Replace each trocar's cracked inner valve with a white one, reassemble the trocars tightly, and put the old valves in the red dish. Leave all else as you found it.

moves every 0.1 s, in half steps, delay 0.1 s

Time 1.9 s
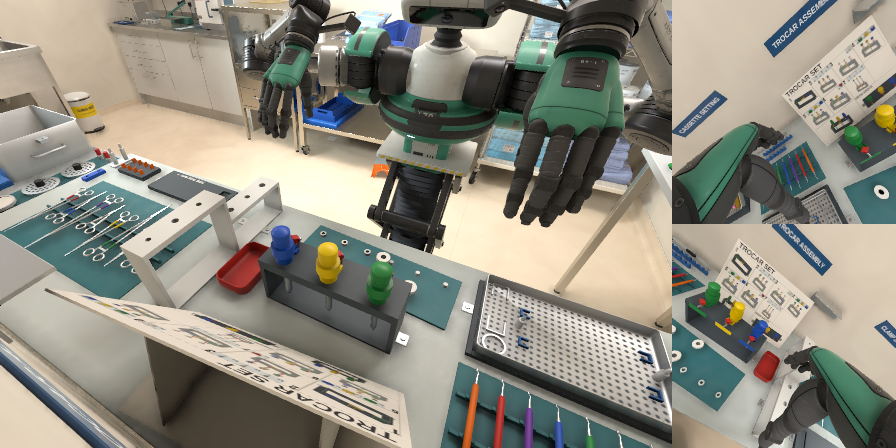C540 R481560409500600499455499411096t515488623i521606624m504606625r487607622l472604602e447550494 L558546328500600500544500590096t515512623i521394624m504394625r487393622l472396602e637543372

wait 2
R500502500e501494506 L500502500e503496502
Re502486511 Le507490504
Re504478517 Le510482507
Re504474519 Le512480508
Re505470522 Le512476508
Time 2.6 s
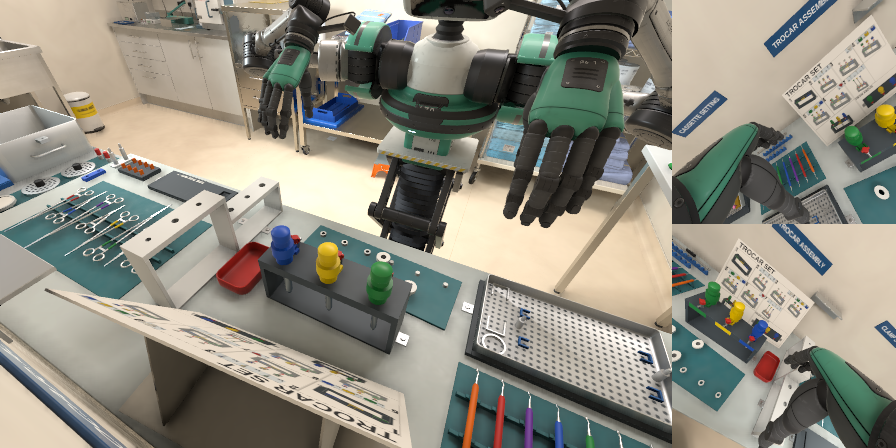C540 R481560409500600499455499410096t515488623i521606624m504606625r487607622l472604602e448547496 L558546328500600500544500590096t515512623i521394624m504394625r487393622l472396602e638541373

Re505466522 Le513474509
Re504466519 Le513476509
Re504468517 Le512476508
R500500500e505472515 L500500500e510478507
R501498503e504476512 Le508482505
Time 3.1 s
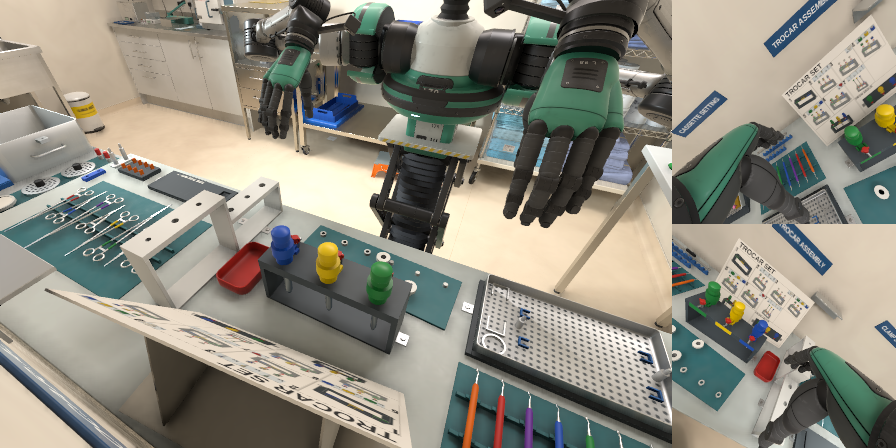C540 R481560409500600499455499411096t515488623i521606624m504606625r487607622l472604602e449539501 L558546328500600500544500590096t515512623i521394624m504394625r487393622l472396602e641535375

Re503480509 Le507484504
L502502501
L500498500
hold
hold
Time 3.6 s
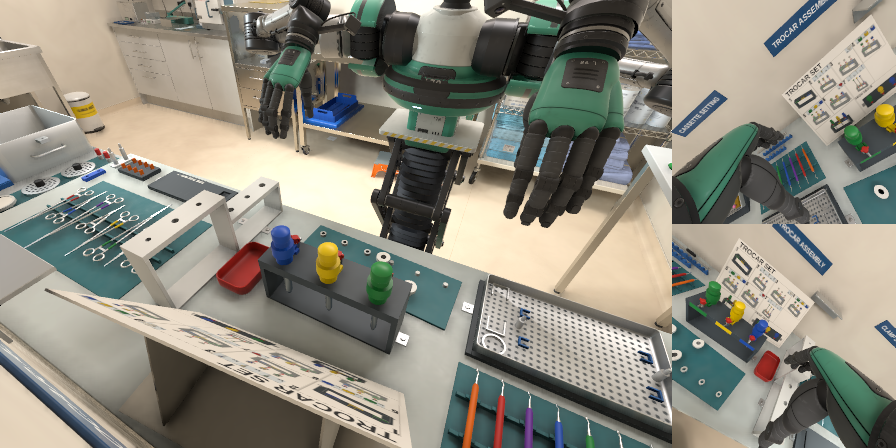C540 R481560409500600499455500411096t515488623i521606624m504606625r487607622l472604602e449535503 L558546329500600500544500590096t515512623i521394624m504394625r487393622l472396602e643532376

hold
hold
B502497500
B509490499
B519480499
B528472498
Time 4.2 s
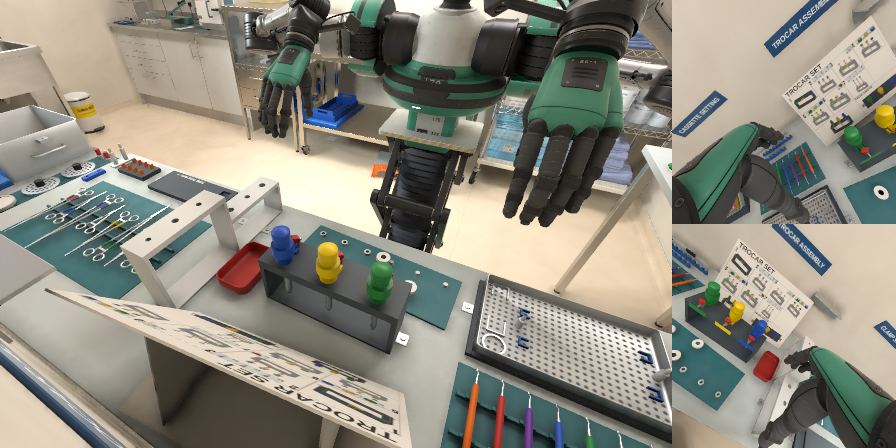C540 R481559409500600499455499411096t515488623i521606624m504606625r487607622l472604602e447535502 L557546328499600500544500590096t515512623i521394624m504394625r487393622l472396602e641532376

B532466498
B533465498
B529469498
B521478499
B511489499
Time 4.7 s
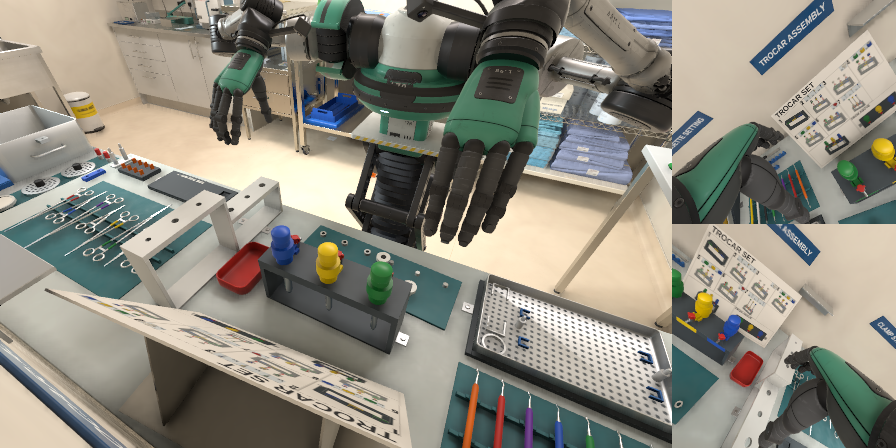C540 R457560402501600499455500411096t515488623i521606624m504606625r487607622l472604602e427535496 L532547321500600500545500589096t515512623i521394624m504394625r487393622l472396602e619532369

hold
hold
hold
hold
hold
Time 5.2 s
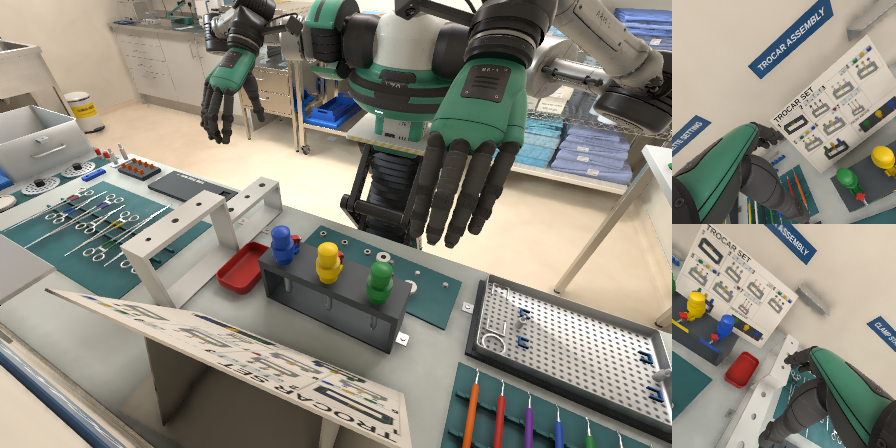C540 R456559402500600499455499411096t515488623i521606624m504606625r487607622l472604602e423535496 L531546321500600500545500589096t515512623i521394624m504394625r487393622l472396602e615532367

hold
hold
hold
hold
hold
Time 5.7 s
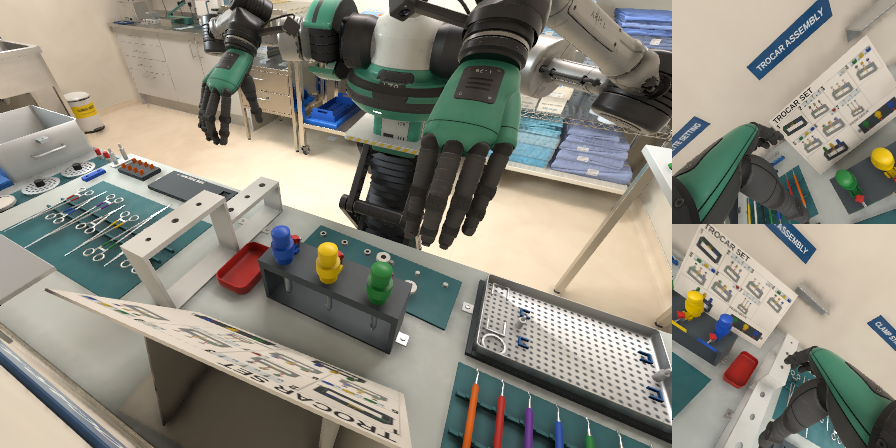C540 R454560402500600499454499411096t515488623i521606624m504606625r487607622l472604602e423535495 L530546320500600500545500589096t515512623i521394624m504394625r487393622l472396602e615532367

Ri501500500r500487501l500497502
Ri502500500m501500500r500460494l502476507
Ri502500500m502500500r502440468l506444494
Rm502500500r503451451l507441464
Rr502478455l504465454
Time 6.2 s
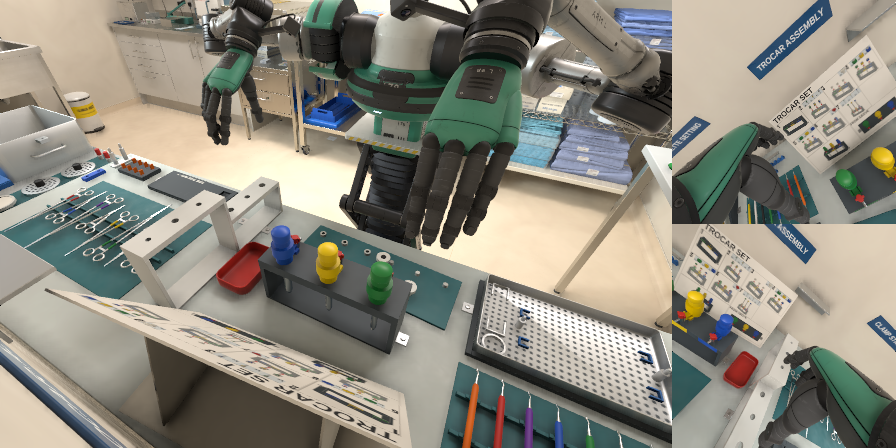C540 R454560402500600499454499411096t515488623i523605624m505606625r487562612l474573609e423535495 L530546320500600500545500589096t515512623i521394624m504394625r487393622l472396602e615532367

Rr501496477l501493469
Rl500501487
Rr500500498
hold
Rr500501499 Li501500500r500513502l500503502
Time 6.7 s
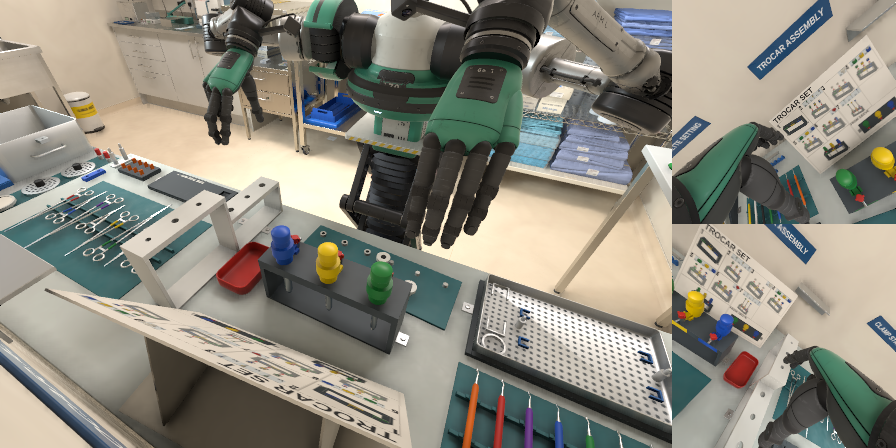C540 R454560402500600499454499411096t515488623i523606624m506606625r490540567l478539561e423535495 L530546321500600500545500589096t515512623i521394624m504394625r487393622l472396602e615532367

Li502500500m501500500r500546492l502524507
Li502500500m502500500r502560468l506556494
Lr503547450l507559464
Lr502519456l504535454
Lr501503477l501507469
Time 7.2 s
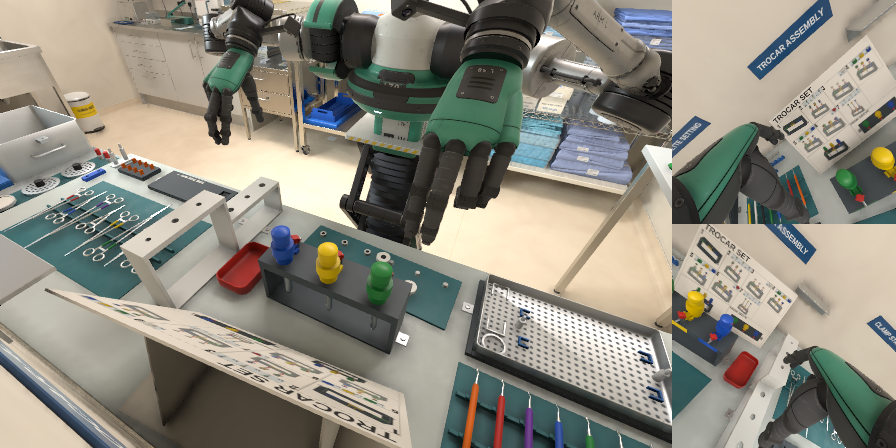C540 R454560402500600499454499411096t515488623i523606624m506606625r490540566l479539560e423535495 L530546321500600500545500589096t515512623i523395624m506394625r489457590l477454594e615532367

Ll500499487
Rt500501500i500497501m500499500 Lt500499500i500503501m500501500r500500498l501499495
R509500489500496500500t500506501i500490501m500493500 L499502502500510500500t500494501i500510501m500507500r500500499
R521502475500490500500t500512501i500486501m500488500 L495506504500524500500t500489501i500514501m500512500
R540504450500480500500t500514501i501488500m500488500 L493510507500544500500t500485501i501512500m500512500
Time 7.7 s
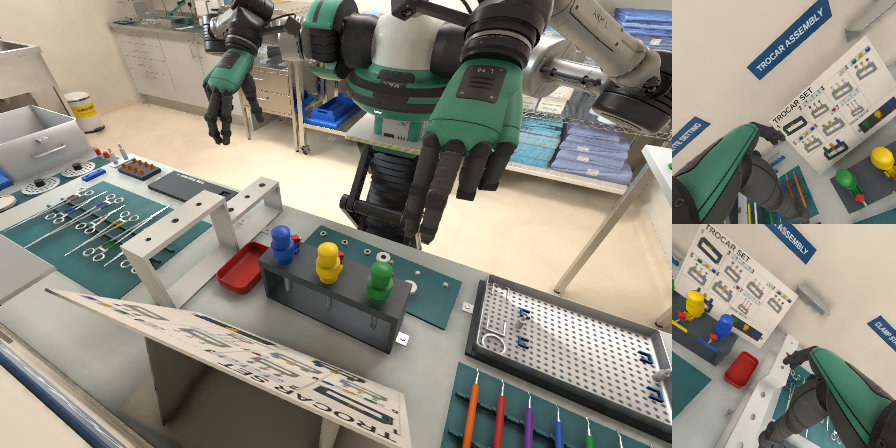C540 R455560401500600499455499411096t515490623i523601626m506604625r490540566l479539560e423535495 L530546321500600500547500588096t515510623i523399626m506396625r490460566l479461560e615532367

R555504426500472500500t500511500i501490500m500488500 L489512510500560500500t500487500i501511500m500512500
R571506408500466500500t500509500i500489500m500488500 L489514510500568500500t500488500i500504500m500512500
R579508396500462500500t500511500i500489500m500488500 L486516510502572501500t500494500i500504500m500505500
R577508402500462500500t500512500i500494500m500488500 L488516511502572501500t500496500i500504500m500505500
R566506416499468502500t500510500i500495500m500495500 L487514513500572500500t500493500r500500499l500500499
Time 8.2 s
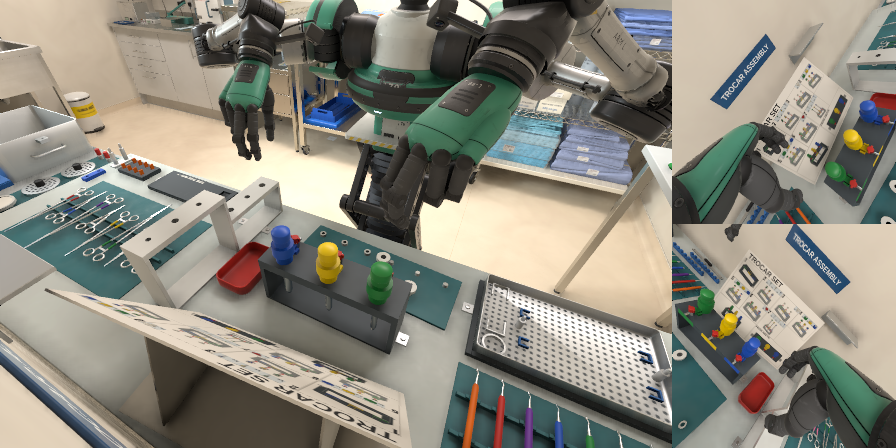C540 R469561383500600500478500402058t515509624i524581626m506583625r490540566l479539560e424539472 L527550323500600500584500555061t515491624i524414626m506415625r490460566l479461560e617536368

R545508441497478501500t500503500m500496500 L487514513499572502500t500501500i500500499m500501500r499500500
R526514467498486499500t500499500i500499500m500499500 L486514515499572502500t500501500i500501500m500501500r499500500e463508491
R510516488t501509499i499494499m500493499r500500498l500501498 L486514515500572500500t500502500r500500501e456502491
R502508497t500502500i500499500m500499500r500500499l500500499 L486514515500572500500i500501500e447500490
L487518513500572500500e442498491
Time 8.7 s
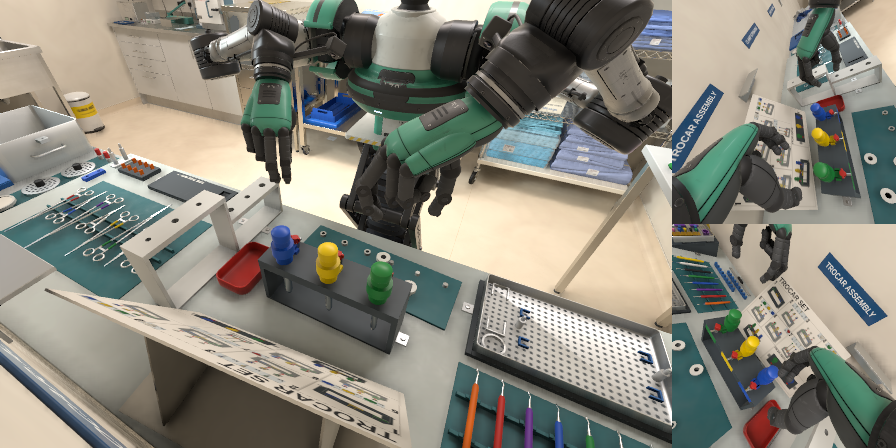C540 R480564369500600501497501400042t515518624i524575625m506575625r490540566l478539560e429540458 L524553326500600500600500495057t515489624i524418625m506417625r490460566l479461559e609539366

Rr500500501 L486520510500572500500
R500498500 L489532510500560500500
L492552509500544500500l500500501
L497556505498524499500
L499544502
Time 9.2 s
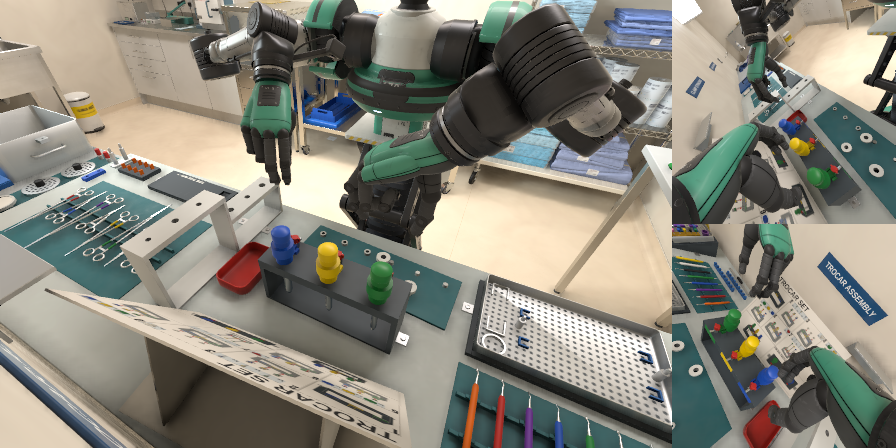C540 R480564369500600500496500400042t515518624i524575626m506575625r490540566l478539559e429541458 L521561329500600501582501443056t515489624i524418625m506418625r490460567l479461559e596540365

L500528500
L501514498500500500500r500500499
hold
hold
hold
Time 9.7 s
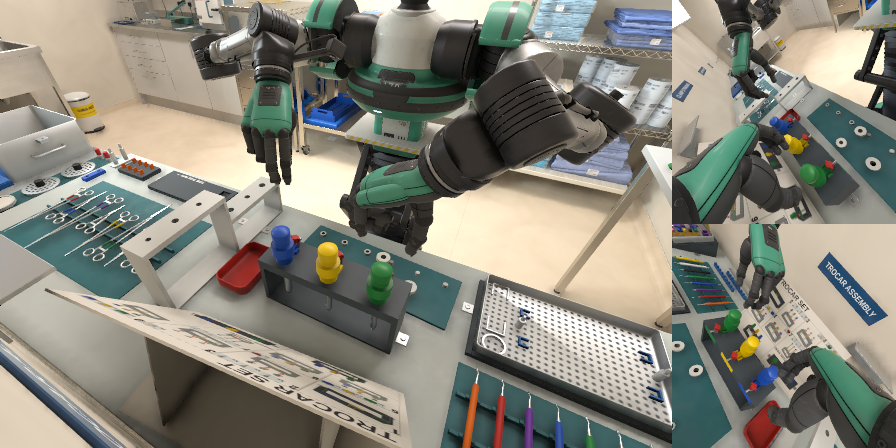C540 R480564369500600500496500400042t515518624i524575626m506575625r490540566l478539559e429541458 L521568329500600500580500440056t515489624i524418625m506418625r490460566l478461560e596543365

L501510503500508500500
L501524503500516500500
L501544503500528500500
L500556500500538500500t500497500i500503500m500503500
L499566502500540500500t500495500l501500499
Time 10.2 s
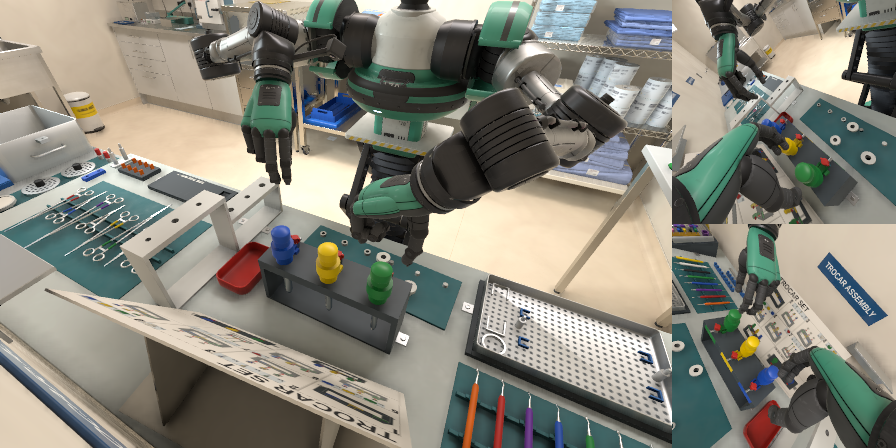C540 R480564369500600500496500400042t515518624i524575626m506575625r490540566l478539559e429541458 L521574329500600500571500429056t515489624i524418625m506418625r490460566l478461560e593544365

L499568502500534500500t501482497i499509499m500509498r500499498l501500498
L501566503500520500500t500497500i500502500m500502500r500499500l501500500
L502558501500508500500t500504500i500498500m501498500r500500501l500500501
L502546501l500500501
L500532500m500498500e503504499
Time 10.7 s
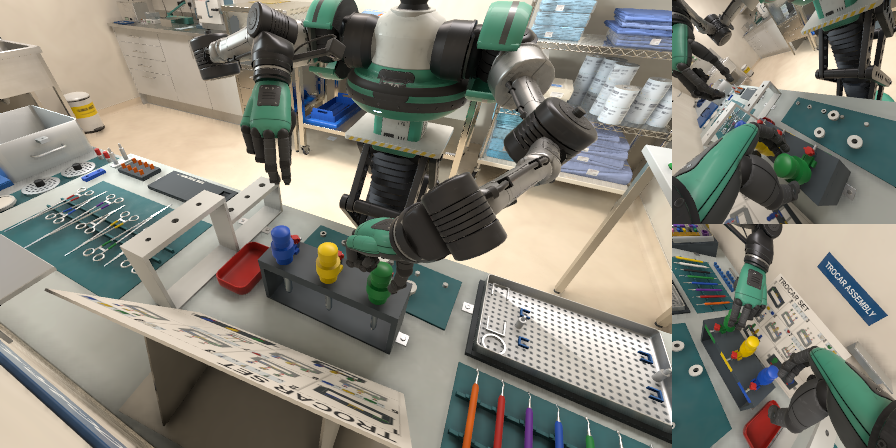C540 R480564369500600500496500400042t515518624i524575626m506575625r490540566l478539559e429541458 L521591330500600501555500416046t515483624i524422625m506422625r490460566l479461560e586549366

L500518500e503500499
L500508500
hold
hold
hold
Lt500497500i500502500m500502500
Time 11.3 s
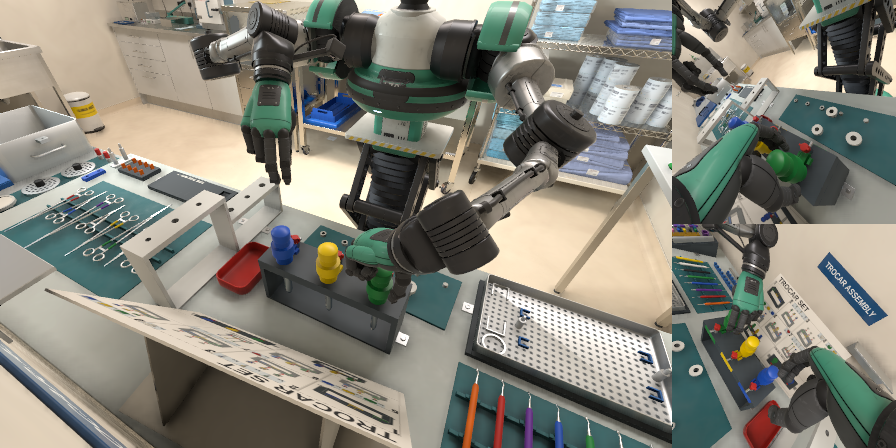C540 R480564369500600500496500400042t515518624i524575626m506575625r490540566l478539559e429541458 L520594330500600500555500417050t515485624i524421625m506421625r490460566l479461560e587550366

Lt500494500i500504500m500504500
Li500504500m500504500
L501498503t500496500i500504500m500504500
Lt500501500i500504500m500504500
L502500501500492500500t500502500i500504500m500504500
L500500500500452500500i500504500m500504500
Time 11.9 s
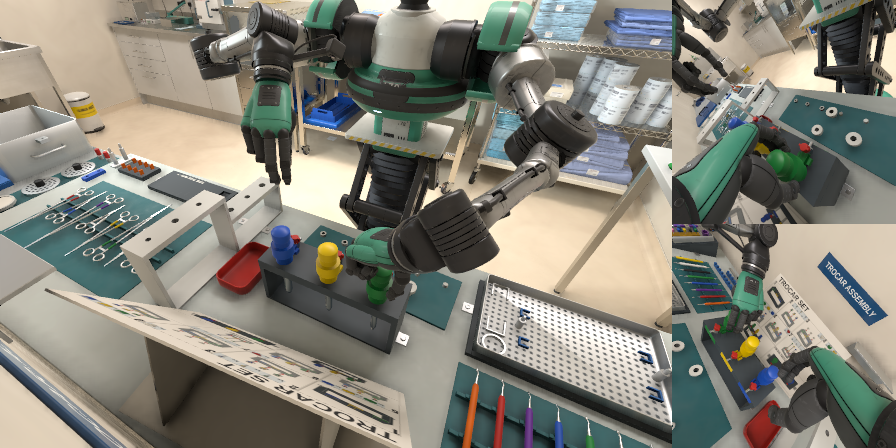C540 R480564369500600500496500400042t515518624i524575626m506575625r490540566l478539559e429541458 L521594330500600500555500417039t515481624i524427625m506427625r490460566l479461560e587550366

L502500501498406499500i500499500m500504500
L504498500500380500500m500501500
L503498502499374502500t500493499i500503499m500502499r500500499l500500499e623512520
L501498503501380503500t501485498i499508499m500506498r500500497l500500497
L500498504501388503500t502480496i499510498m500510497
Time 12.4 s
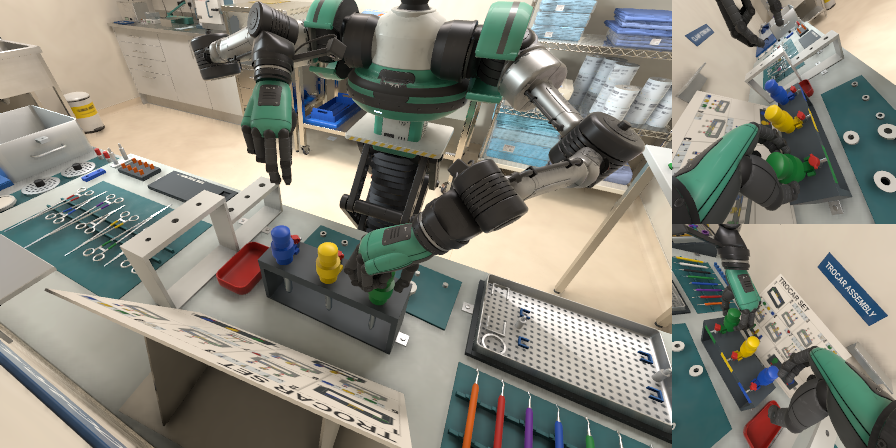C540 R480564369500600500496500400042t515518624i524575626m506575625r490540566l478539559e429541458 L521594330501600500599499487037t514481624i524429625m506429625r490460566l479461559e610556369

L498498503499394502500r500500497l501500497
L498498503499396502500t503481496i499509498m500512496r500500497
L498498503499392502500t503482496r500500497l501499498
L499498502500384500500r500500497l500499498
L499500502500376500500r500500497l500500498
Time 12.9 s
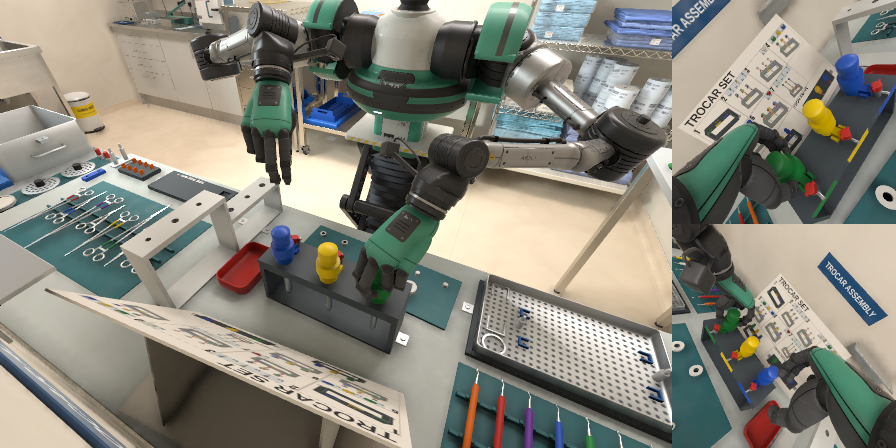C540 R480564369500600500496500400042t515518624i524575626m506575625r490540566l478539559e429541458 L521594330500600501569499572034t514479624i524430625m506429625r490460561l479460555e620555372

L496500502498372499500l500500498
L496500502498372499500t503482496r500499498l500499498
L497498501498372499500
L499498502499386497500t502488498i499506499m500508498l500500499
L498498503499432497500t500497500i500501500m500502500r500501501l500501501
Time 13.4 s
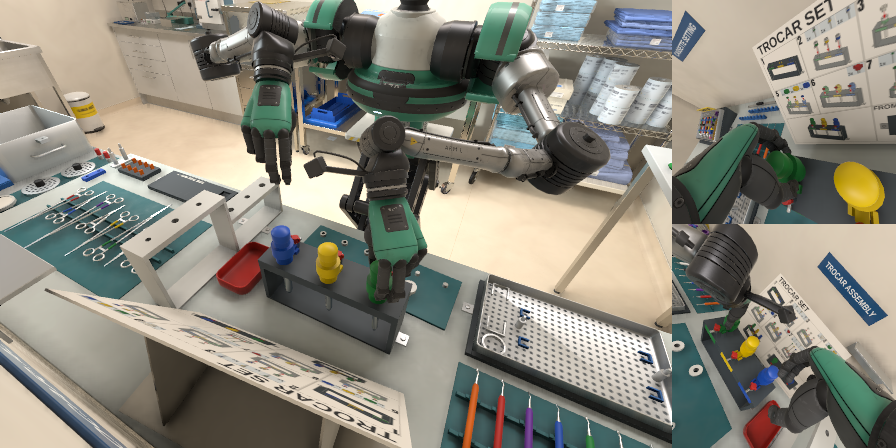C540 R480564369500600500496500400042t515518624i524575626m506575625r490540566l478539559e429541458 L520594330499600500468499595034t515479624i524430625m506429625r490459557l479459552e599560369

L501498503499490497500t499500500i500499500m500499500
L502500501498554499500t500501500i500499500m500499500e553490496
L503500502500600500500t500502500i500498500m500498500
L503498502500622500500t500502500i500498500m500498500
L503500502500628500500t500505500i500494500m500494500r500500502l500500502
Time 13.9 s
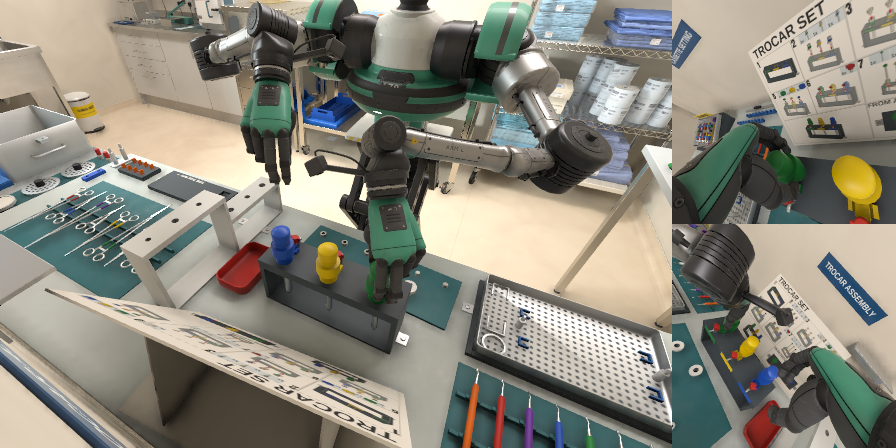C540 R480564369500600500496500400042t515518624i524575626m506575625r490540566l478539559e429541458 L520594330500600500494500600040t515481624i524427625m506426626r491460559l478460553e600559369

L502500501502628501500t500504500i499494500l501501504e595478516
L501498498501624503500r500499504
L501496498501616503500l500500504e545474508
L501498498501610503500r499499503l500500502
L500496496501606503500r499500502l500500502
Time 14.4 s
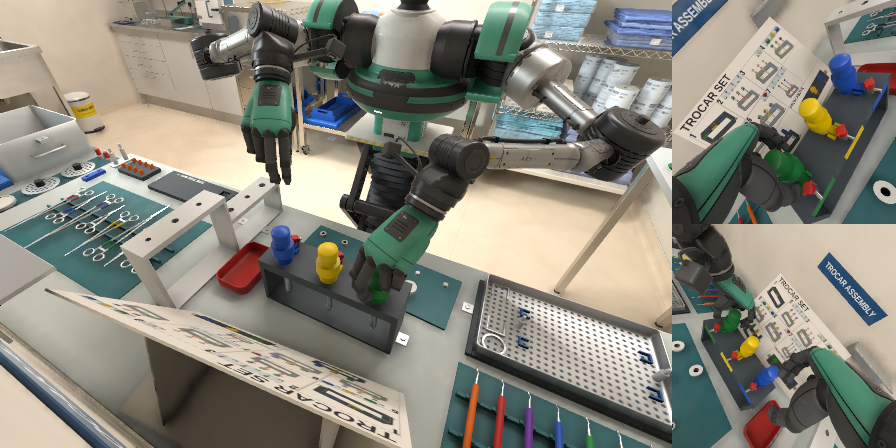C540 R480564369500600500496500400042t515518624i524575626m506575625r490540566l478539559e429541458 L521594331501600500584499553050t514485624i523420625m506421626r491459563l479461558e619555372

L500498496501606503500r500500502
L499498497501608503500r500500502
L498498499501616503500
L497498498499624502500t501495500i500505500m500506499
L497498498500628500500
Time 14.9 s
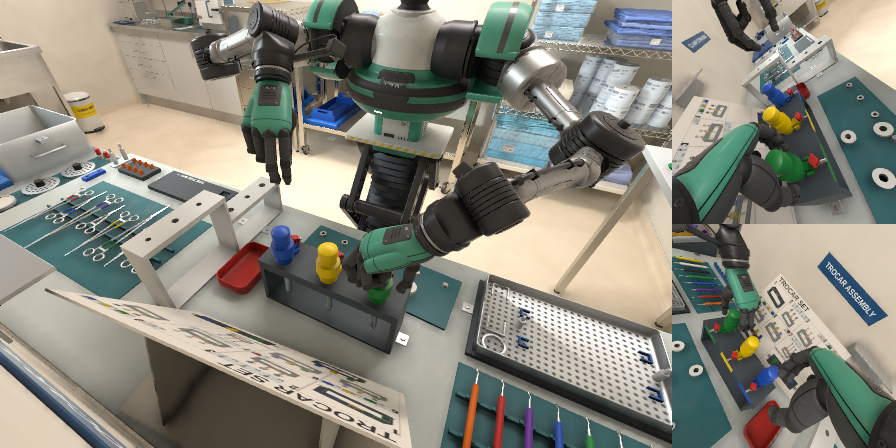C540 R480564369500600500496500400042t515518624i524575626m506575625r490540566l478539559e429541458 L521594330500600500592500461050t515485624i523421625m506421626r490459566l479461559e609555369

L497498501500604500500t500495500i500505500m500505500
L499496502500558500500t500496500i500505500m500504500
Li500504500m500504500
Lt500501500i500504500m500505500
Lt500498500i500501500m500501500
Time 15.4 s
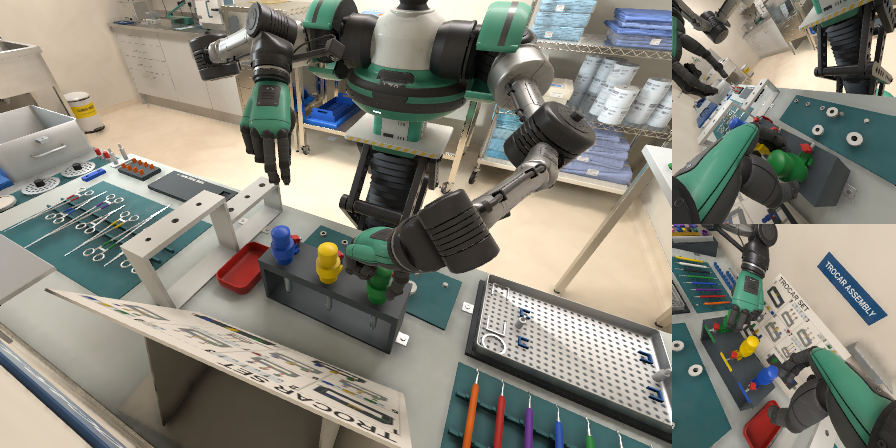C540 R480564369500600500496500400042t515518624i524575626m506575625r490540566l478539559e429541458 L520594330499600500555501416037t515480624i523428625m506429625r490459566l479461559e587551366

Lt501489498i500504499m500503499r500500498l500500499
L500502500499478497500t501480496i499507499m500506498r500500497l501500497e529504500
L500502500499432497500t501479495i499509498m500508497r500500497
L503500502500392500500t502480495i499511498m500510497r500500497l501499497
L505500503499376502500r500500497e631518518
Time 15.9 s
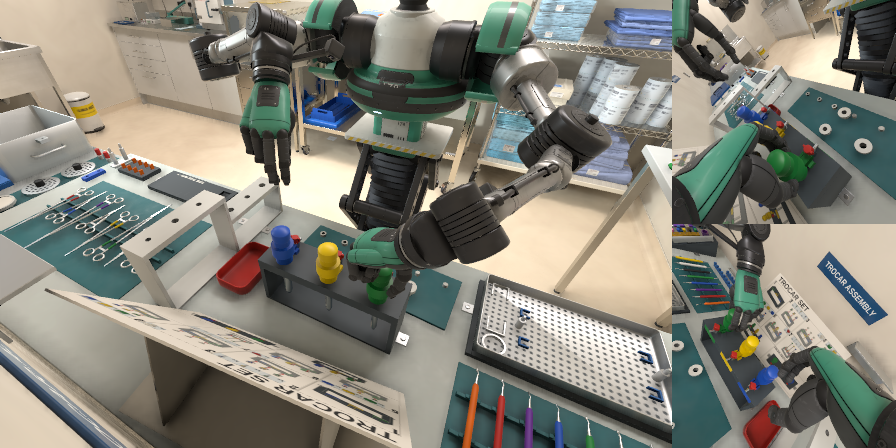C540 R480564369500600500496500400042t515518624i524575626m506575625r490540566l478539559e429541458 L520594330501600500577499436034t515478624i524428625m507430625r490460563l479461557e594552366

L503500502501378503500r500500497l500500498
L501500503501384503500r500500497l500500498
L500500504499390502500
L498500506500394500500t504480496r500499497l500499498
L498500506500396500500
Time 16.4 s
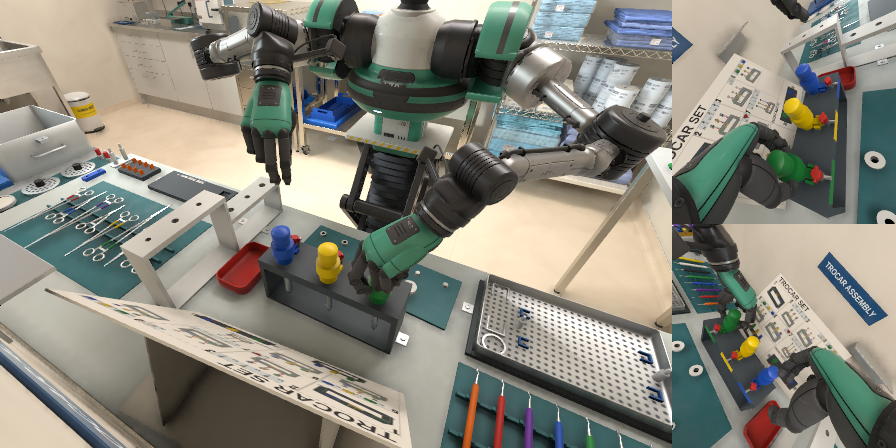C540 R480564369500600500496500400042t515518624i524575626m506575625r490540566l478539559e429541458 L521594330501600500595499532034t513478624i524429625m507429625r490460559l479460553e619554371

L498500506500390500500
L497500505500380500500t506481495i498511497m499511496r500499499l500499499
L498502503498374499500
L496500502498372499500
L496500502498372499500m500510497r499499499
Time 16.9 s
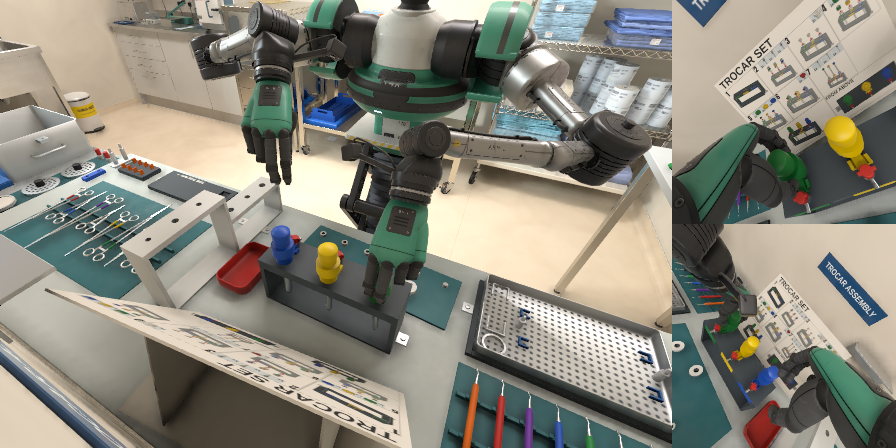C540 R480564369500600500496500400042t515518624i524575626m506575625r490540566l478539559e429541458 L521594330500600501524500597034t516478624i523428625m506430625r490458556l478458551e613556370

L496500502499374497500t503481496i499511498
L496500502499404497500t501491498i500505499m500504499e405508500
L496500502499452497500t499500500i500499500m499500500r501501500
L499500502501516498500t500501500m500499500
L502502501501576498500t501501500i500499500m500499500
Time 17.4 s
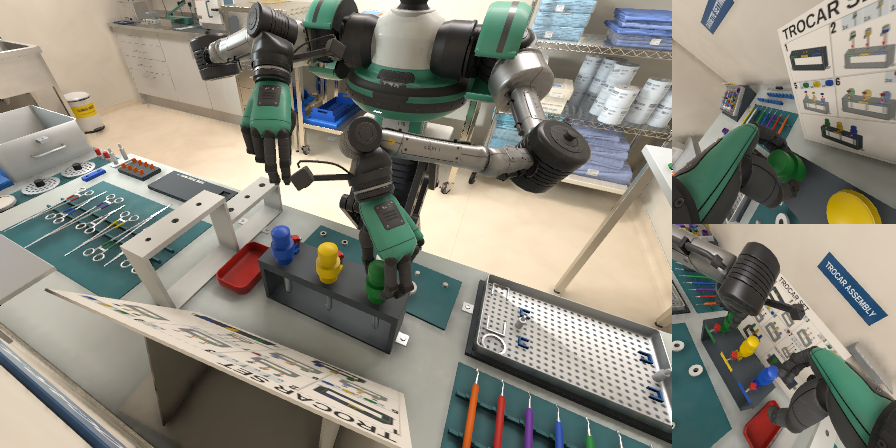C540 R480564369500600500496500400042t515518624i524575626m506575625r490540566l478539559e429541458 L520594330500600500451500587037t514479624i523427625m505429625r490458556l478458551e591559369

L503502502500614500500t501502500i500498500m500498500
L503500502500626500500t500503500i500497500m500497500e614482507
L502498501502626501500t500506500i500494500m501493500r500501504l500500502
L500498500502626501500i500496500l500501503
L500496500501622503500t500503500m501496500r499501507l500501503e561476513
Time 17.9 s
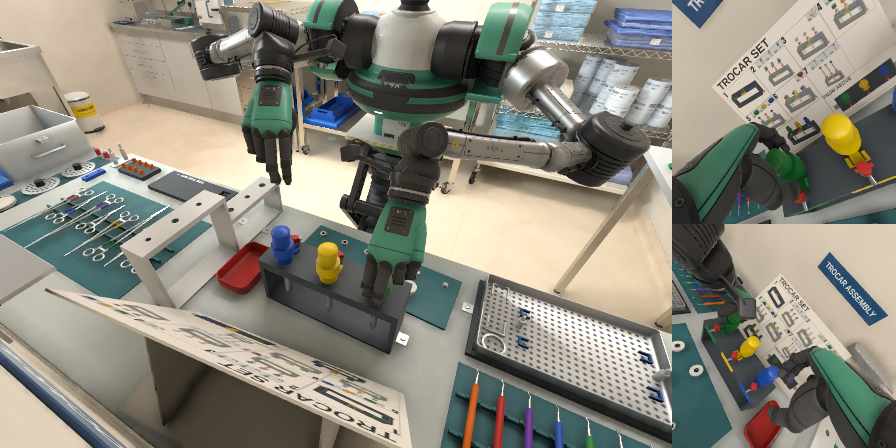C540 R480564369500600500496500400042t515518624i524575626m506575625r490540566l478539559e429541458 L521594331501600501546499589047t515484624i523421625m506422625r491459558l478459552e612556370

L501498498501614503500m500499500l501502505
L503496495501606503500r500500504
L500498496501604503500r500500502l501501504
L498498496501606503500r500500502l500500502
L498498496501612503500
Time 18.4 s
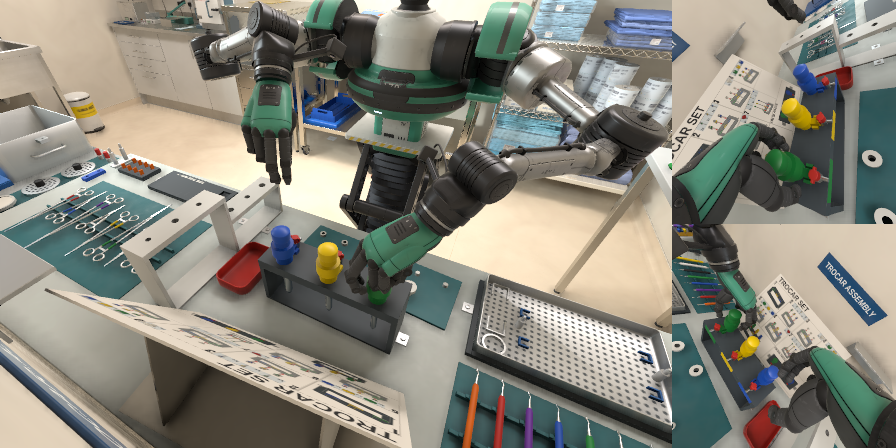C540 R480564369500600500496500400042t515518624i524575626m506575625r490540566l478539559e429541458 L521594330501600500599499512051t515486624i523421625m506420625r490460565l479461559e619553371

L499498497499620502500t500498500i500502500m500501500
L498500499500626500500t500495500i500505500m500505500e380482479
L497498501500624500500
L497496501500588500500t500496500i500505500m500505500
L499498502500540500500t500496500i500505500m500505500
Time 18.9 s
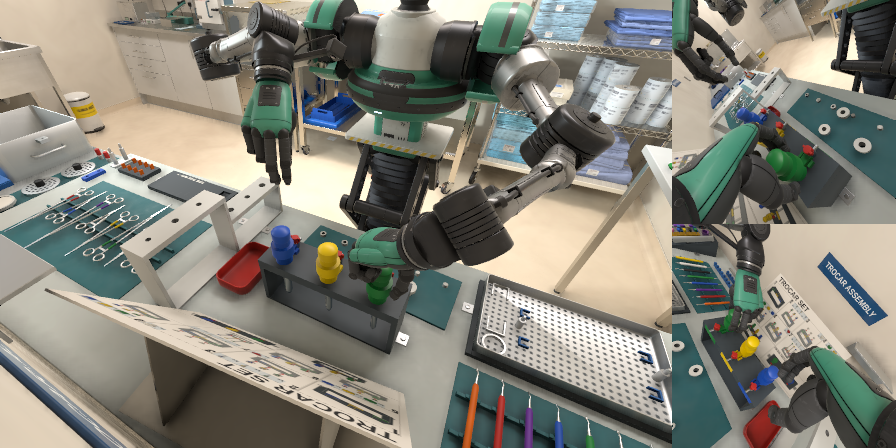C540 R480564369500600500496500400042t515518624i524575626m506575625r490540566l478539559e429541458 L521594330499600500562501421042t515482624i523425625m506425625r490460566l478461559e594551366

Lt499496500i500505500m500505500
Lt499501500i500505500m500505500
Lt500498500i500502500m500501500
Lt501489498i500504499m500503499r500500498l501500499
Lt502480496i499507498m500506498r500500497l501500497
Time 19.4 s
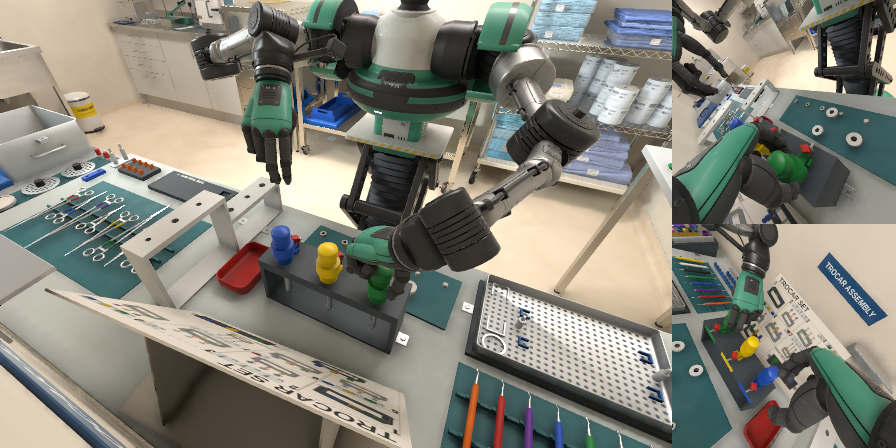C540 R480564369500600500496500400042t515518624i524575626m506575625r490540566l478539559e429541458 L520594330499600500555501416037t515481625i524429626m506429625r490460566l478461559e588550366

Lt502479495i499510498m500509497r500500497
Lt501479495i499511497m500511496r500500497l501500497
L502500501500482500500t501481496i499511498m500510497r500500497
L502500501498436499500t501483496i499510498r500500497l500500498
L503500499498396499500m499509497r500500497l500500498e621522509
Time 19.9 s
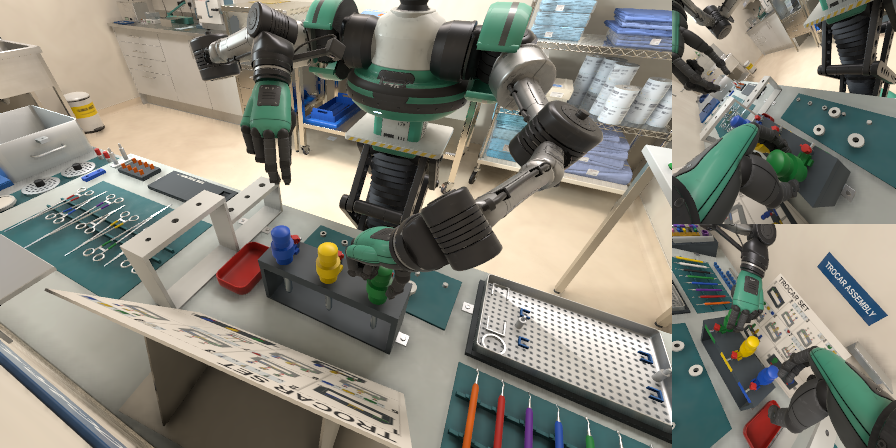C540 R480564369500600500496500400042t515518624i524575626m506575625r490540566l478539559e429541458 L520594330500600500562500422035t515479624i524430625m507429625r490460561l479461555e589550366

L503500502500376500500t502483497i499509498m499508498l500500498
L503500502502376501500t502484497i499508498r500499497l500499498
L501500503501384503500
L501500503499392502500l500499499
L500500504499394502500
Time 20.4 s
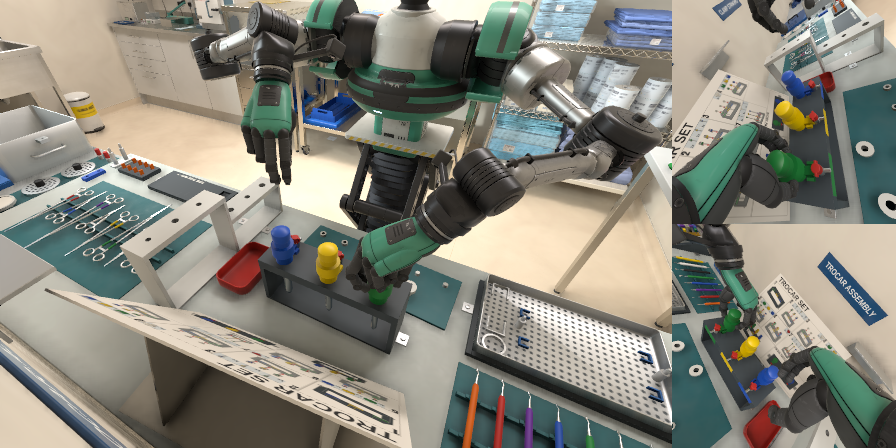C540 R480564369500600500496500400042t515518624i524575626m506575625r490540566l478539559e429541458 L521594330501600500599499512035t515479624i524430625m506429625r490459557l479460552e616553370

L500500504500394500500t503485497r500499499l500499499
L500500504500390500500
L500500504500382500500
L498500503500376500500t504485497r499498499
L497500505500372500500
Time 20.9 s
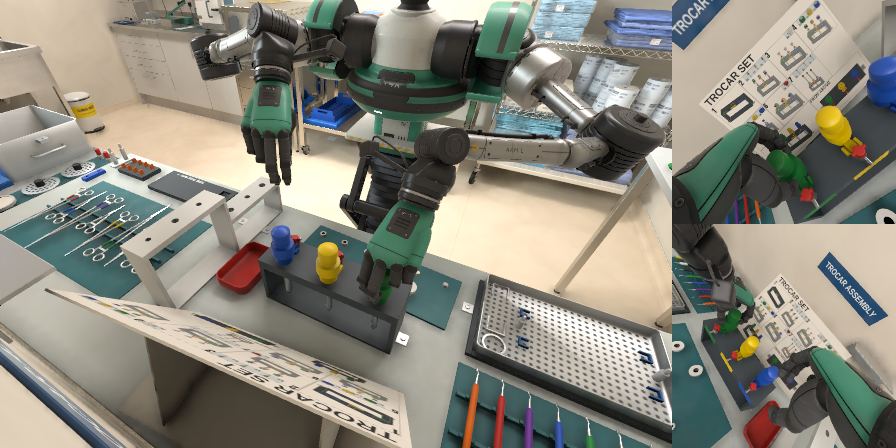C540 R480564369500600500496500400042t515518624i524575626m506575625r490540566l478539559e429541458 L521594330499600501547500588035t515479624i524429625m506429625r490458556l478459551e617554371

L495500504499372497500e388516485
L496500502499372497500
L496500502499400497500t501492499i499504499m500504499
L498500503499446497500t499500500i500499500m500500501
L498500503501510498500t500501500m500499500
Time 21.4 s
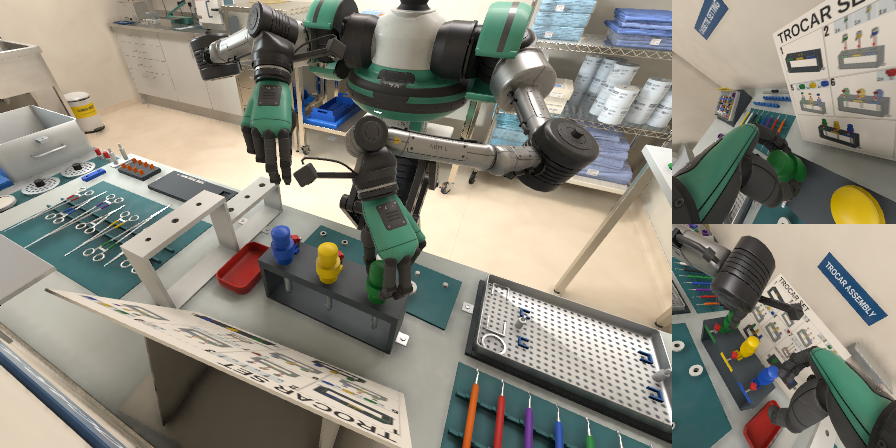C540 R480564369500600500496500400042t515518624i524575626m506575625r490540566l478539559e429541458 L520593330499600500452500588036t515479625i524429625m506429625r490457556l478459551e593558368

L501500503501572498500t501502500i500499500m500499500e564488496
L503502502501610498500t501502500i500498500m500498499
L503500502500624500500t500503500i500497500m500497500
L502500501502628501500t500505500i500493500m500494500r500502504l500500502e605480515
L502498501502628501500i500495500r500501504l500501503
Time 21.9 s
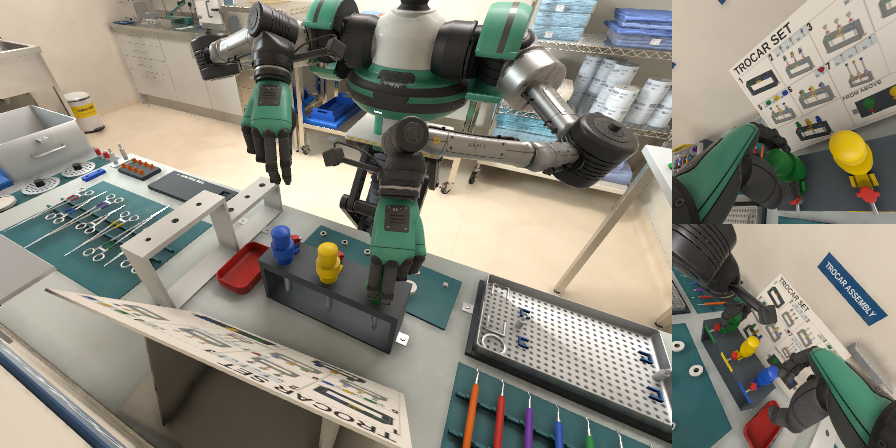C540 R480564369500600500496500400042t515518624i524575626m506575625r490540566l478539559e429541458 L521594330500600500523500597043t515483625i524425625m506424626r490457556l478459551e607556369

L503498499499622502500r500502507l501503504e565474514
L501498498499614502500l501502505
L500498496501608503500r500500503l500500503
L500496496501606503500i499500500r500500502l500499503
L499498497501606503500r500500502l500500502
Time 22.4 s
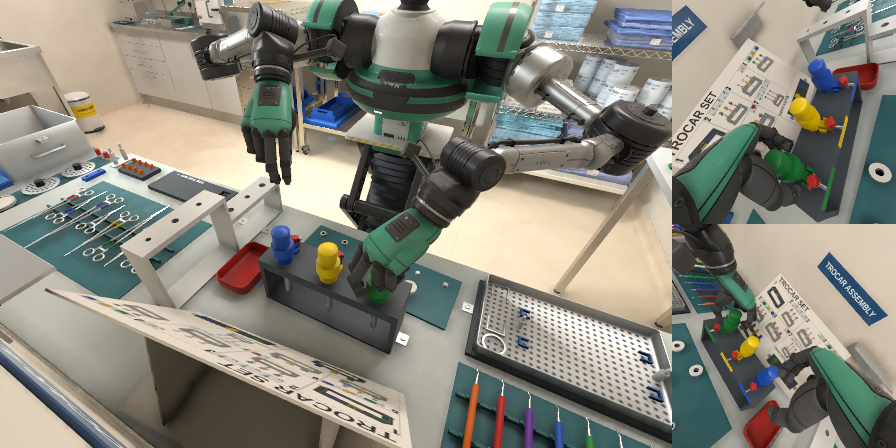C540 R480564369500600500496500400042t515518624i524575626m506575625r490540566l478539559e429541458 L521594330501600500595499532050t515486625i524421625m506421626r490459564l478461557e620552371

L499498497502610501500
L498498499502618501500t500499500i500501500m500502500r500500501
L497498498500624500500t500495500i500505500m500505500r500500501l501500501
L497500498500626500500m500505500
L497498501500592500500t500495500i500505500m500505500
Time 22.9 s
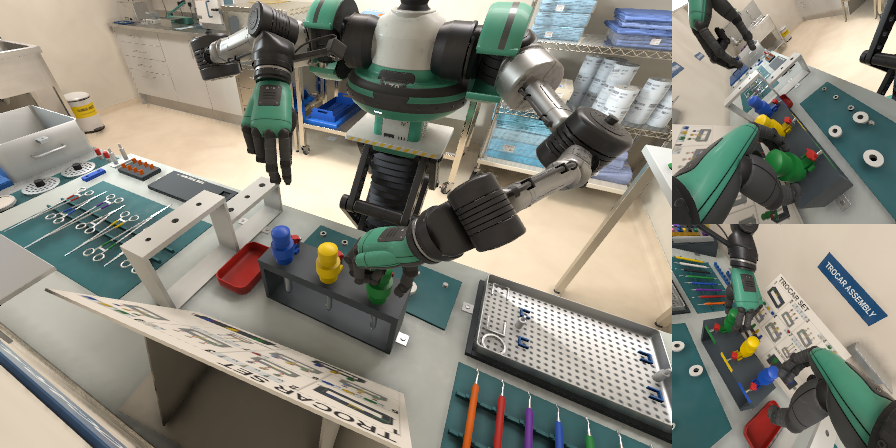C540 R480564369500600500496500400042t515518624i524575626m506575625r490540566l478539559e429541458 L521594330500600500578500437045t515483625i523424625m506424626r490460566l479461560e602553367

L499498502500544500500t500496500i500505500m500505500
Lt500496500i500505500m500506500
Lt499500500i500502500m500506500
Lt500496499i500502499m500502499
Lt500490498i500504499m500503498r500500498l500500498e504492498
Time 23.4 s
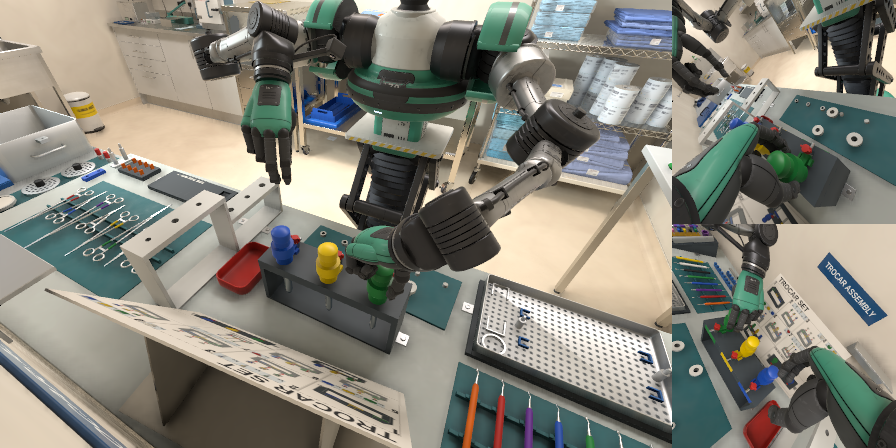C540 R480564369500600500496500400042t515518624i524575626m506575625r490540566l478539559e429541458 L520593330499600500555500417037t515481625i524428626m506430626r490459566l479461560e588550366

L502500501499466497500t501486497i500505499m500504498r500500497
L502500501500418500500t500489498r500500497l501500497
L503498502500384500500i499506499m500506498r500500497
L505498503499374502500t501488498r500500497l501499497
L502498504499378502500t503487498i499507499m500507498r500500497e609494523
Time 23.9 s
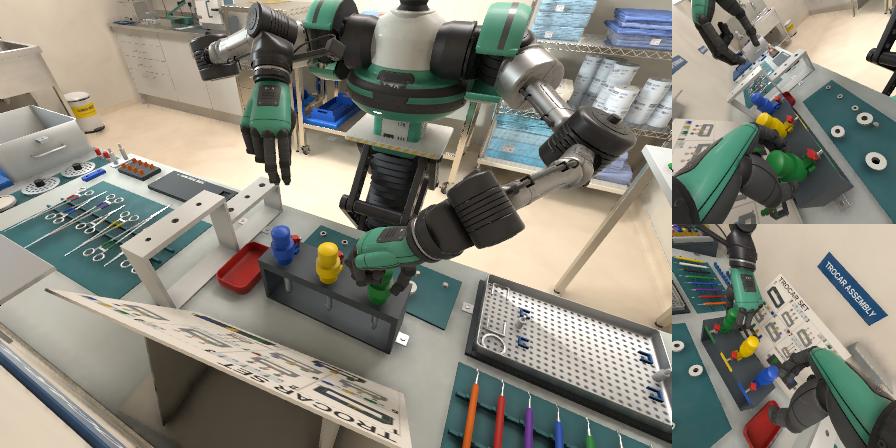C540 R480564369500600500496500400042t515518624i524575626m506575625r490540566l478539559e429541458 L521594330501600500592499460035t514479624i524429625m506429625r490460562l479461556e603552367

L501498503501386503500t504486498i499508499m500508498r500500497l500500498
L500500504501394503500r500499497l500500498
L500500504500396500500t503486497l500500498e527500510
L500500504500398500500r500499498l500499498
L498500506500392500500
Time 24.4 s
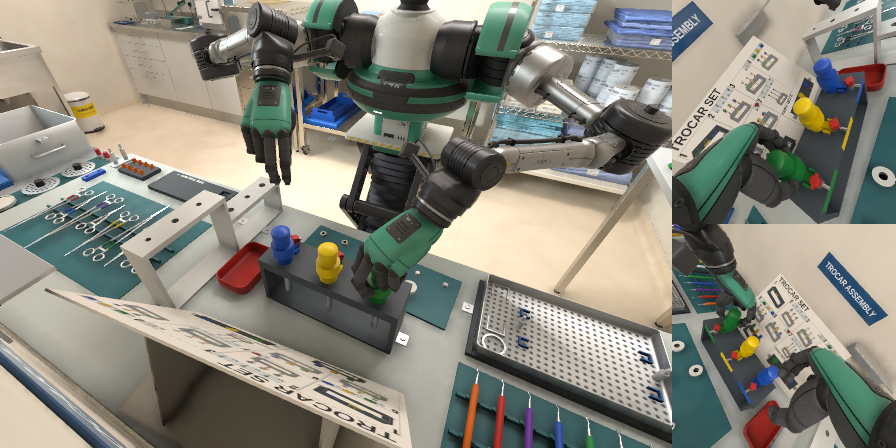C540 R480564369500600500496500400042t515518624i524575626m506575625r490540566l478539559e429541458 L521593330501600500585499552034t515478624i524428626m506429625r490459558l479460553e621551371

L497500505500384500500
L497500505498378499500t503487497i498509498r500499499l500499499
L497500505498374499500
L496500502498372499500e388514485
L496498502501374498500t502488498i499508499m500507498r499499499
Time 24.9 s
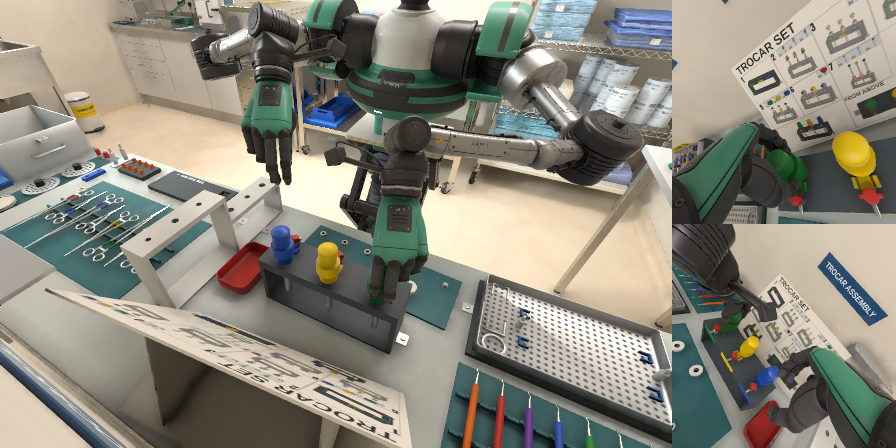C540 R480564369500600500496500400042t515518624i524575626m506575625r490540566l478539559e429541458 L521593330499600500500500600034t515478624i524428626m506429625r490458556l478458551e608555368

L495498504499408497500t501494499i500503499m500503499
Lt500499500i500499500m500499500r500501500
L499500502500524500500t500501500i500499500m500499500r501501501
L502500501502582501500t501502500i500498500m500499500e575486498
L503500502500614500500t501502500i500498500m500498500
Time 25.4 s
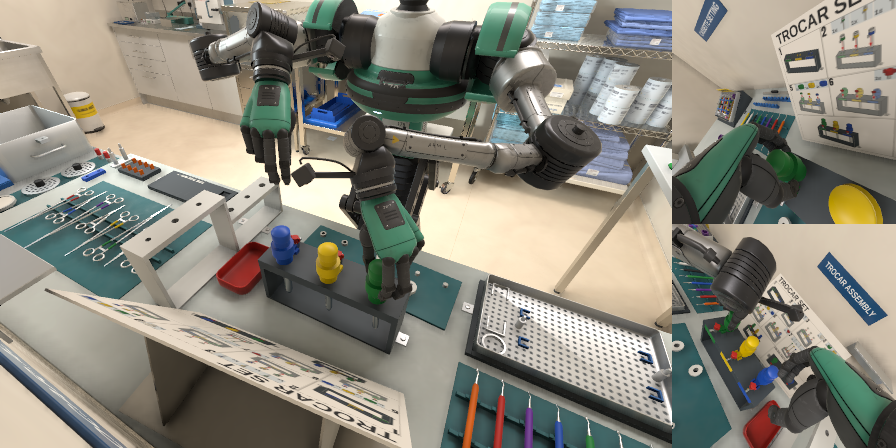C540 R480564369500600500496500400042t515518624i524575626m506575625r490540566l478539559e429541458 L520593330500600500464500593038t515480624i524427626m505428625r490458557l478458551e593557367

L503498502500624500500t500504500i500496500m500496500
L502500501500626500500t500506500i500495500m500493500r500501502l500502504
L500500500502628501500t500504500m501494500r499501506l500501503e582482517
L500498500501620503500m501497500l501502505e561476513
L501496498501610503500m501500500l501501504
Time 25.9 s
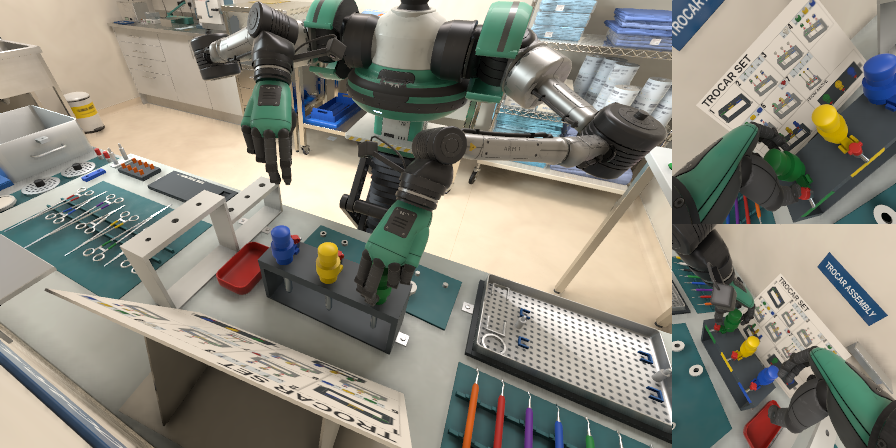C540 R480564369500600500496500400042t515518624i524575626m506575625r490540566l478539559e429541458 L521594331502600501566499575050t515485624i524421626m506420626r490459561l478460554e617553370

L501496498501604503500r500500502l501501504
L499496497501602503500r500500502l500500502
L498498496501604503500r500500502l500500502
L498498496502612501500r500500502
L499500497502620501500t500498500i500502500m500502500
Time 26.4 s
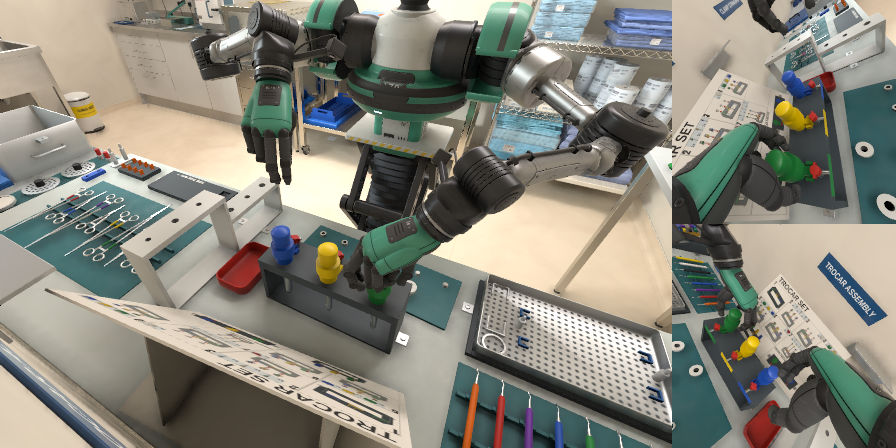C540 R480564369500600500496500400042t515518624i524575626m506575625r490540566l478539559e429541458 L521593330501600500600499494050t515486624i524421626m507420626r490459565l479461559e617552370

L498498499499626502500t500495500i500505500m500506500e381484478
L497498501499624502500i500505500
L497496501500588500500t499495500i500506500m500506500
L501498503501540498500t499496500i500506500m500506500
Lt500501500i500506500m500506500
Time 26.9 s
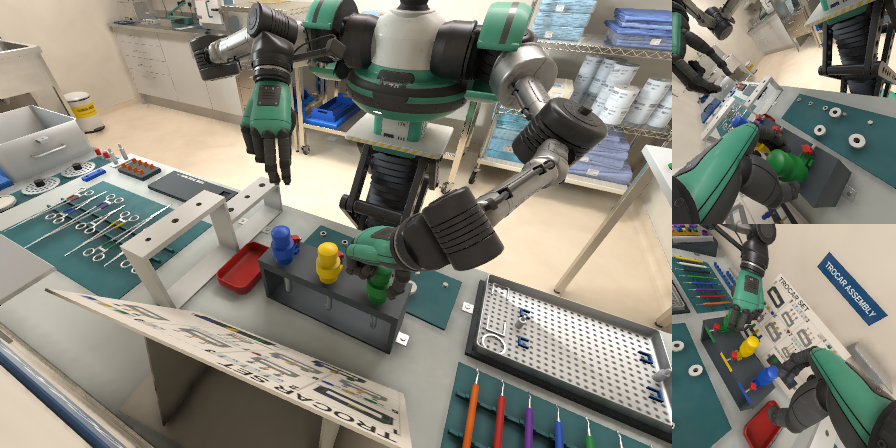C540 R480564369500600500496500400042t515518624i524575626m506575625r490540566l478539559e429541458 L520593330499600501556501417038t515481625i524427626m507428626r490459566l479461560e590549366

Lt500499500i500502500m500501500
Lt500493499i499503499m500502499l500500499
Lt501486497i499504498m500504498r500500497l501500497
L500500500500498500500t501483496i499507498m499506497
L500500500498462499500t501485497m499507498r500500497l501499497
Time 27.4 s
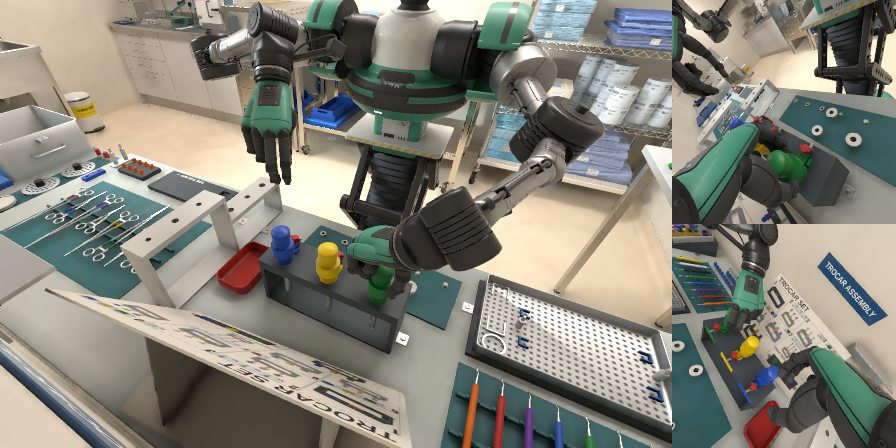C540 R480564369500600500496500400042t515518624i524575626m506575625r490540566l478539559e429541458 L521593330500600500555500417035t515479624i524429625m507429625r490459564l479461558e588548366

L500500500498414499500i499509499m500508498r500500497l501500497
L503500502500382500500l500500498e633518512
L503500502501374503500r500500497l500500498
L502500504501380503500
L501500503499390502500t503486497i499508498r500499497l500499498
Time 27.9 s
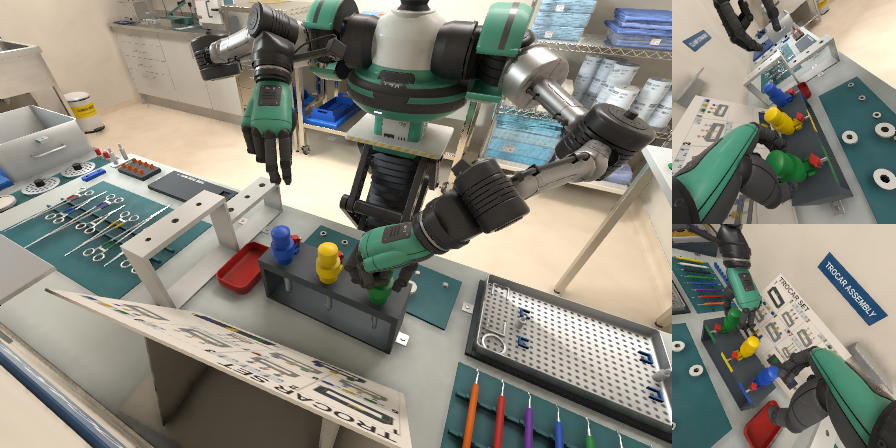C540 R480564369500600500496500400042t515518624i524575626m506575625r490540566l478539559e429541458 L521593330501600500599499483035t513479624i524429626m507429626r490459560l479460554e610552368

L500500504500396500500
L500500504500398500500
L500500504500398500500t504485497r500499498l500499499
L500500504500394500500
L500500504498386499500
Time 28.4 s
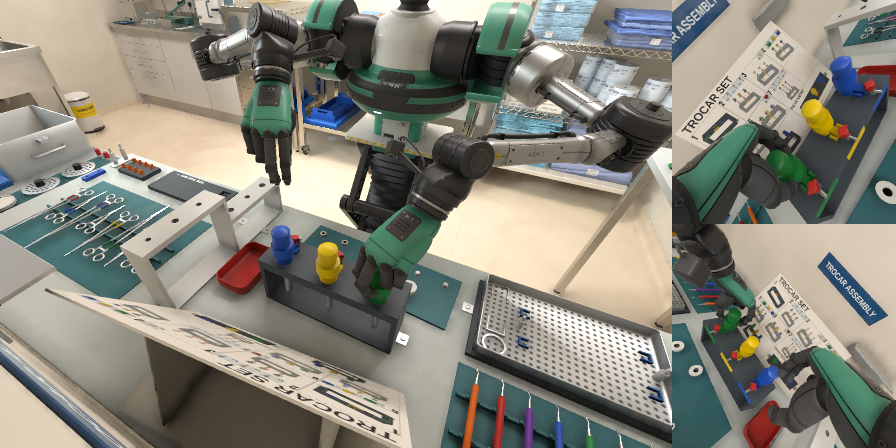C540 R480564369500600500496500400042t515518624i524575626m506575625r490540566l478539559e429541458 L521593330500600501574500567035t514479624i524429626m507429626r490458557l478459552e621550371

L498500503498378499500
L498500503498374499500
L498500503501372498500
L496500502501374498500t503488498m499507498r499499499l500499499
L496500502499408497500t501494499i500504499m500503499r500499500l500500499e407506500
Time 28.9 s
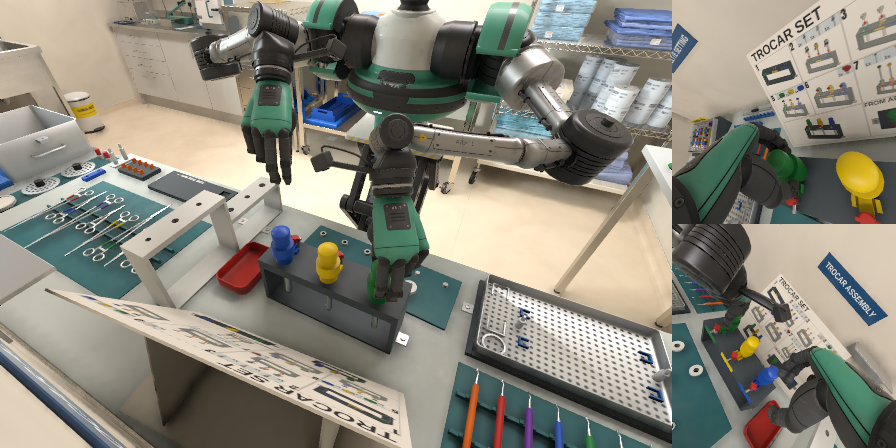C540 R480564369500600500496500400042t515518624i524575626m506575625r490540566l478539559e429541458 L521593330499600501478499597035t515479624i524429626m507429626r490458556l478459551e603554367

Lt499500500i500499500m500499500r500501500l500500501
L501500503499524497500t500501500r500501500l500501501
L501500503501582498500t501501500i500498500m500499500
L503500502501616498500t501502500i500498500m500498500
L503500502500624500500t500504500i500497500m500496500e614484512
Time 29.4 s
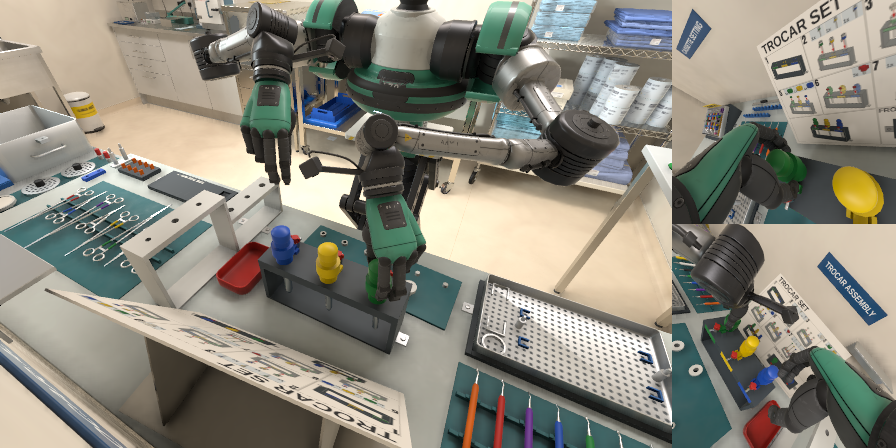C540 R480564369500600500496500400042t515518624i524575626m506575625r490540566l478539559e429541458 L520593330500600500484500599039t515480624i524426626m506427626r490458556l478459552e598554367

L502500501501624503500t500506500i500494500m500493500r500502503l500500502
L502498501502622501500t500504500r500501506l501501503
L501498498501616503500i500498500m500498500e560478515
L501498498501608503500r500500503l501502503
L500496496501602503500r500500502l501502503
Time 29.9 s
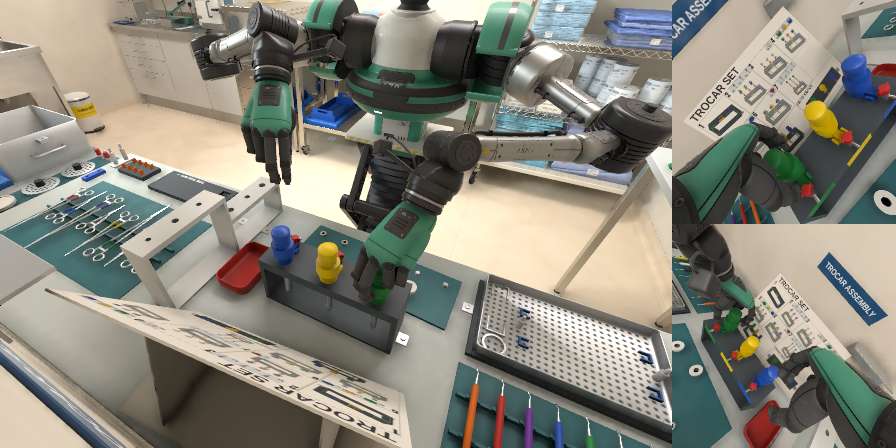C540 R480564369500600500496500400042t515518624i524575626m506575625r490540566l478539559e429541458 L521594331501600500577499563050t515486624i524421626m506420626r490459562l478460555e619550370

L499496497501602503500r500500502l501501503
L499498497501602503500r500500502
L499500497499608502500r500500502
L499500497500616500500t500499500i500501499m500501499r500500502l500499502
L498498499500624500500t500495500i500505499m500506499
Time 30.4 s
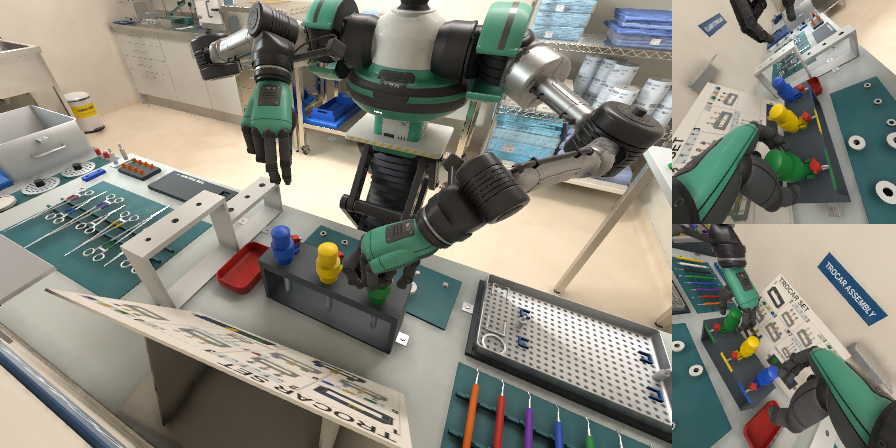C540 R480564369500600500496500400042t515518624i524575626m506575625r490540566l478539559e429541458 L521593330500600500597500478050t515486624i524421626m506421626r490460565l479462558e614551369

L498498499500626500500i500505500
L497498501500596500500t500495500m500505500e388472492
L499498502500548500500t500496500i500504500m500504500
Lt500496500i500505500m500499500
L503498499498502499500t500501500
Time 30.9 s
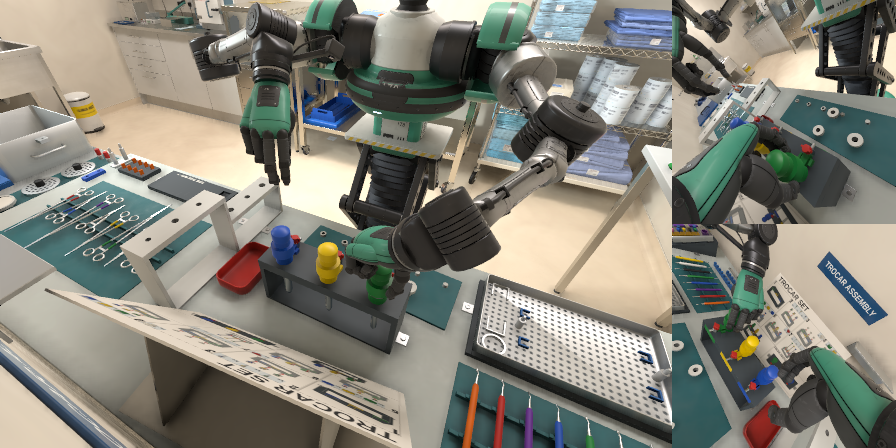C540 R480564369500600500496500400042t515518624i524575626m506575625r490540566l478539559e429541458 L520593330499600500556501417038t515481624i524428625m506428625r490460566l479461560e589548366

Lt500499500i499500500m500501500
Lt501493499i499502500m500505500r500500499l500500499
L500500500500468500500t501487498i499505499m500507499r500500497l500500497
L502500501500422500500t501486497i499507498m500507498l501500497
L504500500500388500500t501485497i499508498m500508498r500500497
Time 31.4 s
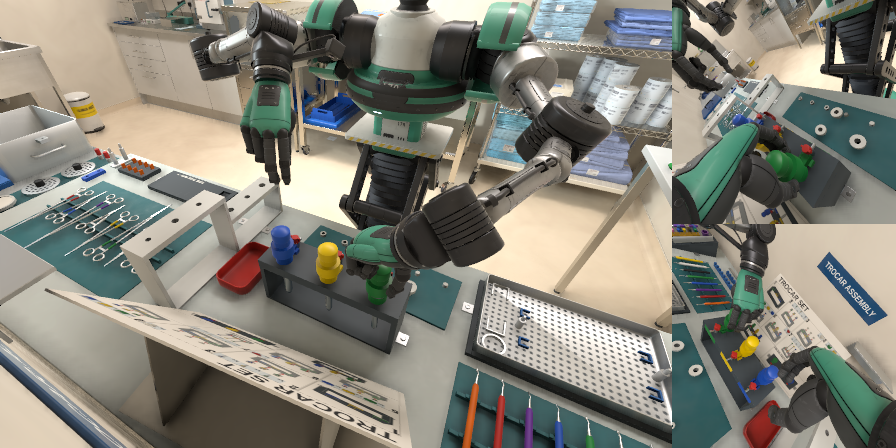C540 R480564369500600500496500400042t515518624i524575626m506575625r490540566l478539559e429541458 L520593330500600500566500425036t515479624i524429625m506428625r490460564l479461558e591548366

L505500503500376500500r500500497l501499498e626506519
L502500504502378501500l500500498
L501500503501388503500r500500497l500500498
L499500502499396502500l500500498
L501500503500398500500r500499497l500499498
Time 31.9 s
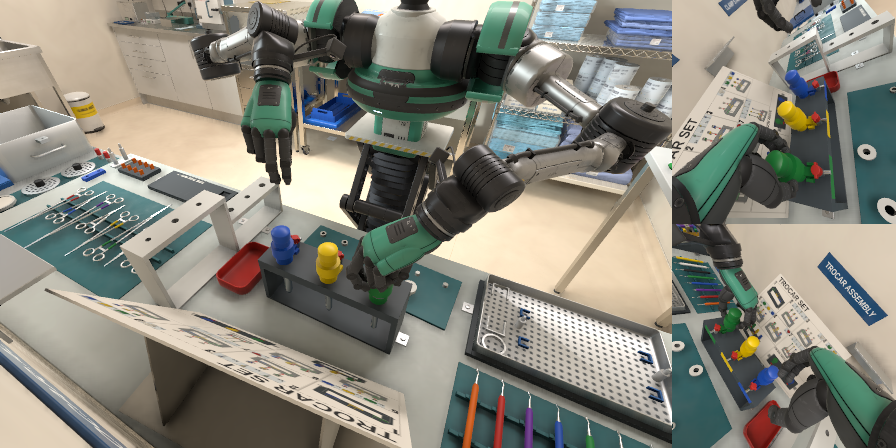C540 R480564369500600500496500400042t515518624i524575626m506575625r490540566l478539559e429541458 L521593330500600500599500516035t514479624i523429625m507428625r490460560l479460554e617550370

L501500503500398500500
L501500503500394500500t503486497r500499498l500499498
L498500503498388499500
L498500503499380497500
L498500503499374497500m499509497r499499499l500499499
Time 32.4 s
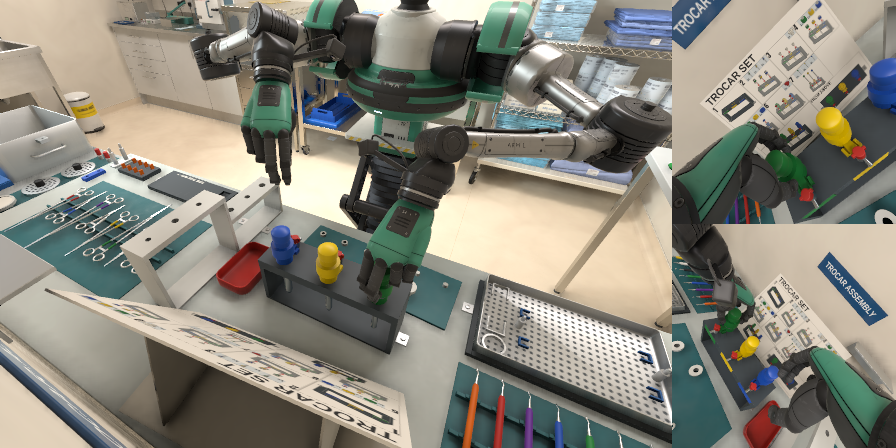C540 R480564369500600500496500400042t515518624i524575626m506575625r490540566l478539559e429541458 L521593330500600500546500589035t514478624i524429625m507428625r490459557l478459551e618549370

L499500502499372497500
L498500503499372497500e382514491
L498498503499400497500t501493499i500504499m500504499
L498498503499448497500t499500500i501500500m501500500
L501500503501510498500t500501500i500499500m500499500r501500500
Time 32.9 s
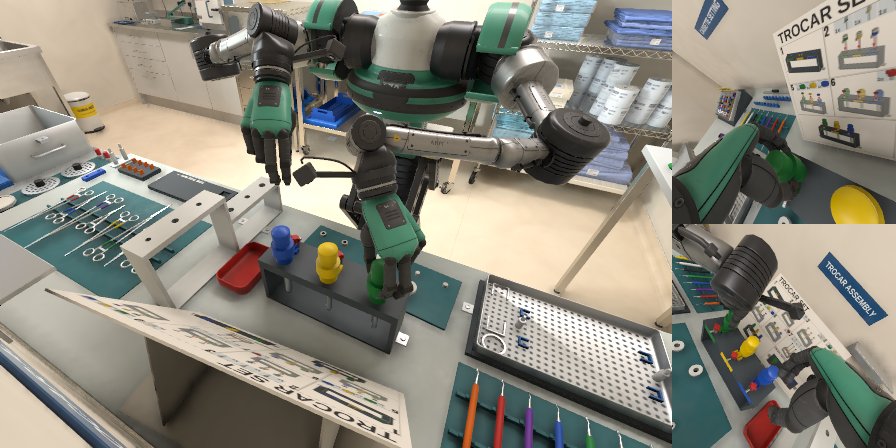C540 R480564369500600500496500400042t515518624i524575626m506575625r490540566l478539559e429541458 L520593330499600500452500588036t515479624i524428625m506428625r490458556l478458551e594553367

L502500501501570498500t500501500i499498500m500498500
L503500502500610500500t500502500i499498500m500498500e602486504
L503500502500624500500t500503500i500498500m500498500
L503500502500626500500t500505500i500495500m500495500r500502503l500502503
L502500501500624500500r499502506l500501503
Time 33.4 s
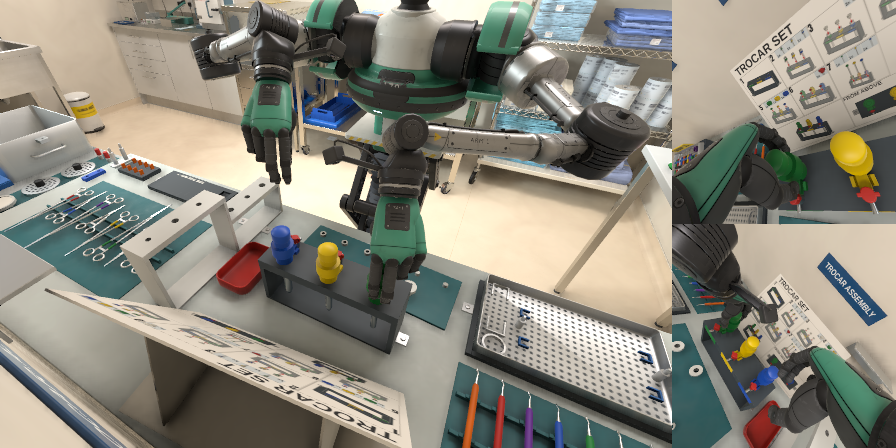C540 R480564369500600500496500400042t515518624i524575626m506575625r490540566l478539559e429541458 L521593330501600501522499597043t515482624i523425625m506424625r491458556l478458551e608551367

L501498498501618503500i500497500l501502506e564480515
L501498498501610503500r500500503l500501504
L500496496501604503500r500500502l500500503
L499496497501602503500r500500502l500500502
L499498497501602503500r500500502
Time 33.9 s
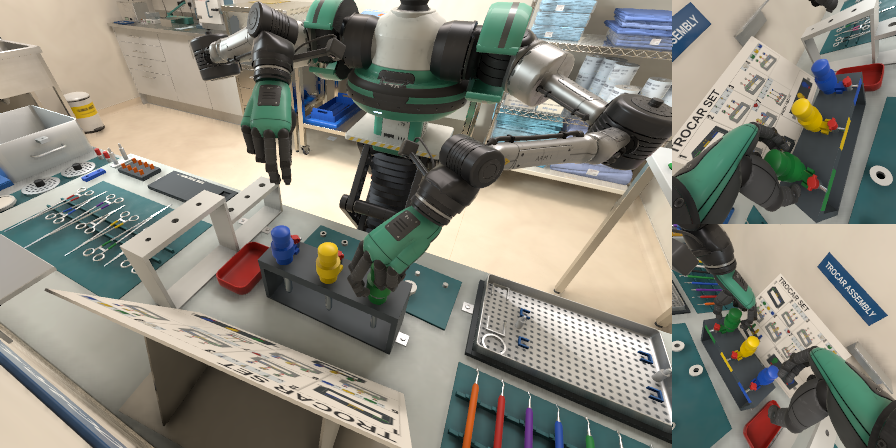C540 R480564369500600500496500400042t515518624i524575626m506575625r490540566l478539559e429541458 L521593330501600500593499536050t515485624i523421625m506420625r490460563l478460557e621548370

L499500497501606503500r500500502e446506484
L499500497500614500500r500500502l501500501
L499498497500622500500t500495500i500505500m500505500
L497498501500626500500
L497496501502606501500t500495500i500505500m500505500
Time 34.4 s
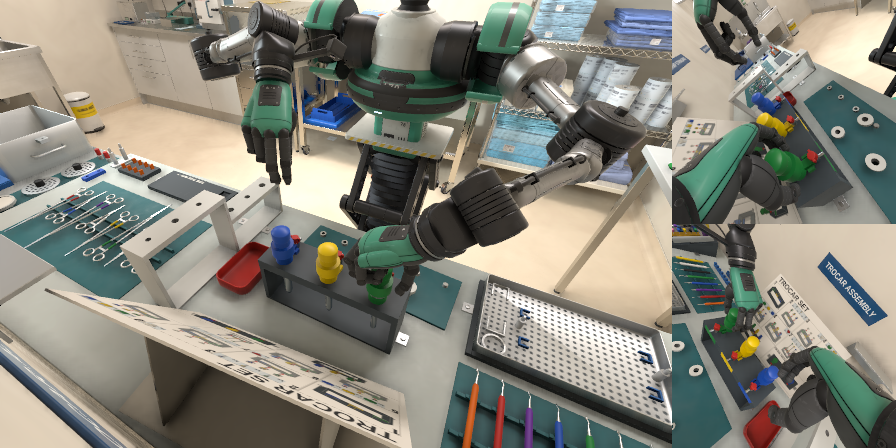C540 R480564369500600500496500400042t515518624i524575626m506575625r490540566l478539559e429541458 L521593330500600500582500442045t515483624i523423625m506423625r490460566l479460559e605550366

L499498502500560500500t500496500i500505500m500505500
Lt500496500i500505500m500505500
Lt500501500i500505500m500505500
Lt500496499i500501499m500502499
Lt501490498i500503499m500503498r500499498l500500498
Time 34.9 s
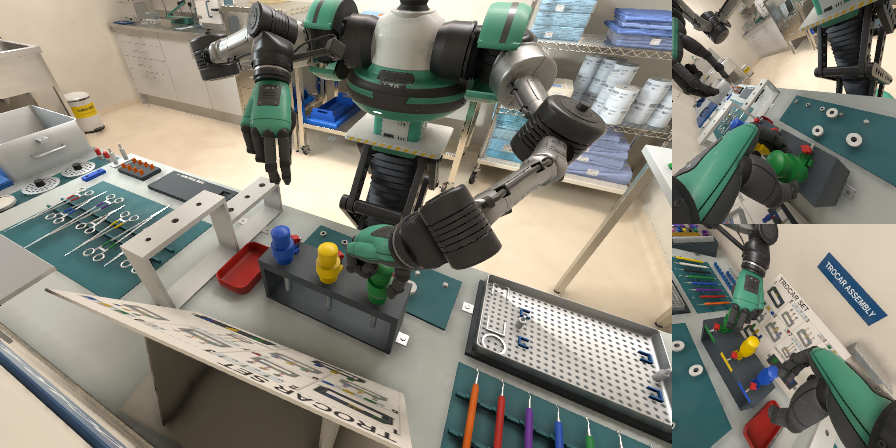C540 R480564369500600500496500400042t515518624i524575626m506575625r490540566l478539559e429541458 L521593330500600500555500416037t515481625i524429626m506429626r490460566l479460559e588548366

L500500500t501483497i499505499m500505498r500500497
Lt501485497r500500497l500500497
Li499507499m500508498r500500497
L500498500500494500500t501484496i499509498m500509497r500500497l501499498
L500500500500456500500t502475493i499513497m500513496r500500497l501499498e555506500
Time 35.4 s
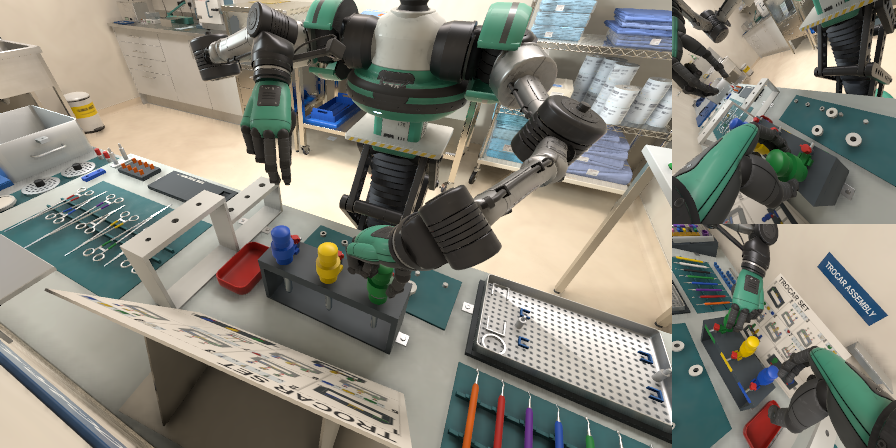C540 R480564369500600500496500400042t515518624i524575626m506575625r490540566l478539559e429541458 L521593330500600500555500417035t515478624i524428625m506428625r490460562l479460556e589548366

L502500501500410500500t502473492i498514497m500514496r500500497l500499498
L503500502500380500500t502472492i498515497l500500498
L503500502500374500500m499514495r500499498l500500498
L502500504499380502500t504472491i498514496r500499498l500499498e600488522
L501500503499390502500
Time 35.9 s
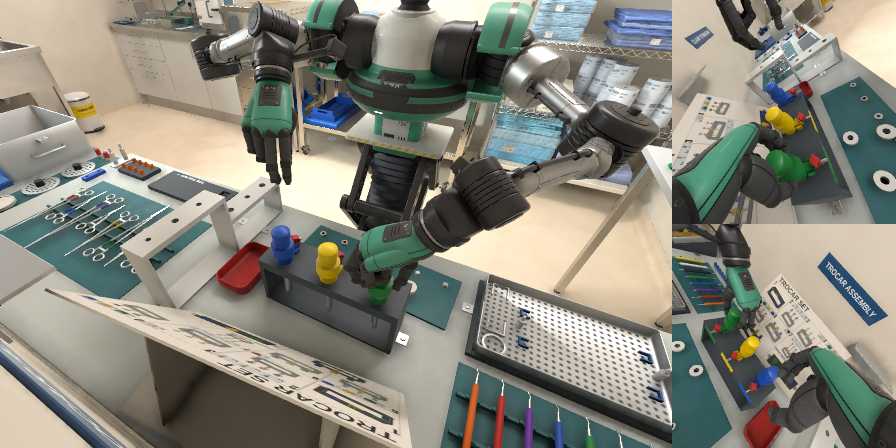C540 R480564369500600500496500400042t515518624i524575626m506575625r490540566l478539559e429541458 L521593330501600500599499485033t513478624i524430625m506429625r490459558l479459552e611550368

L500500504499396502500
L500500504499398502500r499499499l500500499
L500500504500398500500
L500500504500392500500
L498500503500384500500t505473492m500515495r500498499
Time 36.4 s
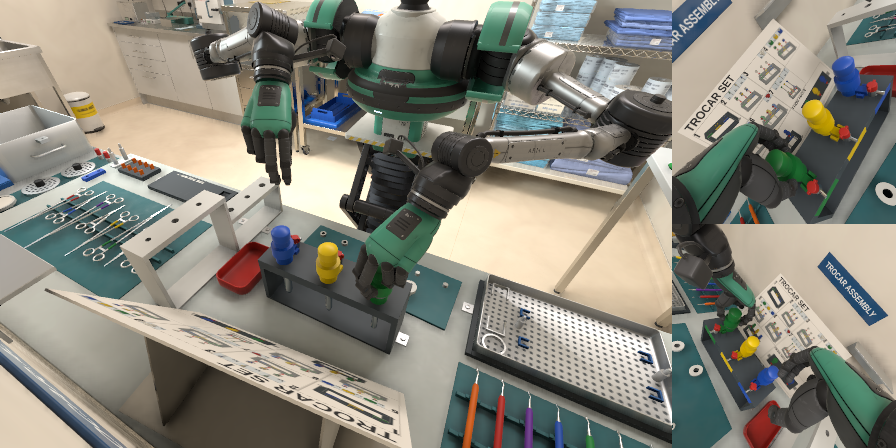C540 R480564369500600500496500400042t515518624i524575626m506575625r490540566l478539559e429541458 L521593330500600501573499569033t514477624i524429625m505429625r490458556l478458551e621547370

L498500503500376500500
L498500503498372499500
L497500501499372497500
L497498501499376497500e380514494
L498496503499412497500
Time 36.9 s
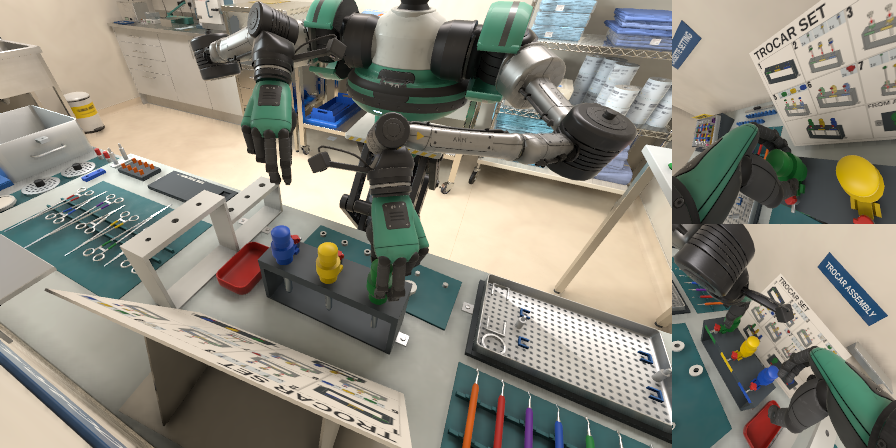C540 R480564369500600500496500400042t515518624i524575626m506575625r490540566l478539559e429541458 L521593330499600501474499597033t516477624i524429625m505429625r490457556l478458551e602551367

L498494503499458497500
L502490501501486498500
L502484501500492500500e493480496
L502476501e494474494
L500472500e499474494
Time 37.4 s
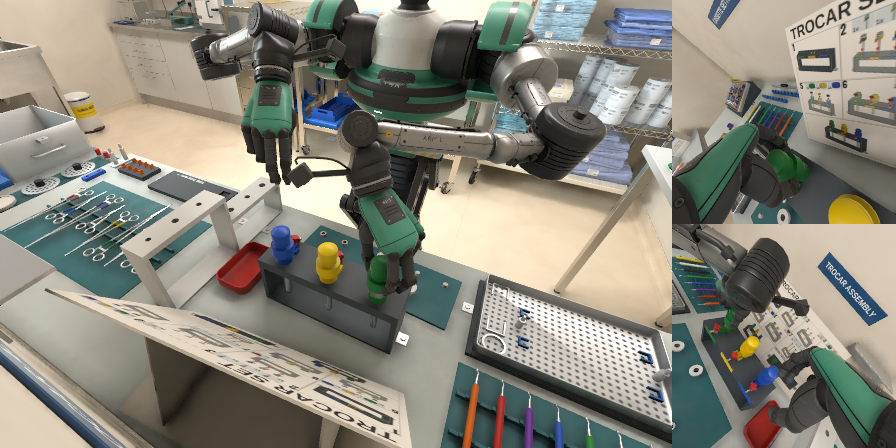C540 R480564369500600500496500400042t515518624i524575626m506575625r490540566l478539559e429541458 L521591330500600500445500584033t516477624i524429625m505429625r490457556l478458551e590551366

L500472500e498476496
L500476500e498478496
L500484500e499484497
Lt501473491i498515496
hold
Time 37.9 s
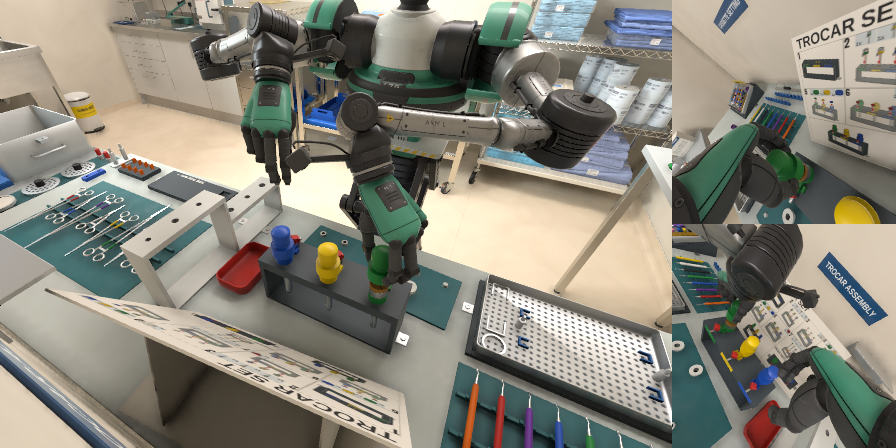C540 R480564369500600500496500400042t515518624i524575626m506575625r490540566l478539559e429541458 L520585330500600500445500584033t516477624i524429625m505429625r490457555l478458551e590545365

hold
hold
L499482502e501482498
L500460500e498460496
L500430500e500430496
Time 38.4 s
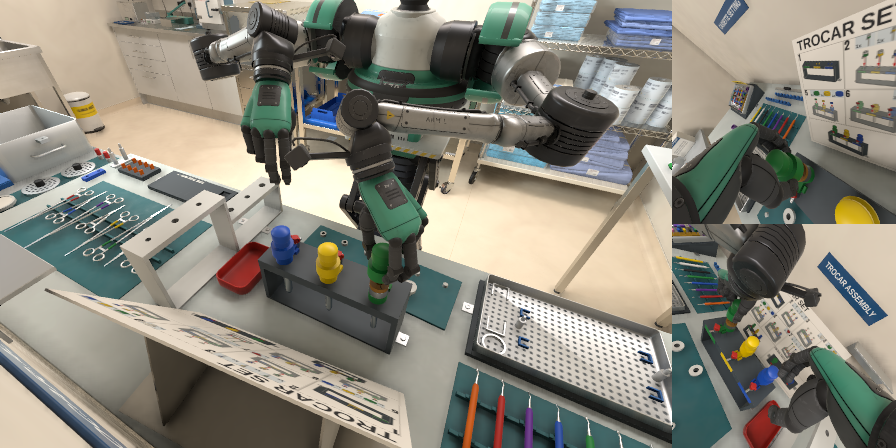C540 R480564369500600500496500400042t515518624i524575626m506575625r490540566l478539559e429541458 L520583330500600500445500584033t515477624i524429625m505429625r490457556l478458551e590544365

L502410501e498414499
L502394501e500402504
L503388499e497396512
L508390498501504498500e502400518
R503500499 L517396492501510498500e518408524
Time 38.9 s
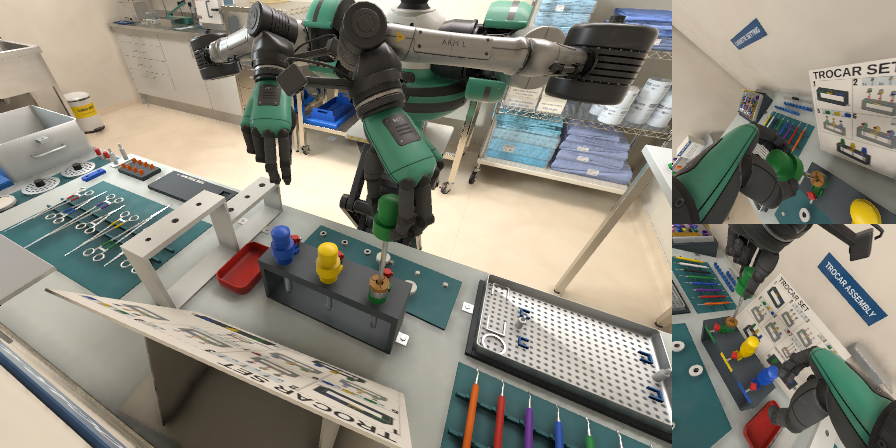C540 R480564369500600500496500400042t515518624i524575626m506575625r490540566l478539559e429540458 L521559330500600500445500584033t515478624i524429625m505429625r490457556l478458551e590523366

R513502487500496500500 L532418483500520500500e544424524
R528506471499494502500 L550442475500530500500e565452518
R549514451499490502500 L562470471500536500500e583486511
R565522433500486500500 L566490469500538500500e587512506
R575524420500484500500 L564498467500540500500e586520508
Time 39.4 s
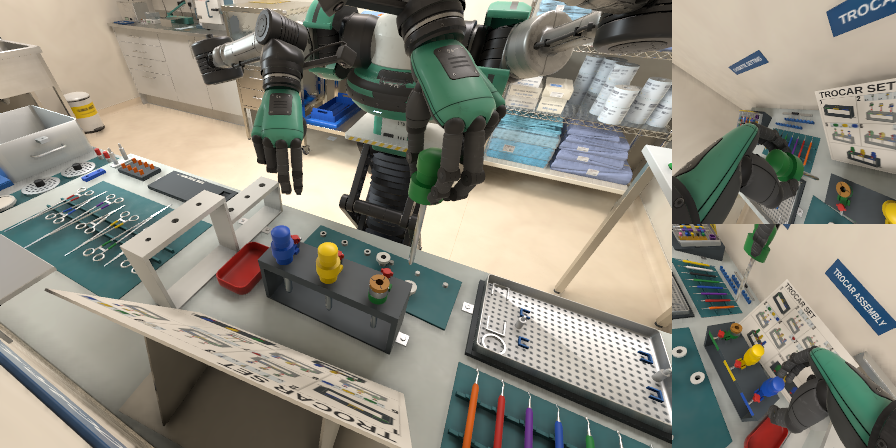C540 R487566362500600500502500400042t515518624i524575626m506575625r490540566l478539559e432541452 L531544325500600500466500594033t515478624i524429625m505429625r490457555l478458551e602507370

R578524417500484500500 L562500466500540500500e582522513
R579524418497484501500 L561500468500538500500e578528515
R579526418497482501500 L562498471500538500500e573534516
R577528421497484501500 L560496470499538502500
R573534428498486499500 L559500471499538502500
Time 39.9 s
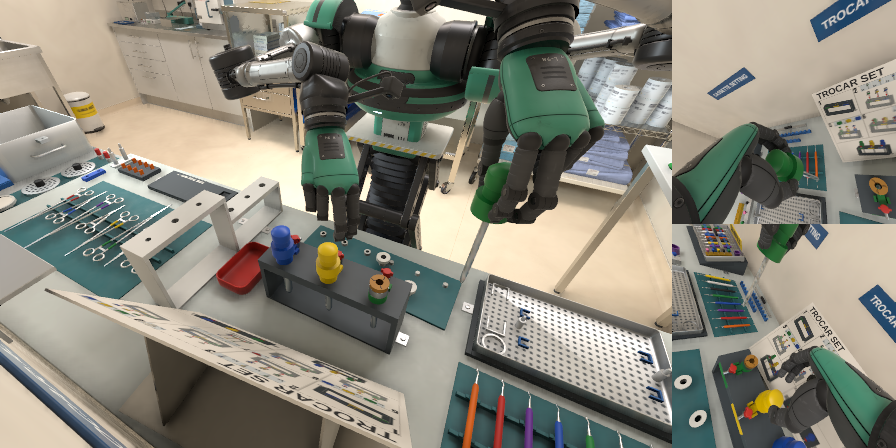C540 R507573341500600501517501401042t515518624i524575626m506575625r490540566l478539559e448543432 L547544317500600500500500600033t515478624i524429625m505429625r490457556l478458551e622513373

R560542444498490499500 L548500477500530500500
R546546463 L535498482500522500500
R529544478497498501500 L517498492500512500500
R516536489
R508522495
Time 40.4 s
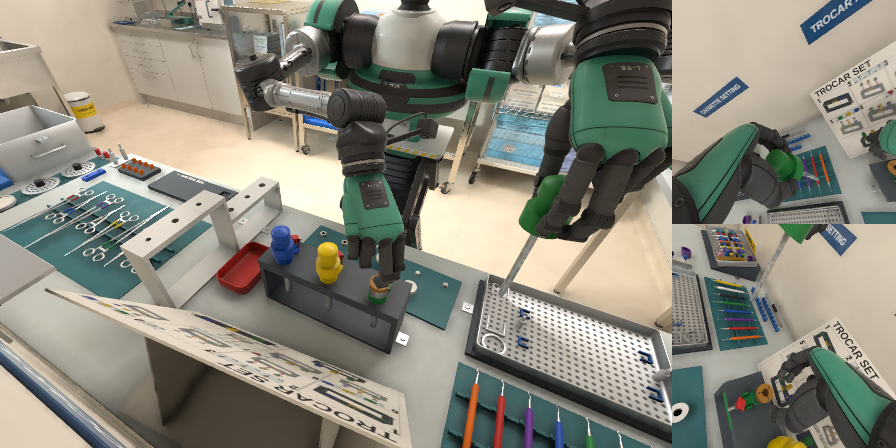C540 R520583330500600500523501403042t515518624i524575626m506575625r490540566l478539559e463545423 L556544312500600500520500598033t515478624i524429625m505429625r490457556l478458551e633519377

R504510498
hold
hold
hold
R499500502
hold
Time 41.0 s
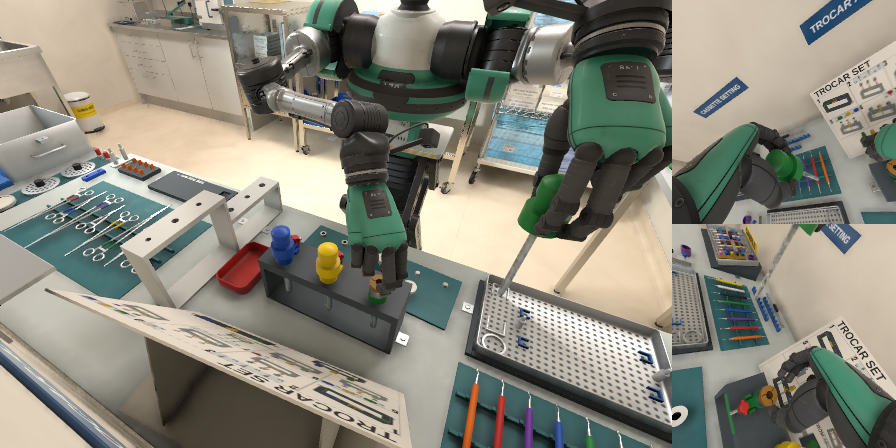C540 R520586330500600500523500403042t515518624i524575626m506575625r490540566l478539559e465546422 L556544312500600500520500598033t515478624i524429625m505429625r490457556l478458551e633519377

hold
hold
R499498502
L499498502
hold
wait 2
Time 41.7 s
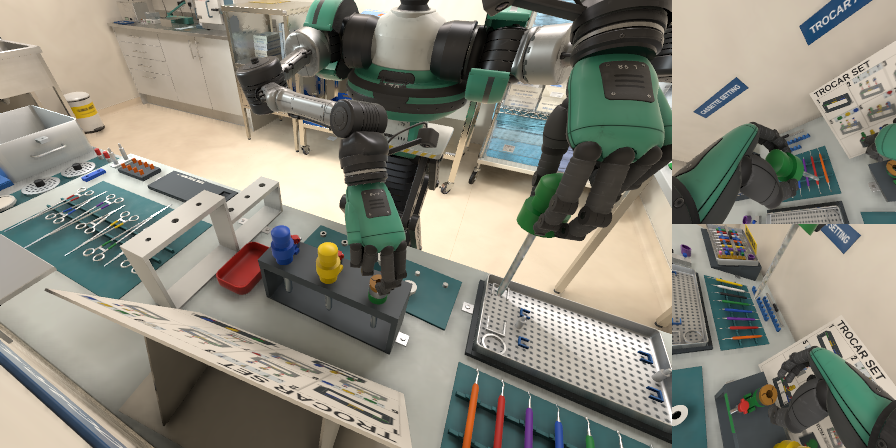C540 R520586330500600500523500403042t515518624i524575626m506575625r490540566l478539559e464546423 L556544313500600500520500598033t515478624i524429625m505429625r490457556l478458551e633519377

R504516505t500503500i500498500m500499500
R507532507t500505499i500497499m500498499r500500498l501501498
R507540507t500505500i500495500m500495500r500499500l501500500
R502534504t500504500i500495500r500500501
R501520503t500503500i500496500m500496500r500500501
R500508500501498498500t500504500i500495500m500495500
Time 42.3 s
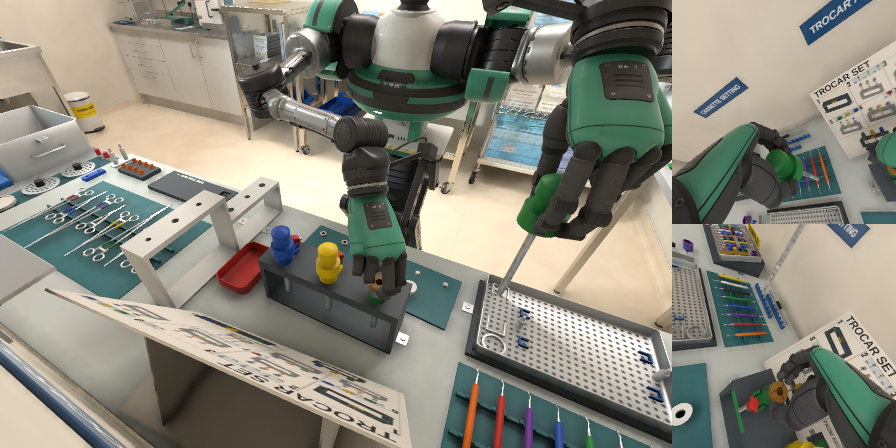C540 R521592331500600500523500403032t515524624i524570625m506571625r490540566l479539559e464549423 L556544313500600500520500598033t515478624i524429625m505429625r490457556l478458551e633519377

Ri500495500m500495500
R500500500500500500500t500504500i500495500m500501500
Rt500502500i500499500m500499500
Rt500503499i499499499m500498499r500500498l500501498
Rm500497499r500500497
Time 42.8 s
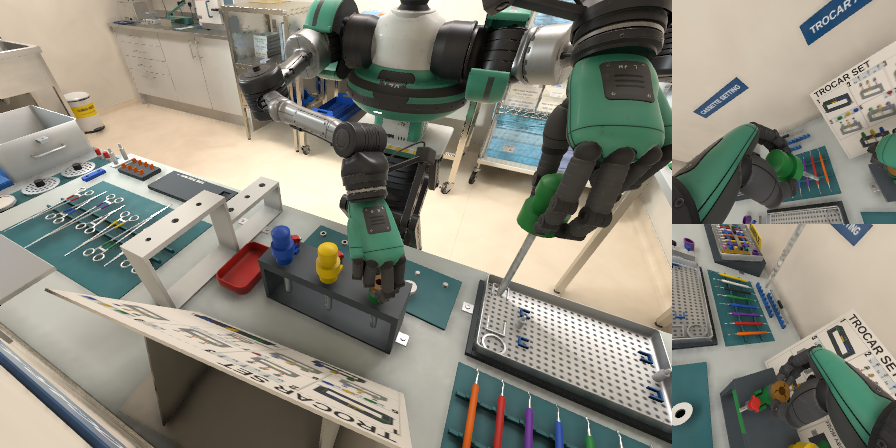C540 R521593331500600500523500403025t515527625i524566626m506568625r490540566l479539559e464550423 L556544313500600500520500598033t515478624i524429625m505429625r490457556l478458551e633519377

Rt500504499i500496499m500496499r500500497l500500498
Rr500500497l500500498
R501496503r500501498
R501480503r500501498 Lt501473492i497516496m501514496
R499458502t501503500l500501499
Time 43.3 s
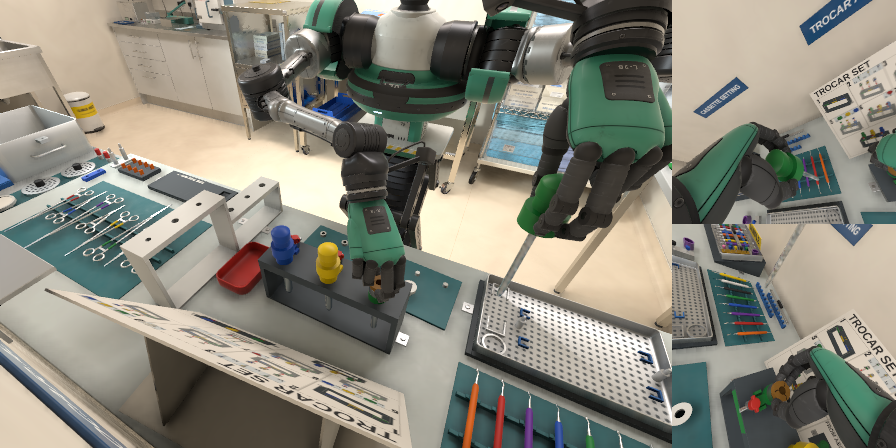C540 R521593331500600500523500403023t515528624i524565625m506567625r490540562l479539556e464550423 L556544312500600500520500598033t515478624i524429625m505429625r490457556l478458551e633519377

R496432502
R491416506500504500500
R475422520500510500500
R456440536500516500500
R429468554500522500500 Lt504472492i498515496m500514495
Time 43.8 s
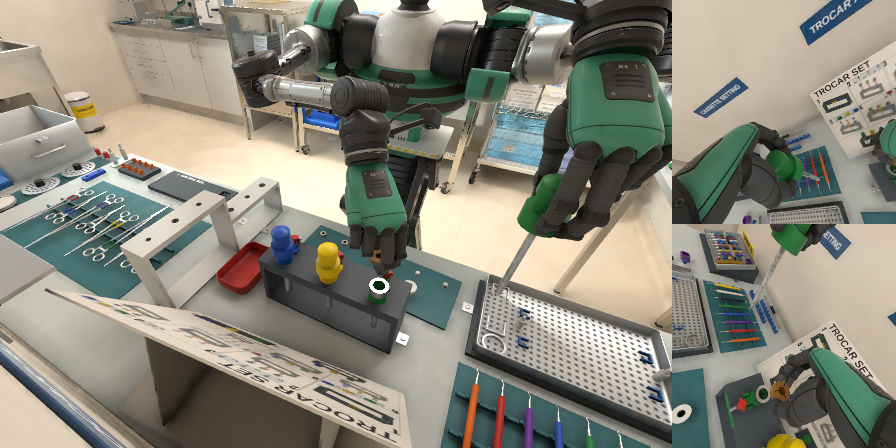C540 R519578333500600500520500402022t515528624i524564625m506566625r490541561l478540555e462542423 L556544312500600500520500598034t513478624i523430625m507429626r490457556l478458551e633519377

R413486568501528498500
R404498574501532498500t501504499e423510564
R403502573502534501500e430510567
R404502574502534501500
R404502574503532499500
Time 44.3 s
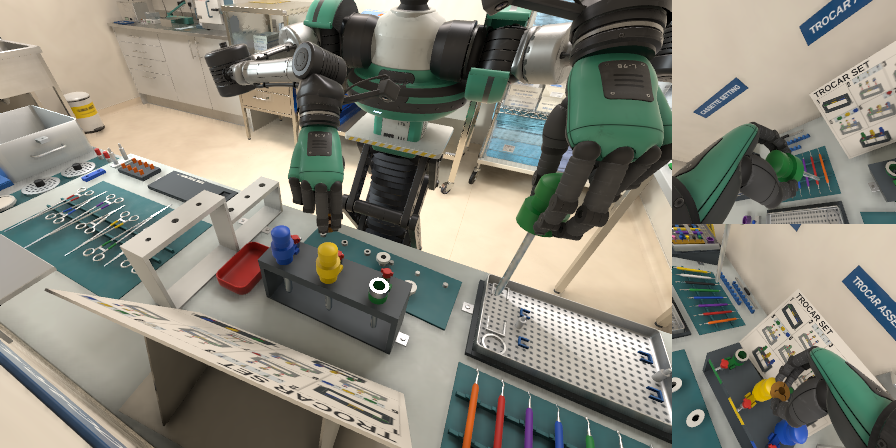C540 R498573348500600499496499400021t516529624i524564625m506565625r490541561l478540555e443542437 L556544313500600500520500598034t514478624i523430625m507429625r490457556l478458551e633519377

R404500574503532499500
R404500574502532501500
R406502572502534501500
R409508570502532501500
R424528558503526499500
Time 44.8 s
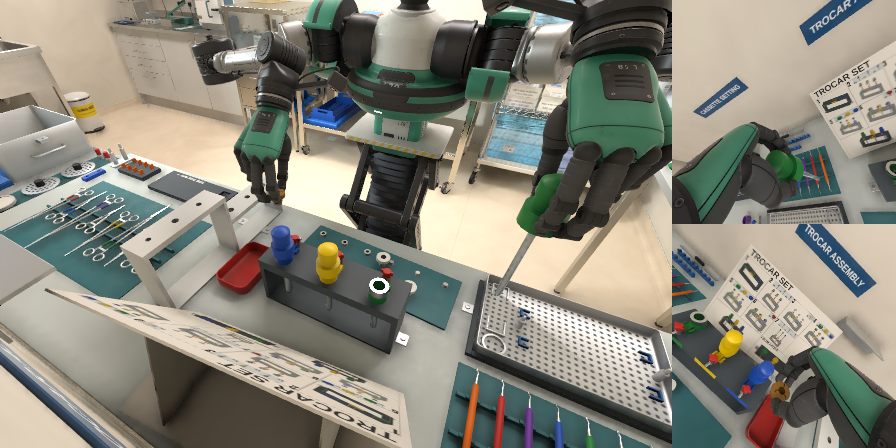C540 R474573366500600499468499405021t516529624i524564625m506565625r490541561l478540555e430542457 L556544313500600500520500598034t514478624i523430625m507429625r490457556l478458551e633519377

R444550542503518499500
R470576524502510501500
R488590511
R498598503
R500596500 Lt505472492
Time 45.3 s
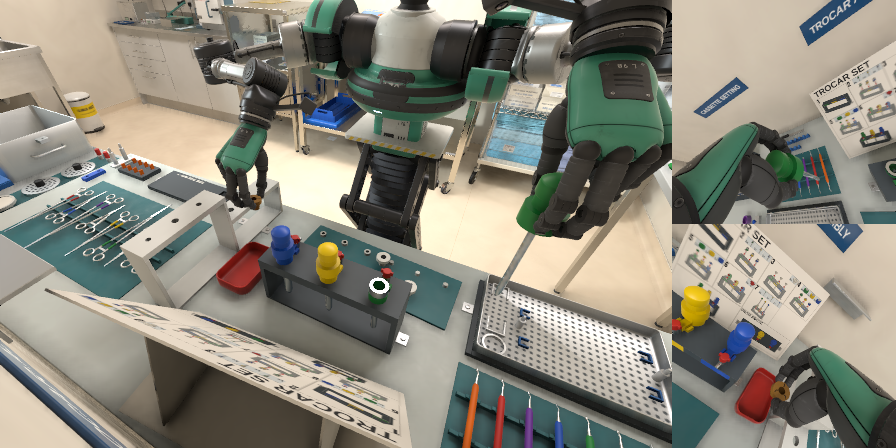C540 R462588376500600500454500411021t516529624i524564625m506565625r490541561l478540555e426546470 L556544313500600500520500598034t514478624i523430625m507429625r490457556l478458551e633519377

R502596501
R502590501
R499572502
R500548500
R500526500
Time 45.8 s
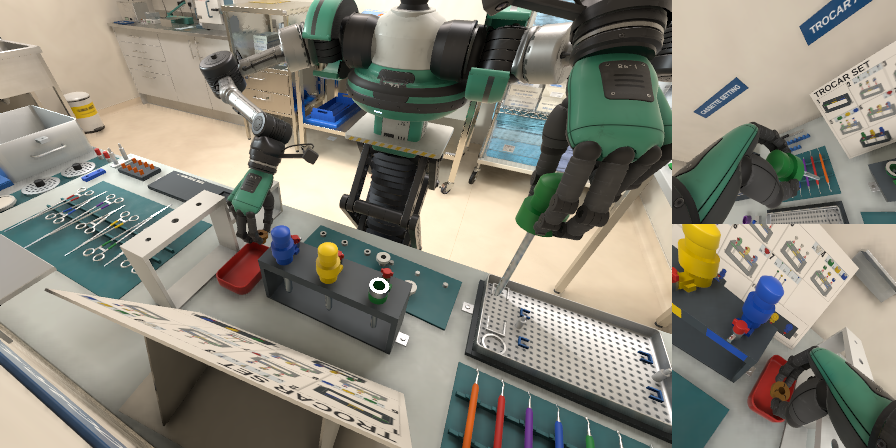C540 R462611376500600500455500411021t516529624i524564625m506565625r490541561l478540555e427554471 L556544313500600500520500598034t516478624i523430625m507430625r490457556l478458551e633519377

R502512501 Lt502471491
hold
hold
hold
R497512501
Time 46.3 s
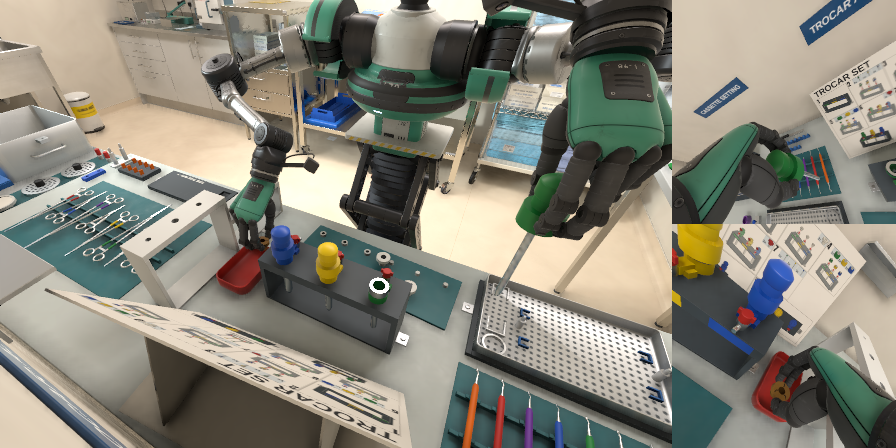C540 R462614376500600500454500411021t516529624i524564625m506565625r490541561l478540555e428556471 L556544313500600500520500598034t516478624i523430625m507430625r490457556l478458551e633518377

R493528500
R492536502
R492530502t500503499m500499500
R496518502t500501500i500499500
Rt500499500i500501500m500501500 Lt501472491
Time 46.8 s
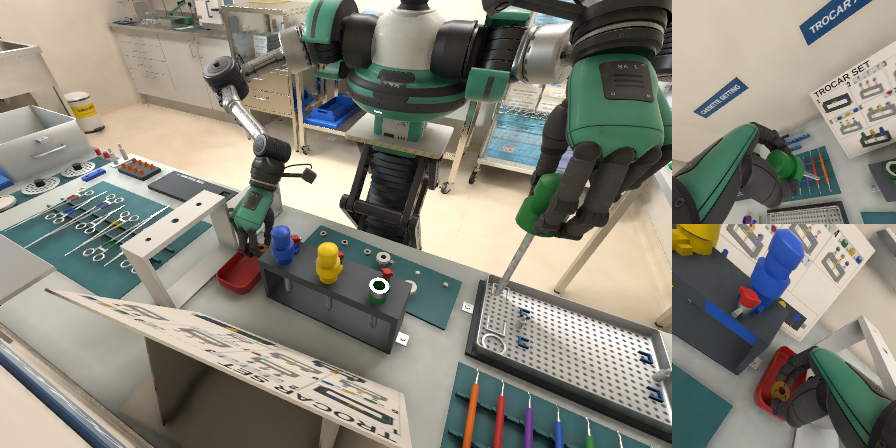C540 R460621376500600500454500411021t516529624i524564625m506566625r490541561l478540555e428558472 L556544313500600500520500598034t516478624i523430625m507430625r490457556l478458551e633519377

R500500500t500499500i500502500m500502500
Rt500498500i500502500m500502500
Rt500498500i500503500m500503500
Rt500496500i500504500m500504500
Rm500503500r500500501l500500501
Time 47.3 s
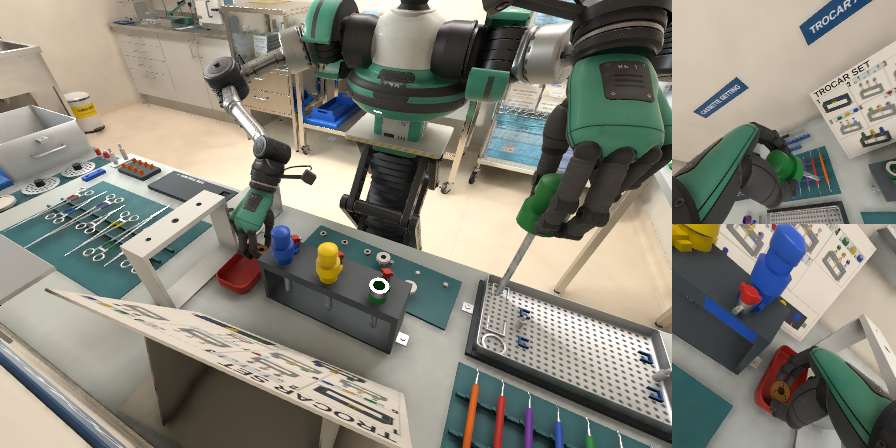C540 R460621376500600500454500411027t515526624i524568625m506569625r490541561l478540555e428558472 L556544313500600500520500598034t515478624i523430625m507430625r490457556l478458551e633518377

Ri500502500r500500502l500500502
hold
Rt500499500r500500502l500500502
Rr500500502
Ri499501500
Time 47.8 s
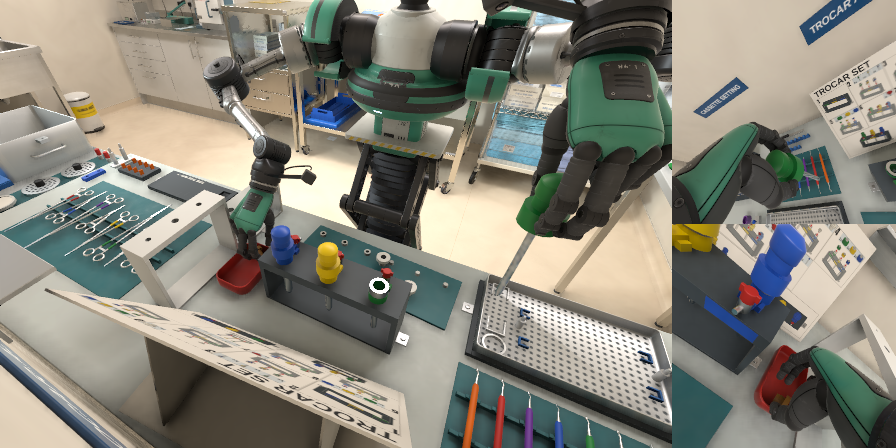C540 R460621376500600500454500411033t515523624i524571625m506571625r490541564l478540558e428558472 L556544313500600500520500598034t515478624i523430625m507430625r490457555l478458551e633518377

Rr500500502l500499501
hold
R500498500500498500500r500499501
R500484500l501499501
R501468503t500497500i500502500m500503500
R510462518t500496500i500504500m500504500
R520470539
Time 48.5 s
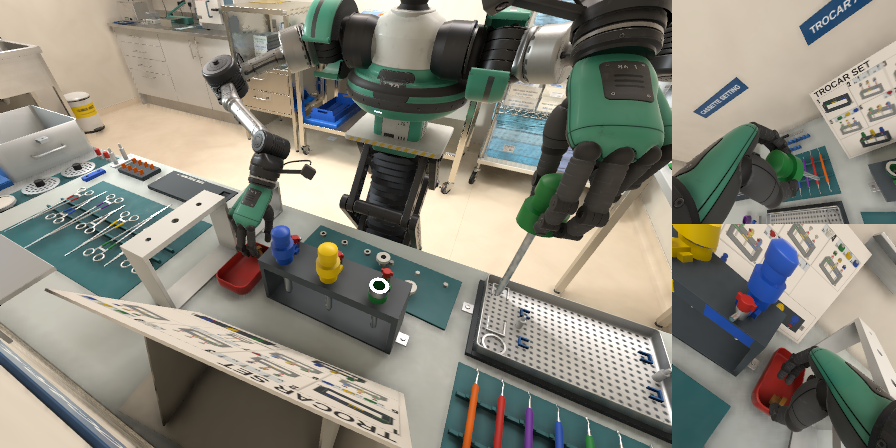C540 R460617376500600500455500411036t515521624i523573625m506573625r490540566l479539559e428557472 L556544313500600500520500598034t515478624i523430625m507430625r490457556l478458551e633518377

R533482567t500498500
R544492586
R555500588
R564500575501500498500
R577500540
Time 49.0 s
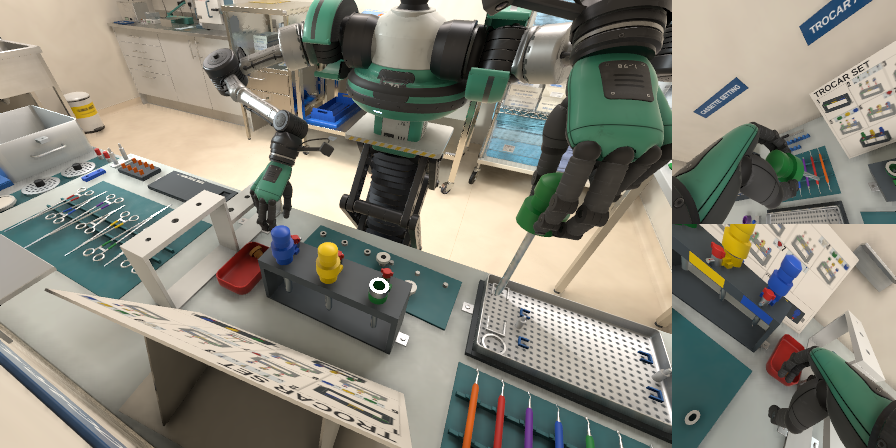C540 R470614394500600499455499411041t515519624i523575625m506575625r490540566l479539560e426555481 L556544313500600500520500598034t515478624i523430625m507430625r490457556l478458551e633519377

R585500500503498499500
R592502464502496501500
R592502443500496500500
R595502435500496500500
R593500437500496500500
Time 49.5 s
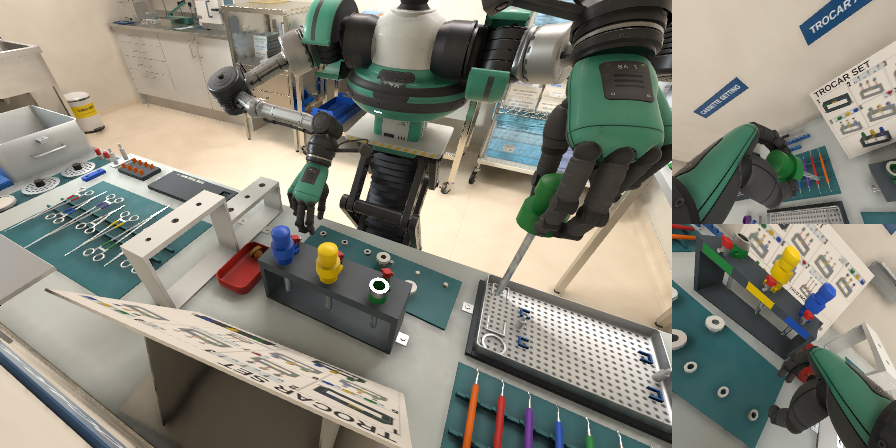C540 R492614390500600500457500410041t515519624i523575625m506575625r490540566l479539560e432563466 L556544312500600500520500598034t515478624i523430625m507430625r490457555l478458551e633518377

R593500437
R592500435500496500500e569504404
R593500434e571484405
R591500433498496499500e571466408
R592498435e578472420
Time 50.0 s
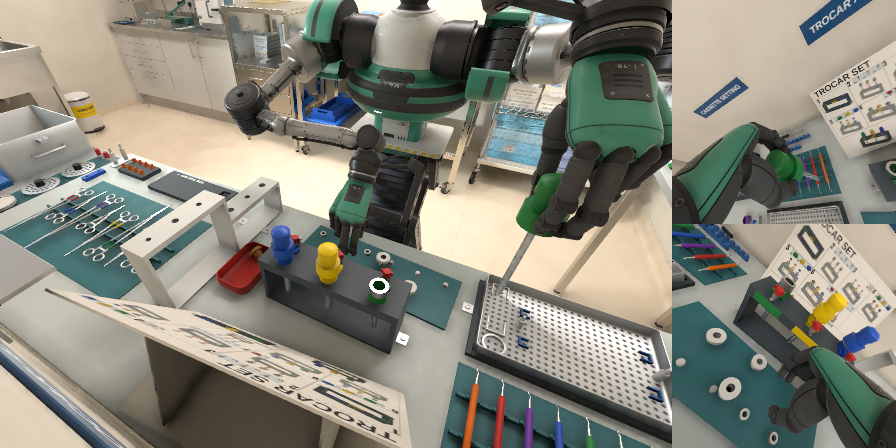C540 R516615374500600501460501409041t515519624i523575625m506575625r490540566l479539560e449566441 L556544313500600500520500598034t515478624i523430625m507430625r490457556l478458551e633519377

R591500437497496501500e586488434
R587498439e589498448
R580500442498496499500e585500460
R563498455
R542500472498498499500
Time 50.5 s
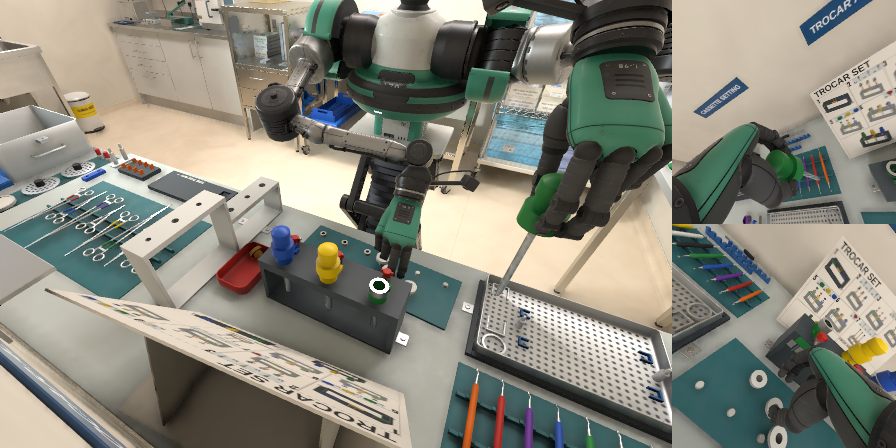C540 R538615358500600501462501407041t515519624i523575625m506575625r490540566l479539560e470562425 L556544313500600500520500598034t515478624i523430625m507430625r490457556l478458551e633519377

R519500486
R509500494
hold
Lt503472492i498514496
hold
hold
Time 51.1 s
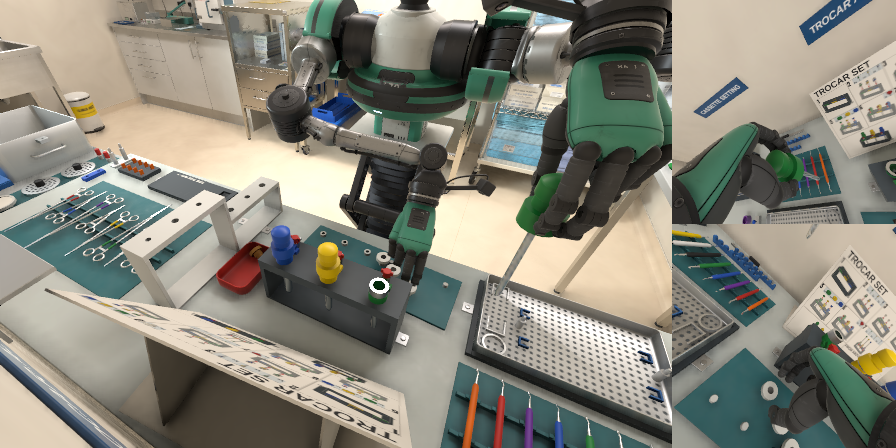C540 R543615355500600500463500407041t515519624i523575625m506575625r490540566l479539560e477562422 L556544313500600500520500598034t515478624i523430625m507430625r490457555l478458551e633518377

R498514496
R498526492t500502500i500498500m500498500
R499536490t500505500l500501499
R499536490t500502500l500501500
R499534494t500504500i500495500m500495500
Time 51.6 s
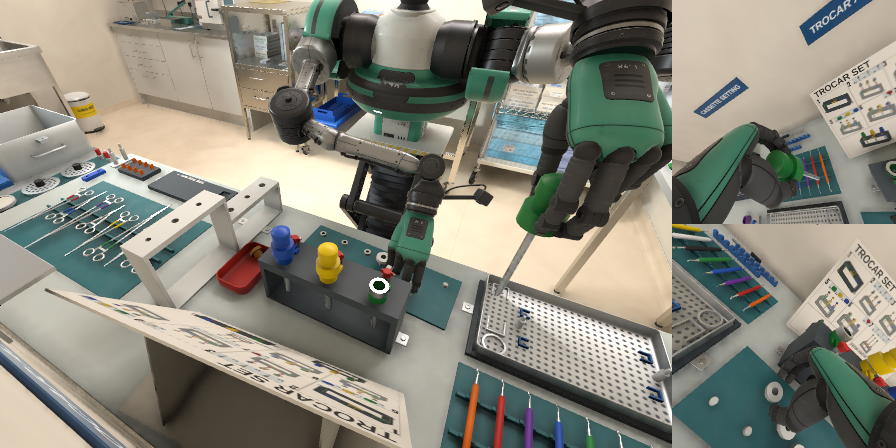C540 R543620354500600500463500407037t515522624i523574625m506573625r490540566l479539559e478563422 L556544313500600500520500598034t515478624i523430625m507430625r490457556l478458551e633518377

R500526500t500504500l500500501
R501514503i500495500m500495500
R500504500500498500500t500504500i500495500m500495500
R500500500t500504500i500495500m500495500
Rt500499500i500495500m501500500
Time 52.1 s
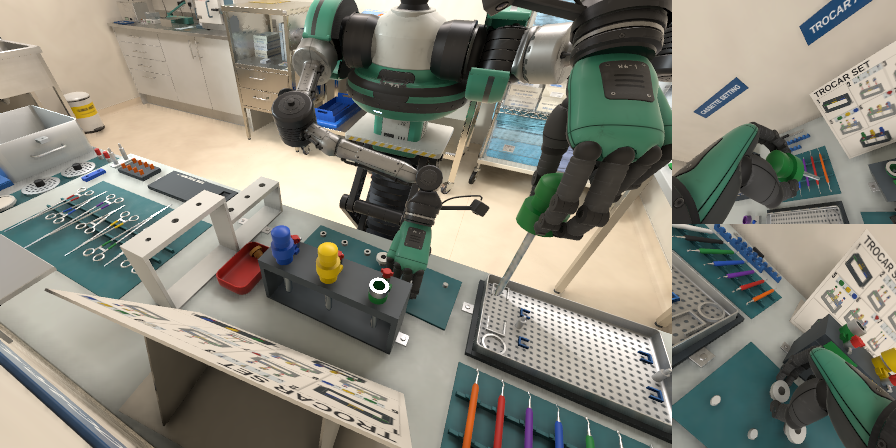C540 R543625353500600500463500407026t515525624i523567626m506567625r490540566l479539560e479565423 L556544313500600500520500598034t515478624i523430625m507430625r490457555l478458551e633518377

R500500500500502500500t500504499i500499499m500499499l500500499
Rt500505499r500501498l500500498
Rt500507499i500499500m500497500r500500497l501500497
Rt500505499i500498500m500497500r500500497
R499496502t500503499r500500497l500500498
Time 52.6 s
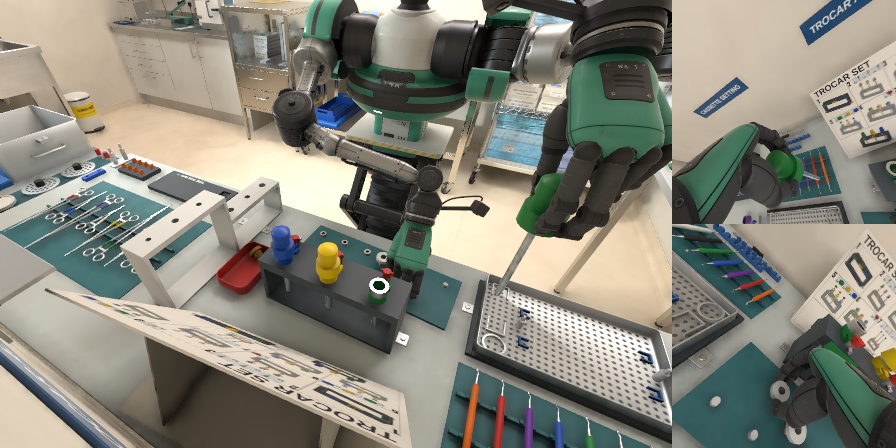C540 R543625353500600500463500407023t515528624i524566625m506566625r490540563l479539557e480565423 L556544313500600500520500598034t515478624i523430625m507430625r490457556l478458551e633518377

R502480504l500501498
R503460507t500503500i500497500m500497499r499501498
R503442509500498500500e489484495
R502430511500494500500e484480495
R497412512500488500500t500506499m500497499e473464494
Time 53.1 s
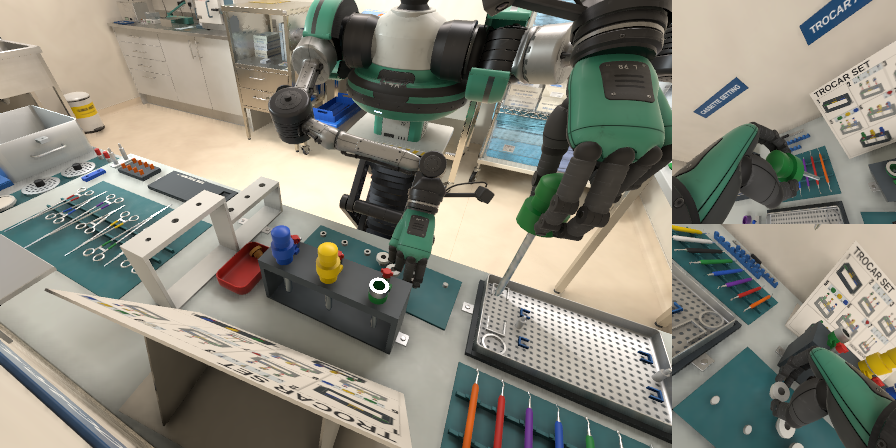C540 R543616355500600500464500407022t515527625i524564626m506565625r490541560l479540555e478562422 L556544313500600500520500598034t515478624i523430625m507430625r490457556l478458551e633519377

R491396513500482500500e460436491
R487386516502476501500e457426493
R486384515502474501500e457434501
R479388503502470501500e461444506
R471398486500468500500e463456509
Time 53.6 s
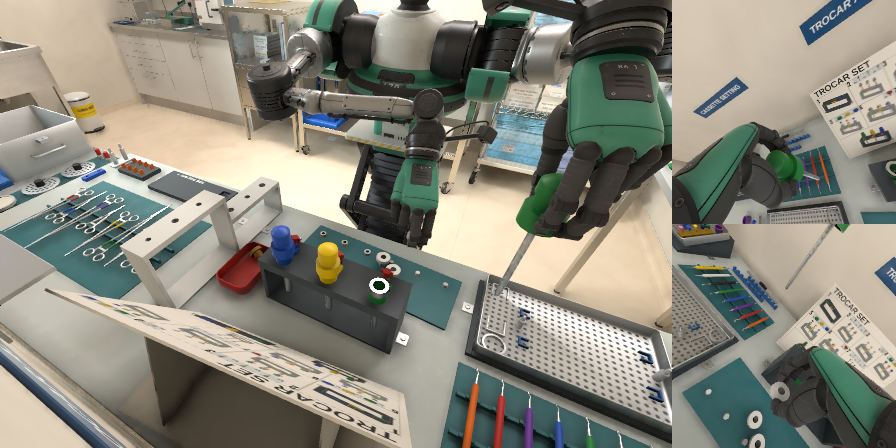C540 R541589358500600500481500402021t515528624i524564626m507565625r490541560l479540555e469549421 L556544313500600500520500598034t515478624i523430625m507430625r490457556l478458551e633519377

R459426457501466498500
R446456429501466498500
R437484409500468500500
R437500402500470500500
R447516413500474500500
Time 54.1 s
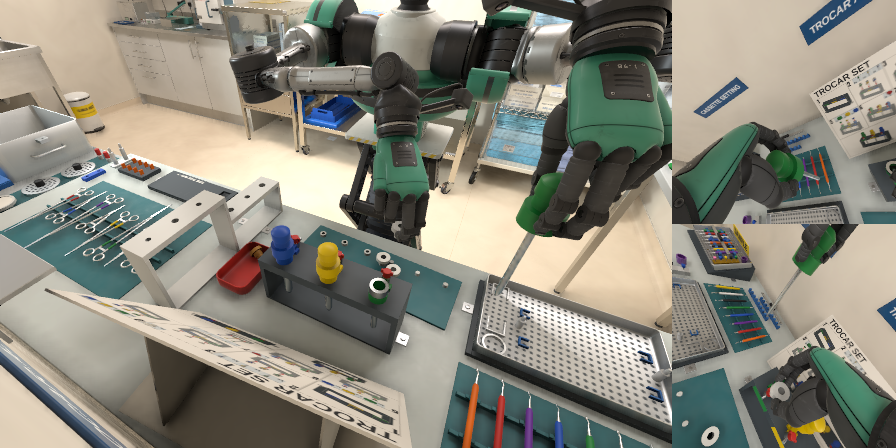C540 R528576343500600500511500401021t515528624i524564626m507565625r490541560l479540555e462541423 L556544313500600500520500598034t515478624i523430625m507430625r490457556l478458551e633519377

R460528433498480499500
R475536462
R489536484497496501500
R498526496
R500514500t501504499i499497499
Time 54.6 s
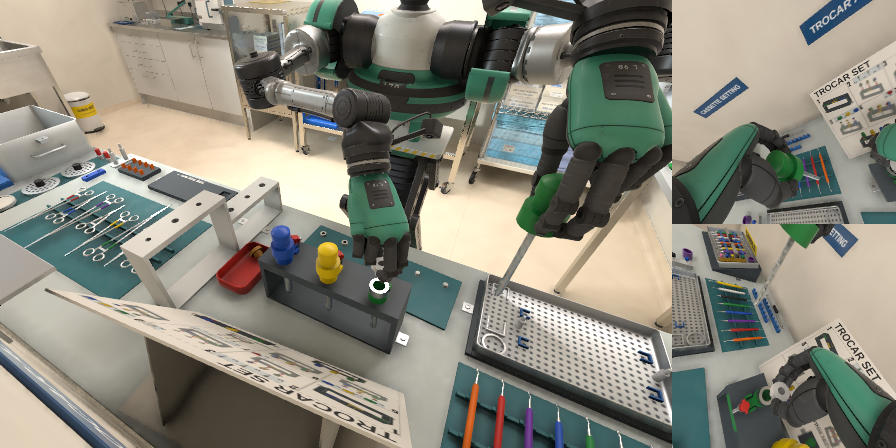C540 R521583331500600500523500403021t515528624i524564626m507565625r490541560l479540555e464544422 L556544313500600500520500598034t515478624i523430625m507430625r490457555l478458551e633519377

R499504502500500500500
hold
hold
R500512500
R503526499
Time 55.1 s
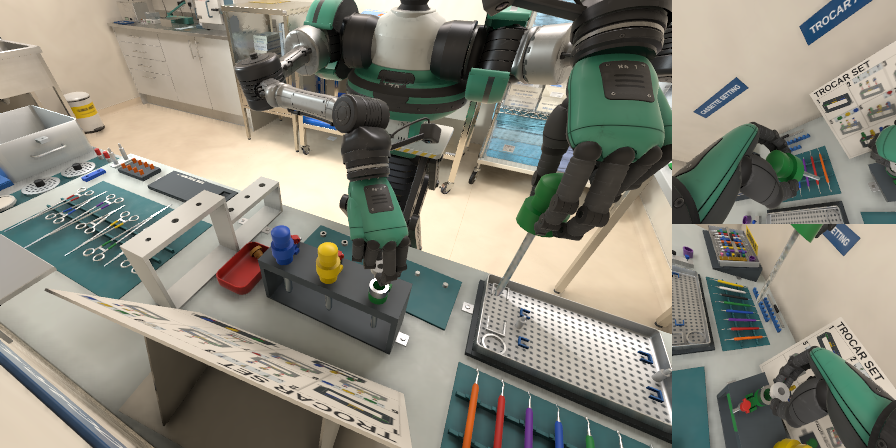C540 R521584331500600500523500403021t516528624i523564625m507564625r490541560l479540555e464544423 L556544313500600500520500598034t515478624i523430625m507430625r490457556l478458551e633519377

R503532499
R503528499
R500524500
R499520502
R499512502e501514503
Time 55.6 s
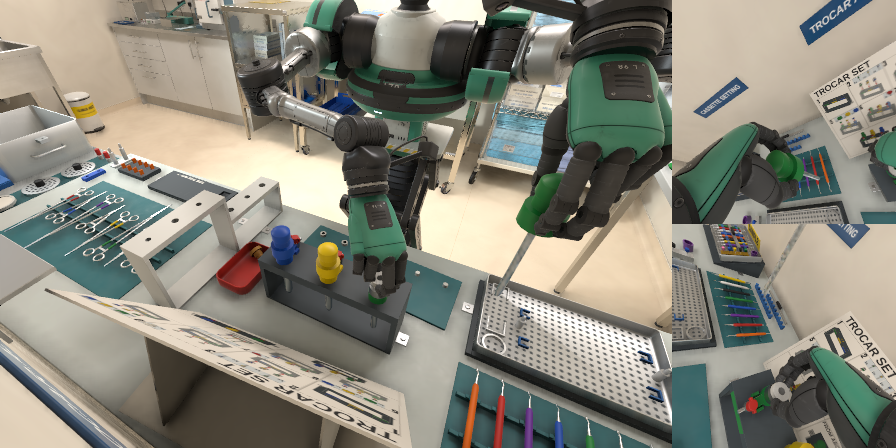C540 R521591330500600500523500403020t516528624i523563625m507564625r490541560l479540555e464547423 L556544313500600500520500598034t515478624i523430625m507430625r490457556l478458551e633519377

R501510503501498498500t500503500i500499500
R502506501t500501500m500499500
Rt500499500i500501500m500501500
Rt501499500m500502501
Rt501498500i500503500m500503501
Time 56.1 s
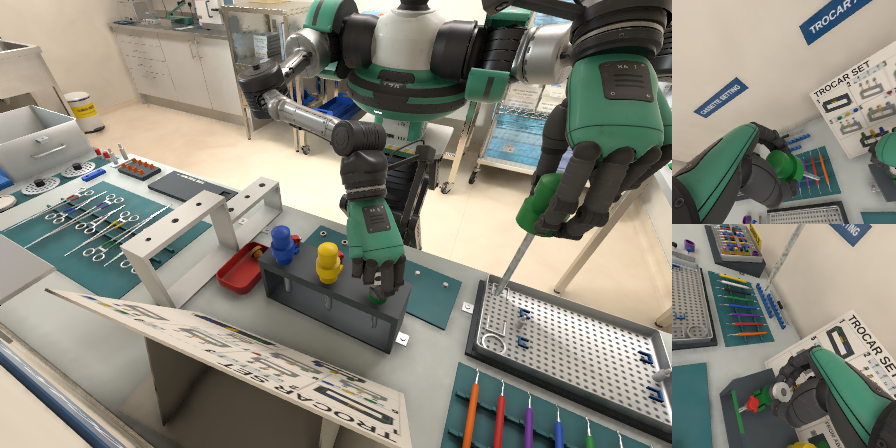C540 R521593331500600500523500403022t515527625i523564625m506564625r490541560l479540555e464549423 L556544313500600500520500598034t515478624i523430625m507430625r490457556l478458551e633519377

Rt500498500i500503500m500504501
Rt500494500i500506500m500509501r500500501l500500501
Rt500493500i500508500m500512501r500500502l500500502 Li499514496m499514494
Rt500495500m500512500
Rt500498500m500503500r500500502l500500502
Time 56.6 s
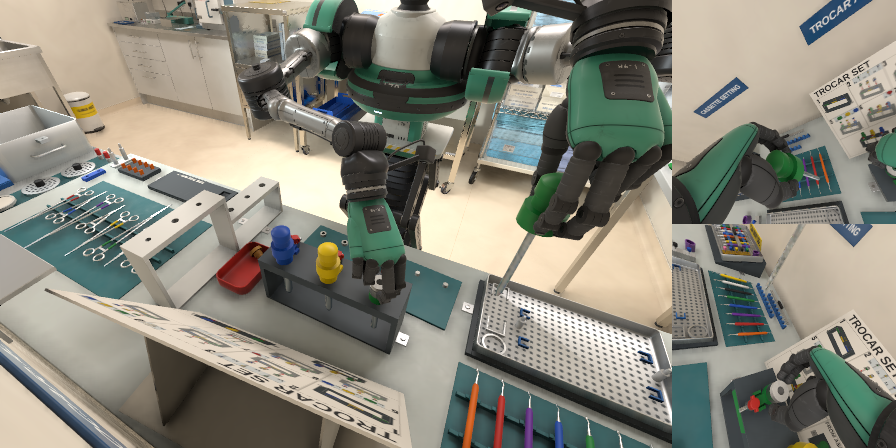C540 R521593331500600500524500403038t515520625i523572625m506574626r490541562l478540556e464549423 L556544313500600500520500598033t515478624i524430625m506430625r490457556l478458551e633519377

Rm500499500r500500502
Rr500500502
Rr500500502
Rm500499500l501499501
Rr500499501
hold
Rl500499501
R500496500t500499500i500501500m500501500
R500482500
R500460500
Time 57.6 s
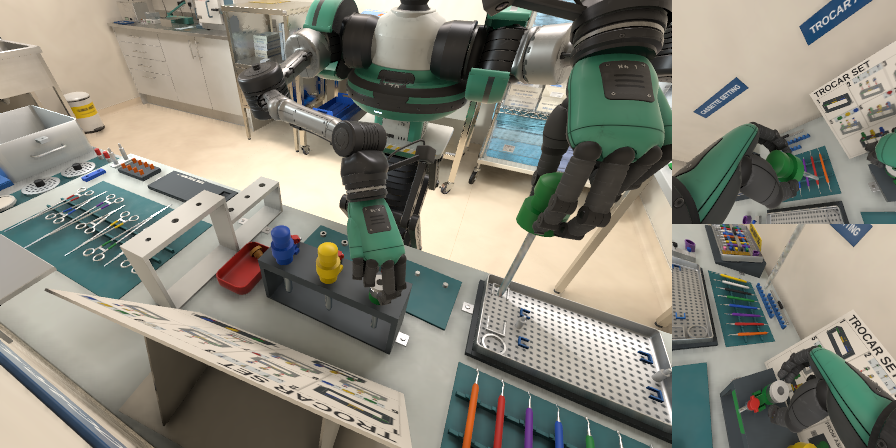C540 R521593331500600500524500403041t515519625i523574625m506575625r490540566l478539560e465549423 L556544313500600500520500598033t515479624i524430625m506430625r490457556l478458551e633519377

R499434502
R494420506500502500500
R479424517500504500500
R459440533500506500500 L499498502
R436462554500508500500 L486498507500494500500
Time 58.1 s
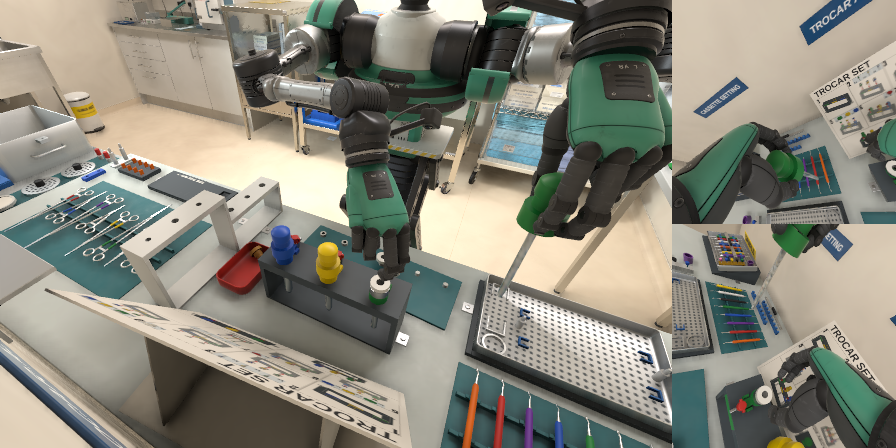C540 R520578332500600500522500403042t515518625i523575625m506575625r490540566l478539560e462542423 L556544312500600500520500598033t515479624i524430625m506430625r490457556l478458551e633519377

R420474568500510500500 L471498515500486500500
R411482576502510501500 L450498525501476498500t504471491m500513495
R410484577503510499500e426506571 L439498532501468498500e444472480
R411484576503510499500 L429500535500464500500e433470478
R412484574503512499500 L429500535500462500500e427470481
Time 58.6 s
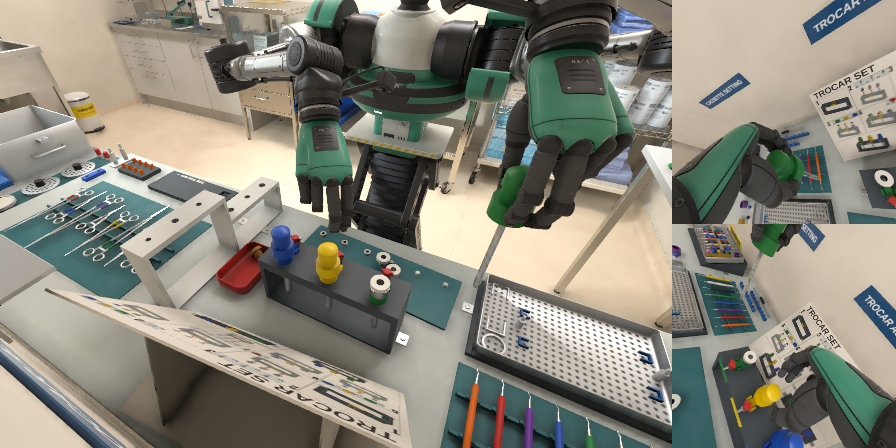C540 R500570348500600499514499401042t515518625i523575625m506575625r490540566l478539560e443541437 L548544317500600501505499600033t516479624i524430625m506430625r490457555l478458551e625515374

R412484574503512499500 L429500535502462501500
R411484576503510499500 L432498535502462501500
R411482576502510501500 L431502536500462500500
R413484575502512501500 L432510535500464500500
R416484572500512500500 L445528529500472500500
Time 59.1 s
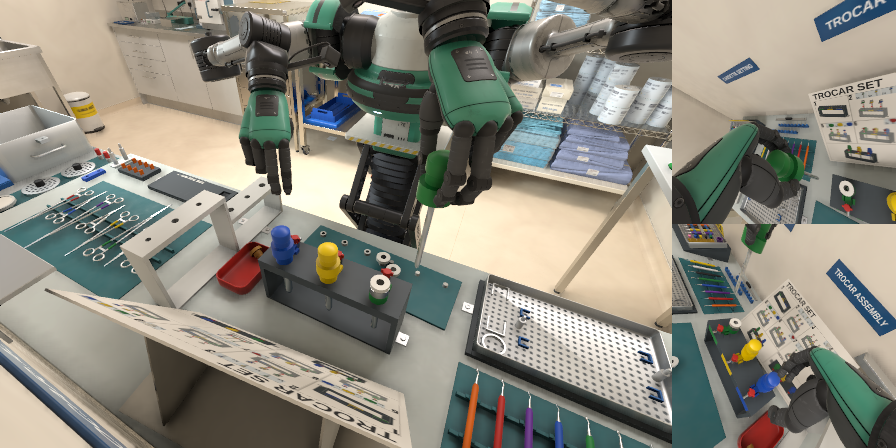C540 R478566366500600500505500400042t515518625i523575625m506575625r490540566l478539560e429541459 L530544325499600501472499596033t516479624i524430625m506430625r490457555l478458551e605509370

R423486564501510498500 L461542520502480501500e453506496
R441488550503506499500 L481544511502488501500e476508496
R462492533502504501500 L495536504
R482496517 L500522500t502471491i497514496
L501510498
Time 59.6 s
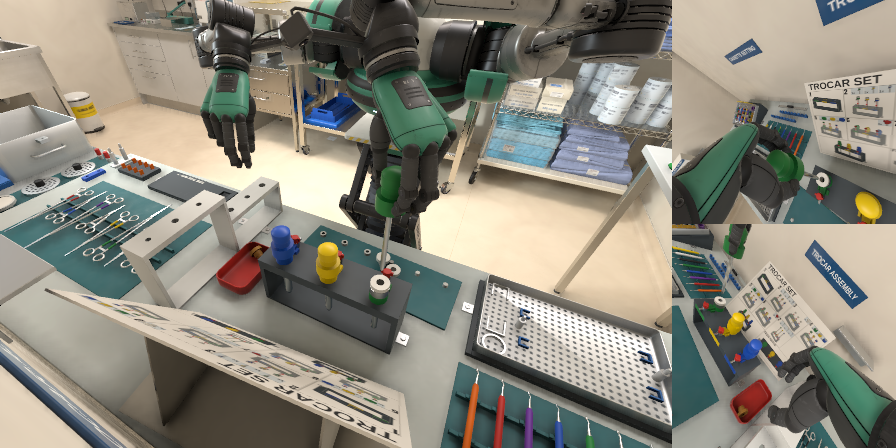C540 R461563381500600500497500400042t515518625i523575625m506575625r490540566l478539560e423539478 L521553330499600501456498590033t516479624i524430625m506430625r490457555l478458551e594511369

hold
hold
hold
L501510503497500501500
L501520503
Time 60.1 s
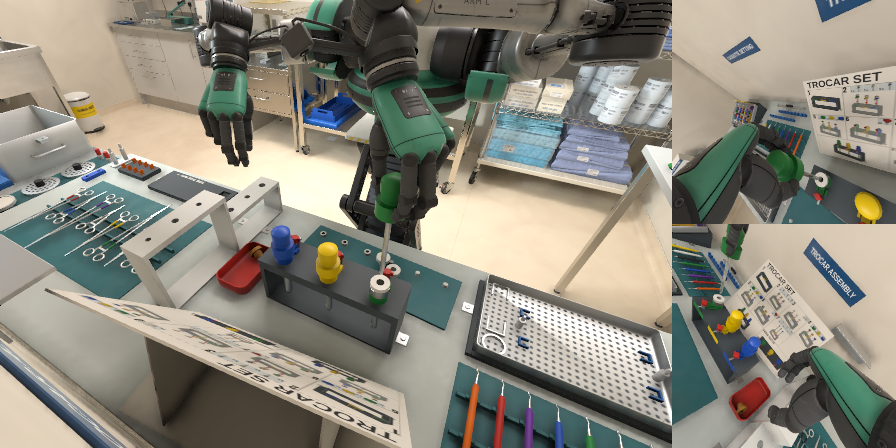C540 R460563381500600500497500400042t515518625i523575625m506575625r490540566l478539560e423539479 L521554330498600501456498590034t516479624i523430625m506430625r490457555l478458551e594511368

L499532502
L500538500
L500550500t501471491m500512496
L500560500
L500572500e502524494
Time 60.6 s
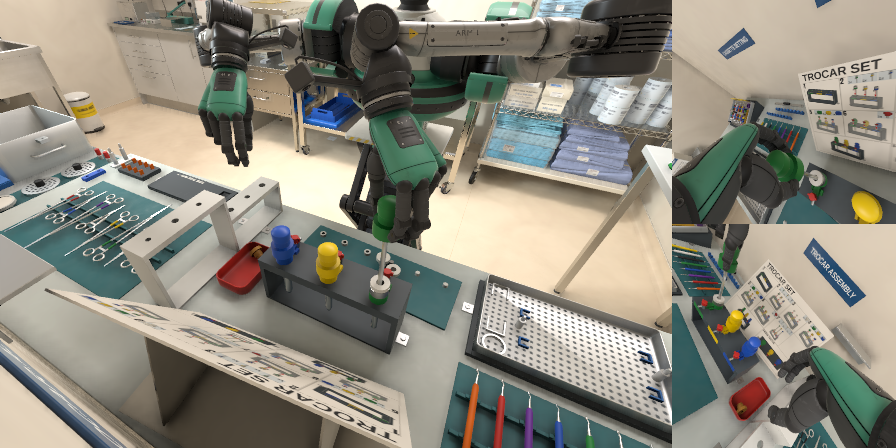C540 R460563381500600500497500400042t515518625i523575625m506575625r490540566l478539560e423539479 L521565330498600500457499590034t515478624i523430625m506430625r490457555l478458551e595515367

L500584500e497528493
L500588500e497530493
L500586500
L500566500
L502550501
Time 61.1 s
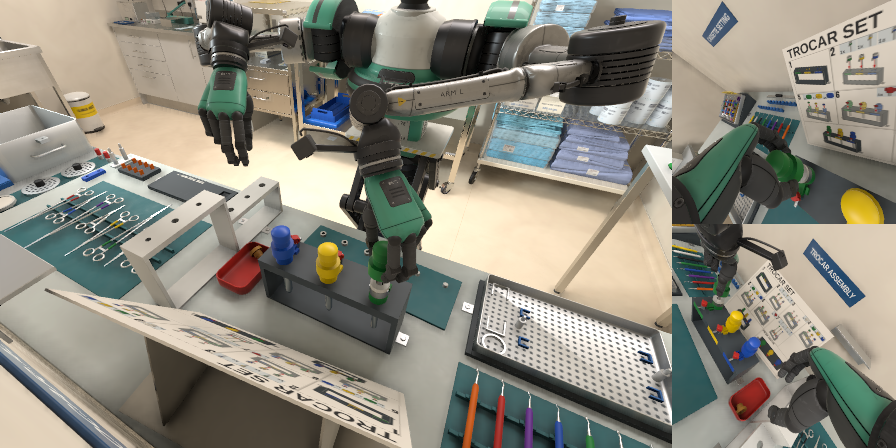C540 R460563381500600500497500400042t515518625i523575625m506575625r490540566l478539560e423539479 L521585330499600500456499590034t515478624i523430625m506430625r490457555l478458551e594522365

L500522500
L500508500
hold
hold
L502498501499502502500
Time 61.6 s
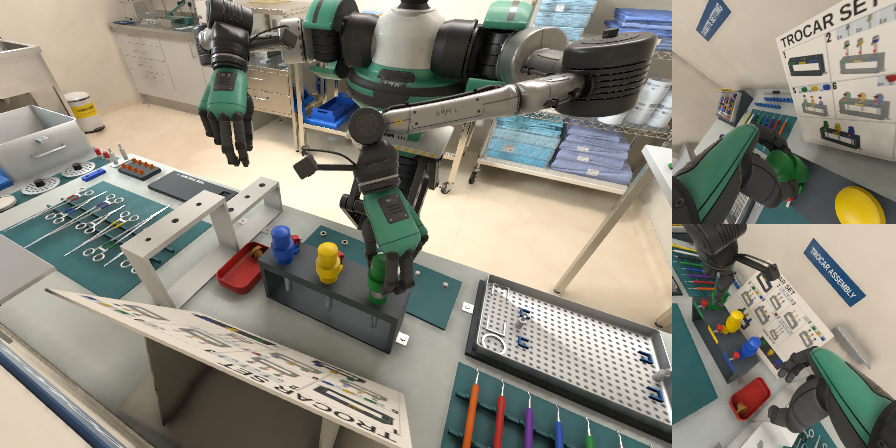C540 R460563381500600500497500400042t515518625i523575625m506575625r490540566l478539560e423539479 L521590330498600500456499590034t515478624i523430625m506430625r490457555l478458551e593526365

L500504500500516500500
L501508498500532500500
L503512499500540500500
L502512501500542500500
L500512500500542500500
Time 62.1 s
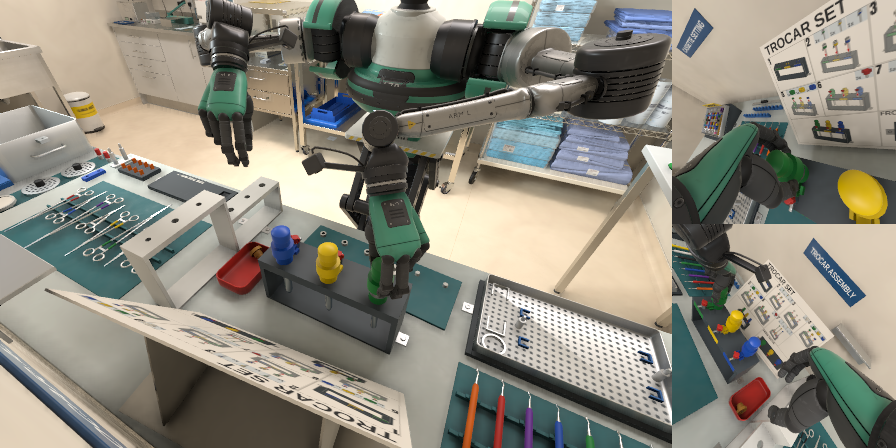C540 R460563381500600500497500400042t515518625i523575625m506575625r490540566l478539560e423539479 L521592330498600500477499597034t515478624i523430625m506430625r490457555l478458551e598526365

L500512500500542500500
L500514500500540500500
L502514501500540500500
L502512501500542500500
L501512498503542499500
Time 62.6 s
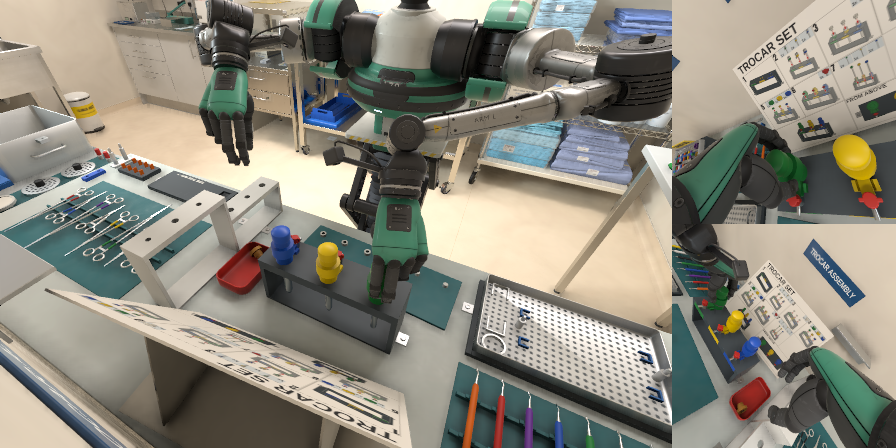C540 R460563382500600500497500400042t515518625i523575625m506575625r490540566l478539560e423539479 L520593330498600500513500599033t515478624i523430625m506429625r490457555l478458551e607528366

L501512498503542499500
L500512500501542498500
L500510500500542500500
L500510500500542500500
L501510498503542499500
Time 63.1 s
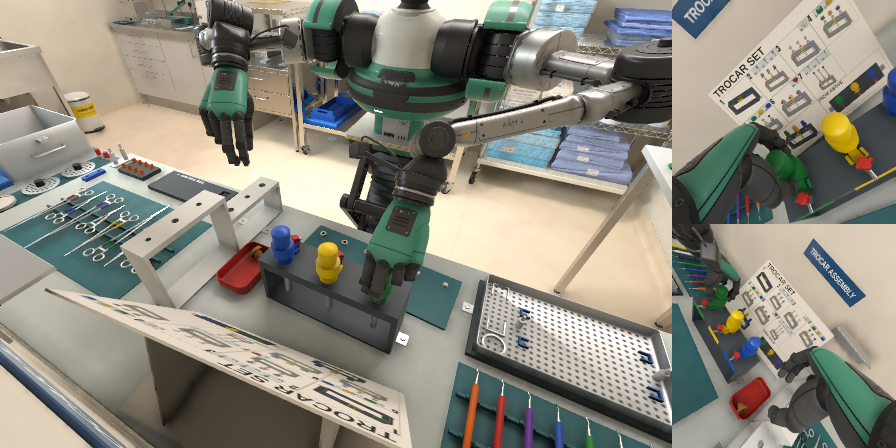C540 R460563382500600500497500400042t515518625i523575625m506575625r490540566l478539560e423539479 L520593330499600500548500588033t514478624i523430625m506430625r490457555l478458551e614529367

L501510498503538499500
L501510498500524500500
L500510500500510500500
hold
hold
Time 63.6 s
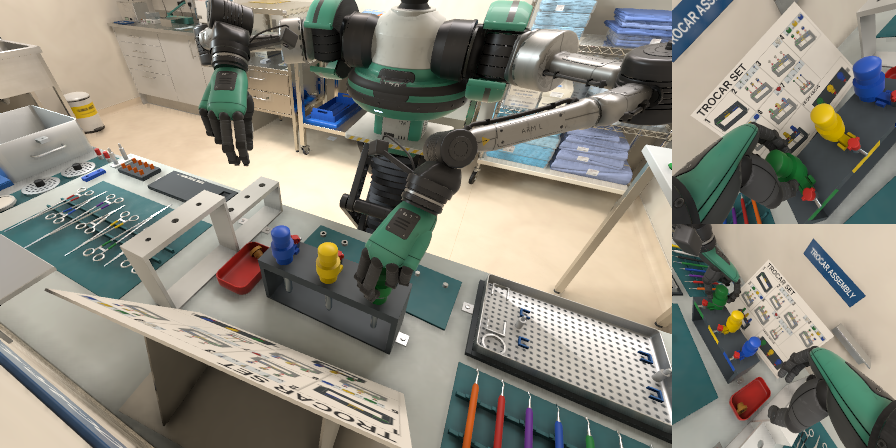C540 R460563382500600500497500400042t515518625i523575625m506575625r490540566l478539560e423539479 L520593330499600500566500575033t515478624i523430625m506430625r490457555l478458551e618530369

L498504499501534498500t503474492i498512497m500512496
L500508500501568498500t502477494i499511498m500510497
L501510498503584499500t502479495i499510498m500509497
L500508500502584501500t502481496i499509498m500508498
L498508499500586500500t501482496
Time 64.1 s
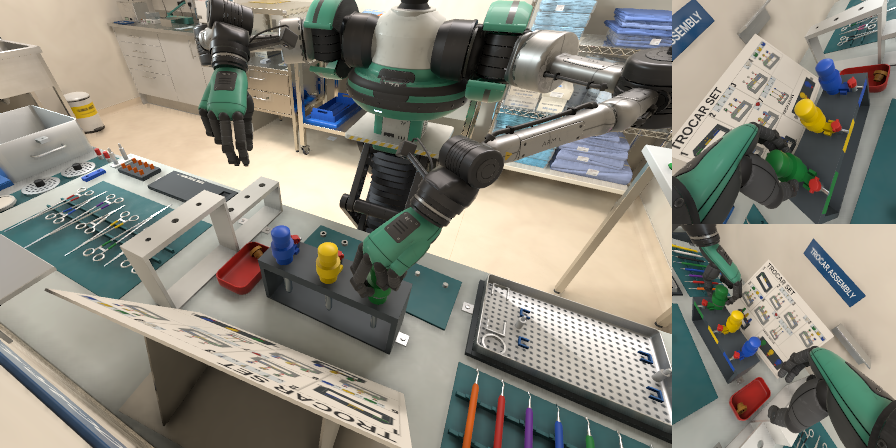C540 R460563382500600500497500400042t515518625i523575625m506575625r490540566l478539560e423539479 L520593330501600501592499540034t515479624i524430625m506430625r490457555l478458551e620531369

L498508499501594498500t501483496i498508498m500507498e460548488
L498506499501602498500e439544484
L500506500503606499500t500484497
L499506502503608499500t499484497i499508499
L499504502501608498500t499485497m501506499
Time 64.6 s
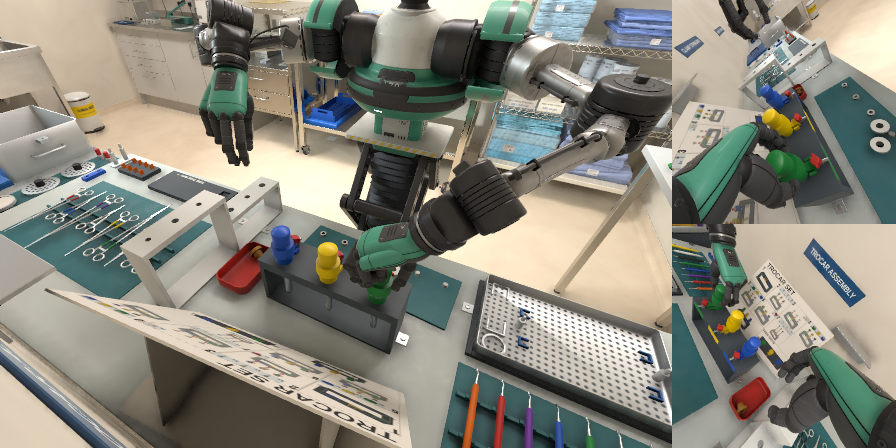C540 R460563382500600500497500400042t515518625i523575625m506575625r490540566l478539560e423539479 L520593330501600499591498458034t516479624i523429625m506430625r490457555l478458551e609540366

L499504502501598498500t499489498i499505499m501504499e385498497
L499504502501560498500t500497500i500502500m500501500
Lt500501500i500499500m499500500
L500504500t500501500i500499500m499499500
L501504498500488500500t499501500i499498500m500498500
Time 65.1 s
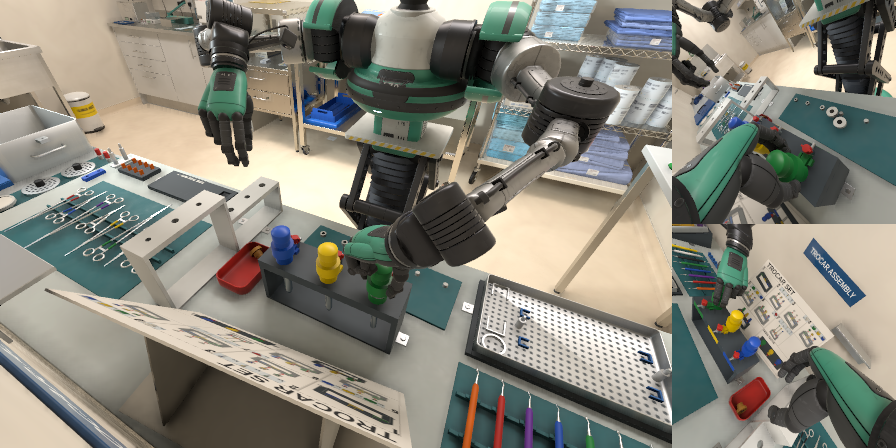C540 R460563381500600500497500400042t515518625i523575625m506575625r490540566l478539560e423539479 L520593330501600499555498417037t517481625i524428625m506429625r490457555l478458551e589540365

L504502498501446503500t500502500i499497500m500497500
L506498499501402503500t499505500i500494500m500493500r500501502l500501501
L507496500501380503500r500502504l500501504e633488512
L504496505500380504500r500503505l501502506
L501496506500392504500t499501500m501498500r500501506
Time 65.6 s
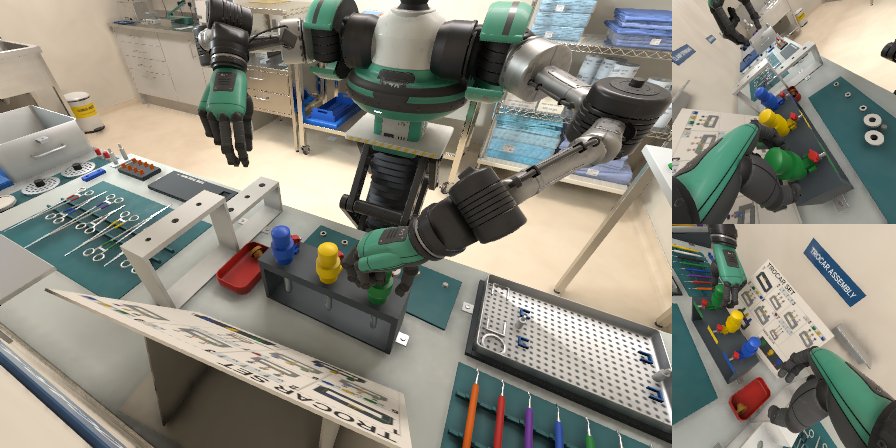C540 R460563381500600500497500400042t515518625i523575625m506575625r490540566l478539560e423539479 L521594329501600499595498468049t516485625i523422625m506422625r490458559l478460553e607540366

L497496505501404503500l500500503
L496498502501410503500r500499503l500500502
L499498502501412503500r500500502
L499498502501414503500r500500502l501500501e503492502
L499498502500408500500l501500501e486524496
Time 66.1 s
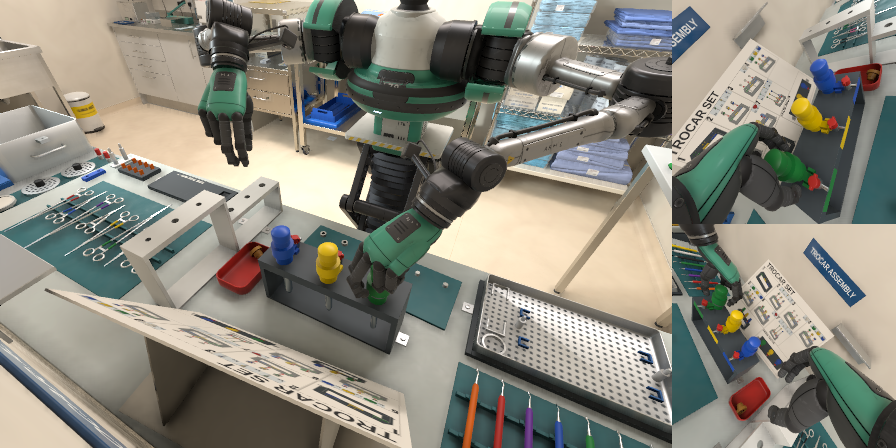C540 R460563381500600500497500400042t515518625i523575625m506575625r490540566l478539560e423539479 L521593330500600499588500548050t515486625i524421625m507420625r490459564l478461558e621534369

L497498501500394500500r500501501e464538489
L498502499500380500500r500501501
L497496498499374502500l500500501
L496498500498372499500t500496500i500504500m500504500e396508480
L498498499499370497500t500495500i500505500m500505500
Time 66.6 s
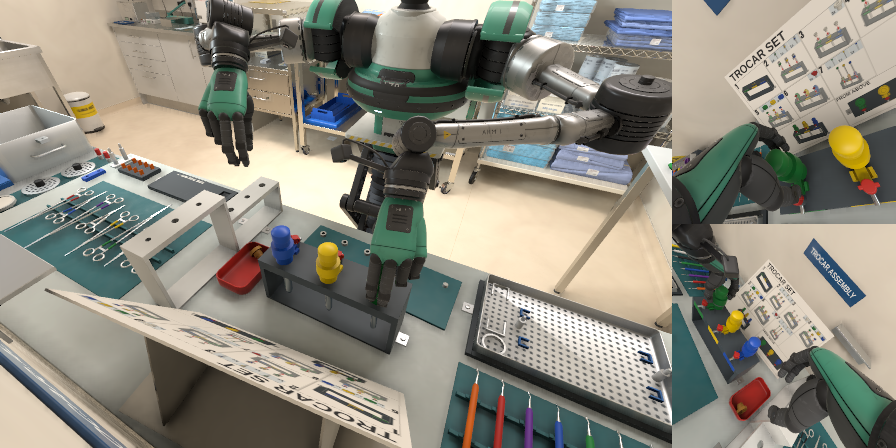C540 R460563381500600500497500400042t515518625i523575625m506575625r490540566l478539560e423539479 L520593330498600500510500600050t515486625i524421625m507421625r490460566l479461559e611540367

L499498502499386497500t500495500i500505500m500505500
R500500500 L501500503501430498500t500495500i500505500m500505500
Lt500495500i500505500m500505500e474496500
Lt500496500i500505500m499500500
Lt500498500i500501500m500501500
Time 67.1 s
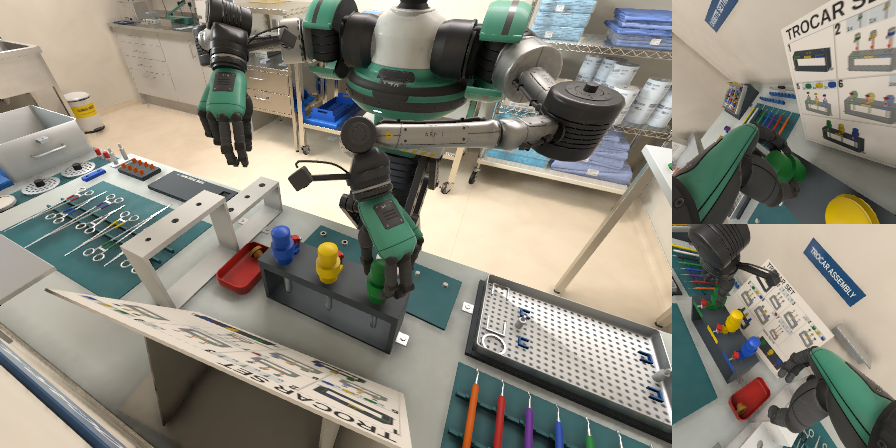C540 R460563381500600500497500400042t515518625i523575625m506575625r490540566l478539560e423539479 L520593330499600499448500585037t515480625i524429626m507427626r490460566l479461560e592542365

Lt500492498i500503499m500504499r500500498l500500499
L501500503500514500500t500487497i499506498m500507498r500500497l500500497
L502500501500558500500r500500497l501500497
L502500501500602500500t500489498i499507499r500500497
L504500500501624498500r500500497l501499498e608486510
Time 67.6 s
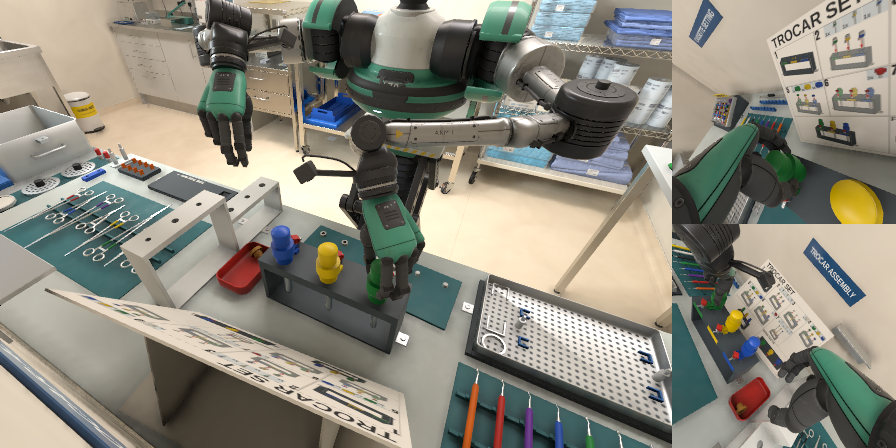C540 R460563381500600500497500400042t515518625i523575625m506575625r490540566l478539560e423539479 L520593330500600500471500596035t516478624i524429625m506428625r490460563l479461557e596541365

L504500500500626500500t500487497i499507499r500500497l500500498
L502500501500624500500r500500497l500500498
L502502501500620500500m500506498r500500497l500500498e572488521
L503500499500610500500l500499498
L504500498501598503500
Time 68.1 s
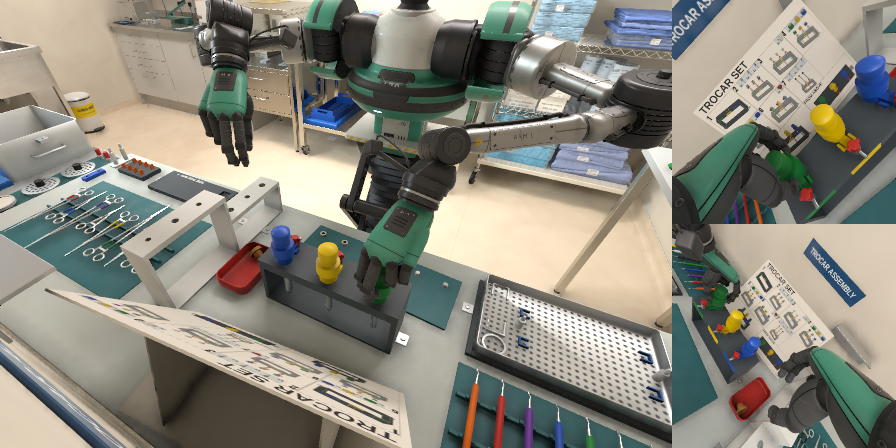C540 R460563381500600500497500400042t515518625i523575625m506575625r490540566l478539560e423539479 L520593330501600499570500571034t516478624i524429625m506428625r490460559l479460554e619539368

L502500497501592503500r500499498l500499498
L502500497502590501500
L499500497500592500500
L499500497500598500500t499487497r499498499l500499499
L499500497501608498500
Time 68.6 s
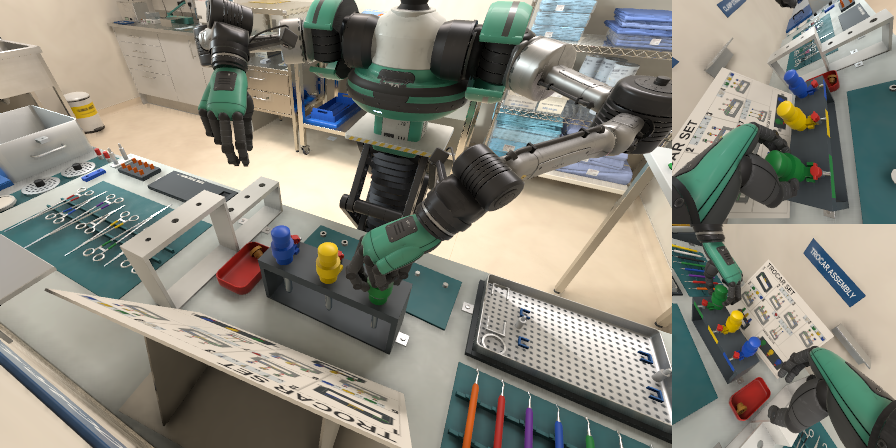C540 R460563381500600500497500400042t515518625i523575625m506575625r490540566l478539560e423539479 L521593330500600499600500498034t516478624i524429625m506428625r490459557l478459551e618541369

L499500497503618499500
L498500499503626499500
L498498499502606501500t499493499i500504499m500504499
L497498501500558500500t500499500i500501500m500501500
L500500500501496498500t500501500i500499500m500499500e500492500
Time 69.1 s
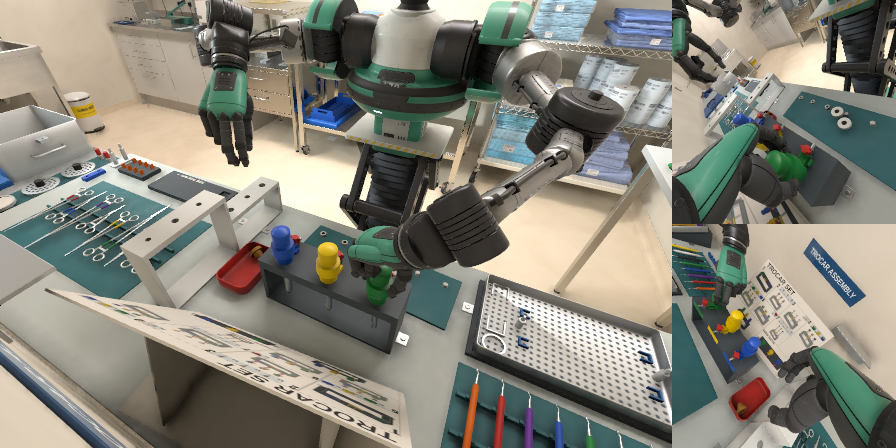C540 R460563381500600500497500400042t515518625i523575625m506575625r490540566l478539560e423539479 L521593329499600499558500418035t516478624i524429625m506427625r490458556l478458551e593544365

L502500501499434497500t500501500i500498500m500498500e577498499
L504500500500394500500t500501500i500497500m500497500
L503502502501378503500t500502500i500497500m500497500
L501498503501380503500t500506500i499494500m500495500r500501502l500501501e604486520
L500498504501392503500t499505500i499494500r500502506l501503503
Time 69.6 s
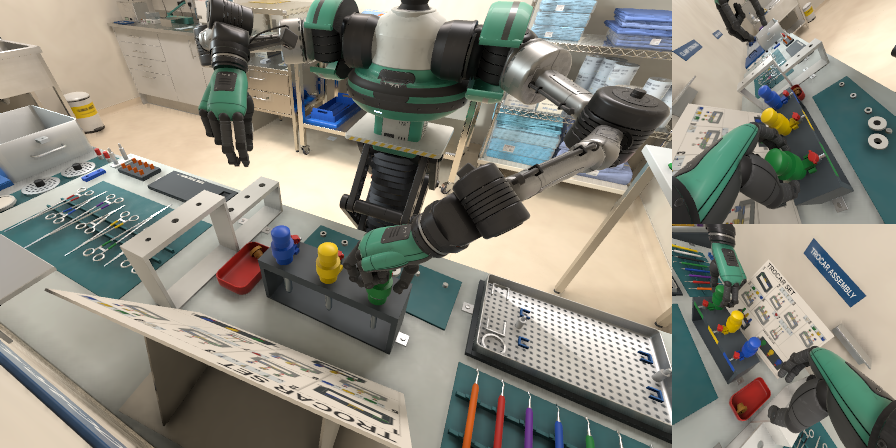C540 R460563381500600500497500400042t515518625i523575625m506575625r490540566l478539560e423539479 L521594329501600499597499474042t516481624i524424626m506423625r490458556l478458551e609544366

L498496503501402503500i500497500m500498500r500500505l501502506
L498500503501406503500r500500503l500500504
L498498503501408503500r500500502l500500503e514498504
L499498502499408502500i500501500r500500502e499526502
L498500499500398500500r500500502l500500502e474542495
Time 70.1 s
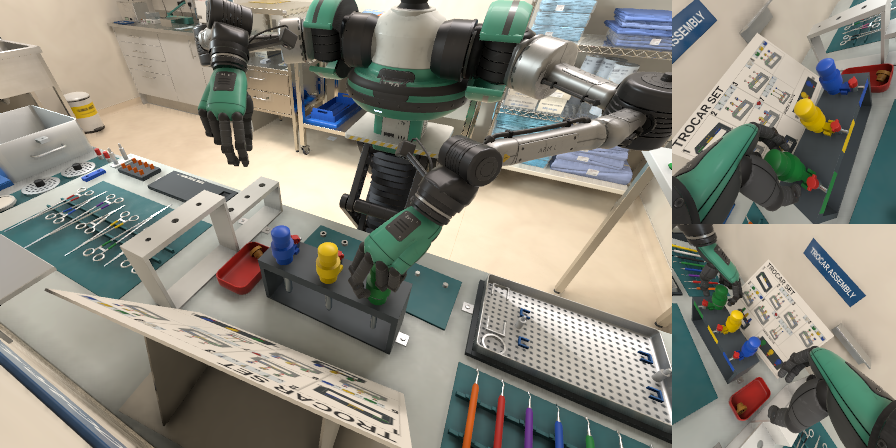C540 R460563381500600500497500400042t515518625i523575625m506575625r490540566l478539560e423539479 L521593330500600500584500555050t515485624i524420626m506421625r490459562l478460557e622540370

L498498499500384500500r500500502
L498498499500374500500r500500502l501500502
L496498500500372500500t500498500i500502500m500502500r500501502l501501502e400510478
L497500498500370500500t500495500i500505500m500505500l501501501e385504483
L498500499499374497500i500505500m500505500
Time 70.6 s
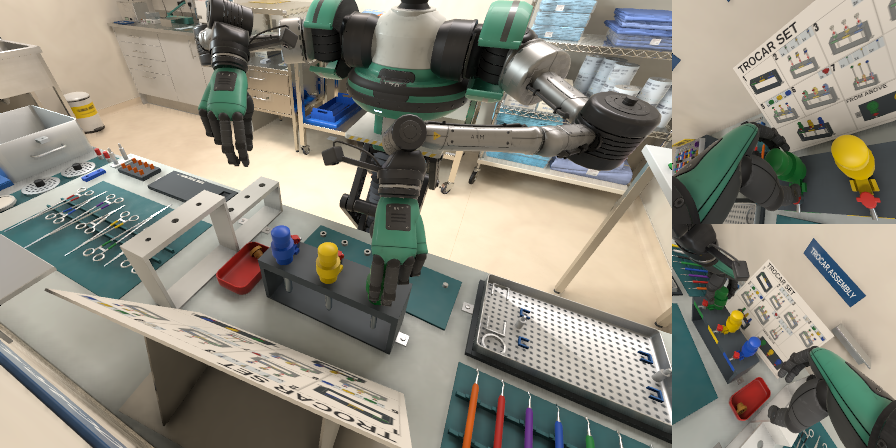C540 R460563381500600500497500400042t515518625i523575625m506575625r490540566l478539560e423539479 L520593330498600500497500600048t515484624i524422626m506422625r490460565l479461560e608547367

L501498503499412497500t500495500i500506500m500505500
L502500504502460497500t500496500i500506500m500505500
L503500502t500496500i500501500m500501500
L502500501501498498500t500498499i500502499m500501499
Lt500493499i499505499m500504499r500500499l500500498
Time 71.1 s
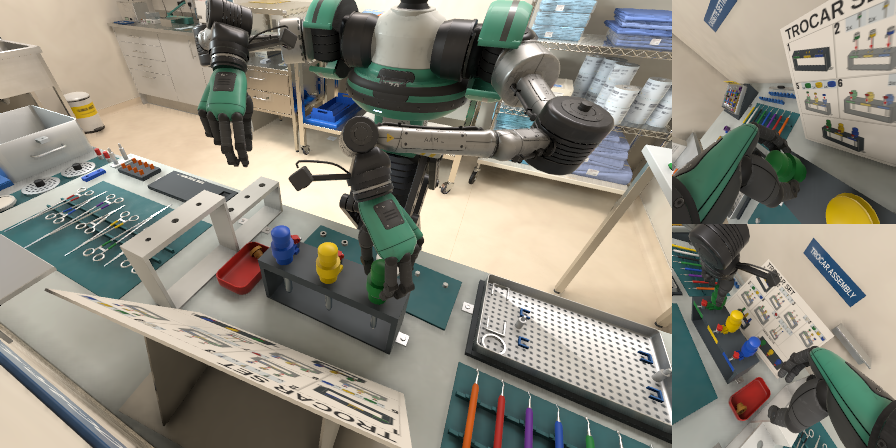C540 R460563381500600500497500400042t515518625i523575625m506575625r490540566l478539560e423538479 L520593330499600499449500586038t515479625i524427626m506426626r490460566l479461560e592548366

Lt500488497i499508498m500507498r500500497
L501500503500504500500t501486497m500507498l501500497
L502500501500540500500t501486497i499508498m500507498r500500497
L502500501500586500500t500491498i499506499m500506499r500500497l501499497e582484498
L503500502500618500500m500505499r500500497
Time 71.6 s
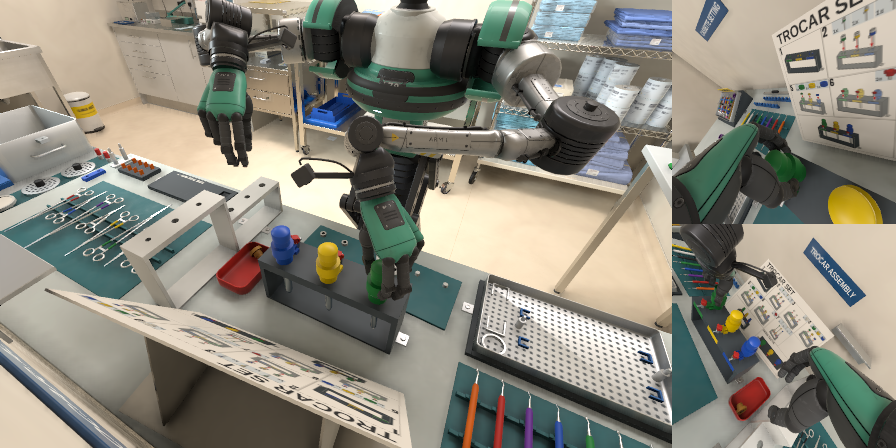C540 R460563381500600500497500400042t515518625i523575625m506575625r490540566l478539560e423538479 L520593330500600499464501593035t516478624i524429625m507428625r490460562l479461556e594548366

L503500502501626498500t500489498i499506499m500505499r500500497l500500498
L504500500501626498500t500487498i499507499m499506498r500499497l500500498e597486520
L502500501500624500500t500486497i499508499m499507498l500500498
L503500499501616503500r500499498l500499498e560482517
L503500499501604503500m500507498r500499498
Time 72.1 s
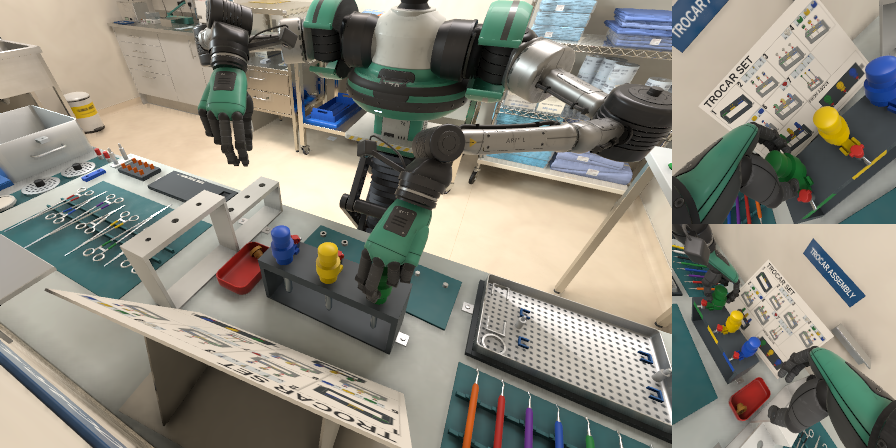C540 R460563381500600500497500400042t515518625i523575625m506575625r490540566l478539560e423539479 L520593330501600499565500576035t516478624i524429625m506428625r490459558l479460553e618544369

L502500497501596503500l500499499
L502500497500596500500
L502500497500598500500r499498499l500499499
L500500496500602500500
L499500497502610501500
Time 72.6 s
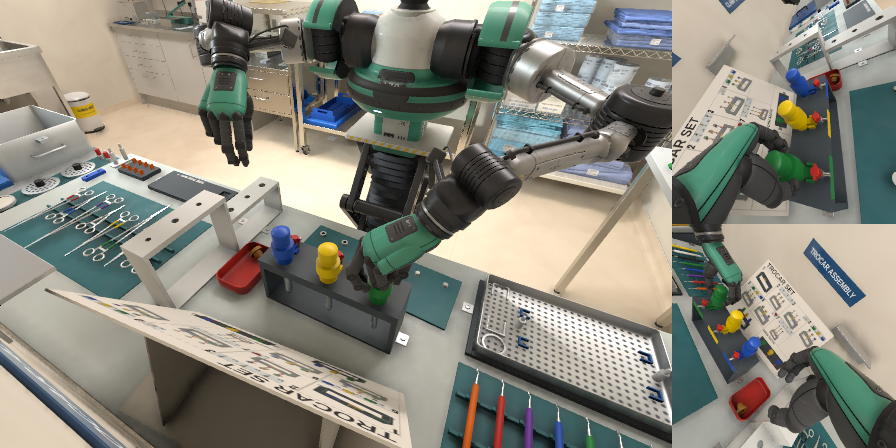C540 R460563381500600500497500400042t515518625i523575625m506575625r490540566l478539560e423539479 L521593330501600499600499501035t516478624i524429626m506428625r490457556l478459551e619544369

L499500497503620499500e392504480
L498500499501626498500
L498498499500610500500t499492499i500505499m500504499e372478491
L497498501502564501500t500499500i500501500m500501500
L498498499500504500500t500501500i500499500m500499500
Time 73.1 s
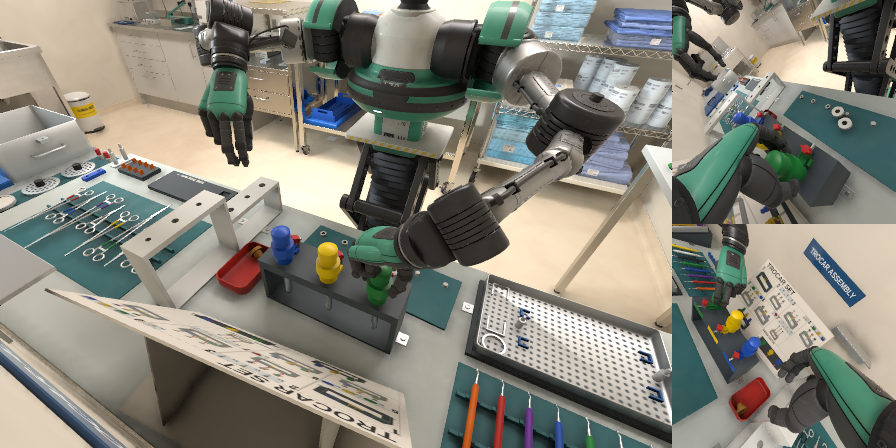C540 R460563381500600500497500400042t515518625i523575625m506575625r490540566l478539560e423539479 L521593330499600499558500419036t516479624i524429626m506428625r490457556l478458551e593545365

L502500501499440497500t500501500i500498500m500498500
L504500500500396500500t500501500i500498500m500497500
L503500502501378503500t500502500i500497500m500497500e629498514
L502498504501380503500t500505500i499493500m500495500r500502502l500501502
L500498504501390503500t499505500i499494500r500501504l500501503
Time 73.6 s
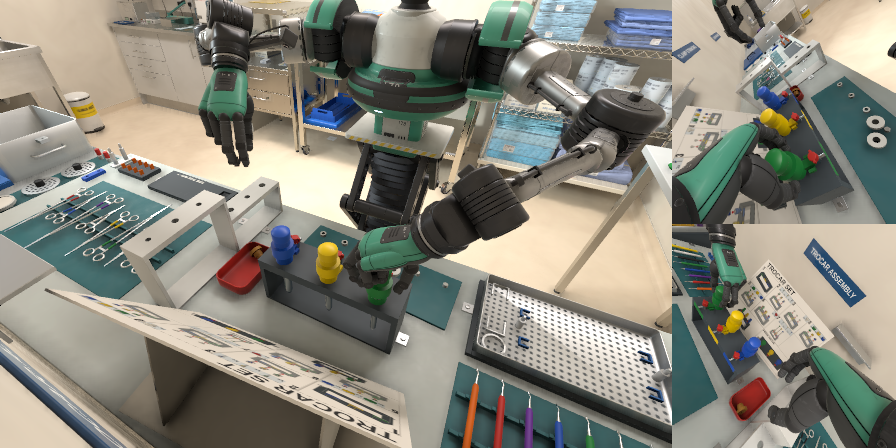C540 R460563381500600500497500400042t515518625i523575625m506575625r490540566l478539560e423539479 L521594329501600499596499472042t516482624i524424626m506424625r490457556l478458551e608545366

L498498503501400503500t499503500i500497500r501503504l501502506
L496500502501406503500r500501506l501500504
L499500502502406501500r500500504l500500502e516498505
L499500502500406500500r500500504l500500502e496528502
L499500502500396500500i500501500e472544496
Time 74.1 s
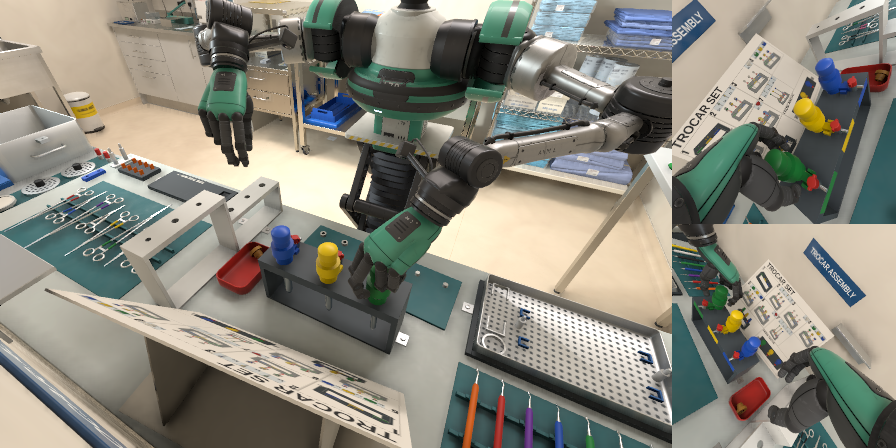C540 R460563381500600500497500400042t515518625i523575625m506575625r490540566l478539560e423539479 L521594330500600500584500554050t515485624i524420626m506421625r490459563l478460556e621541370

L498498499499382502500r500500502
L498498499499372502500l501500501
L497498498500372500500t500498500i500502500m500502500r500500501l501501502e400508478
L497500501501372498500t500495500i500505500m500505500
L498498499499374497500i500506500e379506491
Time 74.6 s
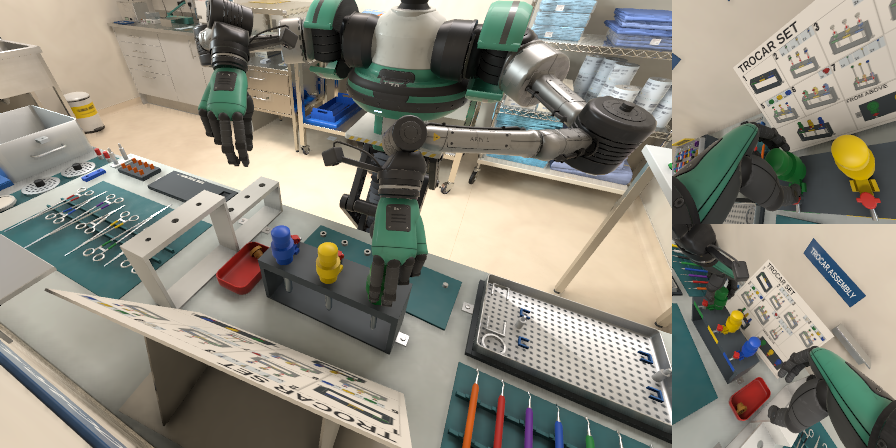C540 R460563381500600500497500400042t515518625i523575625m506575625r490540566l478539560e423539479 L520594330498600500497500600048t515485624i524422626m506422625r490460566l479461559e608549367

L499500502499410497500t500496500i500506500m500505500
L502500501499458497500t500496500i500506500m500505500
L503500502t500496500i500501500m501500500
Lt499500500i500502500m500501500
Lt500494499i499505499m500503499r500500499l500500499
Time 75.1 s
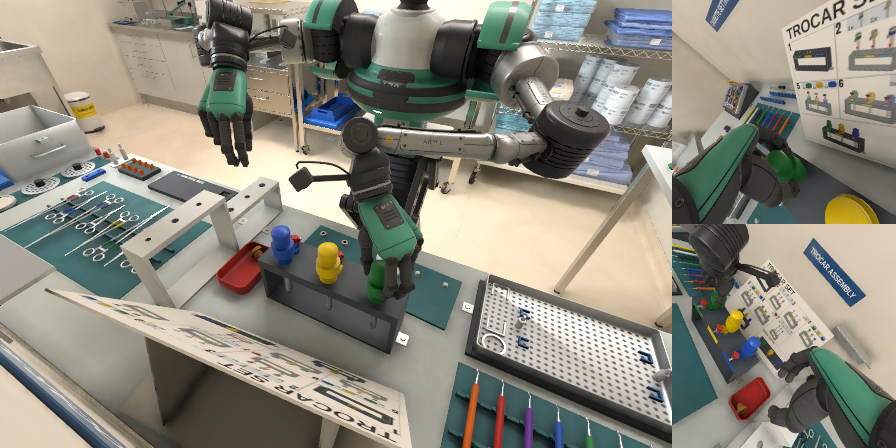C540 R460563381500600500497500400042t515518625i523575625m506575625r490540566l478539560e423539479 L520593330499600499448501585038t516480625i524428626m506426626r490460566l479461560e591550366

L499500502501504498500t500491498i499508498m500506498r500500497l500500497
L499500502501540498500t501490498m500506498l501500497
L502500501501588498500m500505499r500500497l501499497
L504500500500618500500r500500497l501499497e611484505
L505500503502626501500t500489498r500500497
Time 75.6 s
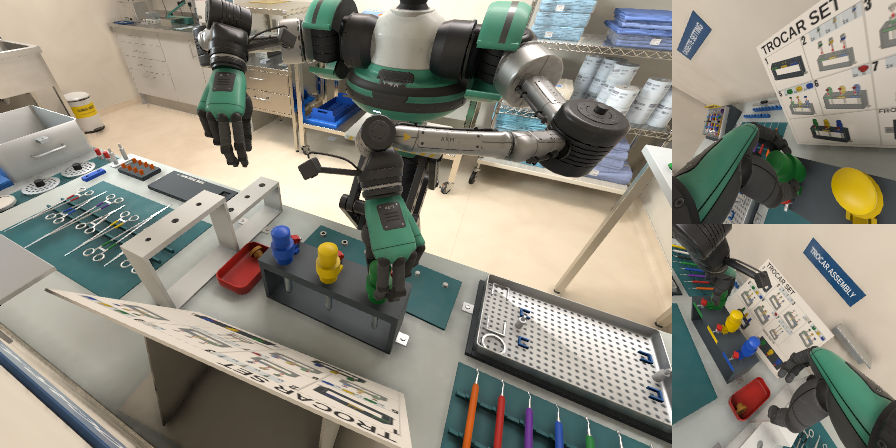C540 R460563381500600500497500400042t515518625i523575625m506575625r490540566l478539560e423539479 L520593330500600499484501599035t516479624i524429625m506428625r490460562l479461556e598549366

L503500502502626501500t500487498i499507499m500505499r500500497l500500498
L502500501500624500500t499487497i499508498m500506498r500500497l500500498e581486522
L502500501500616500500i498509498l500500498e557478515
L503500499499606502500r500499498l500499498
L504500498501598503500
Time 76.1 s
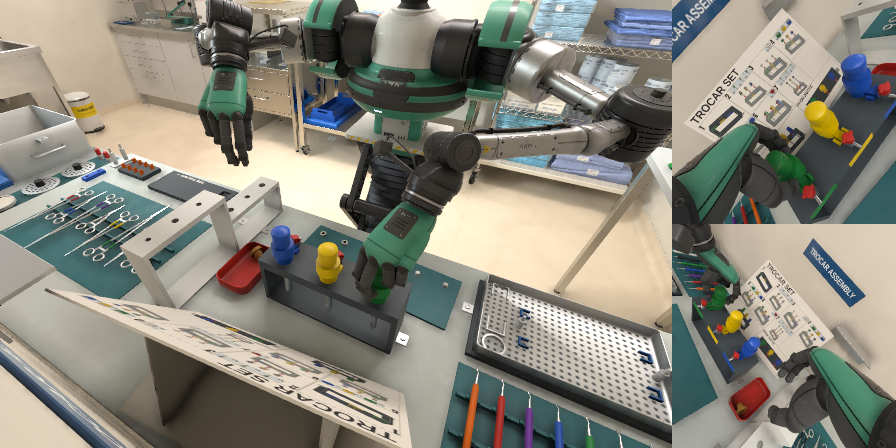C540 R460563381500600500497500400042t515518625i523575625m506575625r490540566l478539560e423538479 L520594330501600499578500562035t516478624i524429625m506428625r490460558l479460552e620545370

L502500497502596501500
L500500496502598501500r499499499l500499499
L499500497502604501500
L499500497500612500500
L499500497501620498500r500498499e389502480
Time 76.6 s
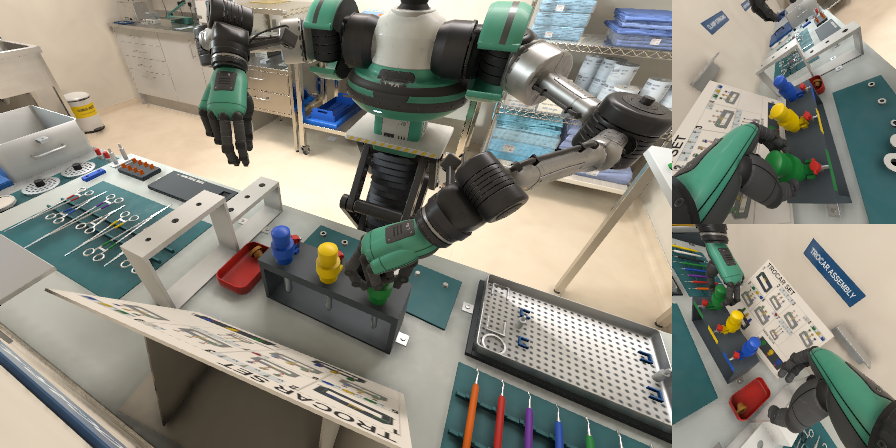C540 R460563381500600500497500400042t515518625i523575625m506575625r490540566l478539560e423539479 L521594330500600499598500481035t516478624i524429625m506428625r490459557l478458551e615547368

L498500499501626498500
L498498499503606499500t500493499i500505499m500503499r500499500e376474493
L497498501503558499500t500499500i500501500m500501500r500501500
L500498500501496498500t500501500i500499500m500499500
L503500499498434499500t499501500i499498500m500498500r500501500
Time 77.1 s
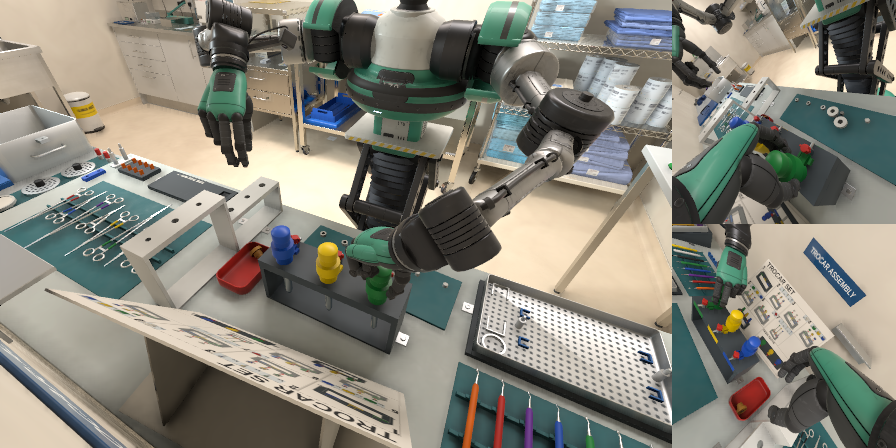C540 R460563381500600500497500400042t515518625i523575625m506575625r490540566l478539560e423539479 L520594330500600500556500417037t517480624i524429625m506428625r490458556l478458551e589545365

L504500500500394500500t499501500i499498500m500497500
L505498503501378503500t500502500i500498500m500497500e628500516
L502498504501380503500t500505500i500494500m500495500r500502502l500500502
L499498502501390503500i500493500r500501506l500501503
L498500503501402503500t499503500i500495500r500501505l501502506
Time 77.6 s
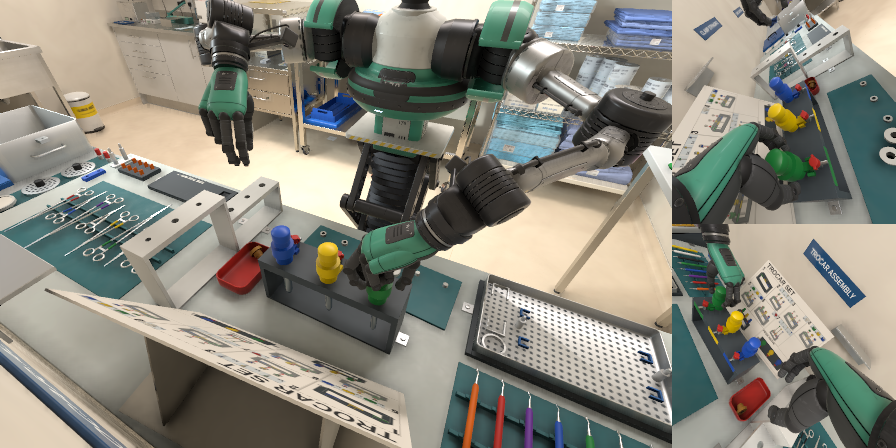C540 R460563381500600500497500400042t515518625i523575625m506575625r490540566l478539560e423538479 L521594330501600499600499493046t516484624i524422626m506422625r490460558l478459552e614545368

L498498503499406502500i500499500l500501504
L498500503500406500500i500501500r500500502l500500503e516500505
L497498501501404503500r500500502l500500502
L498500499502396501500i500501500r500500502
L498498499500386500500r500500502l500500501
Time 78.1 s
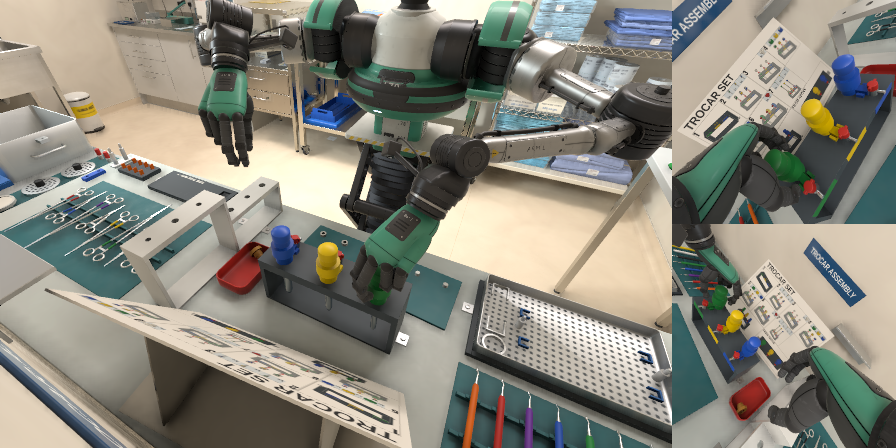C540 R460563381500600500497500400042t515518625i523575625m506575625r490540566l478539560e423539479 L521594330500600500572501569050t515486624i524420626m506421625r490460563l478460558e621544370

L498500499500378500500r500500502l500500501
L497500501498374499500t500498500i500502500m500501500r500500502l501501502
L498500499499372497500t500495500i500505500m500505500
L498500499501374498500i500505500
L499500502501412498500t500496500i500505500m500505500
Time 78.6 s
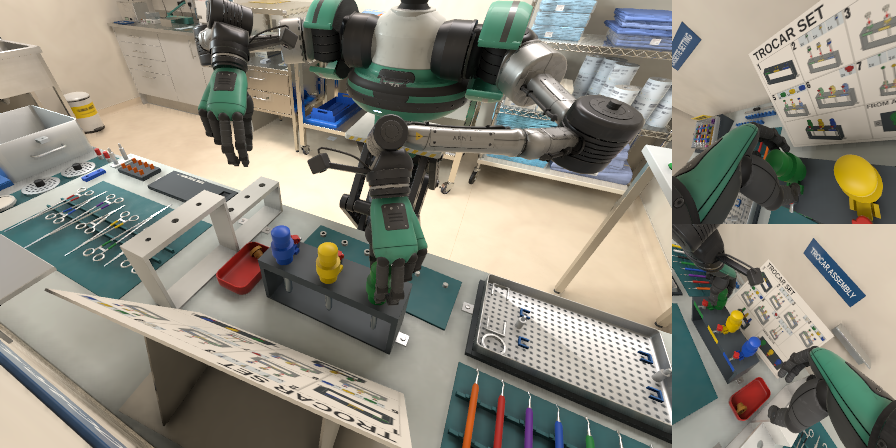C540 R460563381500600500497500400042t515518625i523575625m506575625r490540566l478539560e423539479 L520594330499600499475500597044t515483624i524424626m506424625r490460566l479461560e602548366

L501500503499458497500t500496500i500506500m500505500
Lt500496500i500506500m501500500
L503500502t500496500i500506500m500499500
L502500504501504498500i500502499m500503499l500500499
L501500503503540499500t500491498i499505498m499506498r500500498l500500498e540488497
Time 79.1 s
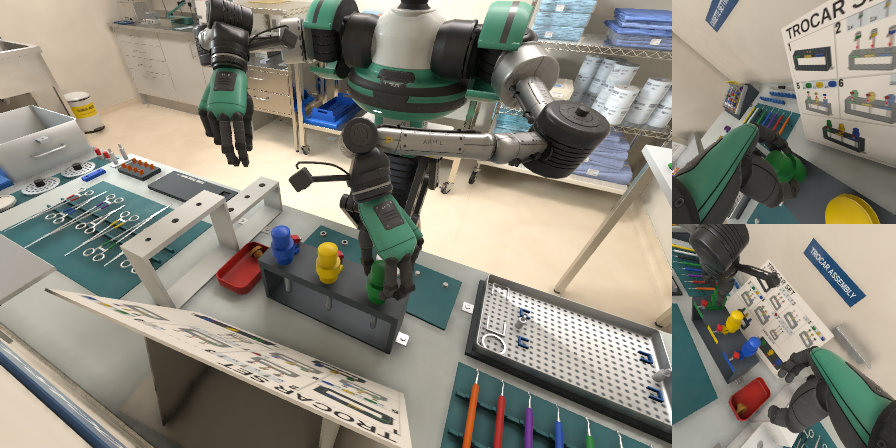C540 R460563381500600500497500400042t515518625i523575625m506575625r490540566l478539560e423539479 L520593330500600499448501585037t516479625i524429626m507425625r490460566l479461560e591550366

L502502504503588499500t500486497i498508498m500508498r500500497l501500497
L505500503501618498500r500500497
L507500504500626500500i499509498r500500497l501500497e614484515
L505500503500626500500r500500497e601484520
L503500502500626500500r500500497l500500498
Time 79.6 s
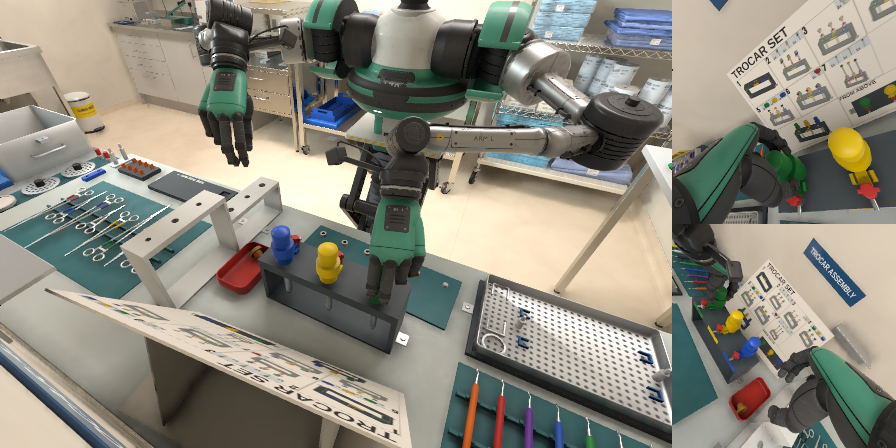C540 R460563381500600500497500400042t515518625i523575625m506575625r490540566l478539560e423539479 L521594330500600499527500596034t516477624i524429625m507427625r490460562l480461556e609547367

L503500502500618500500r500500497l500500498e560482517
L503500502502606501500
L503500499502600501500r500499498l500499498
L503500499502598501500
L503498499502598501500
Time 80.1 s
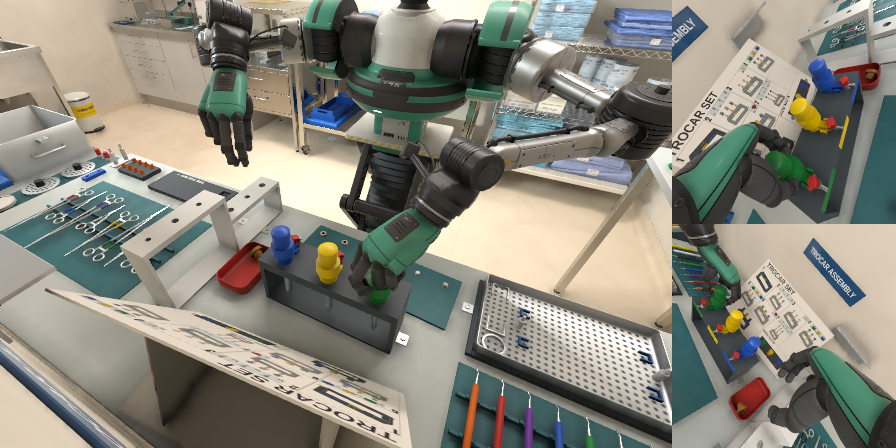C540 R460563381500600500497500400042t515518625i523575625m506575625r490540566l478539560e423539479 L521594330501600499594500533034t516478624i524430625m507427625r491460558l479460553e621544370

L502498497500604500500r499499498l500499499
L499500497500612500500
L499500497500620500500
L498500499501624498500r500498499l500499499e368490484
L498498499503604499500t500493498i499505499m500504499r500499500
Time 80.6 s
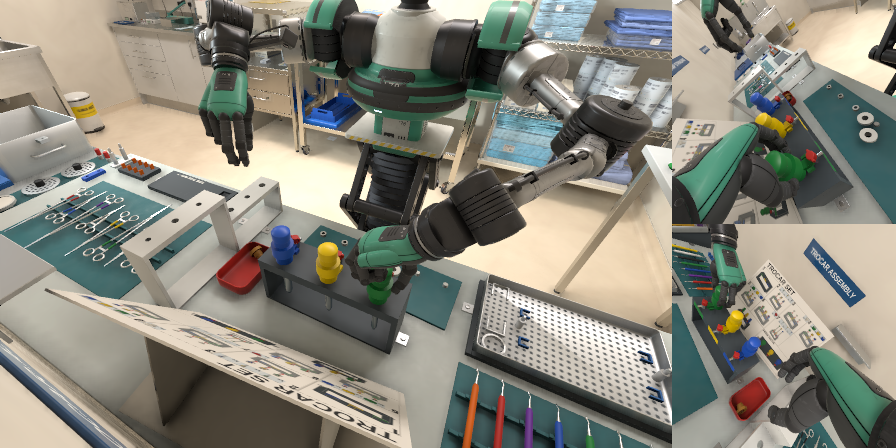C540 R460563381500600500497500400042t515518625i523575625m506575625r490540566l478539560e423539479 L521594330500600499581499442034t516478624i524430625m507427625r490459556l478459552e605548366

L500498500501558498500t500499500i500501500m500501500r500501500l500500501e427482498
L502498501500498500500t500501500i500499500m500499500l500501501
L502498501498434499500i500498500m500498500e580504502
L504500500500392500500t500501500i500497500m500497500
L503498502500378500500t500502500i500497500m500497500e628496516
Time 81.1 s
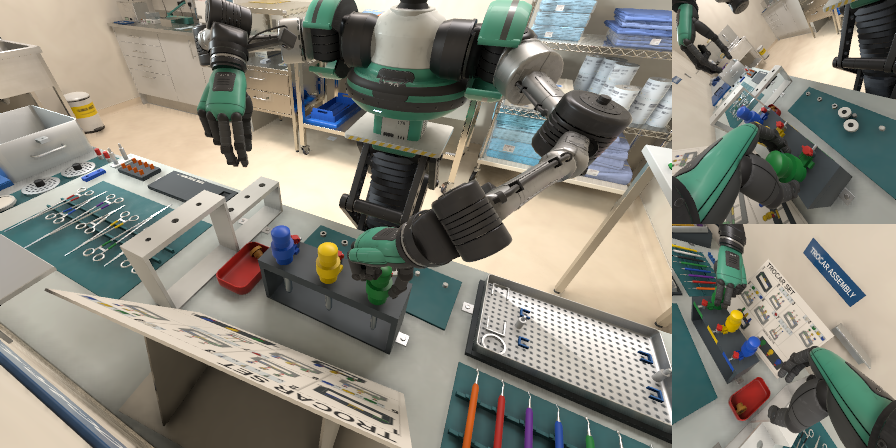C540 R460563381500600500497500400042t515518625i523575625m506575625r490540566l478539560e423538479 L521594330501600499577499436039t515480624i524427625m507426625r490459557l478459552e596546365

L502498504501380503500t500506500i500493500m500494500r500500503l501501502
L498498503501392503500i500495500m500495500r500501504l501502503
L498498503501400503500r500500506l501501505
L499498502499406502500t500501500m500501500
L499498502499406502500r500499503l500500503e517498506
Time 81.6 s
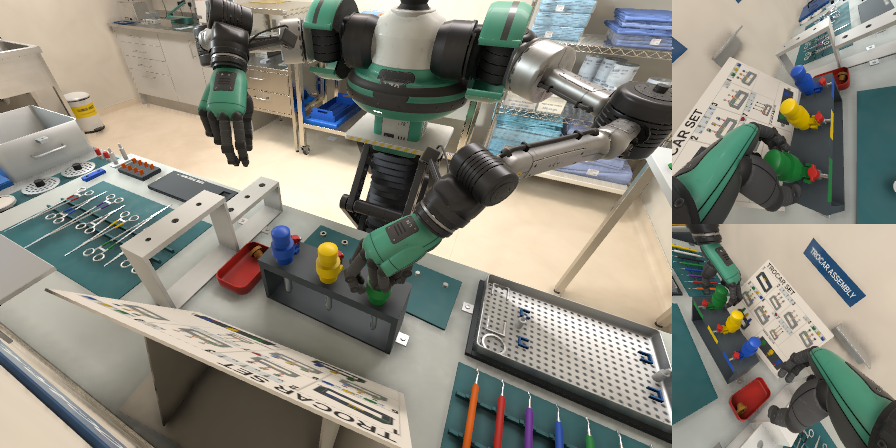C540 R460563381500600500497500400042t515518625i523575625m506575625r490540566l478539560e423539479 L521594330501600500596499527051t515486624i524421625m507419625r490460562l479461556e620543369

L499500502499404502500r500500502
L497500501500396500500r500500502l500500502
L497500501500386500500r500500502
L497498498500378500500
L497498498499374502500t500498500i499502500m500501500
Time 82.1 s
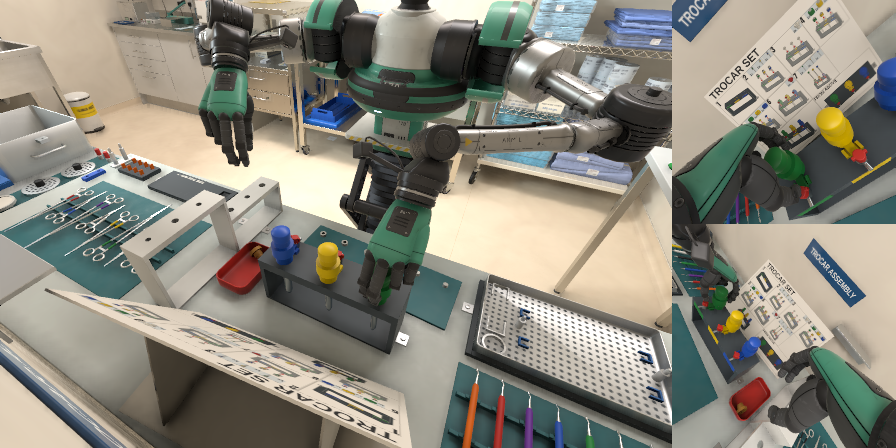C540 R460563381500600500497500400042t515518625i523575625m506575625r490540566l478539560e423539479 L521594331500600500529500596050t515486624i524421625m507421625r490459566l478461559e613545368

L498498499500372500500t500495500i499505500m500505500
L500500500501374498500
L499500502500410496500t499495500i500505500m500505500
L501502503500458496500t499496500i500499500m500505500
Lt500496500m499500500
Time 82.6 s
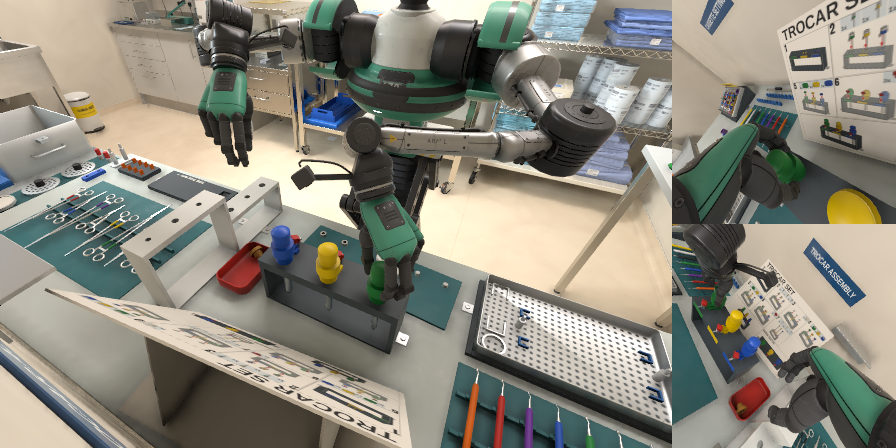C540 R460563381500600500497500400042t515518625i523575625m506575625r490540566l478539560e423539479 L520594330499600499449501586040t515480624i524426625m507426625r490459566l478461559e593549366

Lt500496500i500498500m500499500
Lt500497499i500503499m500503499
L499500502500502500500t500492498i500506499m500506498r500500498l501500498
L500500500500540500500t501488497i500508499m500509498r500500497e537488498
L502500501500588500500t501487497r500500497l501499497
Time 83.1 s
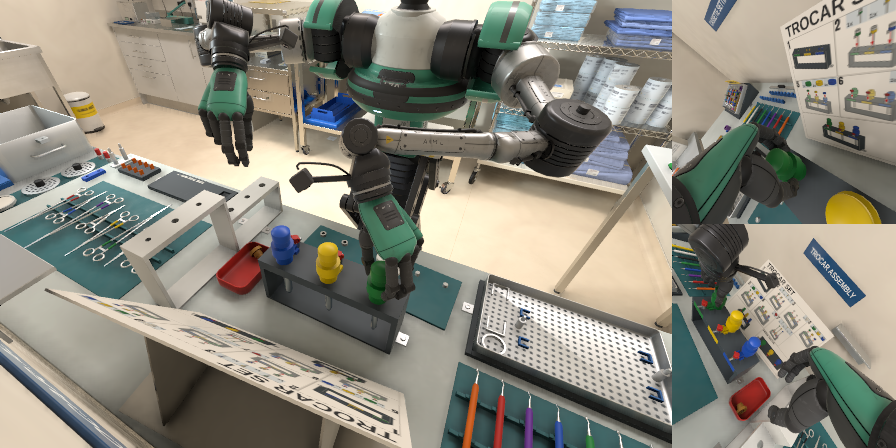C540 R460563381500600500497500400042t515518625i523575625m506575625r490540566l478539560e423539479 L520594330500600499450501586036t515477624i524426625m506426625r490459565l479461558e591549366

L503498502500620500500r500500497
L503500502500626500500r500500497l501500498e610486514
L503500502500626500500i499506499r500500497l500500498
L502500501500624500500r500500497l500500498
L499500502502614501500e554482516
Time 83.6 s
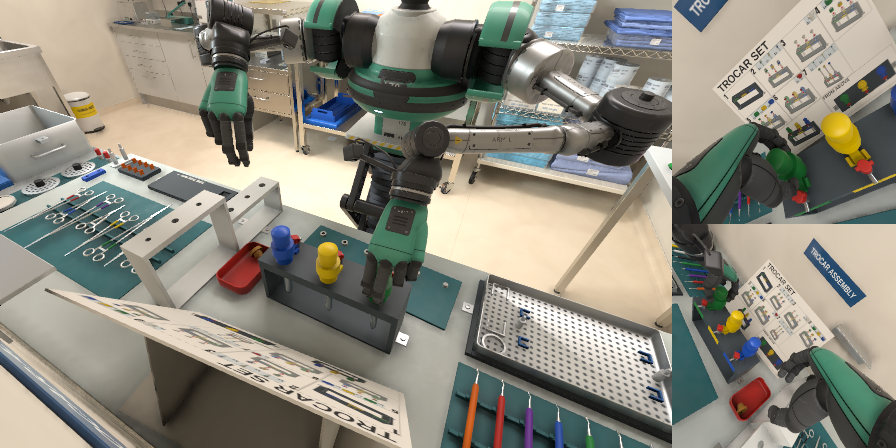C540 R460563381500600500497500400042t515518625i523575625m506575625r490540566l478539560e423539479 L521594330501600499557500582035t516477624i524427625m507427625r490460560l479460554e618545369

L500498500502604501500t499488498r500499497l500499498
L502498501502596501500
L501500498502596501500
L500500500502596501500r499499499l500499499
L500500500500602500500
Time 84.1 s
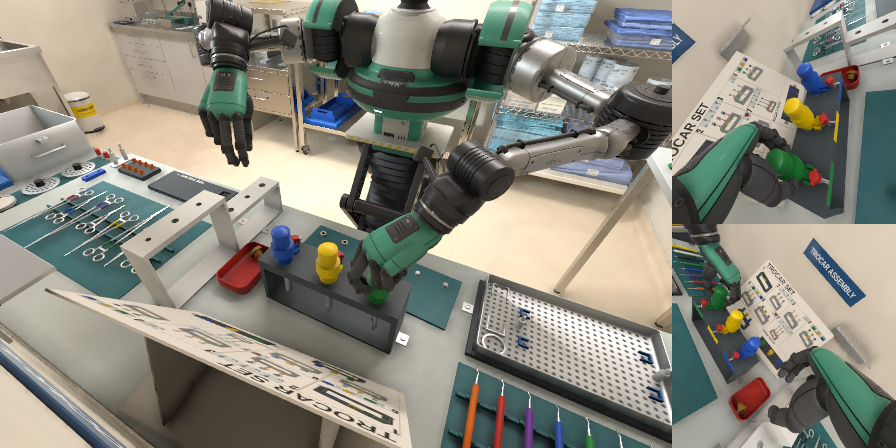C540 R460563381500600500497500400042t515518625i523575625m506575625r490540566l478539560e423539479 L521594330501600500598500518035t515477624i524427625m507427625r490459557l478459552e621544370

L500500500500612500500
L500500500500620500500
L498500499500624500500e371492483
L499498502500608500500t501492499i500504500m500505499
L499498502500564500500t500498500i500501500m500501500
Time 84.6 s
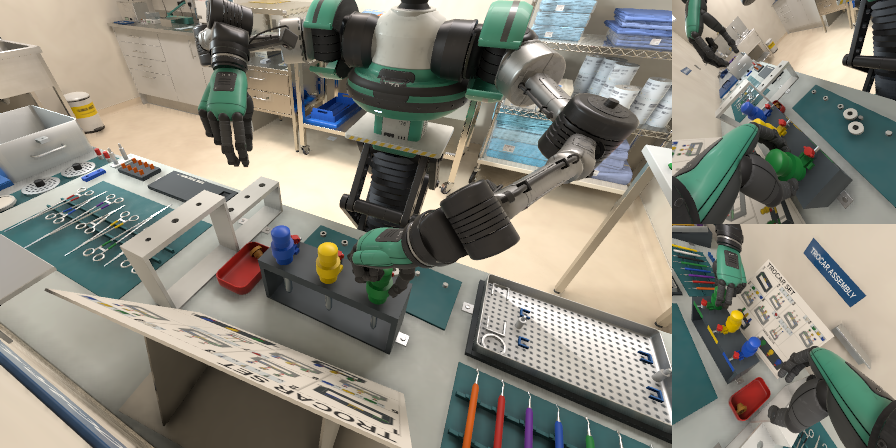C540 R460563381500600500497500400042t515518625i523575625m506575625r490540566l478539560e423539479 L521594330499600500569500428035t515477624i524427625m507427625r490458556l478458552e599547366

L501498503498504499500t500500499i500499500m500499500
L502500501497438498500t500500499i500497500m500497500
L504500500498394499500t500501500i500497500m500497500e622508507
L504500500500378500500i500497500m500497500
L503498502501380503500t500507500i500495500m500496500r500500502l500501502
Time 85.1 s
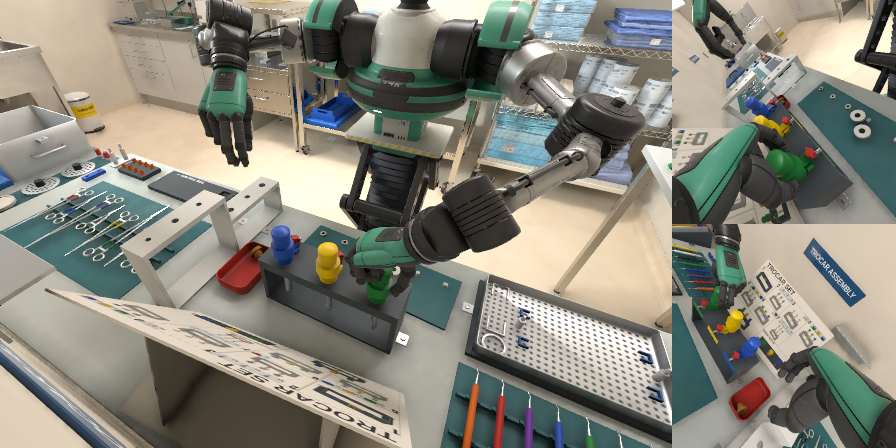C540 R460563381500600500497500400042t515518625i523575625m506575625r490540566l478539560e423539479 L521594330501600499588499452041t515480624i524425625m507424625r490458556l478458552e602547366

L501500503501390503500t500506500i500497500r500501504l500502504
L499498502498400503500t500504500i500498500r500501503l501502505e561476516
L498498503499406502500r500501506l501501504
L498498503499406502500l500500503e517500506
L499500502501404503500r500500504l500500502e501520503
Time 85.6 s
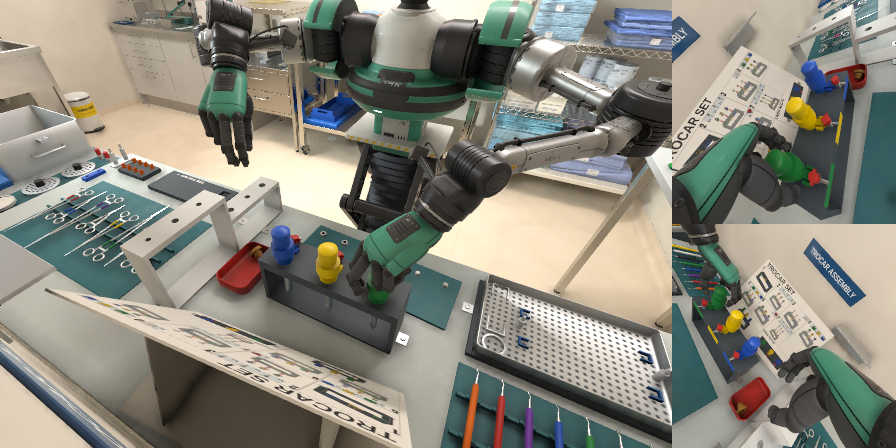C540 R460563381500600500497500400042t515518625i523575625m506575625r490540566l478539560e423539479 L521594330501600500592500540050t515486624i524421625m507421626r490460563l478461557e621543370

L500500500499396502500
L498498499500388500500r500500502l501500501
L496498500500380500500
L496500500500374500500t500499500i500501500m500502500
L497500501500372500500t500495500i500505500m500505500e387512484
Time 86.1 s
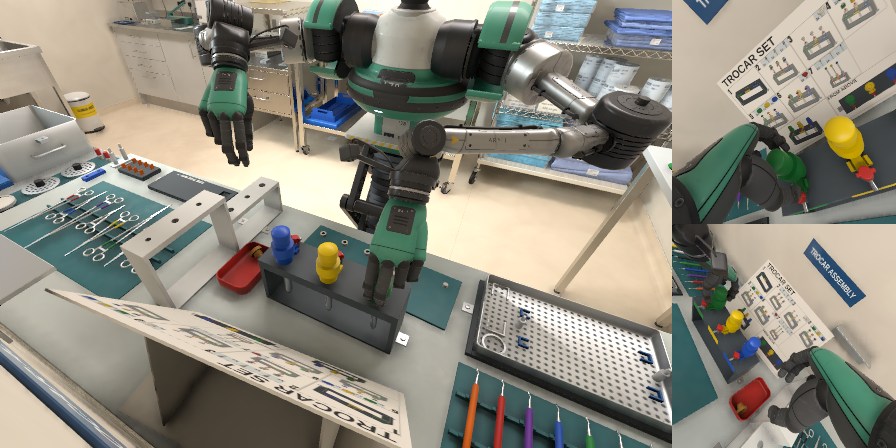C540 R460563381500600500497500400042t515518625i523575625m506575625r490540566l478539560e423539479 L521594330499600500521500598050t515486624i524421625m507421626r490460566l479460559e614547368

L500500500501372498500t500495500m500505500
L500498500499406497500t500495500i500505500m500505500
L501500503500454496500t500496500i500505500m500505500
Lt500496500i500505500m500501500
Lt500499500i499500500
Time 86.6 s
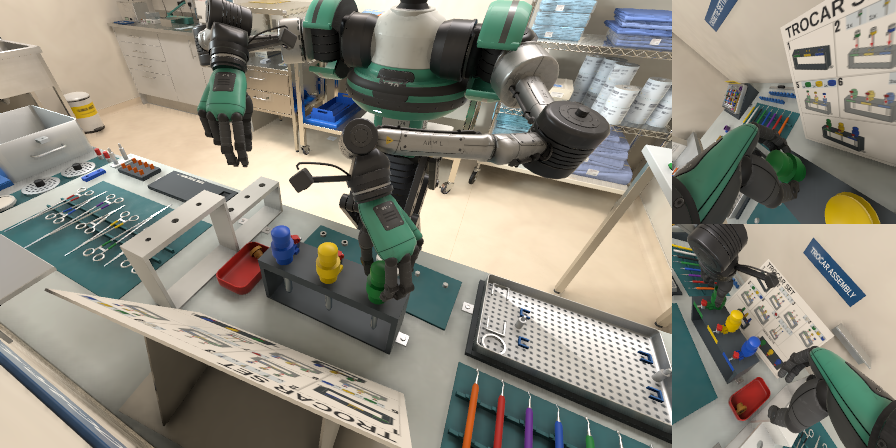C540 R460563381500600500497500400042t515518625i523575625m506575625r490540566l478539560e423539479 L520594330500600499448501585038t515480625i524428625m507427626r490460566l479460559e592550366

L502500504500502500500t500495499i499502500m499504499r500500499
L501500503500534500500t501486497i499507498m499509497r500500497l500500498
L502500501501578498500t502477494i499513497m499513496e573486497
L503500502501608498500t502473492i499515496m500514495r500500497l501500497
L503500502502618501500r500500497
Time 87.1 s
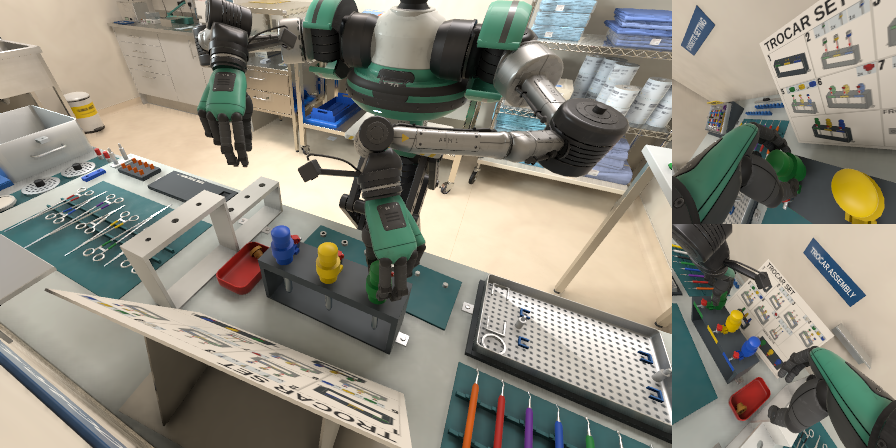C540 R460563381500600500497500400042t515518625i523575625m506575625r490540566l478539560e423539479 L520594330500600499480501598034t516478624i524428625m506429625r490460564l478460557e598549366

L503500502502620501500t501473491i498516496m500514495l501499498e598486518
L502500501500620500500r500500497l500500498
L501500503499602502500t501473492l500500498
L501498503499580502500r500499497l500500498
L502498501502564501500
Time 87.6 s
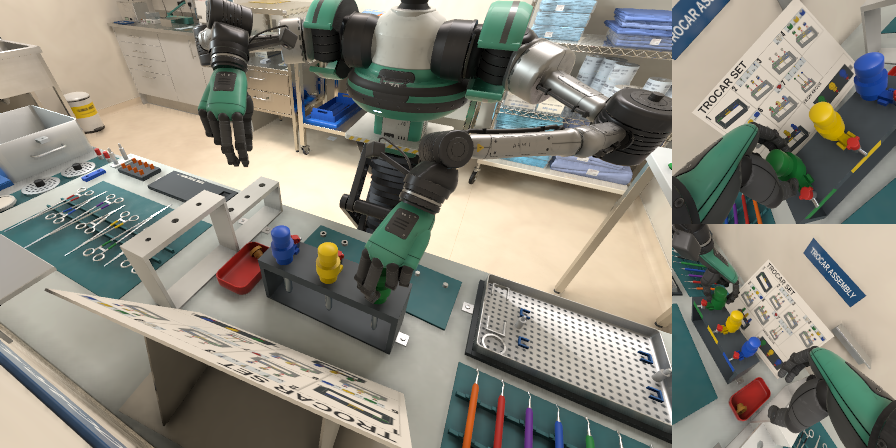C540 R460563381500600500497500400042t515518625i523575625m506575625r490540566l478539560e423539479 L521594330500600499569501573034t515477624i524428625m506429625r490460560l479460554e619546370

L502500501502560501500r500499498l500499498
L502500501502560501500
L502500501500560500500r500499498
L501500503500560500500e484502495
L501500503502558501500t498474492r500499499l500499499
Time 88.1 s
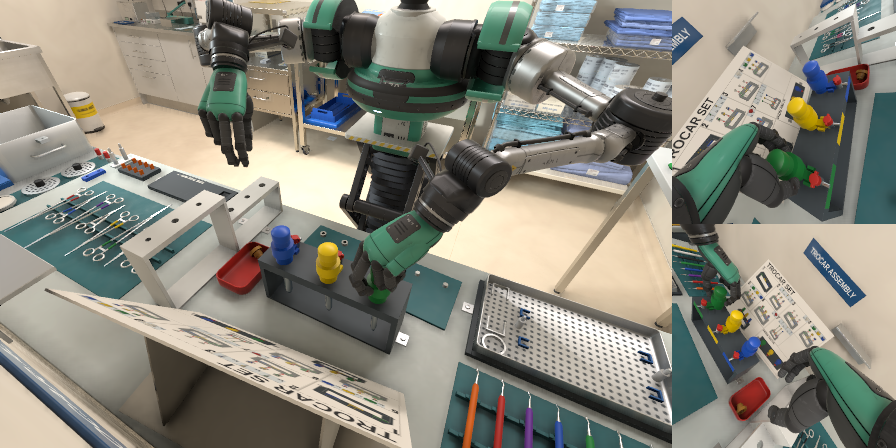C540 R460563381500600500497500400042t515518625i523575625m506575625r490540566l478539560e423539479 L521594330500600499596500529033t518477624i523428625m506429625r490458557l478459552e621546370

L501500503502550501500
L501498503500490500500t494474492m501512496r500499499
hold
Lt492473491
L501498503500500500500
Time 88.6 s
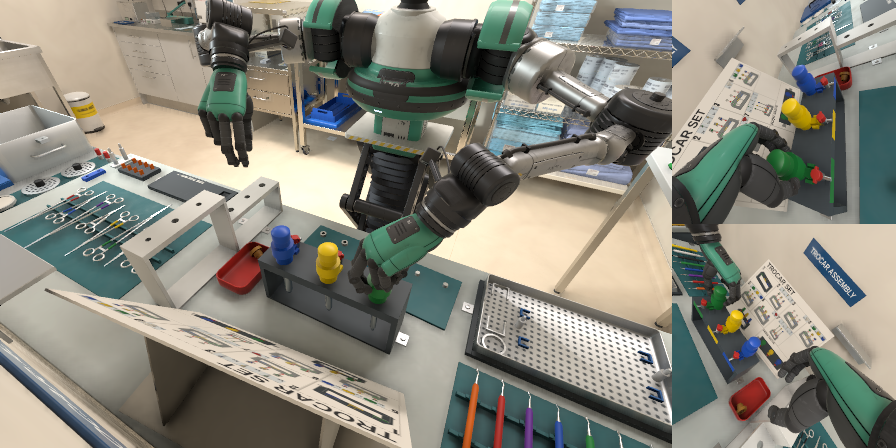C540 R460563381500600500497500400042t515518625i523575625m506575625r490540566l478539560e423538479 L521594330500600498598501519034t517477624i524428625m506429625r490457555l478458551e620546370

hold
Lt496481495i499511498m500509497
Lt499494499i500503499m500503499
Lt500501500i500499500m500499500
Lt500501500i500499500m500499500
L500496500t500502500i500499500m500498500
L500482500500506500500t500502500i500498500m500498500
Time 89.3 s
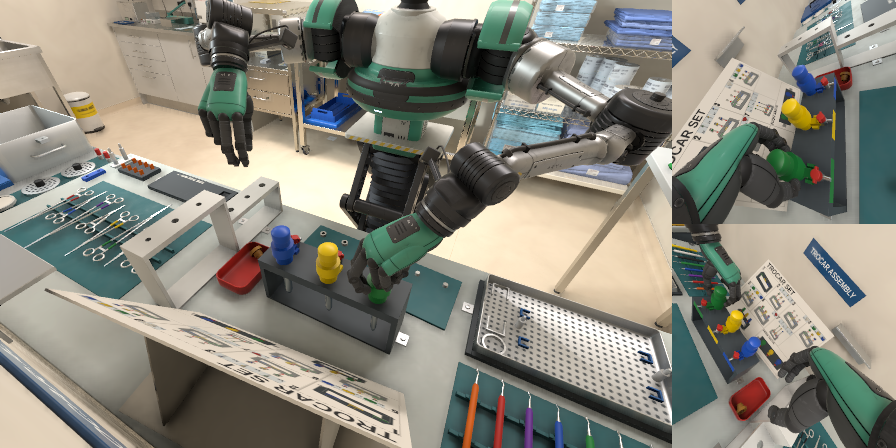C540 R460563381500600500497500400042t515518625i523575625m506575625r490540566l478539560e423538479 L521594330500600498598500519038t517479624i524426625m506427626r490457555l478458551e620546370

L500464500500512500500t499506500i500494500m500494500r500501502l500501501
L499442502503520499500t498509500i500491500m500491500r500502504l500502504
L495430504503528499500i500494500m500493500r500502507l501503504
L483438508503540499500i500498500l501501505
L466458516501552498500t499501500
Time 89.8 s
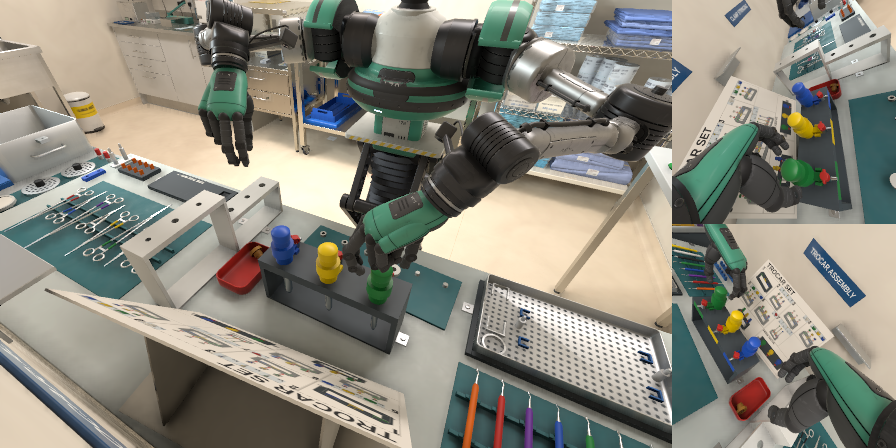C540 R460563381500600500497500400042t515518625i523575625m506575625r490540566l478539560e423538479 L520582330500600500600500503056t516488624i524417625m506418626r490459561l478461555e618544369

L444480528501568498500r500500502l500500503
L428492534500580500500r500500502e389494483
L424500537500582500500r500500502l500500502
L433506533500576500500r500500502
L452524526500562500500
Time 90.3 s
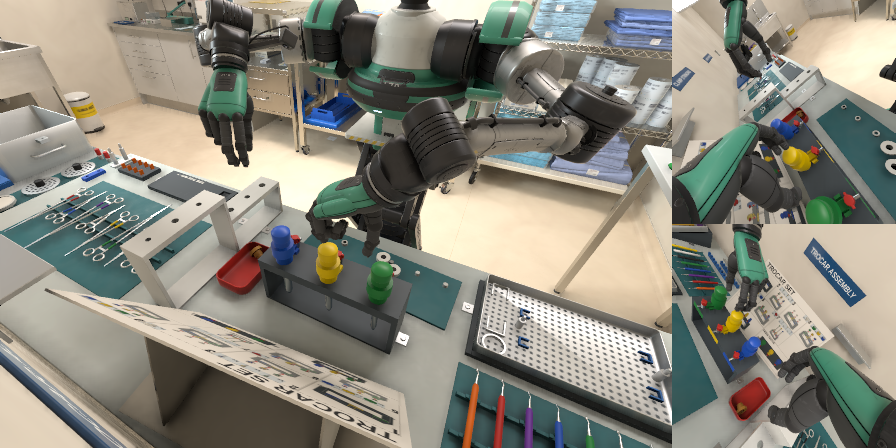C540 R460563381500600500497500400042t515518625i523575625m506575625r490540566l478539560e423539479 L505578338500600500582500443056t515489624i524418625m506418626r490460565l478461559e595542365

L470544516499548502500t500499500m500501500
L488558507499534502500t500493500i500503500m500504499l501500500
L499560502500524500500t500499500i500501500m500501500
L503550499500516500500t500493499i500504499m500504499r500500499
L500536500500512500500t500502500i500500499m500499500r499500500
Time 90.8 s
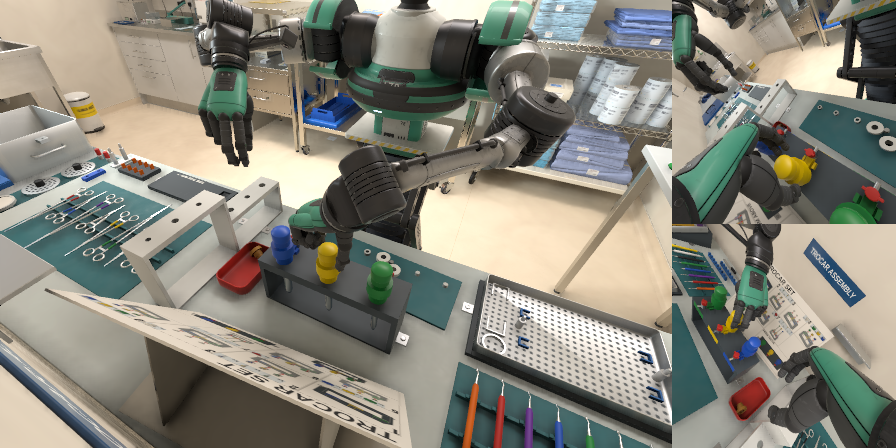C540 R460563381500600500497500400042t515518625i523575625m506575625r490540566l478539560e423539479 L500590341500600501558500419051t515485624i524419625m506420625r490460566l479460559e577545367

L500520500i500499500
L500508500r500500501
L501502498498500499500
hold
hold
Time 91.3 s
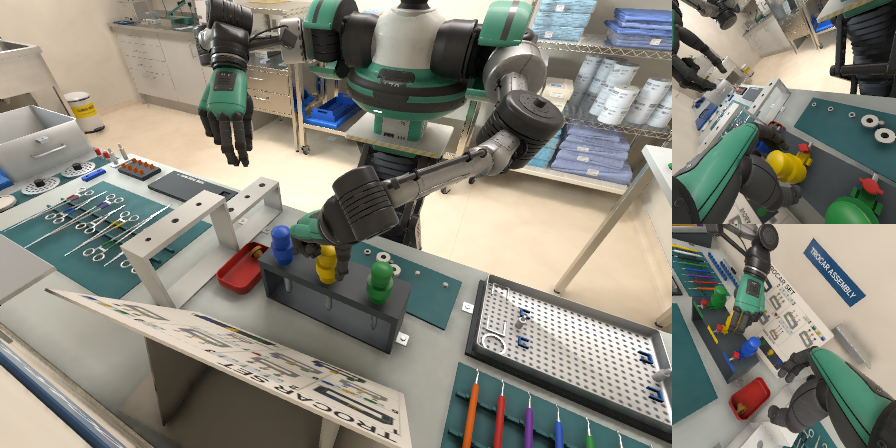C540 R460563381500600500497500400042t515518625i523575625m506575625r490540566l478539560e423539479 L500594341500600500555500416053t515487624i524419625m506419625r490460566l479461559e574547368

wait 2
L502498501t500496500i500503500m500503500
L503498499t500494500i500505500m500505500
Li500505500
Lt500496500i500505500m500505500
Lt500496500i500505500m500505500
L500500500500492500500t500496500i500505500m500505500
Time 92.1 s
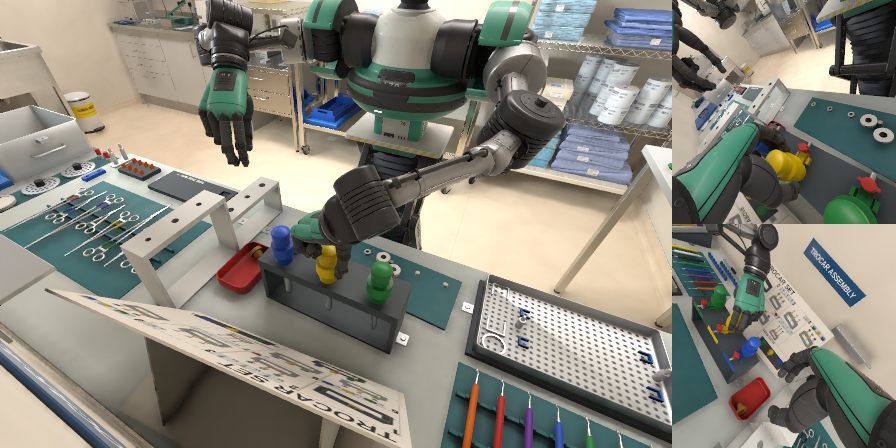C540 R460563381500600500497500400042t515518625i523575625m506575625r490540566l478539560e423539479 L500594340500600500555500416041t515481625i524425625m506425625r490460566l479461559e575547368

L502500501500454500500t500496500i500505500m500499500e564508486
L503500499500410500500t500496499i500501500m500501500
L504500500500388500500t501488497i499504499m500505498r500500497l500500498
L503498502499384502500t502482495i499508498m500511497
L501498503499388502500t502482496i498510498r500500497l501500497e590484501
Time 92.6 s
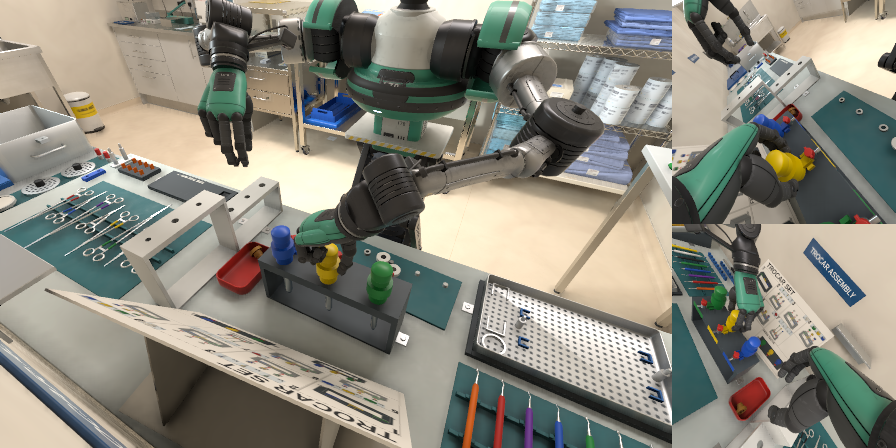C540 R460563381500600500497500400042t515518625i523575625m506575625r490540566l478539560e423539479 L500594340502600500588499453036t515477624i524428625m506426625r490460566l479461559e591549366

L501498503501396503500m500512497r500500497
L501498503501400503500r500500497l501500498
L501498503499400502500i499509498m500511497r500500497l500500498e512496500
L502498501498398499500t503483496r500500497l500500498
L500500500498392499500
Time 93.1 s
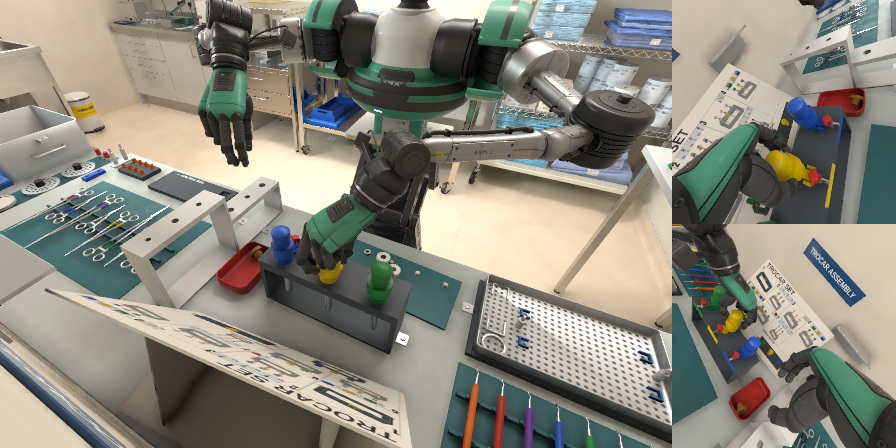C540 R460563381500600500497500400042t515518625i523575625m506575625r490540566l478539560e423538479 L500594341500600500591499541034t515477624i524428625m506427625r490460561l479460555e605546366

L500500500498382499500r500499497l500499498
L499500502498376499500e413504498
L499498502498372499500
L498498499498372499500r499499499l500499499
L500498500498372499500t501483496m500510497e380506523
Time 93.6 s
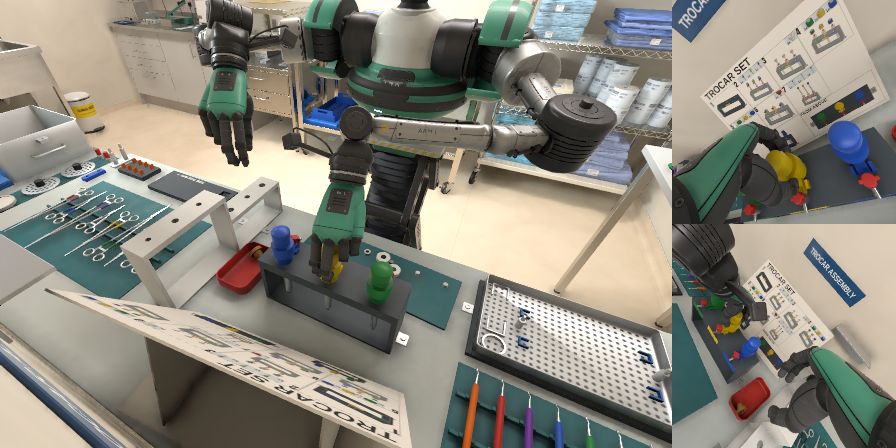C540 R460563381500600500497500400042t515518625i523575625m506575625r490540566l478539560e423538479 L500594341500600501514499599034t516477624i524429625m506427625r490459557l479459552e589548366

L500498500499404497500t501492498i499504499m500505498e409492520
L500498500499452497500t500501500i500499500m500499500r501501500l500501501e453482510
L503498499498518499500e515474491
L504498500500576500500t500501500i500498500m500498500
L506500502501614498500t500501500i500498500m500498500
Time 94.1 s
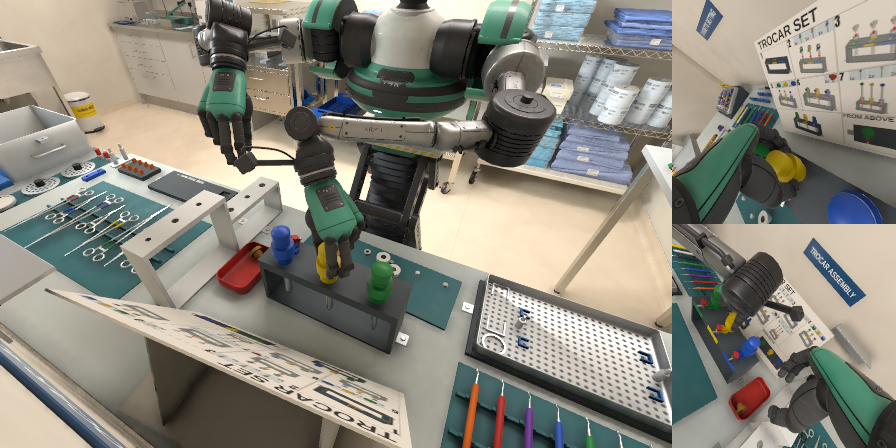C540 R460563381500600500497500400042t515518625i523575625m506575625r490540566l478539560e423538479 L499594341500600500456500590038t516479624i524427625m506426625r491459557l478459552e574546368

L503500502500626500500t500503500i500497500m500497500
L502500501500628500500t499507500i500495500m500496500r499500503l501501502
L502500501502628501500t499506500r499501504l501501504
L502500501502622501500t499503500r500500507l500501503e581498504
L501498498501610503500r500500505
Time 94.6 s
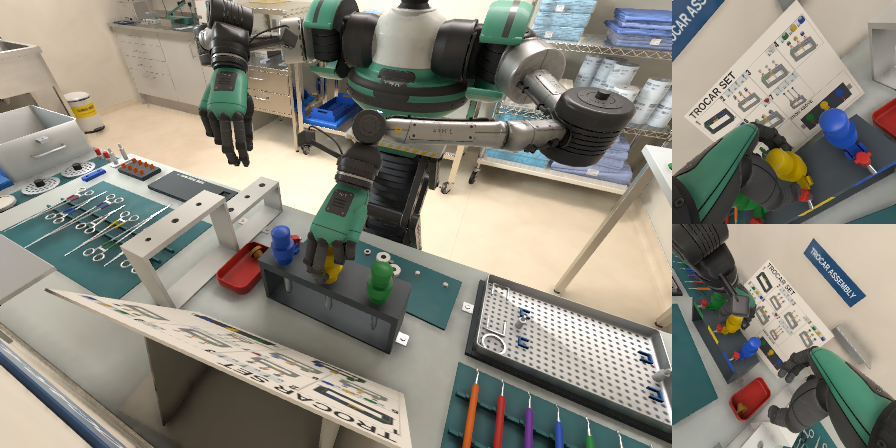C540 R460563381500600500497500400042t515518625i523575625m506575625r490540566l478539560e423539479 L500594341502600501555498583049t515485624i524422625m506421625r490460559l479461555e599544365

L499496497500600504500l500500502
L499496497501598503500i499500500r500500502l501501502
L499498497501598503500l501500502
L499498497501600503500l500500502
L498500499501604503500
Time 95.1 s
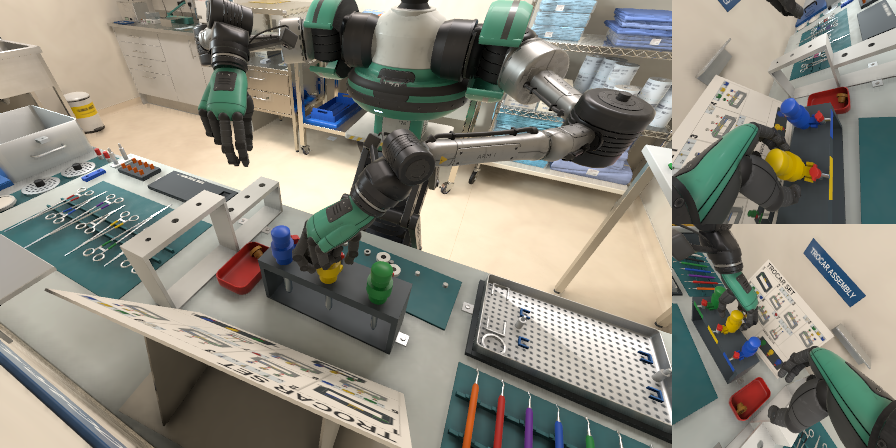C540 R460563381500600500497500400042t515518625i523575625m506575625r490540566l478539560e423539479 L500594341501600500600499509050t515486624i524421625m506421625r490460565l479462558e603546366

L498498499502610501500t500496500i500503500m500503500e411508502
L498498499500616500500t500495500i500505500m500505500
L498498499499610502500t500495500m500505500
L499498502500572500500t500496500i500505500m500501500
L501498503500530500500t500496500i500505500m500499500
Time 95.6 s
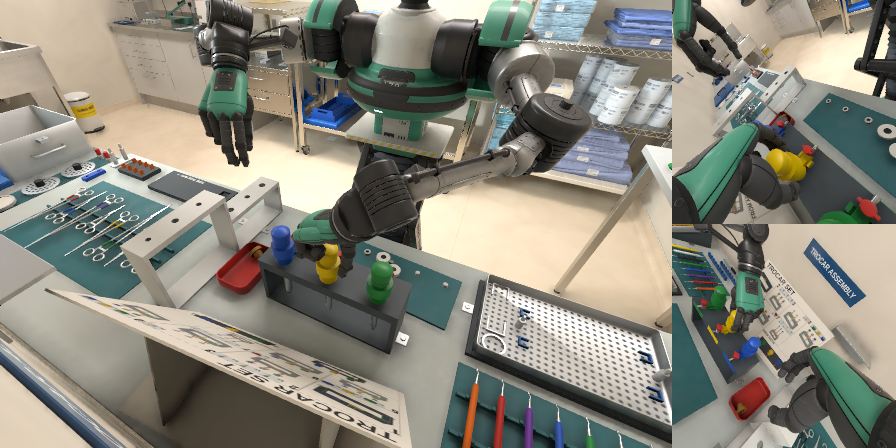C540 R460563381500600500497500400042t515518625i523575625m506575625r490540566l478539560e423538479 L500594340500600500565500424042t515481624i523425625m506425625r490460566l478461559e580547367

L503498499498506499500t500496500i500505500
Li500501500m500502500
Lt501490498i500504499m500507499r500500498l501499499
L500500500500492500500t502484496i499508498m500509497r500500497l501499497
L500500500500454500500t501488497i499507498m500506498e559508486
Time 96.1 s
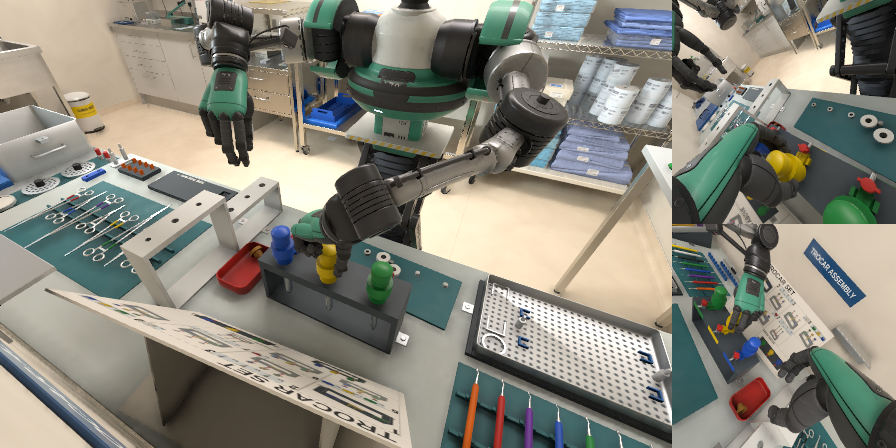C540 R460563381500600500497500400042t515518625i523575625m506575625r490540566l478539560e423538479 L500594340500600500555500416037t515478624i524427626m506426625r490460565l479461559e575546368

L500500500498410499500t501487497i499509498m500508498r500500497l500500498
L504500500500388500500t501485497r500500497l500500498e623506487
L504500500501386503500t501483496i499510498m500508498l500500498
L503500502501394503500t502481496m500509498r500500497l501499498
L501500503500400500500t503481495i498511498m500510497l500499498e561474501
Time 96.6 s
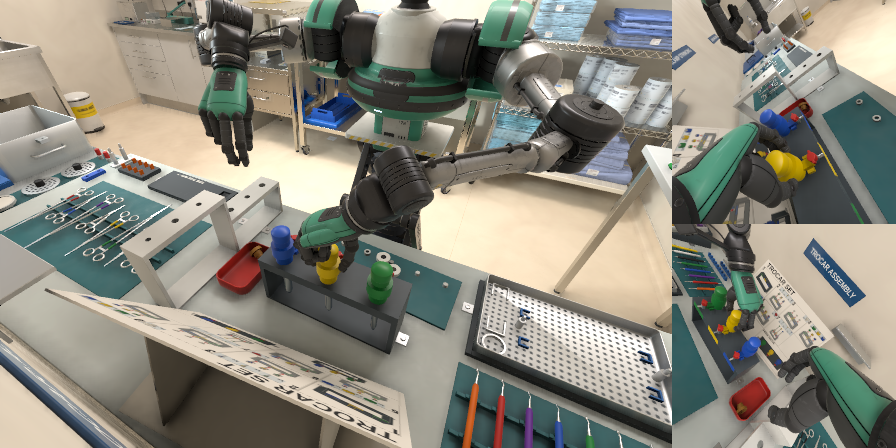C540 R460563381500600500497500400042t515518625i523575625m506575625r490540566l478539560e423538479 L500594340501600500596499471035t514477624i524428625m506427625r491460560l479460555e597547366

L501500503500404500500r500499497l500499498
L502500501500404500500l500500498e514488500
L502500501500404500500
L502502501498398499500r499499499l500499499
L502500501498386499500
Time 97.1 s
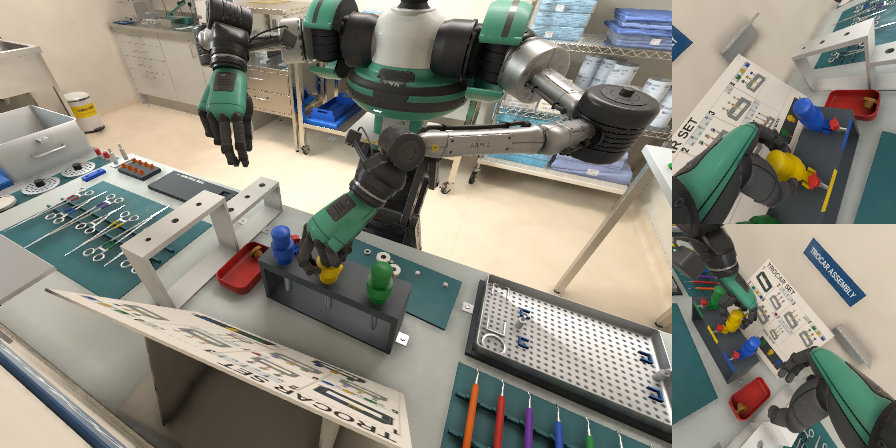C540 R460563381500600500497500400042t515518625i523575625m506575625r490540566l478539560e423539479 L500594341500600501585500552034t515476624i524428625m507427625r491459557l479459552e605544366

L500500500498376499500e421502497
L500502500499372497500r500498499
L500500500499372497500
L500500500499372497500e380510520
L500500500499390497500t501489498i499507499m500506499e397498524
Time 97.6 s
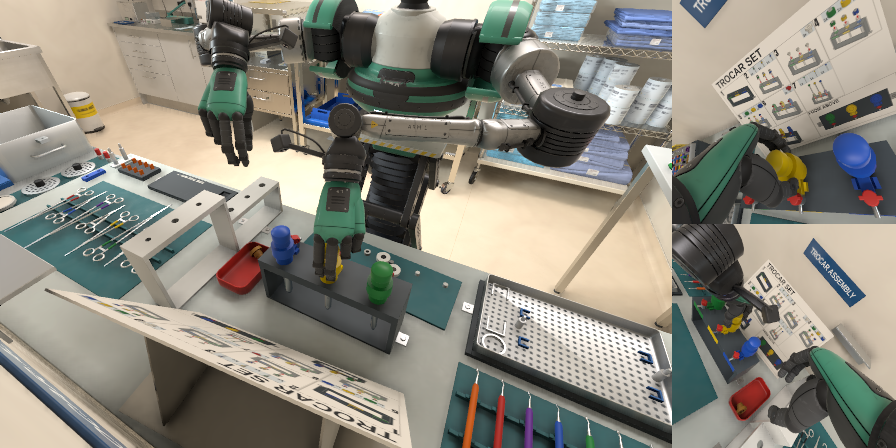C540 R460563381500600500497500400042t515518625i523575625m506575625r490540566l478539560e423538479 L500593341499600501498499600034t516477624i524428625m507427625r490457556l478458551e585545366

L501500503499436497500t500498500i500501500m500501500r500501500
L502500501499498497500t500501500i500499500m500499500
L504502500500562500500t500501500i500498500m500498500
L504500500500606500500t500502500i500498500m500498500e595484475
L504500500500624500500t500502500i500497500m500497500
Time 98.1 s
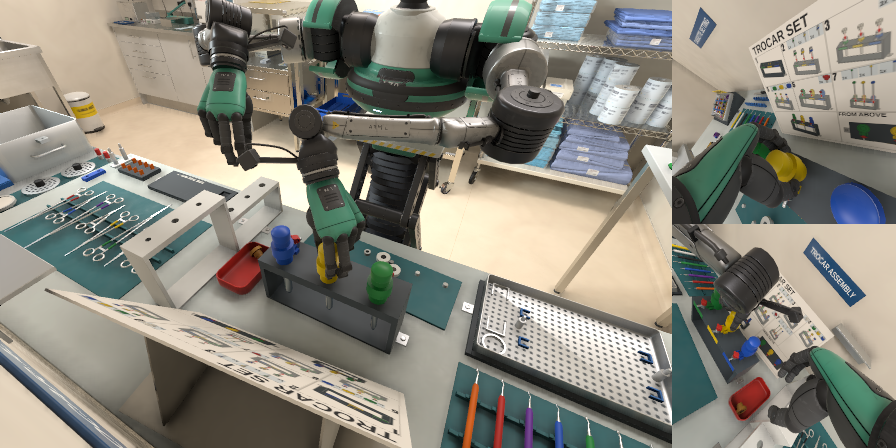C540 R460563381500600500497500400042t515518625i523575625m506575625r490540566l478539560e423538479 L499594341500600501466500594038t516479624i524426626m507425625r490458556l478458551e576545368

L503498502500628500500t499506500i500495500m500495500r500501502l500501502
L502498501502628501500m500497500r500501506l501502503e604492498
L502498501501624503500r500501506l501503504
L501496498501612503500r500501503l500501505e557488504
L501498498501602503500r500500502
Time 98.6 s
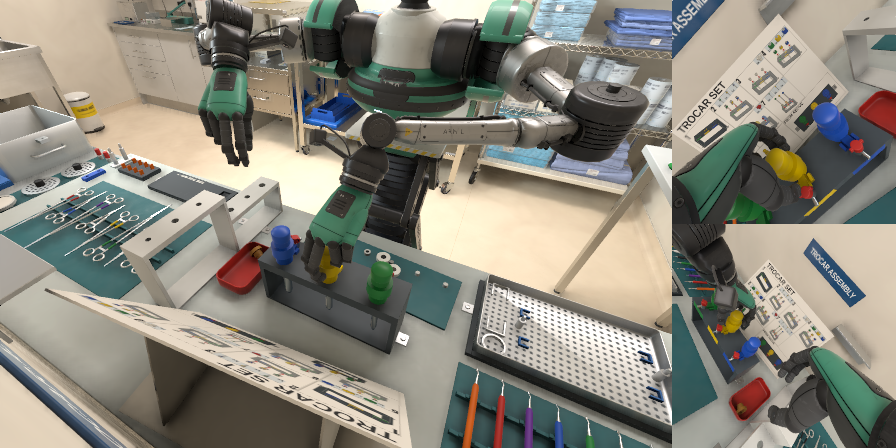C540 R460563381500600500497500400042t515518625i523575625m506575625r490540566l478539560e423538479 L500594341502600501567499574049t515485624i524421626m507421625r490459561l479461554e601542365

L499496497501598503500r500500502l500500503
L499498497501596503500r500500503
L499498497501596503500
L499498497501600503500r500500502
L498498499502606501500t500499500i500501500m500501500l500500501e422514499
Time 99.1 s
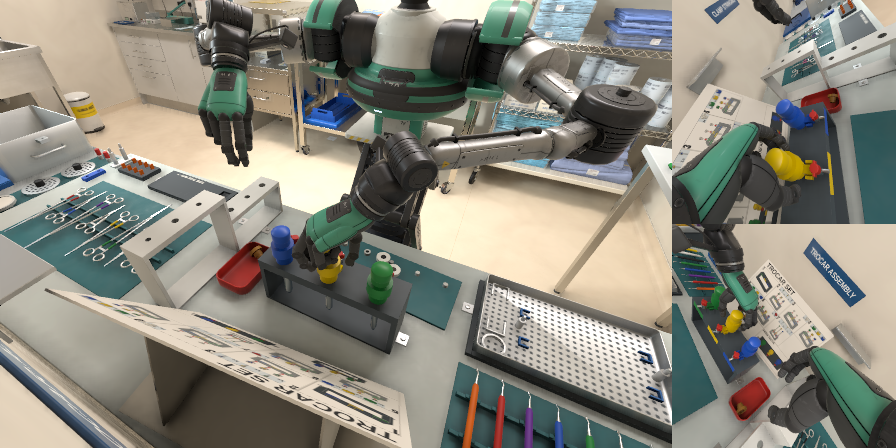C540 R460563381500600500497500400042t515518625i523575625m506575625r490540566l478539560e423539479 L500594341501600500600499498050t515486624i524421626m507421625r490460565l478461559e603544365

L498500499502612501500t500495500i500505500m500505500
L497498498499616502500
L497498501499590502500t500495500i500505500m500505500
L499496502500546500500t500496500i500506500m500499500
R502498501 L502498501t500496500i500506500
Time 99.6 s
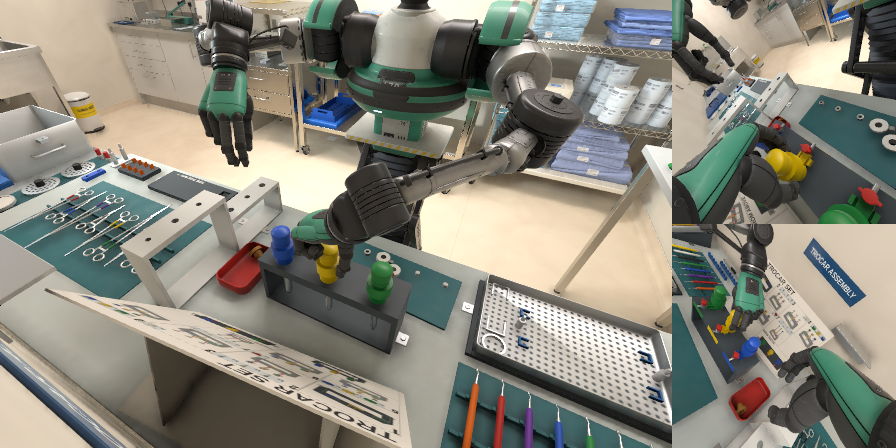C540 R460563381500600500497500400042t515518625i523575625m506575625r490540566l478539560e423539479 L500594340500600500559501419040t515481625i524426626m507426625r490460566l478461560e578545367

Lt500499500i499501500m500501500
Lt500491498i499504499m500507499r500500499l501500499
Lt501484496i499508498m499510498r500500497l501500497
Lt502480495i499511497m499510497
L501500498r500500497l501500497
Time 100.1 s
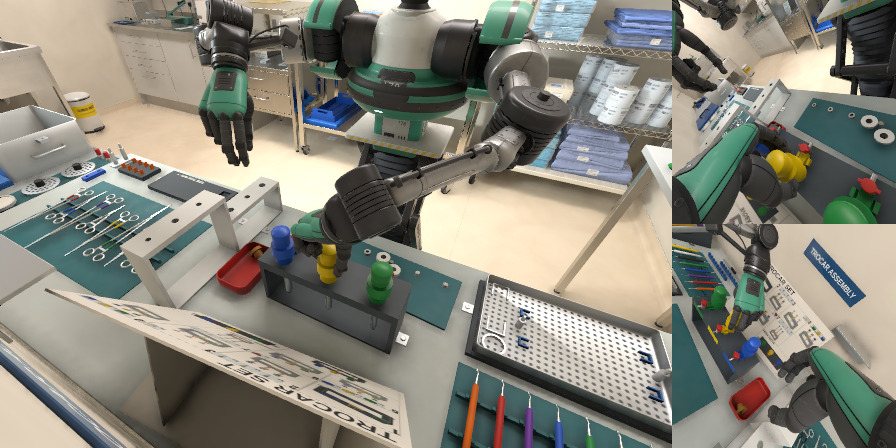C540 R460563381500600500497500400042t515518625i523575625m506575625r490540566l478539560e423539479 L500594340500600500555500416036t515478624i524428626m506428625r490460565l479461559e575545368

Lt502484497r500500497l501499497
Lt501487497i499509498m500507498
Lr500500497l500500498
L501500498t501486497l500500498
L501500498500490500500m500506499r499499497l500500498
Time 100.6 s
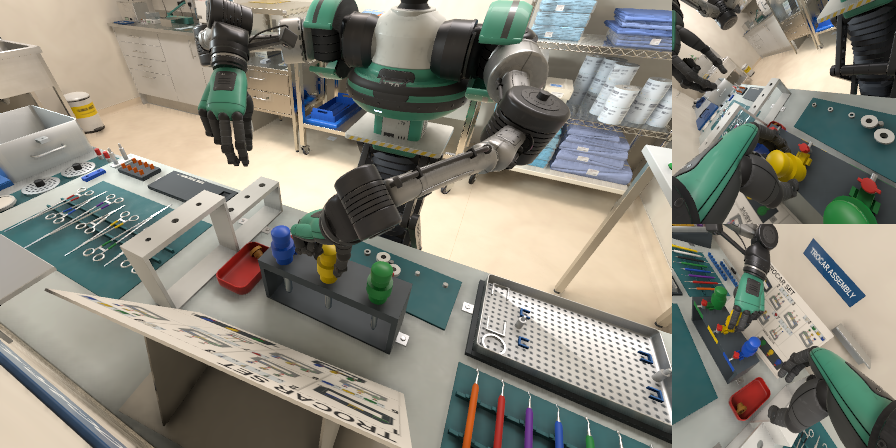C540 R460563381500600500497500400042t515518625i523575625m506575625r490540566l478539560e423539479 L500594340500600500555500416035t515478624i524428625m506428625r491460560l479460554e575545368

L501500498498450499500t501488498i499508499l500499498e566502486
L503500499498408499500t501486497
L506500502500388500500t501485497i499510498m500507498r500499499l500499499
L506500502501386503500r500499499e608492496
L504502500499392502500t502486497r500499499l500499499
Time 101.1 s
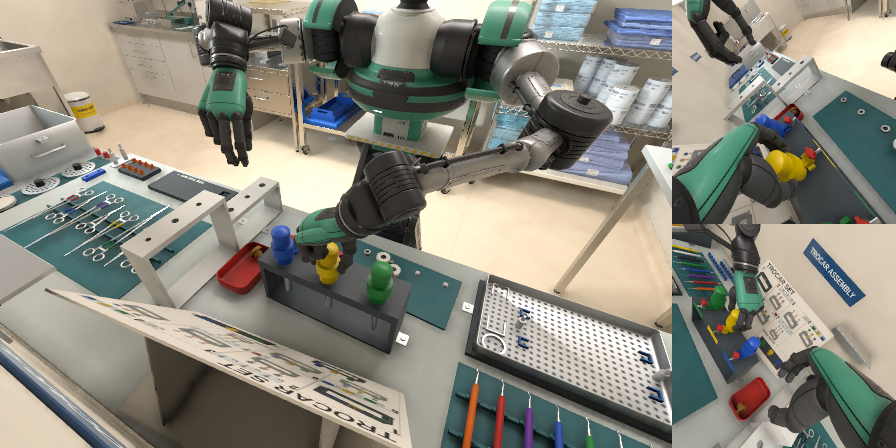C540 R460563381500600500497500400042t515518625i523575625m506575625r490540566l478539560e423539479 L500593340501600500589499454035t514478624i524428626m506428625r490459557l479459552e592546365

L502502501500400500500m500508498r500499499
L502502501500404500500r500499499
L503502502500404500500
L503502502500404500500
L503502502500398500500
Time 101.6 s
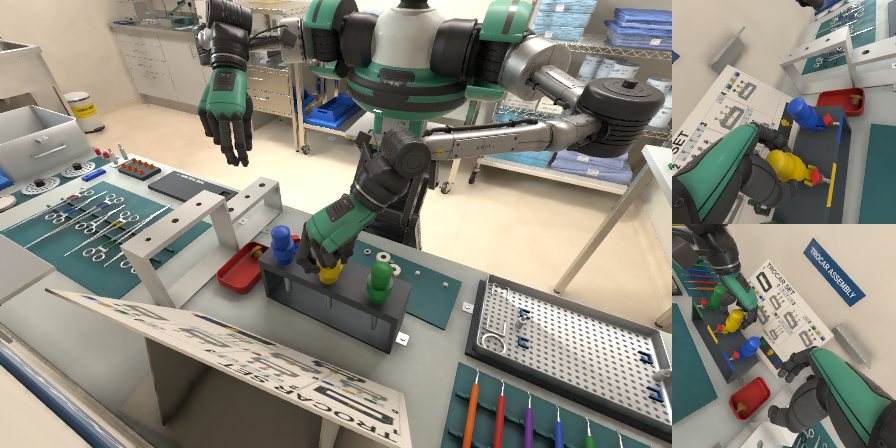C540 R460563381500600500497500400042t515518625i523575625m506575625r490540566l478539560e423538479 L500593340500600500592500539035t514478624i524428625m507428625r490457556l478458551e605540365

L502502501498386499500
L500502500499376497500
L499502502499372497500e396504502
L499502502499372497500
L500500500499372497500
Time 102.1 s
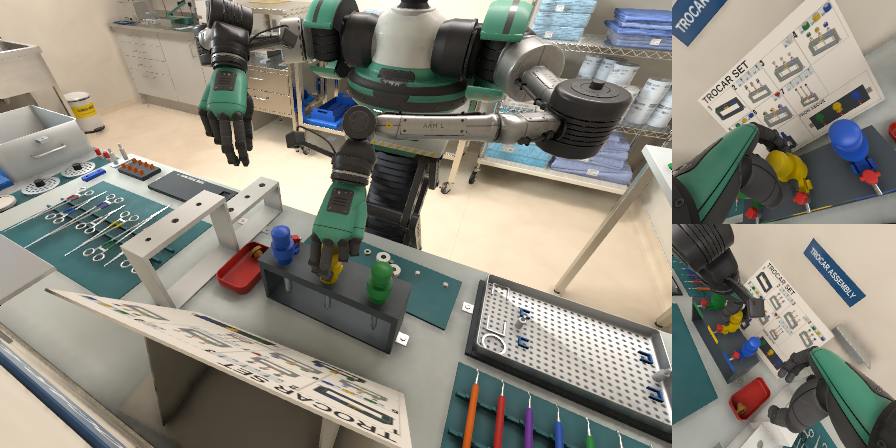C540 R460563381500600500497500400042t515518625i523575625m506575625r490540566l478539560e423538479 L500593340499600501518499598035t515478624i524428625m507428625r490457556l478458551e591541365

L502500501499394497500t501492499i499505499m500504499e399512523
L501500503497440498500t500499500i500501500m500500499
L502500501498504499500t500501500i500499500m500499500
L503500499500566500500i500498500m500498500
L504500500500608500500t500501500i500498500m500498500e598486478
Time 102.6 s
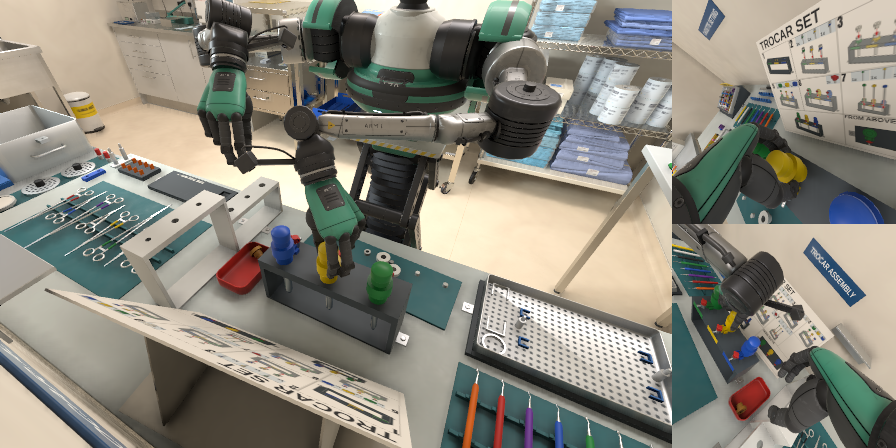C540 R460563381500600500497500400042t515518625i523575625m506575625r490540566l478539560e423539479 L499593341500600500454500589038t515480624i524428626m507427625r490457556l478458551e573543368

L504500500500624500500t500502500i500497500m500497500
L503500502500628500500t500506500i500494500m500494500r500502502l500501501e611488491
L502500501502628501500t500505500r500502506l501502505
L502498501502622501500t500503500r500500505l500501504e582490503
L500498500501610503500r500500503l500501503
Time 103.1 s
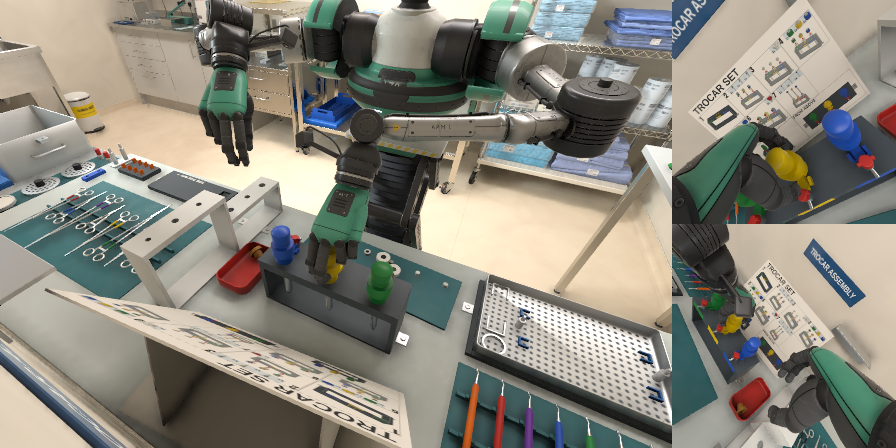C540 R460563381500600500497500400042t515518625i523575625m506575625r490540566l478539560e423538479 L500594341501600501551499586049t515485624i524422626m507421625r490459558l478460553e598540365

L500496500501600503500r500500502l500500502e531496503
L499496497501594503500r500500502
L498496496501594503500r500500502l500500502
L498500499501594503500r500500502
L498498499501600503500r500500502l500500502
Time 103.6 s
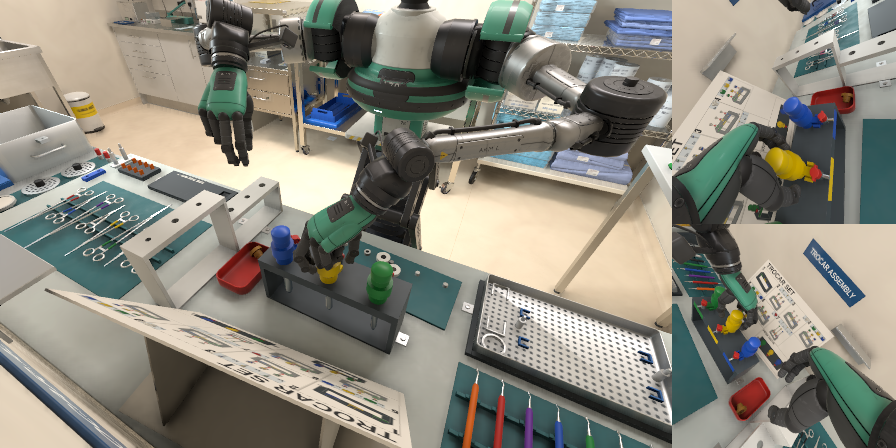C540 R460563381500600500497500400042t515518625i523575625m506575625r490540566l478539560e423538479 L501594340502600500599498514051t515486624i524421625m507420625r490459563l478460557e604541365

L499498497502606501500t500499500i500501500m500501500r500501502l501501502
L498498499502614501500t500495500i500505500m500505500r500501502
L498500499500618500500e370492513
L499500502499590502500t500495500i500505500m500505500
L499496502500546500500t500496500i500506500m499500500
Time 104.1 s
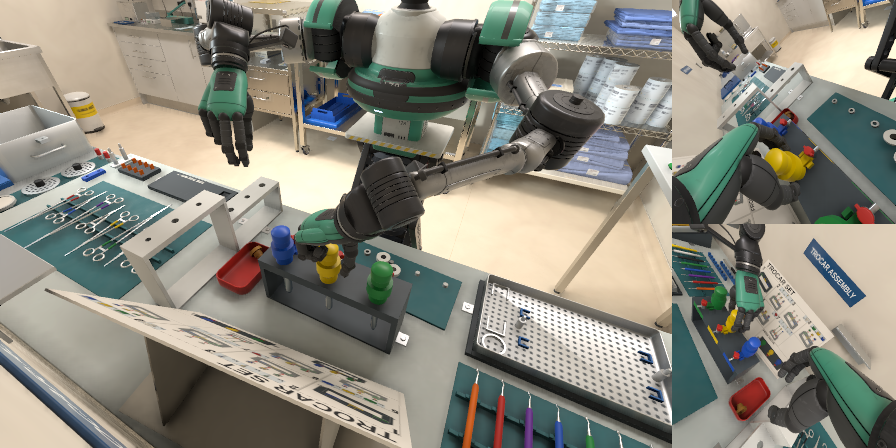C540 R460563381500600500497500400042t515518625i523575625m506575625r490540566l478539560e423539479 L500594340500600500570500429044t515482624i524424626m507424625r490460566l479461559e583545366

Lt500496500i500506500m500498500
Lt500496500i500501500m500498500
L504500498t500497499i499502499m500503499
Lt501493499i499505499m500506499r500500498l500499498
L500500500498470499500t501489498i499508499m500507499r500500497l501500497
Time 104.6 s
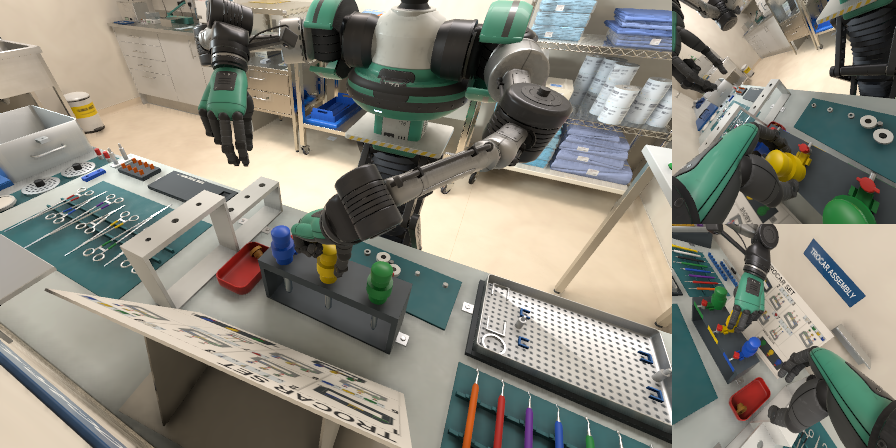C540 R460563381500600500497500400042t515518625i523575625m506575625r490540566l478539560e423539479 L500593340500600501555500416038t515479625i524427626m506424625r490460566l479461560e575544368

L500500500498426499500t501489498i499508499m500506499r500500497l501500497
L503500499500394500500t501488497i499508498r500500497l501500497e622504484
L504500500499386502500r500500497
L504500500499390502500m500506498r500500497l500500498
L502500501499398502500i499509498r500500497l500500498
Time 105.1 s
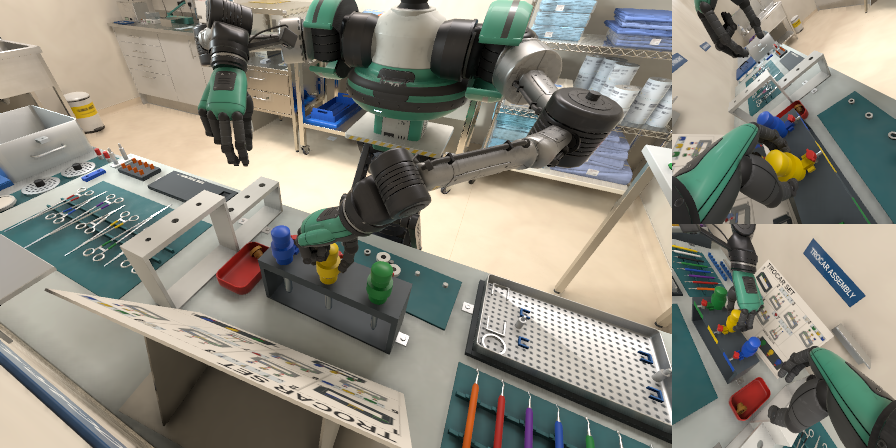C540 R460562381500600500497500400042t515518625i523575625m506575625r490540566l478539560e423538479 L500593340501600500593499463035t515477624i524428625m506426625r490460561l479461555e595544365

L502500501499404502500l500499498e547468502
L502500501499406502500t502489498r500499498l500499498
L503500499500406500500
L503500499500402500500
L502502501500392500500r499499499l500499499
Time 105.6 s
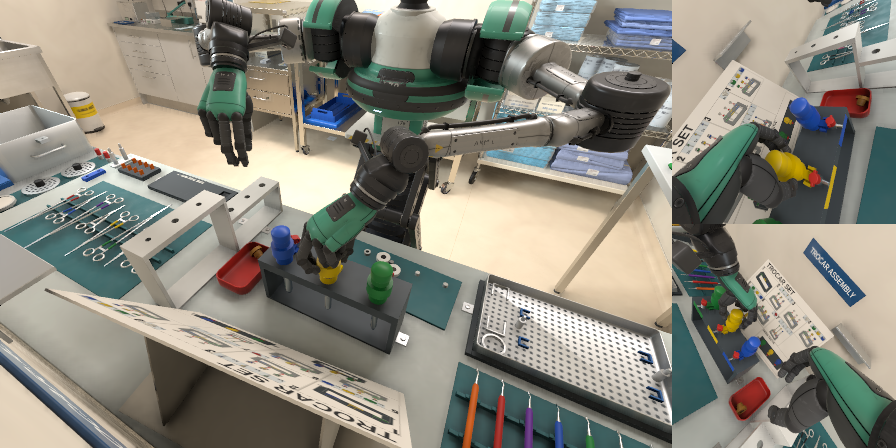C540 R460563381500600500497500400042t515518625i523575625m506575625r490540566l478539560e423538479 L500593341500600500589499545035t515477624i524428625m507426625r491459558l479460552e605538365

L502502501498382499500
L500500500498374499500
L500500500499372497500m499506499r500499499l500499499e390504505
L500500500499372497500
L500500500499376497500t502490498i499507499m499505499
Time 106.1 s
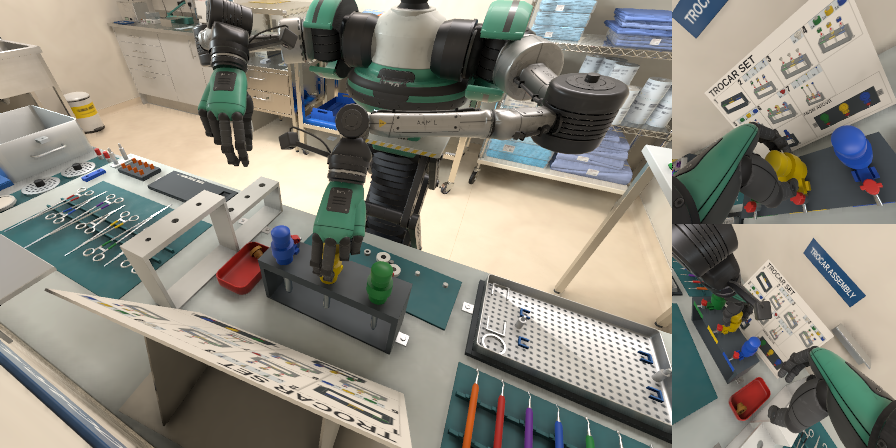C540 R460563381500600500497500400042t515518625i523575625m506575625r490540566l478539560e423539479 L500593340499600501509499600035t515477624i524429625m507427625r490458557l478459551e588539365

L501500503498414499500t501496499i499503499m500502499
Lt499500500i500499500m501499500r500501501l500501501
L504500500498532499500t499501500i500499500m501498500e524490492
L506500499500586500500t500501500i500498500m500498500
L506500499500618500500t500502500i500498500m500497500
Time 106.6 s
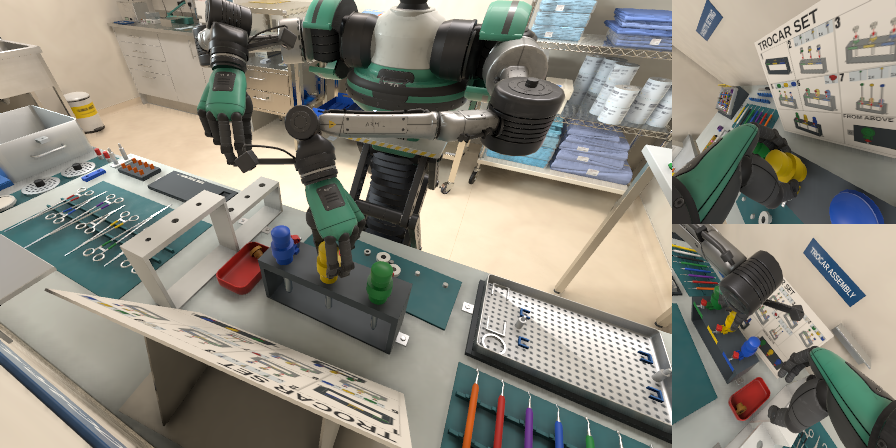C540 R460563381500600500497500400042t515518625i523575625m506575625r490540566l478539560e423539479 L499593341500600500458500591038t515479624i524427625m507426625r490459557l478459551e574541368

L504500500500628500500t500504500i500495500m500495500e614488486
L502498501500630500500t499506500i500495500r500500503l500500501
L502498501502628501500m500498500r500501503l501502506
L499498502501618503500t500502500i499498500e572490503
L500496500500606504500r500500505l500500502
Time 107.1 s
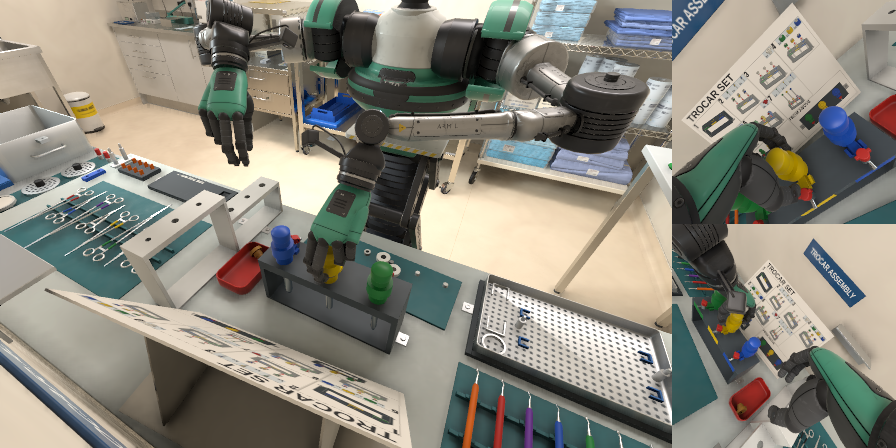C540 R460563381500600500497500400042t515518625i523575625m506575625r490540566l478539560e423538479 L500594341502600501558498581050t515486624i524421625m507420625r490459560l478460554e599539365

L499494497500598504500r500500505l500500502
L499496497501594503500
L499496497501592503500r500500502l501501503
L498498499501594503500
L498498499501600503500
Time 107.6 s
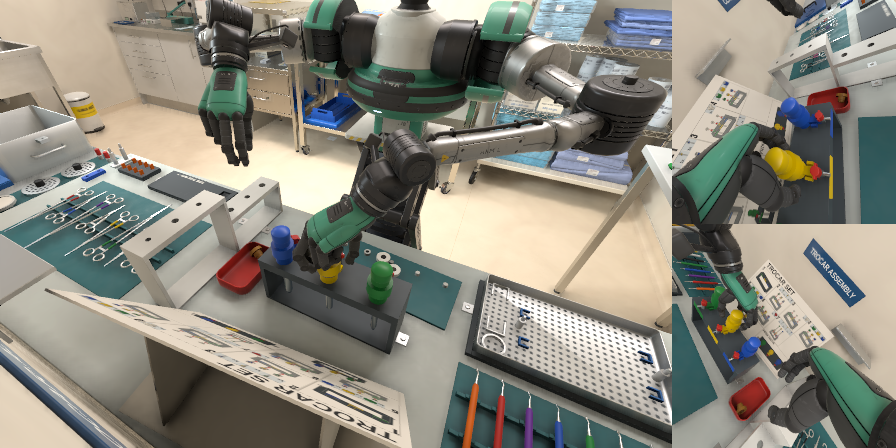C540 R460563381500600500497500400042t515518625i523575625m506575625r490540566l478539560e423539479 L501594340501600500600498509050t515486624i524421625m507420625r490460565l478461559e604540365

L498498499501608503500t500497500i500503500m499503500
L498498499499614502500t500495500i500505500m499505500
L498498499500614500500t500495500
L499498502500578500500t500496500i500505500m500505500
L499498502500534500500t500496500i500499500m500505500
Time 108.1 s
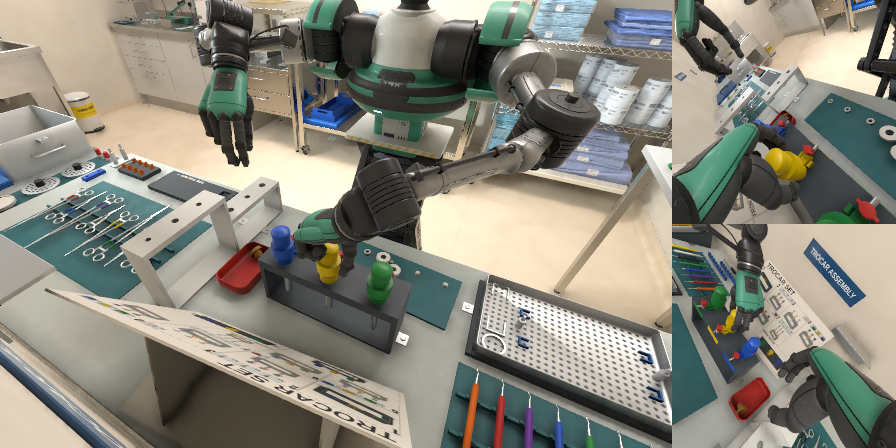C540 R460563381500600500497500400042t515518625i523575625m506575625r490540566l478539560e423539479 L500593340500600500567500425042t515482624i524424625m506425625r490460566l479461560e581545366

Li500498500m500505500
Lt500501500i501500500m501500500
Lt500496499i500504500m500502499l500499499
Lt500490498i499507499m500505498r500500497l500500498
Lt501486497i499507499m500507498l501500497
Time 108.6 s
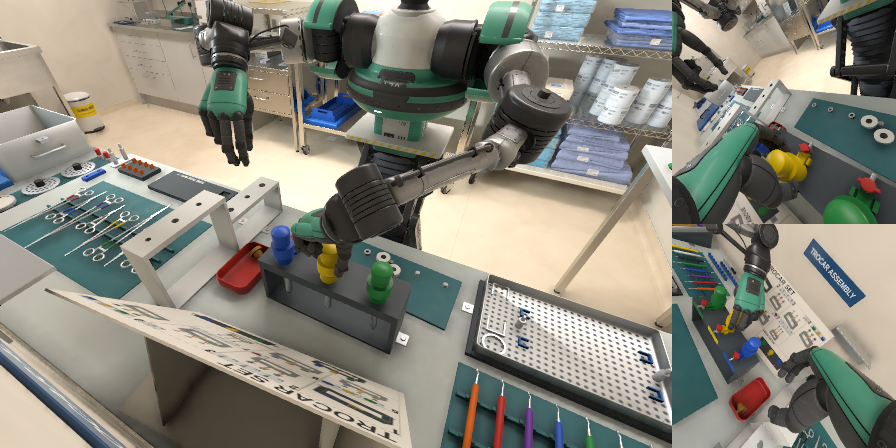C540 R460563381500600500497500400042t515518625i523575625m506575625r490540566l478539560e423539479 L500593340500600501555501416038t515479624i524426625m506427625r490460566l479461559e575544368

L501500498498480499500t500492499i500504500m500505499r500500497l501499497e532496495
L503500499498436499500r500500497l501499497
L504500500500398500500i499504499m500506499r500500497
L506500502500386500500t501491498i499505498m500507498r500500497l500500498e624496492
L504500500499388502500t502490498i499506499m500508498r500500497l500500498
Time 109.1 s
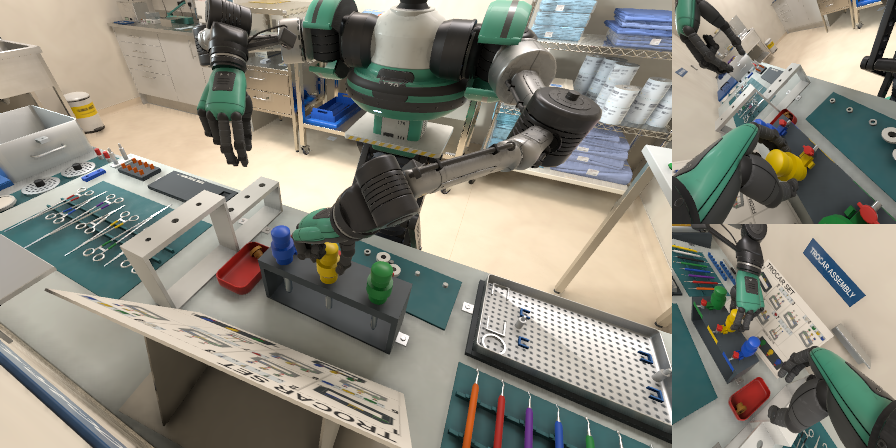C540 R460563381500600500497500400042t515518625i523575625m506575625r490540566l478539560e423539479 L500593340501600500582499442036t514477624i524427626m506427625r490460561l479460555e589545365

L502500501499396502500t502489498l500500498
L501502503501404503500r500499498l500499498
L501502503500408500500
L502502501500406500500
L502502501500402500500r499499499l500499499
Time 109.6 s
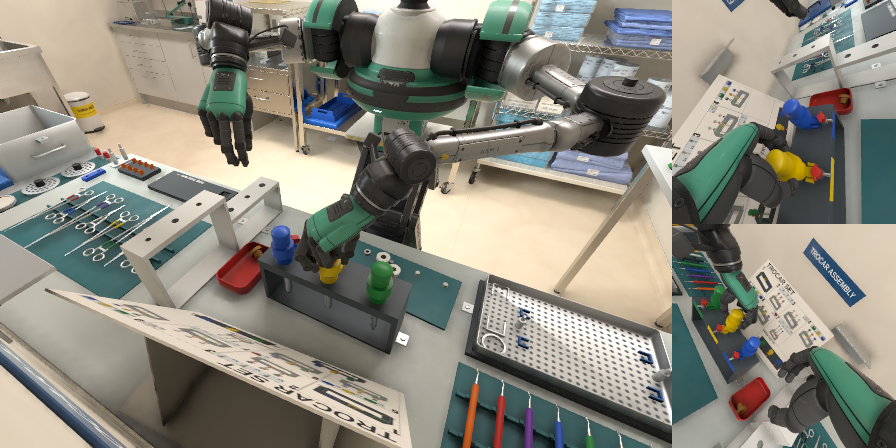C540 R460563381500600500497500400042t515518625i523575625m506575625r490540566l478539560e423538479 L500593340501600500596499527035t515477624i524427625m506427625r491459557l479459552e605539365

L502502501500394500500
L502502501498384499500
L499502502498376499500r500498499
L499502502498372499500e395506504
L498500499498372499500
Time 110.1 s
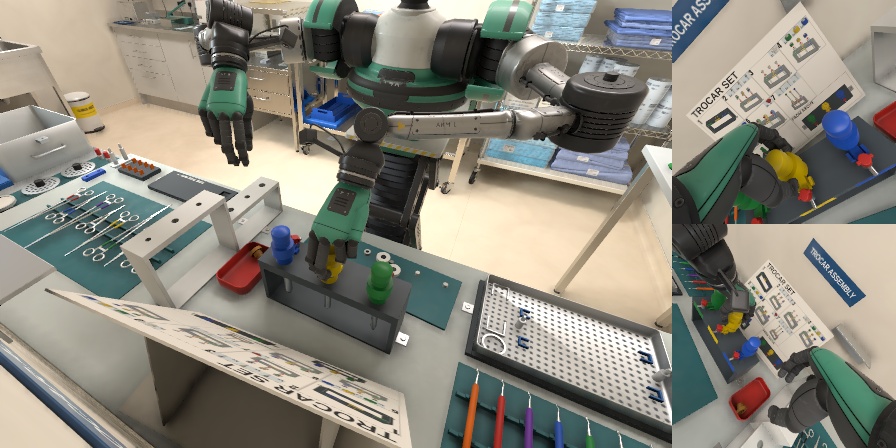C540 R460563381500600500497500400042t515518625i523575625m506575625r490540566l478539560e423538479 L500593341500600501535499594035t515477624i524427625m506427625r490458556l478458551e595539365

L498500499499372497500e380510523
L500500500499404497500t501494499i499502499m500503499
L502500501499452497500t500499500i500499500m500499500
L503500499498518499500t500501500i500498500m500498500
L504500500500576500500t500501500i500498500m500498500
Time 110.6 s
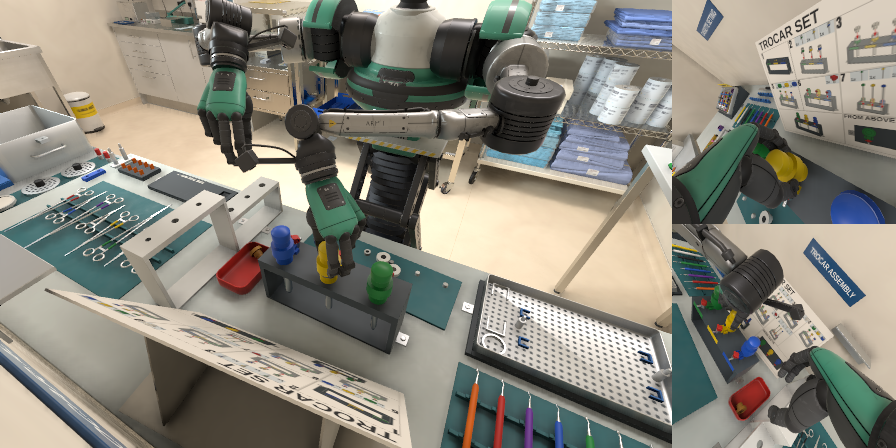C540 R460563381500600500497500400042t515518625i523575625m506575625r490540566l478539560e423538479 L500593341500600501451499587036t515479624i524427625m506427625r490457556l478458551e572541368

L504500500500614500500t500501500i500497500m500498500e601480477
L504500500500626500500t500502500i500496500m500497500
L502500501500628500500t500506500i500495500m500496500r500501502l500501501
L502498501502628501500i500497500r500502506l501502505e600498500
L501498503501622503500m500498500r500501504l500501504e576490504
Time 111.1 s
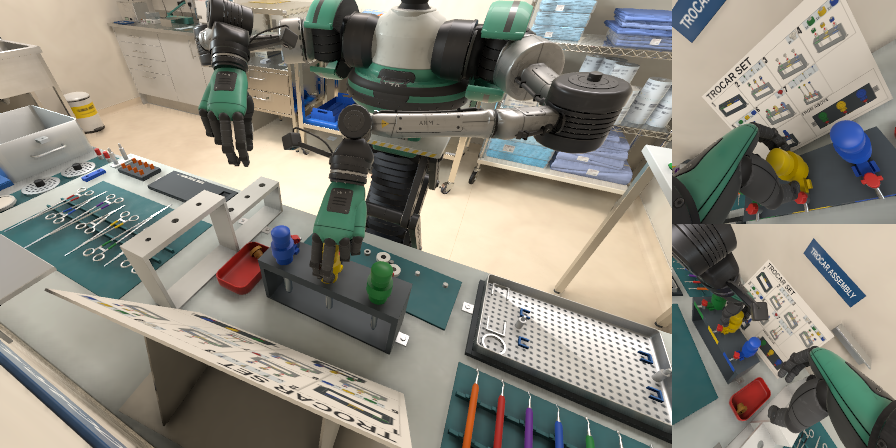C540 R460563381500600500497500400042t515518625i523575625m506575625r490540566l478539560e423539479 L500593341501600500535499594045t516482624i524422625m506423625r490457556l478459551e594539365

L500496500501608503500t499501500r500503504l500501503
L498496499501598503500r500502504l501502503
L499498497501594503500
L499498497501592503500l501501502
L498498499501592503500r500500502l500500501
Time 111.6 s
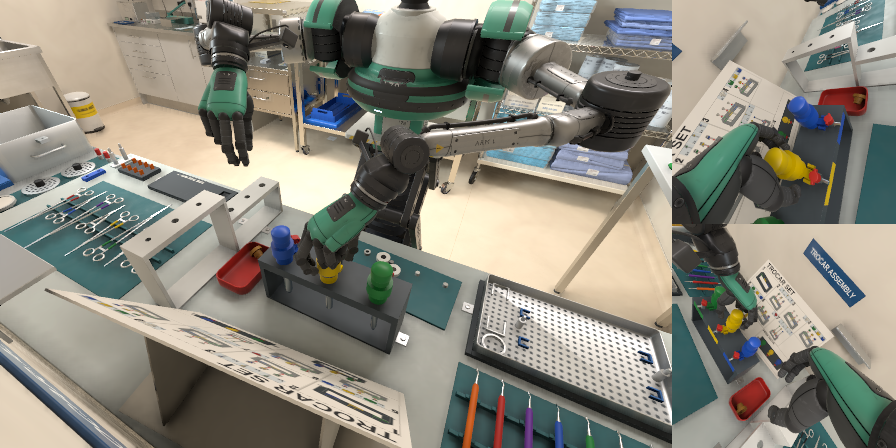C540 R460563381500600500497500400042t515518625i523575625m506575625r490540566l478539560e423538479 L501593341502600500596498528050t515486624i524421625m506421625r490461564l479462557e605539365

L498496499501598503500
L498498499501606503500t500498500i500502500m500502500r500499501l500499502
L498500499502614501500t500495500i500505500m500505500
L497500501500616500500m500505500
L497498501500586500500t500495500i500505500m500500499
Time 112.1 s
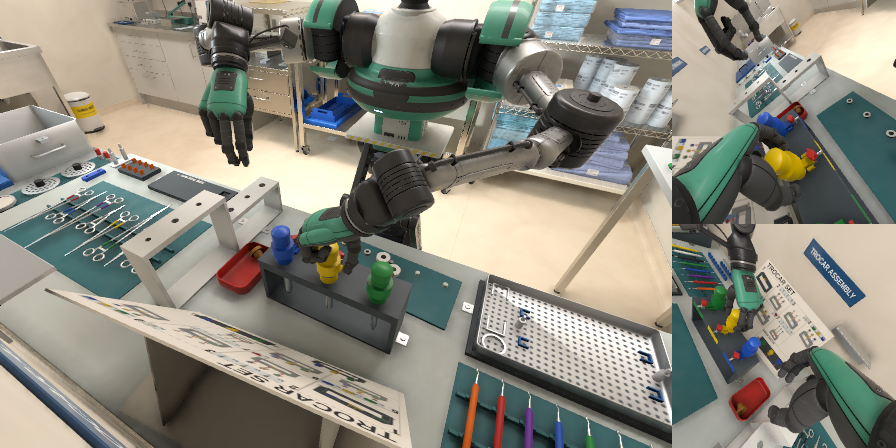C540 R460563381500600500497500400042t515518625i523575625m506575625r490540566l478539560e423538479 L501593340500600500583500444046t515484624i524423625m506423626r490460566l479461560e589545365

L499498502500542500500t500496500i500505500m500498500
L503498499t500496500i500502500m500498500
L506498499498502499500t500501500
Lt501496499i499503499m500503499l500500499
L501500498498498499500t501494499i499504499m500504499r500500497l501500497
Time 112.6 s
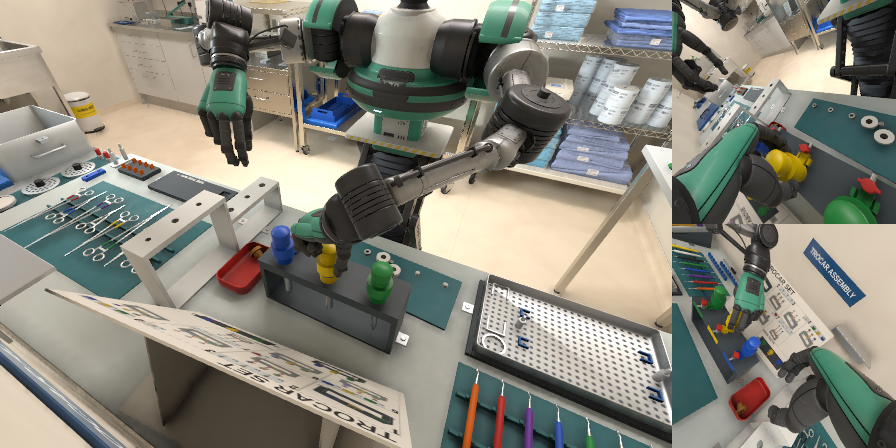C540 R460563381500600500497500400042t515518625i523575625m506575625r490540566l478539560e423538479 L500593340500600501555501416039t515479624i524427626m506423625r490460566l479461560e575544368

L498500499498466499500e547500490
L500500500498422499500r500500497l501500497
L503500499500392500500t500494499i499504500r500500497l500500497
L504500500501386503500t500492499i499505500m500503500r500500497e614494493
L502500501501390503500t501491498i499507499m500504499r500500497l500499498
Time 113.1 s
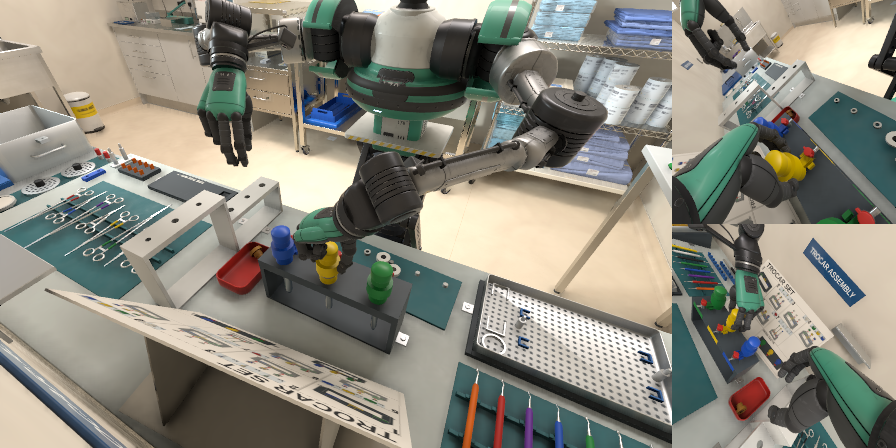C540 R460563381500600500497500400042t515518625i523575625m506575625r490540566l478539560e423538479 L500593340502600500585498447036t515477624i524427625m506425625r490460562l479461556e590545365

L502502501499398502500t501490498i499508498m500506499r500500497l501499498
L500502500499406502500i499509498l500499498
L502502501500408500500r500499498l500499498
L502502501500406500500t501490498i499508499
L502502501500402500500l500499499
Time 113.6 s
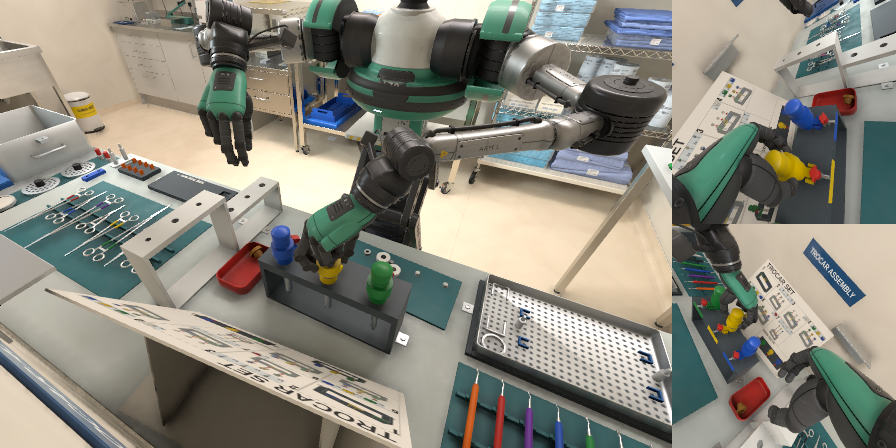C540 R460563381500600500497500400042t515518625i523575625m506575625r490540566l478539560e423538479 L500593341501600500595499531035t515476624i524428625m506425625r491460558l479460552e605539365

L500502500500392500500r499499499
L500502500499380497500
L500502500499374497500e406500499
L500502500499372497500r500498499
L501502498498372499500
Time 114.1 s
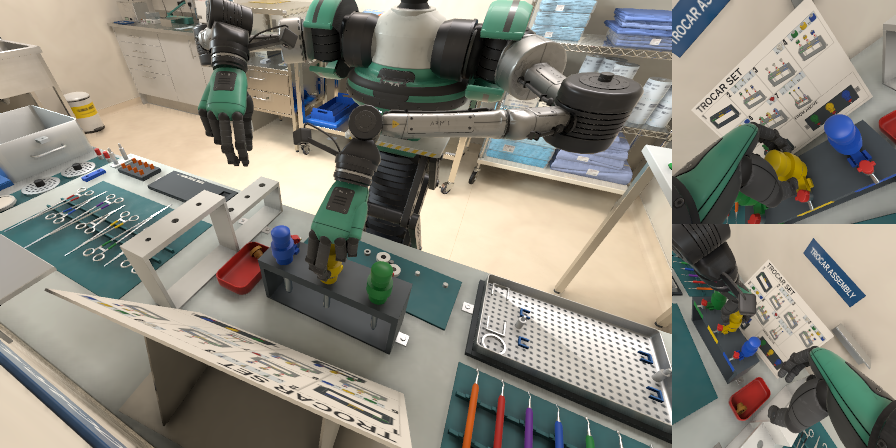C540 R460563381500600500497500400042t515518625i523575625m506575625r490540566l478539560e423538479 L500593341500600501529499596035t515476624i525428626m506425625r490458557l478459551e593538365

L502502501499378497500t501491498i498506499m500504499e389514524
L503502502499418497500t500496500i499502500m500501500r500501500
L503502502499470497500t499500500i500499500m500499500
L504502500500538500500t500501500i500499500m500498500
L504502500500590500500t500501500i500498500m500498500
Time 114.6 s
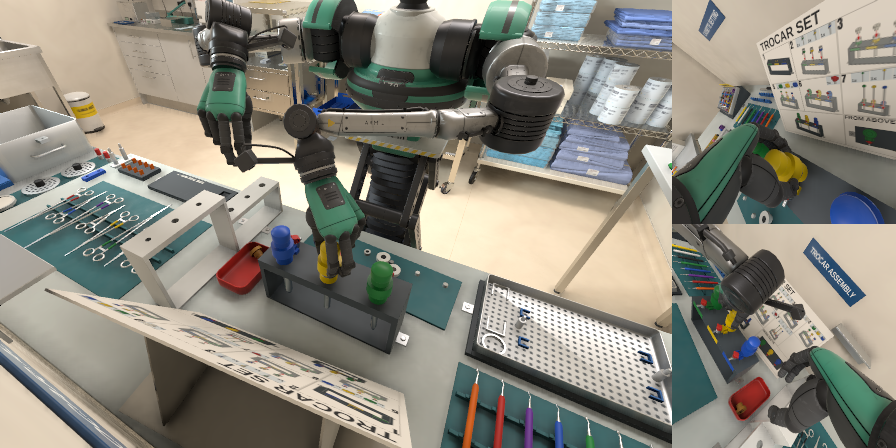C540 R459563381500600500497500400042t515518625i523575625m506575625r490540566l478539560e423539479 L500593340500600500451500587037t515478624i525427626m506425625r490458556l478458551e572541368

L504500500500620500500t500502500i500497500m500497500e607482479
L503498502502628501500t499505500i500494500m500495500r500501501l500500501
L502498501502628501500t499506500m500497500r500500503l500500503
L502498501502626501500m500499500r500501504l500501503e592498502
L500498500501618503500i499499500m500501500r500501507l501502505e566488505
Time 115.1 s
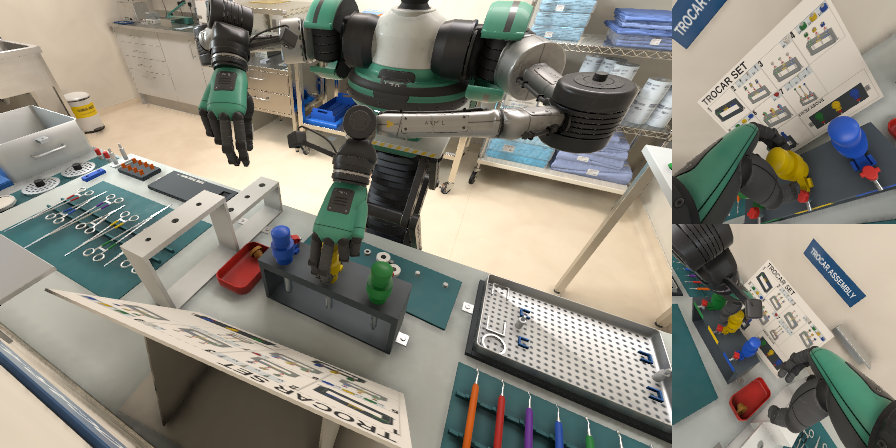C540 R460563381500600500497500400042t515518625i523575625m506575625r490540566l478539560e423539479 L501593341501600501541499591048t515483624i525421626m506420625r490459558l478459552e596539365

L500496500501606503500
L498496499501596503500r500500504l500500503
L498496499501592503500r500500502l500500502
L498496496501592503500r500500502
L498496499501594503500
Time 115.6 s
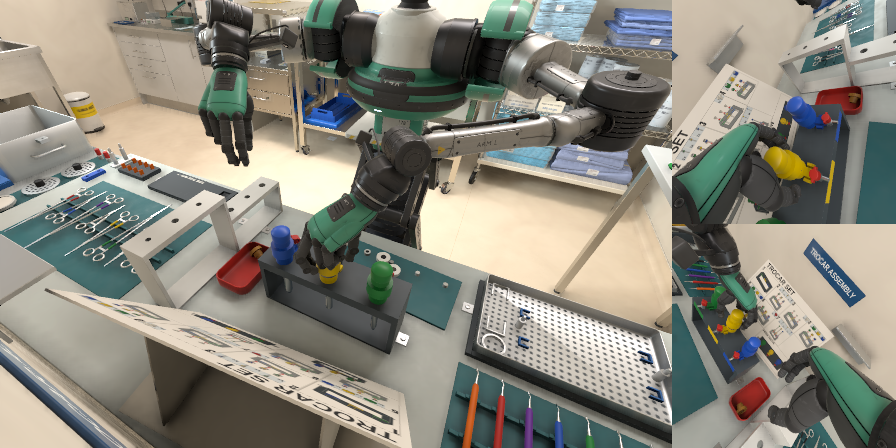C540 R460563381500600500497500400042t515518625i523575625m506575625r490540566l478539560e423538479 L501593341502600500597498523050t515486624i524421626m506421625r490460565l478460558e605539365

L498498499501602503500l500500501
L498498499501608503500t500497500i500504500m500503500
L498500499502614501500t500495500i500505500m500505500
L497498501500610500500t500495500i500506500m500505500
L499498502500574500500t500496500i500506500m500499500
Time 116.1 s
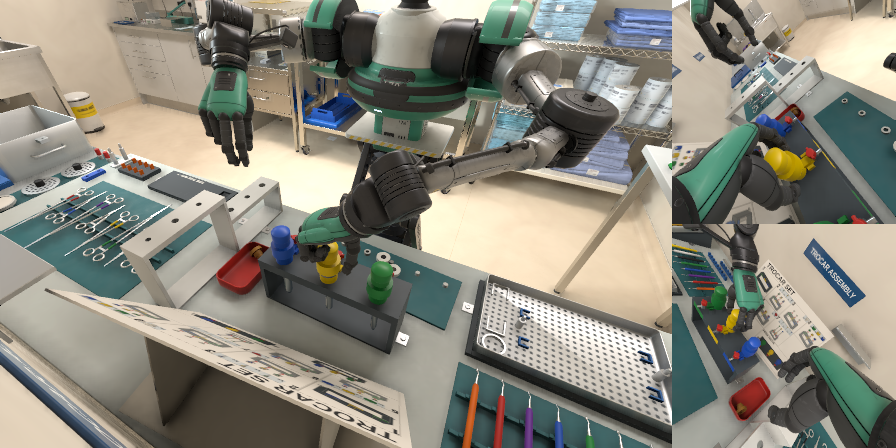C540 R460563381500600500497500400042t515518625i523575625m506575625r490540566l478539560e423538479 L501593340500600500579500439045t515483624i524423626m506423625r490460566l478460560e588545366

L500498500500532500500t500496500i500506500m500498500
Lt500496500i500502500
Lt500499500i500503499m500501500
Lt500495499i500506499m500504499r500500499l501500499
L500500500t501489498i499509498m500507499r500500497l501500497
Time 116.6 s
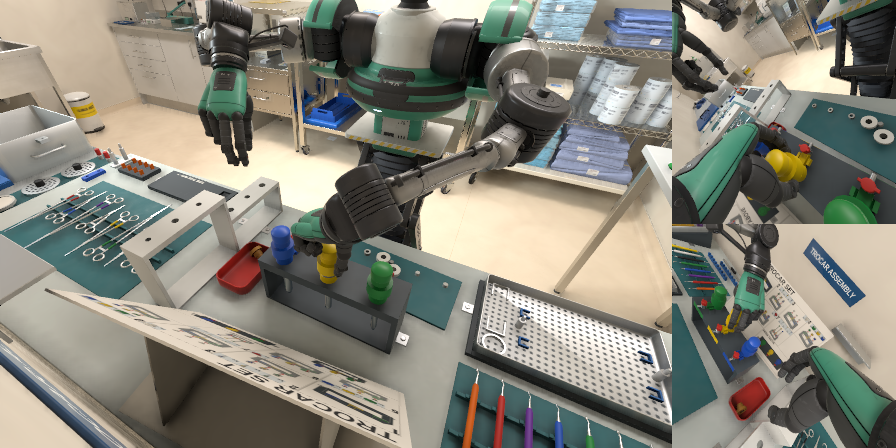C540 R460563381500600500497500400042t515518625i523575625m506575625r490540566l478539560e423538479 L500593340500600501555501416040t515479625i524427626m506423625r490460566l478460560e575544368

Lt501486497i499510498m500507498
Lr500500497l501500497
L501500498498470499500t502479495i498514497m499508498r500500497
L503500499498426499500t503474492i498516496m499510497r500500497l500500498e597504482
L504498500498394499500t504472491i498518495m500512496r500500497l500500498
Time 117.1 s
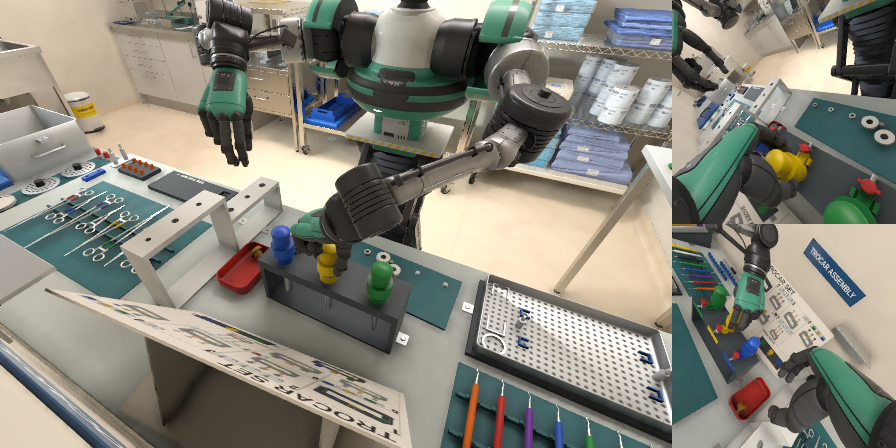C540 R460563381500600500497500400042t515518625i523575625m506575625r490540566l478539560e423538479 L500593340501600500560500420035t514478624i524428626m506428625r490460562l479460556e578544367

L504498500499386502500i498519495r500500497l500500498
L504498500501388503500t504473492l500499498
L503498502501396503500r500499498l500499498e571470501
L502500501499404502500
L502500501500408500500
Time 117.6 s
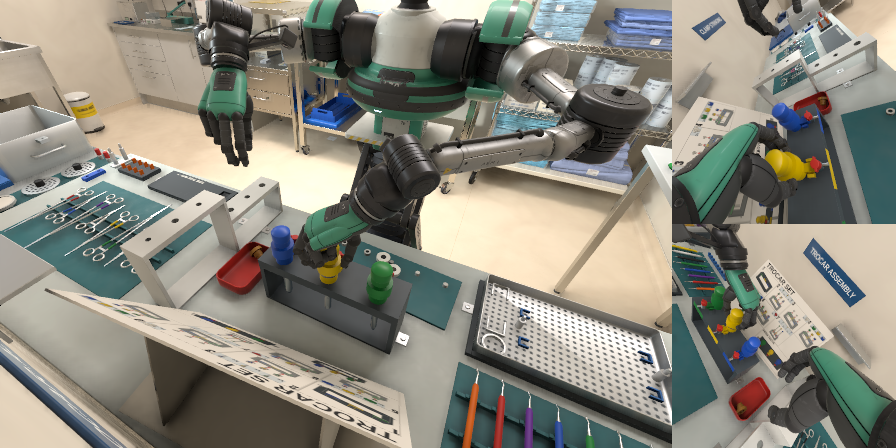C540 R460563381500600500497500400042t515518625i523575625m506575625r490540566l478539560e423539479 L500593340501600500600499499034t514477624i525428626m507428625r491460558l479459552e603542365

L503500502500404500500t505473491m499512496r499499499l500499499e504490500
L502500501498402499500
L501500503498392499500
L499500502499382497500r500499499e429494495
L499500502498374499500
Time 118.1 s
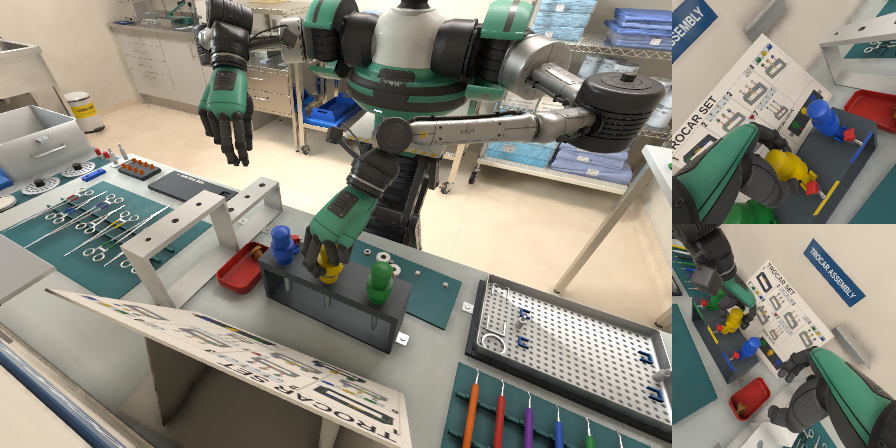C540 R460563381500600500497500400042t515518625i523575625m506575625r490540566l478539560e423538479 L500593341500600501566500575034t515477624i525428626m506428625r490458557l478458551e602539365

L498500499498372499500
L498500499498372499500e386508514
L498498499499376497500
L500496500499412497500
L501496503499460497500
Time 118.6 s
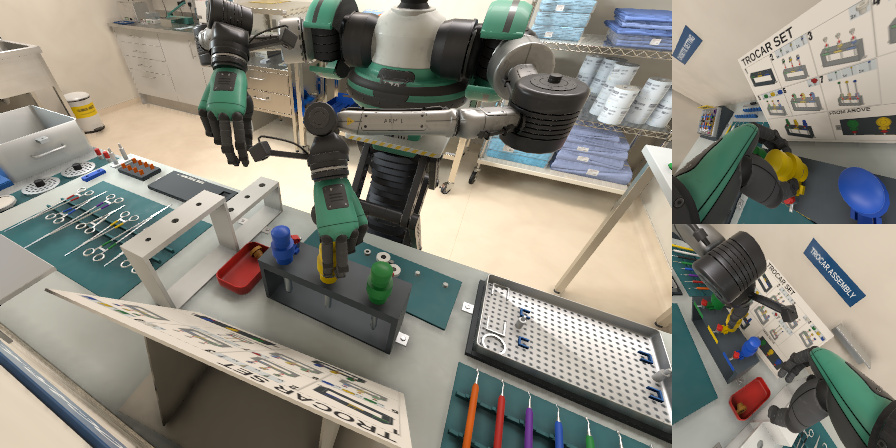C540 R460563381500600500497500400042t515518625i523575625m506575625r490540566l478539560e423538479 L500593340499600500464500593034t515478624i525429626m506429624r490458556l478458551e576540367

L502490501501488498500e488490504
L502484501500494500500e494480501
L502476501500494500500e493476500
L500472500e496474500
L500472500e503474499
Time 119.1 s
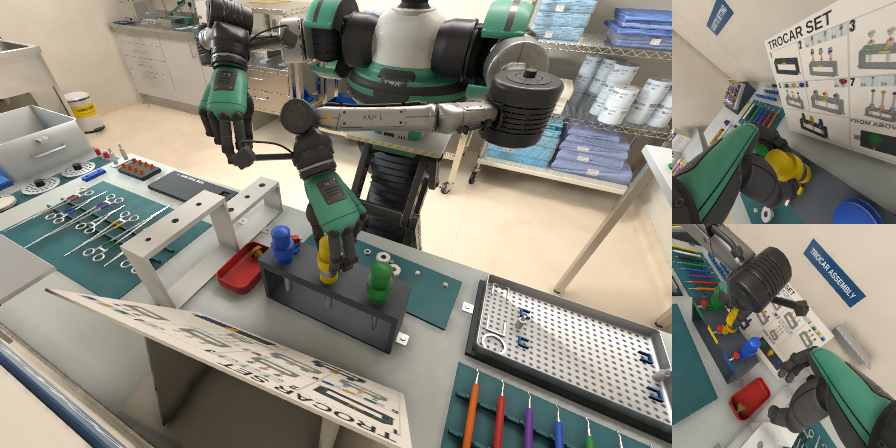C540 R460563381500600500497500400042t515518625i523575625m506575625r490540566l478539560e423538479 L500590341500600500445500584034t515477624i525429626m506429624r490458556l478458551e571538369

L500476500e500476500
L502484501e500484500
hold
hold
hold
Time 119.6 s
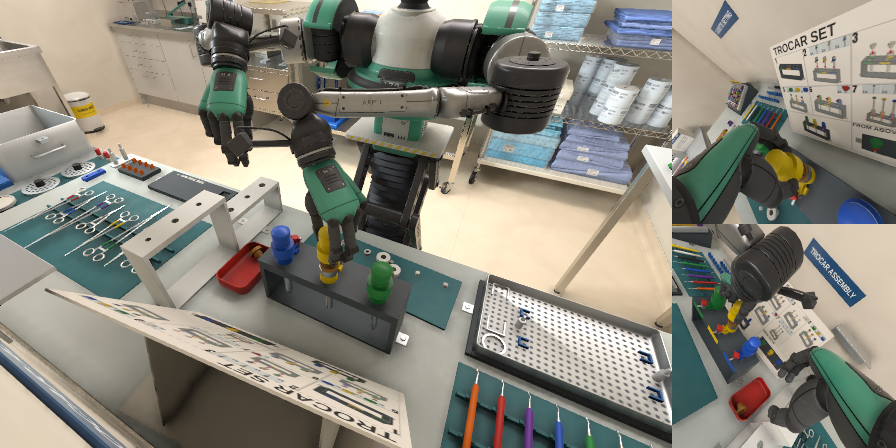C540 R460563381500600500497500400042t515518625i523575625m506575625r490540566l478539560e423539479 L500585341500600500445500584034t515477624i525429626m506429624r490458556l478458551e571533368

L498482499e499478502
L497460501e498460503
L497430501e496430507
L499412502e496416514
L500394500e498416518
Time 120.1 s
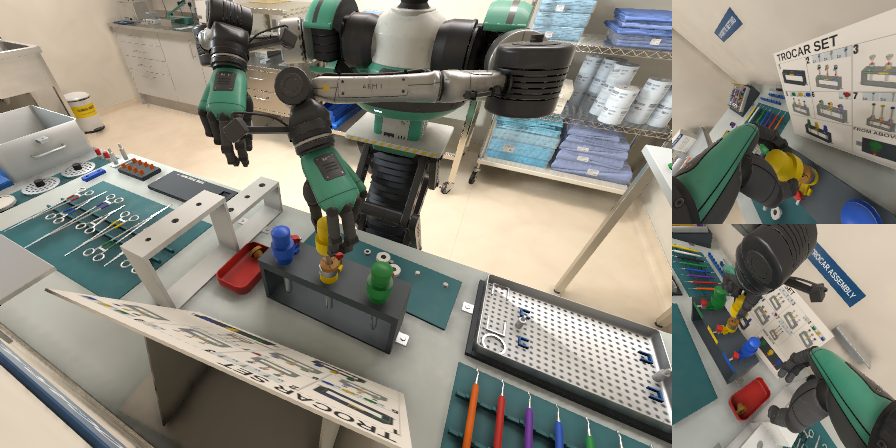C540 R460563381500600500497500400042t515518625i523575625m506575625r490540566l478539560e423539479 L500578341500600500445500584034t515477624i525429626m506429624r490458556l478458551e570526369

L502388501e500422522
L507388497500504500500e507434519
R503500499 L515394491500510500500e520436517
R513504487500498500500 L534420481501522498500e547446509
R528508471500494500500 L550444475501532498500e572460499
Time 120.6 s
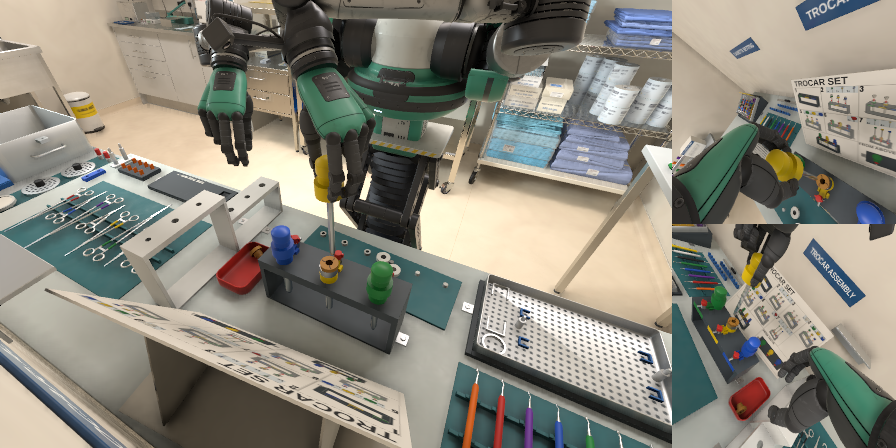C540 R460563381500600500497500400042t515518625i523575625m506575625r490540566l478539560e423538479 L501551340500600500448500585034t515477624i525429626m506429624r490458556l478458551e572507374

R550514449500490500500 L560472470500536500500
R565520433500486500500 L564488467500538500500
R575524420500484500500 L564498467500538500500
R578526417499484502500 L562498466500538500500
R579526415497484501500 L560498470500538500500
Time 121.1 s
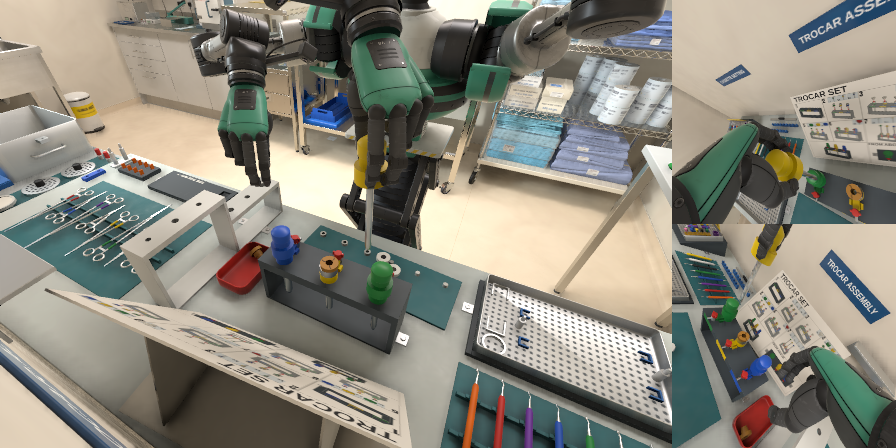C540 R473567368500600501506501400042t515518625i523575625m506575625r490540566l478539560e427541463 L515544333500600500476500597034t515477624i525429626m506429624r490458556l478458551e593503372

R579526418497484501500 L562498471502540501500
R577528421498484499500 L562500471502538501500
R571532427497486501500 L560500470500536500500
R559542443499490502500 L550500475500530500500
R544548462500494500500 L535498482500524500500
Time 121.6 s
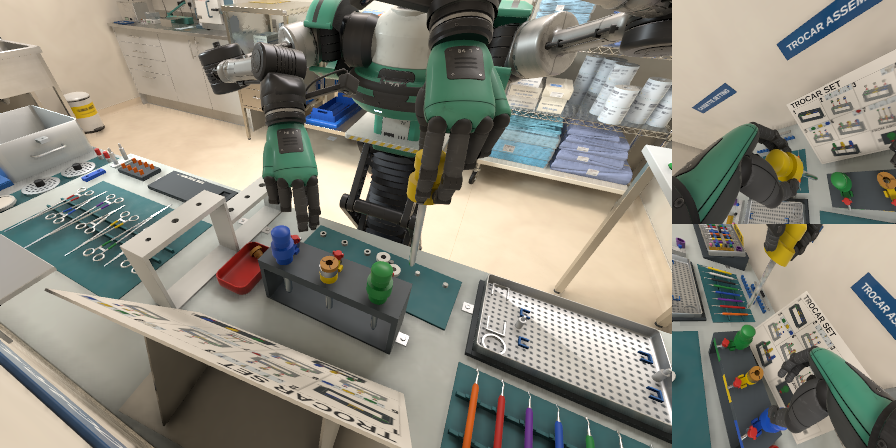C540 R492574348500600500520500402042t515518625i523575625m506575625r490540566l478539560e440544441 L530544325500600500510500600034t515477624i525429626m506429624r490458556l478458551e614509372

R529544478 L517498492
R516536489
R509522497
R503512499497500501500 L499498502
hold
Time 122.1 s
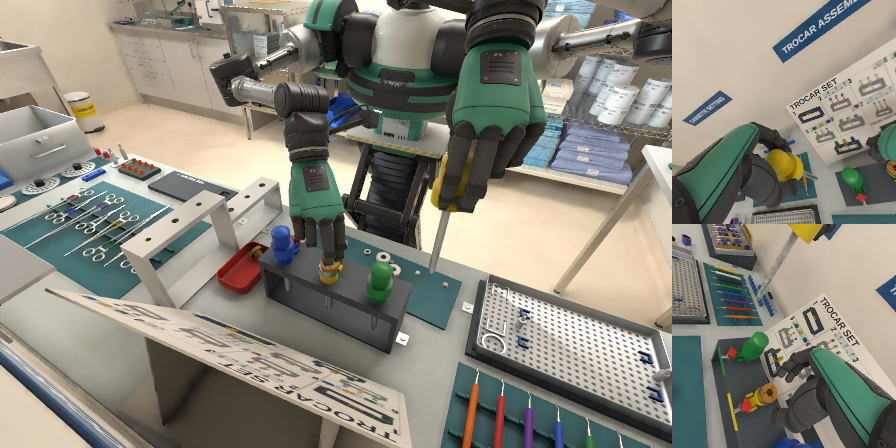C540 R500584342500600501523501403042t515518625i523575625m506575625r490540566l478539560e447547435 L535544323500600500520500598034t515477624i524429626m506429624r490458556l478458551e620511373

hold
hold
hold
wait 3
L501498503
hold
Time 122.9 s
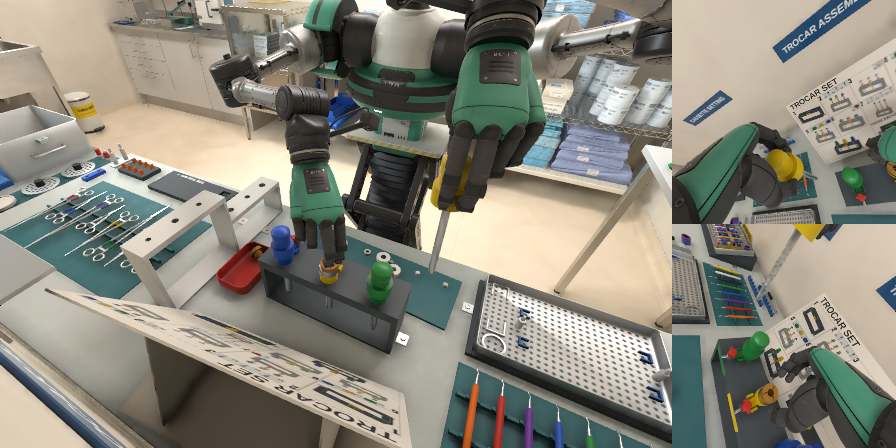C540 R500584342500600500523500403042t515518625i523575625m506575625r490540566l478539560e446547435 L535544323500600500520500598034t515477624i525429626m506429624r490458556l478458551e620511373

hold
hold
R503510499
R503524499t500501500
R503532499501500498500t500506499i500498499m500497499r500501499l501501499
R503532499t500503500i500498500m500497500r500501500l501500500
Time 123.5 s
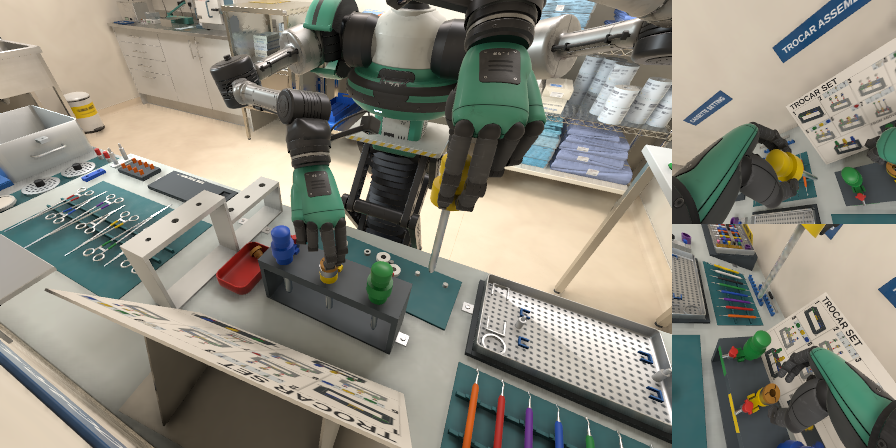C540 R500587341500600500523500403042t515518625i523575625m506575625r490540566l478539560e447548435 L535544323500600500520500598034t515477624i525429626m506429624r490458556l478458551e620511373

R503528499t500505500i500496500m500495500r500500501
R502524501t500504500i500496500m500496500
R499514502t500504500i500495500m500495500
R500506500500498500500t500504500i500496500m500495500
Rt500504500i500496500m500500501
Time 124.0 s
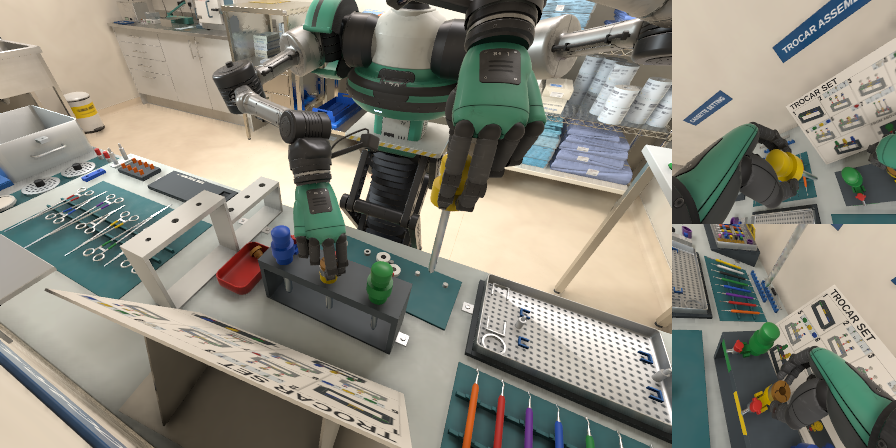C540 R501593341500600500523500403029t515525624i523570625m506569625r490540566l479539560e447551436 L535544323500600500520500598034t515477624i525429626m506429624r490458556l478458551e620511373

R500498500500500500500t500499500i500496500m500501500
Ri500496500
Rt500503499i501500500m500497499
Rt500506499i500500499m500496499r500500498l500501498
Rr500500497l500500498
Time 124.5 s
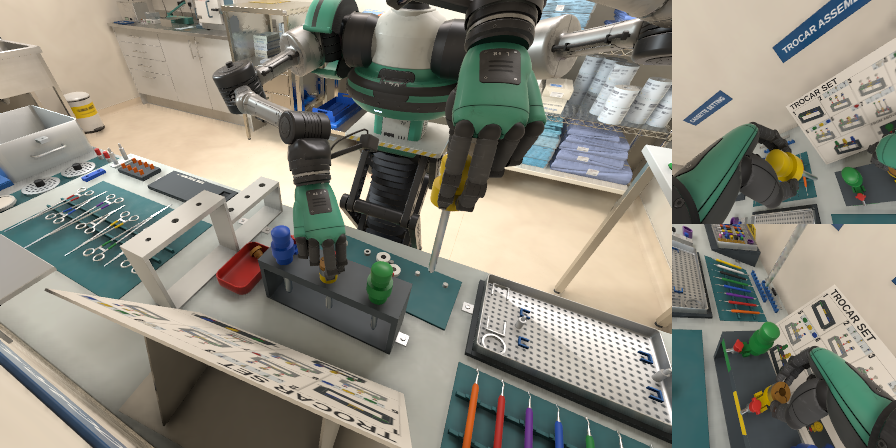C540 R501593341500600500523500403026t515526624i524565625m506568625r490540566l479539560e447551436 L535544323500600500520500598034t515477624i525429626m506429624r490458556l478458551e620511373

Ri499498499r500500497l500500497
Rr500500497
Ri500498500r500501498l500501498 Li497519495m500510497r500499499
R502500501r500501498
hold
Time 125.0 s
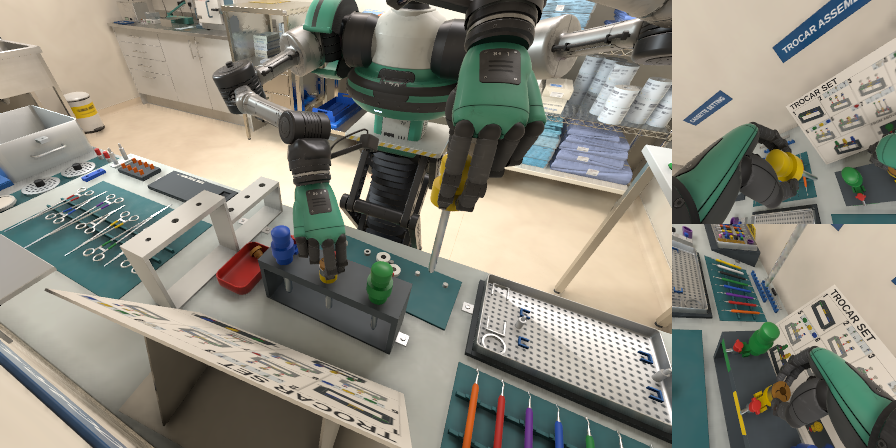C540 R501593341500600500523500403023t515528624i523565625m506567625r490540562l479539556e447551436 L535544323500600500520500598034t515477624i524429626m506429624r490457556l478458551e620511373

hold
R502480501
R500460500
R499434502500502500500
R494422506500504500500
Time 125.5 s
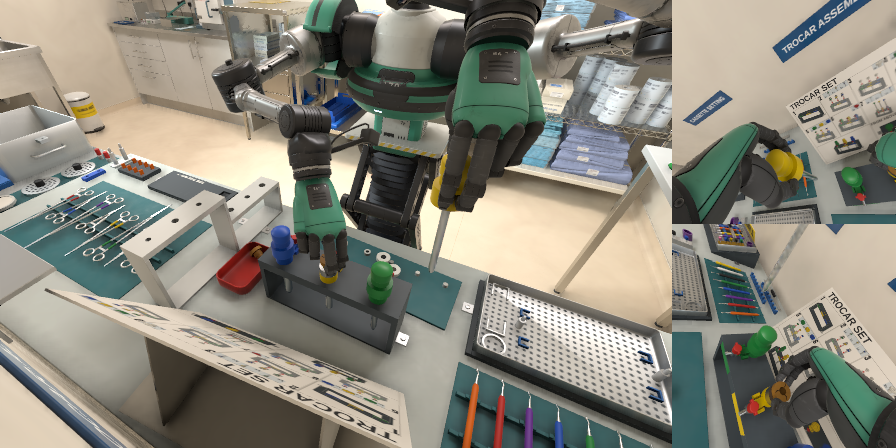C540 R501590341500600500523500403022t515528624i524565625m506567625r490541561l478540556e447549435 L535544323500600500520500598034t515477624i524429626m507429625r490457556l478458551e620511373

R479422515500510500500
R460438524500518500500
R437464538500530500500
R424484548500536500500
R418496554502540501500
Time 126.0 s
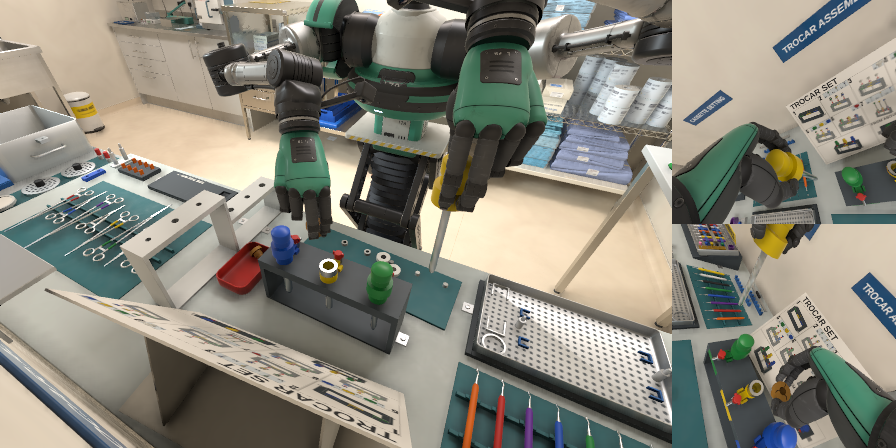C540 R493574346500600500511500401022t515528624i524565625m506566625r490541561l478540556e442542439 L535544323500600500520500598034t515477624i524429626m507429625r490457556l478458551e620511373

R418500554502540501500 L499498502
R419500552502540501500
R419500552502538501500
R421504552502538501500
R424512551500538500500
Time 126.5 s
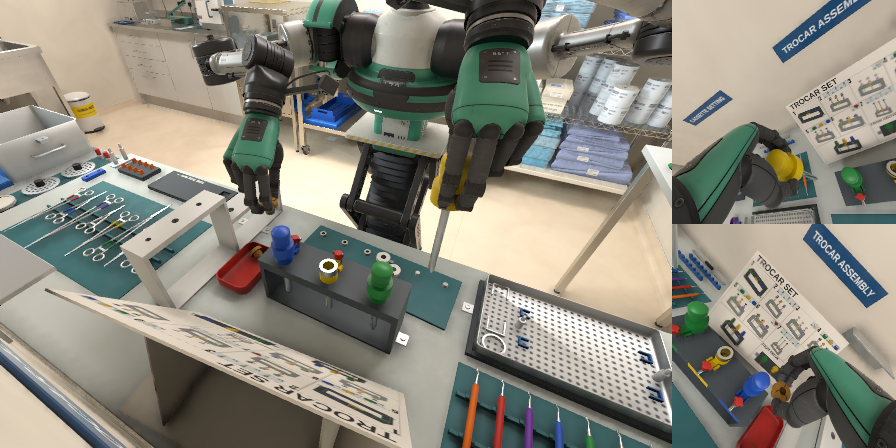C540 R472573359500600500476500403022t515528624i524565625m506566625r490541561l478540556e431542454 L535544323500600500520500598034t515477624i524429626m507429625r490457556l478458551e620511373

R438534541500530500500
R455556528502520501500
R479576515503510499500
R494588506
R501594503
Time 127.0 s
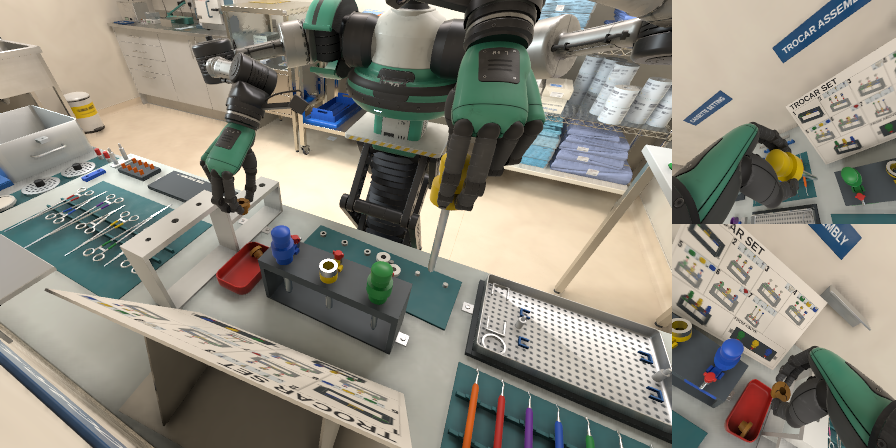C540 R458584368500600500455500411022t515528624i524565625m506566625r490541561l478540556e427545465 L535543323500600500520500598034t515477624i524429626m507429625r490457556l478458551e620511373

R502594501
R502592501
R499586502
R499568502499500502500
R500546500
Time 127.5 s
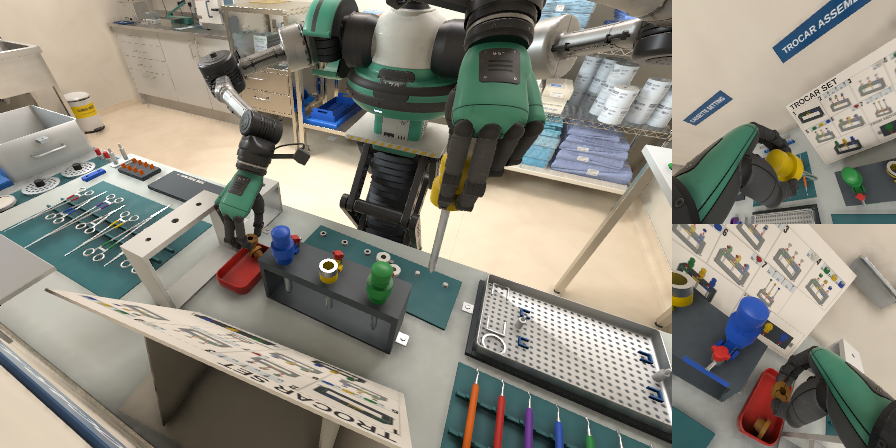C540 R458607368501600501454501411022t515528624i524565625m506566625r490541561l478540556e429553466 L535543323500600500520500598034t515477624i524429626m507429625r490457556l478458551e620511373

R503524499
R502510501
hold
hold
R494514501
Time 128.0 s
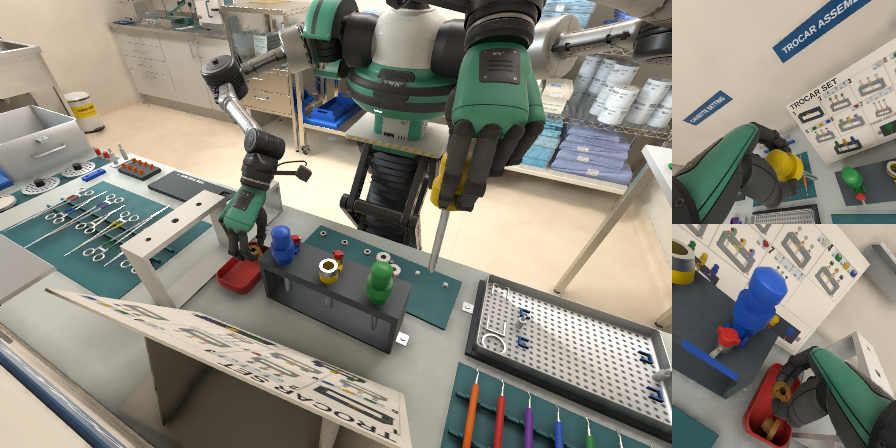C540 R459614368500600500454500411022t515528624i524565625m506566625r490541561l478540556e429556466 L535543323500600500520500598034t515477624i524429626m507429625r490457556l478458551e620511373

R491528503
R488536504500502500500
R491532503t501502500
R494520501t500501500i500499500m500499500
R497506501500498500500t500499500i500501500m500501500
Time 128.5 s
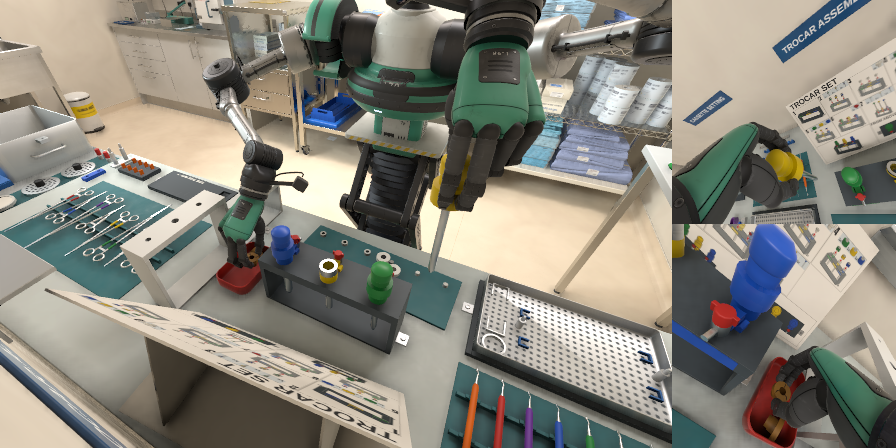C540 R456621368500600500454500411022t515528624i524565625m506566625r490541561l478540556e430558467 L535544323500600500520500598034t515477624i524429626m507429625r490457556l478458551e620511373

Rt500499500i500502500m500502500
Rt500498500i500503500m500503500 Lt502472492
Rt500497500i500503500m500503500
Rt500496500i500503500r500500501
Rm500502500r500500502l500500502
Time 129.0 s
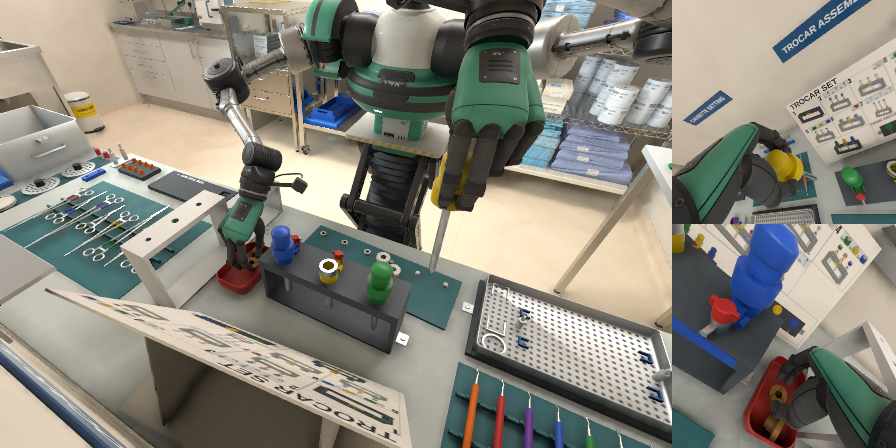C540 R456621368500600500454500411029t515525624i524568625m506570625r490541561l478540556e430558467 L535543323500600500520500598034t514478624i524429626m507429625r490457556l478458551e620511373

R502500501i500502500r500499503l500499502
Rt500499500r500500502l501499503
Rr500500502l500500502
Rr500500502l500500502
Lt505471491
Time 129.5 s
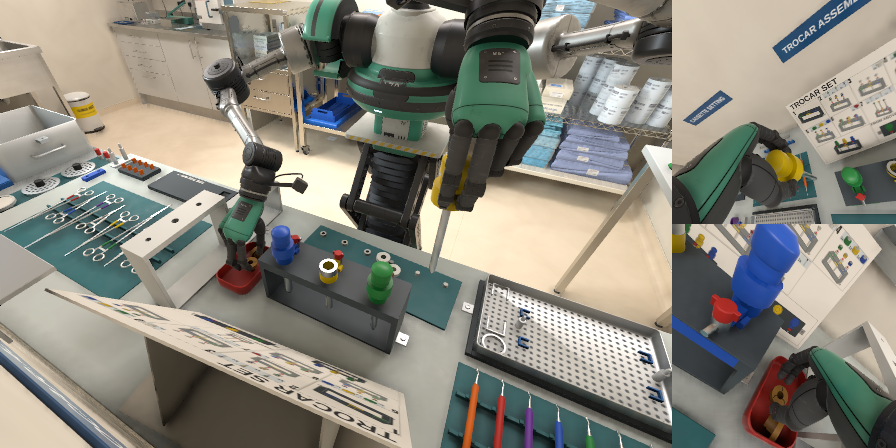C540 R456621368500600500454500411033t515523624i524571625m506571625r490540565l478539559e430558467 L535543323500600500520500598034t514478624i524429626m507429625r490457556l478458551e620511373

hold
hold
hold
R500488500
R501470503t500499500i500501500
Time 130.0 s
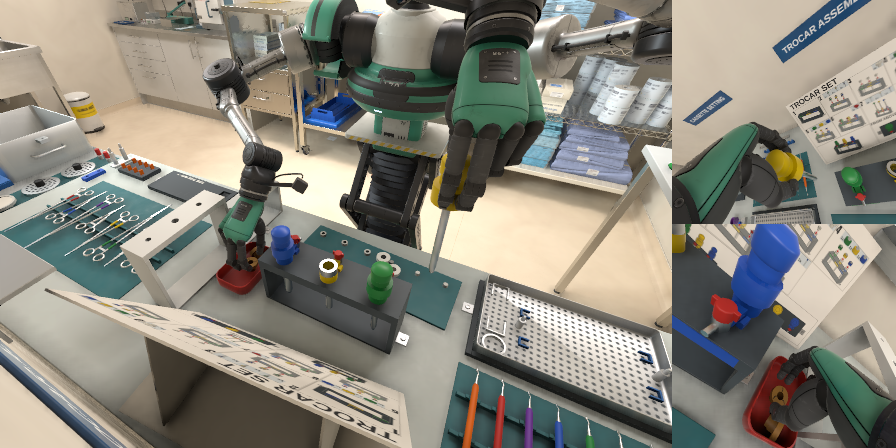C540 R456621368500600500454500411033t515523624i524571625m506571625r490540566l478539560e430558467 L535544323500600500520500598034t515478624i524429626m507429625r490457556l478458551e620511373

R508460517t500496500i500504500m500504500
R520466539t500496500
R534482565
R545492589
R555498602
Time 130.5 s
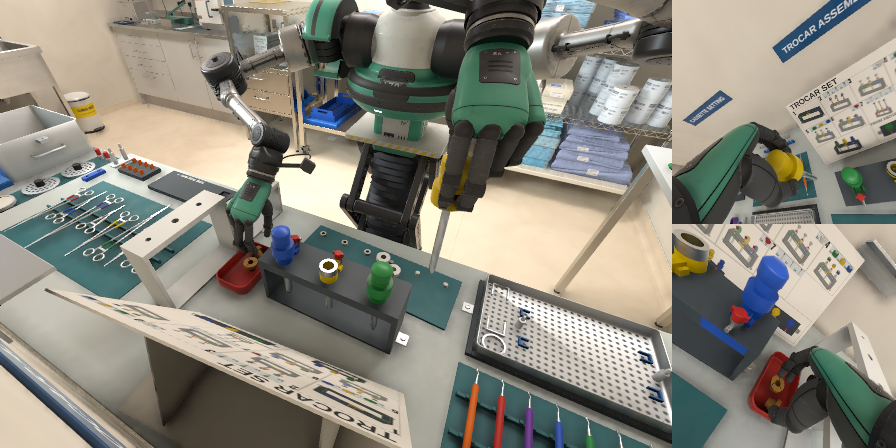C540 R461614378500600500454500411041t515519624i524575625m506575625r490540566l478539560e428555472 L535544323500600500520500598034t515478624i524429626m507429625r490457556l478458551e620511373

R559498605
R569500585
R580502554501498498500
R593502510
R602502471503496499500
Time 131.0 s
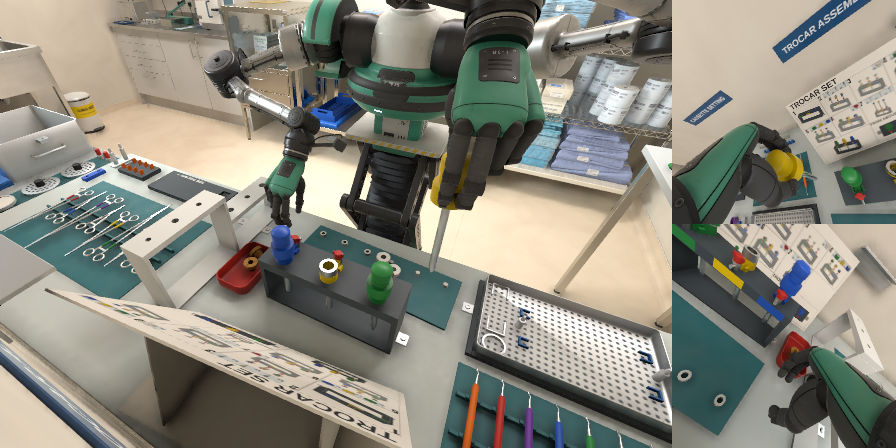C540 R478614398500600499455499411041t515519624i524575625m506575625r490540566l478539560e426556481 L535543323500600500520500598034t515478624i524429626m507429625r490457556l478458551e620511373

R604502446
R605502437
R605500437500498500500
R604500439e572512392
R602500438498496499500e572480392
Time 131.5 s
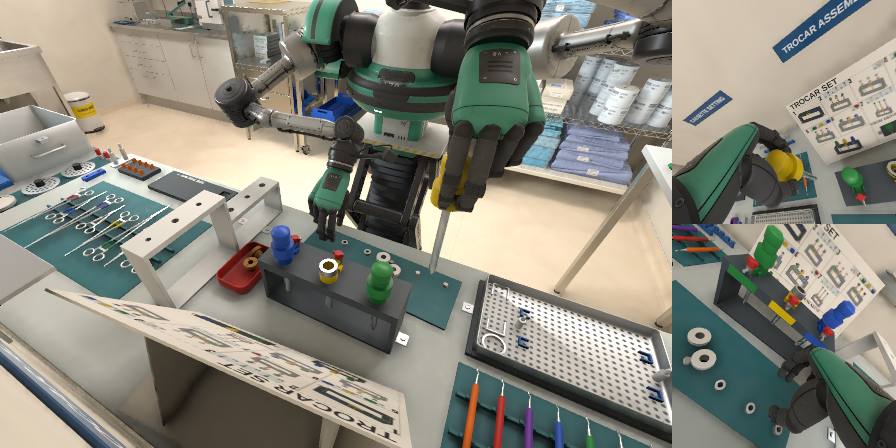C540 R505615384500600501457501410041t515519624i524575625m506575625r490540566l478539560e439566454 L535544323500600500520500598034t515478624i524429626m507429625r490457556l478458551e620511373

R603500436497496501500e577466395
R600498438e583462408
R595500442500498500500e586478427
R578498453
R555500467498498499500
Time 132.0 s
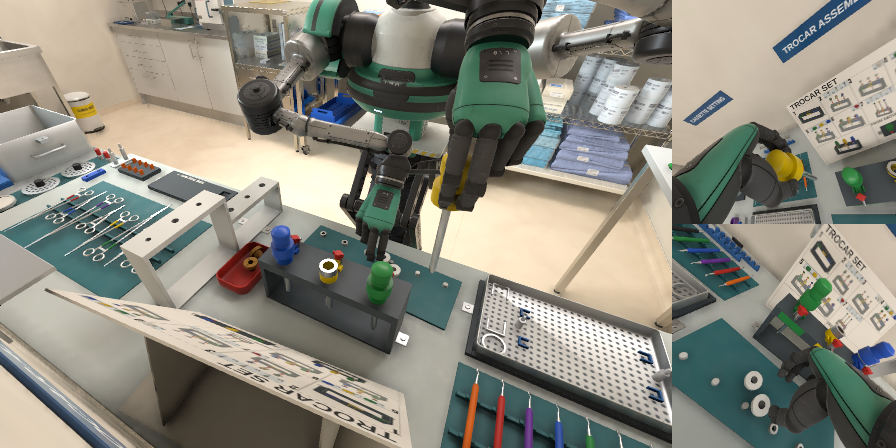C540 R530615369500600501459501409041t515519624i524575625m506575625r490540566l478539560e460560430 L535544323500600500520500598034t515478624i524429626m507429625r490457556l478458551e620511373

R531498482498498499500
R513498492
R504500498
hold
hold
hold
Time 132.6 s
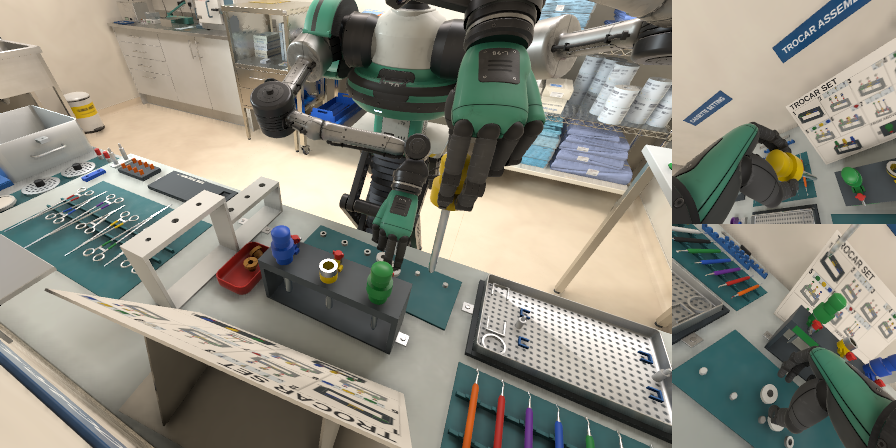C540 R536615365500600500459500409041t515519624i524575625m506575625r490540566l478539560e468560425 L535543323500600500520500598034t515478624i524429626m507429625r490457556l478458551e620511373

R500512500
R499526497t500502500i500498500m500498500
R499536497t500505499i500499500l501500499
R499536497t500503500l501500500
R500532500t500504500i500496500m500495500
R500528500
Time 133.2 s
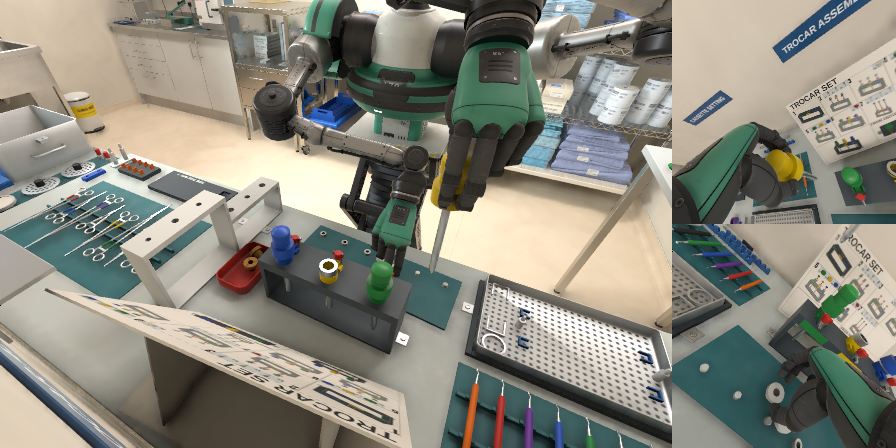C540 R536621365500600500459500409036t515522624i524574625m506574625r490540566l479539559e469562426 L535544323500600500520500598034t515478624i524429626m507429625r490457556l478458551e620511373

Rt500504500i500496500m500495500
R500504500t500503500i500496500m500495500
Rt500503500i500496500m500495500
Rt500499500i500496500m500500499
Ri500496500m500501499
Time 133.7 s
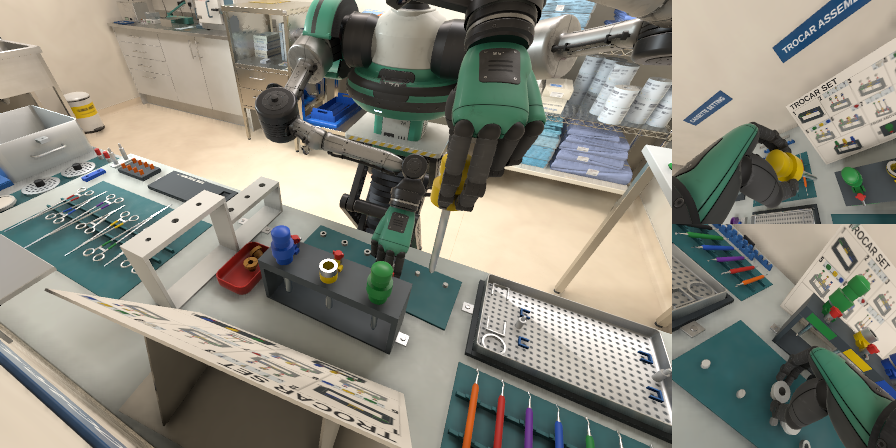C540 R536625365500600500459500409026t515525624i524567625m506567626r490540566l479539560e470564426 L535543323500600500520500598034t515478624i524429626m507429625r490457556l478458551e620511373

Rt500499500i500496500m500501500
Ri500496500
Ri500498500
R500498500t500505499m500498499r500500499l500500499
R500482500t501506499r500500497l500500498
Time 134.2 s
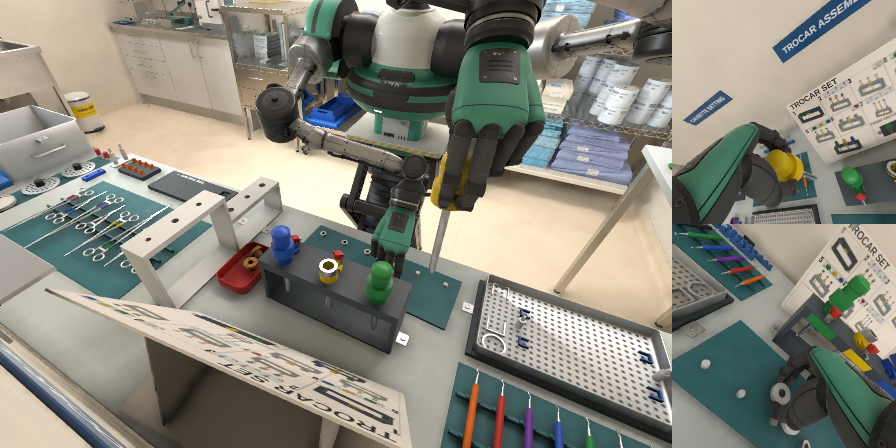C540 R536625365500600500459500409026t515524624i524563625m506568625r490540566l479539560e470564426 L535544323500600500520500598034t515478624i524429626m507429625r490457556l478458551e620511373

R500464500t501506499l500500497
R497446501500498500500i499497499m500499500r500500497
R495434504500496500500r500501498l500501498e484478499
R486420507500490500500t500503500m500498500e469472504
R478410512500484500500m500499500r500501499l500501499
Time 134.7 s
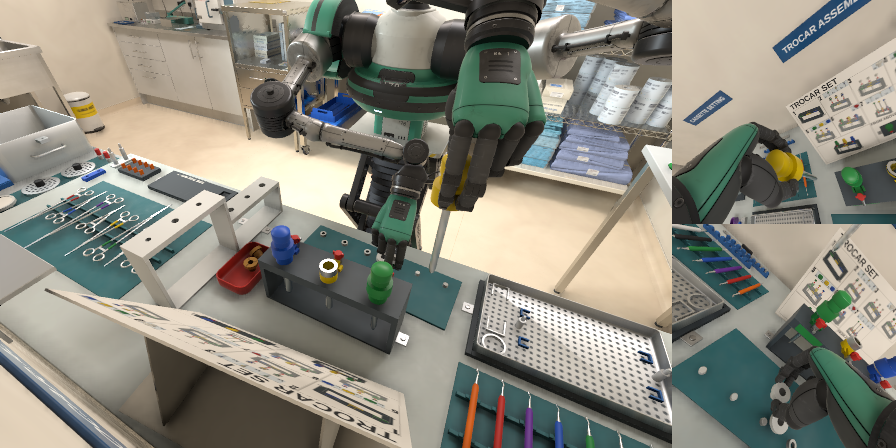C540 R535615365500600500461500408023t515527624i524563625m506566625r490540562l479539556e467560425 L535544323500600500520500598034t515478624i524429626m507429625r490457556l478458551e620511373

R469402515500478500500 Lt505471491
R465396518500476500500
R461394516500474500500t501504499i500497499m500498500
R460398507500472500500e449458527
R451414487502470501500
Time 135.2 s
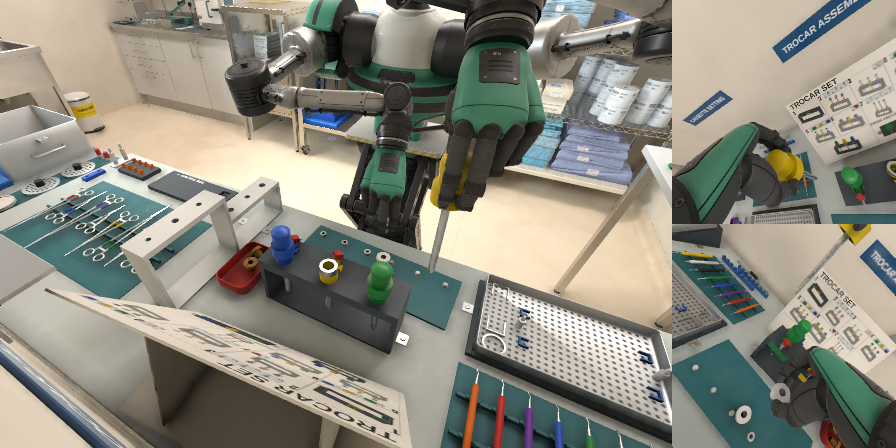C540 R528590368500600499478499402022t515527624i524562625m506565625r490541561l478540555e454548429 L535544323500600500520500598034t516478624i524429626m507429624r490457556l478458551e620511373

R442434465502468501500
R433462438501470498500
R431484419501470498500
R431500412500472500500
R432506413498472499500
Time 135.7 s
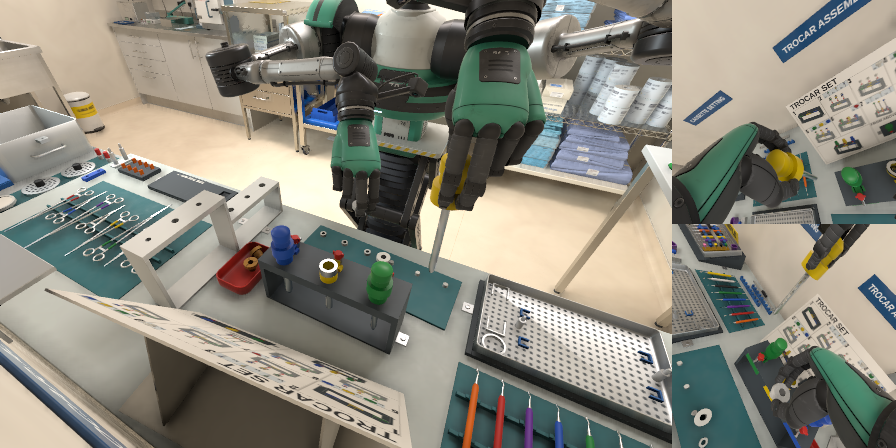C540 R513576358500600501505501400021t515527624i524562625m507565625r490541561l478540555e445542435 L535543323500600500520500598034t516478624i524429626m507429624r490457556l478458551e620511373

R444520428498478499500
R458532447498484499500
R479536470499490502500
R492534487
R499524497
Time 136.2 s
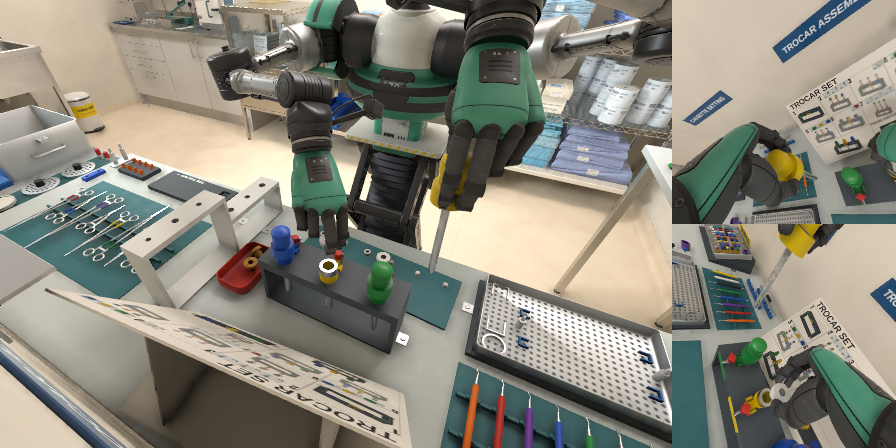C540 R501581342500600500522500403021t515527624i524562625m507565625r490541561l478540555e446544435 L535544323500600500520500598034t516478624i524429626m507429624r490457556l478458551e620511373

R500512500
hold
hold
R502514501
R502526501 Lt503471491
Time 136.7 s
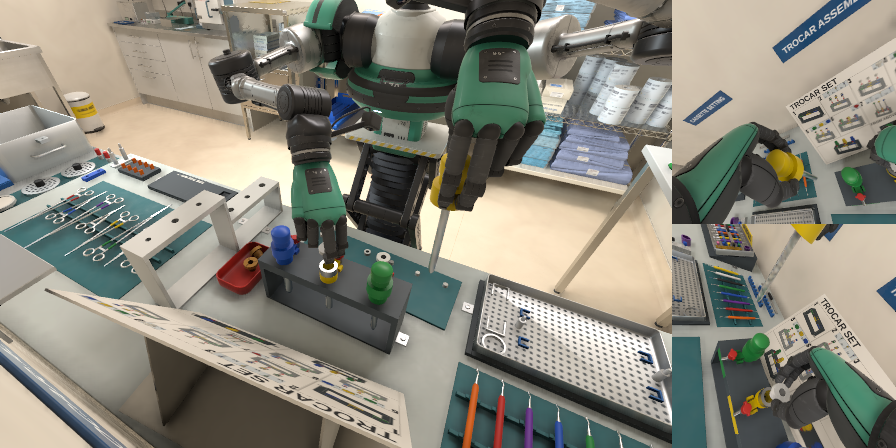C540 R501584341500600500523500403021t515527624i524562625m507565625r490541561l478540555e446545435 L535543323500600500520500598034t516478624i524429626m507429624r490457556l478458551e620511373

R502532501
R500528500
R500526500
R502522501
R502516501
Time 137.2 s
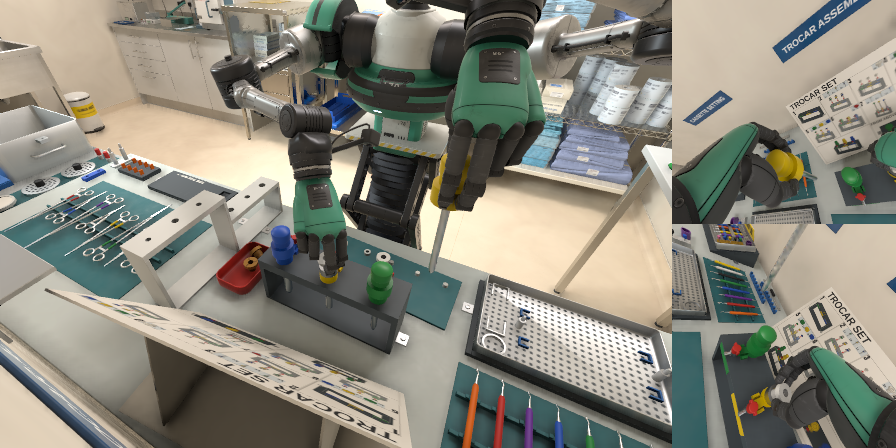C540 R501591341500600500523500403019t515528624i524561625m507565625r490541561l478540555e447548435 L535543323500600500520500598034t516478624i524429626m507429624r490457556l478458551e620511373

Rt500501500m500498499
Rt500499500i500501500m500500499
Rt500498500m500501500
Rt500497500i500502500m500502500
Rt500497500i500503500m500503500
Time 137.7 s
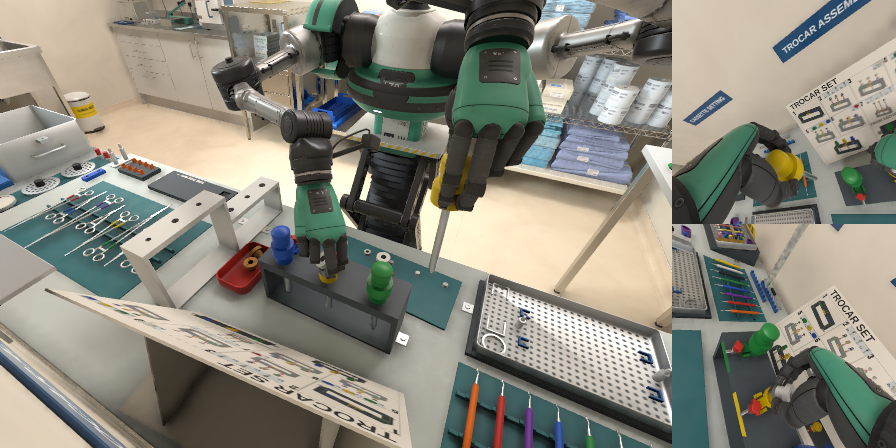C540 R501593341500600500523500403020t515528624i524561624m507565625r490541561l478540555e447549435 L535544323500600500520500598034t516478624i524429626m507429624r490457556l478458551e620511373

R499500502498498499500t500493501i500510501m500507501r500500502l500500501
Rt500492501i500511501m500508501l500499503
R500498500500500500500i500509501
Rr500500502l501499503 Lt502471491
R500498500
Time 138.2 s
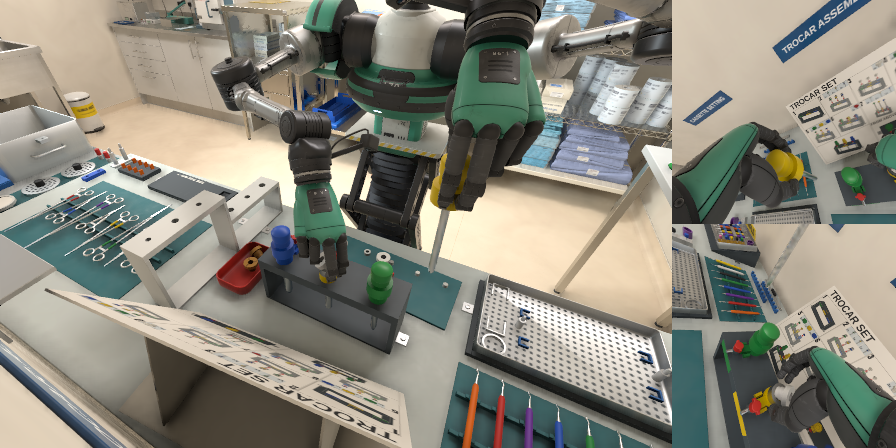C540 R501593341500600500523500403038t515520625i524573625m507574626r490541563l478539558e447549436 L535543323500600500520500598034t516478624i524429626m507429624r490457556l478458551e620511373

Rr500500502
Rr500499501
Rr500499501
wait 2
R497498501502506489500t500498500i500503500m500502500
R493498500504510479500
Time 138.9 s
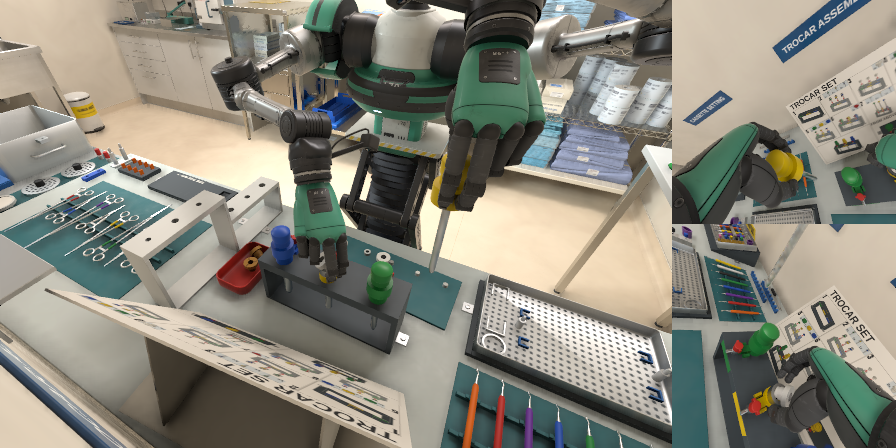C540 R501593341500600500523500403040t515519625i524574626m507574626r491540566l479539560e447549436 L535544323500600500520500598034t514478624i524429626m507429625r490457556l478458551e620511373

R487496501505514470500i500502500
R487496501505516470500
R487498501503516469500
R488498500503516469500
R487498501503516469500
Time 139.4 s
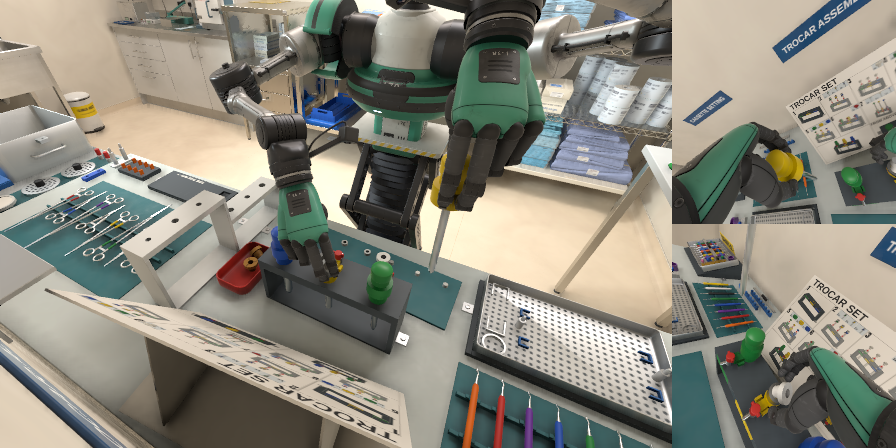C540 R499592341526597502510499401044t515518625i524576626m507576626r491540566l479539560e444553439 L535544323500600500520500598034t514478624i524429626m507429625r490457556l478458551e620511373

R489496502502514468500
R489500502501514469500
R492498502500512474500t500504500i500497500m500496500
R494498501501508484500t500506500i500494500m500494500
Rm500494500 Lt505471491
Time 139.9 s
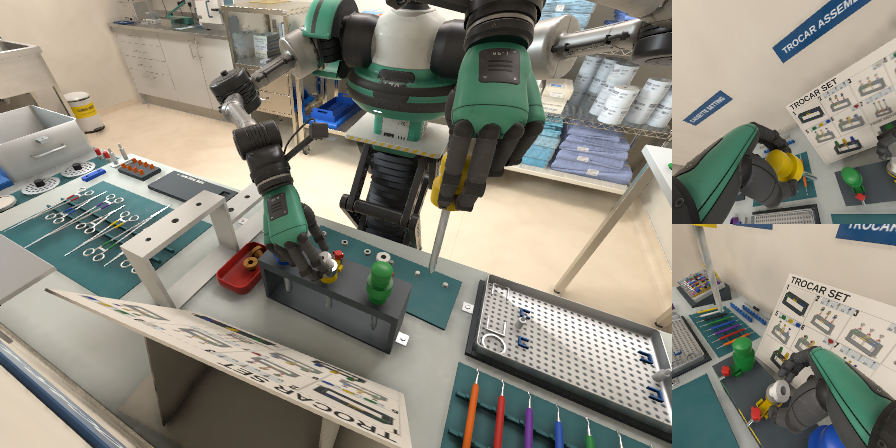C540 R497591341549587499498500400040t515520625i524575626m507574626r491540566l479539560e441558445 L535544323500600500520500598034t514478624i524429626m507429625r490457556l478458551e620511373

R500500500t500505500i500494500m500494500
Rt500505500i500494500m500494500
Ri500494500m500494500
Rt500500499i500494500m500500499
Rt500504499i500498499m500498499
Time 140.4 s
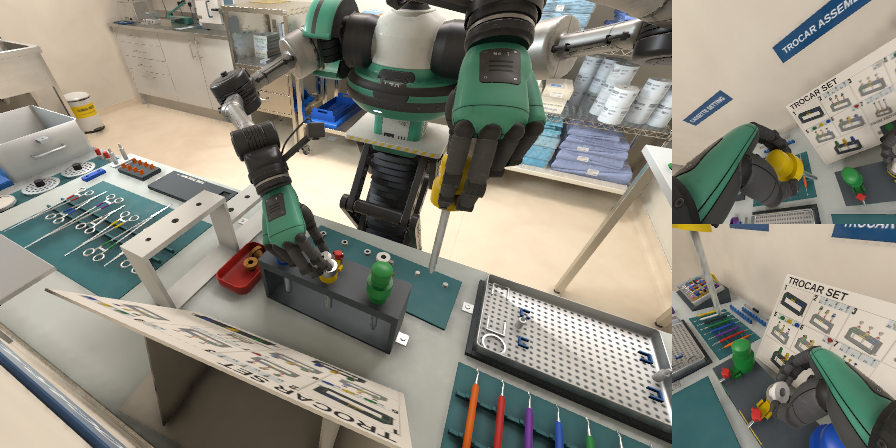C540 R497591341550586499498500400026t515525625i524566626m507567626r491540566l479539560e441558445 L535544323500600500520500598034t516478624i524429626m507429625r490457556l478458551e620511373

Rt500506499m500497499r499500498l500500498
Rr500500497
Rt500504499r500500497l500500497
Ri499498500r500501498
Rr500501498l500501498
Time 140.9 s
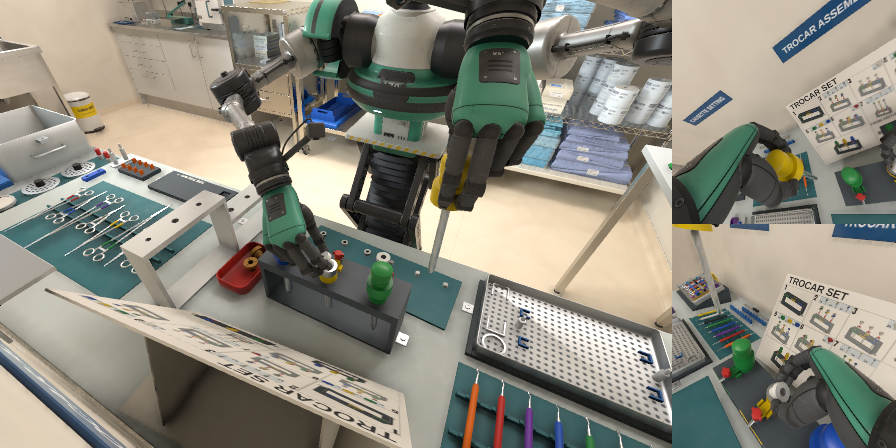C540 R497591341550586499498500400023t515528624i524565625m507566626r490540563l479539557e441558445 L535544323500600500520500598034t516478624i524429626m507429625r490457556l478458551e620511373

R500498500m499497499
R494490501
R492480502499500502500
R494476501500500512500
R502480501501500524500e505480484
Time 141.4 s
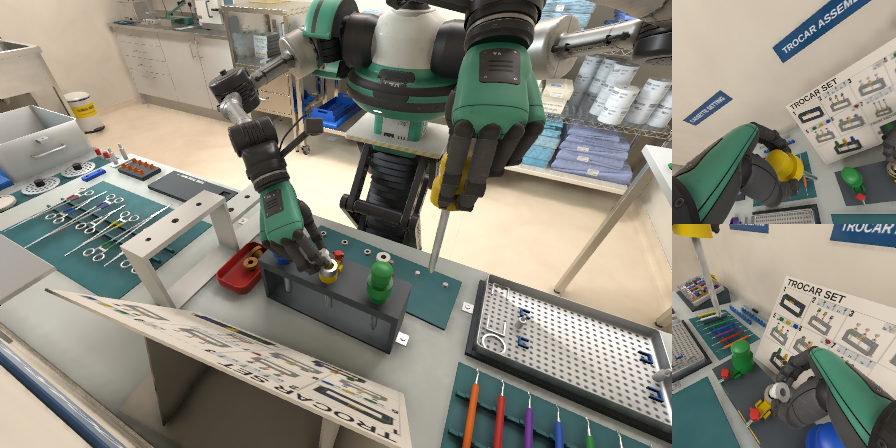C540 R496589341549587499498500400022t515527624i523565625m506565625r490541561l479540555e441557445 L535544323500600500520500598034t516478624i524429626m507429625r490457556l478458551e620511373

R510486499502500534500
R516490498502500537500
R517492499501500539500
R516492501501500539500
R514492500501500539500
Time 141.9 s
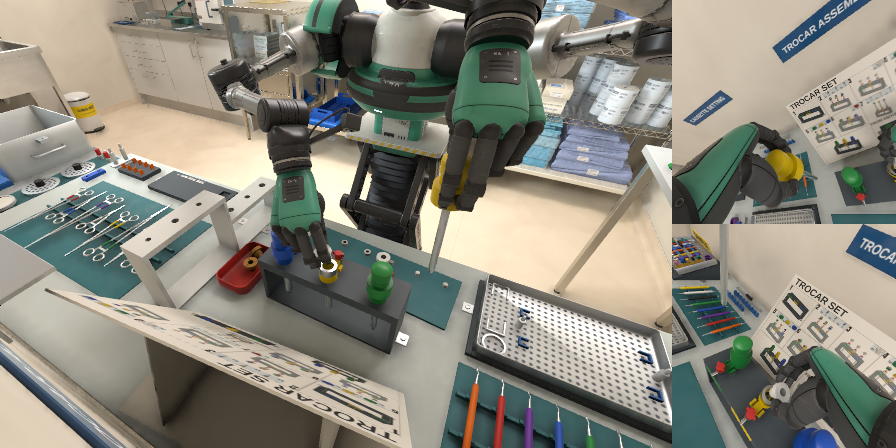C540 R498587341521598500498500400022t515527624i523565625m506565625r490541561l479540555e443551440 L535544323500600500520500598034t516478624i524429626m507429625r490457556l478458551e620511373

R514492500501500539500
R514492500501500539500
R516492501502500537500
R514494500502500534500
R510496499500500529500 Lt503471490m500509497
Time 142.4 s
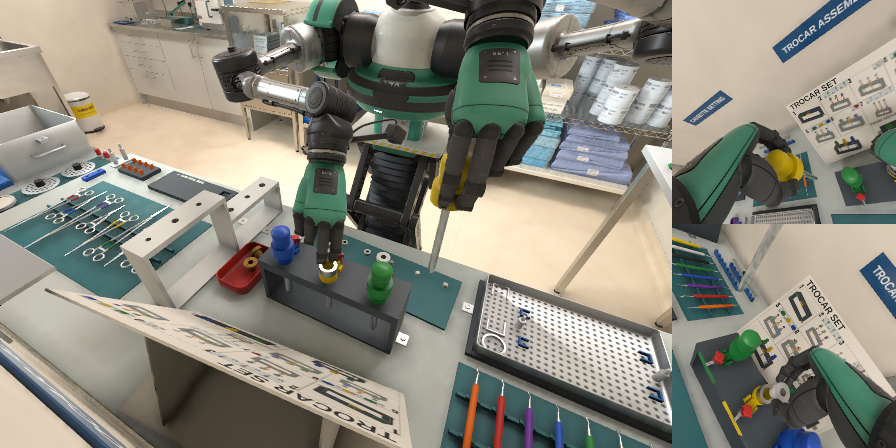C540 R500585341488599501497501400022t515527624i523565625m506565625r490541561l479540555e450543432 L535544323500600500520500598034t516478624i524429626m507429625r490457556l478458551e620511373

R506498499501500517500
R504498500500500507500
R502498501501500503500
hold
hold
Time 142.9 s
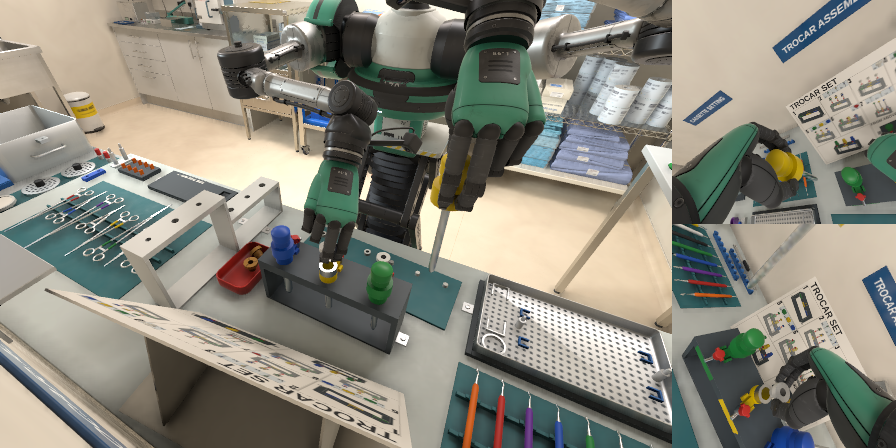C540 R501585341477597501497501400022t515527624i523565625m506565625r490541561l479540555e454541428 L535544323500600500520500598034t515477624i524429626m507429625r490457556l478458551e620511373

Rt499503500
R499502502
R497510501
R498520499
R498522499
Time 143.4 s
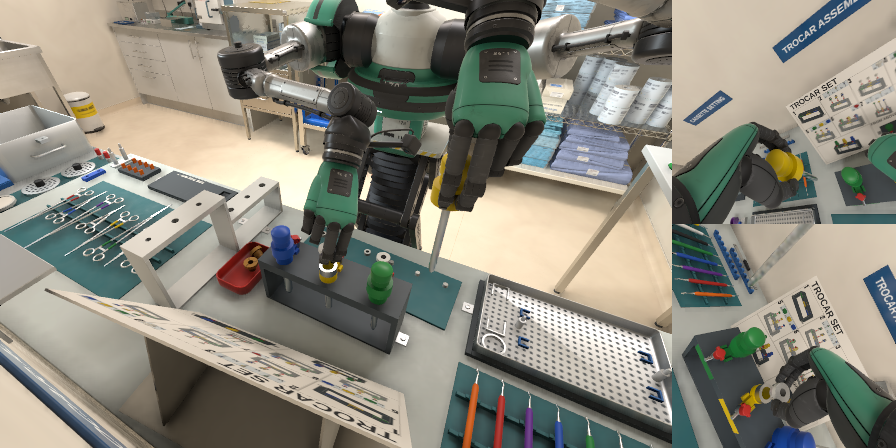C540 R501586341477597501497501400023t515527624i523565625m506565625r490541561l479540555e454541428 L535543323500600500520500598034t515477624i524429626m507429625r490457556l478458551e620511373

R500522500
R500520500
R500520500
R500518500
R500518500
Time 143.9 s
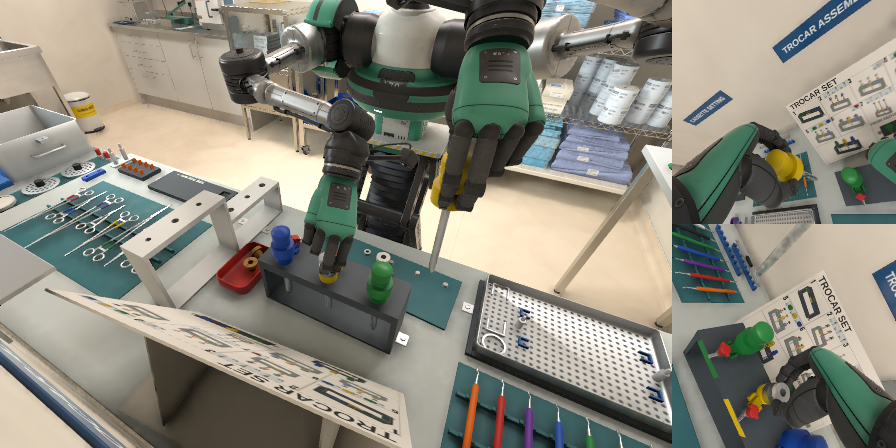C540 R501591341477597501497501400023t515527624i523565625m506565625r490541561l479540555e454543428 L535544323500600500520500598034t515477624i524429626m507429625r490457556l478458551e620511373

R500512500
hold
R501502503
hold
R499502502t500504499i500497499m501497499
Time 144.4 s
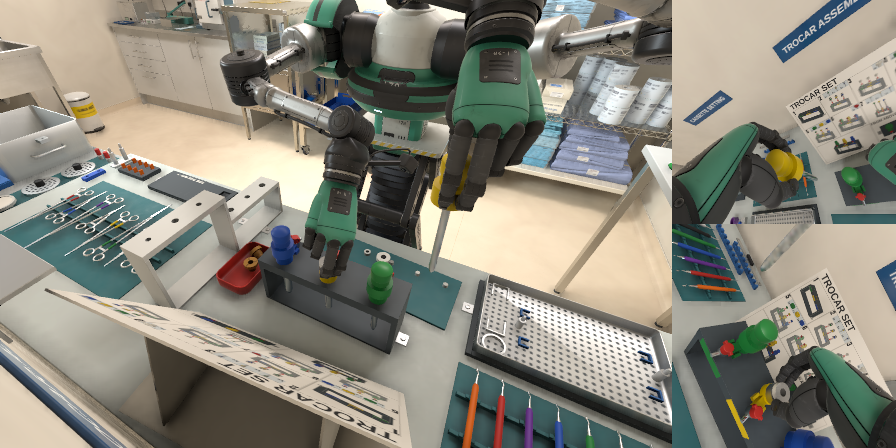C540 R501593341477597501497500400023t514527624i523565625m506565625r490541561l479540555e454544428 L535543323500600500520500598034t515477624i524429626m507429625r490457556l478458551e620511373

hold
Rt500503499i500498499
R499502502500498500500t500501500i500499500m499499500
Rt500499500i500501500m499501500
Rt500499500i500502500m499502500
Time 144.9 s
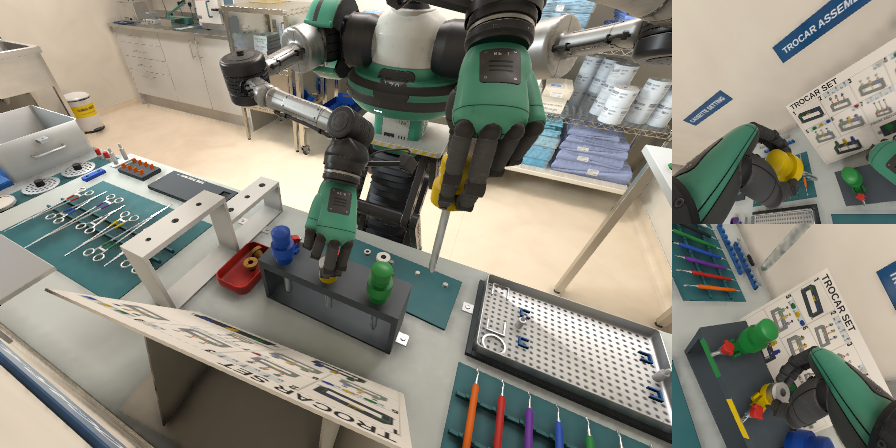C540 R501593341477597501498500400023t514527624i524565625m506565626r490541561l479540555e454544429 L535544323500600500520500598034t515477624i524429626m507429625r490457556l478458551e620511373

Rt500498500i500502500m500502500
Rt500497500i499502500m500502500
R500498500t500494500i499506500m500505500r500500501l500500501
Rt501494500i500507500m500507500r500500502l500500502
Rt501496500m500505500l500499503
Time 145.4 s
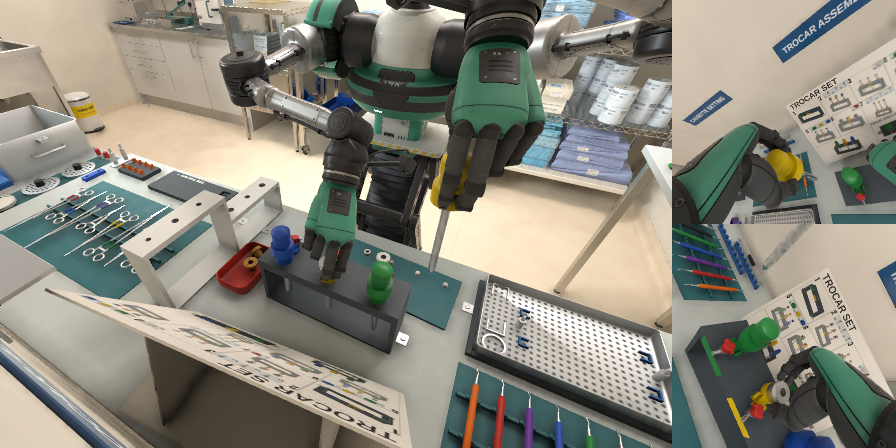C540 R501594341477597501498501400034t514522624i523571625m506571626r490541562l478540556e454544429 L535544323500600500520500598034t515477624i524429626m507429625r490457556l478458551e620511373

Ri501502500r500500502
Rt500499500i500501500m500502500r500500502
Rt500499500l501500501
R500496500r500500502
R500480500
R500460500r500499501
R499434502
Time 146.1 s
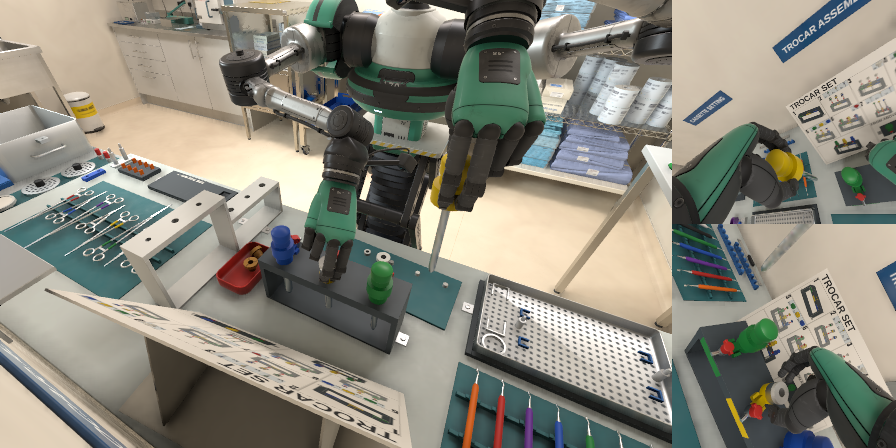C540 R501592341477597501498501400042t515519624i523575625m506576626r491541566l479539559e454544429 L535544323500600500520500598034t515477624i524429626m507429625r490457556l478458551e620511373

R495420504
R482422517499500497500
R462436533500500496500e462484530
R435458553500500493500
R419472567500500493500 L496498502
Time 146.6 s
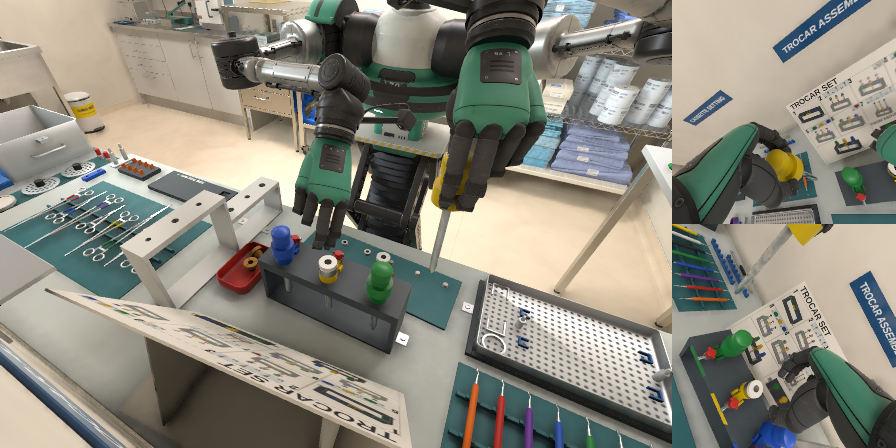C540 R497575344479598501498500400042t515519624i523575625m506576626r491540566l479539559e449537431 L535544323500600500520500598034t515477624i524429626m507429625r490457556l478458551e620511373

R411484576501500491500 L485500509500494500500
R411484576502500489500 L471498515500486500500
R408484576500500488500 L453498525499476502500
R408482576499502490500 L441498533499468502500
R408484576501502491500 L431500536499464502500t503472491i497520494m500510497e416472493
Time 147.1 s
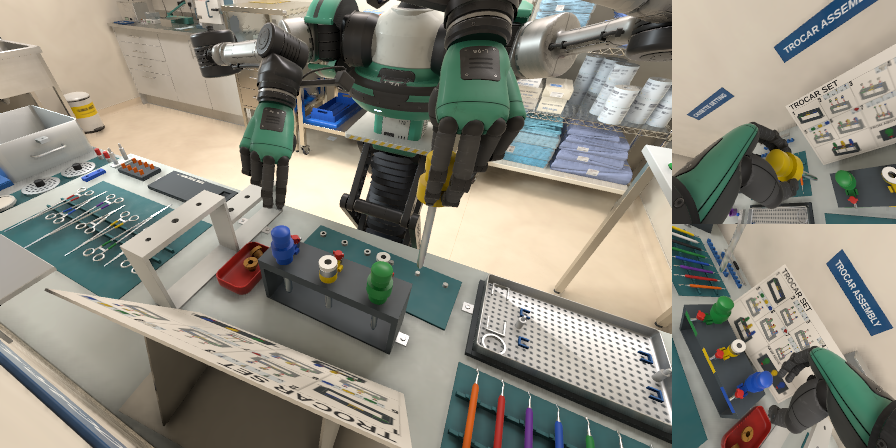C540 R476570361486599500498500400042t515519624i523575625m506576626r491540566l479539559e431537454 L530543325500600500511500599034t515477624i524429626m507429625r490457556l478458551e615509372

R409484574502500489500 L430498538499462502500e408472498
R409484574502500489500 L430498538499462502500e408478502
R412482574499500490500 L430498538499462502500e406484506
R416484572499502490500 L431504536499462502500e405490510
R422484566501502491500 L434510536499464502500e408496514
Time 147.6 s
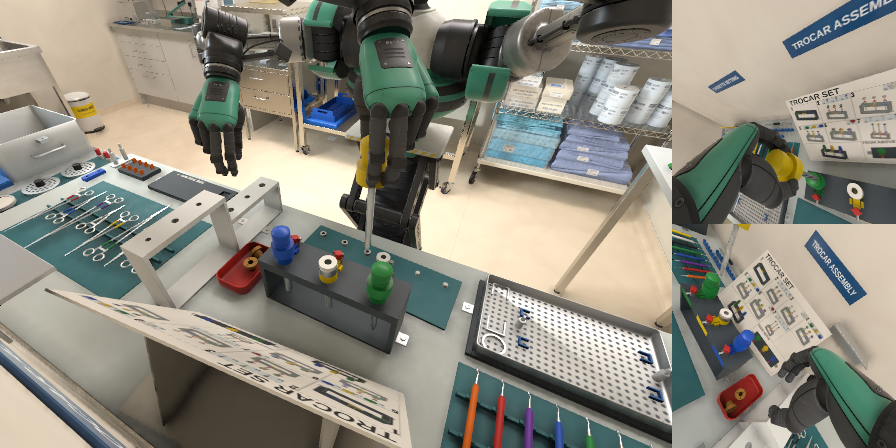C540 R453566380495600499498499400042t515519624i523575625m506576626r491540566l479539559e423537482 L512544334498600499478500598034t515478624i523429626m507429625r490457556l478458551e592504371

R439488551502500494500 L445528529499472502500e426506512
R459490533500500496500 L461542520499480502500
R481496514 L482544510499488502500
R495498504 L494538501
L501522498
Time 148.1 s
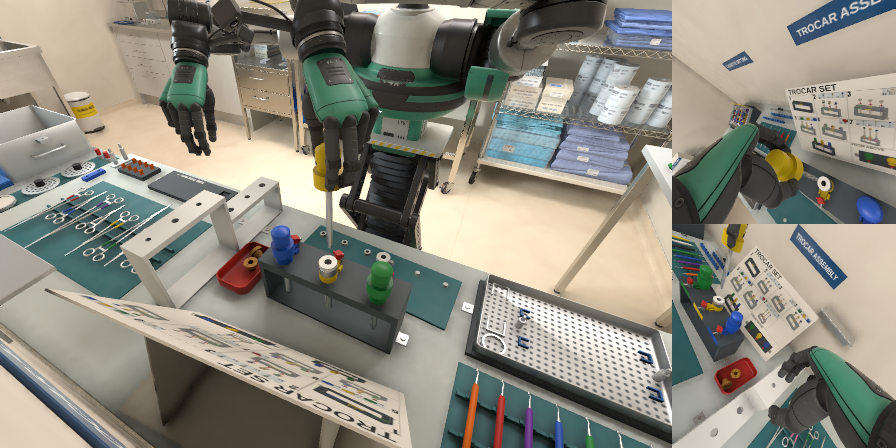C540 R439563392500600499497499400042t515519624i523575625m506576626r491540566l479539559e423535497 L500551341497600498457501590034t515478624i523429626m507429625r490457556l478458551e575506373

L503510499
hold
hold
hold
L500498500
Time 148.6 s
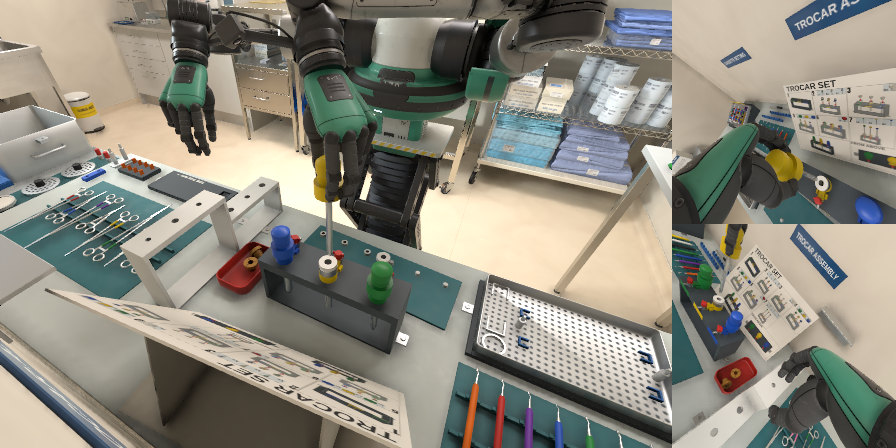C540 R439563392500600499497499400042t515519624i523575625m506576626r491540566l479539559e423535497 L500554341497600498457501590034t515478624i523429626m507429625r490457556l478458551e575507373

hold
hold
hold
L498510503503500499500
L495520504
L495532504503500499500
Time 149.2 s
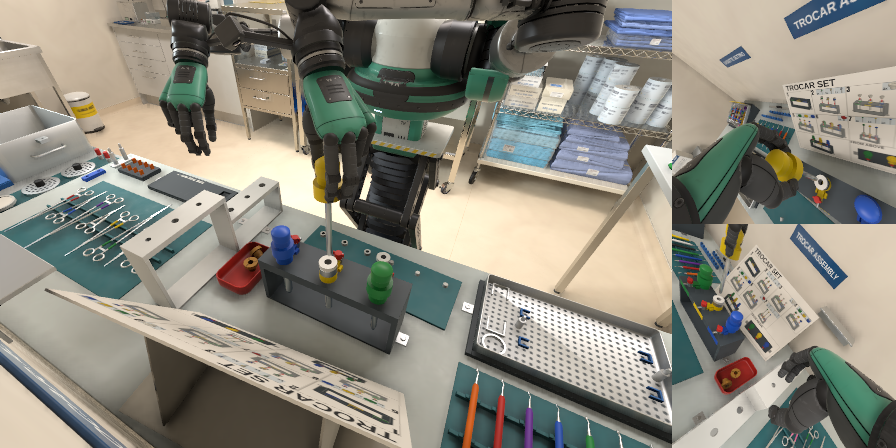C540 R439563392500600500497500400042t515519624i523575625m506576626r491540566l479539559e423535497 L500555341497600499457500590034t515478624i523429626m507429625r490457556l478458551e575507373

L497538501503500499500
L499548502
L502556501e502518494
L502572501e500524493
L501584498e495530492
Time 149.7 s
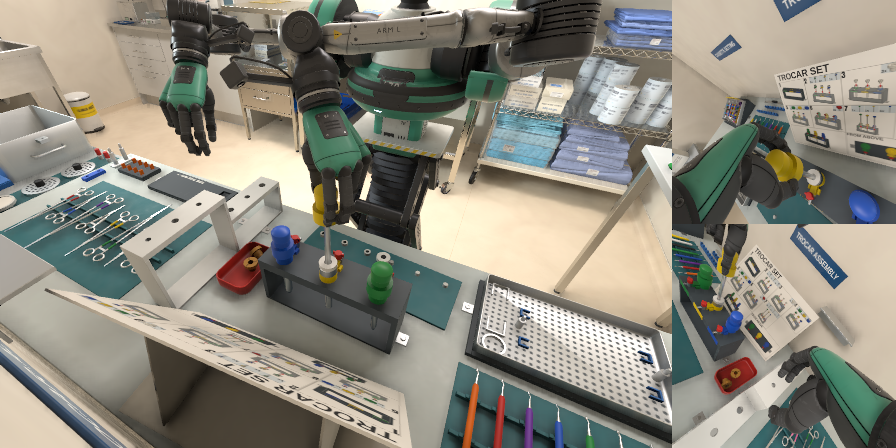C540 R439563392500600500497500400042t515519624i523575625m506576626r491540566l479539559e423535497 L499567341498600500457499590034t515478624i523429626m507429625r490457556l478458551e574512371

L501592498
L503588499
L502572501
L502550501
L502524501
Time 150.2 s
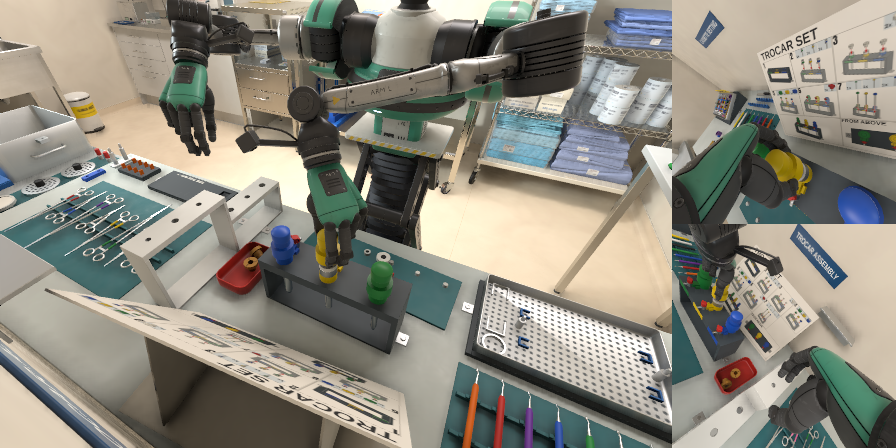C540 R439563392500600500497500400042t515519624i523575625m506576626r491540566l479539559e423535497 L499588341498600500457499590034t515478624i523429626m507429625r490457556l478458551e573521369

L500506500
hold
hold
hold
hold
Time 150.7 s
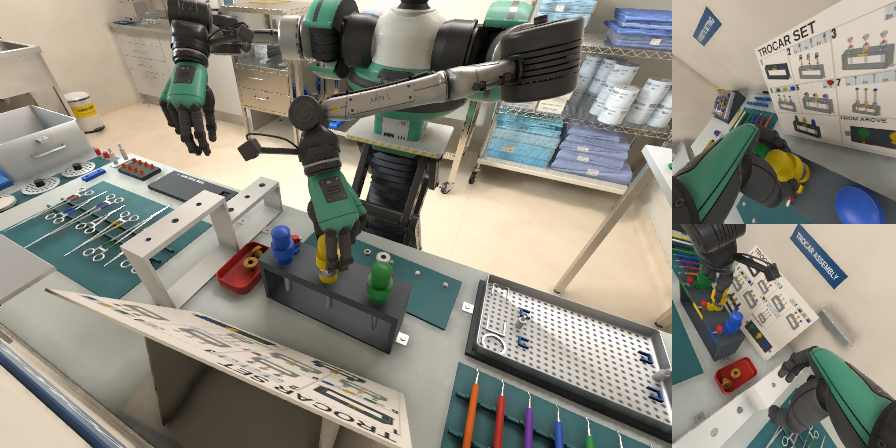C540 R439563392500600500497500400042t515519624i523575625m506576626r491540566l479539559e423535497 L499590341497600500457499590034t515478624i523429626m507429625r490457556l478458551e573523369

hold
L502502501500502500500
L502504501500516500500
L500508500500532500500
L501506498500540500500
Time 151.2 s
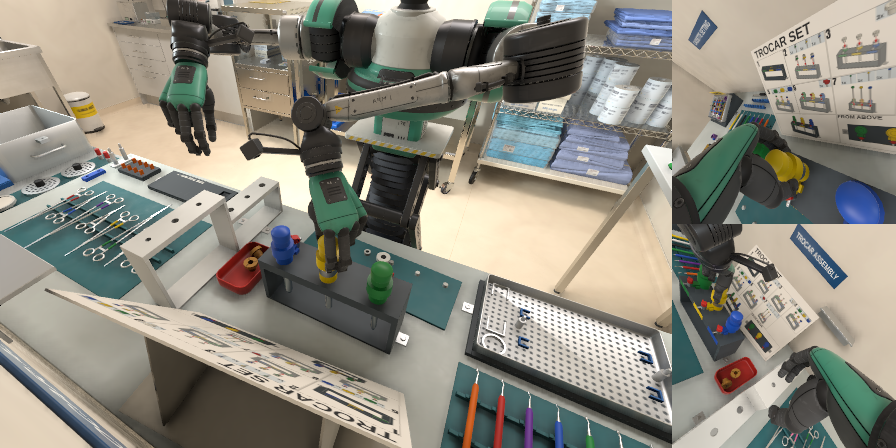C540 R439563392500600500497500400042t515519624i523575625m506576626r491540566l479539559e423535497 L499591341498600500463499593034t515477624i523429626m507429625r490457556l478458551e573523369

L502504501500542500500
L502504501499542502500
L500508500499540502500
L500510500500540500500
L500512500502542501500
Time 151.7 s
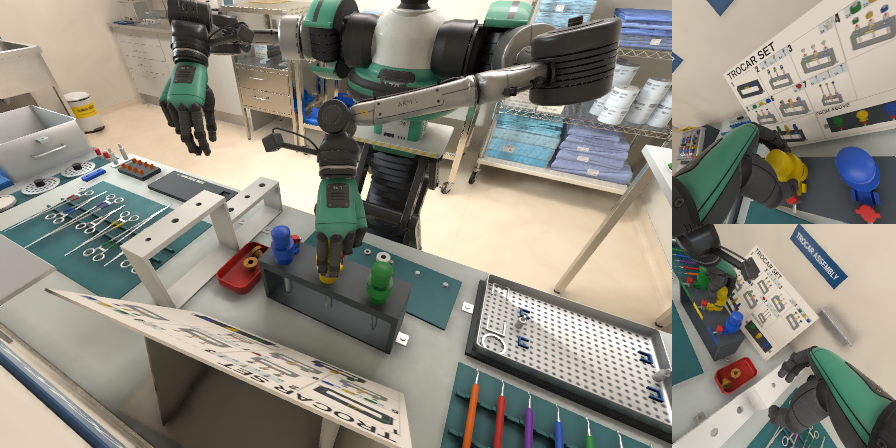C540 R439563392500600499497499400042t515519624i523575625m506576626r491540566l479539559e423535497 L499592341497600500498500600034t515478624i523429626m507429625r490457556l478458551e582523366

L500508500502542501500
L502508501502542501500
L502508501500542500500
L502508501500542500500
L502510501501540498500
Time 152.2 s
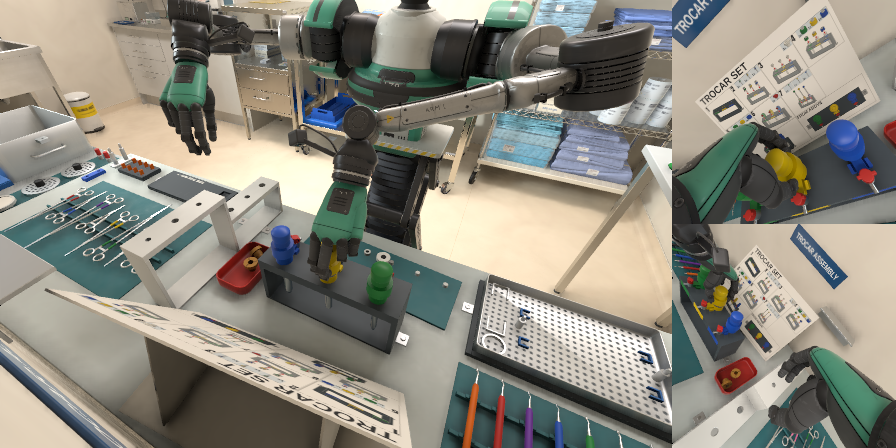C540 R439563392500600499497499400042t515519624i523575625m506576626r491540566l479539559e423535497 L499593341497600501535500594034t515477624i523429626m507429625r490457556l478458551e592524365

L502510501501540498500
L502510501503542499500
L502510501502540501500
L502510501502526501500
hold
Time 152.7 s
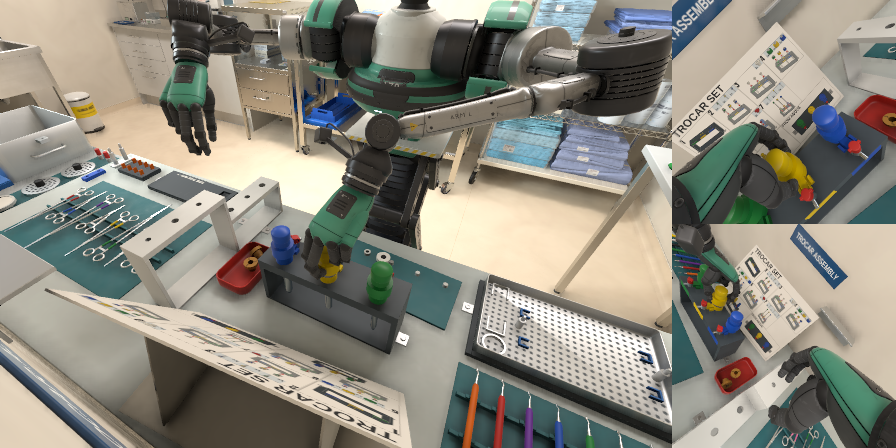C540 R439563392500600499497499400042t515519624i523575625m506576626r491540566l479539559e423535497 L499593341498600502565500576034t515478624i523429626m507429625r490457556l478458551e599525365

hold
hold
L500504500501534498500t503476494i498516496m500509498
L500508500501570498500t502480495i498515496m500507498
L502508501500586500500t503482496i499514497m500506498
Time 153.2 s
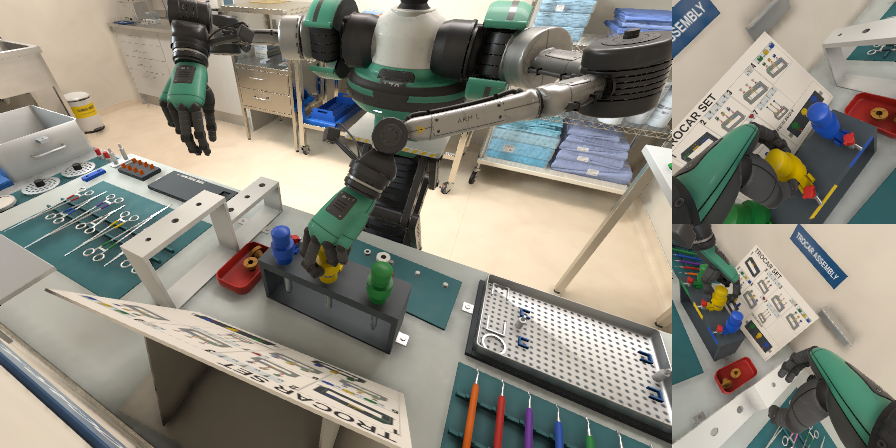C540 R439563392500600499497499400042t515519624i523575625m506576626r491540566l479539559e423535497 L499593341499600503577499564034t515478624i523429626m507429625r490457556l478458551e601526365

L502508501502584501500t502482496i499513497m500505498
L500506500502584501500t502483496i499512497
L499506502500588500500t502484497i498513497m500505499e481560497
L499506502500594500500t502485497i498512497m500504499
L500504500503600499500
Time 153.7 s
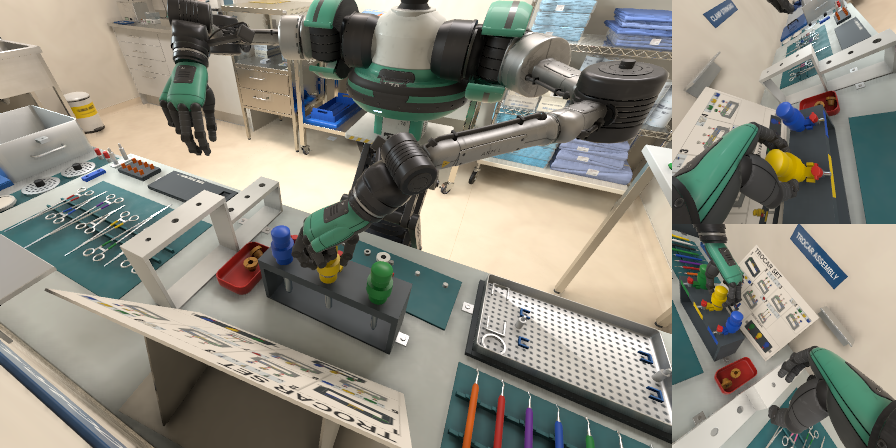C540 R439563392500600499497499400042t515519624i523575625m506576626r491540566l479539559e423535497 L499593341501600502600499495035t515479624i524429626m507429624r490457556l478458551e602535365

L500504500503604499500
L499504502502606501500
L499502502502602501500t501488498i499510498m500503499e379500522
L499502502503568499500t500495500i500504500m500501500
L499502502501530498500t500501500i500499500m500499500
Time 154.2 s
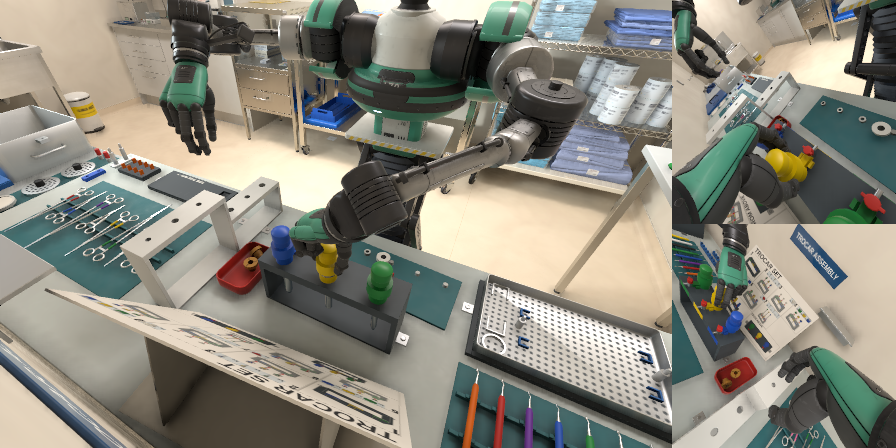C540 R439563392500600499497499400042t515519624i523575625m506576626r491540566l479539559e423536497 L499593341501600501560500420035t516479624i523429626m507429624r490457556l478458551e579542366

Lt499501500i500499500
L502502501501494498500t499501500i499498500m500498500
L504500500500462500500t499502500i500498500m500497500
L506500499498424503500t500505499i500494499m500494500r500501501l500500501
L508498498498400503500t500505500i500494500r500502504l500501504e632492483
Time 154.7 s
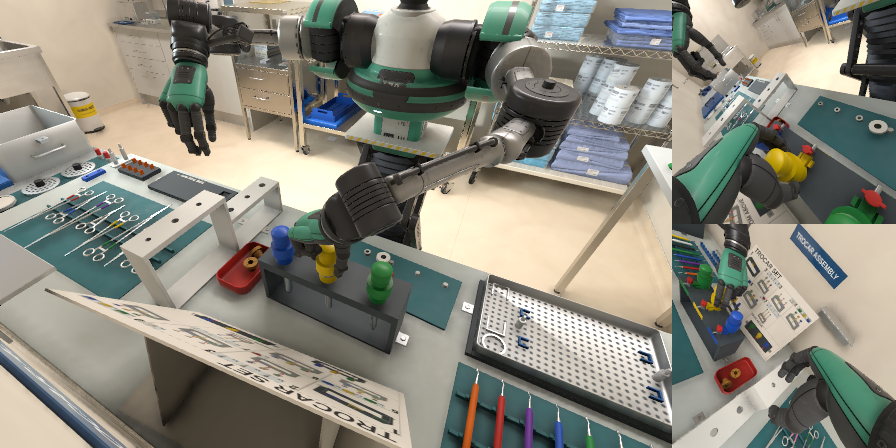C540 R439563392500600500497500400042t515519624i523575625m506576626r491540566l479539559e423536497 L499594340502600501568499427042t515482624i523426626m507425625r490457556l478458551e577541367

L506496502498394503500t500503500i500496500m500497501l500501503
L502496504501396503500r500501506l501502505e587458499
L500496504501404503500r500501505l500500503
L498496503502412501500r500500504l500500503
L498498503500416500500r500500502l500500502
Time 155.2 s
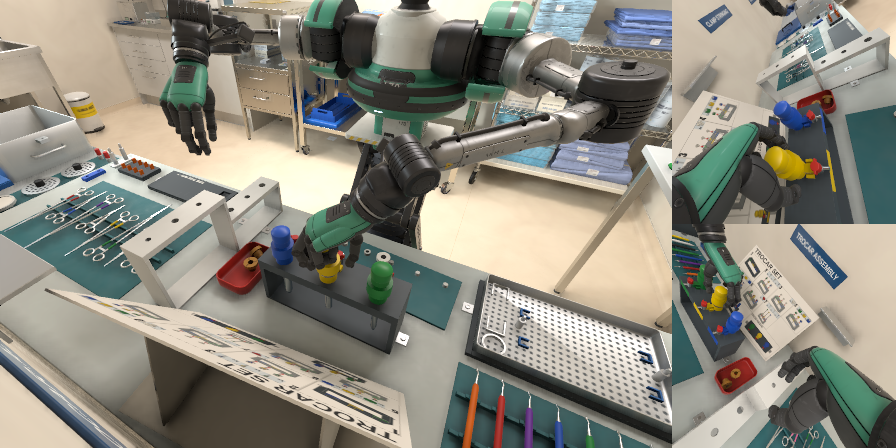C540 R439563392500600499497499400042t515519624i523575625m506576626r491540566l479539559e423536497 L500593341500600500600500505050t515486624i523421626m507421625r490460563l478460557e602535365

L499498502500418500500r500500502e503472502
L499498502500416500500m499499500e496508500
L500498500500412500500l501500501e483530496
L498498499500398500500r500500501
L498500499500384500500l500501501
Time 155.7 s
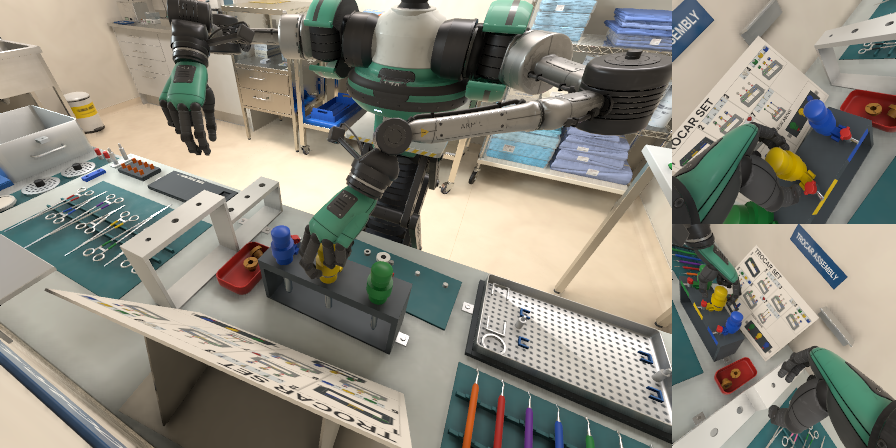C540 R439563392500600500497500400042t515519624i523575625m506576626r491540566l479539559e423535497 L500593341500600501570500571051t515486624i523421626m506420625r490460566l479460559e603532365

L496494500498374499500e402498501
L498498499499372497500t500497500i500503500m500503500
L498498499499372497500t500495500i500505500m500505500e379510517
L499500502501380498500i500505500m500505500
L501498503499420497500t500496500i500506500m500505500l501500500
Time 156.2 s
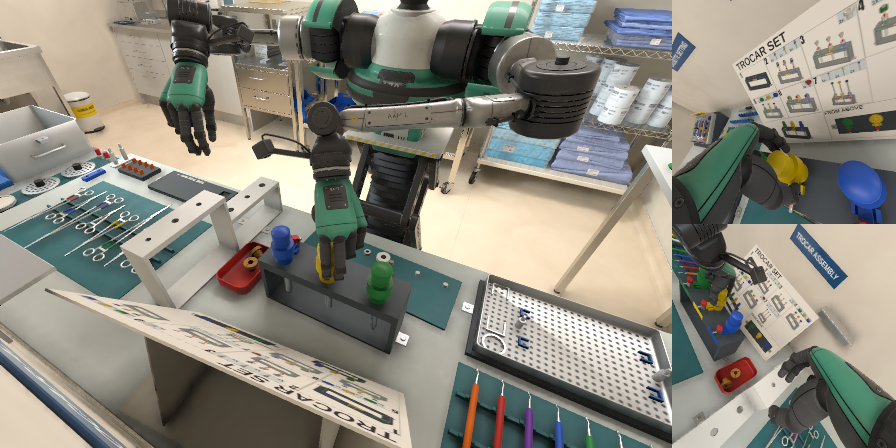C540 R439563392500600500497500400042t515519624i523575625m506576626r491540566l479539559e423536497 L499593341499600500470499596044t515483624i523424626m506424625r490460566l478461560e580534366

L501500503502466497500t500496500i500506500m500505500
Li500506500m500505500
Lt499500500i500502500m501501500
L502500501500500500500t500495499i500504499m500502499r500500499l500500499
L501500503500508500500t500489498i499507498m500505498r500500497l500500498
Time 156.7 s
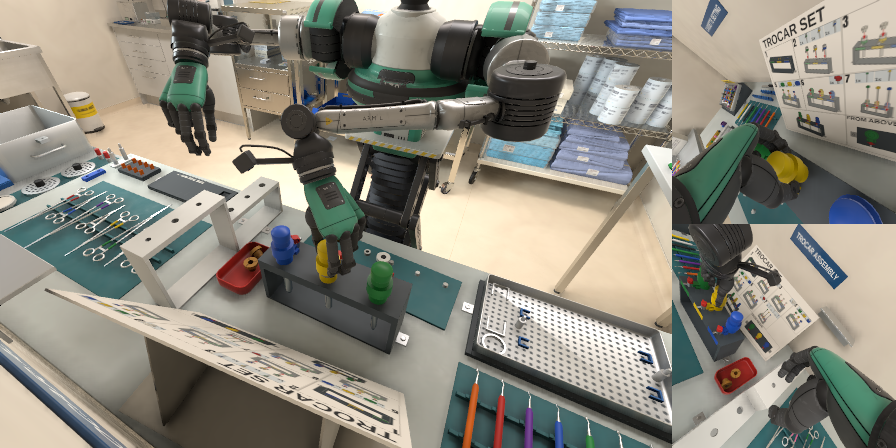C540 R439563392500600500497500400042t515519624i523575625m506576626r491540566l479539559e423536497 L500593341500600501448499585038t515481625i524428626m506428626r490460566l479461560e571536368

L501500503500548500500t501485497i499508498m500507498l501500497e544486488
L502500501500596500500i499508498r500500497
L504500500500622500500t501486497i499509498m500507498r500500497l501500497e607482479
L506500502500626500500r500500497
L503500502502628501500r500500497l500500498e609500494
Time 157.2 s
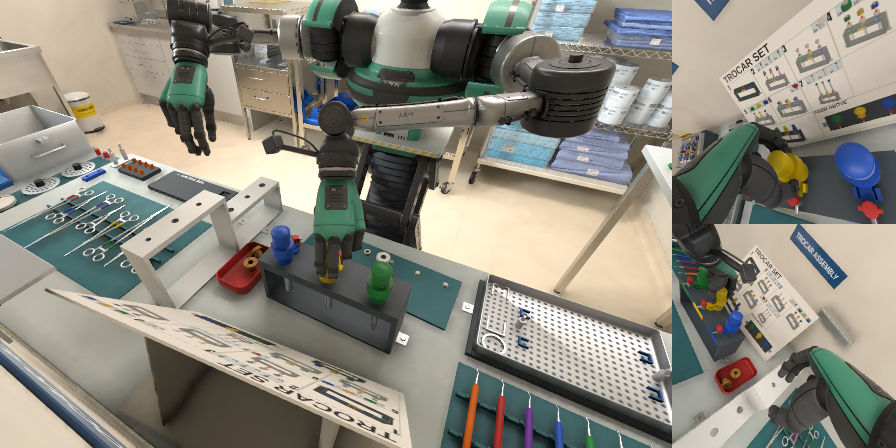C540 R439563392500600500497500400042t515519624i523575625m506576626r491540566l479539559e423535497 L500593341500600500510500599035t517479624i524429626m506429625r490460562l480461556e584533365

L503500502502626501500i498510498r500500497l500500498
L503500502501612503500e566492505
L503500502501596503500t499487498r499499498l500499498
L503500502502588501500
L503502499502588501500
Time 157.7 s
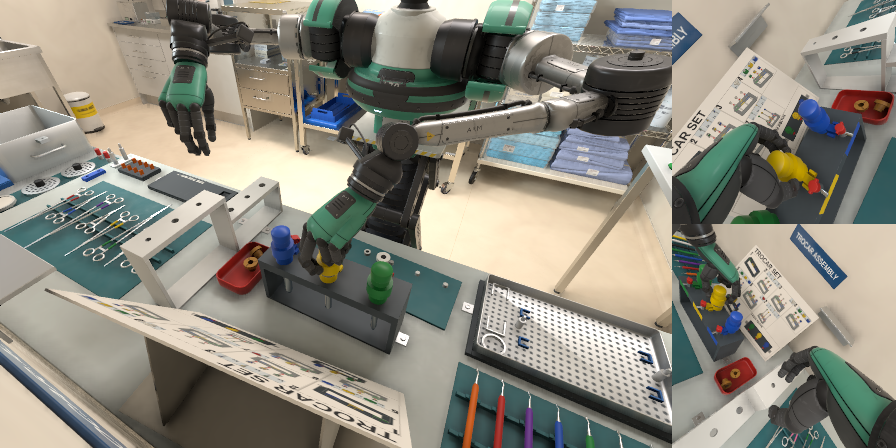C540 R439563392500600499497499400042t515519624i523575625m506576626r491540566l479539559e423535497 L500593341500600500588500547035t516478624i524428626m506429625r490459558l479460552e604532365

L503502499502588501500m500508498r500499499l500499499
L501500498502590501500e472548499
L500500500502600501500e442570501
L501500498502610501500r500499499l500499499
L501500498502618501500
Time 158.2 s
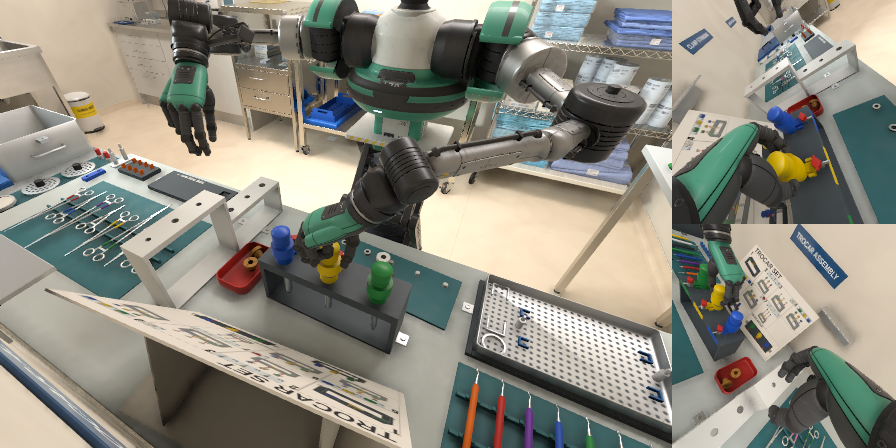C540 R439563392500600500497500400042t515519624i523575625m506576626r491540566l479539559e423535497 L500593341500600500595500468035t516479625i524429626m506429625r490458557l478459551e599542365

L500500500500616500500t500489498i499508499m500506499
L499500502500580500500t500496499i500503499m500502499
L500500500500530500500t500501500i500499500m500499500r500501501l500501501
L504500498498464499500t500501500
L506500499498412499500t500501500i500498500m500498500
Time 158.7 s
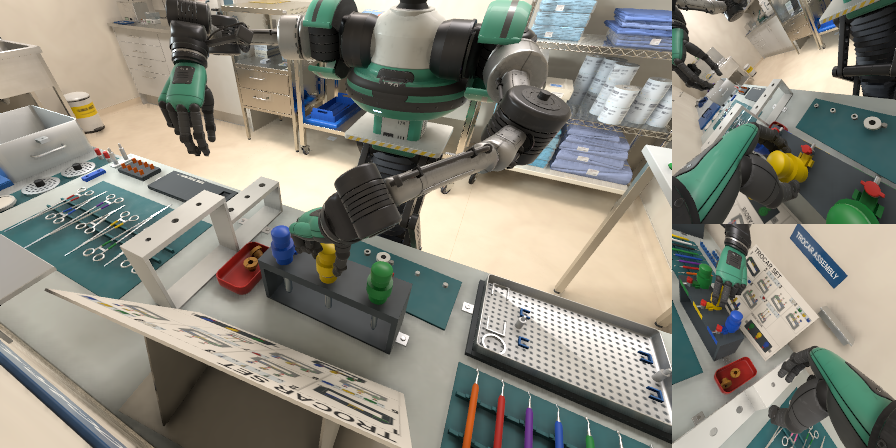C540 R439563392500600500497500400042t515519624i523575625m506576626r491540566l479539559e423535497 L499593341499600501558501418037t516480625i524428626m506428625r490458557l478459551e576545368

L506498502498388499500t500502500i500498500m500498500e629504485
L503498502500386500500t500505500i500494500m500495500r500500501
L499498502502390501500t500505500i500494500m500494500r500500502l501501504
L498498503501398503500m500494500r500501506l501501503e561470501
L498500503499404502500m500498500l501502503
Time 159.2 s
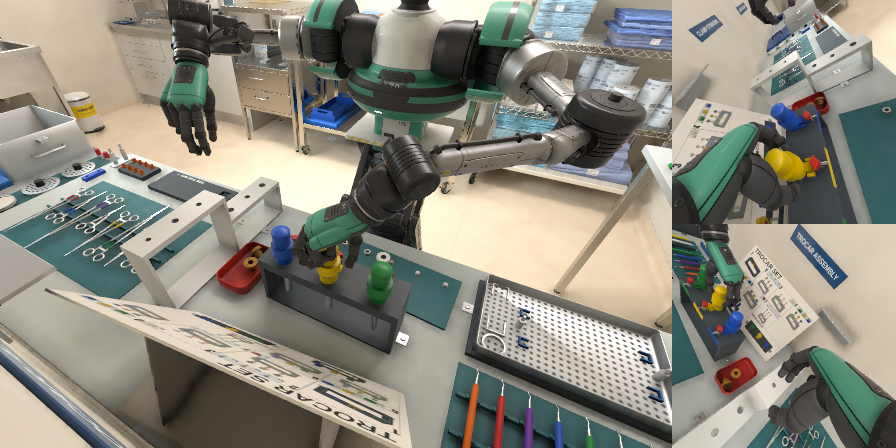C540 R439563392500600500497500400042t515519624i523575625m506576626r491540566l479539559e423536497 L500593340501600501600499497049t515485625i524421626m506421626r490459559l478460554e601545365

L500498504499406502500r500500503l500501504e516484501
L501500503500404500500r500500502
L499498502500398500500r500500502l500499503
L497500501500388500500r500500502l501500502
L496498500500378500500r500500502e419500496
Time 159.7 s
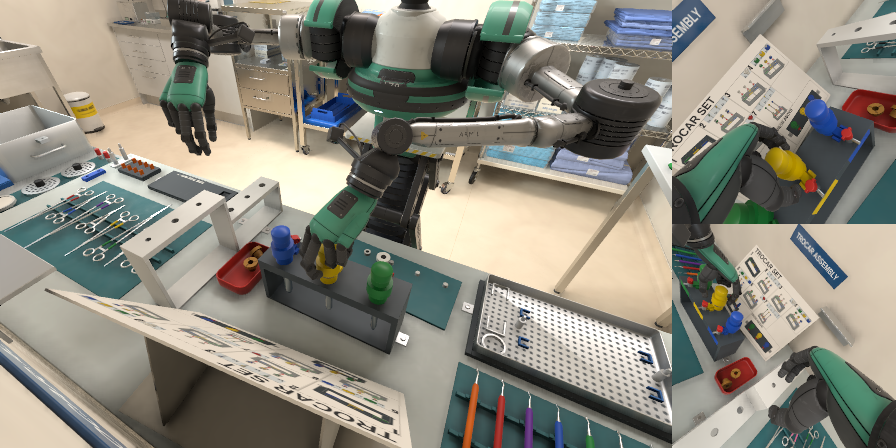C540 R439563392500600500497500400042t515519624i523575625m506576626r491540566l479539559e423535497 L500593341500600501568500573051t516486624i524420626m506420626r490460565l478461559e603541365

L497500501501372498500
L497498501499372497500t499496500i500504500m501504500
L497498501499372497500t499495500i500505500m501505500e380510520
L499498502499386497500t500495500i500506500m500506500e391498525
L501500503500430496500t500496500i500506500m500506500
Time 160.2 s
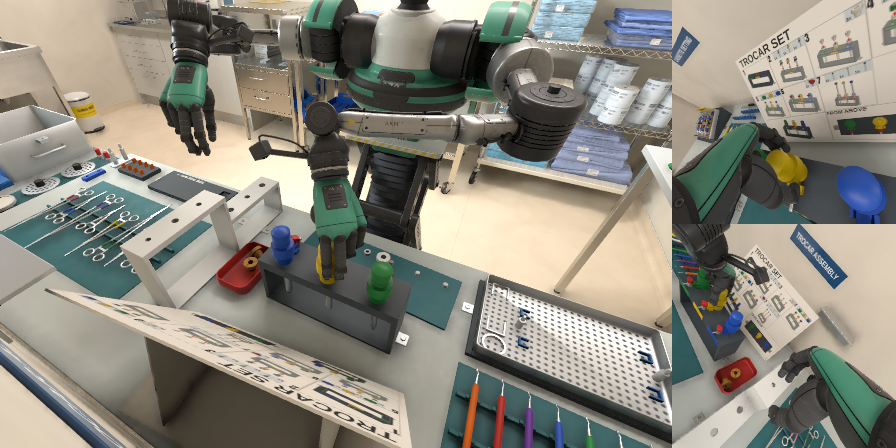C540 R439563392500600500497500400042t515519624i523575625m506576626r491540566l479539559e423536497 L499593340498600500466499594043t515482625i524424626m507424626r490460566l479461560e580543366

L502500504t500496500i500506500m500506500
Lt500496500i500506500m500500499
Lt500499499i499503499m500502499
L501500503500514500500t500493499i499505499m500505499r500500499l500499499
L501500503500558500500t500488497i499507498m500508498r500500497l500500497
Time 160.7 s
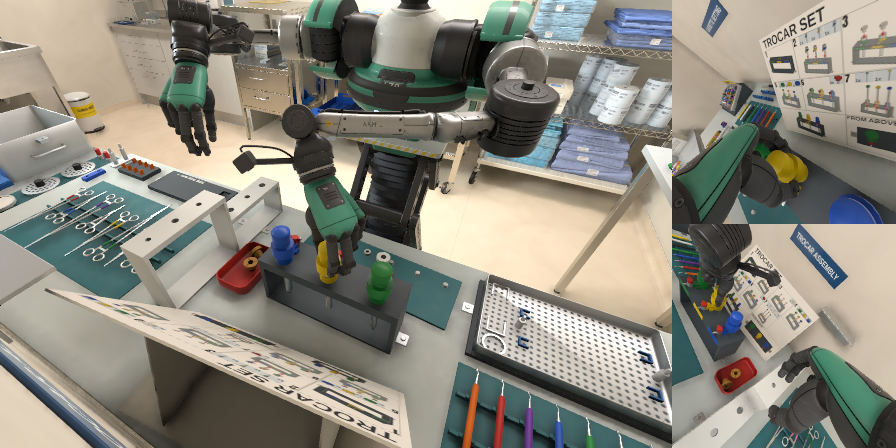C540 R439563392500600500497500400042t515519624i523575625m506576626r491540566l479539559e423535497 L500593341500600500448500586037t515480624i524429626m507427625r490460566l479461560e571542369

L502500501502602501500t500486497i499508498m499508498e595484475
L504500500502624501500t500485497i499509498m499508498r500500497l501500497
L505500503502628501500r500500497
L503500502500628500500m500508498r500500497l501499498e609496497
L503502502502624501500t500486497r500500497l500500498
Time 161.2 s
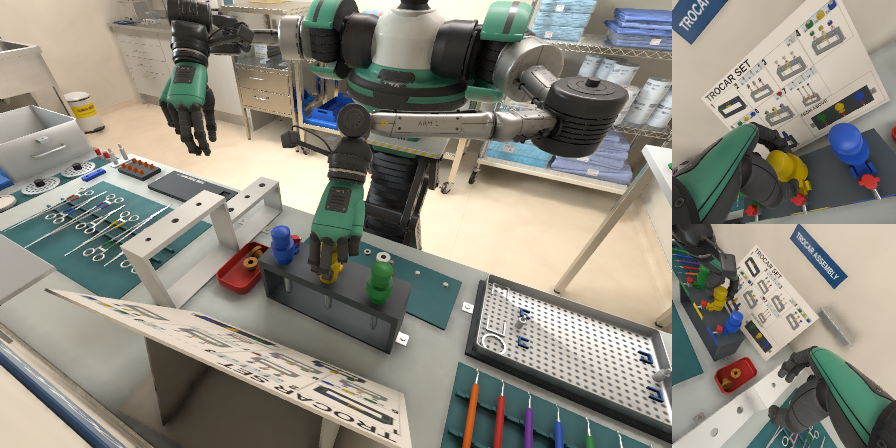C540 R439563392500600500497500400042t515519624i523575625m506576626r491540566l479539559e423536497 L500593341500600501536499593034t516478624i524429626m506428626r491460561l479461556e592540365

L503500502501614503500e562490504
L503500502501602503500t499487497r500499497l500500498
L504500500501594503500
L503502499502592501500
L503500499502592501500r499499499l500499499
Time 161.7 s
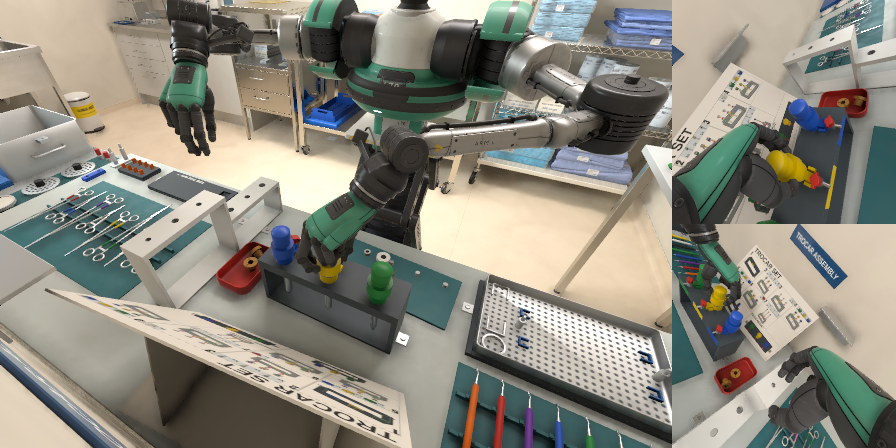C540 R439563392500600500497500400042t515519624i523575625m506576626r491540566l479539559e423535497 L500593341500600500596500527034t515478624i524429626m506428626r491459558l479460553e605539365

L501500498502596501500
L501500498502604501500
L501500498502612501500r500499499l500499499
L501500498500618500500
L500500500500602500500t500492499i499505499m500505499
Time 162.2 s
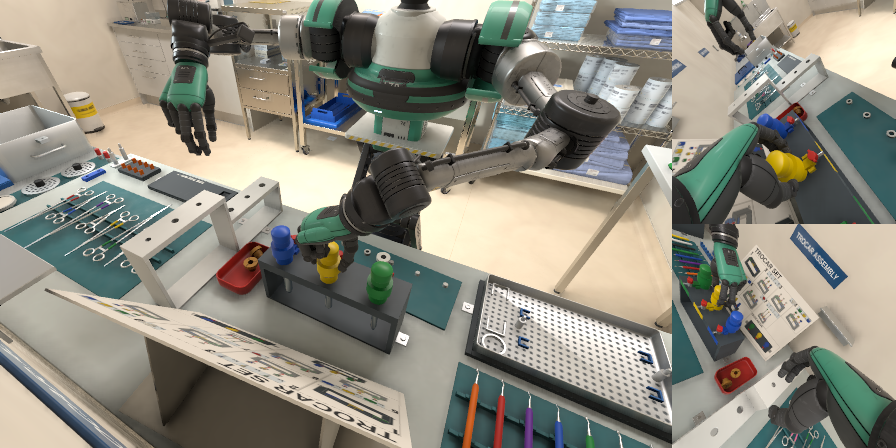C540 R439563392500600500497500400042t515519624i523575625m506576626r491540566l479539559e423535497 L500593341500600500582500442034t515478624i524430626m506428626r490458556l478459551e592546365

L500498500500560500500t500499500i500501500m500501500r500501500l500501501
L501498498501504498500t500501500i500499500m500499500r500501501
L503500499501442498500t500501500i500498500m500498500e571504486
L504500500500400500500t500501500i500498500m500498500
L506500502500386500500t500502500i500498500m500497500
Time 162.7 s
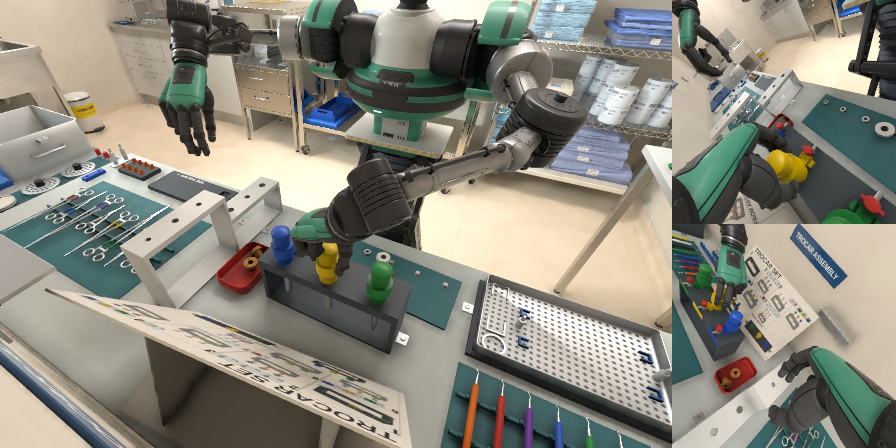C540 R439563392500600500497500400042t515519624i523575625m506576626r491540566l479539559e423535497 L500593340501600500575500434039t515480624i525427626m506426626r490459557l478460552e582545366

L503498502500386500500t500506500i500493500m500494500r500501502l501500502e601484499
L498500503502394501500t500505500i499492499m500495499l500500503
L498498503501400503500i499495499r500501506l500501503
L498500503499406502500i499499500l500500502
L499498502500404500500i500501500m500501500l501500502
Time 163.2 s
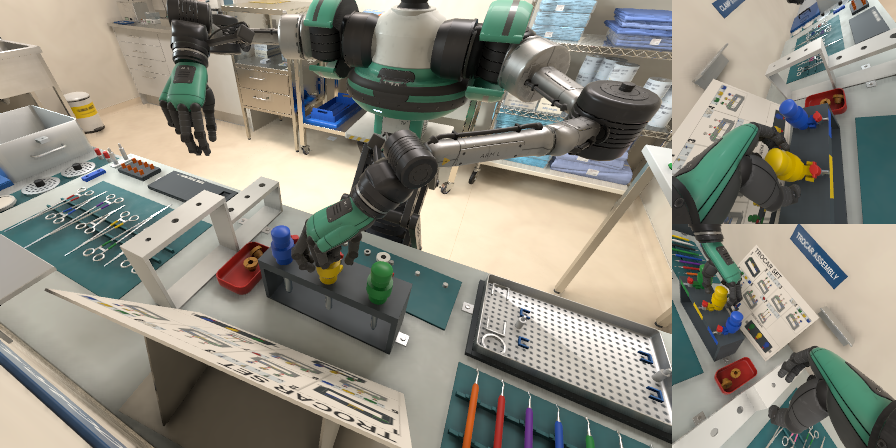C540 R439563392500600500497500400042t515519624i523575625m506576626r491540566l479539559e423535497 L500593341500600500598500520051t515486624i524419625m506420625r490460562l478460555e604542365

L499498502500402500500r500500502
L499498502500394500500i500501500r500500502l500500502
L497500501500384500500
L496500500500376500500r500500501l500500502
L496498500498372499500t500499500l501501502e395504504
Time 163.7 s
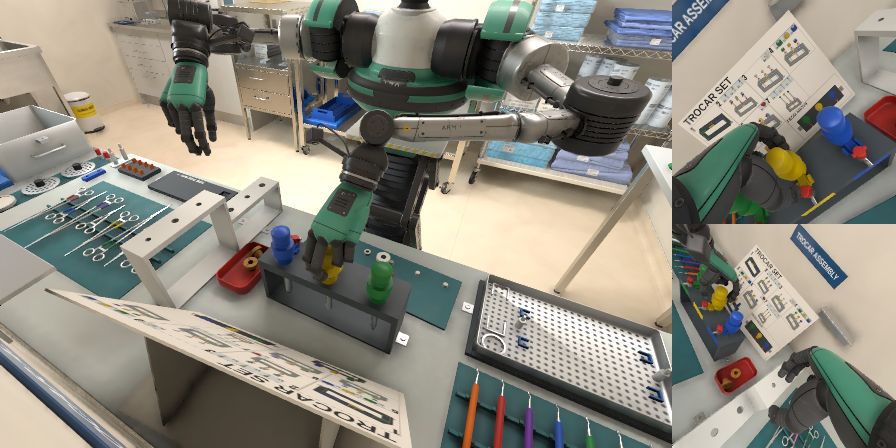C540 R439563392500600500497500400042t515519624i523575625m506576626r491540566l479539559e423535497 L500593341499600501543499590050t515486624i524421625m506421625r490460565l478460558e599540365

L498498499499372497500t500495500i500505500m500505500
L500500500500372496500e378508523
L501500503502402497500t500495500i500505500m500505500e407498523
L500500504501448498500t500496500i500505500m500505500
Lt500496500i500505500m500505500e481488504
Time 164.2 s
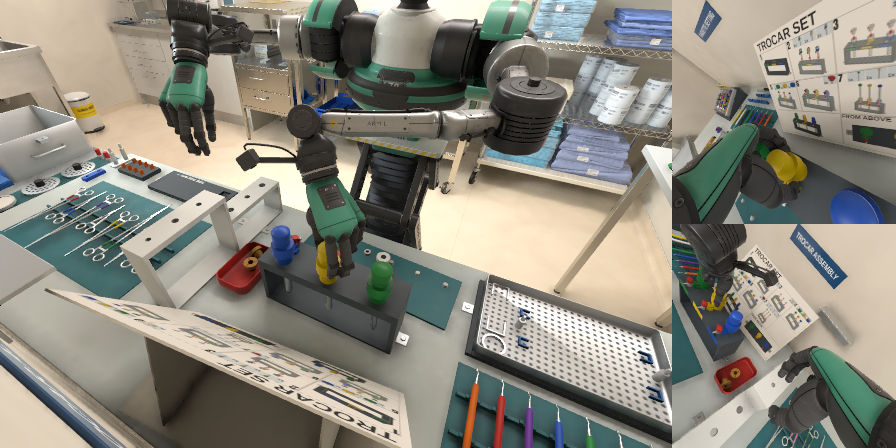C540 R439563392500600500497500400042t515519624i523575625m506576626r491540566l479539559e423535497 L499593341499600500450499586040t515481624i524426625m506426625r490460566l479461560e573541368

L503500502501500498500t500496500i500499500m500499500
Li500501499m500501499
Lt501491498i499504499m500504498r500499498l500500498
L500500500500530500500t501487497i499508499m500508498r500500497
L500500500500578500500r500500497l501500497
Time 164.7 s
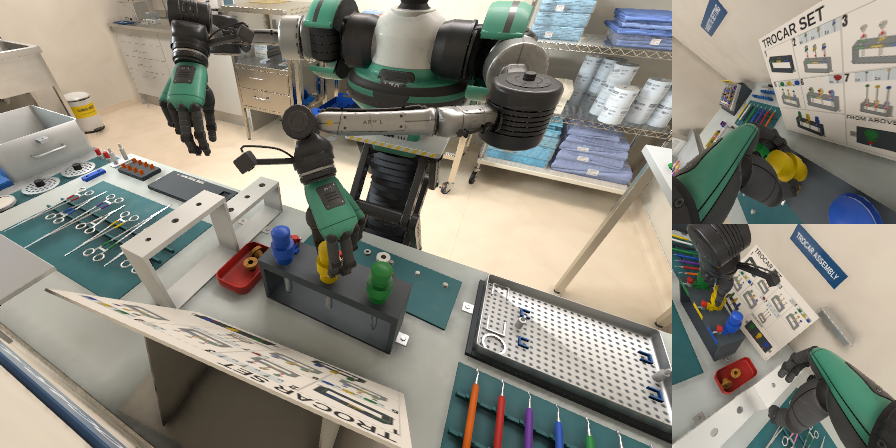C540 R439563392500600500497500400042t515519624i523575625m506576626r491540566l479539559e423535497 L499593341500600501449499586036t515478624i524427625m506427625r490460564l479461559e571539368

L504500500500614500500t500487497i499508499m500508498r500500497
L506500502500626500500r500500497l501499497
L504500500502626501500r500500497
L502500501502628501500r500500497l500500498e603500500
L502500501501620503500r500499497l500500498
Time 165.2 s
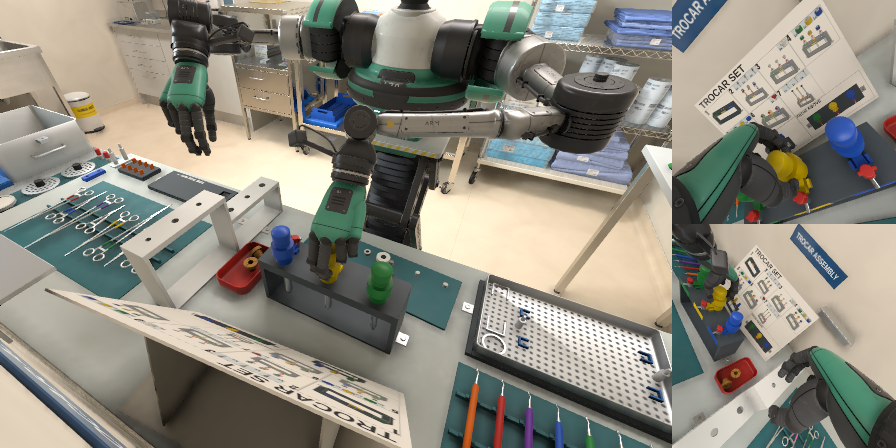C540 R439563392500600499497499400042t515519624i523575625m506576626r491540566l479539559e423535497 L500593341501600501544499590035t516478624i524428625m506428625r491460560l479460554e594539365

L502500501501606503500
L502500501501596503500
L503500499502594501500r499499499l500499499
L503500499502592501500
L501500498502592501500
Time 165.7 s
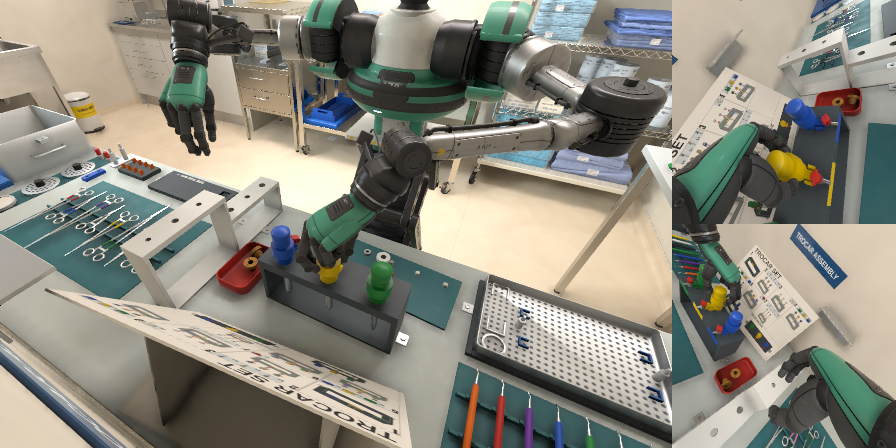C540 R439563392500600500497500400042t515519624i523575625m506576626r491540566l479539559e423536497 L500593341500600500598500521035t515478624i524428625m506428625r490459557l479460552e605540365

L501500498502598501500r500499499l500499499
L501500498502606501500
L500500500502614501500
L498500499500618500500t499489498i500507499m500507499r500499499
L500498500500588500500t500495499i500503499m500503499
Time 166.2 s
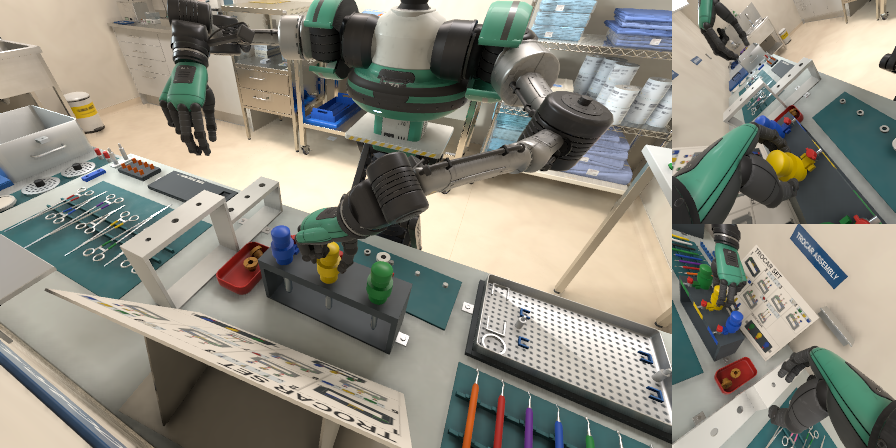C540 R439563392500600500497500400042t515519624i523575625m506576626r491540566l479539559e423536497 L500593340500600500577501436035t515478624i524428625m506428625r490458556l478458551e590546365

Lt500501500i499500500m500500499r500501500
L502498501500476500500i499499500m500499500r500501501e532496492
L503500499499422497500t500501500i500498500m500498500
L504500500501392498500t500501500i500497500m500498500
L503500502500384500500t500503500i500496500m500496500
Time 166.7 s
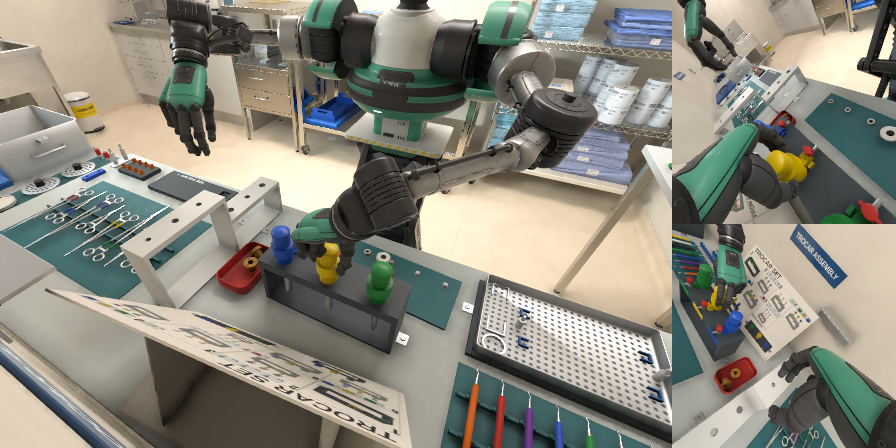C540 R439563392500600499497499400042t515519624i523575625m506576626r491540566l479539559e423535497 L500593340501600500580499440039t515480624i524426625m506425625r490458557l478458551e584545366

L501498503499388502500t500505500i500495500m500495500r500501504l500502504
L498498503499396502500t500505500m500495500l500501503e568470501
L497498505501404503500i500498500m500498500r500501507l501501505
L500498504501406503500l501501504e521482501
L501498503500404500500m500501500r500500504l501501504
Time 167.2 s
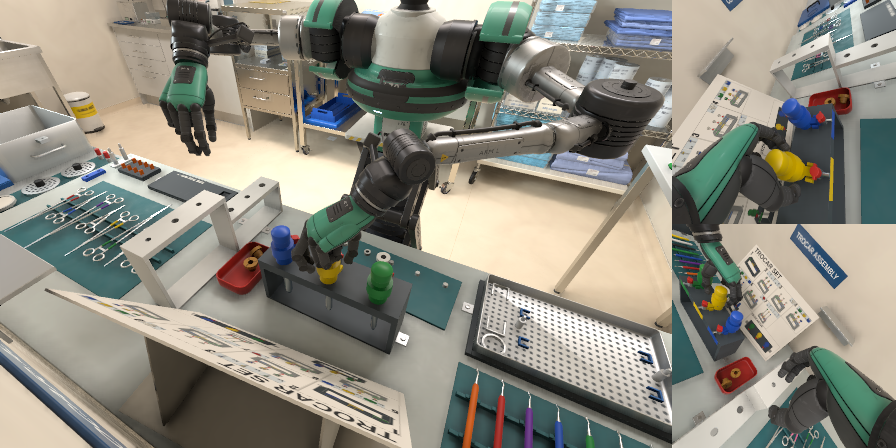C540 R439563392500600500497500400042t515519624i523575625m506576626r491540566l479539559e423536497 L500593341500600500596500526050t515485624i524420625m506419625r490460563l479460556e605541365

L499500502500400500500l500500502
L497500501500390500500m500501500r500500501
L497500501500380500500l500500501
L496498500498374499500e400500500
L497500501499372497500t500497500i500503500m500503500
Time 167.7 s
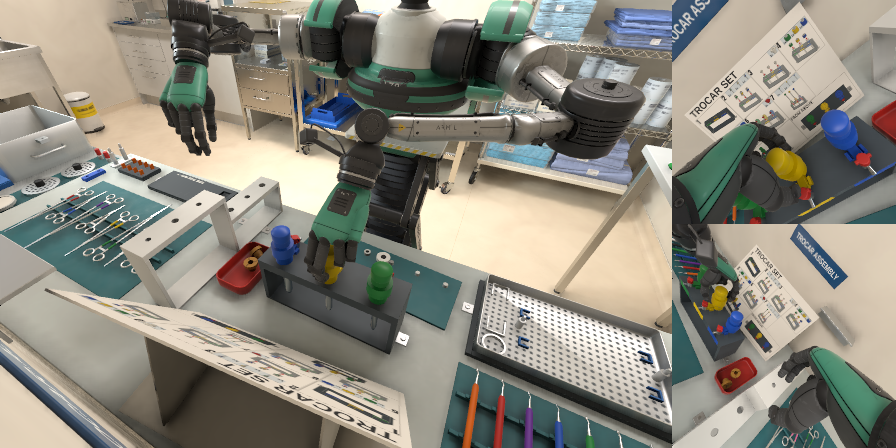C540 R439563392500600500497500400042t515519624i523575625m506576626r491540566l479539559e423535497 L500593341499600501535499594050t515486624i523420625m506420625r490460566l479461559e597541365

L497498501499372497500t500495500i500505500m500505500
L499500502502380497500i500505500m500505500e387506524
L501500503501420498500t500496500i500505500m500505500
L502500504499466497500t500496500i500505500m500505500
Li500501500m501500500
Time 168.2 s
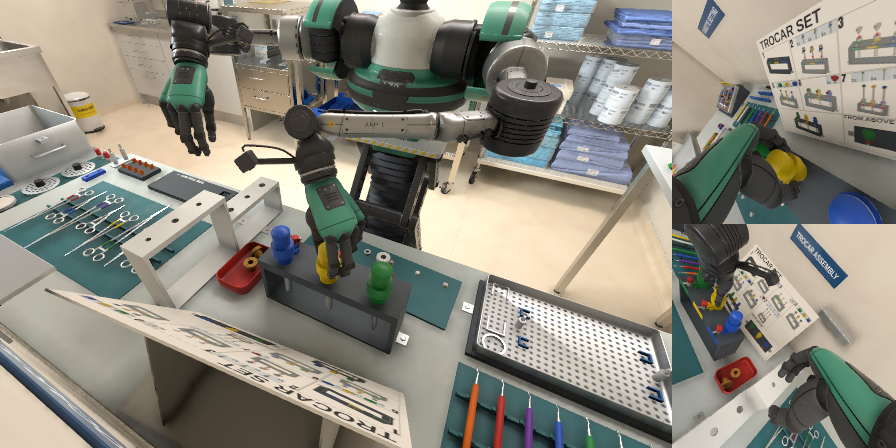C540 R439563392500600500497500400042t515519624i523575625m506576626r491540566l479539559e423536497 L499593341499600500448499586039t515480624i524427626m506427625r490460566l479461560e572542368

R503498499 Lt500499500i500501500m500501500
L502500501501508498500t500495499i500504499m500503499l500500499
L500500500501550498500t501489498i499507499m499507498r500500497l500500497e542488487
L500500500502594501500t501487497i499508498m500507498l501500497
L504500500502620501500r500500497e612482477
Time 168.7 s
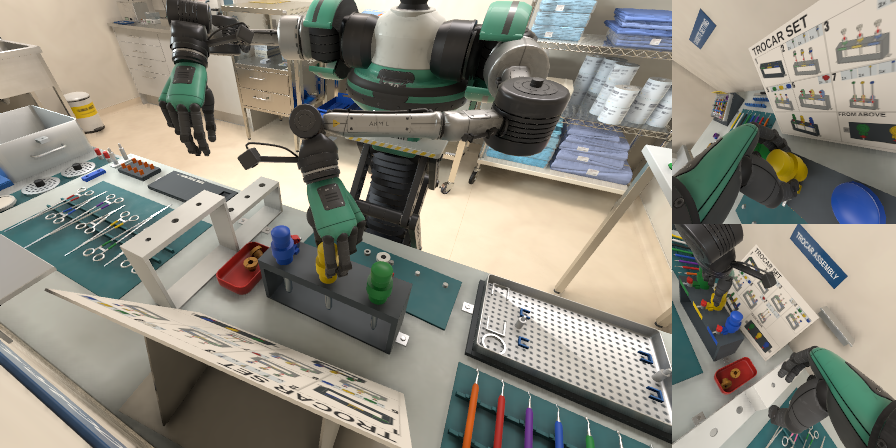C540 R439563392500600499497499400042t515519624i523575625m506576626r491540566l479539559e423536497 L499593341500600500468500595035t515478624i524428625m506428625r490460564l479461558e574541368

L504500500501626503500t500489498r500500497l501499498
L503500502501628503500t500488498i499508499m500507499l500500498
L502500501501626503500t500487498i499509499r500500497l500500498e592498502
L502500501500614500500m499507498r500500497l500500498e564488504
L502500501501602503500t499488497l500499498
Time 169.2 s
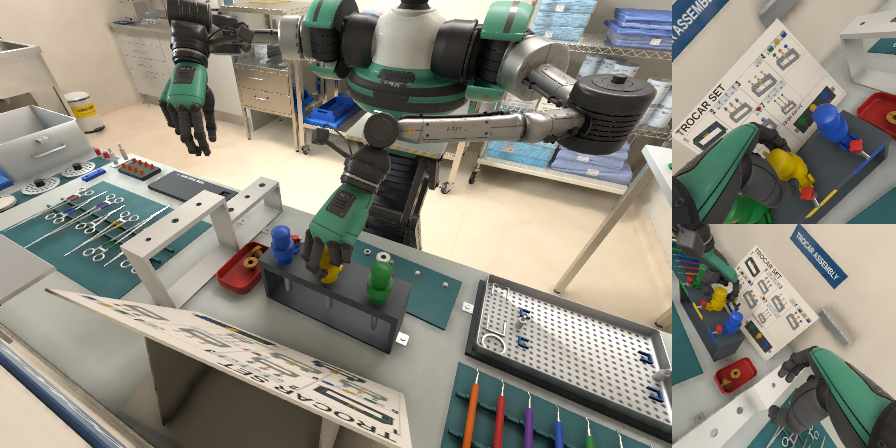C540 R439563391500600500497500400042t515519624i523575625m506576626r491540566l479539559e423535497 L500593341500600500569499573035t516477624i524427626m506428625r491460560l479460554e600539365

L502500501502596501500
L502500501502592501500i499510498r499499498l500499498
L502500501502590501500
L503500499502594501500
L500500500502602501500r500498499l500499499e435544501
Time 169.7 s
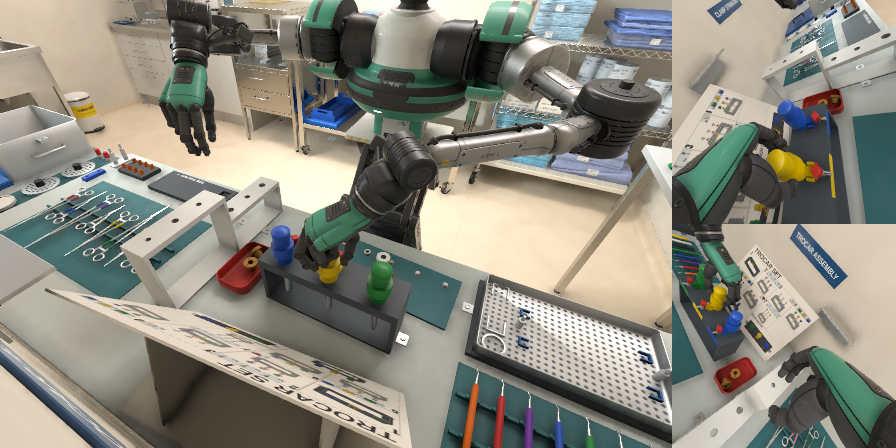C540 R439563392500600500497500400042t515519624i523575625m506576626r491540566l479539559e423536497 L500593341500600500600500499035t515478624i524428626m506428625r490459557l478459551e604541365

L500500500502610501500
L500500500502616501500
L500498500500610500500t501491499i500506499m500505499
L499498502500570500500t500497500i500502500m500501500
L502498501498516499500t500501500i500499500m500499500r500501500
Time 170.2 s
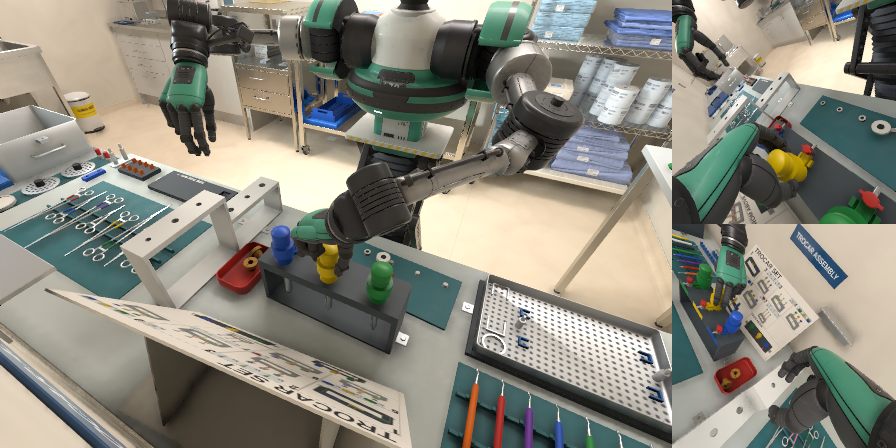C540 R439563391500600500497500400042t515519624i523575625m506576626r491540566l479539559e423536497 L500593340499600501559501419035t515479624i524428626m506429625r490458556l478458551e580546367

L506500499498452499500i500498500m500498500
L506500499498406499500t500501500i500498500m500498500e613510483
L504500500500388500500t500502500i500497500m500497500
L503498502500386500500t500505500i500494500m500495500r500500502l500501501
L501498503502392501500m500494500r500499504l500501503
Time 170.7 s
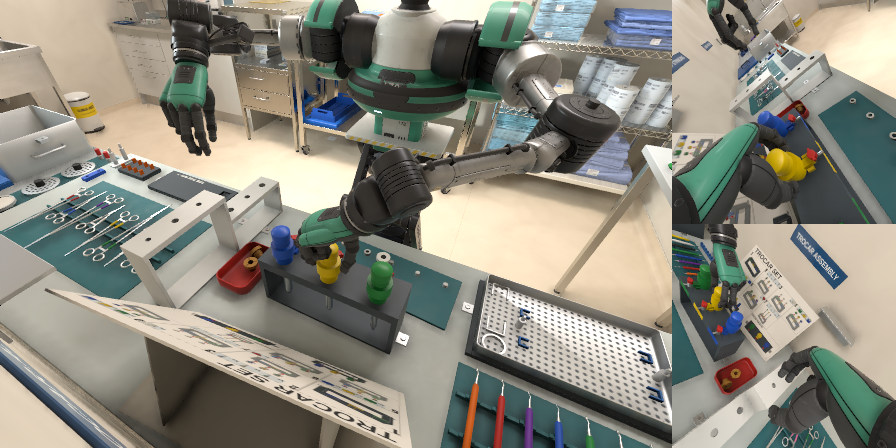C540 R439563391500600500497500400042t515519624i523575625m506576626r491540566l479539559e423536497 L500594340501600500593499464042t514481624i524424626m506424625r490459556l478458551e593547365

L498498503501400503500m501497500r500501504l500501503e558472502
L498500503499406502500t501502500r500501503l501502505
L498498503500404500500i500501500r500503504l500500503e512488500
L499500502500402500500i500501500l500500503
L499500502500396500500r500500502l500500502
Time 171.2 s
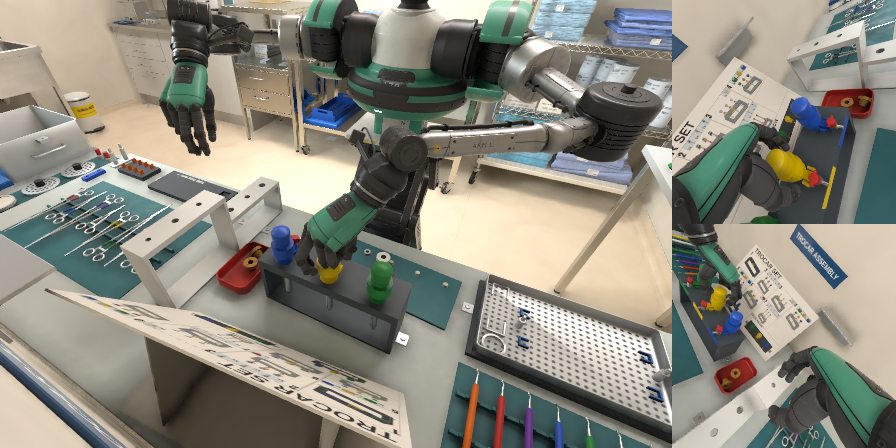C540 R439563392500600500497500400042t515519624i523575625m506576626r491540566l479539559e423535497 L500593341500600501588499548050t515486624i524421626m507420625r490461562l478460556e605542366

L498500499500386500500r500500502
L497500501500376500500r500499501l500500501e414500497
L497498501499372497500r500499502l501500501
L497498501499372497500t500495500i500505500m500505500l501501502
L497498501499372497500e380512523
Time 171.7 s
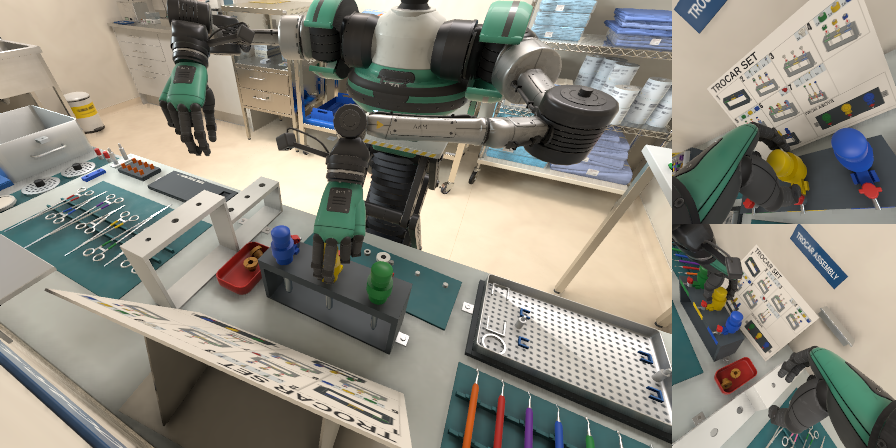C540 R439563392500600500497500400042t515519624i523575625m506576626r491540566l479539559e423535497 L500593341499600501505499600050t515486624i524421626m507421625r490460565l479460559e590543365

L501500503499394497500t500495500i500506500m500505500e399498523
L501500503500440496500t500496500i500506500m500505500
Lt500496500i500506500m500501500e475484505
Lt500496500i500501500
Lt500498499i499503499m500503499e501482498
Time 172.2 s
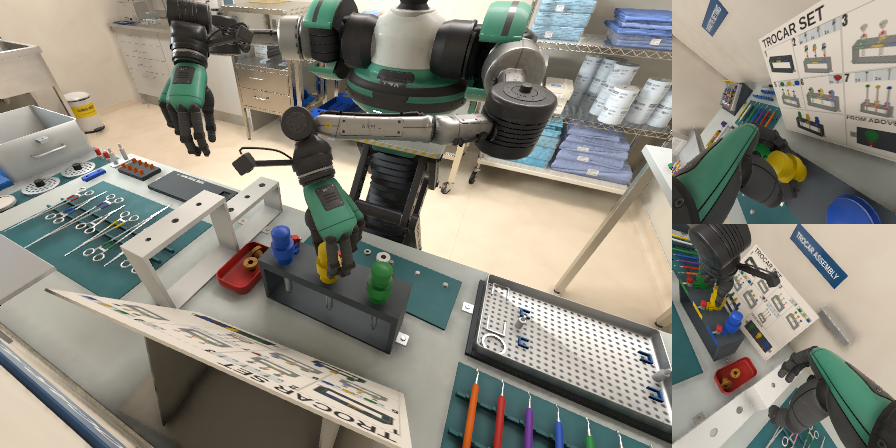C540 R439563391500600500497500400042t515519624i523575625m506576626r491540566l479539559e423536497 L499593341500600500448500585037t515479625i524428626m507426626r490460566l479461560e571543369

Lt500492498i499506498m500506498r500500498l500499498
L502500501500522500500t500488498i498510498m499508498r500500497l500500497e522482492
L502500501502568501500t501487497l501500497
L503500502502608501500r500500497l501500497
L506500502502626501500t500487497r500500497
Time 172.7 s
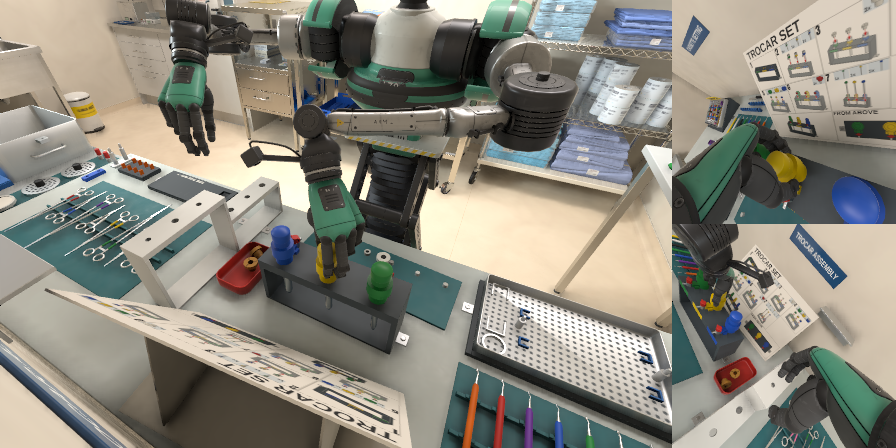C540 R439563391500600499497499400042t515519624i523575625m506576626r491540566l479539559e423535497 L499594341500600501475499597035t516478624i524429626m506428625r491460563l479461557e576539367

L506500502500628500500l500500498
L503500502500628500500r500500497l500500498
L503500502501624503500e586500503
L503500502501612503500t498488498r499499497l500499498
L504500500501600503500
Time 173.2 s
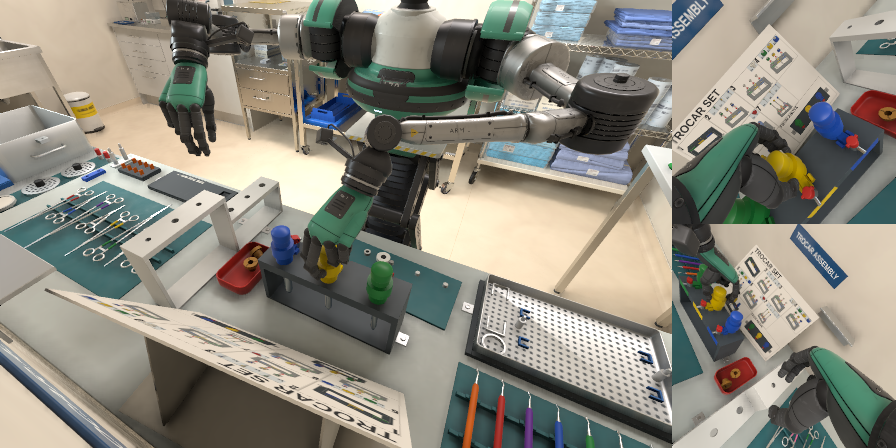C540 R439563391500600500497500400042t515519624i523575625m506576626r491540566l479539559e423535497 L500594341500600501574499568035t516478624i524429626m505428625r491460559l479460554e601539365

L504500500501594503500
L504500498501592503500m501506498r500499499l500499499
L504500498500594500500
L501498498500600500500
L501500498500606500500r500498499l500499499e425536502
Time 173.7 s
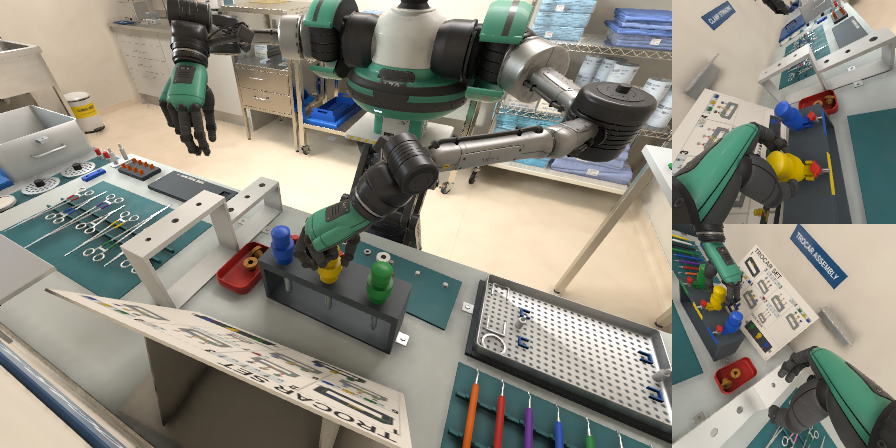C540 R439563392500600499497499400042t515519624i523575625m506576626r491540566l479539559e423535497 L500594341501600500600499492035t514478624i524429626m506428625r490459557l478459552e603542365

L499500497501612503500
L499500497502618501500
L500498500502596501500t500494499i500505499m500503499
L499498502500550500500t501500500i500500501m500500501r500501500
L501498498498488499500t500501500i500499500m500499500
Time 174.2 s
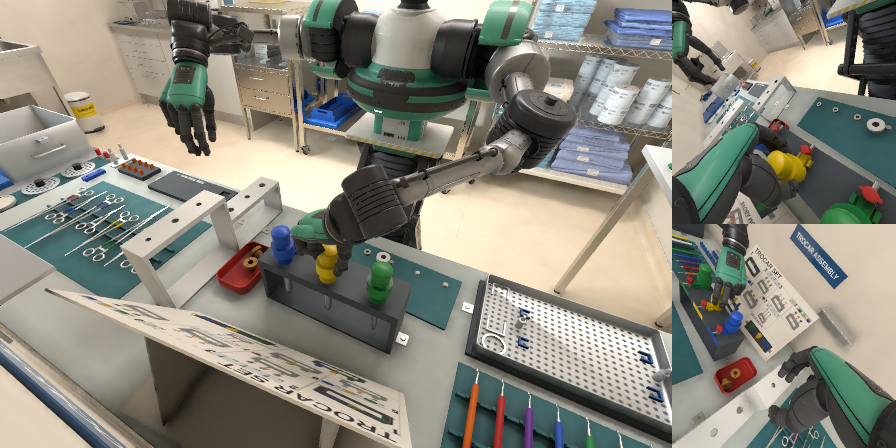C540 R439563391500600500497500400042t515519624i523575625m506576626r491540566l479539559e423535497 L500594341499600501557501418036t514479624i524429626m506428625r490457556l478458551e578546367

L503500499498432499500t500501500i499498500m500498500e586508484
L506500499500396500500t500502500i499498499m500498499
L505500503500386500500t500502500i500497500m500497500
L501498503500388500500t500505500i500493500m500494500r500501502l501502503e597484498
L498498503502396501500m500494500r500501506l500501503
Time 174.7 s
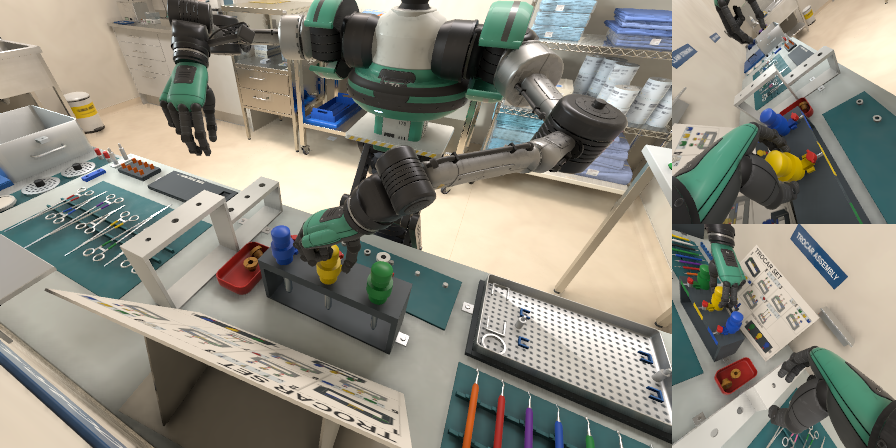C540 R439563391500600500497500400042t515519624i523575625m506576626r491540566l479539559e423535497 L500594340501600500596499472043t514482624i524424626m506423625r490458556l478458551e595547365

L498498503501402503500i500497499m500496500r500501505l500501503
L500500504499404502500m500501500l501503503
L501498503500404500500t501501500i500501500r500500502l501502504e504494500
L500498500500402500500r500500502
L497500501500392500500r500500502
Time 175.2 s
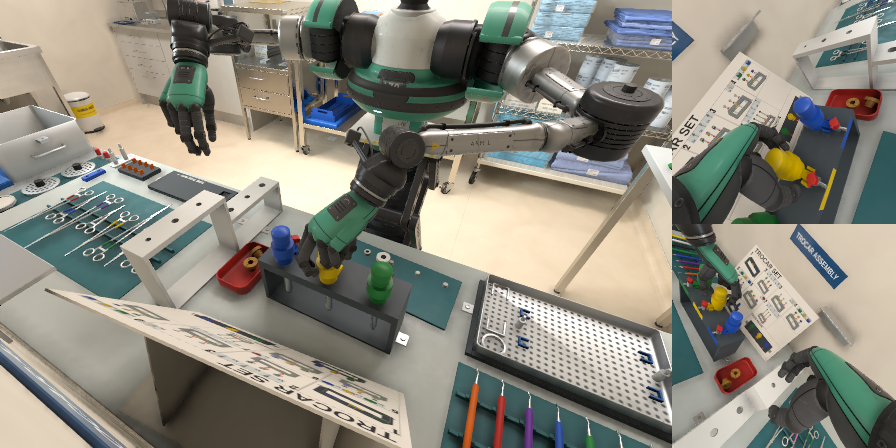C540 R439563392500600500497500400042t515519624i523575625m506576626r491540566l479539559e423536497 L500594341500600501584499554050t515485624i524420625m506420625r490459562l479462557e605542366

L496500500500382500500r500500502l500500502e429500495
L496498500498374499500r500500502
L497498498499372497500t500498500i500502500m500502500r500500502
L497500501499372497500t500495500i500505500m500505500e380508516
L499500502501374498500i500505500m500505500e382502524
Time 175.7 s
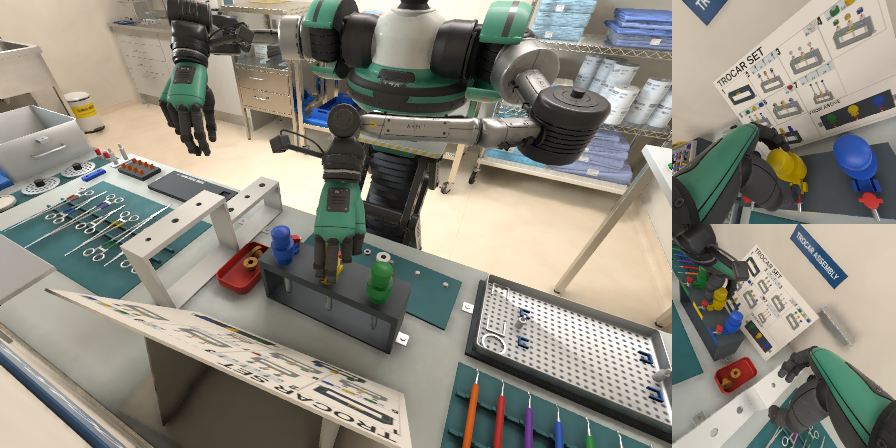C540 R439563392500600500497500400042t515519624i523575625m506576626r491540566l479539559e423535497 L500594341499600501496499600048t515485624i524422626m506422625r490460565l479461559e588544365

L501498503499412497500t500496500i500505500m500505500
L501498503500458496500t500496500i500506500m500505500
L503500502t500496500i500501500m500499500
Lt500496500i500499500m500499500
L502500501500504500500t500496499i499504499m500504499
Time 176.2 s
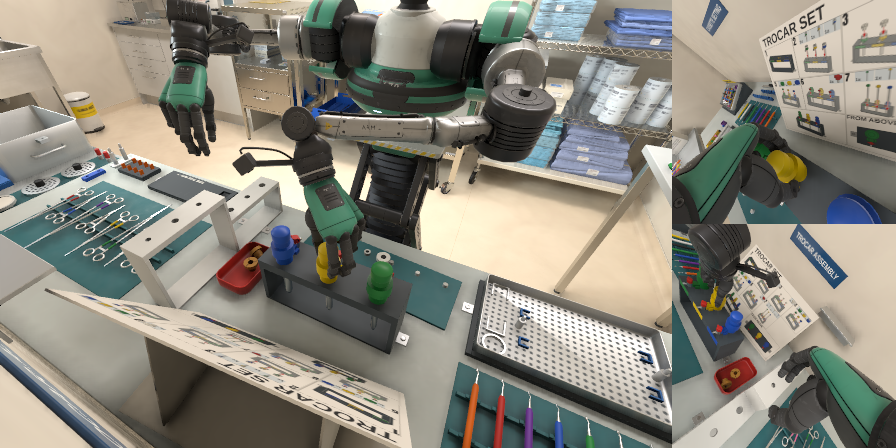C540 R439563391500600500497500400042t515519624i523575625m506576626r491540566l479539559e423535497 L500593341500600500448500585038t515479625i524427626m506426626r490460566l479461559e571544369

L502500501502538501500t500489498i499510498m500508498r500500498l500499498
L502500501502582501500t500485496i499512497m500510497r500500497l501500497e576484478
L504500500500612500500t501481495i499512497m500509497l501499497
L503500502500620500500t501478494i498512497m500510497r500500497l501499497
L503500502500620500500t501476493i498514497m499511497r499500497e605492492
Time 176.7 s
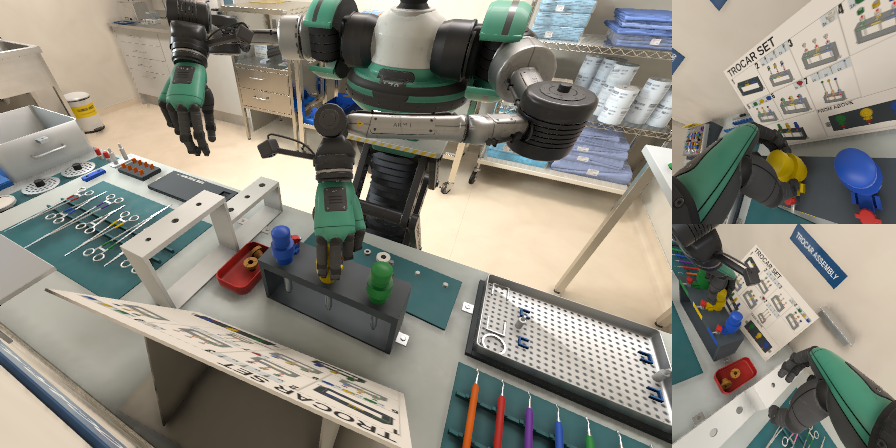C540 R439563391500600499497499400042t515519624i523575625m506576626r491540566l479539559e423535497 L500594341500600500502500600034t516478624i524429625m506428625r491460563l479461556e583542366

L503500502502618501500t501474492i498515496m499513496l500500498
L503498502501602503500i498516496r500500497l500500498
L502498501501580503500l500500498
L502498501501564503500r500499497l500499498e529494502
L502498501501560503500
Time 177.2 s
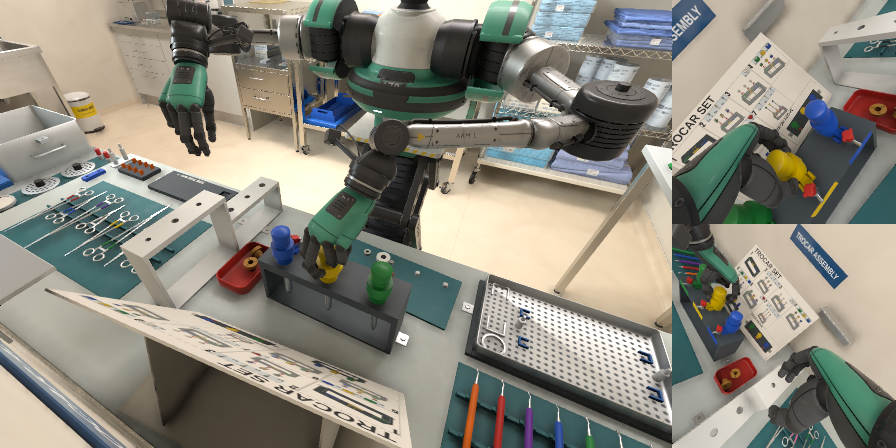C540 R439563391500600500497500400042t515519624i523575625m506576626r491540566l479539559e423535497 L500594341500600500577500564034t516477624i524429625m505428625r490460558l479460553e603542365

L502498501499560502500
L503498499500560500500r500499499l500499499
L503498499502560501500
L502498501502560501500
L502498501502548501500t497475492m501512496r499499499
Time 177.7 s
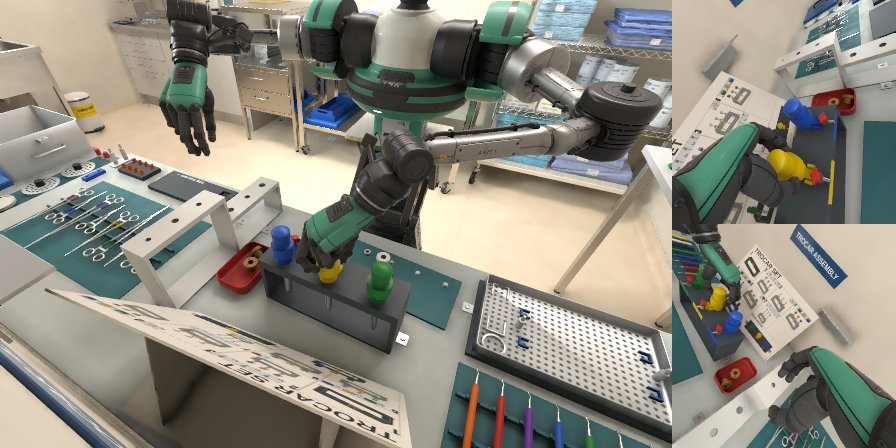C540 R439563391500600500497500400042t515519624i523575625m506576626r491540566l479539559e423536497 L500594341500600500598500518033t519477624i524428625m505429625r490458557l478458551e605542366

L503498502500534500500
L502498501500488500500t493475492
hold
hold
L502498501
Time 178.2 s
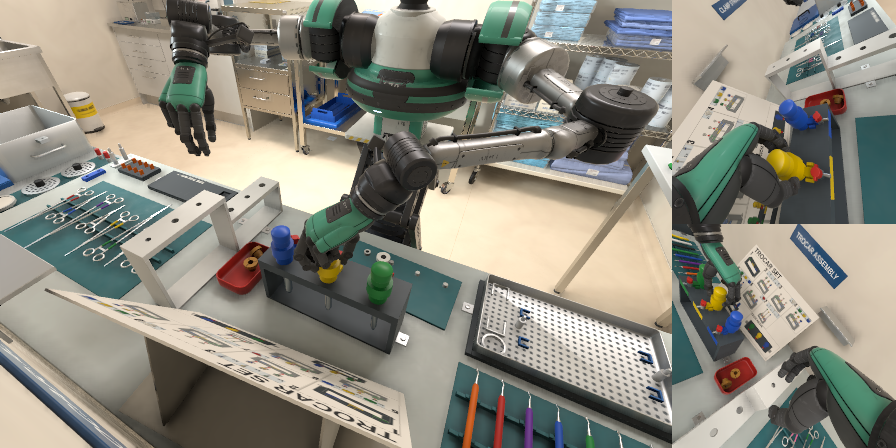C540 R439563392500600500497500400042t515519624i523575625m506576626r491540566l479539559e423536497 L500594341500600500599500511033t518477624i524428625m506428625r489457556l478458551e604543366

hold
Lt497486497i499509498m500507498
L502498501500500500500t500499500i500501500m500501500
Lt500501500i500499500m500499500
Lt500501500i500498500m500498500
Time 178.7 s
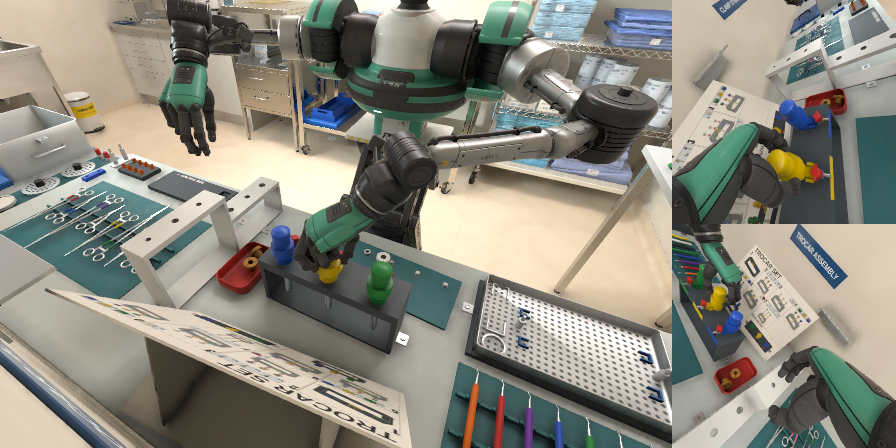C540 R439563392500600500497500400042t515519624i523575625m506576626r491540566l479539559e423536497 L500594341500600500599500512036t518478624i524427626m505428625r489457556l478458551e604543366

L502492501500504500500t499501500i500498500m500498500
L502478501500508500500t499502500i500498500m500498500
L500456500500514500500t499508500i500493500m500493500r500502502l500501501
L497436501500520500500t498509500i500493500m501492500r500502506l501502505
L490430505500530500500t498507500m501495500r500500505l500501504
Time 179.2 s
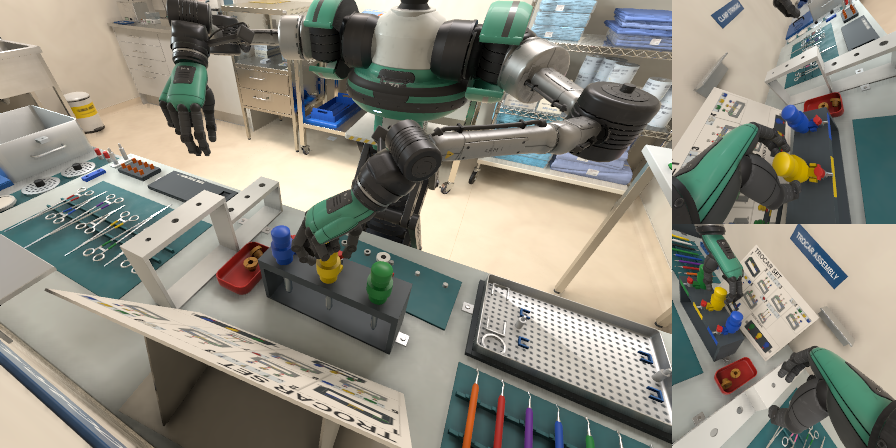C540 R439563392500600500497500400042t515519624i523575625m506576626r491540566l479539559e423536497 L500588341500600500600500505048t517484624i524421626m505421625r490459557l478459552e604542365

L478442512500540500500r500500503l501502504
L461464520500552500500r500500502l501502503
L441484529500568500500t499501500r500500502l501501503e402494501
L427496536500576500500r500500502
L425502535498576499500r500500502
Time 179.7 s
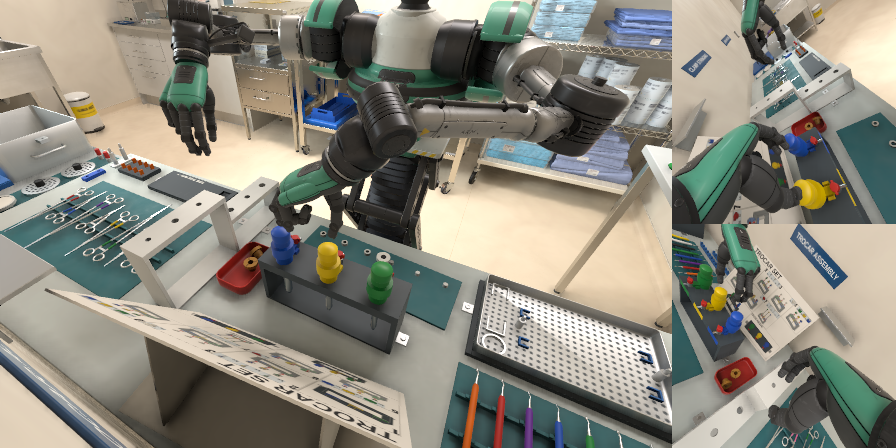C540 R439563392500600500497500400042t515519624i523575625m506576626r491540566l479539559e423536497 L491578345500600500592500461056t515489624i524418626m506418625r490459563l479462558e591540365

L437514531498568499500r500500502l500500501
L458530521500556500500
L478548512499540502500t500498500i499501500m500501500r500501501
L493560503499528502500t500491500i499504500m500504500r500501500
L500558500500520500500t500497500i500501500m500501500r500500501
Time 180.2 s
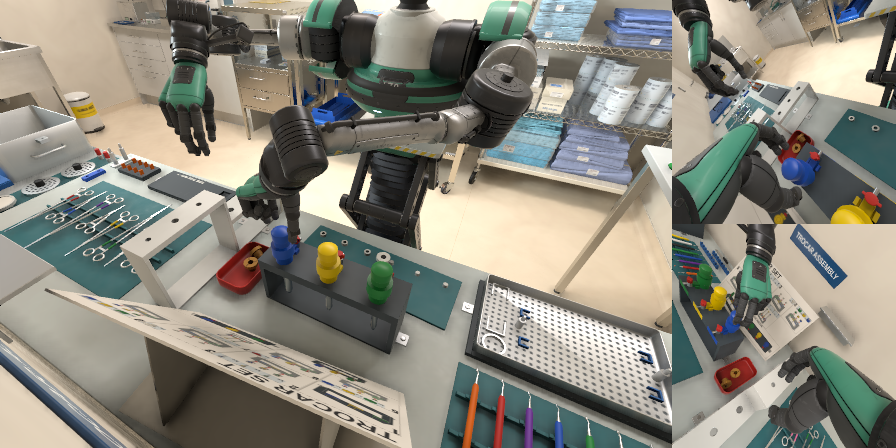C540 R439563392500600500497500400042t515519624i523575625m506576626r491540566l479539559e423535497 L479585351500600500562500422055t515488624i524418626m506419625r490460565l478461559e562540372

L501546498500514500500t500501500
L500530500498508499500
L500514500498504499500
L500506500
hold
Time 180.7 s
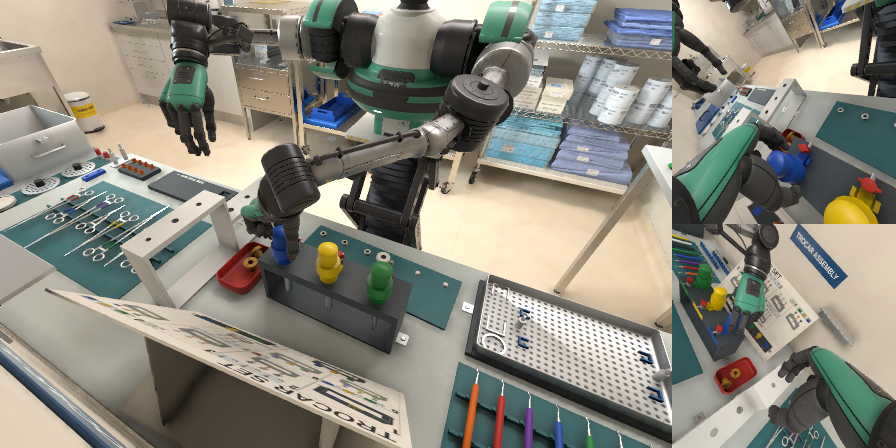C540 R439563392500600500497500400042t515519624i523575625m506576626r491540566l479539559e423535497 L479594351500600500554500416053t515487624i524419626m506419625r490459566l478461559e556544376

hold
hold
Lt500495500i500505500m500505500
hold
Lt500495500i500505500m500505500
L500500500t500496500i500506500m500505500
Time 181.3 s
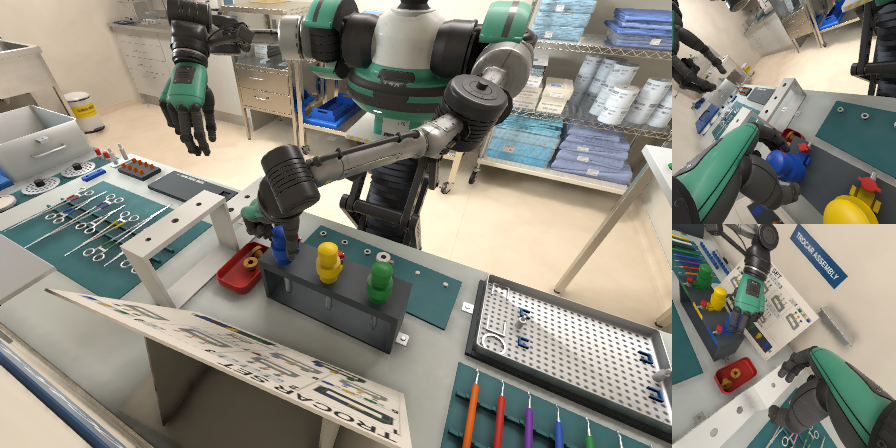C540 R439563392500600500497500400042t515519624i523575625m506576626r491540566l479539559e423535497 L479594351500600500554500416044t515483624i524423626m506424625r490459566l478461559e556544376

Lt500496500i500506500m500505500
L500500500500494500500t500496500i500506500m500502500
L500500500500470500500t499500500i500502500
L502500501499444502500t500492499i499504499m500503499r500500499e591514454
L504500500499428502500t501485497i499507498m500507498r500500497l501499498
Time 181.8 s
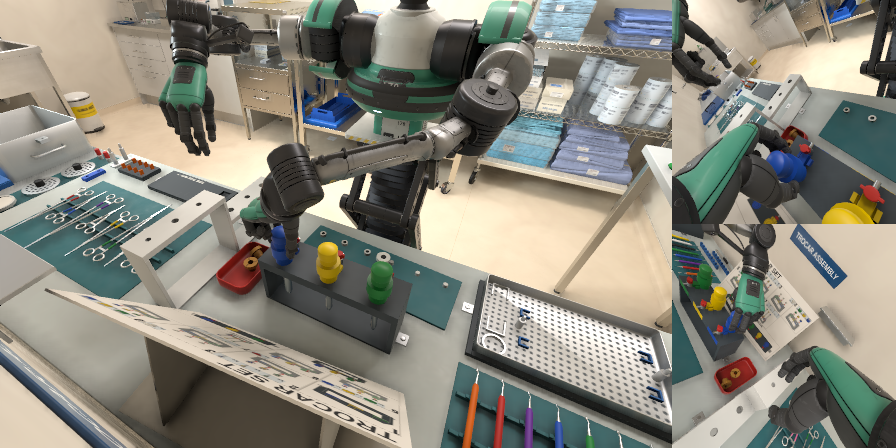C540 R439563392500600499497499400042t515519624i523575625m506576626r491540566l479539559e423535497 L478594351501600500565499424038t515481625i524429626m506427625r490459566l478461559e559545374

L504498500502418501500t503480495i499510497m500510497
L502498501502406501500r500500497l501499497
L502498501499402502500t504481496i498512498m499512497r500500497e578476479
L501498503499404502500l500500498
L501500503500408500500r500500497l500500498
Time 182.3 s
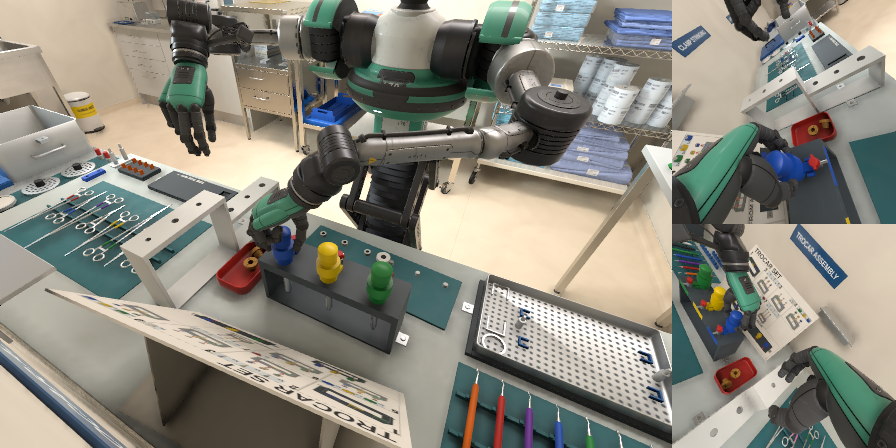C540 R439563392500600500497500400042t515519624i523575625m506576626r491540566l479539559e423535497 L479594351501600499600499490034t515478624i524430626m506428625r490459562l479460556e582544366

L502500501500408500500t503480495m500511497l500500498e509478497
L502500501500406500500
L502500501500402500500r500499497l500499498
L500500500498392499500
L500500500498382499500e420494517
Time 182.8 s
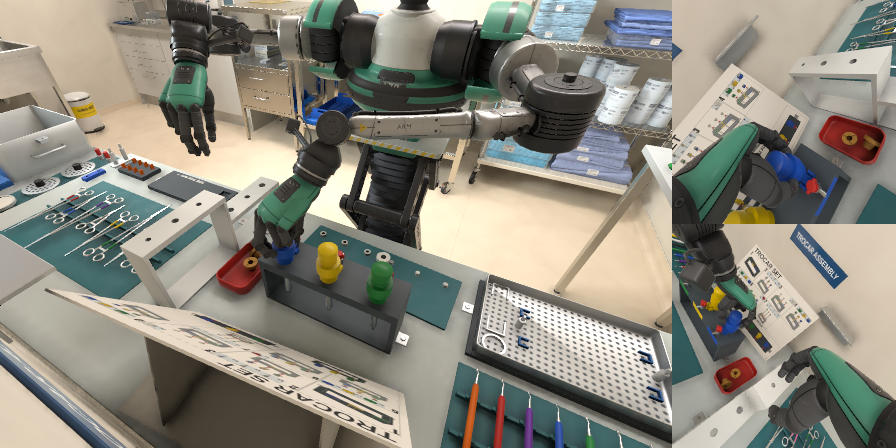C540 R439563391500600500497500400042t515519624i523575625m506576626r491540566l479539559e423536497 L479594352500600501575500566034t515478624i524429626m506428625r490459558l478460553e584539365

L500500500498374499500r500499498l500499499
L500500500499372497500
L499500502499372497500e383508553
L499498502498374496500t502483496i499510497m500509497r500499500
L501498503498412496500t501493499i499504499m500504499
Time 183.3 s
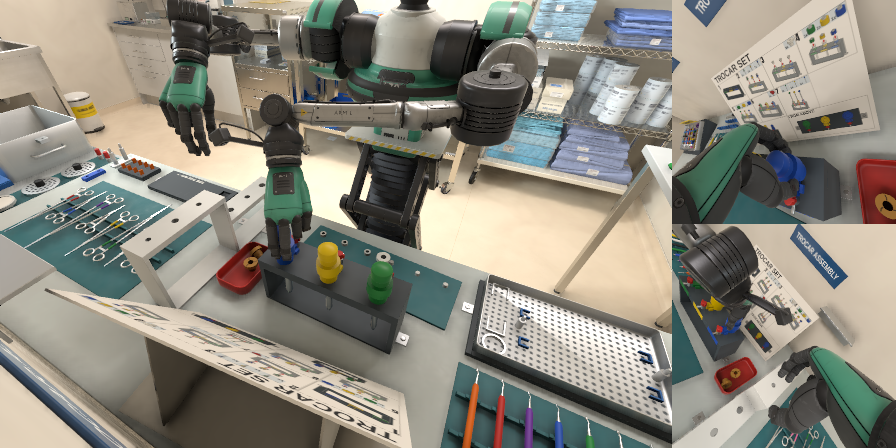C540 R439563392500600500497500400042t515519624i523575625m506576626r491540566l479539559e423536497 L478594351499600501477499597034t515478624i524430626m506428625r490458556l478458551e561540373

L501498503499464497500t500501500i500499500m500499500r500501500
L502498501500530500500i500499500m500499500r500501500
L503500499500586500500t500502500i500499500m500499500e574488452
L506500499500616500500t500502500i500498500m500498500
L504500500501626498500t500504500i500496500m500496500l500500501e606486450
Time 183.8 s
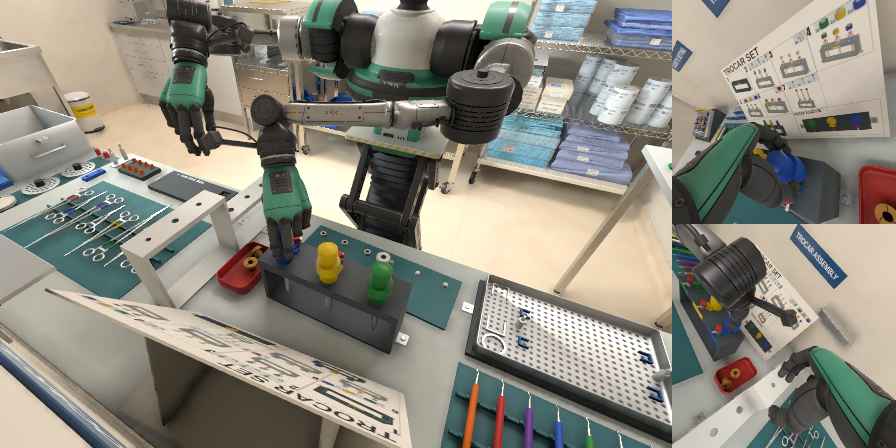C540 R439563392500600499497499400042t515519624i523575625m506576626r491540566l479539559e423536497 L478594351500600500487500599039t516481625i524427626m506426626r490458556l478458551e558540375

L503500502500626500500t500507500i500492500m500494500r500502503l500500503
L502498501500626500500t500504500i500494500m500496500r500501506l501502505e599496471
L503498499500618500500i500498500l500501503
L502498497502608501500r500500503l501502503e554494490
L501500498502598501500r500500502l501502503
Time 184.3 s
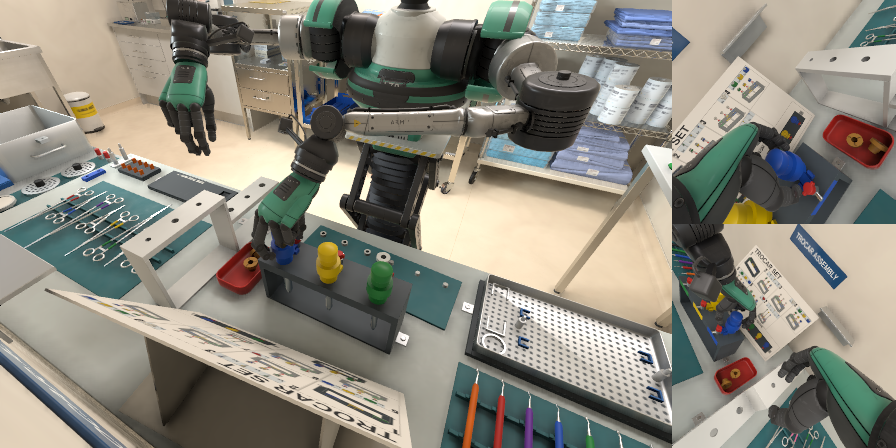C540 R439563392500600499497499400042t515519624i523575625m506576626r491540566l479539559e423535497 L479594352501600500580499560051t515486624i524420626m506421626r490460562l478460556e582538366

L499496494501594503500r500500502l501501503
L498498496501590503500r500500502
L499498494502592501500r500500502
L499500497502596501500r500500502l500500501
L498498499502598501500t500498500i500504500m500503500
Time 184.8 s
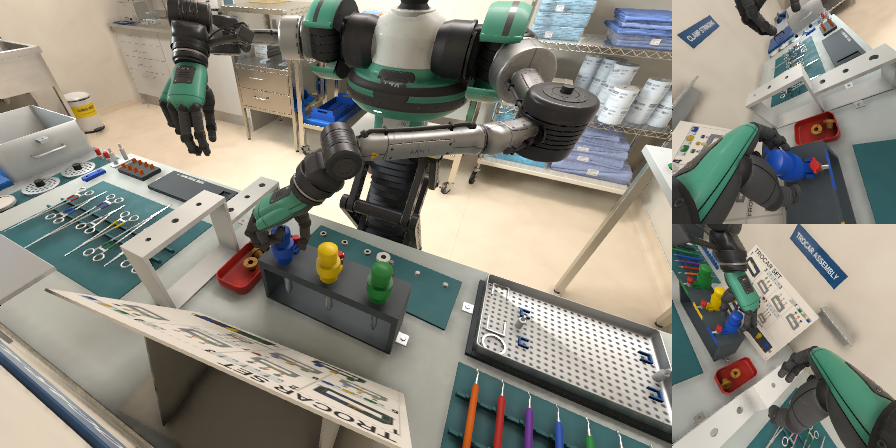C540 R439563392500600500497500400042t515519624i523575625m506576626r491540566l479539559e423536497 L479594351501600500598499483050t515486624i524421626m506421626r490460565l479461559e584543366

L497500501499592502500t500495500i500507500m500506500
L497498501499584502500
L500500500500576500500t500495500i500508500m500506500
L501498498500558500500t500496500i500503500m500506500
L503500499498530499500t499496500i499502499m500506500
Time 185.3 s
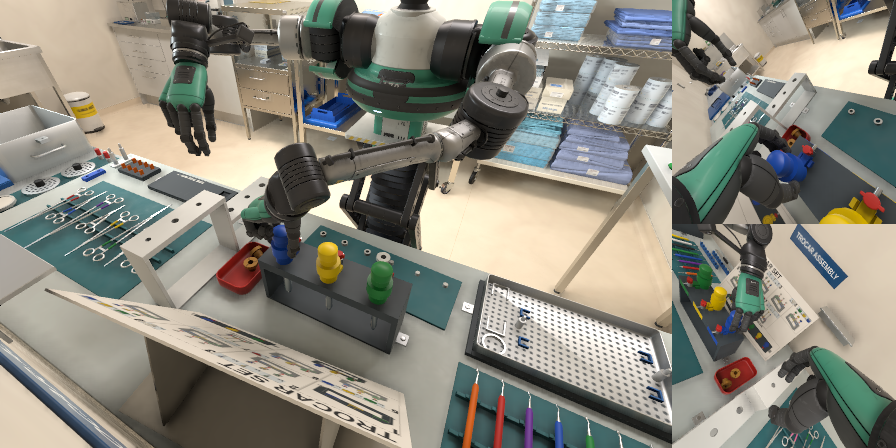C540 R439563392500600500497500400042t515519624i523575625m506576626r491540566l479539559e423536497 L478594351500600501558501418037t516481625i524428626m506429626r490460566l479461560e558544375

Lt500496499i499506499m500502499
L504500498t500489498i499510498m500504498r500500498l500499498
Lt501486497i499511498m500506497r500500497l501500497
Ll501500497
L501500498500484500500t501485497m500506498r500500497l501499497e528500482
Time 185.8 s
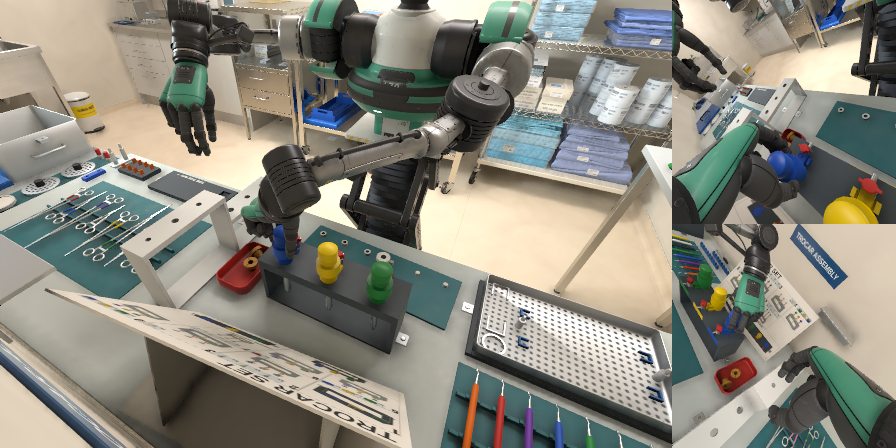C540 R439563392500600500497500400042t515519624i523575625m506576626r491540566l479539559e423536497 L479594351500600500555500416035t516479624i524430626m506430625r490460564l479461557e556544376

L501500498500456500500t501484497i499511498m500507498r500500497l501500497
L503498499500434500500t501483496i498511497r500500497l500500498
L504498500500422500500t502480495i498512497m500509497r500500497l500500498
L504500500499410502500l500500498e597494468
L502500501499402502500r500499497l500499498
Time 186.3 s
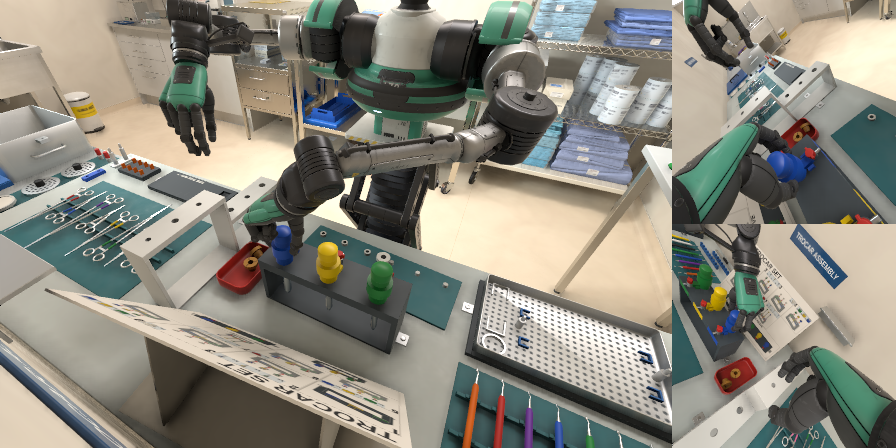C540 R439563391500600500497500400042t515519624i523575625m506576626r491540566l479539559e423536497 L479594351501600500586499450034t514479624i524430626m506430625r491460559l479460553e572545369

L503500502499402502500t503481496
L503500502502406501500
L503500502502408501500r499499499l500499499
L502500504500406500500
L502500504498404499500
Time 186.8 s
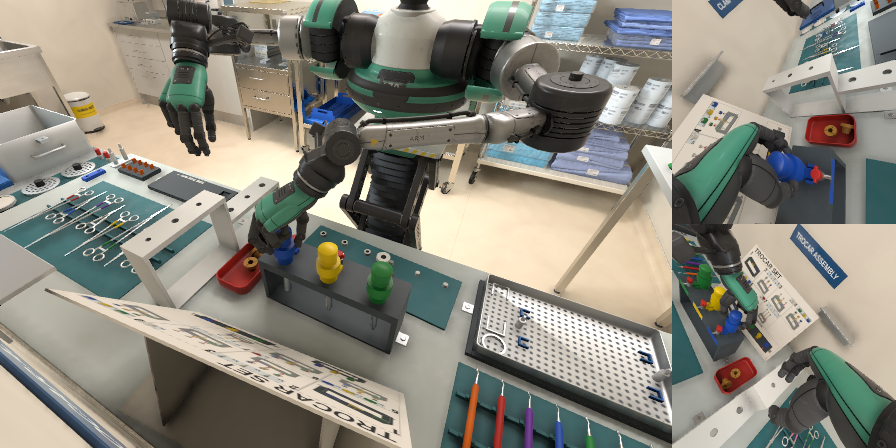C540 R439563391500600500497500400042t515519624i523575625m506576626r491540566l479539559e423536497 L479594351500600500596500529034t514478624i525430626m506429625r490459557l478459551e586538365

L501500503498398499500i498513497r500498499
L501500503500386500500
L501500503500376500500
L501500503498374499500
L498500503497372498500e386508548
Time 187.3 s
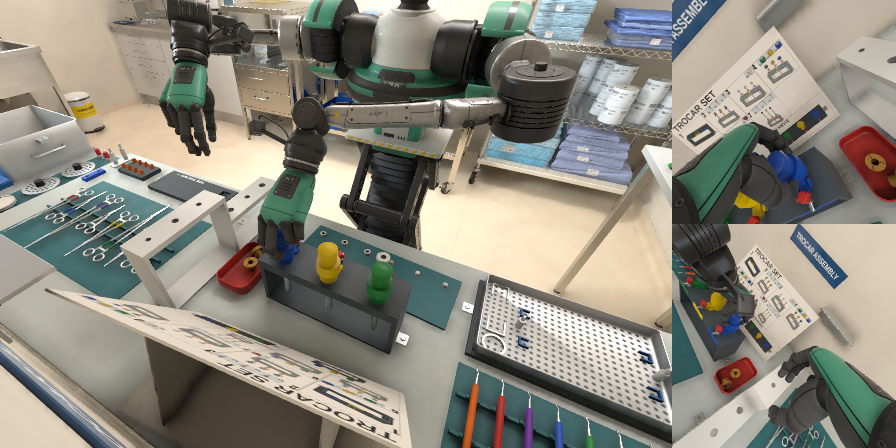C540 R439563391500600500497500400042t515519624i523575625m506576626r491540566l479539559e423536497 L479593351500600501531499595034t515478624i525430626m506430625r490457556l478459551e574536367

L498500503498372499500
L498498503498390499500t502488497i498508498m500505498
L501498503498436499500t501498500i500501500m500501500
L501500503498496499500t500501500i500499500m500499500
L502500501500560500500t500501500i500498500m500499500e552486464
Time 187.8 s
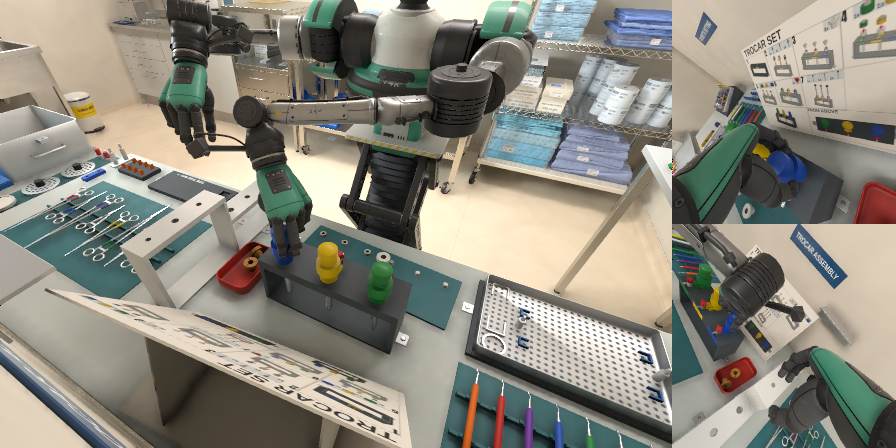C540 R439563392500600500497500400042t515519624i523575625m506576626r491540566l479539559e423535497 L478593351500600500451500587036t515480624i525429626m506429625r490457556l478459551e551539379

L504500500500604500500t500501500i500498500m500498500
L504500500500624500500t500502500i500498500m500498500
L502498501500626500500t500507500i500492500m500493500r500502502l500501502e608488455
L502498501502626501500t500505500i499493499r500501504l500501503
L502498501502622501500r500503504l501503504e586498477
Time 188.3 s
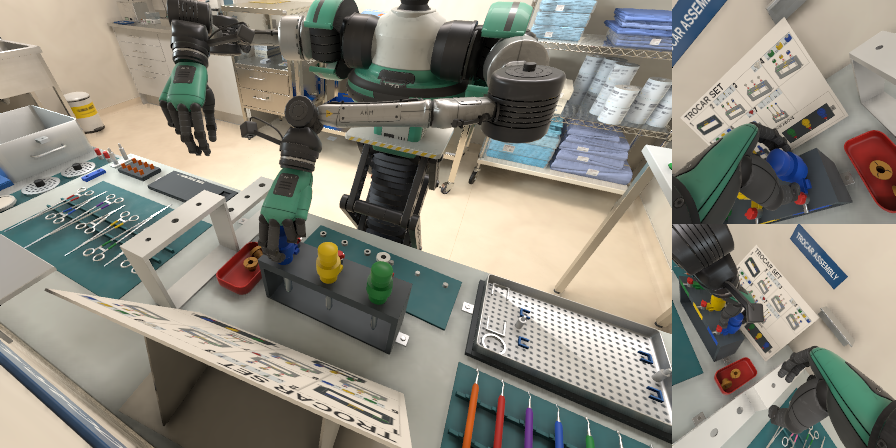C540 R439563391500600499497499400042t515519624i523575625m506576626r491540566l479539559e423536497 L479594352501600500540500592047t515485624i525422626m506423625r490458557l478459552e571536368

L500500500502612501500i499499500r500501505l501501505e568498487
L501498498501602503500i500501500r500500504
L499498497501596503500i500501500r500500504l500500503
L499498497502592501500
L498498496502590501500t500499500r500500502l500500502
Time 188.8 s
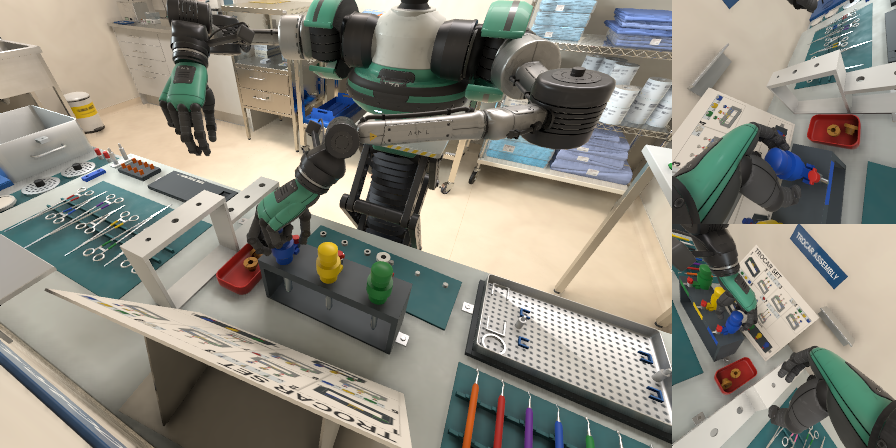C540 R439563392500600499497499400042t515519624i523575625m506576626r491540566l479539559e423535497 L479594352501600499598499522051t515486624i524420625m506420625r490459564l479461558e586537365

L498498496502594501500r500500502
L498500499500598500500
L500500500499596502500t500495500i500505500m500505500
L500498500501588503500
L498500499500582500500t500495500i500505500m500505500
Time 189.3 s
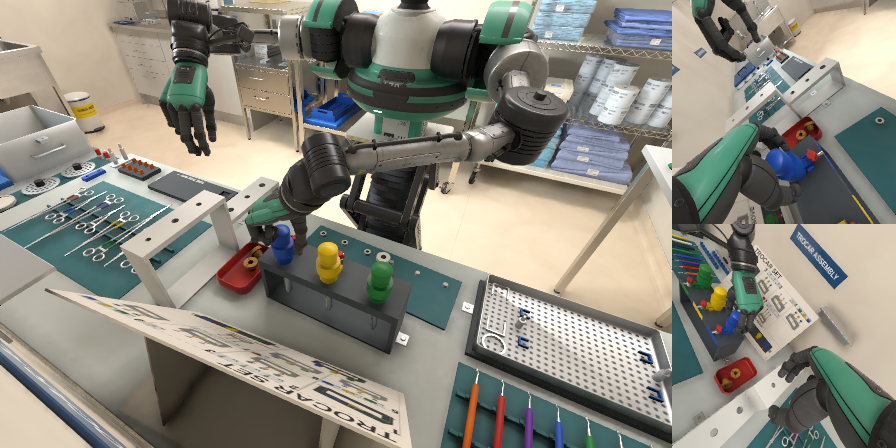C540 R439563392500600500497500400042t515519624i523575625m506576626r491540566l479539559e423535497 L479594351500600500579500439044t515482624i524424625m506424626r490460566l479461560e571545369

L498498499500572500500t500496500i500505500m500501500
L500498500498544499500t500496500i500505500
L503500499498516499500t500496500i500502500m500499500
Lt500495499i499502499m500503499
Lt501488497i499506498m500507498r500500497l500500498
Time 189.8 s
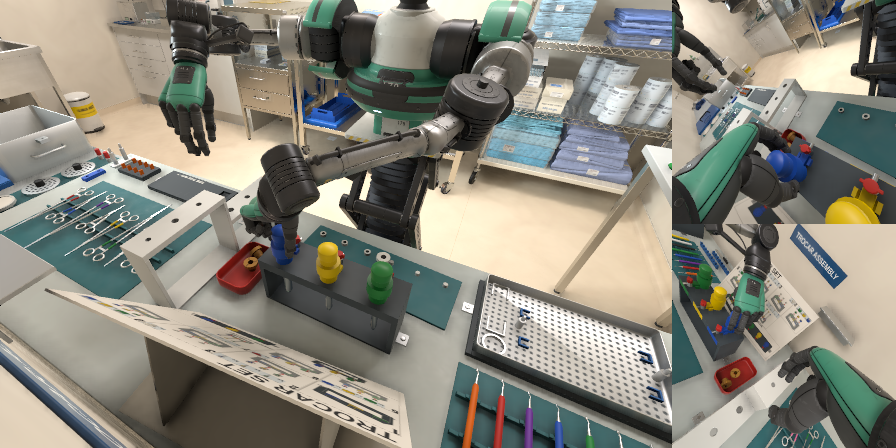C540 R439563392500600499497499400042t515519624i523575625m506576626r491540566l479539559e423535497 L478593351500600500554500416038t515480625i524427626m506425626r490460566l479461560e556543376

L501500498t501482495i499510498m500510497l501500497
Lt501482496i499511498r500500497
Lt501482496i499512498m500509498r500500497l501499497
Lr500500497
L501498498500480500500t501483496i499510498m500508498r500500497l500500498
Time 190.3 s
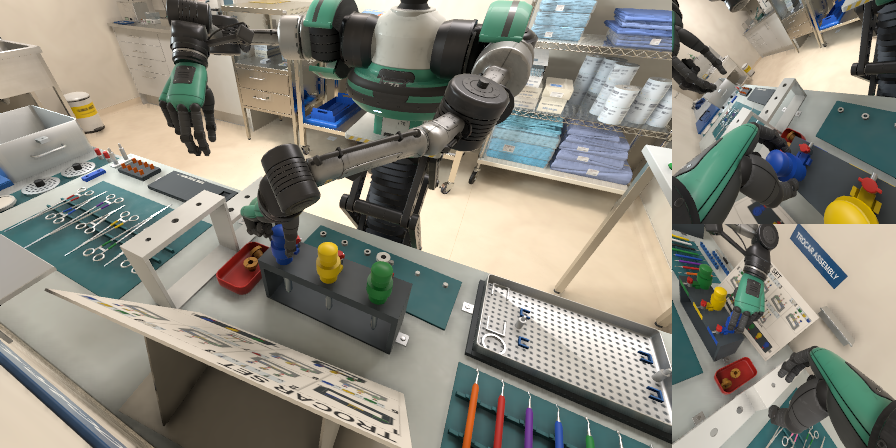C540 R439563392500600500497500400042t515519624i523575625m506576626r491540566l479539559e423535497 L479594351500600500554500416035t515478624i524428625m506428625r490460562l479460556e556543376

L501500498500452500500t501484496i499509498m500507498r500500497l500500498e575512461
L501500498500430500500t501485497l500500498
L502500501502418501500t501486497i499508498r500499497l500499498
L500500500499408502500l500499498
L500500500499402502500t502486497m500506498e582476477
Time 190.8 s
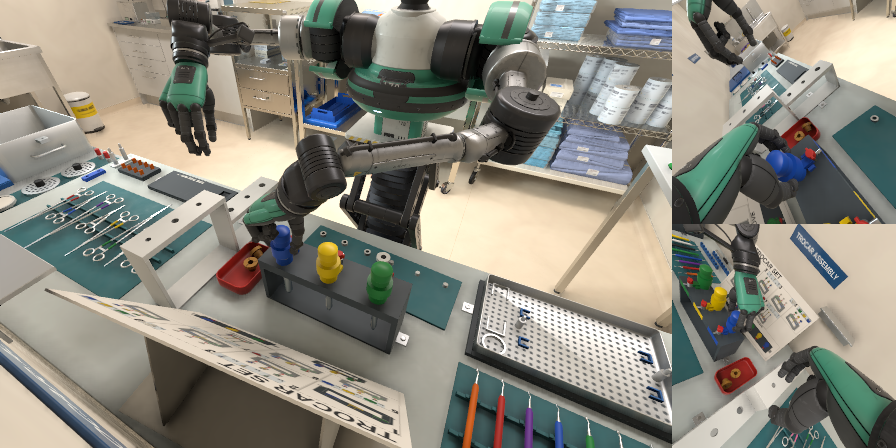C540 R439563392500600500497499400042t515519624i523575625m506576626r491540566l479539559e423536497 L479594351501600500588499453035t514478624i524428625m506428625r491459558l479460552e572545369

L500500500499402502500i499508499r499499499l500499499
L502500501502406501500
L501500503502408501500e512474496
L499500502500406500500t502487497r500498499
L500500500500404500500
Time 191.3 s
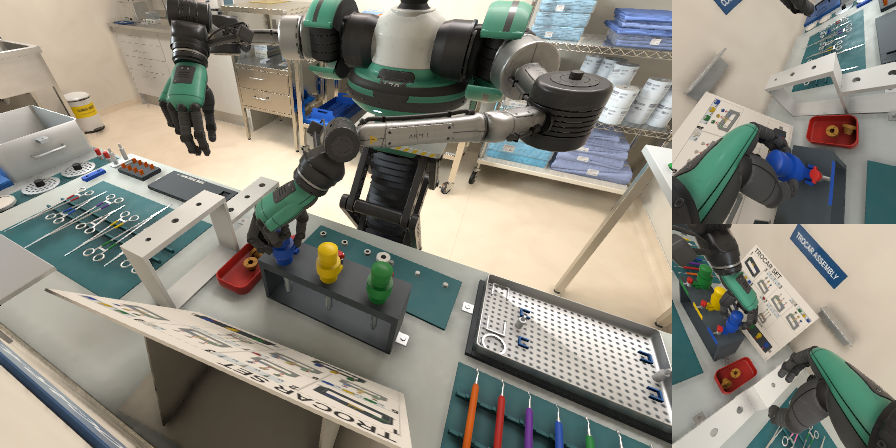C540 R439563392500600500497500400042t515519624i523575625m506576626r491540566l479539559e423535497 L478593351500600500594500533035t515478624i524428625m506427625r490458556l478458551e586538365

L500500500500396500500
L500500500500384500500
L499500502498376499500e410496525
L499500502498374499500
L500500500499372497500e385506549
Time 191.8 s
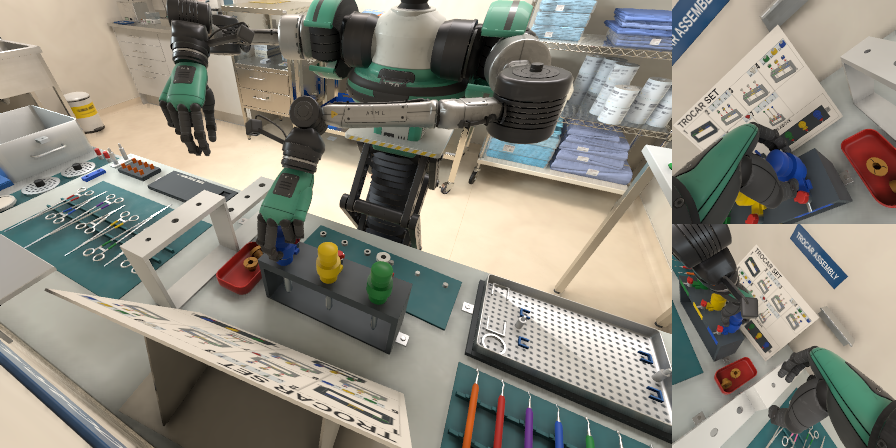C540 R439563392500600500497500400042t515519624i523575625m506576626r491540566l479539559e423535497 L478593351499600500527500596035t515478624i524428626m507427625r490457556l478458551e573537368

L500500500501372498500
L499500502501398498500t501493499i499504499m500503499
L501500503501448498500t500499500i500499500m500499500
L502500501500512500500t500501500i500499500m500499500
L503500502500572500500t500502500i500499500m500499500e563484458
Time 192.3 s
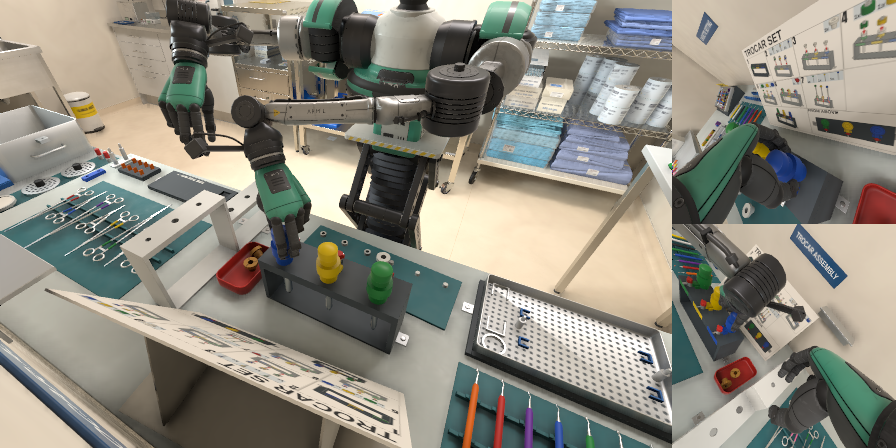C540 R439563392500600500497500400042t515519624i523575625m506576626r491540566l479539559e423536497 L478593351500600500451500587037t515479624i524427626m507426625r490457556l478458551e550539379

L504500500500610500500t500502500i500498500m500498500
L504500500500624500500t500503500i500497500m500497500
L502500501500628500500t500505500i500494500m500496500r500502504l501502502e609490456
L502498501500628500500i500496500r500501503l501503503
L502498501502622501500m500498500r500502507l500501505
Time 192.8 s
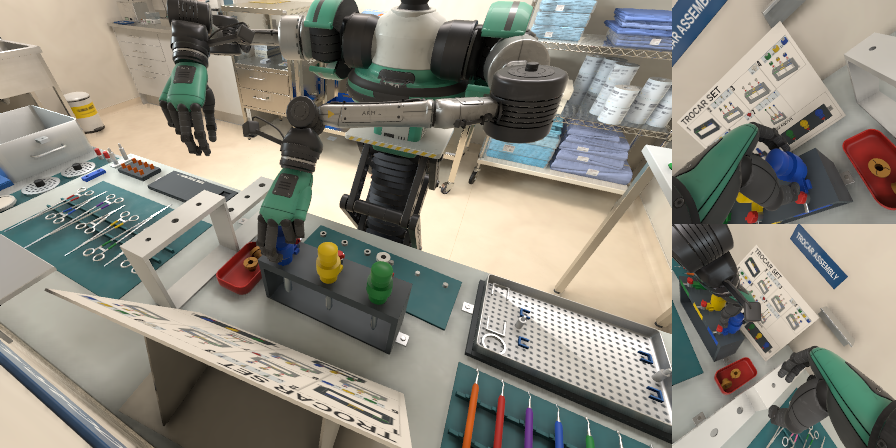C540 R439563391500600499497499400042t515519624i523575625m506576626r491540566l479539559e423536497 L478594351501600500544500590047t515484624i524422626m507422625r490458558l479460552e572536368

L501498498502610501500r500501504l500501504e565500487
L501498498502600501500r500500504
L499496497501594503500r500500502l500500502
L499498497501592503500r500500502l501500502
L498498496502592501500r500500502
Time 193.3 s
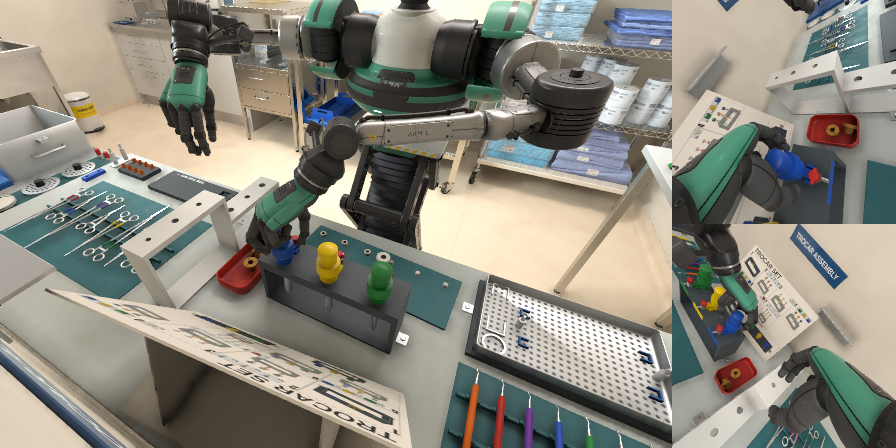C540 R439563392500600500497500400042t515519624i523575625m506576626r491540566l479539559e423535497 L479593351501600499598499520049t515485624i524421626m507421625r490459564l478461558e586537365

L498498499502596501500l500500502
L498498499502598501500t500499500i499501500r500501501
L498500499502594501500t500495500i499505500m500505500
L497500501500584500500
L498500499499576502500t500496500i500505500m500505500
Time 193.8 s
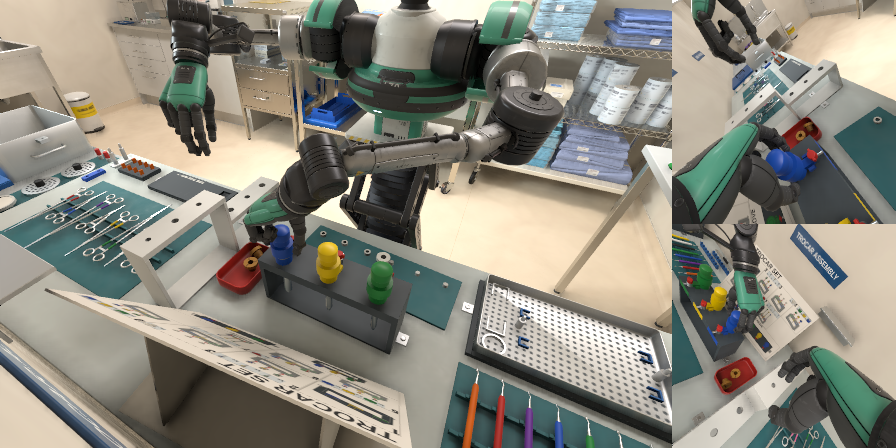C540 R439563391500600500497500400042t515519624i523575625m506576626r491540566l479539559e423535497 L479593351500600501582500442044t515483624i523424626m507424625r490460566l478461560e573545368

L501498498497566501500t500496500i500506500m500504500
L502498501500540500500i500501500m500505500
Lt500501500i500501499m499500500
L502500497498502499500t500495499i500503499m500501499l501500499
Lt500489498i500506499m500504499r500500497l501500497
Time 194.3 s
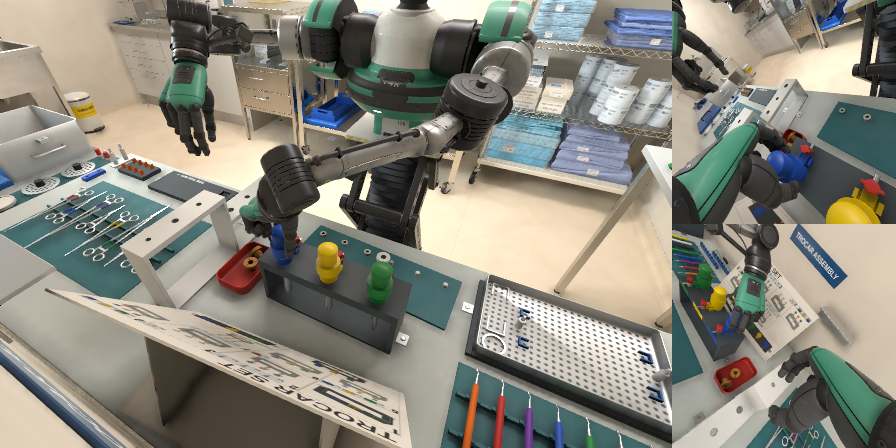C540 R439563392500600499497499400042t515519624i523575625m506576626r491540566l479539559e423535497 L478593351500600501555501416038t515481624i523428625m506427625r490460566l478461560e556543376

Lt501486497i499508499m500507498
L501500498500492500500r500500497l501500497
L501500498500468500500i499509499m500508498r500500497l501499497
L503500499500442500500r500500497e593514455
L503500499500428500500t500487498i499508498m500507498r500500497l500500498
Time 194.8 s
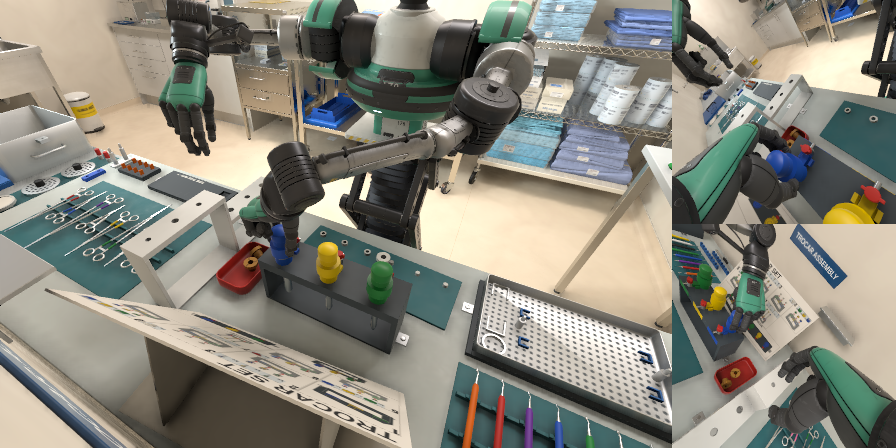C540 R439563392500600499497499400042t515519624i523575625m506576626r491540566l479539559e423535497 L478593351500600500566499425035t515478624i524429626m506428625r490460561l479460555e559544374

L503500499500418500500r500500497l500500498
L502500501499408502500
L502500501499402502500e578474479
L502500501501404503500r499499498l500499499
L502500501502408501500
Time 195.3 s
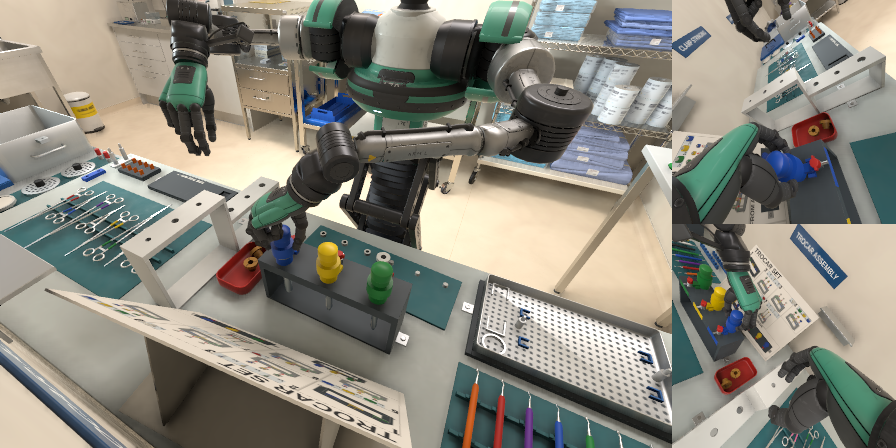C540 R439563392500600499497499400042t515519624i523575625m506576626r491540566l479539559e423535497 L478593351501600500600499490035t514478624i524430625m506428625r491460558l479460553e582543366

L502502501500408500500
L502502501498404499500t503487497r500498499l500499499
L502502501498402499500
L501502503500392500500
L500502500498382499500
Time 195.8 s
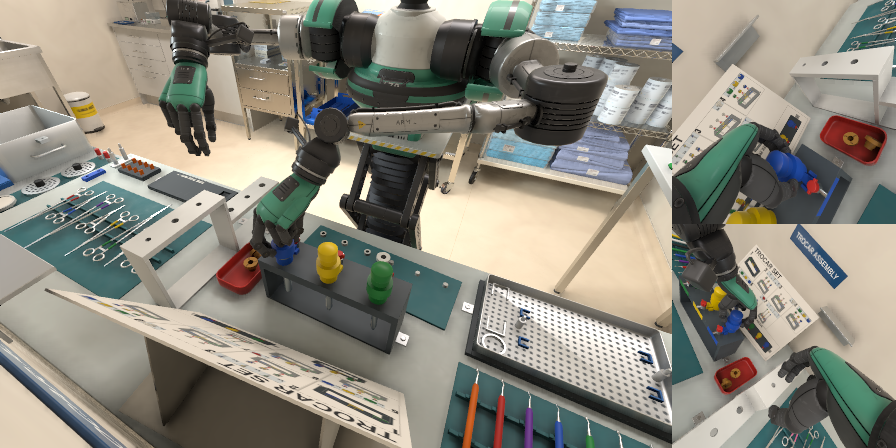C540 R439563392500600500497500400042t515519624i523575625m506576626r491540566l479539559e423535497 L478593351500600501575499566035t515478624i524429625m506427625r490458556l478458551e583536365

L500500500498374499500
L500500500498372499500e391506539
L498500499498372499500
L497500501498376499500t501489498i499507499m500506499
L501500503499412497500t501495500i500502500m500502500
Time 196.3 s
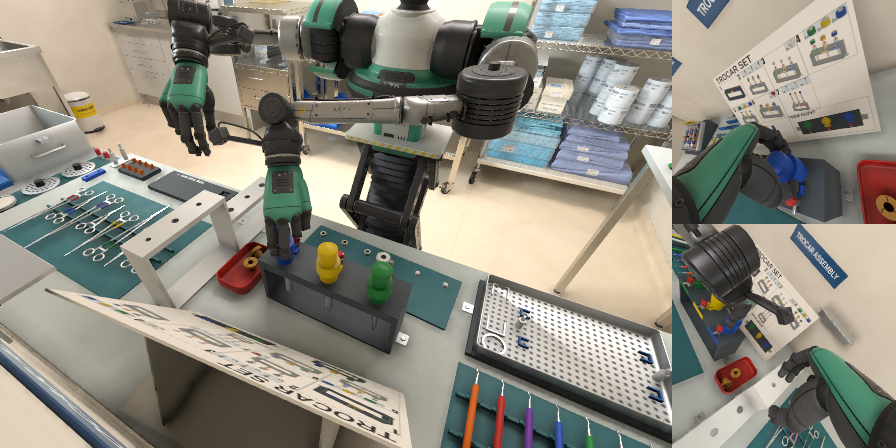C540 R439563392500600500497500400042t515519624i523575625m506576626r491540566l479539559e423536497 L478593351499600500477499597035t515479624i524430625m506428625r490458556l478458551e561537373

L501500503499462497500t501500500i500499500m500499500
L502500501498530499500t501501500i500499500m500499500e523490484
L502500501500586500500t501502500i500498500m500499500
L504500500500618500500t500502500i500498500m500498500
L504500500500624500500t500504500i500495500m500495500e612486449
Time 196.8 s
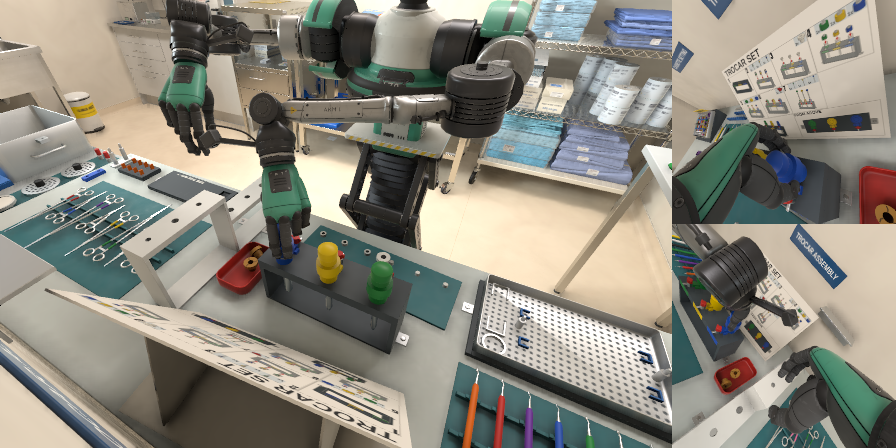C540 R439563392500600499497499400042t515519624i523575625m506576626r491540566l479539559e423535497 L478593351500600500486500599039t516481624i524427625m506426625r490458556l478458551e557538375

L503500499500626500500t499505500i500495500r500502503l500501504
L502498501503626499500i500496500m500497500r500502506l500501503
L502500501502618501500r500501505l501502506e577504481
L501498498501606503500e553494489
L500498496501598503500r500500502l500500503
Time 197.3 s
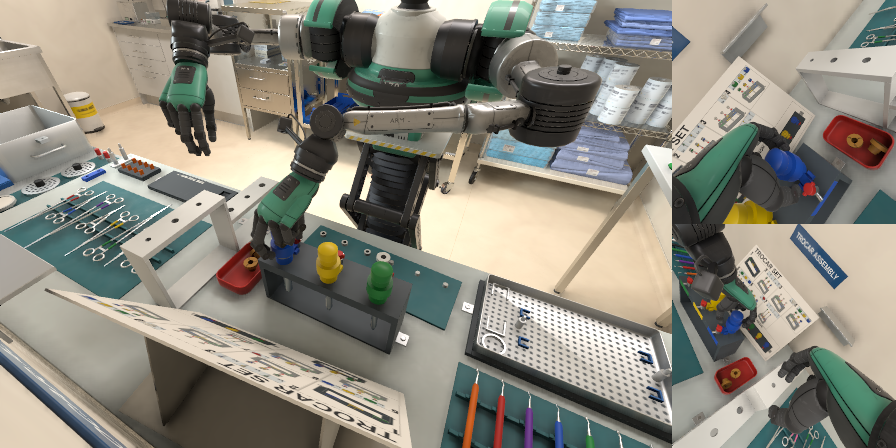C540 R439563392500600500497500400042t515519624i523575625m506576626r491540566l479539559e423535497 L479594352501600500580499560049t515486624i524421625m507421625r490460562l479461556e581537366

L499494494501594503500r500500502l500500502
L499498497502592501500r500500502
L499498497502592501500r500500502
L498498499502596501500r500500502
L497498498499598502500t500497500i500502500m500502500
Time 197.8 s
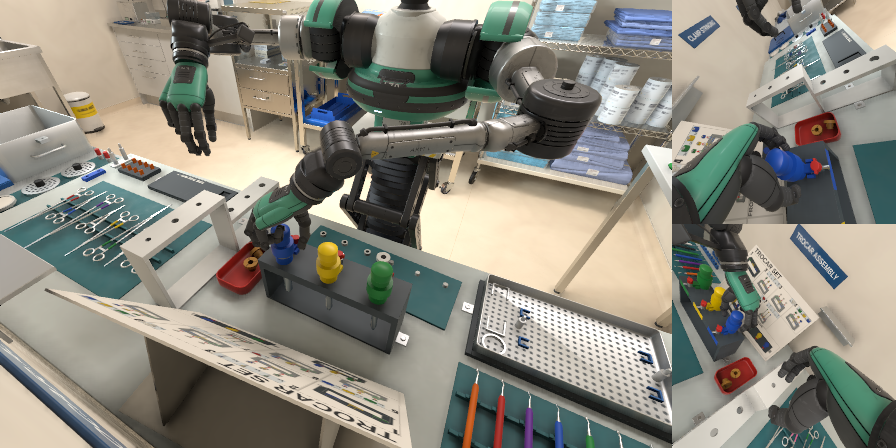C540 R439563392500600500497500400042t515519624i523575625m506576626r491540566l479539559e423535497 L479593351501600500599499483050t515486624i524421625m507421625r490460565l478461559e583541366

L497500501499592502500t500495500i500505500m500505500
L498500499500582500500t500495500i500505500m500505500
L501500498500574500500t500495500i500505500m500505500
L500498500500560500500t500496500i500505500m500505500
L502500501498532499500t500496500i499500500m500505500
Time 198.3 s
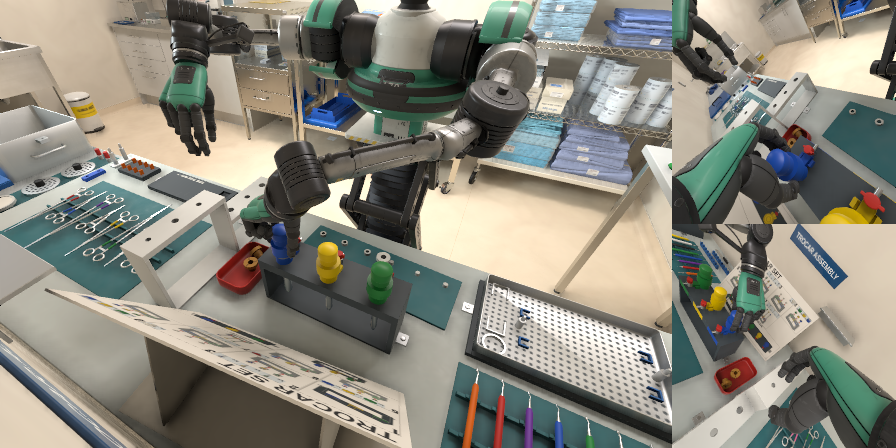C540 R439563392500600500497500400042t515519624i523575625m506576626r491540566l479539559e423535497 L478593351500600500562501421038t515480624i524427626m506427625r490460566l479461559e562544373

L503500499498510499500t500499500i500501500m500501500
Lt500493499i499504499m500502499r500500499l500500499
Lt501488498i499507499m500505498r500500497l501500497
L501500498t501491498m500504498
Li500506499r500500497l501499497
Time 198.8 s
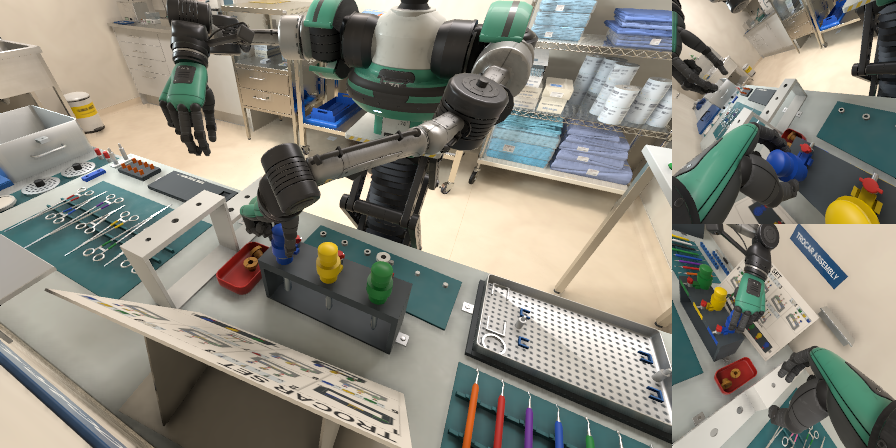C540 R439563392500600500497500400042t515519624i523575625m506576626r491540566l479539559e423535497 L478593351500600500555500416035t515478624i523427626m506429625r490460564l479461557e556543376

L501500498498488499500t500492498m500504499r500500497
L502500497498462499500t500491498l500500498
L504498498500438500500r500500497l500500498e596514455
L506498499501428503500t501489498i499506499m500505499l500500498
L506500499501416503500t502488498i499507499m500506498r500499497l500499498
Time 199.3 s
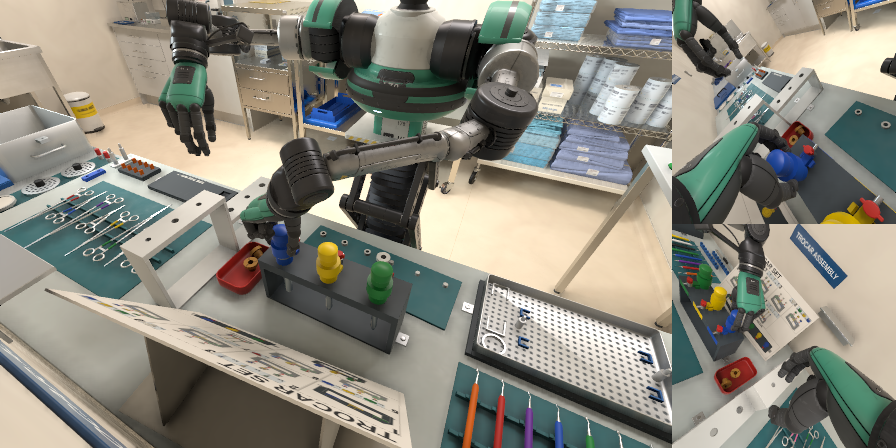C540 R439563392500600500497500400042t515519624i523575625m506576626r491540566l479539559e423536497 L478593351501600499576499435035t514478624i524428625m507428625r490460559l479460554e565545371

L503500499500406500500m499507498l500499498e587486475
L502500501500402500500i499508498
L503500502499404502500r499499499l500499499
L503500502501406503500
L502500501499406502500
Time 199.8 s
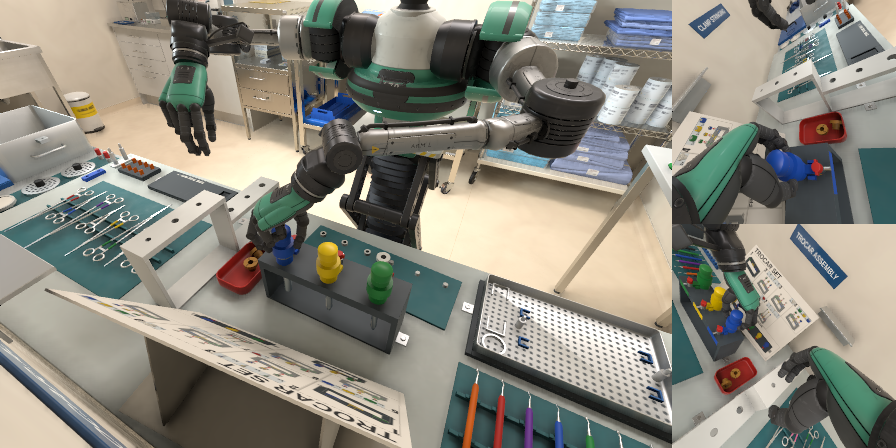C540 R439563392500600500497500400042t515519624i523575625m506576626r491540566l479539559e423536497 L479593351501600500600500510035t514478624i524428625m506428625r490458557l478458551e585541365

L502500501500406500500r500499499
L501500503500402500500
L499500502500390500500
L499500502498380499500
L498500499498374499500
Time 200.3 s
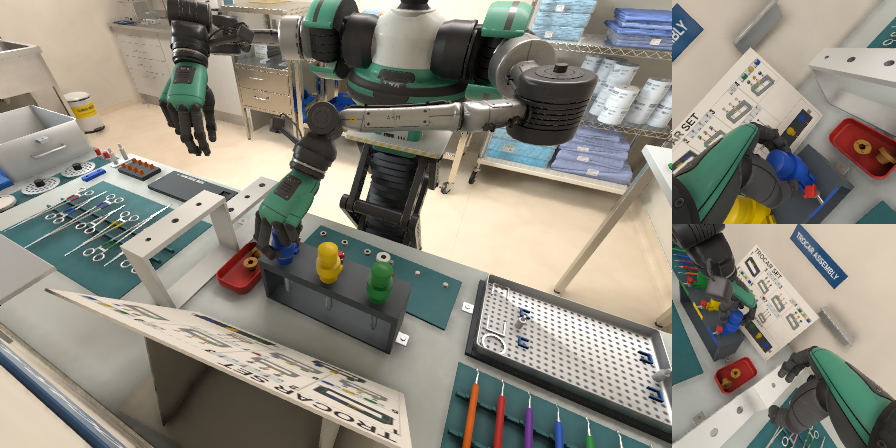C540 R439563392500600500497500400042t515519624i523575625m506576626r491540566l479539559e423536497 L479593351500600501556499583035t515478624i524428625m506429625r490458556l478458551e580536366

L498500499498372499500e389506543
L498498499498372499500
L498498499498380499500t501490498i499505499m500504499
L500500500499422497500t501496500i500502500m500501500
L502500501499476497500t501500500i500499500m500499500
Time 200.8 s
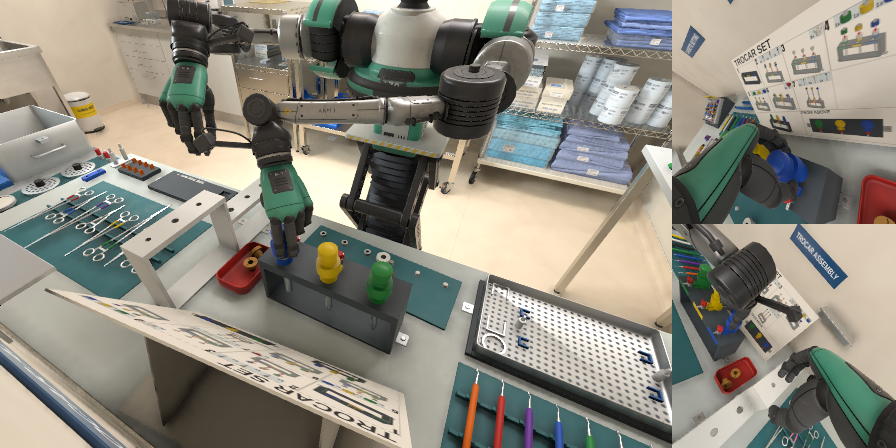C540 R439563392500600500497500400042t515519624i523575625m506576626r491540566l479539559e423535497 L478593351499600500456499590035t514479624i524428625m506429625r490458556l478458551e555539376

L502500501498542499500t501501500i500499500m500499500e535488475
L503500499500594500500t501502500i500498500m500498500
L504500500500620500500t500502500i500498500m500498500
L504498500500626500500t500506500i500494500m500494500r500501501l500501501e608488451
L502500501500626500500t500505500i500495500m500494500r500503503l500500503
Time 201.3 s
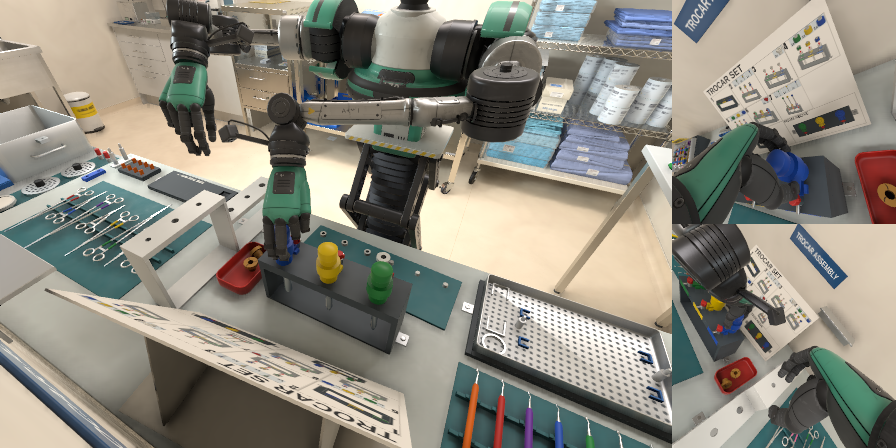C540 R439563392500600499497499400042t515519624i523575625m506576626r491540566l479539559e423536497 L479593351500600500512500599041t515482624i524425625m506426625r490458556l478458551e564538371

L502498501503624499500t500503500r500502506l500501504
L500498500502616501500l501503504e572500485
L501498498501606503500r500500503l501502504e549494491
L499498497501598503500m501500500r500500502l501501504
L499498497502592501500r500500502
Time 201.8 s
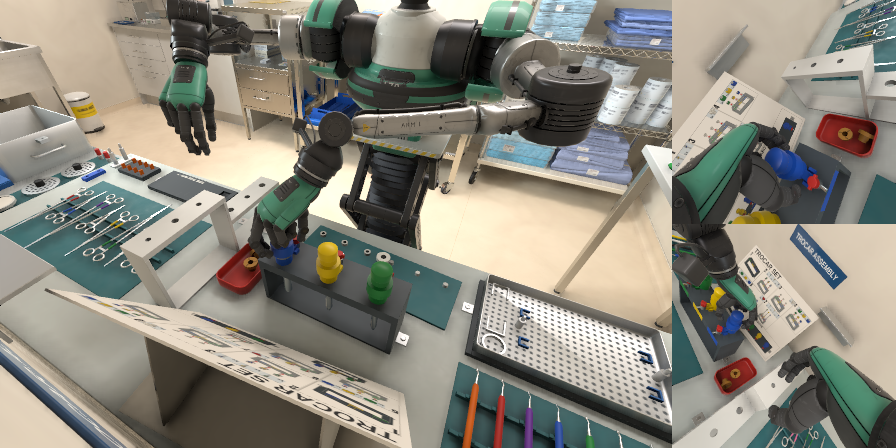C540 R439563392500600499497499400042t515519624i523575625m506576626r491540566l479539559e423535497 L479593351501600499591499542050t515486624i524421625m506421625r490460562l479461557e584536365

L498496496502590501500r500500502
L499498497502592501500r500500502l500500501
L498500499502598501500
L498500499502598501500t500496500i500503500m500504500r500500501
L497500501501590503500t500495500i500505500m500505500
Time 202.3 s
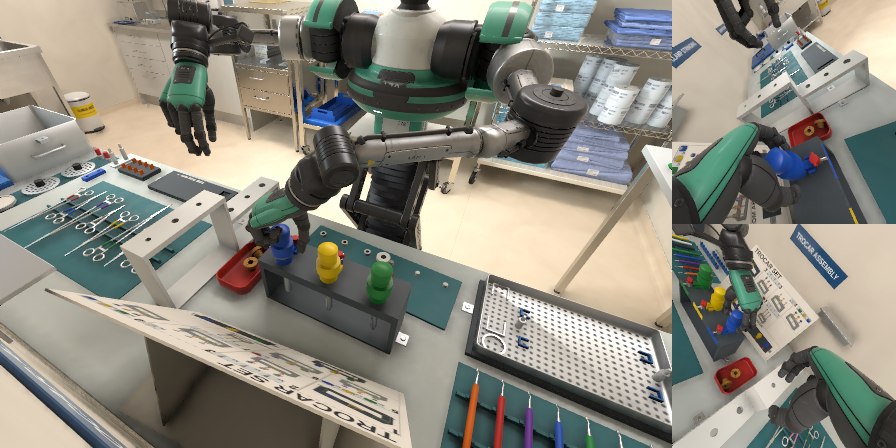C540 R439563392500600500497500400042t515519624i523575625m506576626r491540566l479539559e423536497 L479593351501600500593499463050t515486624i524421625m507421625r490460565l479461560e580544366

L500500500499582502500t500495500m500505500
L501500498498576499500t500496500i500505500m500505500
L501498498498554499500t500496500i499505500m499500500
Lt500496500i499505500m500499500
Lt500499500i500501500m500502500
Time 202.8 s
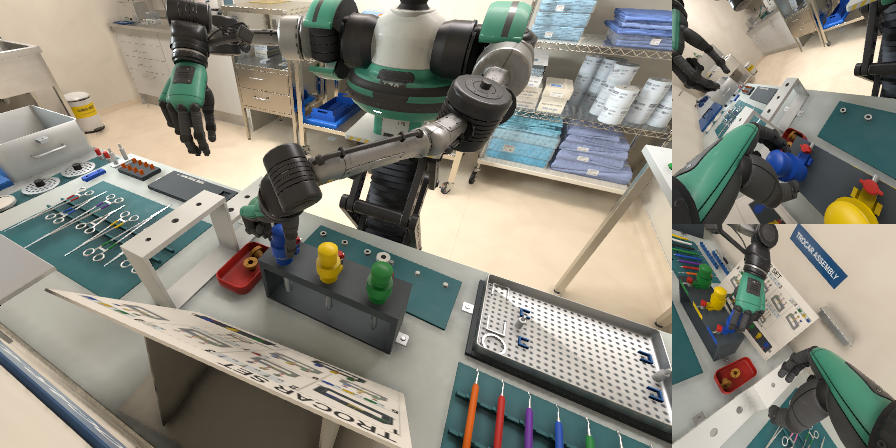C540 R439563392500600500497500400042t515519624i523575625m506576626r491540566l479539559e423536497 L478593351500600500555500417038t515480625i524427625m506426626r490460566l479461560e557543375

L504500498t500494499i500503499m500506499r500499499l500500499
L503500499500500500500t501488498i499506499m500508498r500500497l501500497
L501500498500498500500t501486497i499508499r500500497
L501500498500478500500t501485497i499509499m500508498r500500497l501499497
L501500498500452500500r500500497l501500497
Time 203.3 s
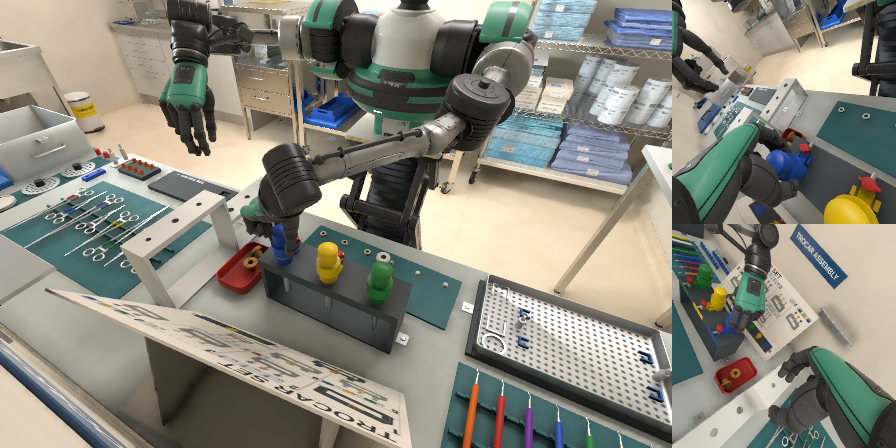C540 R439563392500600500497500400042t515519624i523575625m506576626r491540566l479539559e423536497 L479593351500600500556500417035t515478624i524428626m506428625r490460563l479461557e556543376

L503498499500434500500r500500497l500500498e594512458
L504500500500422500500i499508498r500500497l500500498
L503500499500410500500
L503500499499402502500t501486497r500499498l500499498e585480476
L503500499499402502500
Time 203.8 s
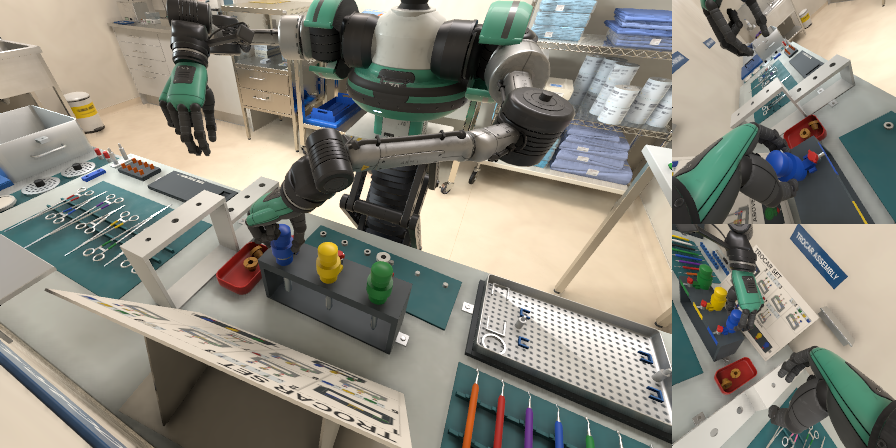C540 R439563392500600499497499400042t515519624i523575625m506576626r491540566l479539559e423536497 L479593351501600500595499467035t515478624i524428625m507428626r490460559l479460553e577545367

L502500501499406502500
L502502501502408501500r500499499l500499499
L502500501500406500500e498482499
L502500501500404500500
L502502501498398499500r499499499l500499499
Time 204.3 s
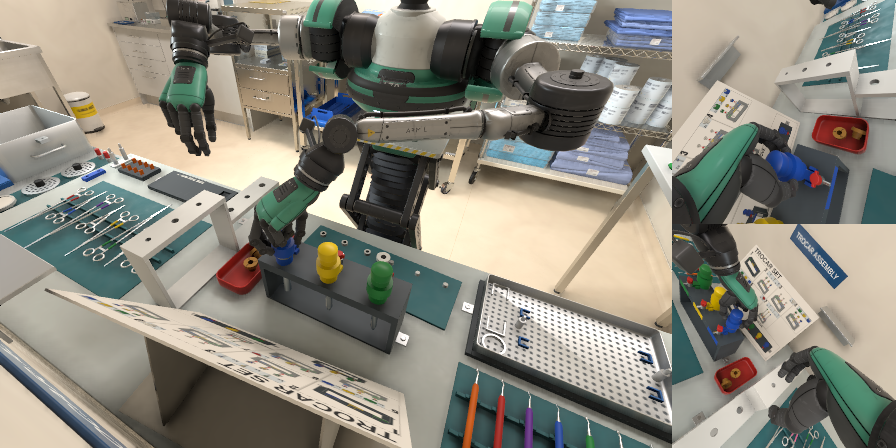C540 R439563392500600500497500400042t515519624i523575625m506576626r491540566l479539559e423535497 L479593351500600500588500547035t514478624i524428625m507428626r490459557l478459552e586538365

L500502500498386499500e434490514
L500500500498376499500
L500500500498372499500e395500534
L500502500498372499500
L498500499498374499500
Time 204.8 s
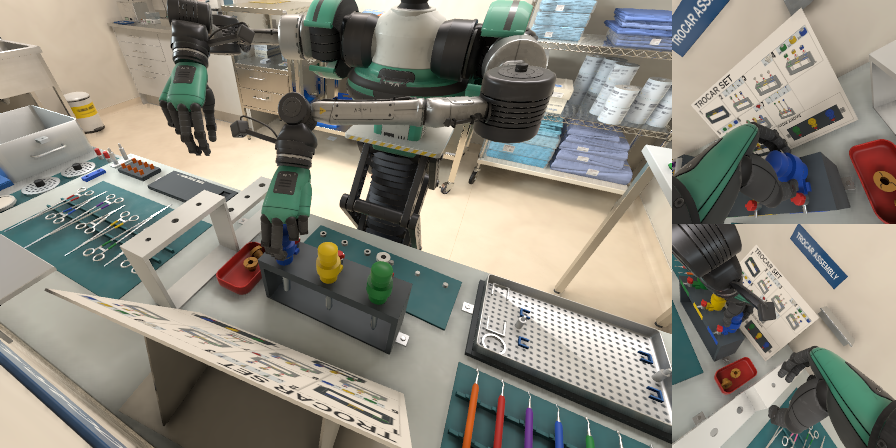C540 R439563392500600500497500400042t515519624i523575625m506576626r491540566l479539559e423535497 L479593351499600500506500600035t514478624i524429625m507428626r490458556l478458551e569537369

L500500500498396499500t501492499i500504500m500505499e403510558
L502500501499442497500t500499500i500501500m500501500
L502500501498504499500t500501500i500499500m500499500
L503500499500568500500t500501500i500498500m500498500
L504500500500608500500t500501500i500497500m500497500
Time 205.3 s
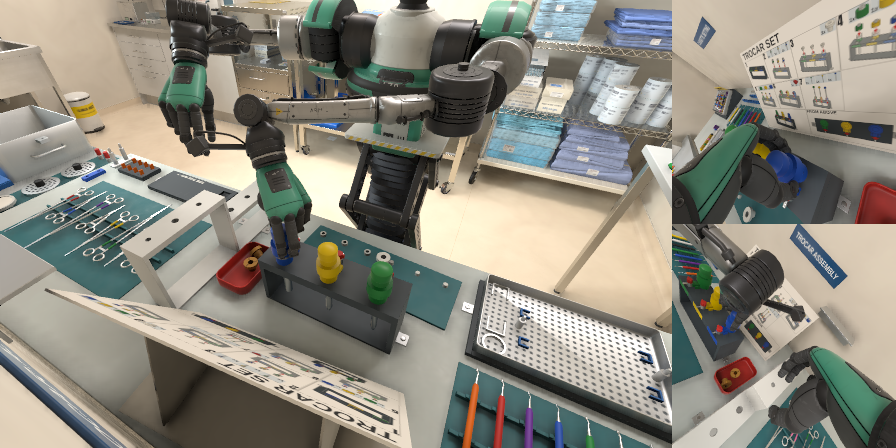C540 R439563392500600499497499400042t515519624i523575625m506576626r491540566l479539559e423535497 L478593351500600500459500591038t514480625i524428626m507427626r490458556l478458551e552539379

L504500500500624500500t500502500i500497500m500497500e610484445
L502500501500628500500t500506500i500494500m500494500r500501502l500501501
L502498501502628501500m500496500r500502506l501502505
L502498501502624501500t501503500l500501503e586502477
L502496501502612501500i499499500l501501505e564494486
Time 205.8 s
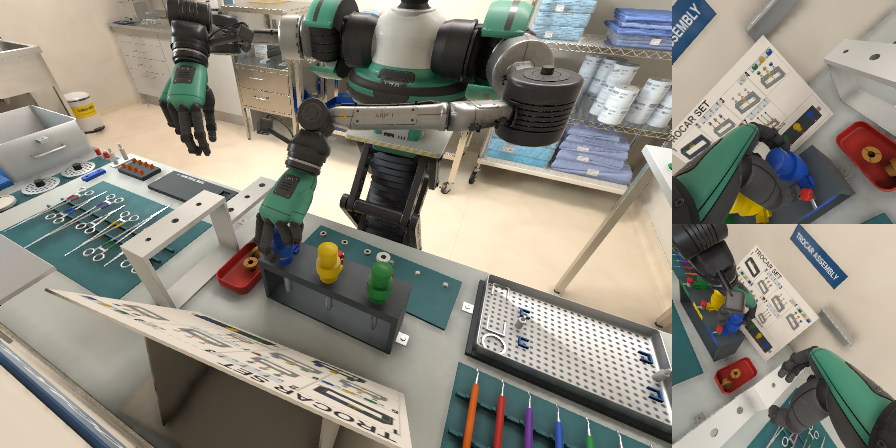C540 R439563392500600499497499400042t515519624i523575625m506576626r491540566l479539559e423535497 L479593351501600500560499580050t514486625i524421626m507421626r490460560l478460554e576537367

L501496498501602503500r500500502l501501504
L499496497501596503500r500500502
L499496497501594503500r500500502l500500502
L498498499501592503500r500500502
L498498499502594501500r500500502l500500501
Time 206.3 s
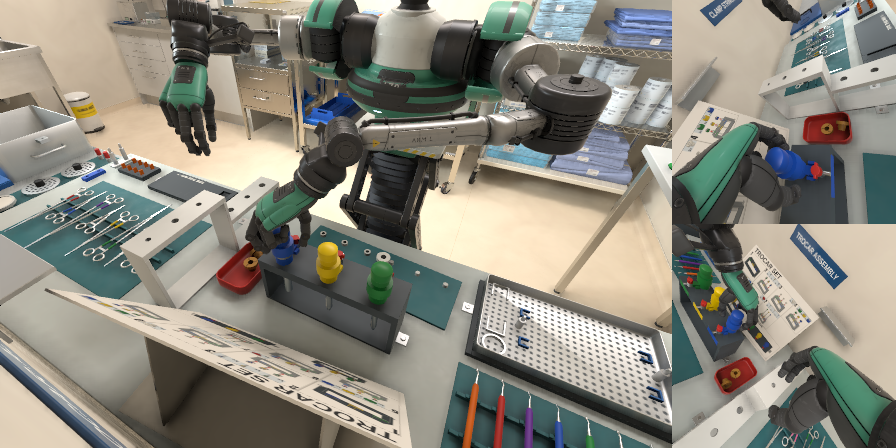C540 R439563392500600500497499400042t515519624i523575625m506576626r491540566l479539559e423536497 L479593351501600500600499506051t515486625i523421626m507421626r490460564l479461559e586539365

L498498499502598501500
L498498499501596503500t500495500i500505500m500506500
L497500501499586502500
L498500499498578499500t500495500i500506500m500506500
L500498500498568499500t500495500i500506500m500501499
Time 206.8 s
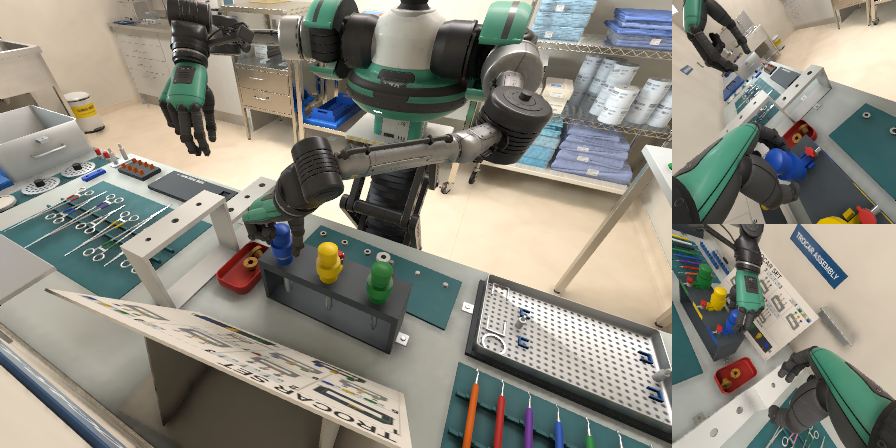C540 R439563391500600500497500400042t515519624i523575625m506576626r491540566l479539559e423536497 L479593351500600500574500433042t515482625i523425626m507425626r490460566l478461560e570546369

L501498498500544500500t500496500i500501500
L503500499t500500499i500502500m500502500
Lt500495499i500504499m500505499
Lt500491498i500507498m499507498r500500497l501500497
Lt500490498
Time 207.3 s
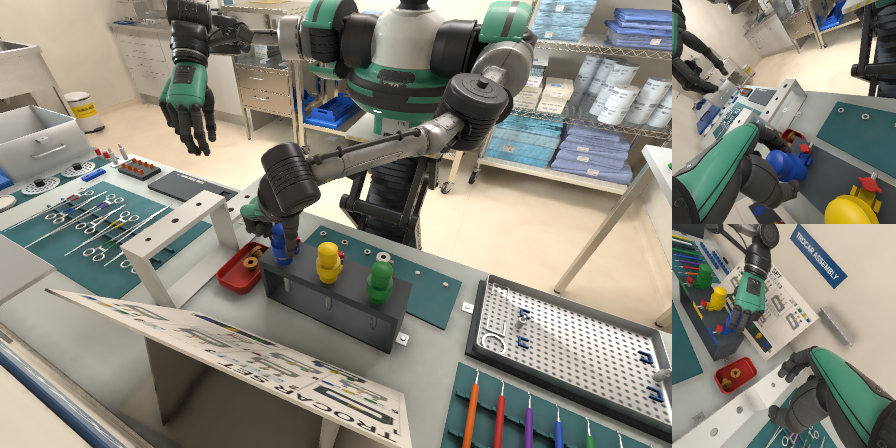C540 R439563392500600500497500400042t515519624i523575625m506576626r491540566l479539559e423536497 L479593351500600500554500416037t515479624i524428626m507427625r490460566l478461559e556543376

Lt501490498m500506499r500500497
Li499505499r500500497l501500498
L501498498498482499500t501483497i499509499m500509498l500500498
L501498498498454499500t501479495i499511498m499512497r500500497l500500498e576512463
L504498498500432500500t502477494i498513497m499513496r500499497l500500498
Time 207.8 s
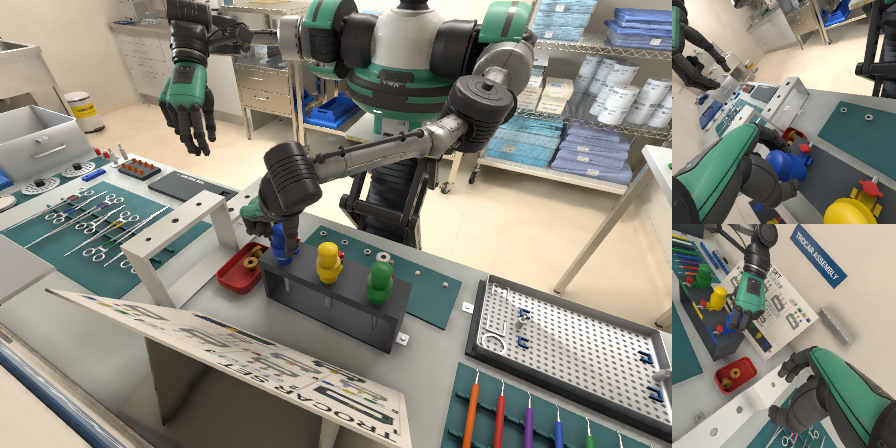C540 R439563392500600499497499400042t515519624i523575625m506576626r491540566l479539559e423536497 L478593351501600500561499421035t515478624i524429625m506428625r490460561l479461555e558544375

L504500500501422503500t502474492i498515496m500515495l500499498
L504500500499412502500t502474492r500499498l500499498e594496468
L503500499500402500500r500499498l500499498
L503500499500400500500
L504500500499404502500
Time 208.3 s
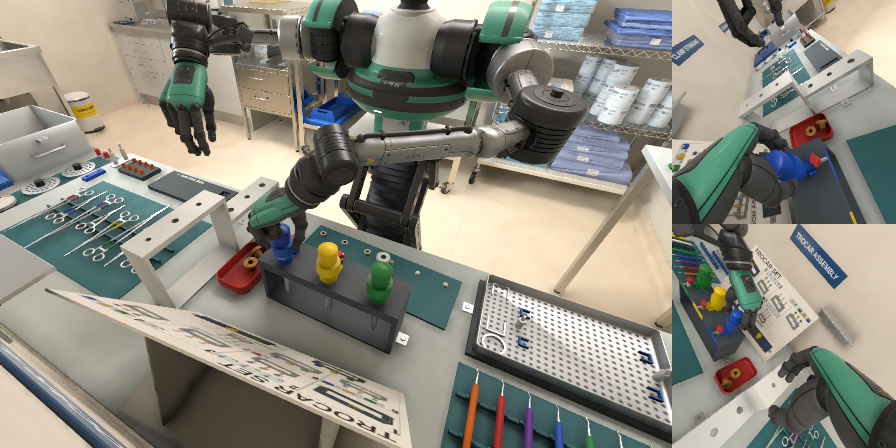C540 R439563392500600499497499400042t515519624i523575625m506576626r491540566l479539559e423535497 L479593351501600500599499483034t515477624i524429625m507428625r490459557l478459552e580544366

L504500500499408502500r500499499l500499499
L503500502500406500500
L502500501500404500500
L502500501500398500500
L500500500500386500500
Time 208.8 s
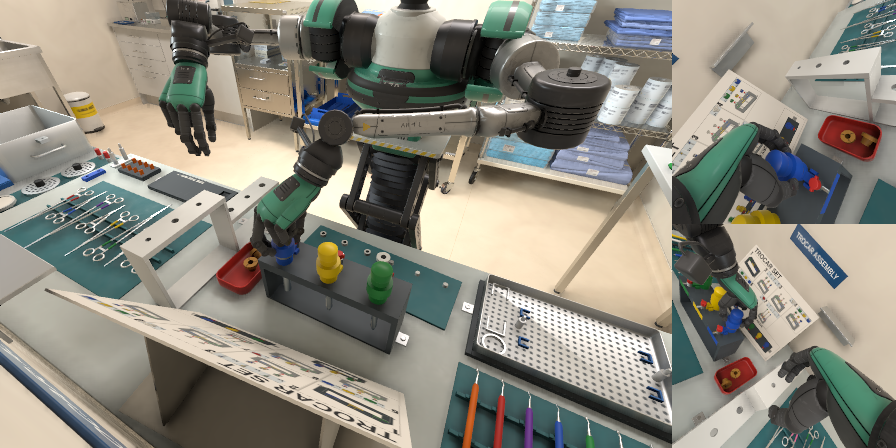C540 R439563392500600500497500400042t515519624i523575625m506576626r491540566l479539559e423535497 L479593351500600500580500560034t515477624i524429625m507428625r490458556l478458551e585537365

L500500500498376499500
L499500502498372499500e392502535
L497500501499372497500
L498500499499374497500
L501498503499392497500e399510561
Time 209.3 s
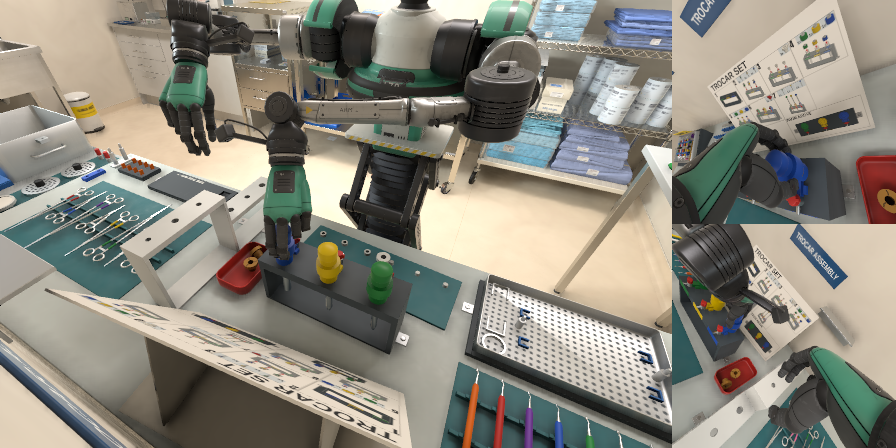C540 R439563392500600500497500400042t515519624i523575625m506576626r491540566l479539559e423535497 L478593351499600500485499599034t515477624i524430625m507428625r490458556l478458551e563538372

L501496503498436499500
L502492501498476499500
L503486499500492500500
L503480499500494500500
L500474500
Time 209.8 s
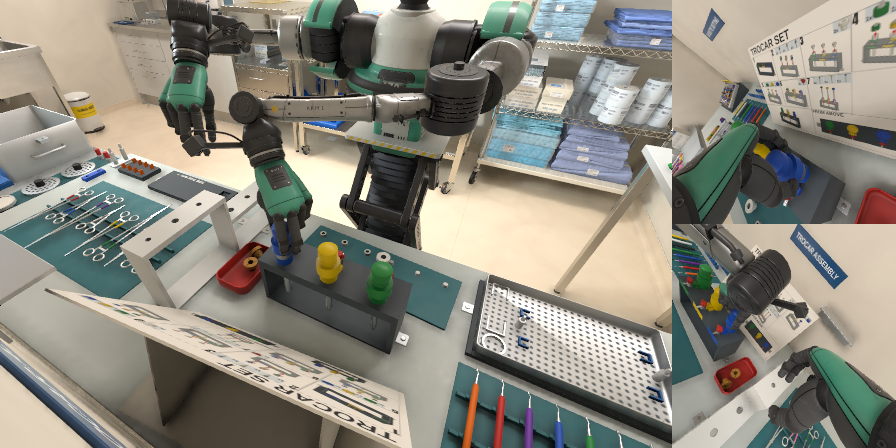C540 R439563391500600500497500400042t515519624i523575625m506576626r491540566l479539559e423536497 L479591351500600500446500584034t515477624i524430625m507428625r490458556l478458551e550539380

L499472502
L499472502
L500480500
L500488500
Lt503473492r499499500
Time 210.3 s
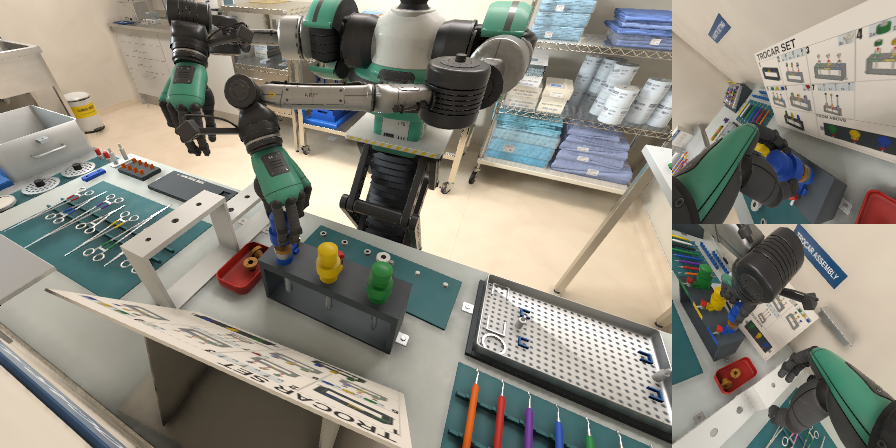C540 R439563392500600500497500400042t515519624i523575625m506576626r491540566l479539559e423536497 L478585351500600500445500584034t515477624i524430625m507428625r490458556l478458551e549536380

hold
hold
hold
L501482503
L501462503e500470500
L499432502e498450503
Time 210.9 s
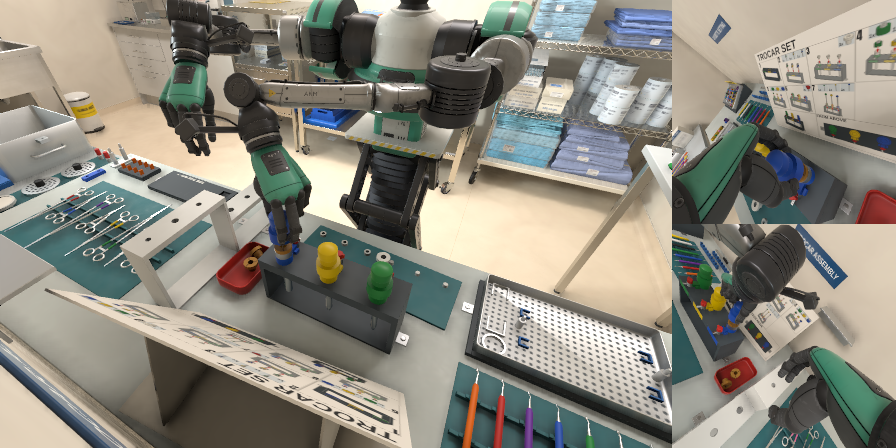C540 R439563391500600500497500400042t515519624i523575625m506576626r491540566l479539559e423536497 L478583351500600500445500584034t516477624i524430625m507428625r489457556l478458551e549534380

L499410502e497440508
Re500496500 L501394503e496430514
L502388501e496430517
L509390497500504500500e503430514
R503498499 L517394492500510500500e520434506
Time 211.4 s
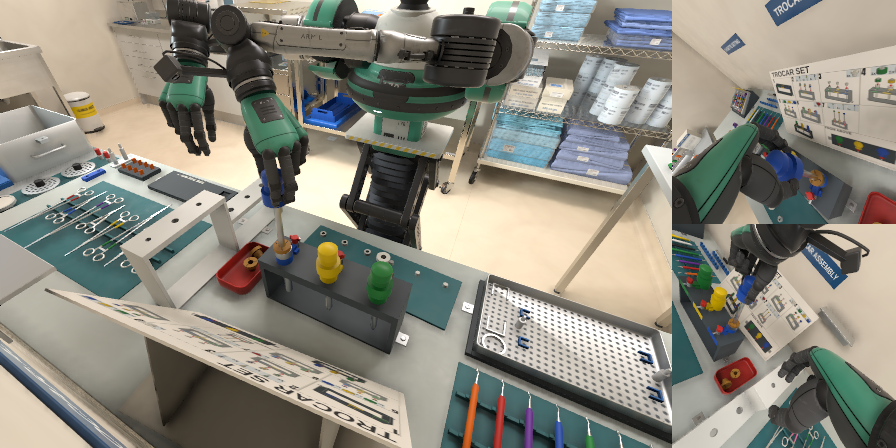C540 R439563392500600500497500400042t515519624i523575625m506576626r491540566l479539559e423535497 L478562352500600500445500584034t516477624i524430625m507428625r489457556l478458551e549521382

R513504487500498500500 L534418481500520500500e546440487
R528508471500494500500 L550444475500530500500e573446471
R548516448500490500500 L561472468501536498500e594450465
R564520430500486500500 L565488466501538498500e598464466
R575524420500484500500 L562496466500540500500e598482466
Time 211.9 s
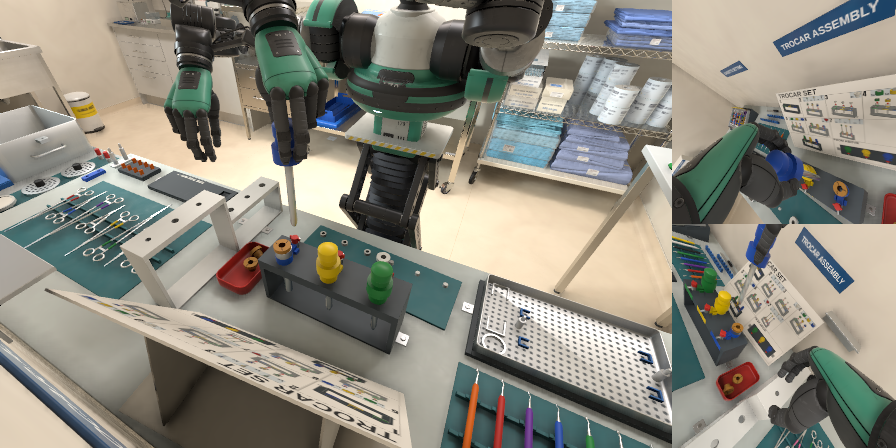C540 R444565386500600500501500400042t515519624i523575625m506576626r491540566l479539559e423536491 L487544347500600500463500593034t516477624i524430625m507428625r489457556l478458551e562506379

R579526418499484502500 L561500468500540500500e599498469
R580524416499484502500 L561498468500538500500
R579526418500484500500 L563498469501538498500
R577528421500484500500 L562498471503538499500
R571534427497486501500 L559498471502536501500
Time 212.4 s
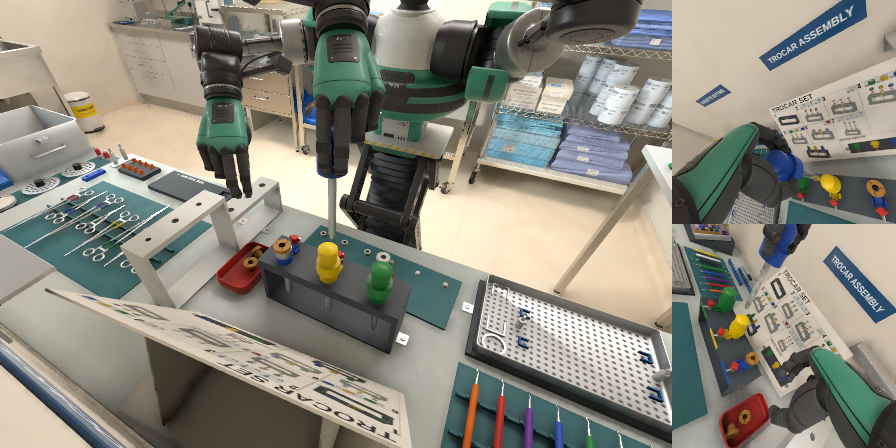C540 R464571366500600500515500401042t515519624i523575625m506576626r491540566l479539559e426539466 L503544339500600500497500600034t516477624i524430625m507428625r489457556l478458551e587505371

R557542444497490501500 L550498475500530500500
R544548462497494501500 L535498482500522500500
R529544481 L517498492500512500500
R518536490
R508520495
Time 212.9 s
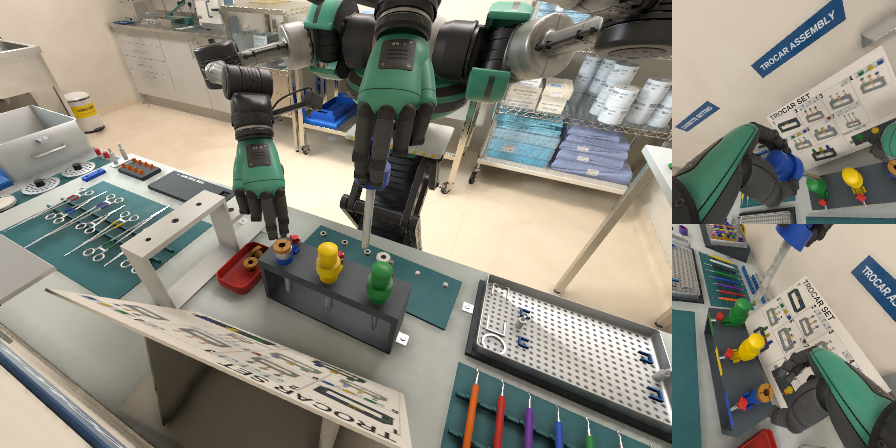C540 R478582352499600500523500403042t515519624i523575625m506576626r491540566l479539559e433544451 L514543333500600500520500598034t516477624i524430625m507428625r489457556l478458551e603509370

R504510498 L499500502500500500500
Lm499515494
hold
hold
hold
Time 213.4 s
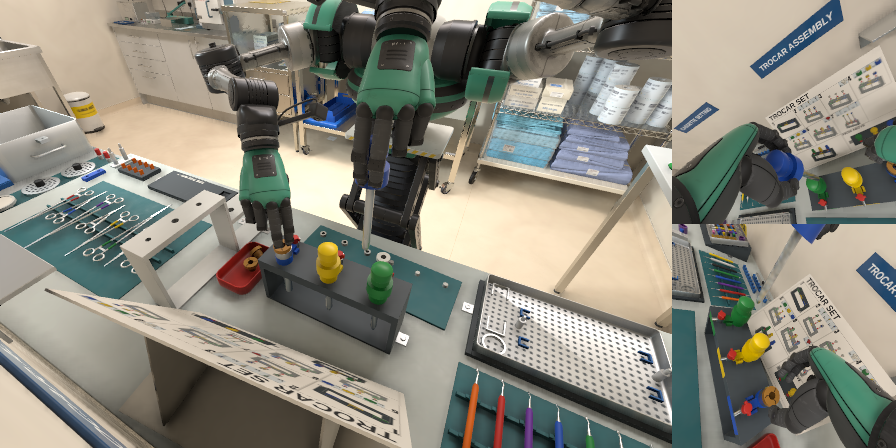C540 R479585352500600499523499403042t515519624i523575625m506576626r491540566l479539559e434545451 L514544334500600500521500598033t516478624i524430625m507429625r489457556l478458551e603509370

R497512501501500498500
R497524501t500502500i500498500m500498500
R497532501t500504500m500497499r500500499
R497530501t500502500m500497500r499500500
R499528502t500504500i500496500m500495500
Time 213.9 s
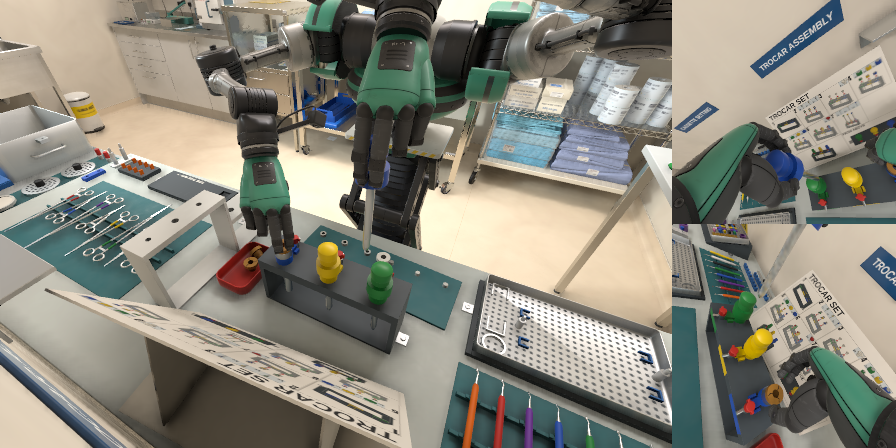C540 R479589352500600500523500403039t515520624i523574625m506574625r491540566l479539559e434547451 L514544334500600500520500598033t516478624i524430625m507429625r489457556l478458551e603509370

R501524503t500504500i500496500m500495500
R502514501502498501500t500504500i500495500m500495500 Lt501473492
Rt500504500i500495500m500495500
R500500500500500500500t500504500i500495500m501500500
Rt500499500i500495500
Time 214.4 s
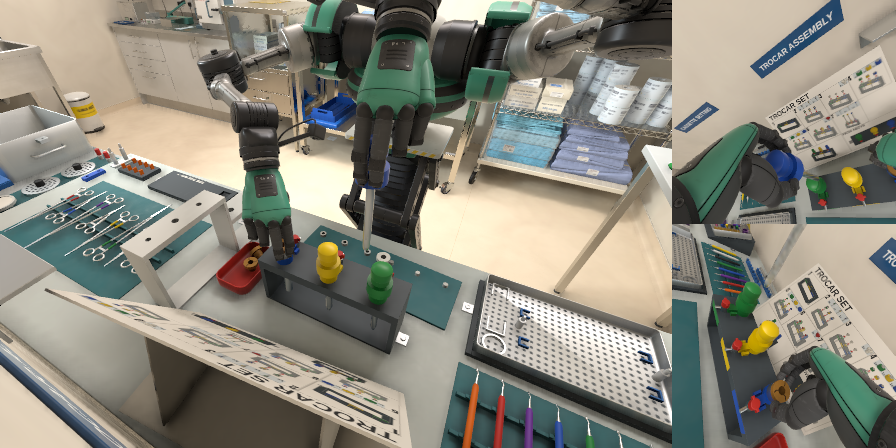C540 R479593352500600500523501403027t515525624i523568625m506567625r490540566l479539559e434548451 L514544334500600500520500598033t516478624i524430625m507429625r489457556l478458551e603509370

Rt500503499i500499499m500498499
Rt500504499i500499499m500496499r500501498l500500498
Rt501505499r500500497
Ri500498500l500500497
R500496500r500500497
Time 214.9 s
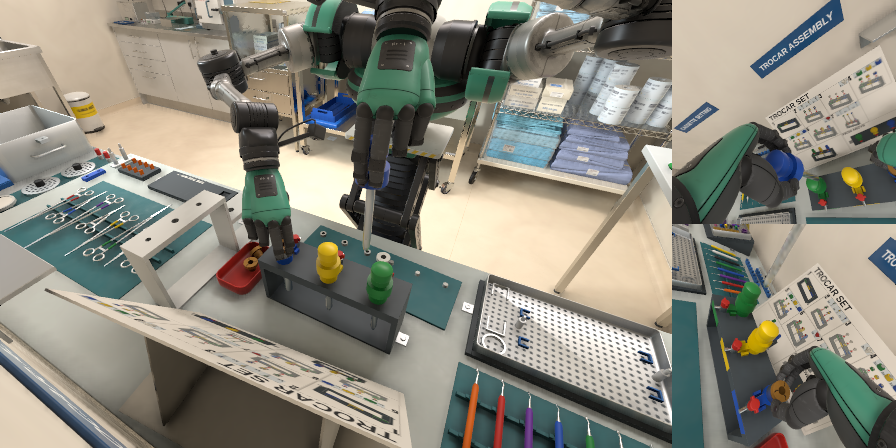C540 R479594352500600500523500403025t515527624i524566625m507567625r490540564l479539558e434548451 L514544334500600500520500598033t516478624i524430625m507429625r489457556l478458551e603509370

R500480500l500501498
R500460500r500501498
R493438503500506500500
R484432506500514500500
R464446512500530500500 L502498501
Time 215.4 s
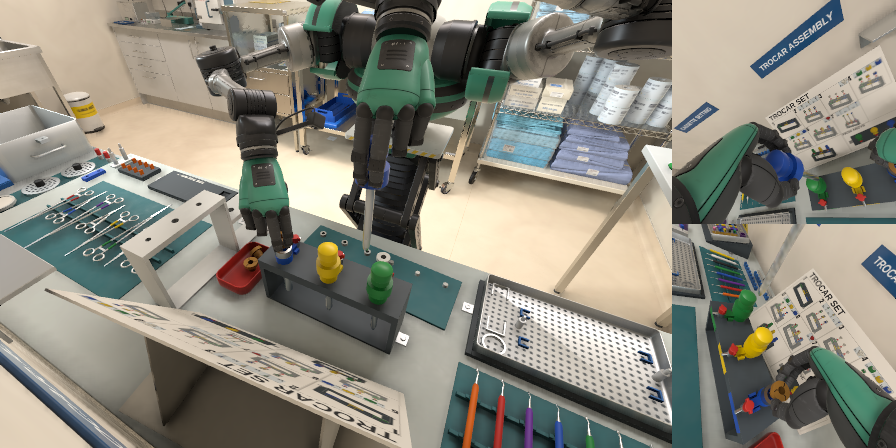C540 R478587352500600500522500402023t515527624i524566625m507566625r490541561l478540555e433546451 L514544334500600500520500598033t516478624i524430625m507429625r489457556l478458551e603509370

R443472518500544500500
R431490522500554500500 Lt500473492
R427500524502558501500
R430508524502558501500
R435518520502554501500
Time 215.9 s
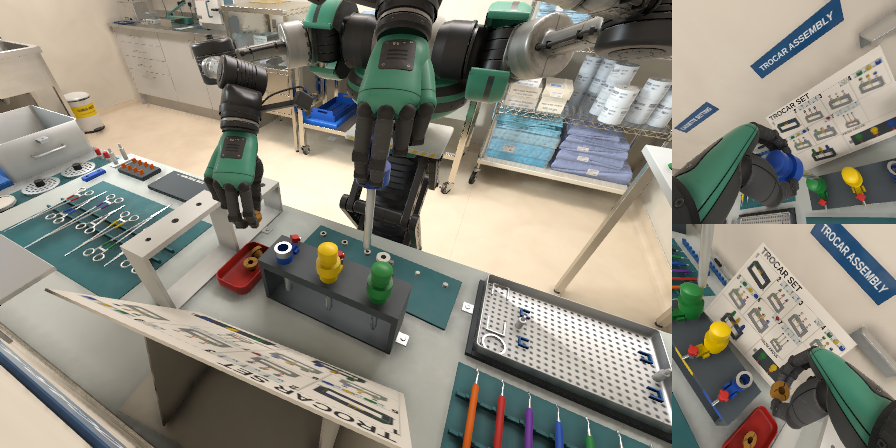C540 R464580356500600500484500401023t515527624i524566625m507566625r490541561l478540555e430542457 L514544334500600500520500598033t515478624i524430625m507429625r489457556l478458551e603509370

R451546516500540500500
R469572511500524500500
R486590507502512501500
R495594504
R502594501499500502500 L500498500
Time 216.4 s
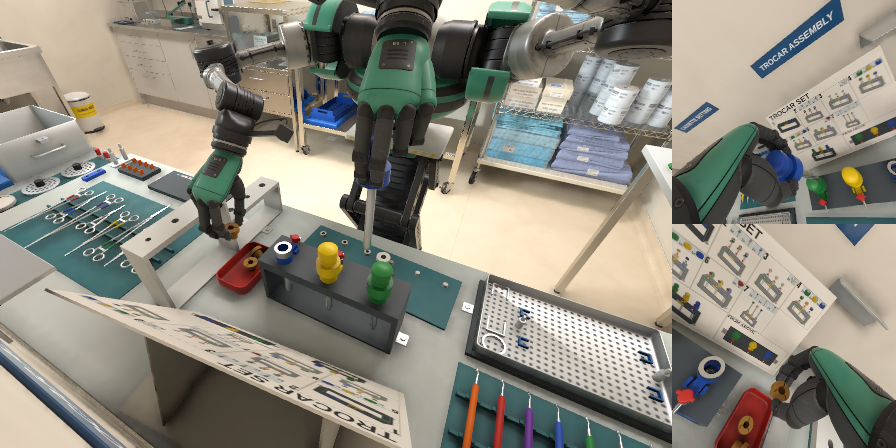C540 R453593360501600501454501411023t515527624i524566625m507566625r490541561l478540555e429546460 L514544334500600500520500598033t515478624i524430625m507429625r489457556l478458551e603509370

R502590501
R502572501
R502548501
R502524501
R500512500
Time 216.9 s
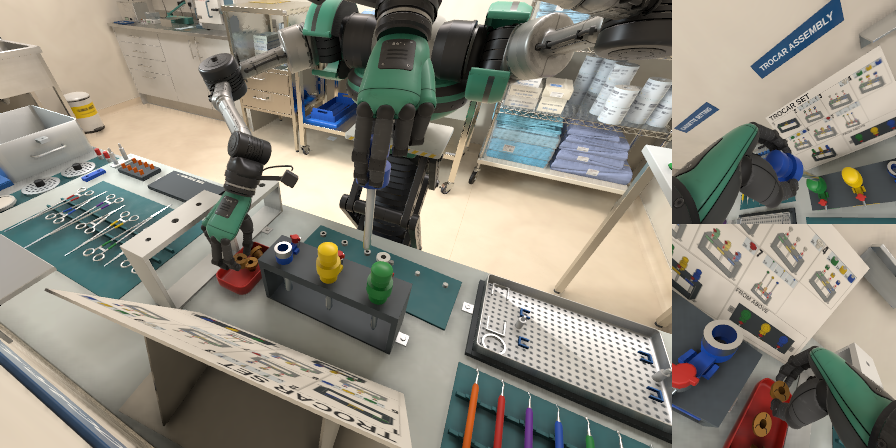C540 R453613360500600500454500411023t515527624i524566625m507566625r490541561l478540555e431553460 L514543334500600500520500598033t515478624i524430625m507429625r489457556l478458551e603509370

R500504500
hold
hold
R496512502
R493526503
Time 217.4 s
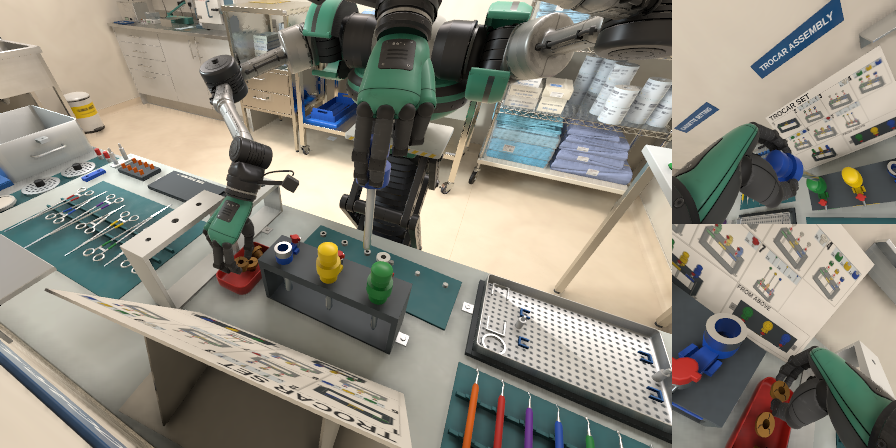C540 R453614360500600500454500411023t515527624i524566625m507566625r490541561l478540555e431554460 L514543334500600500520500598033t515478624i524430625m507429625r489457556l478458551e603509370

R493536503
R494530501t500502500m500499500
R496520502t500501500i500499500
Rt500499500i500501500m500501500 Lt503473492i497513497
R500500500500498500500t500499500i500502500m500502500
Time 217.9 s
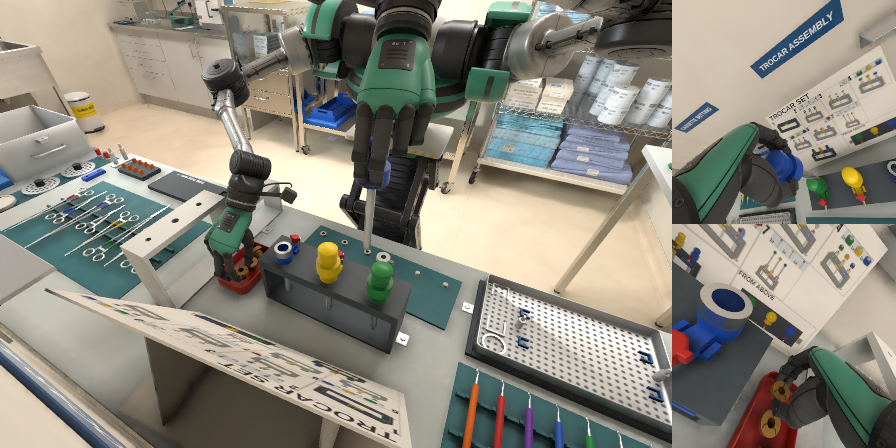C540 R452621360500600500454500411024t515527624i524566625m507566625r490541561l478540555e431556461 L514544334500600500520500598033t515478624i524430625m507429625r489457556l478458551e603509370

R500498500t500498500i500503500m500502500
Rt500497500i500503500m500503500
hold
Ri500502500m500503500r500500502l500500502
Rt500499500i500502500
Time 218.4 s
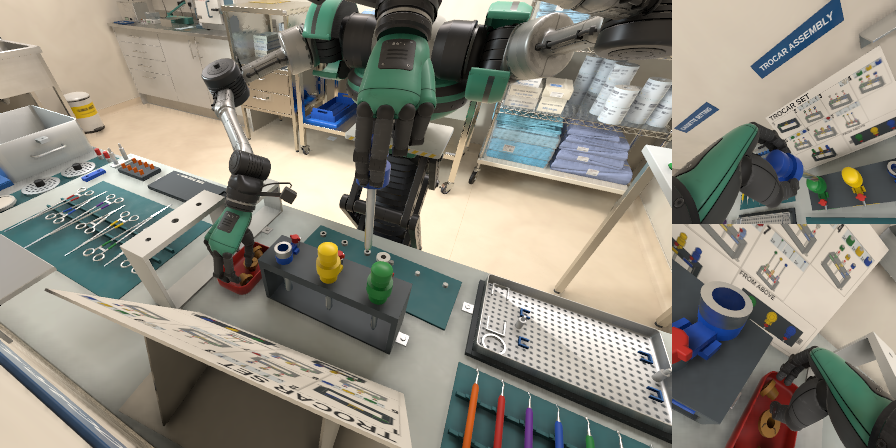C540 R452621360500600500455500411031t515524624i524570625m507570625r490541561l478540555e431556461 L514543334500600500520500598034t516478624i523429625m506429625r489457556l478458551e603509370

Rt500499500r500500503 Lt500473492
Rl500500502
Rr500500502
Rr500500502l501500501
hold
Rl501499501
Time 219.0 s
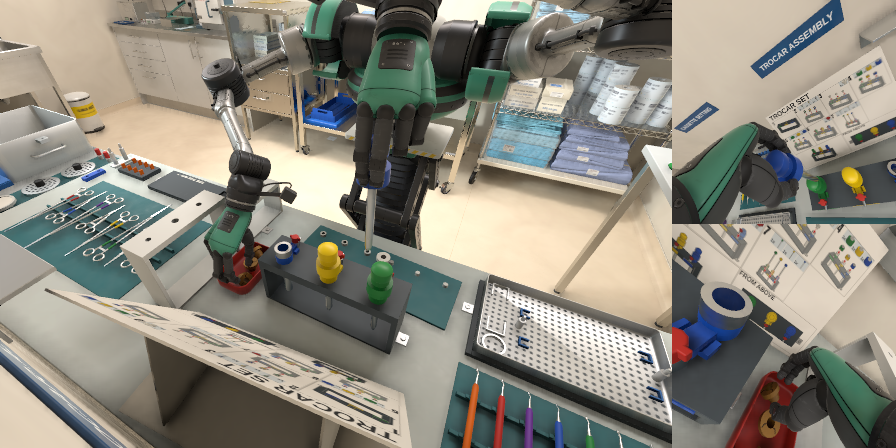C540 R452621360500600500455500411033t515523624i524571625m507571625r490541565l478540558e431556461 L514543334500600500520500598034t515478624i522429625m506429625r489457556l478458551e603509370

R502492501
R501474503
R505462510t500495500i500504500m500504500
R515464531
R531476556
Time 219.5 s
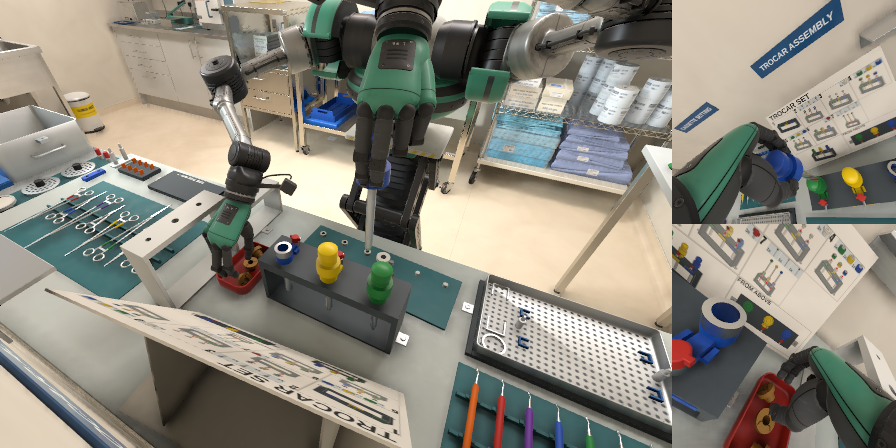C540 R453616361500600500455500411038t515520624i524573625m507573625r490540566l479539559e430555462 L514544334500600500520500598034t515478624i523429625m506429625r489457556l478458551e603509370

R541488584t500499500
R551498602
R555500610
R557500606
R564500601503498499500
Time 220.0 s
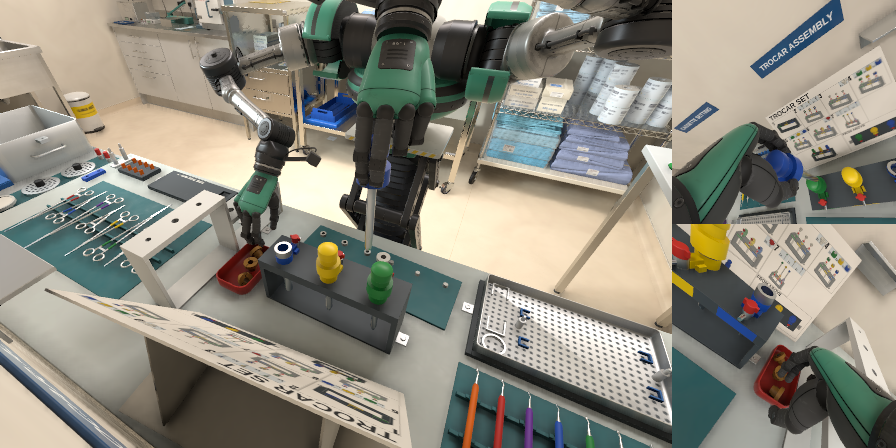C540 R464614384500600499455499411042t515518624i524575625m507575625r490540566l479539559e426553475 L514543334500600500520500598034t515478624i522429625m506429625r489457556l478458551e603509370

R573500583503496499500
R588500548501492498500
R600502507501490498500
R607504474503488499500
R609502454502486501500
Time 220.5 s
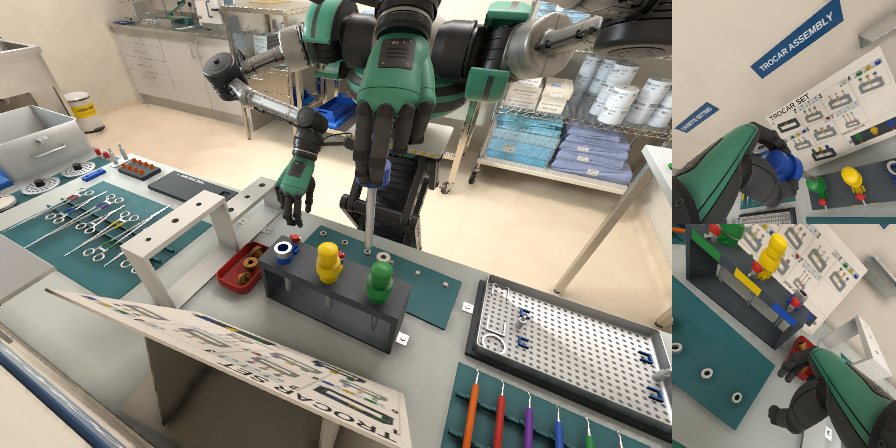C540 R485614397500600500460500408042t515518624i524575625m507575625r490540566l479539559e427557477 L514543334500600500520500598034t515478624i522429625m506429625r489457556l478458551e603509370

R610500447500486500500
R610500447500486500500
R609502449500486500500
R607502448498486499500
R603500452498486499500
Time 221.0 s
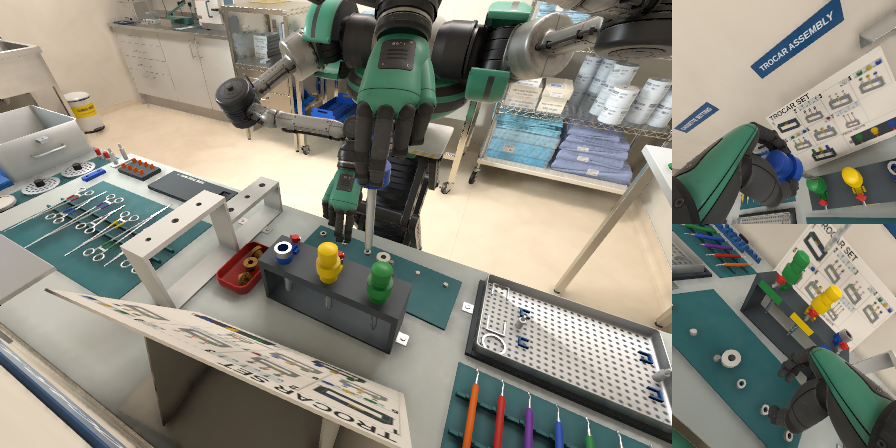C540 R513615384500600501471501404042t515518624i524575625m507575625r490540566l479539559e441565450 L514543334500600500520500598034t515478624i523429625m506429625r489457556l478458551e603509370

R589500458498488499500
R566500469500490500500
R539500480
R518498490498498499500 Lt500474492i499514497
R507498497
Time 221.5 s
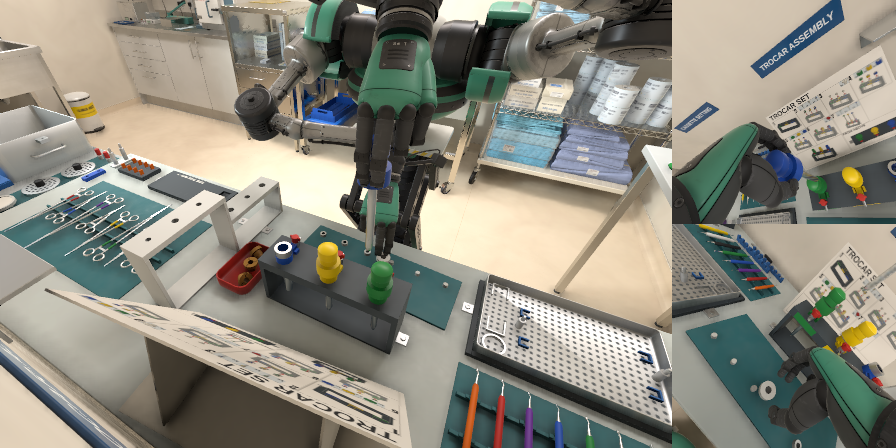C540 R530615376500600501479501402042t515518624i524575625m507575625r490540566l479539559e456567435 L514543333500600500520500598034t515478624i523429625m506429625r489457556l478458551e603509370

hold
hold
hold
R501514498
R503528495t500502500i500498500m500498500
R503536495t500505500r500500499l500500499e506502499
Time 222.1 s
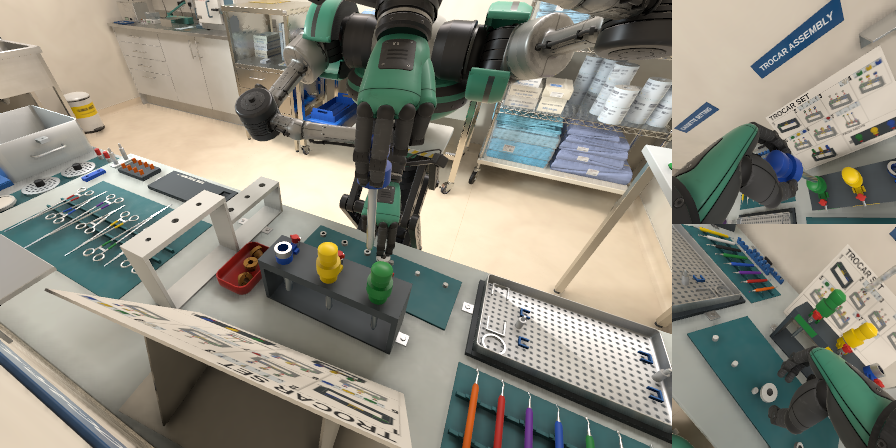C540 R531615375500600500479500402042t515518624i524575625m507575625r490540566l479539559e457567435 L514543334500600500520500598034t514478624i523430626m506429625r489457556l478458551e603509370

R502536497t500502500i500498500r500499500l500500501
R499532497t500504500i500495500m500495500l500500501
R500528500t500504500i500495500r500500501e502498497
R500514500500498500500i500495500m500495500e498486492
R500504500t500504500i500495500m500495500e499482490 Lt503473492
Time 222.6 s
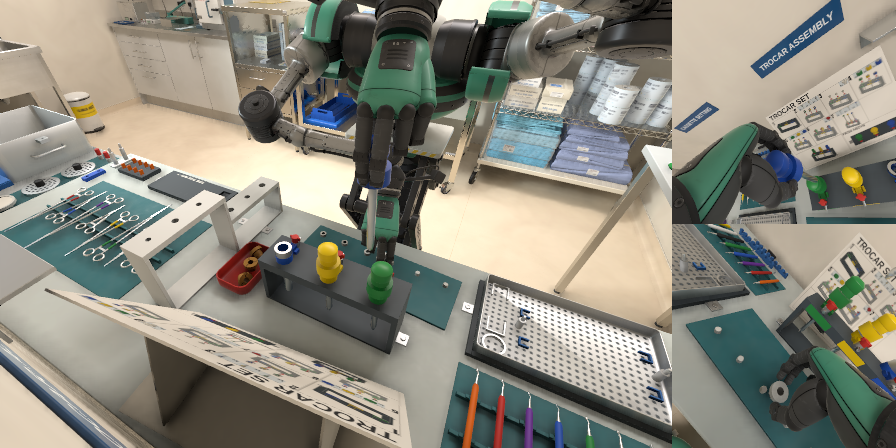C540 R531624374500600500479500402031t515524624i524570625m507570625r490540566l479539560e458568435 L514544334500600500520500598034t514478624i523430626m506429625r489457556l478458551e603509370

Rt500504500i500495500m500495500
Rt500499500i500495500m499500500
Rt500503499i500499499m499499499r500500499l500500499
Rt500505499m500498499r500500497l500500497
Rt501506499i499499499
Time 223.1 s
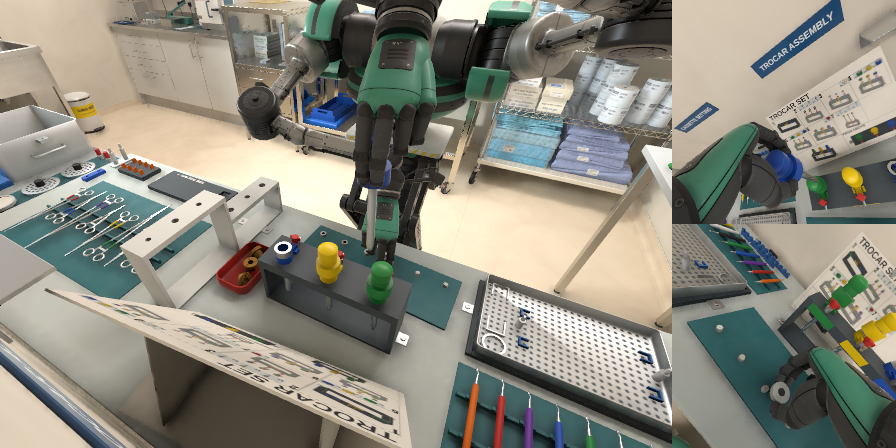C540 R531625374500600500480500402026t515525624i524564626m506566625r490540566l478539560e458566433 L514543334500600500520500598034t514478624i523430626m506429625r489457556l478458551e603508370

Rr500500497l501500497
R500496500m500498500l501501498
R500482500t500503500r500501498
R500464500i500498500
R496446502
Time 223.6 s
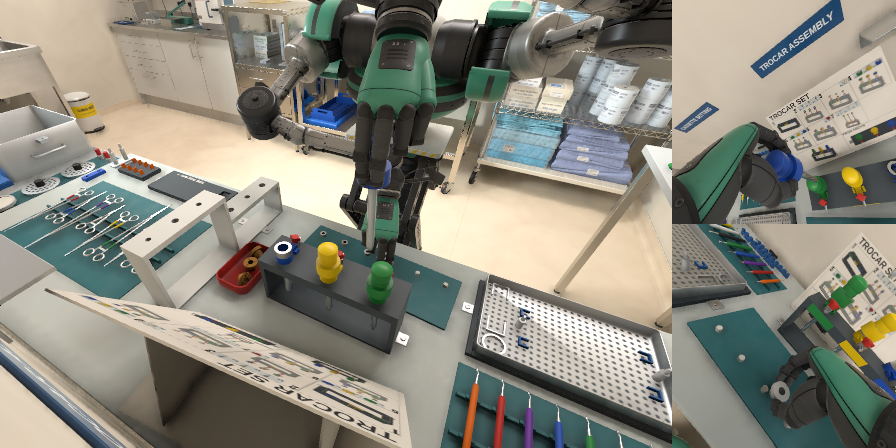C540 R531624374500600500480500402023t515527624i523565625m506566625r490540562l479540556e457565433 L514543334500600500520500598034t514478624i523430626m506429625r489457556l478458551e603509370

R491434506t500504499i500497500m500497499r500501499l500500499
R478424512500494500500
R464416519500490500500
R452410523500486500500
R447406527500486500500e442456539
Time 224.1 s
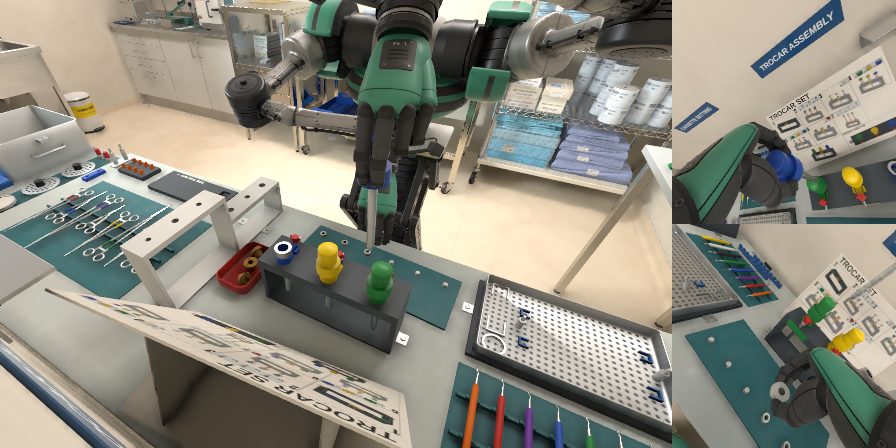C540 R527607376500600500483500401022t515527624i524564625m507565625r490541561l479540555e451557434 L514544333500600500520500598034t514478624i523430626m506429625r489457556l478458551e603509370

R444404528500484500500e444460547
R443406525502484501500e447458549
R436412511502482501500
R428424494503482499500
R420446465501482498500
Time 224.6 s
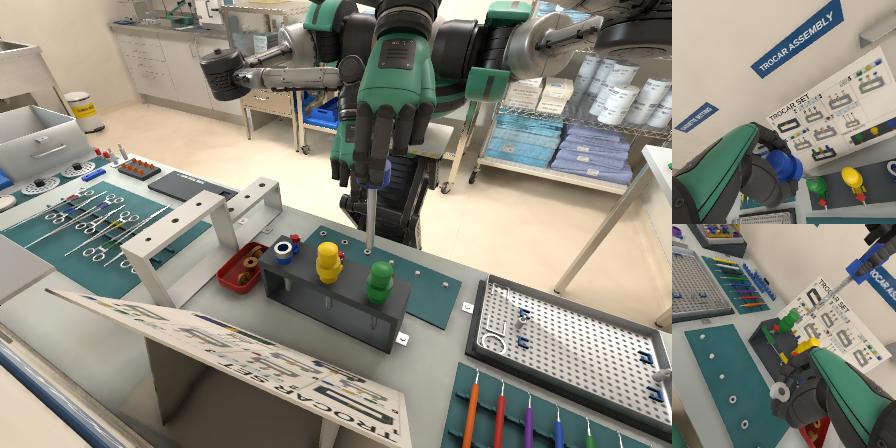C540 R512583382500600500497500400022t515527624i524564625m507564625r490541561l479540555e437546446 L514543334500600500520500598034t514478624i523430626m506429625r489457556l478458551e603509370

R419470441500482500500
R421490423500482500500
R423500417500484500500
R424506415500484500500
R429508418497486501500
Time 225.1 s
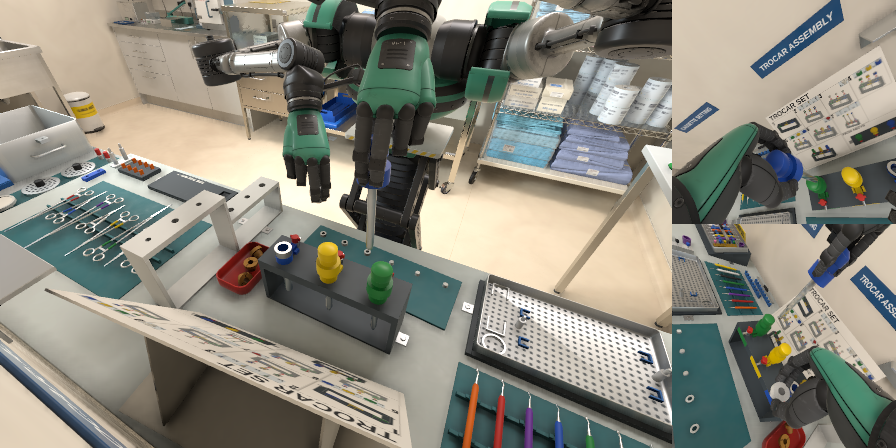C540 R493576367500600501513501401021t515528624i524564625m507564625r490542561l479540555e432542454 L514543334500600500520500598034t514478624i523430626m506429625r489457556l478458551e603509370

R439518432497488501500
R454528449499490502500
R474536471
R492532487
R498524499
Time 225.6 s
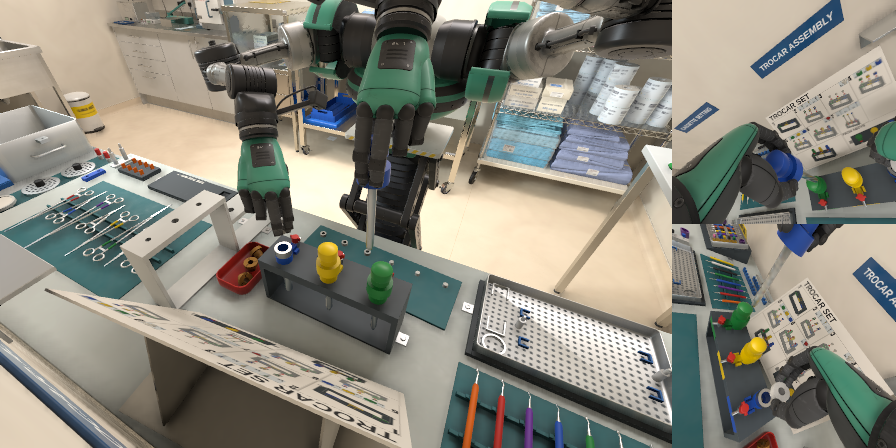C540 R479581352500600500523501403021t515528624i524564625m507564625r490542561l479540555e434544450 L514544334500600500520500598034t514478624i523430626m506429625r489457556l478458551e603509370

R502512501498500499500
hold
hold
hold
R499508502
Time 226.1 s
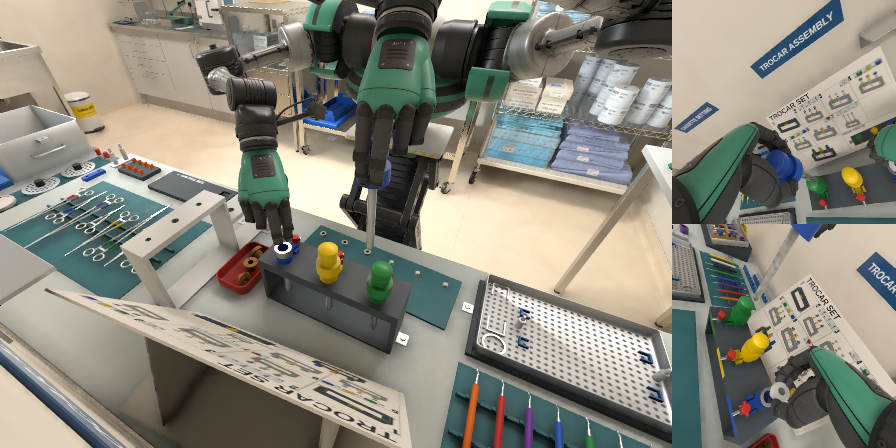C540 R479584351500600500523500403021t515528624i524564625m507564625r490542561l479540555e434546450 L514543334500600500520500598034t514478624i523430626m506429625r489457556l478458551e603509370

R501518503
R501522503
R502520501
R499520502
R502520501
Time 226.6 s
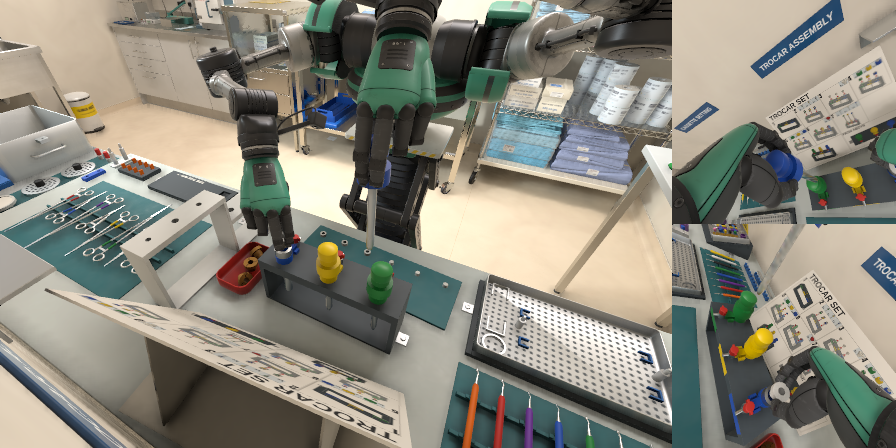C540 R479589352500600500523500403021t515528624i524564625m507564625r490542561l479540555e434547451 L514543334500600500520500598034t514478624i523430626m506429625r489457556l478458551e603509370

R500518500 Lt504473492i499513496
R502516501
R499512502
hold
R502504501
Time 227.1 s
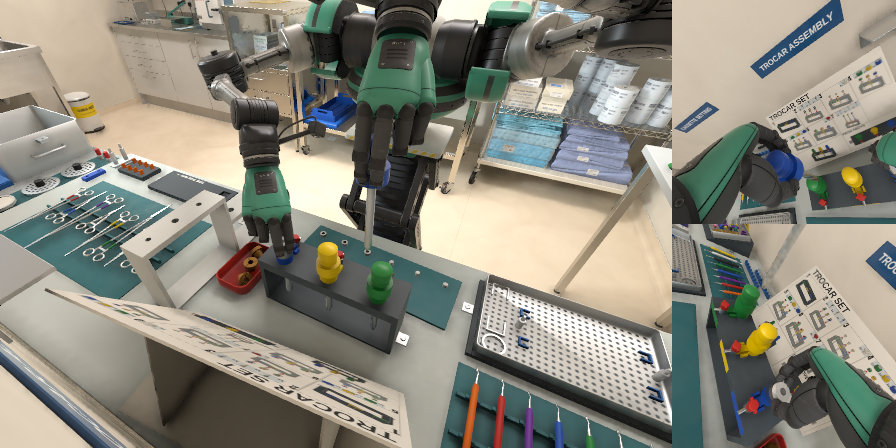C540 R479593352500600500523500403021t515528624i524564625m507564625r490542561l479540555e434549451 L514543334500600500520500598034t516478624i524430625m506429625r489457556l478458551e603509370

hold
hold
R502502501500500504500 Lt501473492
R503502502498500511500
R503504502496500514500
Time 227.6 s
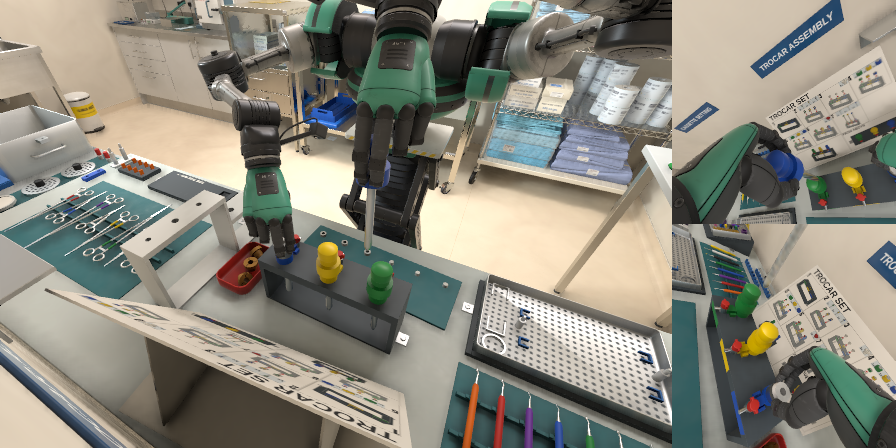C540 R479593352498600499523500403021t515528624i524564625m506564625r490542561l479540555e434549451 L514543334500600500520500598034t516478624i524430625m506429625r489457556l478458551e603509370

R503504502495500516500
R503504502496498514500
R502504501498500511500
R502504501500500504500
Rt501503500i500499500
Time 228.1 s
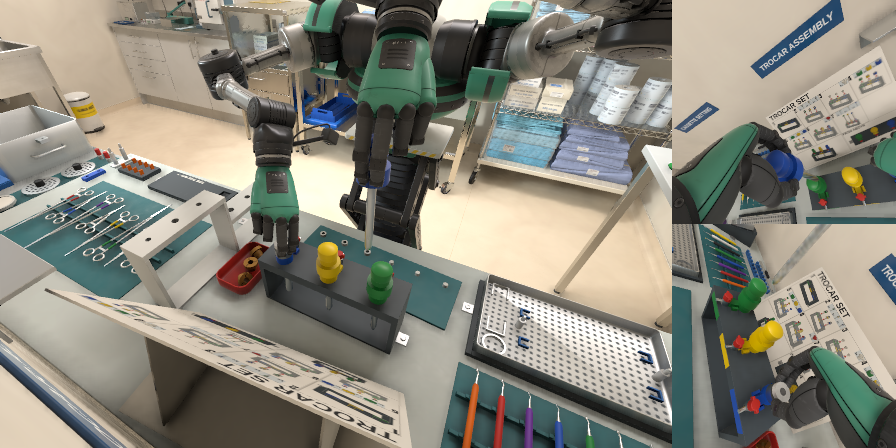C540 R479593352487599495523498403021t515528624i524564625m506564624r490542561l479540555e434548450 L514543334500600500520500598034t516478624i524430625m506429625r489457556l478458551e603509370

R499504502500498500500t500501500m500499500
Rt500499500i500501500m500501500
Ri500502500m500502500
Rt500499500i500503500m500503501
Rt500498500i500503500m500504501
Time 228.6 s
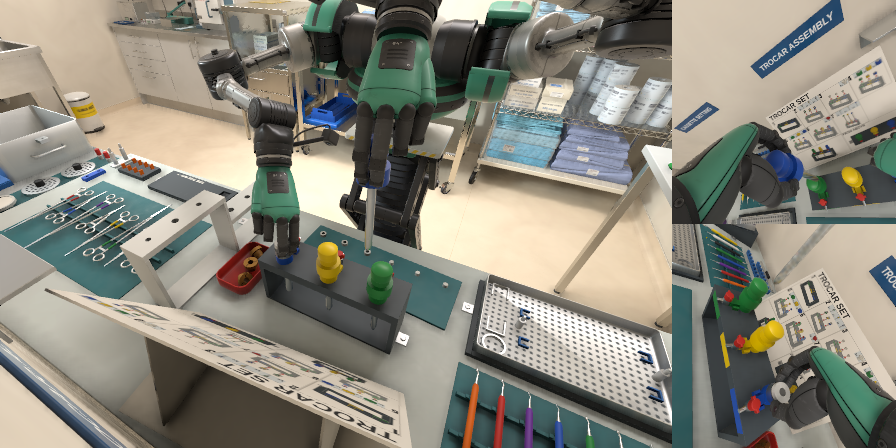C540 R479593352487599495524498403024t515525624i524565626m506564624r490542561l479540555e434548450 L514543334500600500520500598034t516478624i524430625m506429625r489457556l478458551e603509370

Rt500495500i500507500m500508501r500500501l500500501
Rt500492500i500508500m500512502r500500502l500500502
Rt500496500m500512502r500499503
Rm500507501r500499503l500500502
Rm501500500r500499503 Lt500473492
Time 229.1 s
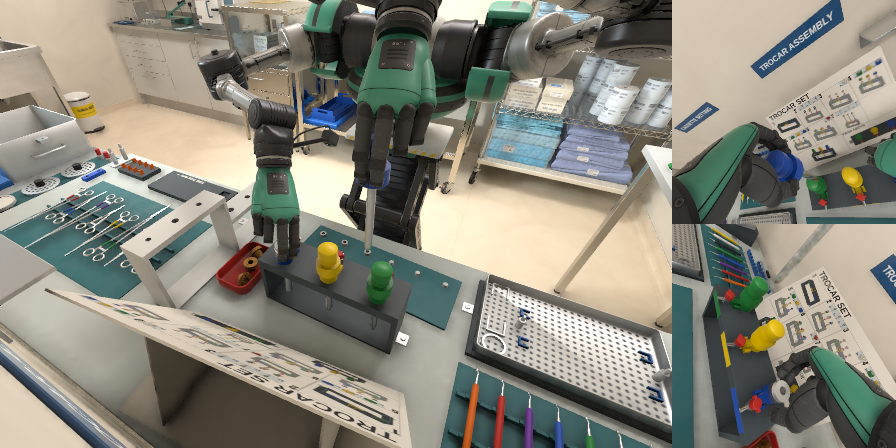C540 R479594352487599495524498403041t515519625i524574626m506576625r490541563l478540557e434548451 L514544334500600500520500598034t516478624i524430625m506429625r489457556l478458551e603509370

Rm500498500l500500501
Rl500500501
hold
Rm500499500l501499502
R500496500t500499500i500501500m500501500l501499501
R500480500502500497500m500501500
R500460500503500492500
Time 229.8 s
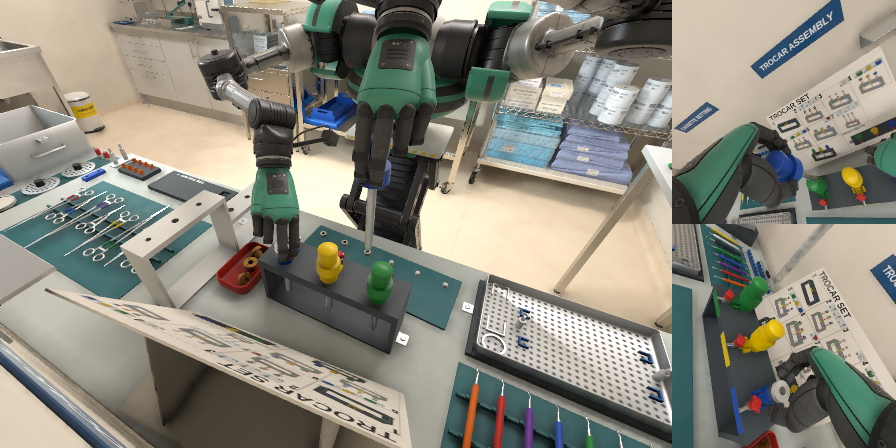C540 R479593352487599495524498403041t515519625i524575626m506575625r490540566l479539560e434548451 L514543334500600500520500598033t515478624i524430625m506429625r489457556l478458551e603509370

R498434499505500489500
R493418503505502484500
R480418516505504484500
R461434534505508489500 L499498502
R441452557503510495500 L486498507500494500500
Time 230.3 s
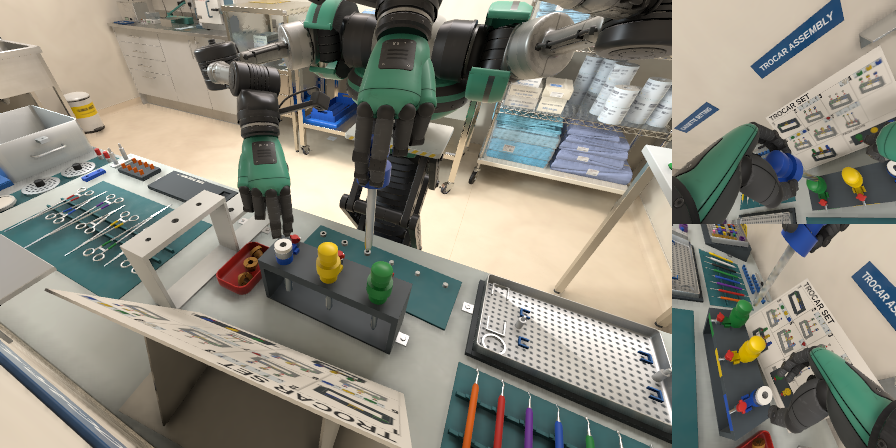C540 R478578353497600499523500403042t515518625i524576626m506576625r490540566l479539559e433543451 L514543333500600500520500598033t515478624i524430625m506429625r489457556l478458551e603509370

R426466574502514497500 L470498516500484500500
R418474583501516498500 L452500526500474500500
R417476584500516500500 L438500534499468502500
R417476584500516500500 L431500536499464502500
R419476581502516501500 L429498535499462502500
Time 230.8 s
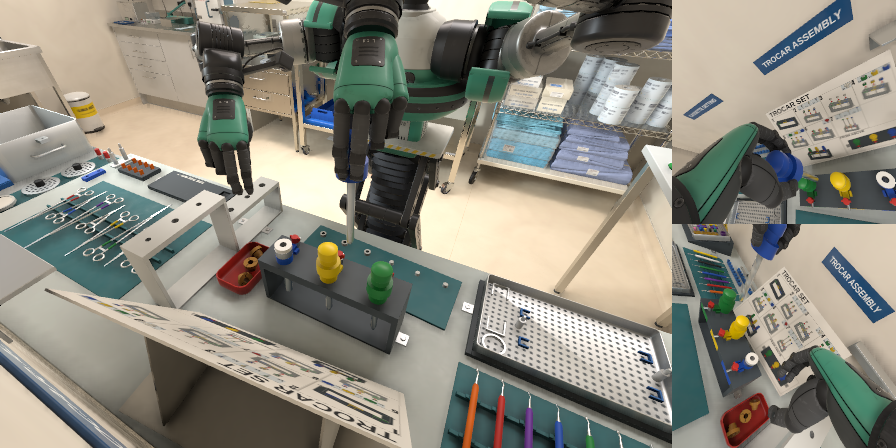C540 R460569371500600500511500401042t515518625i524576626m506576625r490540566l479539559e425539471 L505544338499600500505500600033t515478624i524430625m506429625r489457556l478458551e592507370

R423476579503516499500 L429498535499462502500t503473492
R430478571503514499500 L431498536499464502500
R444484557500510500500 L431502536499464502500
R462488537500506500500 L432508535499464502500e400504547
R482494517 L444528528497470501500e418512542
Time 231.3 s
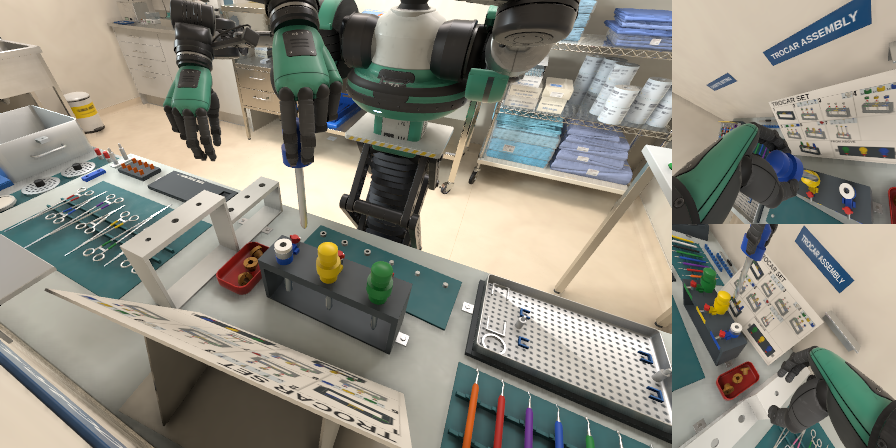C540 R441563389500600500498500400042t515518625i524576626m506576625r490540566l479539559e423537493 L487544347498600499472500596034t515478624i524430625m506429625r489457556l478458551e566506377

L461542520497478501500
R500500500 L479546510499488502500
L493534503
R503498499 L502520501
L502508501
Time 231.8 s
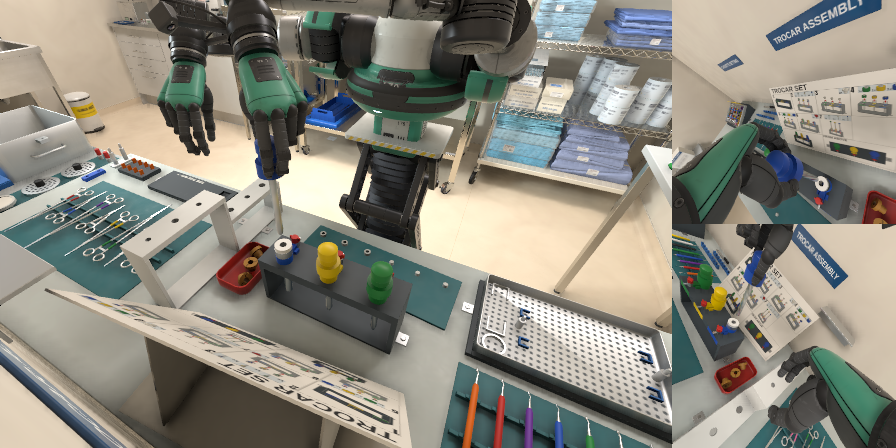C540 R439563391500600500497500400042t515518625i524576626m506576625r490540566l479539559e423536496 L478553351498600498456501590033t515478624i524430625m506429625r489457556l478458551e553510383

hold
L500500500
hold
hold
hold
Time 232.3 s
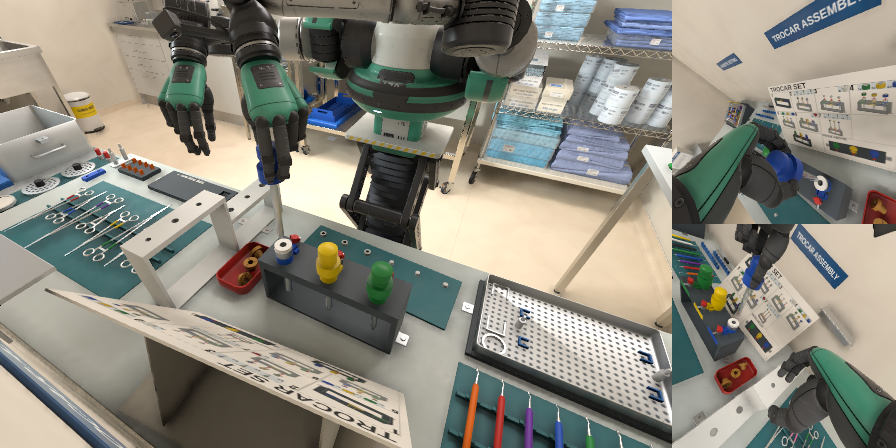C540 R439563391500600500497500400042t515518625i524576626m506576625r490540566l479539559e423536496 L478554351498600498456501590033t515478624i524430625m506429625r489457556l478458551e553511382

hold
hold
L502498501
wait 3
L499508502503500499500
L497520505504500498500
L497532505504500498500
L499538502
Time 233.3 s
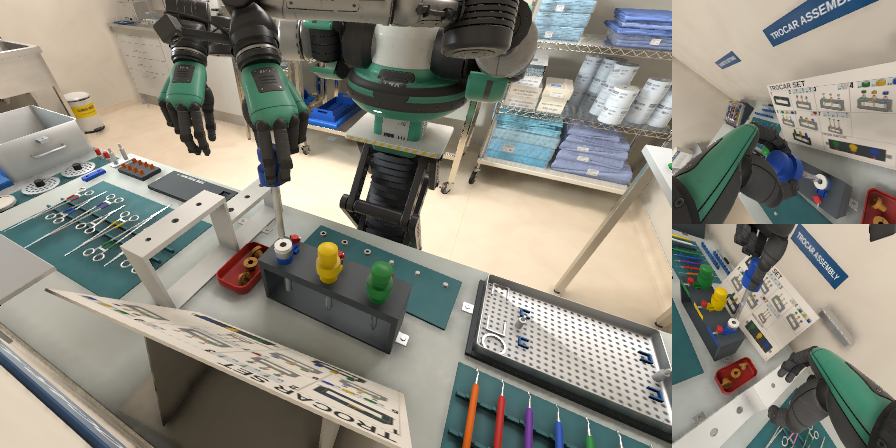C540 R439563391500600500497500400042t515518625i524576626m506576625r490540566l479539559e423536496 L478556352498600499456500590033t515478624i524430625m506429625r489457556l478458551e553512382

L500550500
L501560498e501538487
L502574501
Re500502500 L502584501e503556485
L502590501e499564487
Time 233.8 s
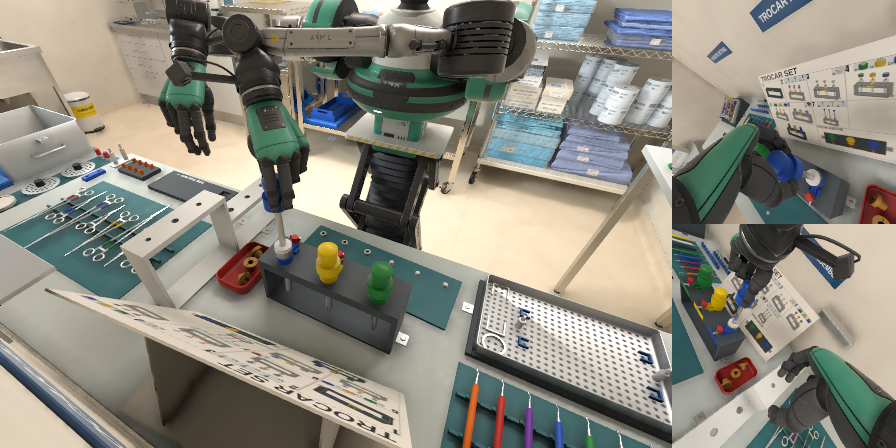C540 R439563391500600500497500400042t515518625i524576626m506576625r490540566l479539559e423536496 L478570352499600500456499590034t515478624i524430625m506429625r489457556l478458551e553520380

L501586498
L501568498
L503546499e499540497
L502522501
hold
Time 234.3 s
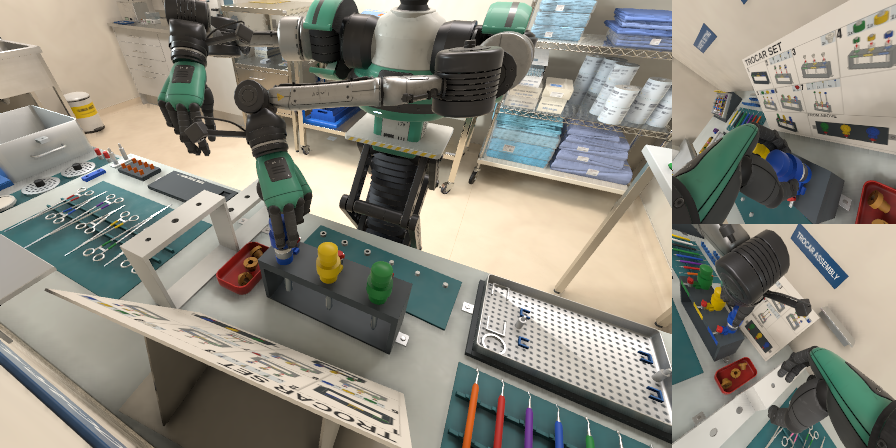C540 R439563391500600500497500400042t515518625i524576626m506576625r490540566l479539559e423536496 L478589352499600500456500590033t515478624i524430625m506429625r489457556l478458551e552533378

hold
hold
L499500502500502500500
L500504500500516500500
L500508500502532501500
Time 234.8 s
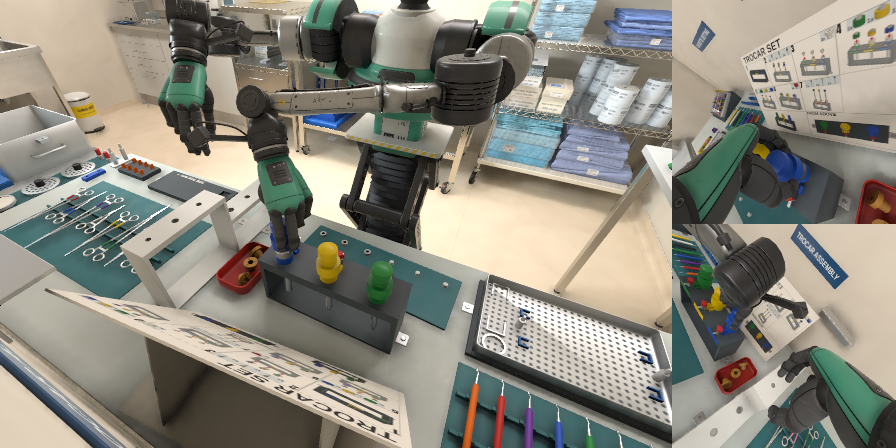C540 R439563391500600500497500400042t515518625i524576626m506576625r490540566l479539559e423536496 L478590352499600500457500590033t515478624i524430625m506429625r489457556l478458551e553534378

L502510501502540501500
L502508501500542500500
L502504501500542500500
L500506500500542500500
L500510500500540500500
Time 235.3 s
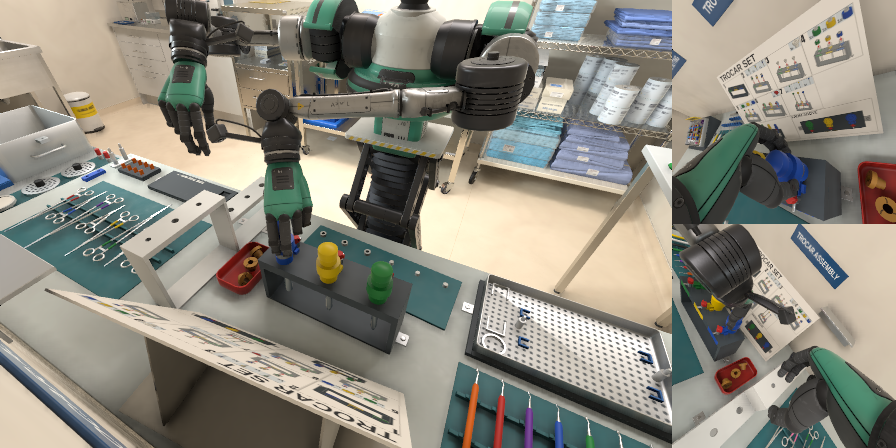C540 R439563391500600500497500400042t515518625i524576626m506576625r490540566l479539559e423536496 L478592352499600501488499599034t516478624i524430625m506429625r489457556l478458551e561534373

L502512501500542500500
L502512501502542501500t500473492i498513497m500514495
L502506501502542501500
L502506501501542498500
L502508501501542498500
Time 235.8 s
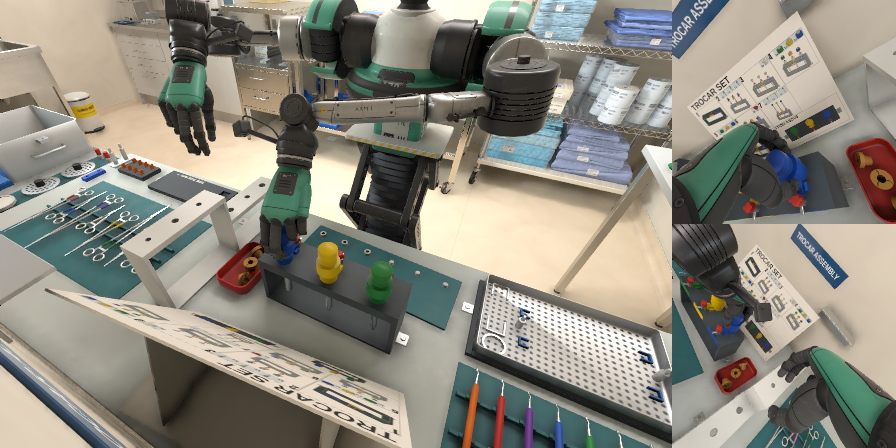C540 R439563391500600500497500400042t515518625i524576626m506576625r490540566l479539559e423536496 L478593352498600501524499597034t516478624i523430625m507429625r489457556l478458551e570535369

L502508501500542500500
L503510502502540501500
L503510502503540499500
L502510501503538499500
L502510501501526498500
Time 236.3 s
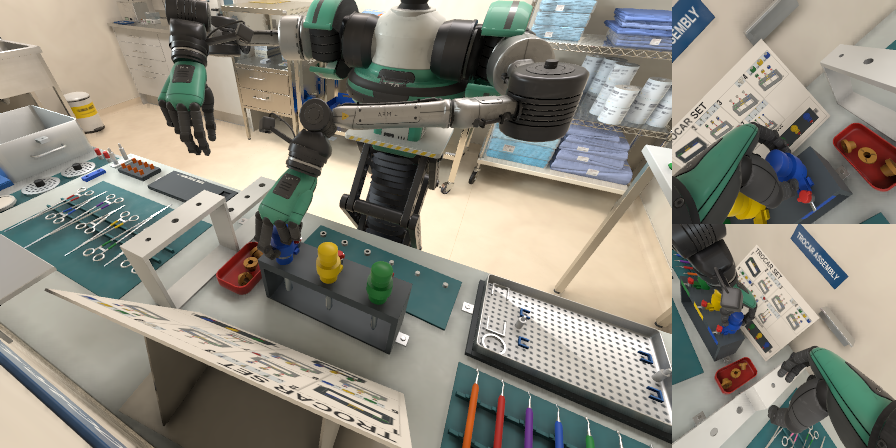C540 R439563391500600500497500400042t515518625i524576626m506576625r490540566l479539559e423536496 L478593352499600501557499582034t515478624i523430625m507429625r489457556l478458551e578535366

hold
hold
hold
L502504501501540498500t501477494i498512497m500513496
L503508502503580499500t501480495i498510498m500511496
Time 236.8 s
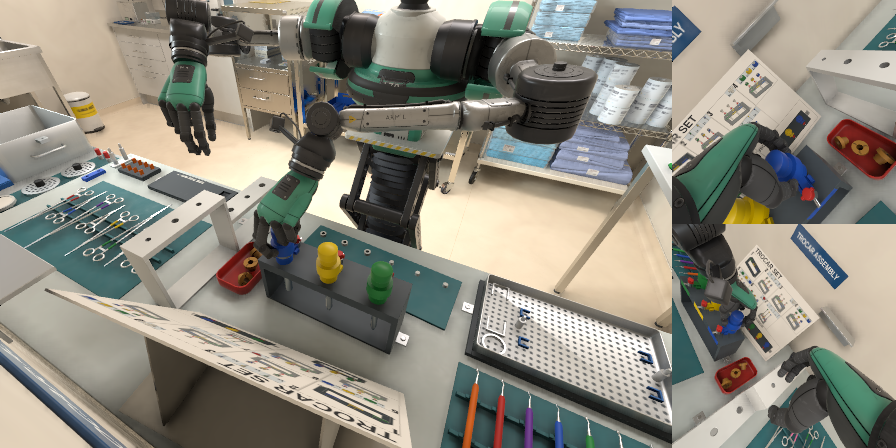C540 R439563391500600500497500400042t515518625i524576626m506576625r490540566l479539559e423536496 L478593352499600501566499575034t515478624i523430625m507429625r489457556l478458551e580536366

L503508502502598501500t501482496i499509498m500511497e532508495
L503508502502596501500t501484496i499508498m500509497e513512499
L502506501500592500500t501485497
L502506501503592499500t501486497
L502506501503594499500i499508499
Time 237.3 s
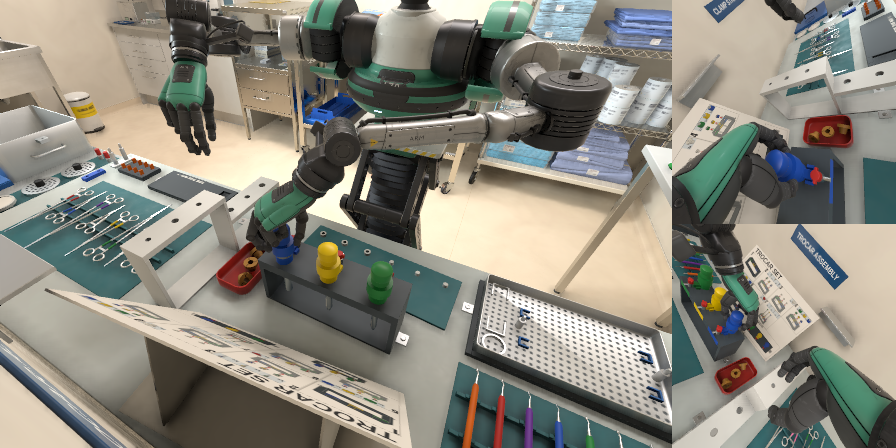C540 R439562391500600500497500400042t515518625i524576626m506576625r490540566l479539559e423536496 L478593352501600501600499510034t514478624i523429625m507428625r489457556l478458551e585539365

L501504498503600499500t501486497i499507499m499508498
L502504501502598501500
L502502501502588501500t500487497
L500502500501576498500m500508498
L500502500501560498500t500493499i499504499m500505499
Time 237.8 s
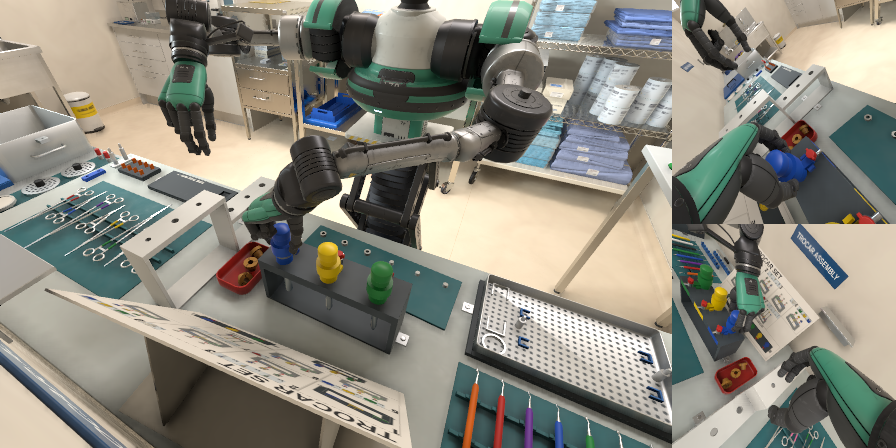C540 R439563391500600500497500400042t515518625i524576626m506576625r490540566l479539559e423536496 L478593352501600501571500430035t515478624i523429625m506428625r489457556l478458551e562544373

L501502503501532498500t500499500i500501500m500501500
Lt500501500i500499500m500499500
Lt500501500i500498500m500498500
L503502499500486500500t500501500i500497500m500497500
L501500498500460500500t500502500i500497500m500497500e570508462
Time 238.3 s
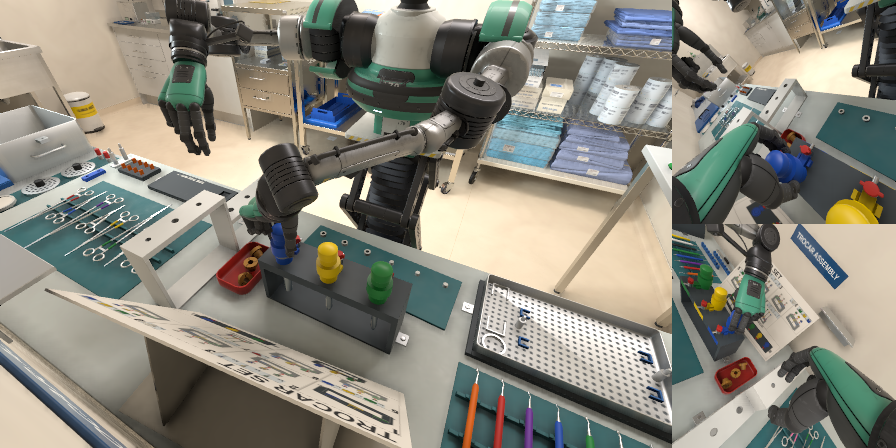C540 R439563391500600500497500400042t515518625i524576626m506576625r490540566l479539559e423536496 L478593352502600501555500417038t516481624i523428625m506427625r489457556l478458551e555543377

L504498498499440502500t500505500i500494500m500495500r500501502l500501501
L506498499499430502500r500500504l501502505
L504498500499420502500i501497500r500501504l501501504
L502498501499408502500m500499500r500502506l501502504e583484475
L501498503501402503500l501502503
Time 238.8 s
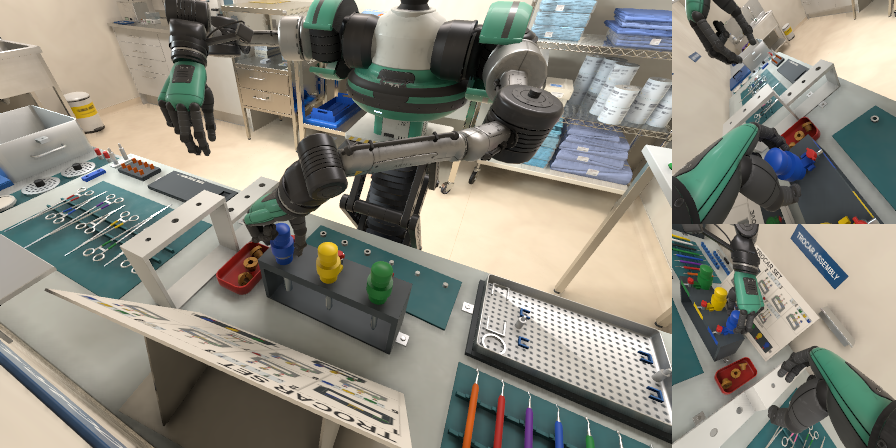C540 R439563391500600500497500400042t515518625i524576626m506576625r490540566l479539559e423536496 L479594351501600500589499454049t515485624i523421625m506421625r490458560l478460555e575544368

L500496504501404503500r500502503l501501503
L500498504502408501500r500500502
L498498503500408500500r500500502e506488499
L499498502500400500500l500500501
L497498501500394500500
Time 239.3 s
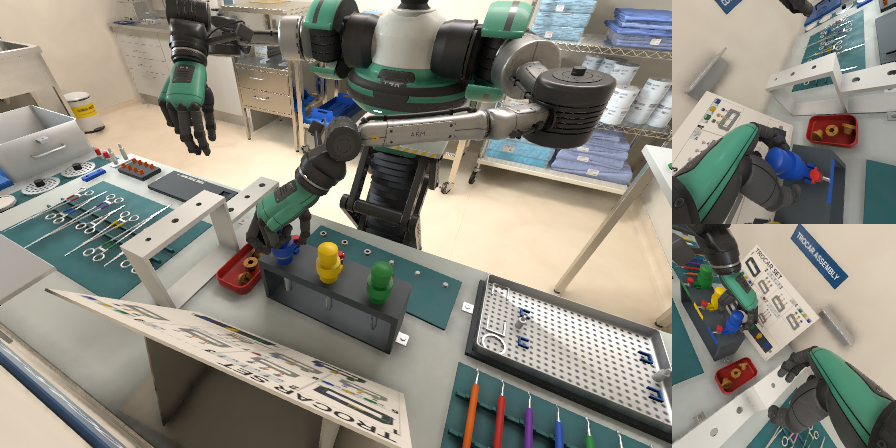C540 R439563391500600500497500400042t515518625i524576626m506576625r490540566l479539559e423536496 L479593351501600500594499533050t515486624i524421625m506421625r490460565l479461558e586537365

L497494501498384499500
L497496501498376499500l500499501
L497496501498372499500e396500533
L497498501499372497500t500496500i500503500m500503500
L498498499499372497500t500495500i500505500m500504500
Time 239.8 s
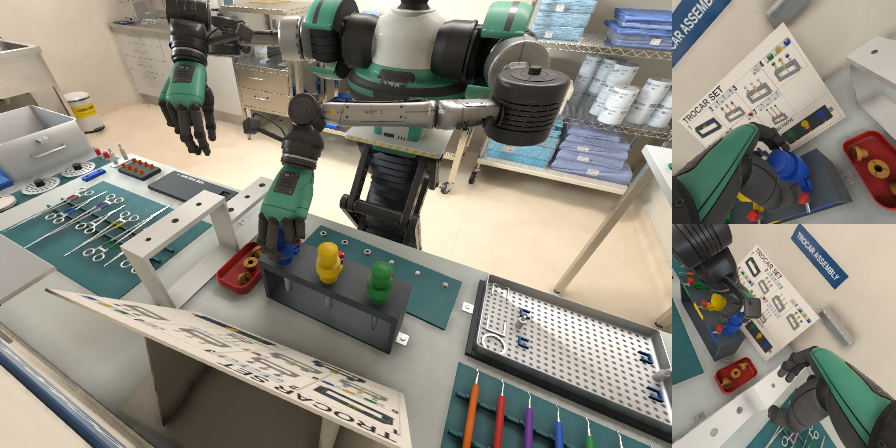C540 R439563391500600500497500400042t515518625i524576626m506576625r490540566l479539559e423536496 L479592351499600501522500597050t515486624i524421625m506421625r490460566l478461560e570537369

L501498503501382498500t499495500i500505500m500504500e392512564
L502498504501424498500t499496500i500505500m500504500
Lt500501500i500505500m500504500
Li500505500m500504500
Li499500500m500504500
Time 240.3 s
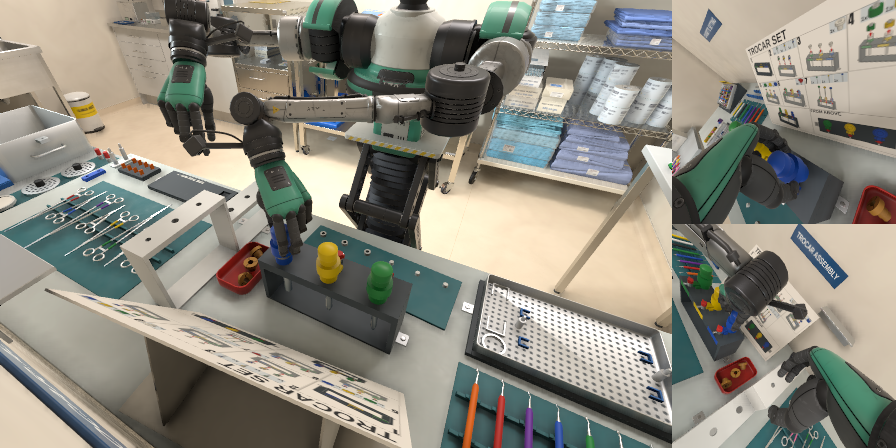C540 R439563391500600500497500400042t515518625i524576626m506576625r490540566l479539559e423536496 L478592351500600500448500585039t515481624i524428626m506427625r490460566l478461560e550539380

Lm500504500
L499500502501510498500t500499500i500502500m500499500
L499500502500554500500t500493499i500505499m500502499r500500499l501500499
L500502500500600500500t501489499i500507499m500504499r500500497l501500497
L504502500500624500500t500492499i499505499e610484440
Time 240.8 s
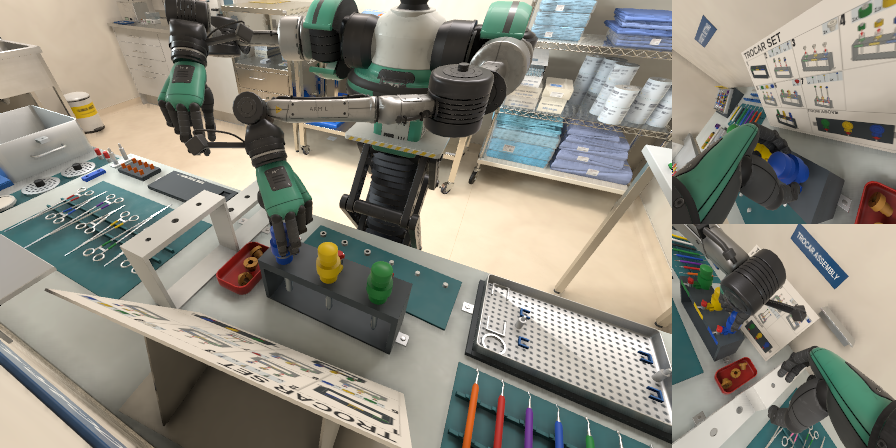C540 R439563391500600500497500400042t515518625i524576626m506576625r490540566l479539559e423536496 L478592352500600501460500592038t515482624i524429626m506429625r490460566l479461560e553539377

L504500500502626501500t500491499i499506499r500500497l501500497
L503500502502626501500t500491498i499507498m500505498r500500497
L502502504502624501500t500489498i499508498l500500498e596502474
L503500502502616501500t500488498i499509498m500506498r500500497l500500498
L503500502502604501500i499510498m500507498l500500498e549496491
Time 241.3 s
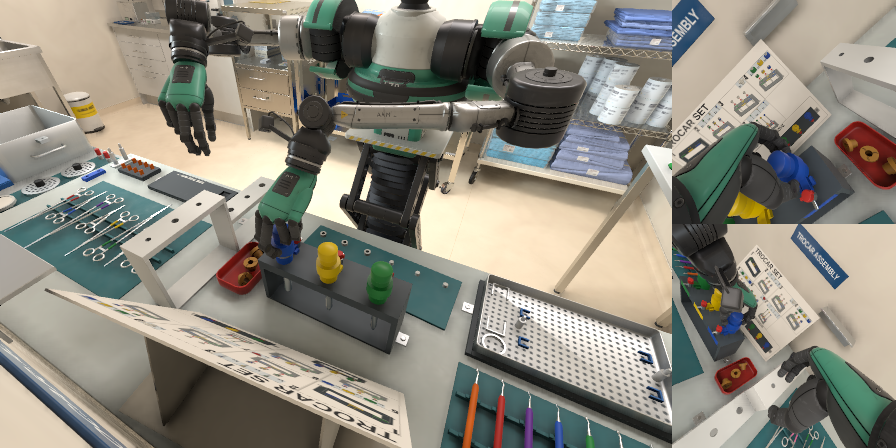C540 R439563391500600500497500400042t515518625i524576626m506576625r490540566l479539559e423536496 L479592351501600500563499578035t516479624i524429625m506429625r490460561l479461555e579537366

L502500501502596501500r500499497l500499498
L502500501502592501500l500499498
L503502499502592501500r500499498l500499498
L503502499502594501500
L500500500503598499500
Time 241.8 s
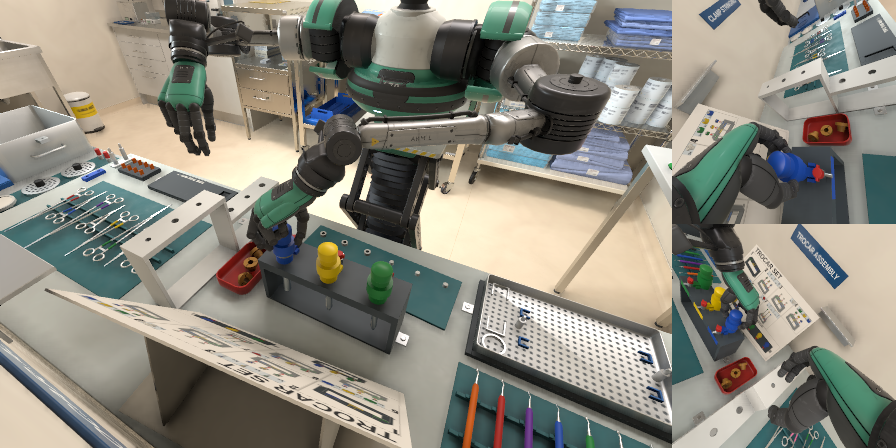C540 R439563391500600500497500400042t515518625i524576626m506576625r490540566l479539559e423536496 L479592351501600499600499504035t515479624i524429625m507429625r490459557l478459552e585540365

L500500500503598499500r500498499l500499499
L500500500502590501500
L500500500502582501500
L500500500500574500500t501489498i499507498m500505498
L500500500500550500500t500496499i500503499m500502499
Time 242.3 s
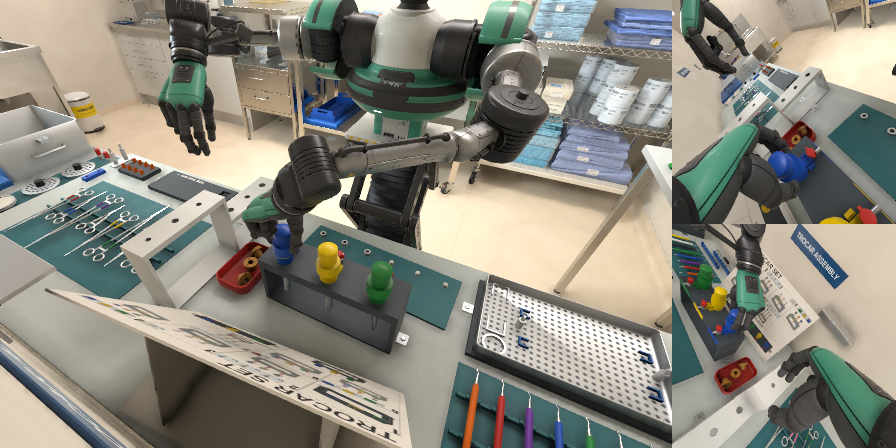C540 R439563391500600500497500400042t515518625i524576626m506576625r490540566l479539559e423536496 L479592351500600501573500431035t515480624i524430625m507430625r490458556l478458551e566545371

Lt499500500i500499500m500499500
L501498498498480499500t500501500e534500481
L504498498498448499500t500501500i500498500m500498500
L506500499500428500500t500502500i500498500m500498500
L504500500499416502500t500504500i500495500m500495500r500501501l500500501
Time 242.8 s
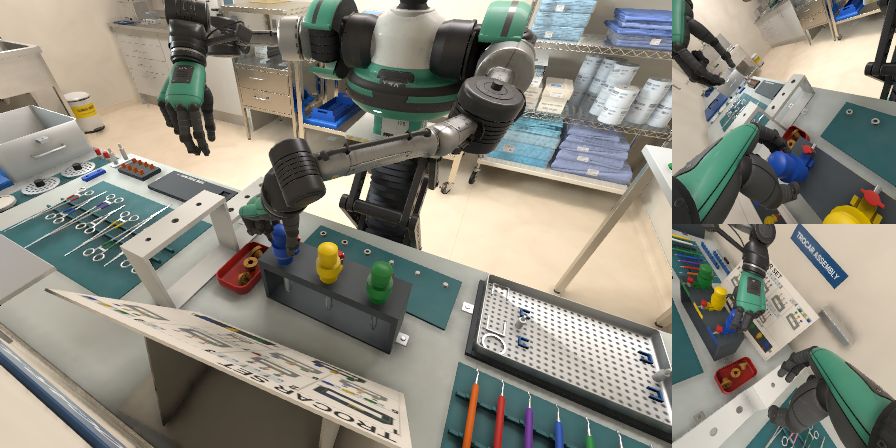C540 R439563391500600500497500400042t515518625i524576626m506576625r490540566l479539559e423536496 L478592351501600500568499427039t515482624i524428625m507428625r490458556l478458551e563544372

L502500501499406502500t500504500i500493500m500493500r500501502e598490470
L501500503499400502500m500494500r500502506l501502505
L501500503501404503500m500497500r500501505l501501503
L500500504502408501500l501502505
L501498503502408501500m500501500r500500502l500501504e511488498
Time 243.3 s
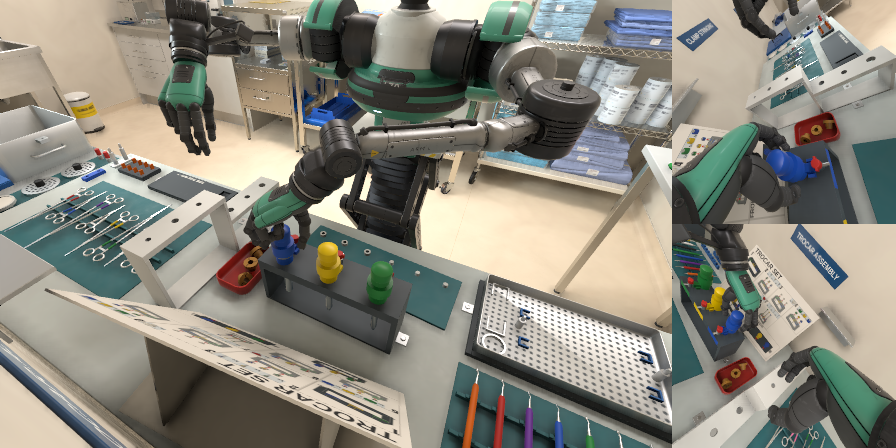C540 R439563391500600500497500400042t515518625i524576626m506576625r490540566l479539559e423536496 L479593351501600500600499497051t515486624i524420625m507420625r490460561l478460555e584541365

L499498502500402500500r500500502l500501504
L499500502500396500500r500500502
L497500501498386499500r500500502
L497500501498378499500r500500502
L497498501498372499500
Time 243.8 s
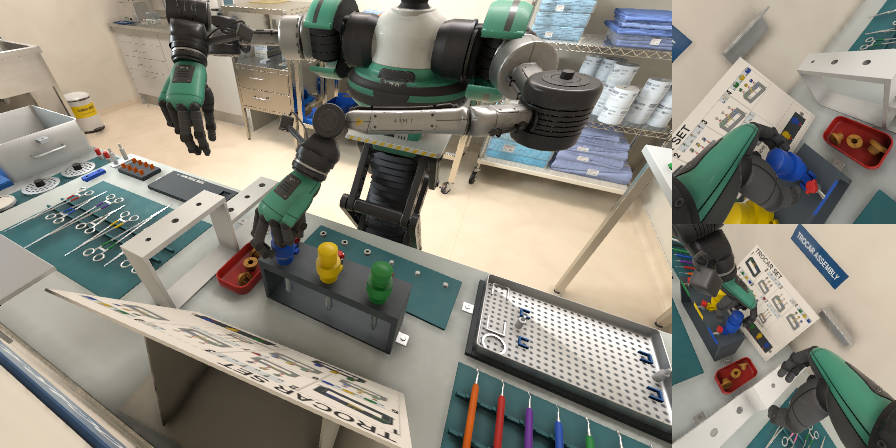C540 R439563391500600500497500400042t515518625i524576626m506576625r490540566l479539559e423536496 L479593352500600501567499574051t515486624i524420625m507421625r490460564l478461559e581538366

L497498501498372499500t500498500i499502500m500501500e390506541
L500498500499372497500t500495500i499505500m500505500
L500498500499376497500i500505500
L502500504500412496500t500495500i500505500m500505500
L501502506502458497500t500496500i500505500m500505500
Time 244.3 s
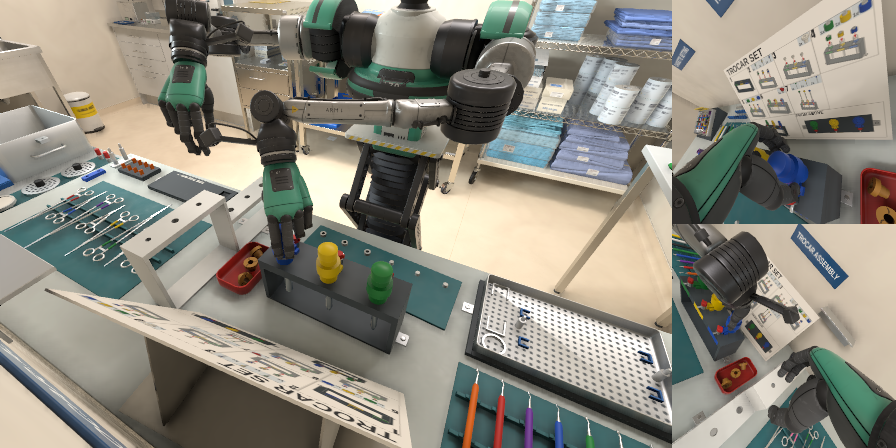C540 R439563391500600500497500400042t515518625i524576626m506576625r490540566l479539559e423536496 L478592351499600500465500594043t515482624i523424625m507425625r490460566l478461560e555540376

Lt500496500i500505500m500505500
L503500502500498500500t500501500i500501500m499500500
Lt501495499i500502499m499502499
Lt501489498i499504499m500504498r500500497l501500498
Lt501486497i499507499m500507498
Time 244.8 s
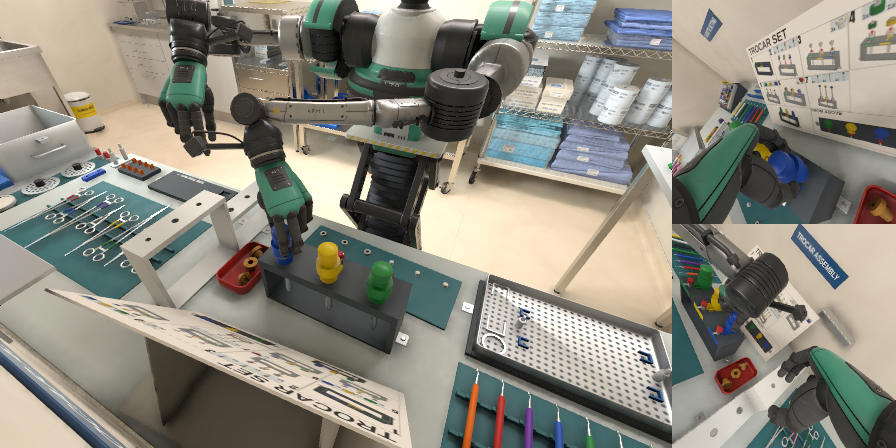C540 R439563391500600500497500400042t515518625i524576626m506576625r490540566l479539559e423536496 L479592352500600500448500585038t515480624i524428625m506427625r490460566l478461560e550541380

Lr500500497l501499497
L500500500500518500500t500491499i499506499m500505499r500500497e518494488
L501500498500564500500t500492499l500500498
L503500499502606501500r500500497l500500498e591484440
L504500500502624501500t500490498l500500498
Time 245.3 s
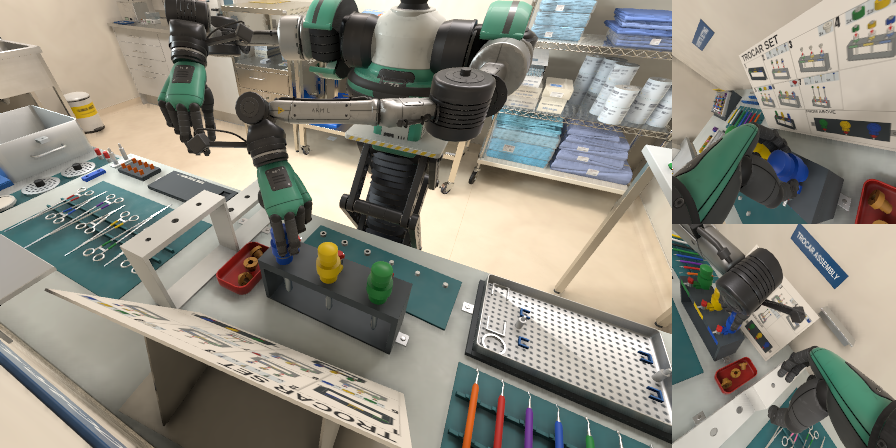C540 R439563391500600500497500400042t515518625i524576626m506576625r490540566l479539559e423536496 L478592352500600500464500593036t515479624i523428625m506428625r491460561l479460556e554540377

L504502500502626501500t500488498i500506499m500505499r499500497l500499498
L502502501500628500500t500487498i499507499m500506499l500499498e605496466
L502502501502624501500t500487497i499508498m500507498r500499498l500499498
L503502502502614501500l500499498e566496486
L503502499502606501500t499488497r500499499
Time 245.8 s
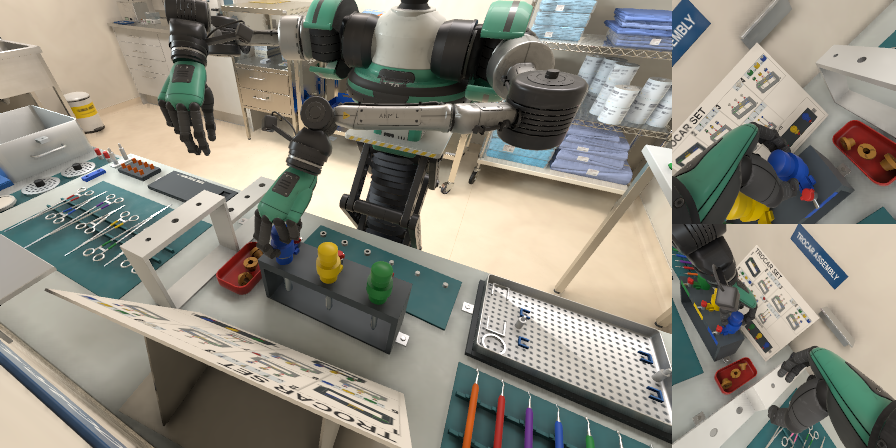C540 R439562391500600500497500400042t515518625i524576626m506576625r490540566l479539559e423536496 L479592352501600500566499575035t516477624i524427625m506428625r490459557l478459552e580538366

L503500499502600501500r499499499
L503500499502596501500
L503500499502596501500
L500500500502598501500
L500500500502600501500
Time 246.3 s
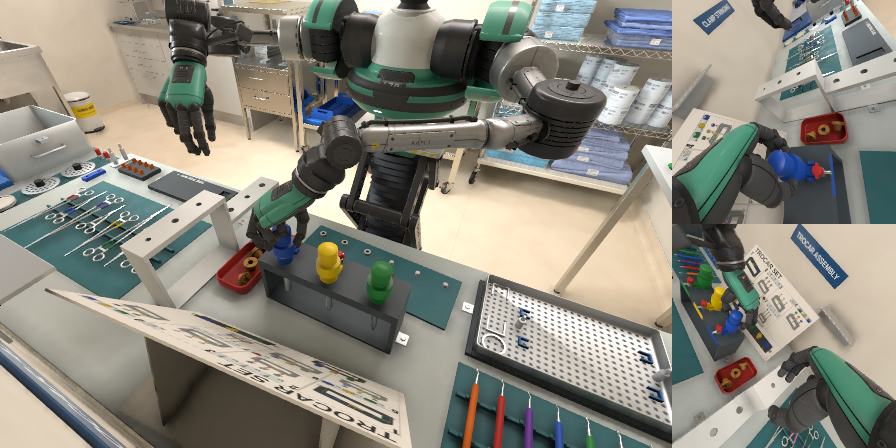C540 R439563391500600500497500400042t515518625i524576626m506576625r490540566l479539559e423536496 L479592351501600500600499498035t514477624i524427625m506427625r490458556l478458551e584542366

L500500500502596501500
L500500500502586501500
L498500499500578500500
L500500500500566500500t501492499i500505500m500505499r500499500
L500500500500540500500t500498500i500501500m500501500r500499500
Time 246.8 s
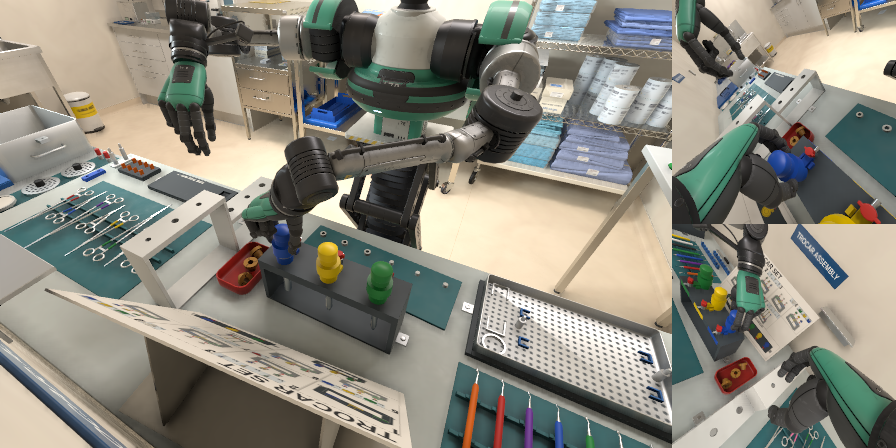C540 R439563391500600500497500400042t515518625i524576626m506576625r490540566l479539559e423536496 L479593351500600500569500428035t514478624i524428625m506428625r490458556l478458551e564545372

L501500498500504500500t500501500i500499500m500499500r500501500
L502500497498466499500i500498500m500498500r500501500e559506471
L506500499498438499500t500501500i500498500m500498500
L506500502500424500500t500502500i500497500m500498500
L503500502502412501500t500505500i500495500m500495500r500501502l500501501e596504467
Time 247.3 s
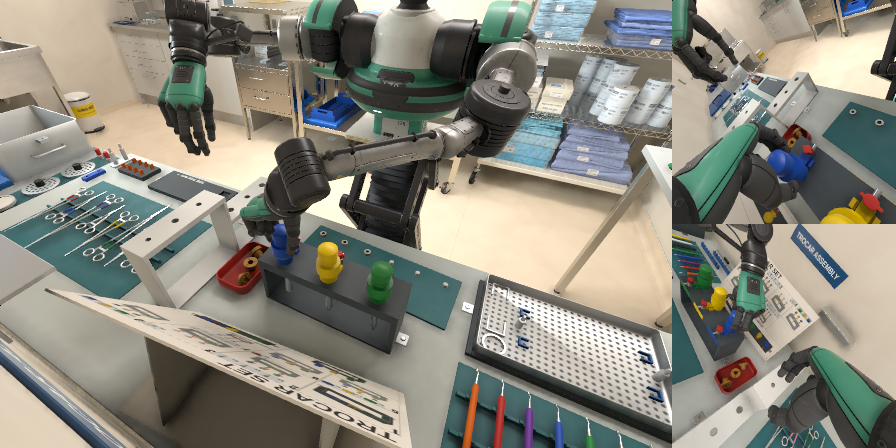C540 R439563391500600500497500400042t515518625i524576626m506576625r490540566l479539559e423536496 L479593351501600500572499430039t514480624i524426625m506425625r490459556l478459551e566544371

L499500502499404502500i500496500m500495500r500499504l501503503
L499498502499402502500t501504500r500501505l501502505
L500498504499406502500m500499500e548460488
L501498503502408501500r500500502e523466494
L501500503502406501500m500501500r500500502l500500502
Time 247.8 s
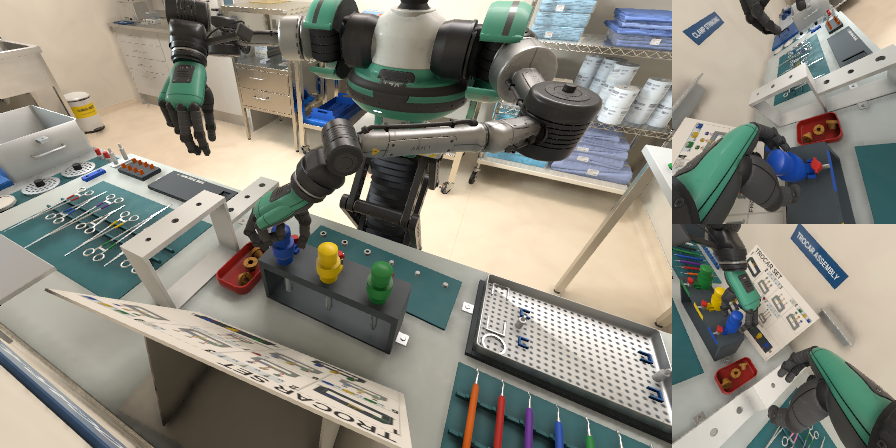C540 R439563391500600500497500400042t515518625i524576626m506576625r490540566l479539559e423536496 L479593351501600500600499503050t515485624i524421625m506420625r490460561l479461556e585541365

L499500502500404500500r500500502
L497500501498400499500r500500502l500500502
L497498501498390499500r500500502
L498498499498380499500r500500502l501500502e413494520
L498498499498374499500
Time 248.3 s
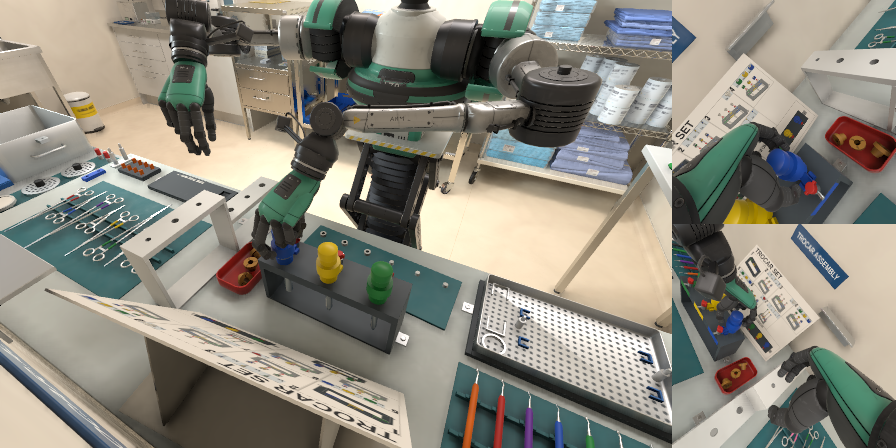C540 R439563391500600500497500400042t515518625i524576626m506576625r490540566l479539559e423536496 L479593352501600501563499577050t515486624i524421625m506421625r490459564l478461558e580537366

L497498501498372499500t500497500i500503500m500503500
L497498501498372499500t500495500i500505500m500505500e385512557
L499500502499380497500i500505500m500505500
L501500503499420497500t500496500i500505500m500505500
L502500504501464498500t500496500i500505500m500505500
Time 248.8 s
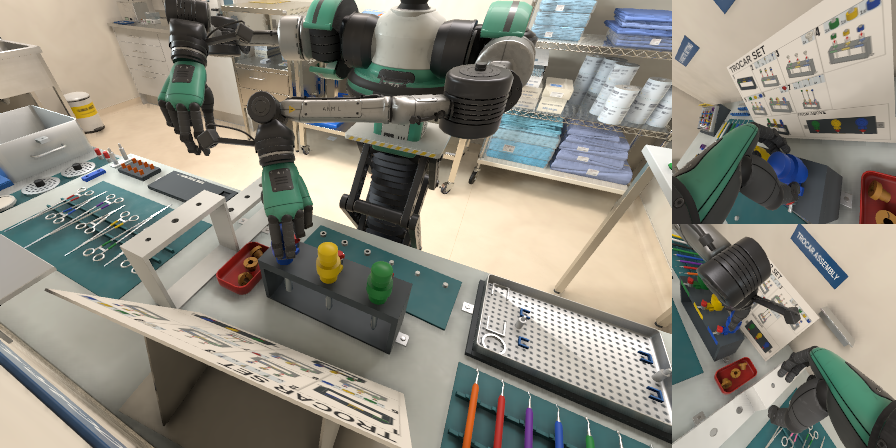C540 R439562391500600500497500400042t515518625i524576626m506576625r490540566l479539559e423536496 L478592351499600500461500592041t515482624i524426625m506425625r490459566l479461560e554539377

L503500502i499500500m500501500
Lt500501500i500501500m500501500
Lt500495499i499503499m500503499l500500499
L501500503501510498500t500489498i499507499m500506498r500500497l500500497
L499500502501550498500t501486497i499508498m500507497l501500497e546488470
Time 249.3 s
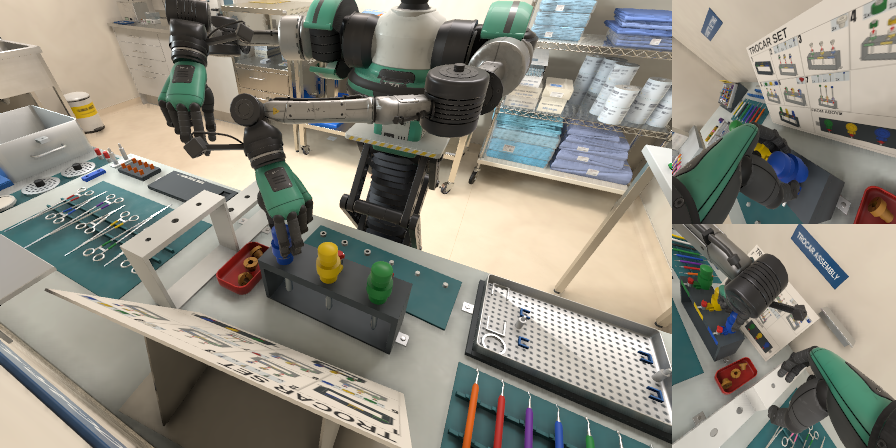C540 R439563391500600500497500400042t515518625i524576626m506576625r490540566l479539559e423536496 L479592351500600500447500585037t515480624i524428625m506427626r490459566l479461560e550539380

L502500501500596500500t500487498m500507498r500500497
L504500500502622501500i499509498m500507498r500500497l501499497
L504500500502626501500i499508499e612488449
L504500500502626501500t500487497r500500497l500500498
L503502502502626501500r500499497l500500498e597500472
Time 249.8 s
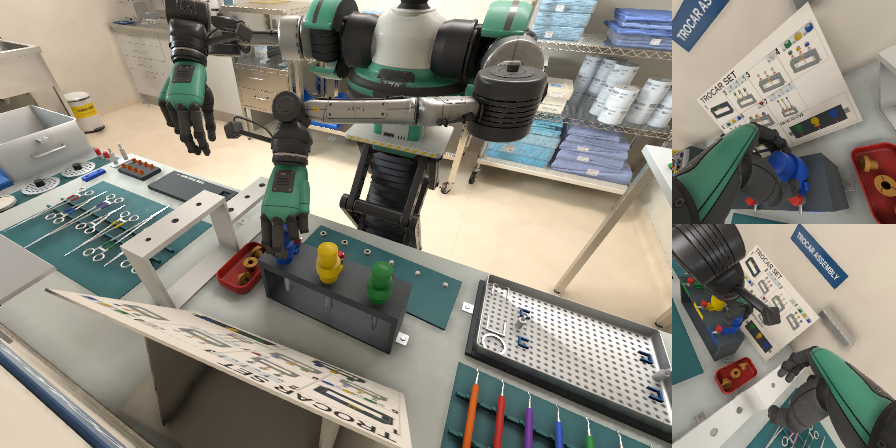C540 R439563391500600500497500400042t515518625i524576626m506576625r490540566l479539559e423536496 L478593352501600500521499598035t516478624i524428625m506429625r490459561l479460555e569537369

L503502502502616501500
L503500499502606501500e556498491
L503500499502598501500t499489498i499510498m500508498r500499498l500499499
L503500499502594501500
L503500499502590501500
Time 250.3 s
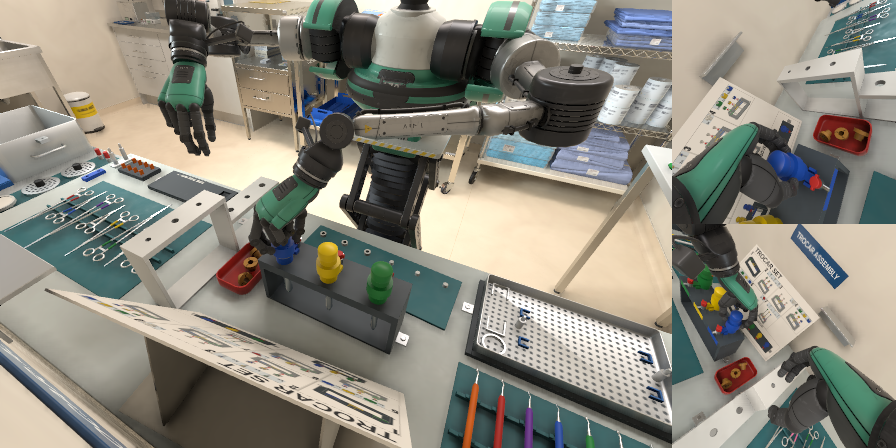C540 R439563391500600500497500400042t515518625i524576626m506576625r490540566l479539559e423536496 L479593351501600500593499536034t516477624i524428626m506428625r490458558l479460553e585537365

L501502498502592501500r499499499l500499499
L500500500502598501500
L501500498502600501500
L500500500502590501500
L498502499502580501500
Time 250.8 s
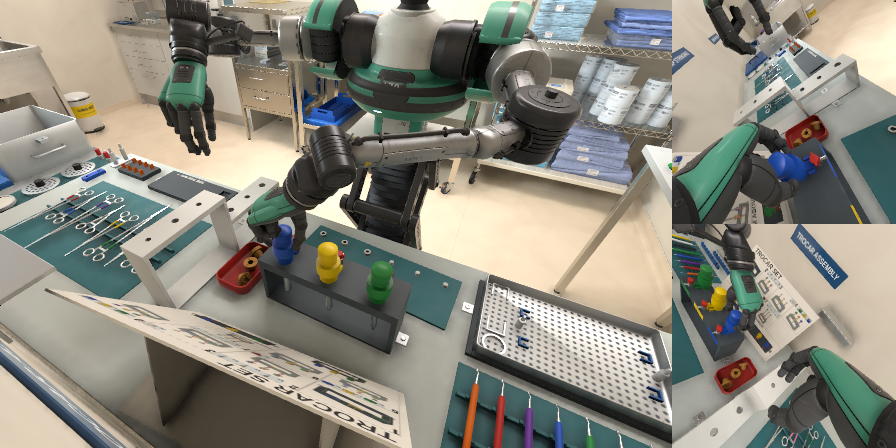C540 R439563391500600500497500400042t515518625i524576626m506576625r490540566l479539559e423536496 L479592351501600500590499456034t515478624i524429625m506429625r490457556l478459551e576545367

L499500497500576500500i499507499m500506499
L501500498500554500500t500495499i499503499m500503499
Lt500501500i500499500m500500499
L501500498498484499500t500501500m500499500
L503500499498450499500t500501500i500498500m500498500
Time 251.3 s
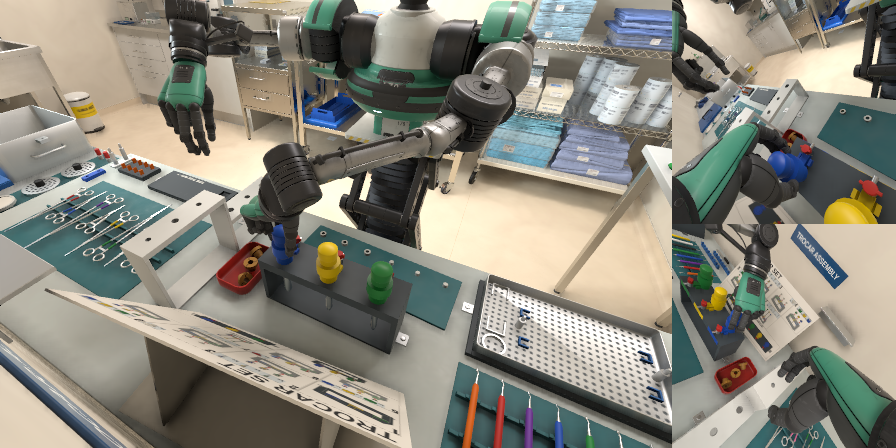C540 R439563391500600500497500400042t515518625i524576626m506576625r490540566l479539559e423536496 L478593351500600501556501417036t515479624i524428625m506428625r490457556l478458551e557543376

L504500500500430500500t500502500i500498500m500498500e600512455
L504500500500418500500t500504500i500496500m500496500
L502498501500408500500t500506500i500494500m500494500r500501502l500501501
L501498503499402502500t500504500m500494500r500502506l501502505
L500498504499402502500m500497500r500502506l500501504
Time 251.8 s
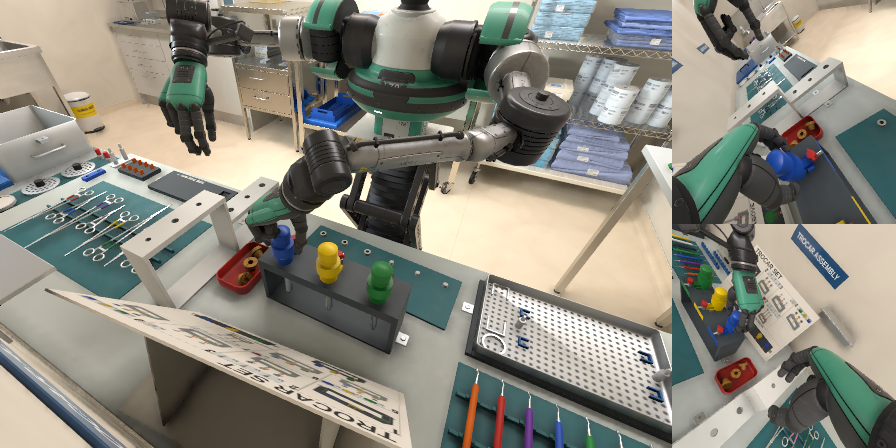C540 R439563391500600500497500400042t515518625i524576626m506576625r490540566l479539559e423536496 L479593351502600500593499462046t515484624i524423625m506422625r490458557l478459551e578545367

L501500503501406503500m500501500r500500502l500501502
L499500502502408501500r500500502l500500502
L499500502500406500500m500501500
L499498502500404500500r500500502
L497498501500396500500r500500502l501500502
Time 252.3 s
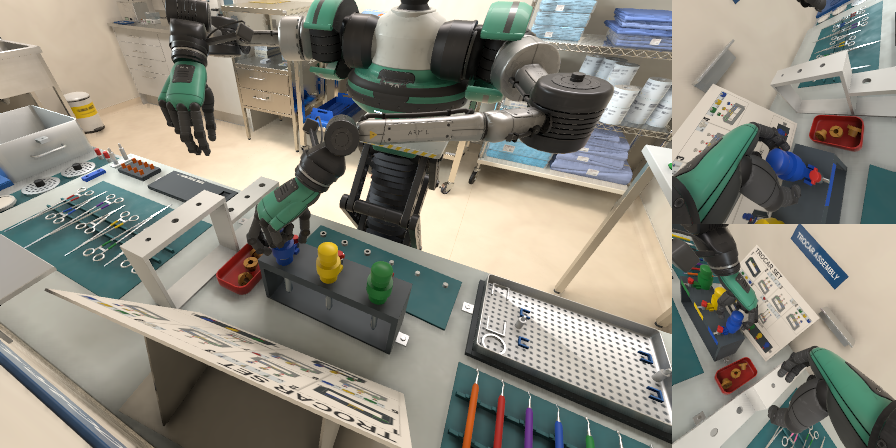C540 R439563391500600500497500400042t515518625i524576626m506576625r490540566l479539559e423536496 L479593351501600501591499542050t515486624i524420625m506421625r490459563l478460557e586538365

L497500501498384499500r500500502
L497500501498376499500r500500502e407494526
L497500501498372499500l500500501
L497498501499372497500t500495500i499505500m500505500
L499500502499372497500e380514563
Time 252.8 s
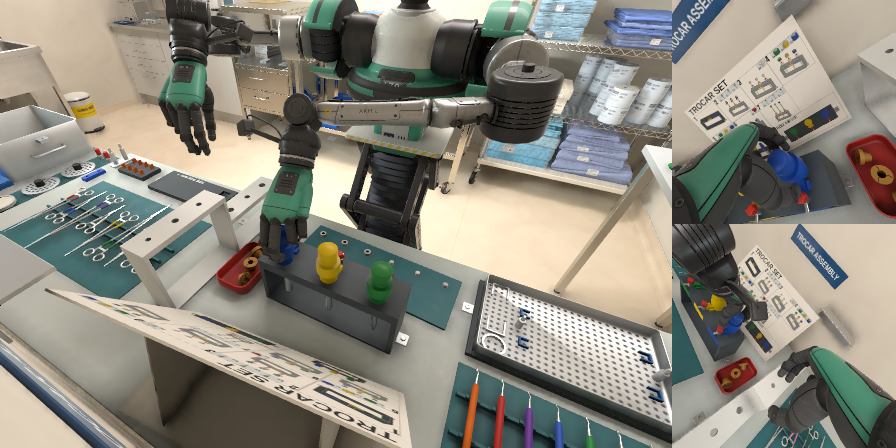C540 R439562391500600500497500400042t515518625i524576626m506576625r490540566l479539559e423536496 L479593351499600500514500599050t515486624i524420625m506421625r490459566l479460559e568537370

L501500503499398497500t500495500i500505500m500505500
L502500504501444498500t500496500i500505500m500505500
Lt500496500i500505500m500505500
L503500502501498498500t500496500i500505500m500500499
Lt500497499i500501499m500502499
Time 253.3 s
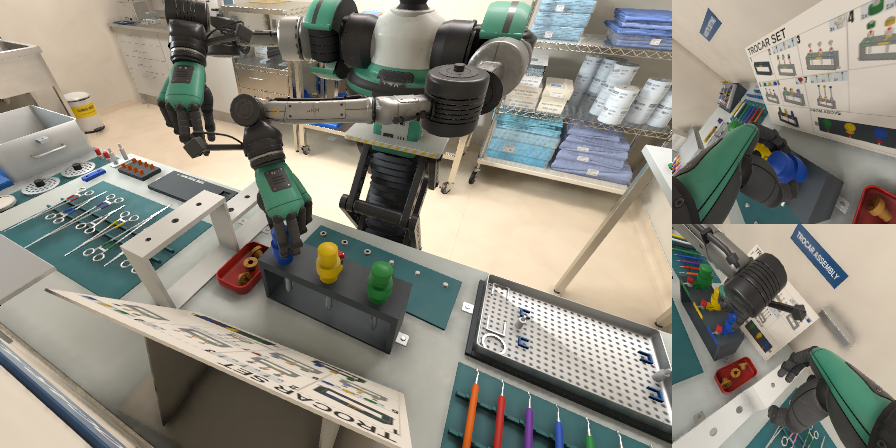C540 R439563391500600500497500400042t515518625i524576626m506576625r490540566l479539559e423536496 L478593351500600500448500585037t515480625i524428626m506427626r490459566l478461559e550539380

Lt500492498i499503499m500504499r500500498l501500499
L502500501500526500500t501487497i499506498m500507498r500500497l501500497
L502500501500574500500t500491499i499505500m500505499
L503500499502612501500i499505499m500505499r500500497l501500498e598482440
L504500500502626501500t500490498i499506499m500506499r500500497l501500498
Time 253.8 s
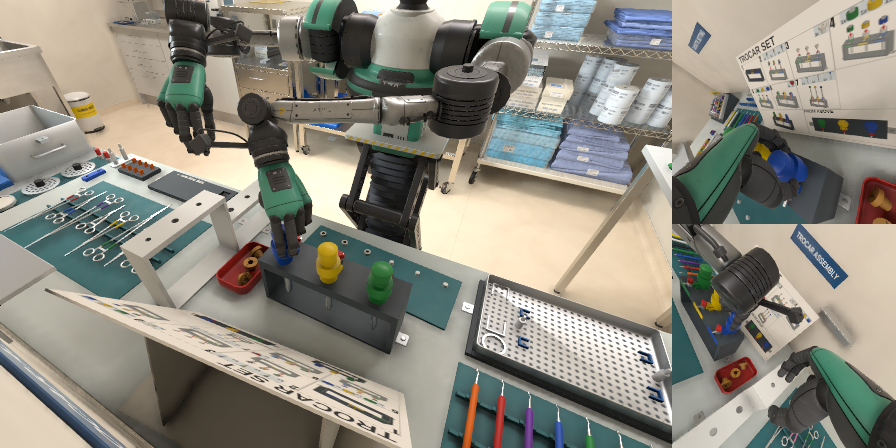C540 R439563391500600500497500400042t515518625i524576626m506576625r490540566l479539559e423536496 L478593352500600500467500595035t516478624i524428625m506428625r490459563l479460557e555539376

L504500500502626501500t500488498i499507499l500500498
L503500502502626501500t499487497m500507498r500500497l500500498e600498467
L502502501502622501500l500500498
L502502501502610501500t498489497i499508498r500499497l500499498e565498487
L503500499502602501500
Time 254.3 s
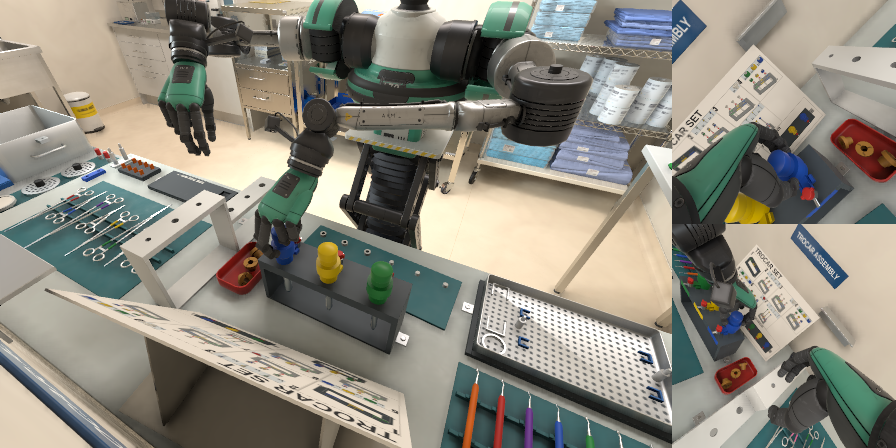C540 R439563391500600500497500400042t515518625i524576626m506576625r490540566l479539559e423536496 L479593352501600500569499573035t516477624i524428626m506427625r490460559l479460554e581537366

L503500499502596501500
L503500499502592501500r500499498l500499499
L503500499502592501500
L501500498502596501500
L501500498502598501500e435524515
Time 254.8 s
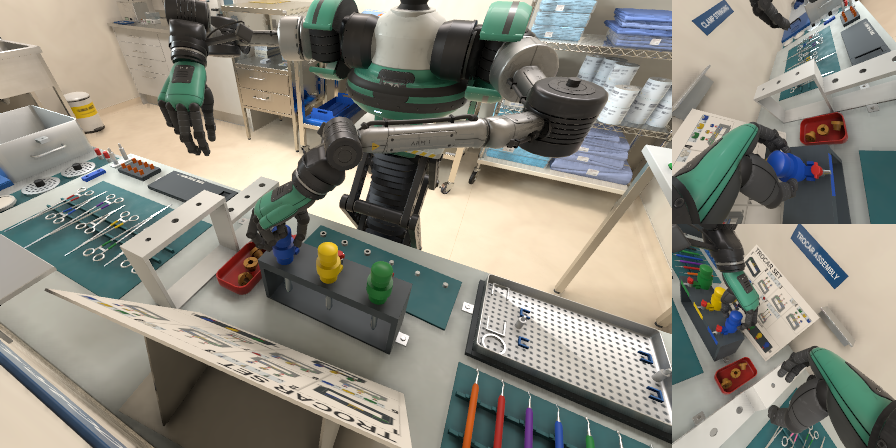C540 R439563391500600500497500400042t515518625i524576626m506576625r490540566l479539559e423536496 L479593351501600499600499497035t514477624i524428625m506427625r490458556l478459552e584541365

L501500498502594501500
L501500498503586499500
L498500499503578499500
L498500499500566500500t500492499i500505499m500505499r500499500
L500498500500540500500t500498500i500501500m500501500r500499500
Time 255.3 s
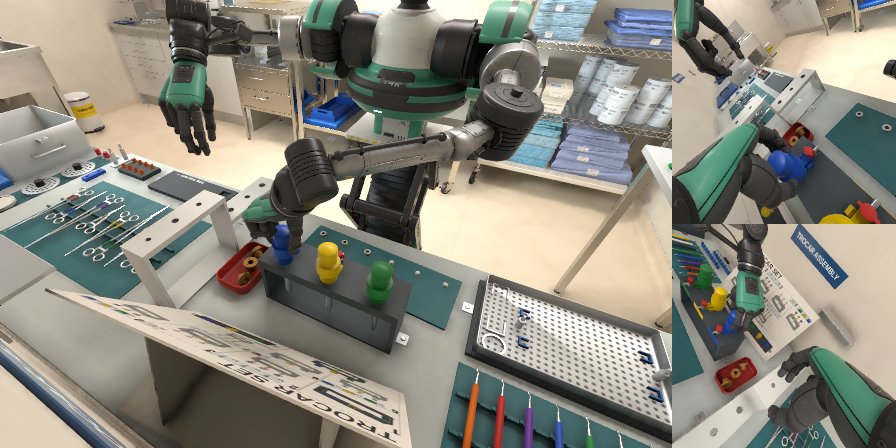C540 R439563391500600500497500400042t515518625i524576626m506576625r490540566l479539559e423536496 L479593351500600501569500428035t514478624i524429625m506428625r490458556l478459551e564544372

L502498501498506499500t500501500i500499500m500499500r500501500
L503500499498466499500t500501500i500498500m500498500r500501500
L504500498500438500500t500501500i500498500m500498500e596512455
L504500500500424500500t500502500i500497500m500497500
L502500501500412500500t500505500i499495500m500495500r500501502l500501501
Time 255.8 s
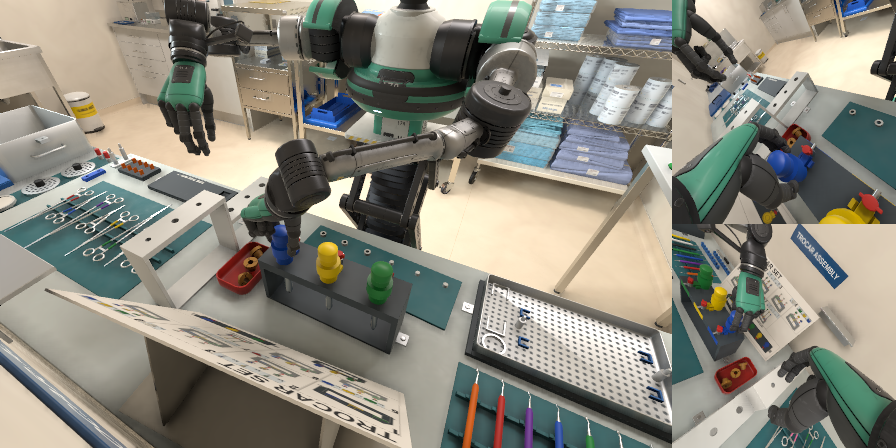C540 R439563391500600500497500400042t515518625i524576626m506576625r490540566l479539559e423536496 L479593351501600500572499430039t514480624i524426625m507425625r490458556l478459551e566545371

L499498502499404502500i499495500r500502503l500501504
L501498503499402502500t501504500i500497500r500501506l500501503e571468482
L500498504501404503500r500500504l501502503
L501500503502408501500r500500502l501501504e525468495
L501500503502406501500r500500502e503496499
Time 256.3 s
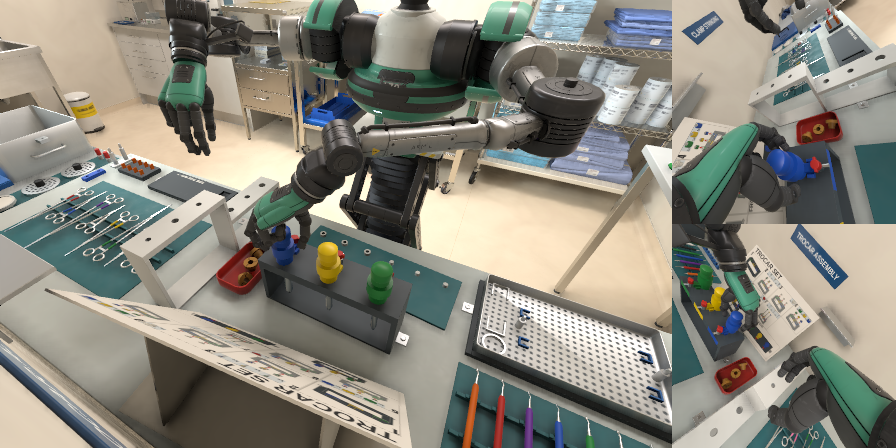C540 R439562391500600500497500400042t515518625i524576626m506576625r490540566l479539559e423536496 L479593351501600500600499503050t515485624i524421625m507420625r490460562l478460555e585539365

L499500502500400500500l500499503
L497498501498392499500r500500502l500500502
L497500501498382499500r500500502
L497498501498376499500r500500502
L497498501498372499500e397502534
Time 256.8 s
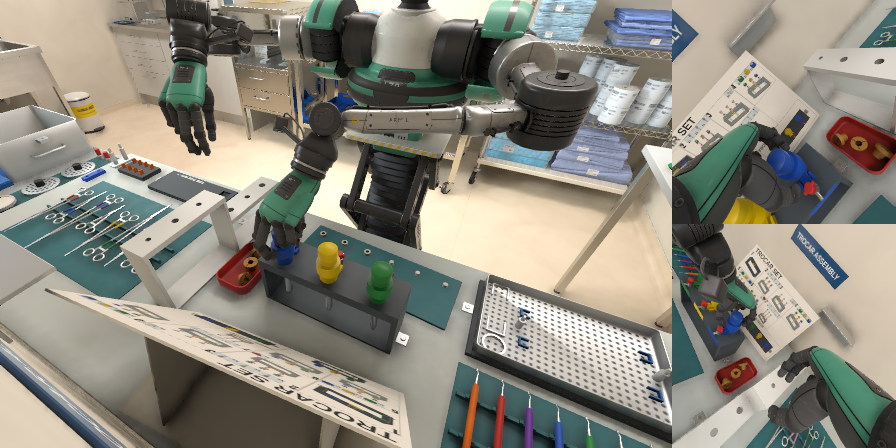C540 R439563391500600500497500400042t515518625i524576626m506576625r490540566l479539559e423536496 L479593352500600501560499580050t515486624i524421625m507420625r490460565l478461559e579538366

L498498499499372497500t500496500i500504500m500504500
L498498499499372497500t500495500i500505500m500505500
L501500503499386497500t500495500i500505500m500505500e395510563
L501500506499430497500t500496500i500505500m500505500
L502500504501472498500t500496500i500505500m500505500
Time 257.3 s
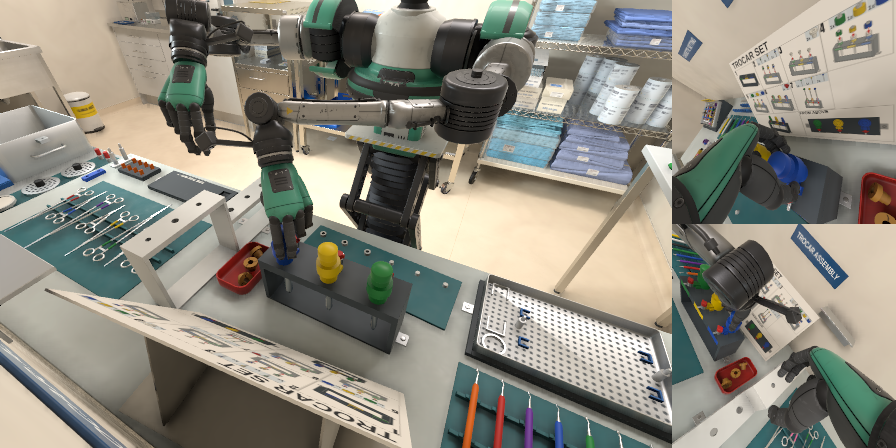C540 R439563391500600500497500400042t515518625i524576626m506576625r490540566l479539559e423536496 L478593351499600500458500591041t515481624i524425625m506425625r490460566l478461560e553540378

L502500501i499500500m500501500
Lt499500500i500501500m500501499
Lt500494499i499503499m500504498r500500499l500500499
L502500501500514500500t501489498i499507499m499507498r500500497l501500497
L500500500500560500500t501486497i499507498m499507498
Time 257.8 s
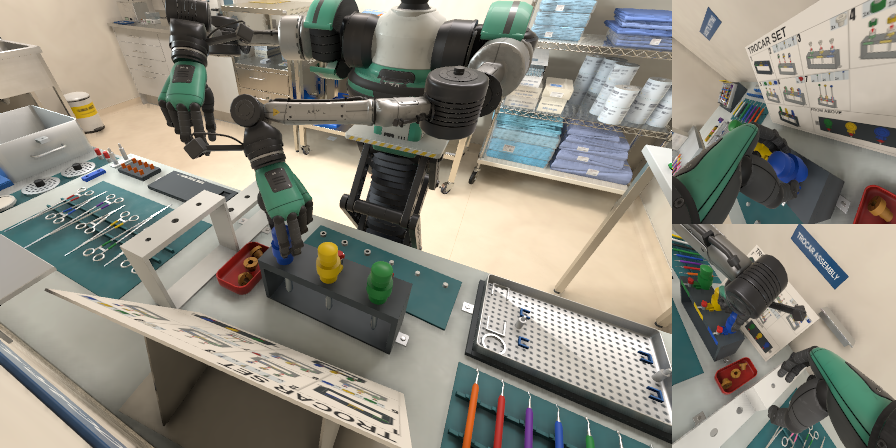C540 R439563391500600500497500400042t515518625i524576626m506576625r490540566l479539559e423536496 L478593352500600501447499585037t515479624i524428625m507427625r490460566l478461559e550540380

L503500499500602500500r500500497l501499497e592488443
L504500500500624500500i500507499m500507499r500500497
L506500502502626501500t500487497r500500497l500500498e612488451
L504500500502628501500t499487497r500500497l500500498
L502502501502624501500
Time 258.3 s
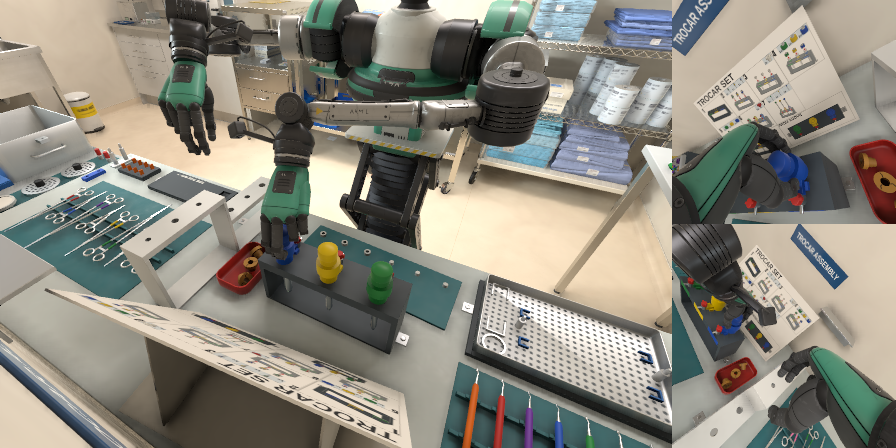C540 R439563391500600500497500400042t515518625i524576626m506576625r490540566l479539559e423536496 L479593352501600500526500597035t517478624i524428625m506428625r491460561l479460555e570538369

L502502501502614501500t498488498i499509499m500508498r500499497l500499498e572500485
L502502501502604501500
L503500499502596501500e527504496
L503500499502592501500i499508498r499499499l500499498
L504502498502590501500
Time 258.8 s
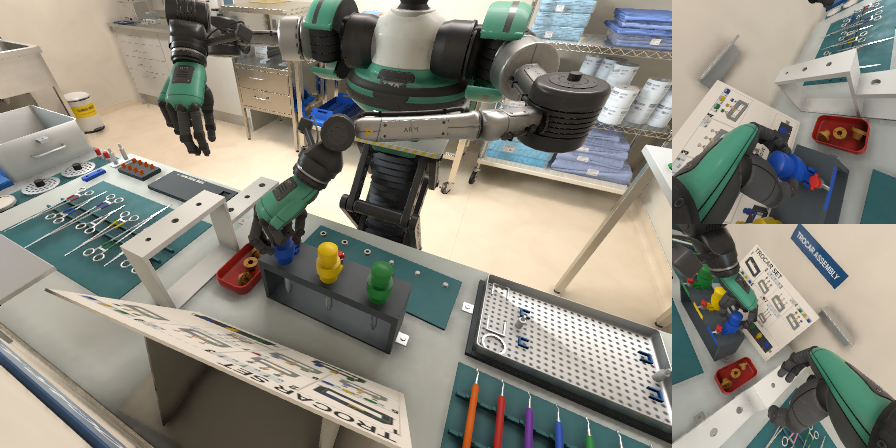C540 R439563391500600500497500400042t515518625i524576626m506576625r490540566l479539559e423536496 L479593352501600500594499533035t515477624i524428626m506428626r491459557l479459552e586539365

L503502499503594499500
L501500498503598499500r500498499
L501500498503598499500
L501500498502590501500
L501500498502580501500
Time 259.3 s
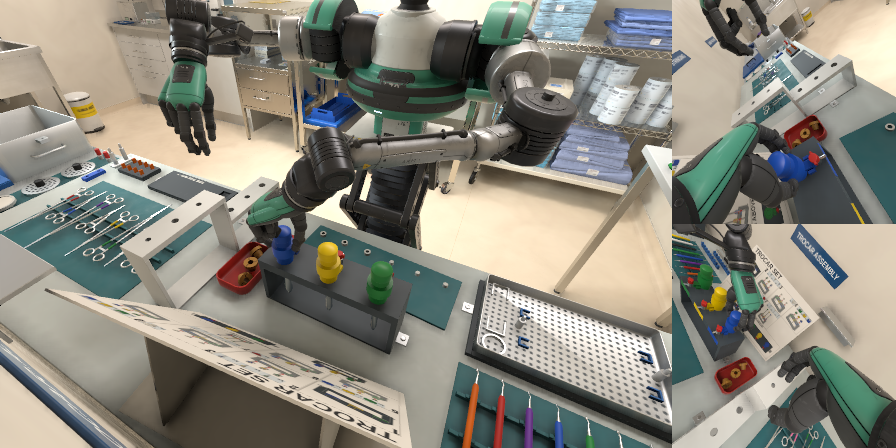C540 R439563391500600500497500400042t515518625i524576626m506576625r490540566l479539559e423536496 L479593351501600500588499453035t515478624i524429625m506428626r490457556l478458551e576546368

L501500498500572500500t500490498i499506499m500506498
L500500500500548500500t500496499i500502499m500502499
L500500500500518500500t500501500i500499500m500499500
L501500498498476499500t500501500e537498479
L503500499498444499500t500501500i500498500m500498500
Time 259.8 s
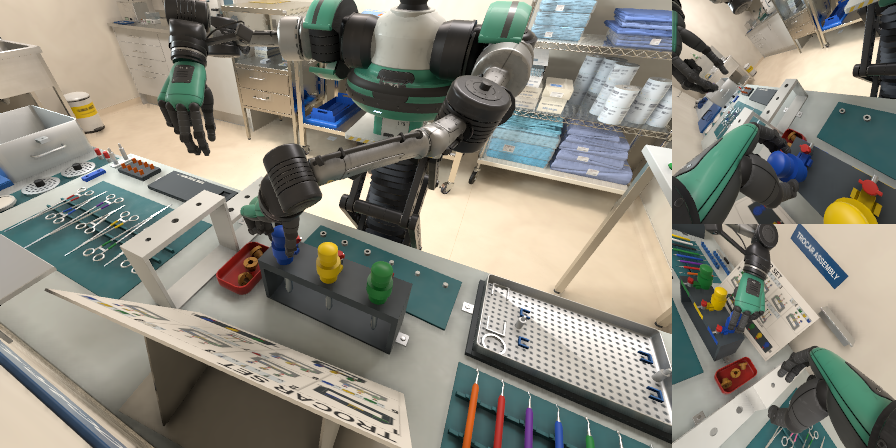C540 R439563391500600500497500400042t515518625i524576626m506576625r490540566l479539559e423536496 L479593351500600501556501417037t515479624i524428625m506427625r490457556l478458551e557544376

L504500500500426500500t500502500i500498500m500498500
L503500502500416500500t500505500i500495500m500495500r500501501l500500501
L502500501500406500500t500506500i500494500m500494500r500502504l500501504
L501500503499402502500i500496500l501503504
L500498504501404503500m500499500r500501506l500501504e556464486
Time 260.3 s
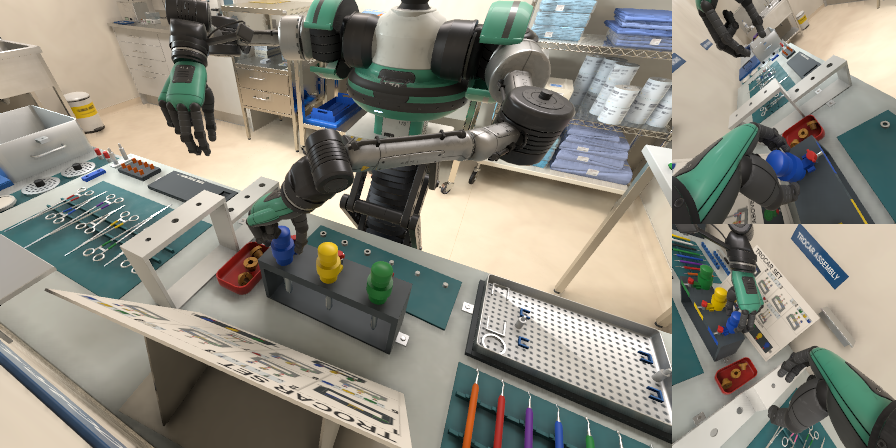C540 R439563391500600500497500400042t515518625i524576626m506576625r490540566l479539559e423536496 L479593351502600500594498466047t515484624i524422625m506421626r490458557l478459552e579544367

L500498504502408501500l500500503
L501498503502408501500r500500504l500500503e509472497
L499500502500404500500
L498500499500402500500r500500502l500500502
L497498501498394499500l501500502
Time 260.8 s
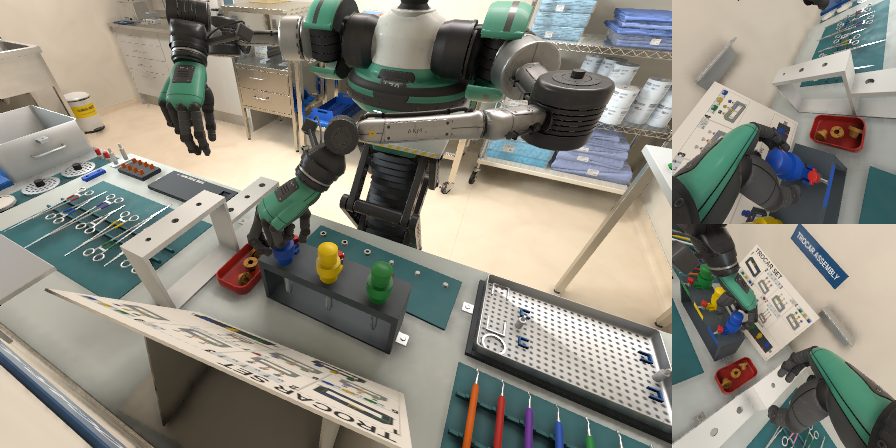C540 R439563391500600500497500400042t515518625i524576626m506576625r490540566l479539559e423536496 L479593352501600501589499545051t515486624i524421625m506420626r490459564l478461558e585537365

L497498501498382499500r500501501e424492518
L497498501498374499500
L498498499498372499500t500499500i500501500m500502500e391502539
L497500501499372497500t500495500i500505500m500506500
L497500501499372497500
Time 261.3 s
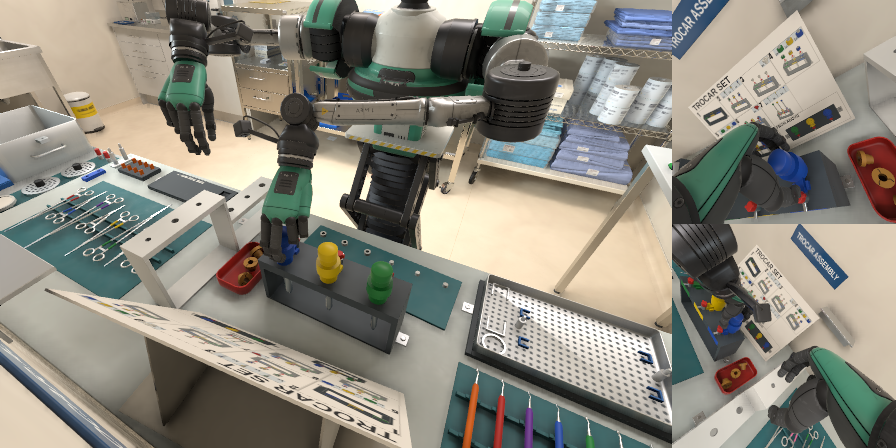C540 R439563391500600500497500400042t515518625i524576626m506576625r490540566l479539559e423536496 L479593352499600501509499600050t515486624i524421625m506420626r490460566l479461560e567537370

L501500503501406498500t500495500i500505500m500506500
L504500505501454498500t500496500i500505500m500506500
Lt500496500i500505500m500501499
Lt500501500i499500500m500502499
Lt501495499i499502499m500504498l500500499
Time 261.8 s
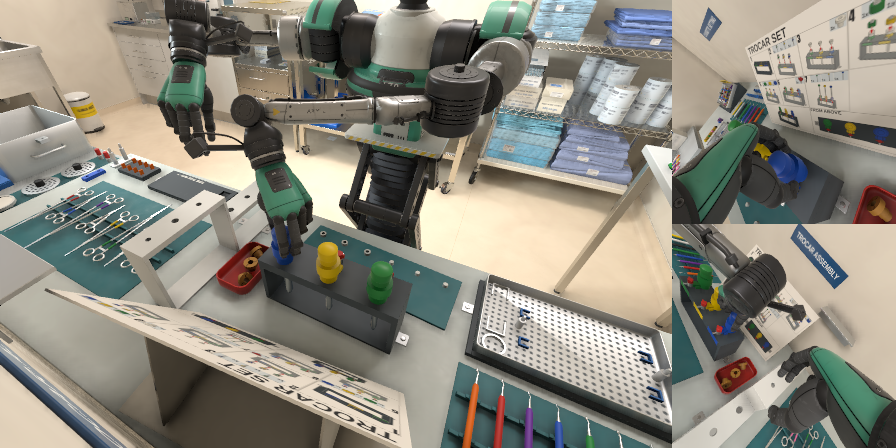C540 R439563391500600500497500400042t515518625i524576626m506576625r490540566l479539559e423536496 L478593352500600500448500585038t515480624i524428626m506427626r490460566l479461560e550540380

Lt501489498i499505499m500507499r500500497l500500497
L499502502t501485497i499507498m500507498
Li499507499r500500497l501500497
Li499508499m500508498r500500497l501499498
Lr500500497l501499498
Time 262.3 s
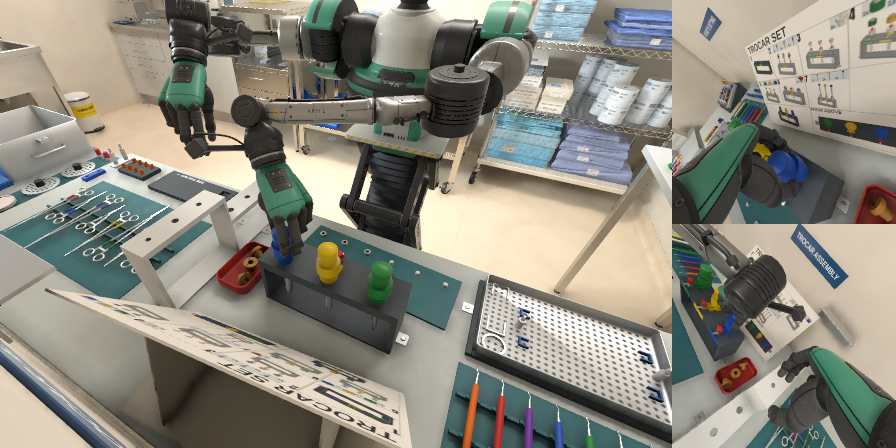C540 R439563391500600500497500400042t515518625i524576626m506576625r490540566l479539559e423536496 L479593352500600500448500585035t515479624i524428625m506429625r490460563l479461556e550540380

Lr500500497l500500498
Lt500486497r500500497l500500498
L499502502500514500500t500481496i499510498m499510498r500499498l500500498
L497502501500556500500t502473492i499514496m499514495l500499498e542486468
L498502499500596500500t502472492r499499499
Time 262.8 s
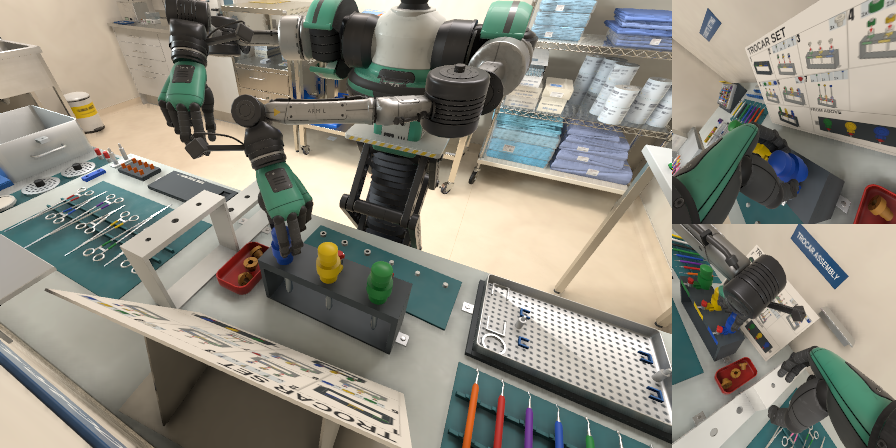C540 R439563391500600500497500400042t515518625i524576626m506576625r490540566l479539559e423536496 L478593352500600500450500587035t515479624i524429625m506429625r491460558l479460553e551540379

L500502500503616499500i498515496m500515495r499499499l500499499
L500502500503620499500t503471492r500499499l500499499e604488453
L499502502502620501500
L501502503502614501500t503471491m500513496r500499499
L501502503502592501500e569504482
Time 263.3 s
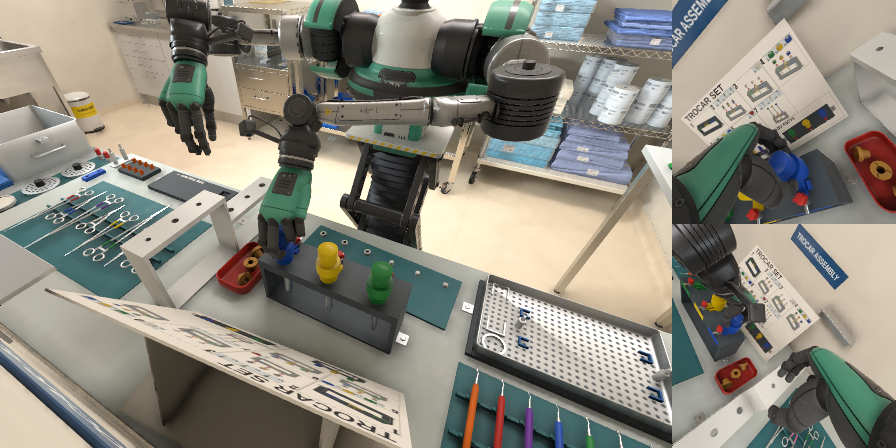C540 R439562391500600500497500400042t515518625i524576626m506576625r490540566l479539559e423536496 L478593351501600500540499592033t514478624i523429625m506430625r490458557l478458551e573536368

L501502503502572501500
L501502503502562501500
L501502503502560501500
L501502503502560501500
L502504501502560501500e510510499
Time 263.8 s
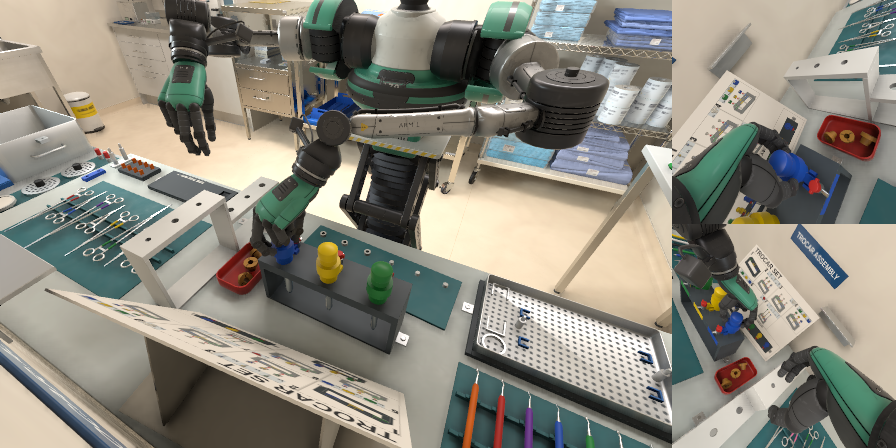C540 R439563391500600500497500400042t515518625i524576626m506576625r490540566l479539559e423536496 L478593351501600500588500548033t515477624i523429625m506430625r490458556l478458551e584537365

L501504503502560501500t500473491i499516496r500499499
L501504503502556501500
L501504506502544501500
L501498503500496500500t496474492
L501498503
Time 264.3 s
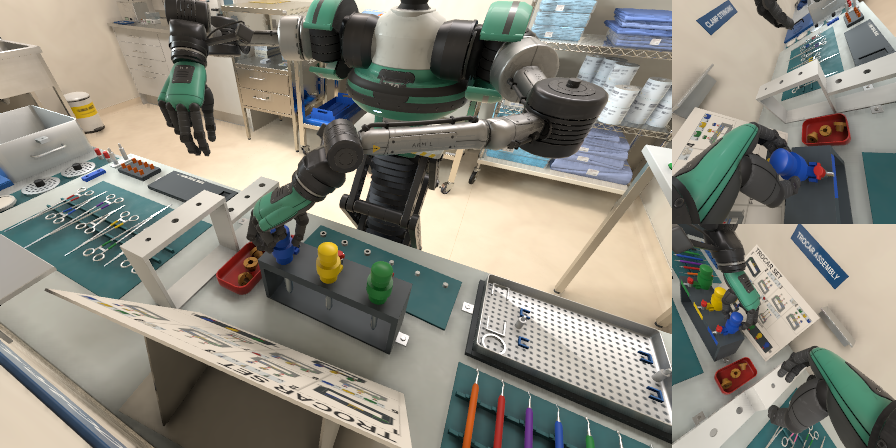C540 R439563391500600500497500400042t515518625i524576626m506576625r490540566l479539559e423536496 L478593351499600500600501504031t520476624i523428625m506432625r490457556l478458551e585541365

hold
hold
hold
Lt497478494i499514497m500510497
Lt499490498i499506499m500504499
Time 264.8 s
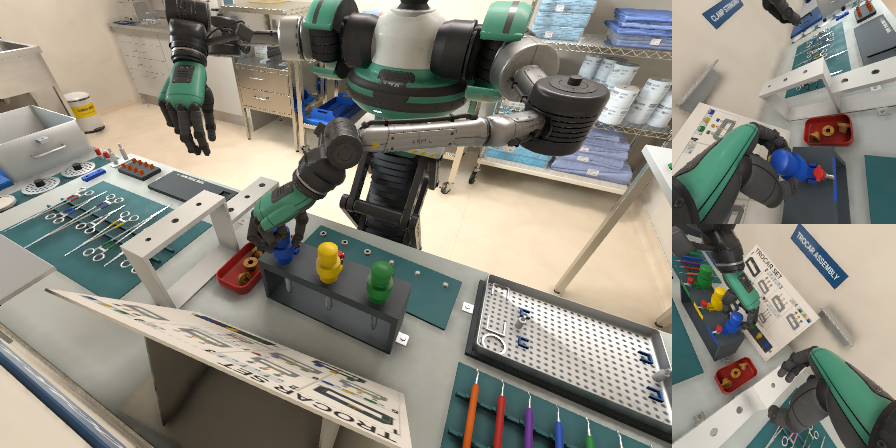C540 R439563391500600500497500400042t515518625i524576626m506576625r490540566l479539559e423536496 L478593351500600500599500513031t516476624i524429625m506431625r490457556l478458551e586540365

Lt501500500i500499500m500499500
L501498503t500501500i500499500
L501482503t500501500i500498500m500499500
L500462500t500502500i500498500m500498500
L500436500t500504500i500496500m500495500r500500501
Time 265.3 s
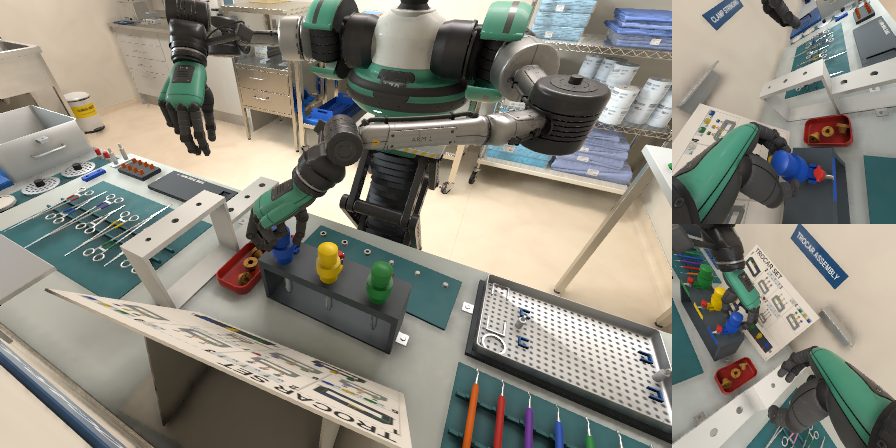C540 R439563391500600500497500400042t515518625i524576626m506576625r490540566l479539559e423536496 L478591351500600500599500512036t517479624i524426626m506429626r490457556l478458551e586540365

L503420499t499509500i500491500m500490500r500501502l500500503
L506410502500498500500t499509500i500493500m500490500r500502506l500501504e503456499
L514412504501494498500t499506500r500501504l501502506
L536424511501484498500r500503504l500501503
L560440517500476500500r500502503l500500502
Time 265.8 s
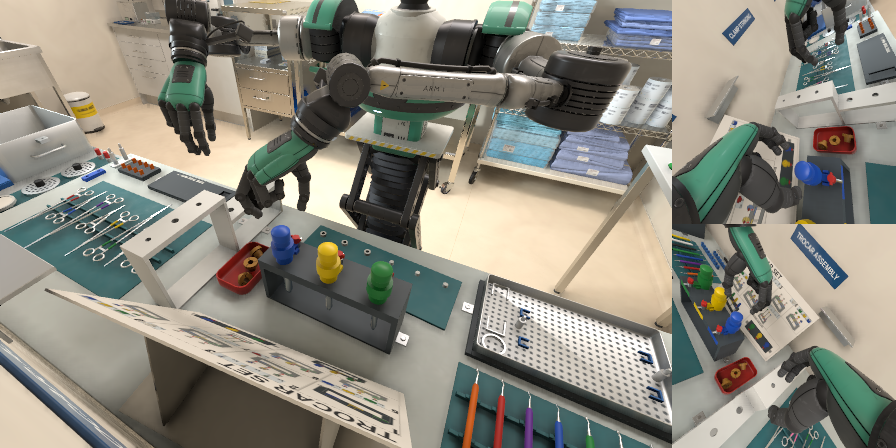C540 R439563391500600500497500400042t515518625i524576626m506576625r490540566l479539559e423536496 L480570352500600500599500515056t515488624i524418626m506418626r490459561l479460556e587531365

L582460524500468500500r500501503l500500502
L591474528500464500500
L591482528501462498500r500500502
L584486525501466498500r500499502l500501501e574480515
L564490520501474498500
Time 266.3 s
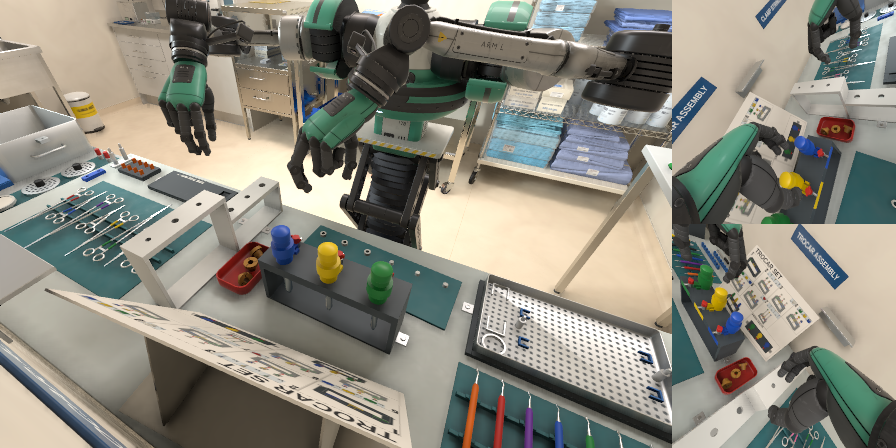C540 R439563391500600500497500400042t515518625i524576626m506576625r490540566l479539559e423536496 L501562358499600500590501543057t515489624i524418626m506417626r490461565l478460559e606525366

L543494514501482498500l501501501
L522498507501490498500
L508500503
hold
hold
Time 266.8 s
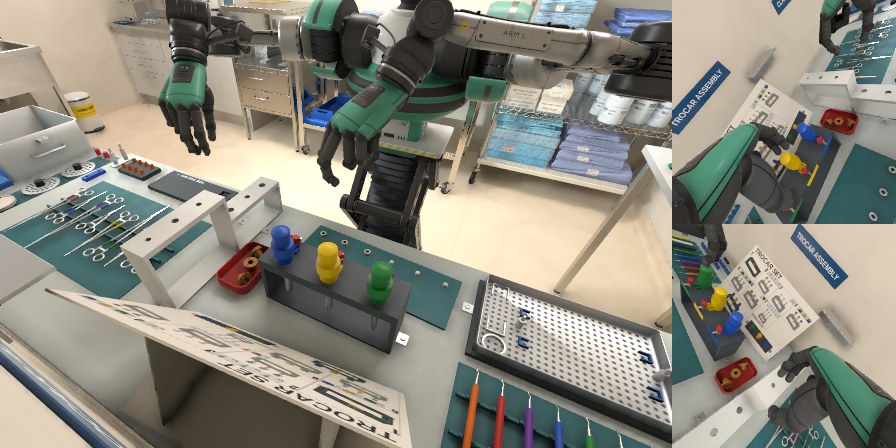C540 R439563391500600500497500400042t515518625i524576626m506576625r490540566l479539559e423536496 L509561360500600500585500553057t515489624i524418626m506417626r490460566l479461560e614523368

hold
hold
hold
hold
hold
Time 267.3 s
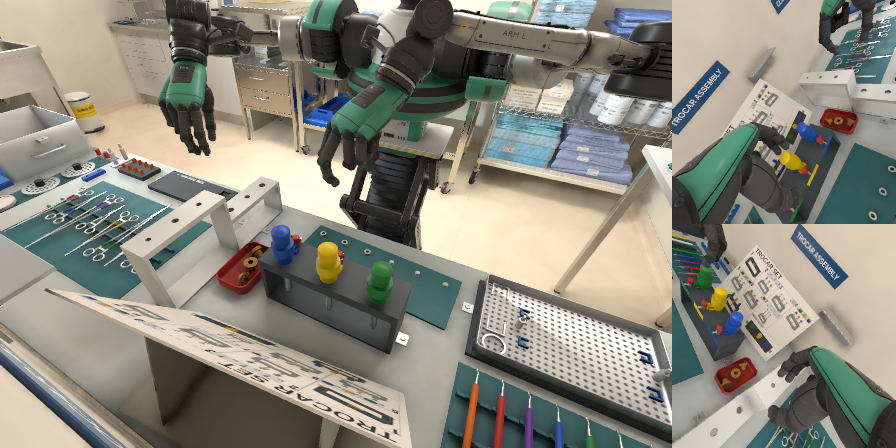C540 R439563391500600500497500400042t515518625i524576626m506576625r490540566l479539559e423536496 L509561360500600500585500553057t515489624i524418626m506417626r490460566l479461560e614523368

hold
hold
hold
hold
hold
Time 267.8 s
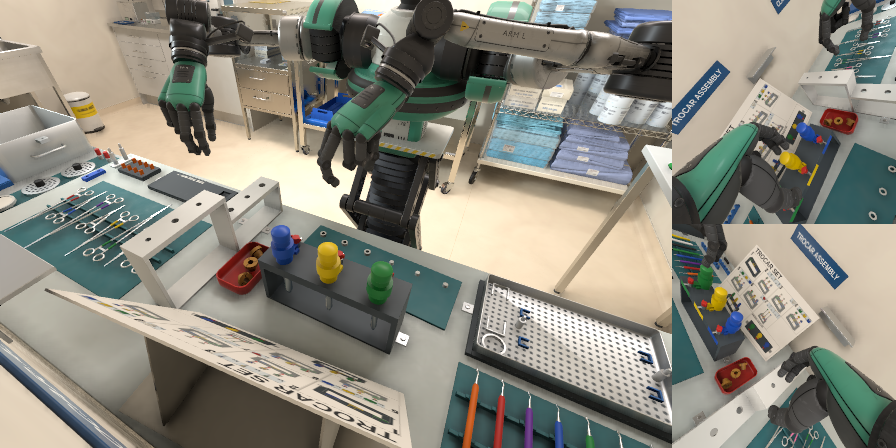C540 R439563391500600500497500400042t515518625i524576626m506576625r490540566l479539559e423536496 L509561360500600500585500553057t515489624i524418626m506417626r490460566l479461560e614523368

done
